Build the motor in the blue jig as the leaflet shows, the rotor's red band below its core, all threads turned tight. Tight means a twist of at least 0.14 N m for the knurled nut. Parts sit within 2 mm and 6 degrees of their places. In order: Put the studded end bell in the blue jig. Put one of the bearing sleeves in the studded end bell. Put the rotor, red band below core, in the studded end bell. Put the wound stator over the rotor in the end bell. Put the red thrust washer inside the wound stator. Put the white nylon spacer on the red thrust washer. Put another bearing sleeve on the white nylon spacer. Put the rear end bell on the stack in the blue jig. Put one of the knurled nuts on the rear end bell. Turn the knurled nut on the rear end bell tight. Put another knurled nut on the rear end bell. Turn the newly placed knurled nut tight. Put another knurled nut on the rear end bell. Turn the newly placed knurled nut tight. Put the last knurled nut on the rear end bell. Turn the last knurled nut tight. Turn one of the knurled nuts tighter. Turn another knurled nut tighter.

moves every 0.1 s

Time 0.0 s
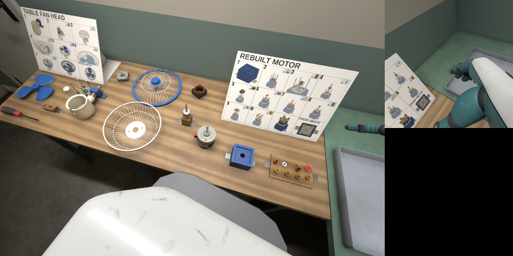C560 R604582295498577564600503499096t515488623i521606624m504606625r487607622l472604602e614593213 E528559

R498498501t500501500i500499500m500499500r500499500l500499500
R489495510506497505500t500505501i500495501m500495500r500495500l500497502
R475491523515493513500i500493501
R462486532522490521500t500506501i500494501m500495500r500495500
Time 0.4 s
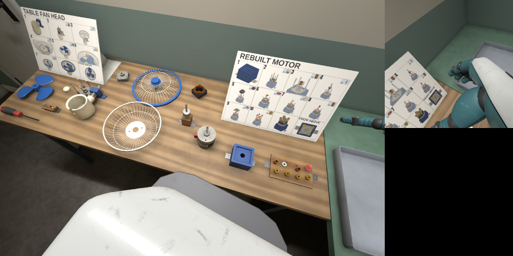C560 R598580301487568572599513506093t515493624i521599625m504602625r487602622l472602604e613594214 E528559

R457481534525490526500i500497500m500495500r500496500l500497501
R455476531525490529500t500510502i500496501m500498500l500497502
R456473526524490531500t500501500i500501500r500498500
R458469520523490533500t500508501i500496501m500498500
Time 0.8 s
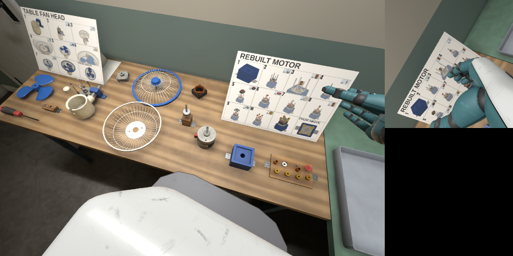C560 R581570312457532585586544527084t515499625i521597626m504599625r488598622l472599605e609599218 E528559

R460465516522490535500t500513501i500493501m500496500
R463461512521490537500t500497499i500502499m500499500
R466459508519490539500i500504499
R471457504518489540500
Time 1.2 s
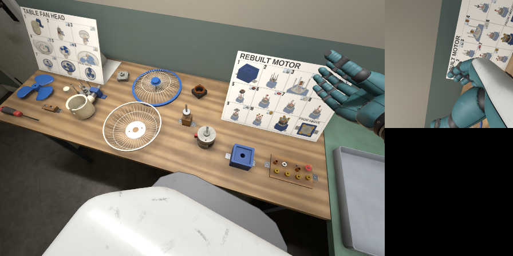C560 R567553316443484580552568551083t515499625i521597626m504597625r488598622l472598605e606603221 E528559

R476455500517489541500
R483454497516489542500t500498500
R488453494514488543500
R495454492513487543500
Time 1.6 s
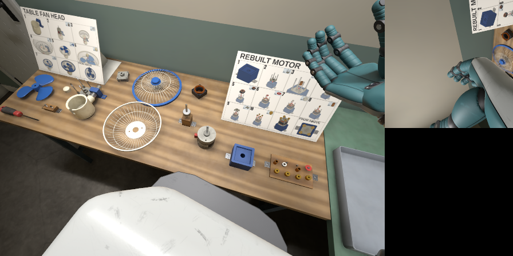C560 R562534314454439565502572570086t515496624i521597626m504597625r488598622l472598605e601607223 E528559

R501455489512487543500
R508458488512486544500
R514460486512485545500
R521464486511484545500
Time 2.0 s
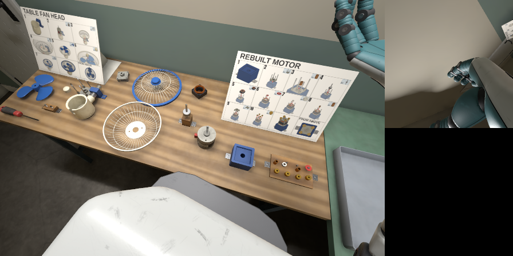C560 R568518308488413548452547574086t515496624i521597626m504597625r488598622l472598605e597611226 E528559

R526467486511484545500
R531472486511483545500
R535477487511483545500
R539483487511482545500
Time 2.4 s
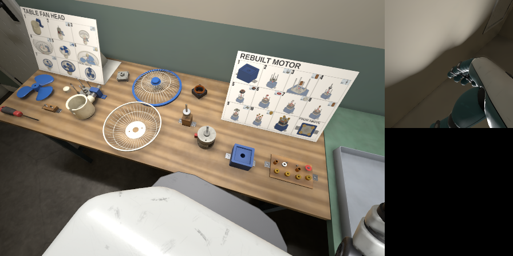C560 R580509303527412539424505564086t515496624i521597626m504597625r488598622l472598605e592614229 E528559

R542488488512482545500
R546495490512482545500
R547501492513482545500
R547508494513483544500e485508506
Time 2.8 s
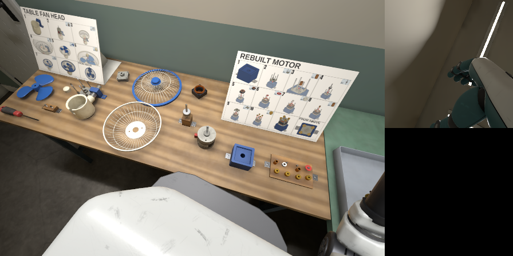C560 R602508299568438539427444538086t515496624i521597626m504597625r488598622l472598605e586618231 E528559

R547514496514483545500e484507507
R547521498515484545500e485506506
R546527499516485545500e483507508
R543534501516486544500
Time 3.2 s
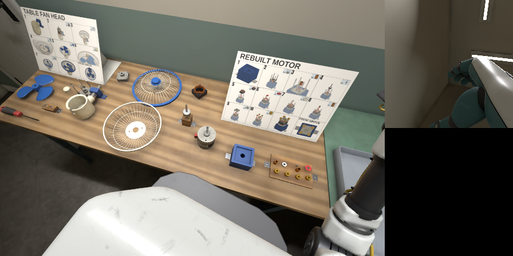C560 R619517298584470546460409514086t515496624i521597626m504597625r488598622l472598605e580620234 E528559

R541539503517487544500
R537545505517489544500
R533550506517491545500
R528555508517492544500
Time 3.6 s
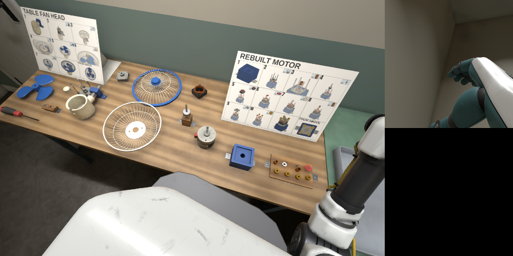C560 R636538301579512559524404488086t515496624i521597626m504597625r488598622l472598605e574622236 E528559

R523558509517494544500
R517562509517496544500
R511564509516498544500
R503565510514500543500
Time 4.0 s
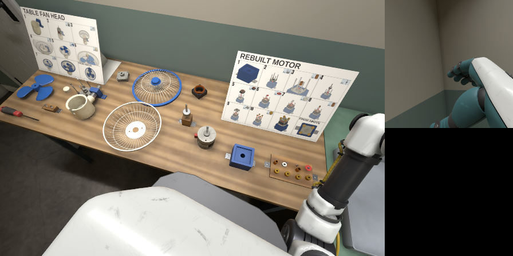C560 R642563305560539570573438472086t515496624i521597626m504597625r488598622l472598605e568624238 E528559

R497567510513501543500
R490567509511503543500
R485566508509505542500
R485549506506504533500
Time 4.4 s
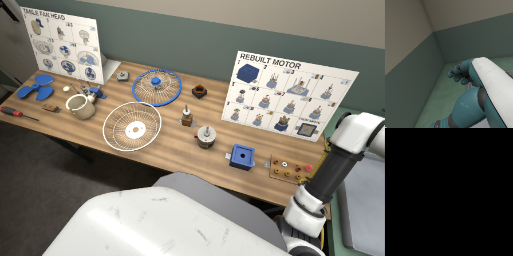C560 R637590309536555575592491463086t515496624i521597626m504597625r488598622l472598605e561625240 E528559

R491525503503502517500
hold
hold
hold
hold
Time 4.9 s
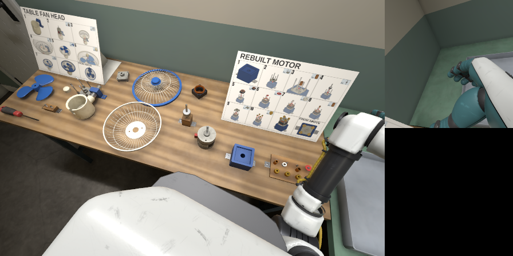C560 R636594309531557576592500462086t515496624i521597626m504597625r488598622l472598605e560625240 E528559

hold
R498497500
R498496500
hold
hold
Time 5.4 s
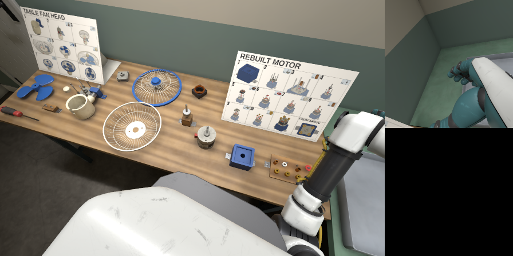C560 R636594309531557576592500462086t515496624i521597626m504597625r488598622l472598605e560625241 E528559

R498498500
hold
hold
B500502500
B499504501
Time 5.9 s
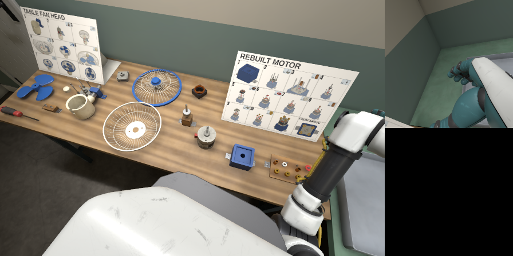C560 R635594309531557576592500462086t515496624i521597626m504597625r488598622l472598605e560625241 E528559

B499508502
B498512503
B498516503
B497520504
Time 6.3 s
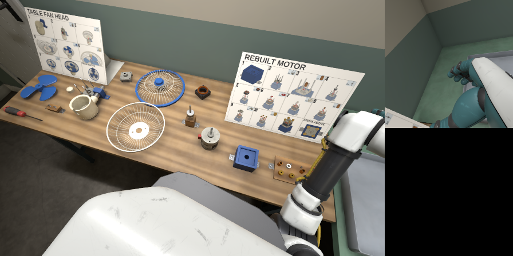C560 R635594309531557576592500462086t515496624i521597626m504597625r488598622l472598605e559625242 E528559

B497523505
B497526506
B496530506
B495533507
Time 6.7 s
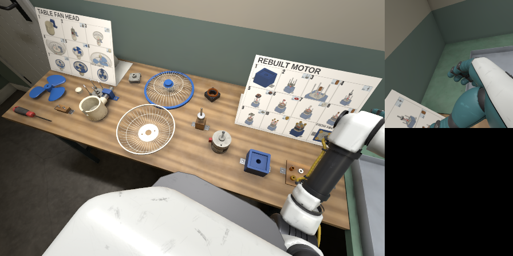C560 R635594309531557576592500462086t515496624i521597626m504597625r488598622l472598605e559625241 E528559

B495537508
B495539508
B494544509
R498498501 B494546509
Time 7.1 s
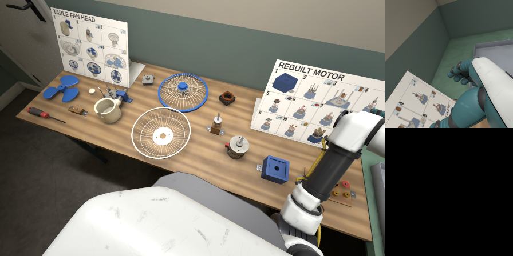C560 R635594309531557576592500462086t515496624i521597626m504597625r488598622l472598605e559625241 E528559

B493549510
B493550511
B492554512
B493556512
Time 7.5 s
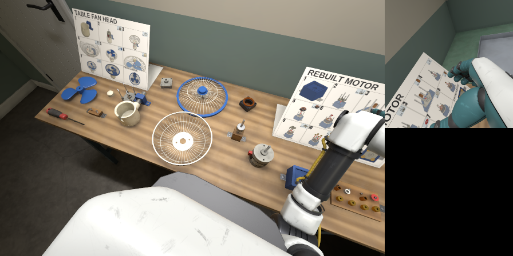C560 R635594309531557576592500462086t515496624i521597626m504597625r488598622l472598605e559625241 E528559

B492559512
B492560512
B491562513
B491563514
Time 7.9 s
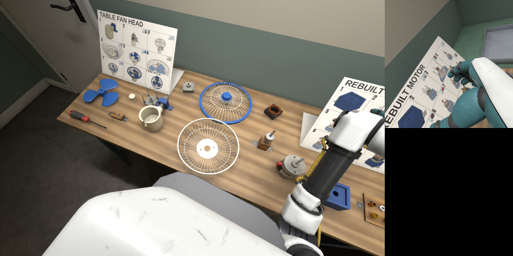C560 R635594309531557576592500462086t515496624i521597626m504597625r488598622l472598605e559625241 E528559

B491564514
B490567514
B490568514
B490569514
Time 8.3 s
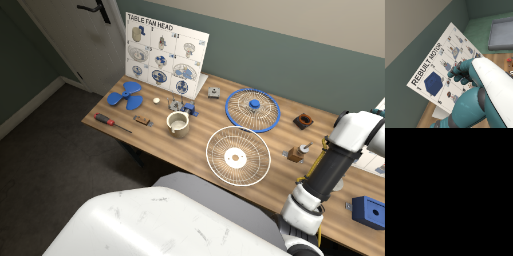C560 R635594309531557576592500462086t515496624i521597626m504597625r488598622l472598605e559625241 E528559

B490570515
B490570515
B490571515
B490570514
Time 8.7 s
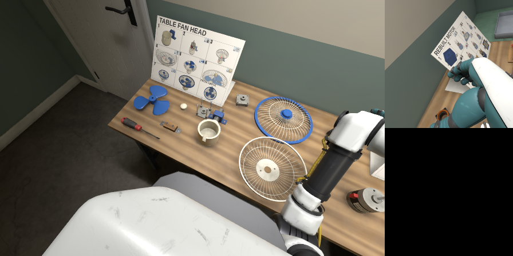C560 R635594309531557576592500462086t515496624i521597626m504597625r488598622l472598605e556625243 E528559

B490570515
B490571515
B490569515
B490569514
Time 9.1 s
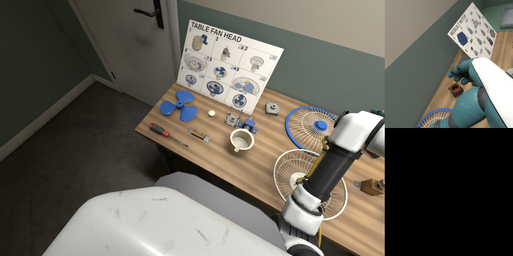C560 R636594309531557576592500462086t515496624i521597626m504597625r488598622l472598605e560625241 E528559

B490569514
B491568514
B491567514
B491565514
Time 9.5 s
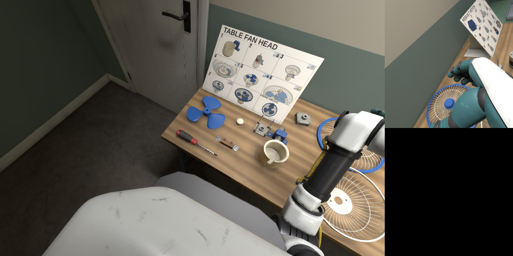C560 R636594309531557576592500462086t515496624i521597626m504597625r488598622l472598605e560625241 E528559

B491563514
B491561513
B491560512
B492558512
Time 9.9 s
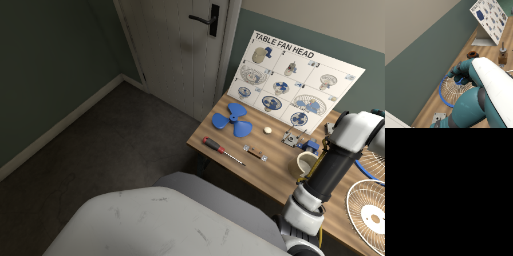C560 R636594309531557576592500462086t515496624i521597626m504597625r488598622l472598605e560625241 E528559

B492555512
B492553511
B493551511
B494547510
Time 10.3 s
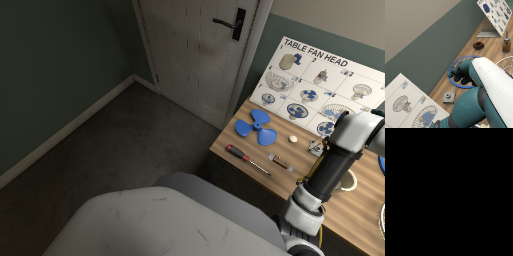C560 R636594309531557576592500462086t515496624i521597626m504597625r488598622l472598605e561625241 E528559

B494545509
B494542509
B495539508
B495535508
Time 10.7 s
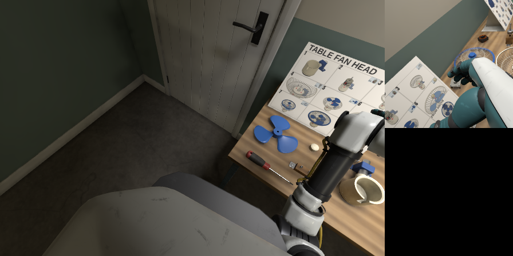C560 R636594309531557576592500462086t515496624i521597626m504597625r488598622l472598605e559625241 E528559

B495533507
B496529506
B497526505
B497522505
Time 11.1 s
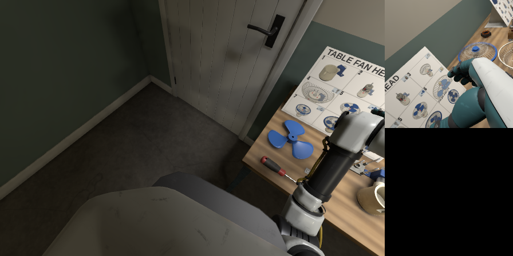C560 R636593309532557576592500462086t515496624i521597626m504597625r488598622l472598605e561625241 E528559

B497518504
B498514503
B499511502
B499508502
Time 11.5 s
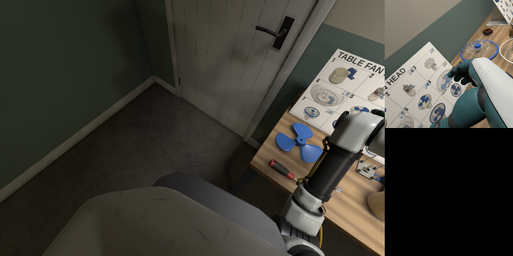C560 R636593309532557576592500462086t515496624i521597626m504597625r488598622l472598605e560625241 E528559

hold
hold
hold
hold
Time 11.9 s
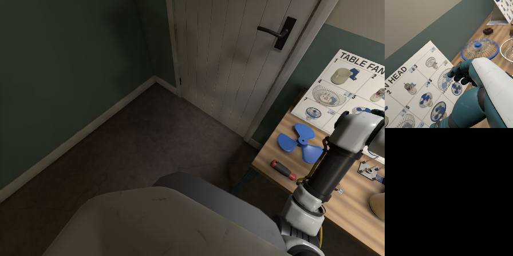C560 R636594309531557576592500462086t515496624i521597626m504597625r488598622l472598605e560625241 E528559

hold
hold
hold
hold
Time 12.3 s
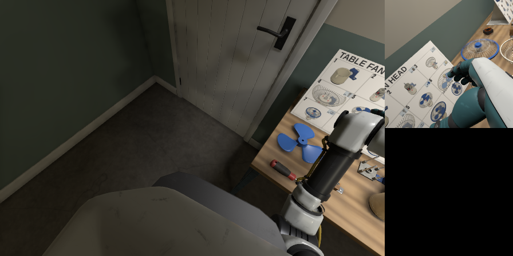C560 R636594309531557576592500462086t515496624i521597626m504597625r488598622l472598605e560625241 E528559

Re505504503
R499498499e506507506
R499498500e508510510
R499496500e509511512
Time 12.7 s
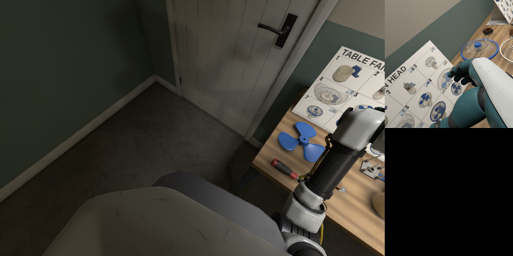C560 R635591309531557576592500462086t515496624i521597626m504597625r488598622l472598605e561624243 E528559

Re510512515
Re511514516
Re512514518
Re512514519
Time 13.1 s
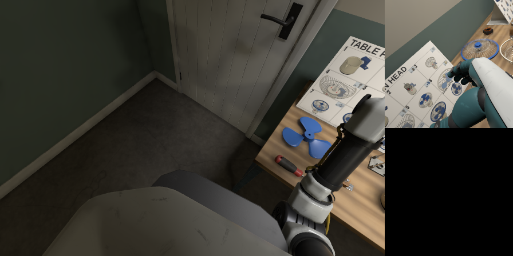C561 R635584308531557576592500462086t515496624i521597626m504597625r488598622l472598605e564622248 E528559

Re513513520
Re513512520
Re513512520
Re512511519
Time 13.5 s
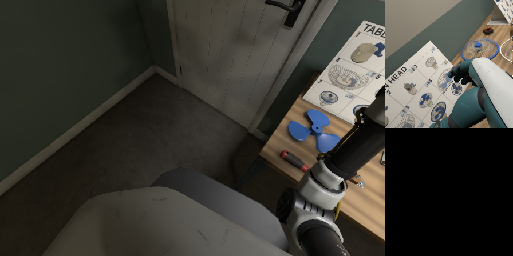C562 R633573305531557576592500462086t515496624i521597626m504597625r488598622l472598605e566616253 E528559

Re511509517
R498498500e510507514
Re509506511
Re507505508
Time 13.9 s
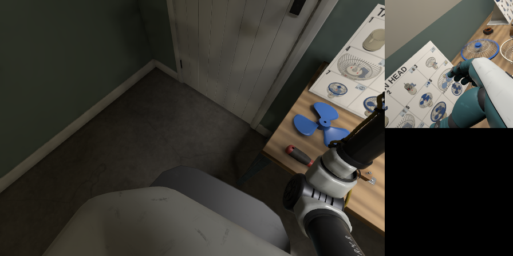C563 R632566303531557576592500462086t515496624i521597626m504597625r488598622l472598605e569612257 E528559

hold
hold
R499499499
hold
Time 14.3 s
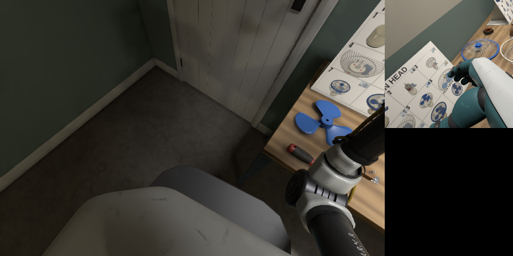C563 R632563302531557576592500462086t515496624i521597626m504597625r488598622l472598605e569610258 E528559

hold
hold
hold
R498499500 E487497
E462492
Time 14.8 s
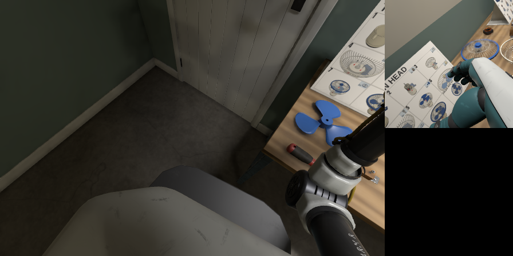C563 R632563303531557576593500463086t515496624i521597626m504597625r488598622l472598605e569610258 E527559

E427484
E394477
E369472
E357469
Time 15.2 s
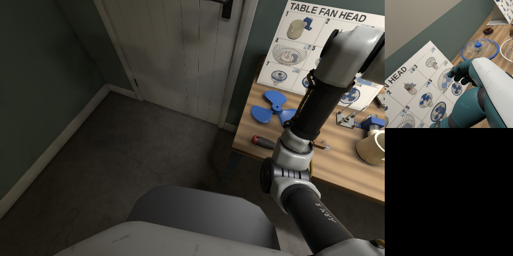C559 R597565343502557582600500498086t515496624i521597626m504597625r488598622l472598605e555612278 E506555

E360470
E377473
E407480
E444488
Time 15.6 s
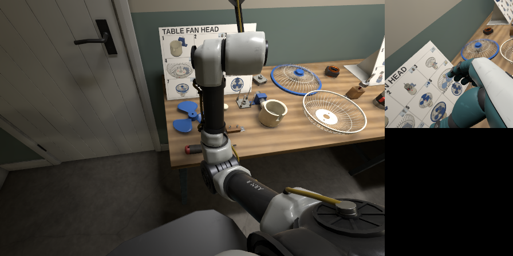C552 R526567373460557571587500550086t515496624i521597626m504597625r488598622l472598605e522614296 E475548

hold
hold
hold
hold
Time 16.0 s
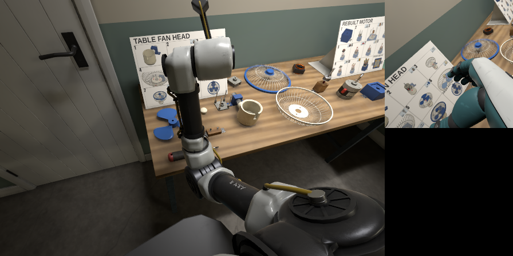C551 R512568374453557567582500557086t515496624i521597626m504597625r488598622l472598605e516614297 E470547

hold
hold
R500513513495508498500
R500528529489516496500
R500538540485521494500
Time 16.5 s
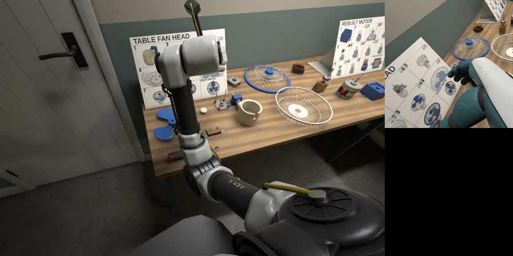C551 R513575382464565567589502546086t515496624i521597626m504597625r488598622l472598605e515613298 E470547

R501538540485521494500
R504537535486521494500
R507536530487521495500
R511538522490522496500
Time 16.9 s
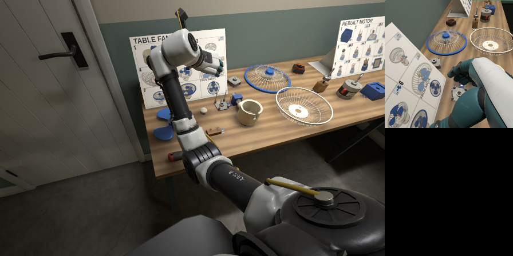C551 R516590395487579560598501519086t515496624i521597626m504597625r488598622l472598605e514608304 E470547

R516538513496522496500
R522540502503521497500
R526540494508521498500
R530541487510521499500
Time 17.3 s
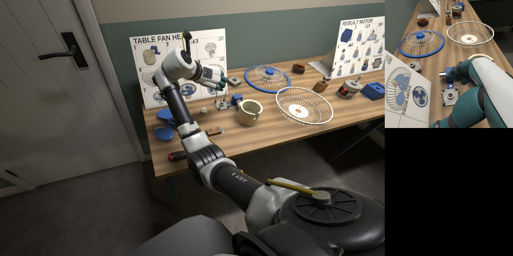C551 R525606396508577564600498491086t515496624i521597626m504597625r488598622l472598605e518610303 E470547

R533541483511521499500
R534540481511521498500
R532537482511520498500
R521524487507514499500
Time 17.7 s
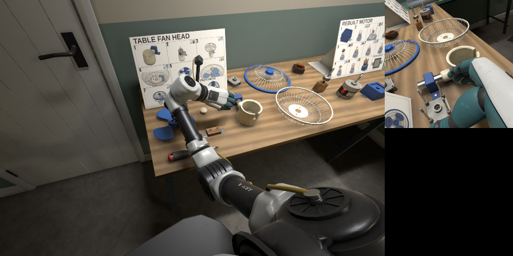C551 R538622390527566570593499464086t515496624i521597626m504597625r488598622l472598605e525618297 E470547

hold
R501499498
hold
hold
R502502509500499500500
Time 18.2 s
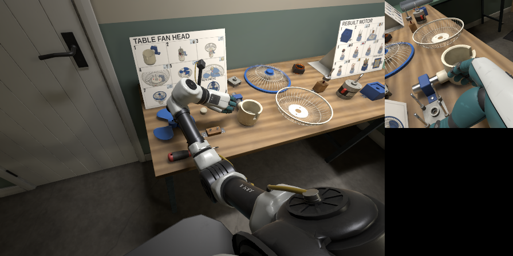C551 R540623390529566569592500462086t515496624i521597626m504597625r488598622l472598605e527619296 E470547

R504507518
R507510524501499500500
R508511523r500498500l500499501
R509510521t500506501i500498500m500498500
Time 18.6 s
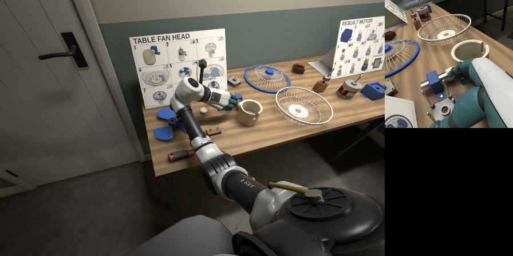C551 R542627398528565570593500462086t515496624i521597626m504597625r488597622l472598606e528615300 E470547

R508510518t500504500i500497500m500497500r500497500l501498501
R506510513t500504500i500498500m500499500l500499501
R504510509i500497500m500497500r500497500l500498501
R502509504t500503500m500498500
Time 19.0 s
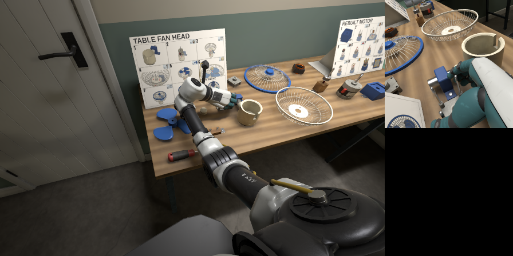C551 R545632404528565570593500463078t515501625i521593626m504595625r488594622l472595607e528612304 E470547

R501508502t500501500i500498500m500497500r500498500l500498501
R500509500t500505500i500499500
R500509500t500511500i500497500m500496500
Rt500499500i500503500m500499500
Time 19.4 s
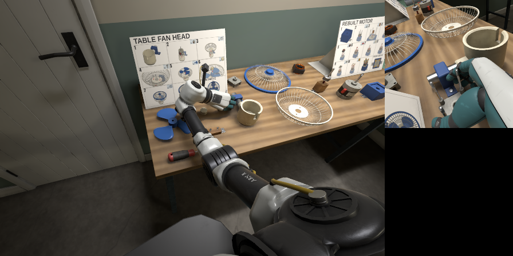C551 R545635405528565570593500463071t515505625i521589626m504592625r488592622l472593608e528612305 E470547

hold
R500498498t500493499i500505499
Rt500504499i500497499m500494500r500494500l500495501
Rt500511500i500490500m500488500r500488500l500489501
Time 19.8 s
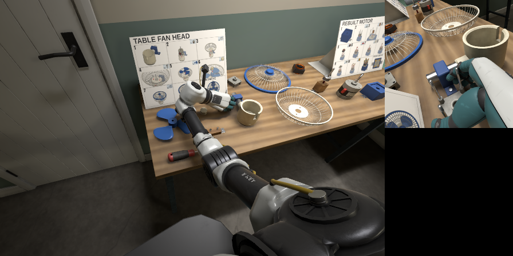C551 R545636405528565570593500463070t515504624i521588625m504590625r488591622l472591608e528612304 E470547

Rt500513500i500488500m500488500r500498500l500486501
Rt500499500i500488500m500488500r500503500l500488500
Ri500488500m500488500l500488500
Rt500503500i500499500m500501500r500499500l500497500
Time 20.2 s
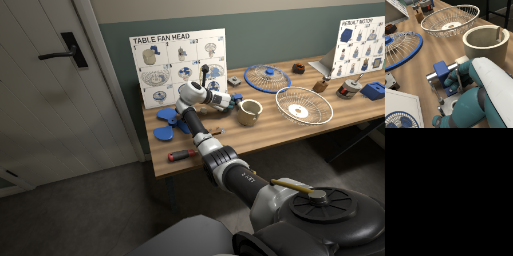C551 R545636405528565570593500463053t515508624i521576625m504575625r488590622l472576609e528612304 E470547

Rt501514500i500501500m500503500
Rt501523498i500499499m500502499r500498500
Ri500493499m500498499r500498500
Rt500515498i500490498r500496500
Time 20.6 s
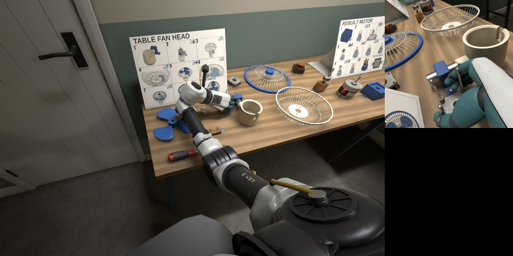C551 R545636405528565570593500463048t516513624i521578625m504575625r487591621l472575609e528612304 E470547

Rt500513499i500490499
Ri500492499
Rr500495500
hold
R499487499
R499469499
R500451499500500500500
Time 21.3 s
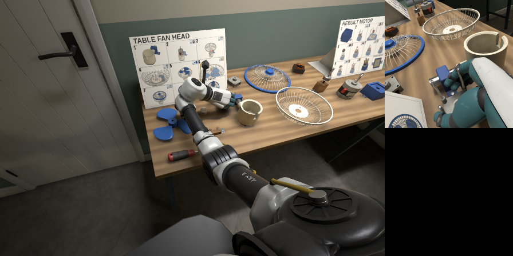C551 R545629405528565570593500463046t515514624i521574624m504574625r487589621l473575609e528612304 E470547

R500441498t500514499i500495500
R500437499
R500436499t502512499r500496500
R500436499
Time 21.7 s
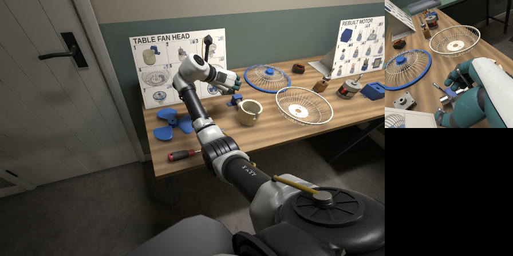C551 R545609405528566570593500463044t514516624i521575624m504574625r488587621l472574609e527607309 E470547

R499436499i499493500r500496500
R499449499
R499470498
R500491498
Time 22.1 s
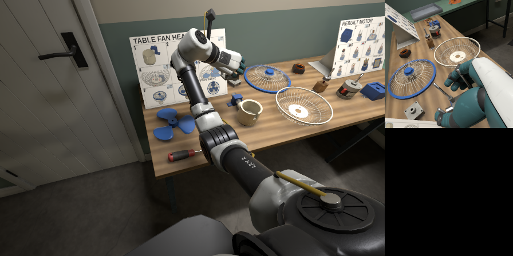C551 R545591404528566570593500463044t515515624i520575625m504574625r488585621l472574609e525600315 E470547

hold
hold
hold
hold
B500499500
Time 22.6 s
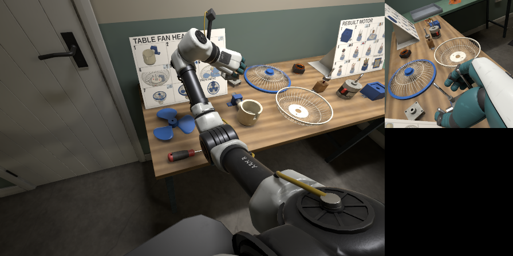C551 R545591405528566570593500463044t515515624i520575625m504574625r488585621l472574609e525600315 E470547

B499496500
Rt503512499 B497493500
B496490499
B496487499
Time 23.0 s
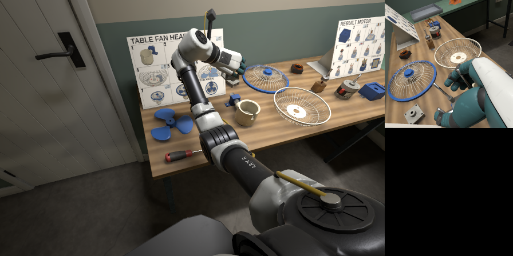C551 R545591405528566570593500463044t516515624i520575625m504574625r488585621l472573609e525600314 E470547

B495485499
B494482500
B493479499
B492476499
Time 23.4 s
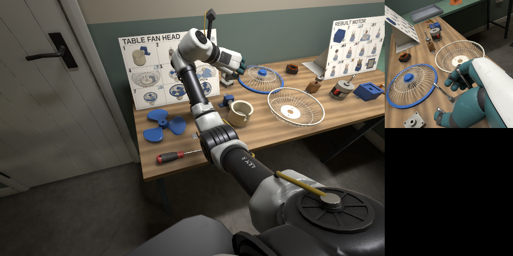C551 R545591405528566570593500463044t516515624i520575625m504574625r488585621l472573609e525600314 E470547

B491474499
B490471499
B489469498
B488467498
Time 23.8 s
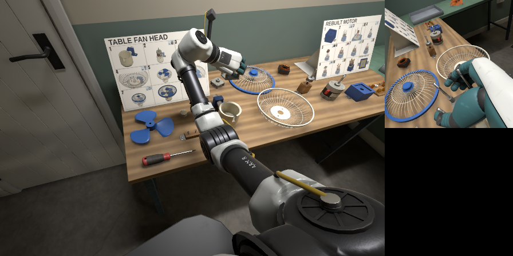C551 R545591405528566570593500463044t516515624i520575625m504574625r488585621l472573609e524600314 E470547

B487464498
B487462499
B487460498
B486458498
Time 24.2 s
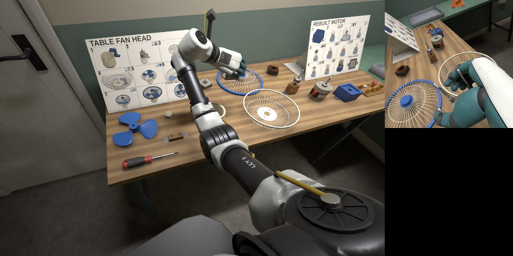C551 R545591405528566570593500463044t516515624i520575625m504574625r488585621l472573609e523600314 E470547

B485457498
B484454498
B484453498
B483452498
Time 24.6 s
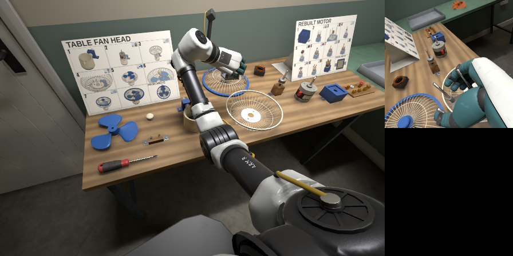C551 R545590405528566570593500463044t516515624i520575625m504574625r488585621l472573609e523600314 E470547

Rt501513499l501502500 B483450498
B483450497
B482448497
B481447498
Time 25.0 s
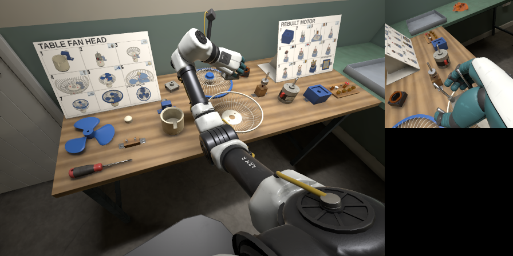C551 R545591405528566570593500463045t515515624i520575625m504574625r488585621l472574609e526600314 E470547

B481446498
B482447497
B482446497
B482446498
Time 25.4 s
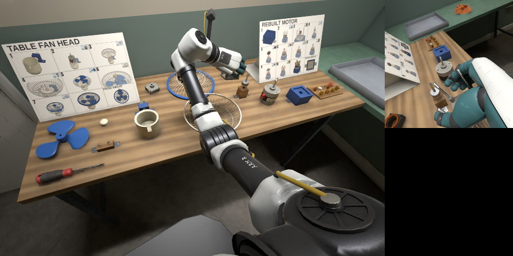C551 R545591405528566570593500463045t515515624i520575625m504574625r488585621l472574609e522600314 E470547

B481445498
B481445497
B481447497
B481446498
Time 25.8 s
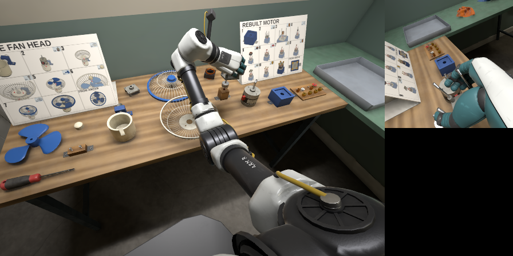C551 R545591405528566570593500463045t515515624i520575625m504574625r488585621l472574609e522600314 E470547

B482447498
B482447498
B482449497
B483450498
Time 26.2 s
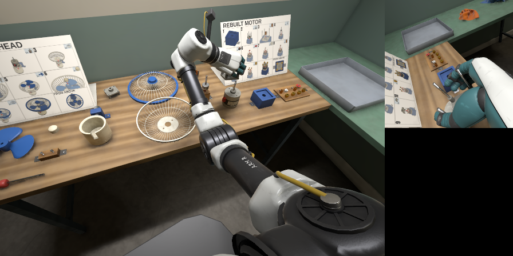C551 R545591405528566570593500463045t515515624i520575625m504574625r488585621l472574609e522600314 E470547

B483450498
B484452498
B484454497
B484455498
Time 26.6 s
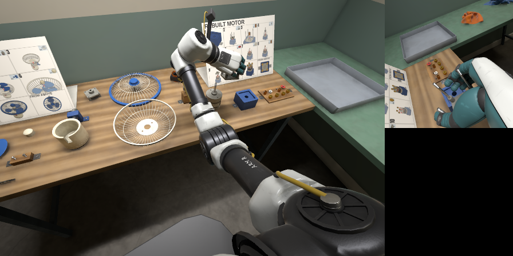C551 R545591405528566570593500463045t515515624i520575625m504574625r488585621l472574609e523600314 E470547

B485456498
B486459498
B486461498
B487463498
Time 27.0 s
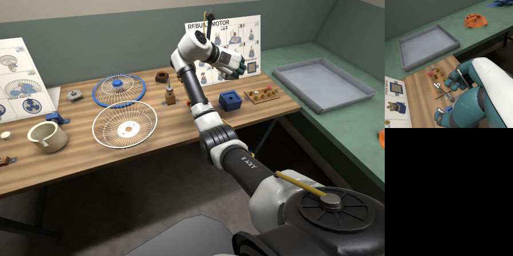C551 R545591404528566570593500463045t515515624i520575625m504574625r488585621l472574609e523600314 E470547

B488465498
B489467499
B489469499
B490472499
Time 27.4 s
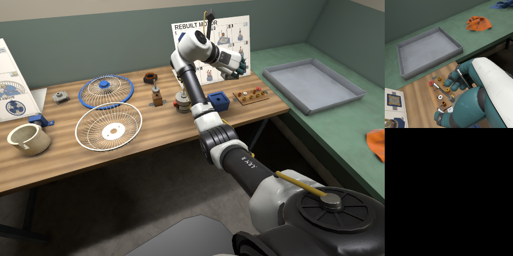C551 R545591405528566570593500463045t515515624i520575625m504574625r488585621l472574609e523600314 E470547

B491474499
B492477499
B493480499
B494482499
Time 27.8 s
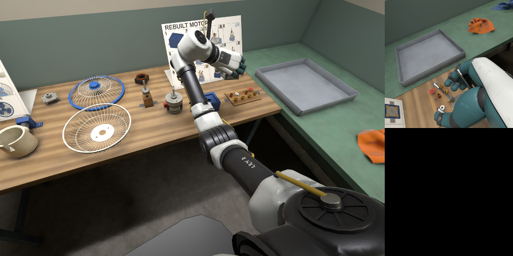C551 R545591405528566570593500463045t515515624i520575625m504574625r488585621l472574609e524600314 E470547

B495485499
Rt503513499i501494500l499501500 B496488499
B497491500
B498494500
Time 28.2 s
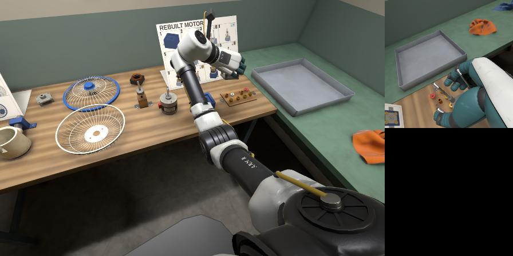C551 R545591405528566570593500463045t516515624i521575625m504574625r488585621l472573609e524600314 E470547

B499497500
hold
hold
hold
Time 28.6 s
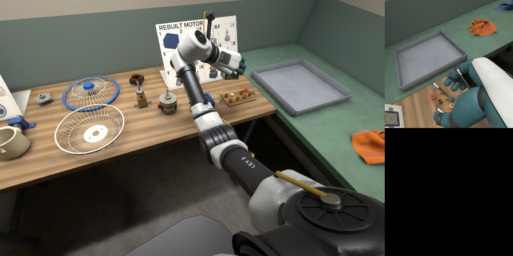C551 R545591405528566570593500463045t516515624i522575625m504574625r488585621l472573609e525600314 E470547

Rt501513498i499493499r499498500l501502500
hold
hold
hold
R487509490504497501500
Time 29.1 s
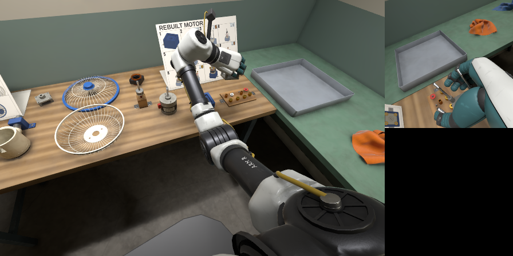C551 R545591405528566570593500463044t516515624i521574625m504574625r487585621l472573609e525600314 E470547

R474520482508495501500
R464529476510493502500
R465527476510493502500
R466528477510493502500
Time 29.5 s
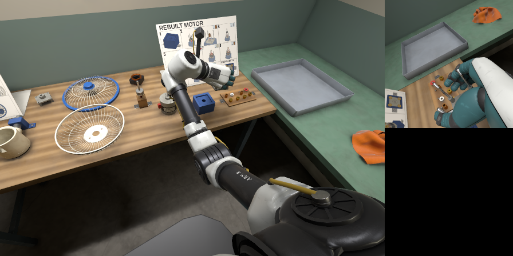C551 R534600398521558579595506471044t516515624i521574625m504574625r487585621l472574609e522612303 E470547

R466529477510493502500
R465529477510493503500
R467527478509493503500
R478517486506495502500
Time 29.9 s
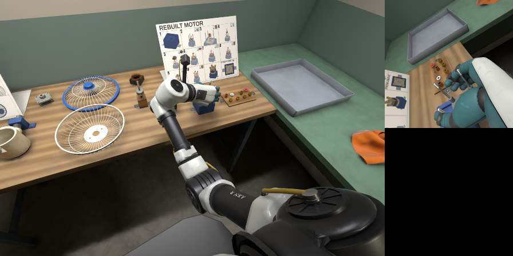C551 R520611390511547587597512481044t516515624i521574625m504574625r487585621l472574609e517621288 E470547

R491507493
R499499499501500500500
hold
hold
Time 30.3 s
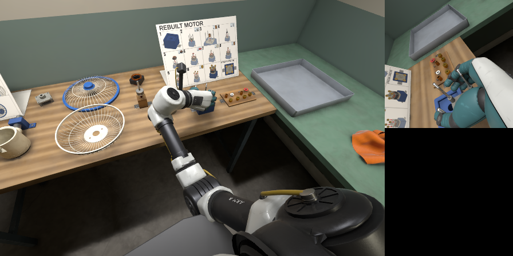C551 R518613389509545589598513483044t516515624i521574625m504574625r487585621l472574609e516622285 E470547

hold
R501498507
R503500516499500500500
R505500522
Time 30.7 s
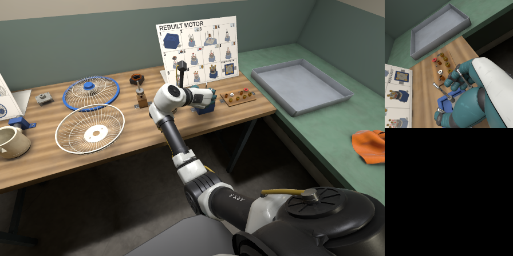C551 R519614393510546588598513482044t516515624i521574625m504574625r487585621l472574609e516621287 E470547

R505500521499499500500
R503499513t501512499i500495500l502501500
hold
hold
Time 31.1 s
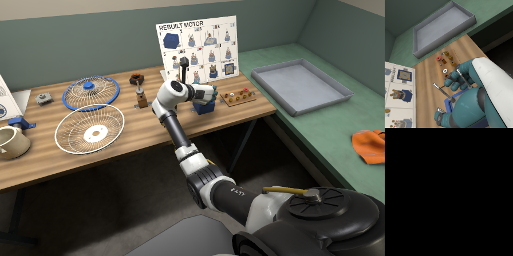C551 R520614398509546588598513483044t515515624i521575625m504574625r487585621l473573609e518619292 E470547

hold
hold
R502503504
R504508510501501500500
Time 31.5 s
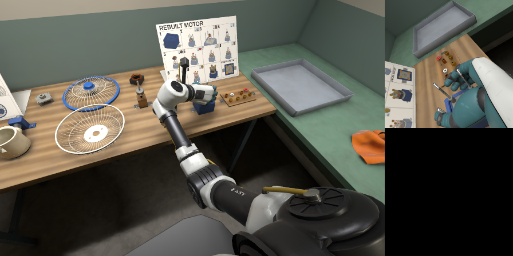C551 R520615399509546588598513483044t515515624i521575625m504574625r487585621l473573609e518618292 E470547

R505510512
R504508511
R502504506
R501500501t502513499r500498500l499502500
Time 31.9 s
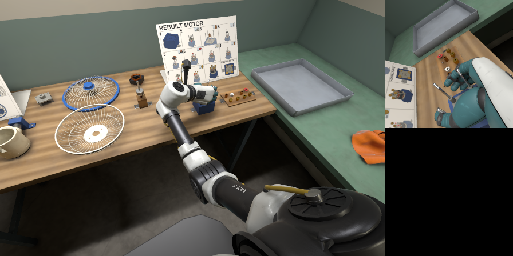C551 R522619403510545589598514483044t515515624i521575625m504574625r487585621l473573609e519617295 E470547

hold
hold
hold
R500501499501500500500
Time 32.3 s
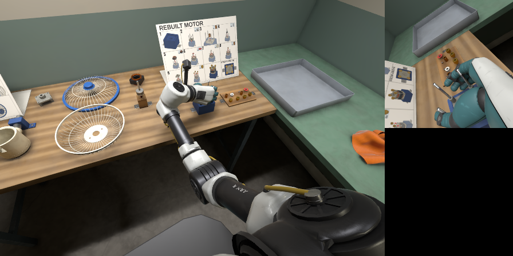C551 R522619403509545589598514483044t515515624i521575625m504574625r487585621l472573609e519617295 E470547

R499504499
R499506498
R499505498
R500504498
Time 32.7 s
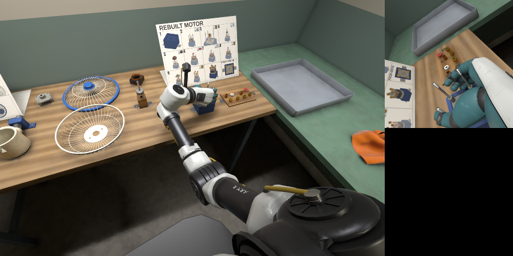C551 R522621403510544589598514483044t516515624i521575625m504574625r487585621l472573609e520618294 E470547

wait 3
Rt501506499i500497500r500499500l500501500
Rt501500500i500501500r500499500l500499500
Rt500498500i500502500m500502500r500502500l500502500
Rt500497500i500504500m500505500r500505500l500505500
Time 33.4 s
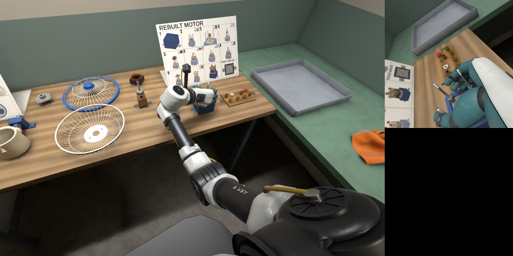C551 R522622403509545589598514483048t516513624i521577625m504574625r488585621l472573609e520618294 E470547

Rt500491500i500511500m500513500r500511500l499515500
Rt500481500i500519500m500520501r500519500l500527495
Rt500486500i500519500r500512500l500527493
Rt500494499i500516498r500503500l500526491
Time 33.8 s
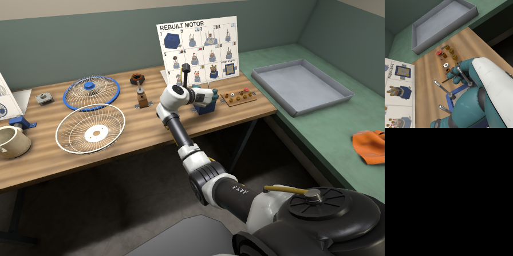C551 R521622403509545589597515483079t516499625i521593625m504591626r488602622l472581611e520618294 E470547

Ri500509499r500494500l502522491
R506499498500500498500t499501500i500503500l502522490
R506494498i499498501r500496500l501522490
R506486498r500497500l501524489
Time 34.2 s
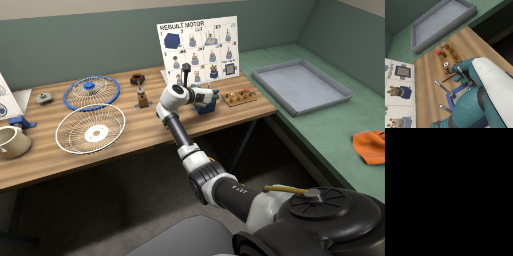C551 R521621403509544589597516482089t515497624i521607623m504596626r488599621l472584610e520617294 E470547

R506473498i499494501r500497500l501525488
R506460497i500492501l503526487
R505452497i501491501r499500500l504528485
R503454498r500496501l501525485
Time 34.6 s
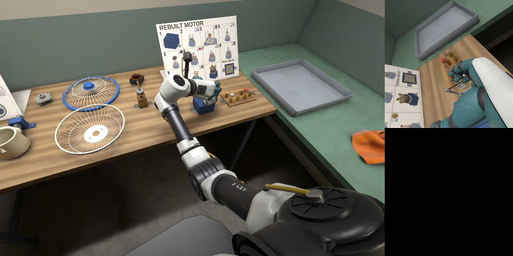C551 R522609403510544589597515482085t515498624i521598625m504596626r488602620l471598605e519616297 E470547

R499464499r499493502l500517488
R498479499i500500501r499492502l501514489
Rl502508493
Rr499500500l501498502
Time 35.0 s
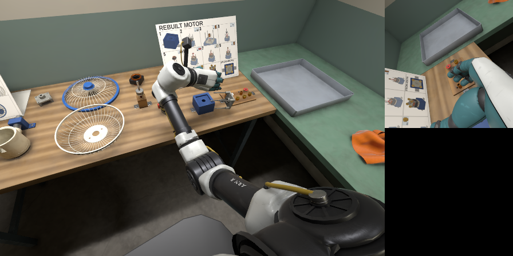C551 R522601403510545589597514482084t515497624i521596626m504596626r488595622l472614595e517613299 E470547

R500498499r500502500l500489508
Rl500488508
Rl500492505
Rl500494503
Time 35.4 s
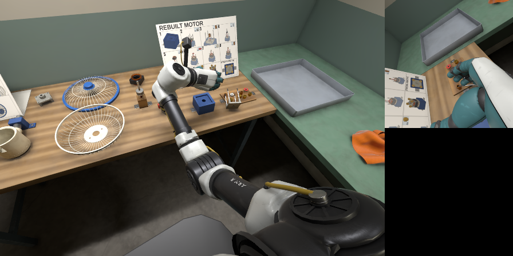C551 R522601403510545589598514483084t515498624i521596626m504596626r487596622l472602604e517613299 E470547

Rl500496502
R503499499497499500500t500506500i500497500m500495500r500496500
R515505501486496500500l500494503
R528510504475493500500t500505500i500497500m500495500r500496500l500494503
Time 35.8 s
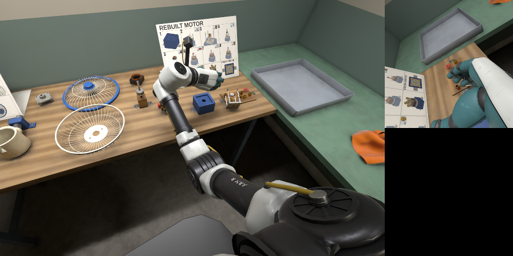C551 R523602403508550586598513483076t515502624i521594626m504592626r488593622l472596606e518613300 E470547

R536513507468491500500t500503500i500497500m500496500r500496500l500497501
R536514507466491500500l501497501
R535515507465491499500i500497500
R535516507465491498500i500502500r500499500
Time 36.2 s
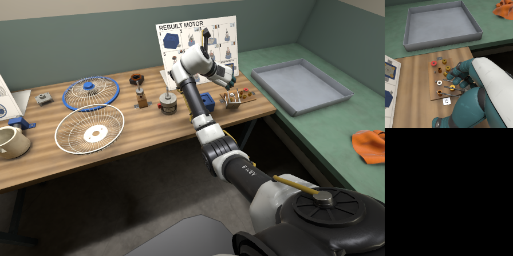C551 R537609405500582557599507491070t515505624i521590626m504589626r488590622l472591608e528606311 E470547

R535516507466491497500t501506500i500499500m500498500
R534516507467491497500t500501500i500498500m500500499
R529514506472492497500t500505500i500498500m500499500
R524511505477493497500t500497500i500498500m500501500
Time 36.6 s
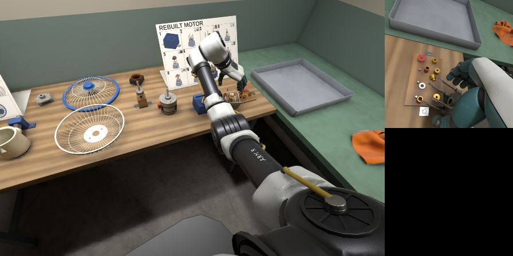C551 R550617407498599517600501501066t515508624i521589626m504588625r488589622l473591609e533593321 E470547

R520510504480494497500
R514505502487496498500t500497500
R506501500494499499500
R501499498
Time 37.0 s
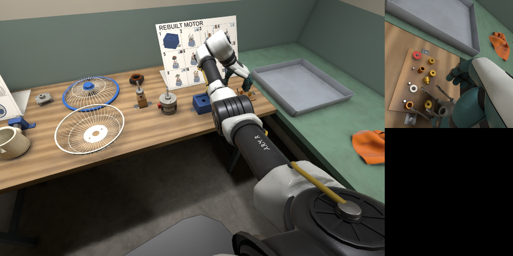C551 R555620408500600497600500507068t515506624i521588626m504588625r488589622l473591609e532582326 E470547

hold
hold
hold
hold
R500498497
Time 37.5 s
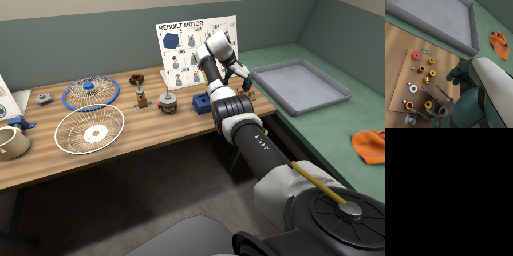C551 R555620408501600498600500506068t515506624i521588626m504588625r488589622l473591609e532582326 E470547

hold
hold
hold
R500506498500499500500
R499513498
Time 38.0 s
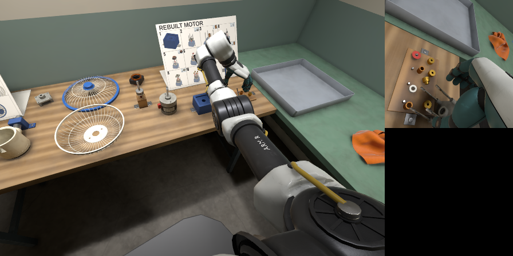C551 R556621407501600498600500507068t515506624i521588626m504588625r488589622l473591609e532583326 E470547

R499519497500499500500
R499518498501499500500
R500519497
R499517498501499500500
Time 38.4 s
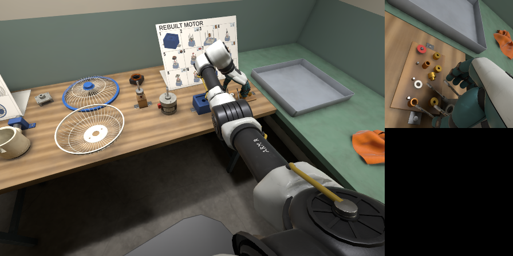C551 R555629407501600498600500508068t515506624i521588626m504588625r488589622l473591609e532586325 E470547

R499513498
R500508498
R500503497
hold
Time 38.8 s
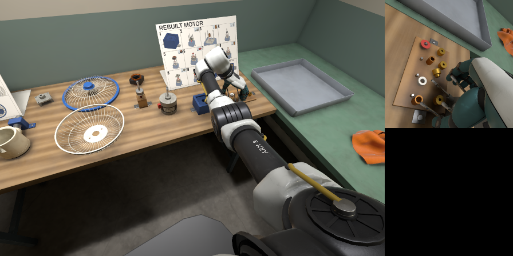C551 R555634407501600498600500509068t515506624i521588626m504588625r488589622l473591609e532587324 E470547

R500498498
Rt500506500i500496500m500494500r500495500l500495501
Rt500512500i500490500m500488500r500489500l500487501
Rt500512500i500490500m500488500r500488500l500488500
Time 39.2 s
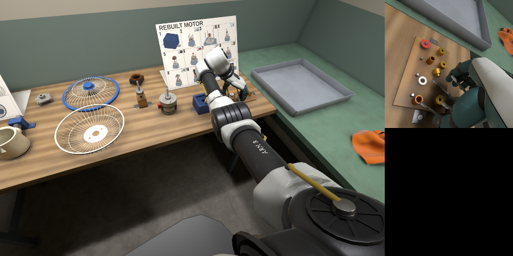C551 R555634407500600498600500509057t515511624i521583626m504582625r488584622l473584610e532587324 E470547

Rt500511500i500490500m500488500r500488500l500491499
Rt500509500i500487500m500489500r500488500l500504500
Rt500501500i500493499m500495500r500494500
Ri500496500r500495500l500502500
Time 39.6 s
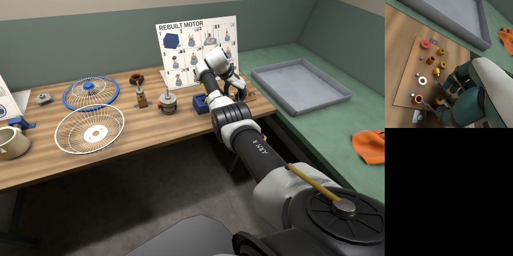C551 R555634407501600498600500509032t515522625i521569626m504569625r488569622l473582610e532587324 E470547

Rt500504499i500497499m500498499l500502500
Rt501510498i500495499m500497499
Rt500504500i500498500m500498500l500497500
Rt500499500m500501500r500496500l500483500
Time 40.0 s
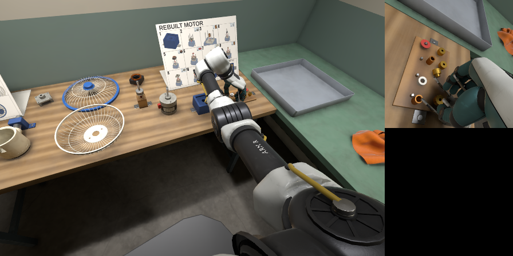C551 R555634407501600498600500509026t516526624i521567625m504567625r488567622l472582610e532587324 E470547

Rt500502500i500497499m500501500l500483499
Rt500507499i500495499m500499500l501503499
Ri500496499l502501499
Rt499509499r500499500l502501500
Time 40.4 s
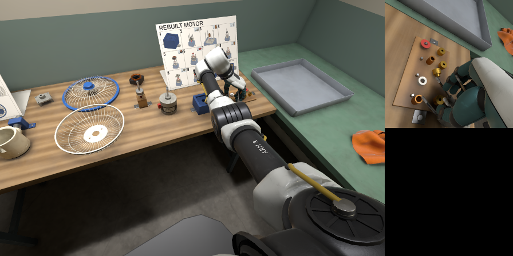C551 R555634407501600498600500509026t516525624i521565625m504567625r488563622l472575609e532587324 E470547

Rt500506499m500498500r500498500l500499500
Rt500506499
hold
R500497497502500500500
R500497496504500500500
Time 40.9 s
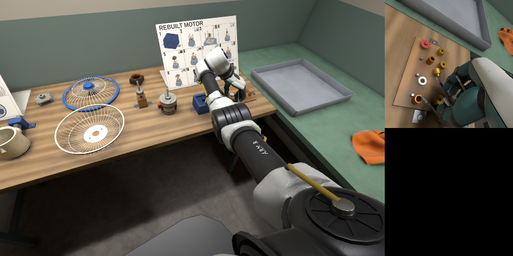C551 R555634407501600500600499509024t515526624i521565625m504565625r488562622l472575609e532588324 E470547

R500496494507500500500
R499495492510500499500
R499494491513499499500
R499494490514499499500
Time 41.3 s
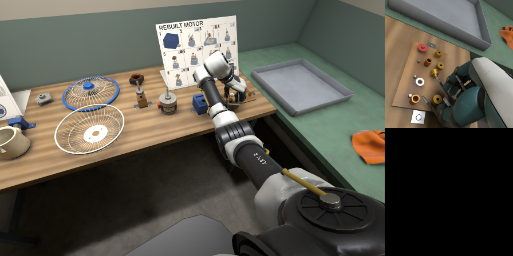C551 R555633406501599511600498509024t515526624i521565625m504565625r488562622l472575609e536598318 E470547

R499494488516499499500
R499495487518499499500
R498495486519498499500
R499495485520497500500
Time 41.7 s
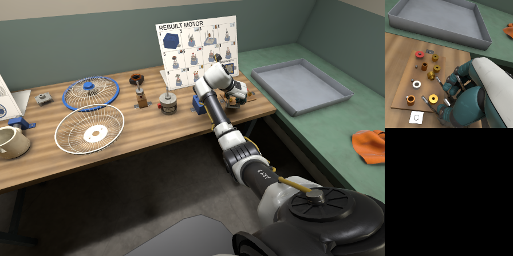C551 R555631402502594534599494510024t515526624i521565625m504565625r488562622l472575609e543611307 E470547

R499496485521496500500
R500498485522496500500
R499499485521495500500
R500500485521495500500
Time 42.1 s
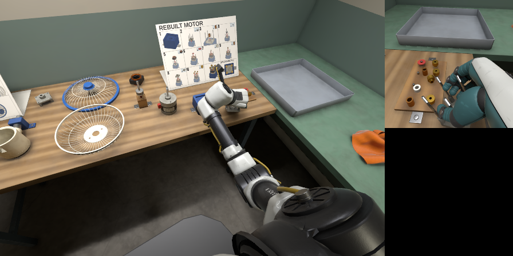C551 R554631398500581559599491513024t515526624i521565625m504565625r488562622l472575609e552621293 E470547

R501500485521495501500
R502501486521495501500
R502502487520494501500
R502503488519494501500
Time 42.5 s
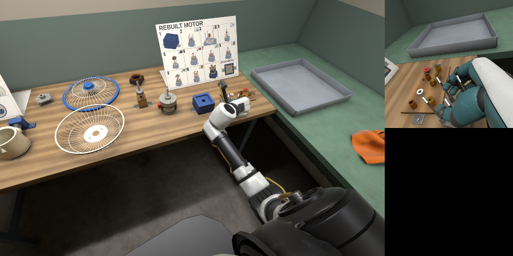C551 R555631393493560580598487518024t515526624i521565625m504565625r488562622l472575609e562625280 E470547

R502503489517494502500
R502502490515494502500
R502502492512495502500
R502502493510496502500
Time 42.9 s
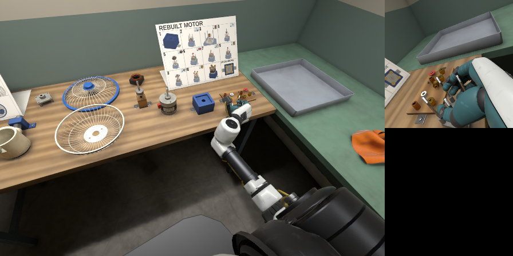C551 R555632391486543589597486522024t515526624i521565625m504565625r488562622l472575609e570626272 E470547

R501501495508497501500
hold
hold
hold
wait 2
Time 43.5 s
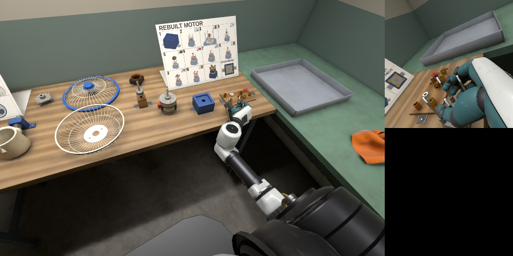C551 R556632390484538591596485523024t515526624i521565625m504565625r488562622l472575609e572625269 E470547

R500498500
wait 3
R499495499t500508498i500496499r500498499l501499500
R499493499t500509498
R499490499
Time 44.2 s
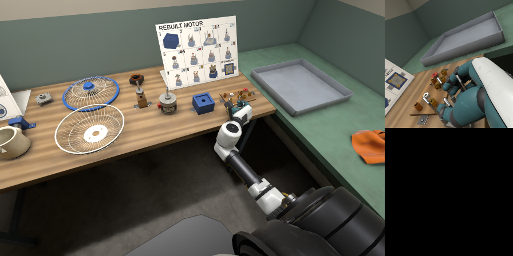C551 R556631390484538591596485523022t515527623i521565624m504565625r488561621l472575609e573625270 E470547

R499491499
R499493499t501507499
Ri500495500m500499500
hold
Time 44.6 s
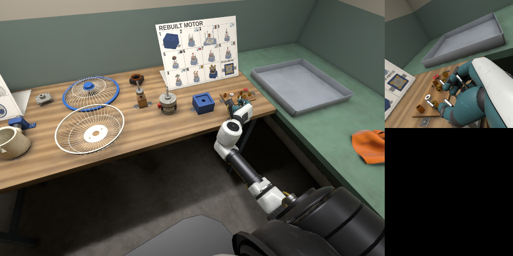C551 R556630390484538591596485523021t515529623i521565625m504564625r488560621l473575609e573625270 E470547

hold
hold
R500499499502499501500t501504499i499497499l500499500
R499501499504499502500t502503500
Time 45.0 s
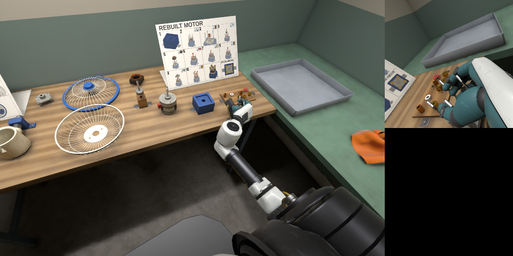C551 R556629390484538591596486523021t515528623i521565625m504564625r488560621l473575609e573625270 E470547

R499502499505499502500t502503500m500501500
R499503499505500503500t501504500i500496500l499499500
R499503499505500503500t500506499
R499503499505499502500t500504499i500497500l501500500
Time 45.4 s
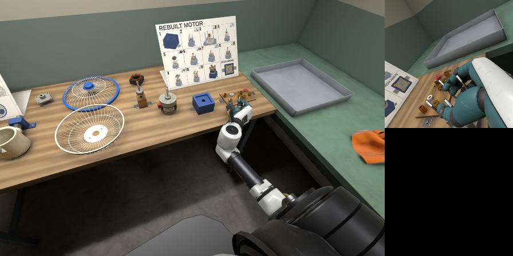C551 R556631390482531593597488523023t516527624i521565625m504565625r488560621l472574609e573625269 E470547

R499502499504499501500t500502500i500499500l501500500
Rt500499500i500501499m500501500r500501500l500501500
Rt500497500i500503499m500503500r500504500l500503500
Rt500495500i500504500m500505500r500506500l500505500
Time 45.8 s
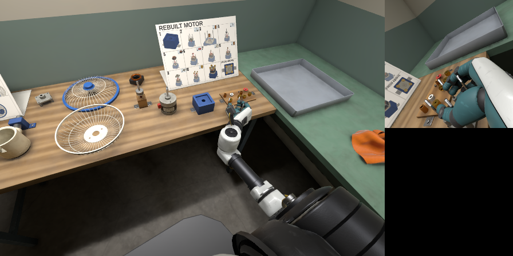C551 R555631390481527594596488523026t516525624i521567625m504566625r488562621l472576609e574625268 E470547

Rt500483500i500518500m500518500r500520500l500516499
Rt500486500r500519501l500509500
Ri500511500r500515500
Rt499497500m500504500
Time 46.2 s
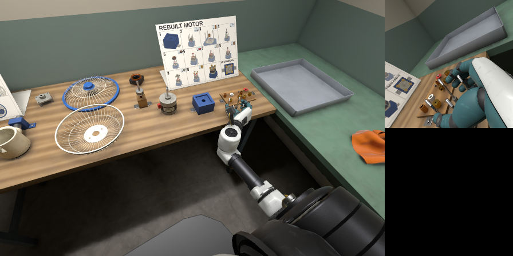C551 R555631390481527594596488523058t516511624i521584625m504583625r488582622l473587609e574625268 E470547

Rr500503500
hold
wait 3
R500497499499502501500t500489500i500511500m500511500r500511500l500507498
R499497499498504501500t500485500i500512500m500515500r500514500l500511497
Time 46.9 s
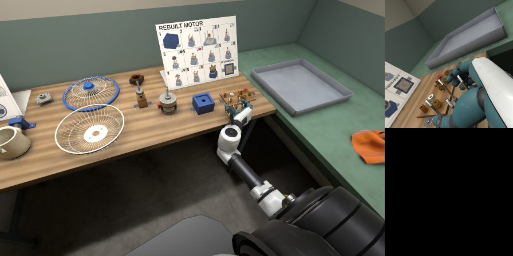C551 R556631390481528594597488523065t515507624i521587625m504587625r487588622l473589609e573625269 E470547

R498496500498506501500i500511500r500512499
R498497500498506501500i500506500l500505498
R499496500499506501500r500502500l500503499
R499497499498505501500
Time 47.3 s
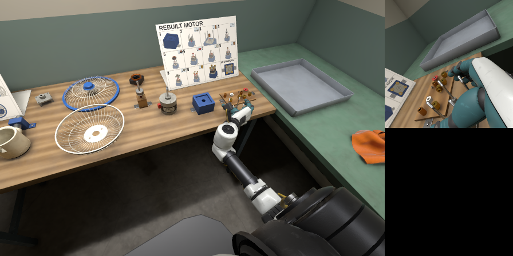C551 R555631390487530595598490516090t515494624i521599625m504599625r487599621l472598606e569627270 E470547

R499497499498505501500
R499498500498506501500
R500499500497510502500
R499499501496514503500
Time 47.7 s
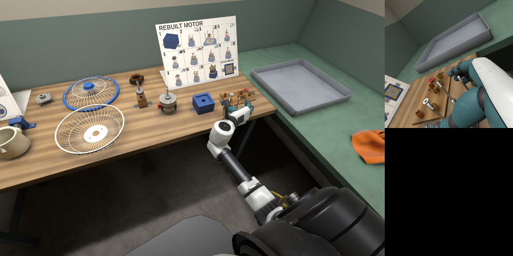C551 R556631391496533594599492507090t515494624i521599625m504599625r487600622l473598605e564628272 E470547

R499500502494517504500
R499502503494519504500
R500502503493519504500
R500502503493518503500
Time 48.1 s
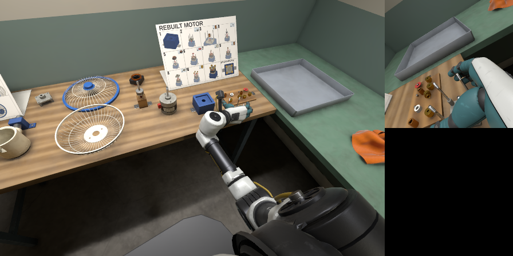C551 R557632391513539591599497487090t515494624i521599625m504599625r487600622l473598605e552628280 E470547

R501501503493518504500
R500502503494519504500
R501502503494519504500
R500502503494518504500
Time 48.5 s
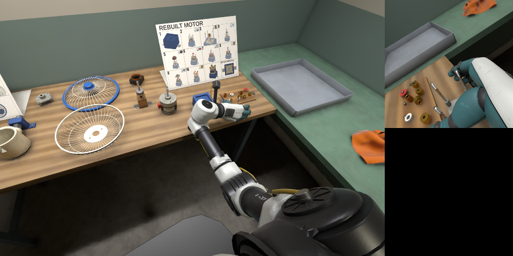C551 R558634393535549580592500460090t515494624i521599625m504599625r487600622l473598605e541623291 E470547

R500500501495512503500
R500498500498505501500
hold
hold
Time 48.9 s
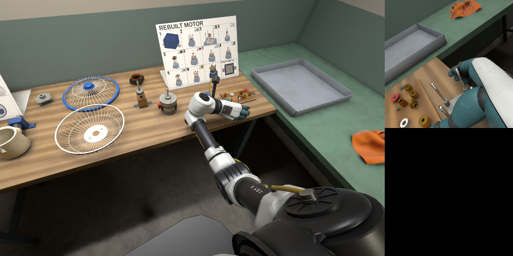C551 R558635393542553574587500451090t515494624i521599625m504599625r487600622l473598605e538620295 E470547

hold
R499498498
R499499497t500507500i500494500m500493500r500495500l500495502
Rt500513500i500488500m500487500r500488500l500489504
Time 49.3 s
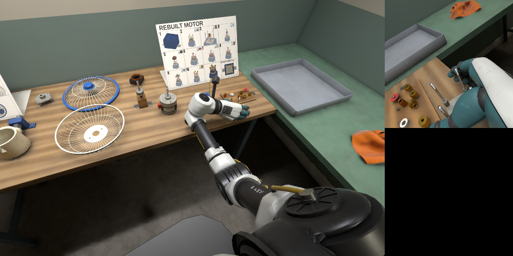C551 R558635393541553574587500451082t515499624i521595626m504595625r487597622l473594607e538621295 E470547

Rt500512500i500489500m500488500r500489500l500488503
Rt500512500i500489500m500488500r500489500l499488501
Rt500512500i500488500m500488500r500488500l499494499
Rt500499500i500489500m500488500r500501500l499496498
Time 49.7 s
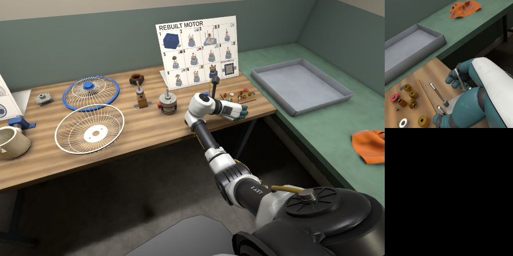C551 R558635393541553574587500451056t515510624i521581626m504580625r487587622l473579610e538621295 E470547

Ri500488500m500488500l500493499
Rt500503500i501500500m500501500r500500499l500497500
Rt501514500i500501500m500503500r500499500
Rt501522498i500499499m500502499r500498500l500501500
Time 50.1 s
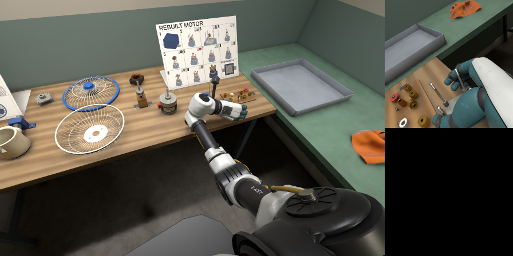C551 R558635393541553574587500451051t516511624i521578626m504575625r487588622l472576609e538621295 E470547

Rt500520498i499493499m500498499r500497500
Rt500515498i500491498
Rt499513499i500491499l501499500
Rr500496500l501498500
Ri500494500
hold
R500496499
R500494499
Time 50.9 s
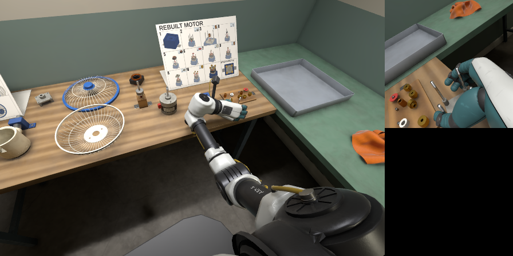C551 R558635393541553574587500451046t516514624i521577625m504573624r487588622l472577609e538621295 E470547

R500491499
R500489498
R500490498
hold
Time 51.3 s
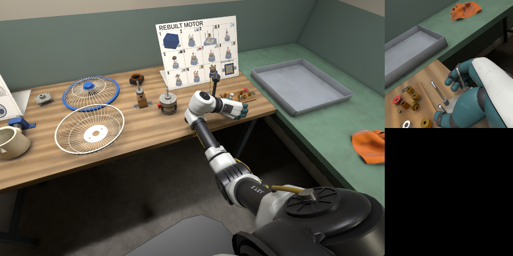C551 R558632392541553574587500451046t516514624i521577625m504573624r487588622l472577609e538621295 E470547

R499497499
hold
hold
R500485498
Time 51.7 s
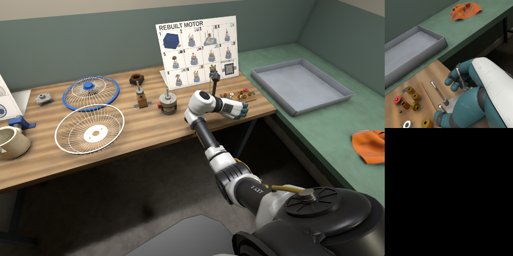C551 R558632393541553574587500451046t516514624i521577625m504573624r487588622l472577609e538620295 E470547

R500472498t499513499l502499500
R498463499
R495467500
R489473502500499500500
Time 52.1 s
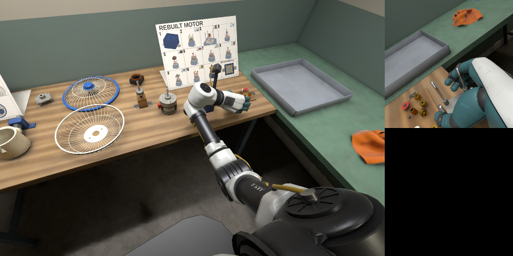C551 R558623392541553574587500451046t515514624i521576625m504573624r488588622l473577609e538619298 E470547

R482481504499498500500
R473489506499496501500
R468494507499495501500
R466498508499494501500
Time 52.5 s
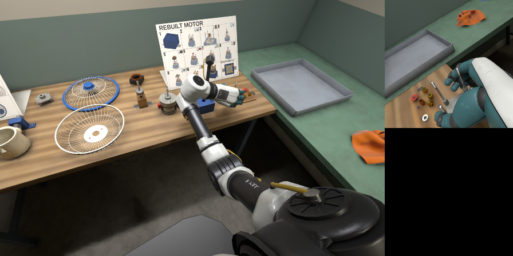C551 R548617395538554575589500455046t515514624i521576625m504573624r488588622l473577609e531617300 E470547

R465498508499494501500
R465498508499494501500
R465498508499494501500
R465498508499494501500t501513499i499494500l501500500
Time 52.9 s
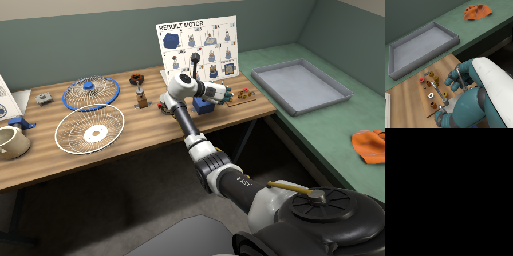C551 R535617399531556577593500462046t515514624i521576625m504573624r488588622l473577609e522614301 E470547

R466498508499494501500
R471499506499495501500
R478502504500496501500
R488506502
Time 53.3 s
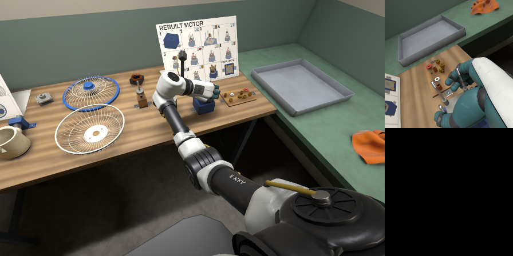C551 R525617402526557578595501468046t515514624i520577625m504573624r488588622l472577609e515610301 E470547

R495509500
R499505499500499500500
hold
R500498498
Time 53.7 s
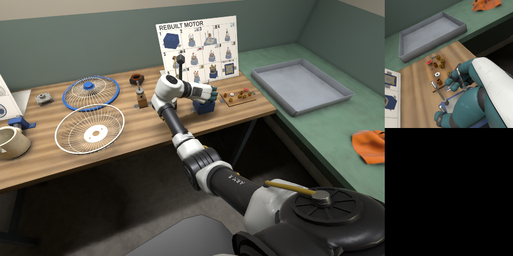C551 R522620402524557578595501469046t515514624i520577625m504573624r488588622l472577609e515611301 E470547

hold
hold
hold
R500501499
R500505499499501500500
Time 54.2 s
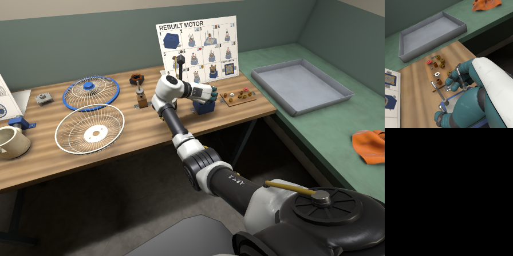C551 R522621402524557578595501469046t515514624i520577625m504573624r488588622l472577609e515611301 E470547

R500507499
R499506499
hold
hold
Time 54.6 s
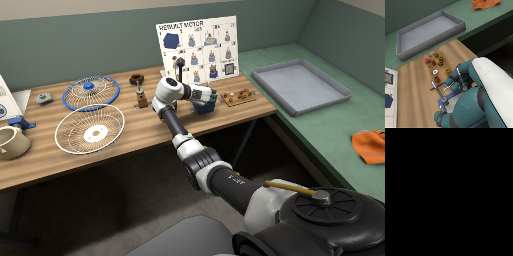C551 R522624402525558578595501469046t515514624i520577625m504573624r488588622l473577609e515611301 E470547

R500499498
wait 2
Rt501507500i500497500r500498500
Rt499500500i500501500r499500500
Rt500498500i500502500m500502500r500502500l500502500
Rt500497500i500504500m500505500r500504500l500503500
Rt500491500i500510500m500514500r500508500l499513500
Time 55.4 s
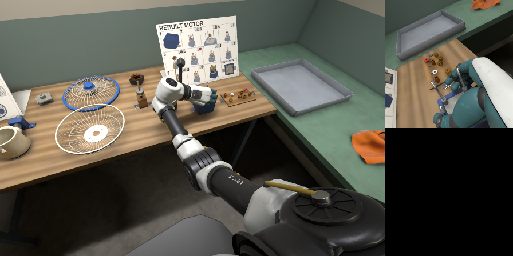C551 R523624402525558577595501469052t515511624i520580625m504576624r488591622l474578609e515611301 E470547

Rt500482500i500517500m500520501r500516500l498519497
Rt500486500m500516501r500509500l498518495
Rt500495500r500501500l499512495
Ri500501500m500503500r500494500l499504498
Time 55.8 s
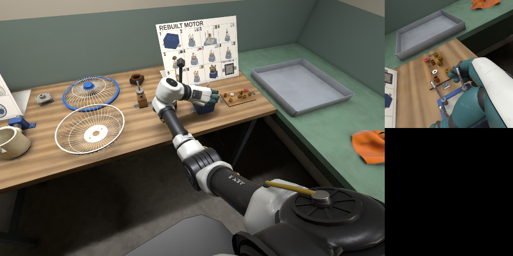C551 R523624402525558577595501469086t515495624i521597625m504595625r488602622l473599605e515611301 E470547

Rr500495500l499499500
hold
hold
R499491499l500502499
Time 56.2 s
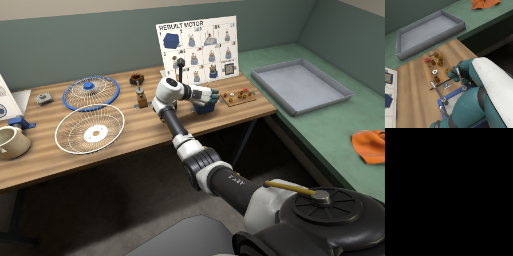C551 R523624402525558577595501469085t515497624i521596625m504596625r488598622l473595607e515611301 E470547

R499483499
R500471499
R500463499
R500456499501500500500
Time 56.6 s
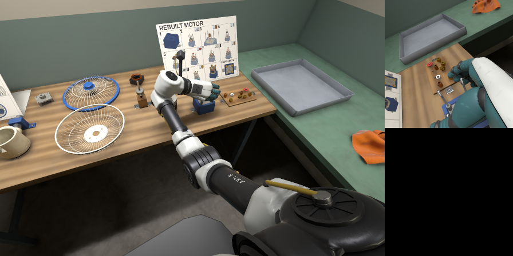C551 R523617402525558577595501469085t515497624i521596625m504596625r488597622l473595607e514609302 E470547

R499457499
R500471498
R500485498
hold
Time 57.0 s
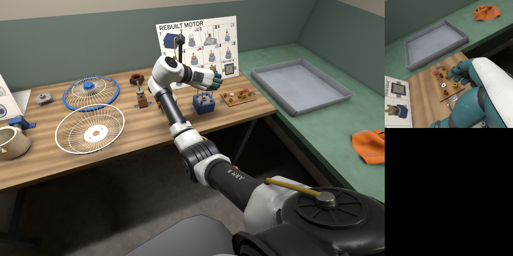C551 R522604402525558578595501469085t515497624i521596625m504596625r488597622l473595607e513606305 E470547

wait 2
Rt500499500i501502500m500501500r500498500
Rt500497500i502505500m501503500r500481498l500496502
Rt500493499m501507500r501453481l503467500
Rt500493499i502504500m502508500r502448456l506445480
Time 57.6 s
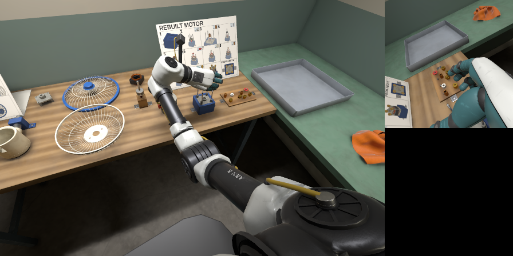C551 R522604402525558578595501469092t515493624i522601625m505600625r488572617l474583610e513606305 E470547

Rt500495499i501504500m501507500r502468451l505454456
Ri501504500r501490470l501482457
Rt500499500l500499476
Rr500500498l501501494
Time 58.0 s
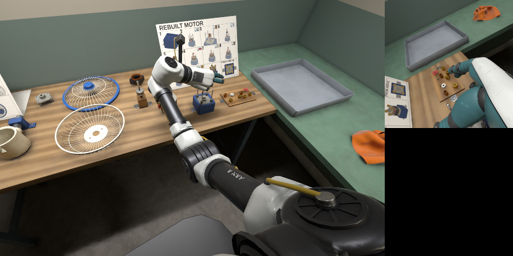C551 R522604402525558578595501469096t515488623i524606624m506606626r490540571l478538565e513606305 E470547

R501498500499498500500t500510501i500495501m500494500r500501496l501500496
R509497503495491501500t500513502i500488501m500488500
R517497507491482502500t500514501m500489500
R522496508488476503500i500494499m500489500
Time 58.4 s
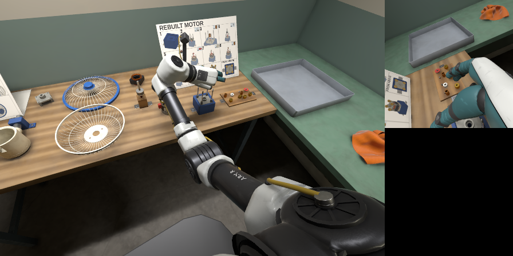C551 R525604404516563576598501479080t515499624i523593626m506596625r490540567l479539560e517608305 E470547

R522496509488475502500i500493499m500488500
R522495509487475501500i500491500m501488500
R522496510487475499500t500502498i500490500m501488500
R521496510487475498500t500509500i500489500m500488500
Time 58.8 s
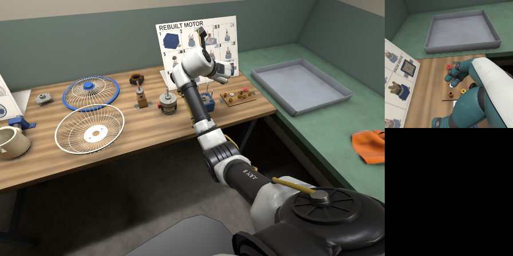C551 R533604408490575565599502513063t515505625i523583626m507581626r490540567l479539560e531610307 E470547

R520497510488475497500t500511500i500489500m500488500
R518499509488475497500t500511500i500488500m500489500
R516501508488475496500t500510500i500494500m500494500
R514505508488475494500t500511500i500494500m500497500
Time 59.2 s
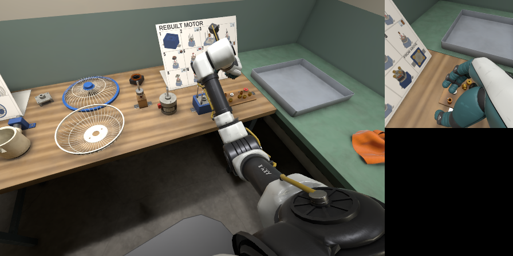C551 R538605411476584549591503541038t515516625i523571626m507568626r490540567l479539560e545607311 E470547

R513508508490475492500t500500499i500497499m500498499
R512512507491475491500t500504499i500494499m500496499r500500499l500500499
R511515506492475490500t500505500i500499500m500499500l501500500
R510517506492475490500t500506500i500498500m500499500l501500500
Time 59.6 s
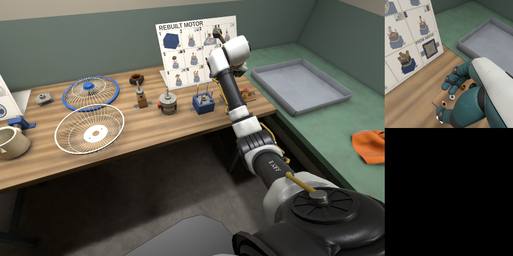C551 R544610413473593525570501571026t515524624i523565625m506565625r490540566l479539559e553604313 E470547

R509518506492475490500t501511498i500496499m500496499r500500497l500501498
R508518505492475490500t500501500i500501500m500502500r501500500l500500501
R507519505492475489500r500500501l500500501
R506520504492476489500
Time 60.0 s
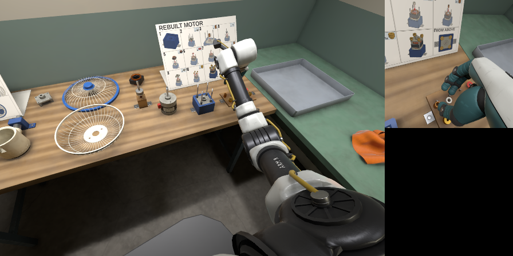C551 R547618415481598506543503590021t515529624i523565625m506566625r490540566l479539559e556600315 E470547

R506521504492477490500
R504523502495484494500
R502522500498493497500
R500515498
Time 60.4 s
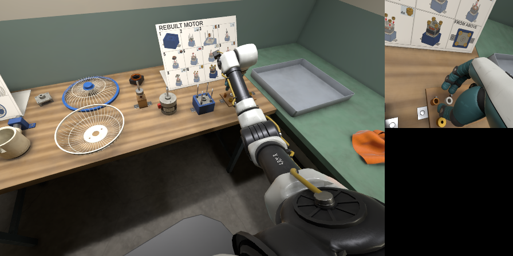C551 R550628416490599495522507597024t515528624i523566625m507567625r490540566l479539560e554598317 E470547

hold
hold
hold
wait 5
R499505498
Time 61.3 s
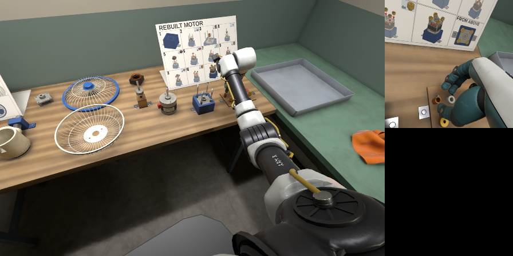C551 R550630416490599495523507597024t515528624i523566625m507567625r490540566l479539560e554599316 E470547

R498513499
R498518499
R498515499
R499511498
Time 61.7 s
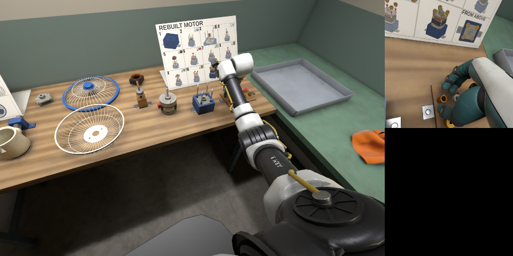C551 R549635417490599495522507597024t515528624i523566625m507567625r490540566l479539560e553600315 E470547

R500507498
R500503499
R500500499500499500500
hold
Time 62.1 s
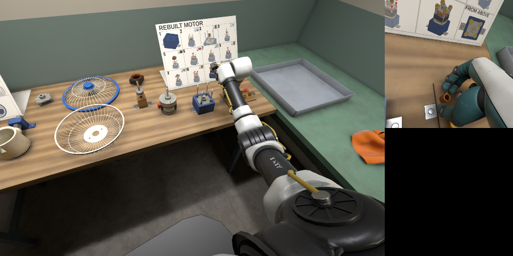C551 R549638417490599495522507597024t515528624i523566625m507567625r490540566l479539560e553601315 E470547

Rt500505500i500495500m500495500
hold
Rt500505500i500495500m500495500
Rt500504500i500495500m500500499
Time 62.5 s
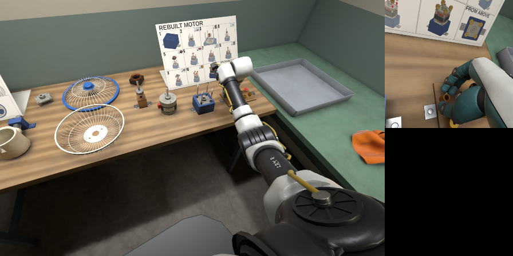C551 R549638417490599495522507597015t515532624i523561625m507564626r490540566l479539560e553601315 E470547

Rt500504500i500495500m500500499
Rt500504500i500495500
Rt500504500i500495500
Rt499500500i500497500
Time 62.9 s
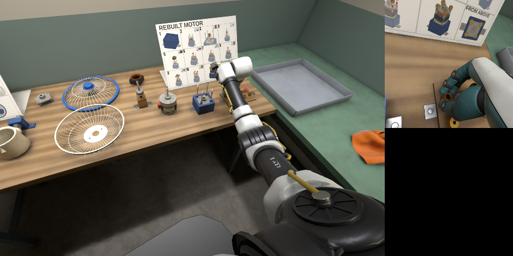C551 R549638417490599495522507597010t515536625i524556626m507564625r490540566l479539560e553601315 E470547

Rt500504499i500498499m500498500r500500499l500500499
Rt501507498i499498499m500496499r500500497l500500497
Ri499498499l501500497
Rt500503499r500500497
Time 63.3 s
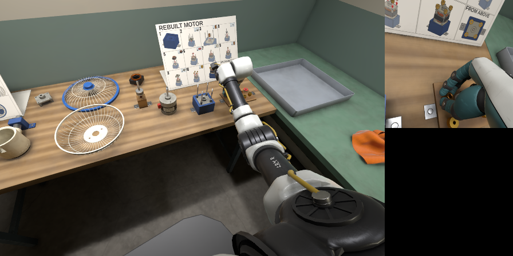C551 R549638417490599495522507597005t515539624i523553625m507564625r490540564l478539558e553601315 E470547

Rt500501500r500500497l500500498
Rr500501498
Rl500501499
Rt500502499r500501499
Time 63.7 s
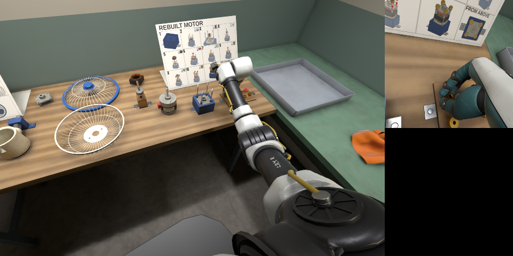C551 R549638417490599495522507597005t515538624i523553625m507564625r490540561l478539555e553601315 E470547

R499490497
R497475497500498500500
R493458495501494500500t500502499m500498499
R489446492501489500500t500503499
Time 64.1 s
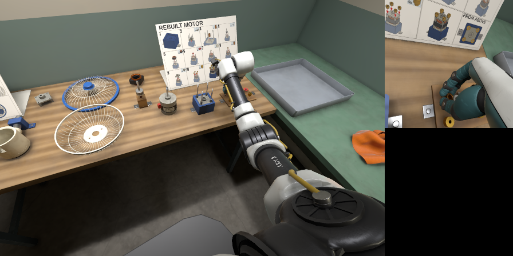C551 R548631416490599495519507598004t516538624i523553625m507563625r490541560l479540555e554600316 E470547

R483441488500485500500
R479438485499483500500
R475445482499483500500t500503499m499497500l500500499
R472457480500482500500t500504499i500499500r500501499
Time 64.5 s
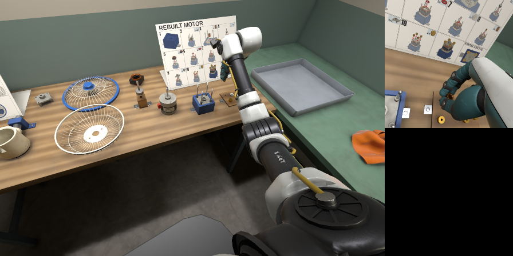C551 R541609411492599493498507600004t516539623i523553625m507563625r490541560l478540555e555595319 E470547

R465475476500482500500t500505499m500496499r500501498l500500498
R457488472500483501500t500505498i500498499r500501498l500501498
R456500470499485501500t500505498m500496498r500501498
R464509475499488500500t499506498i500498499m500495498r500501498l500501498
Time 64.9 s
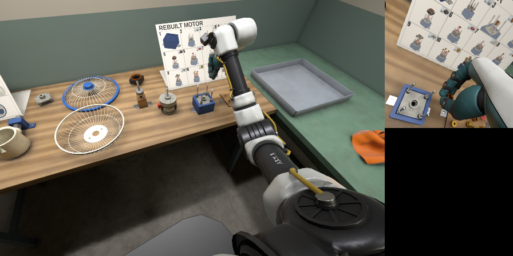C551 R528603403493599492478506597002t516540623i523551624m507563625r490542558l478541553e551598317 E470547

R477512483499492500500
R489507492r499501498
hold
hold
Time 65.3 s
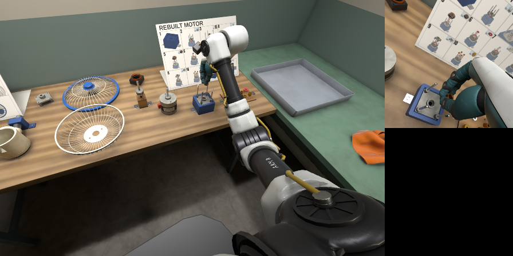C551 R520607397494599491470507595002t516540623i523551624m507562625r490543556l478542551e549602315 E470547

R499508498
R499518498
R499526498
R500526499
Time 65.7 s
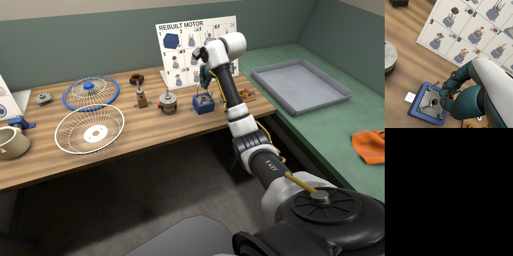C551 R520613397494599490470507595002t516540623i523551624m507562625r489543556l478542551e550604313 E470547

R499526498
R499525498
R499520498
R500515499
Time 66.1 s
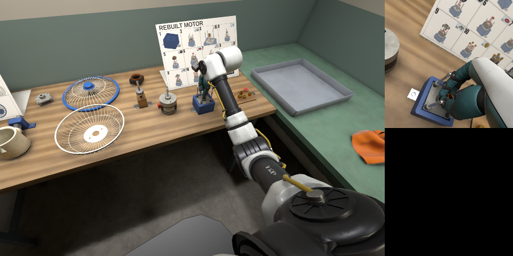C551 R520623397494599490470507595002t516540623i523551624m507562625r489543556l478542551e550608309 E470547

R500511499
R499508499
hold
R499503498500499500500
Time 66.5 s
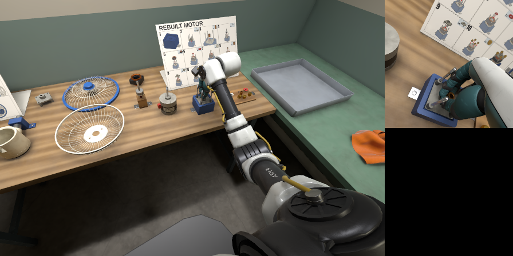C551 R520626397494599491470507595001t516541623i523551624m507563625r489543556l478542551e551609309 E470547

hold
hold
hold
R500498499
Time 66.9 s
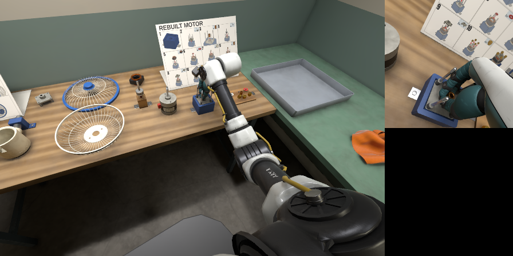C551 R520627397493599491469506595001t516541623i523551624m507563625r489543556l478542551e551609308 E470547

R500495498501500500500
R500495498505500502500
R500496498509500503500
R500497497510500504500t498502499i499500500m499497499r500500501
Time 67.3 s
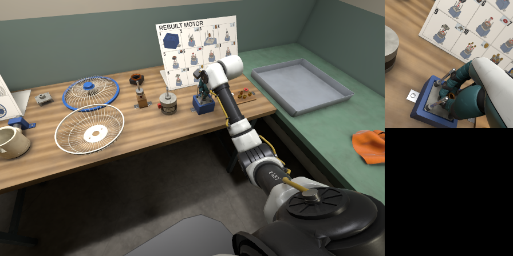C551 R520626397490600499470498595002t516540623i523551624m507563625r489543556l478542551e554611306 E470547

R500497497510500504500r500499501l501500501
R500498497507500503500r500499502
R500500498t499504499i500499500m500497499l501499501
R499501499
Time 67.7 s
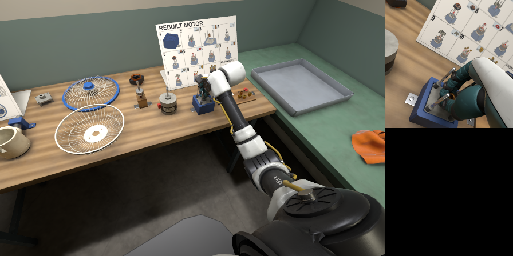C551 R520626397487599507470490595003t515539623i522551624m506563625r490542558l478541552e559613302 E470547

R499502499
R499501499t500504499
R500500499m500496499
R500500499
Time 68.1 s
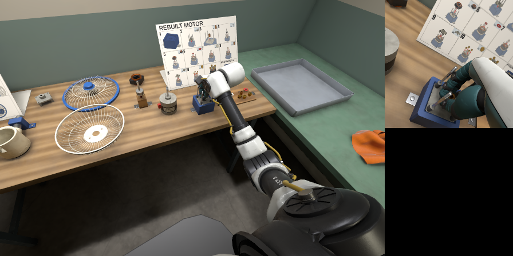C551 R520627397487599506470490595002t515540624i523551625m506562625r490542558l479541552e558614302 E470547

Rt499505499r500500499
Rt499506498i500499499l500501499
Ri500498499
Rt499507498m500496499r500501499
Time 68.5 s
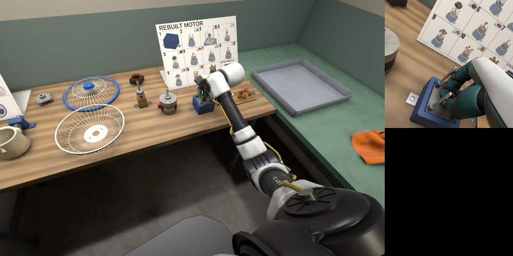C551 R520627397487599506470490595002t515540624i523551624m506562625r490542557l478542552e558614302 E470547

Rt499503499i500499500m500498499r500500499
R501498499t500499500i499500500m500499500r500499500l500499500
Rt500497500i500503500m500502500r500499501
Rt500497500i500504500m500504500
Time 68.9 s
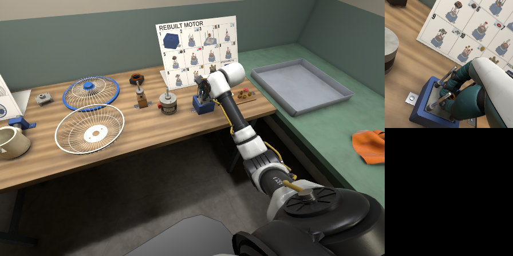C551 R520627397487599506470490595005t516538624i523552624m506563625r490542558l478541552e559613302 E470547

hold
Rm500500499
Rt500499500m500496500
Rm500495500r500500499
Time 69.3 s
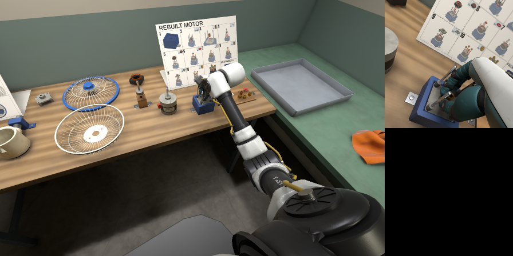C551 R520627397487599506470490595008t516536624i523555624m506564625r490542558l478541552e559613302 E470547

hold
hold
Rr500501500
hold
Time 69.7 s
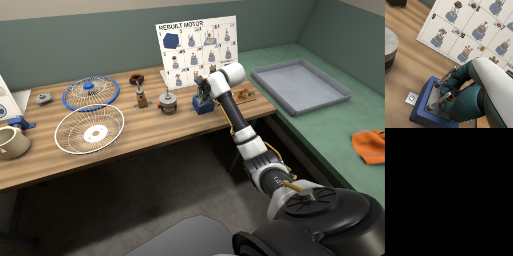C551 R520627397487599506470490595008t516535624i523555624m506561625r490543557l478541552e559613302 E470547

Rt499495500i500506501m500502500r500500502l500500503
Ri501507501r500497505l501499503
Ri501506501m500502500l501499506
Rr500500502
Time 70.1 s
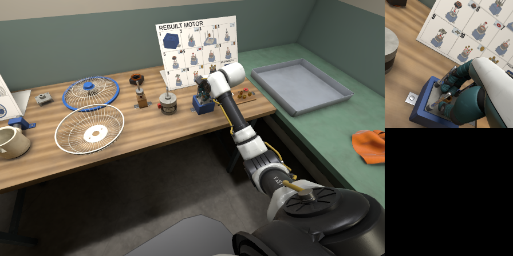C551 R520627397487599506470490595017t515531624i524561625m506563625r490540562l478540555e559613302 E470547

R499497499498500499500i500502500r500500503l500500504
R499496499495500496500r500500503
R498496499495500496500r500500504
Rr500500504
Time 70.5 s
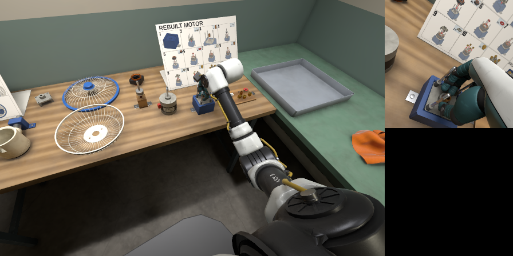C551 R520626397491600501470496595018t515531624i524563625m506564625r490541565l478540559e555612304 E470547

Rr500500504
hold
Rr500500503
R499498499499499499500
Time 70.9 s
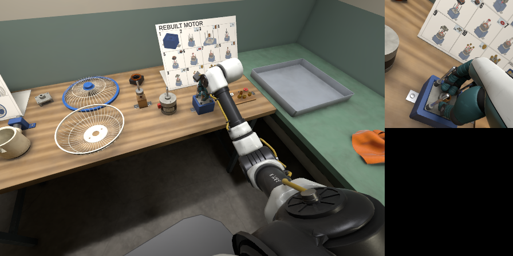C551 R520626397491600501470496595018t515531624i524563625m506564625r490540568l478540559e555612304 E470547

R500495501496499498500r500500501
R500490502493500498500
R501484503493500498500r500500499
R501478502494500498500
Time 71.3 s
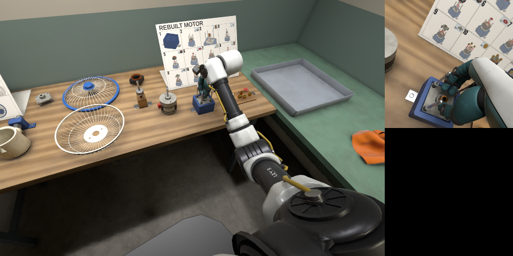C551 R520623398493600493469505595018t515531624i524563625m506564625r490540568l478540559e552609308 E470547

R501469501r499500498
R500461499
R500456499500500500500r500500499
R499460498
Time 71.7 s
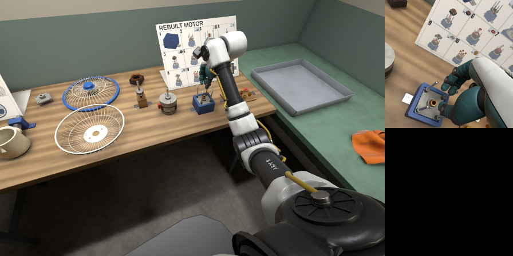C551 R521611398494599491469507595018t515531624i524563625m506564625r490540567l478540559e550603314 E470547

R499474499
Rr500500499
R500497499
hold
hold
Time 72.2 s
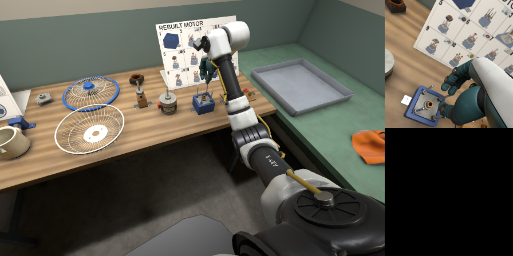C551 R521605398494599491469507595018t515531624i524563625m506564625r490540566l478540559e548600316 E470547

hold
R477497498500498501500t500492500i500508500m500507500
R455496499500497502500t500487500i500513500m500513500
R438495499499496502500
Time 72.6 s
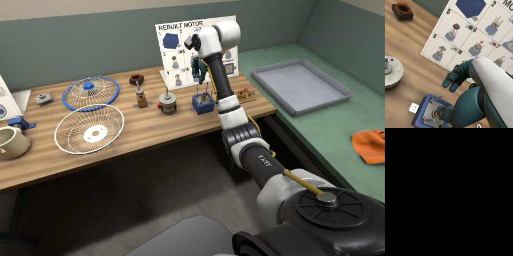C551 R510604398492599490467507594037t515521624i524573625m506573625r490540566l478540559e541600317 E470547

R438495499499496502500
R440495499500496502500
R441495499500496503500
R441495499500496503500
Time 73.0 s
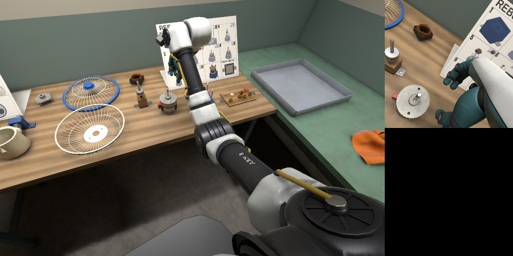C551 R487603398490599488461507592044t515518624i524576625m506577625r490540566l478540559e522596317 E470547

R441495499500496503500
R440495499500496502500
R440495499500497502500
R441496499500497502500
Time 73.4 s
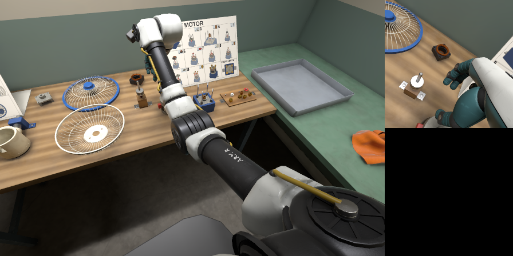C551 R464602399488598487457506590044t515518624i524576625m506577625r490540566l478540559e507588315 E470547

R446499499500497503500
R459508498500497502500
R476518498
R491516499
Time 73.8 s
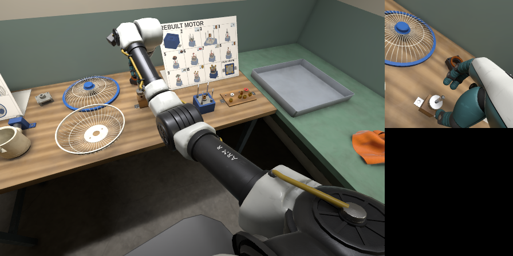C551 R450606398486598486454506588044t515518624i524576625m506577625r490540566l478540559e499581314 E470547

R497507499501500501500
hold
hold
R500498498
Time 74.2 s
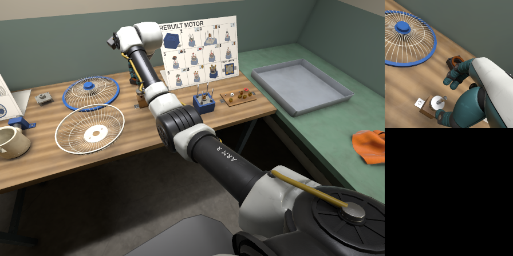C551 R450607399486598487454505588044t515518624i524576625m506577625r490540566l478540559e498582314 E470547

R500503499
R501512501500499500500
R501520501
R501523501
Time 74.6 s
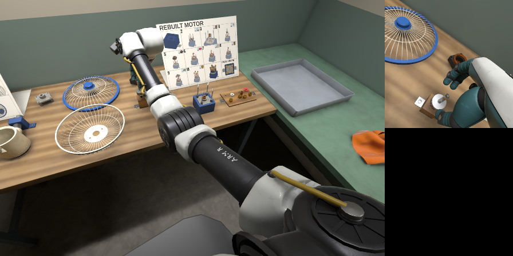C551 R450613399486598486453505588044t515518624i524576625m506577625r490540566l478540559e499583313 E470547

R500523499
R500523499
R499520498
R499514499
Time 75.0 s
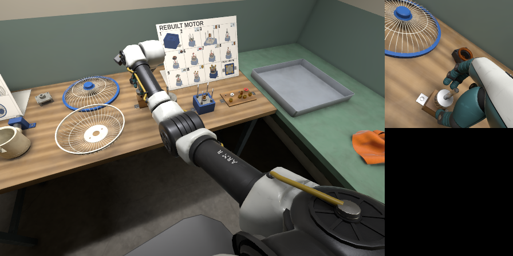C551 R450622399486598486453505588044t515518624i524576625m506577625r490540566l478540559e500586312 E470547

R500507498
R500501498
hold
hold
Rt500512500i500488500m500488500
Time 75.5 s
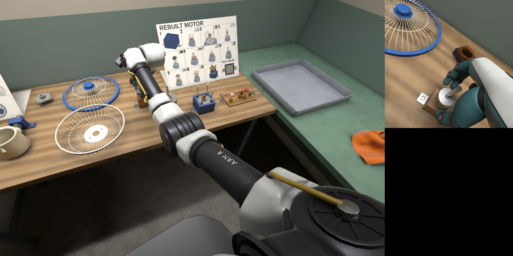C551 R450623399486598486453505588044t515518624i524576625m506577625r490540566l478540559e500587312 E470547

hold
Rt500511501i500489500m500489500
Rt501503499i500500499m500499498
Rt501509497i499499498m500498497r500500497l501500498
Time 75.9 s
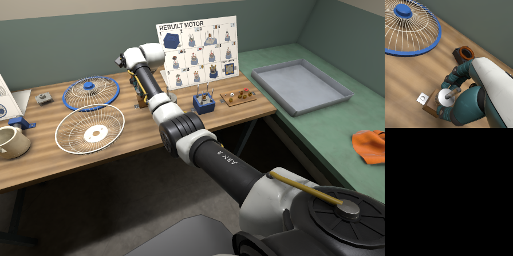C551 R450623399486598487453505588028t514524625i524566626m506567626r490540566l478540559e500587312 E470547

Rt502514495i499496498m500496497
Rt501512497m500494498r500500497l501501497
Rt501512497i499493499m499493498r500500497
Rr500500497l500500498
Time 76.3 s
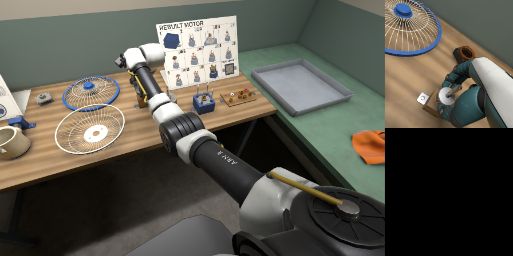C551 R450623399486598486453505588026t515527624i524568625m506569625r490540562l479540556e500587312 E470547

Rr500500497l500500498
Rm500493498r500500497l500500498
R500495499
R500484499t500512497r500501497l500501498
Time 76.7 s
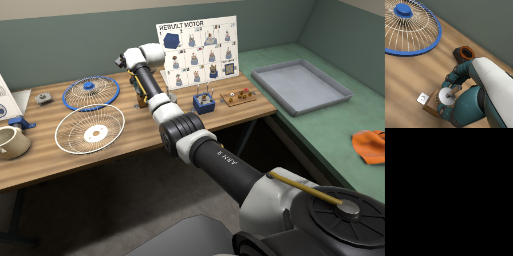C551 R450623399486598486453505588026t515527624i524568625m506568625r490540559l479540554e500587312 E470547

R501470499
R503460498
R507458498r500501499l500501498
R521457498500501500500
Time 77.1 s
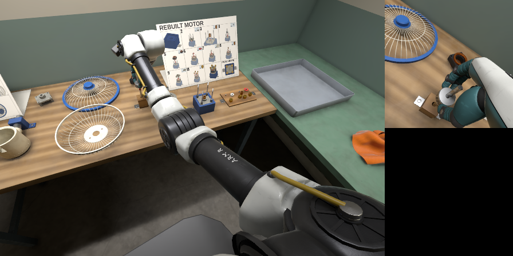C551 R451611399486598487453505588026t515527624i524567625m506568625r490541557l478542552e500584313 E470547

R535455498
R545456497500502500500r499502499
R548459497500502500500
R551467497499502500500
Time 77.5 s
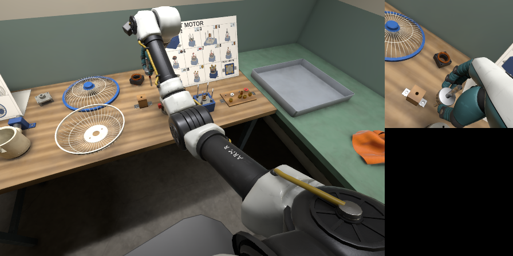C551 R466595399485598488455504589026t515527624i524567625m506568625r490543556l478542550e507585317 E470547

R554475497499502500500
R558484497
R562491497500502500500
R565496497
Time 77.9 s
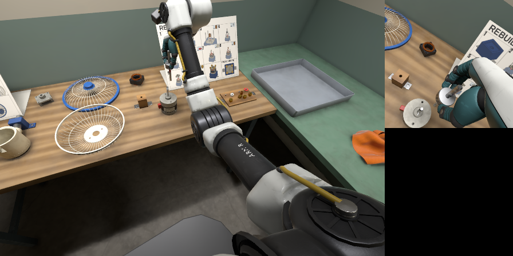C551 R488589398484598488457505590026t515527624i524567625m506568625r490543556l478542550e521588321 E470547

R564497497500502500500
R562497497
R557499497500502500500
R547505497
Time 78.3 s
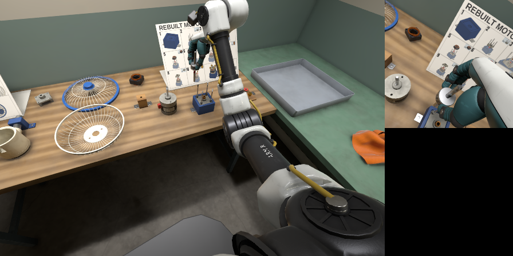C551 R511589398484598488459504591026t514527624i524567625m506568625r490543556l478542550e543592322 E470547

R535511497
R519509498
R507503498500501500500
hold
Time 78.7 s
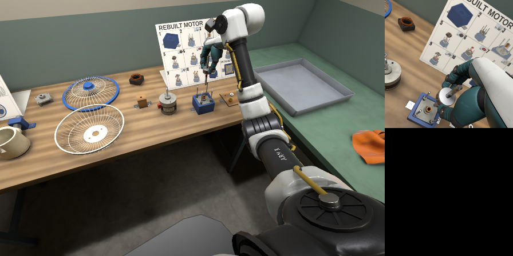C551 R521593398484598488460504592026t514527624i524567625m506568625r490543556l478542550e554593320 E470547

hold
hold
R500506500
R500515500
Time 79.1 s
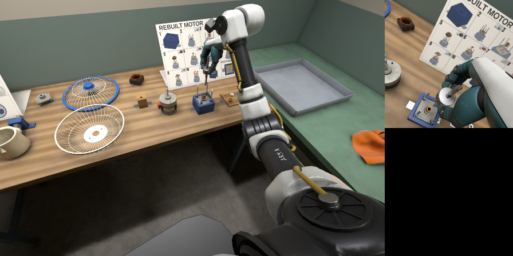C551 R521593397484598488461504592026t514527624i524567625m506568625r490543556l478542550e555594320 E470547

R499522500
R499522499
R499521498
R500520498
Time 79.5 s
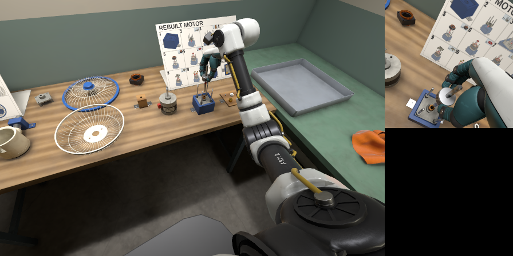C551 R521603398484598488461505592026t514527624i524567625m506568625r490543556l478542550e556598317 E470547

R500512498
hold
hold
hold
R500501499
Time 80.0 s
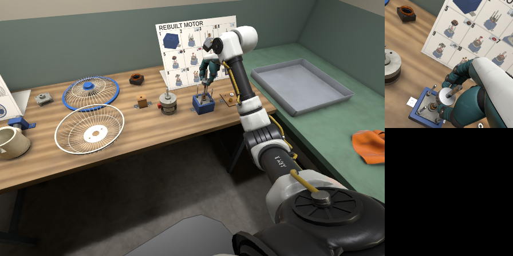C551 R521606398484598488461504592026t514527624i524567625m506568625r490543556l478542550e557600315 E470547

R500504499501500500500
R500506499
R500505499
hold
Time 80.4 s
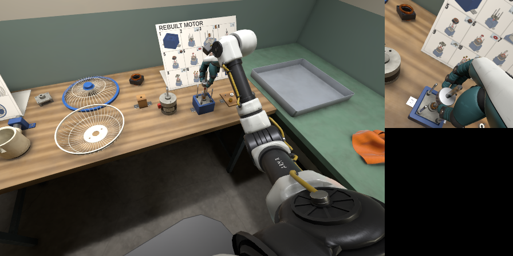C551 R521609398484598489461504592026t514527624i524567625m506568625r490543556l478542550e557601314 E470547

R499500498
hold
Rt500512497i499493498m500494498
hold
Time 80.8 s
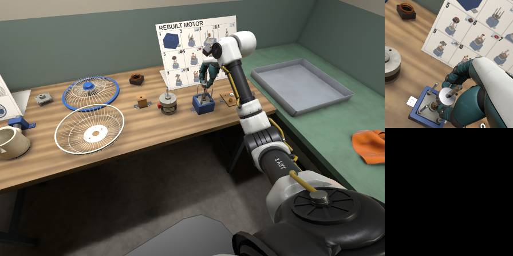C551 R521610398484598489461504592026t514527624i524567625m506568625r490543556l478542550e557601314 E470547

R500500499
R500505499
R500511499
R499515499
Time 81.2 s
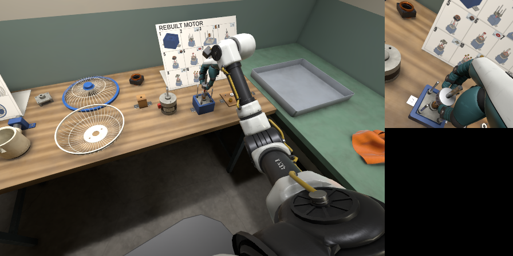C551 R521612398484598489461504592026t514527624i523567625m506568625r490543556l478542550e558602313 E470547

R499518499
R499520498
R500518498
R500515498
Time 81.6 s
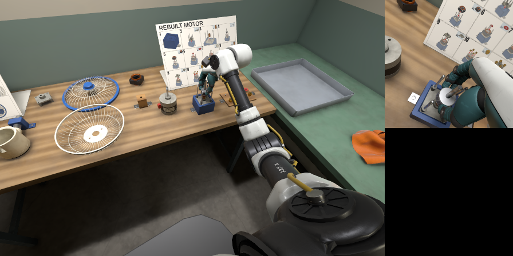C551 R521620398484598489461504592026t514527624i523567625m506568625r490543556l478542550e558605311 E470547

R500509499
R499503499
hold
hold
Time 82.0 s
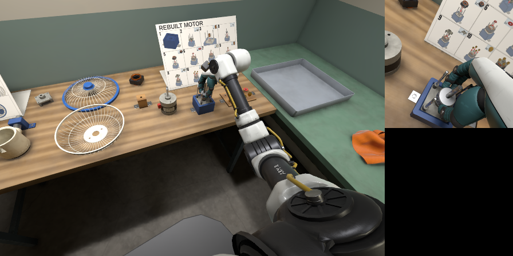C551 R521623398484598489461504592026t514527624i523567625m506568625r490543556l478542550e558606310 E470547

hold
Rt500506498i500497499m500497499
Rt499500500i500499500m500499500
R500498498t500498500i500502500m500502500
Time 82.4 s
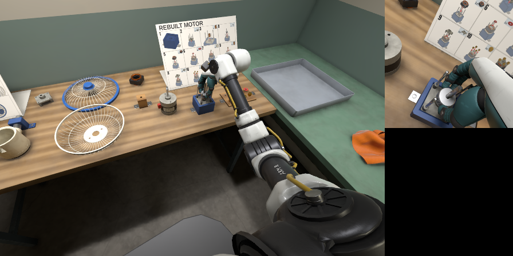C551 R521623398484598489461504592028t513525624i524568625m506569625r490543556l478542550e558606310 E470547

Rt500497500i500504500m500504500
hold
Rr500499501l500499501
Rt501498500i500502500r500498504l500498503
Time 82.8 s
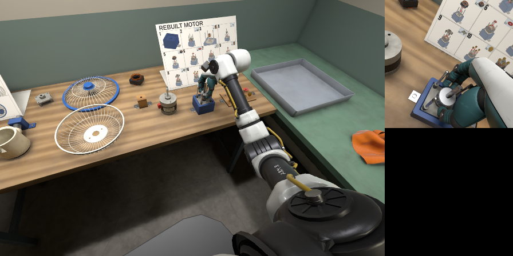C551 R521623398484598489461504592034t513523624i524571625m506572625r490542556l478542551e558606310 E470547

Rr500499503l501497504
R499495499r500499506l501499504
R499488499
R499478499t501499500r500500502l500500502
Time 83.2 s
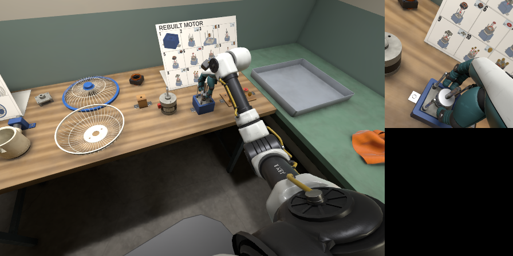C551 R521621398484598489461504592036t514521624i524573625m506572625r490541563l478540556e558606310 E470547

R500469499t501499501r500500502l500500502
R500464499r500500502
R500461499l501500502
R500468498r500500502
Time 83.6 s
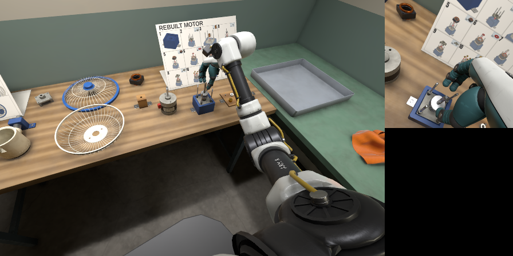C551 R521608398484598489461504592037t515520625i524573625m506572625r490541564l478540558e557601314 E470547

R500481498
Rr500499501l500500501
hold
hold
B503501503
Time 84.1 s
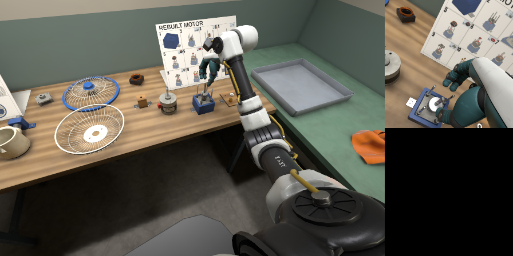C551 R521606398484598489461504592037t515520625i524573625m506572625r490540566l478540559e557599315 E470547

B510504513
B521509526
B531514537
B538517545
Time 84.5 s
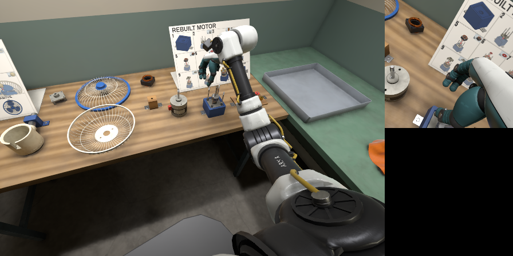C551 R520605399483598490461503592037t515520625i524573625m506572625r490540566l478540559e555600317 E470547

B540518547
B538517546
B531514538
R503496496 B522509527
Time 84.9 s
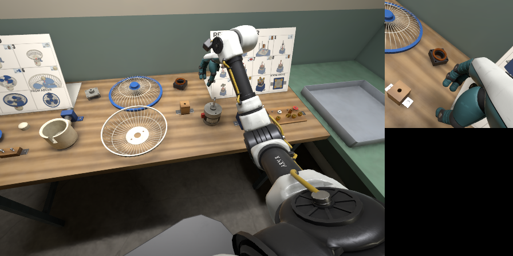C551 R521606397484598489461504592037t515520625i524573625m506572625r490540566l478540559e558599314 E470547

B510504512
hold
hold
hold
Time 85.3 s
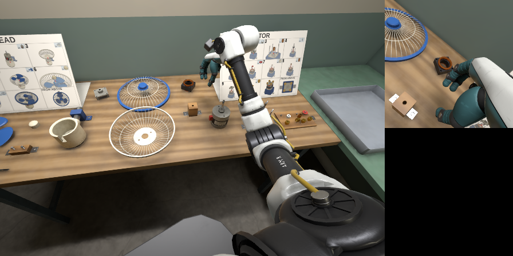C551 R522605398484598489461504592037t515520625i524573625m506572625r490540566l478540559e558599315 E470547

hold
hold
hold
hold
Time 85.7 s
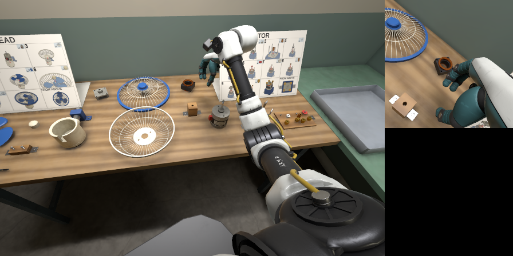C551 R521606398484598489461504592037t515520625i524573625m506572625r490540566l478540559e557599315 E470547

hold
hold
hold
R495506511499509506500t500496500i500505500m500505500
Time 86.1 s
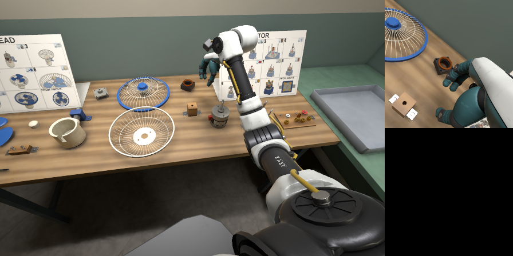C551 R521606398484598489461504592037t515520625i524573625m506572625r490540566l478540559e557599315 E470547

R490514524498518513500t500484500i500517500m500517500
R487520532498524518500t500482500i500519500m500519500
R487520533499525518500i500513500
R487520532500525518500
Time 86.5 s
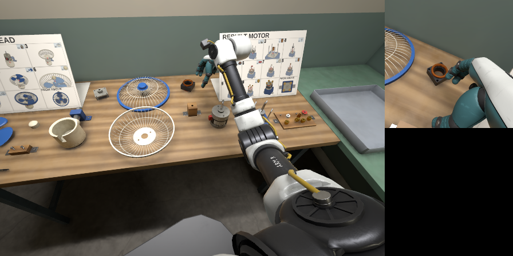C551 R517611407465594492482502598070t515505625i524590625m506590625r490540566l478540559e552601315 E470547

R487519532501525518500
R487520531503525517500
R486520531504525517500
R486521530505525517500
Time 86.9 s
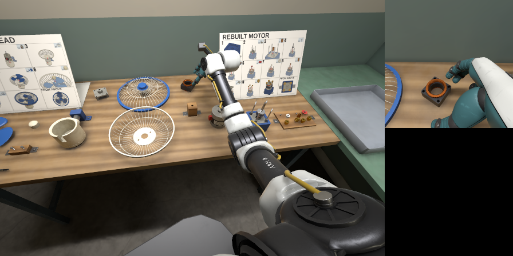C551 R511619421445583508515500599076t515502625i524592625m506593625r490540566l478540559e545602315 E470547

R486519528506524516500
R490512518504516511500
hold
R500497501
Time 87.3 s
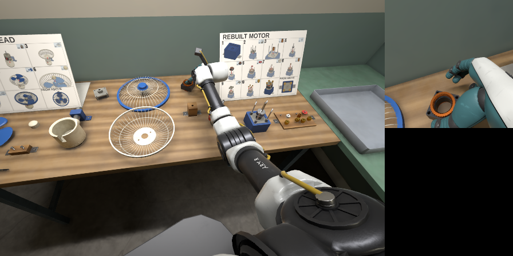C551 R506626431435571527539501592076t515502625i524592625m506593625r490540566l478540559e538602315 E470547

R501498498501501500500
hold
hold
R499498499
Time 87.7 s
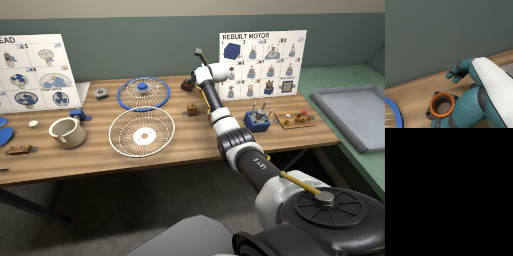C551 R506626431435571528540500592076t515502625i524592625m506593625r490540566l478540559e538603314 E470547

R498502500
R497510501
R496517501500501500500
R495520501
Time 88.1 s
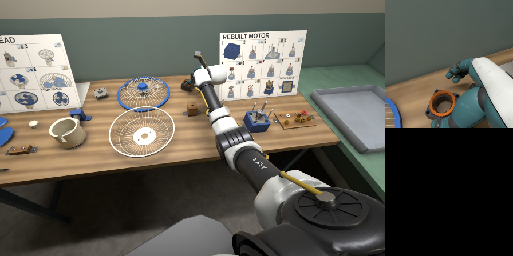C551 R506629432435571528540500592076t515502625i524592625m506593625r490540566l478540559e536602315 E470547

R494519501
R494518501
R495515500
R497511499
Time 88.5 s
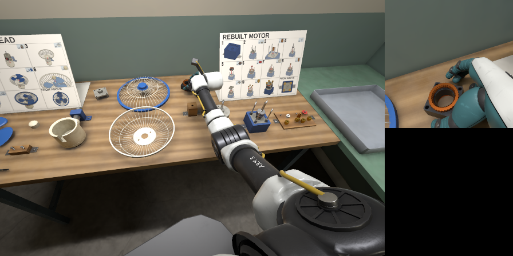C551 R504638433435571529541500591076t515502625i524592625m506593625r490540566l478540559e533601315 E470547

R498505499
hold
hold
R500498498
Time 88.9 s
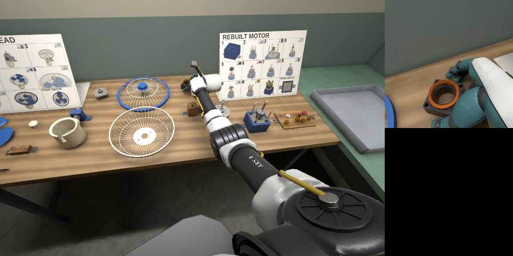C551 R503639433435571529541500591076t515502625i524592625m506593625r490540566l478540559e532601316 E470547

Rt500511500i500488500m500488500
hold
Rt500510500i500489500m500488500
Rt500509500m500495500
Rt500501500i500498500m500499500
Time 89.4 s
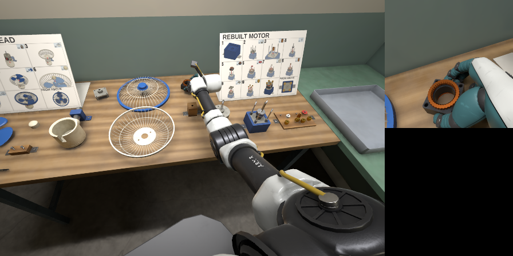C551 R503640433435571529541500591055t515511625i524581626m506581626r490540566l478540559e532601316 E470547

Rt501510499i499495500m500495499r500500498l501500499
Rt501518498i499491499m500491498r500500497l501500497
Rt501521497i499489499m500490498
Rt501522496i499487498m500488497r500500497l501500498
Rr500500497l501500498
Rl500500498
Rr500500497l500500498
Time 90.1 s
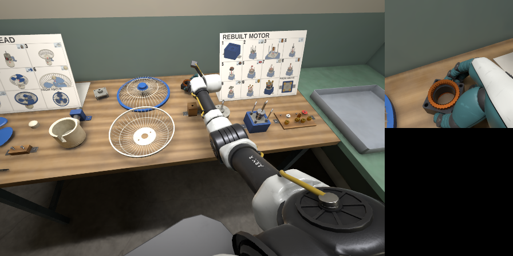C551 R503640433435571529541500591053t515512624i524580625m506580625r490540561l479540555e532601316 E470547

hold
R500495497r500501497l500501498
R500483492500497500500
R501469487500493500500
R501456479501489500500t503523497r500501499l500501499
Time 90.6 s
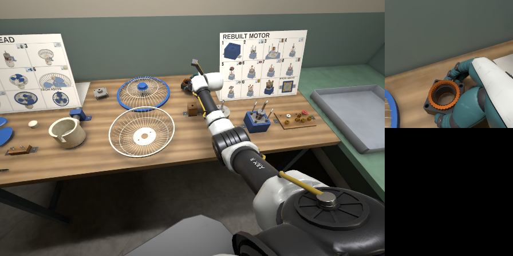C551 R503637431435571527539501592053t513512624i524579625m506580625r490541558l478541552e535603314 E470547

R501452472500486500500
R501451468500483500500
R501450469500482500500t504523497r500501499
R501451469499483500500
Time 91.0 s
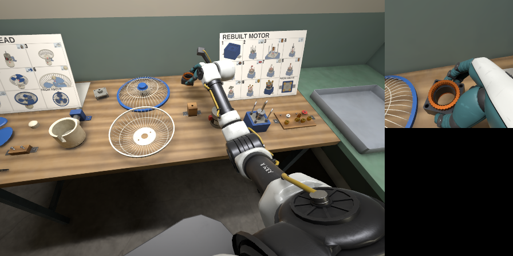C551 R504621421431571515521500598053t513512624i524579625m506580625r490541557l478542552e546606311 E470547

R500451469499483500500
R500451469499483500500
R500451468500482500500
R500452468500483500500
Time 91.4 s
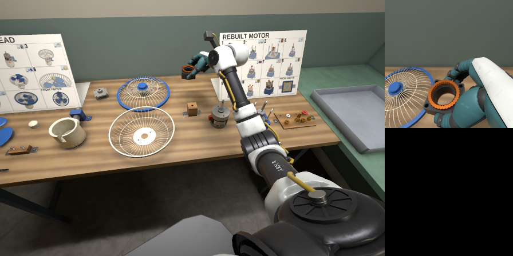C551 R504604409430572499500502600053t514512624i524579625m506580625r490542556l478542551e556603313 E470547

R500454470500484500500
R500467480499489500500
R500483491
hold
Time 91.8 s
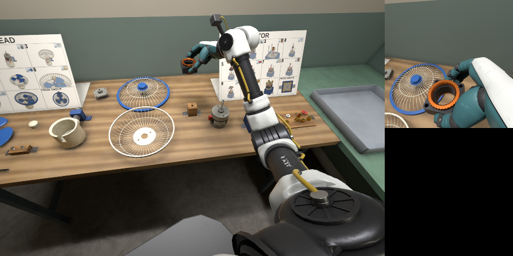C551 R504591399432572486482502598053t514512625i524579625m506580625r490542556l478542551e561598315 E470547

R500497499500499501500
Rt504523497r499501499l500500499
hold
R500496498
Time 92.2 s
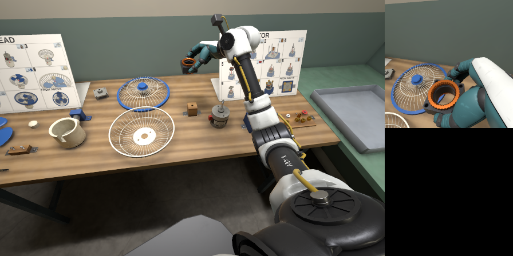C551 R504591399432571485481502598053t515512625i524579625m506580625r490543556l478542551e562598315 E470547

hold
hold
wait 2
B499499500
B497496500
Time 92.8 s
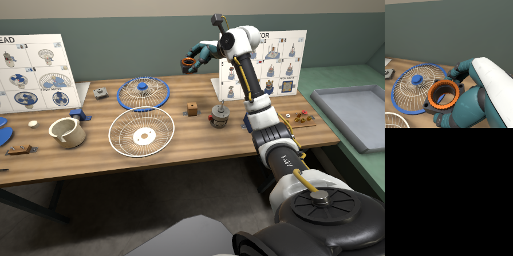C551 R504590399432571485481502598053t515512625i524579625m506580625r489543555l478542550e562598315 E470547

R500496498 B493492500
B488487500
B484483500
B480479499
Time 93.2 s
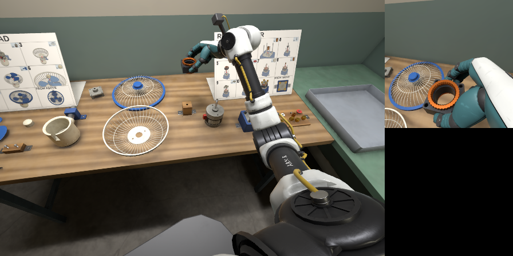C551 R504590399432571485481502598053t515512625i524579625m506580625r489543555l478542550e564598315 E470547

B477475499
B474472500
B471469500
B469467499
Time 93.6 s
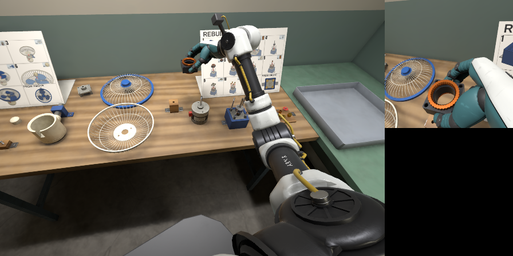C551 R504590399432571485481502598053t515512625i524579625m506580625r489543555l478542550e561598315 E470547

B467464499
B466463500
B465463500
B465462499
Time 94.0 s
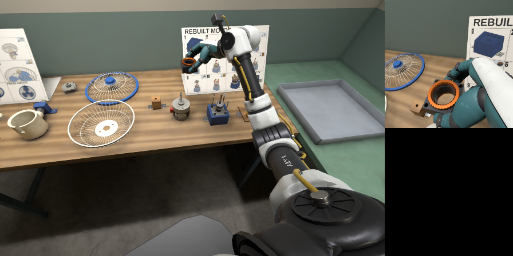C551 R504590399431571485481502598053t515512625i524579625m506580625r489543555l478542550e562598315 E470547

B466463499
B467464499
B468465500
B469467500
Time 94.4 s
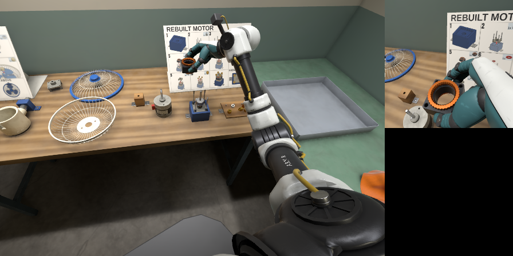C551 R503590399431571485481502598053t515512625i524579625m506580625r489543555l478542550e562598315 E470547

B471469500
B474473499
B478476499
B482480499
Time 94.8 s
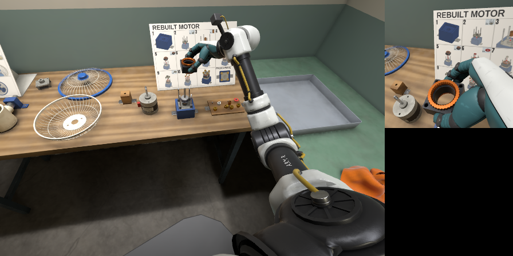C551 R503590399431571485481502598053t515512625i524579625m506580625r489543555l478542550e561598315 E470547

B485484500
B489488500
B493492500
hold
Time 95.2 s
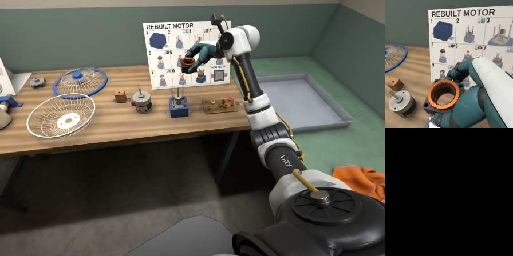C551 R503590399431571485481502598053t515512625i524579625m506580625r489543555l478542550e561598315 E470547

hold
hold
hold
hold
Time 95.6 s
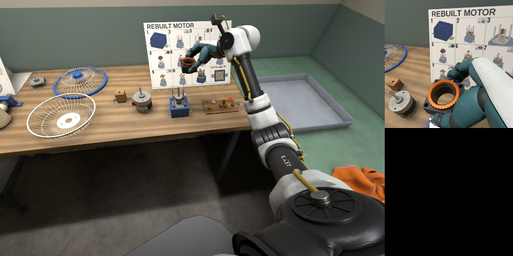C551 R504590399432571485481502598053t515512625i524579625m506580625r489543555l478542550e562598315 E470547

hold
hold
hold
hold
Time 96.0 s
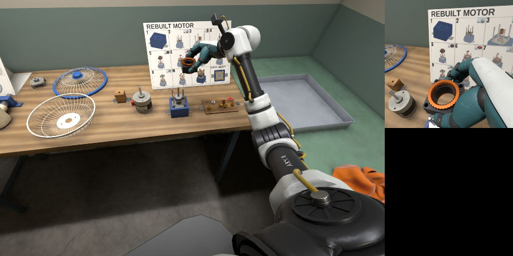C551 R504590399431571485481502598053t515512625i524579625m506580625r489543555l478542550e562598315 E470547

R501521497
R502541495500501500500
R502540495
hold
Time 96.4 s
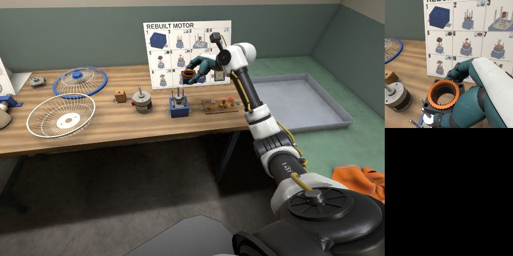C551 R504603398431571486482502598053t515512625i524579625m506579625r489543555l478542550e564602310 E470547

R500498498
hold
R500497498
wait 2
R500498499
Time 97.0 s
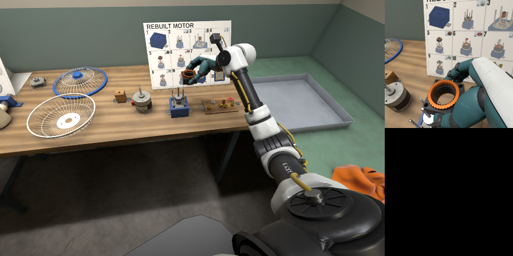C551 R504603398431571486482502598053t515512625i524579625m506579625r489543555l478542550e565603310 E470547

hold
hold
hold
R491497493
R482497487
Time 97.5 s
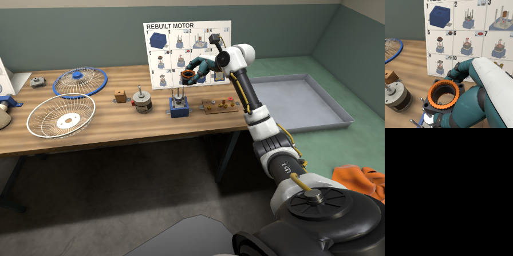C551 R502603397431571486482502598053t515512625i524579625m506579625r489543555l478542550e564603310 E470547

R475497483500499500500
R475497483
R481503487500499500500
R488510491
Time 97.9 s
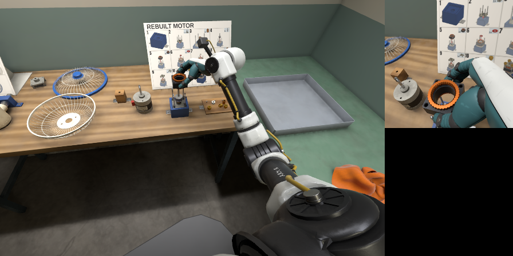C551 R494604392432571485481502598053t515512625i524579625m506579625r489543555l478542550e558608308 E470547

R495516495t502523496i500489499m499489498
R499516497
R500513498
R500508498
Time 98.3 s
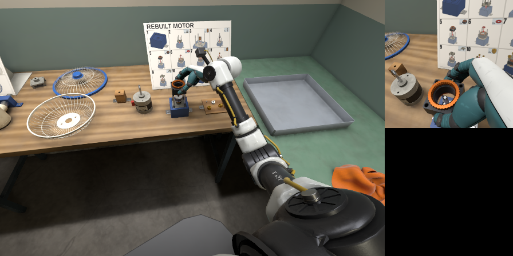C551 R494611391432571485481503598053t515512625i524580626m505580625r489543555l478542550e557610305 E470547

R499503499
hold
hold
hold
R500504498
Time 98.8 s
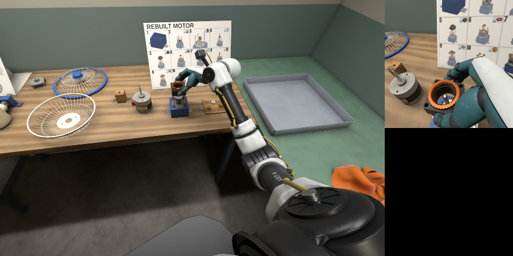C551 R493612392431571485481502598053t515512625i524580626m505580625r489543555l478542550e557611305 E470547

R500511498
R500518498
R500517499
R500517499
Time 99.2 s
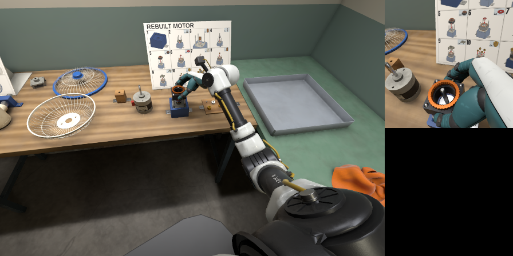C551 R493618391432571485481503598053t515512625i524580626m505580625r489543555l478542550e557613303 E470547

R500515499
R500513498
R500509498
R500504499
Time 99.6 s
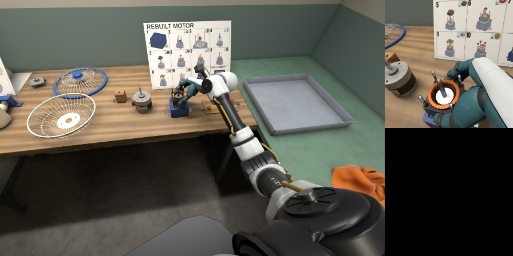C551 R493625391432571485481502598053t515512624i524579626m505580625r489543555l478542550e557614301 E470547

hold
hold
R500500499t502517498i499491499m500492498
Rt501506500i500497500m500497500
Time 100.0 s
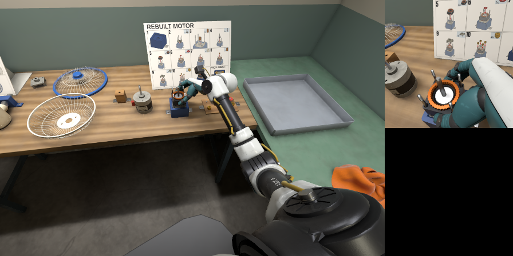C551 R493625392431571485481502598053t515512624i524579626m506580625r489543555l478542550e557615301 E470547

Rt500499500i500501500m500501500
Rt500497500i500504500m500503500
Rt500496500i500505500m500505500
R499498498t500493500i499508500m500508500r500498504l501499504
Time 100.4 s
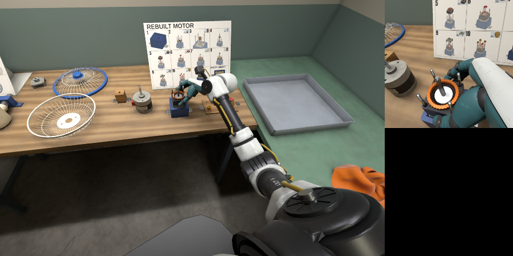C551 R494625392431571485481502598060t515508625i525583626m506583625r489543555l478542550e557615301 E470547

Rt500496500m500506500r500499503l500499503
Rt500499500i499503500r500498506l501498505
R500496499l500499502
R500490499
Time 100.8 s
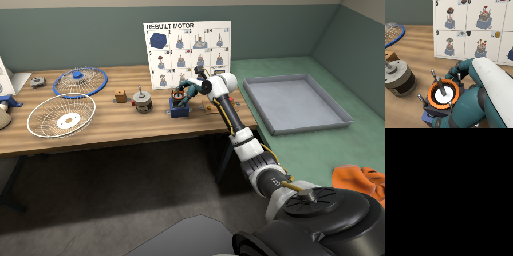C551 R493625392431571485481502598069t515505625i524588626m506589625r490540562l478539555e557615301 E470547

R499480499r500500502l501500502
R499470499r500500502l501500502
R499462499
R500457498r500500502l500500502
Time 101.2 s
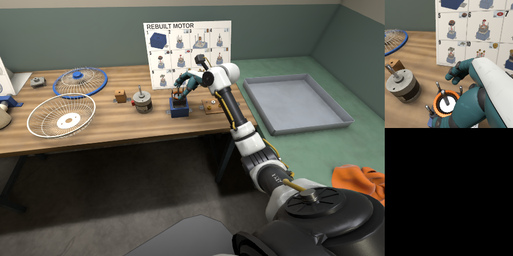C551 R493614392431571485481502598069t515505625i523588626m506589625r490540564l478539557e557612304 E470547

R500459498r500500502
R500473499
R499488499l501500501
R499496499
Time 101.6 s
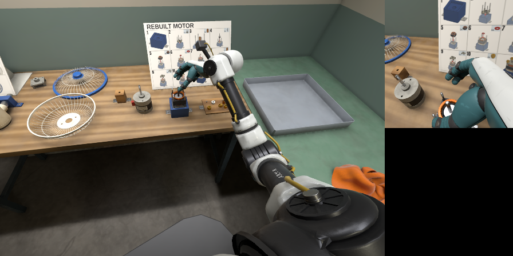C551 R493605392432571485481502598069t515505625i523588626m506589625r490540566l479539559e557609307 E470547

hold
hold
R521498504501507493500t500511500i500489500m500488500
R541497509502514486500
R555496512502519482500t500510500i500490500m500488500
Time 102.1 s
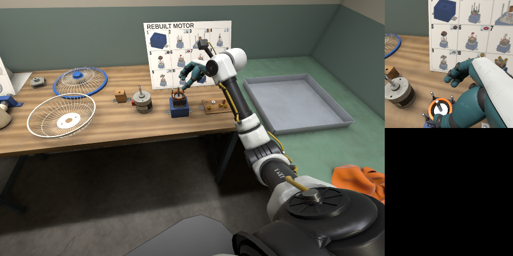C551 R498605393435575489486503599057t515511625i524582626m506582626r490540566l479539559e560608307 E470547

R555496512501519482500t500509500i500495500
R557497514499519481500t500508500i500494500m500495500
R556498515498519481500t500503500i500495500m500496500
R555503515497519481500t500501499m500498499
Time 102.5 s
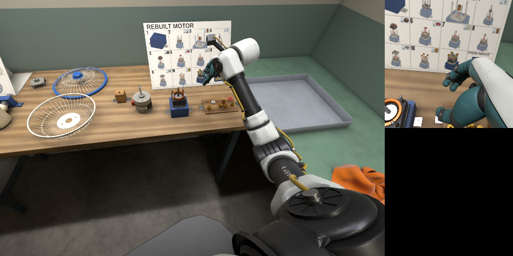C551 R523605400456590504515502599036t515522625i523572626m506572626r490540566l479539559e564605309 E470547

R552509514497519480500t501508498i500494499m500495499r500500499l500500499
R548519513495519481500t500501500i500499500m500499500r501500500l500500501
R544528512493519481500l500500501
R541536511492520482500i500502500r500500501
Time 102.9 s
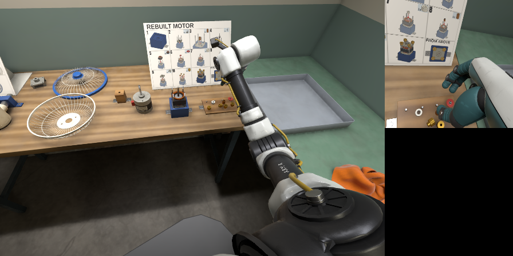C551 R541611405478597507537502593030t515525624i524569625m506569625r490540566l479539560e560604311 E470547

R536540511493518483500t500499500m500501500
R527542508495514487500
R515539504497508492500
R507526500499504496500
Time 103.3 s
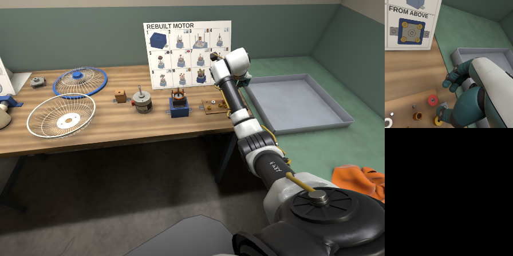C551 R555628409498600500557501582033t515523624i524570625m506571625r490540566l479539560e553605312 E470547

hold
hold
hold
hold
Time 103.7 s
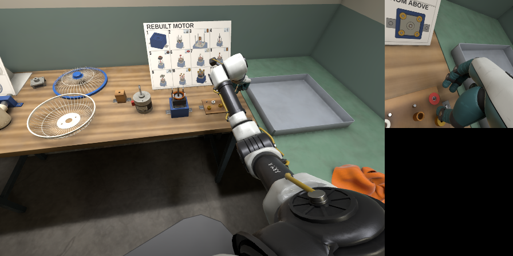C551 R556631409500600500558500581033t515523624i524570625m506571625r490540566l479539560e552605311 E470547

R498505501500490500500
R497512502500483500500
R498517501500484500500
R499516500
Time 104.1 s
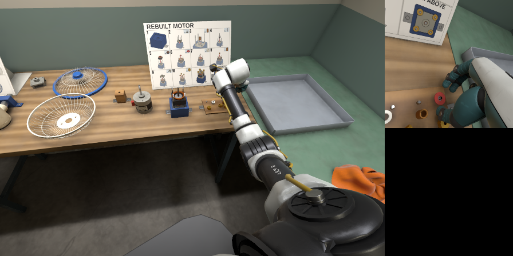C551 R555636410500600500543500590033t515523624i524570625m506571625r490540566l479539560e555607310 E470547

R499513499500498500500
R498509499t500506500i500494500m500494500
R499503498t500502500i500498500m500499500l500500499
Rt500506499i500498499m500498499r500500498l500500498
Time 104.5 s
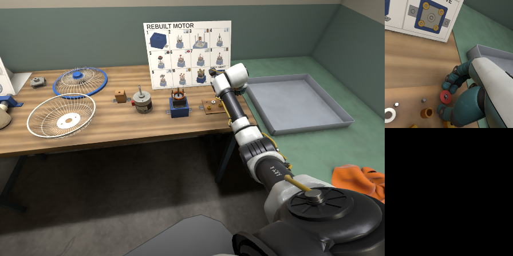C551 R555640410500600500543500590027t515526624i524567625m506568625r490540566l479539560e555608309 E470547

Rt500504500i500495500m500495500r500500499l500500499
R500498499i500496500m500496500
Rt500503500i500497500m500496500r500500501
Rt500504500i500495500m500495500
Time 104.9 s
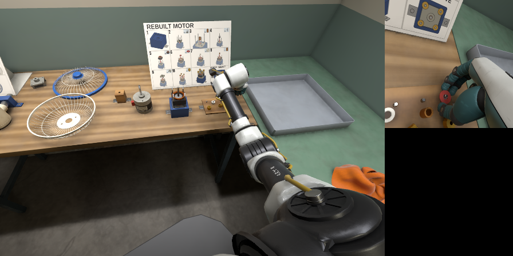C551 R555640410500600500543500590019t515529624i524564625m506563625r490540566l478539559e555608309 E470547

Rt500501500i500499500m501500500
Rt501505498i499498499m500499499r500500499l501500499
Rt501507498i499498499r500500497l501500497
Rt501507498i500496499m500497499
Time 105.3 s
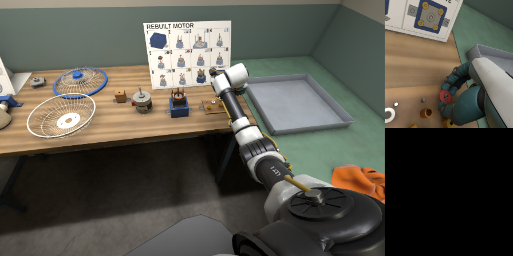C551 R555640410500600500543500590017t515531624i523564625m506562625r490540564l479539557e555608309 E470547

Rr500500497l500500497
Rr500500497
Rt500504499m500499500r500500497l500501498
Rr500501498
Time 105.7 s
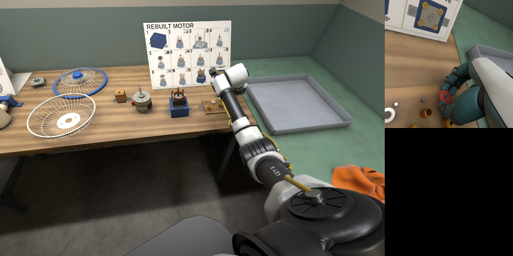C551 R555640410500600500543500590017t515531624i524563625m507562625r490540560l479540554e555608309 E470547

hold
R499491498i499497499r500502499
R497478498500499500500
R491464496500496500500
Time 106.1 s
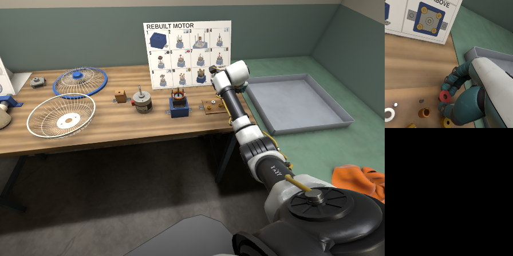C551 R555636410500600500542500591017t515531624i524563625m507562625r490542559l479540554e555607309 E470547

R482456494500493500500
R474452491500490500500
R469449490500489500500
R467451489500489500500t501504499
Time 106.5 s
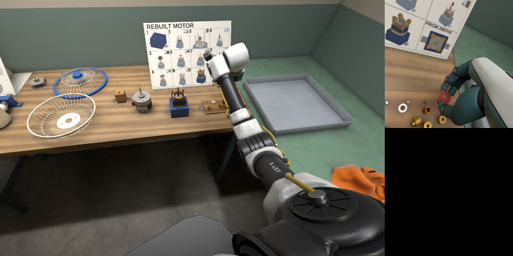C551 R545618407500600500530500595017t515531624i524563625m507562625r490542559l479540554e553605312 E470547

R465454488500489500500i499496499m500498499
R462463487500489500500i499497499
R460472486500489500500
R456482485499489500500
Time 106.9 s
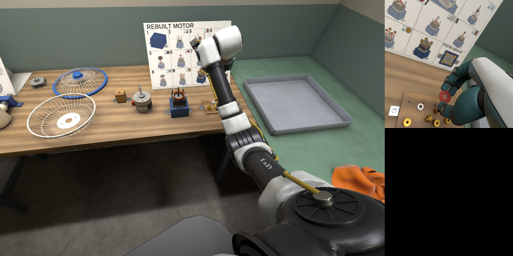C551 R530605402500600500516500599017t515530624i523563625m507562625r490542559l479540554e544603315 E470547

R452489484500489500500m500499500
R447495483500489500500
R446497483500489500500
R446498482499489500500
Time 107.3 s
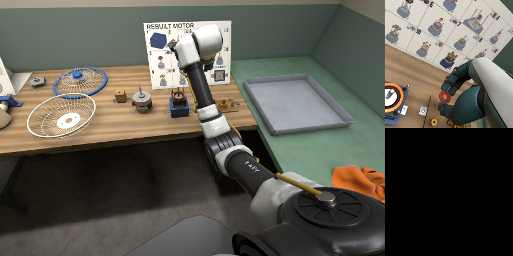C551 R510604396500600500501500600017t515530624i523563625m507562625r490542559l479540554e530604312 E470547

R448498483500489500500
R455502485500491501500
R465509488500493501500
R479512492500495500500
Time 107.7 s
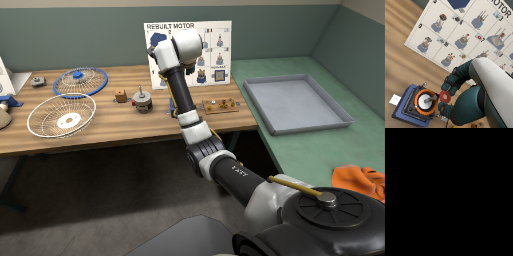C551 R495606391500600500490500599017t515530624i523563625m507562625r490542559l479540554e517605308 E470547

R490508495
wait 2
R500498499
hold
R500502499
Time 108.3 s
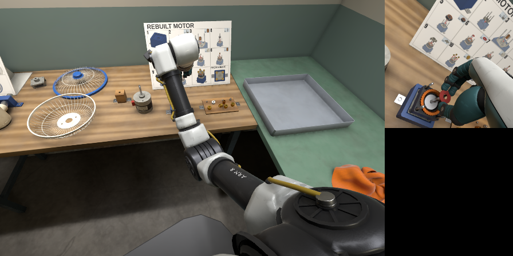C551 R493608391500600500488500599017t515530624i523563625m507562625r490542559l479540554e515606306 E470547

R500505498
R500507498
R500505499
R499502499
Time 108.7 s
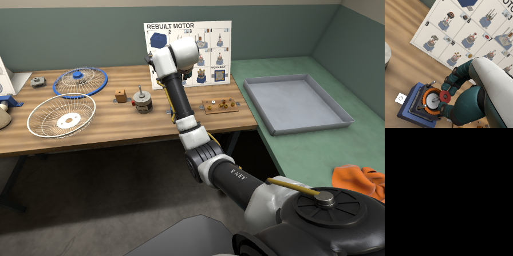C551 R493610391500600500488500599017t515530624i523563625m507562625r490542559l479540554e516608305 E470547

hold
hold
hold
R500507498
R500515499
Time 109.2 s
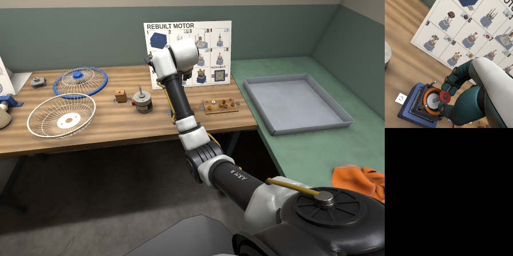C551 R493611391500600500489500599017t515530624i523563625m507562625r490542559l479540554e516608305 E470547

R500518498
R500513499
R500506498
R499502499
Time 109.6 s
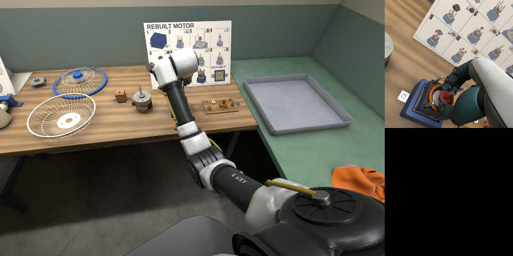C551 R493617391500600500489500599017t515530624i523563625m507562625r490542559l479540554e517611302 E470547

hold
hold
R500498498
Rt500502500i500498500
Rt500499500i500499500m500499500
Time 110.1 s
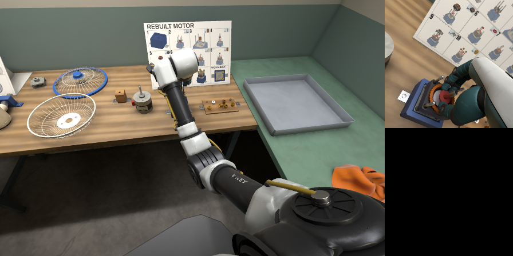C551 R493618391500600500489500599017t515530624i523563625m507562625r490542559l479540554e518611302 E470547

Rt500498500i500502500m500502500
Rt500496500i500504500m500504500
Rt500496500
hold
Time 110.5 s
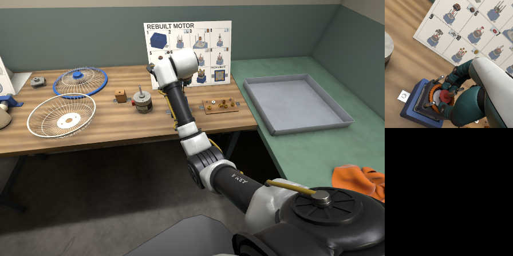C551 R493618391500600500489500599021t515530623i523566625m507565625r490542559l479540554e517611302 E470547

Rt500496501
Rt500495501i500502500
R500494499i500503500
R500486499t500496500
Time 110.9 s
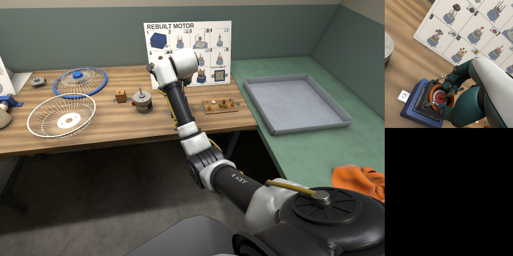C551 R493617391500600500488500599026t515526624i523568625m507566625r490542559l479540554e517611303 E470547

R499474499t500499500i500501500m500502500r500500501l500500501
R499464499t500501500i500499500r500498503l500500502
R499466499i500499500r500499505
R500479499r500499505l500500502
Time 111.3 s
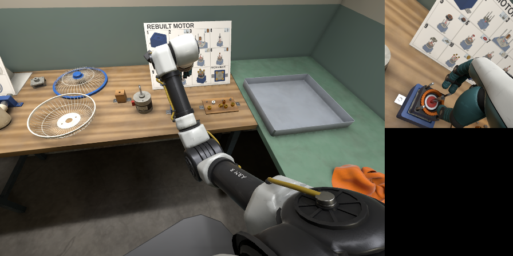C551 R493606391500600500489500599028t515525624i523568625m507568625r491540562l478540556e515606306 E470547

Rr500500502
Rr500500502l500500502
hold
R502498499500498500500l501499502
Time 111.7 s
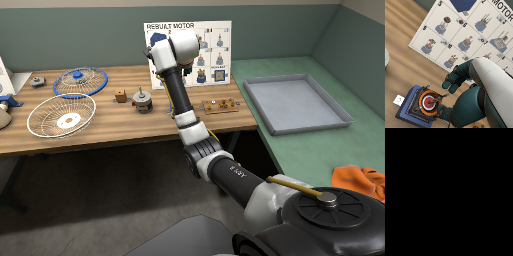C551 R493605391500600500488500599028t515526624i523568625m507568625r490540566l478540558e515605307 E470547

R518499504500488500500t500505500i500498500m500498500r500500499l501499501
R536499510500476500500t500499500i500501500m499500500r499500500l500499501
R551498515500468500500t500504500i500498500m500498500r500500499
R553498515500465501500t500499500i500499500m500500501r500500501
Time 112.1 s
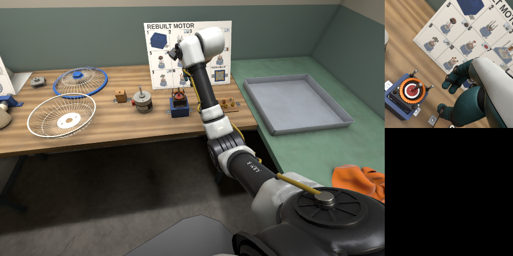C551 R505605395501600500464501593025t515527624i523567625m506567625r490540566l478539559e532605312 E470547

R550501513500465501500i500499500m500500501
R544507511500465501500m500501500
R539519510500465501500m500500499
R536530510500465501500
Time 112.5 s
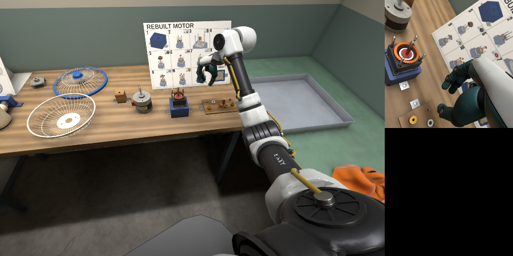C551 R523611400501600499422501562025t515527624i523566625m506567625r490540566l478539559e555598317 E470547

R533538509501466501500
R528540508501468501500
R519540504501476500500
R510537501500485500500
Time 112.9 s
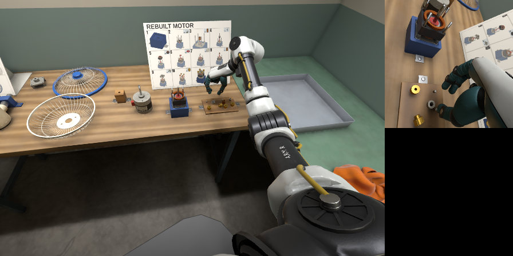C551 R533627403500600500404500529025t515527624i523566625m506567625r490540566l478539559e558591321 E470547

R504525499
hold
hold
R500498498501500500500
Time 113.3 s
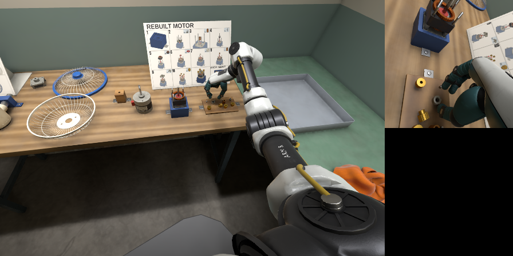C551 R534632404500600499403500526025t515527624i523566625m506567625r490540566l478539559e556590321 E470547

R500498498
hold
hold
R499505499
R499513499
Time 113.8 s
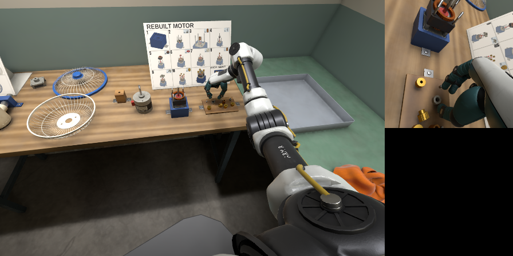C551 R534632404500600500403500526025t515527624i523566625m506567625r490540566l478539559e556591321 E470547

R498518499
R499516498
R499511498
R500507498
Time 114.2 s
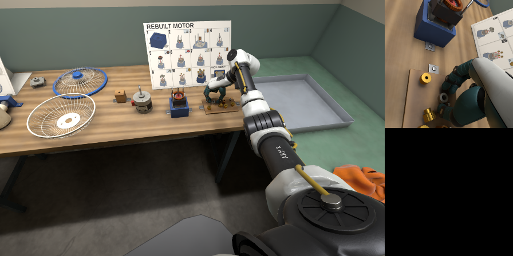C551 R534639404500600500403500526025t515527624i523566625m506567625r490540566l478539559e555591321 E470547

hold
R500499498
hold
Rt500504500i500496500m500496500
hold
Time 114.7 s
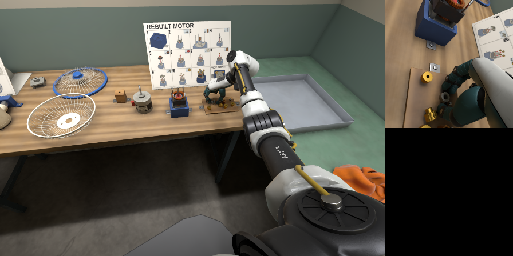C551 R533640404500600500403500526025t515527624i523566625m506567625r490540566l478539559e554591321 E470547

Rt500504500i500496500m500496500
Rt500505500i500496500m500496500
Ri500496500m500496500
Rt500505500i500495500m500495500
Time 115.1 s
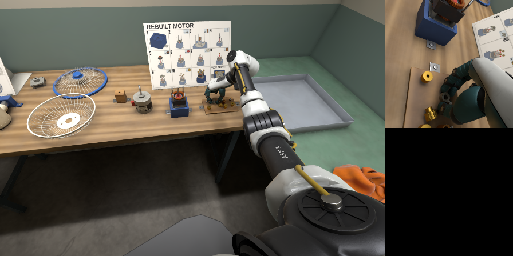C551 R534640404500600500403500526016t515530625i524561625m506561625r490540566l478539559e554591321 E470547

R499499498500500500500t500506500i500496500m500496500
Rt500506500
R499500498t500505498i500499499m500499499r500500499
Rt500509496i499497498m500497498r500500497l501500498
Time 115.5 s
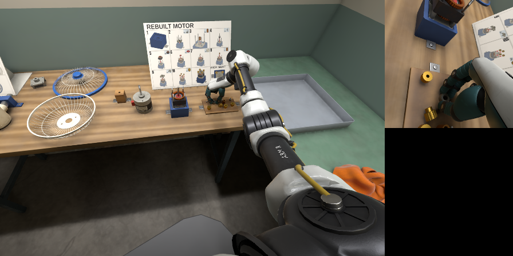C551 R534640404500600500403500526011t515532626i524557626m506558625r490540566l478539559e554591321 E470547

Rt501510496i499496498
Ri499496499r500500497l501501497
Rt501508498r500500497
Rm499496499r500500497l500500498
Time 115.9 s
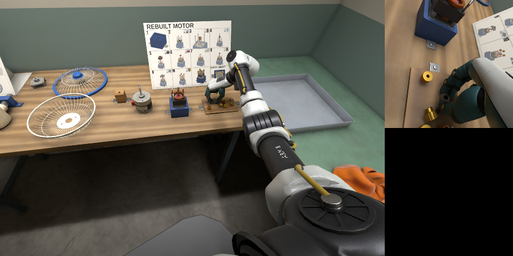C551 R534640404500600500403500526009t515534624i524557625m507557625r490540562l479540556e554591321 E470547

Rr500500497l500500498
R499497498
R498484497500502500500r500500497l500501498
R496469497500506500500
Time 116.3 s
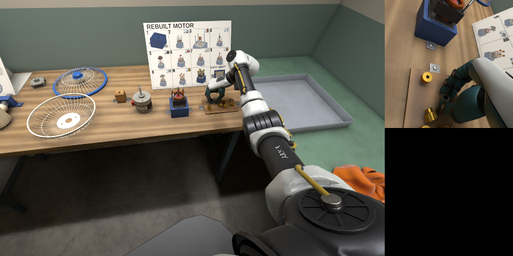C551 R533640404500600500403500526009t515534624i524557625m506557625r490540560l479540554e555592321 E470547

R491455496500514500500r500501498l500501498
R485451493500522500500
R479446491500527500500
R475442491500530500500t500508498r499501499l500501499
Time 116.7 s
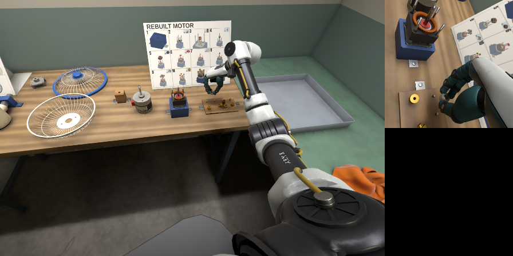C551 R528622402500600500413500550009t515534624i524557625m506557625r491541557l478541552e560596317 E470547

R471444491500531500500
R468453489500532500500
R463468487500532500500i499495498r500502499
R457481486500532500500
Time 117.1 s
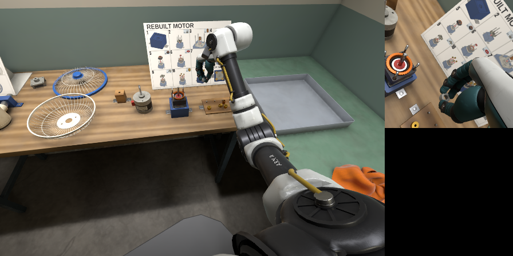C551 R517604399500600500441500581008t515534624i523557625m506557625r490542556l478542551e549600316 E470547

R451492484500531500500
R447497483500531500500
R452504483499527500500
R462511487499521499500
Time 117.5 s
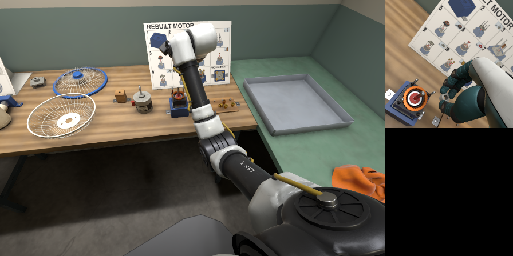C551 R499602393499600500478499597008t515534624i523557625m506557625r490543556l478542551e522604311 E470547

R477512491500512499500
R490507496500505499500
hold
hold
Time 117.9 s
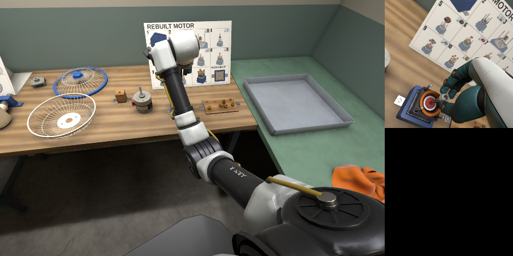C551 R493605391500600500489500599008t515534624i523557625m506557625r490543556l478542551e515605307 E470547

hold
R498498498
hold
R499501498
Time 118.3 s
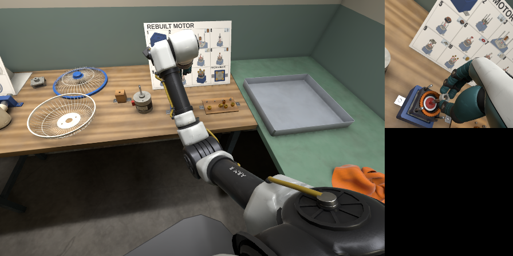C551 R493606391500600500489500599008t515534624i523557625m506557625r490543556l478542551e515605307 E470547

R500505499
R500507499
R500506499
hold
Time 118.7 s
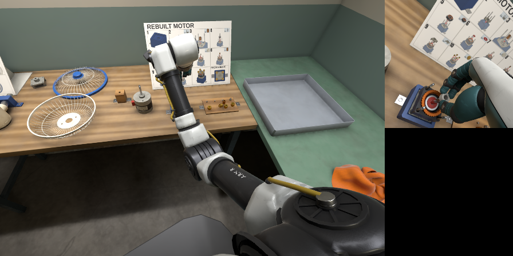C551 R493608391500600500488500599008t515534624i523557625m506557625r490543556l478542551e515606306 E470547

R499501498
hold
hold
R500498499
R500500499
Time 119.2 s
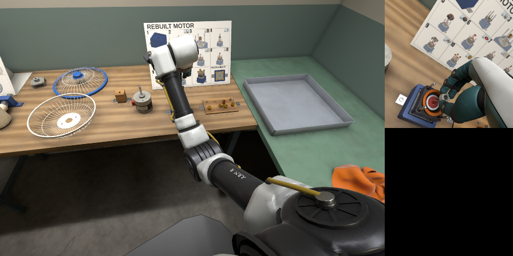C551 R493609391500600500488500599008t515534624i523557625m506557625r490543556l478542551e515607306 E470547

R500506499
R500513499
R500517499
R500516498i499496499m500496498
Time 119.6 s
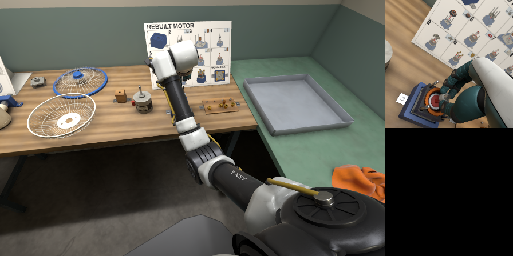C551 R493612391500600500488500599008t515534624i523557625m506557625r490543556l478542551e516609304 E470547

R499513498
R499508498
R499503499
hold
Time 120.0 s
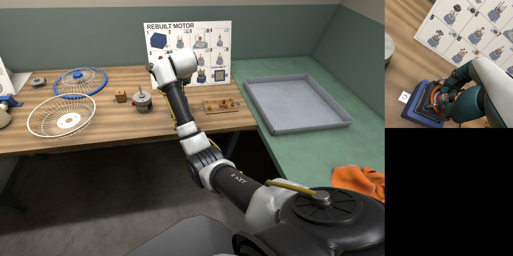C551 R493618391500600500489500599008t515534624i523557625m506557625r490543556l478542551e517610302 E470547

R500499499
hold
Rt501507498
Rt500503499i500498499m500498499
Rt500499500i500501500m500501500
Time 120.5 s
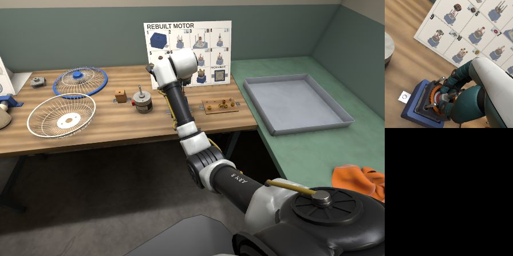C551 R493618391500600500488500599009t515533624i523557625m506557625r490543556l478542551e517611302 E470547

Rt500498500i500503500m500503500
Rt500496500i500505500m500505500
Rt500496500
Rt500497500i500504500m500504500r500499501l500499501
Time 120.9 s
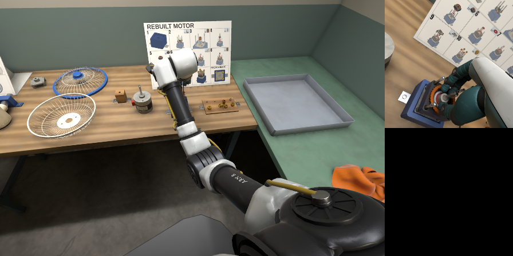C551 R493618391500600500488500599016t515530624i523561625m506562625r490543556l478542551e517610302 E470547

Ri500504500
hold
R499492498i500504501
R499484498t500497500m500501500
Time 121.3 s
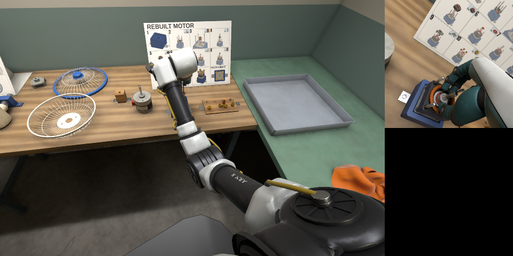C551 R493617391500600500489500599021t515529624i523565625m506563625r490542557l478541552e517610303 E470547

R499471499t500498501i500502501r500500501l501500501
R500463499t501500500i500499500r500499504
R500468499m500501501l501497503
R500482499t500501500r500497504l500498505
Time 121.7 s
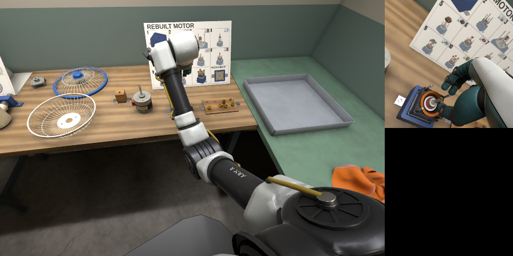C551 R493606391500600500488500599022t515528624i523565626m506565625r490541561l479539554e515605307 E470547

Rm501501500r500498504
hold
Rr500500502l501500502
R506498500500497500500t500499500i500501500m500501500
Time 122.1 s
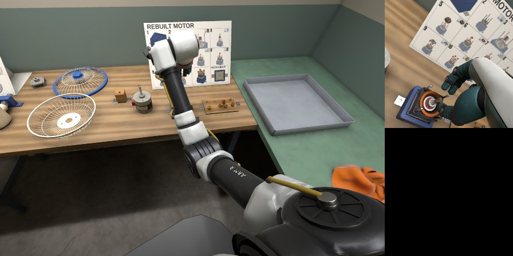C551 R493605391500600500488500599022t515528624i523565626m507565625r490539564l479539558e515605307 E470547

R526498505500489500500r500501501
R547499510500481500500r500501501l500500501
R560498513500477500500r500501501
R562499513500476500500
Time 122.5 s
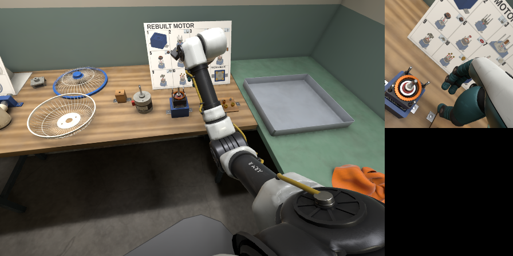C551 R510606396501600500465501594024t515527624i523566626m506566625r490540565l479539560e533605312 E470547

R561500513501476500500
R558505512500476501500
R554514511500476501500
R551524511500476501500
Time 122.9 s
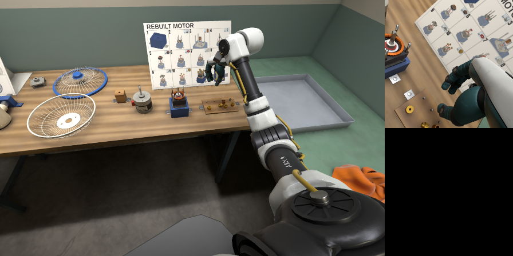C551 R529608400501600500440501580024t515527624i523566626m506566625r490540566l479539560e562599315 E470547

R546535510500476501500
R541540509501478501500
R528542505501484500500
R515536502501491500500
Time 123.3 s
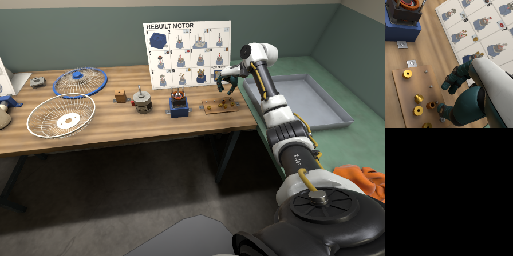C551 R545624404500600500420500560024t515527624i523566626m506566625r490540566l479539560e571594314 E470547

R505522499
hold
hold
hold
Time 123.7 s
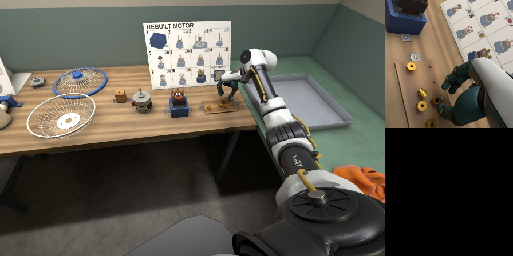C551 R546630404500600500418500557024t515527624i523566626m506566625r490540566l479539560e571595314 E470547

R499506498
R498513497
R498518497
R499516498
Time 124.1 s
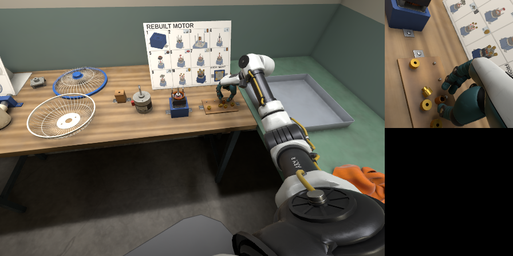C551 R546635404500600500418500558024t515527624i523566626m506566625r490540566l479539560e570596313 E470547

R499512498
R499507498
R500502498
hold
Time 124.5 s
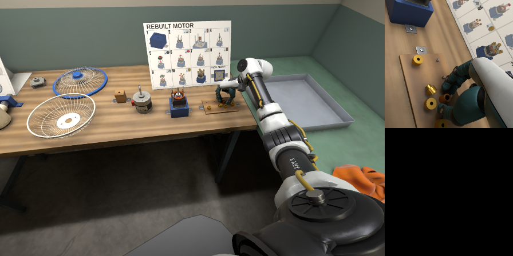C551 R546638404500600500418500558024t515527624i523566626m506566625r490540566l479539560e569598312 E470547

hold
Rt500506500i500495500m500495500
R499498499
Rt500505500i500494500m500495500
Rt500505500i500494500m500495500
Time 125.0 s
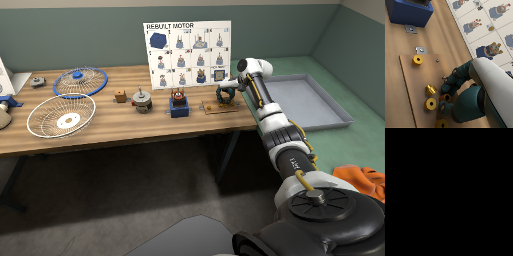C551 R546638404500600500418500558015t515532625i523562626m507562625r490540566l479539560e569598313 E470547

Rt500505500i500494500m500495500
Rt500505500i500494500m500495500
Rt500500499i500494500m500500499
Rt500505498i500498499m500498499
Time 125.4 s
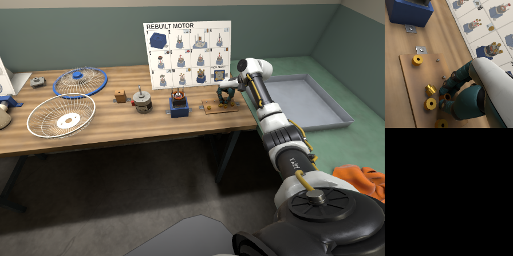C551 R546638404500600500418500558007t515535625i524555626m507558626r490540566l479539560e569598313 E470547

Rt501510497i499497498m499496498r500500498l500501498
Ri499499498r500500497l501500497
Rt501507498l501500497
Rr500500497l501500498
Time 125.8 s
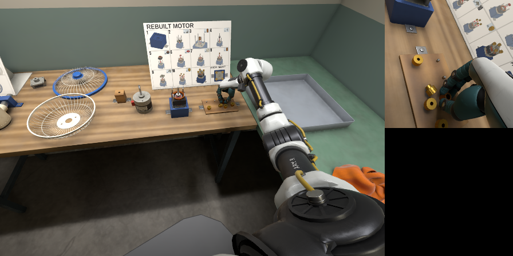C551 R546638404500600500418500558006t515537624i524556625m506559625r490540563l479539557e569598313 E470547

Rr500500497l500500498
Ri500497499l500500498
hold
Rt500506498r499501498l500501498
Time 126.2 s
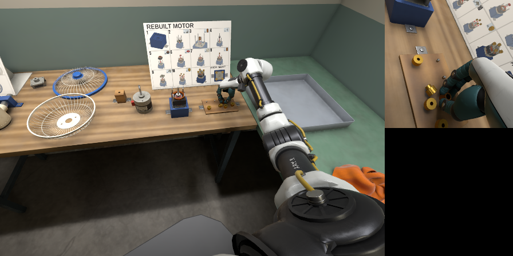C551 R546638404500600500418500558006t516537624i524556625m506558625r491540560l479539555e569598313 E470547

R499490498i499497499
R497477498500502499500
R492462497500506499500t500507498r500501499l500501499
R483451494500512500500m500495498
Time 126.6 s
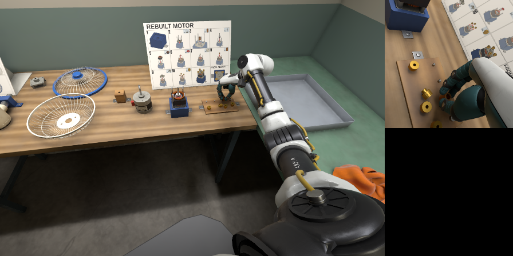C551 R545632404500600500420500560006t515536624i524555625m506558625r490541558l478541553e570597312 E470547

R475445492500517500500i499496499r500501499
R471443491500519500500r500501499l500500499
R468446492500519500500t500508498r500501498
R466452491500519500500l500501499
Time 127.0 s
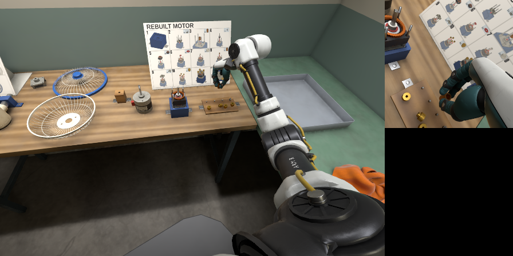C551 R534611401501600500436500577005t515536624i524555625m506558625r490542557l478541552e567597314 E470547

R462462490500519500500r500501499
R459473489500519500500
R454485487500519500500
R447493485500519500500
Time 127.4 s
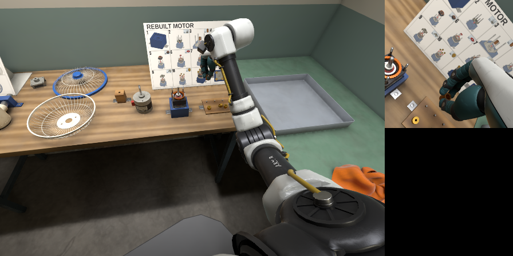C551 R519600397500600500458500591005t515536624i524555625m506558625r490543556l478542551e548601316 E470547

R442497484500519500500
R441498484500519500500
R449503486500516499500
R461509489500512499500
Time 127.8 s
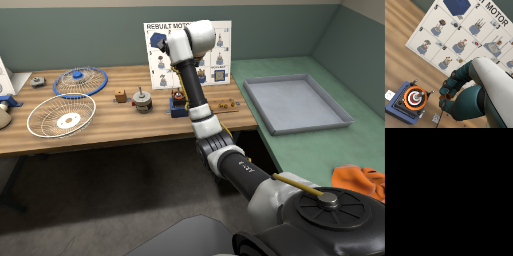C551 R501600392499600500479500598005t515536624i524555625m506558625r490543556l478542551e521604311 E470547

R477512493500508499500
R490508496
hold
hold
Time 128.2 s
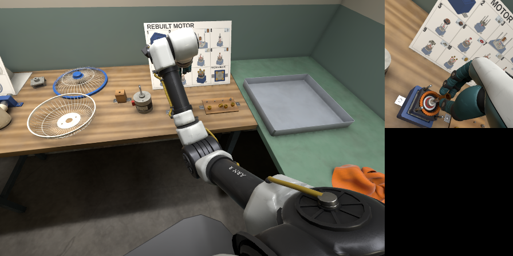C551 R492604390500600500489500599005t515536624i524555625m506558625r490543556l478542551e514605307 E470547

R499498499
Rt499508498
R499501499503500498500
R500505499505500496500
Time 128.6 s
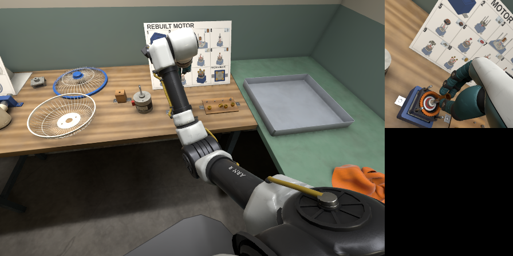C551 R492604391501600501489499599005t515536625i524555625m506558625r490543556l478542551e514605307 E470547

R500507499504500496500
R500505499
hold
hold
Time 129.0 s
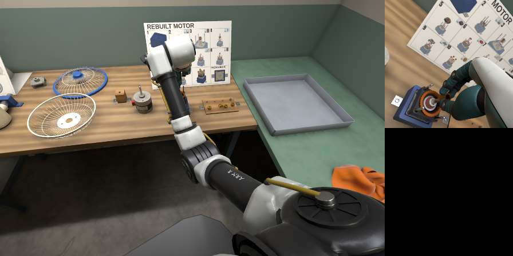C551 R493607391504600505489496599005t514536625i524555625m506558625r490543556l478542551e513607304 E470547

hold
R499504499
R499510498
R500515498
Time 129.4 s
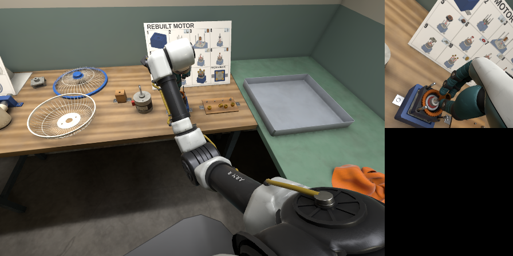C551 R492610391504600504489496599005t514536625i524555625m506558625r490543556l478542551e513608303 E470547

R500513499
R500511499
R500507499
R500503499
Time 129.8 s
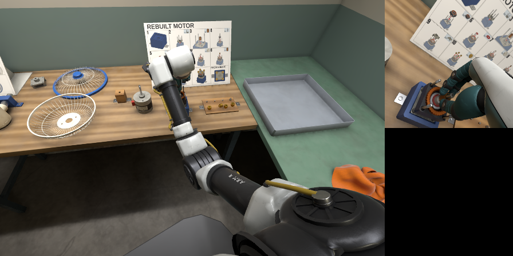C551 R493614391504600505489496599005t514536625i524555625m506558625r490543556l478542551e515610302 E470547

hold
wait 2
Rt500504499i500498500m500497499
Rt499500500i500499500m500499500
Rt500498500i500502500m500502500
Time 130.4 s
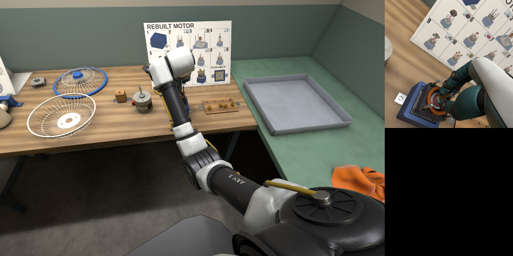C551 R493614391504600505489496599006t514535625i524555626m506559626r490543556l478542551e515610302 E470547

Rt500496500i500505500m500504500
R499498498t501494499i501510500m500507499r500499502l500499501
Rt501496500i500507500m500504500r500500504l501497503
Rm500501500r500499504l500499503
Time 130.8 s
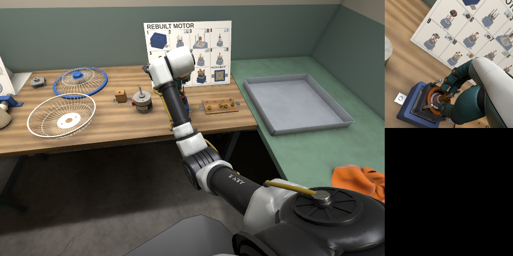C551 R493614391504600505489496599017t515531625i524562626m506564625r490542557l478541552e515610301 E470547

Rl501499505
R500496499t500501500r500497504l501499504
R500491499r500498504l501499504
R500482499r500499504l500500502
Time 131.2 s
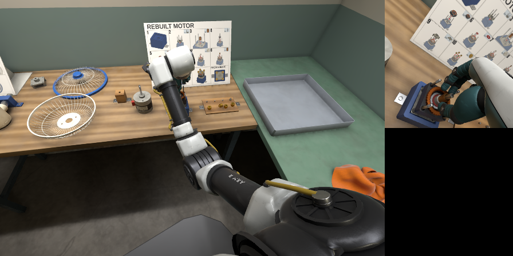C551 R493614391504600504489496599019t515530625i524564626m506564625r490540563l479539558e515610302 E470547

R499473499l500500502
R499474499r500500502
hold
R500494498
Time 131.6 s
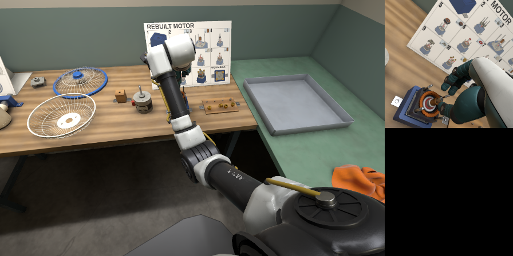C551 R492606391504600505489496599019t515530625i524564626m506564625r490540566l479539560e513606305 E470547

hold
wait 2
Rt500495501i500506502m500496497
Rt500483502i498520503m499485485
Rt500469500i495532500m499482469
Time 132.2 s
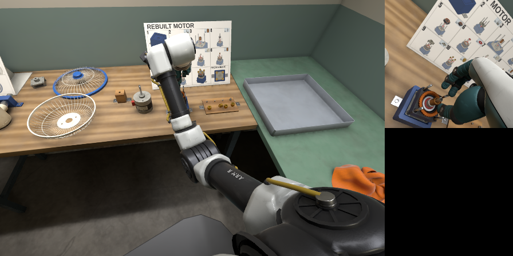C551 R493606391504600505489496599026t515524626i523572628m505557620r490540566l479539560e513606305 E470547

Rt500466498i495532497m501486459
Rt500474496i494521495m501495468
Rm501500484
Rm500500494
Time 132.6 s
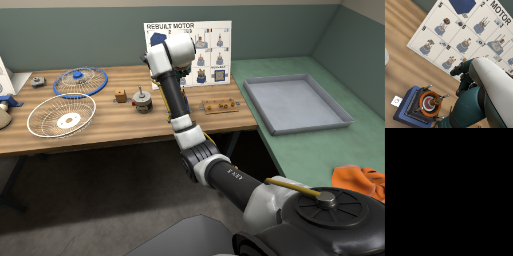C551 R493606391504600505489496599070t515489623i516604624m506544577r490540566l479539560e513606305 E470547

hold
Ri499501500
R500495499t500514502i499485502
R499486499t500518502i499481502
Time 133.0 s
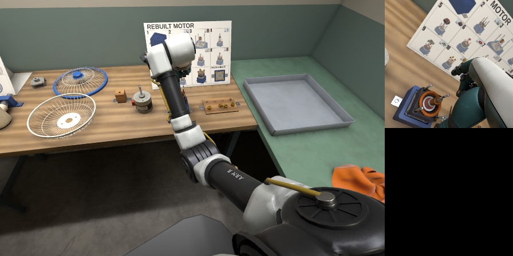C551 R493605391504600505489496599066t515491623i515602625m506543575r490540566l479539560e513606305 E470547

R499479499t500515501i500485501
R499483498t500511500i500489500
Rt500512500i500489500
Rt500513500i500489500
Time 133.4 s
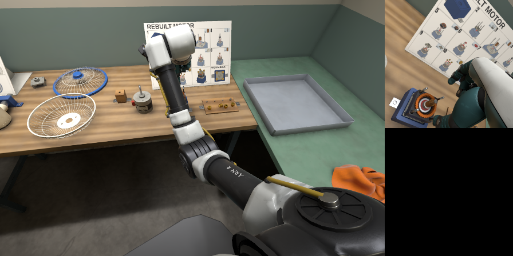C551 R492600391504600505489496599040t515508625i515583626m506543575r490540566l479539560e512604307 E470547

R500498499t500511500i500495500
Rt500503500i500494500
Rt500502500
Ri500497500 B501502500
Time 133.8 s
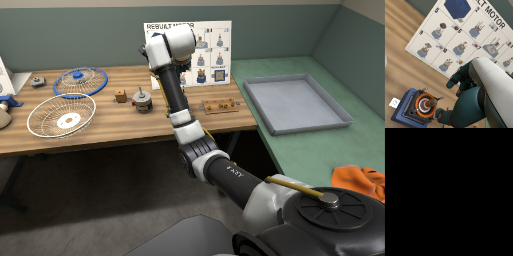C551 R492600391504600505489496599024t515519625i515573626m506543575r490540566l479539560e512604307 E470547

Rt501506499i501494499m500501498r500501498l500500498 B503505500
Rt500502500i500498500m500501500r500501500l501500500 B506510500
Ri499500500 B508515500
Ri499502500m500500501r500500501l500500501 B511520500
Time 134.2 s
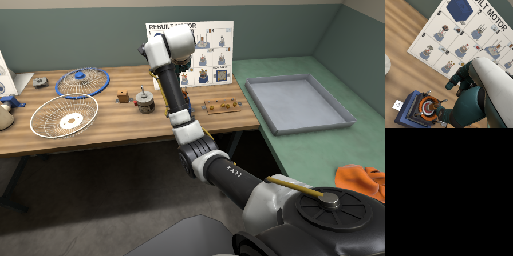C551 R492600391504600505489496599021t515522625i515571625m506544574r490541566l479539560e510604306 E470547

B514525500
B516530500
B519534500
B521538500
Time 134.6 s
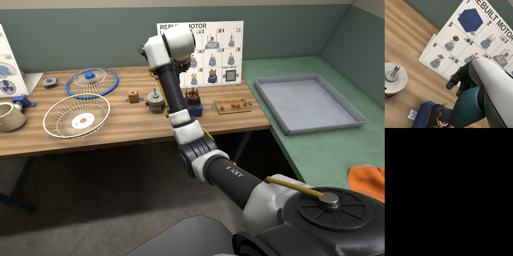C551 R492600391504600505489496599021t515522625i515572625m506544574r490541566l479539560e511604307 E470547

B523542500
B525546499
B528549499
B529552500
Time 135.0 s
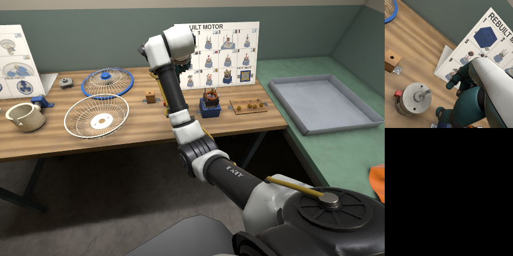C551 R492600391504600505489496599021t515522625i515572625m506544574r490541566l479539560e511604307 E470547

B531556500
B532559500
B534562500
B535563500
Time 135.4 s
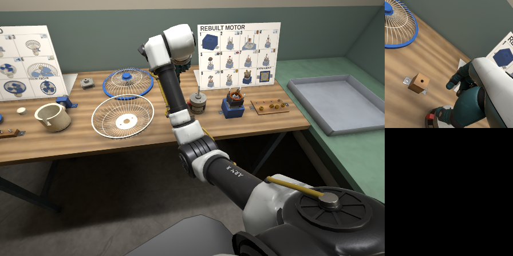C551 R492600391504600505489496599021t515522625i515572625m506544574r490541566l479539560e508604306 E470547

B537565499
B537566499
B537567500
B538569500
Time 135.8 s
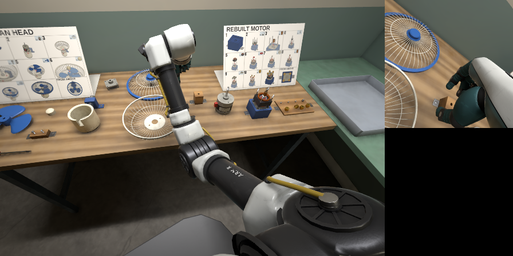C551 R492600391504600505489496599021t515522625i515572625m506544574r490541566l479539560e511604306 E470547

B538568500
B538569500
B538570500
B538569500
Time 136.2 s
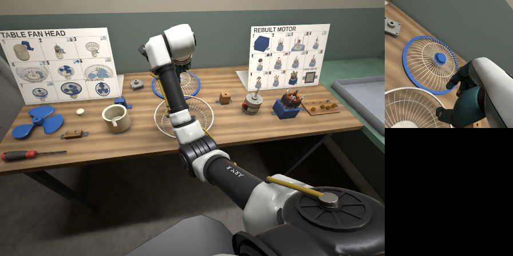C551 R492600391504600505489496599021t515522625i515572625m506544574r490541566l479539560e511604307 E470547

B537566500
B536565499
B535564499
B535564500
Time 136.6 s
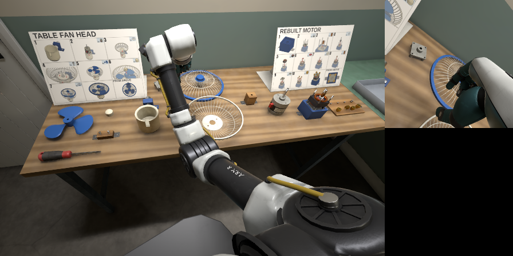C551 R493600391504600505489496599021t515522625i515572625m506544574r490541566l479539560e508604307 E470547

B533560500
B532558500
B531555500
B529552500
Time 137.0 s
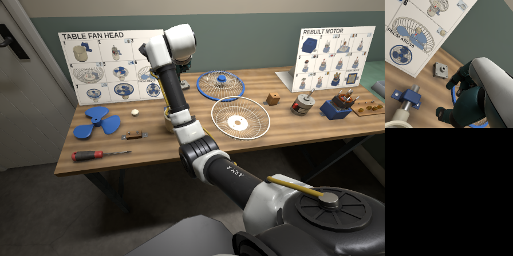C551 R493600391504600505489496599021t515522625i515572625m506544574r490541566l479539560e509604307 E470547

B527548499
B525545499
B522541500
B520538500
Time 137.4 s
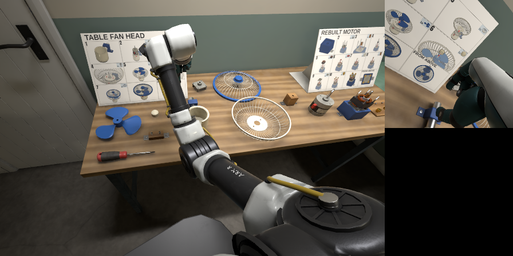C551 R493600391504600505489496599021t515522625i515572625m506544574r490541566l479539560e512604307 E470547

B518533500
B516528500
B514524500
B511519500
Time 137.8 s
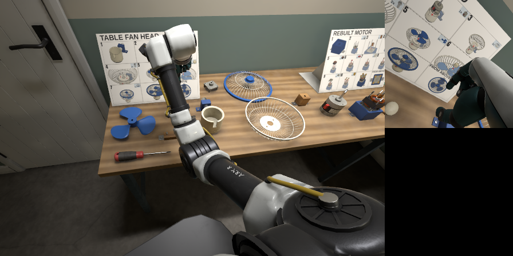C551 R493600391504600505489496599021t515522625i515572625m506544574r490541566l479539560e513604307 E470547

B508515500
B505510500
hold
hold
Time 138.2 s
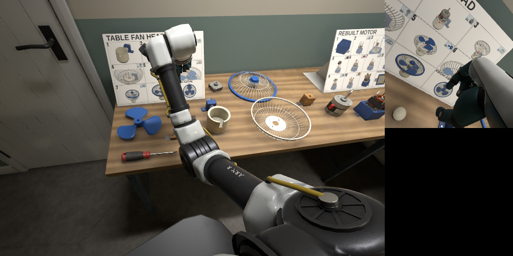C551 R493600391504600505489496599021t515522625i515572625m506544574r490541566l479539560e513604307 E470547

hold
hold
hold
hold
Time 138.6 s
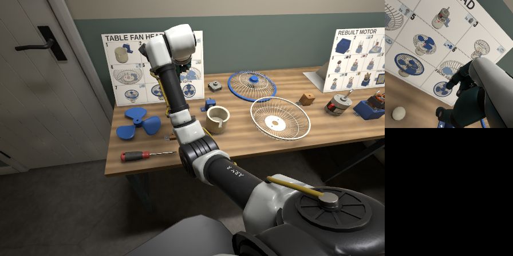C551 R493600391504600505489496599021t515522625i515572625m506544574r490541566l479539560e511604307 E470547

hold
hold
hold
R518507510501511506500
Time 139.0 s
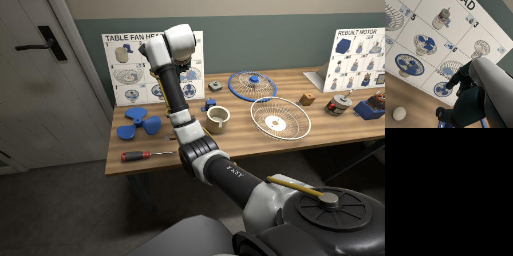C551 R492600391504600505489496599021t515522625i515572625m506544574r490541566l479539560e512604307 E470547

R535516521502521512500
R548523529502528516500
R548523529502528517500
R548523529502529517500
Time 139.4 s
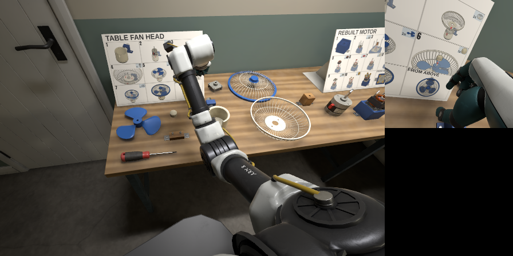C551 R509609402485599509525495597021t515522625i515572625m506544574r490541566l479539560e526607309 E470547

R547522528503529517500
R546522527506528515500
R546522527509529514500
R545523527511528513500
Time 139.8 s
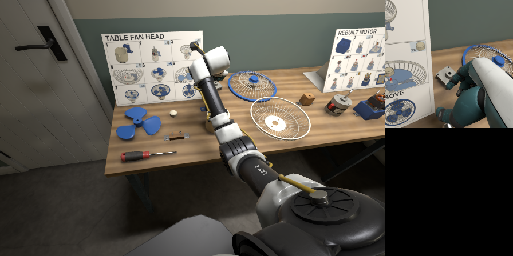C551 R526618414472593524560497580021t515522625i515572625m506544574r490541566l479539560e540608310 E470547

R545523527512529512500
R545523527512529512500
R542521524511527511500
R527514515507518508500
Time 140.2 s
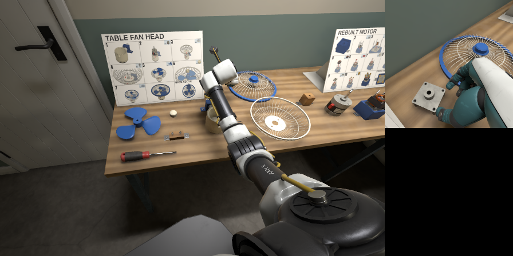C551 R543627425471583547585499553021t515522625i515572625m506544574r490541566l479539560e546608310 E470547

R512505506
hold
hold
hold
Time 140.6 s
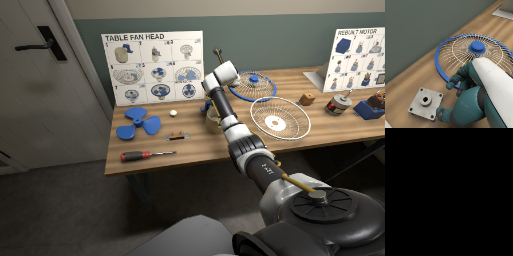C551 R545628426471582550587500550021t515522625i515572625m506544574r490541566l479539560e547607311 E470547

hold
R494506505
R489513511
R486517517
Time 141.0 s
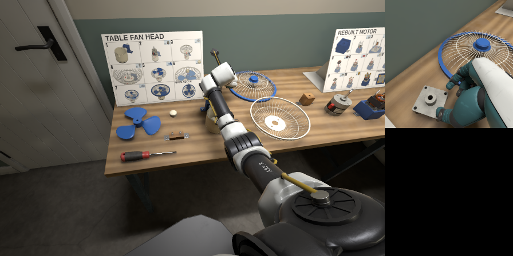C551 R543631429471582549587500550021t515522625i515572625m506544574r490541566l479539560e543606312 E470547

R487515518
R490511514
R493507509
hold
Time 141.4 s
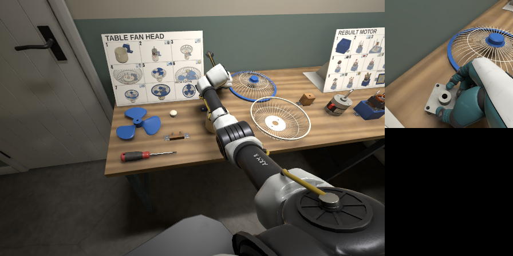C551 R539637435471582549587500550021t515522625i515572625m506544574r490541566l479539560e537599317 E470547

R499499500
hold
Rt499507499i500494500
Rt500513499i501488500
Rt500513500i501488500
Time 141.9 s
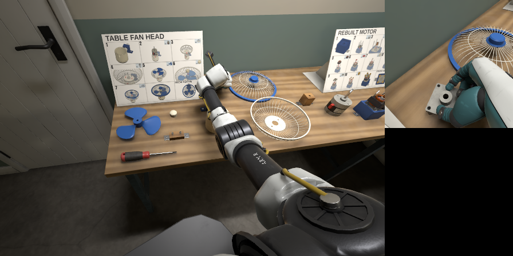C551 R539637435471582550587500550013t516527624i515567626m506544574r490541566l479539560e536598318 E470547

Rt499505500i500494500
Rt500504498i501495498m500500499r500500499l500500499
Rt500510496i501488496m500500497r500500497l501500497
Rt501515495i502485494
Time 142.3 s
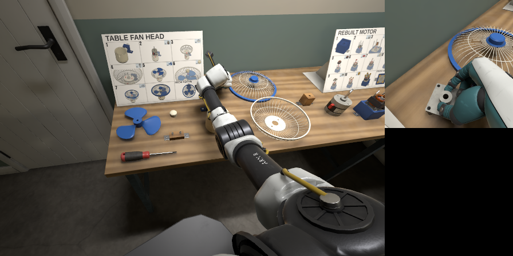C551 R539637435471582550587500550009t516530624i516563625m506544573r490541565l479539559e536598318 E470547

Rm500500497r500500497l501501497
Rt501517495i503484495m500500497r500500497l501500497
Rm500500497l500500498
Rt499512497i501489497m500500497r500500497l500500498
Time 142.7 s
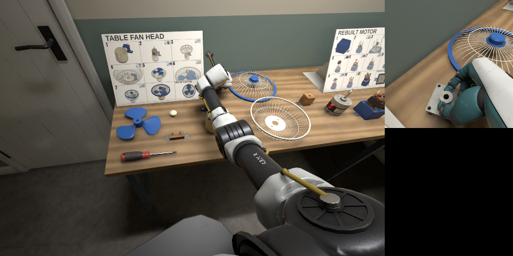C551 R539637435471582550587500550008t516531624i516562625m506544569r490540561l479539555e536599318 E470547

Rt499507498i500494498m500500497l500500498
R499490496m500500497r500500497l500501498
R499475490t500509498i501491498m500500497l500501498
R498459482t500507498i501492498m500500497r499501498
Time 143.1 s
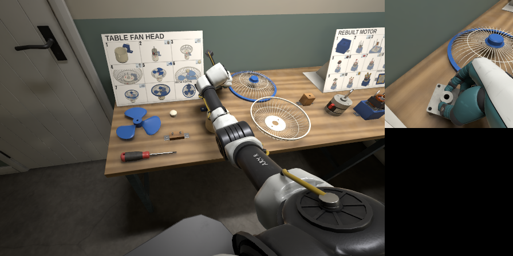C551 R538634434471582549587500550008t515530624i515563625m506544565r491540558l479540553e537600316 E470547

R497450474t501508498m500501498l500501499
R496449469t501510497i501490497m500501498
R496448468500499500500t502512497i502488497r500501499l500501499
R496448469t502513496i502487496
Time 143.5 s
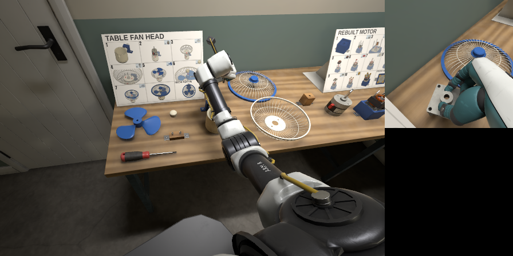C551 R538618425471582550587500550009t515530624i515563625m506545563r490541557l478541552e542606312 E470547

R495447468t502515496i503485495r500502499
R493450466t502516495i503483494
R492455463
R490464460499499500500i502484494
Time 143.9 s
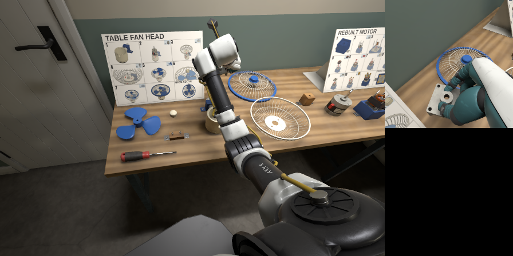C551 R535598411471582550586500550008t515531624i516562625m506545563r490543556l478542551e544607311 E470547

R487472459
R482481455
R477489450
R472495449
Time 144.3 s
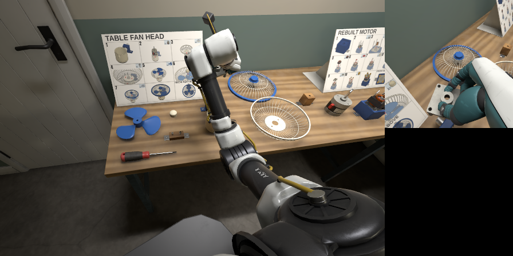C551 R529591395471582549586500551008t515531624i516562625m506545563r490543556l478542551e539611307 E470547

R469497452
R465498458499499501500
R460498462
R465498471
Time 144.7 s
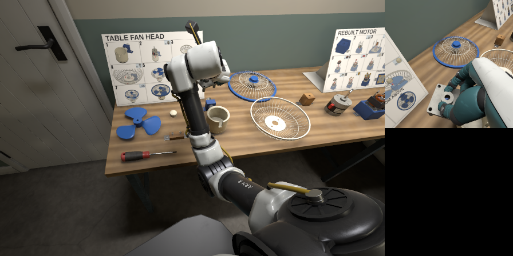C551 R517591378470582548586501552008t515531624i516562625m506545563r490543556l478542551e522616297 E470547

R480498484
R494498495
hold
hold
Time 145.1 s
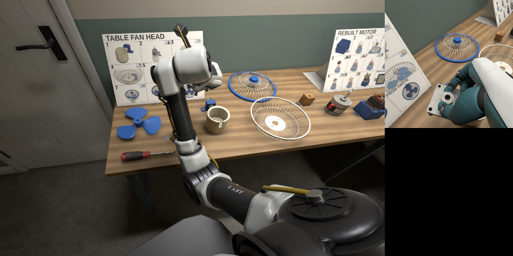C551 R512591375470582548586501552008t515531624i516562625m506545563r490543556l478542551e515616294 E470547

hold
B500498499
B499494498
B498489497
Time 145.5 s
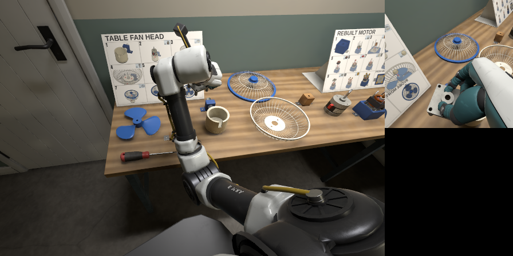C551 R512590375470582548586501552008t515531624i516561625m506545563r490543556l478542551e515616294 E470547

B497485495
B496480493
B495476492
R500498498 B495472491
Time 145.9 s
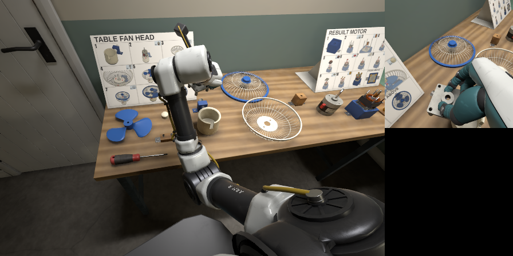C551 R512590375470582548586501552008t515531624i516561625m506545563r490543556l478542551e517616294 E470547

Rt502517495i502486496 B494469489
B493465488
B492460487
Rt502515495i503484494 B492457486
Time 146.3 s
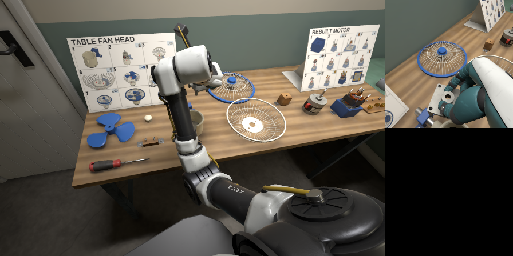C551 R512590375470582548586501552007t516532624i515563626m506545562r490543556l478542551e518616295 E470547

B491454485
B490452484
B489449483
B489447482
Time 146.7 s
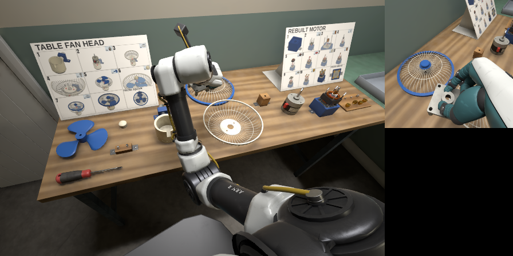C551 R512590375470582548586501552007t516532624i516562625m506545562r490543556l478542551e515616294 E470547

B489446482
B489444481
B489443481
B488442480
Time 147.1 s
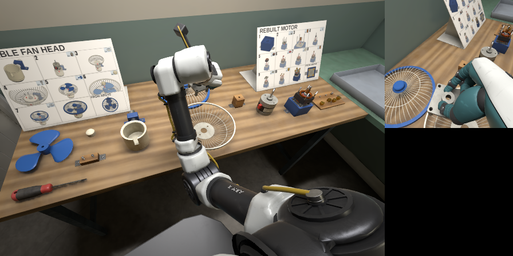C551 R512590375470582548586501552007t516532624i516562625m506545562r490543556l478542551e518616295 E470547

B488443481
B488441480
B489442481
B489443481
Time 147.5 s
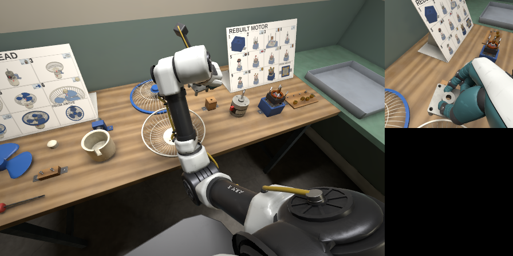C551 R512590374469582548586502552007t516532624i516562625m506545562r490543556l478542551e518616295 E470547

B488444481
B489446481
B489446482
B490448483
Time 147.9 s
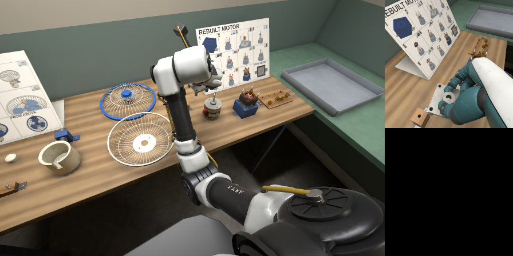C551 R512590374469582548586501552006t516532624i516562625m506545562r490543556l478542551e514616294 E470547

B490451484
B491454484
B491457485
B492460487
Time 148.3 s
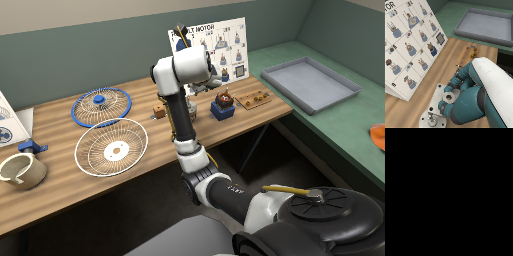C551 R512590374469582548586502552006t516532624i516561625m506545562r490543556l478542551e514616293 E470547

B493463488
B494468489
B494471490
B495475492
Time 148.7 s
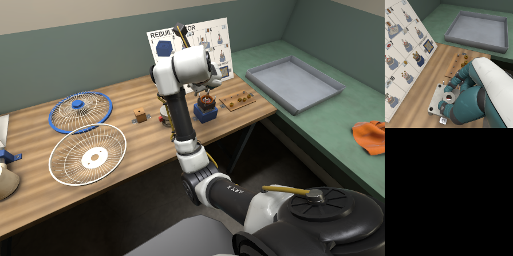C551 R512591374469582548586502552006t516532624i516561625m506545562r490543556l478542551e514616293 E470547

B496480493
B497484495
B498488496
B499492498
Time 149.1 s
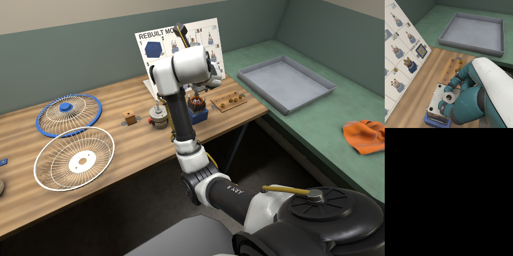C551 R511590374469582548586502552006t516532624i516561625m506545562r490543556l478542551e514616294 E470547

Rt503516495i502486496
hold
hold
hold
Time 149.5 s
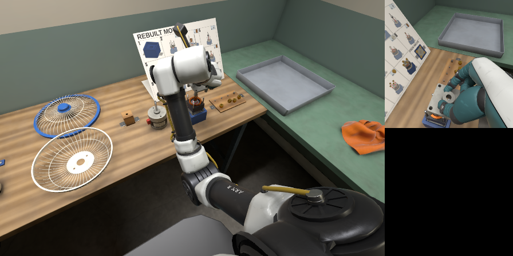C551 R512590374469582548586502552006t517533624i516562626m506545562r490543556l478542551e514616293 E470547

Rt502514495i502484494
hold
hold
hold
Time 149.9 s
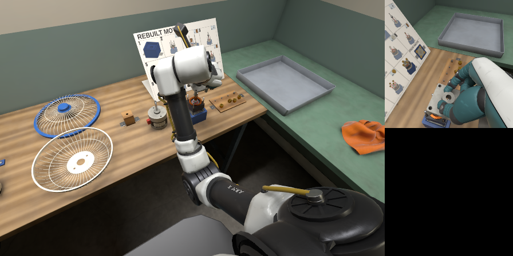C551 R512590375469582548586502552006t517532624i516562625m506545562r490543556l478542551e514616294 E470547

R501501498499500499500
R512516498494502492500
R523531497490504486500
R521527497491503488500
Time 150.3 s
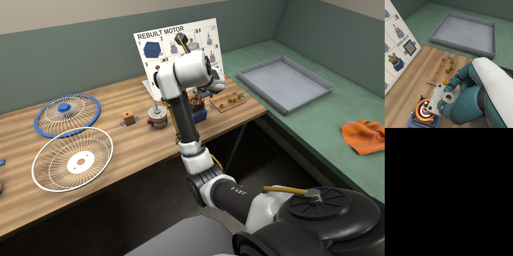C551 R518599374481589541587496549006t517532624i516561625m506545562r490543556l478542551e518618293 E470547

R510512498
R501500498
hold
hold
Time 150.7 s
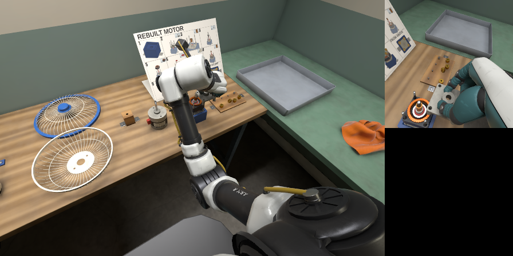C551 R519600374483590540587495549006t517532624i516561625m506545562r490543556l478542551e520619292 E470547

hold
R493498506t500515495i501486495
R487498514500499500500
R482498519500498500500
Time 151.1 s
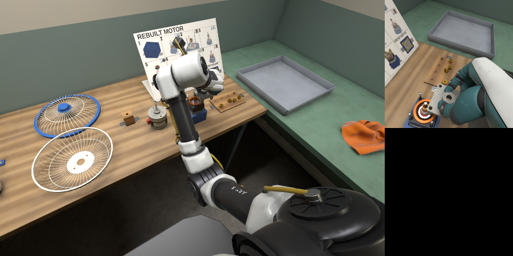C551 R516600377482590539587495550006t517532624i515562625m506545562r490543556l478542551e518618293 E470547

R483499518500497500500
R485501515500497501500
R489505511
R493509506
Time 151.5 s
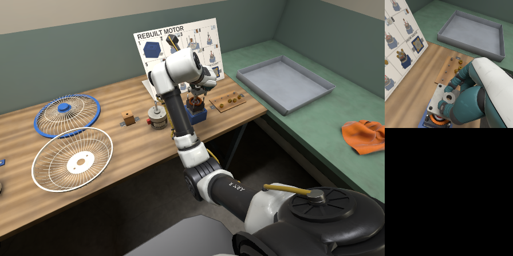C551 R511602383480590538585496552006t516532624i515562625m506545562r490543556l478542551e516615296 E470547

R497512501
R499511499
R500508498
R500503498
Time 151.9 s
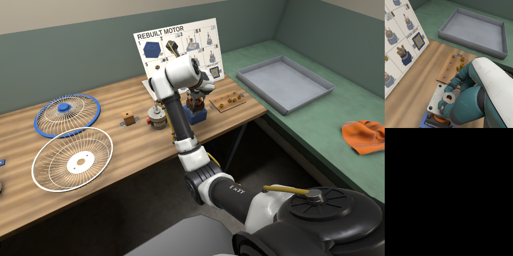C551 R511606383480590538585496552006t516532624i515562625m506545562r490543556l478542551e516617294 E470547

hold
hold
hold
R499504499
R499510499
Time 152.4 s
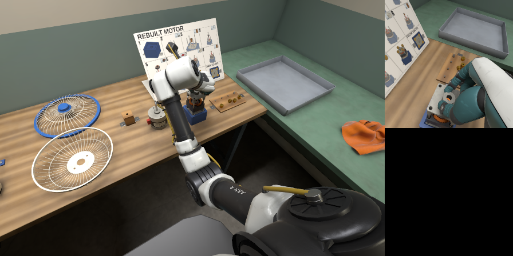C551 R511607383480590539585496552006t516532624i515562625m506545562r490543556l478542551e517617293 E470547

R500514498
R500512498
R500510499
R500507499
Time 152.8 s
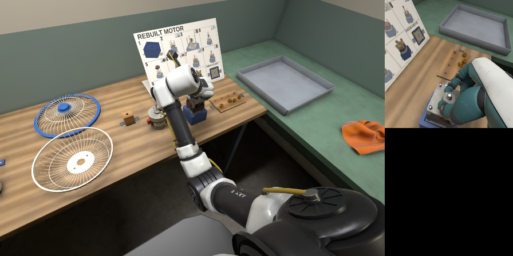C551 R510613383480590538585496552006t516532624i515562625m506545562r490543556l478542551e518619291 E470547

hold
R500500498
hold
hold
Rt499515495
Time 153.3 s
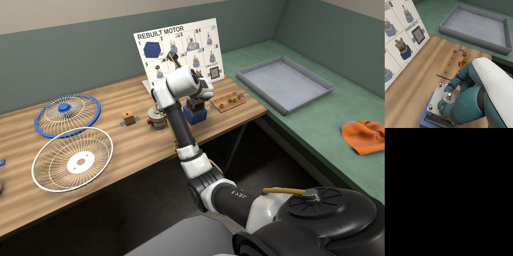C551 R511614383480590539585496552006t517532624i515561625m506545562r490543556l478542551e519620290 E470547

hold
Rt499508498i501492498
Rt500501500i500499500
Rt500498500i500502500
Rt500496500i500504500
hold
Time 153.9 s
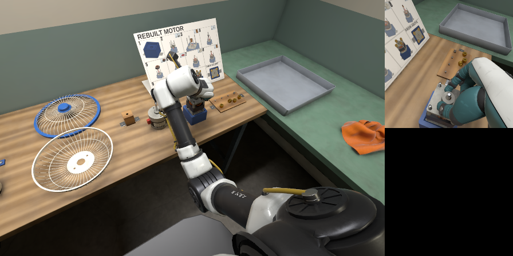C551 R511614383480590539585496552009t517530624i515563625m506545562r490543556l478542551e519620290 E470547

hold
Rt499497500
R499499499
R499497499
R499492499t499497501
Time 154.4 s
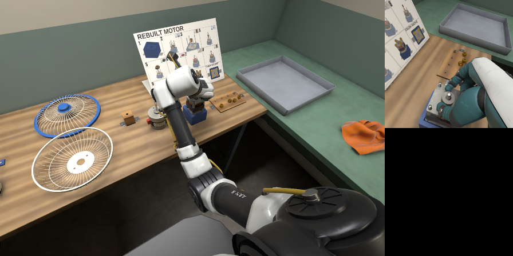C551 R511614383480590538585496552013t517528623i515566625m506545562r490543556l478542551e518620290 E470547

R499484499
R500474499t499499500i500501500m500499503r500498502l500499502
R500473498t499500500m500499506r500497504l500499503
R500482498i500502500m500499505r500498506l501497504
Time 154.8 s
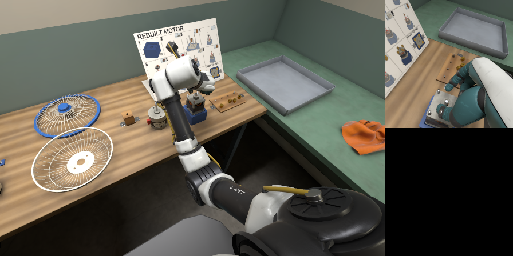C551 R511607383480590539585496552015t516526624i515567625m506544566r490541558l478541553e517617294 E470547

Rm500498505l501499505
Rm500498504
Rt499499500m500499504r500500502l500500503
Rm500500502r500500502
Rt499496501i500504501m500500504
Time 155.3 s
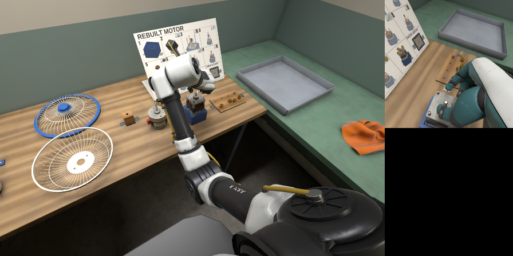C551 R511606383480590539585496552015t515526624i515569625m506542572r490540563l478539558e516617294 E470547

Rt499486502i501516502m499504520
Rt500474501i504526501m498523543r500500501
Rt500469498i505528498m497554546r500500502
Rt501476497i506520497m500556530l501500501
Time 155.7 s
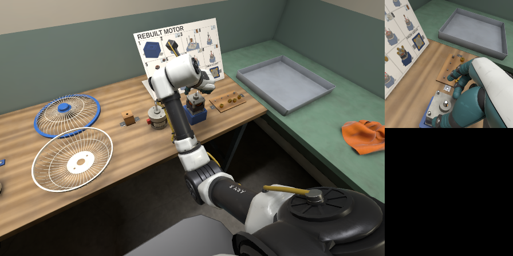C551 R511606383480590539585496552052t515506626i518591627m505554607r490540565l478539559e516617294 E470547

Ri505511497m502535508
Rt500496499i503504499m502517500
Rm501508499
R500497500500499500500t500504502i500496501m501495500
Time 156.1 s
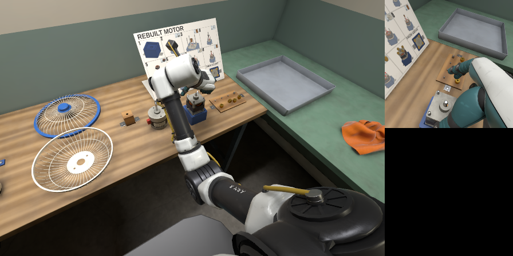C551 R511606383480590539585496552096t515488623i523605625m506605625r490540566l479539559e516617294 E470547

R503494510498493498500t500511501i500488501m500488500
R508489521496487497500t500514501i500488500m500488500
R513487528494482496500t500513500i500490499m500488500
R515487529494481496500t500512500i500490500m500488500
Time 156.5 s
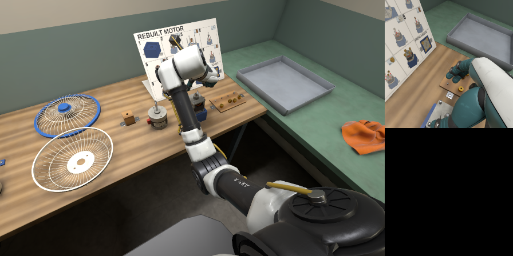C551 R513603390478592531577496564073t515503624i523591625m506591625r490540566l479539559e522613301 E470547

R518489525494481495500t500512500i500487500m500488500
R520491521495481494500t500512500i500488500m500488500
R523495516495480494500t500511500i500488500m500488500
R523499511496481494500t500510500i500489500m500489500
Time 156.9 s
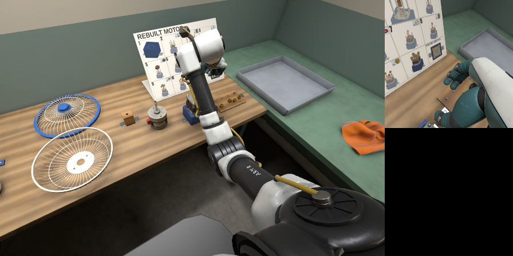C551 R520601398479596518557497582043t515517624i523576625m506575625r490540566l479539559e534607310 E470547

R523503507496481494500t500509500i500495500m500495500
R521509504497481493500t500503500i500496500m500497500
R521515501498481493500i500499500
R521521498498481493500t500503499i500496499m500497499r500500499
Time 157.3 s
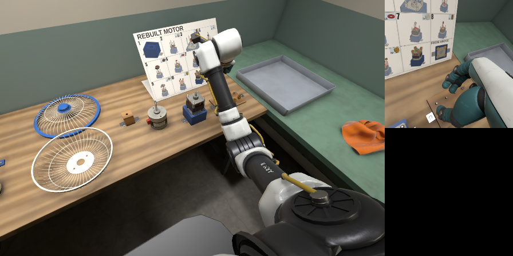C551 R528604401483598509537498593030t515524625i523569625m506569626r490540566l479539559e547606312 E470547

R521525496498481493500t500502500i500499500m500499500r500499500
R520528494498481493500t500505499i500498500m500498499r500500499
R518528493498481493500t500500501i500501500m500501500r500500501
R517527493499482493500t500499500
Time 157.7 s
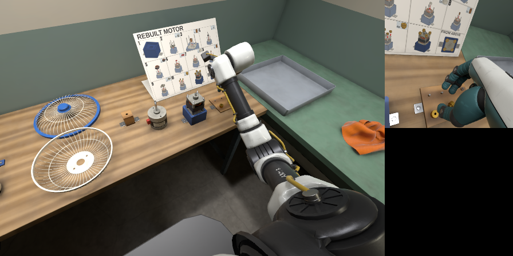C551 R536614399491600503512498599025t515527624i523567625m506566625r490540566l479539559e561608307 E470547

R514525495499484493500
R511525496499487495500
R506524497499492497500
R503521497r500500499
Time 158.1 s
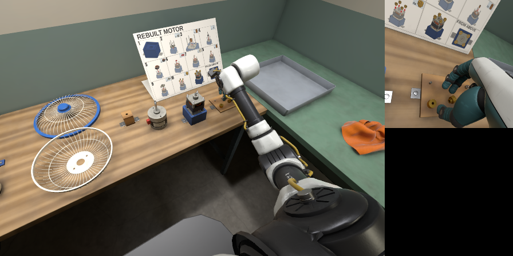C551 R542625398499600500492500600027t515526624i523568625m506568625r490540567l479539560e569609303 E470547

R500514498500499499500
hold
R500499499
hold
hold
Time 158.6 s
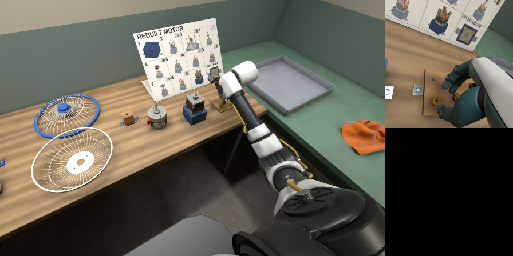C551 R542630397500600500490500600027t515526624i523568625m506568625r490540566l479539560e569610302 E470547

R499506498
R499514498
R499519498
R499516499
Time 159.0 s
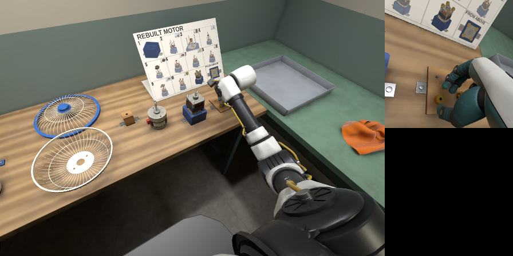C551 R542635397500600499490501600027t515526624i523568625m506568625r490540566l479539560e568611300 E470547

R499511499
R500507499
R500503499
hold
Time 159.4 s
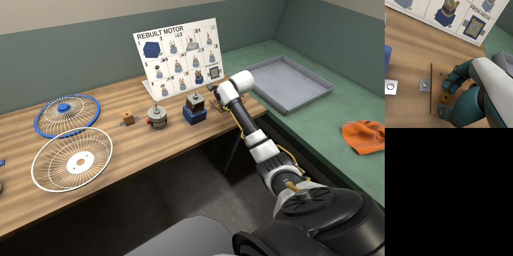C551 R542639397500600500490500600027t515526624i523568625m506568625r490540566l479539560e567612299 E470547

hold
Rt500504500i500496500m500496500
hold
Rt500504500m500496500
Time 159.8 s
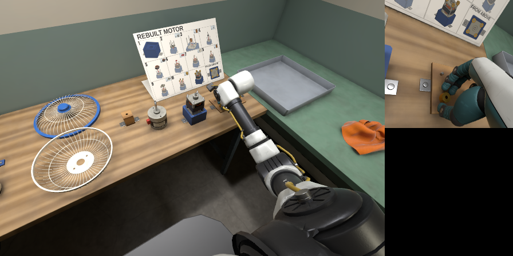C551 R542639397500600500490500600021t515529624i523564625m506564625r490540566l479539560e567613299 E470547

Rt500504500i500496500m500496500
Rm500496500
Rt500503500i500496500m500496500
Rt500504500i500496500m500496500
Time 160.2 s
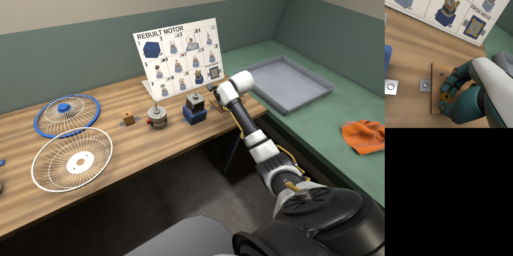C551 R542639397500600500490500600013t515532624i523560625m506560625r490540566l479539560e567613299 E470547

Ri500496500m500496500
Rt500501500i501500500m500499500
Rt500505498i500499499m500498498r500500499l500500499
Rt500507498i499498499r500500497l500500497
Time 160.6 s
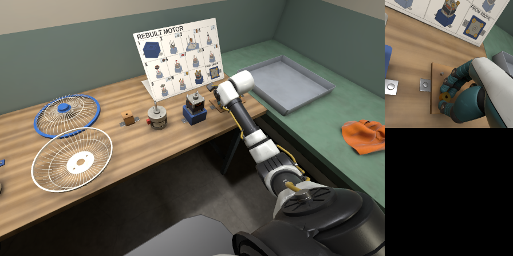C551 R542639397500600500490500600011t515533624i524559625m506559625r490540565l479539559e567613299 E470547

Rt500505499m500497499
Rr500500497l500500497
Rr500500497l500501498
Rr500501498
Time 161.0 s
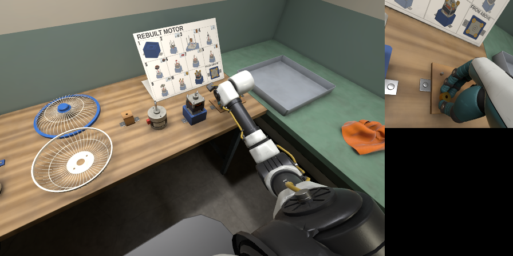C551 R542639397500600500490500600011t515533624i523559625m506559625r490540561l479540555e567613299 E470547

hold
R500492499
R500482499
R499478499r500501499l500500499
R499485498
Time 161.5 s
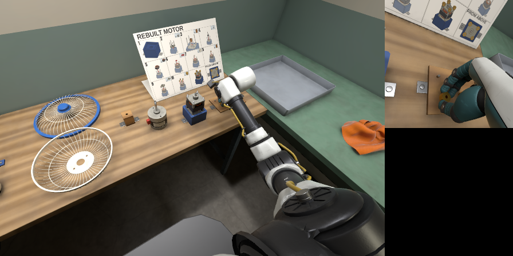C551 R542635397500600500490500600011t515533624i523559625m506559625r490541561l479540555e568611300 E470547

hold
hold
hold
R500496499
R500491499501500501500e502493500
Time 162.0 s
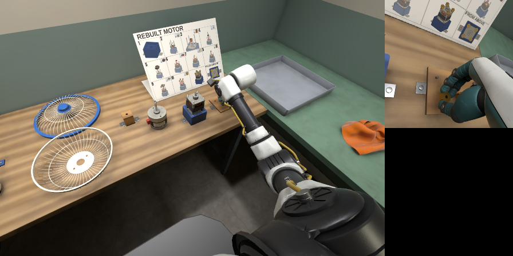C551 R542633397500600500490500600011t515533624i523559625m506559625r490542560l478540554e568611301 E470547

R500483499e500485499
R500476499e498477499
R499472498e496474500
R499468498e497473501
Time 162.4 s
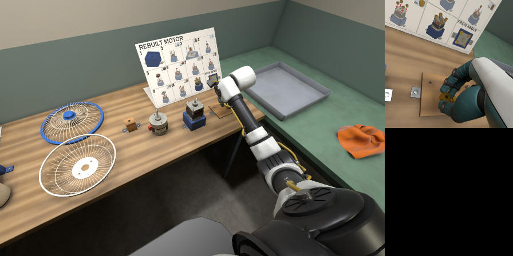C550 R540632400499600500490499600011t515533624i523559625m506559625r490542560l478540554e566612303 E470547

R499470499e497474501
R500474499e497475500
R500477499e497476499
R500477499e498476499
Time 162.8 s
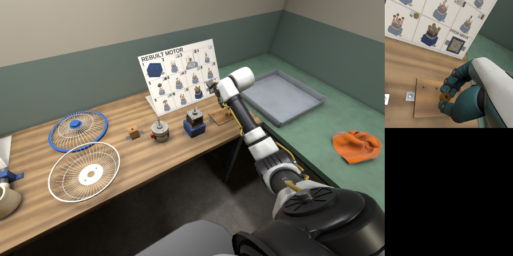C549 R539632402500600500490500600011t515533624i523559625m506559625r490542560l478540554e564612305 E470547

R500477498e498476499
R499477498e498476499
R499477498e498476499
R499476499e498475500
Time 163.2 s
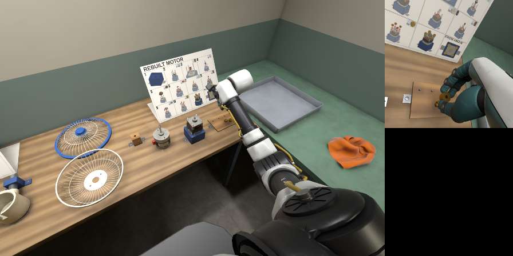C548 R538633404499600500490500600011t515533624i523559625m506559625r490542560l478540554e562613306 E470547

R500476499e499475500
R500476499e499475500
R500476498e500475499
R500479498e499476499
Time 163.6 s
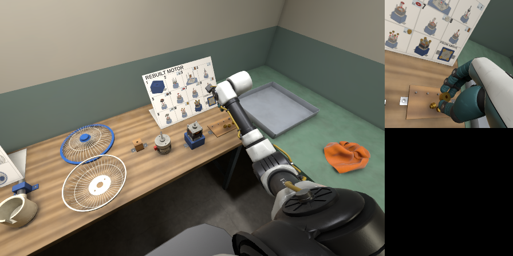C547 R537634405500600500490500600011t515533624i523559625m506559625r490542560l478540554e560613307 E470547

R500484498e499479498
R500490499
hold
hold
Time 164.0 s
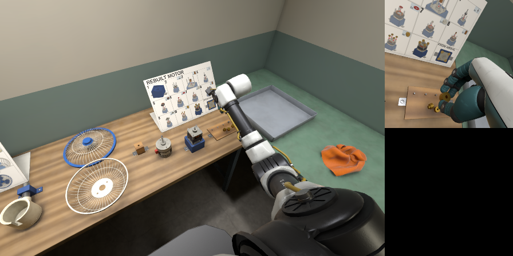C547 R538636405500600500490500600011t515533624i523559625m506559625r490542560l478540554e560612307 E470547

R499498499
hold
Rt499505499i500499500
R494499494500499499500
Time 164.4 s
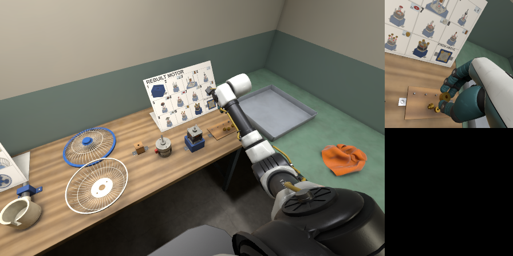C547 R537636405500600500490500600011t515534625i523560625m506559625r490542560l478540554e560612307 E470547

R477506482500494499500
R460514470500489500500
R450519463500486500500
R453519465500486500500
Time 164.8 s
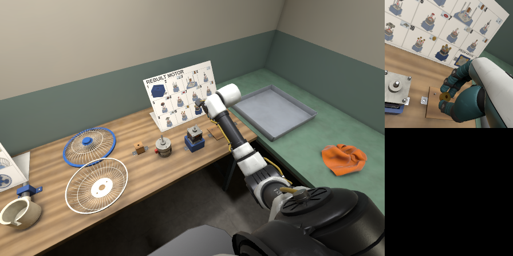C547 R523642395500600501476500597011t515534625i524560625m506559626r490542560l478540554e555619301 E470547

R461522472499488500500
R473522480499492500500
R486514490
R496505496
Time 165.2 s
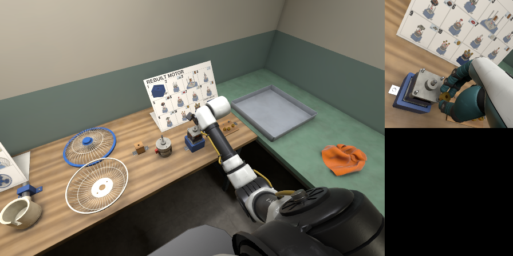C547 R514649388501600500467500594011t515534625i524560625m506559626r490542560l478540554e548624294 E470547

hold
hold
R499502499500499500500
R499506499
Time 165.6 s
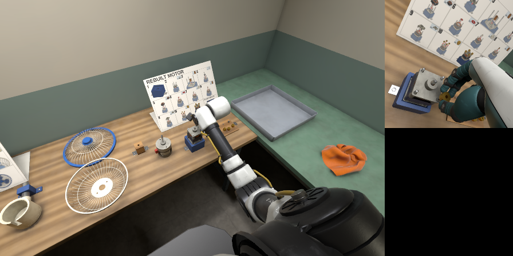C547 R514650388500600500467501594011t515534625i524560625m506559626r490542560l478540554e548624294 E470547

R499509499
R499507499
R499504498501500500500
hold
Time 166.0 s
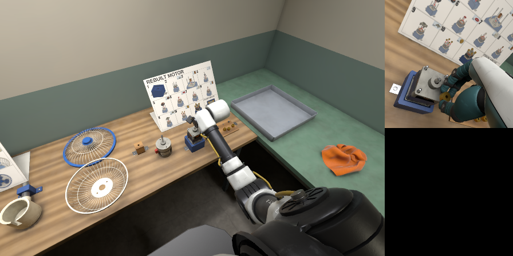C547 R514653388500600500466500594011t515534625i524560625m506559626r490542560l478540554e548625293 E470547

hold
R499498499500522500500
R499498500500545500500
R498498499500559500500t501504498
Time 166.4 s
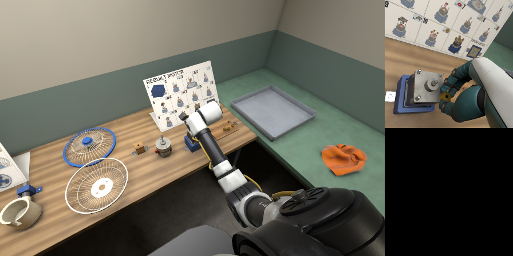C547 R513653389500600500502500600011t514534625i524560626m506559626r490542560l478540554e541626291 E470547

R498498500500560500500i500498499m500496498
R499498500500561500500t501505498
R499498500500561499500t502509498i499496499m500494498r500500499
R499498500500561499500t502511497m499494498r499501498l500501498
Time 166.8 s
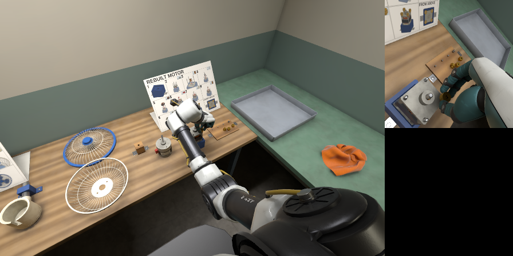C547 R514654389499600500573501568010t515534624i524559625m506558625r490542559l478540554e523622295 E470547

R499497500500558499500t502509498m500496498r500500498
R499497500500539499500t500502499i500499499m500499499r500500501l501500500
R500497499500516499500t500498500i500501500m500501500l500499501
R500498499500483500500i500502500m500501500
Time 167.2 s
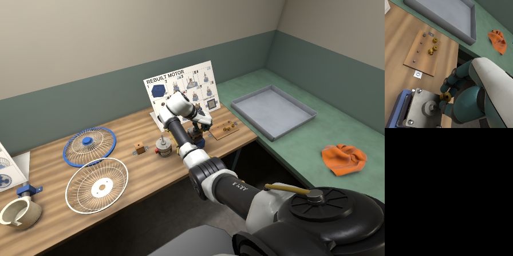C547 R514654389500600500594500533012t514532624i524559625m506560625r490542560l478540554e515613304 E470547

R500498498500457500500l500500501
R500498498500442500500t500499500
R500497498501439500500
R500498499501439500500
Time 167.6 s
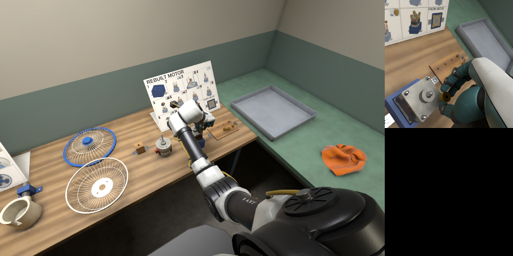C547 R514653389500600500548500588015t514531624i524561625m506561625r490542560l478540554e525623294 E470547

R500498499501439500500t500501500
R500498499500439500500
R499498498500443500500t501504500i500497500m500498500r500498506l501499505
R499498498500461501500t501504499i500498499m500498499
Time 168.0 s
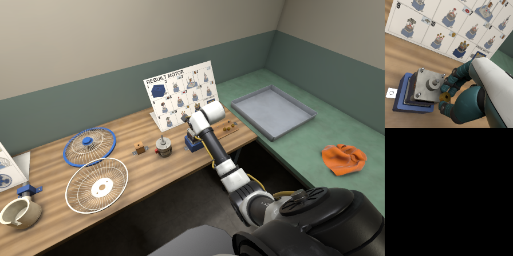C547 R513654389501600500473500596013t515533624i524560625m506560626r490540563l479539557e543626292 E470547

R499498499500481501500t501508498i499497499m500496498r500499502l500500502
R499498499500497501500t501510496i499496498m500495497r500500497l500500497
R499498499500506500500t501509497m500495498l501500497
R499498499500524500500t500510497i499496499r500500497l501501498
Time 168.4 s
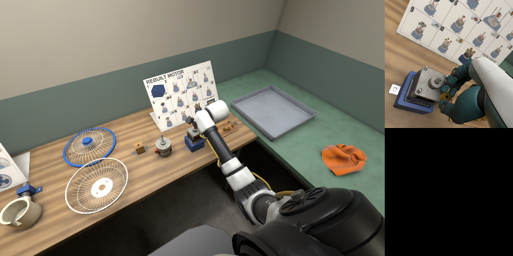C547 R513654388501600500470500596010t515534624i523559624m506559625r490540562l479539556e547625292 E470547

R499498499500543500500r500500497l501501498
R499498499500556500500l500500498
R499498500500561500500t501509498r500500497l500500498
R499498500500561500500
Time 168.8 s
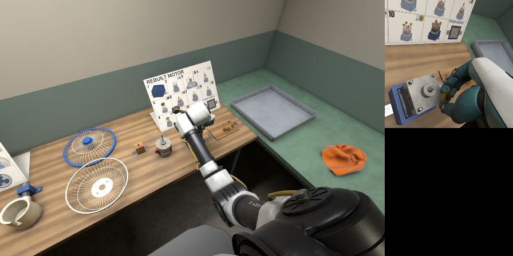C547 R514654389499600500540500591010t515534624i523559625m506559625r490540559l479540553e531626292 E470547

R499498500500561499500r500501498l500501498
R500498499500561499500
R500498499500558499500t501507498i500497499m500496499
R500498499500540499500t500502500i500499500m500499500l500500501
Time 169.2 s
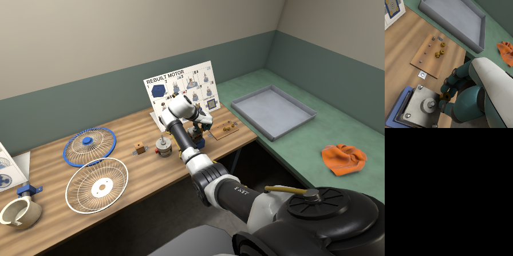C547 R514654389499600500589500545010t515534624i523559625m506559625r491541557l479541552e517616301 E470547

R500498499500516499500t500499500i500501500m500501500r500499501l500499501
R500498498500482500500t500498500i500502500m500502500
R500498498500456500500
R500498498500442500500
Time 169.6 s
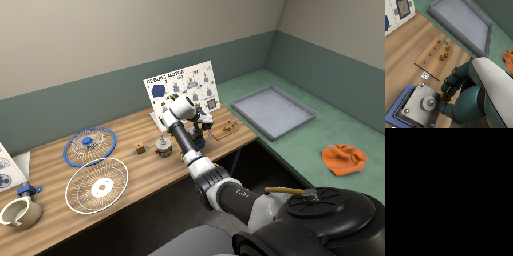C547 R514653389500600500578500562015t514532624i524561625m506562625r491540558l478540553e518618299 E470547

R500498498500440500500
R500498498500440500500
R500498499501440500500
R500498499501439500500
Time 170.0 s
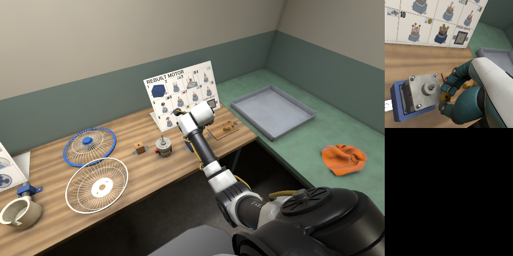C547 R514653389501600500510500600015t514532624i524561625m507562625r491540558l478540553e534626291 E470547

R499498498500443501500t501504500i500497500m500497500r499500508l501499507
R499498498500461501500t501505499i500499500m500498499r499500507
R499498499500481501500t501509498i500498499m500496498r500501503l500500503
R499499499500497501500t501511496i499496498m499495497r500500497l500500497
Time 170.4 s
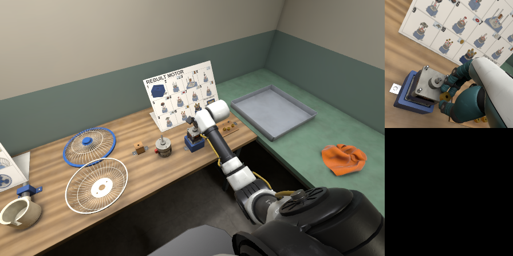C547 R513654388501600500465500594011t515534624i524560625m506560625r490540564l479539558e547625293 E470547

R499498499500506500500t501508498i499497499m500497499r500500497l501500497
R499498499500524500500t500506498r500500497l501501498
R499498500500543500500m500497499r500500497l501501498
R499498500500556500500t501508498i500496499m500496499l500500498
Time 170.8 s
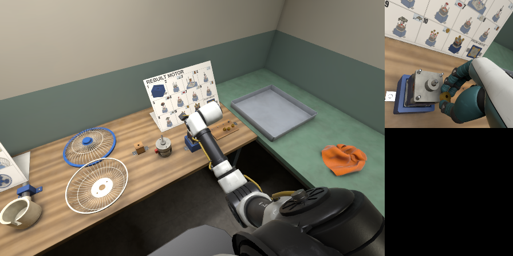C547 R513654388500600500501500600011t514534624i523560625m506560625r490540560l479540555e541626291 E470547

R499498500500560500500r500501497l500500498
R499498500500561499500t501510497i499496499m500495498l500500498
R499499500500561499500r500501498l500501498
R499498500500561499500t501511497i499496499m499495498r500501498
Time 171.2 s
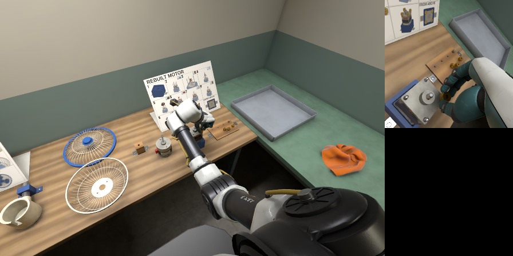C547 R514654389499600500573501569010t514534624i523560625m507560625r490541557l479540552e523622295 E470547

R500498500500558499500t501508498i500497499m499496499r500501499
R500498499500540499500t501503500i500499500m500499500r500500501
R500498499500516499500t500499500i500501500m501501500l500499501
R500498498500483500500t501499500i500502500m501501500
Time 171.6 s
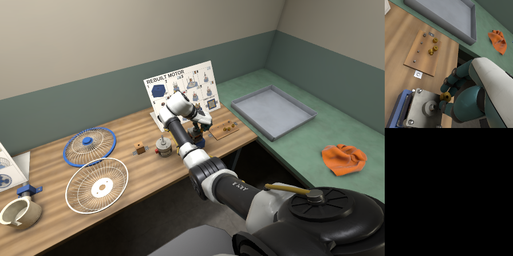C547 R514654389500600500594500533013t514533624i524560625m507561625r490541558l478540552e515613304 E470547

R500498498500457500500
R501499497500442500500
R500498498501438500500i500499500
R500498498501439500500i500499500m500500499
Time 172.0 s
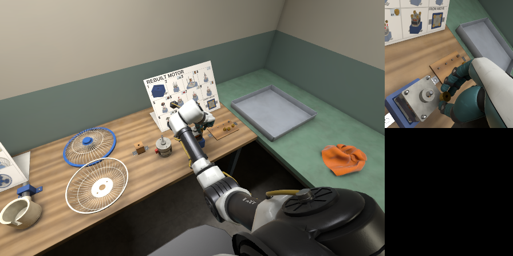C547 R514654389500600500548500588014t515532624i524561625m507561626r490541558l478540553e525624294 E470547

R500498499501440500500t499500499
R500498499500439500500
R499498499500442500500t500503500i500498500m499497500r500499508l501499507
R499498499500460501500t501504500i499500500m499499500
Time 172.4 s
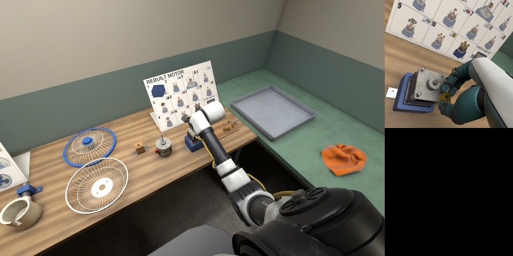C547 R514654389501600500480500598014t514532624i524560625m507561625r490540560l479539554e544626292 E470547

R499498499500482501500t501508498i499498499m499497499r500500503l500500503
R499498499500497501500t501511496i499496498m500497498r500500497l500500498
R499498499500506500500l501500497
R499498499500525500500i500495499m500496499r500500497l501501497
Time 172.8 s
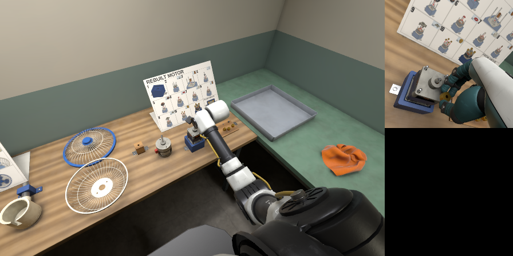C547 R513654388500600500470500595011t515534624i523560624m506560624r491540562l479539556e547625292 E470547

R499498500500544500500r500500497
R499498500500556500500l500501498
R499498500500559500500i499496499r500500497l500500498
R499499500500560500500
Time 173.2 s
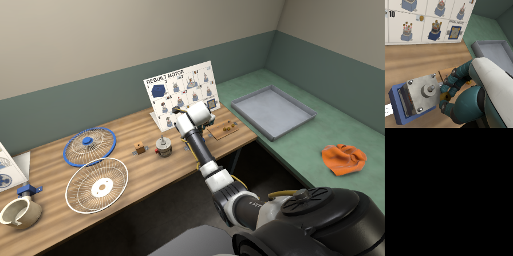C547 R514654389499600500540501592011t514534623i524559625m506560625r491540558l479540553e532626292 E470547

R499499500500561499500m500496498r499501498l500501498
R500498500500561499500
R500498499500558499500t501508498i499498499m500497499
R500498499500540499500t500503500i500499500m500499500r501500500l500499501
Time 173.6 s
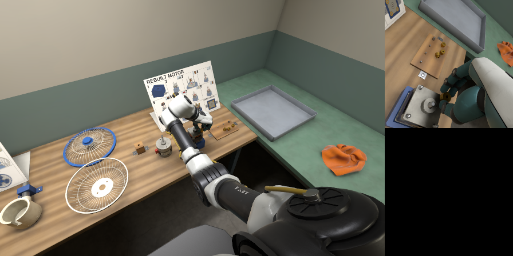C547 R514654389499600500589501545011t514534624i523559625m506560625r490541557l479541552e517616301 E470547

R500498498500516499500t500499500i500501500m500501500r501499501l500499501
R500498498500483500500
R500498498499456500500
R500498498500441500500
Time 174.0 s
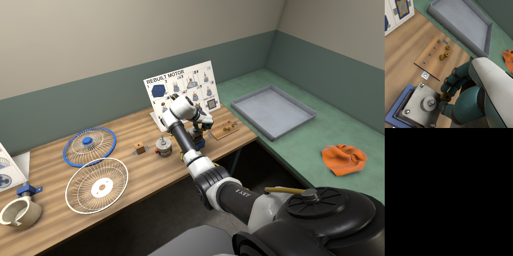C547 R514654389500600499579501562014t514532624i524560625m506561625r491540558l478540553e518618299 E470547

R500498498501442499500
R499498498501462500500t500501500
R499498499501483500500
hold
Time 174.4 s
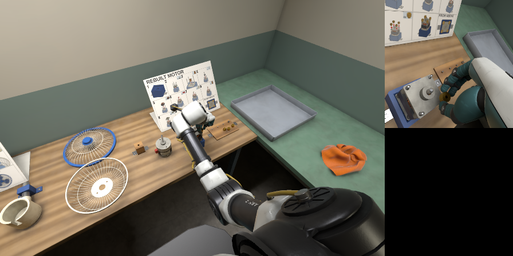C547 R513653389500600500544500590014t514532624i524560625m506561625r491540558l478540553e527625293 E470547

hold
hold
R500498499499478500500t501502499
R500499498499456500500
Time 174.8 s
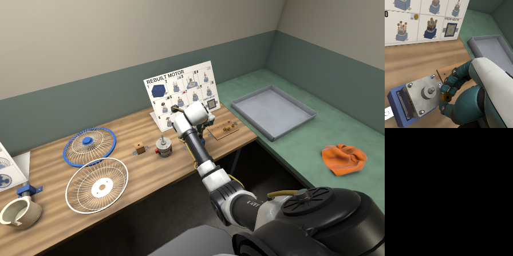C547 R514654389500600499529500596014t514532624i524560625m506561625r491540558l478540553e530625292 E470547

R501498498500441500500m500499500
R501498498501443501500
R500497499501461501500
hold
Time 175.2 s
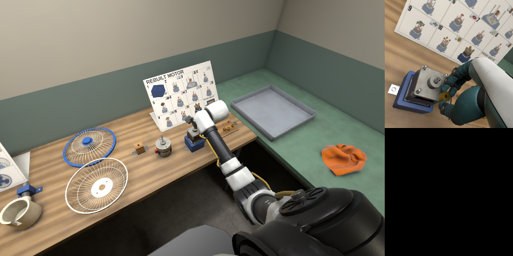C547 R513654389500600500468500595013t515533623i524561625m506561625r491540558l478540553e546625292 E470547

R497498498500496500500t499502500
R498498498
hold
hold
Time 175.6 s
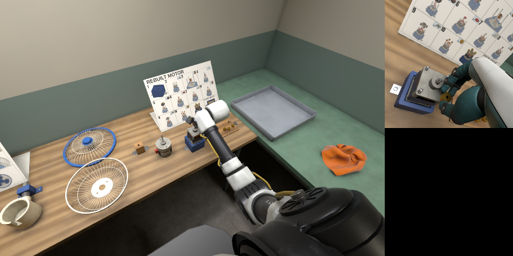C547 R513653388500600500466500594013t514533624i524560625m506561625r491540558l478540553e548625293 E470547

R500498499500499500500t501501500i500501500r499501508l501499507
Rt501505499i500499500m500497499r499501507l501499506
R500498499500500500500t502509498i499497499m500495498r499501502l500501502
R500499499500506500500t501510497i499496499r500500497l501500497
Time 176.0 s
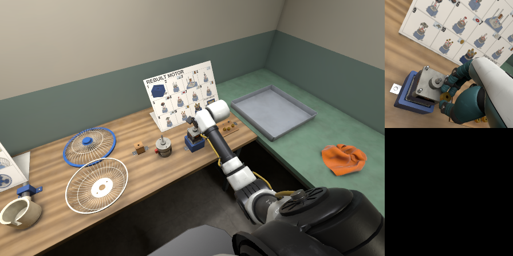C547 R513653388500600500466500594012t515534624i523560625m506561625r490540564l479539558e548625293 E470547

R500499500500524500500i499496499m500495498r500500497l501500497
R499499500500543500500t500505499i500498500m500496499r500500497l501501498
R498498500500556500500r500500497l500500498
R499498500500560500500t500507498i500498499l500500498
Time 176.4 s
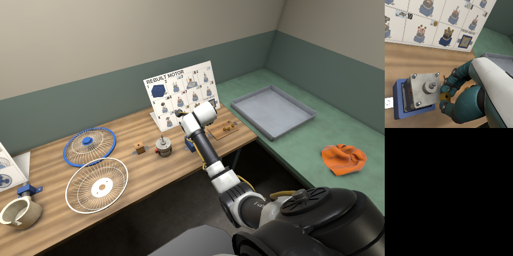C547 R514654389500600500512501599011t514534624i523559625m507560625r490540560l479540554e536626291 E470547

R499499500500561499500t502508498i500497499m499496498r500501497l500500498
R499499500500561499500t502509497i499497499m499495498l500501498
R499498500500560499500m500496498
R499498499500556499500t502507498i499497499m500497499
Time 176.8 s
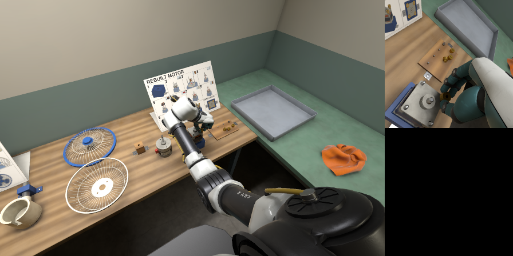C547 R514654389499600500585501553010t513535623i523559625m506559625r490541557l479540552e520620298 E470547

R500498499500540499500t501502500i500499500m500499500
R500498499500516499500t500499500i501501500m500501500r500500501l500499501
R500498499500482500500t500499500
R500498498500456500500i500501500
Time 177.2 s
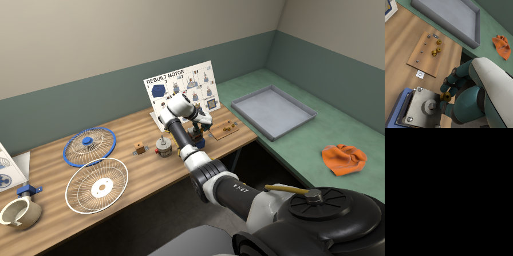C547 R514654389500600500593500537012t513533624i524560625m506561625r490541558l478540553e516615303 E470547

R500498498500441500500
R500498498500439500500
R500498498501439500500
R500498498501440500500
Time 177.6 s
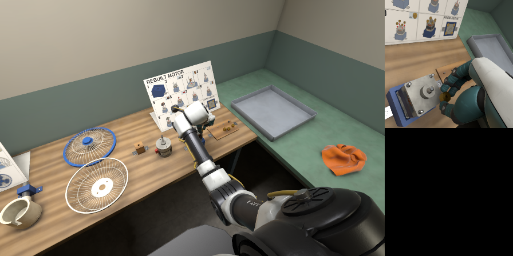C547 R514654389500600499538500592013t513533624i524561625m506561625r490541558l478540553e529625292 E470547

R499498499501440500500
R499498499500443501500t502500500i500501500m500501500r500499508l501500507
R499498499500460501500t502504500i499499500m500499500r500499507l501500506
R499498499500481501500t502508498i499497499m500497499r500500503l500500502
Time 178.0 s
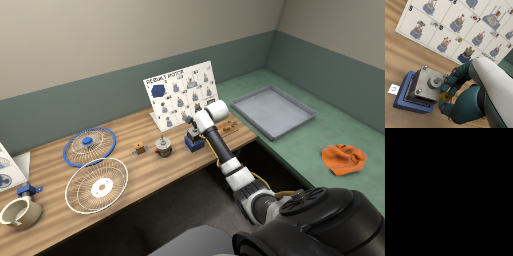C547 R514654389501600500469500595013t515533624i524561625m506561625r490540564l479539558e547625292 E470547

R498498498500497501500t501510497i499495498m500495498r500500497l500500497
R499498499500506501500i500496499
R499498499500524501500t501509497i500496499r500500497l501501498
R499498500500543500500r500500497l501501498
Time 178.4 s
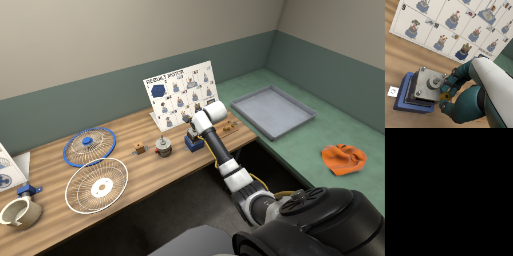C547 R513654388500600500484500599010t514535623i524559625m506560624r490540560l479540555e545626292 E470547

R498498500500556500500l500501498
R498498500500560499500t502509498m500496499r500501497l500500498
R499498500500561499500
R499498500500561499500l500501498
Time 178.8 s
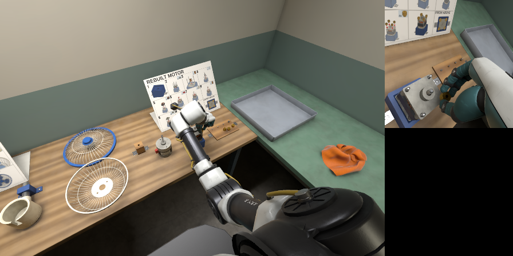C547 R514654389500600500558500582010t514535624i524559625m506560625r491541557l479540552e527624293 E470547

R500499500500561500500r499501499
R500498500500558499500t502507498i499497499m500497499
R500498499500540499500t501502500i500499500m500499500r500500501l500499501
R500498499500516499500t500499500i500501500m500501500r501499501l500499501
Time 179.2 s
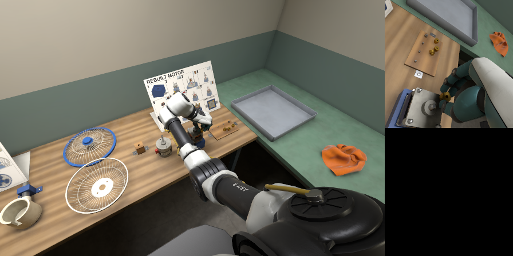C547 R514654389500600500595500531011t514534624i524559625m506560625r490541557l478541552e515614304 E470547

R500499499500482500500t500499500i500502500m500501500
R500499498500456500500m500501500
R500498497500442500500i500501500
R500497498500439500500i500499500
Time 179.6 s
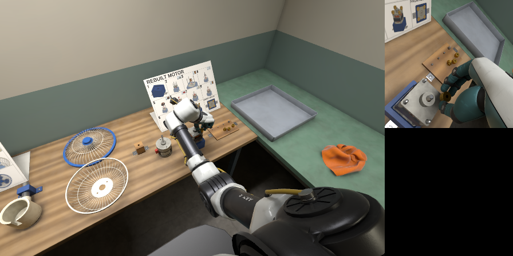C547 R514654389500600499565501576014t514533624i524561625m506562625r491541558l478540552e522621296 E470547

R500498499501439500500
R500498499501439500500
R499498498501440500500
R499497499500443500500t501500500i500498501m500497500r499500508l501499507
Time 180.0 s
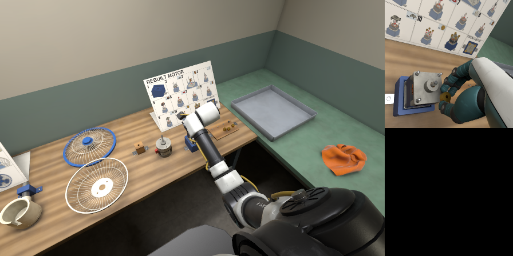C547 R514654389501600500500500600014t514532624i524560625m506561625r491541558l478540552e539626291 E470547

R499498499500461501500t501504499i499500500m500498499
R500498499500482501500t501509498i499498499m500497499r499500504l500500503
R499499498500497501500t501512496i499496498m500497498r500500497l500500498
R499498499500506501500r500500497
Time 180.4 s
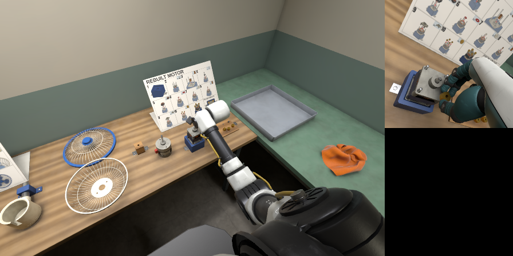C547 R513654388501600500466500594010t515535624i523560625m506560625r490540562l479539556e547625292 E470547

R499498499500524501500t500510497i499495499m500496499r500500497l501501498
R499498500500543500500r500500497l501501498
R498498500500556500500l501501498
R498499500500561500500r500501497l500500498
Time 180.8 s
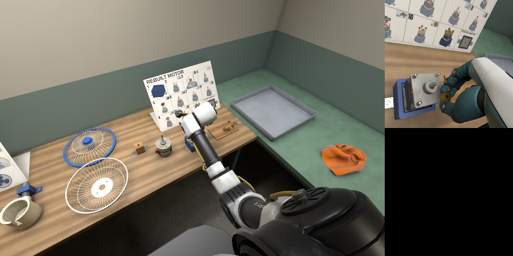C547 R513654389499600500521500598010t514535624i523559625m506560625r490540559l479540554e536627291 E470547

R499499500500561500500
R500499500500561499500r500501498l500500498
R500498500499561499500
R500498499500558499500t501507498i500497499m500497499
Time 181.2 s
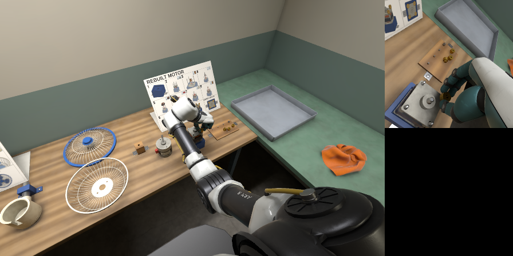C547 R514654389499600500579501561010t514535624i523559625m506560625r490541557l479540552e520620298 E470547

R500498499500540499500t500503500i500499500m500499500l500500501
R500498499500516499500t500499500i500501500m500501500r500500501
R500498498500482500500t500499500i500502500m500502500
R500499498500456500500
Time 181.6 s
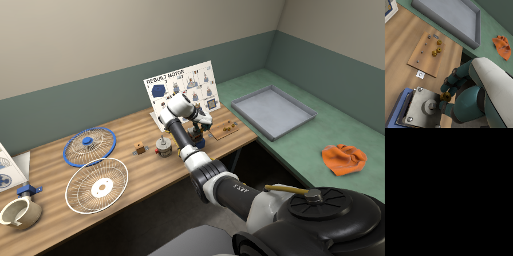C547 R514654389500600500589500546014t513533624i524561625m507562625r490541558l478540553e516615302 E470547

R500499497500442500500
R500498498500440500500
R500497499500439500500
R500497499501439500500
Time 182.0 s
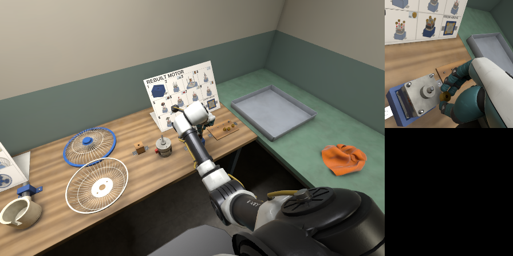C547 R514654389500600499530501595014t514533624i524561625m507562625r490541558l478540553e529625292 E470547

R499498499501439500500i499500500
R499498498501442501500
R499497499500461501500
R499497499500482501500t500500499
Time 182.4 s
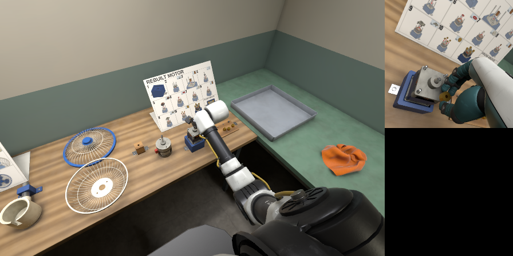C547 R513654388501600500467500594015t514533624i523562625m507562625r490541558l478540553e546625292 E470547

hold
hold
hold
R500498499500500500500t501502501i501497500m500496500r500499508l501499507
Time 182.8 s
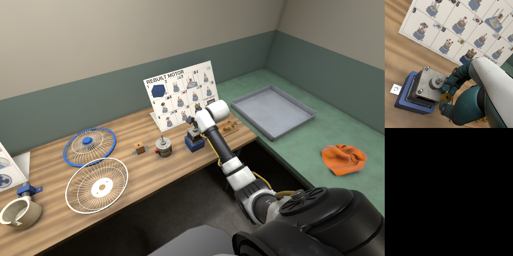C547 R513654388500600500466500594015t514532623i523562625m507562625r490541559l478540553e548625293 E470547

R501499499500499500500
R500499499500500500500t501500501m500499500
R500499499500506500500t501503499m500498499r500500501l500500501
R499499499500524500500t501507498i499498499m499497498r500500497l500500498
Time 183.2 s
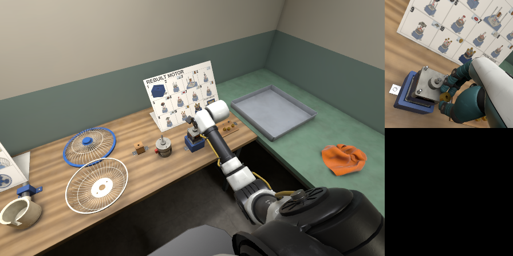C547 R513654388500600500470500596012t515533624i524559625m507560625r490540566l479539559e547625293 E470547

R499499499500543500500
R498498499500556500500t501508498i499495499m500496499r500500497l501500497
R499498499500559499500t501509498i499494499m500496499r500500497
R499498500500561499500t501509497i499494498m500495498l501500498
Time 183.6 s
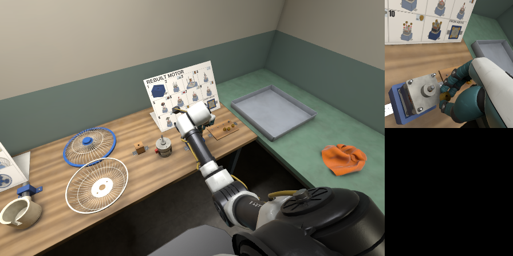C547 R514654389499600499540501591011t514534624i524559626m506560625r490540561l479539556e532626292 E470547

R499499500500561499500t501510497i499493498m500494498r500500497l500500498
R499498500500561499500i499494498l500500498
R499498499500558499500t501508498i499496499m500496499
R499498499501540499500t501503499i500499499m500499499r500500501l500500501
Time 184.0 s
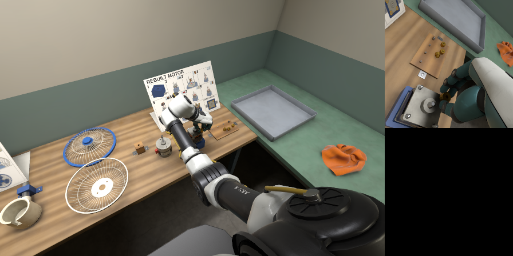C547 R514654389500600500593500537010t514534624i524559626m506559625r491540559l479539554e517616302 E470547

R500498499500516499500t500499500i500501500m500501500
R500498498500482500500t501498500i500502500m500502500
R500498498500456500500
R500498497500442500500
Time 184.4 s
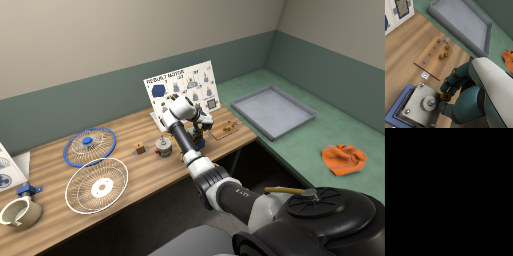C547 R514654389500600500585500553015t514532624i524561625m506562626r491540561l479539555e518618299 E470547

R500498498500438500500i500501500
R500498499500439500500
R500498499501439500500
R499498499501440501500i500501500
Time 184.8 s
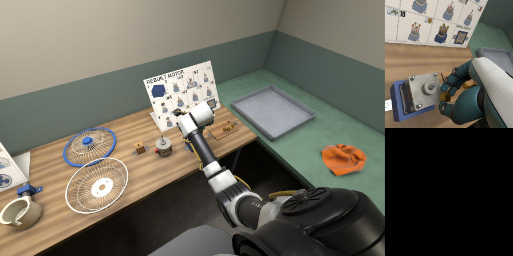C547 R514654389501600500510500600015t514532624i524562625m506562626r491540561l479539555e534626291 E470547

R499498498500443501500t501504500i500497500m500496500r499500505l500500504
R499497499500461501500t501504499i500497499m500497499
R499497499500482501500t501508498i499495499m500496498r500501501l500500501
R499498499500497501500t500510497i499495498m500495497r500500497l501500497
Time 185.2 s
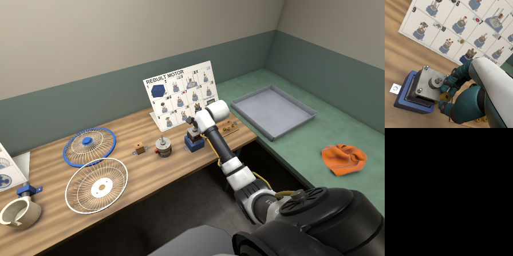C547 R513654388500600500465500594012t515533624i524559625m506560625r490540564l479539558e547625292 E470547

R499498499500506500500r500500497
R499498499500524500500t500511497r500500497
R499498499500543500500m499495498r500500497l500500498
R499498499500555500500l500500498
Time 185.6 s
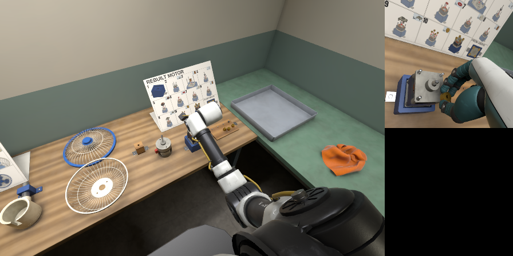C547 R513654388500600500502500600010t514534624i524559625m506561625r490540560l479539555e541626291 E470547

R499498500500560500500r500501497l500501498
R500498500500560499500
R500498500500561499500r500501498l500501498
R500498499500561499500
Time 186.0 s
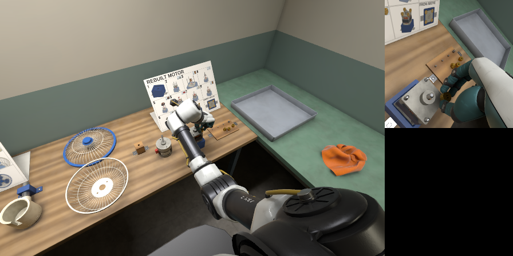C547 R514654389499600500573501568010t514535624i524559625m506561625r490541557l479540552e523622295 E470547

R500498499500558499500t501507498i499498500m500495499r500501499
R500498499500539499500t501502500i500499500m500498500r500500501l500500501
R500498498500515499500t500499500i500501500m500501500
R500498498500482500500t500499500i500502500
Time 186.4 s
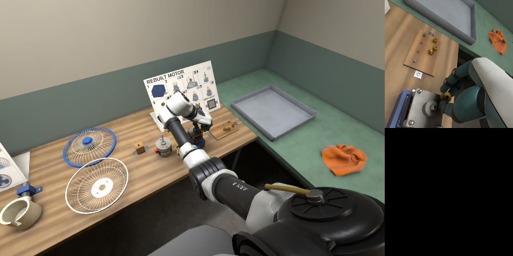C547 R514654389500600500595500533013t514533624i524559625m506562626r490541558l478541553e515613304 E470547

R500498498500456500500
R501498498500442500500
R500498498500438500500
R500498498501439500500i500499500
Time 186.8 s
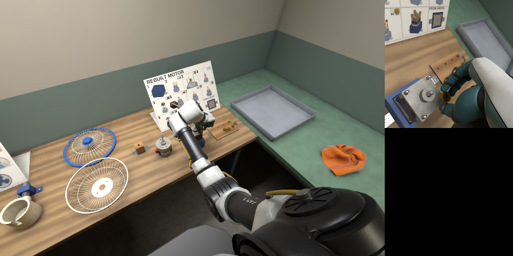C547 R514654389500600499548501588014t514533624i524561625m506562625r490541558l478541553e525624294 E470547

R499498499501440500500
R500498499501439500500
R499497499500443501500t501500500i500501500m500499500r500499508l501498507
R499497498500460501500t502505499i500498500m500498499r500499507l501499506
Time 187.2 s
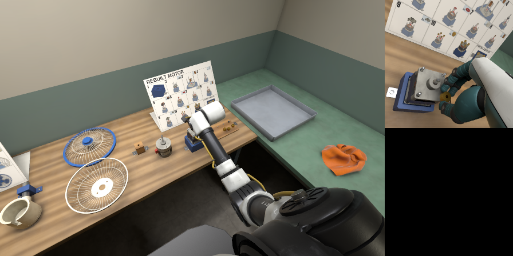C547 R514654388501600500474501596014t514533624i524561625m506561625r491540563l479539557e543626292 E470547

R499497499500481501500t502509498i499496499m500496498r500500503l500500502
R498498499500496501500t501511497i499495499m500495498r500500497l500500497
R499498499501506501500i499496498l501500497
R499498499501524500500t501510497i499495499r500500497l501501498
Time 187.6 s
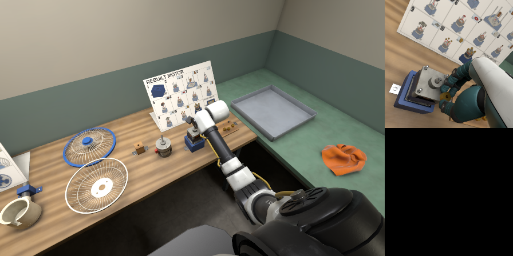C547 R514654388500600500470500596010t515535624i523559625m506560625r491540561l479539555e547625292 E470547

R499498499500543500500r500500497l501501498
R498498500500556500500t501510497l500500498
R499498500500561500500m500495498r499500497l500500498
R499498500500561499500
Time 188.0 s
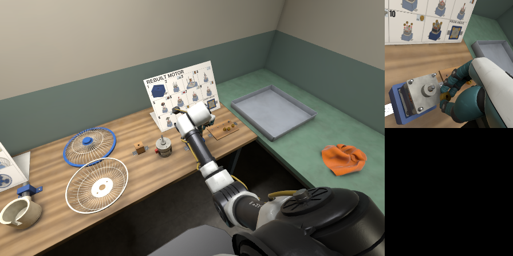C547 R514654389499600500540501592009t514535624i523559625m506560625r490540558l479540553e532626291 E470547

R499498500500562499500
R499498500500561499500r500501499l500501499
R500498500500558499500t502508498i500497499m500497499
R500498499500540499500t501503500i500499500m500499500
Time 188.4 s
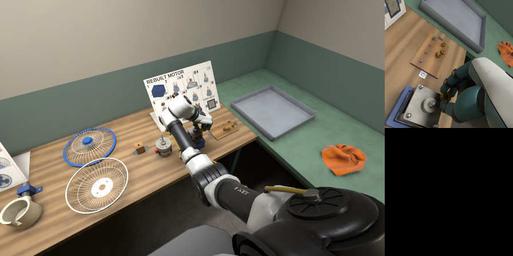C547 R514654389500600500593500538010t513535624i524558625m506560625r490541557l478541552e517616301 E470547

R500498499500516499500t500499500i500501500m500501500r500499501l500499501
R500498498500482500500t501498500i500503500m500502500
R500498498500456500500
R501498498500442500500
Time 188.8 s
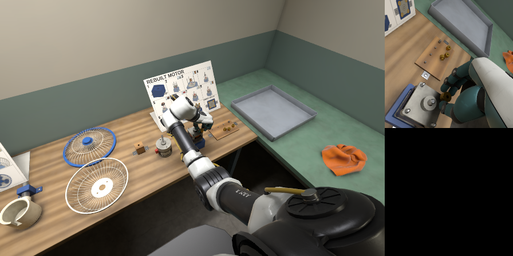C547 R514654389500600500578500562015t514532624i524561625m506562625r490540558l478540553e518618299 E470547

R500498498500440500500
R500498498500439500500m500499500
R500498499501439500500
R500498499501439500500i500501500r500500502l501500502
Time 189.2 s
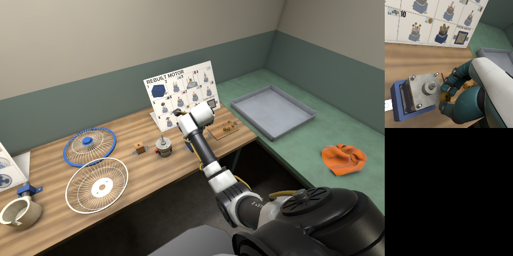C547 R514654389501600499519500598015t514532624i524561625m506562625r490540558l478540553e534626291 E470547

R499498499500444501500
R499498499500461501500
R499498499500482501500r500500501
hold
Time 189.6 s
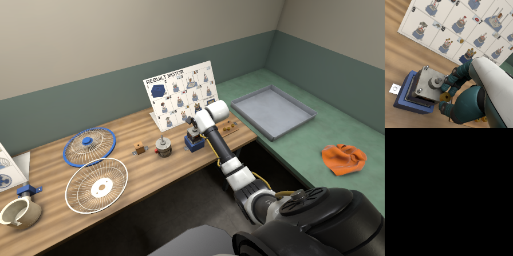C547 R513654388501600500466500594015t514532624i524562625m506561625r490540560l479540555e547625292 E470547

hold
hold
R500498499500499500500t501502500i500498500m500499500r500501505l500499505
Rt502506498i500496499m500497499r500501503l500499503
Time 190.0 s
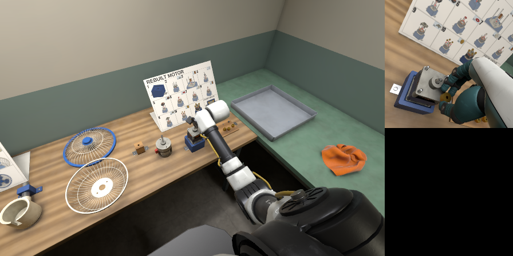C547 R513654388500600500465500594014t514533624i524561625m506561625r490540563l479539558e548625293 E470547

R500498499500501500500t501505499i500497499m500498499r500501500l500501500
R500499499500506500500m500498499l501500498
R499499499500524500500t500505499m500498499r500500497l501500498
R499498499500543500500t500506498i499498499m500497499r500500497l500500498
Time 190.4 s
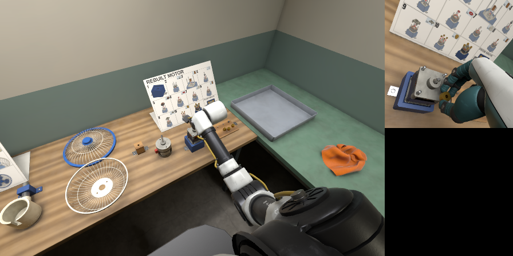C547 R513654388500600500484500599011t515534624i524560625m506560625r490540561l479539556e545626292 E470547

R498498499500556500500t500507498l500500498
R498498500500559500500t501507498i499497499m500497499r500501497l500501498
R499498500500561499500t501508498i499496499m500496499l500501498
R499498500500561499500t501509497i499495499m500495498r500501498l500501498
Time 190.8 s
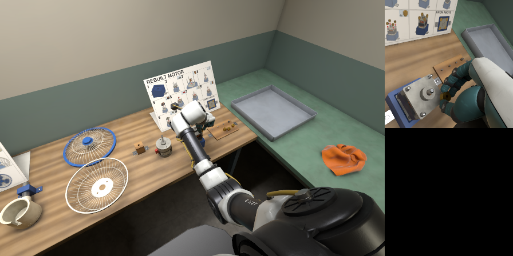C547 R514654389499600499557501582010t514535624i523560625m506560625r490541558l479541553e527624293 E470547

R500498500500562499500r499501498l500501498
R500498500501558499500t501507498i500497499m500497499
R500498499501539499500t501502500i500499500m500499500r500500501l500500501
R500498499500515499500t500499500i500502500m500501500
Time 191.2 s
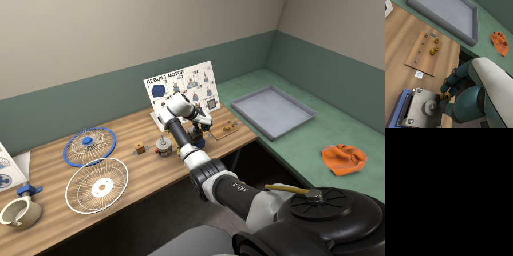C547 R514654389500600501595500531011t514534624i524559625m506560625r490542558l478541552e515614303 E470547

R500498498499482500500m500501500
R500498498499456500500
R500499498500442500500
R500498498501439500500
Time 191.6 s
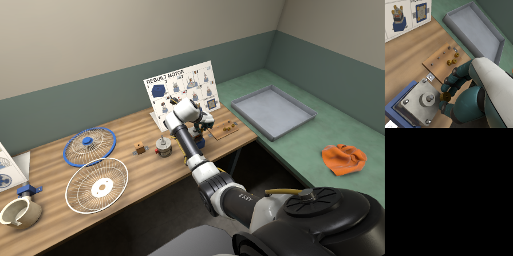C547 R514654389500600499565501576014t514533624i524561625m506561625r490542558l478541553e521621296 E470547

R500498498501439500500t500501500i500499500
R500498499501439500500
R499498499500440500500
R499498499500444501500t501500500i500498500m500497500r500499508l501498507
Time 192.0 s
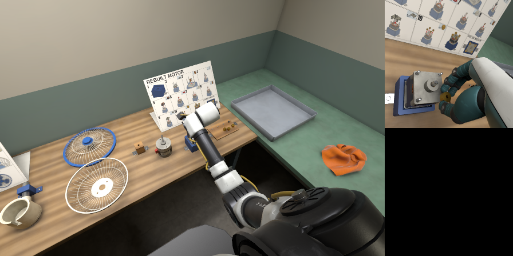C547 R514654389501600500500500600013t514533624i524560625m506561625r490542558l478541553e539626291 E470547

R500497499500461501500t501504499i499500500m500499499r500499507l501498506
R500498499500481501500t501509498i499498500m500497499r500500503l500499503
R499498498500496501500t501512497i499496499m500497499r500500497l500500497
R499498499500506501500t500510497i500495498m500497499l501500497
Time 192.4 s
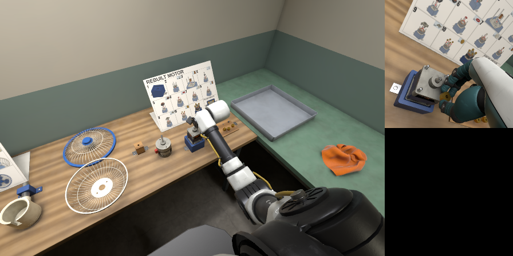C547 R513654388500600500466500594011t515535624i523560625m506560625r490541562l479539557e548625293 E470547

R499498499500525501500t500510497i500494498m500495498r500500497l501501497
R499499500500543500500t501510497r500500497l501501498
R498499500500556500500l500500498
R498498500500559499500r500501497l500500498
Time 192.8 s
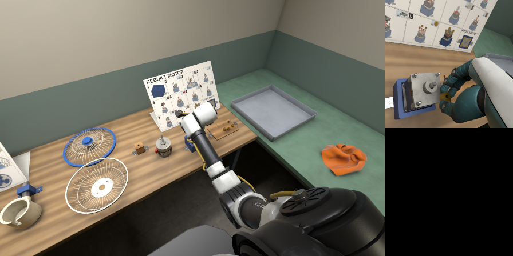C547 R514654389499600500511500599010t514534624i524559625m506559625r491541559l479540554e536626291 E470547

R499498500500561499500
R499498500500562499500
R499498500500561499500r499501498l500501499
R500498499500558499500t501508498i499497499m500497499r499501499
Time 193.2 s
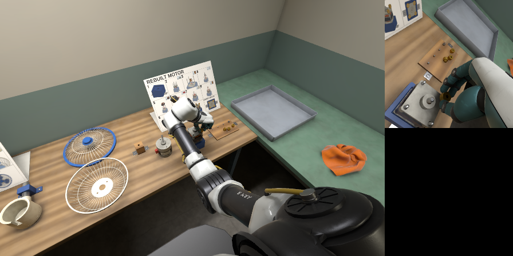C547 R514654389499600500579501561010t514534624i524559625m506559625r490542557l479540552e520620298 E470547

R500498499500540499500t501503500i500499500m500499500r500500501
R500498499500515499500t500499500i500501500m500501500r501499501l500499501
R500498498500482500500t500499500i500502500m500501500
R500499498500456500500
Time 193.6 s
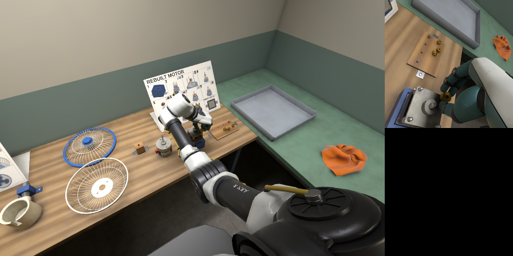C547 R514654389500600500593500538013t514533624i524560625m506561625r491541558l478540553e516615302 E470547

R500499498500442500500
R500498498500439500500
R500497498500440500500i500499500
R500498499501440500500m500500499
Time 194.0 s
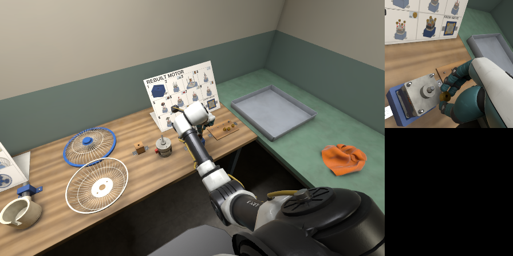C547 R514654389501600499530500595014t514533624i524561625m506561625r491541558l478540553e529625292 E470547

R499498499501440500500
R499498499500442501500t501501500m500500501r499499508l501499507
R499497499500461501500t501505499i499499500m500498500l501499506
R500498499500481501500t502510497i499497499m500496499r499500503l500500503
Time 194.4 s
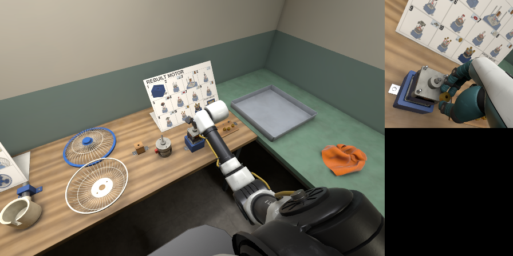C547 R513654389501600500469500595013t515533624i524560625m506561625r490540564l479539558e546625292 E470547

R499499499500497501500t501512497i499496499m500495498r500500497l500500497
R499498499500506501500t501511497r500500497l501500497
R499498499500525501500t501511497i499495499r500500497l501501497
R499499500500544500500r500500497l501501498
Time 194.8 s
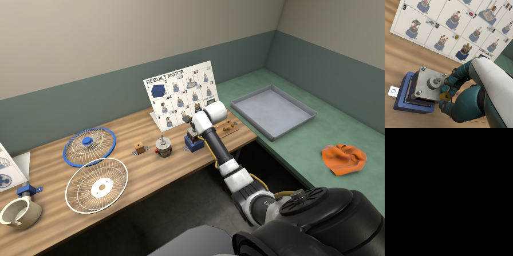C547 R514654388500600500476500597011t515534624i523560625m507560625r490540561l479539555e545626292 E470547

R498499500500556500500l500501498
R498498500500559499500r500501497l500500498
R499499500500560499500
R500499500500561499500l500501498
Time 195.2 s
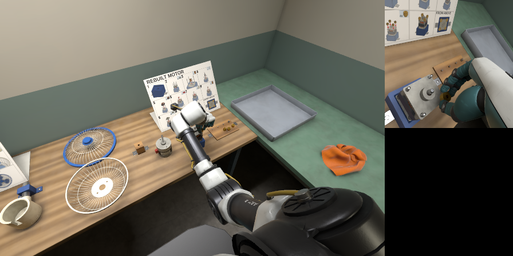C547 R514654389500600500557500582011t514534624i523559625m507560625r490541558l479540552e527625293 E470547

R500498500500562500500
R500498499500558499500t501508498i500497499m499497499r500501499
R500498499500540499500t500503500i500499500m500499500l500499501
R500498499500516499500t500499500i500501500m500501500r500500501
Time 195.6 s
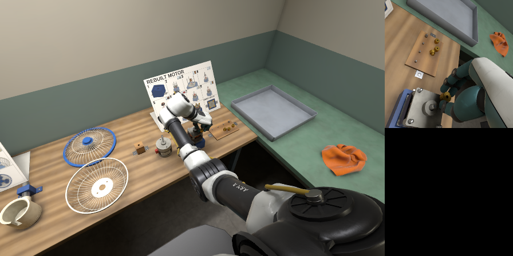C547 R514654389500600501595500531012t513533625i524560625m506561625r490542557l478540552e515614303 E470547

R500499498499483500500t501498500i500502500m501502500r500499501
R500499498499456500500
R501498497500441500500
R500497498501439500500
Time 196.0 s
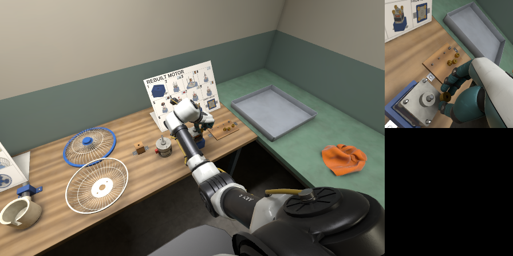C547 R514654389500600499564500577015t515532625i524561625m507563625r490541558l478540552e522621296 E470547

R499497498501440500500m500499500
R499498499500439500500r500500501l501500501
R500498499500439500500
R500498499501443501500
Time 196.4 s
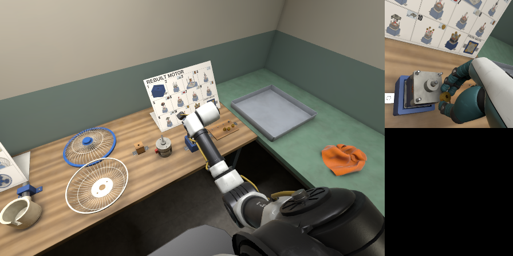C547 R514654389501600500490501599015t515532625i524562625m507562625r490541559l479540553e539626291 E470547

R499498499501462501500m499500500
R499497499500483501500
R498498498
hold
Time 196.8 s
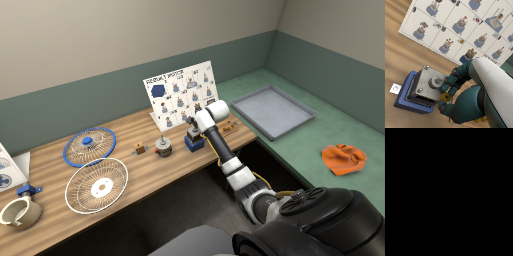C547 R513654388500600500466500594015t515532625i524562625m506562625r490541559l479540553e547625293 E470547

hold
hold
hold
R500499500
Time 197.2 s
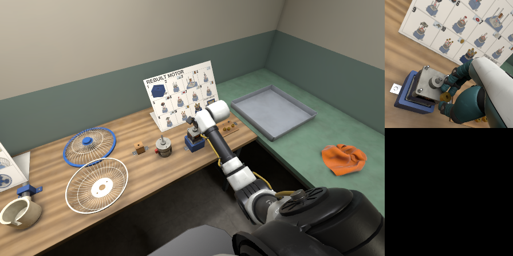C547 R513654388500600500466500594015t515532625i524562625m506562625r490541559l479540553e548625293 E470547

R500499500r500500501l500500501
Rr500500502l500500503
Rl500500502
Rr500500502l500500502
hold
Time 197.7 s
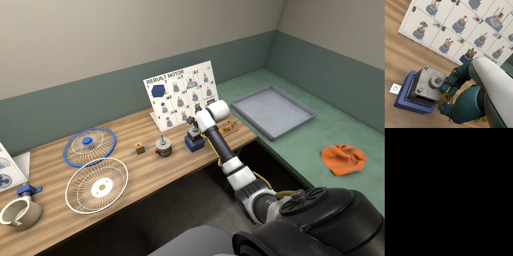C547 R514654389500600500466500594015t515532625i524562625m506562625r490541561l478540556e548625293 E470547

Rt501503499i500499500m500499500r500500505l500499504
R500499499500499500500t501507498i500497499m500497499r500500503l501500502
Rt501511497i499495499m500495498r499500499l501501499
R499498499500502500500t501512497l501501497
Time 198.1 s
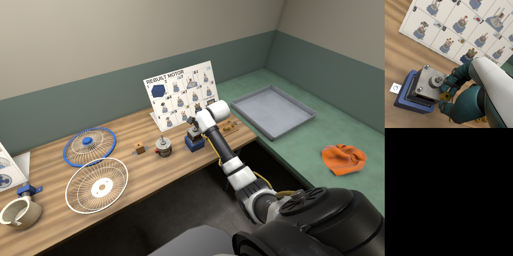C547 R514654389500600500465500594011t515534624i524560625m506560625r490541563l479540557e548625293 E470547

R499498499500515500500i499496499r500500497
R499498499500534500500i499495498r500500497l500500498
R499499500500550500500l500500498
R498498500501558499500m500496499r500500497l500500498
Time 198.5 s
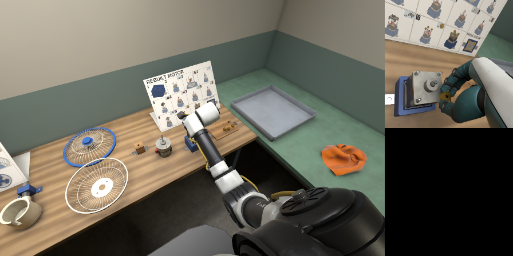C547 R514654389499600499512501599011t515534624i523559625m506560625r490541560l479540554e539626291 E470547

R499498500501560499500l500501498
R499498500500560499500r500501497l500501498
R500499500500561499500
R500499500500561499500
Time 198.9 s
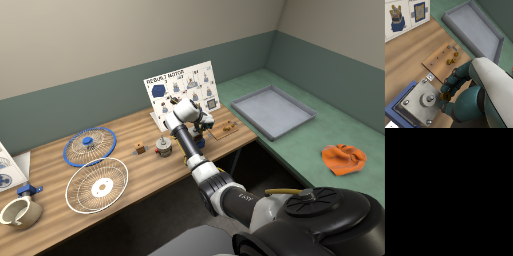C547 R514654389499600500580500561010t514534624i523559625m506560625r490541557l478541552e521621297 E470547

R500498500500549499500t501505499i500499500m500498499
R500498499500529499500t501500500i500501500m500501500r500500501l500500501
R501498499500498500500t501498500i500502500m500502500
R501498498500468500500m500501500
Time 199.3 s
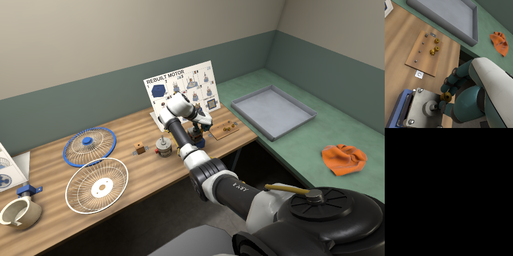C547 R514654389500600500592500538014t514532624i523560625m506562625r490541558l478541553e515614303 E470547

R501498498500448500500
R500498497500440500500i500499500
R500498498500439500500i500499500
R500498499500439500500t499501500
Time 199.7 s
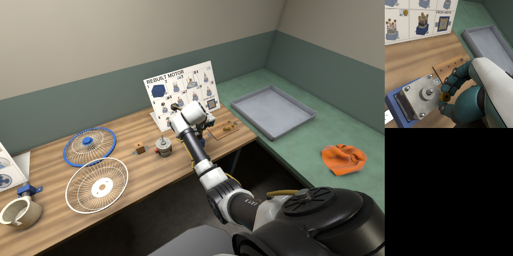C547 R514654389500600499539501592015t515532624i523560625m507562625r490541558l478541553e527624293 E470547

R499498499501439500500
R499498498501439500500
R499498498501450501500t501503500i500501501m500499500r500499508l501498507
R500498498500470501500t502507498i500499500m500497499r500499507l501498505
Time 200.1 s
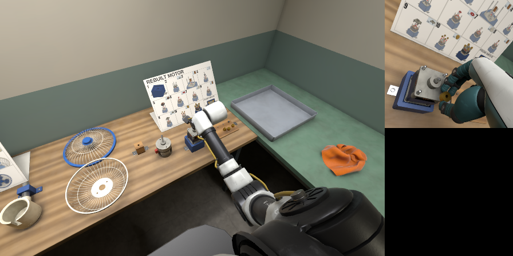C547 R514654389501600500469500595014t514533625i524561625m507562625r490540562l479539557e545626292 E470547

R499498499t502510497i499496499m500495498r500500502l501500501
R498498499500501501500r500500497
R498498500500515501500t500506498m500497499r500500497
R499498500500534500500t500507498i500497499r500500497l500500498
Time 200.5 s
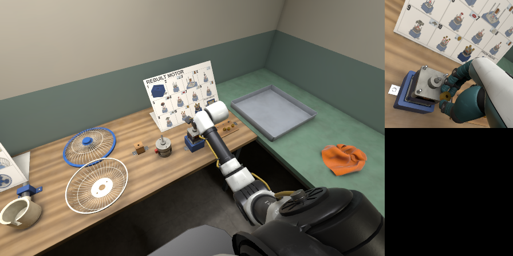C547 R514654389500600500476500597011t514534624i523560625m507560624r490540561l479540556e546625292 E470547

R499498500500550500500t501508498i500497499r500500497l500500498
R499498500500559500500t502510497i500496499l500500498
R499498500500560499500i499496499m499497499r500501497l500501498
R499498500500561499500t502511497m499496499l500501498
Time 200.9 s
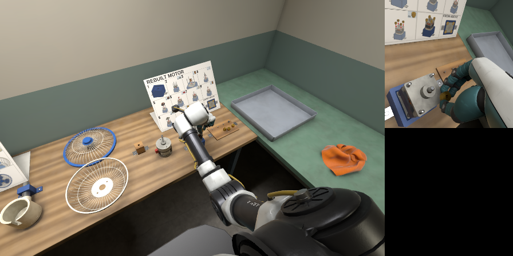C547 R514654389499600499549501587010t514535624i524559625m506559624r490541558l479541553e530625292 E470547

R499498500500561499500l500501498
R500498500500561499500t503510497r499501499
R500498500500550499500t502505498i500498499m500498499r500501500
R500497500500530499500t501500500i501500500m500501500r500500501l500500501
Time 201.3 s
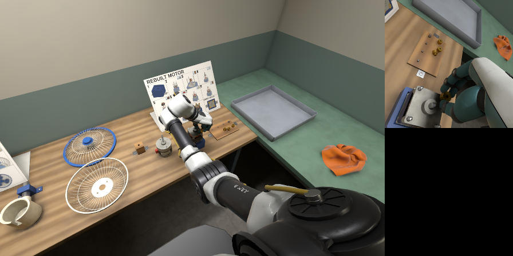C547 R514654389499600500592501538010t514535624i523559625m506559625r490542557l478541551e516615303 E470547

R500498499500499499500t500499500i500502500m500502500
R500498499500468500500
R500498498500447500500
R501497498501440500500
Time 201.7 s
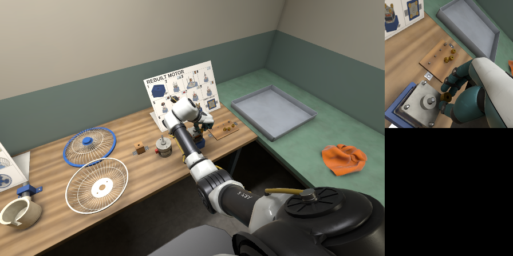C547 R514654389500600499572501570014t514532624i524561625m506561625r490541558l478541552e520620298 E470547

R501498497501440500500
R501498498501439500500m500499500
R500498499500439500500
R499498499500440500500
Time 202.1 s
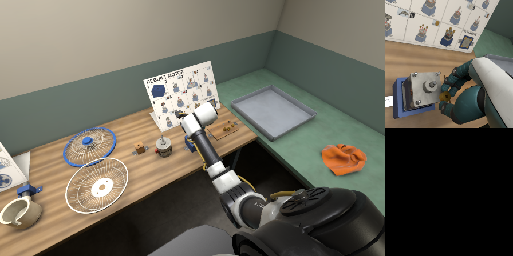C547 R514654389501600500509500600014t514532624i524561625m506561625r490541558l478541552e537626291 E470547

R499498499500451501500t501502500m501501500r500499508l501498507
R499498499501472501500t502506499i500498500m500499500r500499507l501498506
Rt502510497i499496499m500497499r500500502l501499502
R498498499500501501500t501511497i499495499m500496499r500500497l500500498
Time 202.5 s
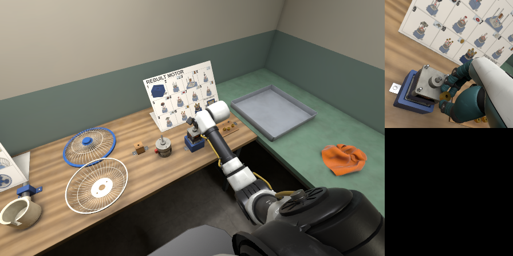C547 R513654388501600501465500594011t515534624i523561625m506560625r490540564l479539558e547625292 E470547

R499498499500514500500t501511497m500496499l501500497
R499499500500534500500r500500497l501501498
R499499500500550500500i500495498r500500497l501501498
R498498500500558500500l500500498
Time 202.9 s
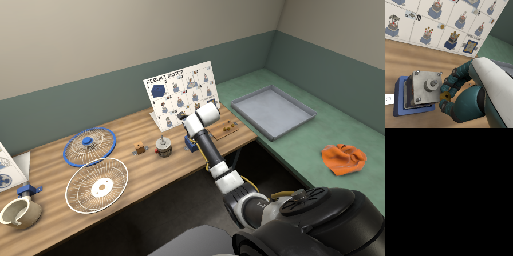C547 R514654389500600500501500600010t514535624i524560625m506559625r490540560l479540554e539627291 E470547

R499498500500561500500r500501497l500500498
R499498501500562500500
R499499501500562499500
R500498500500561499500t503510497i499497499m500496498r499501499l500501499
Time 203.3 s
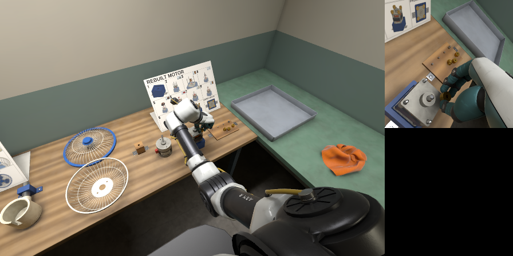C547 R514654389499600500573501569009t514535624i524559624m506559625r491541557l479540552e522621297 E470547

R500498500500550499500t502505499i499499500m500498499
R500498500500530499500t501500500i500501500m500500501r500499500l500500501
R500498499500499499500t500498500i500502500m500502500r501499501l500499501
R500498499500468500500
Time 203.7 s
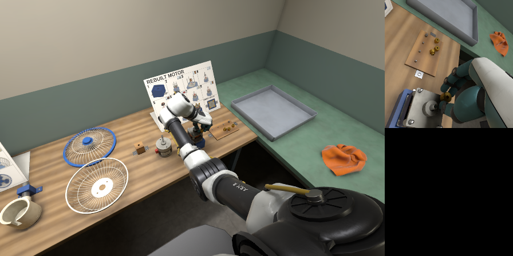C547 R514654389500600500592500538013t514532624i524561625m506561625r491541557l478540552e515614304 E470547

R500498498500447500500i501500500
R501498498500440500500i500499500
R500498497501440500500
R500498498501439500500
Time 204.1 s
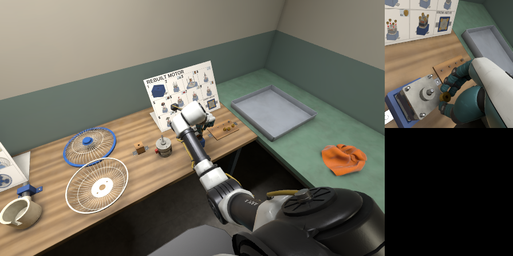C547 R514654389500600499548500588014t514532624i524560625m506561625r491541558l478540553e528625293 E470547

R500498498500440500500t500502499
R500498499500439500500t500501500
R499498499500451501500
R499498499500473501500
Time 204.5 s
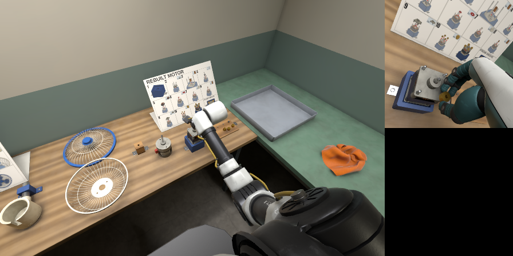C547 R514654389501600500470500595014t514532624i524561625m506561625r491541558l478540553e545626292 E470547

R499498498500491501500
hold
hold
R500499499500499500500t501503500i500498501m500497501r499499509l501499507
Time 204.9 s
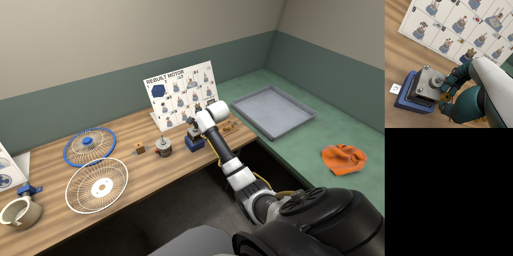C547 R514654388500600500466500594014t514532624i524560625m506561625r491541558l478540553e548625292 E470547

Rt501505499i499500500m500499500r499499508
R500499499500501500500t501506498i499499499m500499499r499501503l500500503
R499499499500506500500r500501498l500501498
R499499500500524500500i500498499m500498499r500500497
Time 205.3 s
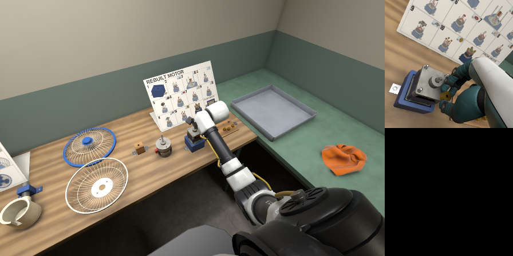C547 R514654388500600500468500595011t515534624i523561625m506561625r490541563l479540557e547625292 E470547

R499498500500543500500t501506498i500497499r500500497l501500498
R498498500500556500500t501507498r500500497l500500498
R498498500500559500500t501508498m500498499l500500498
R499498500500561500500t501509498i499496499m500497499r500501497l500501498
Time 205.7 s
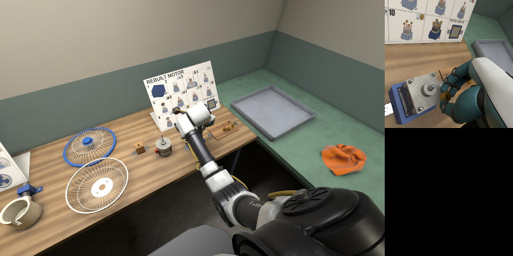C547 R514654389499600499540501592011t514535624i524560625m506560624r490540560l479540554e532626292 E470547

R499498500500561499500l500501498
R499498501500561499500t502510497r500501498l500501498
R500498500500558499500t502508498
R500498500500540499500t501503500i500499500m500499500r500500501l500500501
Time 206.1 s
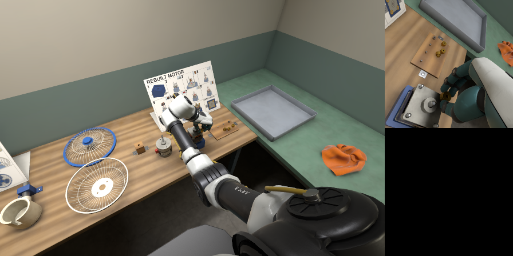C547 R514654389499600500593501538011t513534624i524560625m506560624r490541557l478541552e517616301 E470547

R500498499500516499500t501499500i500501500m500501500
R500498499500482499500
R500498498500456500500i500501500
R501498498500442500500
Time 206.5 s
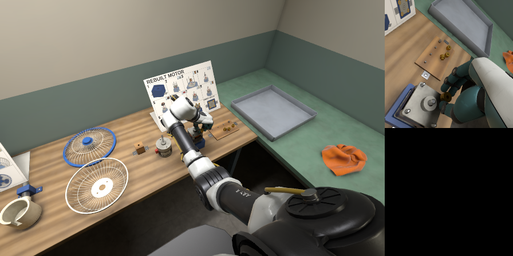C547 R514655389500600499578500562014t514533624i524561625m506561625r490541559l478541554e518618299 E470547

R501498498501440500500t500501500i500499500
R500498498501439500500
R500498499500440500500
R499498499500439500500t499502499
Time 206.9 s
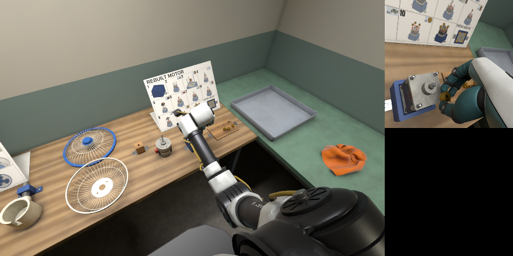C547 R514655389501600500520500598013t514533624i524561625m506561624r490541559l478541554e534626291 E470547

R499498499500443501500t501501500i500502501m500497501r500499507l501498506
R499497499501460501500t501505499i499500500m500499500
R499497499500481501500t502509498i499497499m500498499r500500503l500499502
R498498498500496501500t501512497i499495499m500497498r500500497l500500497
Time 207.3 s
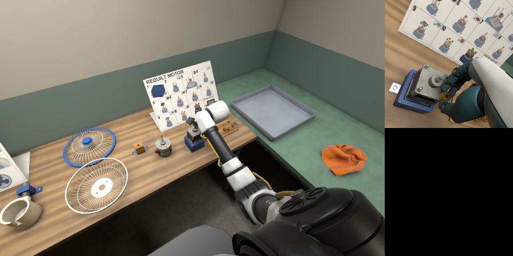C547 R513654388501600500465500594012t515534624i523561625m506560625r490540564l479539558e547625292 E470547

R498498499500506501500t501508498i500497499m500498499r500500497l501500497
R499498500500524501500t501508498m500497499r500500497l501501498
R499498500500543500500t501509498i500496499r500500497l501501498
R498498500500556500500t502510497l500500498
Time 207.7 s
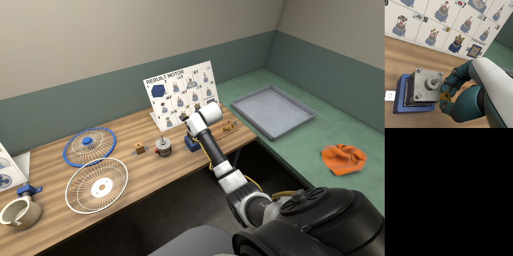C547 R514654389500600500501500600011t513535624i524560625m506560625r490540560l479540554e541626291 E470547

R498498500500560500500t502511497i499496499m500496499r500500497l500500498
R498499500500562500500m500496498l500500498
R499498501500562499500r499501498l500501498
R499498501500562499500t504510497
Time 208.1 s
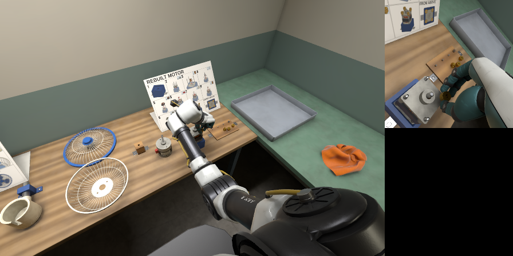C547 R514655389499600500573501569010t512535624i524560625m507559624r490541557l479540552e524623295 E470547

R500498501500558499500t503508498i499497499m500497499r500501499
R500498500500540499500t501503499i500499500m500499500r501500500
R500497499500516499500t500499500i500502500m500501500l500499501
R500498499500483499500t500498500i500503500m500502500r500499501
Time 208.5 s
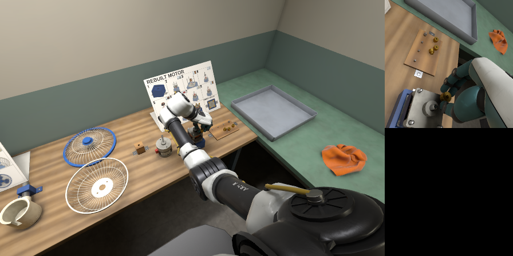C547 R514655389500600500595500531012t512533624i524560625m507560625r491541557l479540552e515613304 E470547

R500498498500457500500
R501498498500442500500i500501500
R501497497501439500500i500499500
R500498498501439500500i500499500m500499500
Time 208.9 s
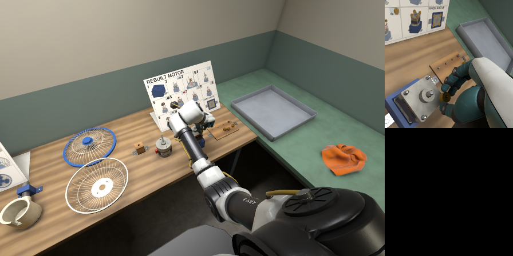C547 R514654389500600500548500588015t512532624i523561625m507562625r491540558l478540553e525624294 E470547

R499499499501440500500
R499499499500439500500
R499498499500443500500t503501500i500497501m500497501r499500508l501499507
R500497499500460501500t503505499i500499500m500499500
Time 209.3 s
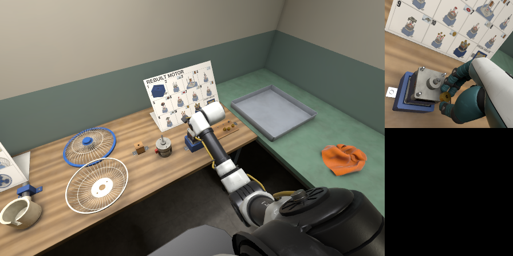C547 R514655389501600500481500598014t513532624i524561625m507561625r490540560l479539554e543626292 E470547

R499498499500481501500t503510498i500498499m500498499r500501503l500500503
R499498498500496501500t501512497i499496498m499497498r500500497l501501498
R499498499500506501500r500500497
R499498500500525501500t501511497i499495499m500495498r500500497l501501497
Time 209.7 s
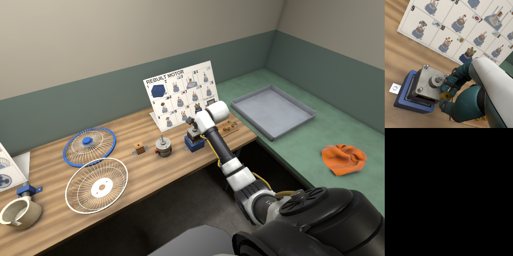C547 R514654388500600500467500595010t514535624i523560625m506560625r490540562l479539557e547625292 E470547

R499498500500544500500t501507498i500497499m500497499r500500497
R499498500500556500500t501508498l500500498
R499498500500559500500t501509497i499496499m500497499r500501497l500500498
R499498500500561499500t501511497i499496499m500496499l500500498
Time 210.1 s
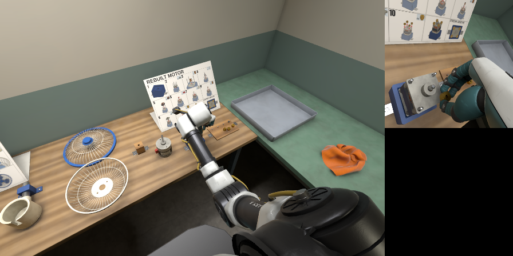C547 R514654389499600500540501592010t513535624i524559625m506559625r490541558l479540553e532626291 E470547

R499498500500562499500t502511497r500501498l500501498
R500498500500561499500m500496498r500501498
R500498500500558499500t502508497i499497499m500497498r500501499
R500498500500540499500t501503500i500499500m500499500r500500501
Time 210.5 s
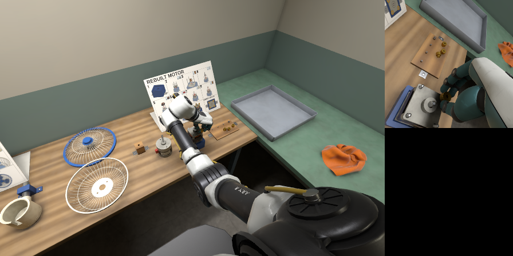C547 R514654389499600500593501538010t512535624i524559625m506560625r490542557l479541552e517617301 E470547

R500498499500516499500t501499500i500502500m500501500l500499501
R501498498500483499500t502498500i500503500m500502500
R500498498500457500500
R501498498500443500500i500501500
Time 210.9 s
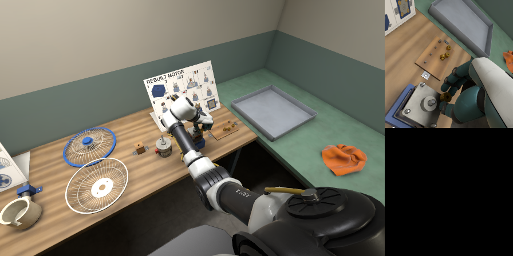C547 R514655389500600500584500554015t513532624i524561625m506562625r490541558l478540553e519618299 E470547

R500498498500440500500
R500498498501439500500i500499500
R500498498501439500500
R500498499500440500500
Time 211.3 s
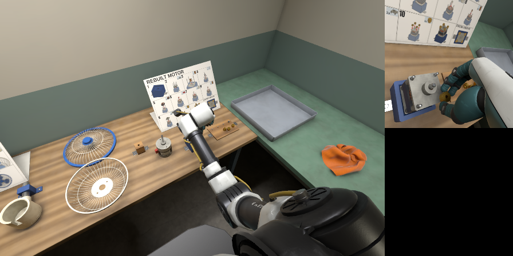C547 R514654389501600500510500599015t513532624i524561625m506562625r490541558l478540553e534626291 E470547

R499498499500442500500
R499498499500461501500
hold
R499498498500497501500
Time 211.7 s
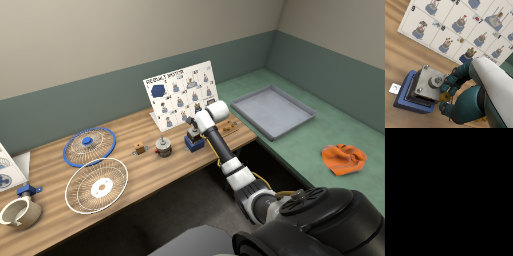C547 R513654389500600500467500594015t513532624i524561625m506562625r490541558l478540553e547625292 E470547

hold
hold
R500499500500502500500t502505500i500496500m500496500r500499508l501499507
R500500500500503500500
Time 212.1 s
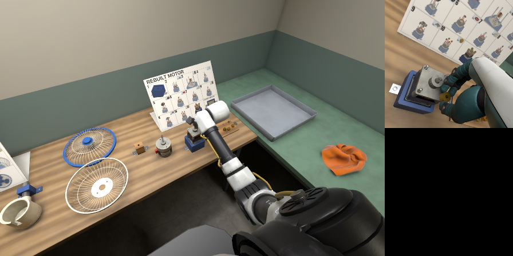C547 R514654389500600500467500594013t513533624i524560625m506561625r490541560l479539554e548625292 E470547

R500499500500501500500t502500500i500501500m500496500
R499499499500499500500t501504499i499499500m500499500
R499499499500500500500t502511497i499496499m500497498r500500499l500501499
R499499499500505500500t502516495i499493498m500495497r500500497l500500497
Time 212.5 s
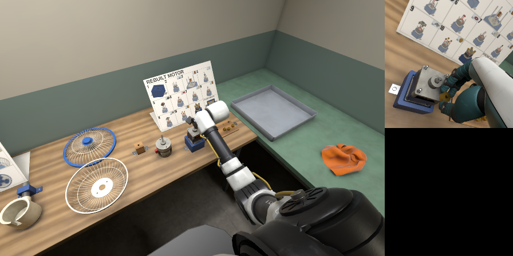C547 R514654389500600500468500595012t514533625i524559625m506559625r490540566l479539559e547625293 E470547

R499500499500523500500t502513496i499495498m500496498l501500497
R499500499500542500500i499494498r500500497l501500497
R498500499500555500500t502514496m499495498r500500497
R499500500500559500500t503515496i499493498m499494498l500500498
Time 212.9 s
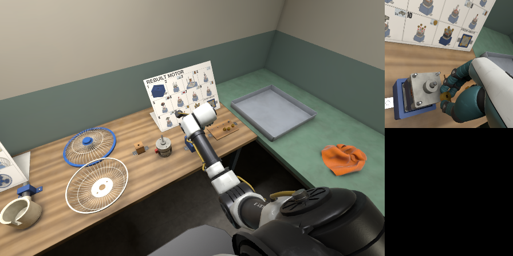C547 R514655389499600500522500598008t512535624i524558625m506559625r491540561l479539555e536627291 E470547

R499500500500560499500t504515495r500500497l500500498
R500500500500557499500t506514495i498494498m500493497l500500498
R500500500500538499500t507514495r500501497l500501498
R501499499500518499500
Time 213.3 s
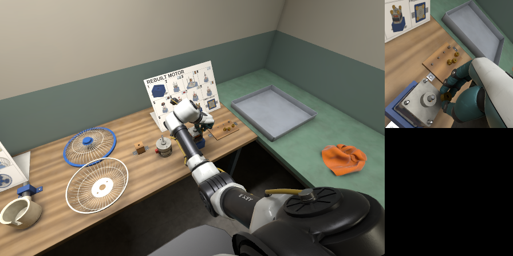C547 R514655389500600500575500567008t510535624i524556625m506559625r491541558l479540553e522621296 E470547

R501499499
Rt509515495i499496498r499501499l500501499
hold
R500499499500501500500t505508498i499498499m500497498
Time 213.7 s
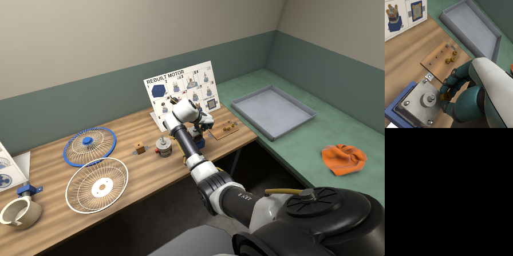C547 R514655389500600500576500566008t511535624i524557624m506559625r490542557l478541552e521621297 E470547

R500498499500502500500t499500500i499500500m500499500r501499500l500499501
Rt499498500i500502500m500502500
R501498499500500500500t500498500i500502500m500502500
R500498498500490500500m500502500
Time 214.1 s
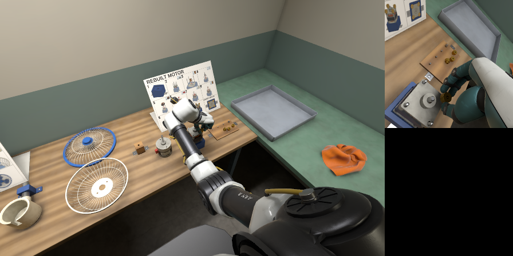C547 R514655389500600500576500564013t509533624i524559624m506561625r491541557l478540552e520620297 E470547

R500497498500476500500m500501500
R500498498500464500500
R500497498501459500500m500499500
R500498499501458500500
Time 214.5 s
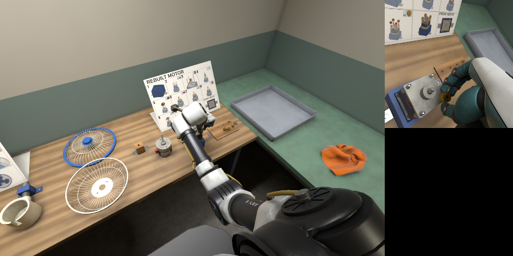C547 R514655389500600500539500592014t510532624i524560625m506561625r491541557l478540553e528625292 E470547

R500498499501458500500
R500498499500467500500t505505501i500502501m500496501r499500509l501499507
hold
Rt504500500m500495500
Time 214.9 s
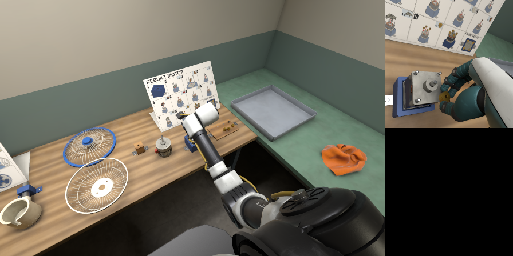C547 R514654389501600500504500600012t513533625i524562626m506558626r490540565l479539559e538627291 E470547

R498499499500499501500t502504499i500499500m500499499r500500502
Rt502511497i499496499m500496498r500500499l500500499
R499499499500501500500t502517495i499493498m500493497r500500497l500500497
R499498499500513500500t503520493i499492497m500491496
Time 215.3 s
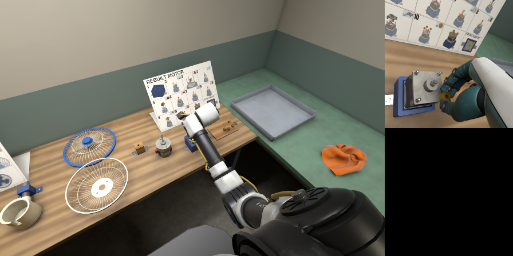C547 R514655389500600500505500600009t513535625i524560625m506558626r490540564l479539557e538627291 E470547

R499499500500531500500r500500497l501501497
R498499500500546500500r500500497
R498499500500553499500l501501498
R498499500500554499500r500500497l500500498
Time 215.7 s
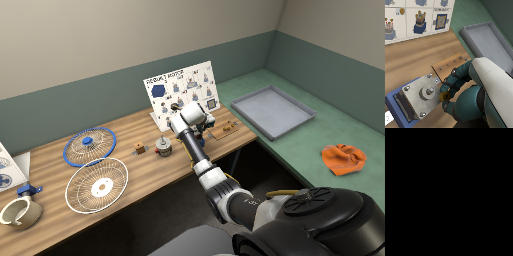C547 R514655389500600499559501581006t509537623i524559625m507557625r490540561l479540555e527624293 E470547

R499499501501555499500
R499499500501544499500t510516495m499491496r500501497l500500498
R499498500501526499500
R499498500500509500500t513517495l500501498
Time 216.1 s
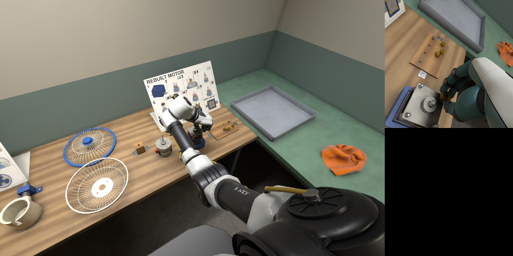C547 R514655389500600500589500545006t507537623i524558624m507557625r490541558l479540553e517617301 E470547

Rt514517495r499501498
hold
Rt511513497i498496499m499493497r500501499
R500498500500501500500t503505499i499499500m500497499r500500501
R500497500500502500500t500499500i500501500m500501500
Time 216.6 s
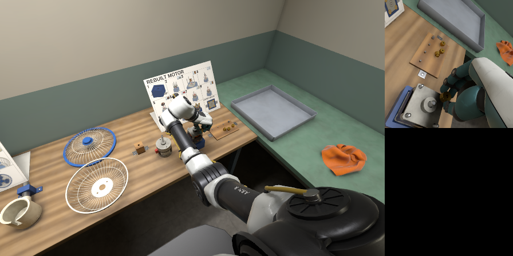C547 R514655389500600500590500544007t507536624i524558625m506558626r490542556l478541551e516616302 E470547

Rt500497500i501503500m500503500r500499501
R499497499500497500500t501497500i500503500m500503500
R499498499500481500500i500502500
R500498498500463500500i500498500
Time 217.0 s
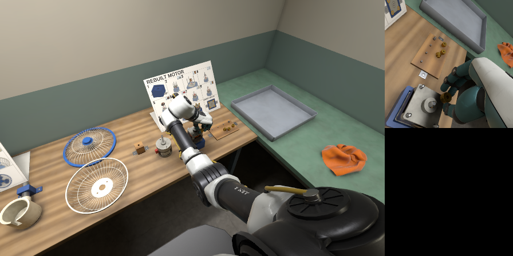C547 R514655389500600500587500550014t507533624i524561625m506562626r490541557l478541551e518617300 E470547

R501498498501453500500
R501497498501450500500
R500498498501450500500t502499500i499500500m500501500r500500502l500499502
R500499498500450500500t504499500i499502500
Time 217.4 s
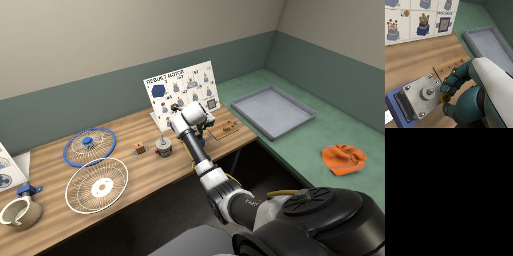C547 R514654389500600500540500592013t507533624i524559625m506562626r490541558l478540552e529625292 E470547

R499499499500450500500
R499498499500454500500t506505501i500502501m500494500r500499507l501499507
R499497499500470501500t505504501
R500498499500488501500t504499500m500494499
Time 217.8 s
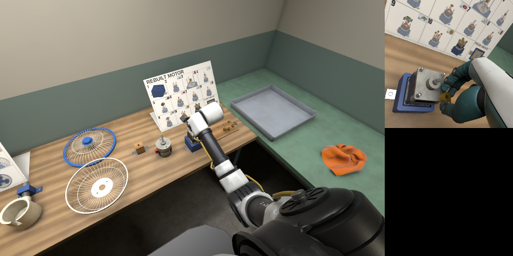C547 R514655389501600500486500599014t512532625i524562625m507560626r490540563l479539557e543626291 E470547

Rt502505498i500498499m500497498
R498499499500499500500t501512496i499495498m499495497r500501498l500501498
R498498498500500500500t501518495i499493498m499493497r500500497l500500497
R499498499500505500500t502517495m499493497r500500497l501500497
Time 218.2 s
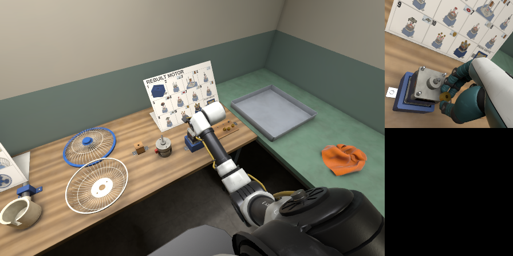C547 R514655389501600500481500598010t513534624i523559625m506558626r490541564l479539558e544626291 E470547

R499498499500523500500i499495498r500500497l501500497
R499499500500541500500i499494498r500500497
R498499500500554500500r500500497l500500498
R498499500500558500500r500500497l500500498
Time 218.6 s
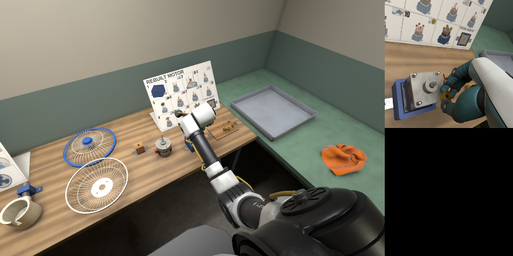C547 R514655389500600499525501597008t511535624i524559624m505558625r490540560l479539555e533626291 E470547

R499500500500559499500
R500500500500556499500m500491496r500501498l500501498
R500499499501538499500
R499498500501518499500t510512496m500494497r499501498
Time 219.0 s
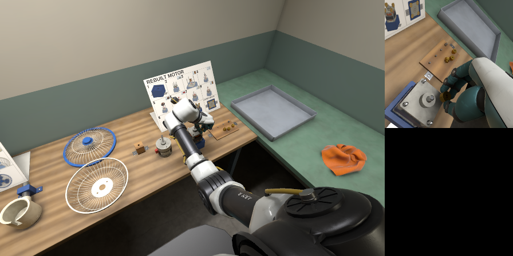C547 R514655389499600500580500560005t507537623i524558624m506556625r491541558l479540552e520620298 E470547

hold
Rt511512497i498494498r500501499l500501499
hold
R499498500500501500500t506506499i499497499m500497499
R499497500500502500500t500500499i501500500m500500501r500499500l500499501
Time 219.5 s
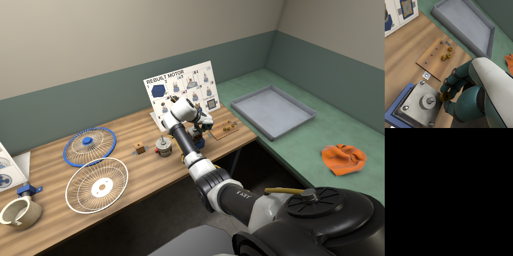C547 R514655389500600500582500557005t507537623i524558624m506557625r490542556l478541551e519619299 E470547

Rt500498500i500502500m500502500
R499497499500500500500t501498500i500503500m500502499
R499497499500488500500
R499498499500468500500i500501500
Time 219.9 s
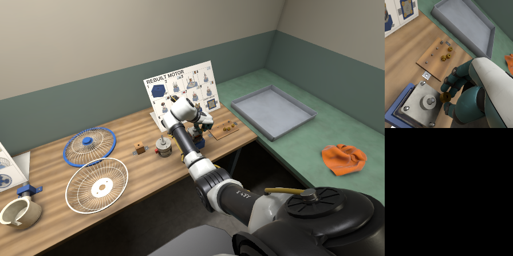C547 R514655389500600500580500560011t506534623i524561625m506560625r490541557l478540552e519619298 E470547

R500498499500451500500i500498500
R501498498501444500500i500498500
R500497498501455500500t508498502i500497501m501501501r500499509l501499508
Ri500497501
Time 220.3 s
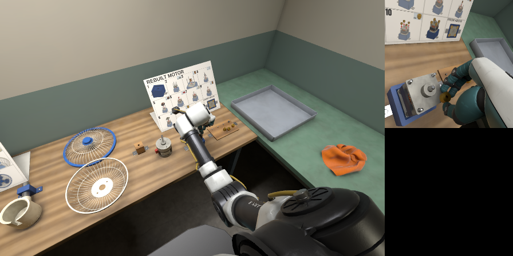C547 R514655389500600500528500596012t509533623i524560625m506560625r490540559l478539554e532626291 E470547

R499498499500493500500t506503500i499500500m500499500l501500505
R499499499500499500500t503510497i499498498m500496498r500501500l500501499
R500499499500499500500t502509497r500500497
R500498499500501500500i499497499l501500497
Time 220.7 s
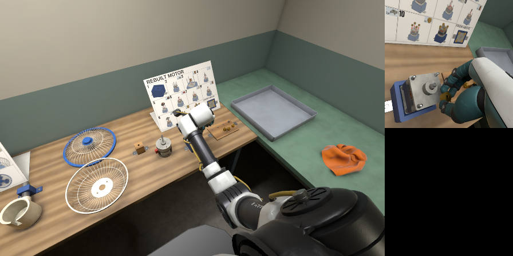C547 R514655389500600500521500598010t514534624i524559625m506560625r490540564l479540558e534626291 E470547

R500498500500513500500t501510497i499496499m500496498r500500497l501500498
R500499500500534500500t501512497m499495498r500500497l501500498
R499500500500551500500t501512496i499495498r500500497l500500498
R499500499500559500500t503514496i499495498m499494498r500500497l500500498
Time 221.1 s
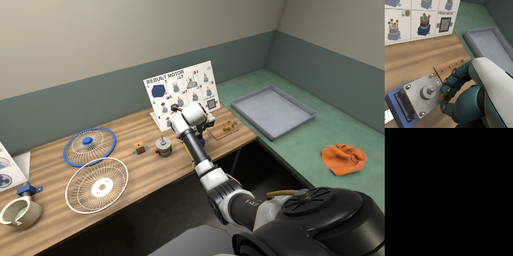C547 R514655389500600500555500584010t512534624i523559625m506559624r491540560l479540555e526624294 E470547

R499499499500548499500t505516495i499494498l500500498
R500499500500528499500t507517494i499493497m500494497r500501498l500501498
Rt509516495l500501498
Ri498494498m500493497r499501499
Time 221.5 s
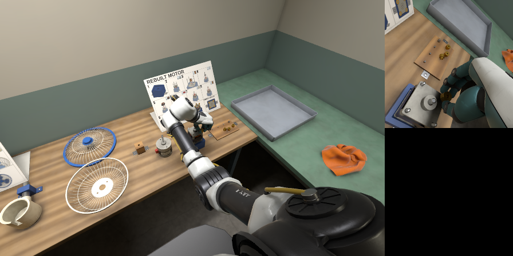C547 R514655389500600500585500552008t510536623i524557624m506558624r491540558l479541552e518618300 E470547

Rt509517494r499501499l500501499
Rt506513496i499496499m500495498
R500498499500501500500t501504499i500498499m500498499r501500500
R500497499t499499500i500501500m500501500l500499501
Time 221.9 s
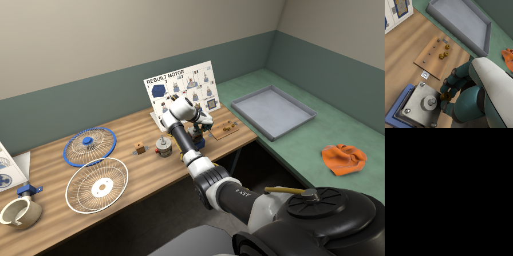C547 R514655389500600500586500552009t511534624i524558624m506559624r491541557l478542552e518618300 E470547

Rt499499500m500501500
R500497499500496500500i500501500
R500498498500478500500
R500498498500459500500
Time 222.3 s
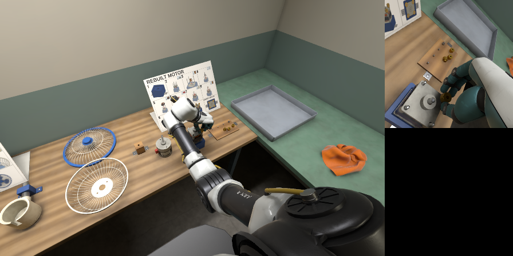C547 R514655389500600500575500566012t511532624i524559624m506560624r491541557l478541552e520619298 E470547

R500498498500447500500i500499500
R500498498501445500500t501502499
R500498499501444500500
R500498499500448500500t504500501i500503501m501497501r499499509l501498507
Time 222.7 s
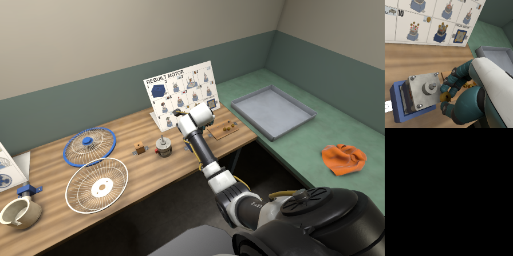C547 R514655389501600500513500599012t512533624i524559624m506560625r491541557l478540553e533626291 E470547

R500498499500466500500t504499501
Rm500499501
R498499498500498501500t501507498i499497499m500499498r500501501
R498498499500499501500t500512496i499494498m500497497r500500497l500501498
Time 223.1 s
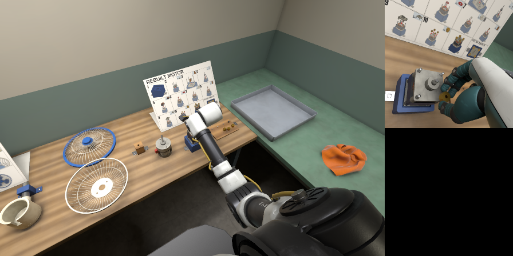C547 R514655389501600500492500600012t515533624i524560625m506559625r490540565l479539559e541626291 E470547

R499498499500500501500t500508498i499496499m500498498l501500497
R499498499500505500500t500508498m500496499r500500497l501500497
R499498500500520500500t500509497i499497499r500500497l501500497
R498499500500536500500t500510497i499496499m500495498r500500497
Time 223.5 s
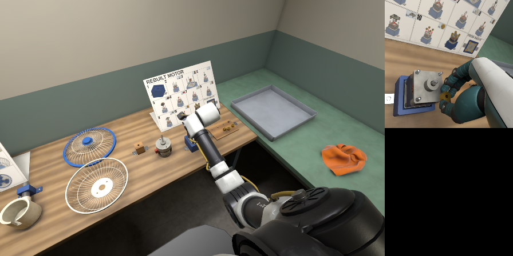C547 R514655389500600500507500600010t514534624i523559625m506559625r490540561l480539555e539627291 E470547

R499499500500547500500t500512496i499495498r500500497l500500498
R499499499500551499500t502513496m499494497r500501497l500500498
R500499499500551499500t505515495i499495498m499492496l500501498
R500499499500548499500t506512497i500497499m499493497
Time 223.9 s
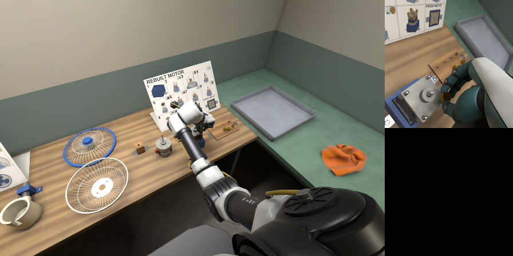C547 R514655389500600500566501575007t509536623i523559624m506557624r491540558l479540553e525623294 E470547

R499499499501533499500t507513496i499495499r499501498l500501499
R499498500t508513496l500501499
Rt509513496i499494498r500501499
Rt510512496r500502499l500501499
hold
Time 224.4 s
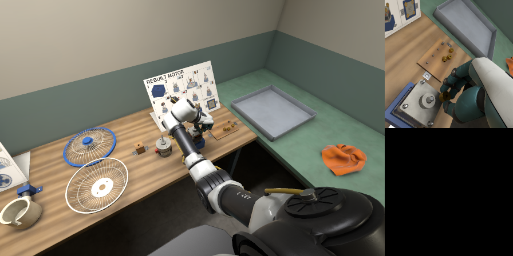C547 R514655389501600500580499560006t508537622i524558624m505556624r490542556l478541551e519620298 E470547

R499498500500501500500t505506499i499497499m500498499r499500500
R499497500500502500500t499500500i499500500m500501500r500499500l500499501
Rt500498500i500502500m500502500
R499497500500500501500i500502500
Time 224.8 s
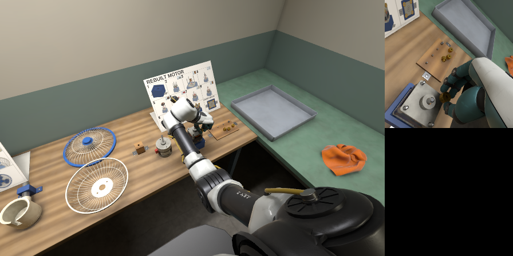C547 R514655389501600500581499559010t506534623i524560625m505558624r490542556l478541552e519619298 E470547

R499498499500486501500
R500498499500465500500
R500498498500447500500
R500498498500440500500
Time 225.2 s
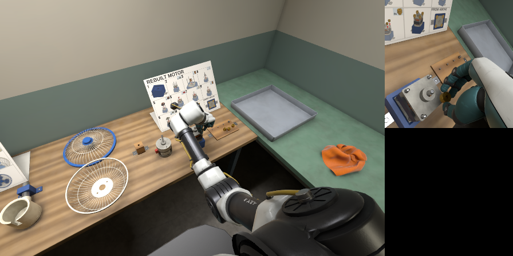C547 R514655389500600499545501589011t508534623i524561625m505559624r490542556l478541552e526624293 E470547

R500498499500438500500
R500498499501439500500t501502500i500499500
R500498499501452500500t507498502i500497501m501503501r500499510l501499508
R499498499
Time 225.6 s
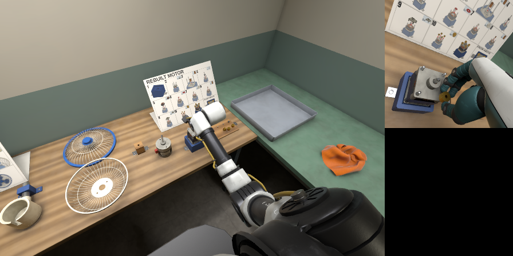C547 R514655389501600500480500598012t510533623i524560625m506559624r490541559l478540554e544626292 E470547

R498498499500492501500t505498501
R498498498500498501500t501509498i499498499m500497500r500500501l500500501
Rt502517494i498494497m500493497r500500497l500500497
R501499499500501500500t502516495l501500497
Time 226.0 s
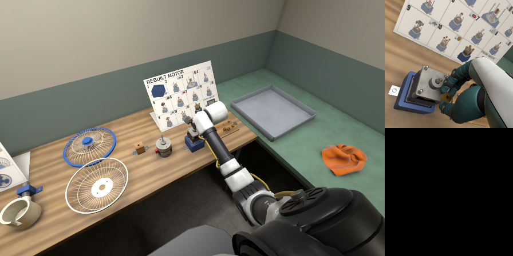C547 R513654389500600500472500596011t514533624i524558625m506560625r490540565l479539559e546626292 E470547

R501499500500514500500i499493497m499493497r500500497
R500499500500533500500t502514496i499493498r500500497l501501498
R499500500500549500500t502516495m499492497l500500498
R499500499500556500500r500500497l500500498
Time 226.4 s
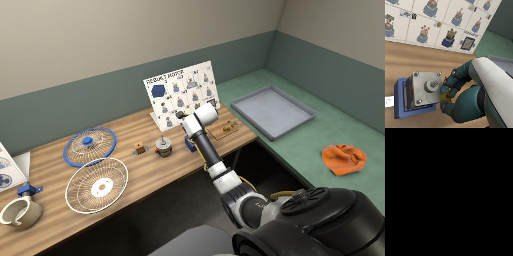C547 R514655389499600500517500599008t512535624i524557625m505558624r490540561l479540555e537627291 E470547

R499499500500546499500t504518494i498493497l500500498
R500499500500526499500t507519493i498492497m500492496r500501497l500501498
Ri498493497m500490496l500501498
Rt510519493l500501498
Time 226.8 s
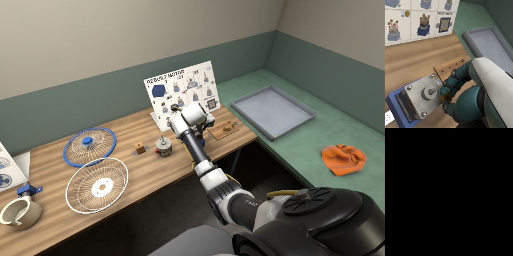C547 R514655389500600500547500588007t509536623i524555624m506559624r490541558l479541553e528625292 E470547

Rt511519493r499501498
hold
Rt507511497i499496499m500493498r500501500
Rt501502500i500499500m500499500r501500501
Rt500498500i500502500m500502500
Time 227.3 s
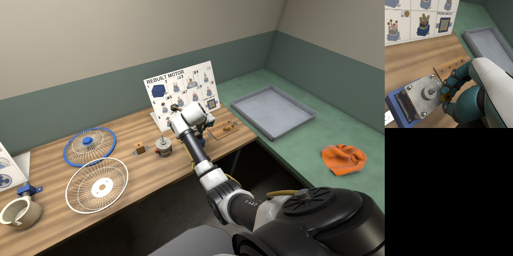C547 R514655389500600500547500588008t509535623i524556624m506560625r490542557l478541551e528625293 E470547

Rt500497500i500504500m500504500
Rr500499500
R500499498m500501500
hold
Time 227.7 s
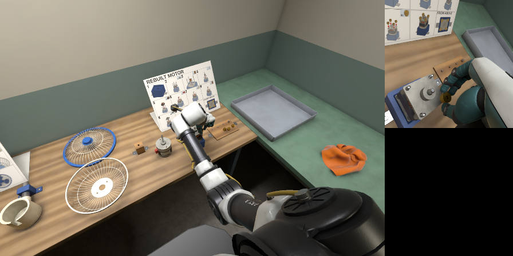C547 R514655389500600500547500588015t509532623i524560624m506563625r491541557l478541551e527625292 E470547

hold
R499496499
R499492499
R500484499
R500476499
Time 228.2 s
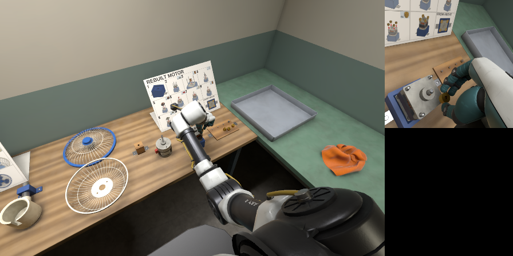C547 R514653389500600500547500588014t509532623i524560624m506563625r491541557l478541551e527624293 E470547

R500474498t503499500i500502500r500499502l501498502
R499482498t504498501i500503501m500501500r499501505l500498505
Rt504498501r499500505l500499504
Rt503499500i500502500l500500503
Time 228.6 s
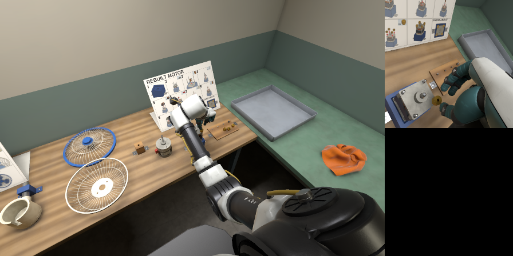C547 R514646389500600500547500588018t513530624i524563625m506563625r490541561l478539556e527624294 E470547

Rt502500500i500501500r500500502
Rr500500502l500500502
R500498499r500500502
Rr500500502l500500502
R500497499r500500502
Rl501500501
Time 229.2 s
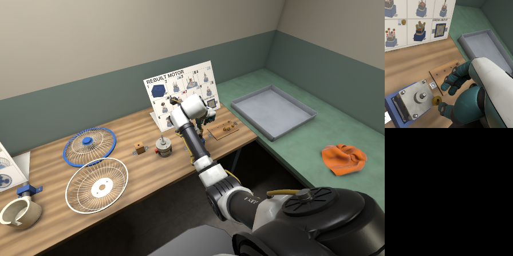C547 R514646389500600500547500588019t514530624i524564625m506564625r490541565l478539559e527623294 E470547

hold
hold
R520503499500501500500t501496500i499504500m500504500
R541508499500502500500
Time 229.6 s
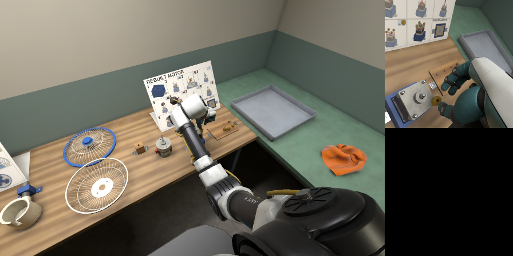C547 R515646389500600500548500588020t515529624i524564625m506565625r490541566l479539559e529624294 E470547

R557512499500503500500
R558512498500503500500i500501500
R556511498500503500500
R554511498500503500500
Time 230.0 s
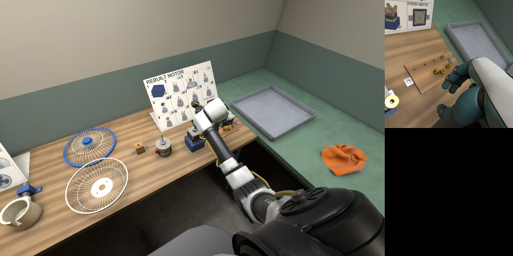C547 R537652389500600500551500586026t515526624i523567625m506568625r490541566l479539559e549625293 E470547

R554511499500503500500
R555511499500503500500
R555511499500503500500
R555511499500503500500
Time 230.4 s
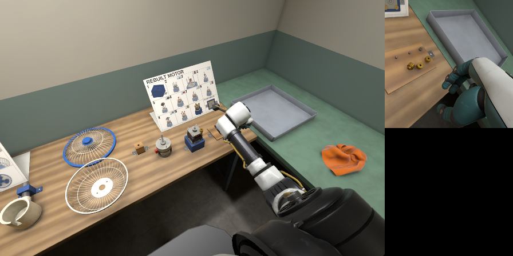C547 R556656389500600500554500584026t515526624i523567625m506568625r490541566l479539559e569620291 E470547

R555511499500503499500
R553510499501503499500
R534506499501502500500
hold
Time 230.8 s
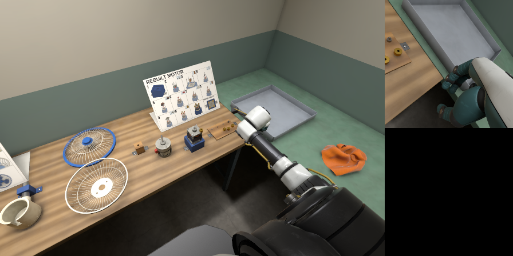C547 R578661389500600500557500582026t515526624i523567625m506568625r490541566l479539559e584612289 E470547

hold
hold
hold
hold
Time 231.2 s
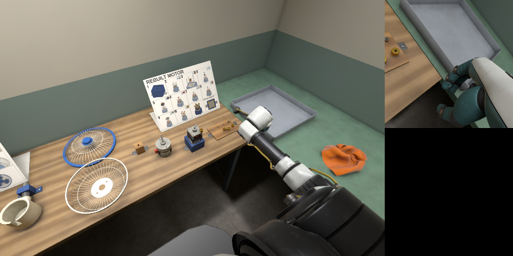C547 R578661389500600500557500582026t515526624i523567625m506568625r490541566l479539559e584612289 E470547

hold
R499499499
hold
R499499499
R499499500
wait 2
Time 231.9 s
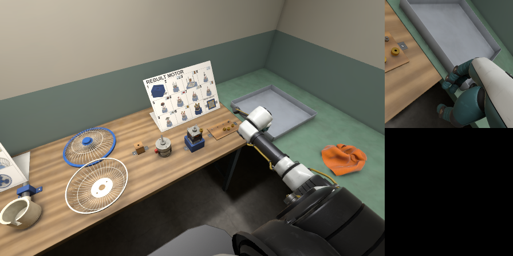C547 R578662389500600500557500582026t515526624i523567625m506568625r490541566l479539559e584612289 E470547

B499498502
B498494507
B496487515
B493481523
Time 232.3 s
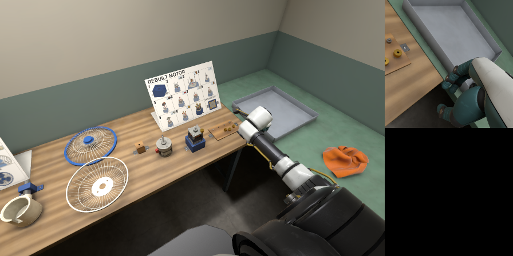C547 R579661389500600500557500582026t515526624i523567625m506568625r490541566l479539559e585612290 E470547

B491474531
B490469537
B489464542
B488462544
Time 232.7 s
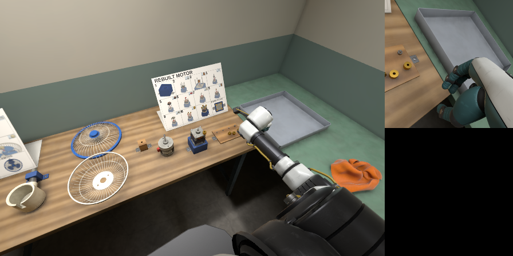C547 R578662389500600500557500582026t515526624i523567625m506568625r490541566l479539559e584612290 E470547

B487460547
B487460547
B487461546
B488464543
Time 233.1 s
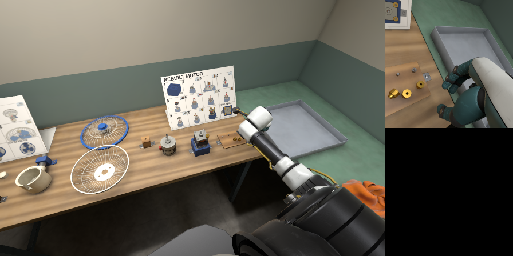C547 R578662389500600500557500582026t515526624i523567625m506568625r490541566l479539559e583612289 E470547

B490467539
B491472534
B493478526
B494484519
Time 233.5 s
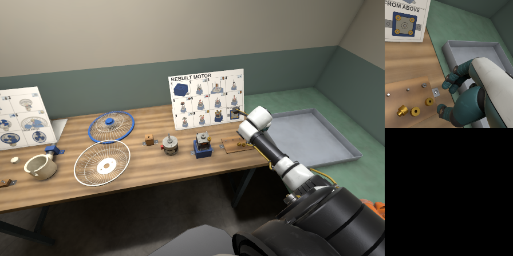C547 R577662389500600500557500582026t515526624i523567625m506568625r490541566l479539559e583612290 E470547

B497491510
hold
hold
hold
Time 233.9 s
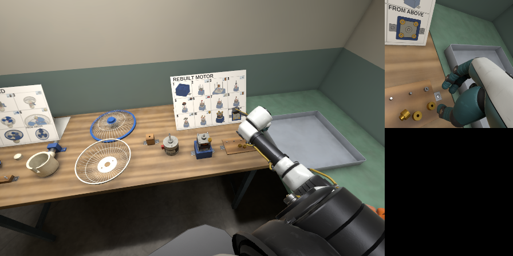C547 R577661389500600500557500582026t515526624i523567625m506568625r490541566l479539559e583612289 E470547

hold
hold
hold
hold
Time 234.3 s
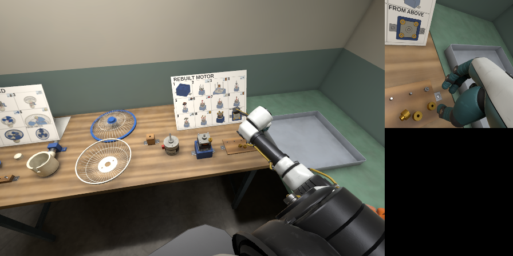C547 R578662389500600500557500582026t515526624i523567625m506568625r490541566l479539559e584612289 E470547

hold
hold
R502518497500501500500
R506534494
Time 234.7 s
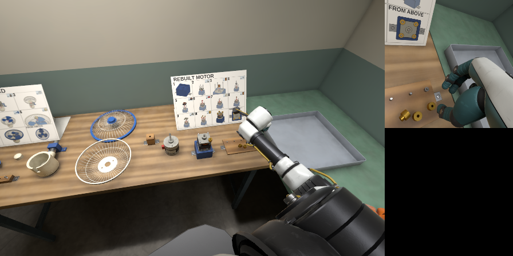C547 R578663389500600500558500582026t515526624i523567625m506568625r490541566l479539559e583613289 E470547

R505532494
hold
hold
hold
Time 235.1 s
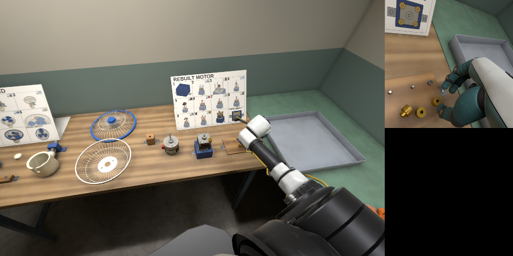C547 R580672388500600500558500581026t515526624i523567625m506568625r490541566l479539559e581616287 E470547

hold
hold
R500507499
R500514499
R499519499
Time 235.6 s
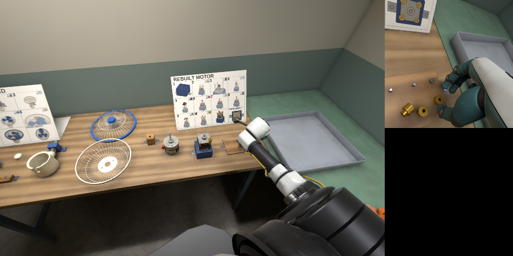C547 R580675388500600500558500581026t515526624i523567625m506568625r490541566l479539559e579617287 E470547

R499516500500500499500
R499512500
R499508499
hold
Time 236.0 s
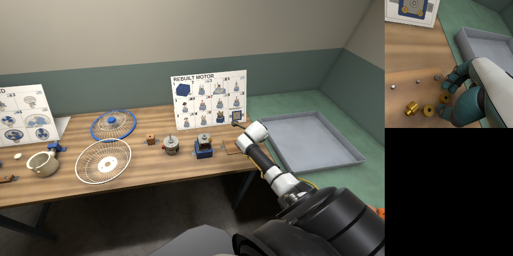C547 R580680388501600500558500581026t515526624i523567625m506568625r490541566l479539559e576619287 E470547

R499500499
hold
Rt500505500i500495500m500495500
hold
Ri500495500m500495500
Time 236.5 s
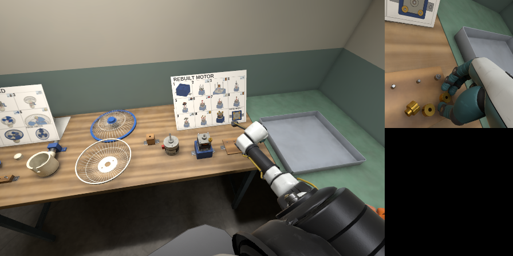C547 R580680388501600500558500581018t515530624i523563625m506563625r490541566l479539559e575619287 E470547

Rt500504500i500495500m500495500
Ri500495500m500495500
Rt500504500i500495500m500495500
Rt500502499i500499499m500499499
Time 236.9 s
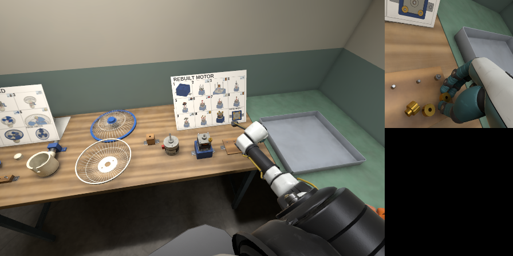C547 R580680388500600500558500581012t515532625i524559626m506559626r490541566l479539559e575619287 E470547

Rt500507498i500498499m500498499r500500498l500500498
Rr500500497
Rt500507498i499497499m500496498r500500497l501500497
Rt500505498m500496498r500500497
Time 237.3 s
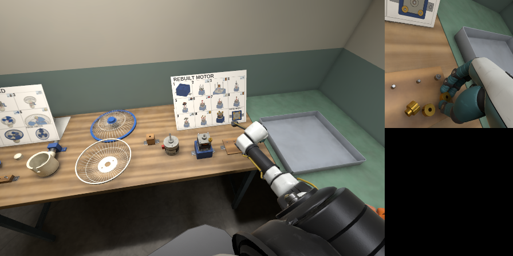C547 R580680388500600500558500581011t515533624i524559625m506560625r490541563l479539557e575619287 E470547

Rt500504499m500497499r500500497l500500498
Rl500501498
Ri500498500r500501498
Rl500501499
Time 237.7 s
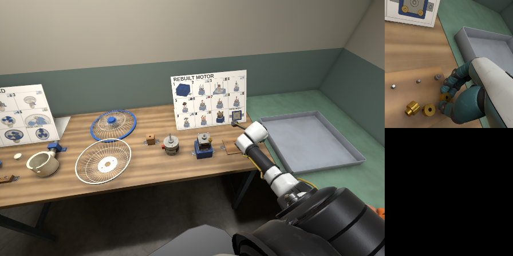C547 R580680388500600500558500581012t515533624i524559625m506560625r490541560l479540554e575619287 E470547

hold
hold
R499498499
hold
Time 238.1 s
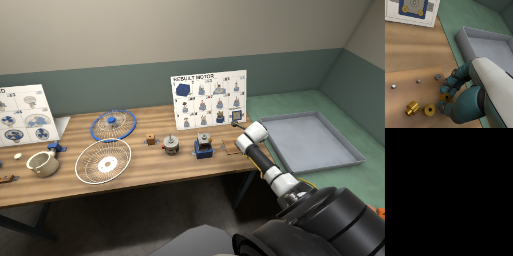C547 R580680388500600500558500581012t515533624i524559626m506560625r490541560l478541554e575619287 E470547

hold
R497484499500499500500
R493468499500497500500
R484454499500491500500
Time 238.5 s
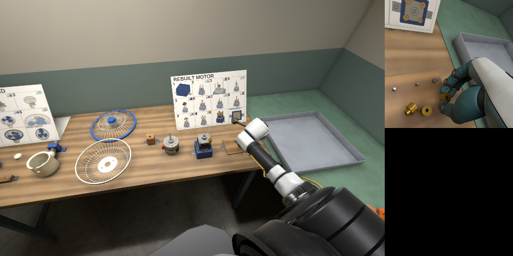C547 R578673387500600500556499583012t515533624i524559626m506560626r490541560l478541554e578617287 E470547

R475450498499485500500t501506499
R469447497500481500500t501507498i499497499m500496498r500501499l500500499
R466446497500480500500t501508498i499496499r500501498
R463451497499480500500m500495498
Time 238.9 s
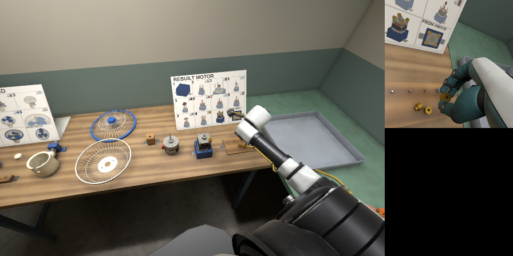C547 R567654387501600501535499594011t516533624i523559626m507559625r490542558l478541553e587611287 E470547

R459454498499480500500
R456464497499480501500l500501499
R453474497500480501500t501506499i500497499m499496499
R447486496500480500500l501500500
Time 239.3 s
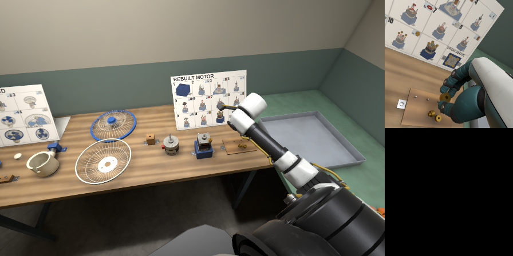C547 R553643386500600500512500599011t516533624i524558626m506559625r490542558l478541552e586610290 E470547

R442493496500480500500t501506499i500498499m500497499r500500501l501499501
R440499496500481500500t500506498
R439503496500480500500l500500501
R440507496500480500500
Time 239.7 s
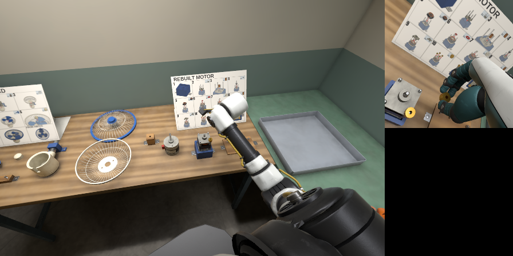C547 R527642384501600500482500598011t516533624i524559625m507559626r490542559l479541553e566621292 E470547

R445511495500481500500
R455516496500485501500
R468520497500489501500
R483514498
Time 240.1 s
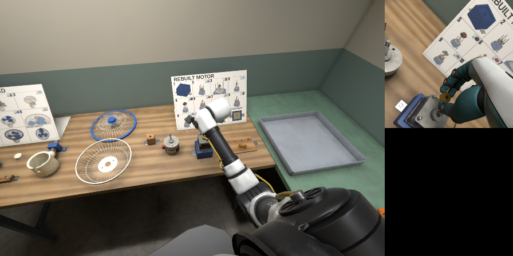C547 R513648383500600500465500594011t516533624i524559625m507559626r490542559l478541554e549626291 E470547

R493506498500498500500
hold
hold
R498500500
R496503501
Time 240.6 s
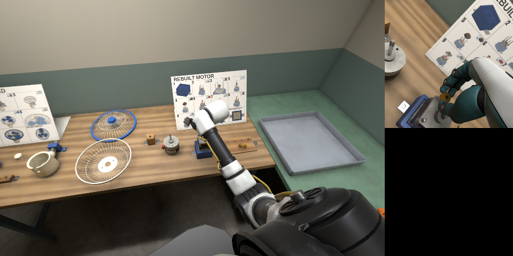C547 R511650383500600500464500593011t516533624i524559625m507559626r490542559l478541554e547626290 E470547

R496505501
R498505500
R500504499
R500504499
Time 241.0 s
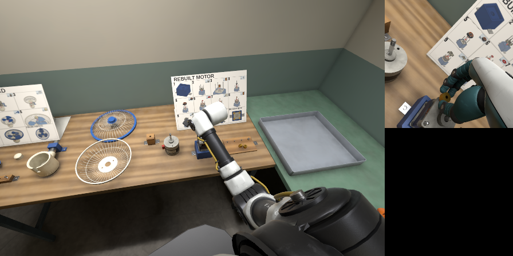C547 R510652384500600500464500593011t516533624i524559625m507559626r490542559l478541554e546627290 E470547

hold
hold
hold
R499499499500522500500t501508498i499497499m499496498
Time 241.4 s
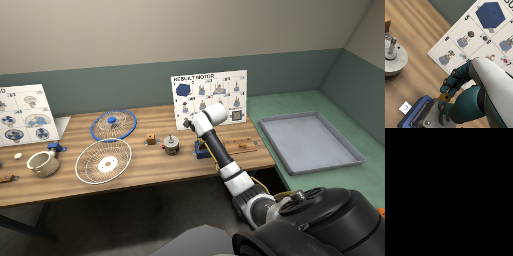C547 R510653384500600500464500593011t516532624i524558625m507559626r490542559l478541554e546627290 E470547

R499498499500544500500t501509498
R498498499500559499500t500510498i499496499m500496498r499500499l500500499
R498498500501560499500t501510497m500495498r499500498l500501498
R498498500501561499500t502511497i499495499r500501498
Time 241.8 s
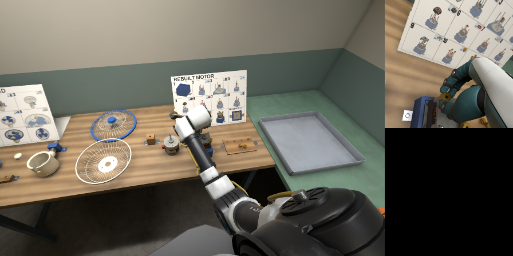C547 R510654384500600499528501596010t514534624i524558625m506558625r490542558l478541553e529627288 E470547

R499498500501561499500t503510497r500501498
R499498500500561499500i499496499l500500499
R499498500500557499500t502507498i499497499m500496498
R499498500500540499500t501502500i500499500m500499500
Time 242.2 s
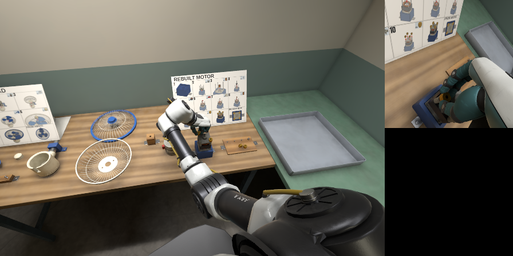C547 R510654384500600500588500547009t514534624i524557626m506559625r490543556l478542551e515619297 E470547

R499498500500515499500t500499500i500501500m500501500r500500501l500500501
R499498499500483500500t500497500i500504500m500503500
R499498498500456501500
R500498498500442500500
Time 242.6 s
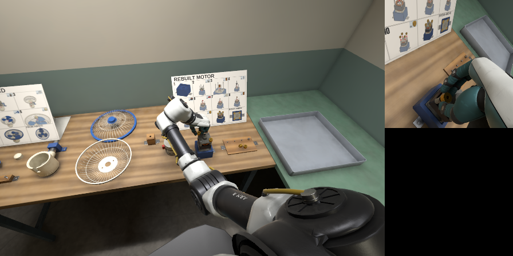C547 R510654384500600500582500557015t514531624i524560626m506562625r490543557l478542552e517620295 E470547

R501498498500440500500t501500500
R500498498500440500500i500502500r500499501l501500501
R500498498500439500500i500501500r500500503l501498503
R500498499501439500500r500498505l500499502
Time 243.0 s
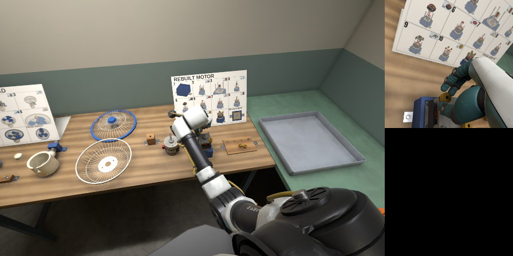C547 R510654384501600499517501599017t515531624i524562626m506562625r490542559l478541553e532628287 E470547

R500498499501443501500t500504500i500496500m500496500r500498508l501498506
R499498499500461501500t501505499i500497499m500498499r500498505
R499497499500481501500t501509497i499496498m500497498r500500501l501500502
R499498499500497501500t501511496i499496498m500497498r500500497l501500497
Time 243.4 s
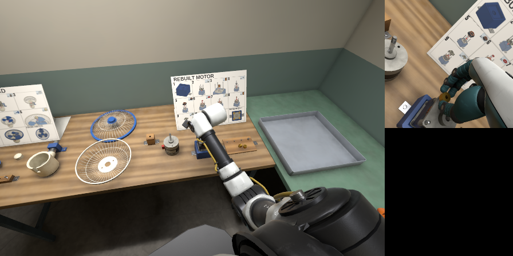C547 R510653384501600500462500593012t515533624i523559625m506560624r490540565l479539558e545627289 E470547

R499498499500506501500l501500497
R499498500500524500500m500497499r500500497l500500498
R499498500500543500500r500500497l500500498
R498498500500557500500t501509498l500500498
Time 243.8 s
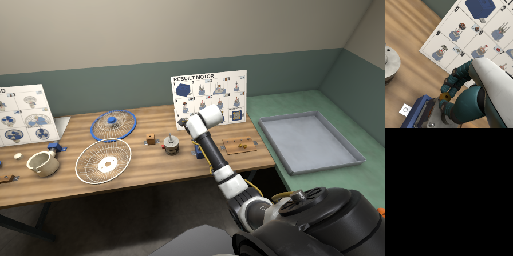C547 R510654384500600500488500599010t515534624i523559624m506559624r490540561l479539555e539628287 E470547

R498498500500561500500r500500497l500501498
R499498500500561499500l500501498
R499498501500561499500
R499498501500561499500t502510497i500496499m500496499r500501498l500501498
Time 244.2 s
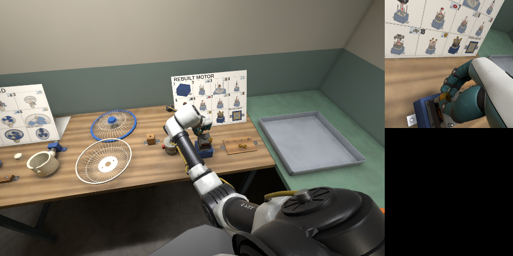C547 R510654384500600499563501578010t514534624i523559624m506559624r490540558l479540552e521624291 E470547

R500498500500558499500t501507498i500497499m500497499r500501499l500501499
R500497500501540499500t501503500i500499500m500499500l500500501
R500497499500516499500t501499500i500502500m500501500r500499501
R499498499500483500500
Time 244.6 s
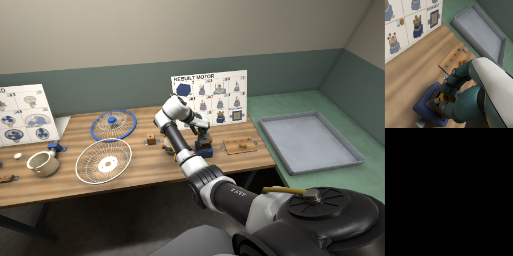C547 R510653384500600500594500534012t513533624i524559624m506560625r490541558l478541552e513616300 E470547

R500498498500457500500
R500498498500442500500i499500500
R500498498500439500500
R500498498501439500500i500499500m500499499
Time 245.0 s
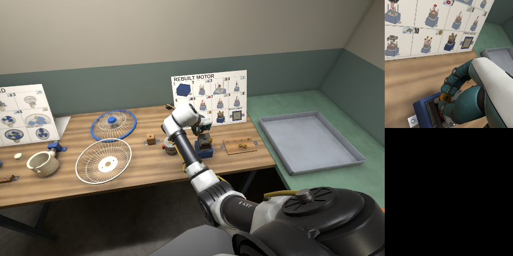C547 R510653384500600499554501584014t515532624i523560624m506561625r490540558l478541553e523625290 E470547

R500499498501439500500t499501500
R500498499500439500500
R500498499500443500500t500499500i500499501m500502501r500500508l501498507
R500498499500460501500t500504499i500501501m500500501r500500507l501499506
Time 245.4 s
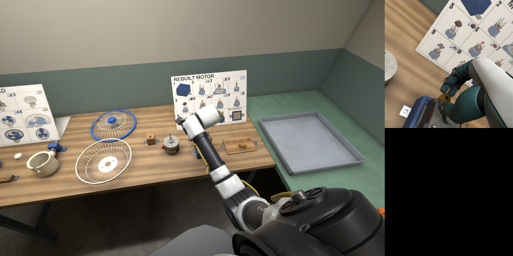C547 R510653384501600500478500598014t515531625i524559625m506561624r490540560l479540555e542628288 E470547

R500499499500481501500t501510498i500499500m500498500r500501503l500500503
R499499499500497501500t501512496i499497498m500496498r500500497l500500497
R499498499500506500500r500500497l501500497
R499499500500525500500t501511497i499496499m500496499r500500497l501501498
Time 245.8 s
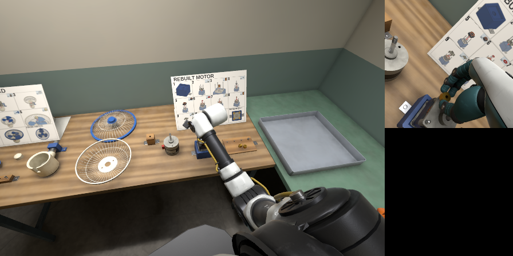C547 R510653383501600500464500593011t515534624i523560625m506560624r490540562l479539556e546627289 E470547

R499499501499544500500r500500497l501501498
R498498500500556500500i499495499l500500498
R498498500500560500500r500500497l500500498
R499499500500562499500l500500498
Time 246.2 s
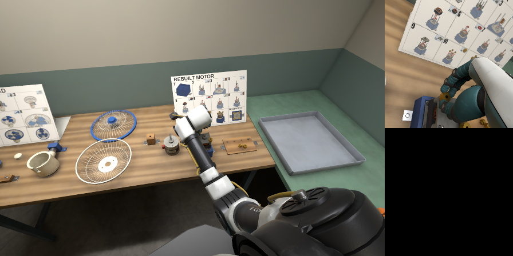C547 R510653384500600500527501596010t515534624i523559625m506559625r491540559l479540553e530628288 E470547

R499499501500562499500
R499499501500561499500r499501499l500501499
R500498500501558499500t501508498i500497499m500497499
R500498500500540499500t501503500i500499500m500499500r500501500l501500500
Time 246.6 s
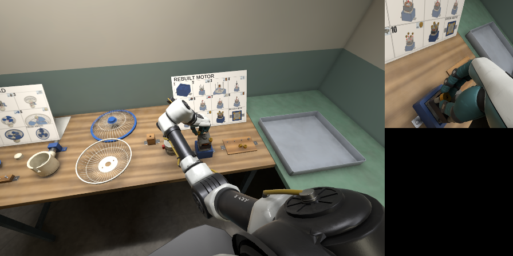C547 R510654384499600500587501548010t514534624i523559625m506560625r490541557l479541552e515619297 E470547

R500498499500517499500t501499500i500501500m500501500r501499501l500499501
R500499499500483500500t501499500i500502500m500502500
R500499498500457500500
R500498498500442500500
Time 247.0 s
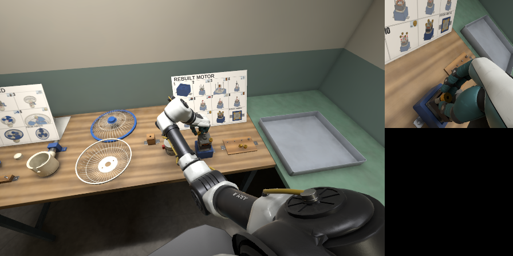C547 R510654384500600500582501557014t514532625i523561625m506562625r491540558l478540553e517621295 E470547

R500497498500440500500
R500498498501439500500
R500499498501439500500m500499500
R500499499501439500500t500501499
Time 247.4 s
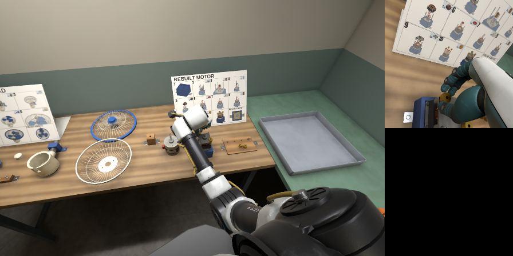C547 R510654384500600500526500597015t515532625i523561625m506562625r491540558l478540553e532628287 E470547

R500498499500443500500t500504499i500497500m500497500r499501508l501499507
R500497499500461501500t500505499i500499500m500499500r499501507
R500497499500482501500t500510498i500498499m500498499r499501503l500500503
R499498499500497501500t501513496i499497498m500497498r500500497l500500497
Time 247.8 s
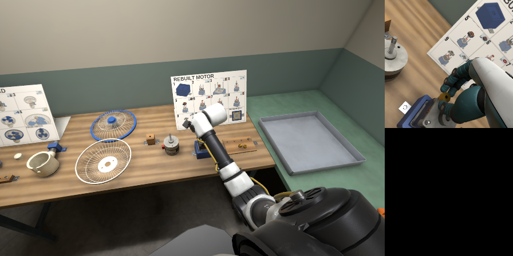C547 R510653383500600500462500593012t516533624i524560625m506560625r490540565l479539559e546627289 E470547

R498499500500506500500i499496498r500500497l501500497
R499499500499525500500i499495499m499496498r500500497l501501497
R499498501499544500500t500511497r500500497l501501498
R499498501500557500500l500500498
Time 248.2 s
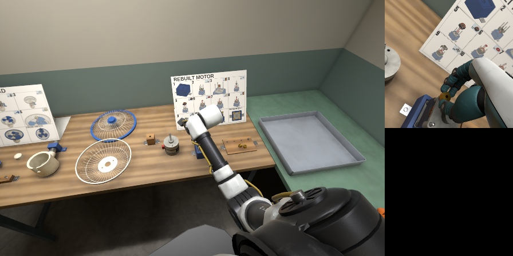C547 R510654384500600500489500599011t515534624i523560625m506560624r490540560l479540555e539628288 E470547

R499499501500560500500m500496499r500501497l500500498
R499499500500561499500
R500499500500562499500
R500499500500562499500t502511497i500497499r500501498l500501499
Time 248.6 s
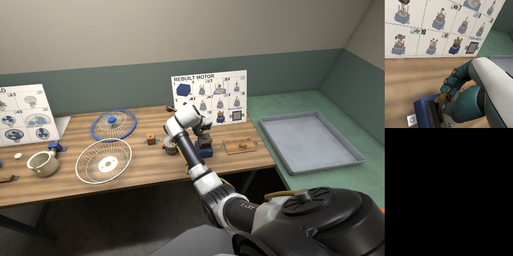C547 R510654384499600500554501584011t514534624i523559625m506560625r490541558l479540553e522624291 E470547

R500498500500559499500t502508498i500498499m500497499r500501499
R500498500500541499500t501503500i500499500m500499500r499500500
R500498499500517499500t500499500i500501500m500501500r500499501l500499501
R500499498500483499500t500498500i500502500m500502500
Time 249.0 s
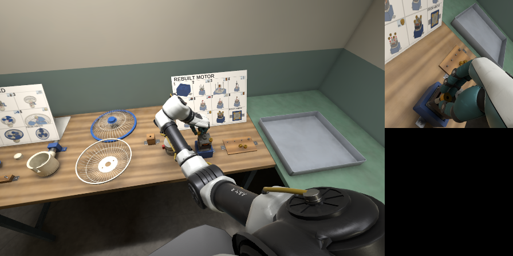C547 R510654384500600500594500535011t514533625i524559625m506561625r490541557l479541552e514616300 E470547

R500499497500457500500
R500498497500442500500
R500496498501443500500m500499500
R500497499501462499500m500499500r500500502l501500502
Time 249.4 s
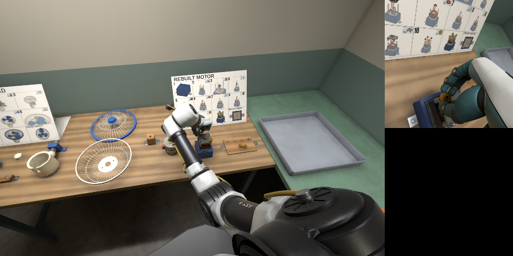C547 R510653384500600500555500584015t514532625i524561625m506562625r490541558l478540553e523625290 E470547

R499498499501483500500i500501501r500500503l501500503
Rr500500503l500500502
Rl500500501
R500499499500500500500
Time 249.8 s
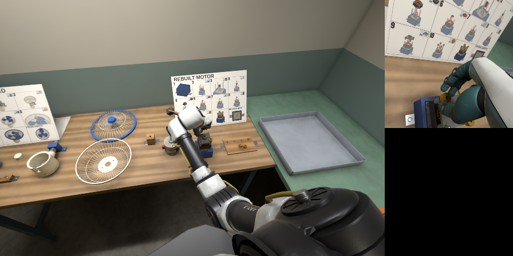C547 R510653384500600500541500591015t514531625i524562626m506562625r490540561l479540555e526627288 E470547

hold
hold
R500498499500478500500
R500498499499456500500
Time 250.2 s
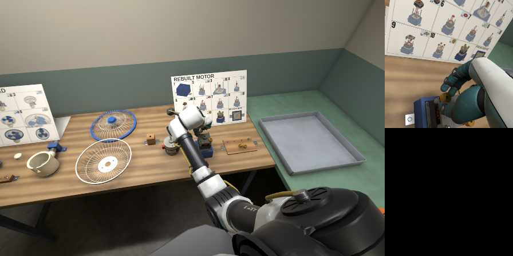C547 R510654384500600500535500594015t514531625i524562626m506561625r490541561l479540555e528627288 E470547

R501498499500441500500
R501497498500443500500
R500497498501460501500
hold
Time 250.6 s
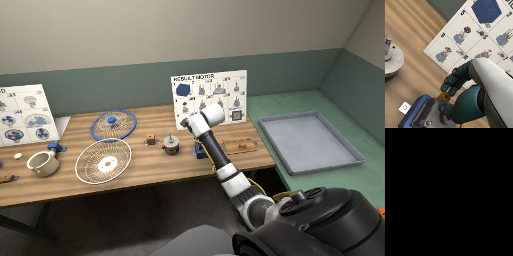C547 R510653384501600500467500594016t514531625i524562626m506561625r490541561l479540555e545627289 E470547

R498498499500496501500
hold
hold
R500499499500499500500t501504499i500498499m500499500r500500505l500499504
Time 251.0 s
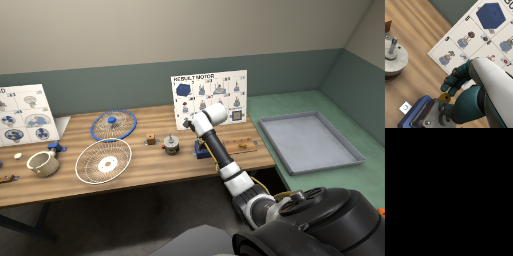C547 R510653384500600500463500593016t514531625i524562626m506561625r490541561l479540555e546627290 E470547

Rt501508498i499496499m500497499r500500503l500500503
R500499499500500500500t502512496i499494498m500496498r499501499l500501499
R499498499500506500500t501512497m500496498r500500497l501501497
R499498500500524500500r500500497
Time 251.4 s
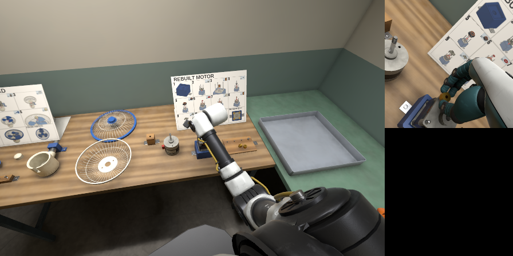C547 R510654384500600500465500593011t515534624i523559625m506560624r490541562l479540556e546627289 E470547

R499498500500543500500r500500497l501501498
R498499500501555499500t501510497l500500498
R498498500501559499500r500500497l500500498
R499498501500561499500r500501497l500500498
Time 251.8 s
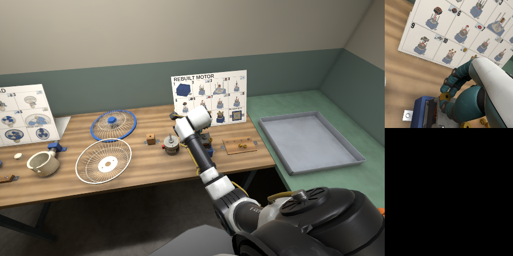C547 R510654384500600500527500596010t514535624i524559625m506560624r490541559l479540554e530628288 E470547

R499498501500562499500
R499498501500561499500
R499498500501558499500t503507498i499497499l500501499
R500498500501539499500t501502500i500499500m500499500l500501500
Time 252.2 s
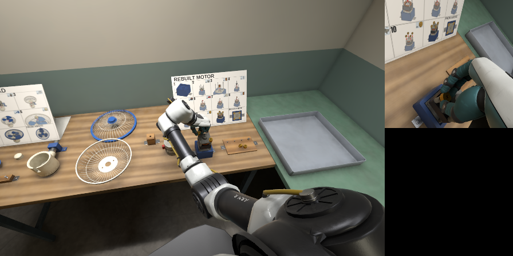C547 R510654384499600500583501556010t513535624i523558624m506560624r490542557l479541552e515619297 E470547

R500498500500516499500t500499500i500501500m500501500l500500501
R500498499499482500500t500499500i500502500r500500501l500499501
R500498498499457500500
R500498497500441500500t501500500i500501500
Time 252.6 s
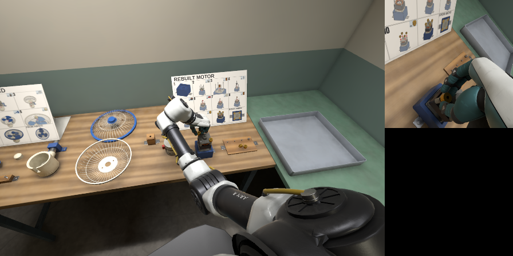C547 R510654384500600499583501556014t513532624i523560624m506561625r490542558l478540553e517620295 E470547

R500498498501439500500
R500498498501440500500i500499500
R500498499501440500500t500501499m500499500
R500498499500440501500
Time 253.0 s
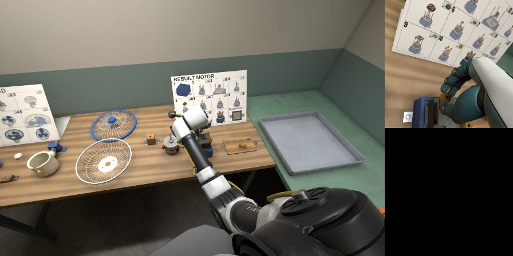C547 R510654384501600500517500599013t514532624i523560625m506561624r490542558l478540553e532628287 E470547

R500498499500443501500t501501500i500499501m500497501r500499508l501499507
R500498499500460501500t501505499i500501500m500501500l501499506
R499498499500481501500t502509498i500498499m500499499r500500503l501500503
R498498499500496501500t501511497i499496498m500498498r500500497l500500497
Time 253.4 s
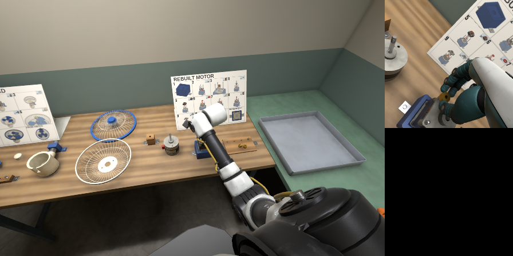C547 R510654384501600500462500593012t515533624i524560625m506560624r490541565l479539558e546627289 E470547

R498498499500506500500l501500497
R499498500500525500500t501510497r500500497l501500498
R499499500500544500500m500497499r500500497l501501498
R499499500500556500500l500500498
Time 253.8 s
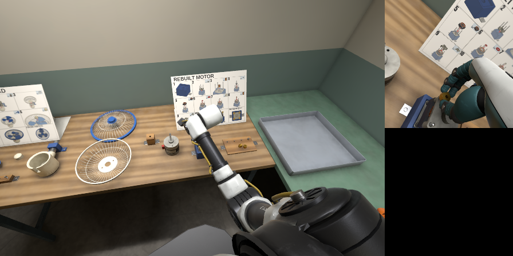C547 R510654383500600500480500598010t514534624i523559624m506559624r491541561l479539555e539628287 E470547

R498498501500560500500r499500497l500500498
R499498501500562500500l500500498
R499498501501562499500
R499498501500561499500r500501499l500501499
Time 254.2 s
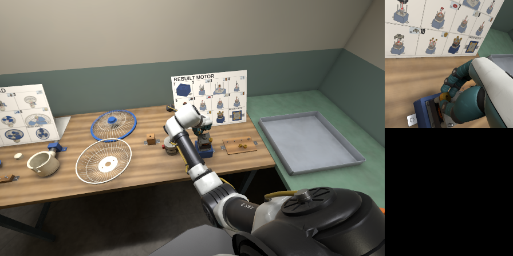C547 R510654384499600499563501578010t514535624i523559624m506559624r490540558l479540552e522624291 E470547

R499498500500558499500t502507498i500498499m500498499
R500498500500540499500t501502500i500499500m500499500
R500498500501516499500t500499500i500501500m500501500r500499501l500499501
R500498499500483500500
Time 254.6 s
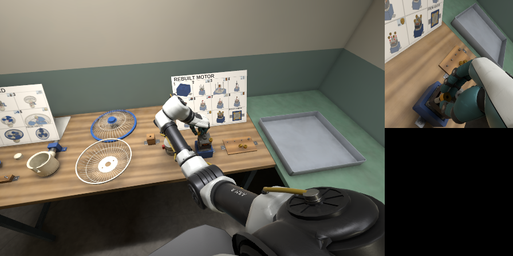C547 R510654384500600500594500535012t513533624i523559624m506560624r490541557l478540552e514616300 E470547

R500498498500457500500
R500498498500442500500i500499500m500499500
R500498498501440500500i500499500
R500498498501439500500
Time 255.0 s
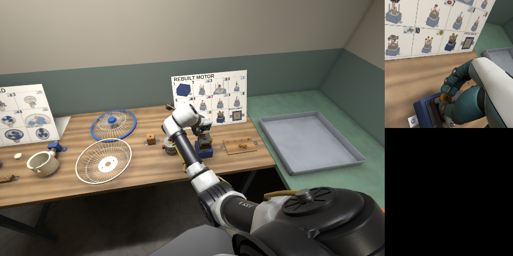C547 R510654384500600499553501585013t514532624i523559624m506561624r490540558l478540553e523625290 E470547

R500498498500440500500t500503499
R500498499500440500500m500499499
R500498499500443500500t501501500i500502501m500501500r500500508l501499507
R500498499500461501500t501505499i500500501m500499500r500500507l501500506
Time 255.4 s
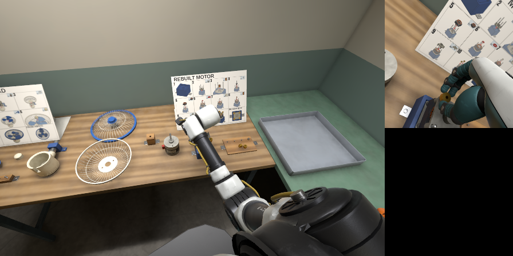C547 R510654384501600500478500598013t515532624i523560625m506561624r490540560l479539555e542628288 E470547

R499498499500481501500t500509498i500498500m500497500r500501502l500501502
R499499499500496501500t501511497i499496498m500496499r500500497l501500497
R499498500500506501500t501511497i499495498m500496499r500500497l501500497
R499498500500524500500r500500497l501501498
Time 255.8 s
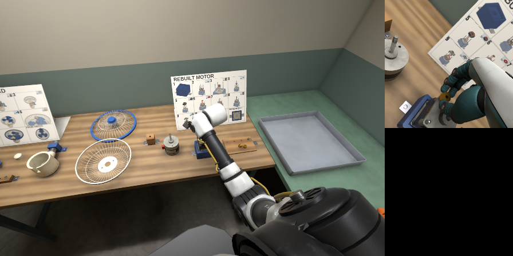C547 R510654383500600500464500593011t515534624i523560625m506559624r490540562l479539556e546627289 E470547

R499499500500544500500t501509498i500497500r500500497l500500498
R498499500500556500500t501510497i500496499l500500498
R498499500500560500500r500501497l500500498
R499499501500561499500l500501498
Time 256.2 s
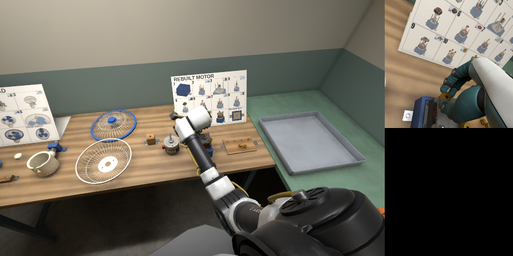C547 R510654384499600500527500596010t515534624i524559625m506559625r490540558l479540553e530628288 E470547

R499499501500562499500t501510497i499497499m500496498
R499499501500562499500
R500498500500558499500t501508498i499498500m500497499r500501499l500501499
R500498500500540499500t501503500i500499500m500499500r500501500l500501500
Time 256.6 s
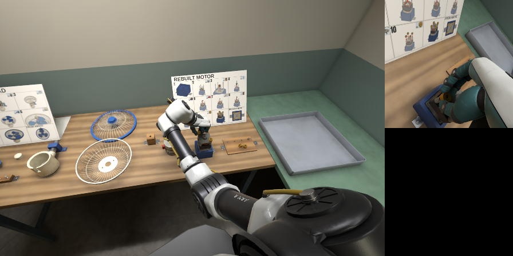C547 R510654384499600500588501548011t514534624i524559625m506560624r490541557l478541552e515619297 E470547

R500498499500516499500t501499500i500501500m500501500r500500501l500500501
R500499499500483500500t501499500r500499501l500499501
R500499498500456500500
R500498497500442500500
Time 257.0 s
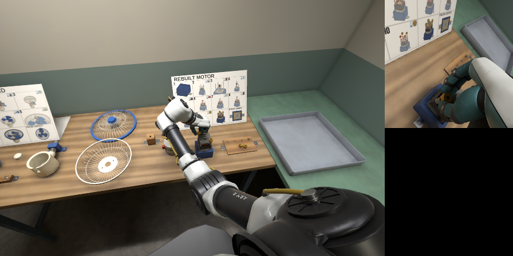C547 R510654384500600500582501557014t515532624i524560625m506561625r491541558l478540552e517620295 E470547

R500497497500439500500
R500497498500440500500
R500498499501439500500
R500499499501439500500
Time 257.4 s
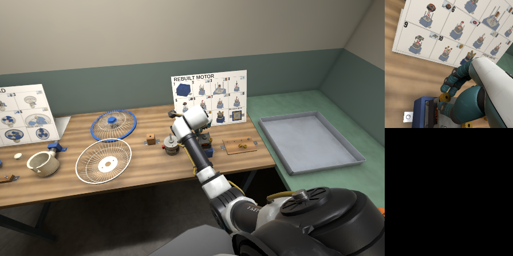C547 R510654384500600499527501596014t515532624i524560625m506561625r491541558l478540552e532628287 E470547

R500499499500443500500
R500498499500462501500
R499497499500483501500t499501499
hold
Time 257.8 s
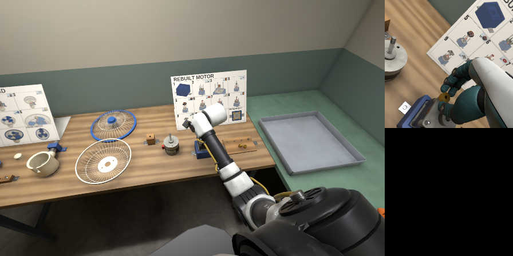C547 R510653384500600500463500593014t515531624i524560625m506561625r491541558l478540552e546627289 E470547

Rt499502499
R499499499500500500500
hold
hold
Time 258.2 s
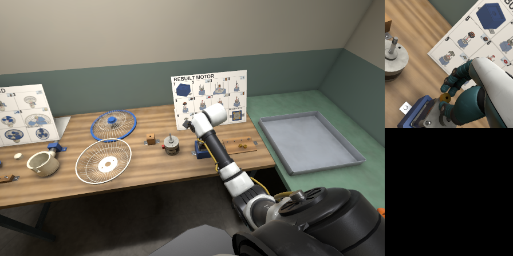C547 R510654384500600500463500593014t514532624i524560625m506561625r491541558l478540552e546627289 E470547

R500499500500499500500t501501500m500501500r499500508l501499507
Rt501505499i500498500m500499500r499500507l501499506
R500498499500500500500t501509498i499496499m500497499r500501502l501500502
R499498499500506500500t501510498m500496499r500500497l501500498
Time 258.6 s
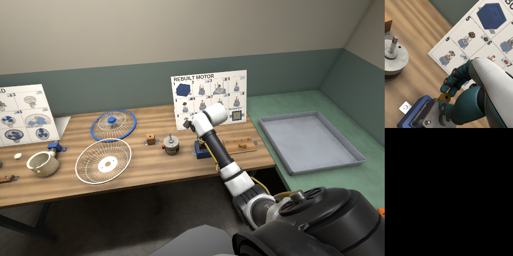C547 R510654384500600500462500593012t515532624i523559625m506560624r490541564l479539558e546627289 E470547

R499499500500524500500t501510498i499496499m500496499r500500497
R499499500500543500500i499495499r500500497l500500498
R499499500500556500500t501510497l500500498
R499499500500560499500r500501497l500500498
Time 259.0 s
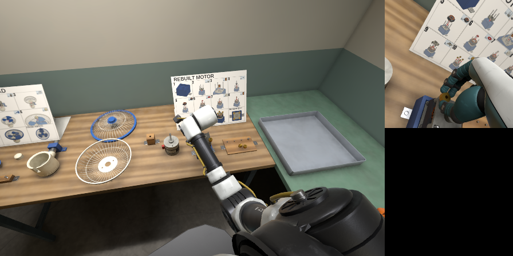C547 R510654384499600500508500600011t515533624i523559625m506559625r490541560l479540555e534628287 E470547

R499499500500561499500l500501498
R499499500500561499500i500496498m500496498r500501498l500501498
R499499500500561499500
R500499499500557499500t502507498i500498499m500496499
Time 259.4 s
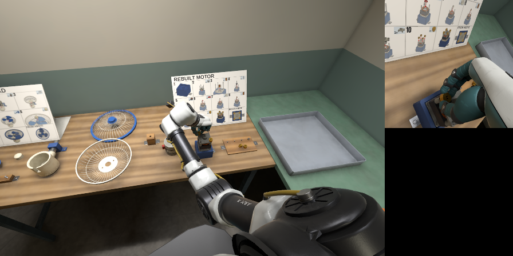C547 R510654384499600500571501571010t514533624i523557625m506560625r490542557l479540552e518622294 E470547

R500498499500540499500t501502500i499500501m500499500
R500498499500516499500t500499500i499502501m500501500r500500501l500500501
R499498498500482499500t500498500
R499499498500456500500i500502500
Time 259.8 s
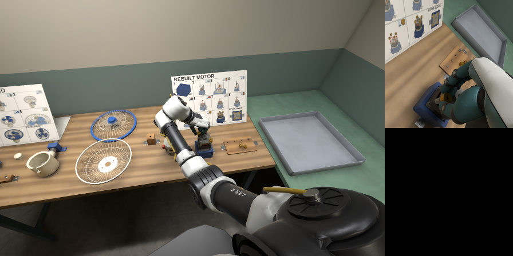C547 R510654384500600500593500536013t514532624i523559625m506561625r490542558l478540553e514617298 E470547

R500498497500442500500
R501498498500439500500t500501500
R500498498500439500500t500501500
R500498499500439500500
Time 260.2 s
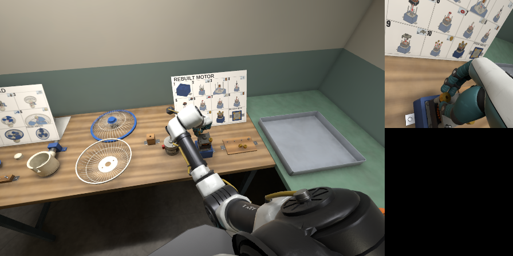C547 R510654384501600499536501593014t514532624i523560625m506561625r490542558l478540553e527627288 E470547

R499498499501439501500
R500498499501443501500t501500500i501498500m500497501r500499508l501499507
R500498499500460501500t501504499i500498499m500499500r500499507l501499506
R499497499500481501500t502509498i500496499m500497499r500500503l500500503
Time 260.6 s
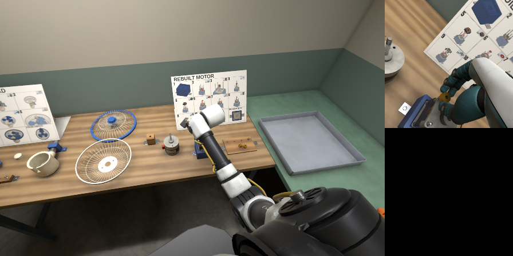C547 R510654384501600500466500594013t515532624i524559625m506560625r490541564l479539558e545627289 E470547

R498498499500497501500t501512497i499495498m500496498r500500497l500500497
R498498499500506501500l501500497
R499498499500525500500i499495498r500500497l501501498
R499498500500543500500r500500497l501501498
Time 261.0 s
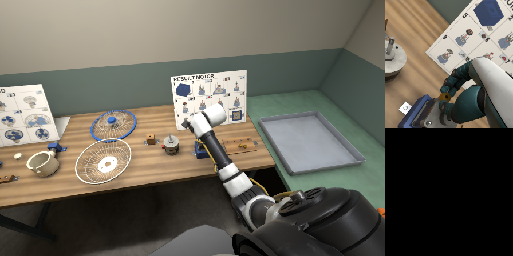C547 R510654384500600500473500596010t514534624i523558625m507560625r490541561l479540556e543628288 E470547

R499498500500556500500m499496498l500500498
R499498500500560500500r500500497l500500498
R499498500500562499500
R499498500500562499500t503510497r499501498l500501498
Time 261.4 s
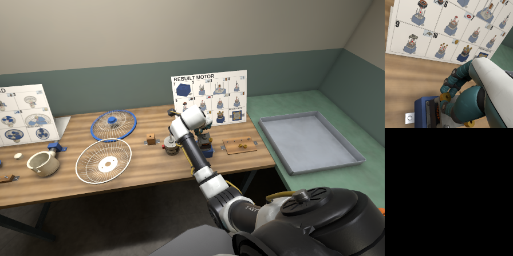C547 R510654384499600499537501593010t513534624i523558625m506559624r491541558l479540553e525626289 E470547

R499498500500562499500
R500498500501559499500t503507498i500497499m500497499r500501499
R500497500500541499500t501502500i500499500m500499500r501500500l500500501
R500497500500516499500t500499500i500501500m500501500r501499501l500499501
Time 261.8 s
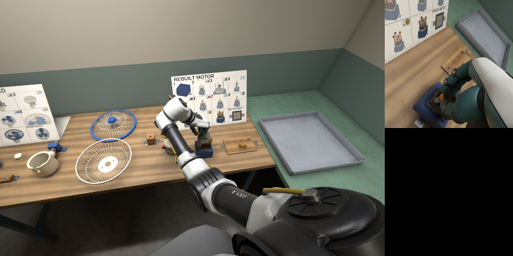C547 R510654384500600500593500537010t513534624i524558625m506560625r490541557l479541552e514617299 E470547

R500498499500483499500t500499500i500502500m500501500r500499501
R500498498500457500500
R500498497500442500500i500501500
R500497498500438500500
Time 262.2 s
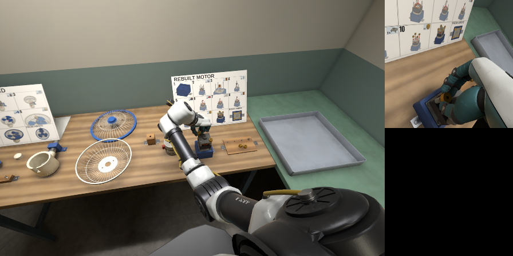C547 R510654384500600499577501564014t513532624i524560625m506561625r491540558l478540553e520623292 E470547

R500498498501439500500
R500498499501440500500
R500499499500440500500
R500498499500443501500t502500500i500498500m501497500r499500508l501499507
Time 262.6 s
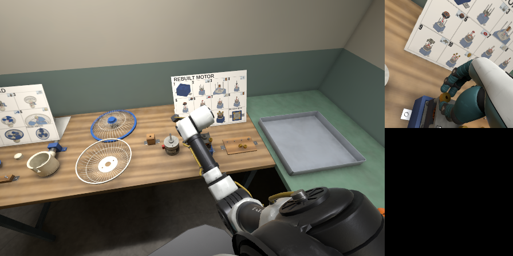C547 R510654384501600500497500600014t513532624i524560625m506561625r491540558l478540553e537628287 E470547

R500498499500461501500t502504499i500501500m500499500l501499506
R499498499500481501500t502509498i499498500m500498499r500501504l500500503
R498499499500497501500t501512497i499497499m500497498r500500497l500500497
R498498499500506501500t501510497i499496498r500500497l501500497
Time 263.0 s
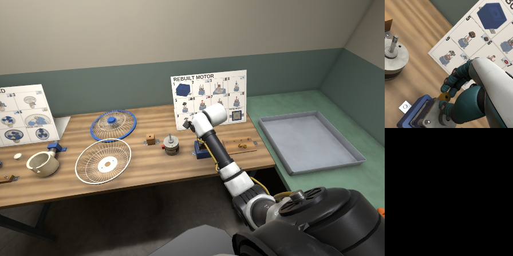C547 R510654383501600500462500593011t515534624i523560625m506559624r490541563l479539557e546627289 E470547

R499498500500524500500i500496499m500497499r500500497l501501498
R499498500500543500500t501510497m500496499r500500497l501501498
R498498500500556500500l500500498
R498498500500560500500r500501497l500500498
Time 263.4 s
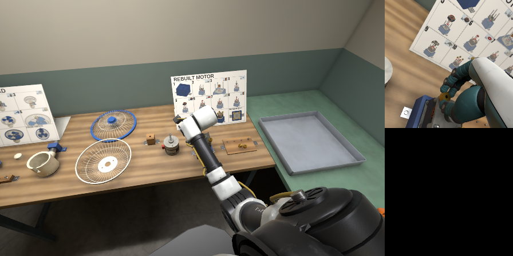C547 R510654384500600500508500600010t514534624i524559625m506559625r490540560l479540554e534628287 E470547

R499499501500562500500i499496498r500501497l500500498
R499499501500562499500
R499498500500562499500
R499498500500558499500t502508498i499498499r500501499l500501499
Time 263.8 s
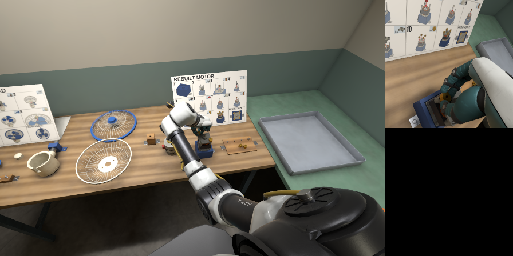C547 R510654384499600500570501571010t513534624i524558624m506559625r490541557l479540552e518622294 E470547

R500498500500540499500t501502500i500499500m500499500r500501500l500501500
R500498500500516499500t500499500i500501500m500501500r500500501l500500501
R499498499500483499500t501499500
R499498498500457500500
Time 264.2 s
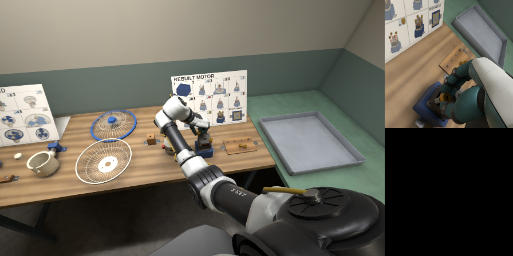C547 R510654384500600500593500536012t512532624i524559624m506560625r490542557l478541552e514617298 E470547

R500498498500442500500
R500498498501440500500
R500498498501439500500i500499500
R500498498500439500500t499501499
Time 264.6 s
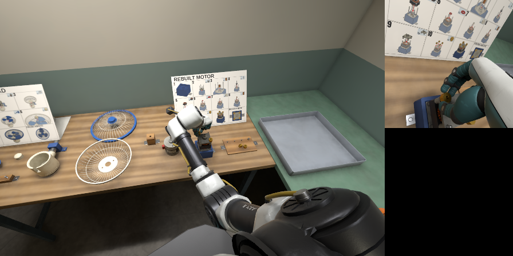C547 R510654384500600500545500589014t514532624i524560624m506561625r490541558l478540553e527627288 E470547

R500498499500440500500
R500498499500444501500
R500498499500461501500
Rt499502500
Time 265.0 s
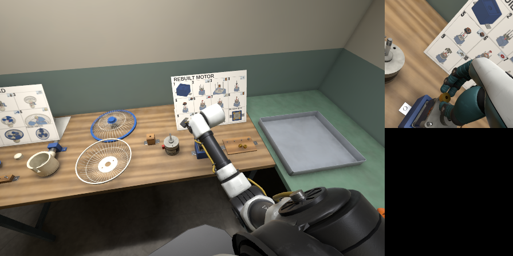C547 R510654384501600500466500594014t513531624i524559624m506560625r490541558l478540553e545627289 E470547

hold
hold
Rt500502500
hold
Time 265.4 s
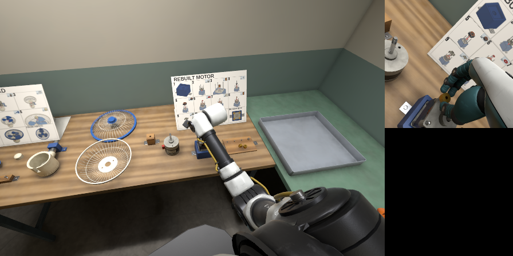C547 R510654384500600500463500593013t513532624i524559624m506560625r490541558l478540553e546627289 E470547

Rt501503500
R500500499
R500500499
Rt501502499
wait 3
R500499499500499500500t502502500i500502501r500499508l501499507
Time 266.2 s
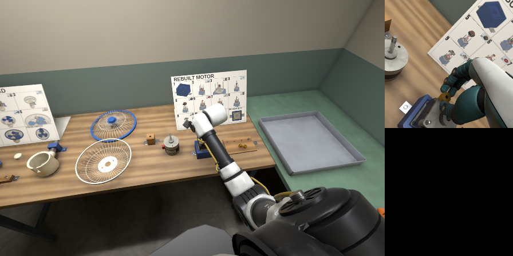C547 R510654384500600500463500593013t513533624i524559624m506560625r490541558l478540553e546627289 E470547

R500499499500498500500t502506499i499500500m500498499r500499507l501499506
R500498499500500500500t502510497i499497499m500496498r499500502l500500501
R499498500501506500500t501508498r500500497l500500497
R499498500501524500500t501505499m500497500r500500497
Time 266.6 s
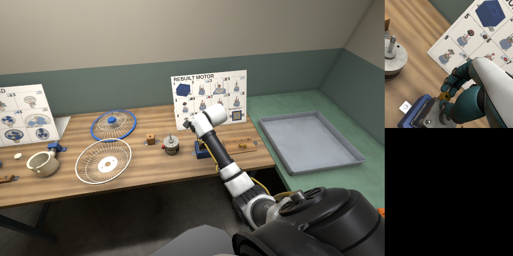C547 R510654384500600500465500594011t514534624i523560625m507559624r490540562l479540556e546627289 E470547

R499499500500543500500r500500497l501501498
R498499500500556500500t501507498r500500497l501501498
R497499500500560499500t501509498i499496499m499498499l500501498
R498498500500561499500t502510497m499497498r500501497l500500498
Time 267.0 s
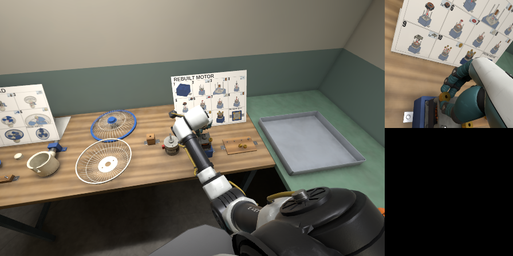C547 R510654384499600499538501593010t513534624i523559625m506559625r490540559l479540553e530628288 E470547

R498498500500561499500l500501498
R499499501500561499500
R499498501501557499500t502507498i500497499m500498499
R499498501501539499500t501502500i500499500m500499500l500499500
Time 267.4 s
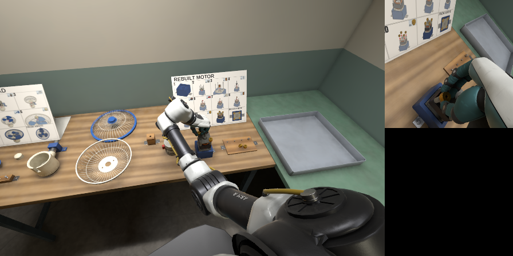C547 R510654384499600500588501548010t512534624i523559625m506558624r490541557l479541551e516619297 E470547

R500498500500516499500t500499500i500501500m500501500r500500501l500499501
R500498499499483500500t501499500m500501500
R500498499500457500500i500501500
R500498498500442500500
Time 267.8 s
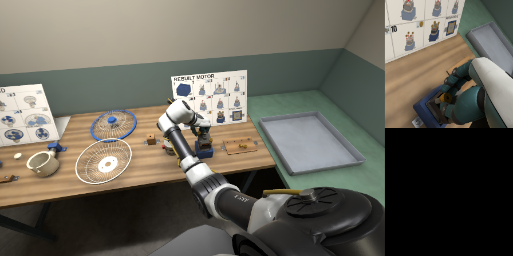C547 R510654384500600499583501556014t512531624i523560625m506560625r490541558l478540552e517620295 E470547

R500498498501439500500
R500498498501439500500
R500498499501439500500t500502500i500499500
R500497499500440500500
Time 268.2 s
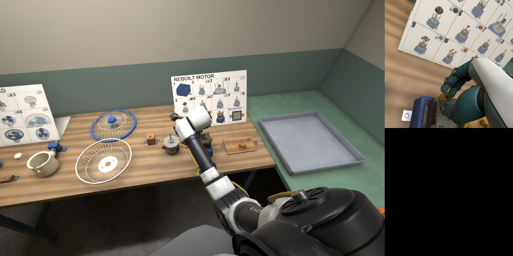C547 R510654384501600500507500600014t513532624i523560625m506560625r490541558l478540552e532628287 E470547

R499497499500443501500t502501501i501498501m501498501r500499508l501499507
R499497499500461501500t503504499i501500500m501500500
R499498499500481501500t502509497i499498499m500498499r500500504l500500503
R498498498500497501500t501512496i499497498m500497498r500500497l500500497
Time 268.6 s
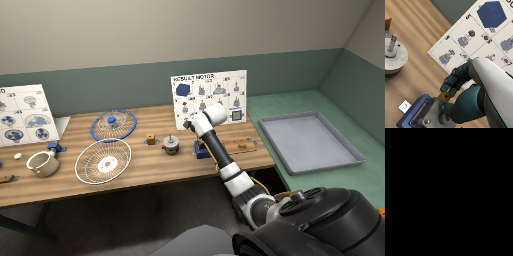C547 R510654384501600500463500593012t515533624i524560625m506559625r490540565l479539558e546627289 E470547

R498498499500506501500r500500497l501500497
R498498500500524501500t500510497i499495498m500496498r500500497l501501498
R499498500500543500500i499496499r500500497l500501498
R498498500500556500500l500500498
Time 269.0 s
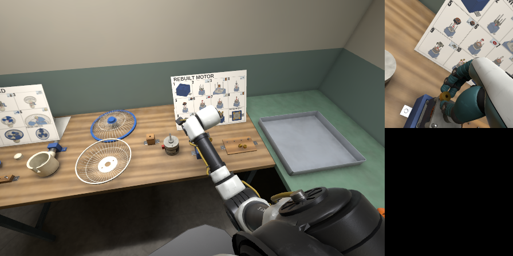C547 R510654384500600499499501600010t513534624i523559625m506559624r491540560l479540554e539628287 E470547

R498498500500560499500m500497499r499500497l500500498
R499498501500560499500
R499498501500561499500r500501498l500501498
R500498501501562499500
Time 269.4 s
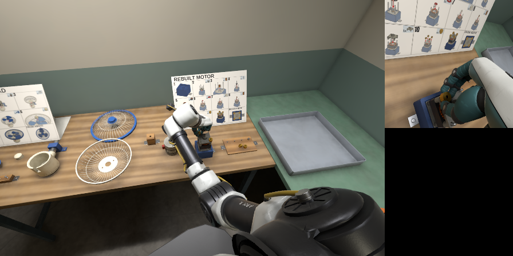C547 R510654384499600499570501571010t512534624i523559624m507559624r490541557l479541552e522625291 E470547

R500498500501559499500t503508498i500498499r500501499
R500497500500540499500t501503500i500499500m500499500r499500500l500500501
R500497500500516499500t500499500i500501500m500501500r500499501
R500498500500483499500i500502500r500499501
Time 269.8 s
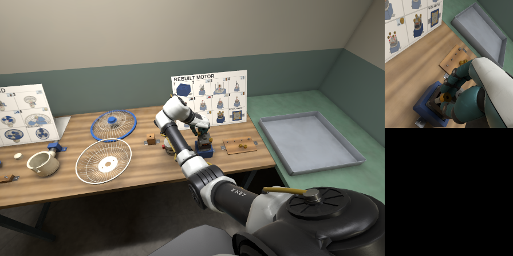C547 R510654384500600500593500536012t511532624i523559624m507560624r490540558l478541553e514616300 E470547

R500498499500457500500
R500498497500443500500i500501500
R501498497500439500500i500499500
R500498498501440500500i500499500
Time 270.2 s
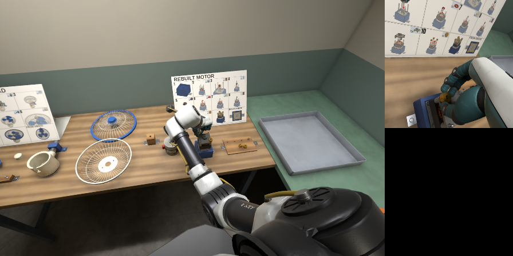C547 R510654384500600499545501589013t511532624i524560624m507560624r490540558l478541553e523625290 E470547

R500498499501439500500
R500498499500440500500
R500498499500443500500t504500500i500499501m500502501r500500508l501498507
R499498499500461501500t504504499i500501500m499500500
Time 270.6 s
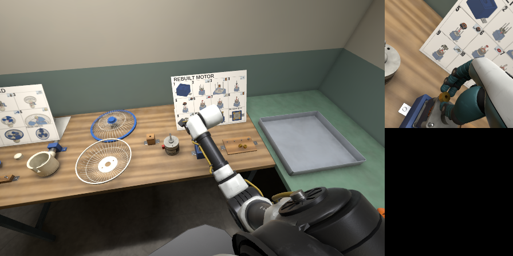C547 R510654384501600500471500596014t513532624i524560625m507561625r490539563l479539557e542628288 E470547

R499498499500481501500t503508498i499498499m499498499r500501503l500499503
R499498498500496501500t501511497i499496498m500495498r500500497l500500497
R499498499500506501500r500500497l501500497
R499498499500524501500r500500497l501501497
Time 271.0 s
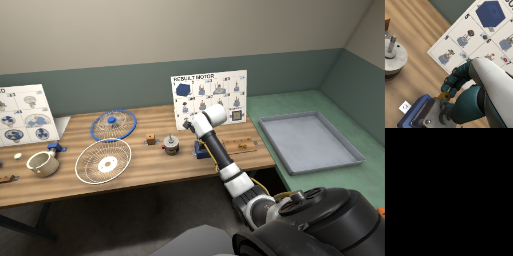C547 R510654384500600500467500594010t514534623i523560625m506558624r490540562l479539556e546627289 E470547

R499499500500544500500r500500497l501501498
R498499500500556500500l500500498
R498498500500560499500r500501497l500500498
R499498500500561499500l500501498
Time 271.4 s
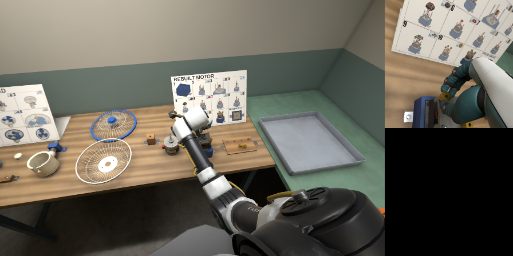C547 R510654384500600500528500596010t513534623i523560624m506558624r490540559l479540553e530628287 E470547

R499498501500561499500
R499498501500562499500r499501499l500501499
R499498501500557499500t502507498i500497499
R500498500501539499500t501502500i500499500m500499500r500500499
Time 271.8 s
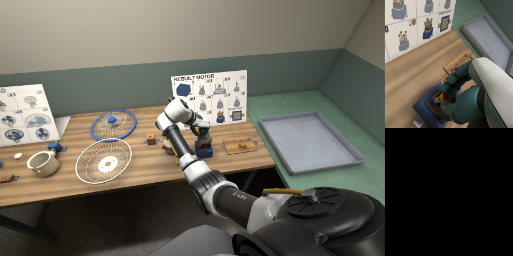C547 R510654384500600500591500541010t512534623i524559624m506559624r490541557l479541552e515619297 E470547

R500498500501516499500t501500500i500501500m500501500r501499501l500499501
R500498499500483500500t501500500m500500499
R500498499499457500500m500500499
R501498498500442500500i500499500m500499500
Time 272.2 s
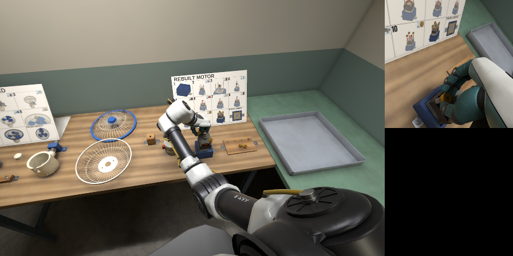C547 R510654384500600499577501564013t513532624i524560624m506560623r491540558l478540553e517620295 E470547

R500498498500439500500m500499500
R500498498501439500500
R500498498501439500500t499503499m500498500
R500498499501439500500t499504499
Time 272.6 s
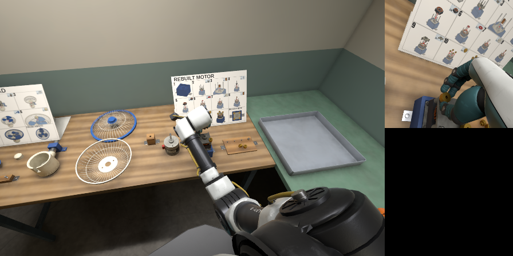C547 R510654384500600500517500599013t513532624i524560624m506559624r491540558l478540553e532628287 E470547

R500498499500443500500m500499500
R500498499500462501500
R499498499500482501500
Rt500504499
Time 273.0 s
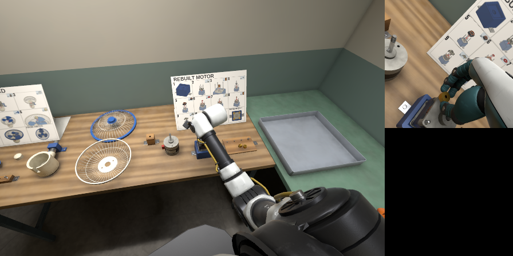C547 R510654384501600500463500593012t512533624i524560625m506559624r491540558l478540553e546627289 E470547

hold
Rt500504499
Rt503502500i500501501m500502501r500500502l501500501
Rm500501501r499500508l501499507
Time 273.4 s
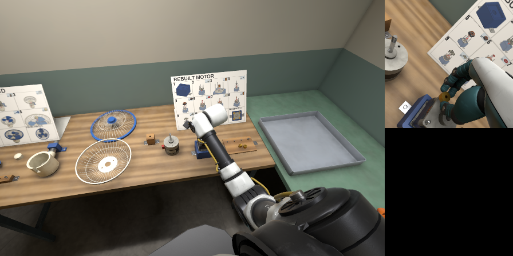C547 R510654384500600500463500593012t512532624i524560625m506559624r491540559l479540553e546627289 E470547

R499499499500499500500t503506499i500499500m500498500r499500506l500499505
Rt502510498i499497499m500496499r499501500l500501500
R499499499500502500500t502506499i500499499m500498499r500500497l500500497
R499499500500516500500t501506498i500499499r500500497l501501498
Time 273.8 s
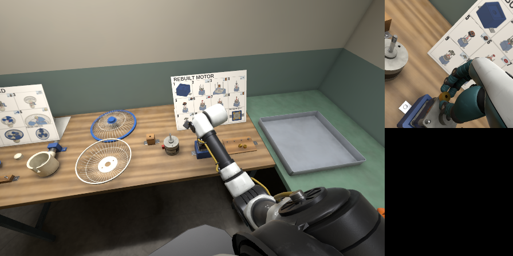C547 R510654384500600500465500594012t514533624i524560625m506559625r490540562l479540555e546627289 E470547

R499499500500536500500t501507498i500498499m500498499r500500497l500501498
R498499500500552500500t501508498m500497499l500501498
R498498500500559500500t502509497i499497499r500501497l500500498
R498498500500561499500t503510497l500501498
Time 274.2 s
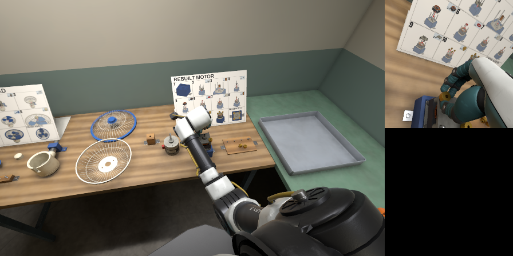C547 R510654384499600500530501596010t513534624i524560624m507558625r490541558l479541553e532628287 E470547

R499498501500561499500i499496499m499496498r500501498l500501498
R499498501500561499500r500501498
R499498501500560499500m500496499
R500498500500548498500t502505499i500499500m500499500r500501500
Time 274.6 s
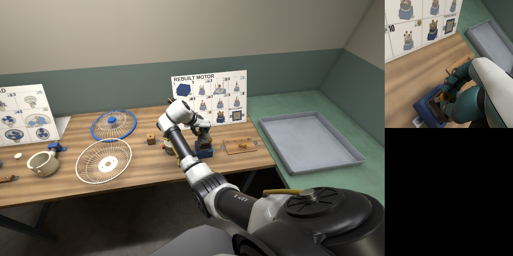C547 R510654384499600500589501546010t513534624i523559624m506558624r490542556l478542551e517620296 E470547

R500498500500527498500t501500500i500501500m500501500r500499501l500500501
R500498500500496499500t500499500i500501500m500501500
R500498499500466500500
R501498498500446500500i500499500
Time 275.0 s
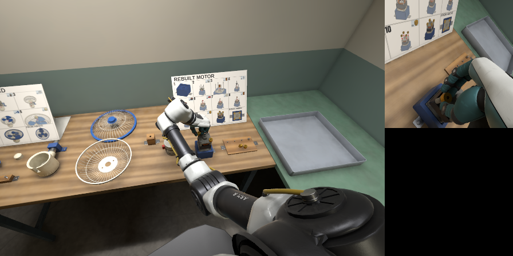C547 R510654384500600499581500558014t513532624i524560625m506560625r490541557l478542552e516619296 E470547

R501498498501440500500
R500498498501439500500
R500498499500440500500t500503500
R500498499500439500500t500503500
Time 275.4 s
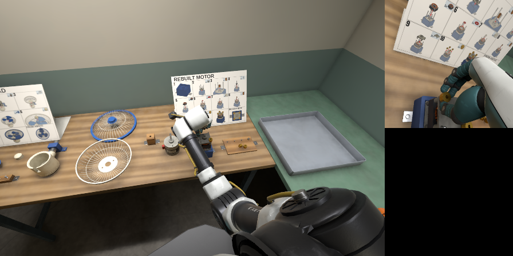C547 R510654384501600499524500597013t513532624i524559625m506560625r490541557l478542552e530628287 E470547

R500498499500440501500t502501500i500501501r500500502l501499502
R500498499500452501500t502504499i500501500r500499508l501498507
R500497499500473501500t502508498i499498499m500498499r500500506l501498505
R499498499500492501500t501511497i499495498m500496498r500501501l500500501
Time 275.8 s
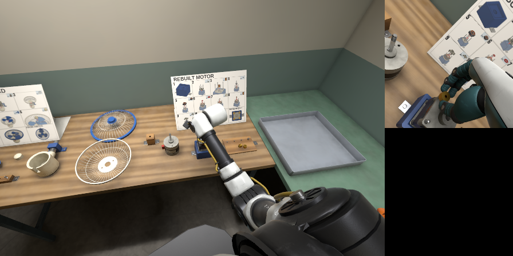C547 R510654384501600500462500592011t515534624i523561625m506559624r490540564l479539558e546627289 E470547

R498498499500502501500r500500497l500500498
R498498499500517501500t500506498m500498500r500500497l501500498
R499498499500536500500t500507498r500500497l501501498
R499498500500552500500t501508498r500500497l501501498
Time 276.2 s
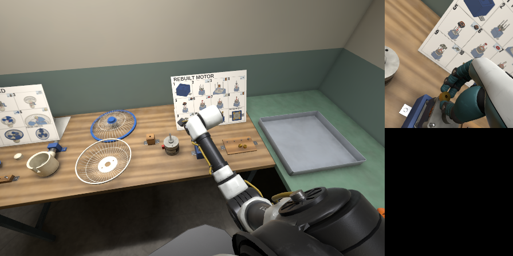C547 R510654384500600500490500600010t513534624i523560625m506558625r490541560l479540555e541628288 E470547

R499498500500559500500t502509498m500497499l500500498
R499498500500562499500t502510497i499495499m500496498r500501497l500500498
R499498500500562499500t503511497l500500498
R499498500500562499500l500501498
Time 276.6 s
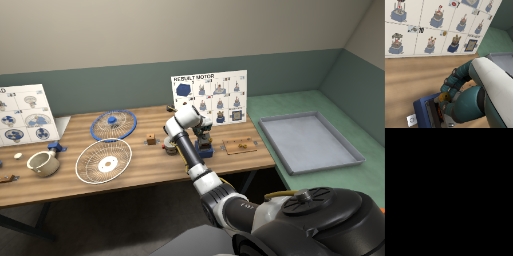C547 R510654384499600499564501577010t512534624i523559625m506558624r491542557l479540552e523625290 E470547

R499498501500561499500t503510497r499501499
R499498500500549499500t501505499i500498500m500498500
R499498500500527499500t501500500i500501500m500501500r500500501l500499501
R500498499500496499500t501498500i500502500m500502500
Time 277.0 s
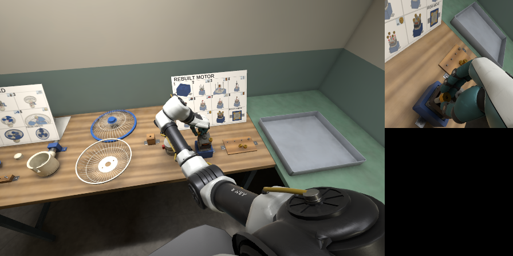C547 R510654384500600500594500534012t511533624i523559625m506559625r490542557l478541552e514616300 E470547

R500498499500466500500
R500498498500446500500i500501500
R500498498501439500500
R500498498501439500500
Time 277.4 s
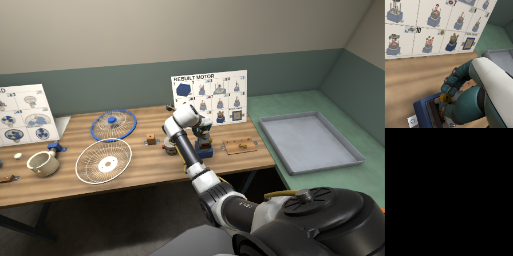C547 R510654384500600500552500585015t513531624i523561625m506560625r490542557l478540552e522625291 E470547

R500498498501439500500
R500498499500439500500
R500498499500440500500t502502500r500499502l501500502
R500498499500453501500t502503500r500498509l501499507
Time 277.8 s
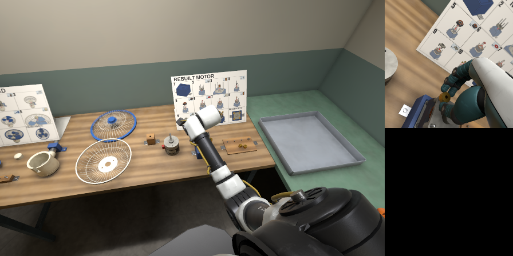C547 R510654384501600500476500597014t514531624i523561625m506560625r490541559l479540554e540628288 E470547

R500498499500473501500t502507498i500498499m500498499r500499507l501499505
R499499499500492501500t502511497i500496499m500496499r499501501l500500501
R498499499500501501500t501509497r500500497l500500497
R498499499500517500500r500500497
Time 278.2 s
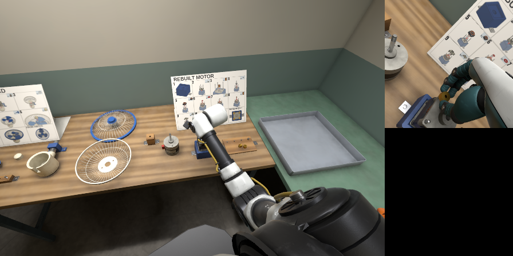C547 R510654384500600500464500593011t514534624i524560625m506559624r490540562l479539556e546627289 E470547

R498499499499536500500t502509497i499496499r500500497l501501498
R498499499499552500500t502510498r500500497l501501498
R498498500500559500500m499497499l500501498
R498499500501562499500r500501497l500500498
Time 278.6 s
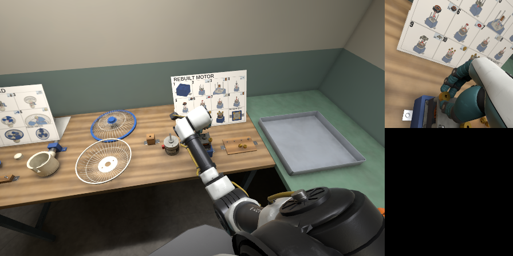C547 R510654384500600499529501596010t513534624i524560625m506558624r490540559l479540553e532628287 E470547

R498499501501562499500t503510497l500501498
R499499501500561499500
R499499501500562500500
R500498501500549499500t502504499i500498499m500499499
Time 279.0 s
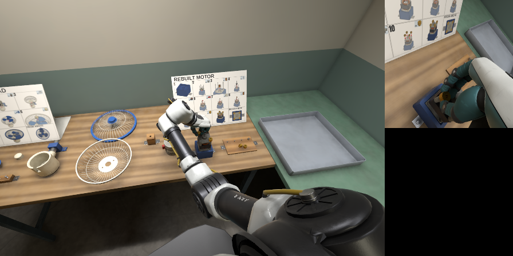C547 R510654384499600500584501554010t513534624i523560625m505558624r490541557l479541552e517620296 E470547

R500498500500528499500t500499500i500501500m500501500l500499501
R500498500500496499500t500498500i500502500m500502500
R500498499500466500500
R500498498500446500500i500500501
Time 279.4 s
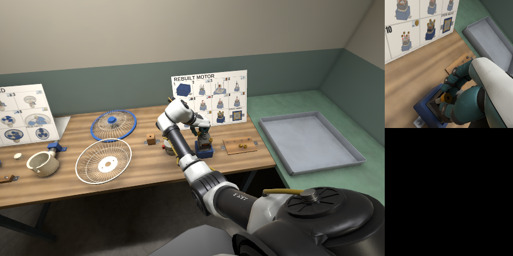C547 R510654384500600500586501550015t512531624i524561625m505560625r490541557l478540552e516619296 E470547

R501498497500440500500i500499500
R501498498501439500500
R500498499501439500500
R500498499501440500500
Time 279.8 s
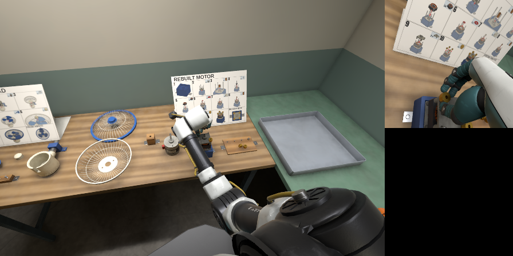C547 R510654384501600500515500599014t513531624i524560625m505560624r490541557l478540552e530628287 E470547

R499498499500439500500t500502500
R499498498500453501500
R499497499500475501500t500501500
hold
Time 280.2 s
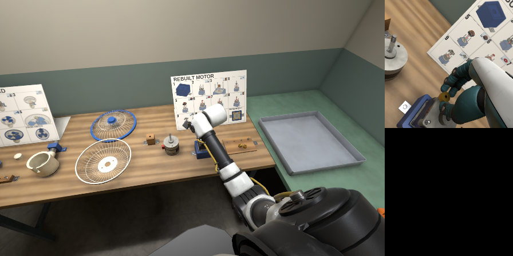C547 R510654384501600500464500593014t513532624i524560625m505560624r490541557l478540552e545627289 E470547

hold
R499499499
hold
Rt503502500i500501501m501501501r500499503l500500502
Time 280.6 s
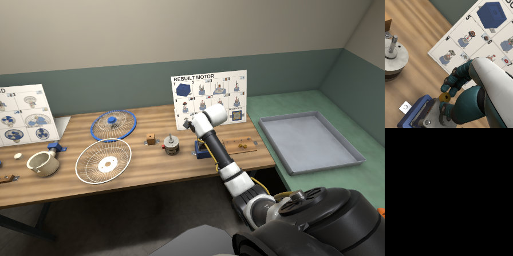C547 R510654384500600500463500593014t513531624i524560625m505560624r490541557l478540552e546627289 E470547

Rt503504499i500501500r500499509l501499507
R500499499500499500500t502508498i500498499m500499499r500500506l501499505
Rt502510497i499496498m500497498r499501500l500501500
R499498499500502500500t502510497i499497499r500500497l500500497
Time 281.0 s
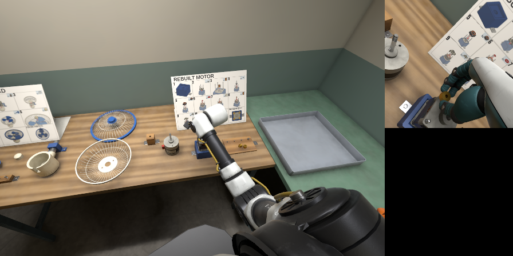C547 R510654384500600500462500593011t515534624i523560624m506560624r490541562l479540556e546627289 E470547

R499498500500516500500r500500497l501500498
R498498500500536500500i500496499m500498499r500500497l501501498
R498498500500552500500t501510497l500501498
R498498500501559499500m500498500r500501497l500500498
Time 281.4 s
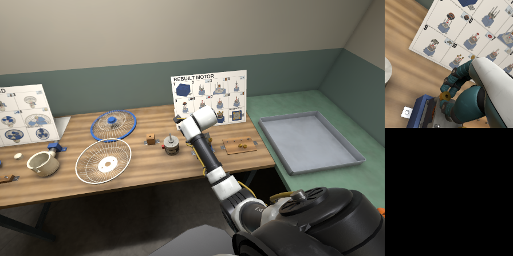C547 R510654384500600499500501600010t514534624i524560624m506559624r490541559l479541554e536628287 E470547

R499498501501561499500i499497499l500500498
R499498501500562499500t503510497r500501498
R499498501500562499500
R500498501500561499500l500501499
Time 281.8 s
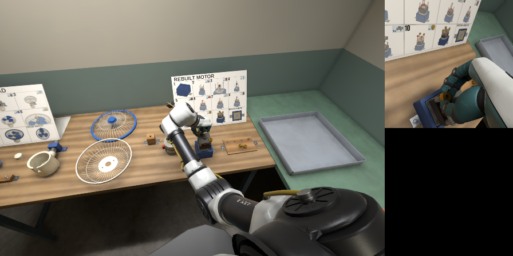C547 R510655384499600499579501562010t513535623i524559624m506559624r490542557l479541552e520623293 E470547

R500498500501548498500t502505499i500499500m500499500
R500498500500527499500t500499500i500501500m500501500l500500501
R500498500500496499500r500500501l500499501
R501498499500465500500
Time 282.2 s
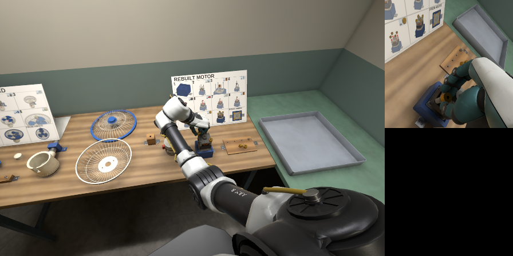C547 R510655384500600500591500542013t512532624i524560624m506561624r490542557l478541552e514617299 E470547

R501498498500445500500i500499500
R501498497500439500500i500499500
R500498498500439500500
R500498499501440500500t500503499
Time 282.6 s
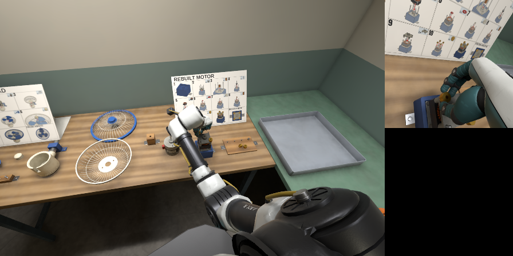C547 R510655384500600499534501594013t513532624i524560624m506560624r490542558l478540552e526626289 E470547

R500498499501439500500
R500498499500439501500t502500500i500502501m500501501r500499502l501500502
R500497499500453501500t502502500r500498508l501499507
R499497499500473501500t502506499i499498500m500499500r500499506l501499505
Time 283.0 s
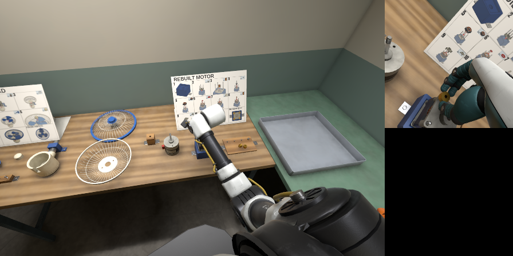C547 R510654384501600500466500594014t515532624i524561625m506561625r491540563l479540557e544627289 E470547

Rt501510497i499496498m500496498r499501501l500500501
R498498499500501501500t501510497i499495498r500500497l500500498
R499498499500516500500m500497499r500500497l501500498
R499498500500536500500r500500497l501501498
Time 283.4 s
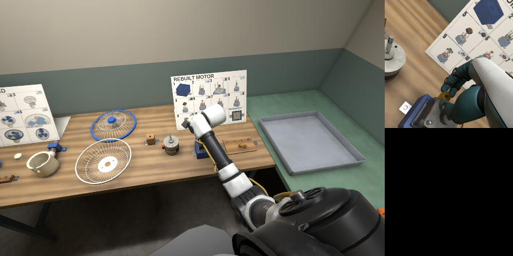C547 R510654384500600500468500595011t515534623i523560625m506559624r490540561l479540556e545627289 E470547

R499498500500552500500l501501498
R499498500500559500500t502509497r500501497l500500498
R499498500501562499500l500500498
R499498501501561499500r500501498l500500498
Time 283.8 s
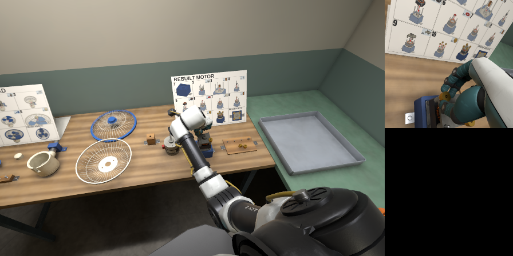C547 R510655384500600500548501588010t514534623i523560625m506558624r490541558l479540553e527627288 E470547

R499498501500562499500
R499498501500561499500t502509498
R500497500500548499500t501505499i500498500m500499500
R500497500500527499500t501500500i500501500m500501500l500500501
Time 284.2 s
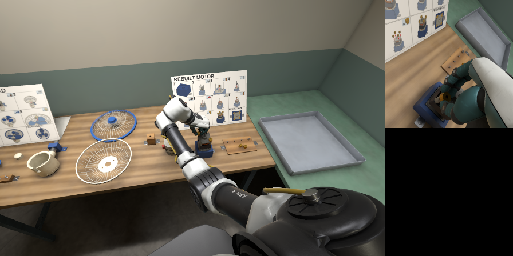C547 R510654384500600500593500536011t513533624i523560625m506559624r490542557l479540552e515618298 E470547

R500498500500496499500t501500500
R500498499500466500500
R500499498500446500500i500499500m500499500
R501498498501440500500i500499500
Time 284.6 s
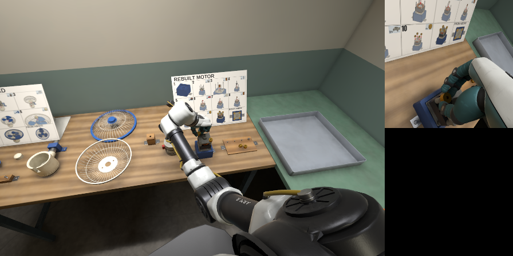C547 R510655384500600499568501573013t515532624i523560625m506560625r490542557l478540553e519622293 E470547

R500498498501439500500
R500498498500440500500t499503499m500498499
R500498499500439500500m500499499
R500498499500440500500t500501500i500503501m500501501r500499503l500499502
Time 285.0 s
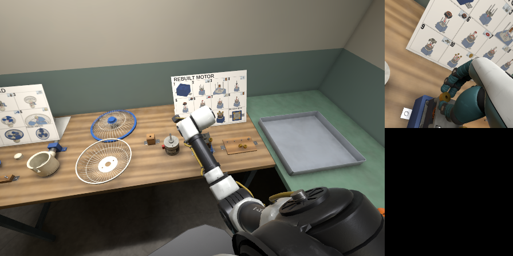C547 R510655384501600499504501600012t515532624i523560625m506559624r490542557l478540553e535628287 E470547

R500498499501453501500t501504499i500501500m500500501r500499508l500499506
R499498499500474501500t501508498i500498499m500498499r500499505l501499504
R499498499500492501500t501511497i500495499m500496498r499501499l501501499
R498498499499502501500t501508498i500497499m500497499r500500497
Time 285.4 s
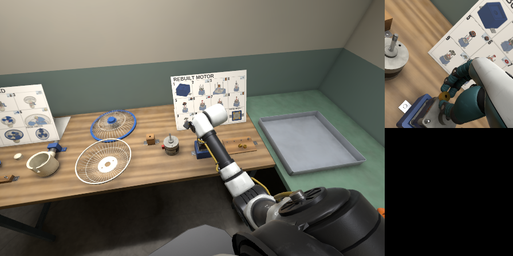C547 R510654384501600500462500592011t515533624i524560625m506559624r490541562l479539557e546627289 E470547

R498498499500517501500t501506499m500498500r500500497
R498499500500536500500t501507498m500498499r500501497l500500498
R498499500500552500500t501509498m500497499r500501497l500500498
R498498500500559500500t502510497i499497499l500501498
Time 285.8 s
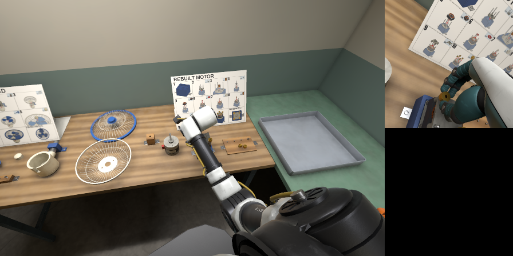C547 R510654384500600500510500600011t514534624i524560624m507558625r490542558l479540553e536628287 E470547

R498498500500562499500r500501498l500501498
R499499501500561499500t504510497i499496499m499496498
R499499501500562499500l500501499
R500498501500561499500
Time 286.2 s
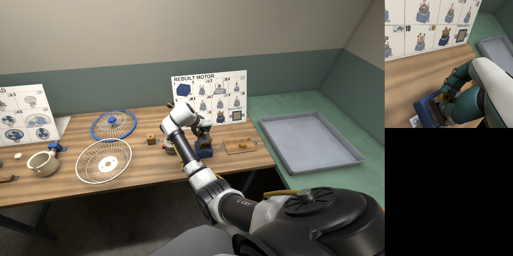C547 R510655384499600500578501562010t514534624i523559624m506558624r490542556l478542551e520623293 E470547

R500498500500548499500t502505499i500499500m500499500
R500498500500528499500t499500500i500501500m501501500l500499500
R500498499500496499500t500499500i500501500m501501500
R500498499500466500500
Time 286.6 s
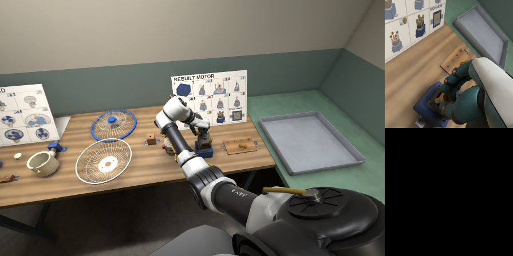C547 R510655384500600499590500543013t513532624i523560624m506560625r490542556l478541551e514617299 E470547

R500498498500446500500
R500498498501440500500i500499500
R501498498501439500500t499502499
R500498498501440500500
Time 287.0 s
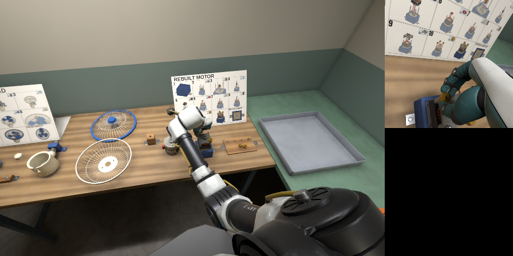C547 R510654384500600500534500594013t514532624i523559624m507559625r490542556l478541551e526627289 E470547

R500498499500439500500t499502499
R500498499500439500500t499503500
R500498499500454501500
R499498498500475501500
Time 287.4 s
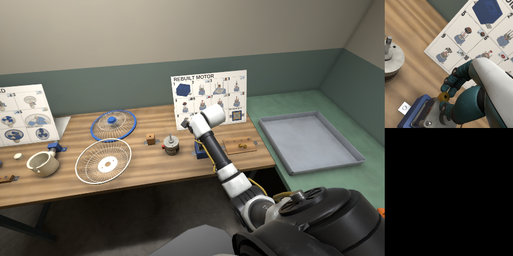C547 R510654384501600500466500594013t513532624i524560625m507559624r490542556l478541551e544627289 E470547

Rt500503499i500498499
hold
R500499499500500500500t501503499i500498499
Ri499498499
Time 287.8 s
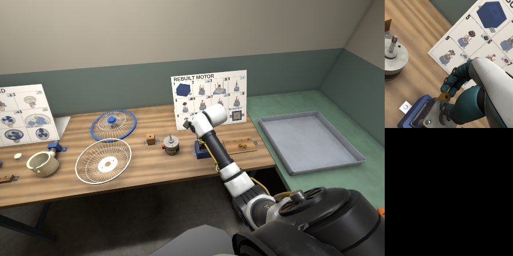C547 R510654384500600500463500593012t513533624i524559624m507559624r490542556l478541551e546627289 E470547

hold
Rm499500500
R499498499500501500500t502503500i500502501r500498509l501498508
R499499499500502500500t502507499i500500501m500498500r500498508l501498507
R499499499500503500500t502508498i500499500m500497499r500500502l501500502
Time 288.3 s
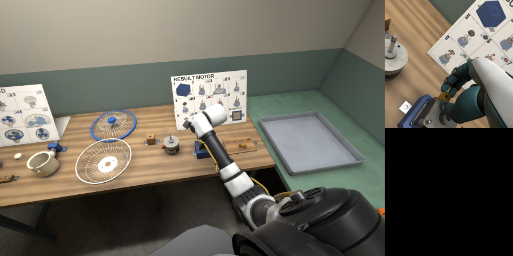C547 R510654384500600500464500593012t514533624i523561625m506559625r490540563l479539557e546627289 E470547

R499499500500501500500t502505498m500498499r500500497
R499499500500499500500t502506498i500498499m500498499r500500497
R499499500500500500500t502508498i499497499m500497499r500500497l500501498
R499499499500509500500t502510497i499497499l500501498
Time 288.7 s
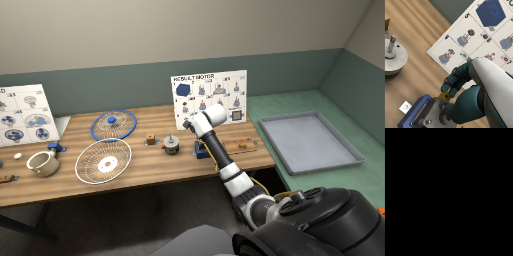C547 R510654384500600500466500594010t514534624i523560624m506558624r490541559l479540554e546627289 E470547

R499499499500529500500t501511497i499496499m500497499r499501497l500501498
R499500500500547500500t502512496i499495498m500496498l500501498
R498500500500557499500t502513496l500501498
R498500500500560499500r500501498
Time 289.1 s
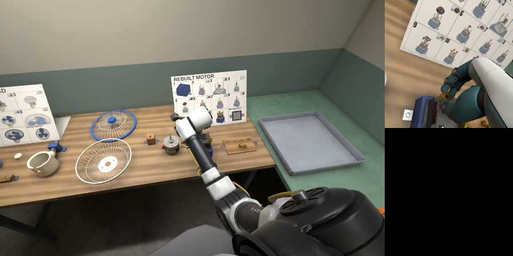C547 R510655384500600499525501597009t513535623i523560624m506558624r490542557l478542552e533628287 E470547

R499500500500560499500
R499500500501551499500
R500499500501532499500
R500499500500513499500
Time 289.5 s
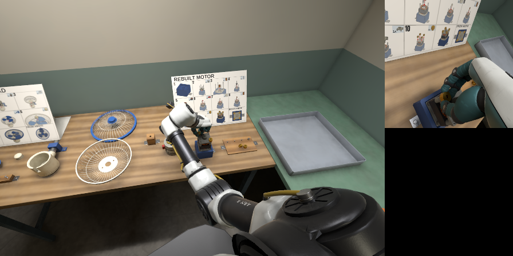C547 R510655384500600500573500568009t512535623i523559624m506558624r490542556l478542551e520623292 E470547

hold
hold
R500499500500501500500t504511497r500501500
R500498500500502500500t502505499i500498500m500498500
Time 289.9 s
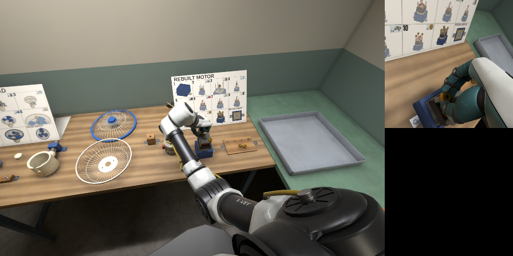C547 R510655384500600500574500567010t512534623i523559624m506558624r490543556l478542551e519623293 E470547

R500498500500501500500t500499500i500501500m500501500r500499500
R500498500500497500500r500499500
R500498499500483500500
R500498499501469500500
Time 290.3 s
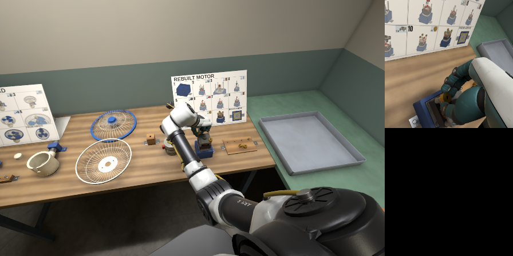C547 R510655384500600499565501576013t511532624i523560624m506559624r490542556l478542551e520623292 E470547

R500498498501460500500i500498500
R500498498501458500500t500503500i500497500
R500498499500458500500t500503499i500498500m500499500
R500498499500461500500t503503500i500503501m500501501r500498510l501497508
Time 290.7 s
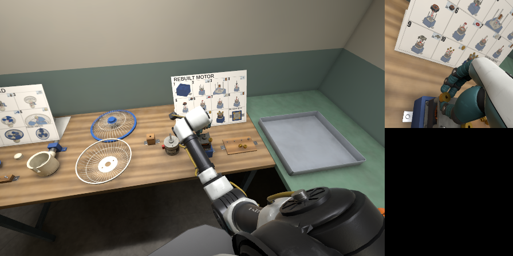C547 R510655384500600500516500599012t512532624i523559624m506559624r490542556l478542551e531628287 E470547

R499498499500475500500t504508498i499500500m500498500r500498508l501497507
R499498499500491500500t503514496i499496499m500495498r500500503l500499503
R499498499500499501500t502514496r500500497l500500498
R499498500500499501500t502515495i500495498r500500497
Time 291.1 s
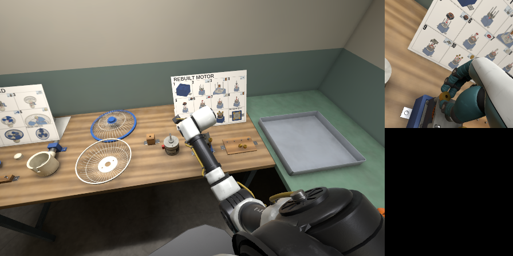C547 R510655384500600500501500600010t514534624i523560625m506558624r490540561l479539556e536628287 E470547

R499498500500500500500i500494498m500496498r500500497l501501498
R499498500500505500500t503516495i499493498m499494498r500500497l501501498
R499499500500522500500l501501498
R499499500500539500500r500501498l500501498
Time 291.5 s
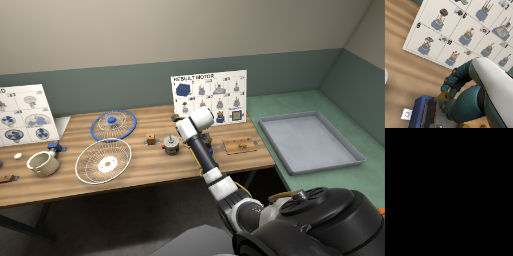C547 R510655384500600499517501599009t513535624i523560625m505557624r490540558l479540553e534628287 E470547

R498499500500550499500
R498499500500554499500
R499500501501555499500t505515495m501497499r499501499l500501499
R499500501501553499500
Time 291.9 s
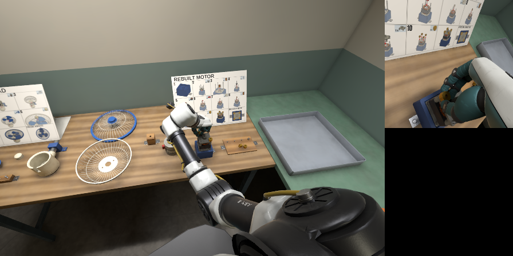C547 R510655384500600500570501572008t512536624i523560625m506556624r490541557l479541552e520624292 E470547

R499499500500536499500
R500499499500517499500t507515495i499493498m500496498r500501499l500500499
hold
R500499499
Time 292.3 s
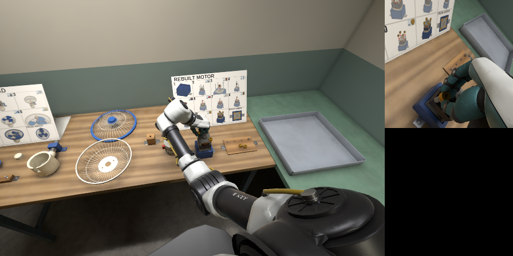C547 R510655384500600500588500547007t512536623i524559625m506557624r490543556l478542551e515619297 E470547

hold
Rt507514496i498494498
R500499500500501500500t503506498i499497499m500498499
R500498500500502500500t500499500i500501500m500501500
Rt500498500i500502500m500502500
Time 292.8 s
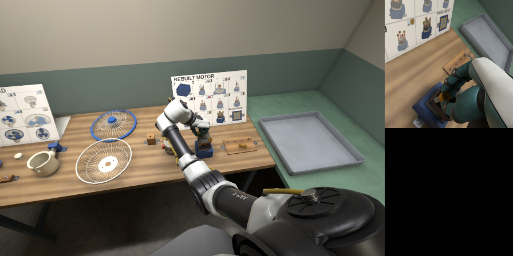C547 R510655384500600500589500546009t511534624i524560625m506557624r490543556l478542551e515619297 E470547

R499498500500499500500m500502500
R499498499500486500500
R499498499500468500500
R500498498500456500500t502501500
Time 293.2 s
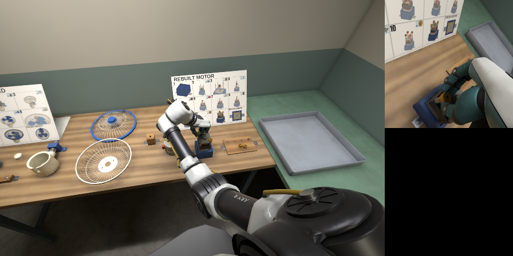C547 R510655384500600499579500561014t510532624i524561625m506560624r490543556l478542551e517621294 E470547

R500498498501451500500i500499500
R500497498501451500500t501502500
R500498499500450500500t501502499
R500498499500450500500t500502499
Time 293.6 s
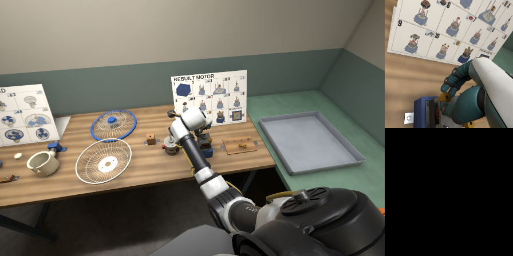C547 R510655384501600500526500597013t512532624i524560625m506560624r490543556l478542551e530628287 E470547

R500498499500451500500t503501500m500502501r500498505l501498504
R500498499500464501500t503499500i500497500r500498510l501497509
R500498499500483501500t502499501
R499499499t500502500i500501500m500499500
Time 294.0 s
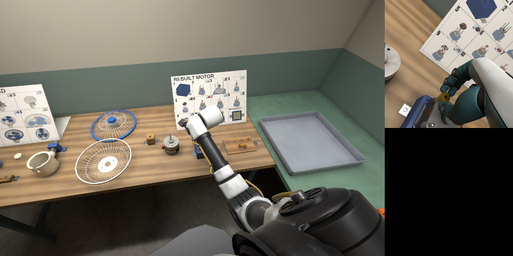C547 R510654384500600500478500598015t515531624i524559625m506561625r490540565l479539559e542628288 E470547

R499499498500500500500t501507498i499499499m500497499r500501500l500501500
Rt501507498r500500497l501500497
R500499499500502500500t501507498i500498499m500498499r500500497l501500497
R500499500500517500500i500497499m500497499r500500497l501500497
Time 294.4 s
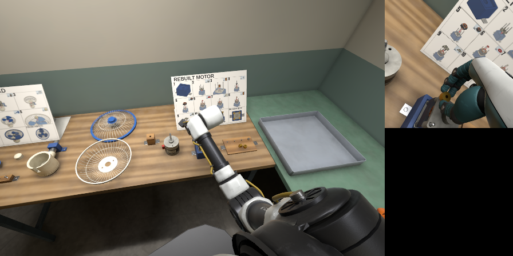C547 R510655384500600500478500598012t515533624i523560625m506559625r490541563l479539557e542628288 E470547

R499499500500536500500t501508498i500496499r500500497l501500497
R498499499500551500500t501510497i499495499m500497499
R498499499500556500500t502512497r500500497l500500498
R498500500500558499500t504513496i499495498m499496498l500500498
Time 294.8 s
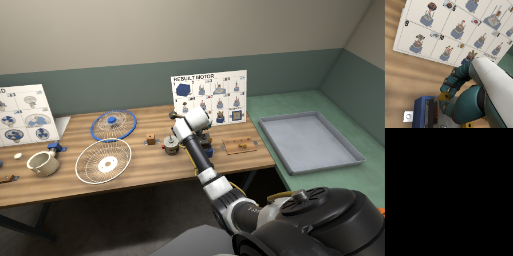C547 R510655384499600500534501594009t512535623i524559625m507558624r490541560l479539554e528627287 E470547

R499500501500558499500t506513496i499494498m499495498r500501497l500501498
R499499501500543499500t508513496
R500499500500523499500l500501499
Rr499501499l500501499
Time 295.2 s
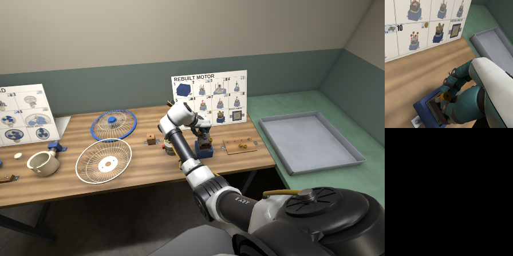C547 R510655384500600500580500560008t512535623i524557624m506558624r490541557l479540552e518622294 E470547

hold
hold
R500498500500501500500t505509498i499497499m500497499
R500497500t501502500i500499500m500499500
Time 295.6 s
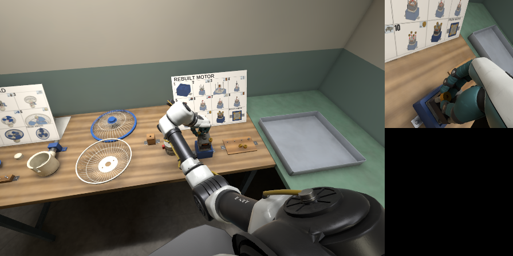C547 R510655384500600500581500559009t512534624i524558624m506558624r490542557l478541551e517621294 E470547

Rt500499500i500502500m500502500
R500497499500496500500m500501500
R500498499500478500500i500501500
R500499498500458500500
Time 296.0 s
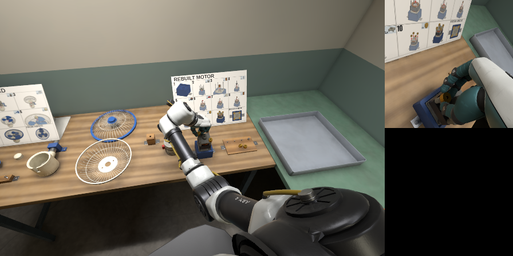C547 R510655384500600499575500567013t512532624i524559624m506560625r490542557l478541551e519622293 E470547

R501498498500446500500
R500498498501446500500t503500501i500497501m501501501r500498509l500498508
R500497499501464500500
R499498499501486500500t502502500i499501500
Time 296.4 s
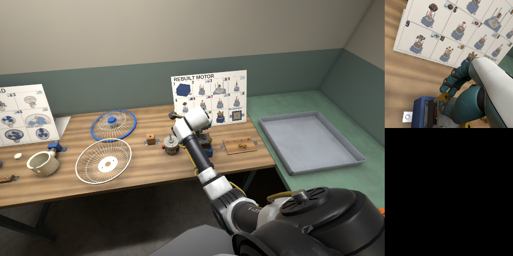C547 R510654384501600500520500598014t514531625i525559626m506560625r490540564l478539558e531628287 E470547

R498499499500497500500t500509497i498498498m500497498r500500501l501500501
Rt500513496i498496498m499495498r500500497l501501497
R499498499t500509498i499496499m499497499
R500498499500505501500t502509498i500495499m500497499r500500497
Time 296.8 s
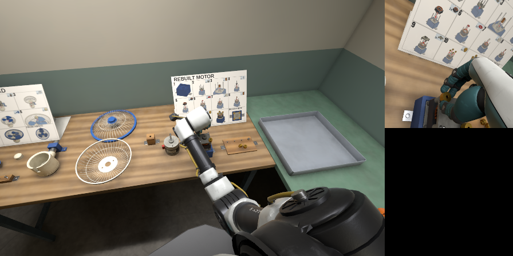C547 R510655384501600500518500598011t513534624i523559625m506559625r490540563l479540557e532628287 E470547

R500499500500524501500t502511497i500494498m500496498r500500497l501501498
R500499500500543500500t502513496m500495498l501501498
R499500500500556499500t502514495r500501497l500500498
R499500500500557499500t504516495i498494498m500495498r500501497l500500498
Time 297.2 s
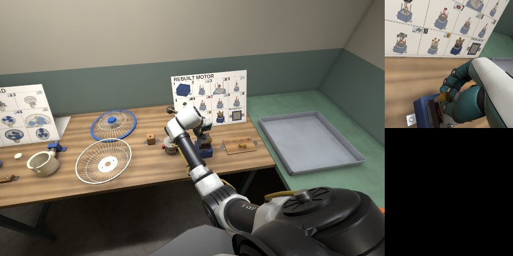C547 R510655384500600500559501581008t511535624i524558625m506557624r490540560l479540554e522625290 E470547

R499499500501539499500t506517494i498493497m500495498l500500498
R500499500500518499500m500494497r500501498l500501498
Rt508517494m499492496
Rr500501499l500501499
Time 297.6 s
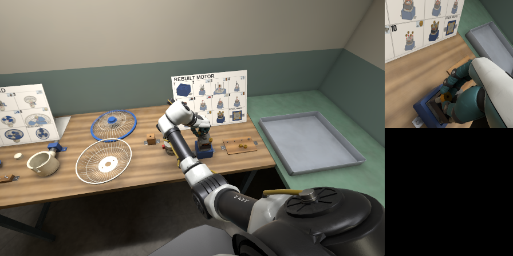C547 R510655384500600500583500556007t509535623i524556624m506558624r490542557l478541552e517621295 E470547

hold
R501498499500501500500t505509498i499497499m500496499
R501497499500502500500t500499500i500499500m501500500
Rt500498500i500502500m501502500
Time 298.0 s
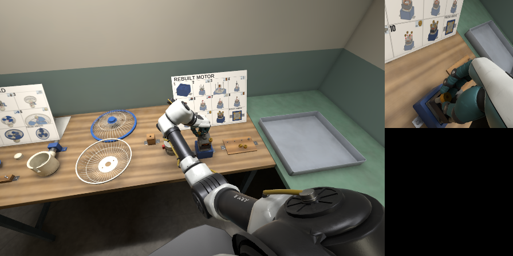C547 R510655384500600500584500554010t509533624i524557624m506559624r490542557l478542551e517620295 E470547

R500497499500500500500
R500498498500488500500m500501500
R499498498500468500500
R500498498500451500500
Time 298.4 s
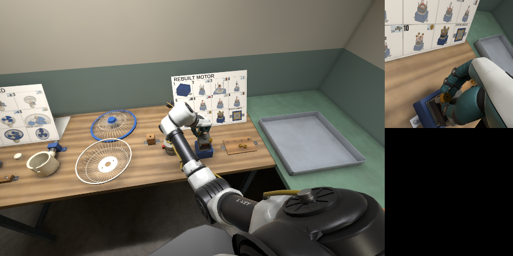C547 R510655384500600499567500574013t509532624i524559624m506560624r490542557l478542551e519623292 E470547

R501498498501445500500
R500498499501444500500
R500498499500444500500
R499498499500456501500t506504501i500503501m500497501r500498510l501497508
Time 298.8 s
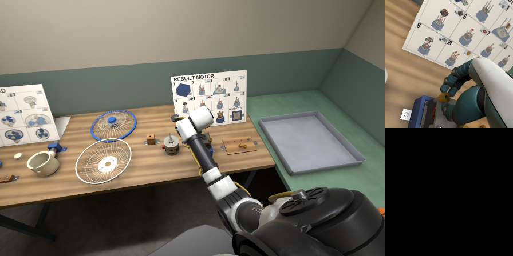C547 R510655384501600500501500600013t509532624i524560624m506560624r490542557l478541552e534628287 E470547

Rt506500501
Rm500496501
R497498499500499500500m500495500
R498498499t501504499m500499499
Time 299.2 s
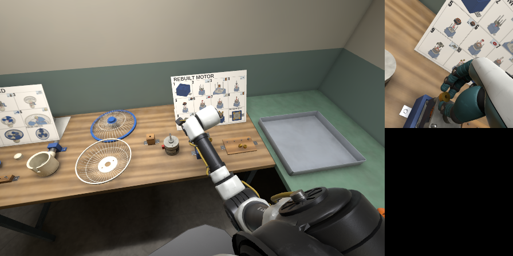C547 R510654384501600500488500599013t515531625i524562625m506557626r490540566l479539559e539628287 E470547

R499498499500501500500t500509498i499497499m500498498r500500498l500501499
R500499499500511501500t501513496i499495498m500496497r500500497l501500497
R499499499500528500500t501514496m500495498r500500497l501500497
R499499500500543500500t501512496r500500497l501500497
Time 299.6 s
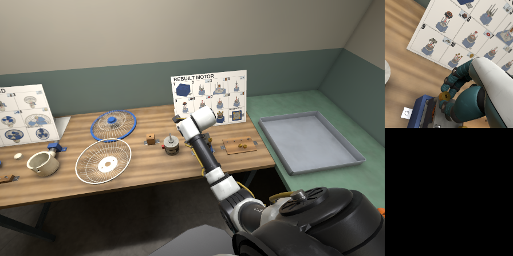C547 R510655384500600499503501600010t514534624i524560624m506557625r490540564l479539557e535628287 E470547

R498499500501550499500t501513496i499496499m499494497r500500497
R499499500501551499500t503515495i499495499m499492496r500500497l500500498
R498499500500551499500t505516495i499494499r500500497l500500498
R499499501500541500500i499494498l500501498
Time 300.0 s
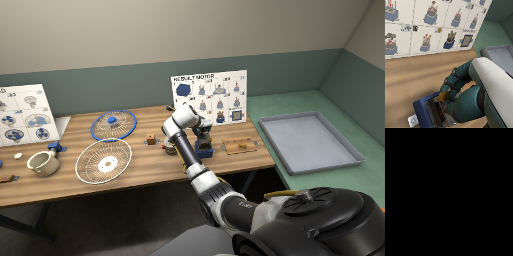C547 R510655384500600500564500577006t510536623i524559625m506555624r490540560l479539554e521625291 E470547

R499499500500523499500t508514496r500501497l500501498
R499499500500508499500t509514496
hold
Rt511514495i498494498r500501499l500501499
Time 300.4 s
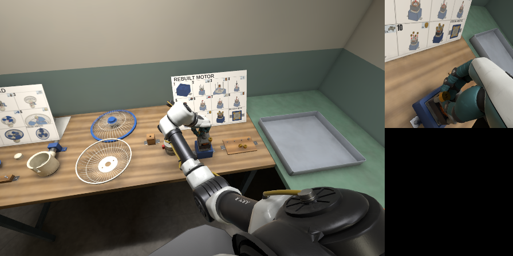C547 R510655384501600500578500562006t509537623i524559624m506555624r490541557l479540552e518622294 E470547

Rt508511497i499495499m500496499
R499498500500501500500t502504499i500498499m500499499
R499497500500502500500t499499500i500501500m500501500r500499501l500499501
R499497500500501500500t500497500i500503500m500503500
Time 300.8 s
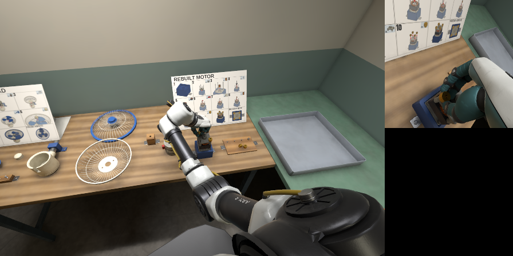C547 R510655384501600499579500561009t508535623i524560624m506556624r491541557l478540552e517622294 E470547

R499497500501495500500m500502500
R499498500500476501500i500501500
R500498499500456501500i500497500
R501498498500443500500
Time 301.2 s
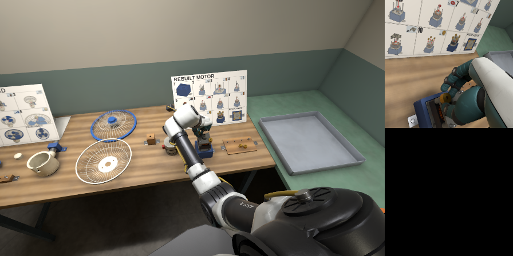C547 R510655384500600499550501586013t509532624i524560625m506559625r491540558l478540552e523625290 E470547

R500498498501439500500t501502500
R500498499500439500500m500499499
R500498499500442501500t506500501i499497501m500497501r500500508l501499507
R500498499500463501500m501502501
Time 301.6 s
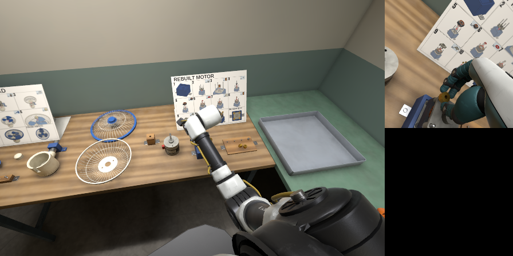C547 R510655384501600500484501599011t511532624i524559625m506557624r491540560l479539554e540628288 E470547

Rt504501500i500501500
R498499498t501510497i499497498m500498498r499501501l500500501
R498499498500499500500t500516495i499494497m499494497r500500497l500500498
R499498499500500500500t500510497i499495498m499496498r500500497l501500497
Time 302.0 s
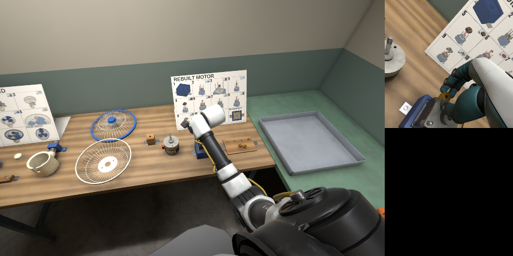C547 R510655384501600500469500595010t512534624i524559625m506558624r490540564l479539558e544627289 E470547

R500498499500505500500t501511497i499495498m500496499r500500497
R500499499500523500500t502512496i499494498m500495498r500500497l501501497
R499499499500541500500t501514496i499493498
R498499499501553500500t501514495i499492497r500500497l500500498
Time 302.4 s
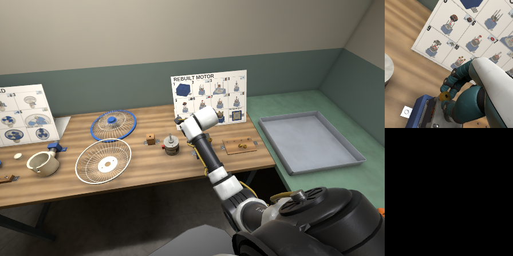C547 R510655384500600499504501600007t510536623i524558625m506557624r490540560l479540554e538628287 E470547

R498499500501553499500t503516495i498491497m500495498r500500497l500500498
R499499500501537499500t506517494m500493497l500500498
R500499500500517499500t509517494r500501498l500501498
Rt511517495m499491496
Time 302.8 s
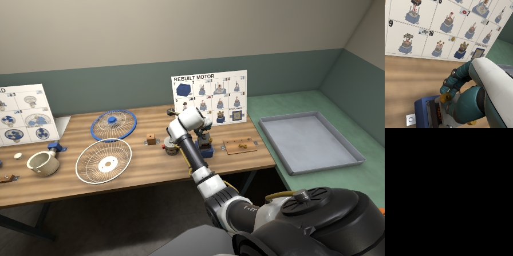C547 R510655384500600500544500590005t506537622i524556624m506557624r491541558l479540552e526627288 E470547

Rl500501499
Rr499501499l500501499
Rt506509498i499497499m500496499r500501500
R500499499500501500500t499500500i500499500m501501500r500500501l500499500
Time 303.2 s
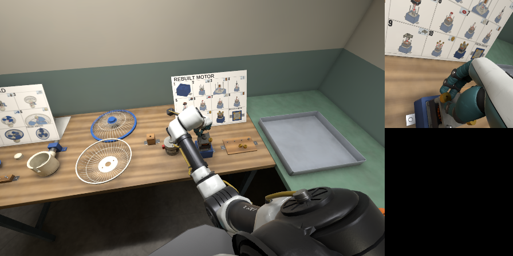C547 R510655384500600500544500590006t506536623i524557624m505557624r490542557l478541551e526627288 E470547

Rt500498500i500502500m501503500r500499501l500499501
R500499499t500496500i500504500m500504500
hold
Rm500502500
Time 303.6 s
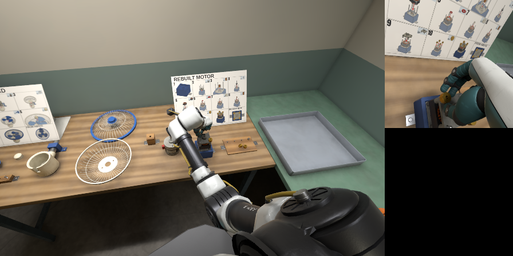C547 R510655384500600500545500589014t505532623i524560625m506561624r490541558l478540552e526627288 E470547

Rt503499500i500502500m500502500r500500502l501500502
Rt506499501
R499495499t507498502i500502501m500502501r500501504l501499505
R499491499t505499501r500500504l500499504
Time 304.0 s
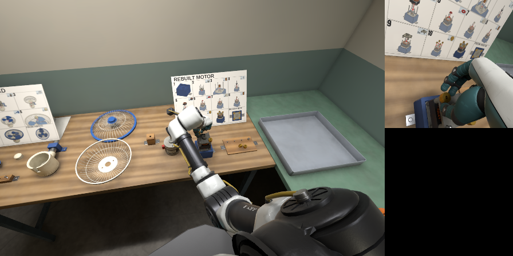C547 R510654384500600500545500589018t512530624i524563625m506563625r490541561l479539556e526627288 E470547

R499483499t503499500l500499504
R500475498t502500500i500501500r500500502
R500475498r500500502l500500502
R500484499t501500500
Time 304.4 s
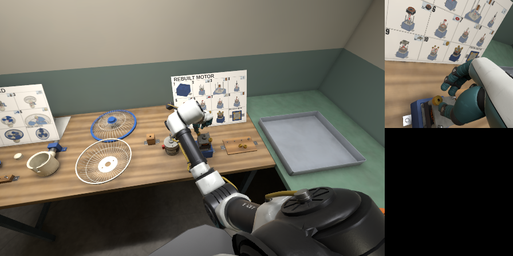C547 R510647384500600500545500589019t514530624i524564625m506563625r490541564l479539559e525626290 E470547

Rt501500500r500500502
hold
hold
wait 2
R499497498r500499500
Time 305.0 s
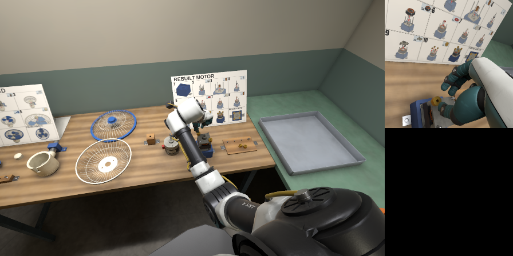C547 R510646384500600500545500589019t515530624i524564625m506563625r490541566l478539559e525625290 E470547

hold
hold
hold
R517498510t500496500i500504500m500505500
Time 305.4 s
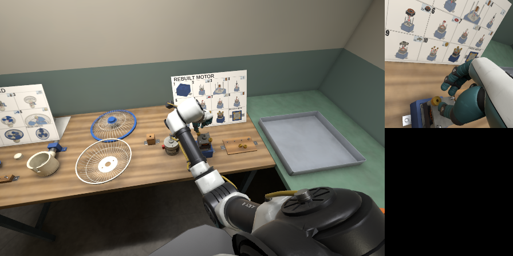C547 R510646384500600500545500589019t515530624i524564625m506563625r490540566l478539559e524625290 E470547

R536498520
R552498523
R555498517
R556499508500499500500
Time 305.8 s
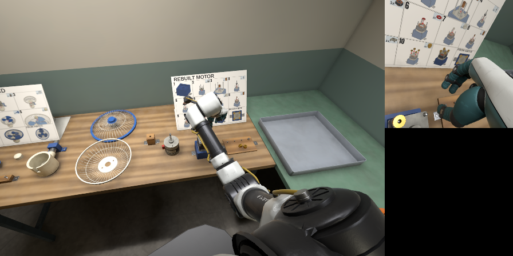C547 R527646391500600500545500589027t515526624i524568625m506568625r490540566l478539559e540623296 E470547

R557500501
R556506495
R553512492
R551522488
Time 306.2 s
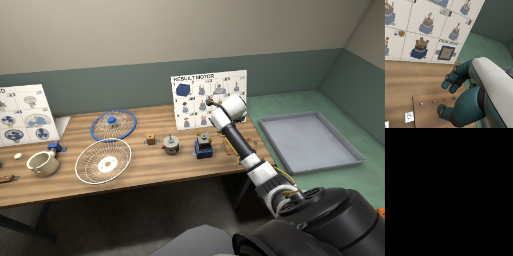C547 R550650391500600500544500590027t515526624i524568625m506568625r490540566l478539559e562621294 E470547

R549528486
R547533483
R543534484
R531536487
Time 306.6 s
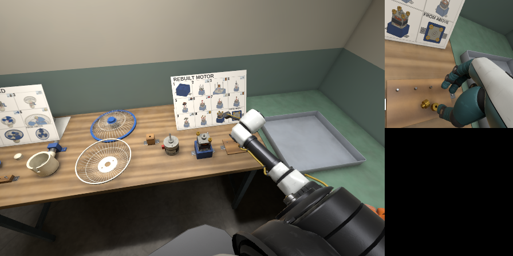C547 R568663385500600500544500590027t515526624i524568625m506568625r490540566l478539559e581616286 E470547

R518535492
R506523497
R501510499
hold
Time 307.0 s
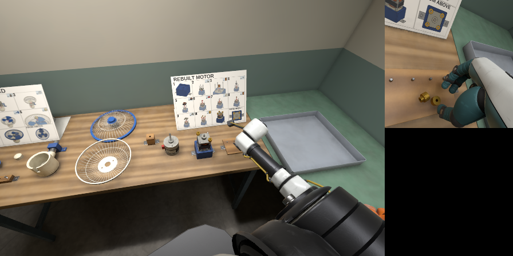C547 R571671384500600500544500590027t515526624i524568625m506568625r490540566l478539559e582617283 E470547

hold
hold
R499506499
R499513500
R499518500
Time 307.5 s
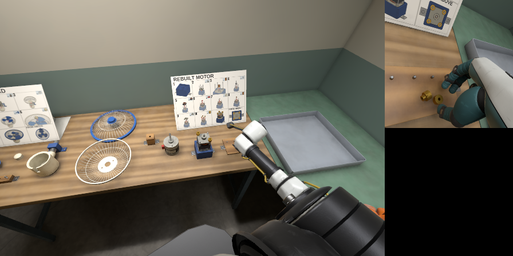C547 R571675384500600500544500590027t515526624i524568625m506568625r490540566l478539559e580618283 E470547

R498516500
R499512499
R499508499
hold
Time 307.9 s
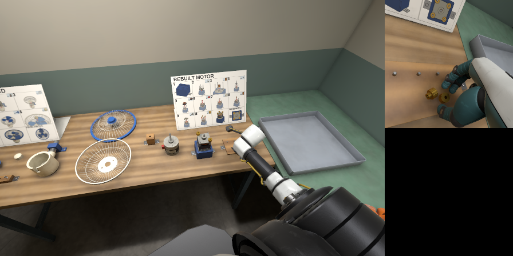C547 R571680384500600500544500590027t515526624i524568625m506568625r490540566l478539559e577620283 E470547

R499500499
hold
Rt500505500i500495500m500495500
hold
Rt500505500i500494500m500495500
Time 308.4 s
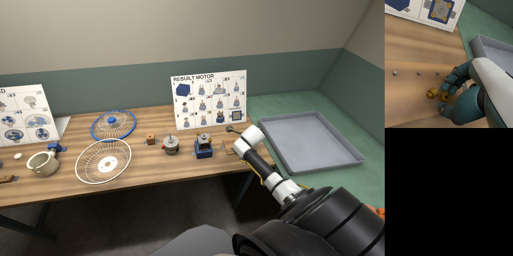C547 R571680384500600500544500590019t515530624i524563626m506564625r490540566l478539559e577620283 E470547

Rt500504500i499494500m500495500
Rt500504500i499494500m500495500
Rt500504500i500495500m501495500
Rt500502499i500498499m500499499
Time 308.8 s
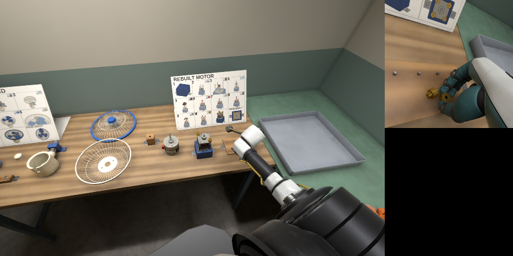C547 R571680384500600500544500590012t515533625i524558626m506559626r490540566l478539559e577620283 E470547

Rt501506498i499497498m500498498r500501498l500500499
Rt501507497r500500497l501500497
Rt501507498i499496499m500497499r500500497
Rr500500497l501501497
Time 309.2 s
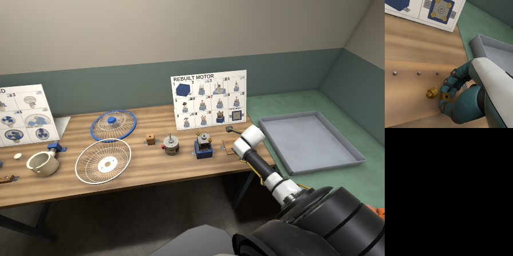C547 R571680384500600500544500590010t515534624i524559625m506560625r490540563l479539557e577620283 E470547

Rt500506499r500500497
Rr500500497l500500498
R499496500500499500500r500500497l500500498
R498486499500497500500
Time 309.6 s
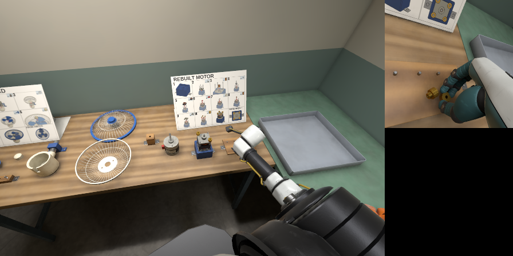C547 R571680384500600500543500590010t515534624i524558626m506559625r491540559l479540554e577620283 E470547

R495476498500494500500
R486472494500484500500r499501499l500501499
R477475491500474500500
R473478488500467500500
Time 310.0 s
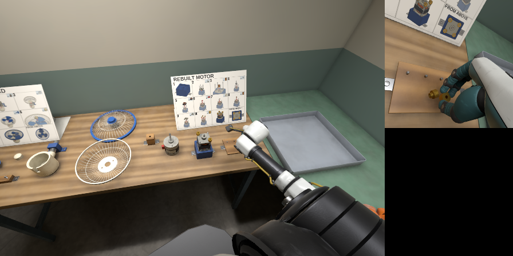C547 R565670382500600500520500598010t515534624i524558626m506559625r490541558l478541553e584616281 E470547

R472479489500466500500r500501499
R472480491500465500500
R472480493500465501500
R472480496500465501500
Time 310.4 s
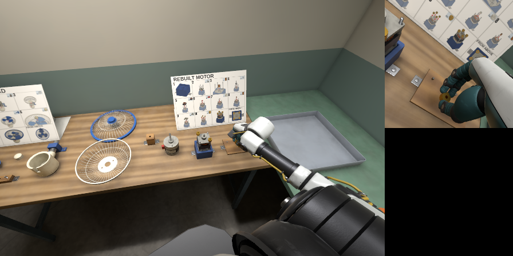C547 R555663378501600500475500597010t515534624i524558626m506559625r490542558l478541553e593608281 E470547

R471480498500465501500
R469481501500465500500
R467481503500465500500
R466481506499466500500
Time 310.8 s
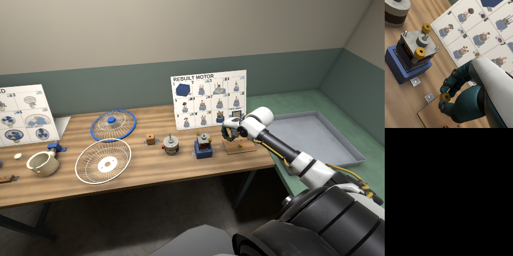C547 R545658379501600501439500579010t515534624i524558626m506559625r490542558l478541553e594605287 E470547

R465481508499466500500
R465481510499466501500
R466482510500465501500
R467482510500465500500
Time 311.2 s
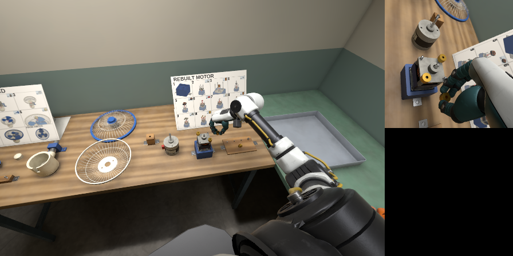C547 R531650382500600500408500539010t515534624i524558626m506559625r490542558l478541553e581608298 E470547

R469485509500466500500
R474493507500473500500
R481502504500481500500
R490505501500490500500
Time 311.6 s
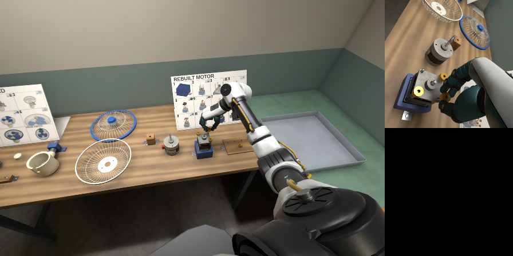C547 R523649385500600500400500509010t515534624i524558626m506559625r490542558l478541553e564609309 E470547

hold
hold
hold
hold
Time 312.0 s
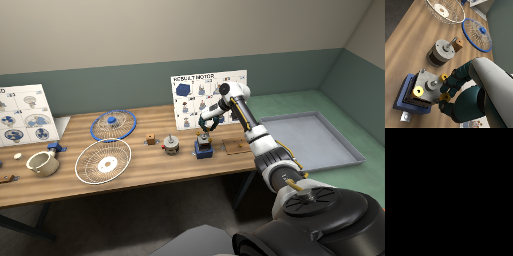C547 R522650385500600500400500505010t515534624i524558626m506559625r490542558l478541553e561609310 E470547

R500503498
R500507498
R500509498
R499507499
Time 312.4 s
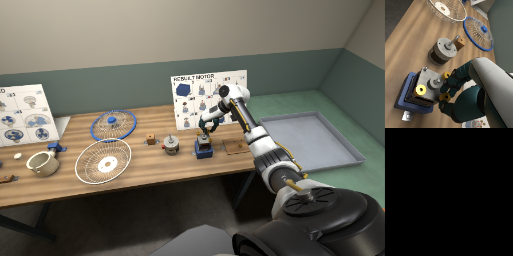C547 R522653385500600500400500505010t515534624i524558626m506559625r490542558l478541553e561610309 E470547

hold
hold
R500499498
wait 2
R500499499500520499500t500510497i499495499m500496499r500501499l500501499
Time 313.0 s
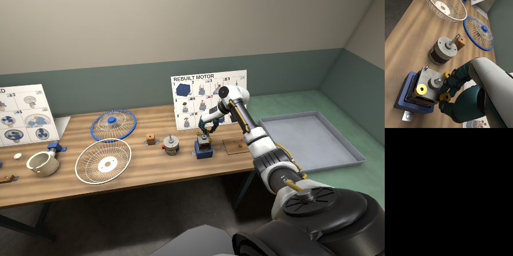C547 R522653385500600500400500505010t515534624i524558626m506559625r490542558l478541553e561610309 E470547

R500499499500540499500i499495498
R500499498501553500500m500496498r500501499
R500499498501555500500l500500499
R499499499501557500500m500495498r500501499
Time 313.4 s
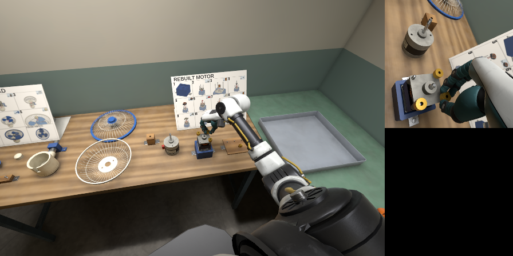C547 R522653385501600499420501560010t514535624i524559625m506560625r490543557l478542551e567617298 E470547

R499499500501558500500i499494498
R499499500501558500500
R499499500501559500500
R499498500501549499500t500505499i499497499m500497499
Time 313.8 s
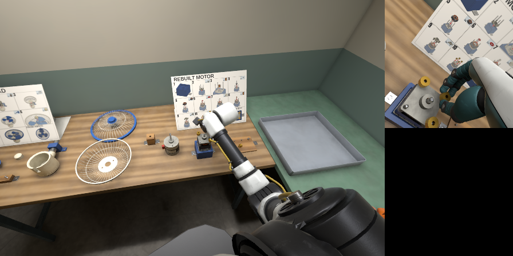C547 R522653385499600500483500599009t514535624i524558625m506560625r490543556l478542551e554626289 E470547

R499498500501530499500t499500500i499500500m499500500
R500499499500500499500t500498500i500502500m500502500
R501499499500470499500i500503500m500502500
R501498499500450499500i500502500
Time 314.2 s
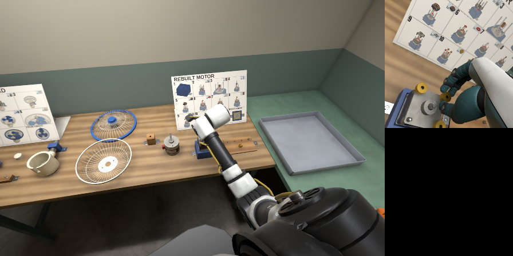C547 R522654385500600500493500600014t514532624i524560625m506561625r490543556l478542551e551627289 E470547

R501498499500442500500
R499497499500442501500
R499497499500443501500
R498497499500444501500
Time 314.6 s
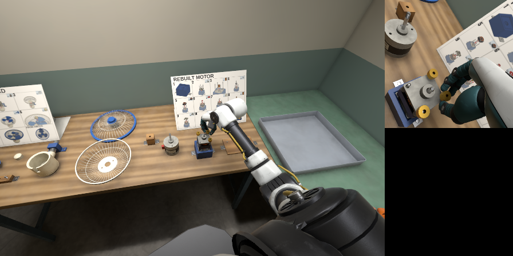C547 R522654385501600500433501574015t514532624i524562626m506562625r490543556l478542551e566618296 E470547

R499497499500445501500
R499496499500446501500t501503500i500496500m500496500r500497510l501497509
R499496499500462502500t501504499i500498499m500498499l501498508
R499497499500480501500t501508498i499496498m500496498r500499505l501499504
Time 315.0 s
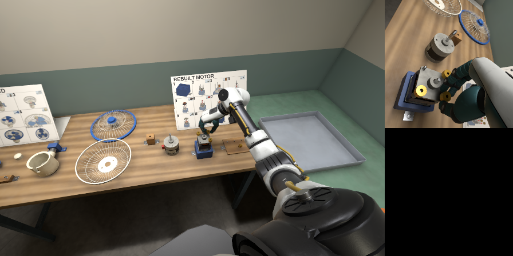C547 R522654385500600501400500508012t515533624i524560626m506560625r490540564l479539558e561610308 E470547

R499498498500496500500t501511497i499495498m500496498r500500497l501501498
R499497498500504500500r500500497
R499497498500522500500r500500497l500500498
R499498498500540500500r500500497l500500498
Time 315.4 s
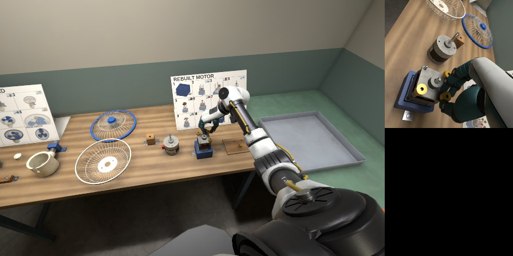C547 R522654385500600500400500507010t515535624i524559625m506560625r490540562l479540556e562611307 E470547

R499498498500552500500l500500498
R499497498500554500500m500496498r500501497l500501498
R498498499501555500500
R498498499501556500500r499501498l500501498
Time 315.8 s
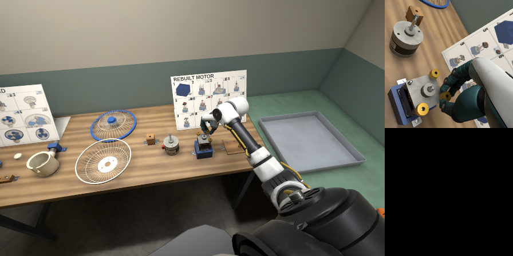C547 R522654385500600499432501574010t514535624i524560625m507560625r490541558l479541553e565619295 E470547

R498498500501558500500
R499497500501560500500
R499497500501550499500t501505498i499498499m500498499
R499497500501529499500t499500500i500499500m499500500r500500501l500500501
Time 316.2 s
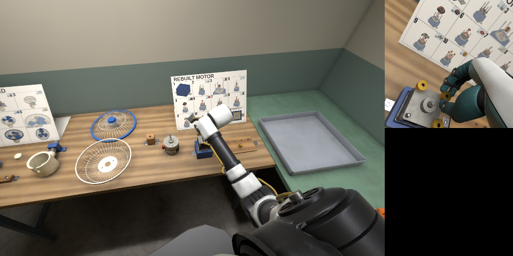C547 R522654385499600500500500600011t514535624i524560625m507560625r490541557l478541552e549627288 E470547

R499498500500499498500t500498500i500502500m500502500
R500498500500469499500
R501498499500450499500
R501498498500443500500i501500500m500499500
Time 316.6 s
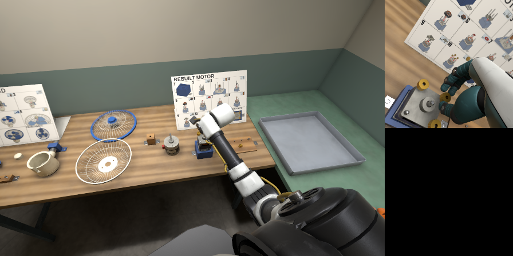C547 R522654385501600500475500597015t514532624i524562625m507562625r490541558l478541553e556625290 E470547

R500498498500442500500t500501500i500499500m500499500
R500498499499443500500
R499498499499444500500
R499498499499444501500
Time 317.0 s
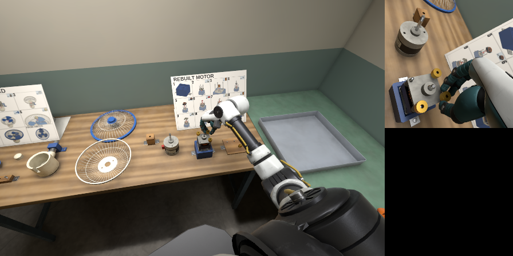C547 R522654385502600500415501553014t514533624i524561625m507562625r490541558l478541553e566616299 E470547

R499498499500447501500t501502500i500497500m500501500r500499508l501498507
R500497499500462502500t501504499i499499500m500499500
R499497499500481501500t501508498i499497499m499496499r500500503l501499503
R499498498499496500500t500511496i499496498m499495498r500500497l501500497
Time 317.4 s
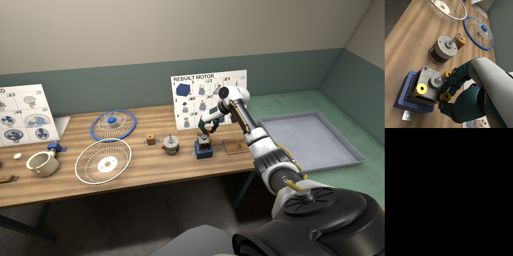C547 R522654385500600500400500504012t515534624i524560625m506561625r490540565l479539559e561610309 E470547

R499497498500504500500r500500497l501500497
R499498498500522500500t500509498m500497499r500500497l501500498
R499498499500540500500t500507499i499498500m500498500r500500497l500500498
R499498498500552500500l500500498
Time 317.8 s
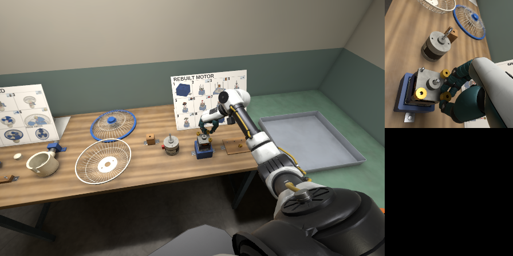C547 R522654385501600500404501529011t515534624i524560625m506560625r490540560l479539555e565613304 E470547

R499498498501554500500t501508498i499497500m500497499r500501497l500501498
R499498499501556500500t501509497i499495498m500496498l500501498
R499498500501556500500t501509497m500495498r500501498
R499499500500557500500r500501498l500501498
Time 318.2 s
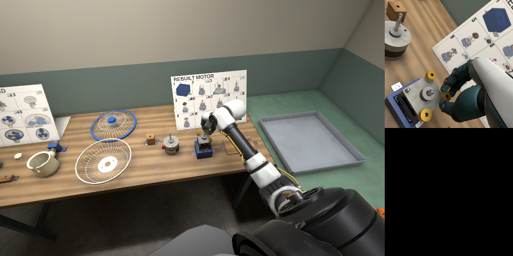C547 R521654385500600500440500580010t515535624i523560625m506561625r490541558l479540553e563622292 E470547

R499498500500559500500
R499498500500548499500t500505498i500498499m500498499l500501500
R499498500500529499500t500501500i500500501m500501500r500499501l500499501
R500498500500499499500t500498500i500502500m500502500l500499501
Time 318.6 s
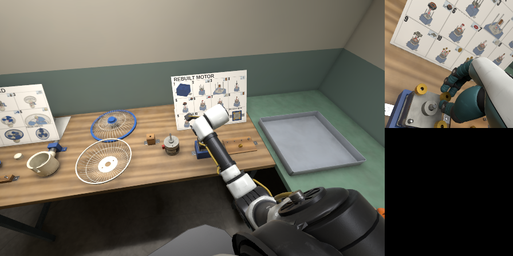C547 R522654385499600500508500600012t514534624i524560625m506561625r490542557l478541552e547627288 E470547

R501498499500470499500
R501499499500449499500
R501499498500442499500t500501500i500499500
R500498498500442500500i500499500
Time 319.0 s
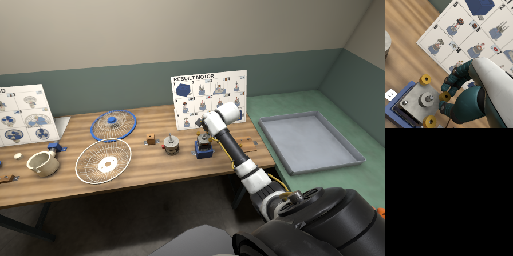C547 R522654386501600500456500590015t515532624i523562625m506562625r490541557l478540552e560623291 E470547

R499498498499443501500m500499500
R499498499499444501500
R499498499499444501500
R499497499500447501500t500503500i500497500m500497500r500499509l501499507
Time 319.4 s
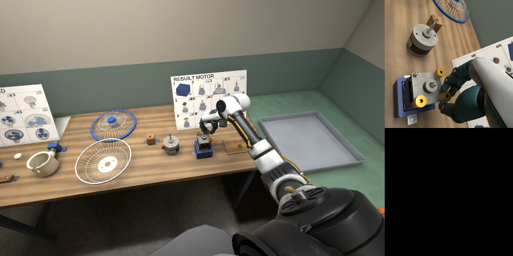C547 R522654385501600500407501537014t515533624i524561625m506561625r490541557l478540552e565614302 E470547

R499497499500461501500t501504499i500499500m500499500r500500508
R499497498500481501500t501509497i499498499m500497498r500501504l501500504
R500498498500496501500t501512496i499496498m500496498r500500497l500501498
R500497498500505500500r500500497l501500497
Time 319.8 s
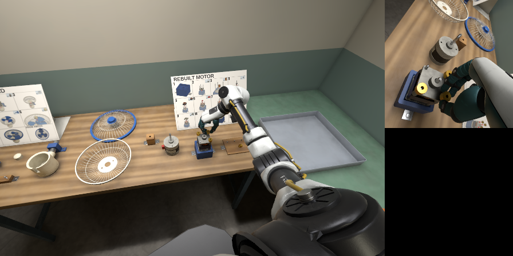C547 R522654385500600500400500503011t515534624i523561625m506560624r490541564l479539558e561610309 E470547

R499497498500522500500r500500497l501500498
R499498498500540500500i499495499r500500497l501501498
R499498498500551500500l500500498
R499497498500555500500r500500497l500500498
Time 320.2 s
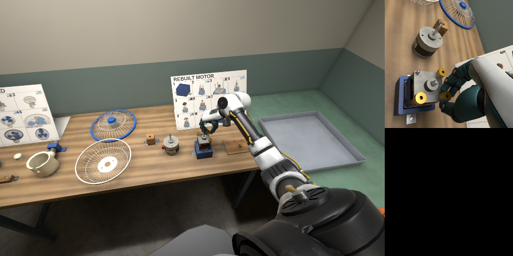C547 R522654385501600500407501537011t515535624i523561625m506560625r490540560l479540555e567615300 E470547

R498498499501555500500l500500498
R498498499501556500500
R498498500501558500500r499501498l500501498
R499498500500560500500
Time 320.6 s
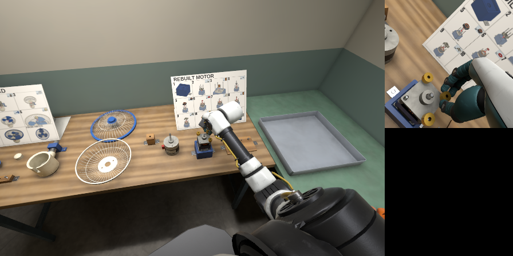C547 R521654385500600500465500594011t514535624i523561625m506561625r490541557l479540552e559624290 E470547

R499497500500549499500t501505499i500498499m500498499r500501500l500501500
R499497500500529499500t499500500i500499500m500500501r501499501l500499501
R500498500500499498500t500499500i500501500m500501500l500499501
R500498499500469499500
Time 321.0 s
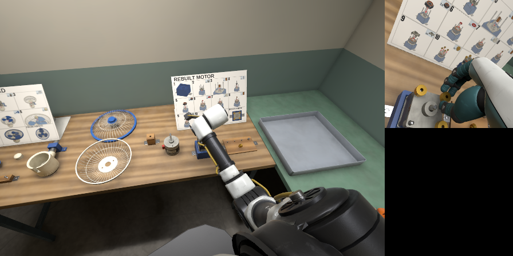C547 R522654385499600500509500600013t514533624i523561625m506561626r491540557l478540552e548627288 E470547

R501499499500449499500
R501499498500442500500
R500498499500450500500
R499497498500469501500i500499500
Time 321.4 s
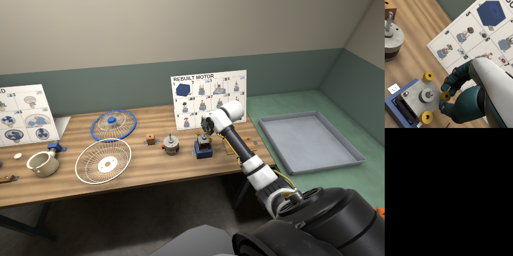C547 R522654385501600500442500582014t514533624i523562625m506562625r491540558l478540552e563621293 E470547

hold
hold
hold
R500499499500480500500
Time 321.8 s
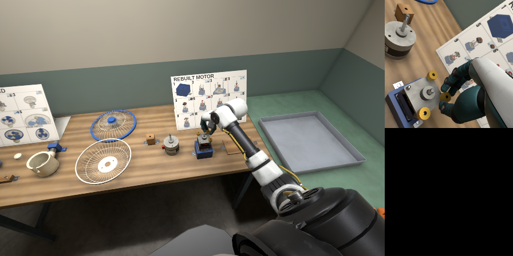C547 R521653385500600500434500575014t514533624i523561625m506562625r491540558l478540552e566619294 E470547

R500500500500460500500
R501499501500447500500
R500498500500445500500m500499500
R499497499500456500500
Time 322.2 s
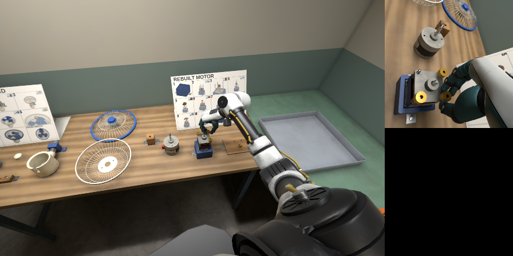C547 R522654385501600500403501525014t514533624i523561625m506562625r491540558l478540552e564612305 E470547

R498497498500476501500
hold
hold
hold
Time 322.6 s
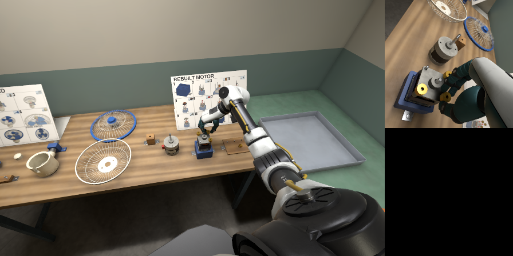C547 R522654385500600500400500504014t514532624i523561625m506561625r491540558l478540552e561610309 E470547

R499498499500499500500t501501500r499500508l501499507
R499498499t501505499i500498500m500498499
R499498499500501500500t501510497i500496499m500496498r499501503l500500503
R500498499500506500500t501512496i499495498m500495498r500500497l500500497
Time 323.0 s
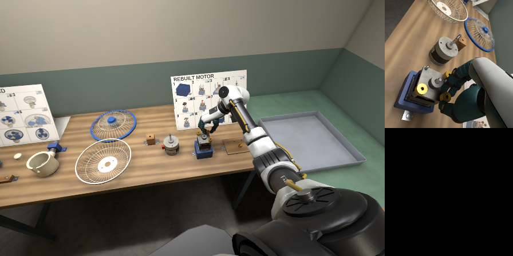C547 R522654385500600500400500504012t515533624i524560625m506561625r490540564l479539558e561610309 E470547

R500498499500523499500r500500497l501500497
R499498498500541499500r500500497l501501498
R499498498500552500500t501510497m500495498r500500497l501501498
R499498498501555500500l500500498
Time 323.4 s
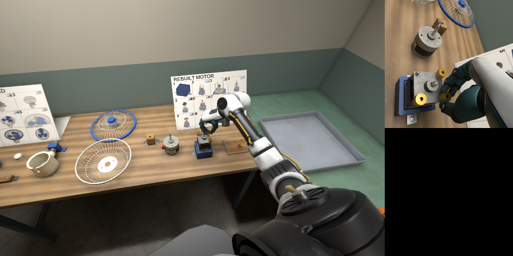C547 R522654385501600499412501547010t515535624i523559624m506561625r490540560l479540555e567615300 E470547

R499498499501555500500r500501497l500500498
R498498499501557500500
R499498500501558500500
R499498500500559500500t501509497r500501499l500501499
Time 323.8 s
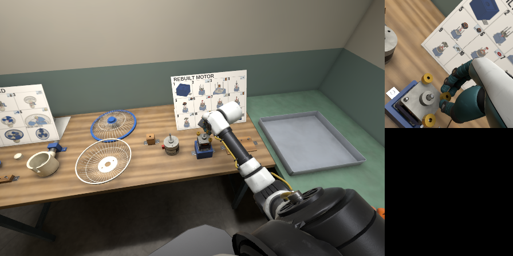C547 R521654385500600500467500594010t515535624i523559624m506561625r490541558l479540553e558624290 E470547

R499498500500547499500t501504499i500498500m500497499
R499498499500527499500t500499500i500501500m500501500r500499500l500500501
R500498499500496499500r500499501l500499501
R501499499500467499500
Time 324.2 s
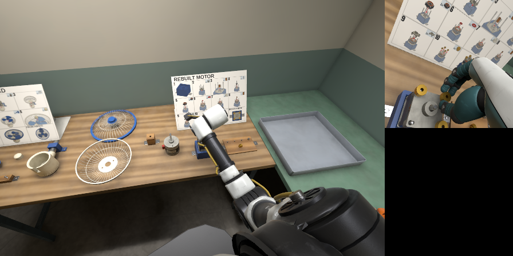C547 R522654385499600500505500600013t514533624i523560625m506562625r490540558l478540553e548627288 E470547

R501499499500448499500
R501499498500441499500i500499500
R500498499500442500500
R499498499499443500500
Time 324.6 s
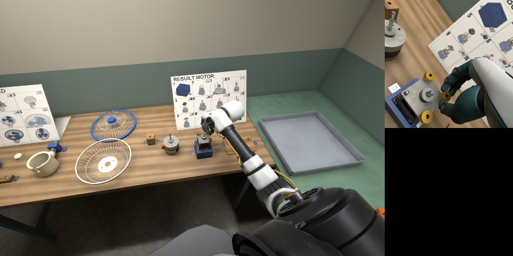C547 R521654385501600500439500579013t515533624i524561625m506562625r490540558l478540553e564621294 E470547

R499498499499444501500i500497499
R499498499499445501500
R500497499500448501500t500499500i500501500m500496500r500500508l501499507
R499497499500463501500t500503499i499500500m500499499l501499506
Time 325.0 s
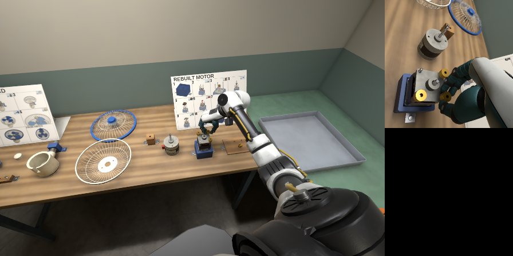C547 R522654385501600501402501519013t515533624i524560625m506561625r490540560l479539555e563612306 E470547

R499497498t501507498i499498500m500498499r500501503l500500503
Rt501511497i499496499m500497498r500500497l501500497
R500497497500506500500t500506499i500498500m500498500l501500497
R499498498500523500500r500500497
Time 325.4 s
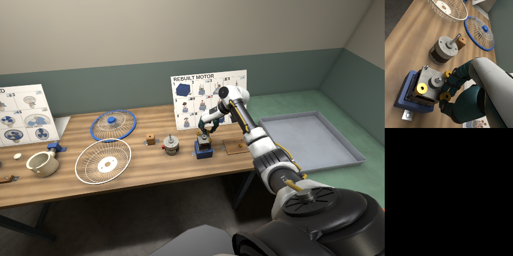C547 R522654385500600500400500506011t515535624i523560625m506561625r491540562l479539556e561610308 E470547

R499498498500541500500t501507498i500497499m500497499r499500497l500500498
R499498498500552500500t501508497m500496498l500500498
R499498498500555500500t502509497r500501497l500501498
R498498499501556500500i499495499m499495498l500501498
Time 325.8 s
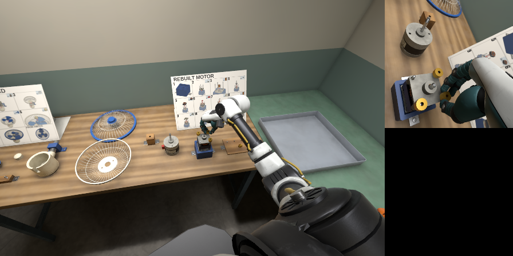C547 R522654385501600499416501554010t514535623i524560625m507561625r490540559l479539554e567617297 E470547

R498498499501556500500r500501498
R498498499501559500500r499501498l500501499
R499498500501560500500
R499498500501548499500t501504499i500498499m500498499r500501500
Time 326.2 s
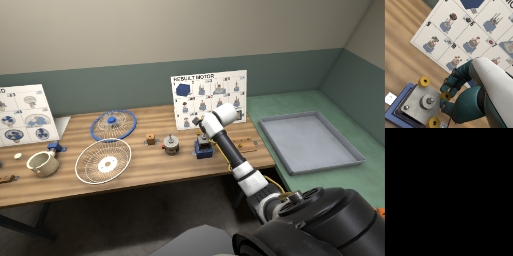C547 R521654385499600499476500597009t514535623i524560625m506560624r490541557l478540552e553626289 E470547

R499498500501526499500t500499500i500501500m500501500r501499501l500499501
R500498500500496499500
R500498499500467499500m500501500
R501498499500448499500
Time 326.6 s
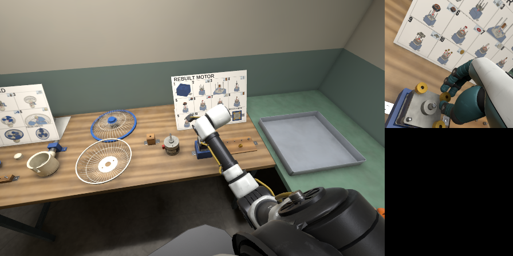C547 R522654385500600500492500600013t514533624i524560625m506561624r491541558l478540553e552627289 E470547

R501498498500442500500
R500498499500442500500
R499498499500443500500m500499500
R499498499500444500500
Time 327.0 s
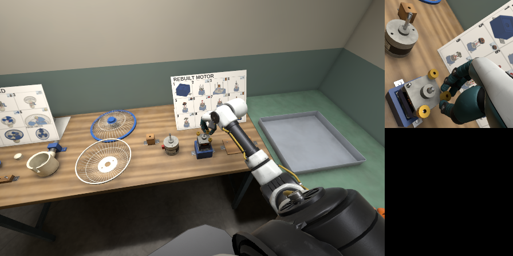C547 R521654385501600500432501573013t515534623i524562626m506561625r491541558l478540553e566618296 E470547

R499498499499445501500
R499498499499447501500t500498501i500499500m501501501r499500508l501499507
R499497499500463501500t501502500i500498500m501499500l501499506
R499497498500482501500t501507498i499496498m500497498r499500503l501500503
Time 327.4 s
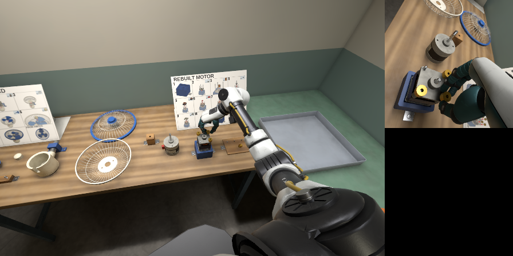C547 R522654385500600500400500507014t515533624i524561626m506561625r490540564l479539558e561610308 E470547

R500498498500497500500t501511497i499494498m500495498r500500497l501500497
R500497498500506500500t501507498i499497499m500497499r500500497l501500497
R499497498500524500500r500500497l501500497
R499498498500542500500r500500497l500500498
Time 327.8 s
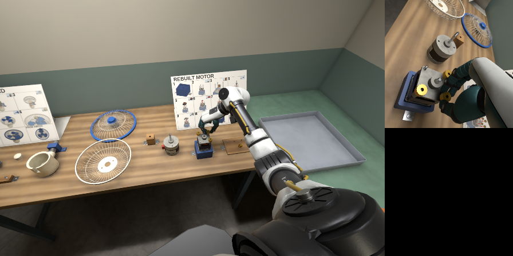C547 R522654385501600500401501515011t515534624i523559625m506560625r490540561l479539555e563611307 E470547

R499498498500552500500l500501498
R499498499501555500500t501507498i500496499m500496499r500501497l500501498
R499498499501555500500t501508498
R498498499501556500500t501509498m499495498l500501498
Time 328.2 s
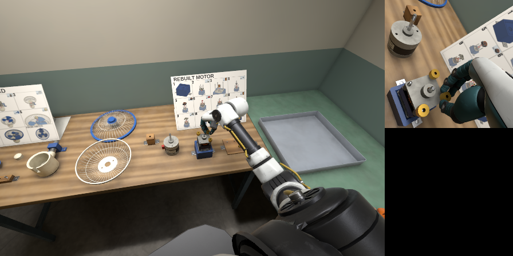C547 R521654385500600500428501569010t515535624i524559625m507560625r490541558l479540553e565620294 E470547

R498498499501558500500r500501499
R499498500501560499500i499495499m500494498
R499498500500547499500t501504498i499498499m500498499
R499498500500526499500t500499500i500501500m500501500r500499500l500500501
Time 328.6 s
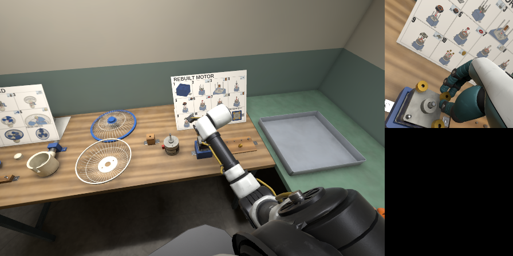C547 R522654385499600500502500600010t514535624i524559625m506560625r490542557l478541551e549627288 E470547

R500498499500495499500t500498500i500502500m500502500
R500498499500467499500
R501498499500449499500
R501498499500442500500
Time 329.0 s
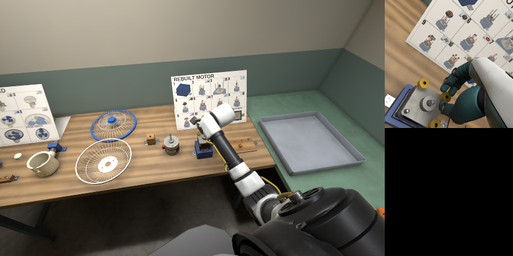C547 R522654385501600500473501596014t514532624i524561625m506562625r490541557l478541552e556625290 E470547

R500498499500442501500
R499498499500443501500
R499498499500444501500t500501500
R499497499500445501500
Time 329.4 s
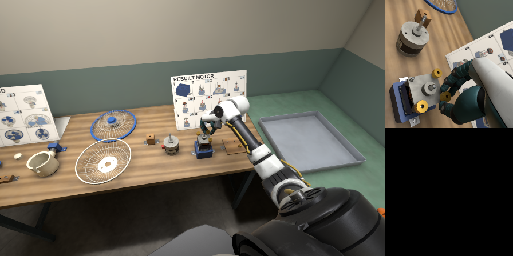C547 R521654385501600500419501559014t514532624i524561625m506562625r490541557l478541552e566616299 E470547

R499497499500448501500r500500501
R499497499500465501500
hold
R500498497499496500500
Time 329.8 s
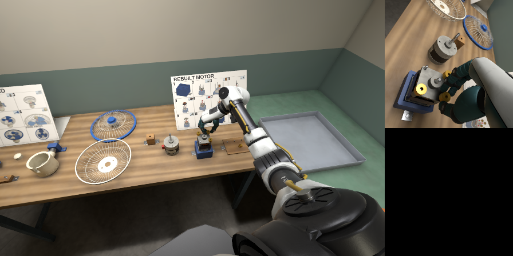C547 R522654385500600500400500505014t514532624i524561625m506562625r490541558l478541552e561610309 E470547

Rt500501499
R499498498
hold
Rt501501500r500500508l501498507
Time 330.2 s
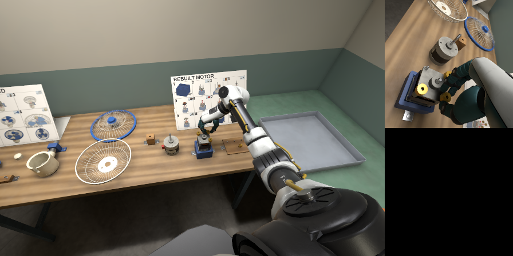C547 R522654385500600500400500504014t514533624i524561625m506562625r490541558l478541552e560610309 E470547

R500498499500499500500t501506499i499497499m500497499r500500506l501499506
Rt501509498i499496499m500496499r500501501l500500501
R500498499501502500500t501510498i499496499m500496499r500500497l501500497
R499498499501514500500r500500497l501501498
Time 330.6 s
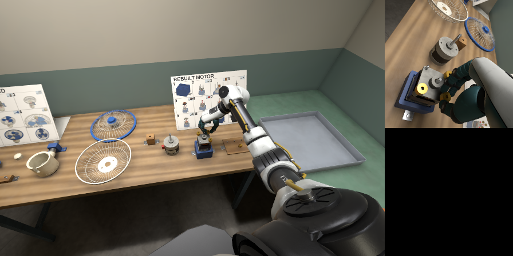C547 R522654385500600500400500504011t515534624i523559625m506560625r490541562l479539556e560610309 E470547

R499498498500533499500t501509497i499495498m500496498r500500497l501501498
R499499498500547500500t501506498i500497499m500497499l500500498
R499499498501554500500t501507498r499500497l500500498
R499498499501555500500t501509497i499496499m500496498r499501498l500500498
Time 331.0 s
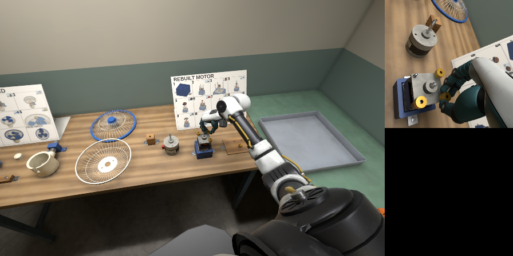C547 R522654385500600500416501555010t515535624i524559625m506560625r490541559l479540553e567616299 E470547

R498498499500556500500r500501498l500501498
R498499499500558500500
R499499500501559500500m499495498r500501499l500501499
R499498500501555499500t501506498i500497499m500497499
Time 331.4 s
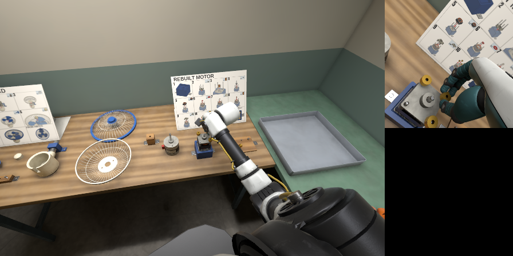C547 R521654385499600500476500597010t515535623i523559625m506560625r490542557l479541551e556625289 E470547

R499498499500537499500t500502500i500499500m500499500
R500498499500512498500t500499500i500501500m500501500r500499501l500499501
R501499499500480499500
R501499499500456499500
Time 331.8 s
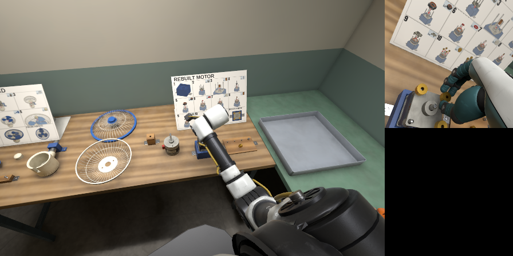C547 R522654385500600500499500600013t514533624i524560625m506561625r490541557l478540552e550627288 E470547

R501498499500444499500
R500498499500442500500
R500498499500442500500m501500500
R499498499499443500500
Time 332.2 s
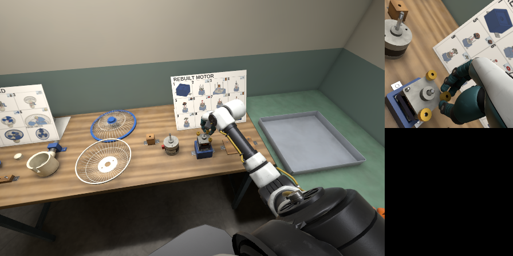C547 R521654385501600500432501573014t515533624i524561625m506561625r490541557l478540552e565619295 E470547

R499498499499444501500
R499498499499445501500
R500497499500455501500m499499500r500499509l501499507
R499497499500473501500t500505499i500498499m499497499r500499507l501499506
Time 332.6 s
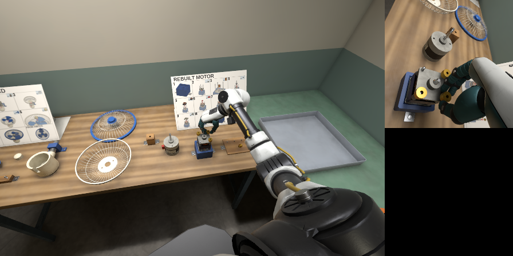C547 R522654385501600500401501512014t515533624i524561625m507562625r490540560l478540554e562611307 E470547

R499497498500491501500t501509498i499496499m499496499r500501502l501500502
R500498498500501500500t501506498i499497499m500498499r500500497l501500498
R500498498500514500500t501506498r500500497
R499498498500532500500i500497499m500498499r500500497l500500498
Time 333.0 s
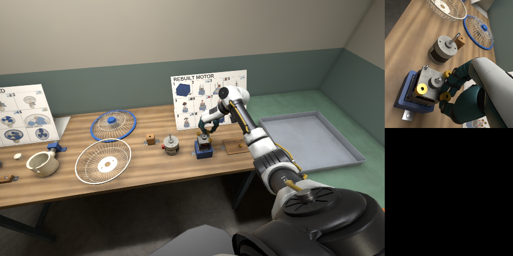C547 R522654385500600500400500509011t515534623i523560625m506560624r490540561l479539556e561611308 E470547

R499498498500548500500l500500498
R499498498500554500500t501507498m500497499r500500497l500501498
R499498498501555500500t501508498i499496499m500496499r500501497l500501498
R498498499501556500500t501509498i499495499l500501498
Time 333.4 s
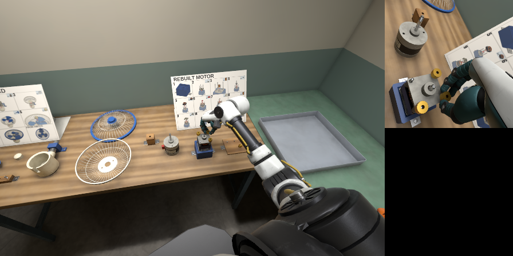C547 R522654385500600499421501562011t515534623i524560625m506560624r491540559l479540553e566618296 E470547

R498498499501558500500
R498498500501559500500m500495498r499501499l500501499
R499498499500556499500t501507498i499497499m500497499
R499498499500537499500t500502500i500499500m500499500r500500501
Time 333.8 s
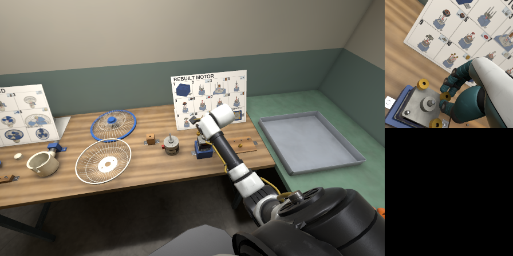C547 R521654385499600500494500600010t514535624i524560625m506560625r490542557l478541551e551627288 E470547

R499498499500513499500t500499500i500501500m500501500r501499501l500499501
R500499500500480499500
R501499499500456499500
R501498499500444499500
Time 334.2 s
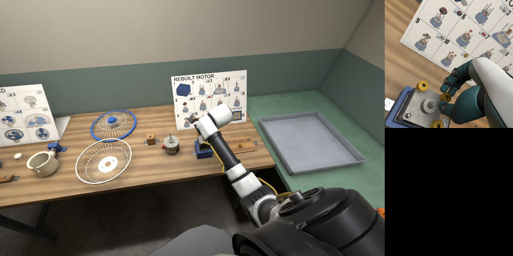C547 R522654385500600500482500598013t514533624i524560625m506561625r491541558l478540552e554626289 E470547

R500498498500442500500
R499498499500443500500
R500498499500444501500
R500497499500444501500
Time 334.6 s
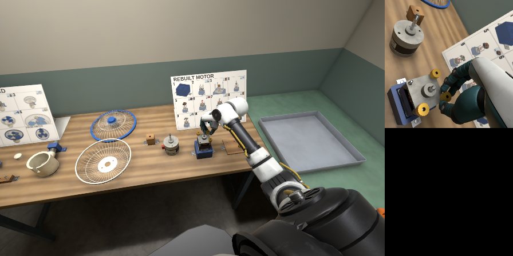C547 R521654385501600500419501559014t514533624i524561625m506561625r491541558l478540552e566617298 E470547

R500497499499445501500
R499497499500455501500t501501500r499499508l501499507
R498497499500473501500t501506499i499497499m500497499r499499507l501499506
Rt501510497i499495498m500495498r499501502l500500502
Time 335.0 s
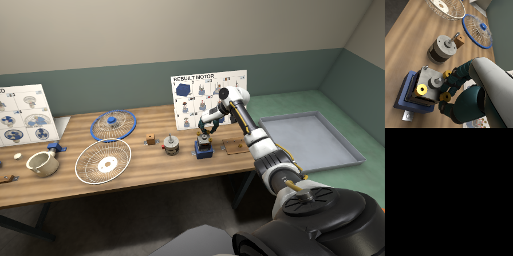C547 R522654385500600500400500507014t515533624i524561625m506561625r490540562l479539556e561610309 E470547

R499498498500501500500t501511497r500500497l500500498
R500498498500514500500r500500497l501500498
R500498498500533500500r500500497l501501498
R499498498500548500500l501501498
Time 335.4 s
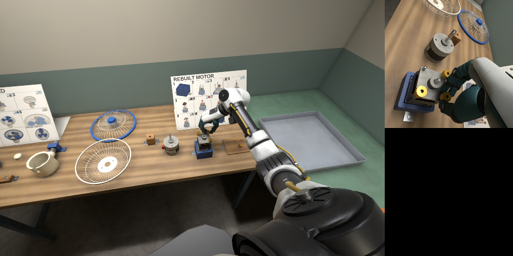C547 R522654385500600500402500521011t515534624i524560624m507560624r490540561l479540555e564612305 E470547

R499498498500555500500i499496499r500501497l500500498
R498498499500556500500m499495498l500500498
R498498499501557500500
R498498500501557500500r500501498l500501498
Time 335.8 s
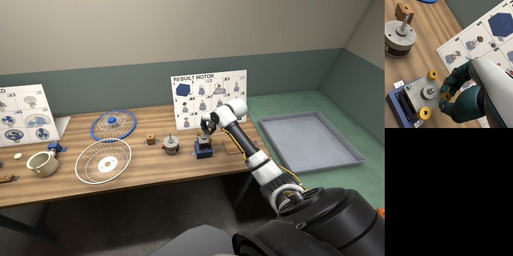C547 R521654385500600499434501575011t515535624i523560625m506561625r490541558l479540553e564621293 E470547

R499498500501559499500
R499498500500555499500t501507498i500497499m500496499
R499498500500538499500t500502500i500499500m500499500r500500501l500500501
R500498500500513499500t500499500i500501500m500501500r500499501
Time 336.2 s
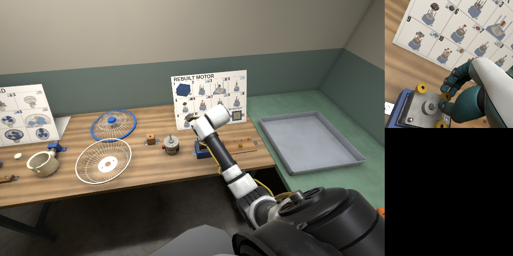C547 R522654385499600500506500600012t515534624i524560625m506561625r490542557l478541551e548627288 E470547

R501498499500480499500l500499501
R501499499500456499500
R501498498500444499500
R500498499500442500500
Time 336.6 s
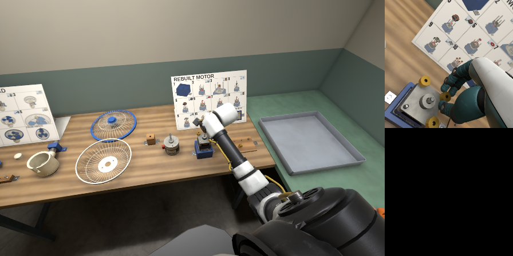C547 R522654385501600500464500593014t515533624i524561625m506561625r490541558l478540552e559624291 E470547

R499498499500442500500
R499498499500443501500m500499500
R499498499500444501500
R500497499499445501500
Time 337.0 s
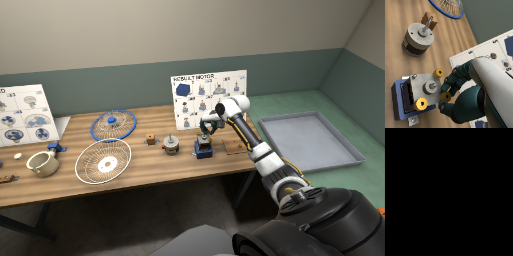C547 R522654385501600500410501544013t515533624i524561625m506561625r490541558l478540552e566615301 E470547

R499497499500455501500i500499500
R499497498500474501500
R499498498
hold
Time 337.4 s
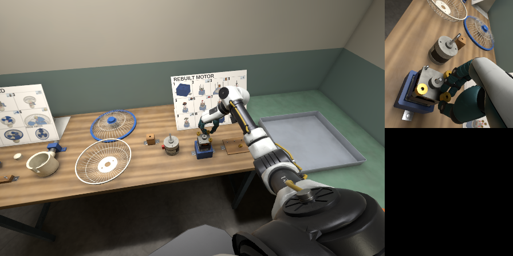C547 R522654385500600501400500505014t516532624i524561625m506561625r490541558l478540552e561610308 E470547

hold
R499498499500499500500t499500500m500501500r500499509l501499507
Rt500504499i500499500m500499500r500500508
R499498499500500500500t500509498i499497499m500496499r500501503l501500503
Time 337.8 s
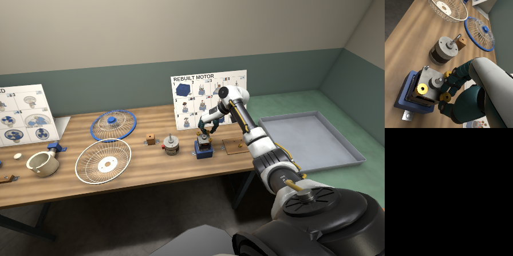C547 R522654385500600500400500504014t515532624i524560625m506561625r490540562l479539556e560610309 E470547

R500498499500506500500t500508498m500497499r500500497l501500497
R500498499500523500500t500506498i500499499r500500497l501500497
R500498498500541499500t500507498i500498500r500500497l500500498
R499498498500552500500m500497499r500500497l500500498
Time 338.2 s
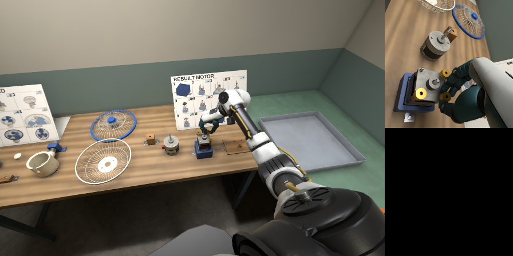C547 R522654385501600500405501530011t515534624i524560625m506561625r491540561l479539555e565613304 E470547

R499498498501555500500t501508498i499497499m500496498l500500498
R498498499501556500500t502508498i499496499m500495498r499500497l500501498
R498498499501557500500t502508498l500501498
R498498500501558500500r500501498
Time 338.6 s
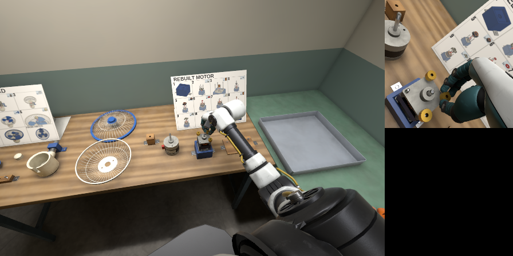C547 R521654385500600500449500586010t515535624i523559625m506560625r490540558l479540553e562622292 E470547

R499499500501559499500r500501499
R499498499500548499500t501504499i500498499m500498499
R499498499500527499500t499500500i500501500m500501500r500499501l500500501
R500499500500496499500t500498500i500502500m500502500
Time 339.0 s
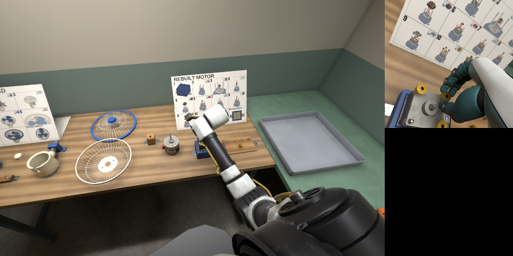C547 R522654385499600500506500600010t514535624i524559625m506561625r490541557l479540552e547628288 E470547

R500499500500467499500
R501499499500448499500
R501498498500441500500m500499500
R500498498500442500500t500501500
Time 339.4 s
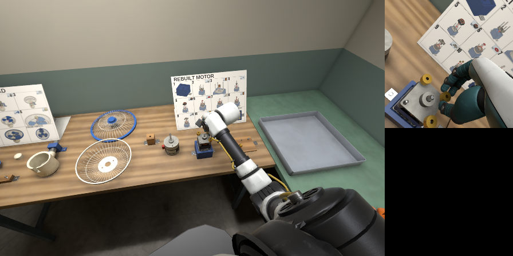C547 R522654385501600500464500593015t515532624i524561625m506562625r490540558l478540553e561623291 E470547

R500498499500443500500
R499498499500444500500
R499497499499444501500
R499497498499448501500t500502500i500497500m500501500r500500508l501499507
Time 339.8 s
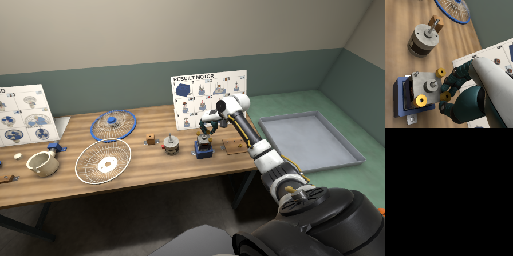C547 R522654385501600500407501536014t515533624i524562625m506561625r490540558l478540553e565614302 E470547

R499497499500463501500t501504499i500499500m500499500r500500507l501499506
R499498498500482501500t501508498i499497499m500497499r500501503l500500503
R499498498500497500500t501511496i499496498m500495498r500500497l500500497
R500498498499506500500r500500497l501500497
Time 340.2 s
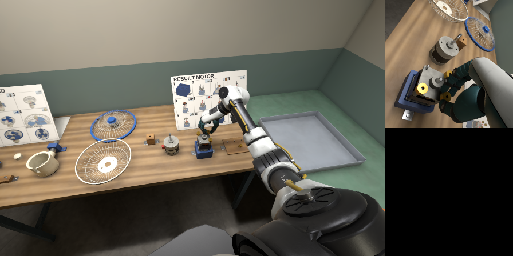C547 R522654385500600501400500504010t515535624i523559625m506560625r490540563l479539557e561610309 E470547

R499498499500523500500t501510497m500495498r500500497l501501498
R499498499500541500500r500500497l501501498
R499497498501552500500l500500498
R499498498501555500500m500496499r500501497l500500498
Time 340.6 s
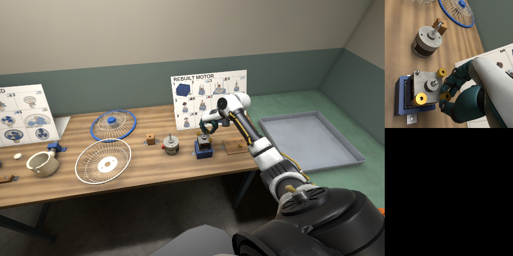C547 R522654385501600500408501538010t515535624i523559624m506560624r491540560l479540554e567615300 E470547

R498498499501555500500
R498498499500557500500i499496499l500501498
R498498500500559500500r499501498
R499498500501559500500t501508497r499501499
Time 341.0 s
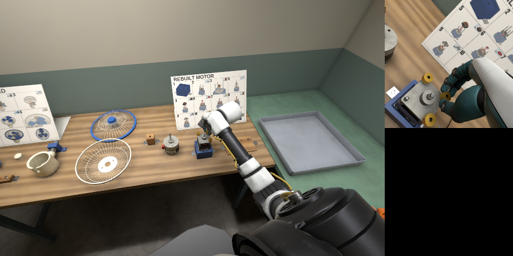C547 R521654385500600499458500591010t515536624i523560625m506560625r491541557l479541552e558624290 E470547

R499498500501547499500t500504499i500498499m500498499
R499498500500527499500t500501500i500501500m500501500r501499501l500500501
R500498500500496499500t500499500m500501500
R500498499500467499500i500501500
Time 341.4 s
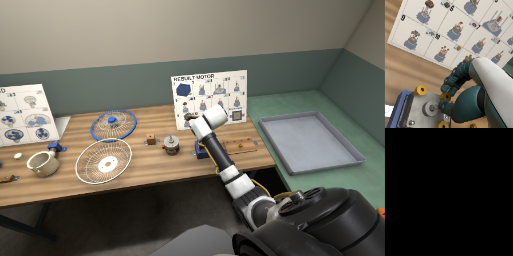C547 R522654385500600500505500600013t515533624i523560625m506561625r491541557l478541552e548627288 E470547

R501498499500448499500
R501499498500442500500i500499500
R500498499500441500500
R499499498499443500500t500502500
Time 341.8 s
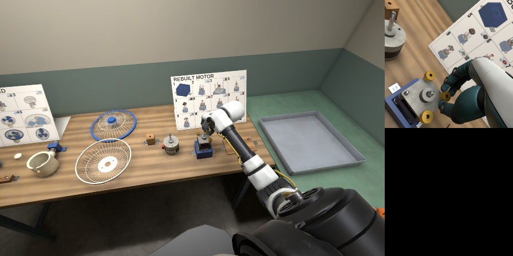C547 R521654385501600500439500579013t515533624i524561625m506562625r491540558l478541553e564621293 E470547

R499498499499444500500
R500498499499445501500
R500497499500448501500t499500500i500501500r499500508l501498507
R499497499500463501500t499504499i500499500m500498499
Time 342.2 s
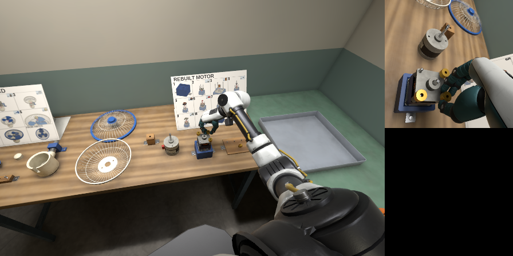C547 R522654385501600500404501527013t516533624i524561625m506562625r491540558l478541553e563612306 E470547

R499497498500482501500t500509497i499496499m500496498r499501503l500500502
R499498498499497501500t501511497i499495499m500495499r500500497l500500497
R499498498500506500500t500507498i500498500m500498500r500500497l501500497
R499498498500523500500r500500497l501501498
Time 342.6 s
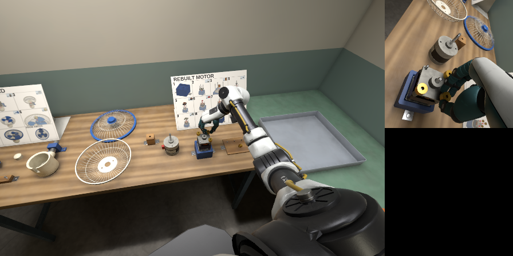C547 R522654385500600500400500506011t515535624i523560625m506560625r490540562l479539556e561610309 E470547

R499498498500541500500i500498499m500498499r500500497l500501498
R499498498500552500500t501508498m500497499l500500498
R499498498500554500500t502509497i499497499m500496498r500501497l500500498
R498498499501555500500t502510497i499496499l500501498
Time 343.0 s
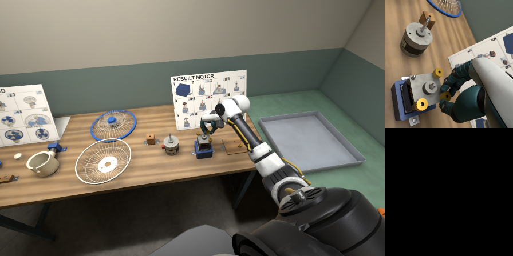C547 R522654385501600499421501562010t515535624i524560625m506561625r490541558l479540553e567617297 E470547

R498498499501557500500t502509497m499495498
R498498500501558500500r500501499l500501499
R498498500501560499500
R499498500500548499500t501504499i500498499m500498499
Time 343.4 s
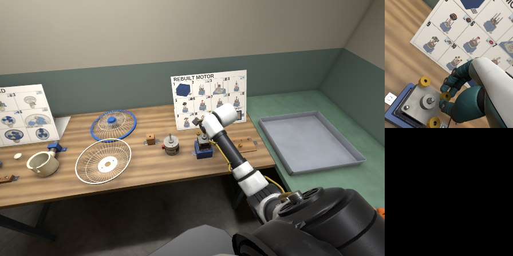C547 R521654385499600500476500597010t515535624i524560625m506560625r490542557l478541552e553626289 E470547

R499498500500527499500t499500500i500501500m501501500r500499500
R500498500500496499500t500499500i500502500m501502500
R500498499500467499500
R501498499500448499500
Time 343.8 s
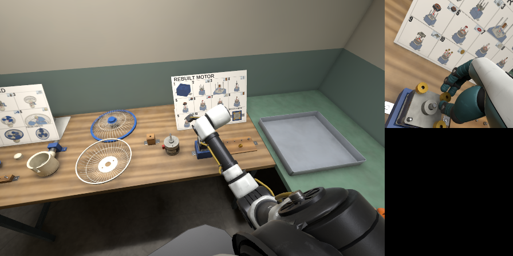C547 R522654385500600500499500600014t514533624i524561625m506562625r490541557l478541552e552627288 E470547

R501499498500442500500
R500498499500441500500
R500498499500443500500
R499498500500444501500i500499500
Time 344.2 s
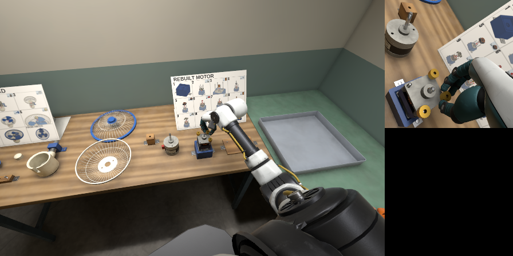C547 R521654385501600500432501573014t515533624i524562625m507562625r490541557l478541552e566618296 E470547

R499498499499445501500
R499497499499447501500
R499497499500464501500
hold
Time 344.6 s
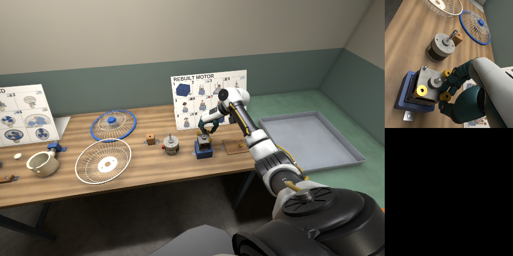C547 R522654385501600500400500508014t515533624i524561625m507562625r490541557l478541552e561610308 E470547

R499498497m500499500
hold
hold
R499498499500499500500r500499509l501498508
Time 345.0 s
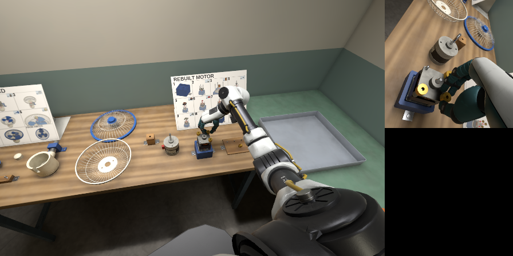C547 R522654385500600500400500505014t515533624i524561625m507562625r490541557l478541552e561610309 E470547

Rt501506498i499498499m500498499r500500507l501498506
R499498499500500500500t501505499r499501503l500499503
R500498499500506500500i500499500r499501498l500501498
R500498499500523500500r500500497
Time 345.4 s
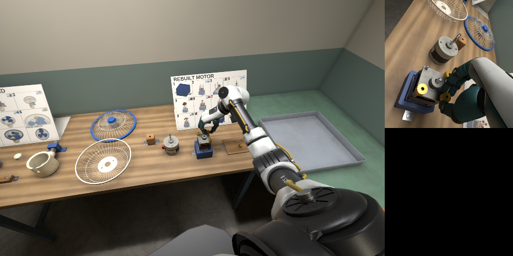C547 R522654385500600500400500506012t515533624i523560625m507561624r490541562l479540556e561610309 E470547

R499499498500541500500t500506499i500499500r500500497l500501498
R499499498500552500500t501507498i499497499m500498499l500500498
R499498498501554500500t502508498i499496499r500501497l500501498
R498498499501556500500t502509497m499496499l500501498
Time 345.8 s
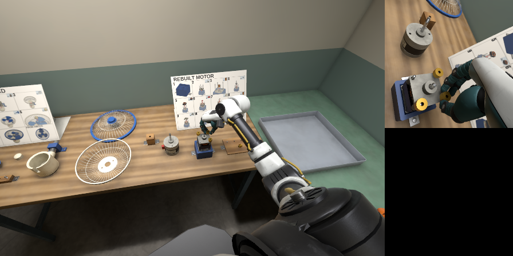C547 R522654385500600499421501561012t514535624i523561625m507561624r490541559l478541554e567617298 E470547

R498498499501557500500i499495498r500501498l500501498
R498499500501559500500t502509497r500501498
R499499500500559499500m500496499l500500499
R499498500500547499500t501505499i500498500m500498500
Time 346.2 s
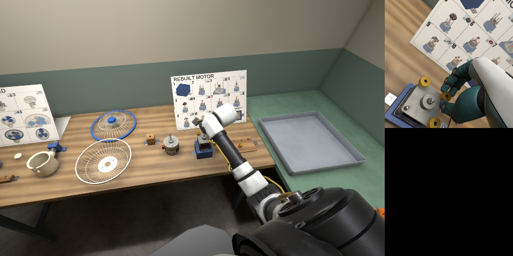C547 R521654385499600500486500599011t514535624i523560625m506560625r490542557l478542552e553626289 E470547

R499498499500527499500t500499500i500501500m500501500r500499501l500500501
R500498499500496499500i500501500
R500499499500467499500
R501499499500448499500
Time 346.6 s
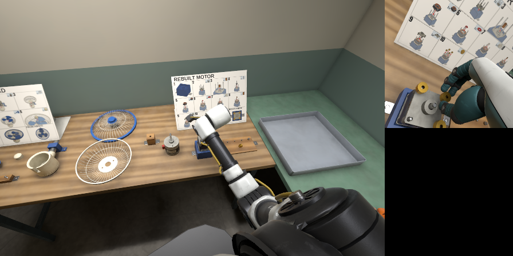C547 R522654385500600500492500600014t514533624i523561625m506562625r490541558l478542553e552627288 E470547

R501499499500442499500
R500497499500442500500i500499500
R499497499500443501500
R499497499500444501500i500499500
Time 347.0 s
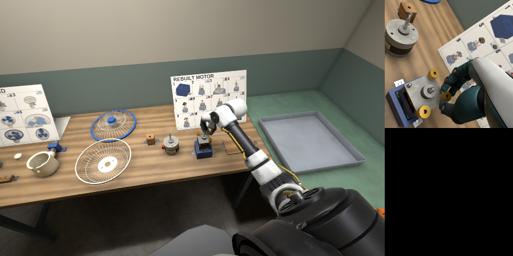C547 R521654385501600500432501573014t514533624i524561625m506562625r490541558l478542553e566618296 E470547

R500498499500444501500
R500498499500447501500t501502500i500497500m500497500r500499508l501497507
R499497499500463501500t501503500i500499500m500499500
Rt501507498i499498499m500497499r500500504l501499503
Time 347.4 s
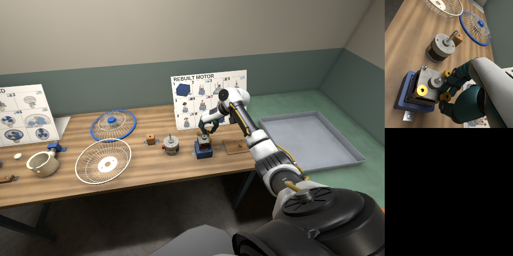C547 R522654385500600500400500507013t515533624i524560625m506561625r490540564l479539558e561610308 E470547

R499498498500497500500t500509497i499498499r500500497l501501497
R500498498500506500500t499505498i500499499m500500499r500500497l501501497
R499498499500523500500t499505498m500499499r500500497l500500498
R499498499500541500500t499506498r500500497l500500498
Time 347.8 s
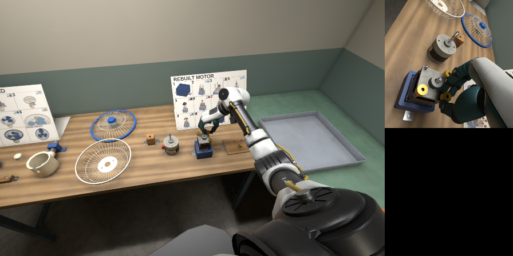C547 R522654385500600500401500515012t515534624i524560624m506561624r490540561l479540556e562611307 E470547

R499497498500552500500
R499497498501554500500t501507498i499498500m500497499r500501497l501501498
R498498499501556500500t502507498i499497499l500501498
R498498500501556500500i499496499m500496499
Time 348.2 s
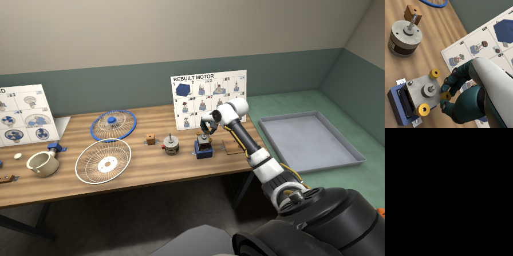C547 R521654385500600500434501575010t513535623i523560625m506561624r490541558l479541553e565620294 E470547

R498498500501559500500t502507498r499501498l500501498
R499498500501559499500
R499498500501547499500t501504499i500498499m500499499r500501500l500500499
R499498500500527499500t499500500i500500499m500501500r501499501l500499501
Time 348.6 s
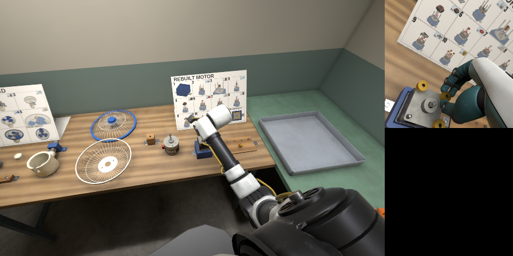C547 R522654385499600500501500600010t514535623i523560624m506561625r490542556l478541551e549627288 E470547

R500498500500496499500i500501500
R501498499500467499500t500501500i500500501
R501498499500448499500m500499500
R501498499500442500500i500499500
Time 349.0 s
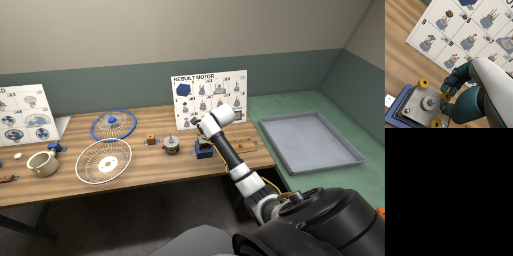C547 R522654385501600500473500596013t513533624i524561625m506561625r491541557l478540552e557625290 E470547

R500498499500442500500t500502499
R499499499500443500500t500503499i499498499
R499498499500444500500
R499498499499445501500i499497499
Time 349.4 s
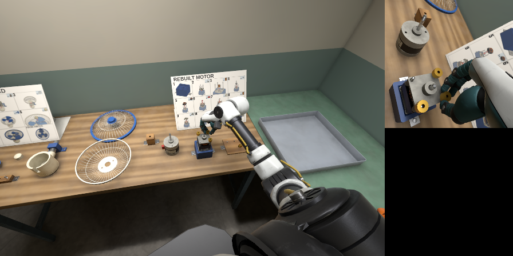C547 R521654385501600500420501559012t514534623i523560625m506561625r491541557l478540552e566616299 E470547

R499497499499448501500t502500500i500501500r499499509l501499507
R499497499499463501500t502503500i500499500m500498500r499499507
R499497498500482501500t502508498i500497499m500496499r499501502l500500502
R499498498500497500500t500510497i500496499m500496498r500500497l500500498
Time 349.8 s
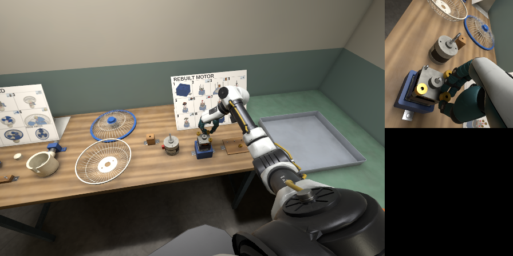C547 R522654385500600500400500504012t516534624i523560625m506560625r490540564l479539558e560610309 E470547

R500498498500506500500t499509497r500500497
R499498498500523500500m500497499r500500497l501501498
R499498498500541500500t499509497l501501498
R499498498500552500500i499497499m500496498r500501497l501501498
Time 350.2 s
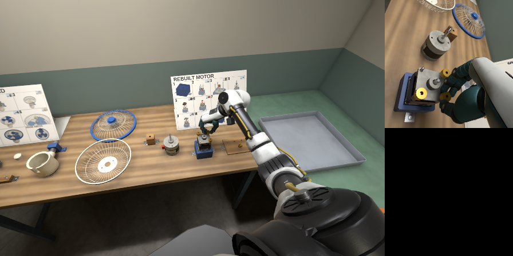C547 R522654385501600500402501522010t514535623i524559625m506560625r490540560l479540555e565613304 E470547

R499498498501555500500m500495498l500500498
R498498499501555500500r500501498l500500498
R498498500501557500500
R498498500501559500500
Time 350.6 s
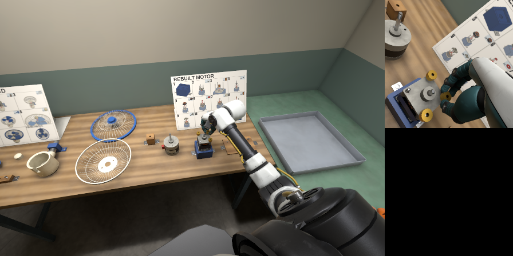C547 R521654385500600499441501581010t513535623i523559624m506561625r490541558l479540552e562622292 E470547

R499498500501560499500t502508498r500501499l500501499
R499498500501547499500t501504499i500499500m500498499
R499498500500527499500t499500500i500501500m500501500r500499500l500500501
R500498499500496499500t500499500r500499501l500499501
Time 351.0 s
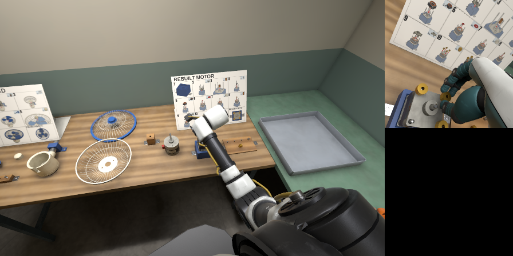C547 R522654385499600500506500600010t513535623i523559625m506561625r490542557l478541551e547628288 E470547

R501498499500467499500t501500500
R501498499500448499500
R501498499500442500500
R500498499500442500500t499502499i500499500
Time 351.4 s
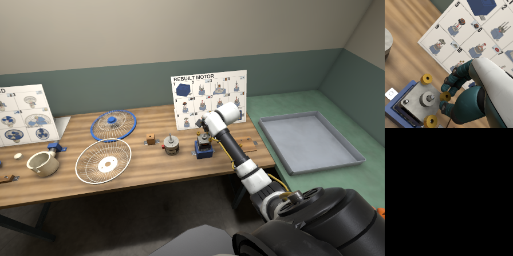C547 R522654385501600500464501593013t513533624i523561625m506561625r490541558l478540552e561623291 E470547

R500498499500443501500
R499498499500444501500
R499497499500445501500
R499497499499448501500i500498499
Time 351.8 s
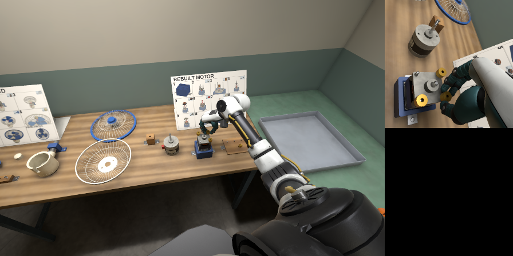C547 R522654385501600500406501535013t513533623i524561625m506562625r490541558l478540552e565614303 E470547

R499497499500465501500m500499500
Rt500502500
R499498498500497500500i499499500
hold
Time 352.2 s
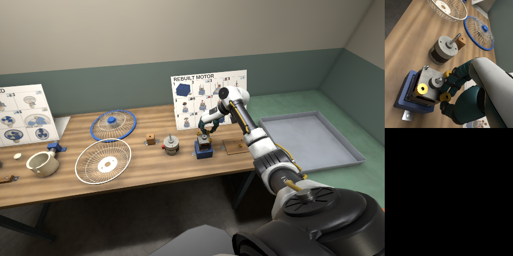C547 R522654385500600501400500505012t513533624i523560624m506561625r490541558l478540552e561610309 E470547

Rt500503499
R499498499500499500500t503502500i500501501m500499500r500499508l501499507
R499498499500498500500t503506499i500499500m500497499r500499507l501499506
R499498499500499500500t503510498i500497499m500495498r500501501l501500501
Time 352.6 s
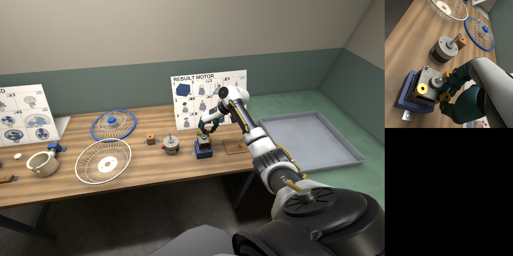C547 R522654385500600500400500504013t514533624i523560625m506561625r490540562l479539556e560610309 E470547

R499498498500502500500r500500497
R499498498500514500500t501510497i500496499m500495499r500500497
R500499498500533500500m500496499r500500497l500500498
R499499498500548500500t501510497l500500498
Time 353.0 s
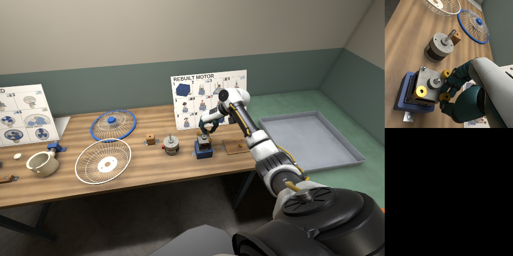C547 R522654385500600500402500522010t514535624i524559625m506559625r490540560l479540555e564612305 E470547

R499498498501554500500r500501497l500501498
R498498498501556500500l500501498
R498499499501557500500r499501498l500501498
R498499499500558500500
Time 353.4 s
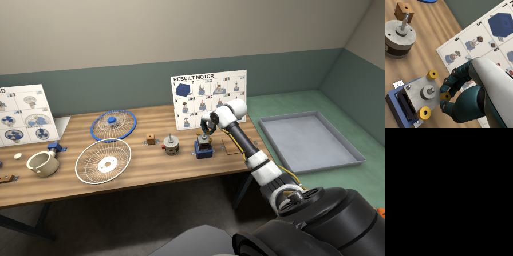C547 R521654385500600500434500575009t513535624i524559625m506560625r490541558l479541552e564621293 E470547

R499499499500559500500
R499498499501555499500t502506498i499497499m500497498r500501499
R499498499501537499500t500502500i500499500m500499500r501500500
R499498500500513499500t500498500i500501500m500501500
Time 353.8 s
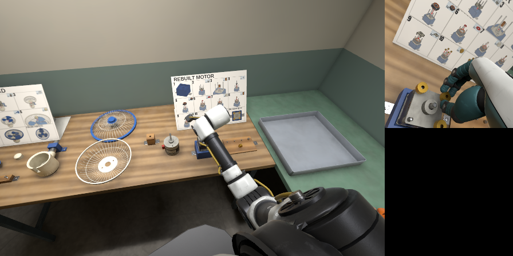C547 R522654385500600500505500600010t513535624i524559625m506560625r490542556l478541551e548628288 E470547

R501499500500481499500i500502500m500501500r500500501
R501499499500456499500
R501498498500444500500i500501500
R500497499500442500500
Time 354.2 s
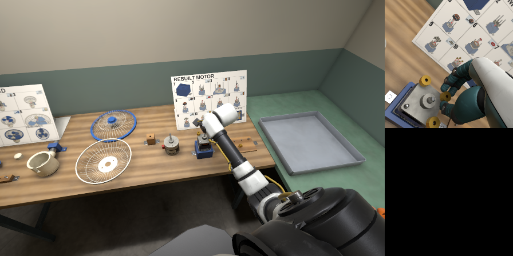C547 R522654385501600500464501593014t513533624i524561625m506562625r490542557l478541551e559624290 E470547

R500497499500443500500
R499498499500444501500i500499500
R499498499500444501500
R500498499500444501500
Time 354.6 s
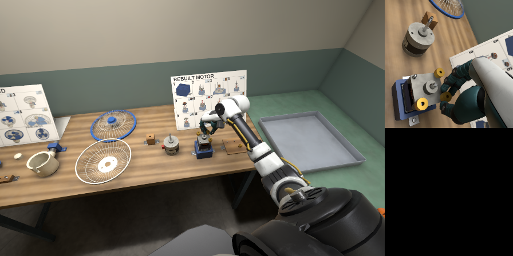C547 R521654385501600500415501552014t513533624i524561625m506562625r490542557l478541551e566615301 E470547

R500497499500454501500t502501500m500499499r500498509l500498508
R499496499500473501500t502505499i499498500m500497499r500499507l501498507
Rt502509498i499496499m500495498r500500502l500500503
R499498498499501500500t502510497m500495498r500500497l501501498
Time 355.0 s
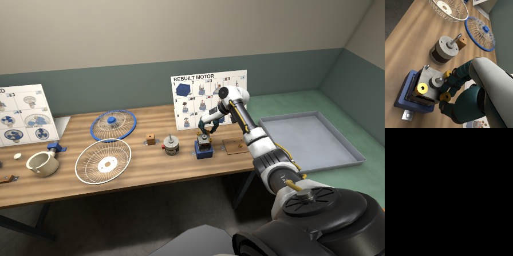C547 R522654385500600501400500503011t515534624i523560625m506560625r490541564l479539558e561610309 E470547

R500498498500515500500t501510497i499496498r500500497
R499498498500533500500r500500497l501501498
R499498498500548500500t501508498i500497499m500497499l500500498
R499498498500554500500t501508498m500496499r500500497l500500498
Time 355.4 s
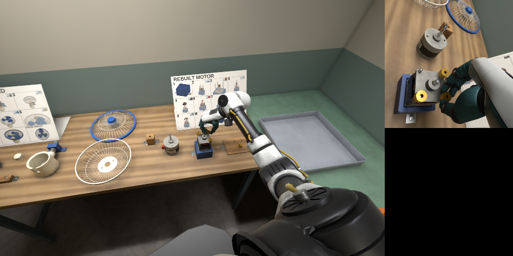C547 R522654385501600500408501538010t514535624i523560625m506560624r490541560l479540554e566614302 E470547

R499498499501556500500t502509497i499496499l500500498
R498498499501557500500i499496499m500495498r499501498l500501498
R498498499501557500500
R499498500501559500500r500501499l500501499
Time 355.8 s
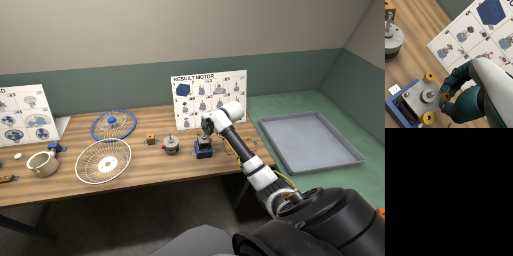C547 R521654385500600500458500591010t515535623i524560625m506560625r490541557l479541552e560623291 E470547

R499498499500555499500t501506498i499497499m500496498
R499497499500538499500t500502500i500499500m500499500
R499498499500512499500t500499500i500501500m500501500r500499501l500499501
R500498500500481499500m500501500
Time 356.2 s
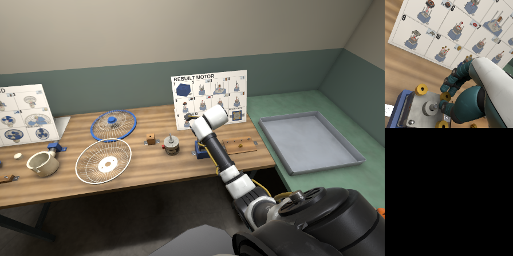C547 R522654385499600500507500600012t514533624i524560625m507561625r490541557l478541552e547628288 E470547

R501498499500456499500
R501498499500444499500
R500498498500442500500
R499498499500443501500
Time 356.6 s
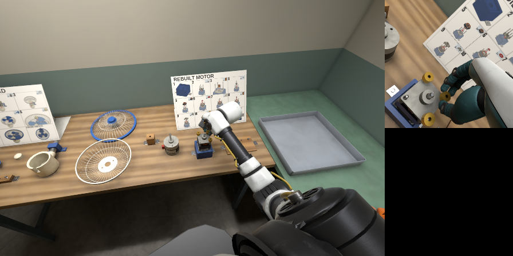C547 R521654385501600500447501585014t515533624i524561625m507562625r490541558l478541553e562622292 E470547

R500498499500443501500t499501500
R500498500500444501500
R500498499500445501500m500499500
R499497499500455501500r500500508l501498507
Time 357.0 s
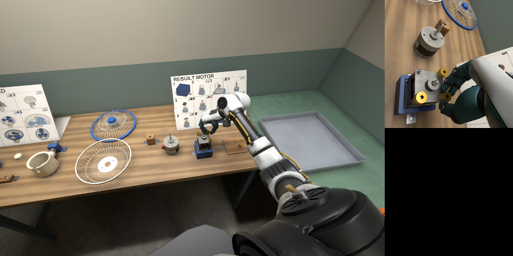C547 R522655385501600500404501526014t515533624i524561625m507562625r490541558l478541553e564613304 E470547

R499497499500474501500t501505499i499498500m500497499r500500507l501499506
Rt501509497i499496499m499496498r500501502l500500502
R499498498500500500500t501510497m499496498r500500497l501500497
R499497498500514500500t501510497i500495498r500500497l501500497
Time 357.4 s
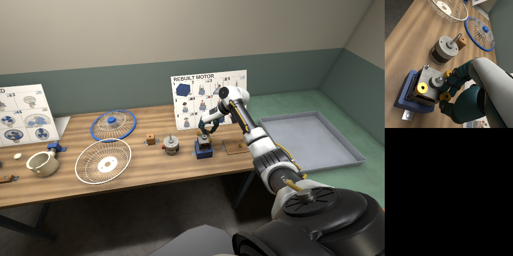C547 R522654385500600500400500504011t515534624i523560625m506560624r490541563l479540557e561610309 E470547

R499498498500533499500m500496499r500500497l501501498
R499498498500548499500r499500497l500500498
R499497498500554500500i499496499l500500498
R499498498501555501500r500501497l500500498
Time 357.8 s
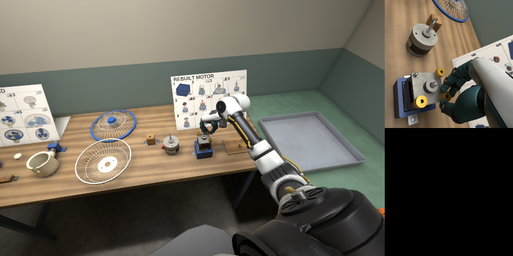C547 R522654385501600500412501547010t514535623i524559625m506560625r490540559l479540554e567616299 E470547

R498498499501556500500l500501498
R498498499501558500500
R498498500500559500500
R499498500501555499500t501506498i499497499m500497499r500501499
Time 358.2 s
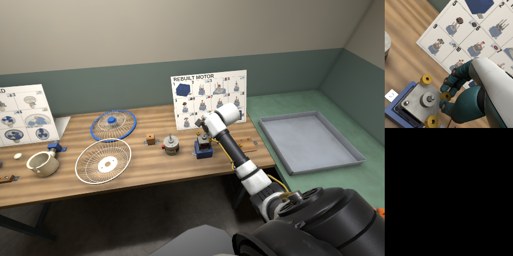C547 R521654385499600500467500594010t514535623i524560625m506560625r490541557l479541552e556625289 E470547

R499497500500538499500t500502500i500499500m500499500r500501500
R499497499500513499500t500499500i500501500m500501500r500500501
R501498499500481499500r500499501
R501499499500456499500r500499500
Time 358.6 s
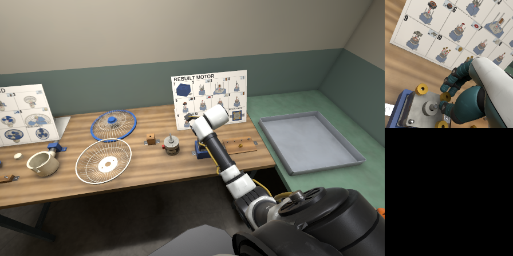C547 R522654385500600500500500600013t514533624i524560625m506561625r491542557l479541552e549627288 E470547

R501498499500443499500
R500498499500441500500
R500498499500442501500
R499498499500444501500
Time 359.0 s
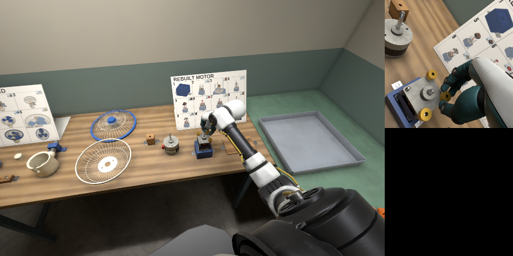C547 R521654385501600500439501579013t515533624i524561625m506561625r491541557l479541552e565619295 E470547

R499498499500445501500
R500498499500445500500
R499497499500455501500
R499497499500475501500
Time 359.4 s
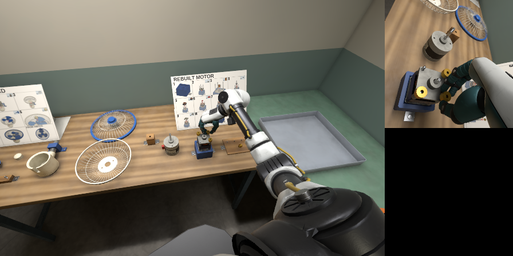C547 R522654385501600501401501512014t515533624i524561625m506561625r491541557l479541552e562611307 E470547

R499497498
Rt500502500
Rt500502499
Rt501499500i500496500m500496500r499499509l500498508
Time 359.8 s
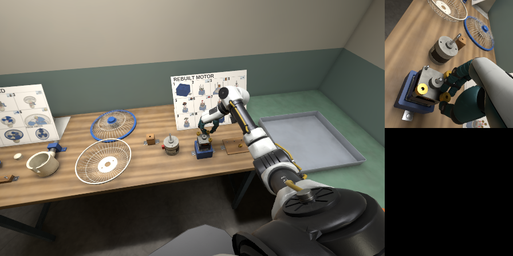C547 R522654385500600501400500505014t514532624i524561625m506561625r491541557l479541552e561610309 E470547

R499499499500502500500m500501500
R499499499500503500500i500496500
R499499499500501500500t501503500i499500500m500499500
R500499499500499500500t501509498i499499499m500495499r500501498l501501498
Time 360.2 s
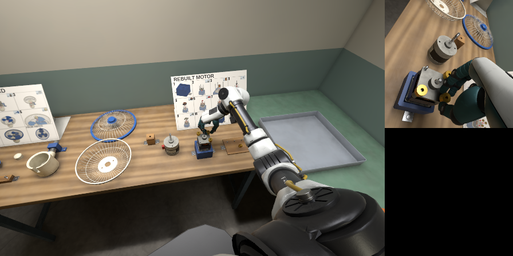C547 R521654385500600500400500507014t515531624i524558625m506561625r490540566l478538559e561610308 E470547

R500499499500499500500t501507498m500496499r500500497
R499499499500505500500t500507498m500497499l501501497
R499499499500522499500t500507498i499497499m500496498r500500497l501500497
R499499499500541499500t500509497i499496499
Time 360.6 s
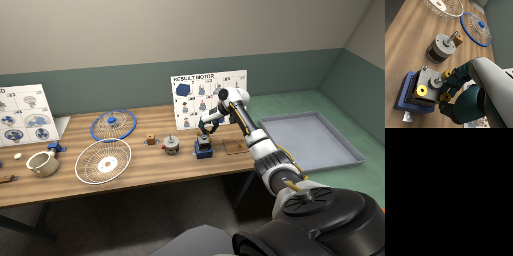C547 R521654385500600500401501516011t515533624i524559625m506559625r490540562l479540556e562612307 E470547

R499499498500551500500t501511497i499495499m500495498r500500497l500500498
R499499498501554501500t502513496i499495498m500494497r500501497l500500498
R499500499501556500500t503513496i499495498m500492497l500501498
R499500499501557500500r500501497l500501498
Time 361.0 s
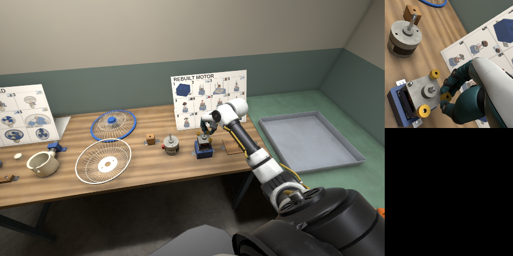C547 R521655385500600500428500569009t513535623i523557625m506560625r490541559l479540554e565620294 E470547

R499499499501544500500m499492497l500501498
R499499499501523500500r500501498
Rt506511497l500501499
Rt506510497i499497499m500493497r500501499
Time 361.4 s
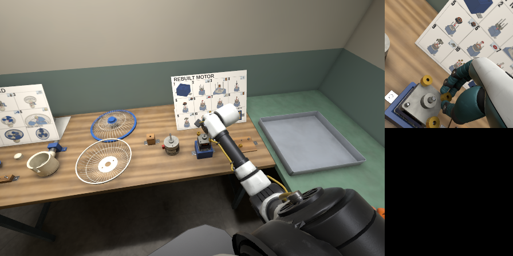C547 R521655385499600501468499595009t512535623i523557624m506560625r490542556l478541551e558625289 E470547

Rt507512497i499496499m500492497r500501499
hold
Rt505511497m500493497
R500498499500501499500t502505498i500498499m500497498
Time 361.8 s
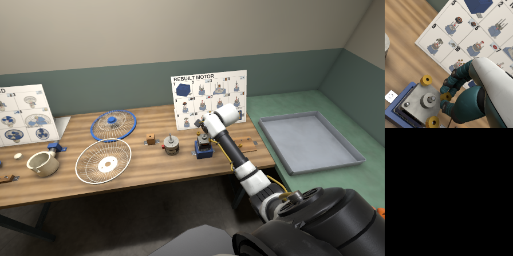C547 R521655385500600501468499595009t513535623i523557625m506559625r490543556l478542551e558625289 E470547

R500498499500502499500t500499500i500501500m500501500
R500497499t500498500m500501500
R499497499500499500500t500499500i499501500
R500498499500488500500
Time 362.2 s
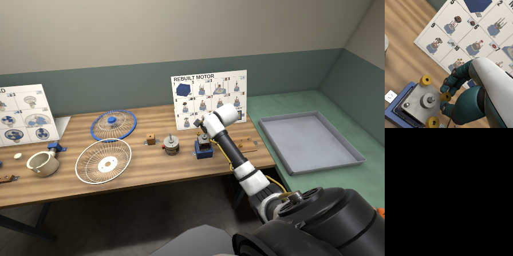C547 R522654385501600500469500595013t512533623i524559625m506561625r490543556l478542551e557625289 E470547

R500498499500473500500
R500498499500462500500
R500498499500458500500
R499498499499458501500i500498499
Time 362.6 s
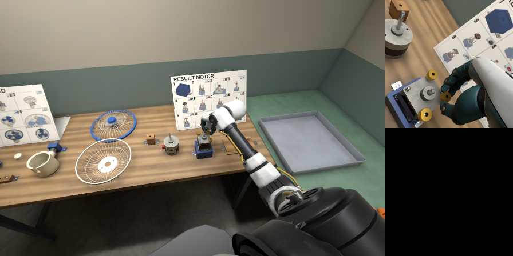C547 R522654385501600500433500574013t513533623i523560625m506561625r490543556l478542551e565620294 E470547

R499498499499458501500t502498501i501500500r500498505l501498504
R499497499500470501500t503505499i500497499m500496498r500498509l501498508
Rt503512497i499494498m499494497r500499505l501499505
R499498498t502515495i499493498m499493497r500501499l500501499
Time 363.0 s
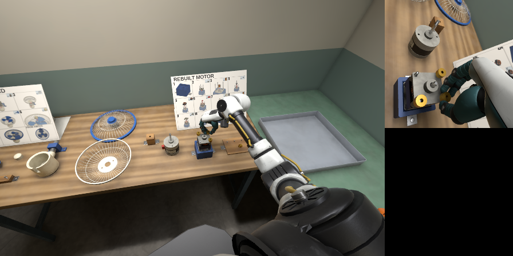C547 R522654385500600500409500543012t514533624i524559625m506560624r490541562l479539557e566615301 E470547

R499498498500499500500t501509498i499496499m500496499r500500497l501500498
Rr500500497l500500498
R499498499500502500500r500500497l500501498
R499498499500516500500l500501498
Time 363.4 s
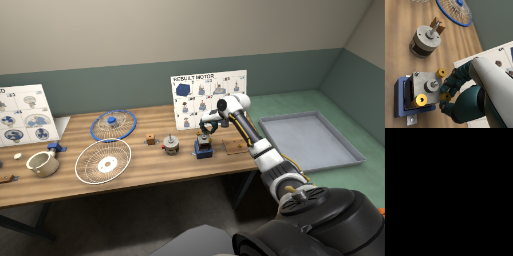C547 R521654385500600500409500542010t514534624i523558625m506559625r490541559l479540554e566615301 E470547

R499499499500534500500t501509497r500501498l500501498
R499499498500548500500r499501498l500501498
R499499499500553500500t503511496i499496498m499494497
R499500499501554500500t505513496i499495498m499492497r500501499
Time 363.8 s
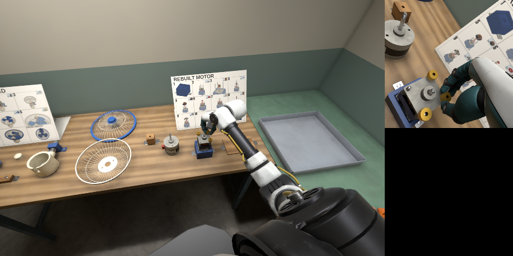C547 R521654385500600499444500583010t511534623i523558625m506560625r490542556l478542552e563621293 E470547

R498500499501553499500t506514495i499494498r500501499
R498499499501540499500m500494498
R499499500500521499500t506513496m500493497
R500499500t507513496
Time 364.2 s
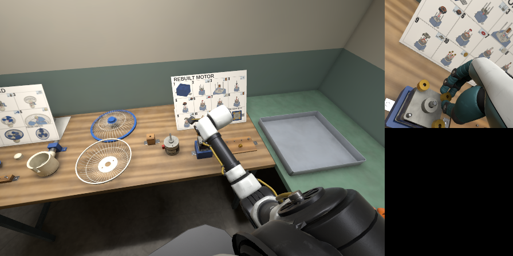C547 R522655385500600501493499600008t511535623i524557624m506559625r490543556l478542551e551627288 E470547

hold
hold
R500498499500501500500t505509498i499497499m500495498
R499497499500502500500t501502500i500499500m500499500
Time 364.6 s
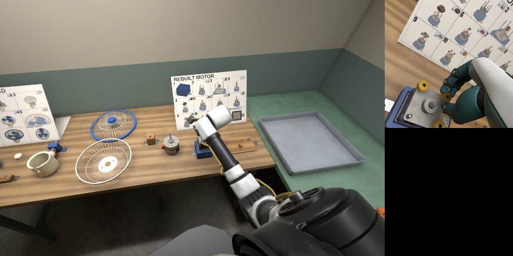C547 R521655385500600500494500600009t511535623i524557624m506559625r490543556l478542551e550627288 E470547

R499497499500501500500t500499500i500501500m500502500
R500498499500496499500t500499500i500501500
R500498499500480499500
R500498499500464500500
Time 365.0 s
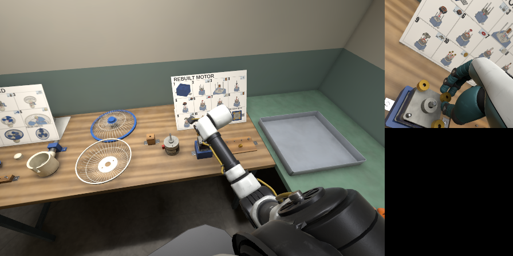C547 R522654385501600500487500599012t511533624i524559625m506561625r490543556l478542551e552627288 E470547

R500498499500453500500
R500498499500450501500t500501499
R500498499500449501500
R499498499500450501500m500499500
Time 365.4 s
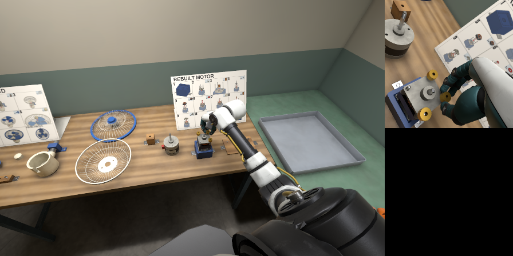C547 R521654385501600500437500578013t511533623i524559625m506561625r490543556l478542551e565619295 E470547

R499497499500450500500i499499499
R499497499500453500500t504497501i499502500m500496500r500497510l501497508
R499497499500469501500m500501500
R499498499499488501500t503504499i500499500m500498499r500499507
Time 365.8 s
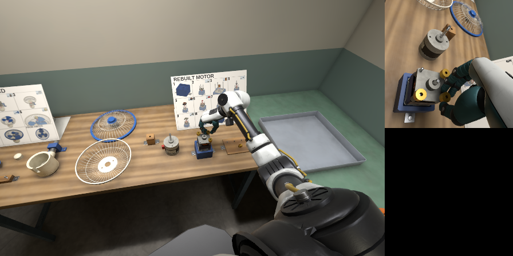C547 R521654385501600501402500522015t514531624i523561625m506560625r490540564l479539558e564612305 E470547

R499498498499498500500t502511497i499495499m500496498r500501499l500501499
R499497498500499500500t501510498r500500497l501500497
R499497499500500500500r500500497l501500497
R499498499500505500500i500497499m500496498r500500497l501501498
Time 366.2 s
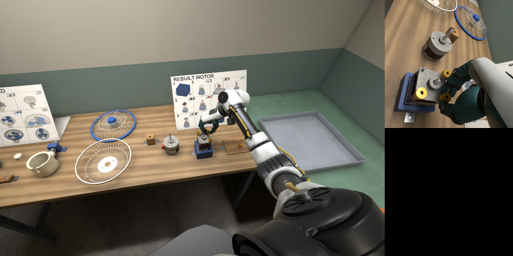C547 R521654385500600500402500520011t515533624i523559624m506560625r490540562l479539556e563612306 E470547

R499498499500522500500t501509497i500496499m500495498r500500497l500500498
R499499498501539500500l500500498
R499499498501551500500t501510497r500501497l500500498
R499499498501554500500t502511497i499496499m499495498l500501498
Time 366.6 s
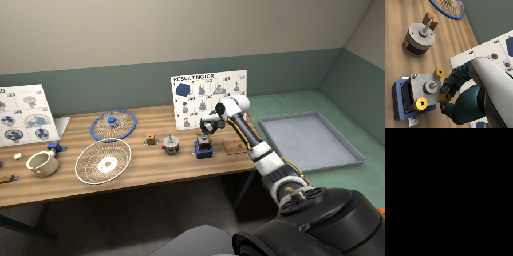C547 R521655385501600500419501559010t513534623i524558624m507559625r490540559l479540554e566617298 E470547

R499499499501556500500t504513496i499495498m499493497r500501498l500501498
R499499499501556500500t506512497r500501498
R499499500501542500500t507512497m500491497l500501499
Rt508513497i499496499r499501499
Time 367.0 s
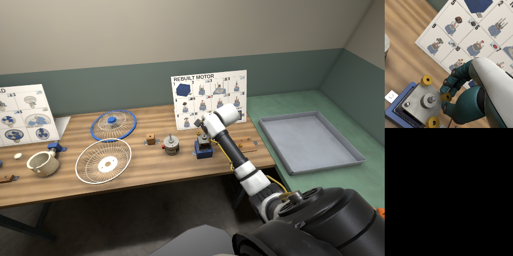C547 R521655385499600500474500597009t510534623i524557624m506560625r490542556l478541551e556625289 E470547

R500499500500506499500t510513496r499501499
hold
hold
Rt505508498i499496499m500497499
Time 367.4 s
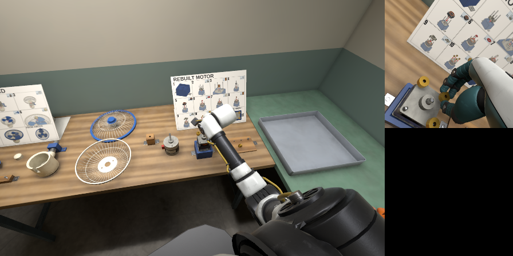C547 R522654385500600501479499598008t512535623i524558625m506557624r490542556l478541551e554626289 E470547

R497498499500501500500t500501500i500499500m500501500
Rt499498500i500501500m500503500
R498498498499496500500t500498500
R499498498499477500500i500501499
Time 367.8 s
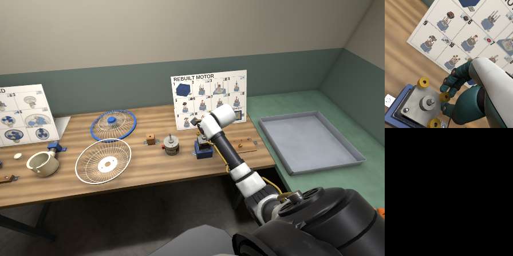C547 R521654385500600500479500598013t511532624i524560625m506560625r490542556l478541551e555626289 E470547

R500498499500457499500
R501499499500446500500
R501498499500447500500t504504501i499498501m500501500r500498510l501498508
R500498499500464501500
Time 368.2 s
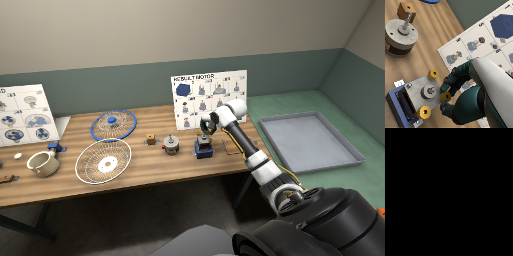C547 R521655385501600500432501574013t512532624i525560624m506561625r490542556l478541551e566618296 E470547

R499498499500485501500t503504500i499502500
Rt501506498i499498499m500497499
R499498498500499500500t501513496i499494498m500493498r500500498l500500498
R499498499t501516494i499491497m499492497r500500497
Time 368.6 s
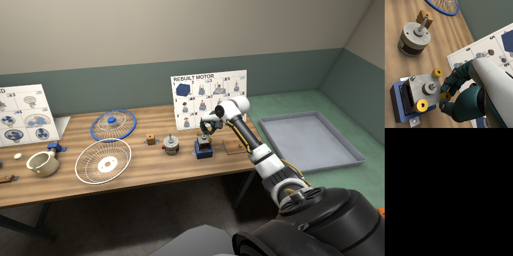C547 R521654385500600500418500557011t514535624i523560625m507561625r490540565l479539559e567617298 E470547

R499498499500503500500t501512496i499494498m499494498l501500497
R499498499500520500500r500500497
R499499499500539500500t500512496l501501498
R499499499501552500500t500513495r500500497l500500498
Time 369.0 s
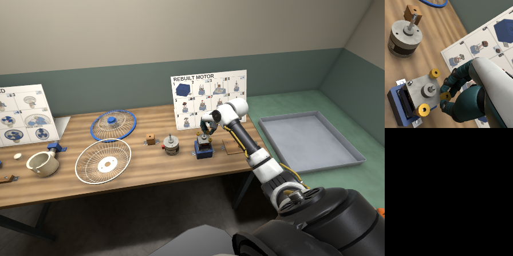C547 R521654385500600500427501569009t513535624i524559625m506559625r490540562l479539556e565620294 E470547

R499499499501557500500t502515495i499493498m500494498r500501497l500500498
R499499500501544499500t505517494i499493498m500492497l500500498
R500499500500523499500t508516494m500490495r500501497l500501498
Rt511516494i498496498l500501498
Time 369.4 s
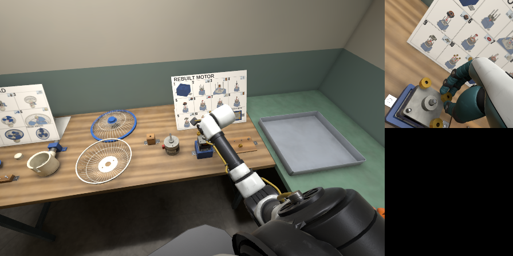C547 R522655385500600500483500599007t507537623i524556624m506561625r490541558l479540553e554626289 E470547

Rr500501498
Rt512517495l500501499
Ri498492497m500493497r500501499
Rt508514495m500496498
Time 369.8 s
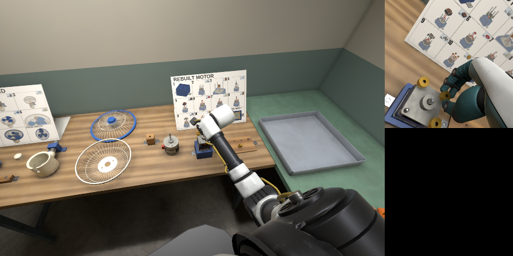C547 R522655385500600500484500599007t510537623i524560625m506558624r490542556l478541551e553626288 E470547

R497498500500501500500t503506498i499496499m500498499
R498497500500502500500t500499500i500501500m500501500l500499500
R498497499500501500500t500498500i500502500m500502500r500499500
R499497499500499500500
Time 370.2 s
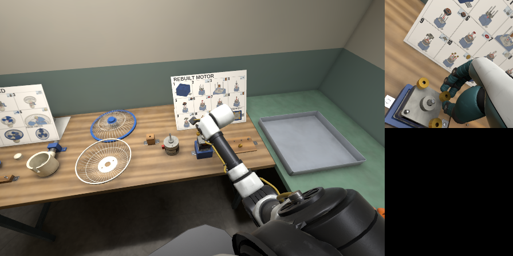C547 R522654385500600500485500599010t509535623i524561625m506559624r490542556l478541551e553626288 E470547

R499498499500484500500
R499498499500464500500
R500498499500449500500i500499500
R500498499500444500500m500499500
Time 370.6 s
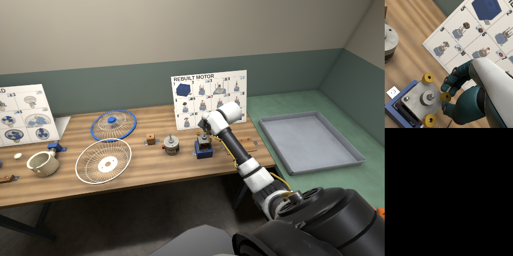C547 R521654385501600500449501586012t510534623i524561625m506561624r490541556l478541551e562622292 E470547

R500498499500445501500t501502499m500498499
R499498499500446501500t504499500i500501500m500502501r500500503l501500502
R499497499500460501500t505504499i499498499m500499500r500499509l501499508
Rt504510498i499495499m500496499r500500506l501499505
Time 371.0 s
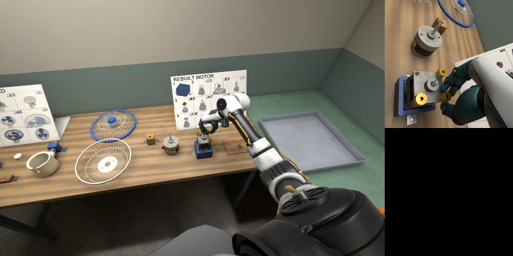C547 R521655385501600500408501539013t512533623i524562625m506561624r490541558l478540552e565614303 E470547

Rt504516496i499493498m500494498r500501500l501500500
R499498498500499500500t503513497i499495499m500496499r500500497
Rt503514496i499494498m500496498r500500497
R499498498500501500500t503514495m500495497r500500497l500501498
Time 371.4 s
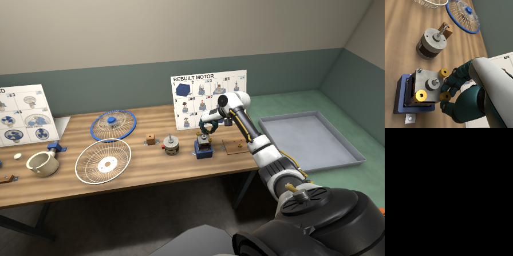C547 R521654385500600500404500529010t513535624i523560625m506560624r490541560l479540554e564613304 E470547

R499498498500514500500t503515495i499492497m500493497l500501498
R499499498500531500500r500501497l500501498
R499499498500544500500
R498499498500550500500
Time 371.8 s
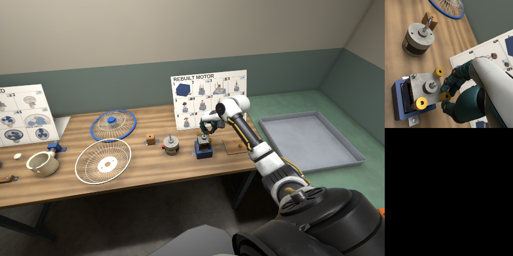C547 R522654385501600500419501558009t511536623i524559624m507560624r490542557l479541552e567617298 E470547

R498499499501552500500t507515495r499501499l500501499
R498499499501552500500
R499499500501540500500
R500499500501523500500t508515495i499496499
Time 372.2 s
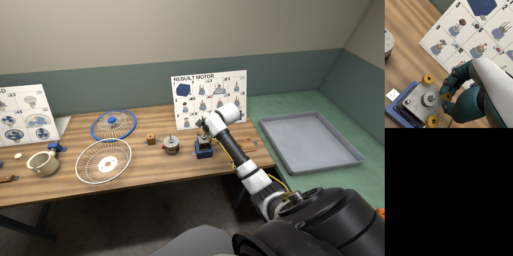C547 R521655385500600500469500595008t509536623i524557624m507561625r490543556l478542551e558625290 E470547

Rt510515495m499490496
hold
hold
R501498500500501499500t508511497i499498499m499493497
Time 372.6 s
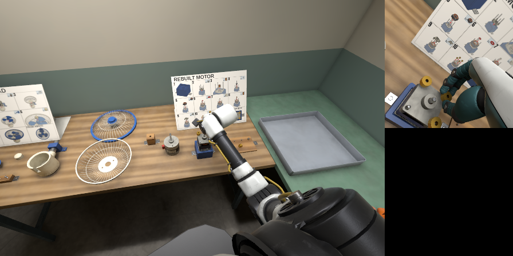C547 R521655385499600500475500597008t510536623i524557624m507561625r490543556l478542551e556626289 E470547

R500497500500502499500t502503500i500499500m500498500
Rt500499500i500501500m500501500
R500498500500496500500t500499500m500501500
R501498500500478500500
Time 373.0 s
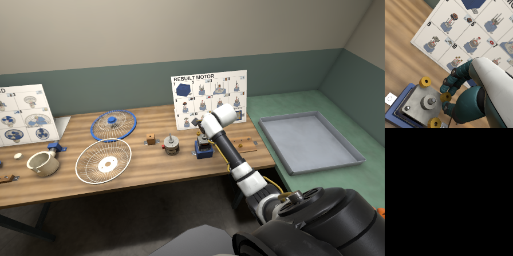C547 R521654385500600500475500597011t509534623i524558624m507562625r490543556l478542551e556625289 E470547

R501498499500458499500
R501498499500447500500m500499500
R500498499500445500500
R500498499500446501500
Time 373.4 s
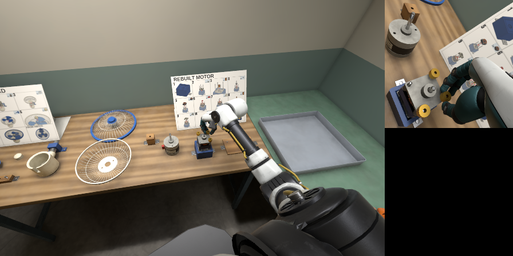C547 R521655385501600500424501565012t509534623i525560625m507562625r490543556l478542551e566618297 E470547

R499498499500447501500t500501499
R499497499500454501500t506504501i499502501r500498510l501497509
R499496499500474501500t506499501
R499497498t504505499i499498499m500497499r500499507l500498506
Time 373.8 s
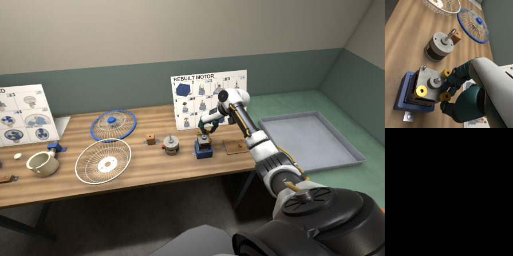C547 R522654385501600500401500513013t513534625i524561626m507562625r490540564l479539558e562611307 E470547

R499498498500498500500t503514495i499493497m499493497r500500499l500500499
R499498498500499500500t503521492i498490497m499491496r500500497
R499498498500500500500t503519493i499492498r500500497l501501497
R498498498500509500500m500492497r500500497l501501497
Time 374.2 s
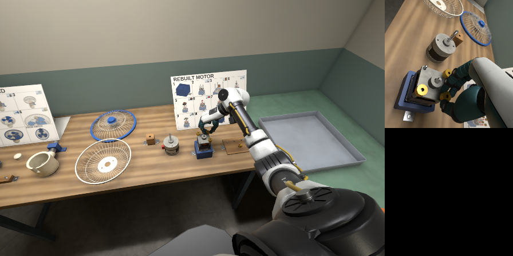C547 R521654385500600500401500511009t514536624i523559625m506559624r490541563l479539557e561611308 E470547

R499498499500527500500i499492497
R499499498500544500500t504519493r500500497l500500498
R499499498501553500500l500500498
R499499499501551500500t507519493m499491496r500501497l500501498
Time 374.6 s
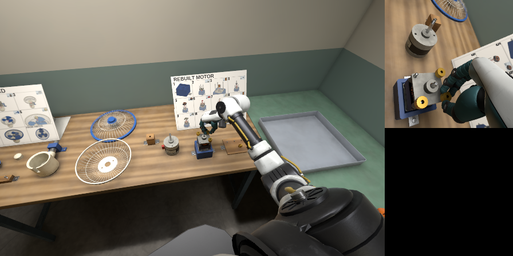C547 R521655385501600499412501548008t510536623i524557624m507560625r490541560l479540554e566616298 E470547

R499499500501533500500
hold
R498499499500503500500t512518494r500501498l500501498
hold
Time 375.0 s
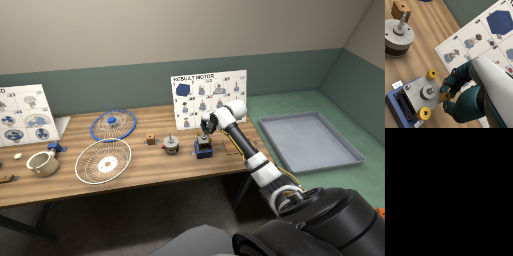C547 R522655385500600500436500577006t508537623i524558624m506558624r490541557l478541552e565620294 E470547

hold
Rt513517494i498492497m500494497r500501500
Rt506508498i499496499m500497499
Rt500499500i500501500m500501500r500499500
Rt500498500i500502500m500502500r500499500
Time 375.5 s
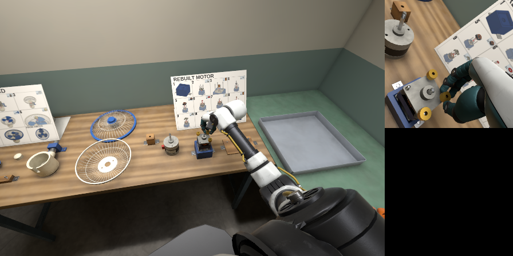C547 R521655385500600500437500577008t508536623i525558625m506559624r490542556l478542551e565620294 E470547

Rt501497500i500504500m500503500
Rt501498500
Ri500501500
hold
R500498499t501500500
R500495499
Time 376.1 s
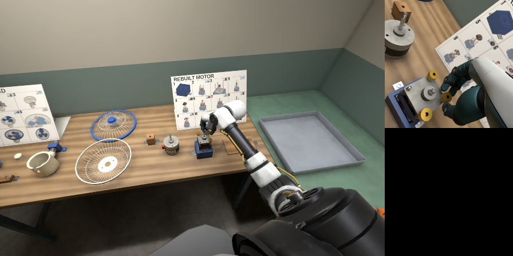C547 R521655385500600500437500577014t508533623i525561624m506562624r490542556l478542551e565620294 E470547

R500490499
R499482499
R499474499
R499475499t503498500i500501500m500501500r500499504l500500503
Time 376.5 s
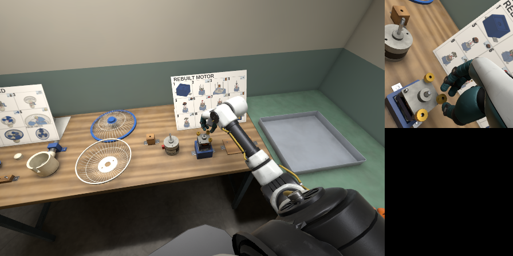C547 R521649385500600500437500577014t509533623i525561624m506562624r490542556l478542551e566619295 E470547

Rt504498501i499502501l500499503
Rt504498501m500502501r500499507l501498506
Rt503499501l500499503
Rr500500504
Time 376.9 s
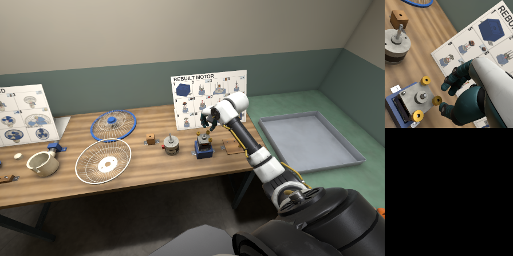C547 R521646385500600500437500577018t513530624i524563625m506563625r490540563l478540556e567618296 E470547

Ri500501500l500500501
Rt501494501i500508502m500496497
Rt501481503i498522503m499484484
Rt501468501i495532500m500480466r500500501l501500501
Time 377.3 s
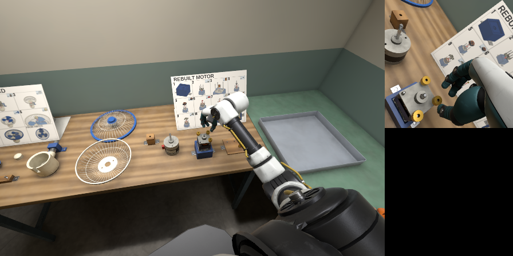C547 R521646385500600500437500577023t514527625i524569627m506560623r490540565l478540557e567618296 E470547

Rt501466497i495531496m501488460
Rt500476496i494520496m501496471l500499502
Rt500488497i496509497
Rm500499494
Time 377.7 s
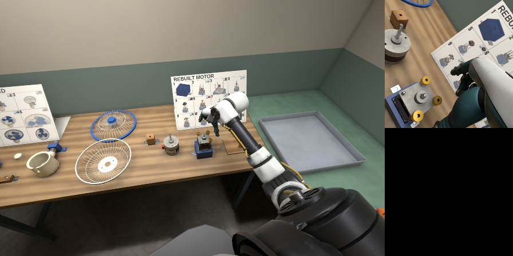C547 R521646385500600500437500577070t515490624i517605624m506543579r490540566l479539559e567618296 E470547

Rm500500496
R502499501500501500500t500506501i499494500
R512504506498503504500t500511501i499489500
R523510511495506507500t500515501i500489500
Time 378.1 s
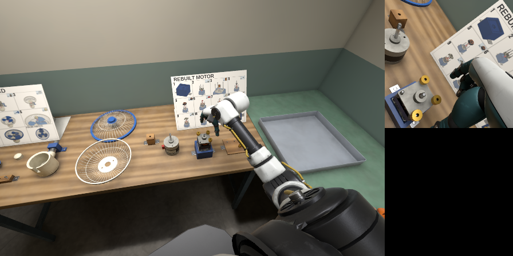C547 R523647386499600499438500578060t515494624i515595625m506543574r490540566l478539559e568617296 E470547

R530514513494508509500t500513500i500489500
R531514513494509510500t500512500i500487500
R529512510494508510500t500513500i500488500
R529511507494508509500t500512500i500488500
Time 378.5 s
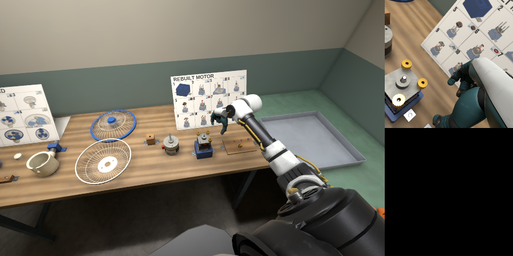C547 R534653391485599491447500584036t515511624i515580625m506543574r490540566l478539559e577611298 E470547

R530511504495508509500t500510500i500490500
R532512501495509510500t500509500i500495500
R535512497496509510500t500498500
R536512494496508510500t501504499i501492499m500501499r500500499
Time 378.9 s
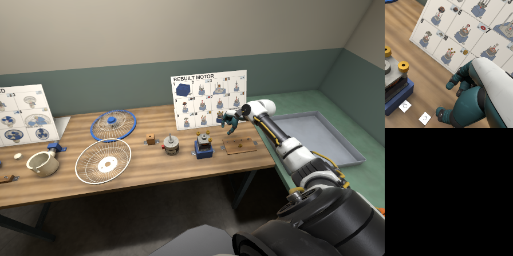C547 R544657392473595487455500589021t515521625i515572625m506543574r490540566l478539559e585605298 E470547

R537511492496508510500t500504500i500497500m500501500r500500501
R536511490496508511500t500508499i500493499m500500499r500500499
R535511489496509511500t499502500i499502500m500500501r500500501
R533511489496508510500
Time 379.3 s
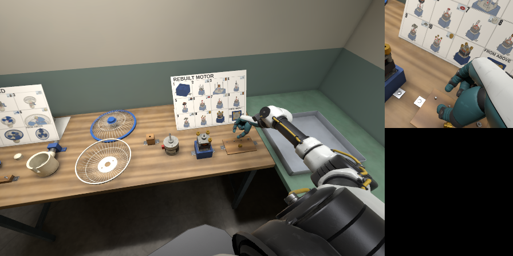C547 R559663389457589486467499594014t515526624i515566625m506543573r490540566l478539559e593598295 E470547

R528512491496507508500
R521514493497505506500
R511518495498503504500
R503518497
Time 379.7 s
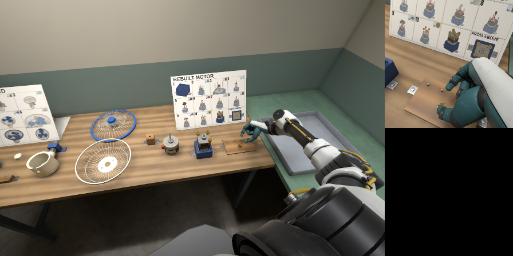C547 R567667386448584486474500596016t515525624i515569625m506544574r490540566l478539559e594598296 E470547

R499511499
R498503499l501500500
hold
hold
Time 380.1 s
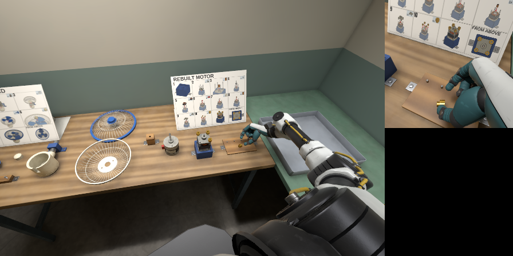C547 R568672386447584486474500597017t515525624i515569625m506544574r490540566l479539559e591600297 E470547

R499499499501499499500
R497506499502495496500
R495513500503490493500
R493518500503486492500
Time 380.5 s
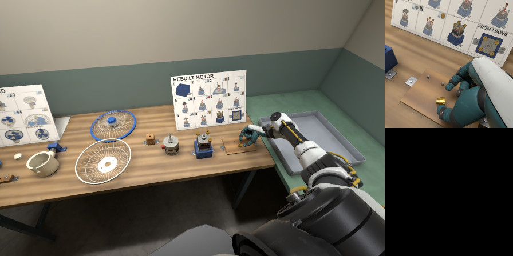C547 R567675386452586484468499595017t515525624i515569625m506544574r490540566l479539559e588601299 E470547

R493517500503486492500
R494514499502490493500
R496510499501494496500
R498504498
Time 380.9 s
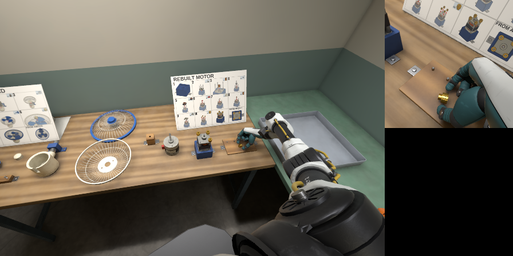C547 R566682386462590481454500589017t515525624i515569625m506544574r490540566l479539559e579604305 E470547

hold
R499498497500500499500
Rt500505500i500495500
Rt500511500i501489500
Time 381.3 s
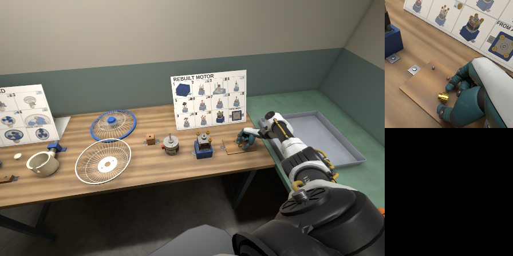C547 R566682386463591480454500589013t515527624i515566625m506544574r490540566l479539559e578603306 E470547

Ri501489500
Rt500502499i500498499r500500499
Rt500504498i501496498m500500497r500500497l500500498
Rt500503499i501497499
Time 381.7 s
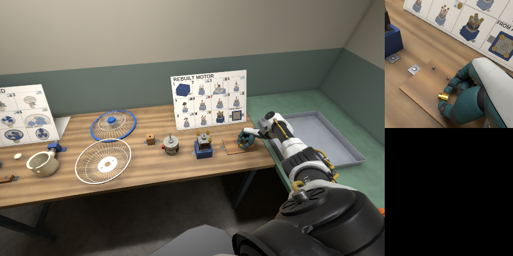C547 R566682386463591480454500589006t516532624i516561625m506544574r490540565l479539559e578604306 E470547

Rt500504500i500496500m500500497r500500497l500500497
Rm500500497r500500497l500501498
Rm500500497l500501498
Rt500504499r499501498
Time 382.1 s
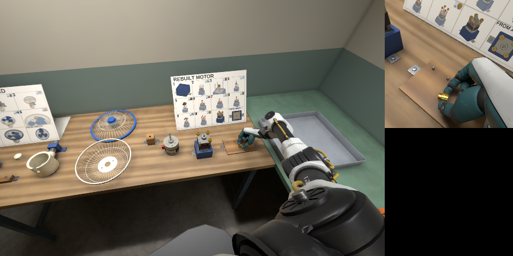C547 R566682386463591480454500589005t515532624i515561626m506544569r490540561l479540555e578603306 E470547

R499494498
R499487498
R499484498502500497500
R498486497506500491500
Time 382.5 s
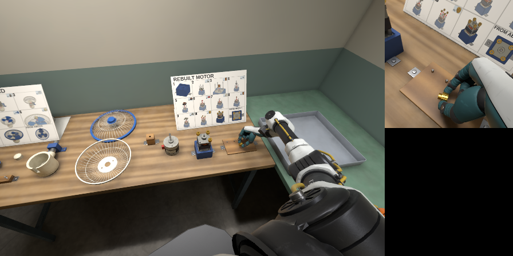C547 R567678386465592482454500589005t515532624i515561626m506544569r490541561l478540555e582603302 E470547

R497491495509499485500
R495493494512499481500
R495494494513499478500
R494496493514499477500
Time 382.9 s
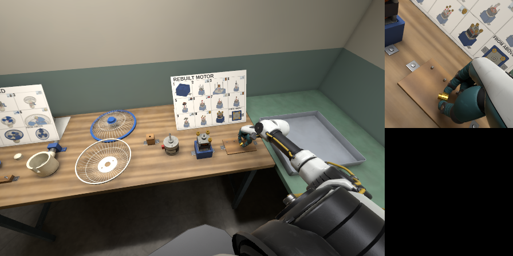C547 R566677385490599496453499588005t515532624i515561626m506544569r490541561l478540555e591605291 E470547

R494497493514499477500
R494499493514499477500
R495499494514499477500t500505499i501495499m500500499
R496499495515499477500t500506498i501494498l500500499
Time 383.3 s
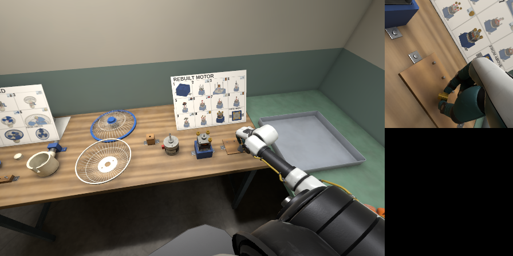C547 R566676384516598512451497587005t515532624i515561626m506544568r490541561l478540555e589612281 E470547

R496499495515499476500t500507498i501493498m500500498r500501498
R497500494515499476500t500508498i501492498m500500498l500501498
R496500494515499477500m500500498r500501498
R497501494516499477500m500500498
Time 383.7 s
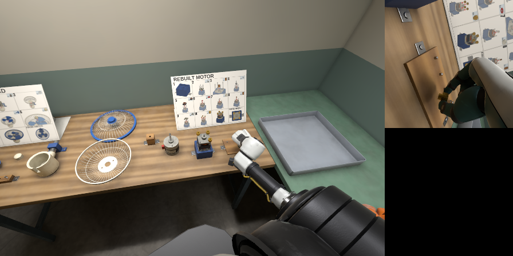C547 R566676382544584531449495586004t515533624i516560626m506544566r490542559l478541553e581621273 E470547

R497501495516499477500t501508498l501500499
R497502495516499476500
R497502495515499476500
R497502496515499477500
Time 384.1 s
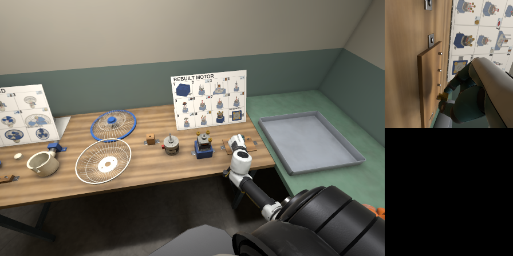C547 R566676381568556547447493584004t515533624i516560626m506544565r490542558l479541552e573627267 E470547

R498502497512499481500
R498500498507499490500t501506499i501495498
Rt501505499m500500501r500500501l500500501
Rt500505499m500500502l500499502
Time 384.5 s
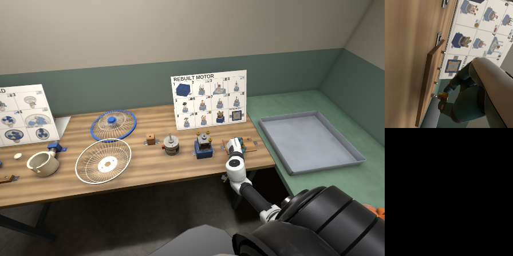C547 R566676381574543552445493583005t516533625i516560625m506544565r490542559l478541553e570628266 E470547

Rr500499502
Rm500500502
hold
hold
R499499501
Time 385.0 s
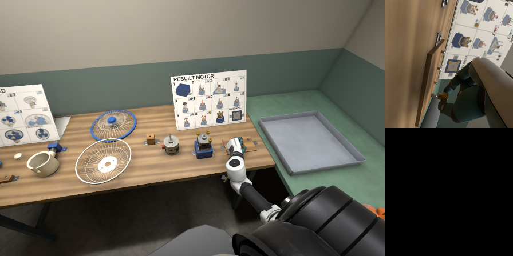C547 R566676381574543552445493583005t515532625i516560625m506544568r490541560l478540554e570628266 E470547

hold
hold
hold
R499505499
R499510499500500499500
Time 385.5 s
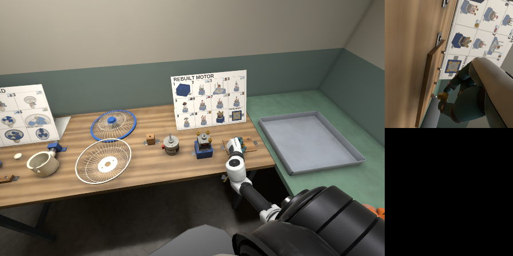C547 R566677381574543552445493583005t515532625i516560625m506544568r490541560l478540554e570628267 E470547

R499513499
R499510500
hold
hold
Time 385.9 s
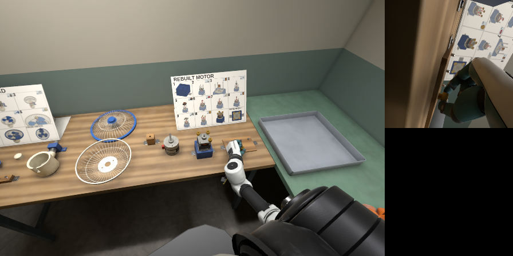C547 R566681381574542552445493583005t515532625i516560625m506544568r490541560l478540554e568629268 E470547

hold
Rt500504499i500497499
Rt500501500i500499500
R499499500t500499500i500501500
Rt500497500i500503500
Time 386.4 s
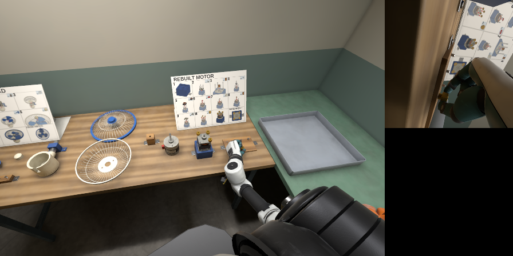C547 R566681381574542552445493583006t515532625i516561626m506544568r490541560l478540554e568629268 E470547

Rt500495500i500505500
Rt500493500i500507500m500500502r500500502l500500502
Rt500495500i499505500r500500503
Rt500498500m500500502r500501503
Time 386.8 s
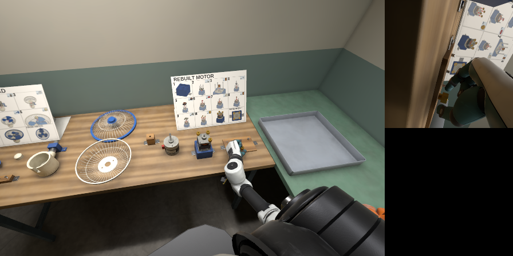C547 R566682381574542552445493583016t515525625i516568626m507544569r490541562l478540556e568629268 E470547

Rm500500502r500500502l500500502
Rm500500502r500500502
R499497499m500500502
R499488499m500500502l501500501
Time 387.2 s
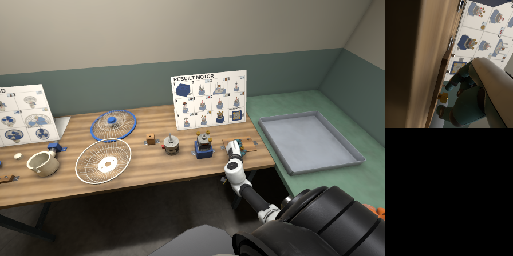C547 R566681381574542552445493583017t515525625i515569626m507544572r490541565l478540558e568629268 E470547

R499478499m500500502r500499501l501500501
R499471500
R499470500m500500501r500499501l500499501
R499470500
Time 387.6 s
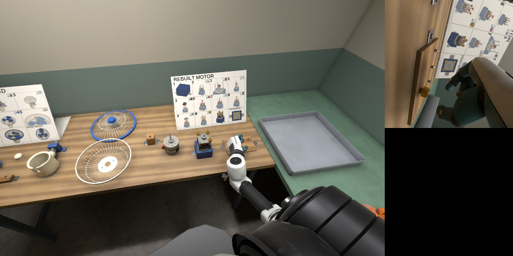C547 R565673381574543552445493583017t515525625i515569626m507544573r490540566l479540559e571628266 E470547

R499472500
R499481499
hold
hold
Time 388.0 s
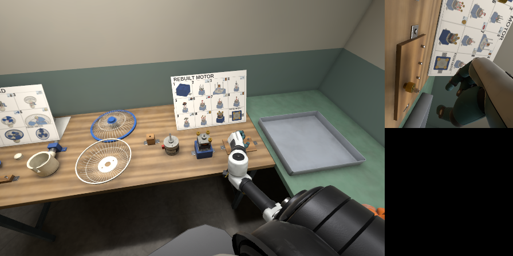C547 R566665381574542552445493583017t515525625i515569626m507544574r490540566l478539559e574627265 E470547

hold
Rt500499500i500502500m499500501
Rt500492501i500511502m499500509
Rt500478502i503523502m498513534
Rt500470499i506529499m499541547
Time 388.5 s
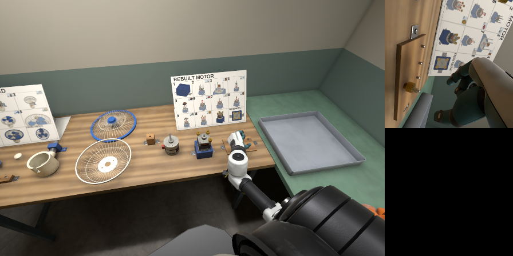C547 R566665381574542552445493583044t515509627i517587628m505549599r490540566l478539559e574627265 E470547

Rt500473496i506522497m500554538
Ri506514497m502546516
Rt500492498m502525502
R499498500m501511499
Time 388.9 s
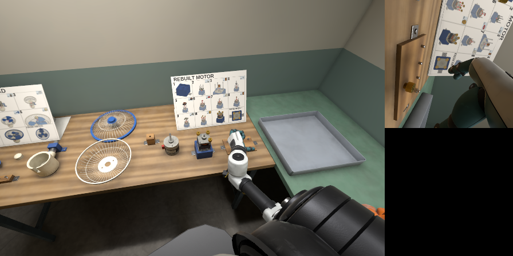C547 R565665381574542552445493583096t515489623i523605624m506602626r490540566l478539559e574627265 E470547

hold
Rt500502501i500498501m500500499
R500497501498504505500t500517502i500487501m500489500
R500496502495509512500t500516501i500488501m500488500
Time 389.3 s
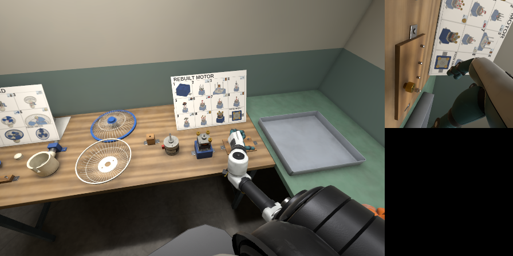C547 R566665381574544551446493584095t515492624i524600626m506602625r490540566l478539559e574627265 E470547

R500496503493513517500t500512500i500490499m500488500
R499496503492515519500i500491499m500488500
R500497502491516519500i500489500m500488500
R500496502491515520500t500502498i500487500m500488500
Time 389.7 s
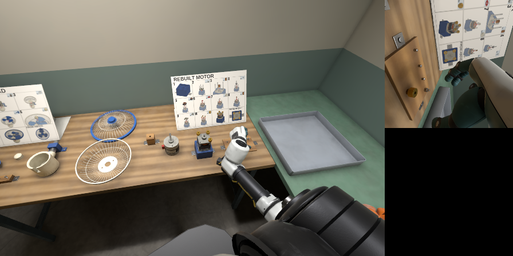C547 R566665381567568529468492594064t515504624i524583625m506583625r490540566l478539559e571627270 E470547

R501496502491515520500t500510500i500488500m500488500
R501496502491515519500t500512500i500488500m500488500
R501496502493515520500t500511500i500495500m500493500
R502497501497515520500t500510500i500495500m500495500
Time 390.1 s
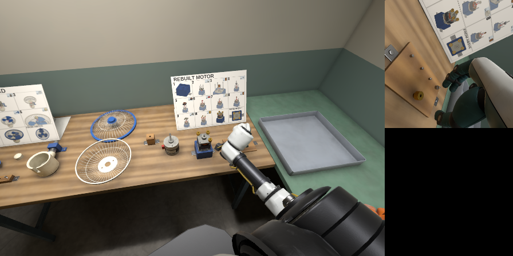C547 R566665381550586510488496599039t515517624i524571625m506571625r490540566l478539559e573624277 E470547

R503497501499515521500t500503500i500499500m500499500
R503497500500515521500t500503499i500496499m500496499r500500499l501500499
R503497501500515522500t500505500i500499500m500498500r500501500l501500500
R503499500500515521500m500499500r500500501
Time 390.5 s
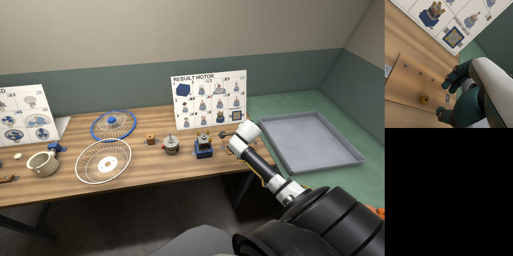C547 R566665381524597502510496599030t515523624i524568625m506568625r490540566l479539559e580619280 E470547

R503502500501515521500r500500501
R502505500501514520500t500503500i500498500m500498500r500500499
R501509500500510515500t500501500i500499500m500500501r500500499
R500514500500505508500m500501500
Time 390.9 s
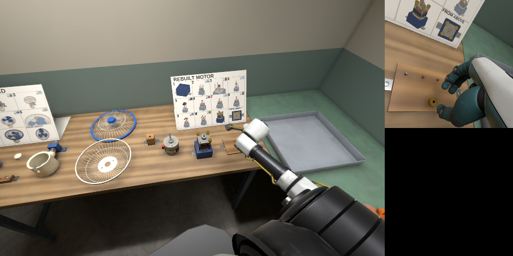C547 R566668381501600500527500596026t515526624i524567625m506567626r490540566l479539559e586615281 E470547

R500513499i500501500m500501500
R499507499r500500501
hold
hold
hold
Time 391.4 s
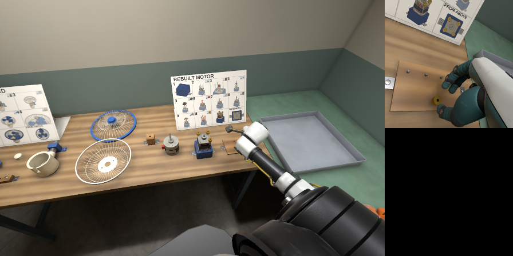C547 R566672381500600500527499596027t515526624i524568625m506568625r490540566l479539559e585616280 E470547

R500506501
R500514501
R500518501
R500516500
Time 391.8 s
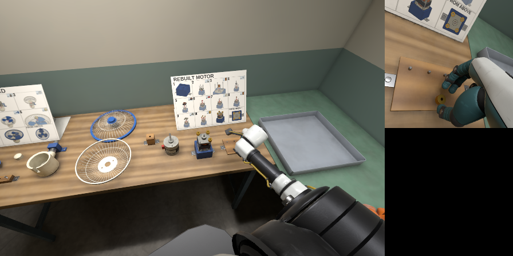C547 R567677382500600500527500596027t515526624i524568625m506568625r490540566l479539559e582618280 E470547

R500512500
R499509499
hold
hold
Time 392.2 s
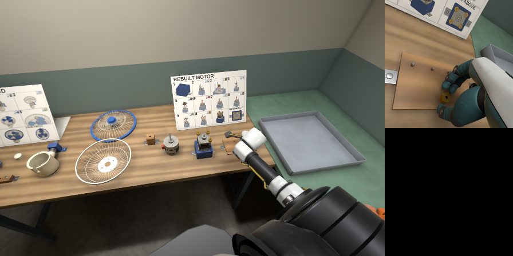C547 R567680382500600500527500596027t515526624i524568625m506568625r490540566l479539559e579620280 E470547

hold
Rt500505500i500495500m500495500
hold
Rt500505500i500495500m500495500
Rt500505500i500495500m500495500
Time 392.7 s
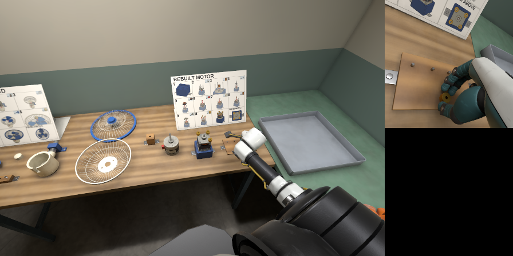C547 R567680382500600500527500596017t515531625i524563625m506563625r490540566l479539559e579620280 E470547

Rt500504500i500495500m500495500
Rt500505500i500495500m500494500
Rt500503499i500499500m500498499r500500499
Rt500507498i499498499m500498498r500500497l500501498
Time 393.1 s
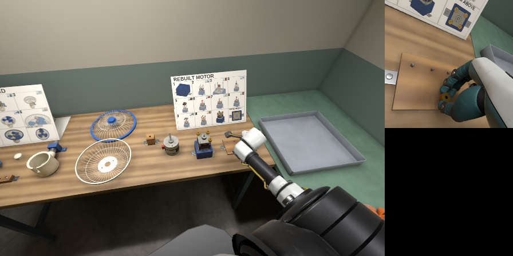C547 R567680382500600500527499596011t515533625i524559626m506560626r490540566l479539559e579620280 E470547

Rl500500497
Rt500508498i499496499m500495498r500500497
Rr500500497l500500498
Rt500506498i500497499r500500497l501501498
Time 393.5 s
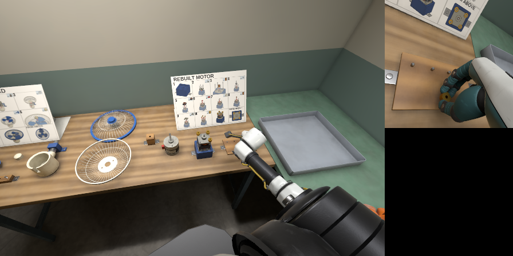C547 R567680382500600500527500596010t515534625i523558626m507559625r490540562l479539556e579620280 E470547

Rm499496499r500501498l500501498
hold
R499492500500499500500r500501499
R497479500500497500500
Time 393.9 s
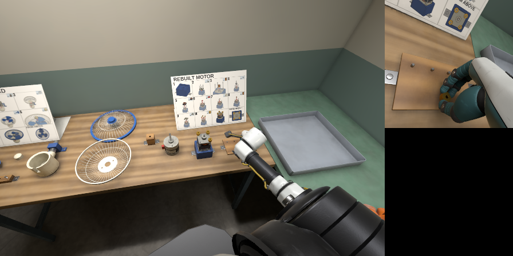C547 R567679382500600500526499597010t515534624i524558625m506559626r490541560l478540554e580620280 E470547

R492467502500489500500
R485462503500478500500
R479462505499470500500
R477462505499466500500
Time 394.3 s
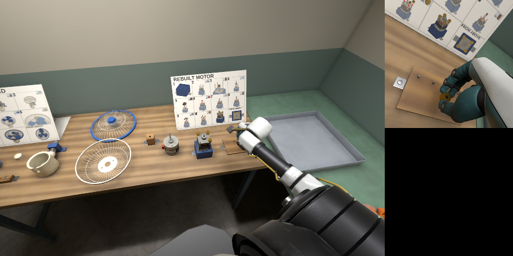C547 R561666383500600500497500600010t515534624i524558625m506559626r490541560l478540554e588612282 E470547

R476462506500465500500t500507498i499497499m500495498r499501499
R475461506500465500500t500508498l500501499
R473461506500465501500r500501498l500501498
R471462505500465501500
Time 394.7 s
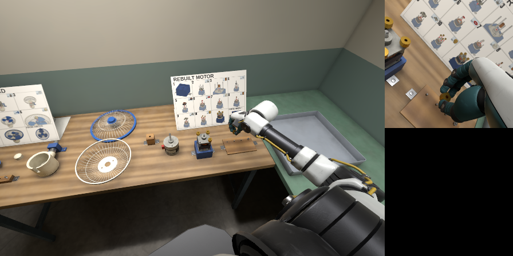C547 R552652385501600500453500588010t515534624i524558625m506559626r490542558l478541553e595602289 E470547

R470467504500465500500
R468472502500465500500
R467479500499465500500
R467485498499465501500
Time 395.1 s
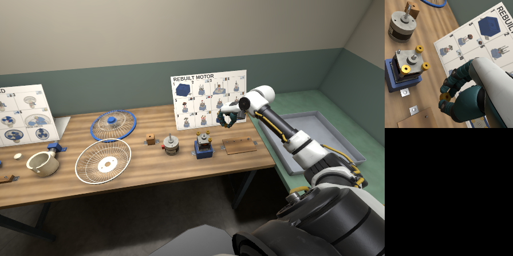C547 R540642386501600500418501558010t515534624i524558625m506559626r490542558l478541552e590600298 E470547

R464491495500465501500
R460496491500465500500
R459500487500466500500
R461503483500466500500
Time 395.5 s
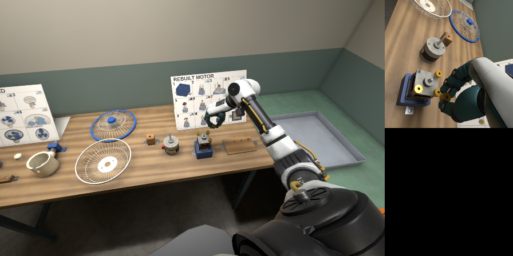C547 R525642382500600500401500515010t515534624i524558625m506559626r490542558l478541552e574606306 E470547

R465506479500465500500
R469508475500465500500
R474512476500469500500
R481517480500477500500
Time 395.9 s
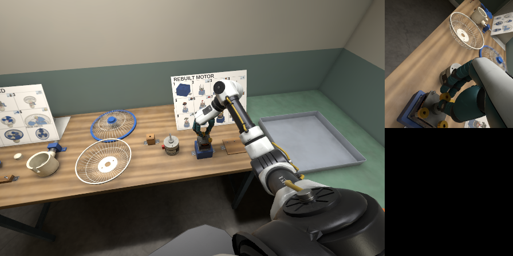C547 R515645375500600500403500476010t515534624i524558625m506559626r490542558l478541552e559611309 E470547

R487516487500486500500
R494509493
R498501497500498500500
hold
hold
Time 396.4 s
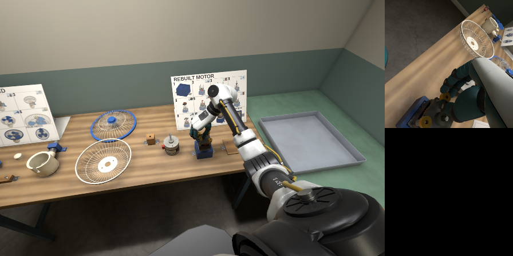C547 R512650372500600500407500463010t515534624i524558625m506559626r490542558l478541552e554613308 E470547

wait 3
R500499498
hold
Rt499508498
hold
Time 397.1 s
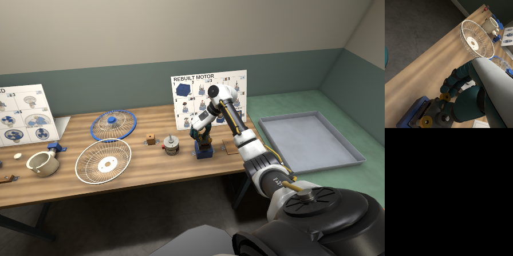C547 R512650372500600500407500463010t515534624i524558625m506559626r490542558l478541552e554613308 E470547

hold
R500502498
R500506498500500499500
R500509498
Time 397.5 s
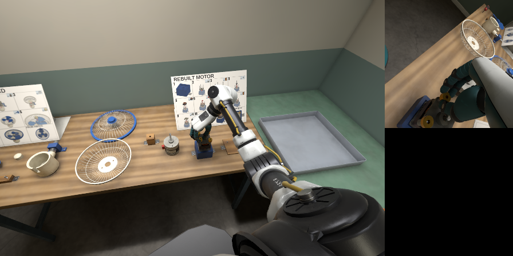C547 R512651372500600500407500463010t515534625i524558625m506559626r490542558l478541552e554613308 E470547

R500507499
R500504499
hold
hold
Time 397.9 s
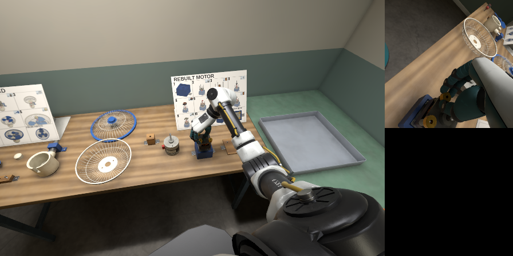C547 R512653372500600500407500463010t515534624i524558625m506559626r490542558l478541552e553613308 E470547

R500499499500523500500t500506498m500496498
R499499499500545500500t500502500i500499500m500498500
R500499498500559500500t500501500m500499500
R500499498501560500500i500499500m500499500
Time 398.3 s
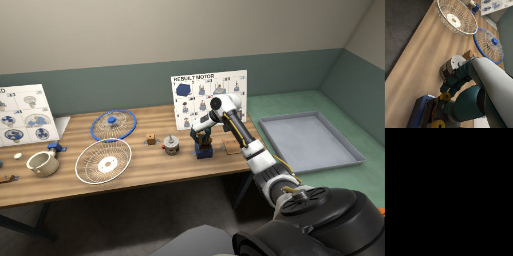C547 R512653372501600499400501509011t514534625i524559626m506560626r490542558l478541552e563617299 E470547

R499499498501559500500t500501500
R498499499501558500500
R498499499501559500500
R499499500501558500500t501498499i499502499m500501499
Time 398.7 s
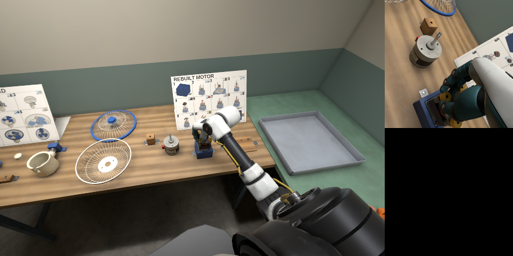C547 R512654372500600499435501576011t514533625i524559626m506560626r490542558l478541552e560626285 E470547

R499499499501542500500t501497499i499503499m500503499
Rt501497499i499504499
R500498500501490499500t500498500
R500498500500465499500i500501500
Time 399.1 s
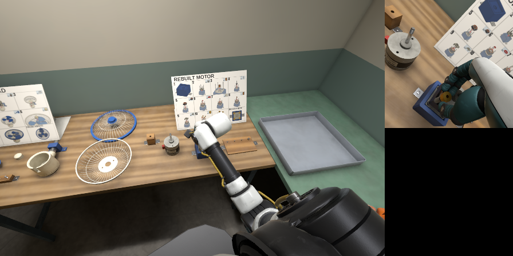C547 R512654372500600500462500592018t515530624i523563624m506563625r490542558l478541552e553630280 E470547

R501498499500449500500t500501500i501499501r500498503l501498502
R500498499500443500500t500501500m500499500r500499505l501498503
R499498499500441501500l501498503
R498497499499440501500r500501503l500500502
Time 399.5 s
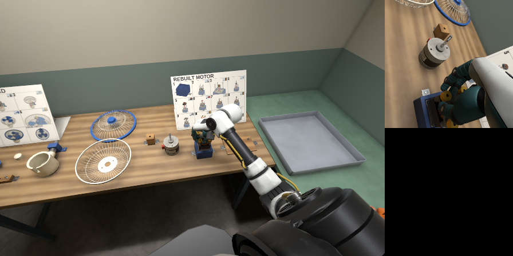C547 R512654372501600500411501545017t515531624i524562626m506563625r490541562l479539555e565621291 E470547

R499497499499440501500r500500502l500500502
R499497500500439501500
R499497499500450501500t500501500i500499500m500499500r500499503l500500503
R498497499499470501500t501505499i499497499m500497499r500499501l500500502
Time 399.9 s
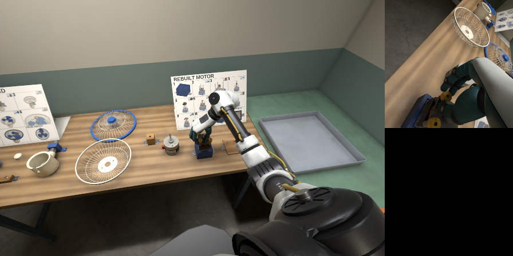C547 R512654372500600501404501471016t515531624i524562625m506562625r490541565l479539558e555614306 E470547

R499497498499490500500t501510497i499495498m500495498r500500497l500501498
R500497498500501500500t501511497i499495498m500495498r500500497l501501497
R500498498500515500500r500500497
R500498498500535500500r500500497l501501498
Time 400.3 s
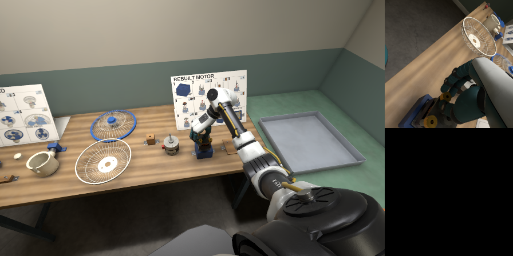C547 R512654372500600500407500464011t515534624i523559624m506560625r490541562l479540556e555614307 E470547

R499498498500551500500l500500498
R499498498501558500500i499496499r500500497l500500498
R499498499501559500500m500495498r500500497l500500498
R498498499501559500500
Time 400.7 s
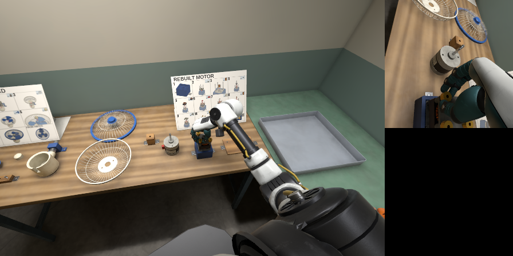C547 R512654372501600500407501538011t515534624i523560625m506560625r491540559l479540553e565620293 E470547

R498498499501558500500i499495499r499501498l500501498
R498498499501558500500
R499498500501551500500t501505499i500497499m500497499
R499498500501532499500t500501500i500500499m500499500r501499501l500499501
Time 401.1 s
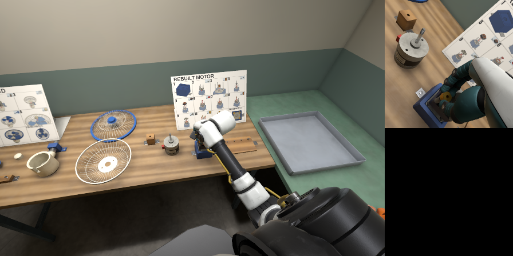C547 R512654372499600500457500591011t515534624i523559625m506560625r490541557l478541551e554629281 E470547

R500498500500506499500t500499500i500501500m500501500
R500498499500476499500
R501499499500454499500
R501499499500444499500
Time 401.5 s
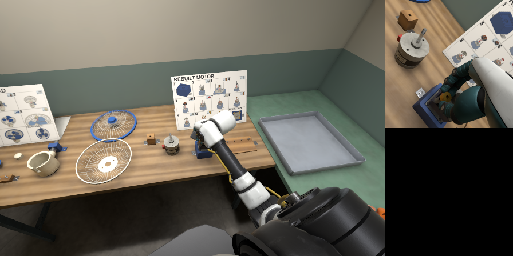C547 R512654372500600500449500586014t515532624i523560625m506562625r491540558l478540552e559627283 E470547

R500498500500442500500t500501500
R499498499499441501500
R499498499499439501500m500499500
R499498499499439501500
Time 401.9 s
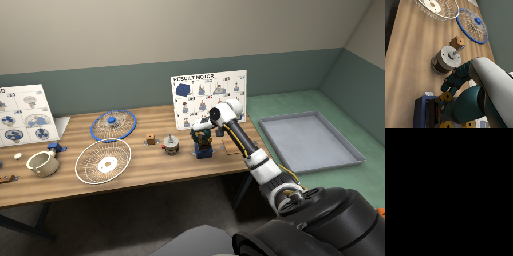C547 R512654372501600500402501518014t515533624i524561625m506562625r491540558l478540553e564618297 E470547

R499497500500442501500i500501500m500501500r499500508l501499507
R499497499500460501500t501504499i500498499m500499499
R499497498500481500500t501508498i500496499m500496499r499501503l500500503
R500498498500497500500t501511497i499495499m500495499r500500497l500500497
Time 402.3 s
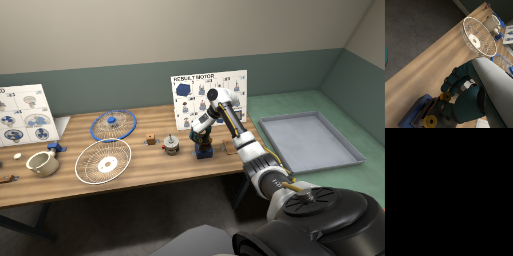C547 R512654372500600500407500464013t516533624i524560625m506561625r490540565l479539559e554614307 E470547

R499498498500506500500m500496499r500500497l501500497
R500498498500524500500t500511497i499496499m500496498r500500497l501501498
R499498498500543500500r500500497l501501498
R500498498500555500500m500495498l500500498
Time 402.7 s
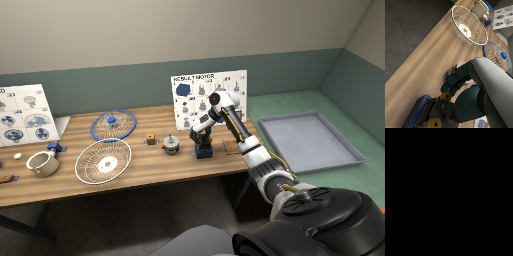C547 R512654372501600500401501490010t515535624i523559625m506561625r490540560l479540555e560616302 E470547

R499498498500559500500t502510497r500501497l500500498
R499498499501559500500
R498498499501558500500r500501498l500501498
R498498499501559500500
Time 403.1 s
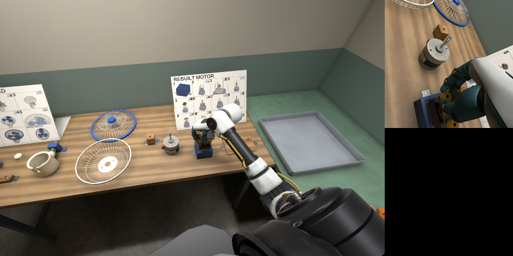C547 R512654372500600499422501562010t515535624i523559625m507561625r490541558l479540552e564624288 E470547

R498498500501557500500t502508498r500501499
R499498500501542499500t501503499i500498499m500498499
Rt500499500i500501500m500501500r500500501l500499501
R500498500500490499500t500499500i500502500m500502500
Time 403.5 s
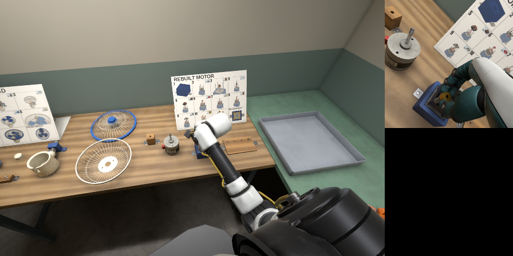C547 R512654372500600500467500594012t515534624i524559625m507562625r490542557l478540552e551630279 E470547

R500499499500464499500l500500501
R501499499500448499500
R501499499500442500500m500499500
R500498500499441500500
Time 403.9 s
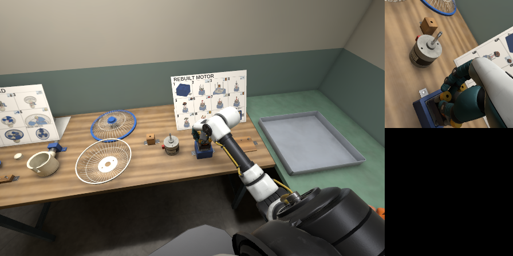C547 R512654372501600500428501569014t515533624i524561625m507563625r490541558l478540553e564624288 E470547

R499498500499440500500
R499498499499439501500
R499498499500439501500
R499497499500450501500t500502500r500499508l501499507
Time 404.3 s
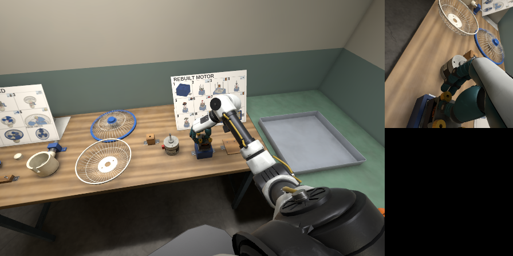C547 R512654372501600500400501498014t515533624i524562625m507562625r490541558l478540553e559616303 E470547

R498497499499470501500t501506499i500498500m500497499r500499507l501499506
Rt501510497i499496499m499495498r499500502l500500502
R500498498500500500500t501511496r500500497l500500497
R500498497500515500500t500511497i499496499m500495499r500500497
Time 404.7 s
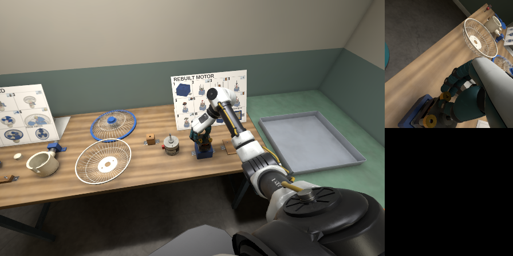C547 R512654372500600500407500463010t516535624i523560625m506561625r490540562l478540557e553613308 E470547

R499498498500535500500r500500497l501501498
R499498498500551500500m500495498r500500497l501501498
R499498498501558500500l501501498
R499498498501559500500r500501497l500500498
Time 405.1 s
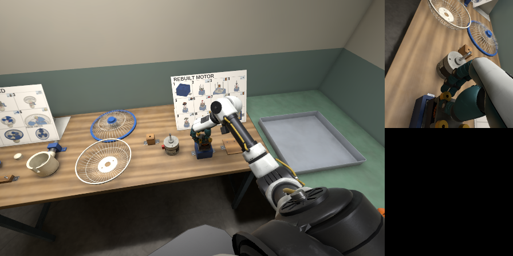C547 R512654372501600500402501520010t515536624i523560625m506561625r490540559l479540554e564618297 E470547

R498498499501558500500
R498498499501558500500l500501498
R498498500501558500500
R499498500501550500500t501506498i500497499m500497499
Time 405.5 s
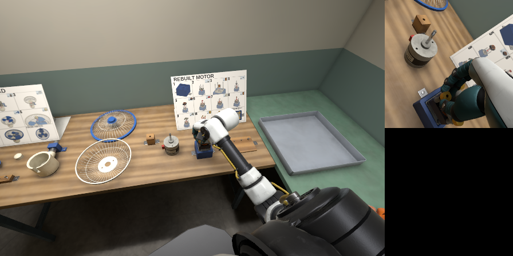C547 R512654372500600500435500576010t514536624i523560625m506561625r490541557l479541552e558628283 E470547

R499498500500532499500t500501500i500499500m500499500l500499501
R499498500500506499500t500498500i500502500m500502500
R500498500500476499500m500502500
R501499500500455499500i500502500
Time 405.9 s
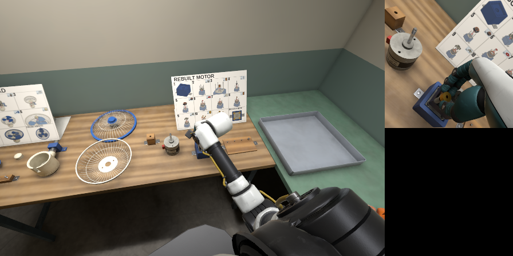C547 R512654372500600500457500590014t514533624i523561625m506562625r490541557l478540552e554629281 E470547

R501499499500444499500i499500500
R500498499500446500500i500499500m500499500
R499497499500463501500i500499500
R499497499500483501500
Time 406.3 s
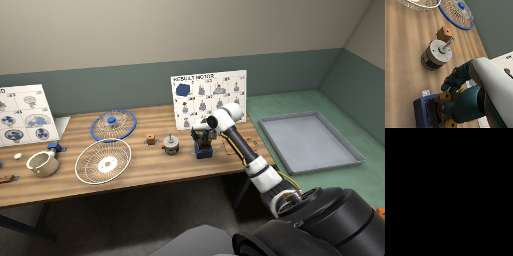C547 R512654372501600501411500545014t514533624i523562625m506562625r490541557l478540552e565621291 E470547

hold
hold
hold
R500499500500478500500
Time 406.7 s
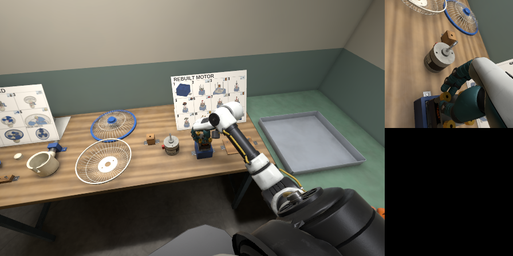C547 R512653372500600500409500542014t514533624i523561625m506562625r490541557l478540552e566621292 E470547

R500500500500456500500
R500499500500441500500m500499499
R499499499499443500500
R498497499499461500500
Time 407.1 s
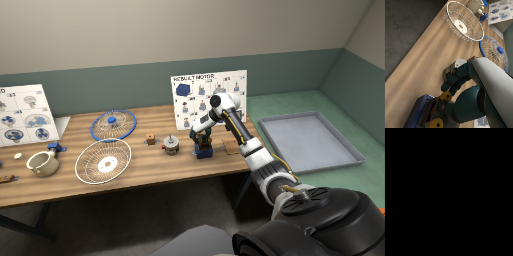C547 R512654372500600500402500479014t514533624i523562625m506562625r490541557l478540552e557615304 E470547

hold
hold
hold
hold
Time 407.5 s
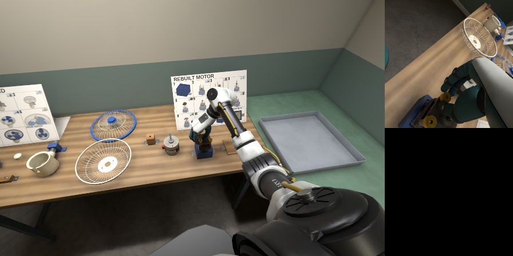C547 R512654372500600500407500464014t514533624i523561625m506562624r490541557l478540552e553613308 E470547

R500499499500499500500t501502500m500501501r500499509l501499507
Rt501507498i500497499m500498499r500499507l501499506
R500499499500500500500t501505499i500498500m500499500r500500503l500500502
R499498498501506500500t501505499i500498500m500498500r500501498
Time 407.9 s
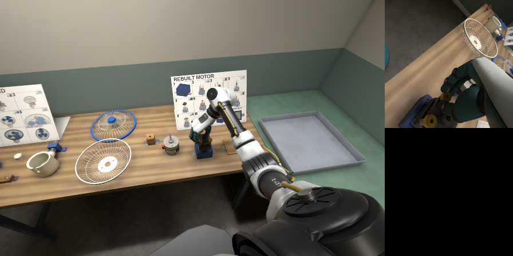C547 R512654372500600500407500463012t515534624i523560625m506562625r490540564l479539558e553613308 E470547

R499498498501524500500t501505499m500498500r500500497l500500498
R499498498500543500500t501507498i500497499r500500497l501501498
R500499498500555500500t501508498m500498499l501501498
R499499498500560500500t501509497i499496498m500497498r500500497l500501498
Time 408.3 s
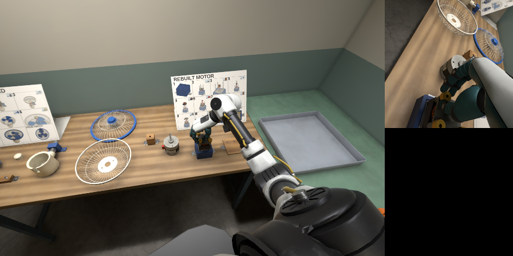C547 R512654372501600500400501499011t515535624i524560625m506561625r490541560l479540555e563617299 E470547

R498498498501560500500t501509497m500496498r499501497l500500498
R498498499501558500500i499495498l500500498
R498498500501557500500l500501498
R498498500501557500500t502507498i499496499r500501499
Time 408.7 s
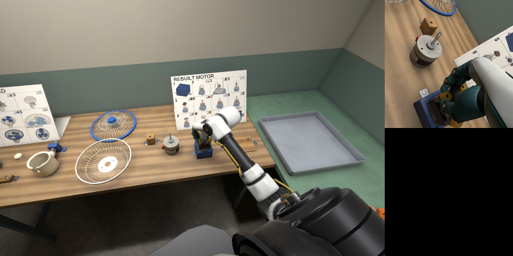C547 R512654372500600499428500569010t514536624i524560625m506561625r490541557l478541552e561626285 E470547

R499498500501542499500t501503499i499499499m500499499l501500500
R499498500501521499500t499500500i500501500m500501500r500500501l500499501
R500498500500490499500t500499500i500501500m500501500r500499501
R500498500500464499500m500501500
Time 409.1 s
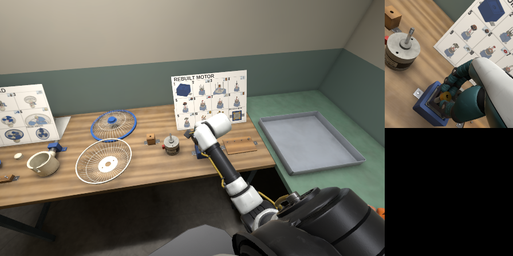C547 R512654372500600500462500593013t514534624i524561625m506562625r490541557l478541552e553630280 E470547

R501499500500448499500
R501499500500442500500
R500498499499442500500
R499498499499440500500t499502499m500499500
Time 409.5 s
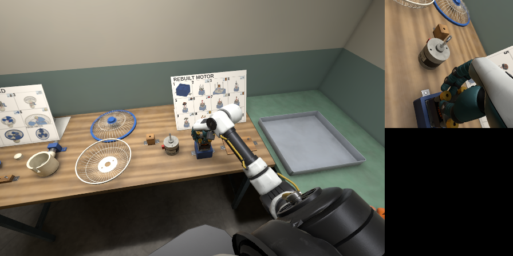C547 R512654372501600500416501554014t515534624i524562625m506563625r490541558l478541553e565621292 E470547

R499498499500439500500t500501500
R499498499500438501500m500498500
R499497499499450501500t501500500i500501500m500500501r500499508l501499507
R499497499499471501500t501505499i500498500m500499500r500499507l501499506
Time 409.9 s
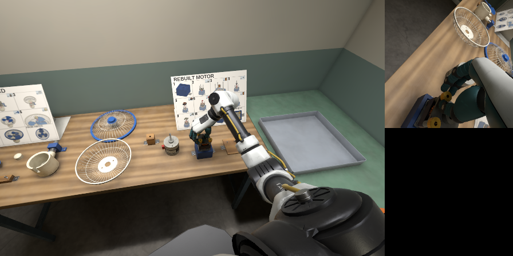C547 R512654372501600501404501471014t515533624i524562625m506562625r490540560l478540554e555615306 E470547

Rt501509497i499496499m500497498r500501502l501500502
R500498498500500500500t501510497m500496498r500500497l501500498
R499498498500515500500t500507498m500497499r500500497
R499498498500534500500r500500497l500500498
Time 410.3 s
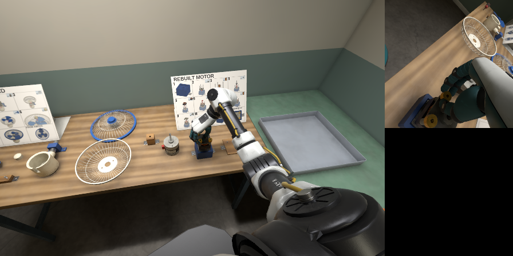C547 R512654372500600500405500468011t515535624i523560625m506561625r490540561l479539556e554614307 E470547

R499498498500551500500l500500498
R499498498500558500500t501506498r500501497l500501498
R498498498501559500500t501507498l500501498
R498498499501559500500t501508498r500501498l500501498
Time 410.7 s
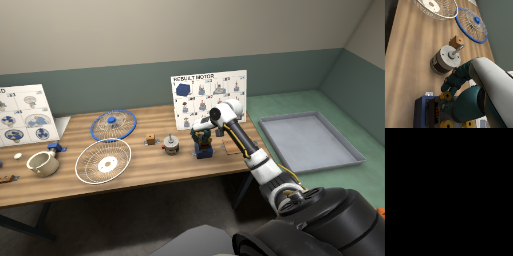C547 R512654372501600500407501538011t515535624i523560625m506561625r490541558l479540553e565620293 E470547

R498498499501558500500t502509497i500496499m500496498l500501498
R498498500500558500500r500501498
R499498500501551500500t501506498i500498499m500498499r500501499
R499498500501532500500t500501500i499500500m500500501r500500501l500500501
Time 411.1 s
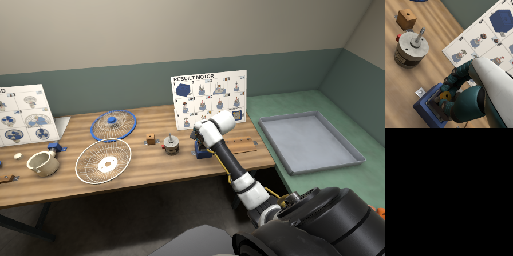C547 R512654372500600500457500590010t515535624i524560625m507561624r490542556l478541551e554629281 E470547

R499498500500506499500t499499500i499501500m500501500l500499501
R500499500499476499500m500501500
R501499500500454499500
R501499499500444500500i500499500
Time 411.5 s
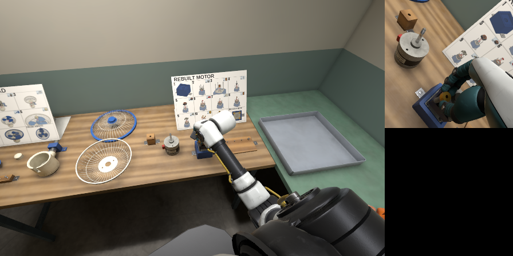C547 R512654372500600500450500586014t514533624i523561625m507562625r490542558l478541552e559627283 E470547

R500499499500442500500t500501500
R499498499499441500500
R499498499499439500500t500501500
R499498499499439501500i500497499
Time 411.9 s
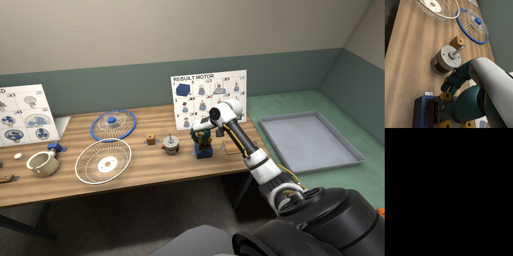C547 R512654372501600500401501517013t515534624i523561625m507563625r490542558l478540552e563618297 E470547

R499498499499443501500t501500500i501500500r500498508l501499507
R499497499499460501500t501504499i500499500m500498500
R499497498500480501500t501508498i499497499m500496499r499500503l501500503
R500498497500496500500t501511496i499495498m499495498r500500497l500500498
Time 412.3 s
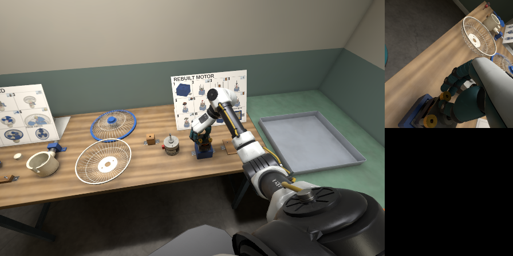C547 R512654372500600500407500464012t516534624i524561625m507561625r490540565l479540558e554614307 E470547

R500498497500505500500t500507498i499497499m500498499r500500497
R499498498500524500500m500498499r500500497l500500498
R499498498500543500500t501507498i500497500m500497499r500500497l501501498
R499498498500556500500t501507498i500497499m500498499l501501498
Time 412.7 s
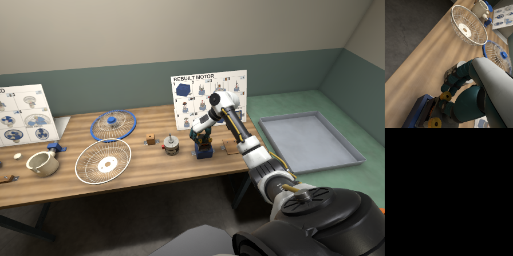C547 R512654371501600500400501490011t515535624i523560625m506561625r490540560l479540555e560616302 E470547

R499498498500559500500t501508498m500497499r500501497l500501498
R498498499500559500500t502509498i499497499m500496499l500500498
R498498499501558500500t502509497i499496499m500495498l500500498
R498498500501557500500r499501499l500501498
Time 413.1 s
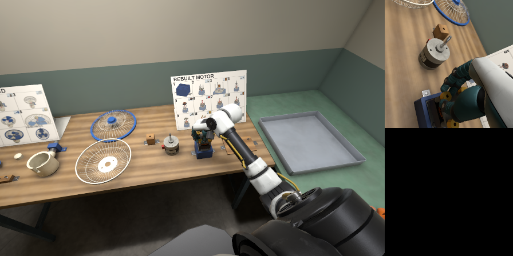C547 R512654372500600499416501555010t515535624i524560625m506561625r490541558l479541553e564624288 E470547

R498498500501557500500t501508497l500501499
R499498500501542499500t500503499i500498499m500498499r500501500
Rt500499500i500501500m500501500r501499501l500499501
R500498500500490499500i500502500m500502500
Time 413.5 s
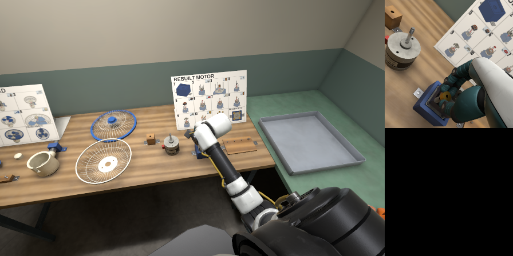C547 R512654372500600500467500594012t515534624i524560625m507561625r490541557l478541552e551630279 E470547

R500498500500464499500
R501499499500448499500
R501499499500442500500i500499500m500499500
R500499499499441500500
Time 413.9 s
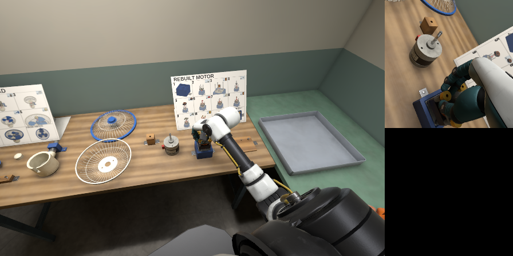C547 R512654372501600500421501562014t515534624i524562625m507563625r491540558l478540552e563624288 E470547

R499498499499440500500
R499498499499439501500
R499497499499439501500i500498500
R499497499499451501500i500499500
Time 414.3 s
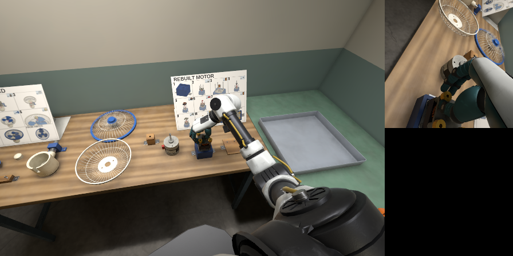C547 R512654372501600500401501488013t516534624i524561625m507562625r491540558l478540552e559616303 E470547

R499497499500472501500
Rt499501500
hold
hold
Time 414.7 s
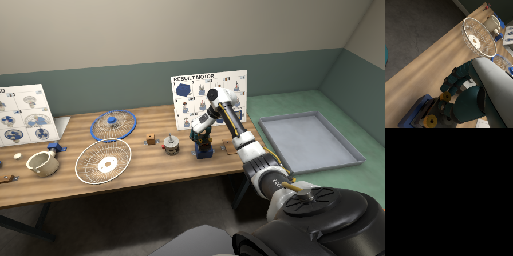C547 R512654372500600500407500464013t515533624i524561625m507562625r491540558l478540552e554614307 E470547

R499498498500499500500t499500500m500501500r499500508l501499507
Rt500504499i499499500m500498500r499500507
R499499499500500500500t501505499r499501503l501500503
R499499499500506499500i500499500r500501498l500501498
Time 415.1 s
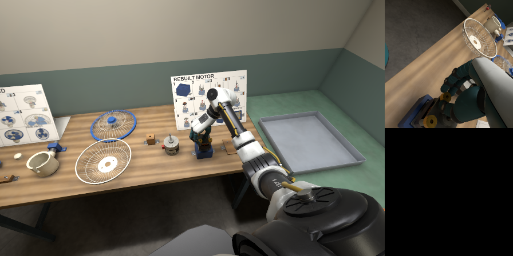C547 R512654372500600500407500463012t515534624i523560625m507562625r490541564l479539558e553614308 E470547

R500499499500524499500i500498500r500500497
R500498498500543500500t500506498i500497499m499498499r500500497l500500498
R500498498500555500500t500507498m499497499r500500497l500500498
R499498498501559500500t501508498i499496499l500501498
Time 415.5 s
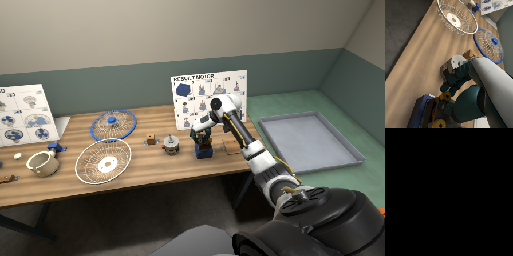C547 R512654372501600499400501509011t514535624i524560625m506561625r490541560l478540555e563617299 E470547

R498498499501560500500i499495499m500496498r500501497l501501498
R498498499501559501500t502509497i499494498m500495498l500501498
R498499499501557501500r500501498l500501498
R499499500501556500500
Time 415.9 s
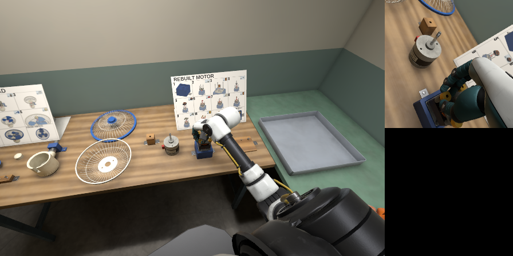C547 R512654372500600500436500577010t515535624i524559625m506561625r490542558l478542552e561626284 E470547

R499498500500541499500t500504499i499498499m500498499
Rt500499500i500501500m500501500r500500501l500499501
R500498500500489499500t500498500i500502500m500502500
R500499500500464499500m500502500
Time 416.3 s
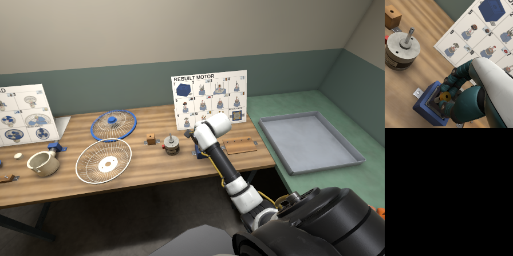C547 R512654372500600500462500593014t515533624i524561625m506562625r490542558l478541553e553630280 E470547

R501499499500448499500m500501500
R500499499500443500500m500499500
R499498499499441501500
R499498499499440501500
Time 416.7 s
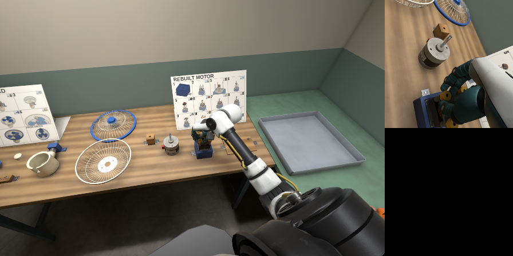C547 R512654372501600500416501554015t515533624i524562625m506562625r490542558l478541553e565622291 E470547

R499498499499439501500
R499498499500439501500
R499497498499450501500i499499500r500498508l501498507
R499497498499471501500t501505499i499498499m500498499r500499506l501498505
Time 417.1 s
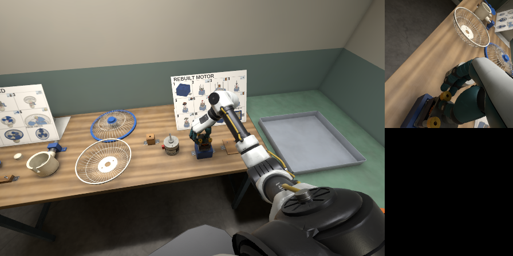C547 R512654372500600501404501471014t515533624i524562625m506562625r490541560l478540555e555614306 E470547

Rt501509498i499496499m500496499r500500501l501500501
R500497498500501500500m500496499r500500497
R499497498500515500500r500500497l501501498
R499498498500534500500t500508498i499496499m500495498r500500497l500500498
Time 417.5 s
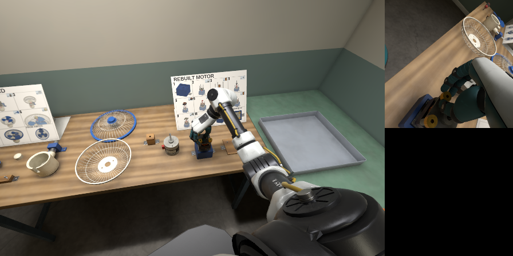C547 R512654372500600500406500465011t515534624i523560625m506561625r490541562l479540556e555614307 E470547

R499498498500550500500l500500498
R499498498501558500500t501509497r500501497l500500498
R499498498501560500500t501510497i500495499m500494498l500501498
R499498499501559500500r500501498l500501498
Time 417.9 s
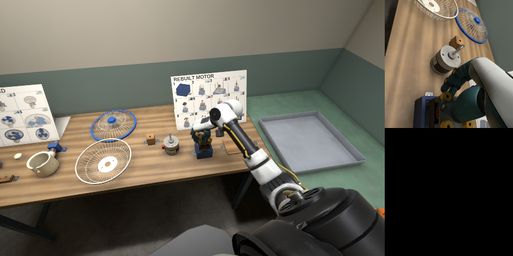C547 R512654372501600500407501538011t515535624i523560625m506561625r490541558l479540553e565620293 E470547

R499498499501558500500l500501498
R498498500501558500500t502509497r499501498
R499498500501550500500t501506498i499498499m500496498r500501499
R499498500500532499500t500501500i499500500m500499500r500500501l500500501
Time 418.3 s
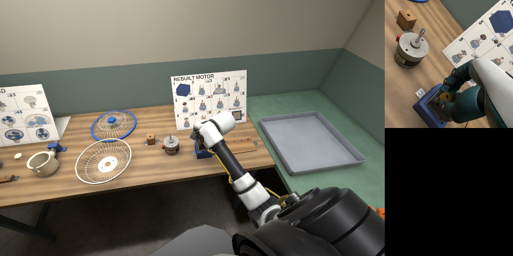C547 R512654372499600500457499590011t515534624i524559625m507561625r490542556l478541551e554629280 E470547

R500498500500506499500t500499500i500502500m500502500
R500499500500476499500t500499500
R501499499500455499500
R501499499500444499500
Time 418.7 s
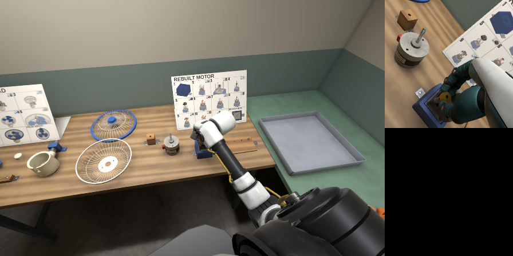C547 R512654372500600500449500586015t515532624i524561625m507562625r490542558l478541552e559627283 E470547

R500498499500442500500
R499498499499440500500
R499498499499440501500
R499498499499439501500
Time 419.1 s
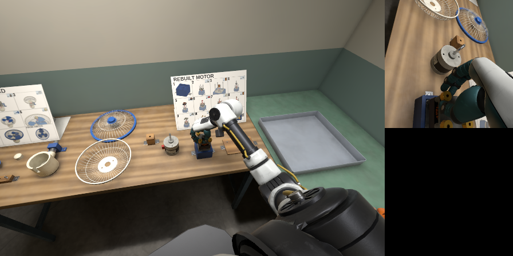C547 R512654372502600500402501518015t515533624i524562625m507563625r490542558l478541552e564619297 E470547

R499497499499442501500t500503500i500496500m500495500r500498509l501498507
R498497499499459501500t501504499i499498499m500498499r500498508
Rt501507498i499497499m499496498r500500503l501499503
R500498498500497500500t500511497i499497499m499496498r500500497l500500498
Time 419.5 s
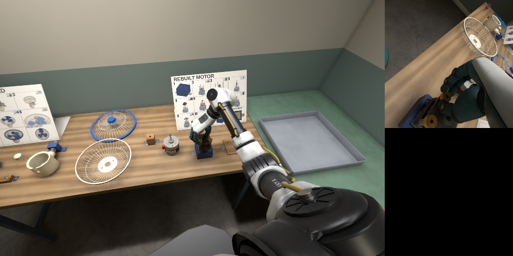C547 R512654372500600500407500464012t516534624i524560625m507561625r490540565l479539558e553613308 E470547

R500497498500506500500t499509497m500497499
R500498498500524500500t499506498i500498499m500498499r500500497l501500498
R499498498500543500500r500500497l501501498
R499498498501556500500l501501498
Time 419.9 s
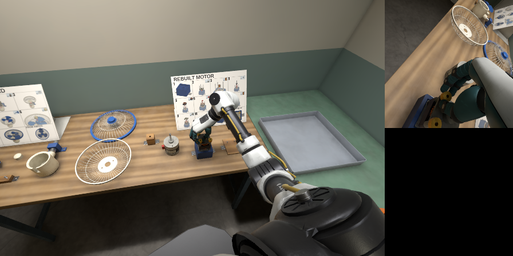C547 R512654371501600500401501490010t514535624i524560625m506561625r490540560l479540555e560616302 E470547

R499498498501560500500m500497499r500501497l500500498
R498498498501560500500t502507498i499497500m500496499l500500498
R498498499501558500500t502508498i499496499
R498498500501557500500r499501498l500501498
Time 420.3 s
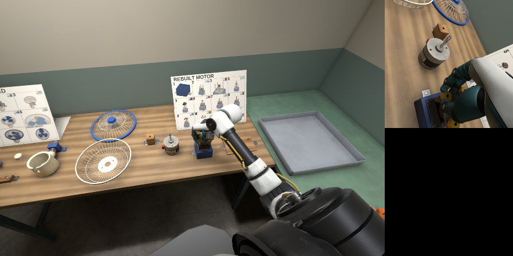C547 R512654372500600499422501563010t514536623i524560625m506561625r491541558l479540552e563624288 E470547

R498498500501556500500t502507498r499501499l500501499
R499498500501542500500t501503499i500499500m500499499
Rt500499500i500501500m500501500r501499501l500499501
R500498500500490499500i500502500m500502500
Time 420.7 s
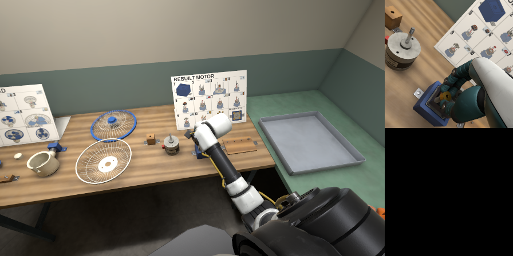C547 R512654372499600500467499594011t514534624i524560625m506561625r490541557l478541552e552630279 E470547

R500499500500464498500i500501500m500501500
R501499500500448499500
R500499499500442500500
R500498499499441500500
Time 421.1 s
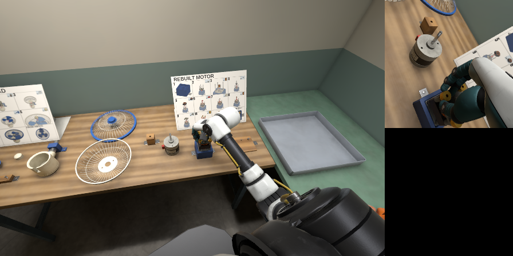C547 R512654372501600500428501569014t514534624i524561625m506563625r491540557l478540552e564624288 E470547

R499498499499440500500
R499497500500440501500
R499497499500439501500m500499500
R499497499500450501500
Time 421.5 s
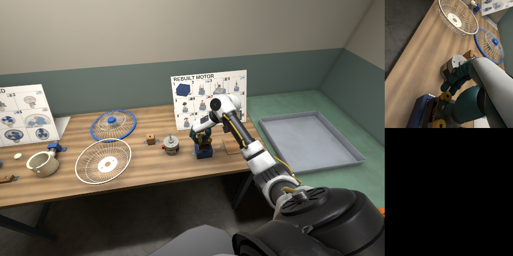C547 R512654372501600501401501488013t514534624i524561625m506563625r491540558l478540552e559616303 E470547

R498497499499471501500t499501499
R499498498
Rt499502499
hold
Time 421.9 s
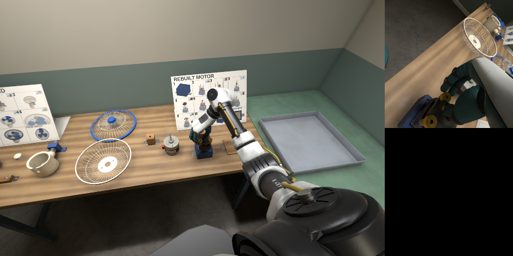C547 R512654372500600500407500464013t514533623i524561625m506562625r491540558l478540552e554614307 E470547

hold
Rt500503500
Rt501503500
hold
Rt501503499
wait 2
R499499499500499500500t502501500r499500508l501499507
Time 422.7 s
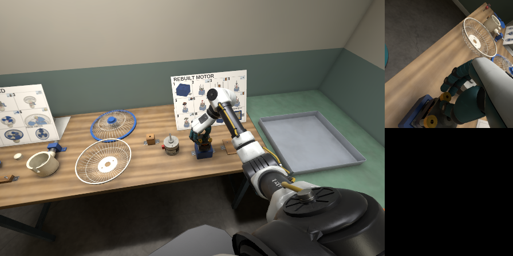C547 R512654372500600500407500464013t513534624i524561625m506562625r491540558l478540553e553614308 E470547

Rt502505499i499498499m500497499r499500507l501499506
R499498498500500500500t502509498i499496499m500495498r499501502l500500502
R499498498500506500500t502510497i499496499r500500497l500500497
R499499498500524499500r500500497l501500497
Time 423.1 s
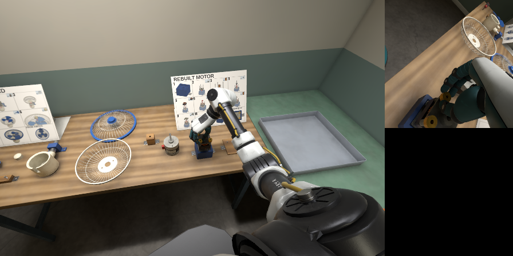C547 R512654372500600500405500468010t514534624i523559625m506560624r490540561l479539556e553614307 E470547

R499499498500543499500t502510497r500500497l501501498
R499498497501556500500r500501497l501501498
R499498498501559501500l500500498
R499498498501559501500r500501497l500500498
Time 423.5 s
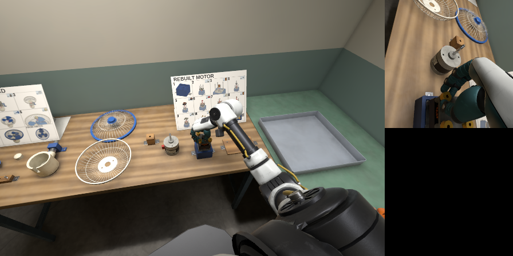C547 R512654372501600499407501537010t514535623i523559625m506560624r490541558l479540553e564619295 E470547

R498499499501559500500i499496499m500496499l500501498
R498498499501558500500
R498498499501557500500t501507498i499496499r500501499
R498498499501542500500t501503499i500499499m500499499
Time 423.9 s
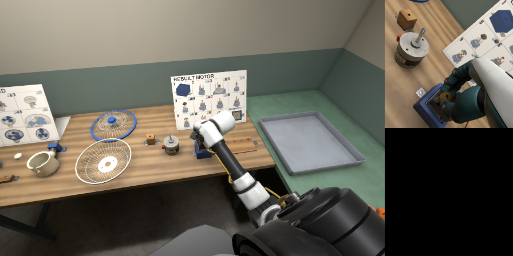C547 R512654372499600500458500591010t514535623i523560625m506560625r490542556l479541551e556629282 E470547

Rt500499500i500501500m500501500r500500501l500499501
R500499500500490499500r500499501
R500499500500464499500
R501499500500448499500
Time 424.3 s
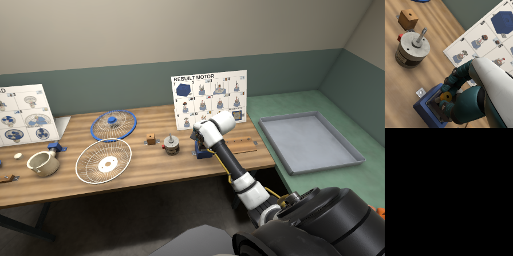C547 R512654372500600500449500586013t514534624i523561625m506562625r491541557l479540552e556629282 E470547

R501498500500443500500
R500498499500442500500t500501500
R499498499500441500500t500502500i500499500
R499498499499439501500m500499499
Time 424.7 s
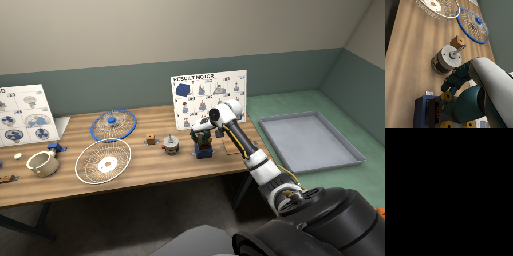C547 R512655371501600501402501517013t515534624i523561625m506562625r491541557l479540552e564620295 E470547

R499497500499439501500
R499496500499451501500t500501500m500499500r500499509l500499507
R498497499500472501500t500505499i500498500m500498500r500499507l500499506
Rt501510497i500496499m500496499r499500502l500501502
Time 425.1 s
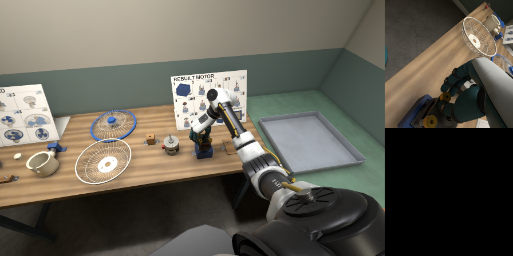C547 R512654371500600500407500463012t515533624i523560625m506561625r491540564l478539558e554614307 E470547

R500498498500500500500t501511496i499495498m500496498r499500497l501501497
R500498498500515499500t501512496m500496498r500500497
R499498498500535499500t501511497r500500497l501501498
R499498498500551500500t501508498i500497499m500496499r500501497l500501498
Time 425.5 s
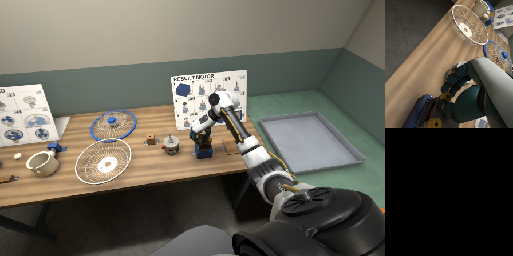C547 R512654371501600500401501490010t515535624i523559625m506560624r490540560l479540554e557615304 E470547

R499498498500558500500t501507499i500498500m500497500l500500498
R499498498501559500500t501508498i500497500m500497499r500501498l500500498
R498498499501559500500t501509497i499496499m500495498r500501498l500501498
R498498499501558500500t501510497
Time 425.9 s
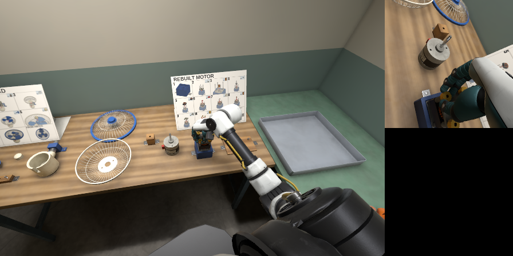C547 R512654372500600499422501563010t515535624i524559625m506560625r490542557l478541552e564623289 E470547

R498499499501557500500t501511497i499495499m500493498r500501499
R498498499501550500500t501507498i499497499m500496499
R499498499501531499500t500501500i500499500m500499500r500500501
R499499500500506499500t500498500i500502500m500502500
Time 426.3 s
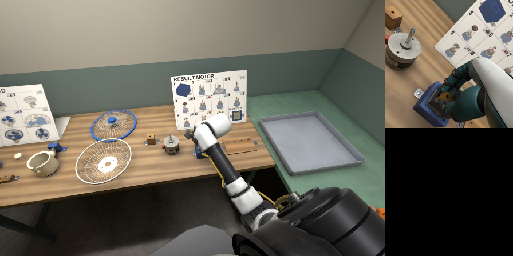C547 R512654372499600500467499594012t514534625i524559625m506561626r490542557l478542551e551630279 E470547

R500499500500476499500i500503500
R501499500500455499500i500502500
R501499499500445499500
R500499499499442500500
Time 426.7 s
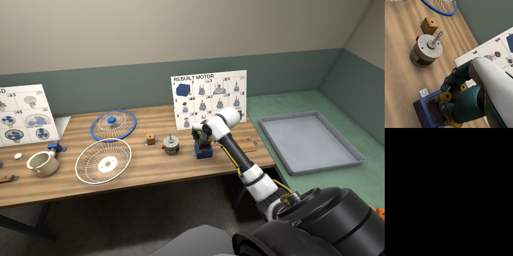C547 R512654372501600500427501569015t514533624i524562625m506563626r490542558l478542551e562625286 E470547

R499498499499441500500
R500497500500439501500
R499497500500439501500
R499497500499442501500i500499500r500498509l501497508
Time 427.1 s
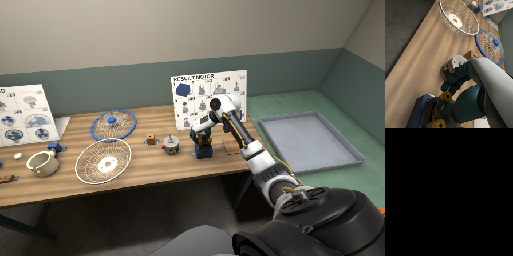C547 R512654372501600501400501497015t514533624i524562625m506563626r490542558l478542551e561617301 E470547

R499497499499460501500t501505499i500498499m500497499r500498508
R499498498t501509498i499496499m500495498r500500503l500499504
R500499497500497500500t501512497i499495499m500494498r500500497l500501498
R500498497500506500500i499495499
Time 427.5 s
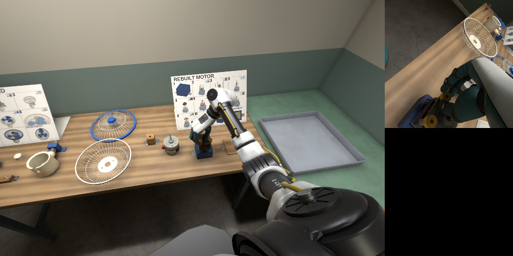C547 R512654372500600500407500464011t514534624i523560625m507560625r490540562l479539556e553614307 E470547

R500498498500524499500t501511497r500500497l501501498
R499498498500543499500r500500497l501501498
R499499498500556500500l500501498
R499498498501559501500t502511496r500501497l500500498
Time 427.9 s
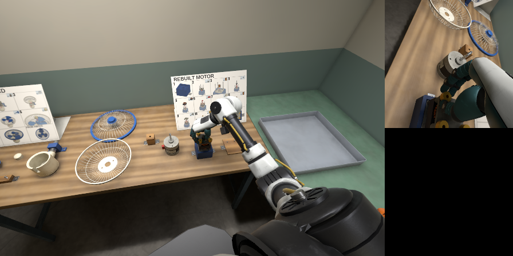C547 R512654372501600500402501519010t514535624i523559625m507560625r491540559l479541554e563618299 E470547

R498498498501559501500
R498498499501559500500t503510497i499495498m499495498l500501498
R498498499501558500500r499501498l500501498
R498498499501557499500t502508498i499496499
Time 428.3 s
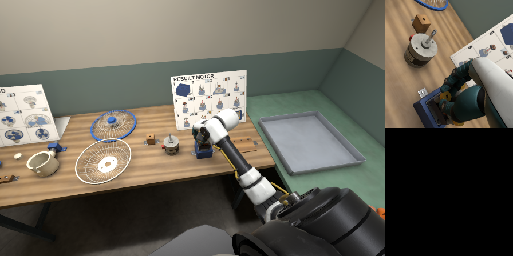C547 R512654372500600500435500576010t515535624i524560625m506560625r490541557l478541552e560626284 E470547

R498498499501541499500t500504499i500498500m500499500r500501500l500499500
R499498500500520499500t499499500i500501500m501501500r501499501l500499501
R500499500500490499500t500498500i500502500m501502500
R500499500500464499500
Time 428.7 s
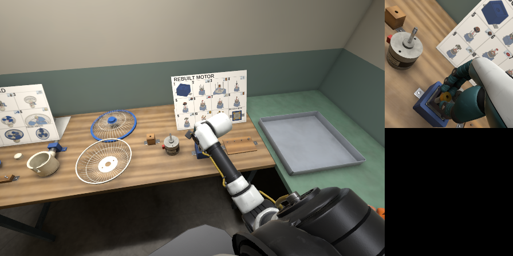C547 R512654372500600500462500593013t514533624i524561625m507562625r491541557l478540552e552630280 E470547

R501499499500448500500
R501498499500443500500
R500498499499442500500
R499498500499441500500
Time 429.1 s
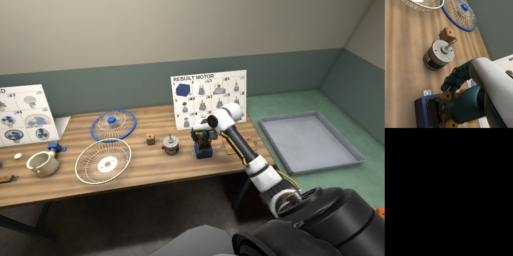C547 R512654371501600500407501537015t514533624i524562625m507563625r491541557l478540552e565622291 E470547

R499498500499439501500
R499498500500438501500
R499497499500450501500
R498497498499472501500
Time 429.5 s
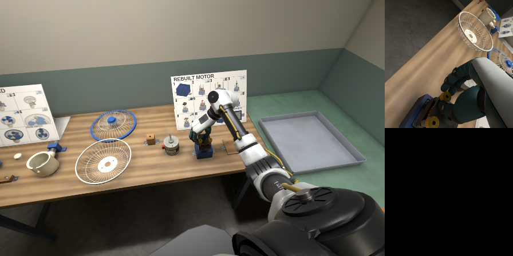C547 R512654372500600501406500467015t514532624i524562625m507563625r491541557l478540552e555615306 E470547

hold
hold
Rt500502499
Rt501501500i500496500m500496500r499499509l501499507
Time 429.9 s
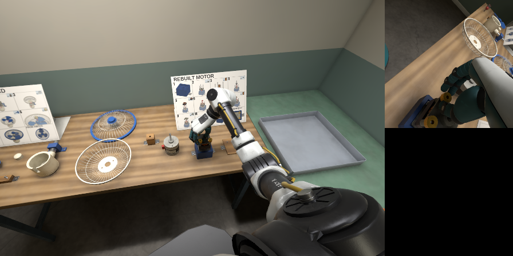C547 R512654372500600500407500463015t514532624i524562625m507562625r491541558l478540553e553614308 E470547

R499498499500499500500t501505499i500498499m499498499r499500508
Rt502509498i500497499m499497499r499501503l500500503
R500498499501501500500t501507498i500499499m500499499r500500497l500500498
R499498499501506500500t501505499r500500497
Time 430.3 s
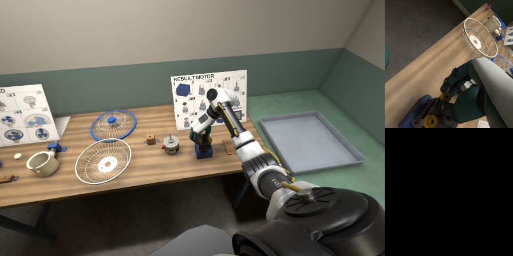C547 R512654372500600500407500464011t515534624i524559625m506561625r490540562l479539556e553614308 E470547

R499498498501524499500r500500497l501501498
R499498498500543499500t501506498m500498499l501501498
R499498498500556500500t500507498i499498499r500501497l500501498
R499498498501559501500t501508498i499497499l500500498
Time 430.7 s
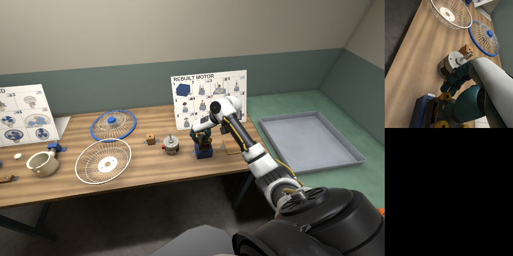C547 R512654372501600499402501519011t514534624i524560624m507561625r490541559l479541554e562618299 E470547

R499498498501559501500t501508498m500497499r500501497l500500498
R498498499501558500500t501509497i499496499m499496498l500501498
R498498500501558500500r500501498
R498498500501557500500t501508498m500496499
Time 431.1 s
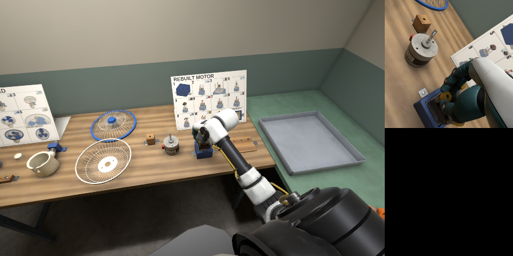C547 R512654372500600500443500582010t514535624i523560625m506561624r490542557l478541552e560626284 E470547

R499498500501542499500t501503499i500499500m501499500
Rt500499500i500501500m501501500r500499501l500499501
R500498500500489499500i500501500m500501500
R500499500500464499500
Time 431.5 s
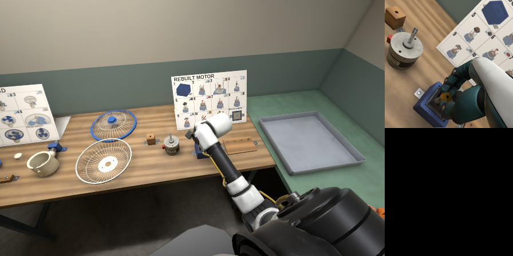C547 R512654372500600500456500590014t514533624i524561625m507562625r490541557l478541552e552630280 E470547

R501499499500448499500
R501499499500443500500i500499500
R500498499499441500500t500501500
R499498499499440500500
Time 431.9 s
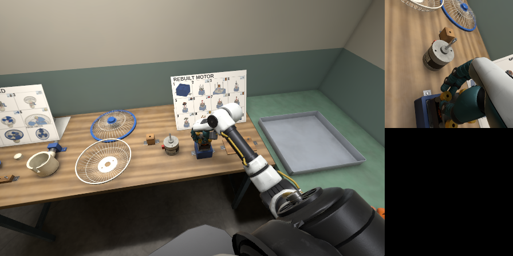C547 R512655372501600500407501537014t514533624i524561625m506562625r490541558l478541553e565622291 E470547

R499498500499439500500
R499498500499439501500
R499497499499450502500t501501500m500499500r500499508l501498507
R499497498500470501500t501506498i500498499m500497499r500499507l501499506
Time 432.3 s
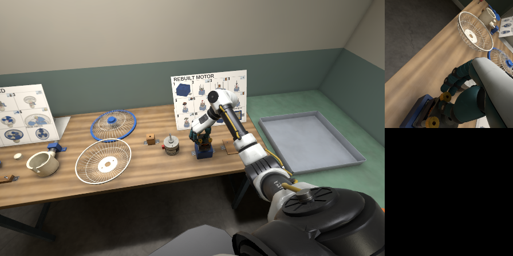C547 R512654372500600500406500467014t515533624i524560625m506562625r490540562l479539556e555615306 E470547

R500497498500490500500t501511497i499496499m500496498r500501502l501500501
R499498498500500500500t501511497i499496499m500496498r500500497
R499498498500514500500i499496499r500500497
R499498498500534500500r500500497l500500498
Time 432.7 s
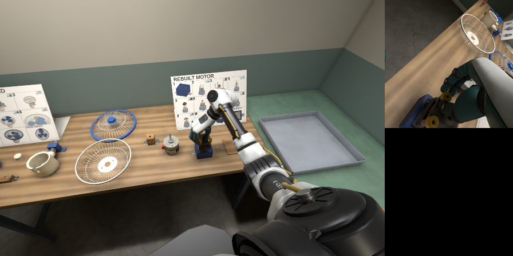C547 R512654372501600500404501473011t515534624i523559625m507561624r491540561l479540555e554614306 E470547

R499498498500551500500l500501498
R499498498500558500500r500500497l500501498
R498498498501559500500r499501497l500501498
R498498499501559500500
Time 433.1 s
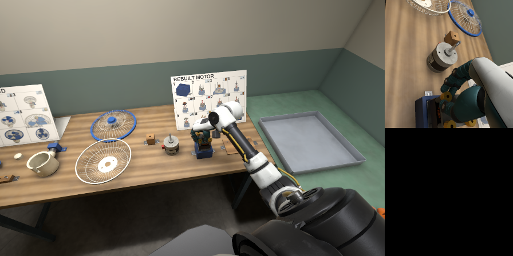C547 R512654371501600499408501538011t514535624i523560625m507561624r490541558l479541553e565621293 E470547

R498498500501557500500
R499498500501557500500m499495499r500501499l500501499
R499498500501550500500t501506498i500497499m500497499
R499498500501533499500t500501500i500499500m500499500r500500501l500499500
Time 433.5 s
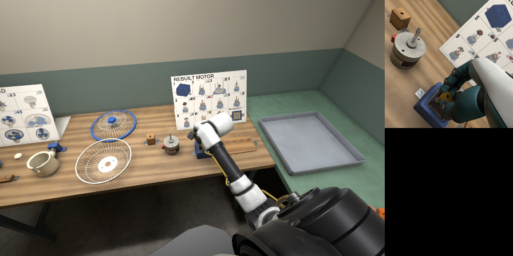C547 R512654372499600500463499593011t514534624i524560625m506561625r490542556l478542551e554630280 E470547

R500498500500506499500t500499500i500501500m500501500r500499501l500499501
R500499500500476499500
R501499499500455499500
R501499499500444499500
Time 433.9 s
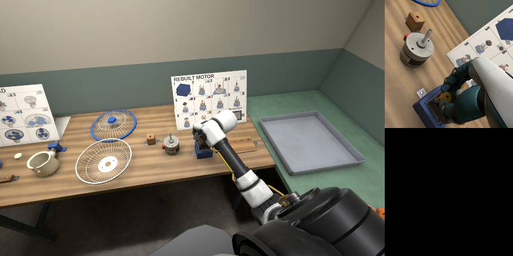C547 R512654372501600500434500575014t514533624i524561625m506562625r490541557l478541552e558628283 E470547

R500499499499442500500m500499500
R499498500499441500500
R499498499499440500500m500498499
R499498499500438501500
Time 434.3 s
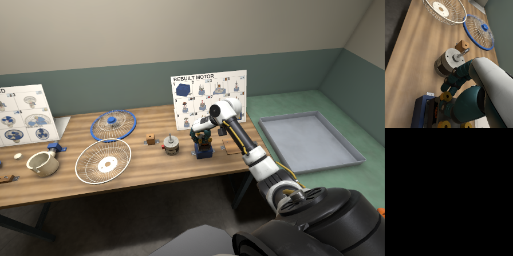C547 R512654372502600500402501517014t514533624i524561625m506561625r490541557l478541552e563619297 E470547

R499498499499442501500i500501500m500501500r500499509l501498507
R499497499499460501500t501504499i500499500m500499500r500499508
R499497498499481500500t501508498i499497499m500496499r500500503l501500503
R500498498500497500500t501511497i499495499m500495499r500500497l501501497
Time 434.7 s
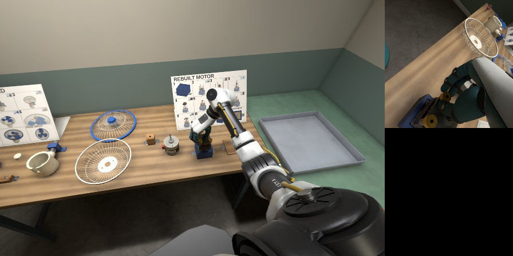C547 R512654371500600500408500462012t515534624i523560625m506560624r490540564l479539558e553614307 E470547

R500498498500506500500r500500497l501501497
R500498498500525500500t500511497r500500497l501500498
R499498498500544500500m500495498r500500497l500500498
R499498498500556500500i500496499l500500498
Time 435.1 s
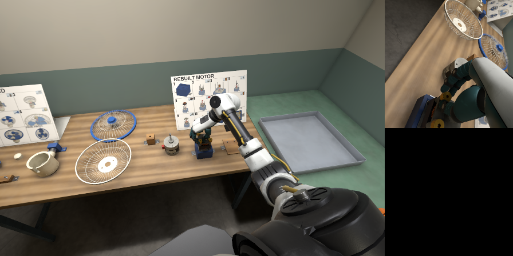C547 R512654371501600500400501490011t515535624i523559625m506561625r490540560l479540555e560616302 E470547

R499498498501559500500r500501497l500500498
R498498499501559500500
R498498499501558500500t502510497i499497499m499494497l500501498
R498498499501557500500
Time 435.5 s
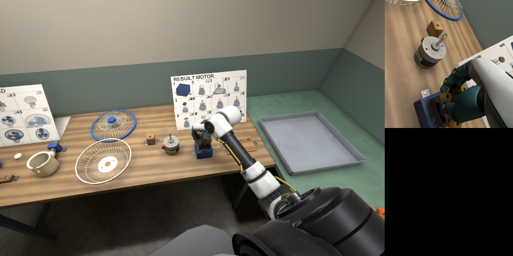C547 R512654372500600499422501563010t514535624i524559625m506561625r490541558l479540552e563624288 E470547

R499498499501557500500t502509498m499494498r500501499
R499498499501541499500t501503499i500499500m500498500l500500501
R499498500500520499500t500499500i500501500m501501501r500500501l500499501
R500499500500490499500t500498500i500501500m501502500r500499501
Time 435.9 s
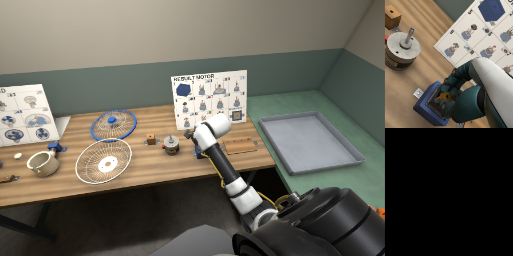C547 R512654372499600500467500594012t514534624i524560625m506561626r490541558l478540552e551630279 E470547

R500499500500464499500i500501500
R501499499500447499500
R500498499500442500500
R500498499500441500500
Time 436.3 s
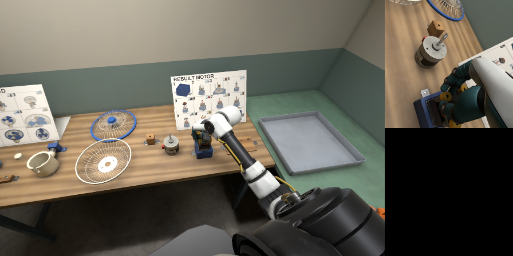C547 R512654372501600500416501554014t514533624i524561625m507563625r490540558l478540553e563624288 E470547

R499498499499441500500
R499498500499440500500m500499500
R499498500499438501500
R499497499500450502500
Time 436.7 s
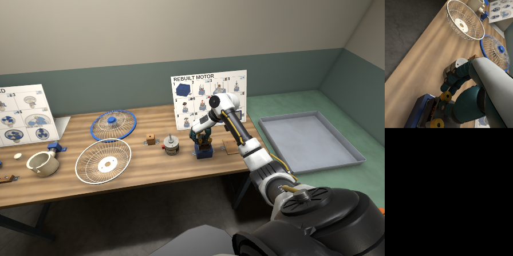C547 R512655372501600500401501488014t514533624i524561625m507562625r490540558l478540553e559616303 E470547

R498497498499471501500
hold
hold
hold
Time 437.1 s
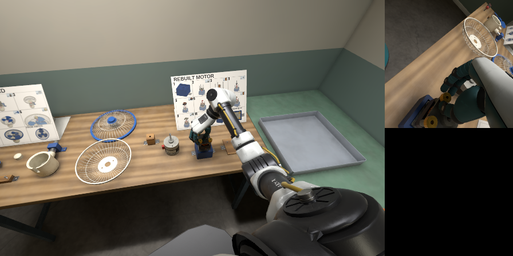C547 R512654371500600500407500464014t514532624i524561625m507562625r490540558l478540553e553614308 E470547

R500498499500499500500t501501500m500499500r500500508l501499507
Rt501505499i500498499m500498499
R500498499501500500500t502509498i499496499m499496499r499501503l500500503
R499498499501506500500t501509497m499496498r500500497l501500497
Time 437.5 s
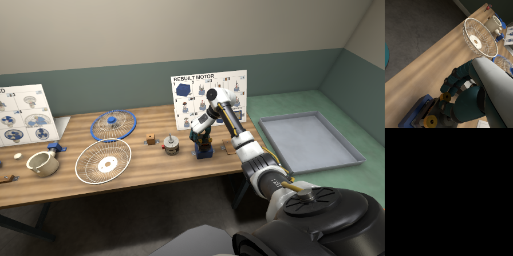C547 R512654372500600500407500463011t515534624i523559625m506561625r490541564l479539558e553614308 E470547

R500499498500524500500r500500497l501500497
R499499498500543500500t500507498m500497499r500500497l501501497
R499498498500556500500i500497499m500498500r500500497l500501498
R499498498501559500500t501507498l500500498
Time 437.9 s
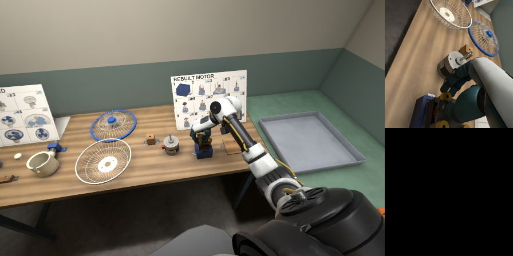C547 R512654372501600499402501519010t514535624i524559625m506560625r490540560l479540554e562618299 E470547

R498498498501559500500t502508498i499496499m500496499r500501497l500500498
R498499499501559500500t502509498m500495498l500501498
R498499499501558500500i499495499
R499498500501557500500t502508498i499496499r500501499
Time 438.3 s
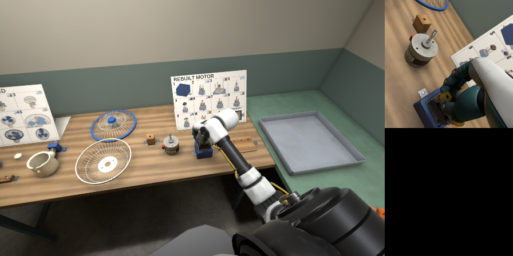C547 R512654372500600500443500582009t514535624i524558625m506560625r490541557l479541552e560626284 E470547

R499498499501542499500t501504499i500498500m500499500
Rt500499500i500501500m500501500r500500501l500499501
R500499500500490499500t500498500i500502500m500502500r500499501
R500499500500464499500
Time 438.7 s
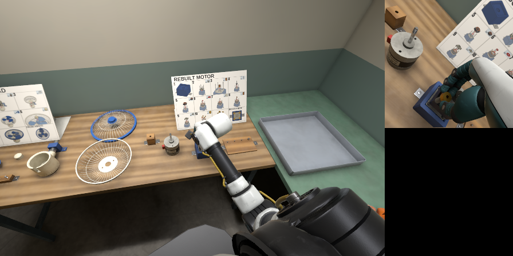C547 R512654372500600500457500590013t514533624i524560625m506562625r491541558l478540553e552630280 E470547

R501499500500448499500
R500499499500442500500
R500498499499441500500
R499498499499441500500
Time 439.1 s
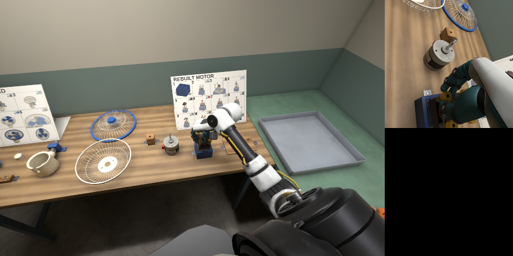C547 R512655372501600500411501545014t514533624i524561625m506562625r491541558l478540553e564622291 E470547

R499497500499440501500i500499499
R499498499499439501500
R499497499500449501500t501502500i500499500m500499500r499499508l501499507
R499497498500470501500t502507499i499497500m500497499r499499506l501500505
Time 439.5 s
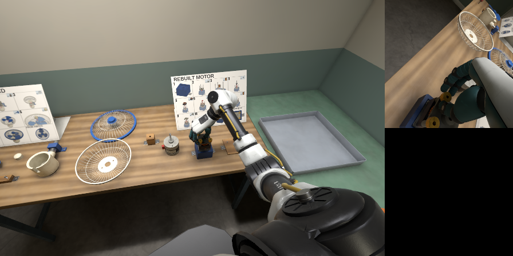C547 R512654372500600501406501466013t514533624i524560625m506562625r490540563l479539557e555615306 E470547

Rt502511497i499495499m500495498r500501501l500501501
R500498498499501500500t501511496r500500497l501500497
R499498498500515500500t501511496i499495498m500496498r500500497l501500498
R499498498500535500500r500500497l500501498
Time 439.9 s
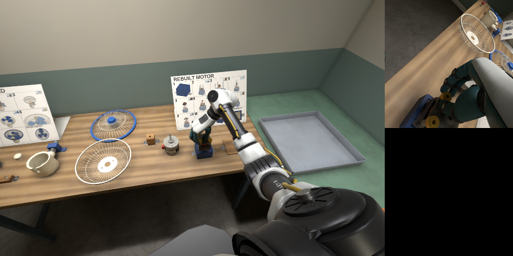C547 R512655371500600500405500469010t515535624i523559625m506560624r490540561l479539555e554614306 E470547

R499498498501550500500l500500498
R499498498500558500500m500496499r500501497l500500498
R498498499500559500500t502510497l500501498
R498498499501559500500
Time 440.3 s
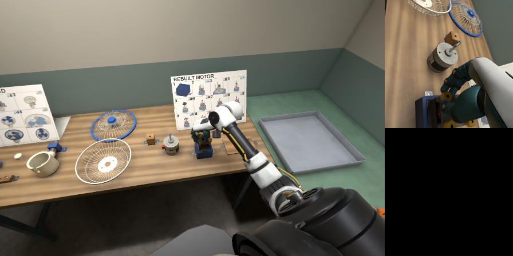C547 R512655372501600499412501547010t515535624i523559625m506560625r490541558l478541552e565620293 E470547

R498498499501558500500r500501498l500501499
R498498499501558500500
R499497500501551500500t501506499i500497500m500497499r500500499
R499497500501532499500t500501500i500499500m500499500r500500501
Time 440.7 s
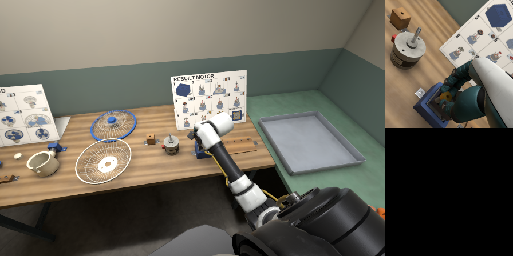C547 R512654372499600500463500593010t515535624i524559625m506560625r490542556l478541552e554630280 E470547

R499498500500506498500t500499500i500501500m500501500r500499501
R500499500500476498500
R501499499500455499500
R501498499500445500500
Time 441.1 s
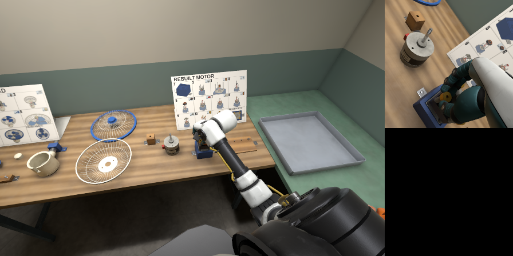C547 R512655372501600500435500576013t515533624i524560625m506562625r490541557l478541552e558628283 E470547

R500498499500442500500
R500498499499440500500
R499498499499440501500
R499498500499439501500
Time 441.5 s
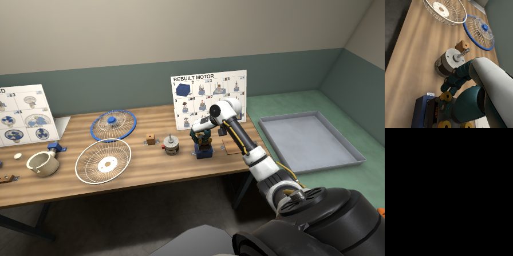C547 R512655371501600500400501507013t515533624i524560625m506562625r490541557l478541552e563619297 E470547

R499498500500442501500r500499509l501498508
R499497499500460501500t501504499m500498499r500499508l501498507
R499497498499482500500t501509498i499497499m500496499r500501503l500499503
R500498498499497500500t501511497i499495499m500496499r500500497l500500497
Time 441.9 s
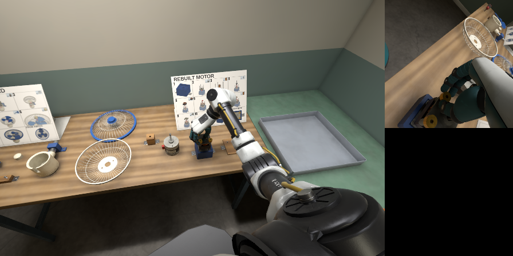C547 R512654372500600500407500463012t515534624i523560625m506560624r490540564l479539558e553614307 E470547

R500498498500506500500m500497499r500500497l501500497
R500498498500524500500t501511497m500496499r500500497l501501498
R499498498500543499500i500495498m500496498r500500497l501501498
R499498498500556500500l500500498
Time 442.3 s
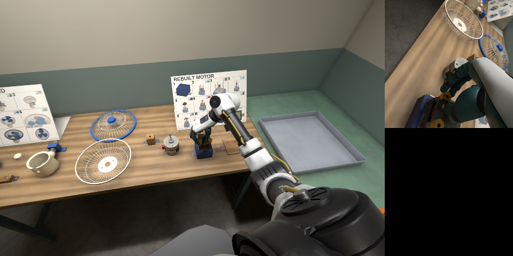C547 R512654372501600500400501500010t515535624i524559625m506560625r491540560l479540554e560616302 E470547

R499498498501559500500r500501497l500500498
R498498498501559500500i499496499l500501498
R498498499501558500500
R498498499501558500500t503510497m500494498r499501499l500501499
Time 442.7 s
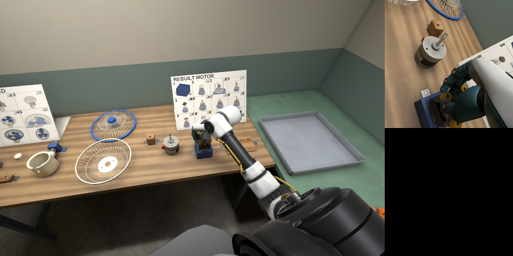C547 R512654372500600499428501570010t513535624i524559625m506561625r491541557l479541552e563624288 E470547

R498498500501557500500t503508497i499497499m500495498
R499498500501541499500t502504499i500499499m500498499
R500498500501521499500t500499500i500501500m500500499r501499500
R501499500500490499500t500498500i500503500m500501499
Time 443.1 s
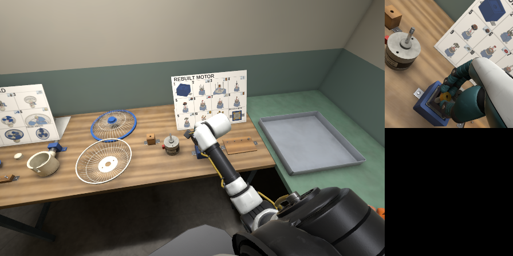C547 R512654372500600500466500594012t513534624i524559625m507562625r491541557l479541551e551630279 E470547

R500499500500464499500
R501499500500448499500
R500498499500443500500
R500498499500442500500t499501500m500498500
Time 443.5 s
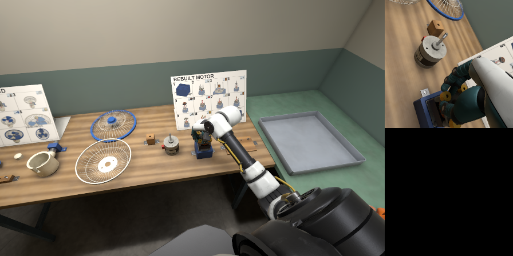C547 R512655372501600500416501554015t514533624i524562625m507563624r491541557l479541551e563624288 E470547

R499498499500440501500i500499500
R499498500499439501500
R499498499499438501500
R499497499499451501500
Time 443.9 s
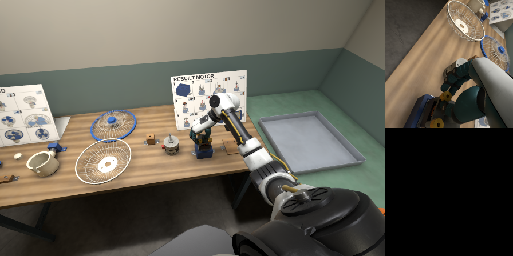C547 R512655372501600500401501487014t513533624i524561625m507562625r491541557l479541551e559616303 E470547

R498497498500472501500m499499500
hold
hold
hold
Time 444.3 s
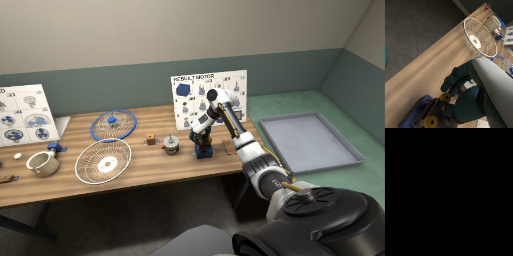C547 R512654372500600500407500463014t513532624i524561625m506561625r491541557l479541551e553614307 E470547

R499498499500502499500t503500500i500497501m501497501r499500509l500498508
R499499500500503499500m501501501
R499499499500501500500t502500500i500496500r499500507
R500499499500499500500i500494500
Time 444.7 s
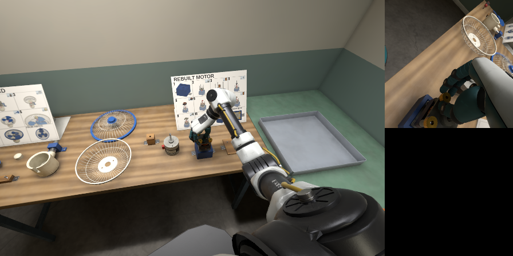C547 R512655372500600500406500465013t515531624i524558626m506562626r490540566l478539559e553614307 E470547

R500498499500500500500t500503499i499498499m500498499
R500498499500505500500t501507498i499497498m500495498r500500498l501500499
R500499499500523500500t501508498r500500497l501500497
R500499499500543500500i499496499r500500497
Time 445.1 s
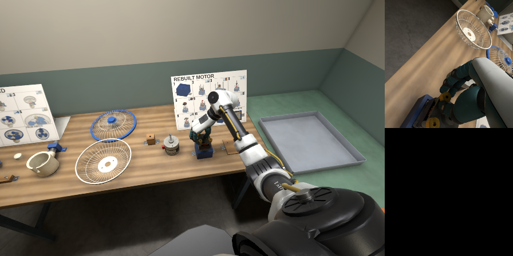C547 R512655372501600500402501482010t514533624i524557625m507559625r490540564l479539557e556615306 E470547

R500499498501556500500t501508498r500500497l501500497
R499499498501559500500t502509498i498494498m499496499r500500497
R498499499501559500500t504510498m499494498r500500497l500500498
R498500501501557500500t504511497i499494498m499492497r500500497l500500498
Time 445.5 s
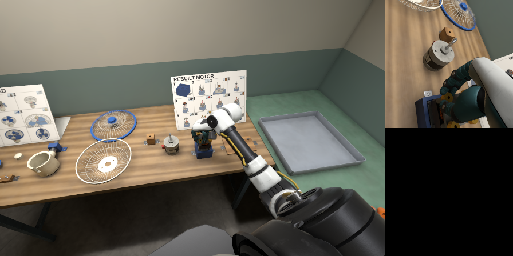C547 R511655372501600499412501547009t514534624i523555625m506561626r490540561l479539555e564622291 E470547

R499499501501538500500t504512496m500490496l500500498
R499499500501517500500t504514495i499495498m500491496r500501497l500501498
hold
Rt505514495l500501499
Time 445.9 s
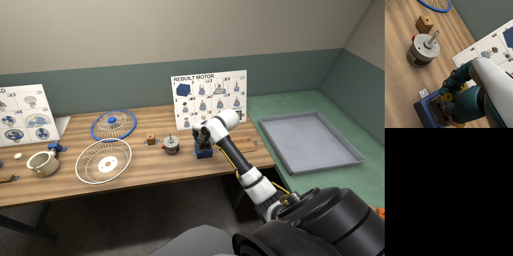C547 R512655372500600500432500574008t512534624i524554624m507560625r490541557l479540552e561626285 E470547

R500499500500500500500
Rt506514496r500501499l500501499
hold
R500498500500501499500t503507498i499498499m500495498
Rt500500499i500499500m500499500r500499501l500499501
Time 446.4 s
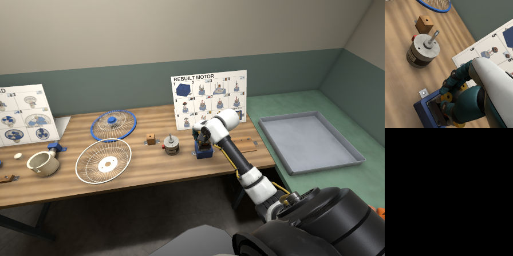C547 R512655372500600500433500574008t513534624i524554624m507560625r490542556l478541551e561626285 E470547

R499497500t500498500i500502500m500502500
Rt500498500i500502500
R500498500500491500500
R500499500500476500500
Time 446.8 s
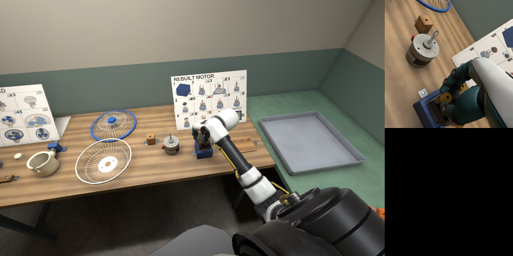C547 R512655372500600500431500572013t512531624i524557625m507562625r490540557l478540552e561626285 E470547

R500498500500464500500
R500498499500459500500t500501500
R499498499500457500500
R499499499499457500500
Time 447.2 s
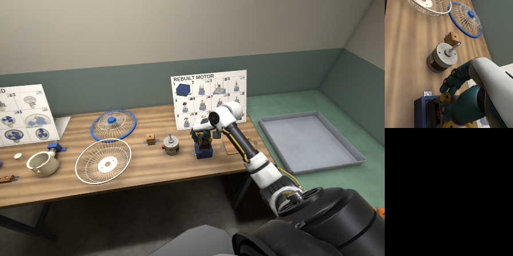C547 R512655372501600501407500537014t512532624i524558625m507562625r490540557l478540552e565620294 E470547

R499498499499467501500t503499501i499501500m500495500r500500509l501499507
R499498499
Rm500495500
R500498498500499500500m500494500l500500502
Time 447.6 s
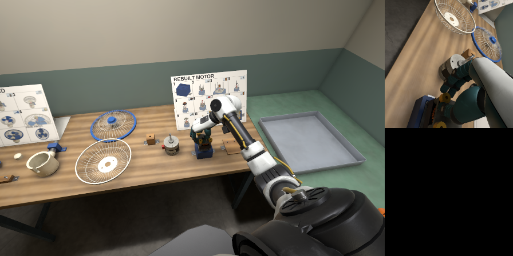C547 R512655372500600500400500501014t515530625i524559625m507558626r490540566l479539559e562617300 E470547

Rt501507498i500498499m499497498r500500499
R500499498500501499500t501512497i499496499m499496497r500500497l500500497
R500499499500512499500l501500497
R499499499500530500500t501509498r500500497
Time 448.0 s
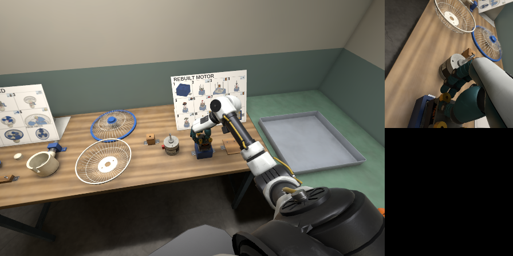C547 R512655372501600500400501506011t514532624i523558625m506558625r490540564l479539557e562617299 E470547

R499499498501545500500t501510497m500495498r500500497l501501498
R499499498501553500500t502512497i500496499m500494498l501500498
R498499498501555500500t503513496i499495498m500493497r500500497l500500498
R498500499500555500500t504514496i499494498m500492496l500500498
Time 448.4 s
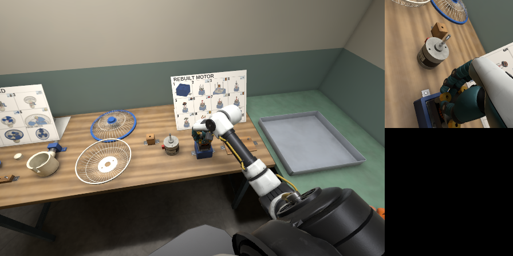C547 R512655372501600500418501557009t513534624i524558625m506558626r491540561l479540555e563624287 E470547

R498499499501544500500t505515495m499490495r499500497l500500498
R499499499501525500500t507515495l500501498
Rr500501498
Rl500501499
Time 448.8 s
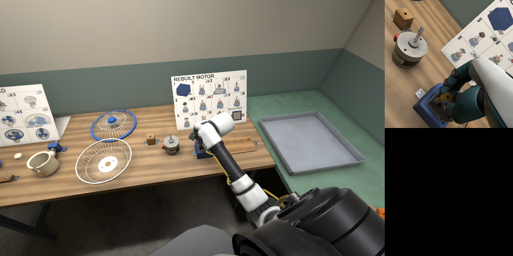C547 R512655372500600501454499589008t510535623i524556624m506558625r490540558l479540552e555629281 E470547

hold
Rt507511497m500492496r500501499
R499498499500501499500t502503499i499498499m500497499r499500500
R499497500499502499500t500499500i500501500m500501500r500499500
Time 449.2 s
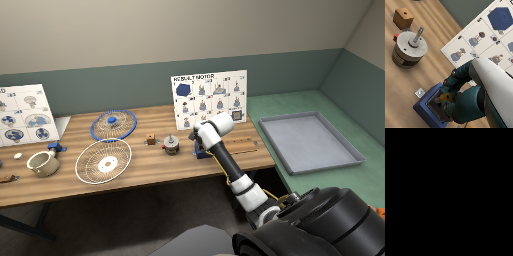C547 R512655372500600501454500589009t511534623i524557625m506559625r490541557l478541552e554629281 E470547

Rt500498500i500502500m500502500
R500498500500497500500i500502500
R500498499500480500500
R500498499500463500500
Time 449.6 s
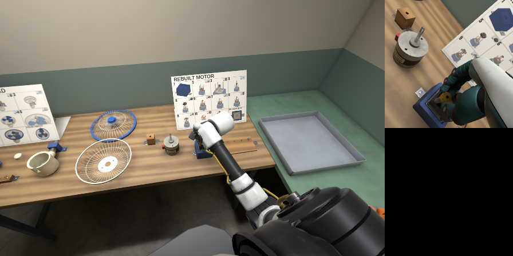C547 R512655372501600500448501585013t510532623i524559625m506561625r490540557l478541552e556628282 E470547

R500498499500453500500
R499498499500450501500
R499498499500450501500
R499498500500450501500
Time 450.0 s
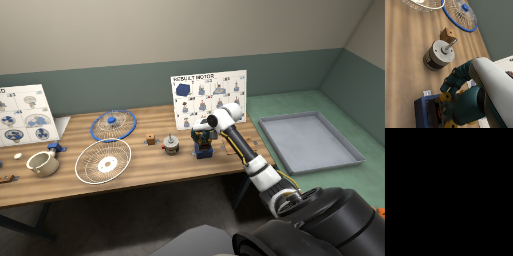C547 R512655372501600500407501537013t510532623i524560625m506561626r490540557l478541552e565621293 E470547

R499498499500450501500
R499497499499452501500t505504501i500502501m500495500r500500509l500498508
R498497499499469501500
R498497499500488500500t503500500i500501500m500499499
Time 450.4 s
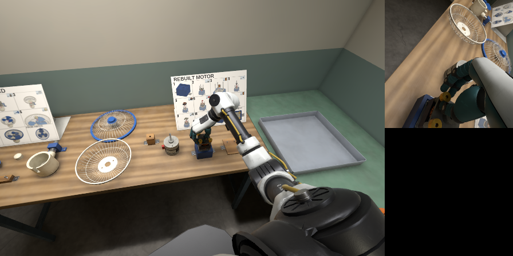C547 R512655372500600500402500480013t514532625i524561626m506559626r491540564l478539558e557615304 E470547

R499498498500498500500t500507498i499497499m500498498r499500501l501500501
R500498497500499500500t500513495i499494498m500497497r500500497l501500497
R500498498500500500500t500512497m500497499r500500497
R499498498500505500500t500512496m500496498r500500497
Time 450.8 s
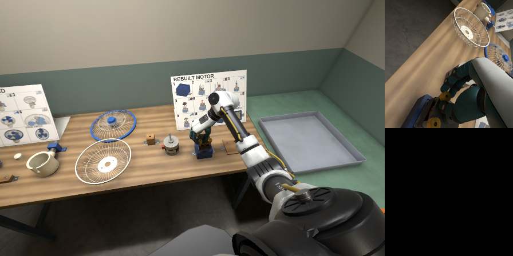C547 R512655372500600500402500478010t514534624i524559625m506559625r490540563l479539557e556615305 E470547

R499498499500523500500t500509497i499497499m500497499r500500497l501501497
R499499499500541500500t500511496i499496499m500496498
R499499498501553500500t501512496r500500497
R499499498501557500500t502513496i499495498m500495498r500500497l500500498
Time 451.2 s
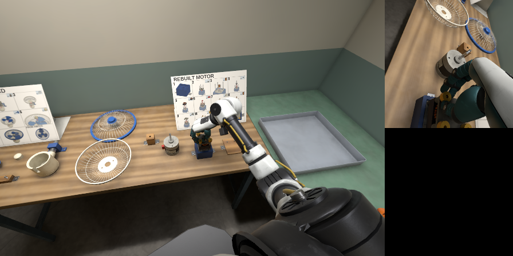C547 R512655372501600499401501513009t511535623i523559625m506558625r490540560l479540554e564619296 E470547

R498499499501557500500l500500498
R498499499500555500500t506512496i499494498m499492497r500501498
R498499499500537500500l500501499
R498498498500517500500t509512497i499494498m500495498
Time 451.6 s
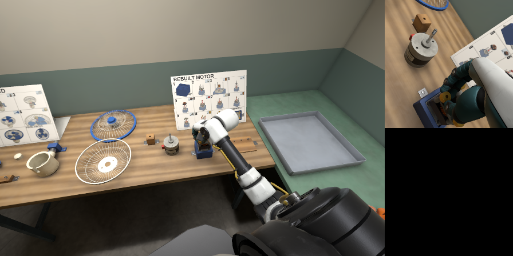C547 R512655372500600500438500579005t506537622i524558624m506557624r491541558l479540552e559627283 E470547

Rr499501499l500501499
R499499499
Rt512511497i498494498r499501499l500501499
R499498499500501499500t506506499i499497499m500498499
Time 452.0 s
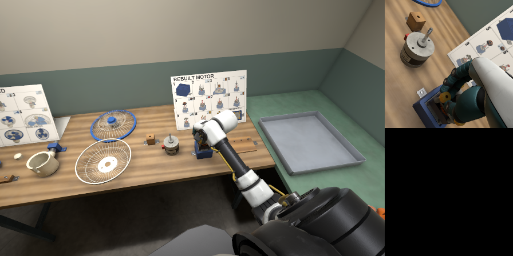C547 R512655372500600500441500580005t506537622i524558624m506557624r490542557l478541551e559627283 E470547

R498497498t499500500i500500501m499500500r501500500l500500501
Rt500498500i500502500m500502500r501499501l500499501
Rt501498500m500502500
R499498499500488500500
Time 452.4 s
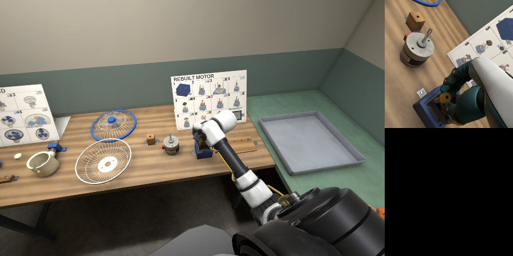C547 R512655372500600500441500581010t505535622i524560625m506559625r491541557l478541552e558628283 E470547

R500498499500467500500i500501500
R501499500500450500500i500499500
R500498500499443500500i500499500
R499498500499455501500t509498502i500498501m500501501r499499509l501498508
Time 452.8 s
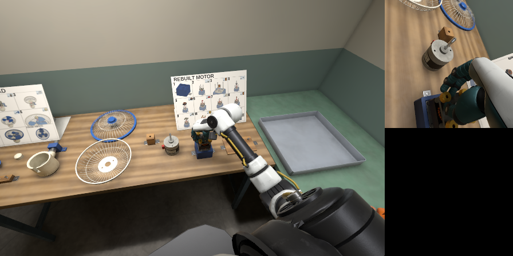C547 R512655372501600500408501539011t506534623i524560625m506560625r491541557l478541552e565621293 E470547

R499497499500476501500t509501501i499501500m500499500
Rt507510498i499497499m500496498r500500504l501500504
R500498498500499500500t502519494i498494498m500492497r500501498l500501498
Rt501519493i499493498m500493497r500500497l501500497
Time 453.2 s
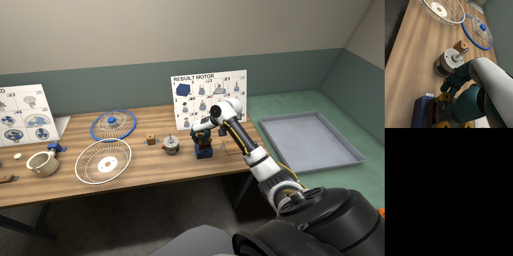C547 R512655372500600500402500519011t513534624i524560625m506559624r490540565l479539558e564619296 E470547

R499498499500501500500t501519493i499492497m499492497r500500497l501500498
R498498499500513500500t501518494i499491497r500500497l501501498
R498499499500533500500t500518494l500500498
R498499498500550500500i498493498m500493497r500500497l500500498
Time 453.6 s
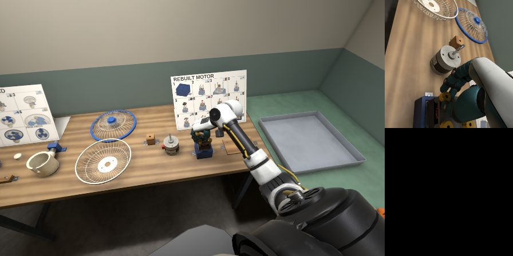C547 R512655372500600500406501535007t510536623i524559625m505557624r490540560l479540555e565620293 E470547

R498500498501557500500
R498499499501549500500t503516494r500501497l500501498
R498499499501529500500
R499499500
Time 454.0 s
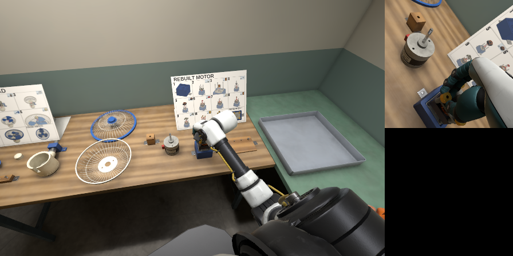C547 R512655372500600500443500582004t504538622i523556624m506558624r490541557l479540552e558628283 E470547

R500499500500502499500t509514496m500491496r499501499l500501499
hold
hold
Rt510514495r500502499
hold
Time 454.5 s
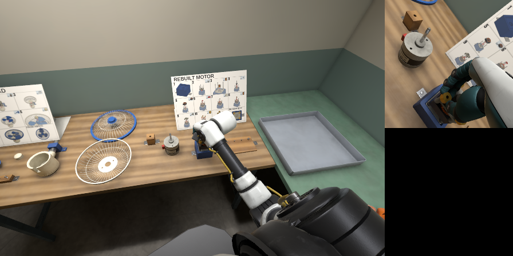C547 R512655372500600500445500583004t504538622i523557624m507558624r490542556l478542551e557628282 E470547

hold
R500499500
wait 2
R500498500500502500500t506508498i499497499m499495498
R500497500t500501500i500499500m500499500
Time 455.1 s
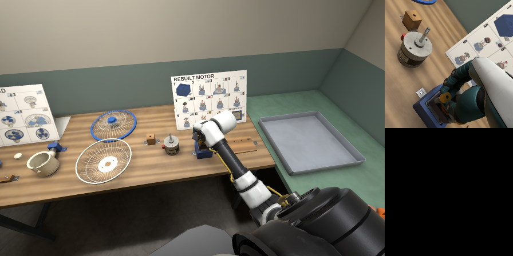C547 R512655372500600500445500584005t504538622i524557625m506558624r490543556l478542551e557628282 E470547

Rt500498500i500502500m500502500
R500498499500496499500t500498500i500503500m500503500
R500498499500478499500
R500498499500459500500m500501500
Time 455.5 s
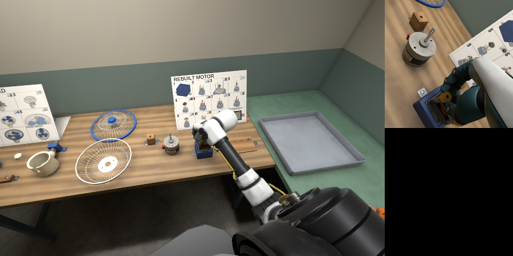C547 R512655372501600500432501574010t504536622i524560625m506561625r490543556l478542551e559627284 E470547

R500498499500447500500
R500498499500444501500
R499498499499444501500
R498497499499447501500t511501503i500501501m500501501r500497510l501498508
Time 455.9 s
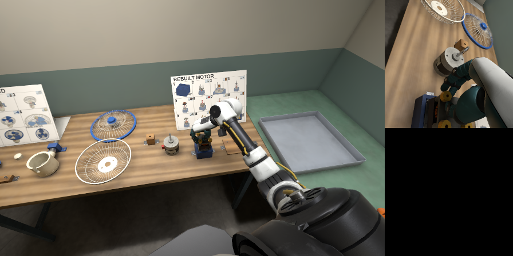C547 R512655372501600500401501510011t505536622i524561625m506561625r490543556l478541552e564619297 E470547

R498497499500466501500i500501500
Rt508500501
Rt505506498i499497499m500497499r500500502
R499498498500499500500t504513495i499494498m499494497r500501498l500500498
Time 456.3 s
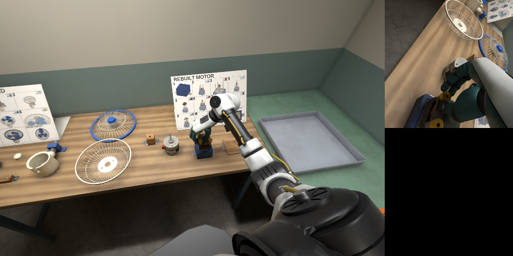C547 R512655372500600500401500489012t514534624i524561625m506561625r490540565l479539559e559616302 E470547

Rt503518494i499492498m499492497r500500497
R498498499500504500500t503516494r500500497l501500497
R498498498500520500500i499493498r500500497
R499498498500537500500m500496498r500500497l501501498
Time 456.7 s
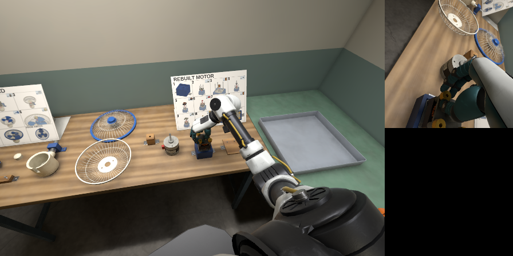C547 R512655372501600500400501504008t513536624i524559625m506558624r490540561l479540556e561617301 E470547

R499499498500547500500t502515495r500500497l500500498
R499499499501550500500r500500497l500500498
R498499499501551500500
R498499500501548500500t508514495m500493497r500501498l500501498
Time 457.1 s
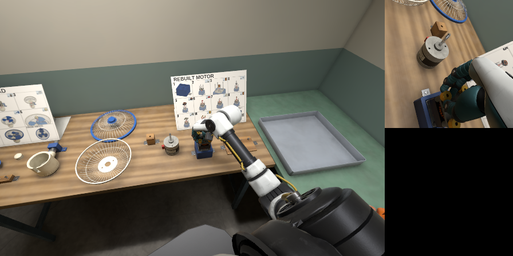C547 R512655372501600500418501558007t509538623i524559625m506559624r490540559l479540554e564623289 E470547

R498499499501532501500
R498498499501515500500t511513496i498493498r500501498l500501498
hold
hold
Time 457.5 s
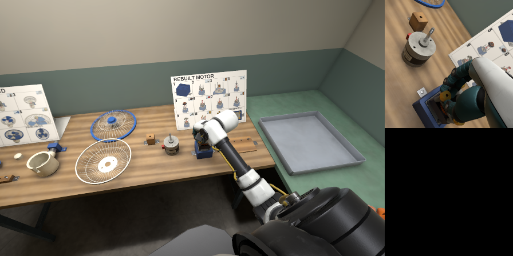C547 R512655372500600500438500579006t508538623i524559625m506558624r490541556l478541551e560627283 E470547

Rt513513496i498492497m500496499r499502499l500501499
Rt507507498i499496498m500498499r500501500
R498497499500501500500t499500500i500501500m500500499r500499500l500500501
Rt500498500i500502500m500502500l500499501
R498497499500500500500i500502500m500502500
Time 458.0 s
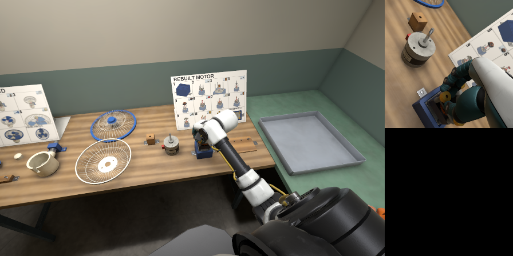C547 R512655372500600500439500579010t506536623i525561625m506559624r490541556l478541552e559627283 E470547

R499498499500487500500
R499498499500467500500
R500498500500450500500
R500498500500443500500t502501500
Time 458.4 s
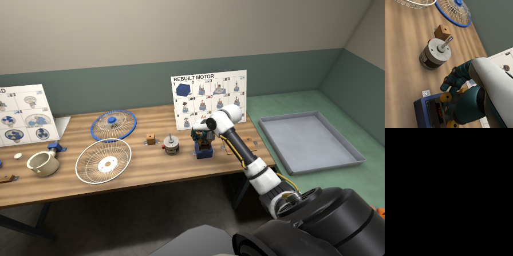C547 R512655372501600500410500544012t508535623i525561625m506561624r490541556l478541552e564623290 E470547

R500498500499441500500
R499498499499440500500t501502499
R499498499499448501500t507498501i499497500m500498501r500499510l501498508
R498498498500469501500i499497501m500502502
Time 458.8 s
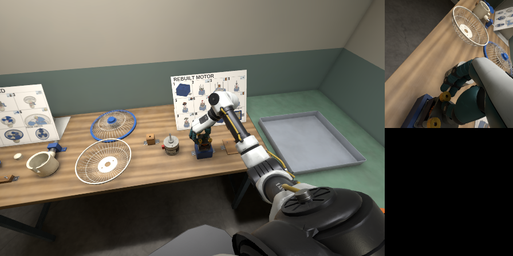C547 R512655372500600500404500474012t511533623i524560625m506560625r490540562l478539556e557615304 E470547

R499498498t505498502i499497501m500503501
Rt502502500i500501500m500499500
R501498498500500500500t501511497i499498498m500494498r500501498l500500499
Rt503517494i499494497m500491496r500500497l501500497
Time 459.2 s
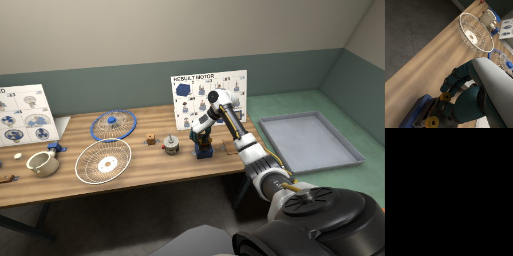C547 R512655372500600500405500470011t514534624i524559625m506560625r490540565l479539559e555614306 E470547

R499499499500509499500t503518493i498492497m500492496r500500497
R499499499500529499500t503517494i499492497m500491496r500500497l501501497
R499499498500546500500t503518494i498491497r500500497
R500499498500555501500t503519493r500500497l500500498
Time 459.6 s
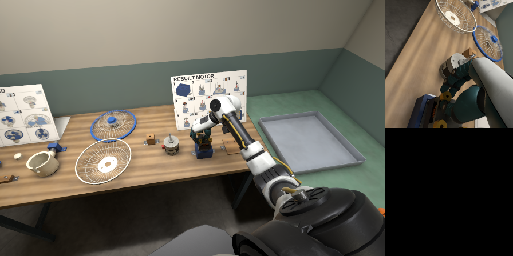C547 R512655372501600500401501511008t512535623i524557624m507559624r490540561l479540555e561617300 E470547

R499499498501549501500r500500497l500500498
R499499500501530500500t507518494m499491496l500500498
Rt509517494i499494498m499489495r500501497l500501498
hold
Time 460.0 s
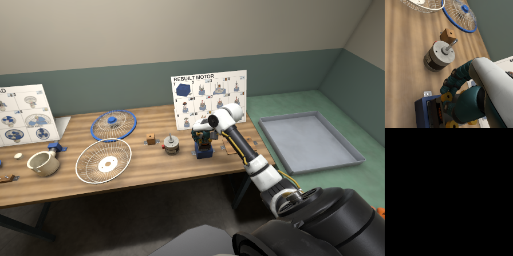C547 R512655372500600500411500545007t509536623i524556624m506560625r490541558l479540553e565621292 E470547

hold
Rt509515495i499496498m499491496r499501499l500501499
Rt504506499i499498500m500496499r500501500
Rt500499500i500501500m500501500r500500501l500500501
Rt500497500i500503500m500503500l500499501
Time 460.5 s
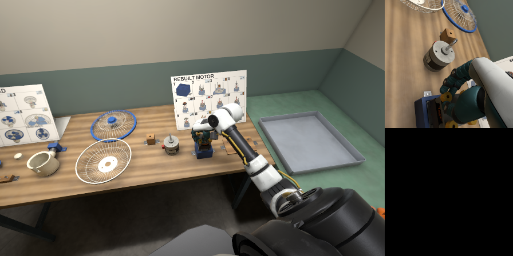C547 R512655372500600500411500545010t509534623i524557624m507561625r490541558l478541552e565621292 E470547

Rr500499500
R500499500500500500500
hold
R499494498
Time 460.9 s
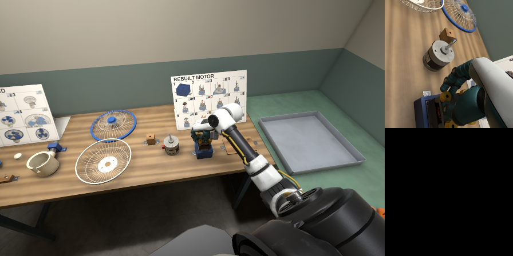C547 R512655372500600500411500545014t510533623i524560624m506563625r490540557l478540552e565621291 E470547

R499489498
R499480499
R499474499
R499477499t501499500i500501500r500500502l501500502
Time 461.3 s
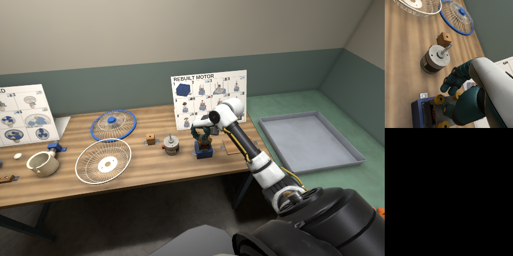C547 R512649372500600500411500545014t510533623i524560624m506563625r490540557l478540552e567620293 E470547

R500488499t503498501i500503501r500500504l501498503
Rt504498501r500499504l501499505
Rt504498501i499503501m500501501r500500505
Rl500500503
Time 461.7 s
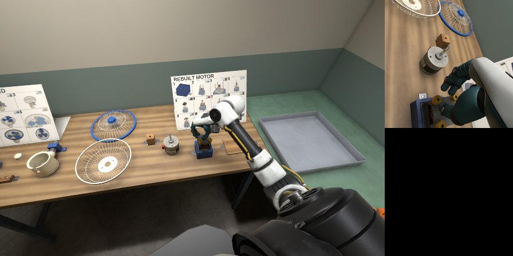C547 R512646372500600500411500545018t514531624i524563625m506563625r491540562l479539557e568619294 E470547

R502497504500496500500i500501500r499501503
R512493517500485499500l500500502
R521489528500475499500m500499500l500500501
R524489533500471500500r500500501
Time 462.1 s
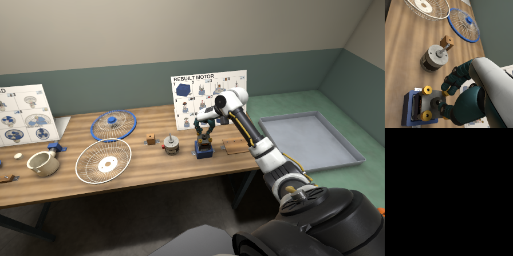C547 R516645378501600500404501529019t515530624i524563625m506564626r490541565l479539560e568614301 E470547

R520495527500475501500
R511505516500485501500
R504512505500494500500
R500509499
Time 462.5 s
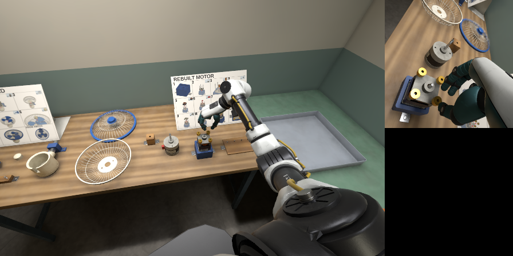C547 R521646385500600499400500506019t515530624i524564625m506563626r490540566l479539560e563608309 E470547

hold
hold
R500499499
hold
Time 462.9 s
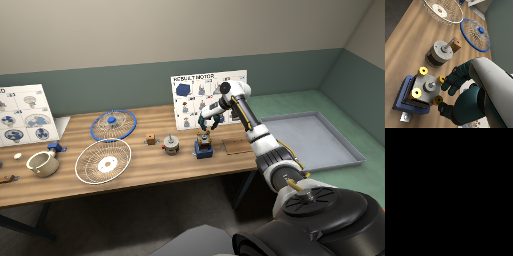C547 R522647385500600500400500506019t515530624i524564625m506563626r490540566l479539560e562609310 E470547

R500503499
R500508498t500501500i500499500
R500511498
R500510498
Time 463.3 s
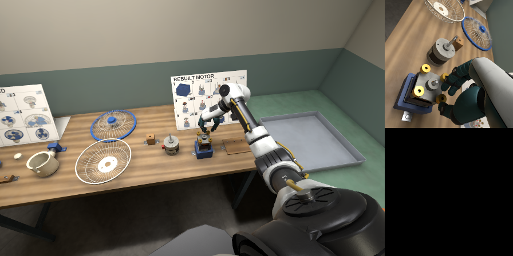C547 R522651385500600500400500506017t515531624i524563625m506563626r490540566l479539560e562609309 E470547

R499509499t501504499i499499500m500497499
R499509499t500501500m500499499
R499505499
Rm500501500
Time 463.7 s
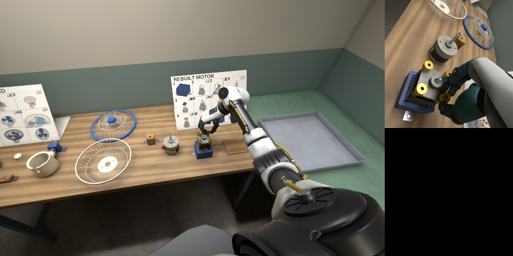C547 R522654385500600500400500506015t515532624i523562625m506562625r490540566l479539560e561610309 E470547

Rt500499500i501500500
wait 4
R500498498
hold
R500497498
hold
hold
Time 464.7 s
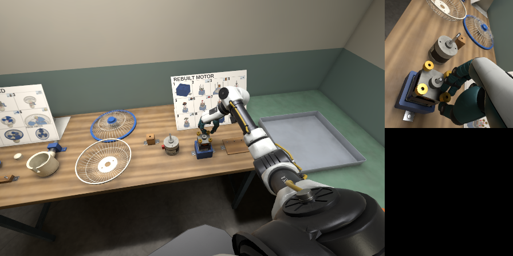C547 R522654385500600500400500506016t515531624i524562625m506562625r490540566l479539560e561610309 E470547

hold
R499499499500502500500t500504500i500496500m500496500
hold
R499499499t500504500i500495500m500496500
R499499499501499500500t500499500i500495500m500501500
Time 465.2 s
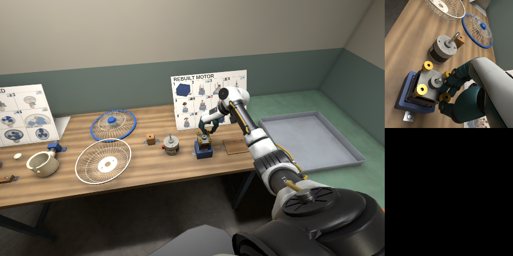C547 R522654385500600500400500508012t515533625i524558625m506560625r490540566l479539560e561610308 E470547

R499499499501500500500t500501500i499499500m500499500
R499499499500504500500t501508498i499498499m500497499r500500499l500500499
R500499499500521500500t501514496i499496498m500494498r500500497l501500497
R500500499500539500500t501509498i499498499m500497499
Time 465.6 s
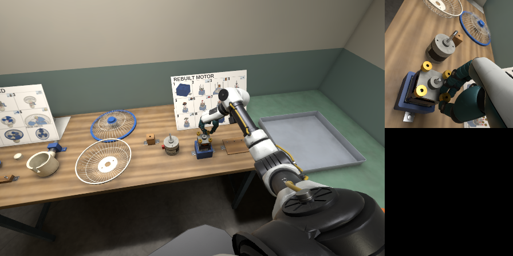C547 R522654385500600500401500517010t515533624i524557625m506559625r490540565l479539558e563612306 E470547

R499499498500550500500t501510497i499496498m500497498r500500497l501501497
R499499499501553500500t503511497m499495498r500500497l501501497
R499500500501554500500t506512496i499495498m499493497
R499500500501552500500t506514495m499490496r500500497l500500498
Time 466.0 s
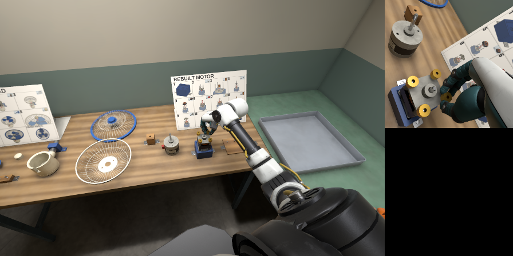C547 R521655385500600500427500569010t513534624i524557625m506561626r490540561l479540555e565620295 E470547

R499499500501535500500t505515495i498494498l500500498
Rt506516495i498494498r500501497l500500498
R499499500500504499500m500491496l500501498
R500499500t508516495r500501498
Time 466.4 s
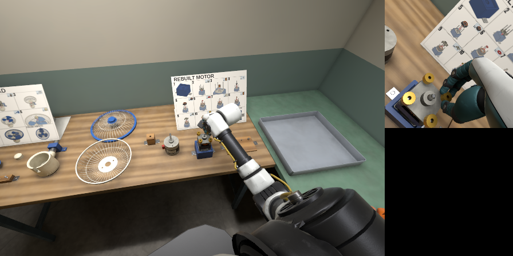C547 R522655385500600500460500592008t511535624i524556624m506559625r490541558l479540552e560624290 E470547

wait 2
R500498500t504508498i499497499m500495498
R500497500500501500500t499500500i500499500m500499500
Rt500498500i500502500m500502500
R500497499500497499500t501498500i500503500m500502500
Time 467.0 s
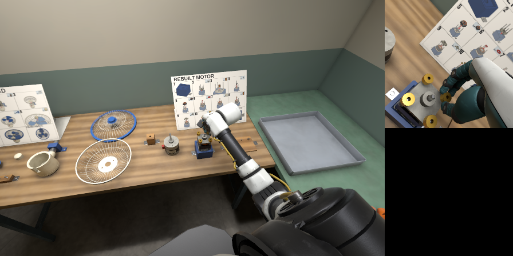C547 R522655385500600500461500592010t510533624i524556625m507560626r490541557l478541551e560624290 E470547

R500498499500480499500
R500498499500463500500
R500499499500453500500
R500498499500454501500t503505501i499497501m500494500r500499509l500498508
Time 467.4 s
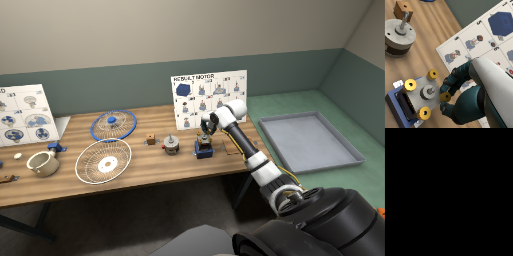C547 R522655385501600500429501571014t512532624i524560625m507562626r490541557l478541551e566619295 E470547

R499497499500470501500i499501501
Rt503501500i499500500m500499499
Rt501508497i499495498m499497498r500500501l501500501
R499498498500498500500t501516494i499492497m499494496r500500497l501501497
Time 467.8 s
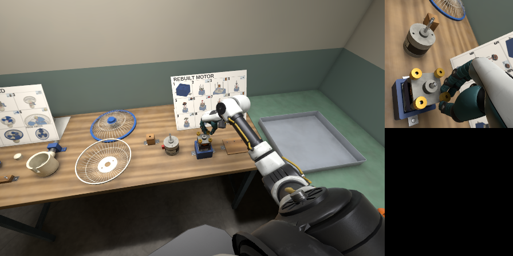C547 R522654385500600500413500550012t514533625i523560626m506560626r490540565l479539559e567615299 E470547

R499498499500499500500t501518494i499491497m499493497
R499498499500504500500t502518494i499490497m500491497r500500497
R498498499500517500500m500492497r500500497l500500498
R498498498500530500500l500500498
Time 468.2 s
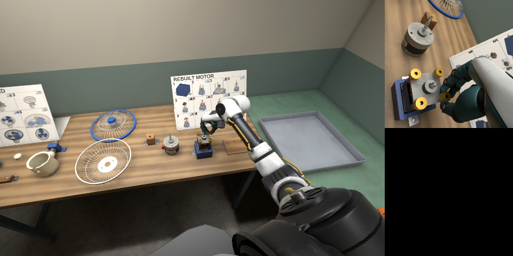C547 R522655385500600500417501556009t512534624i524558625m506558625r490540561l479540556e567616298 E470547

R498499498500538500500t503516494i498492497m500494497r500500497l500501498
R499499498501541500500t504518494m500493497r500501497l500501498
R499499499501542500500t505519493i497492497m499491496l500501498
R499499499501540500500r500501498l500501498
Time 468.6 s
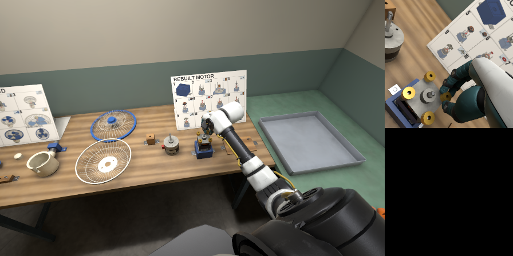C547 R521655385500600500456500590007t509536623i524556625m506559626r490541558l478541553e561623291 E470547

R499499500500527499500t508518494m499490495l500501498
R500499500500512499500m500489495r499501499
hold
Rt512518494i499495498r499501499
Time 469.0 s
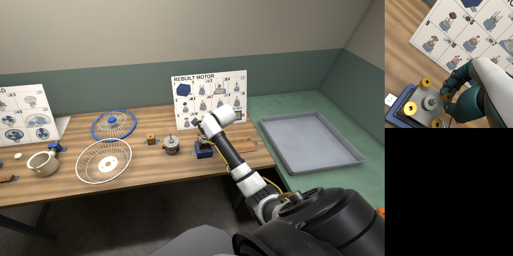C547 R521655385500600500478500598006t506536623i523555624m506560626r490542557l478542551e555626289 E470547

hold
Rt507509498i499498499m499494498
Rt499500500i499500500m499500500r500500501
Rt500498500i500502500m500502500
Rt500496500i500504500m501504500
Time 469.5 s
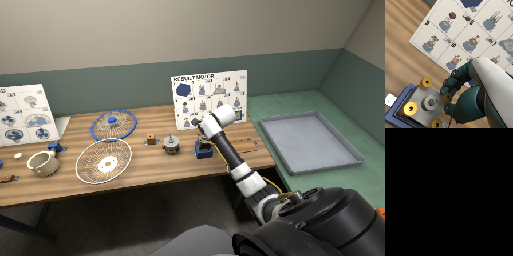C547 R521655385500600500479500598009t505534623i523555624m506561626r490542557l478542551e555626289 E470547

Rt501496500i500505500m501504500
Rm500502500
hold
Rt501500500i500501500l500500501
R499496498t505499501i500502501r500498504l500499501
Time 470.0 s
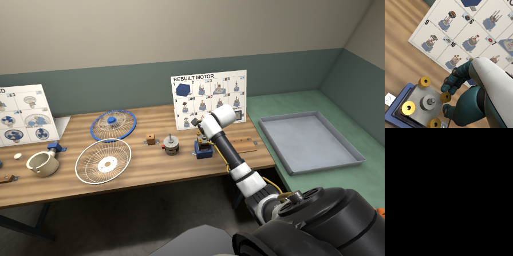C547 R521655385500600500479500598017t506531623i523560624m506564626r490542557l478542551e555626289 E470547

R499491499t506499501i500503501r500499504l501498505
R500483499t506499501l500499503
R499474499t504500500r500500502l501499505
R499475499r500500502l501499504
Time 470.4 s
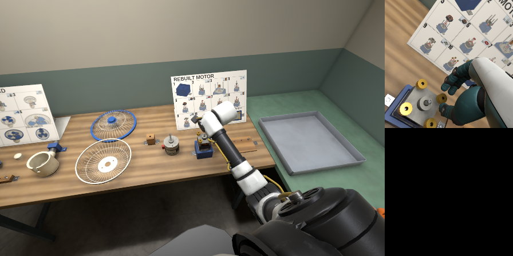C547 R522650385500600500478500598019t513530624i523563625m506564626r490541561l478540556e556625290 E470547

R499484499r500500502l501499504
Rt501500500r500500502
Rr500500502
Rr500500502
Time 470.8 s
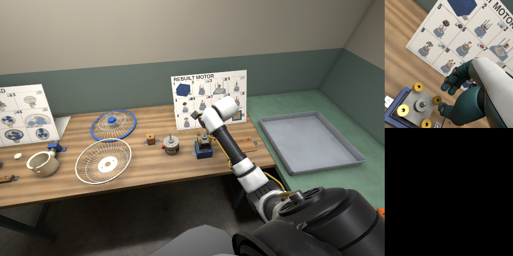C547 R522646385500600500478500598019t515530624i523563625m506564626r490541565l479539560e556624291 E470547

hold
Rr500499501
R489495498500496500500m500499499
R470488495500488500500
R462490494500485500500
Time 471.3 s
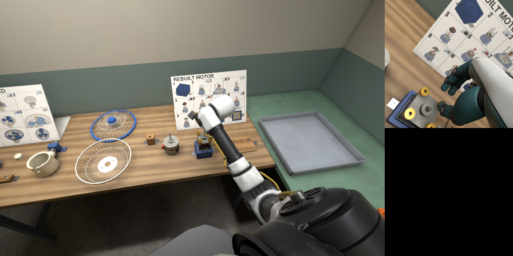C547 R515644384500600500469500595019t515530624i523563625m506563625r490540566l479539560e552625292 E470547

R471503495500489500500
R486512497
R496509498
hold
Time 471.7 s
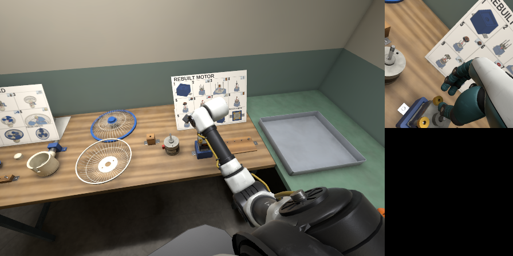C547 R510647383500600500463500593019t515530624i523563625m506563625r490540566l479539560e547626291 E470547

hold
hold
R499504499
R499510499i500499500
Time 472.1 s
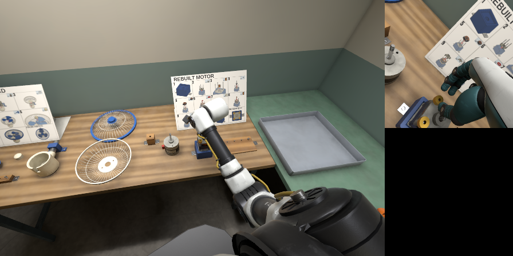C547 R510648383500600500463500593019t515530624i523563625m506563625r490540566l479539560e546626291 E470547

R500513499t501504499i500497499m500498499l500500499
R500510499t500499500i500499500m500501500l501500500
R500509499t501505499i500498499m500498500l500500499
R499508499t501510498i499495499m500496499r500500497l500500498
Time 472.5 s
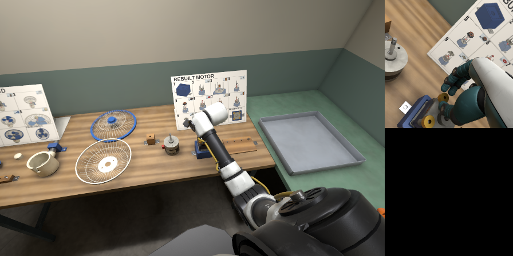C547 R510653383500600500463500593014t515533623i523561625m506562625r490540566l479539559e546627290 E470547

Rt502517494i499492497m499492497l501500497
R499501499t501511496i499495498m500495498r500500497
Rt501507498i500498499m500499499r500500497l501501497
Rt501505499m500499500
Rr500500497l500500498
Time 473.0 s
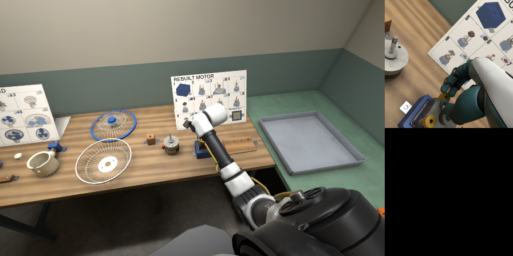C547 R510654384500600500463500593010t515534623i524559624m506560624r490540561l479540555e546627290 E470547

R500501500500501500500t502510497i499496499m500497499r500501497l500500498
R499502500500503500500t502512496m500496498l500500498
Rt502513496i499494499m500495498r500501498l500501498
R499502500500500499500t502513496r500501498
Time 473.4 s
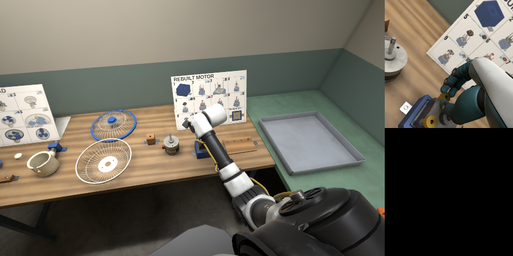C547 R510654384500600500466500594009t515535623i523558625m506559624r490541558l479540552e546627289 E470547

Rl500501499
R499502500500500500500r500501499l500501499
R500502500500512500500r500501499l500501499
R500503500500531500500
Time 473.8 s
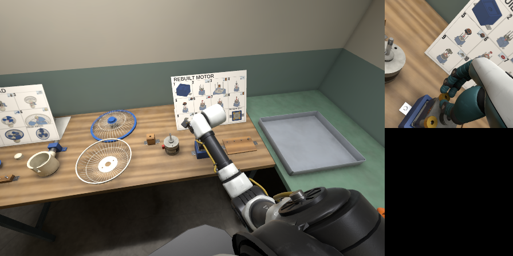C547 R510654384500600500473500596009t515535623i524558625m506559624r490542556l478541551e545627289 E470547

R499503500500546500500
R499503500500553500500
R499503500499555499500
R500504500499555499500t506514496r499501500
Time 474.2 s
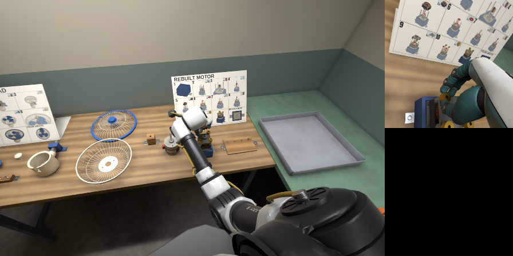C547 R510654384499600500540500591009t513535623i524558625m506560624r490542556l478542551e529627288 E470547

R500503500500544499500
R500501500501525499500
R500500499500509499500
hold
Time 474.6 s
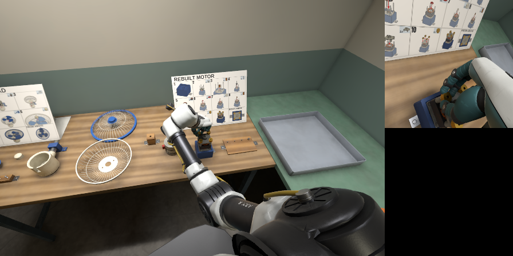C547 R510655384500600501566500575009t513535623i524557624m506560624r490543556l478542551e521624291 E470547

R501500499
Rt505510497i499498499m500496499
R501499499500502500500t502504499i500499500m500499500
R501498499t500499500i500501500m500501500
hold
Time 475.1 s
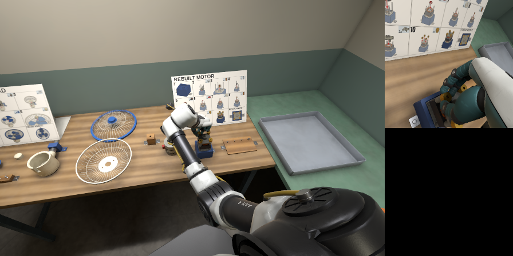C547 R510655384500600500567500574011t513533623i524558625m506561624r490543556l478542551e521624291 E470547

R500498499500496499500
R500498499500481500500
R500498498500464500500m500499500
R500498498500453500500t501502500i500499500
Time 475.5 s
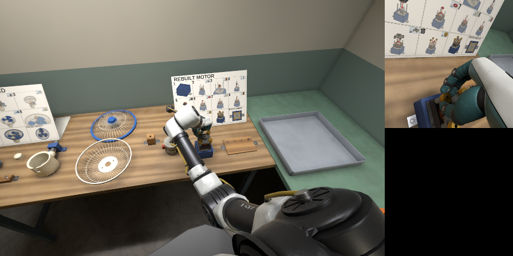C547 R510655384500600500549500587013t513532624i524558624m506561624r490543556l478542551e525626288 E470547

R500498498500454500500t502499501i500502501m500497501r500497510l501497509
R500498499501470500500t502501500i500501500m500501501
Rt501510498i499496499m500498499r500499506l501499505
Rt501517494i498492497m500495497r500501498l500501498
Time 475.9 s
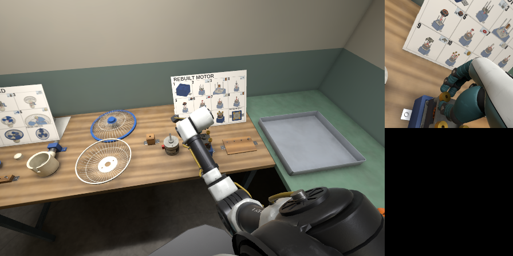C547 R510655384501600500509500600014t515532624i524560625m506560625r490540565l479539559e534628286 E470547

R498498499500499500500t500512496i499494498m500496498r500500497l501500497
Rt501509497i499495498m500498499r500500497l501501497
R499498500500503501500t502510497i499494498m499497499r500500497l501501498
R499498500500517501500t502511497l500500498
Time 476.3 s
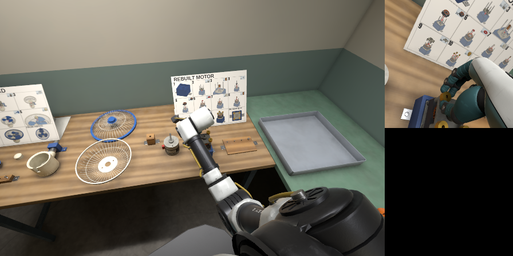C547 R510655384500600500509500600011t514533624i523559625m506559624r490540561l479540555e534628286 E470547

R499498499500530500500t502513496i499493498m500496498r500501497l500500498
R499499499500539499500t502515495i499492498m500495498l500500498
R499499500500542499500t503517494i499492497m500494497r500501497l500501498
R499499500500542500500t504517494i498492497m500493497
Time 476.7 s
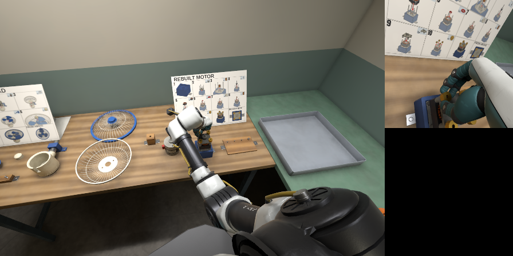C547 R510655384500600500545500589009t512534623i524557625m506559624r490541558l479540553e524626289 E470547

R500499500500540500500r500501498l500501499
R500499499500527499500l500501499
R500499498500512499500t508514496i499495499m499494498r500501499
Rt509517495i499495498m499492497r500501499
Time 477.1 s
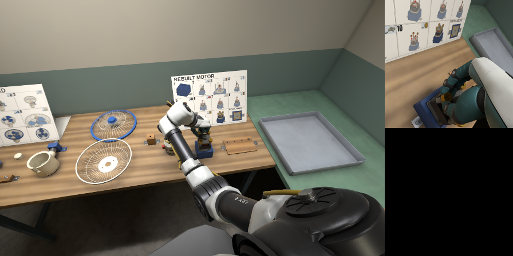C547 R510655384500600500579500561008t509535623i523556624m506560624r490542556l478542551e518622294 E470547

Rt510517495
hold
Rt505508498i499497499m500496498
Rt499500500i500499500m500499500
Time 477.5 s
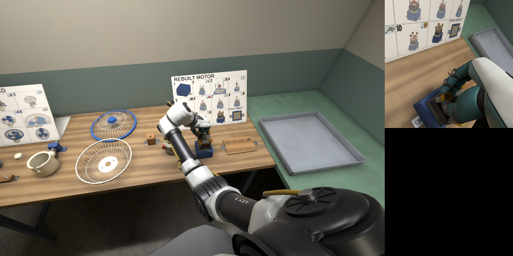C547 R510655384500600500579500561008t510536623i524556624m506560624r490543556l478542551e518622294 E470547

Rt499498500i500502500m500502500
Rt500497500i500503500m500503500
hold
Rm500501500
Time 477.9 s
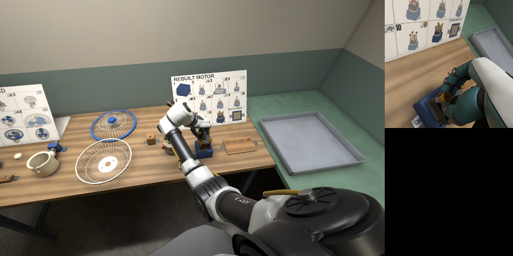C547 R510655384500600500579500561014t509532623i524560625m506563624r490543556l478542551e517622293 E470547

R500495499m500499500
R499490499m500499500
R499482499
R499474499
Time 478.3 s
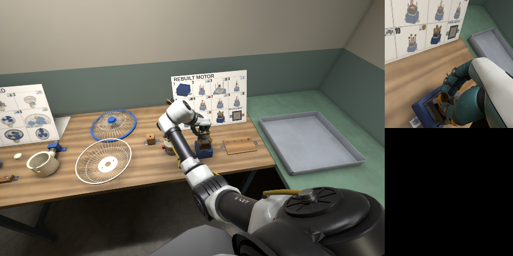C547 R510652384500600500579500561014t509532623i524560624m506562624r490543556l478542551e517621294 E470547

R500475499t502499500i500502500m500501500r500499502l500499501
R500484499t504498501i500503501r500498506l501497503
Rt504498501i500503501m500501501r500498506l501498505
Rt503499501m500501501r500497504
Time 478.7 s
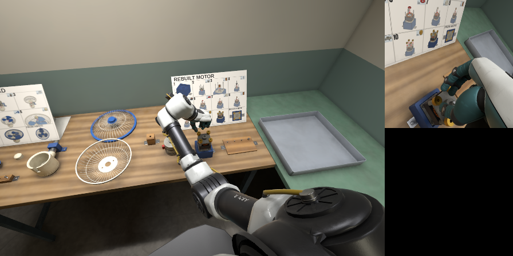C547 R510646384500600500579500561018t513530624i524563625m506563625r490540561l479539555e517620295 E470547

Ri500501500r500499503l500500502
R500496498501501500500t502494500i500506500m500506500l500500502
R504485495503504501500t501482500i500518500m500518500r500500502
R510474492506508502500t501472500i500528500m500528500r500500502l500500502
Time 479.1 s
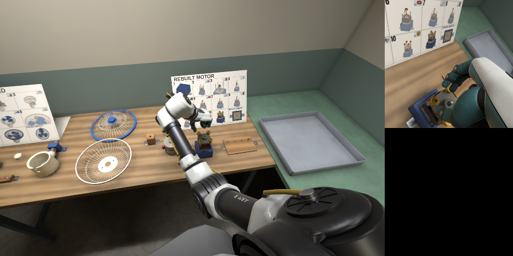C547 R511643383499600502581499558042t515519625i524575626m506576626r490539564l478539557e517620295 E470547

R521473487510514504500t500467499i500534499m500534500
R528481482512519505500t500475498i499525498m500525499r500501501l501500502
R532488479514522506500t500486498r500501501
R531489479514522506500
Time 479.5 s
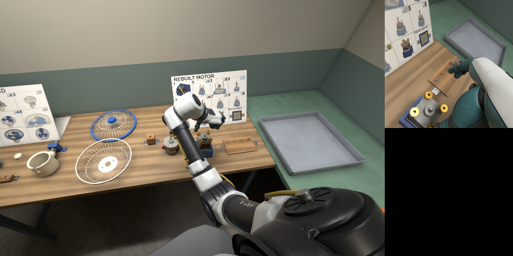C547 R522637378495598520593497536096t515489623i523605624m506606625r490540566l479539559e523624291 E470547

R531490479515522506500t500498500i500501500
R528490481514521506500
R518493487509514504500
R507496494
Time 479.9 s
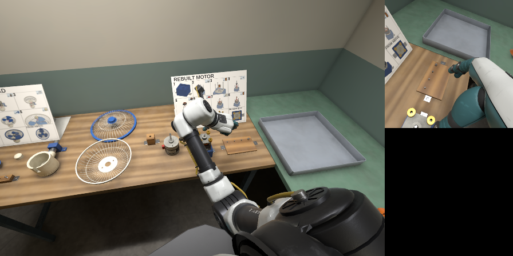C547 R531634372495593536599500513096t515488623i523606624m506606625r490540566l479539559e531628286 E470547

hold
hold
hold
hold
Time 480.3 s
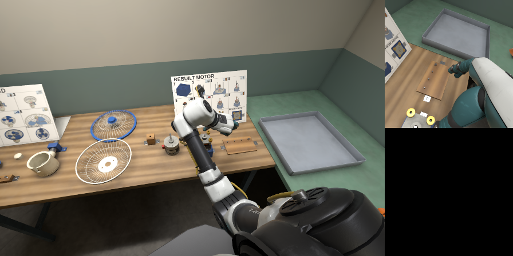C547 R531634372495593536599500513096t515488623i523606624m506606625r490540566l479539559e531628286 E470547

R500498499
hold
hold
hold
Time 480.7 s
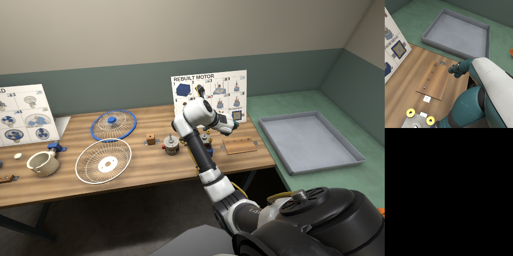C547 R531634372495593536599500513096t515488623i523606624m506606625r490540566l479539559e531628286 E470547

hold
hold
hold
hold
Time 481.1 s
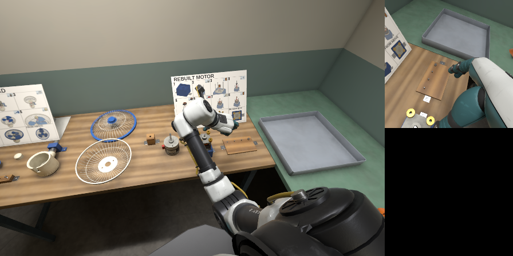C547 R531634372495593536599500513096t515488623i523606624m506606625r490540566l479539559e531628286 E470547

done
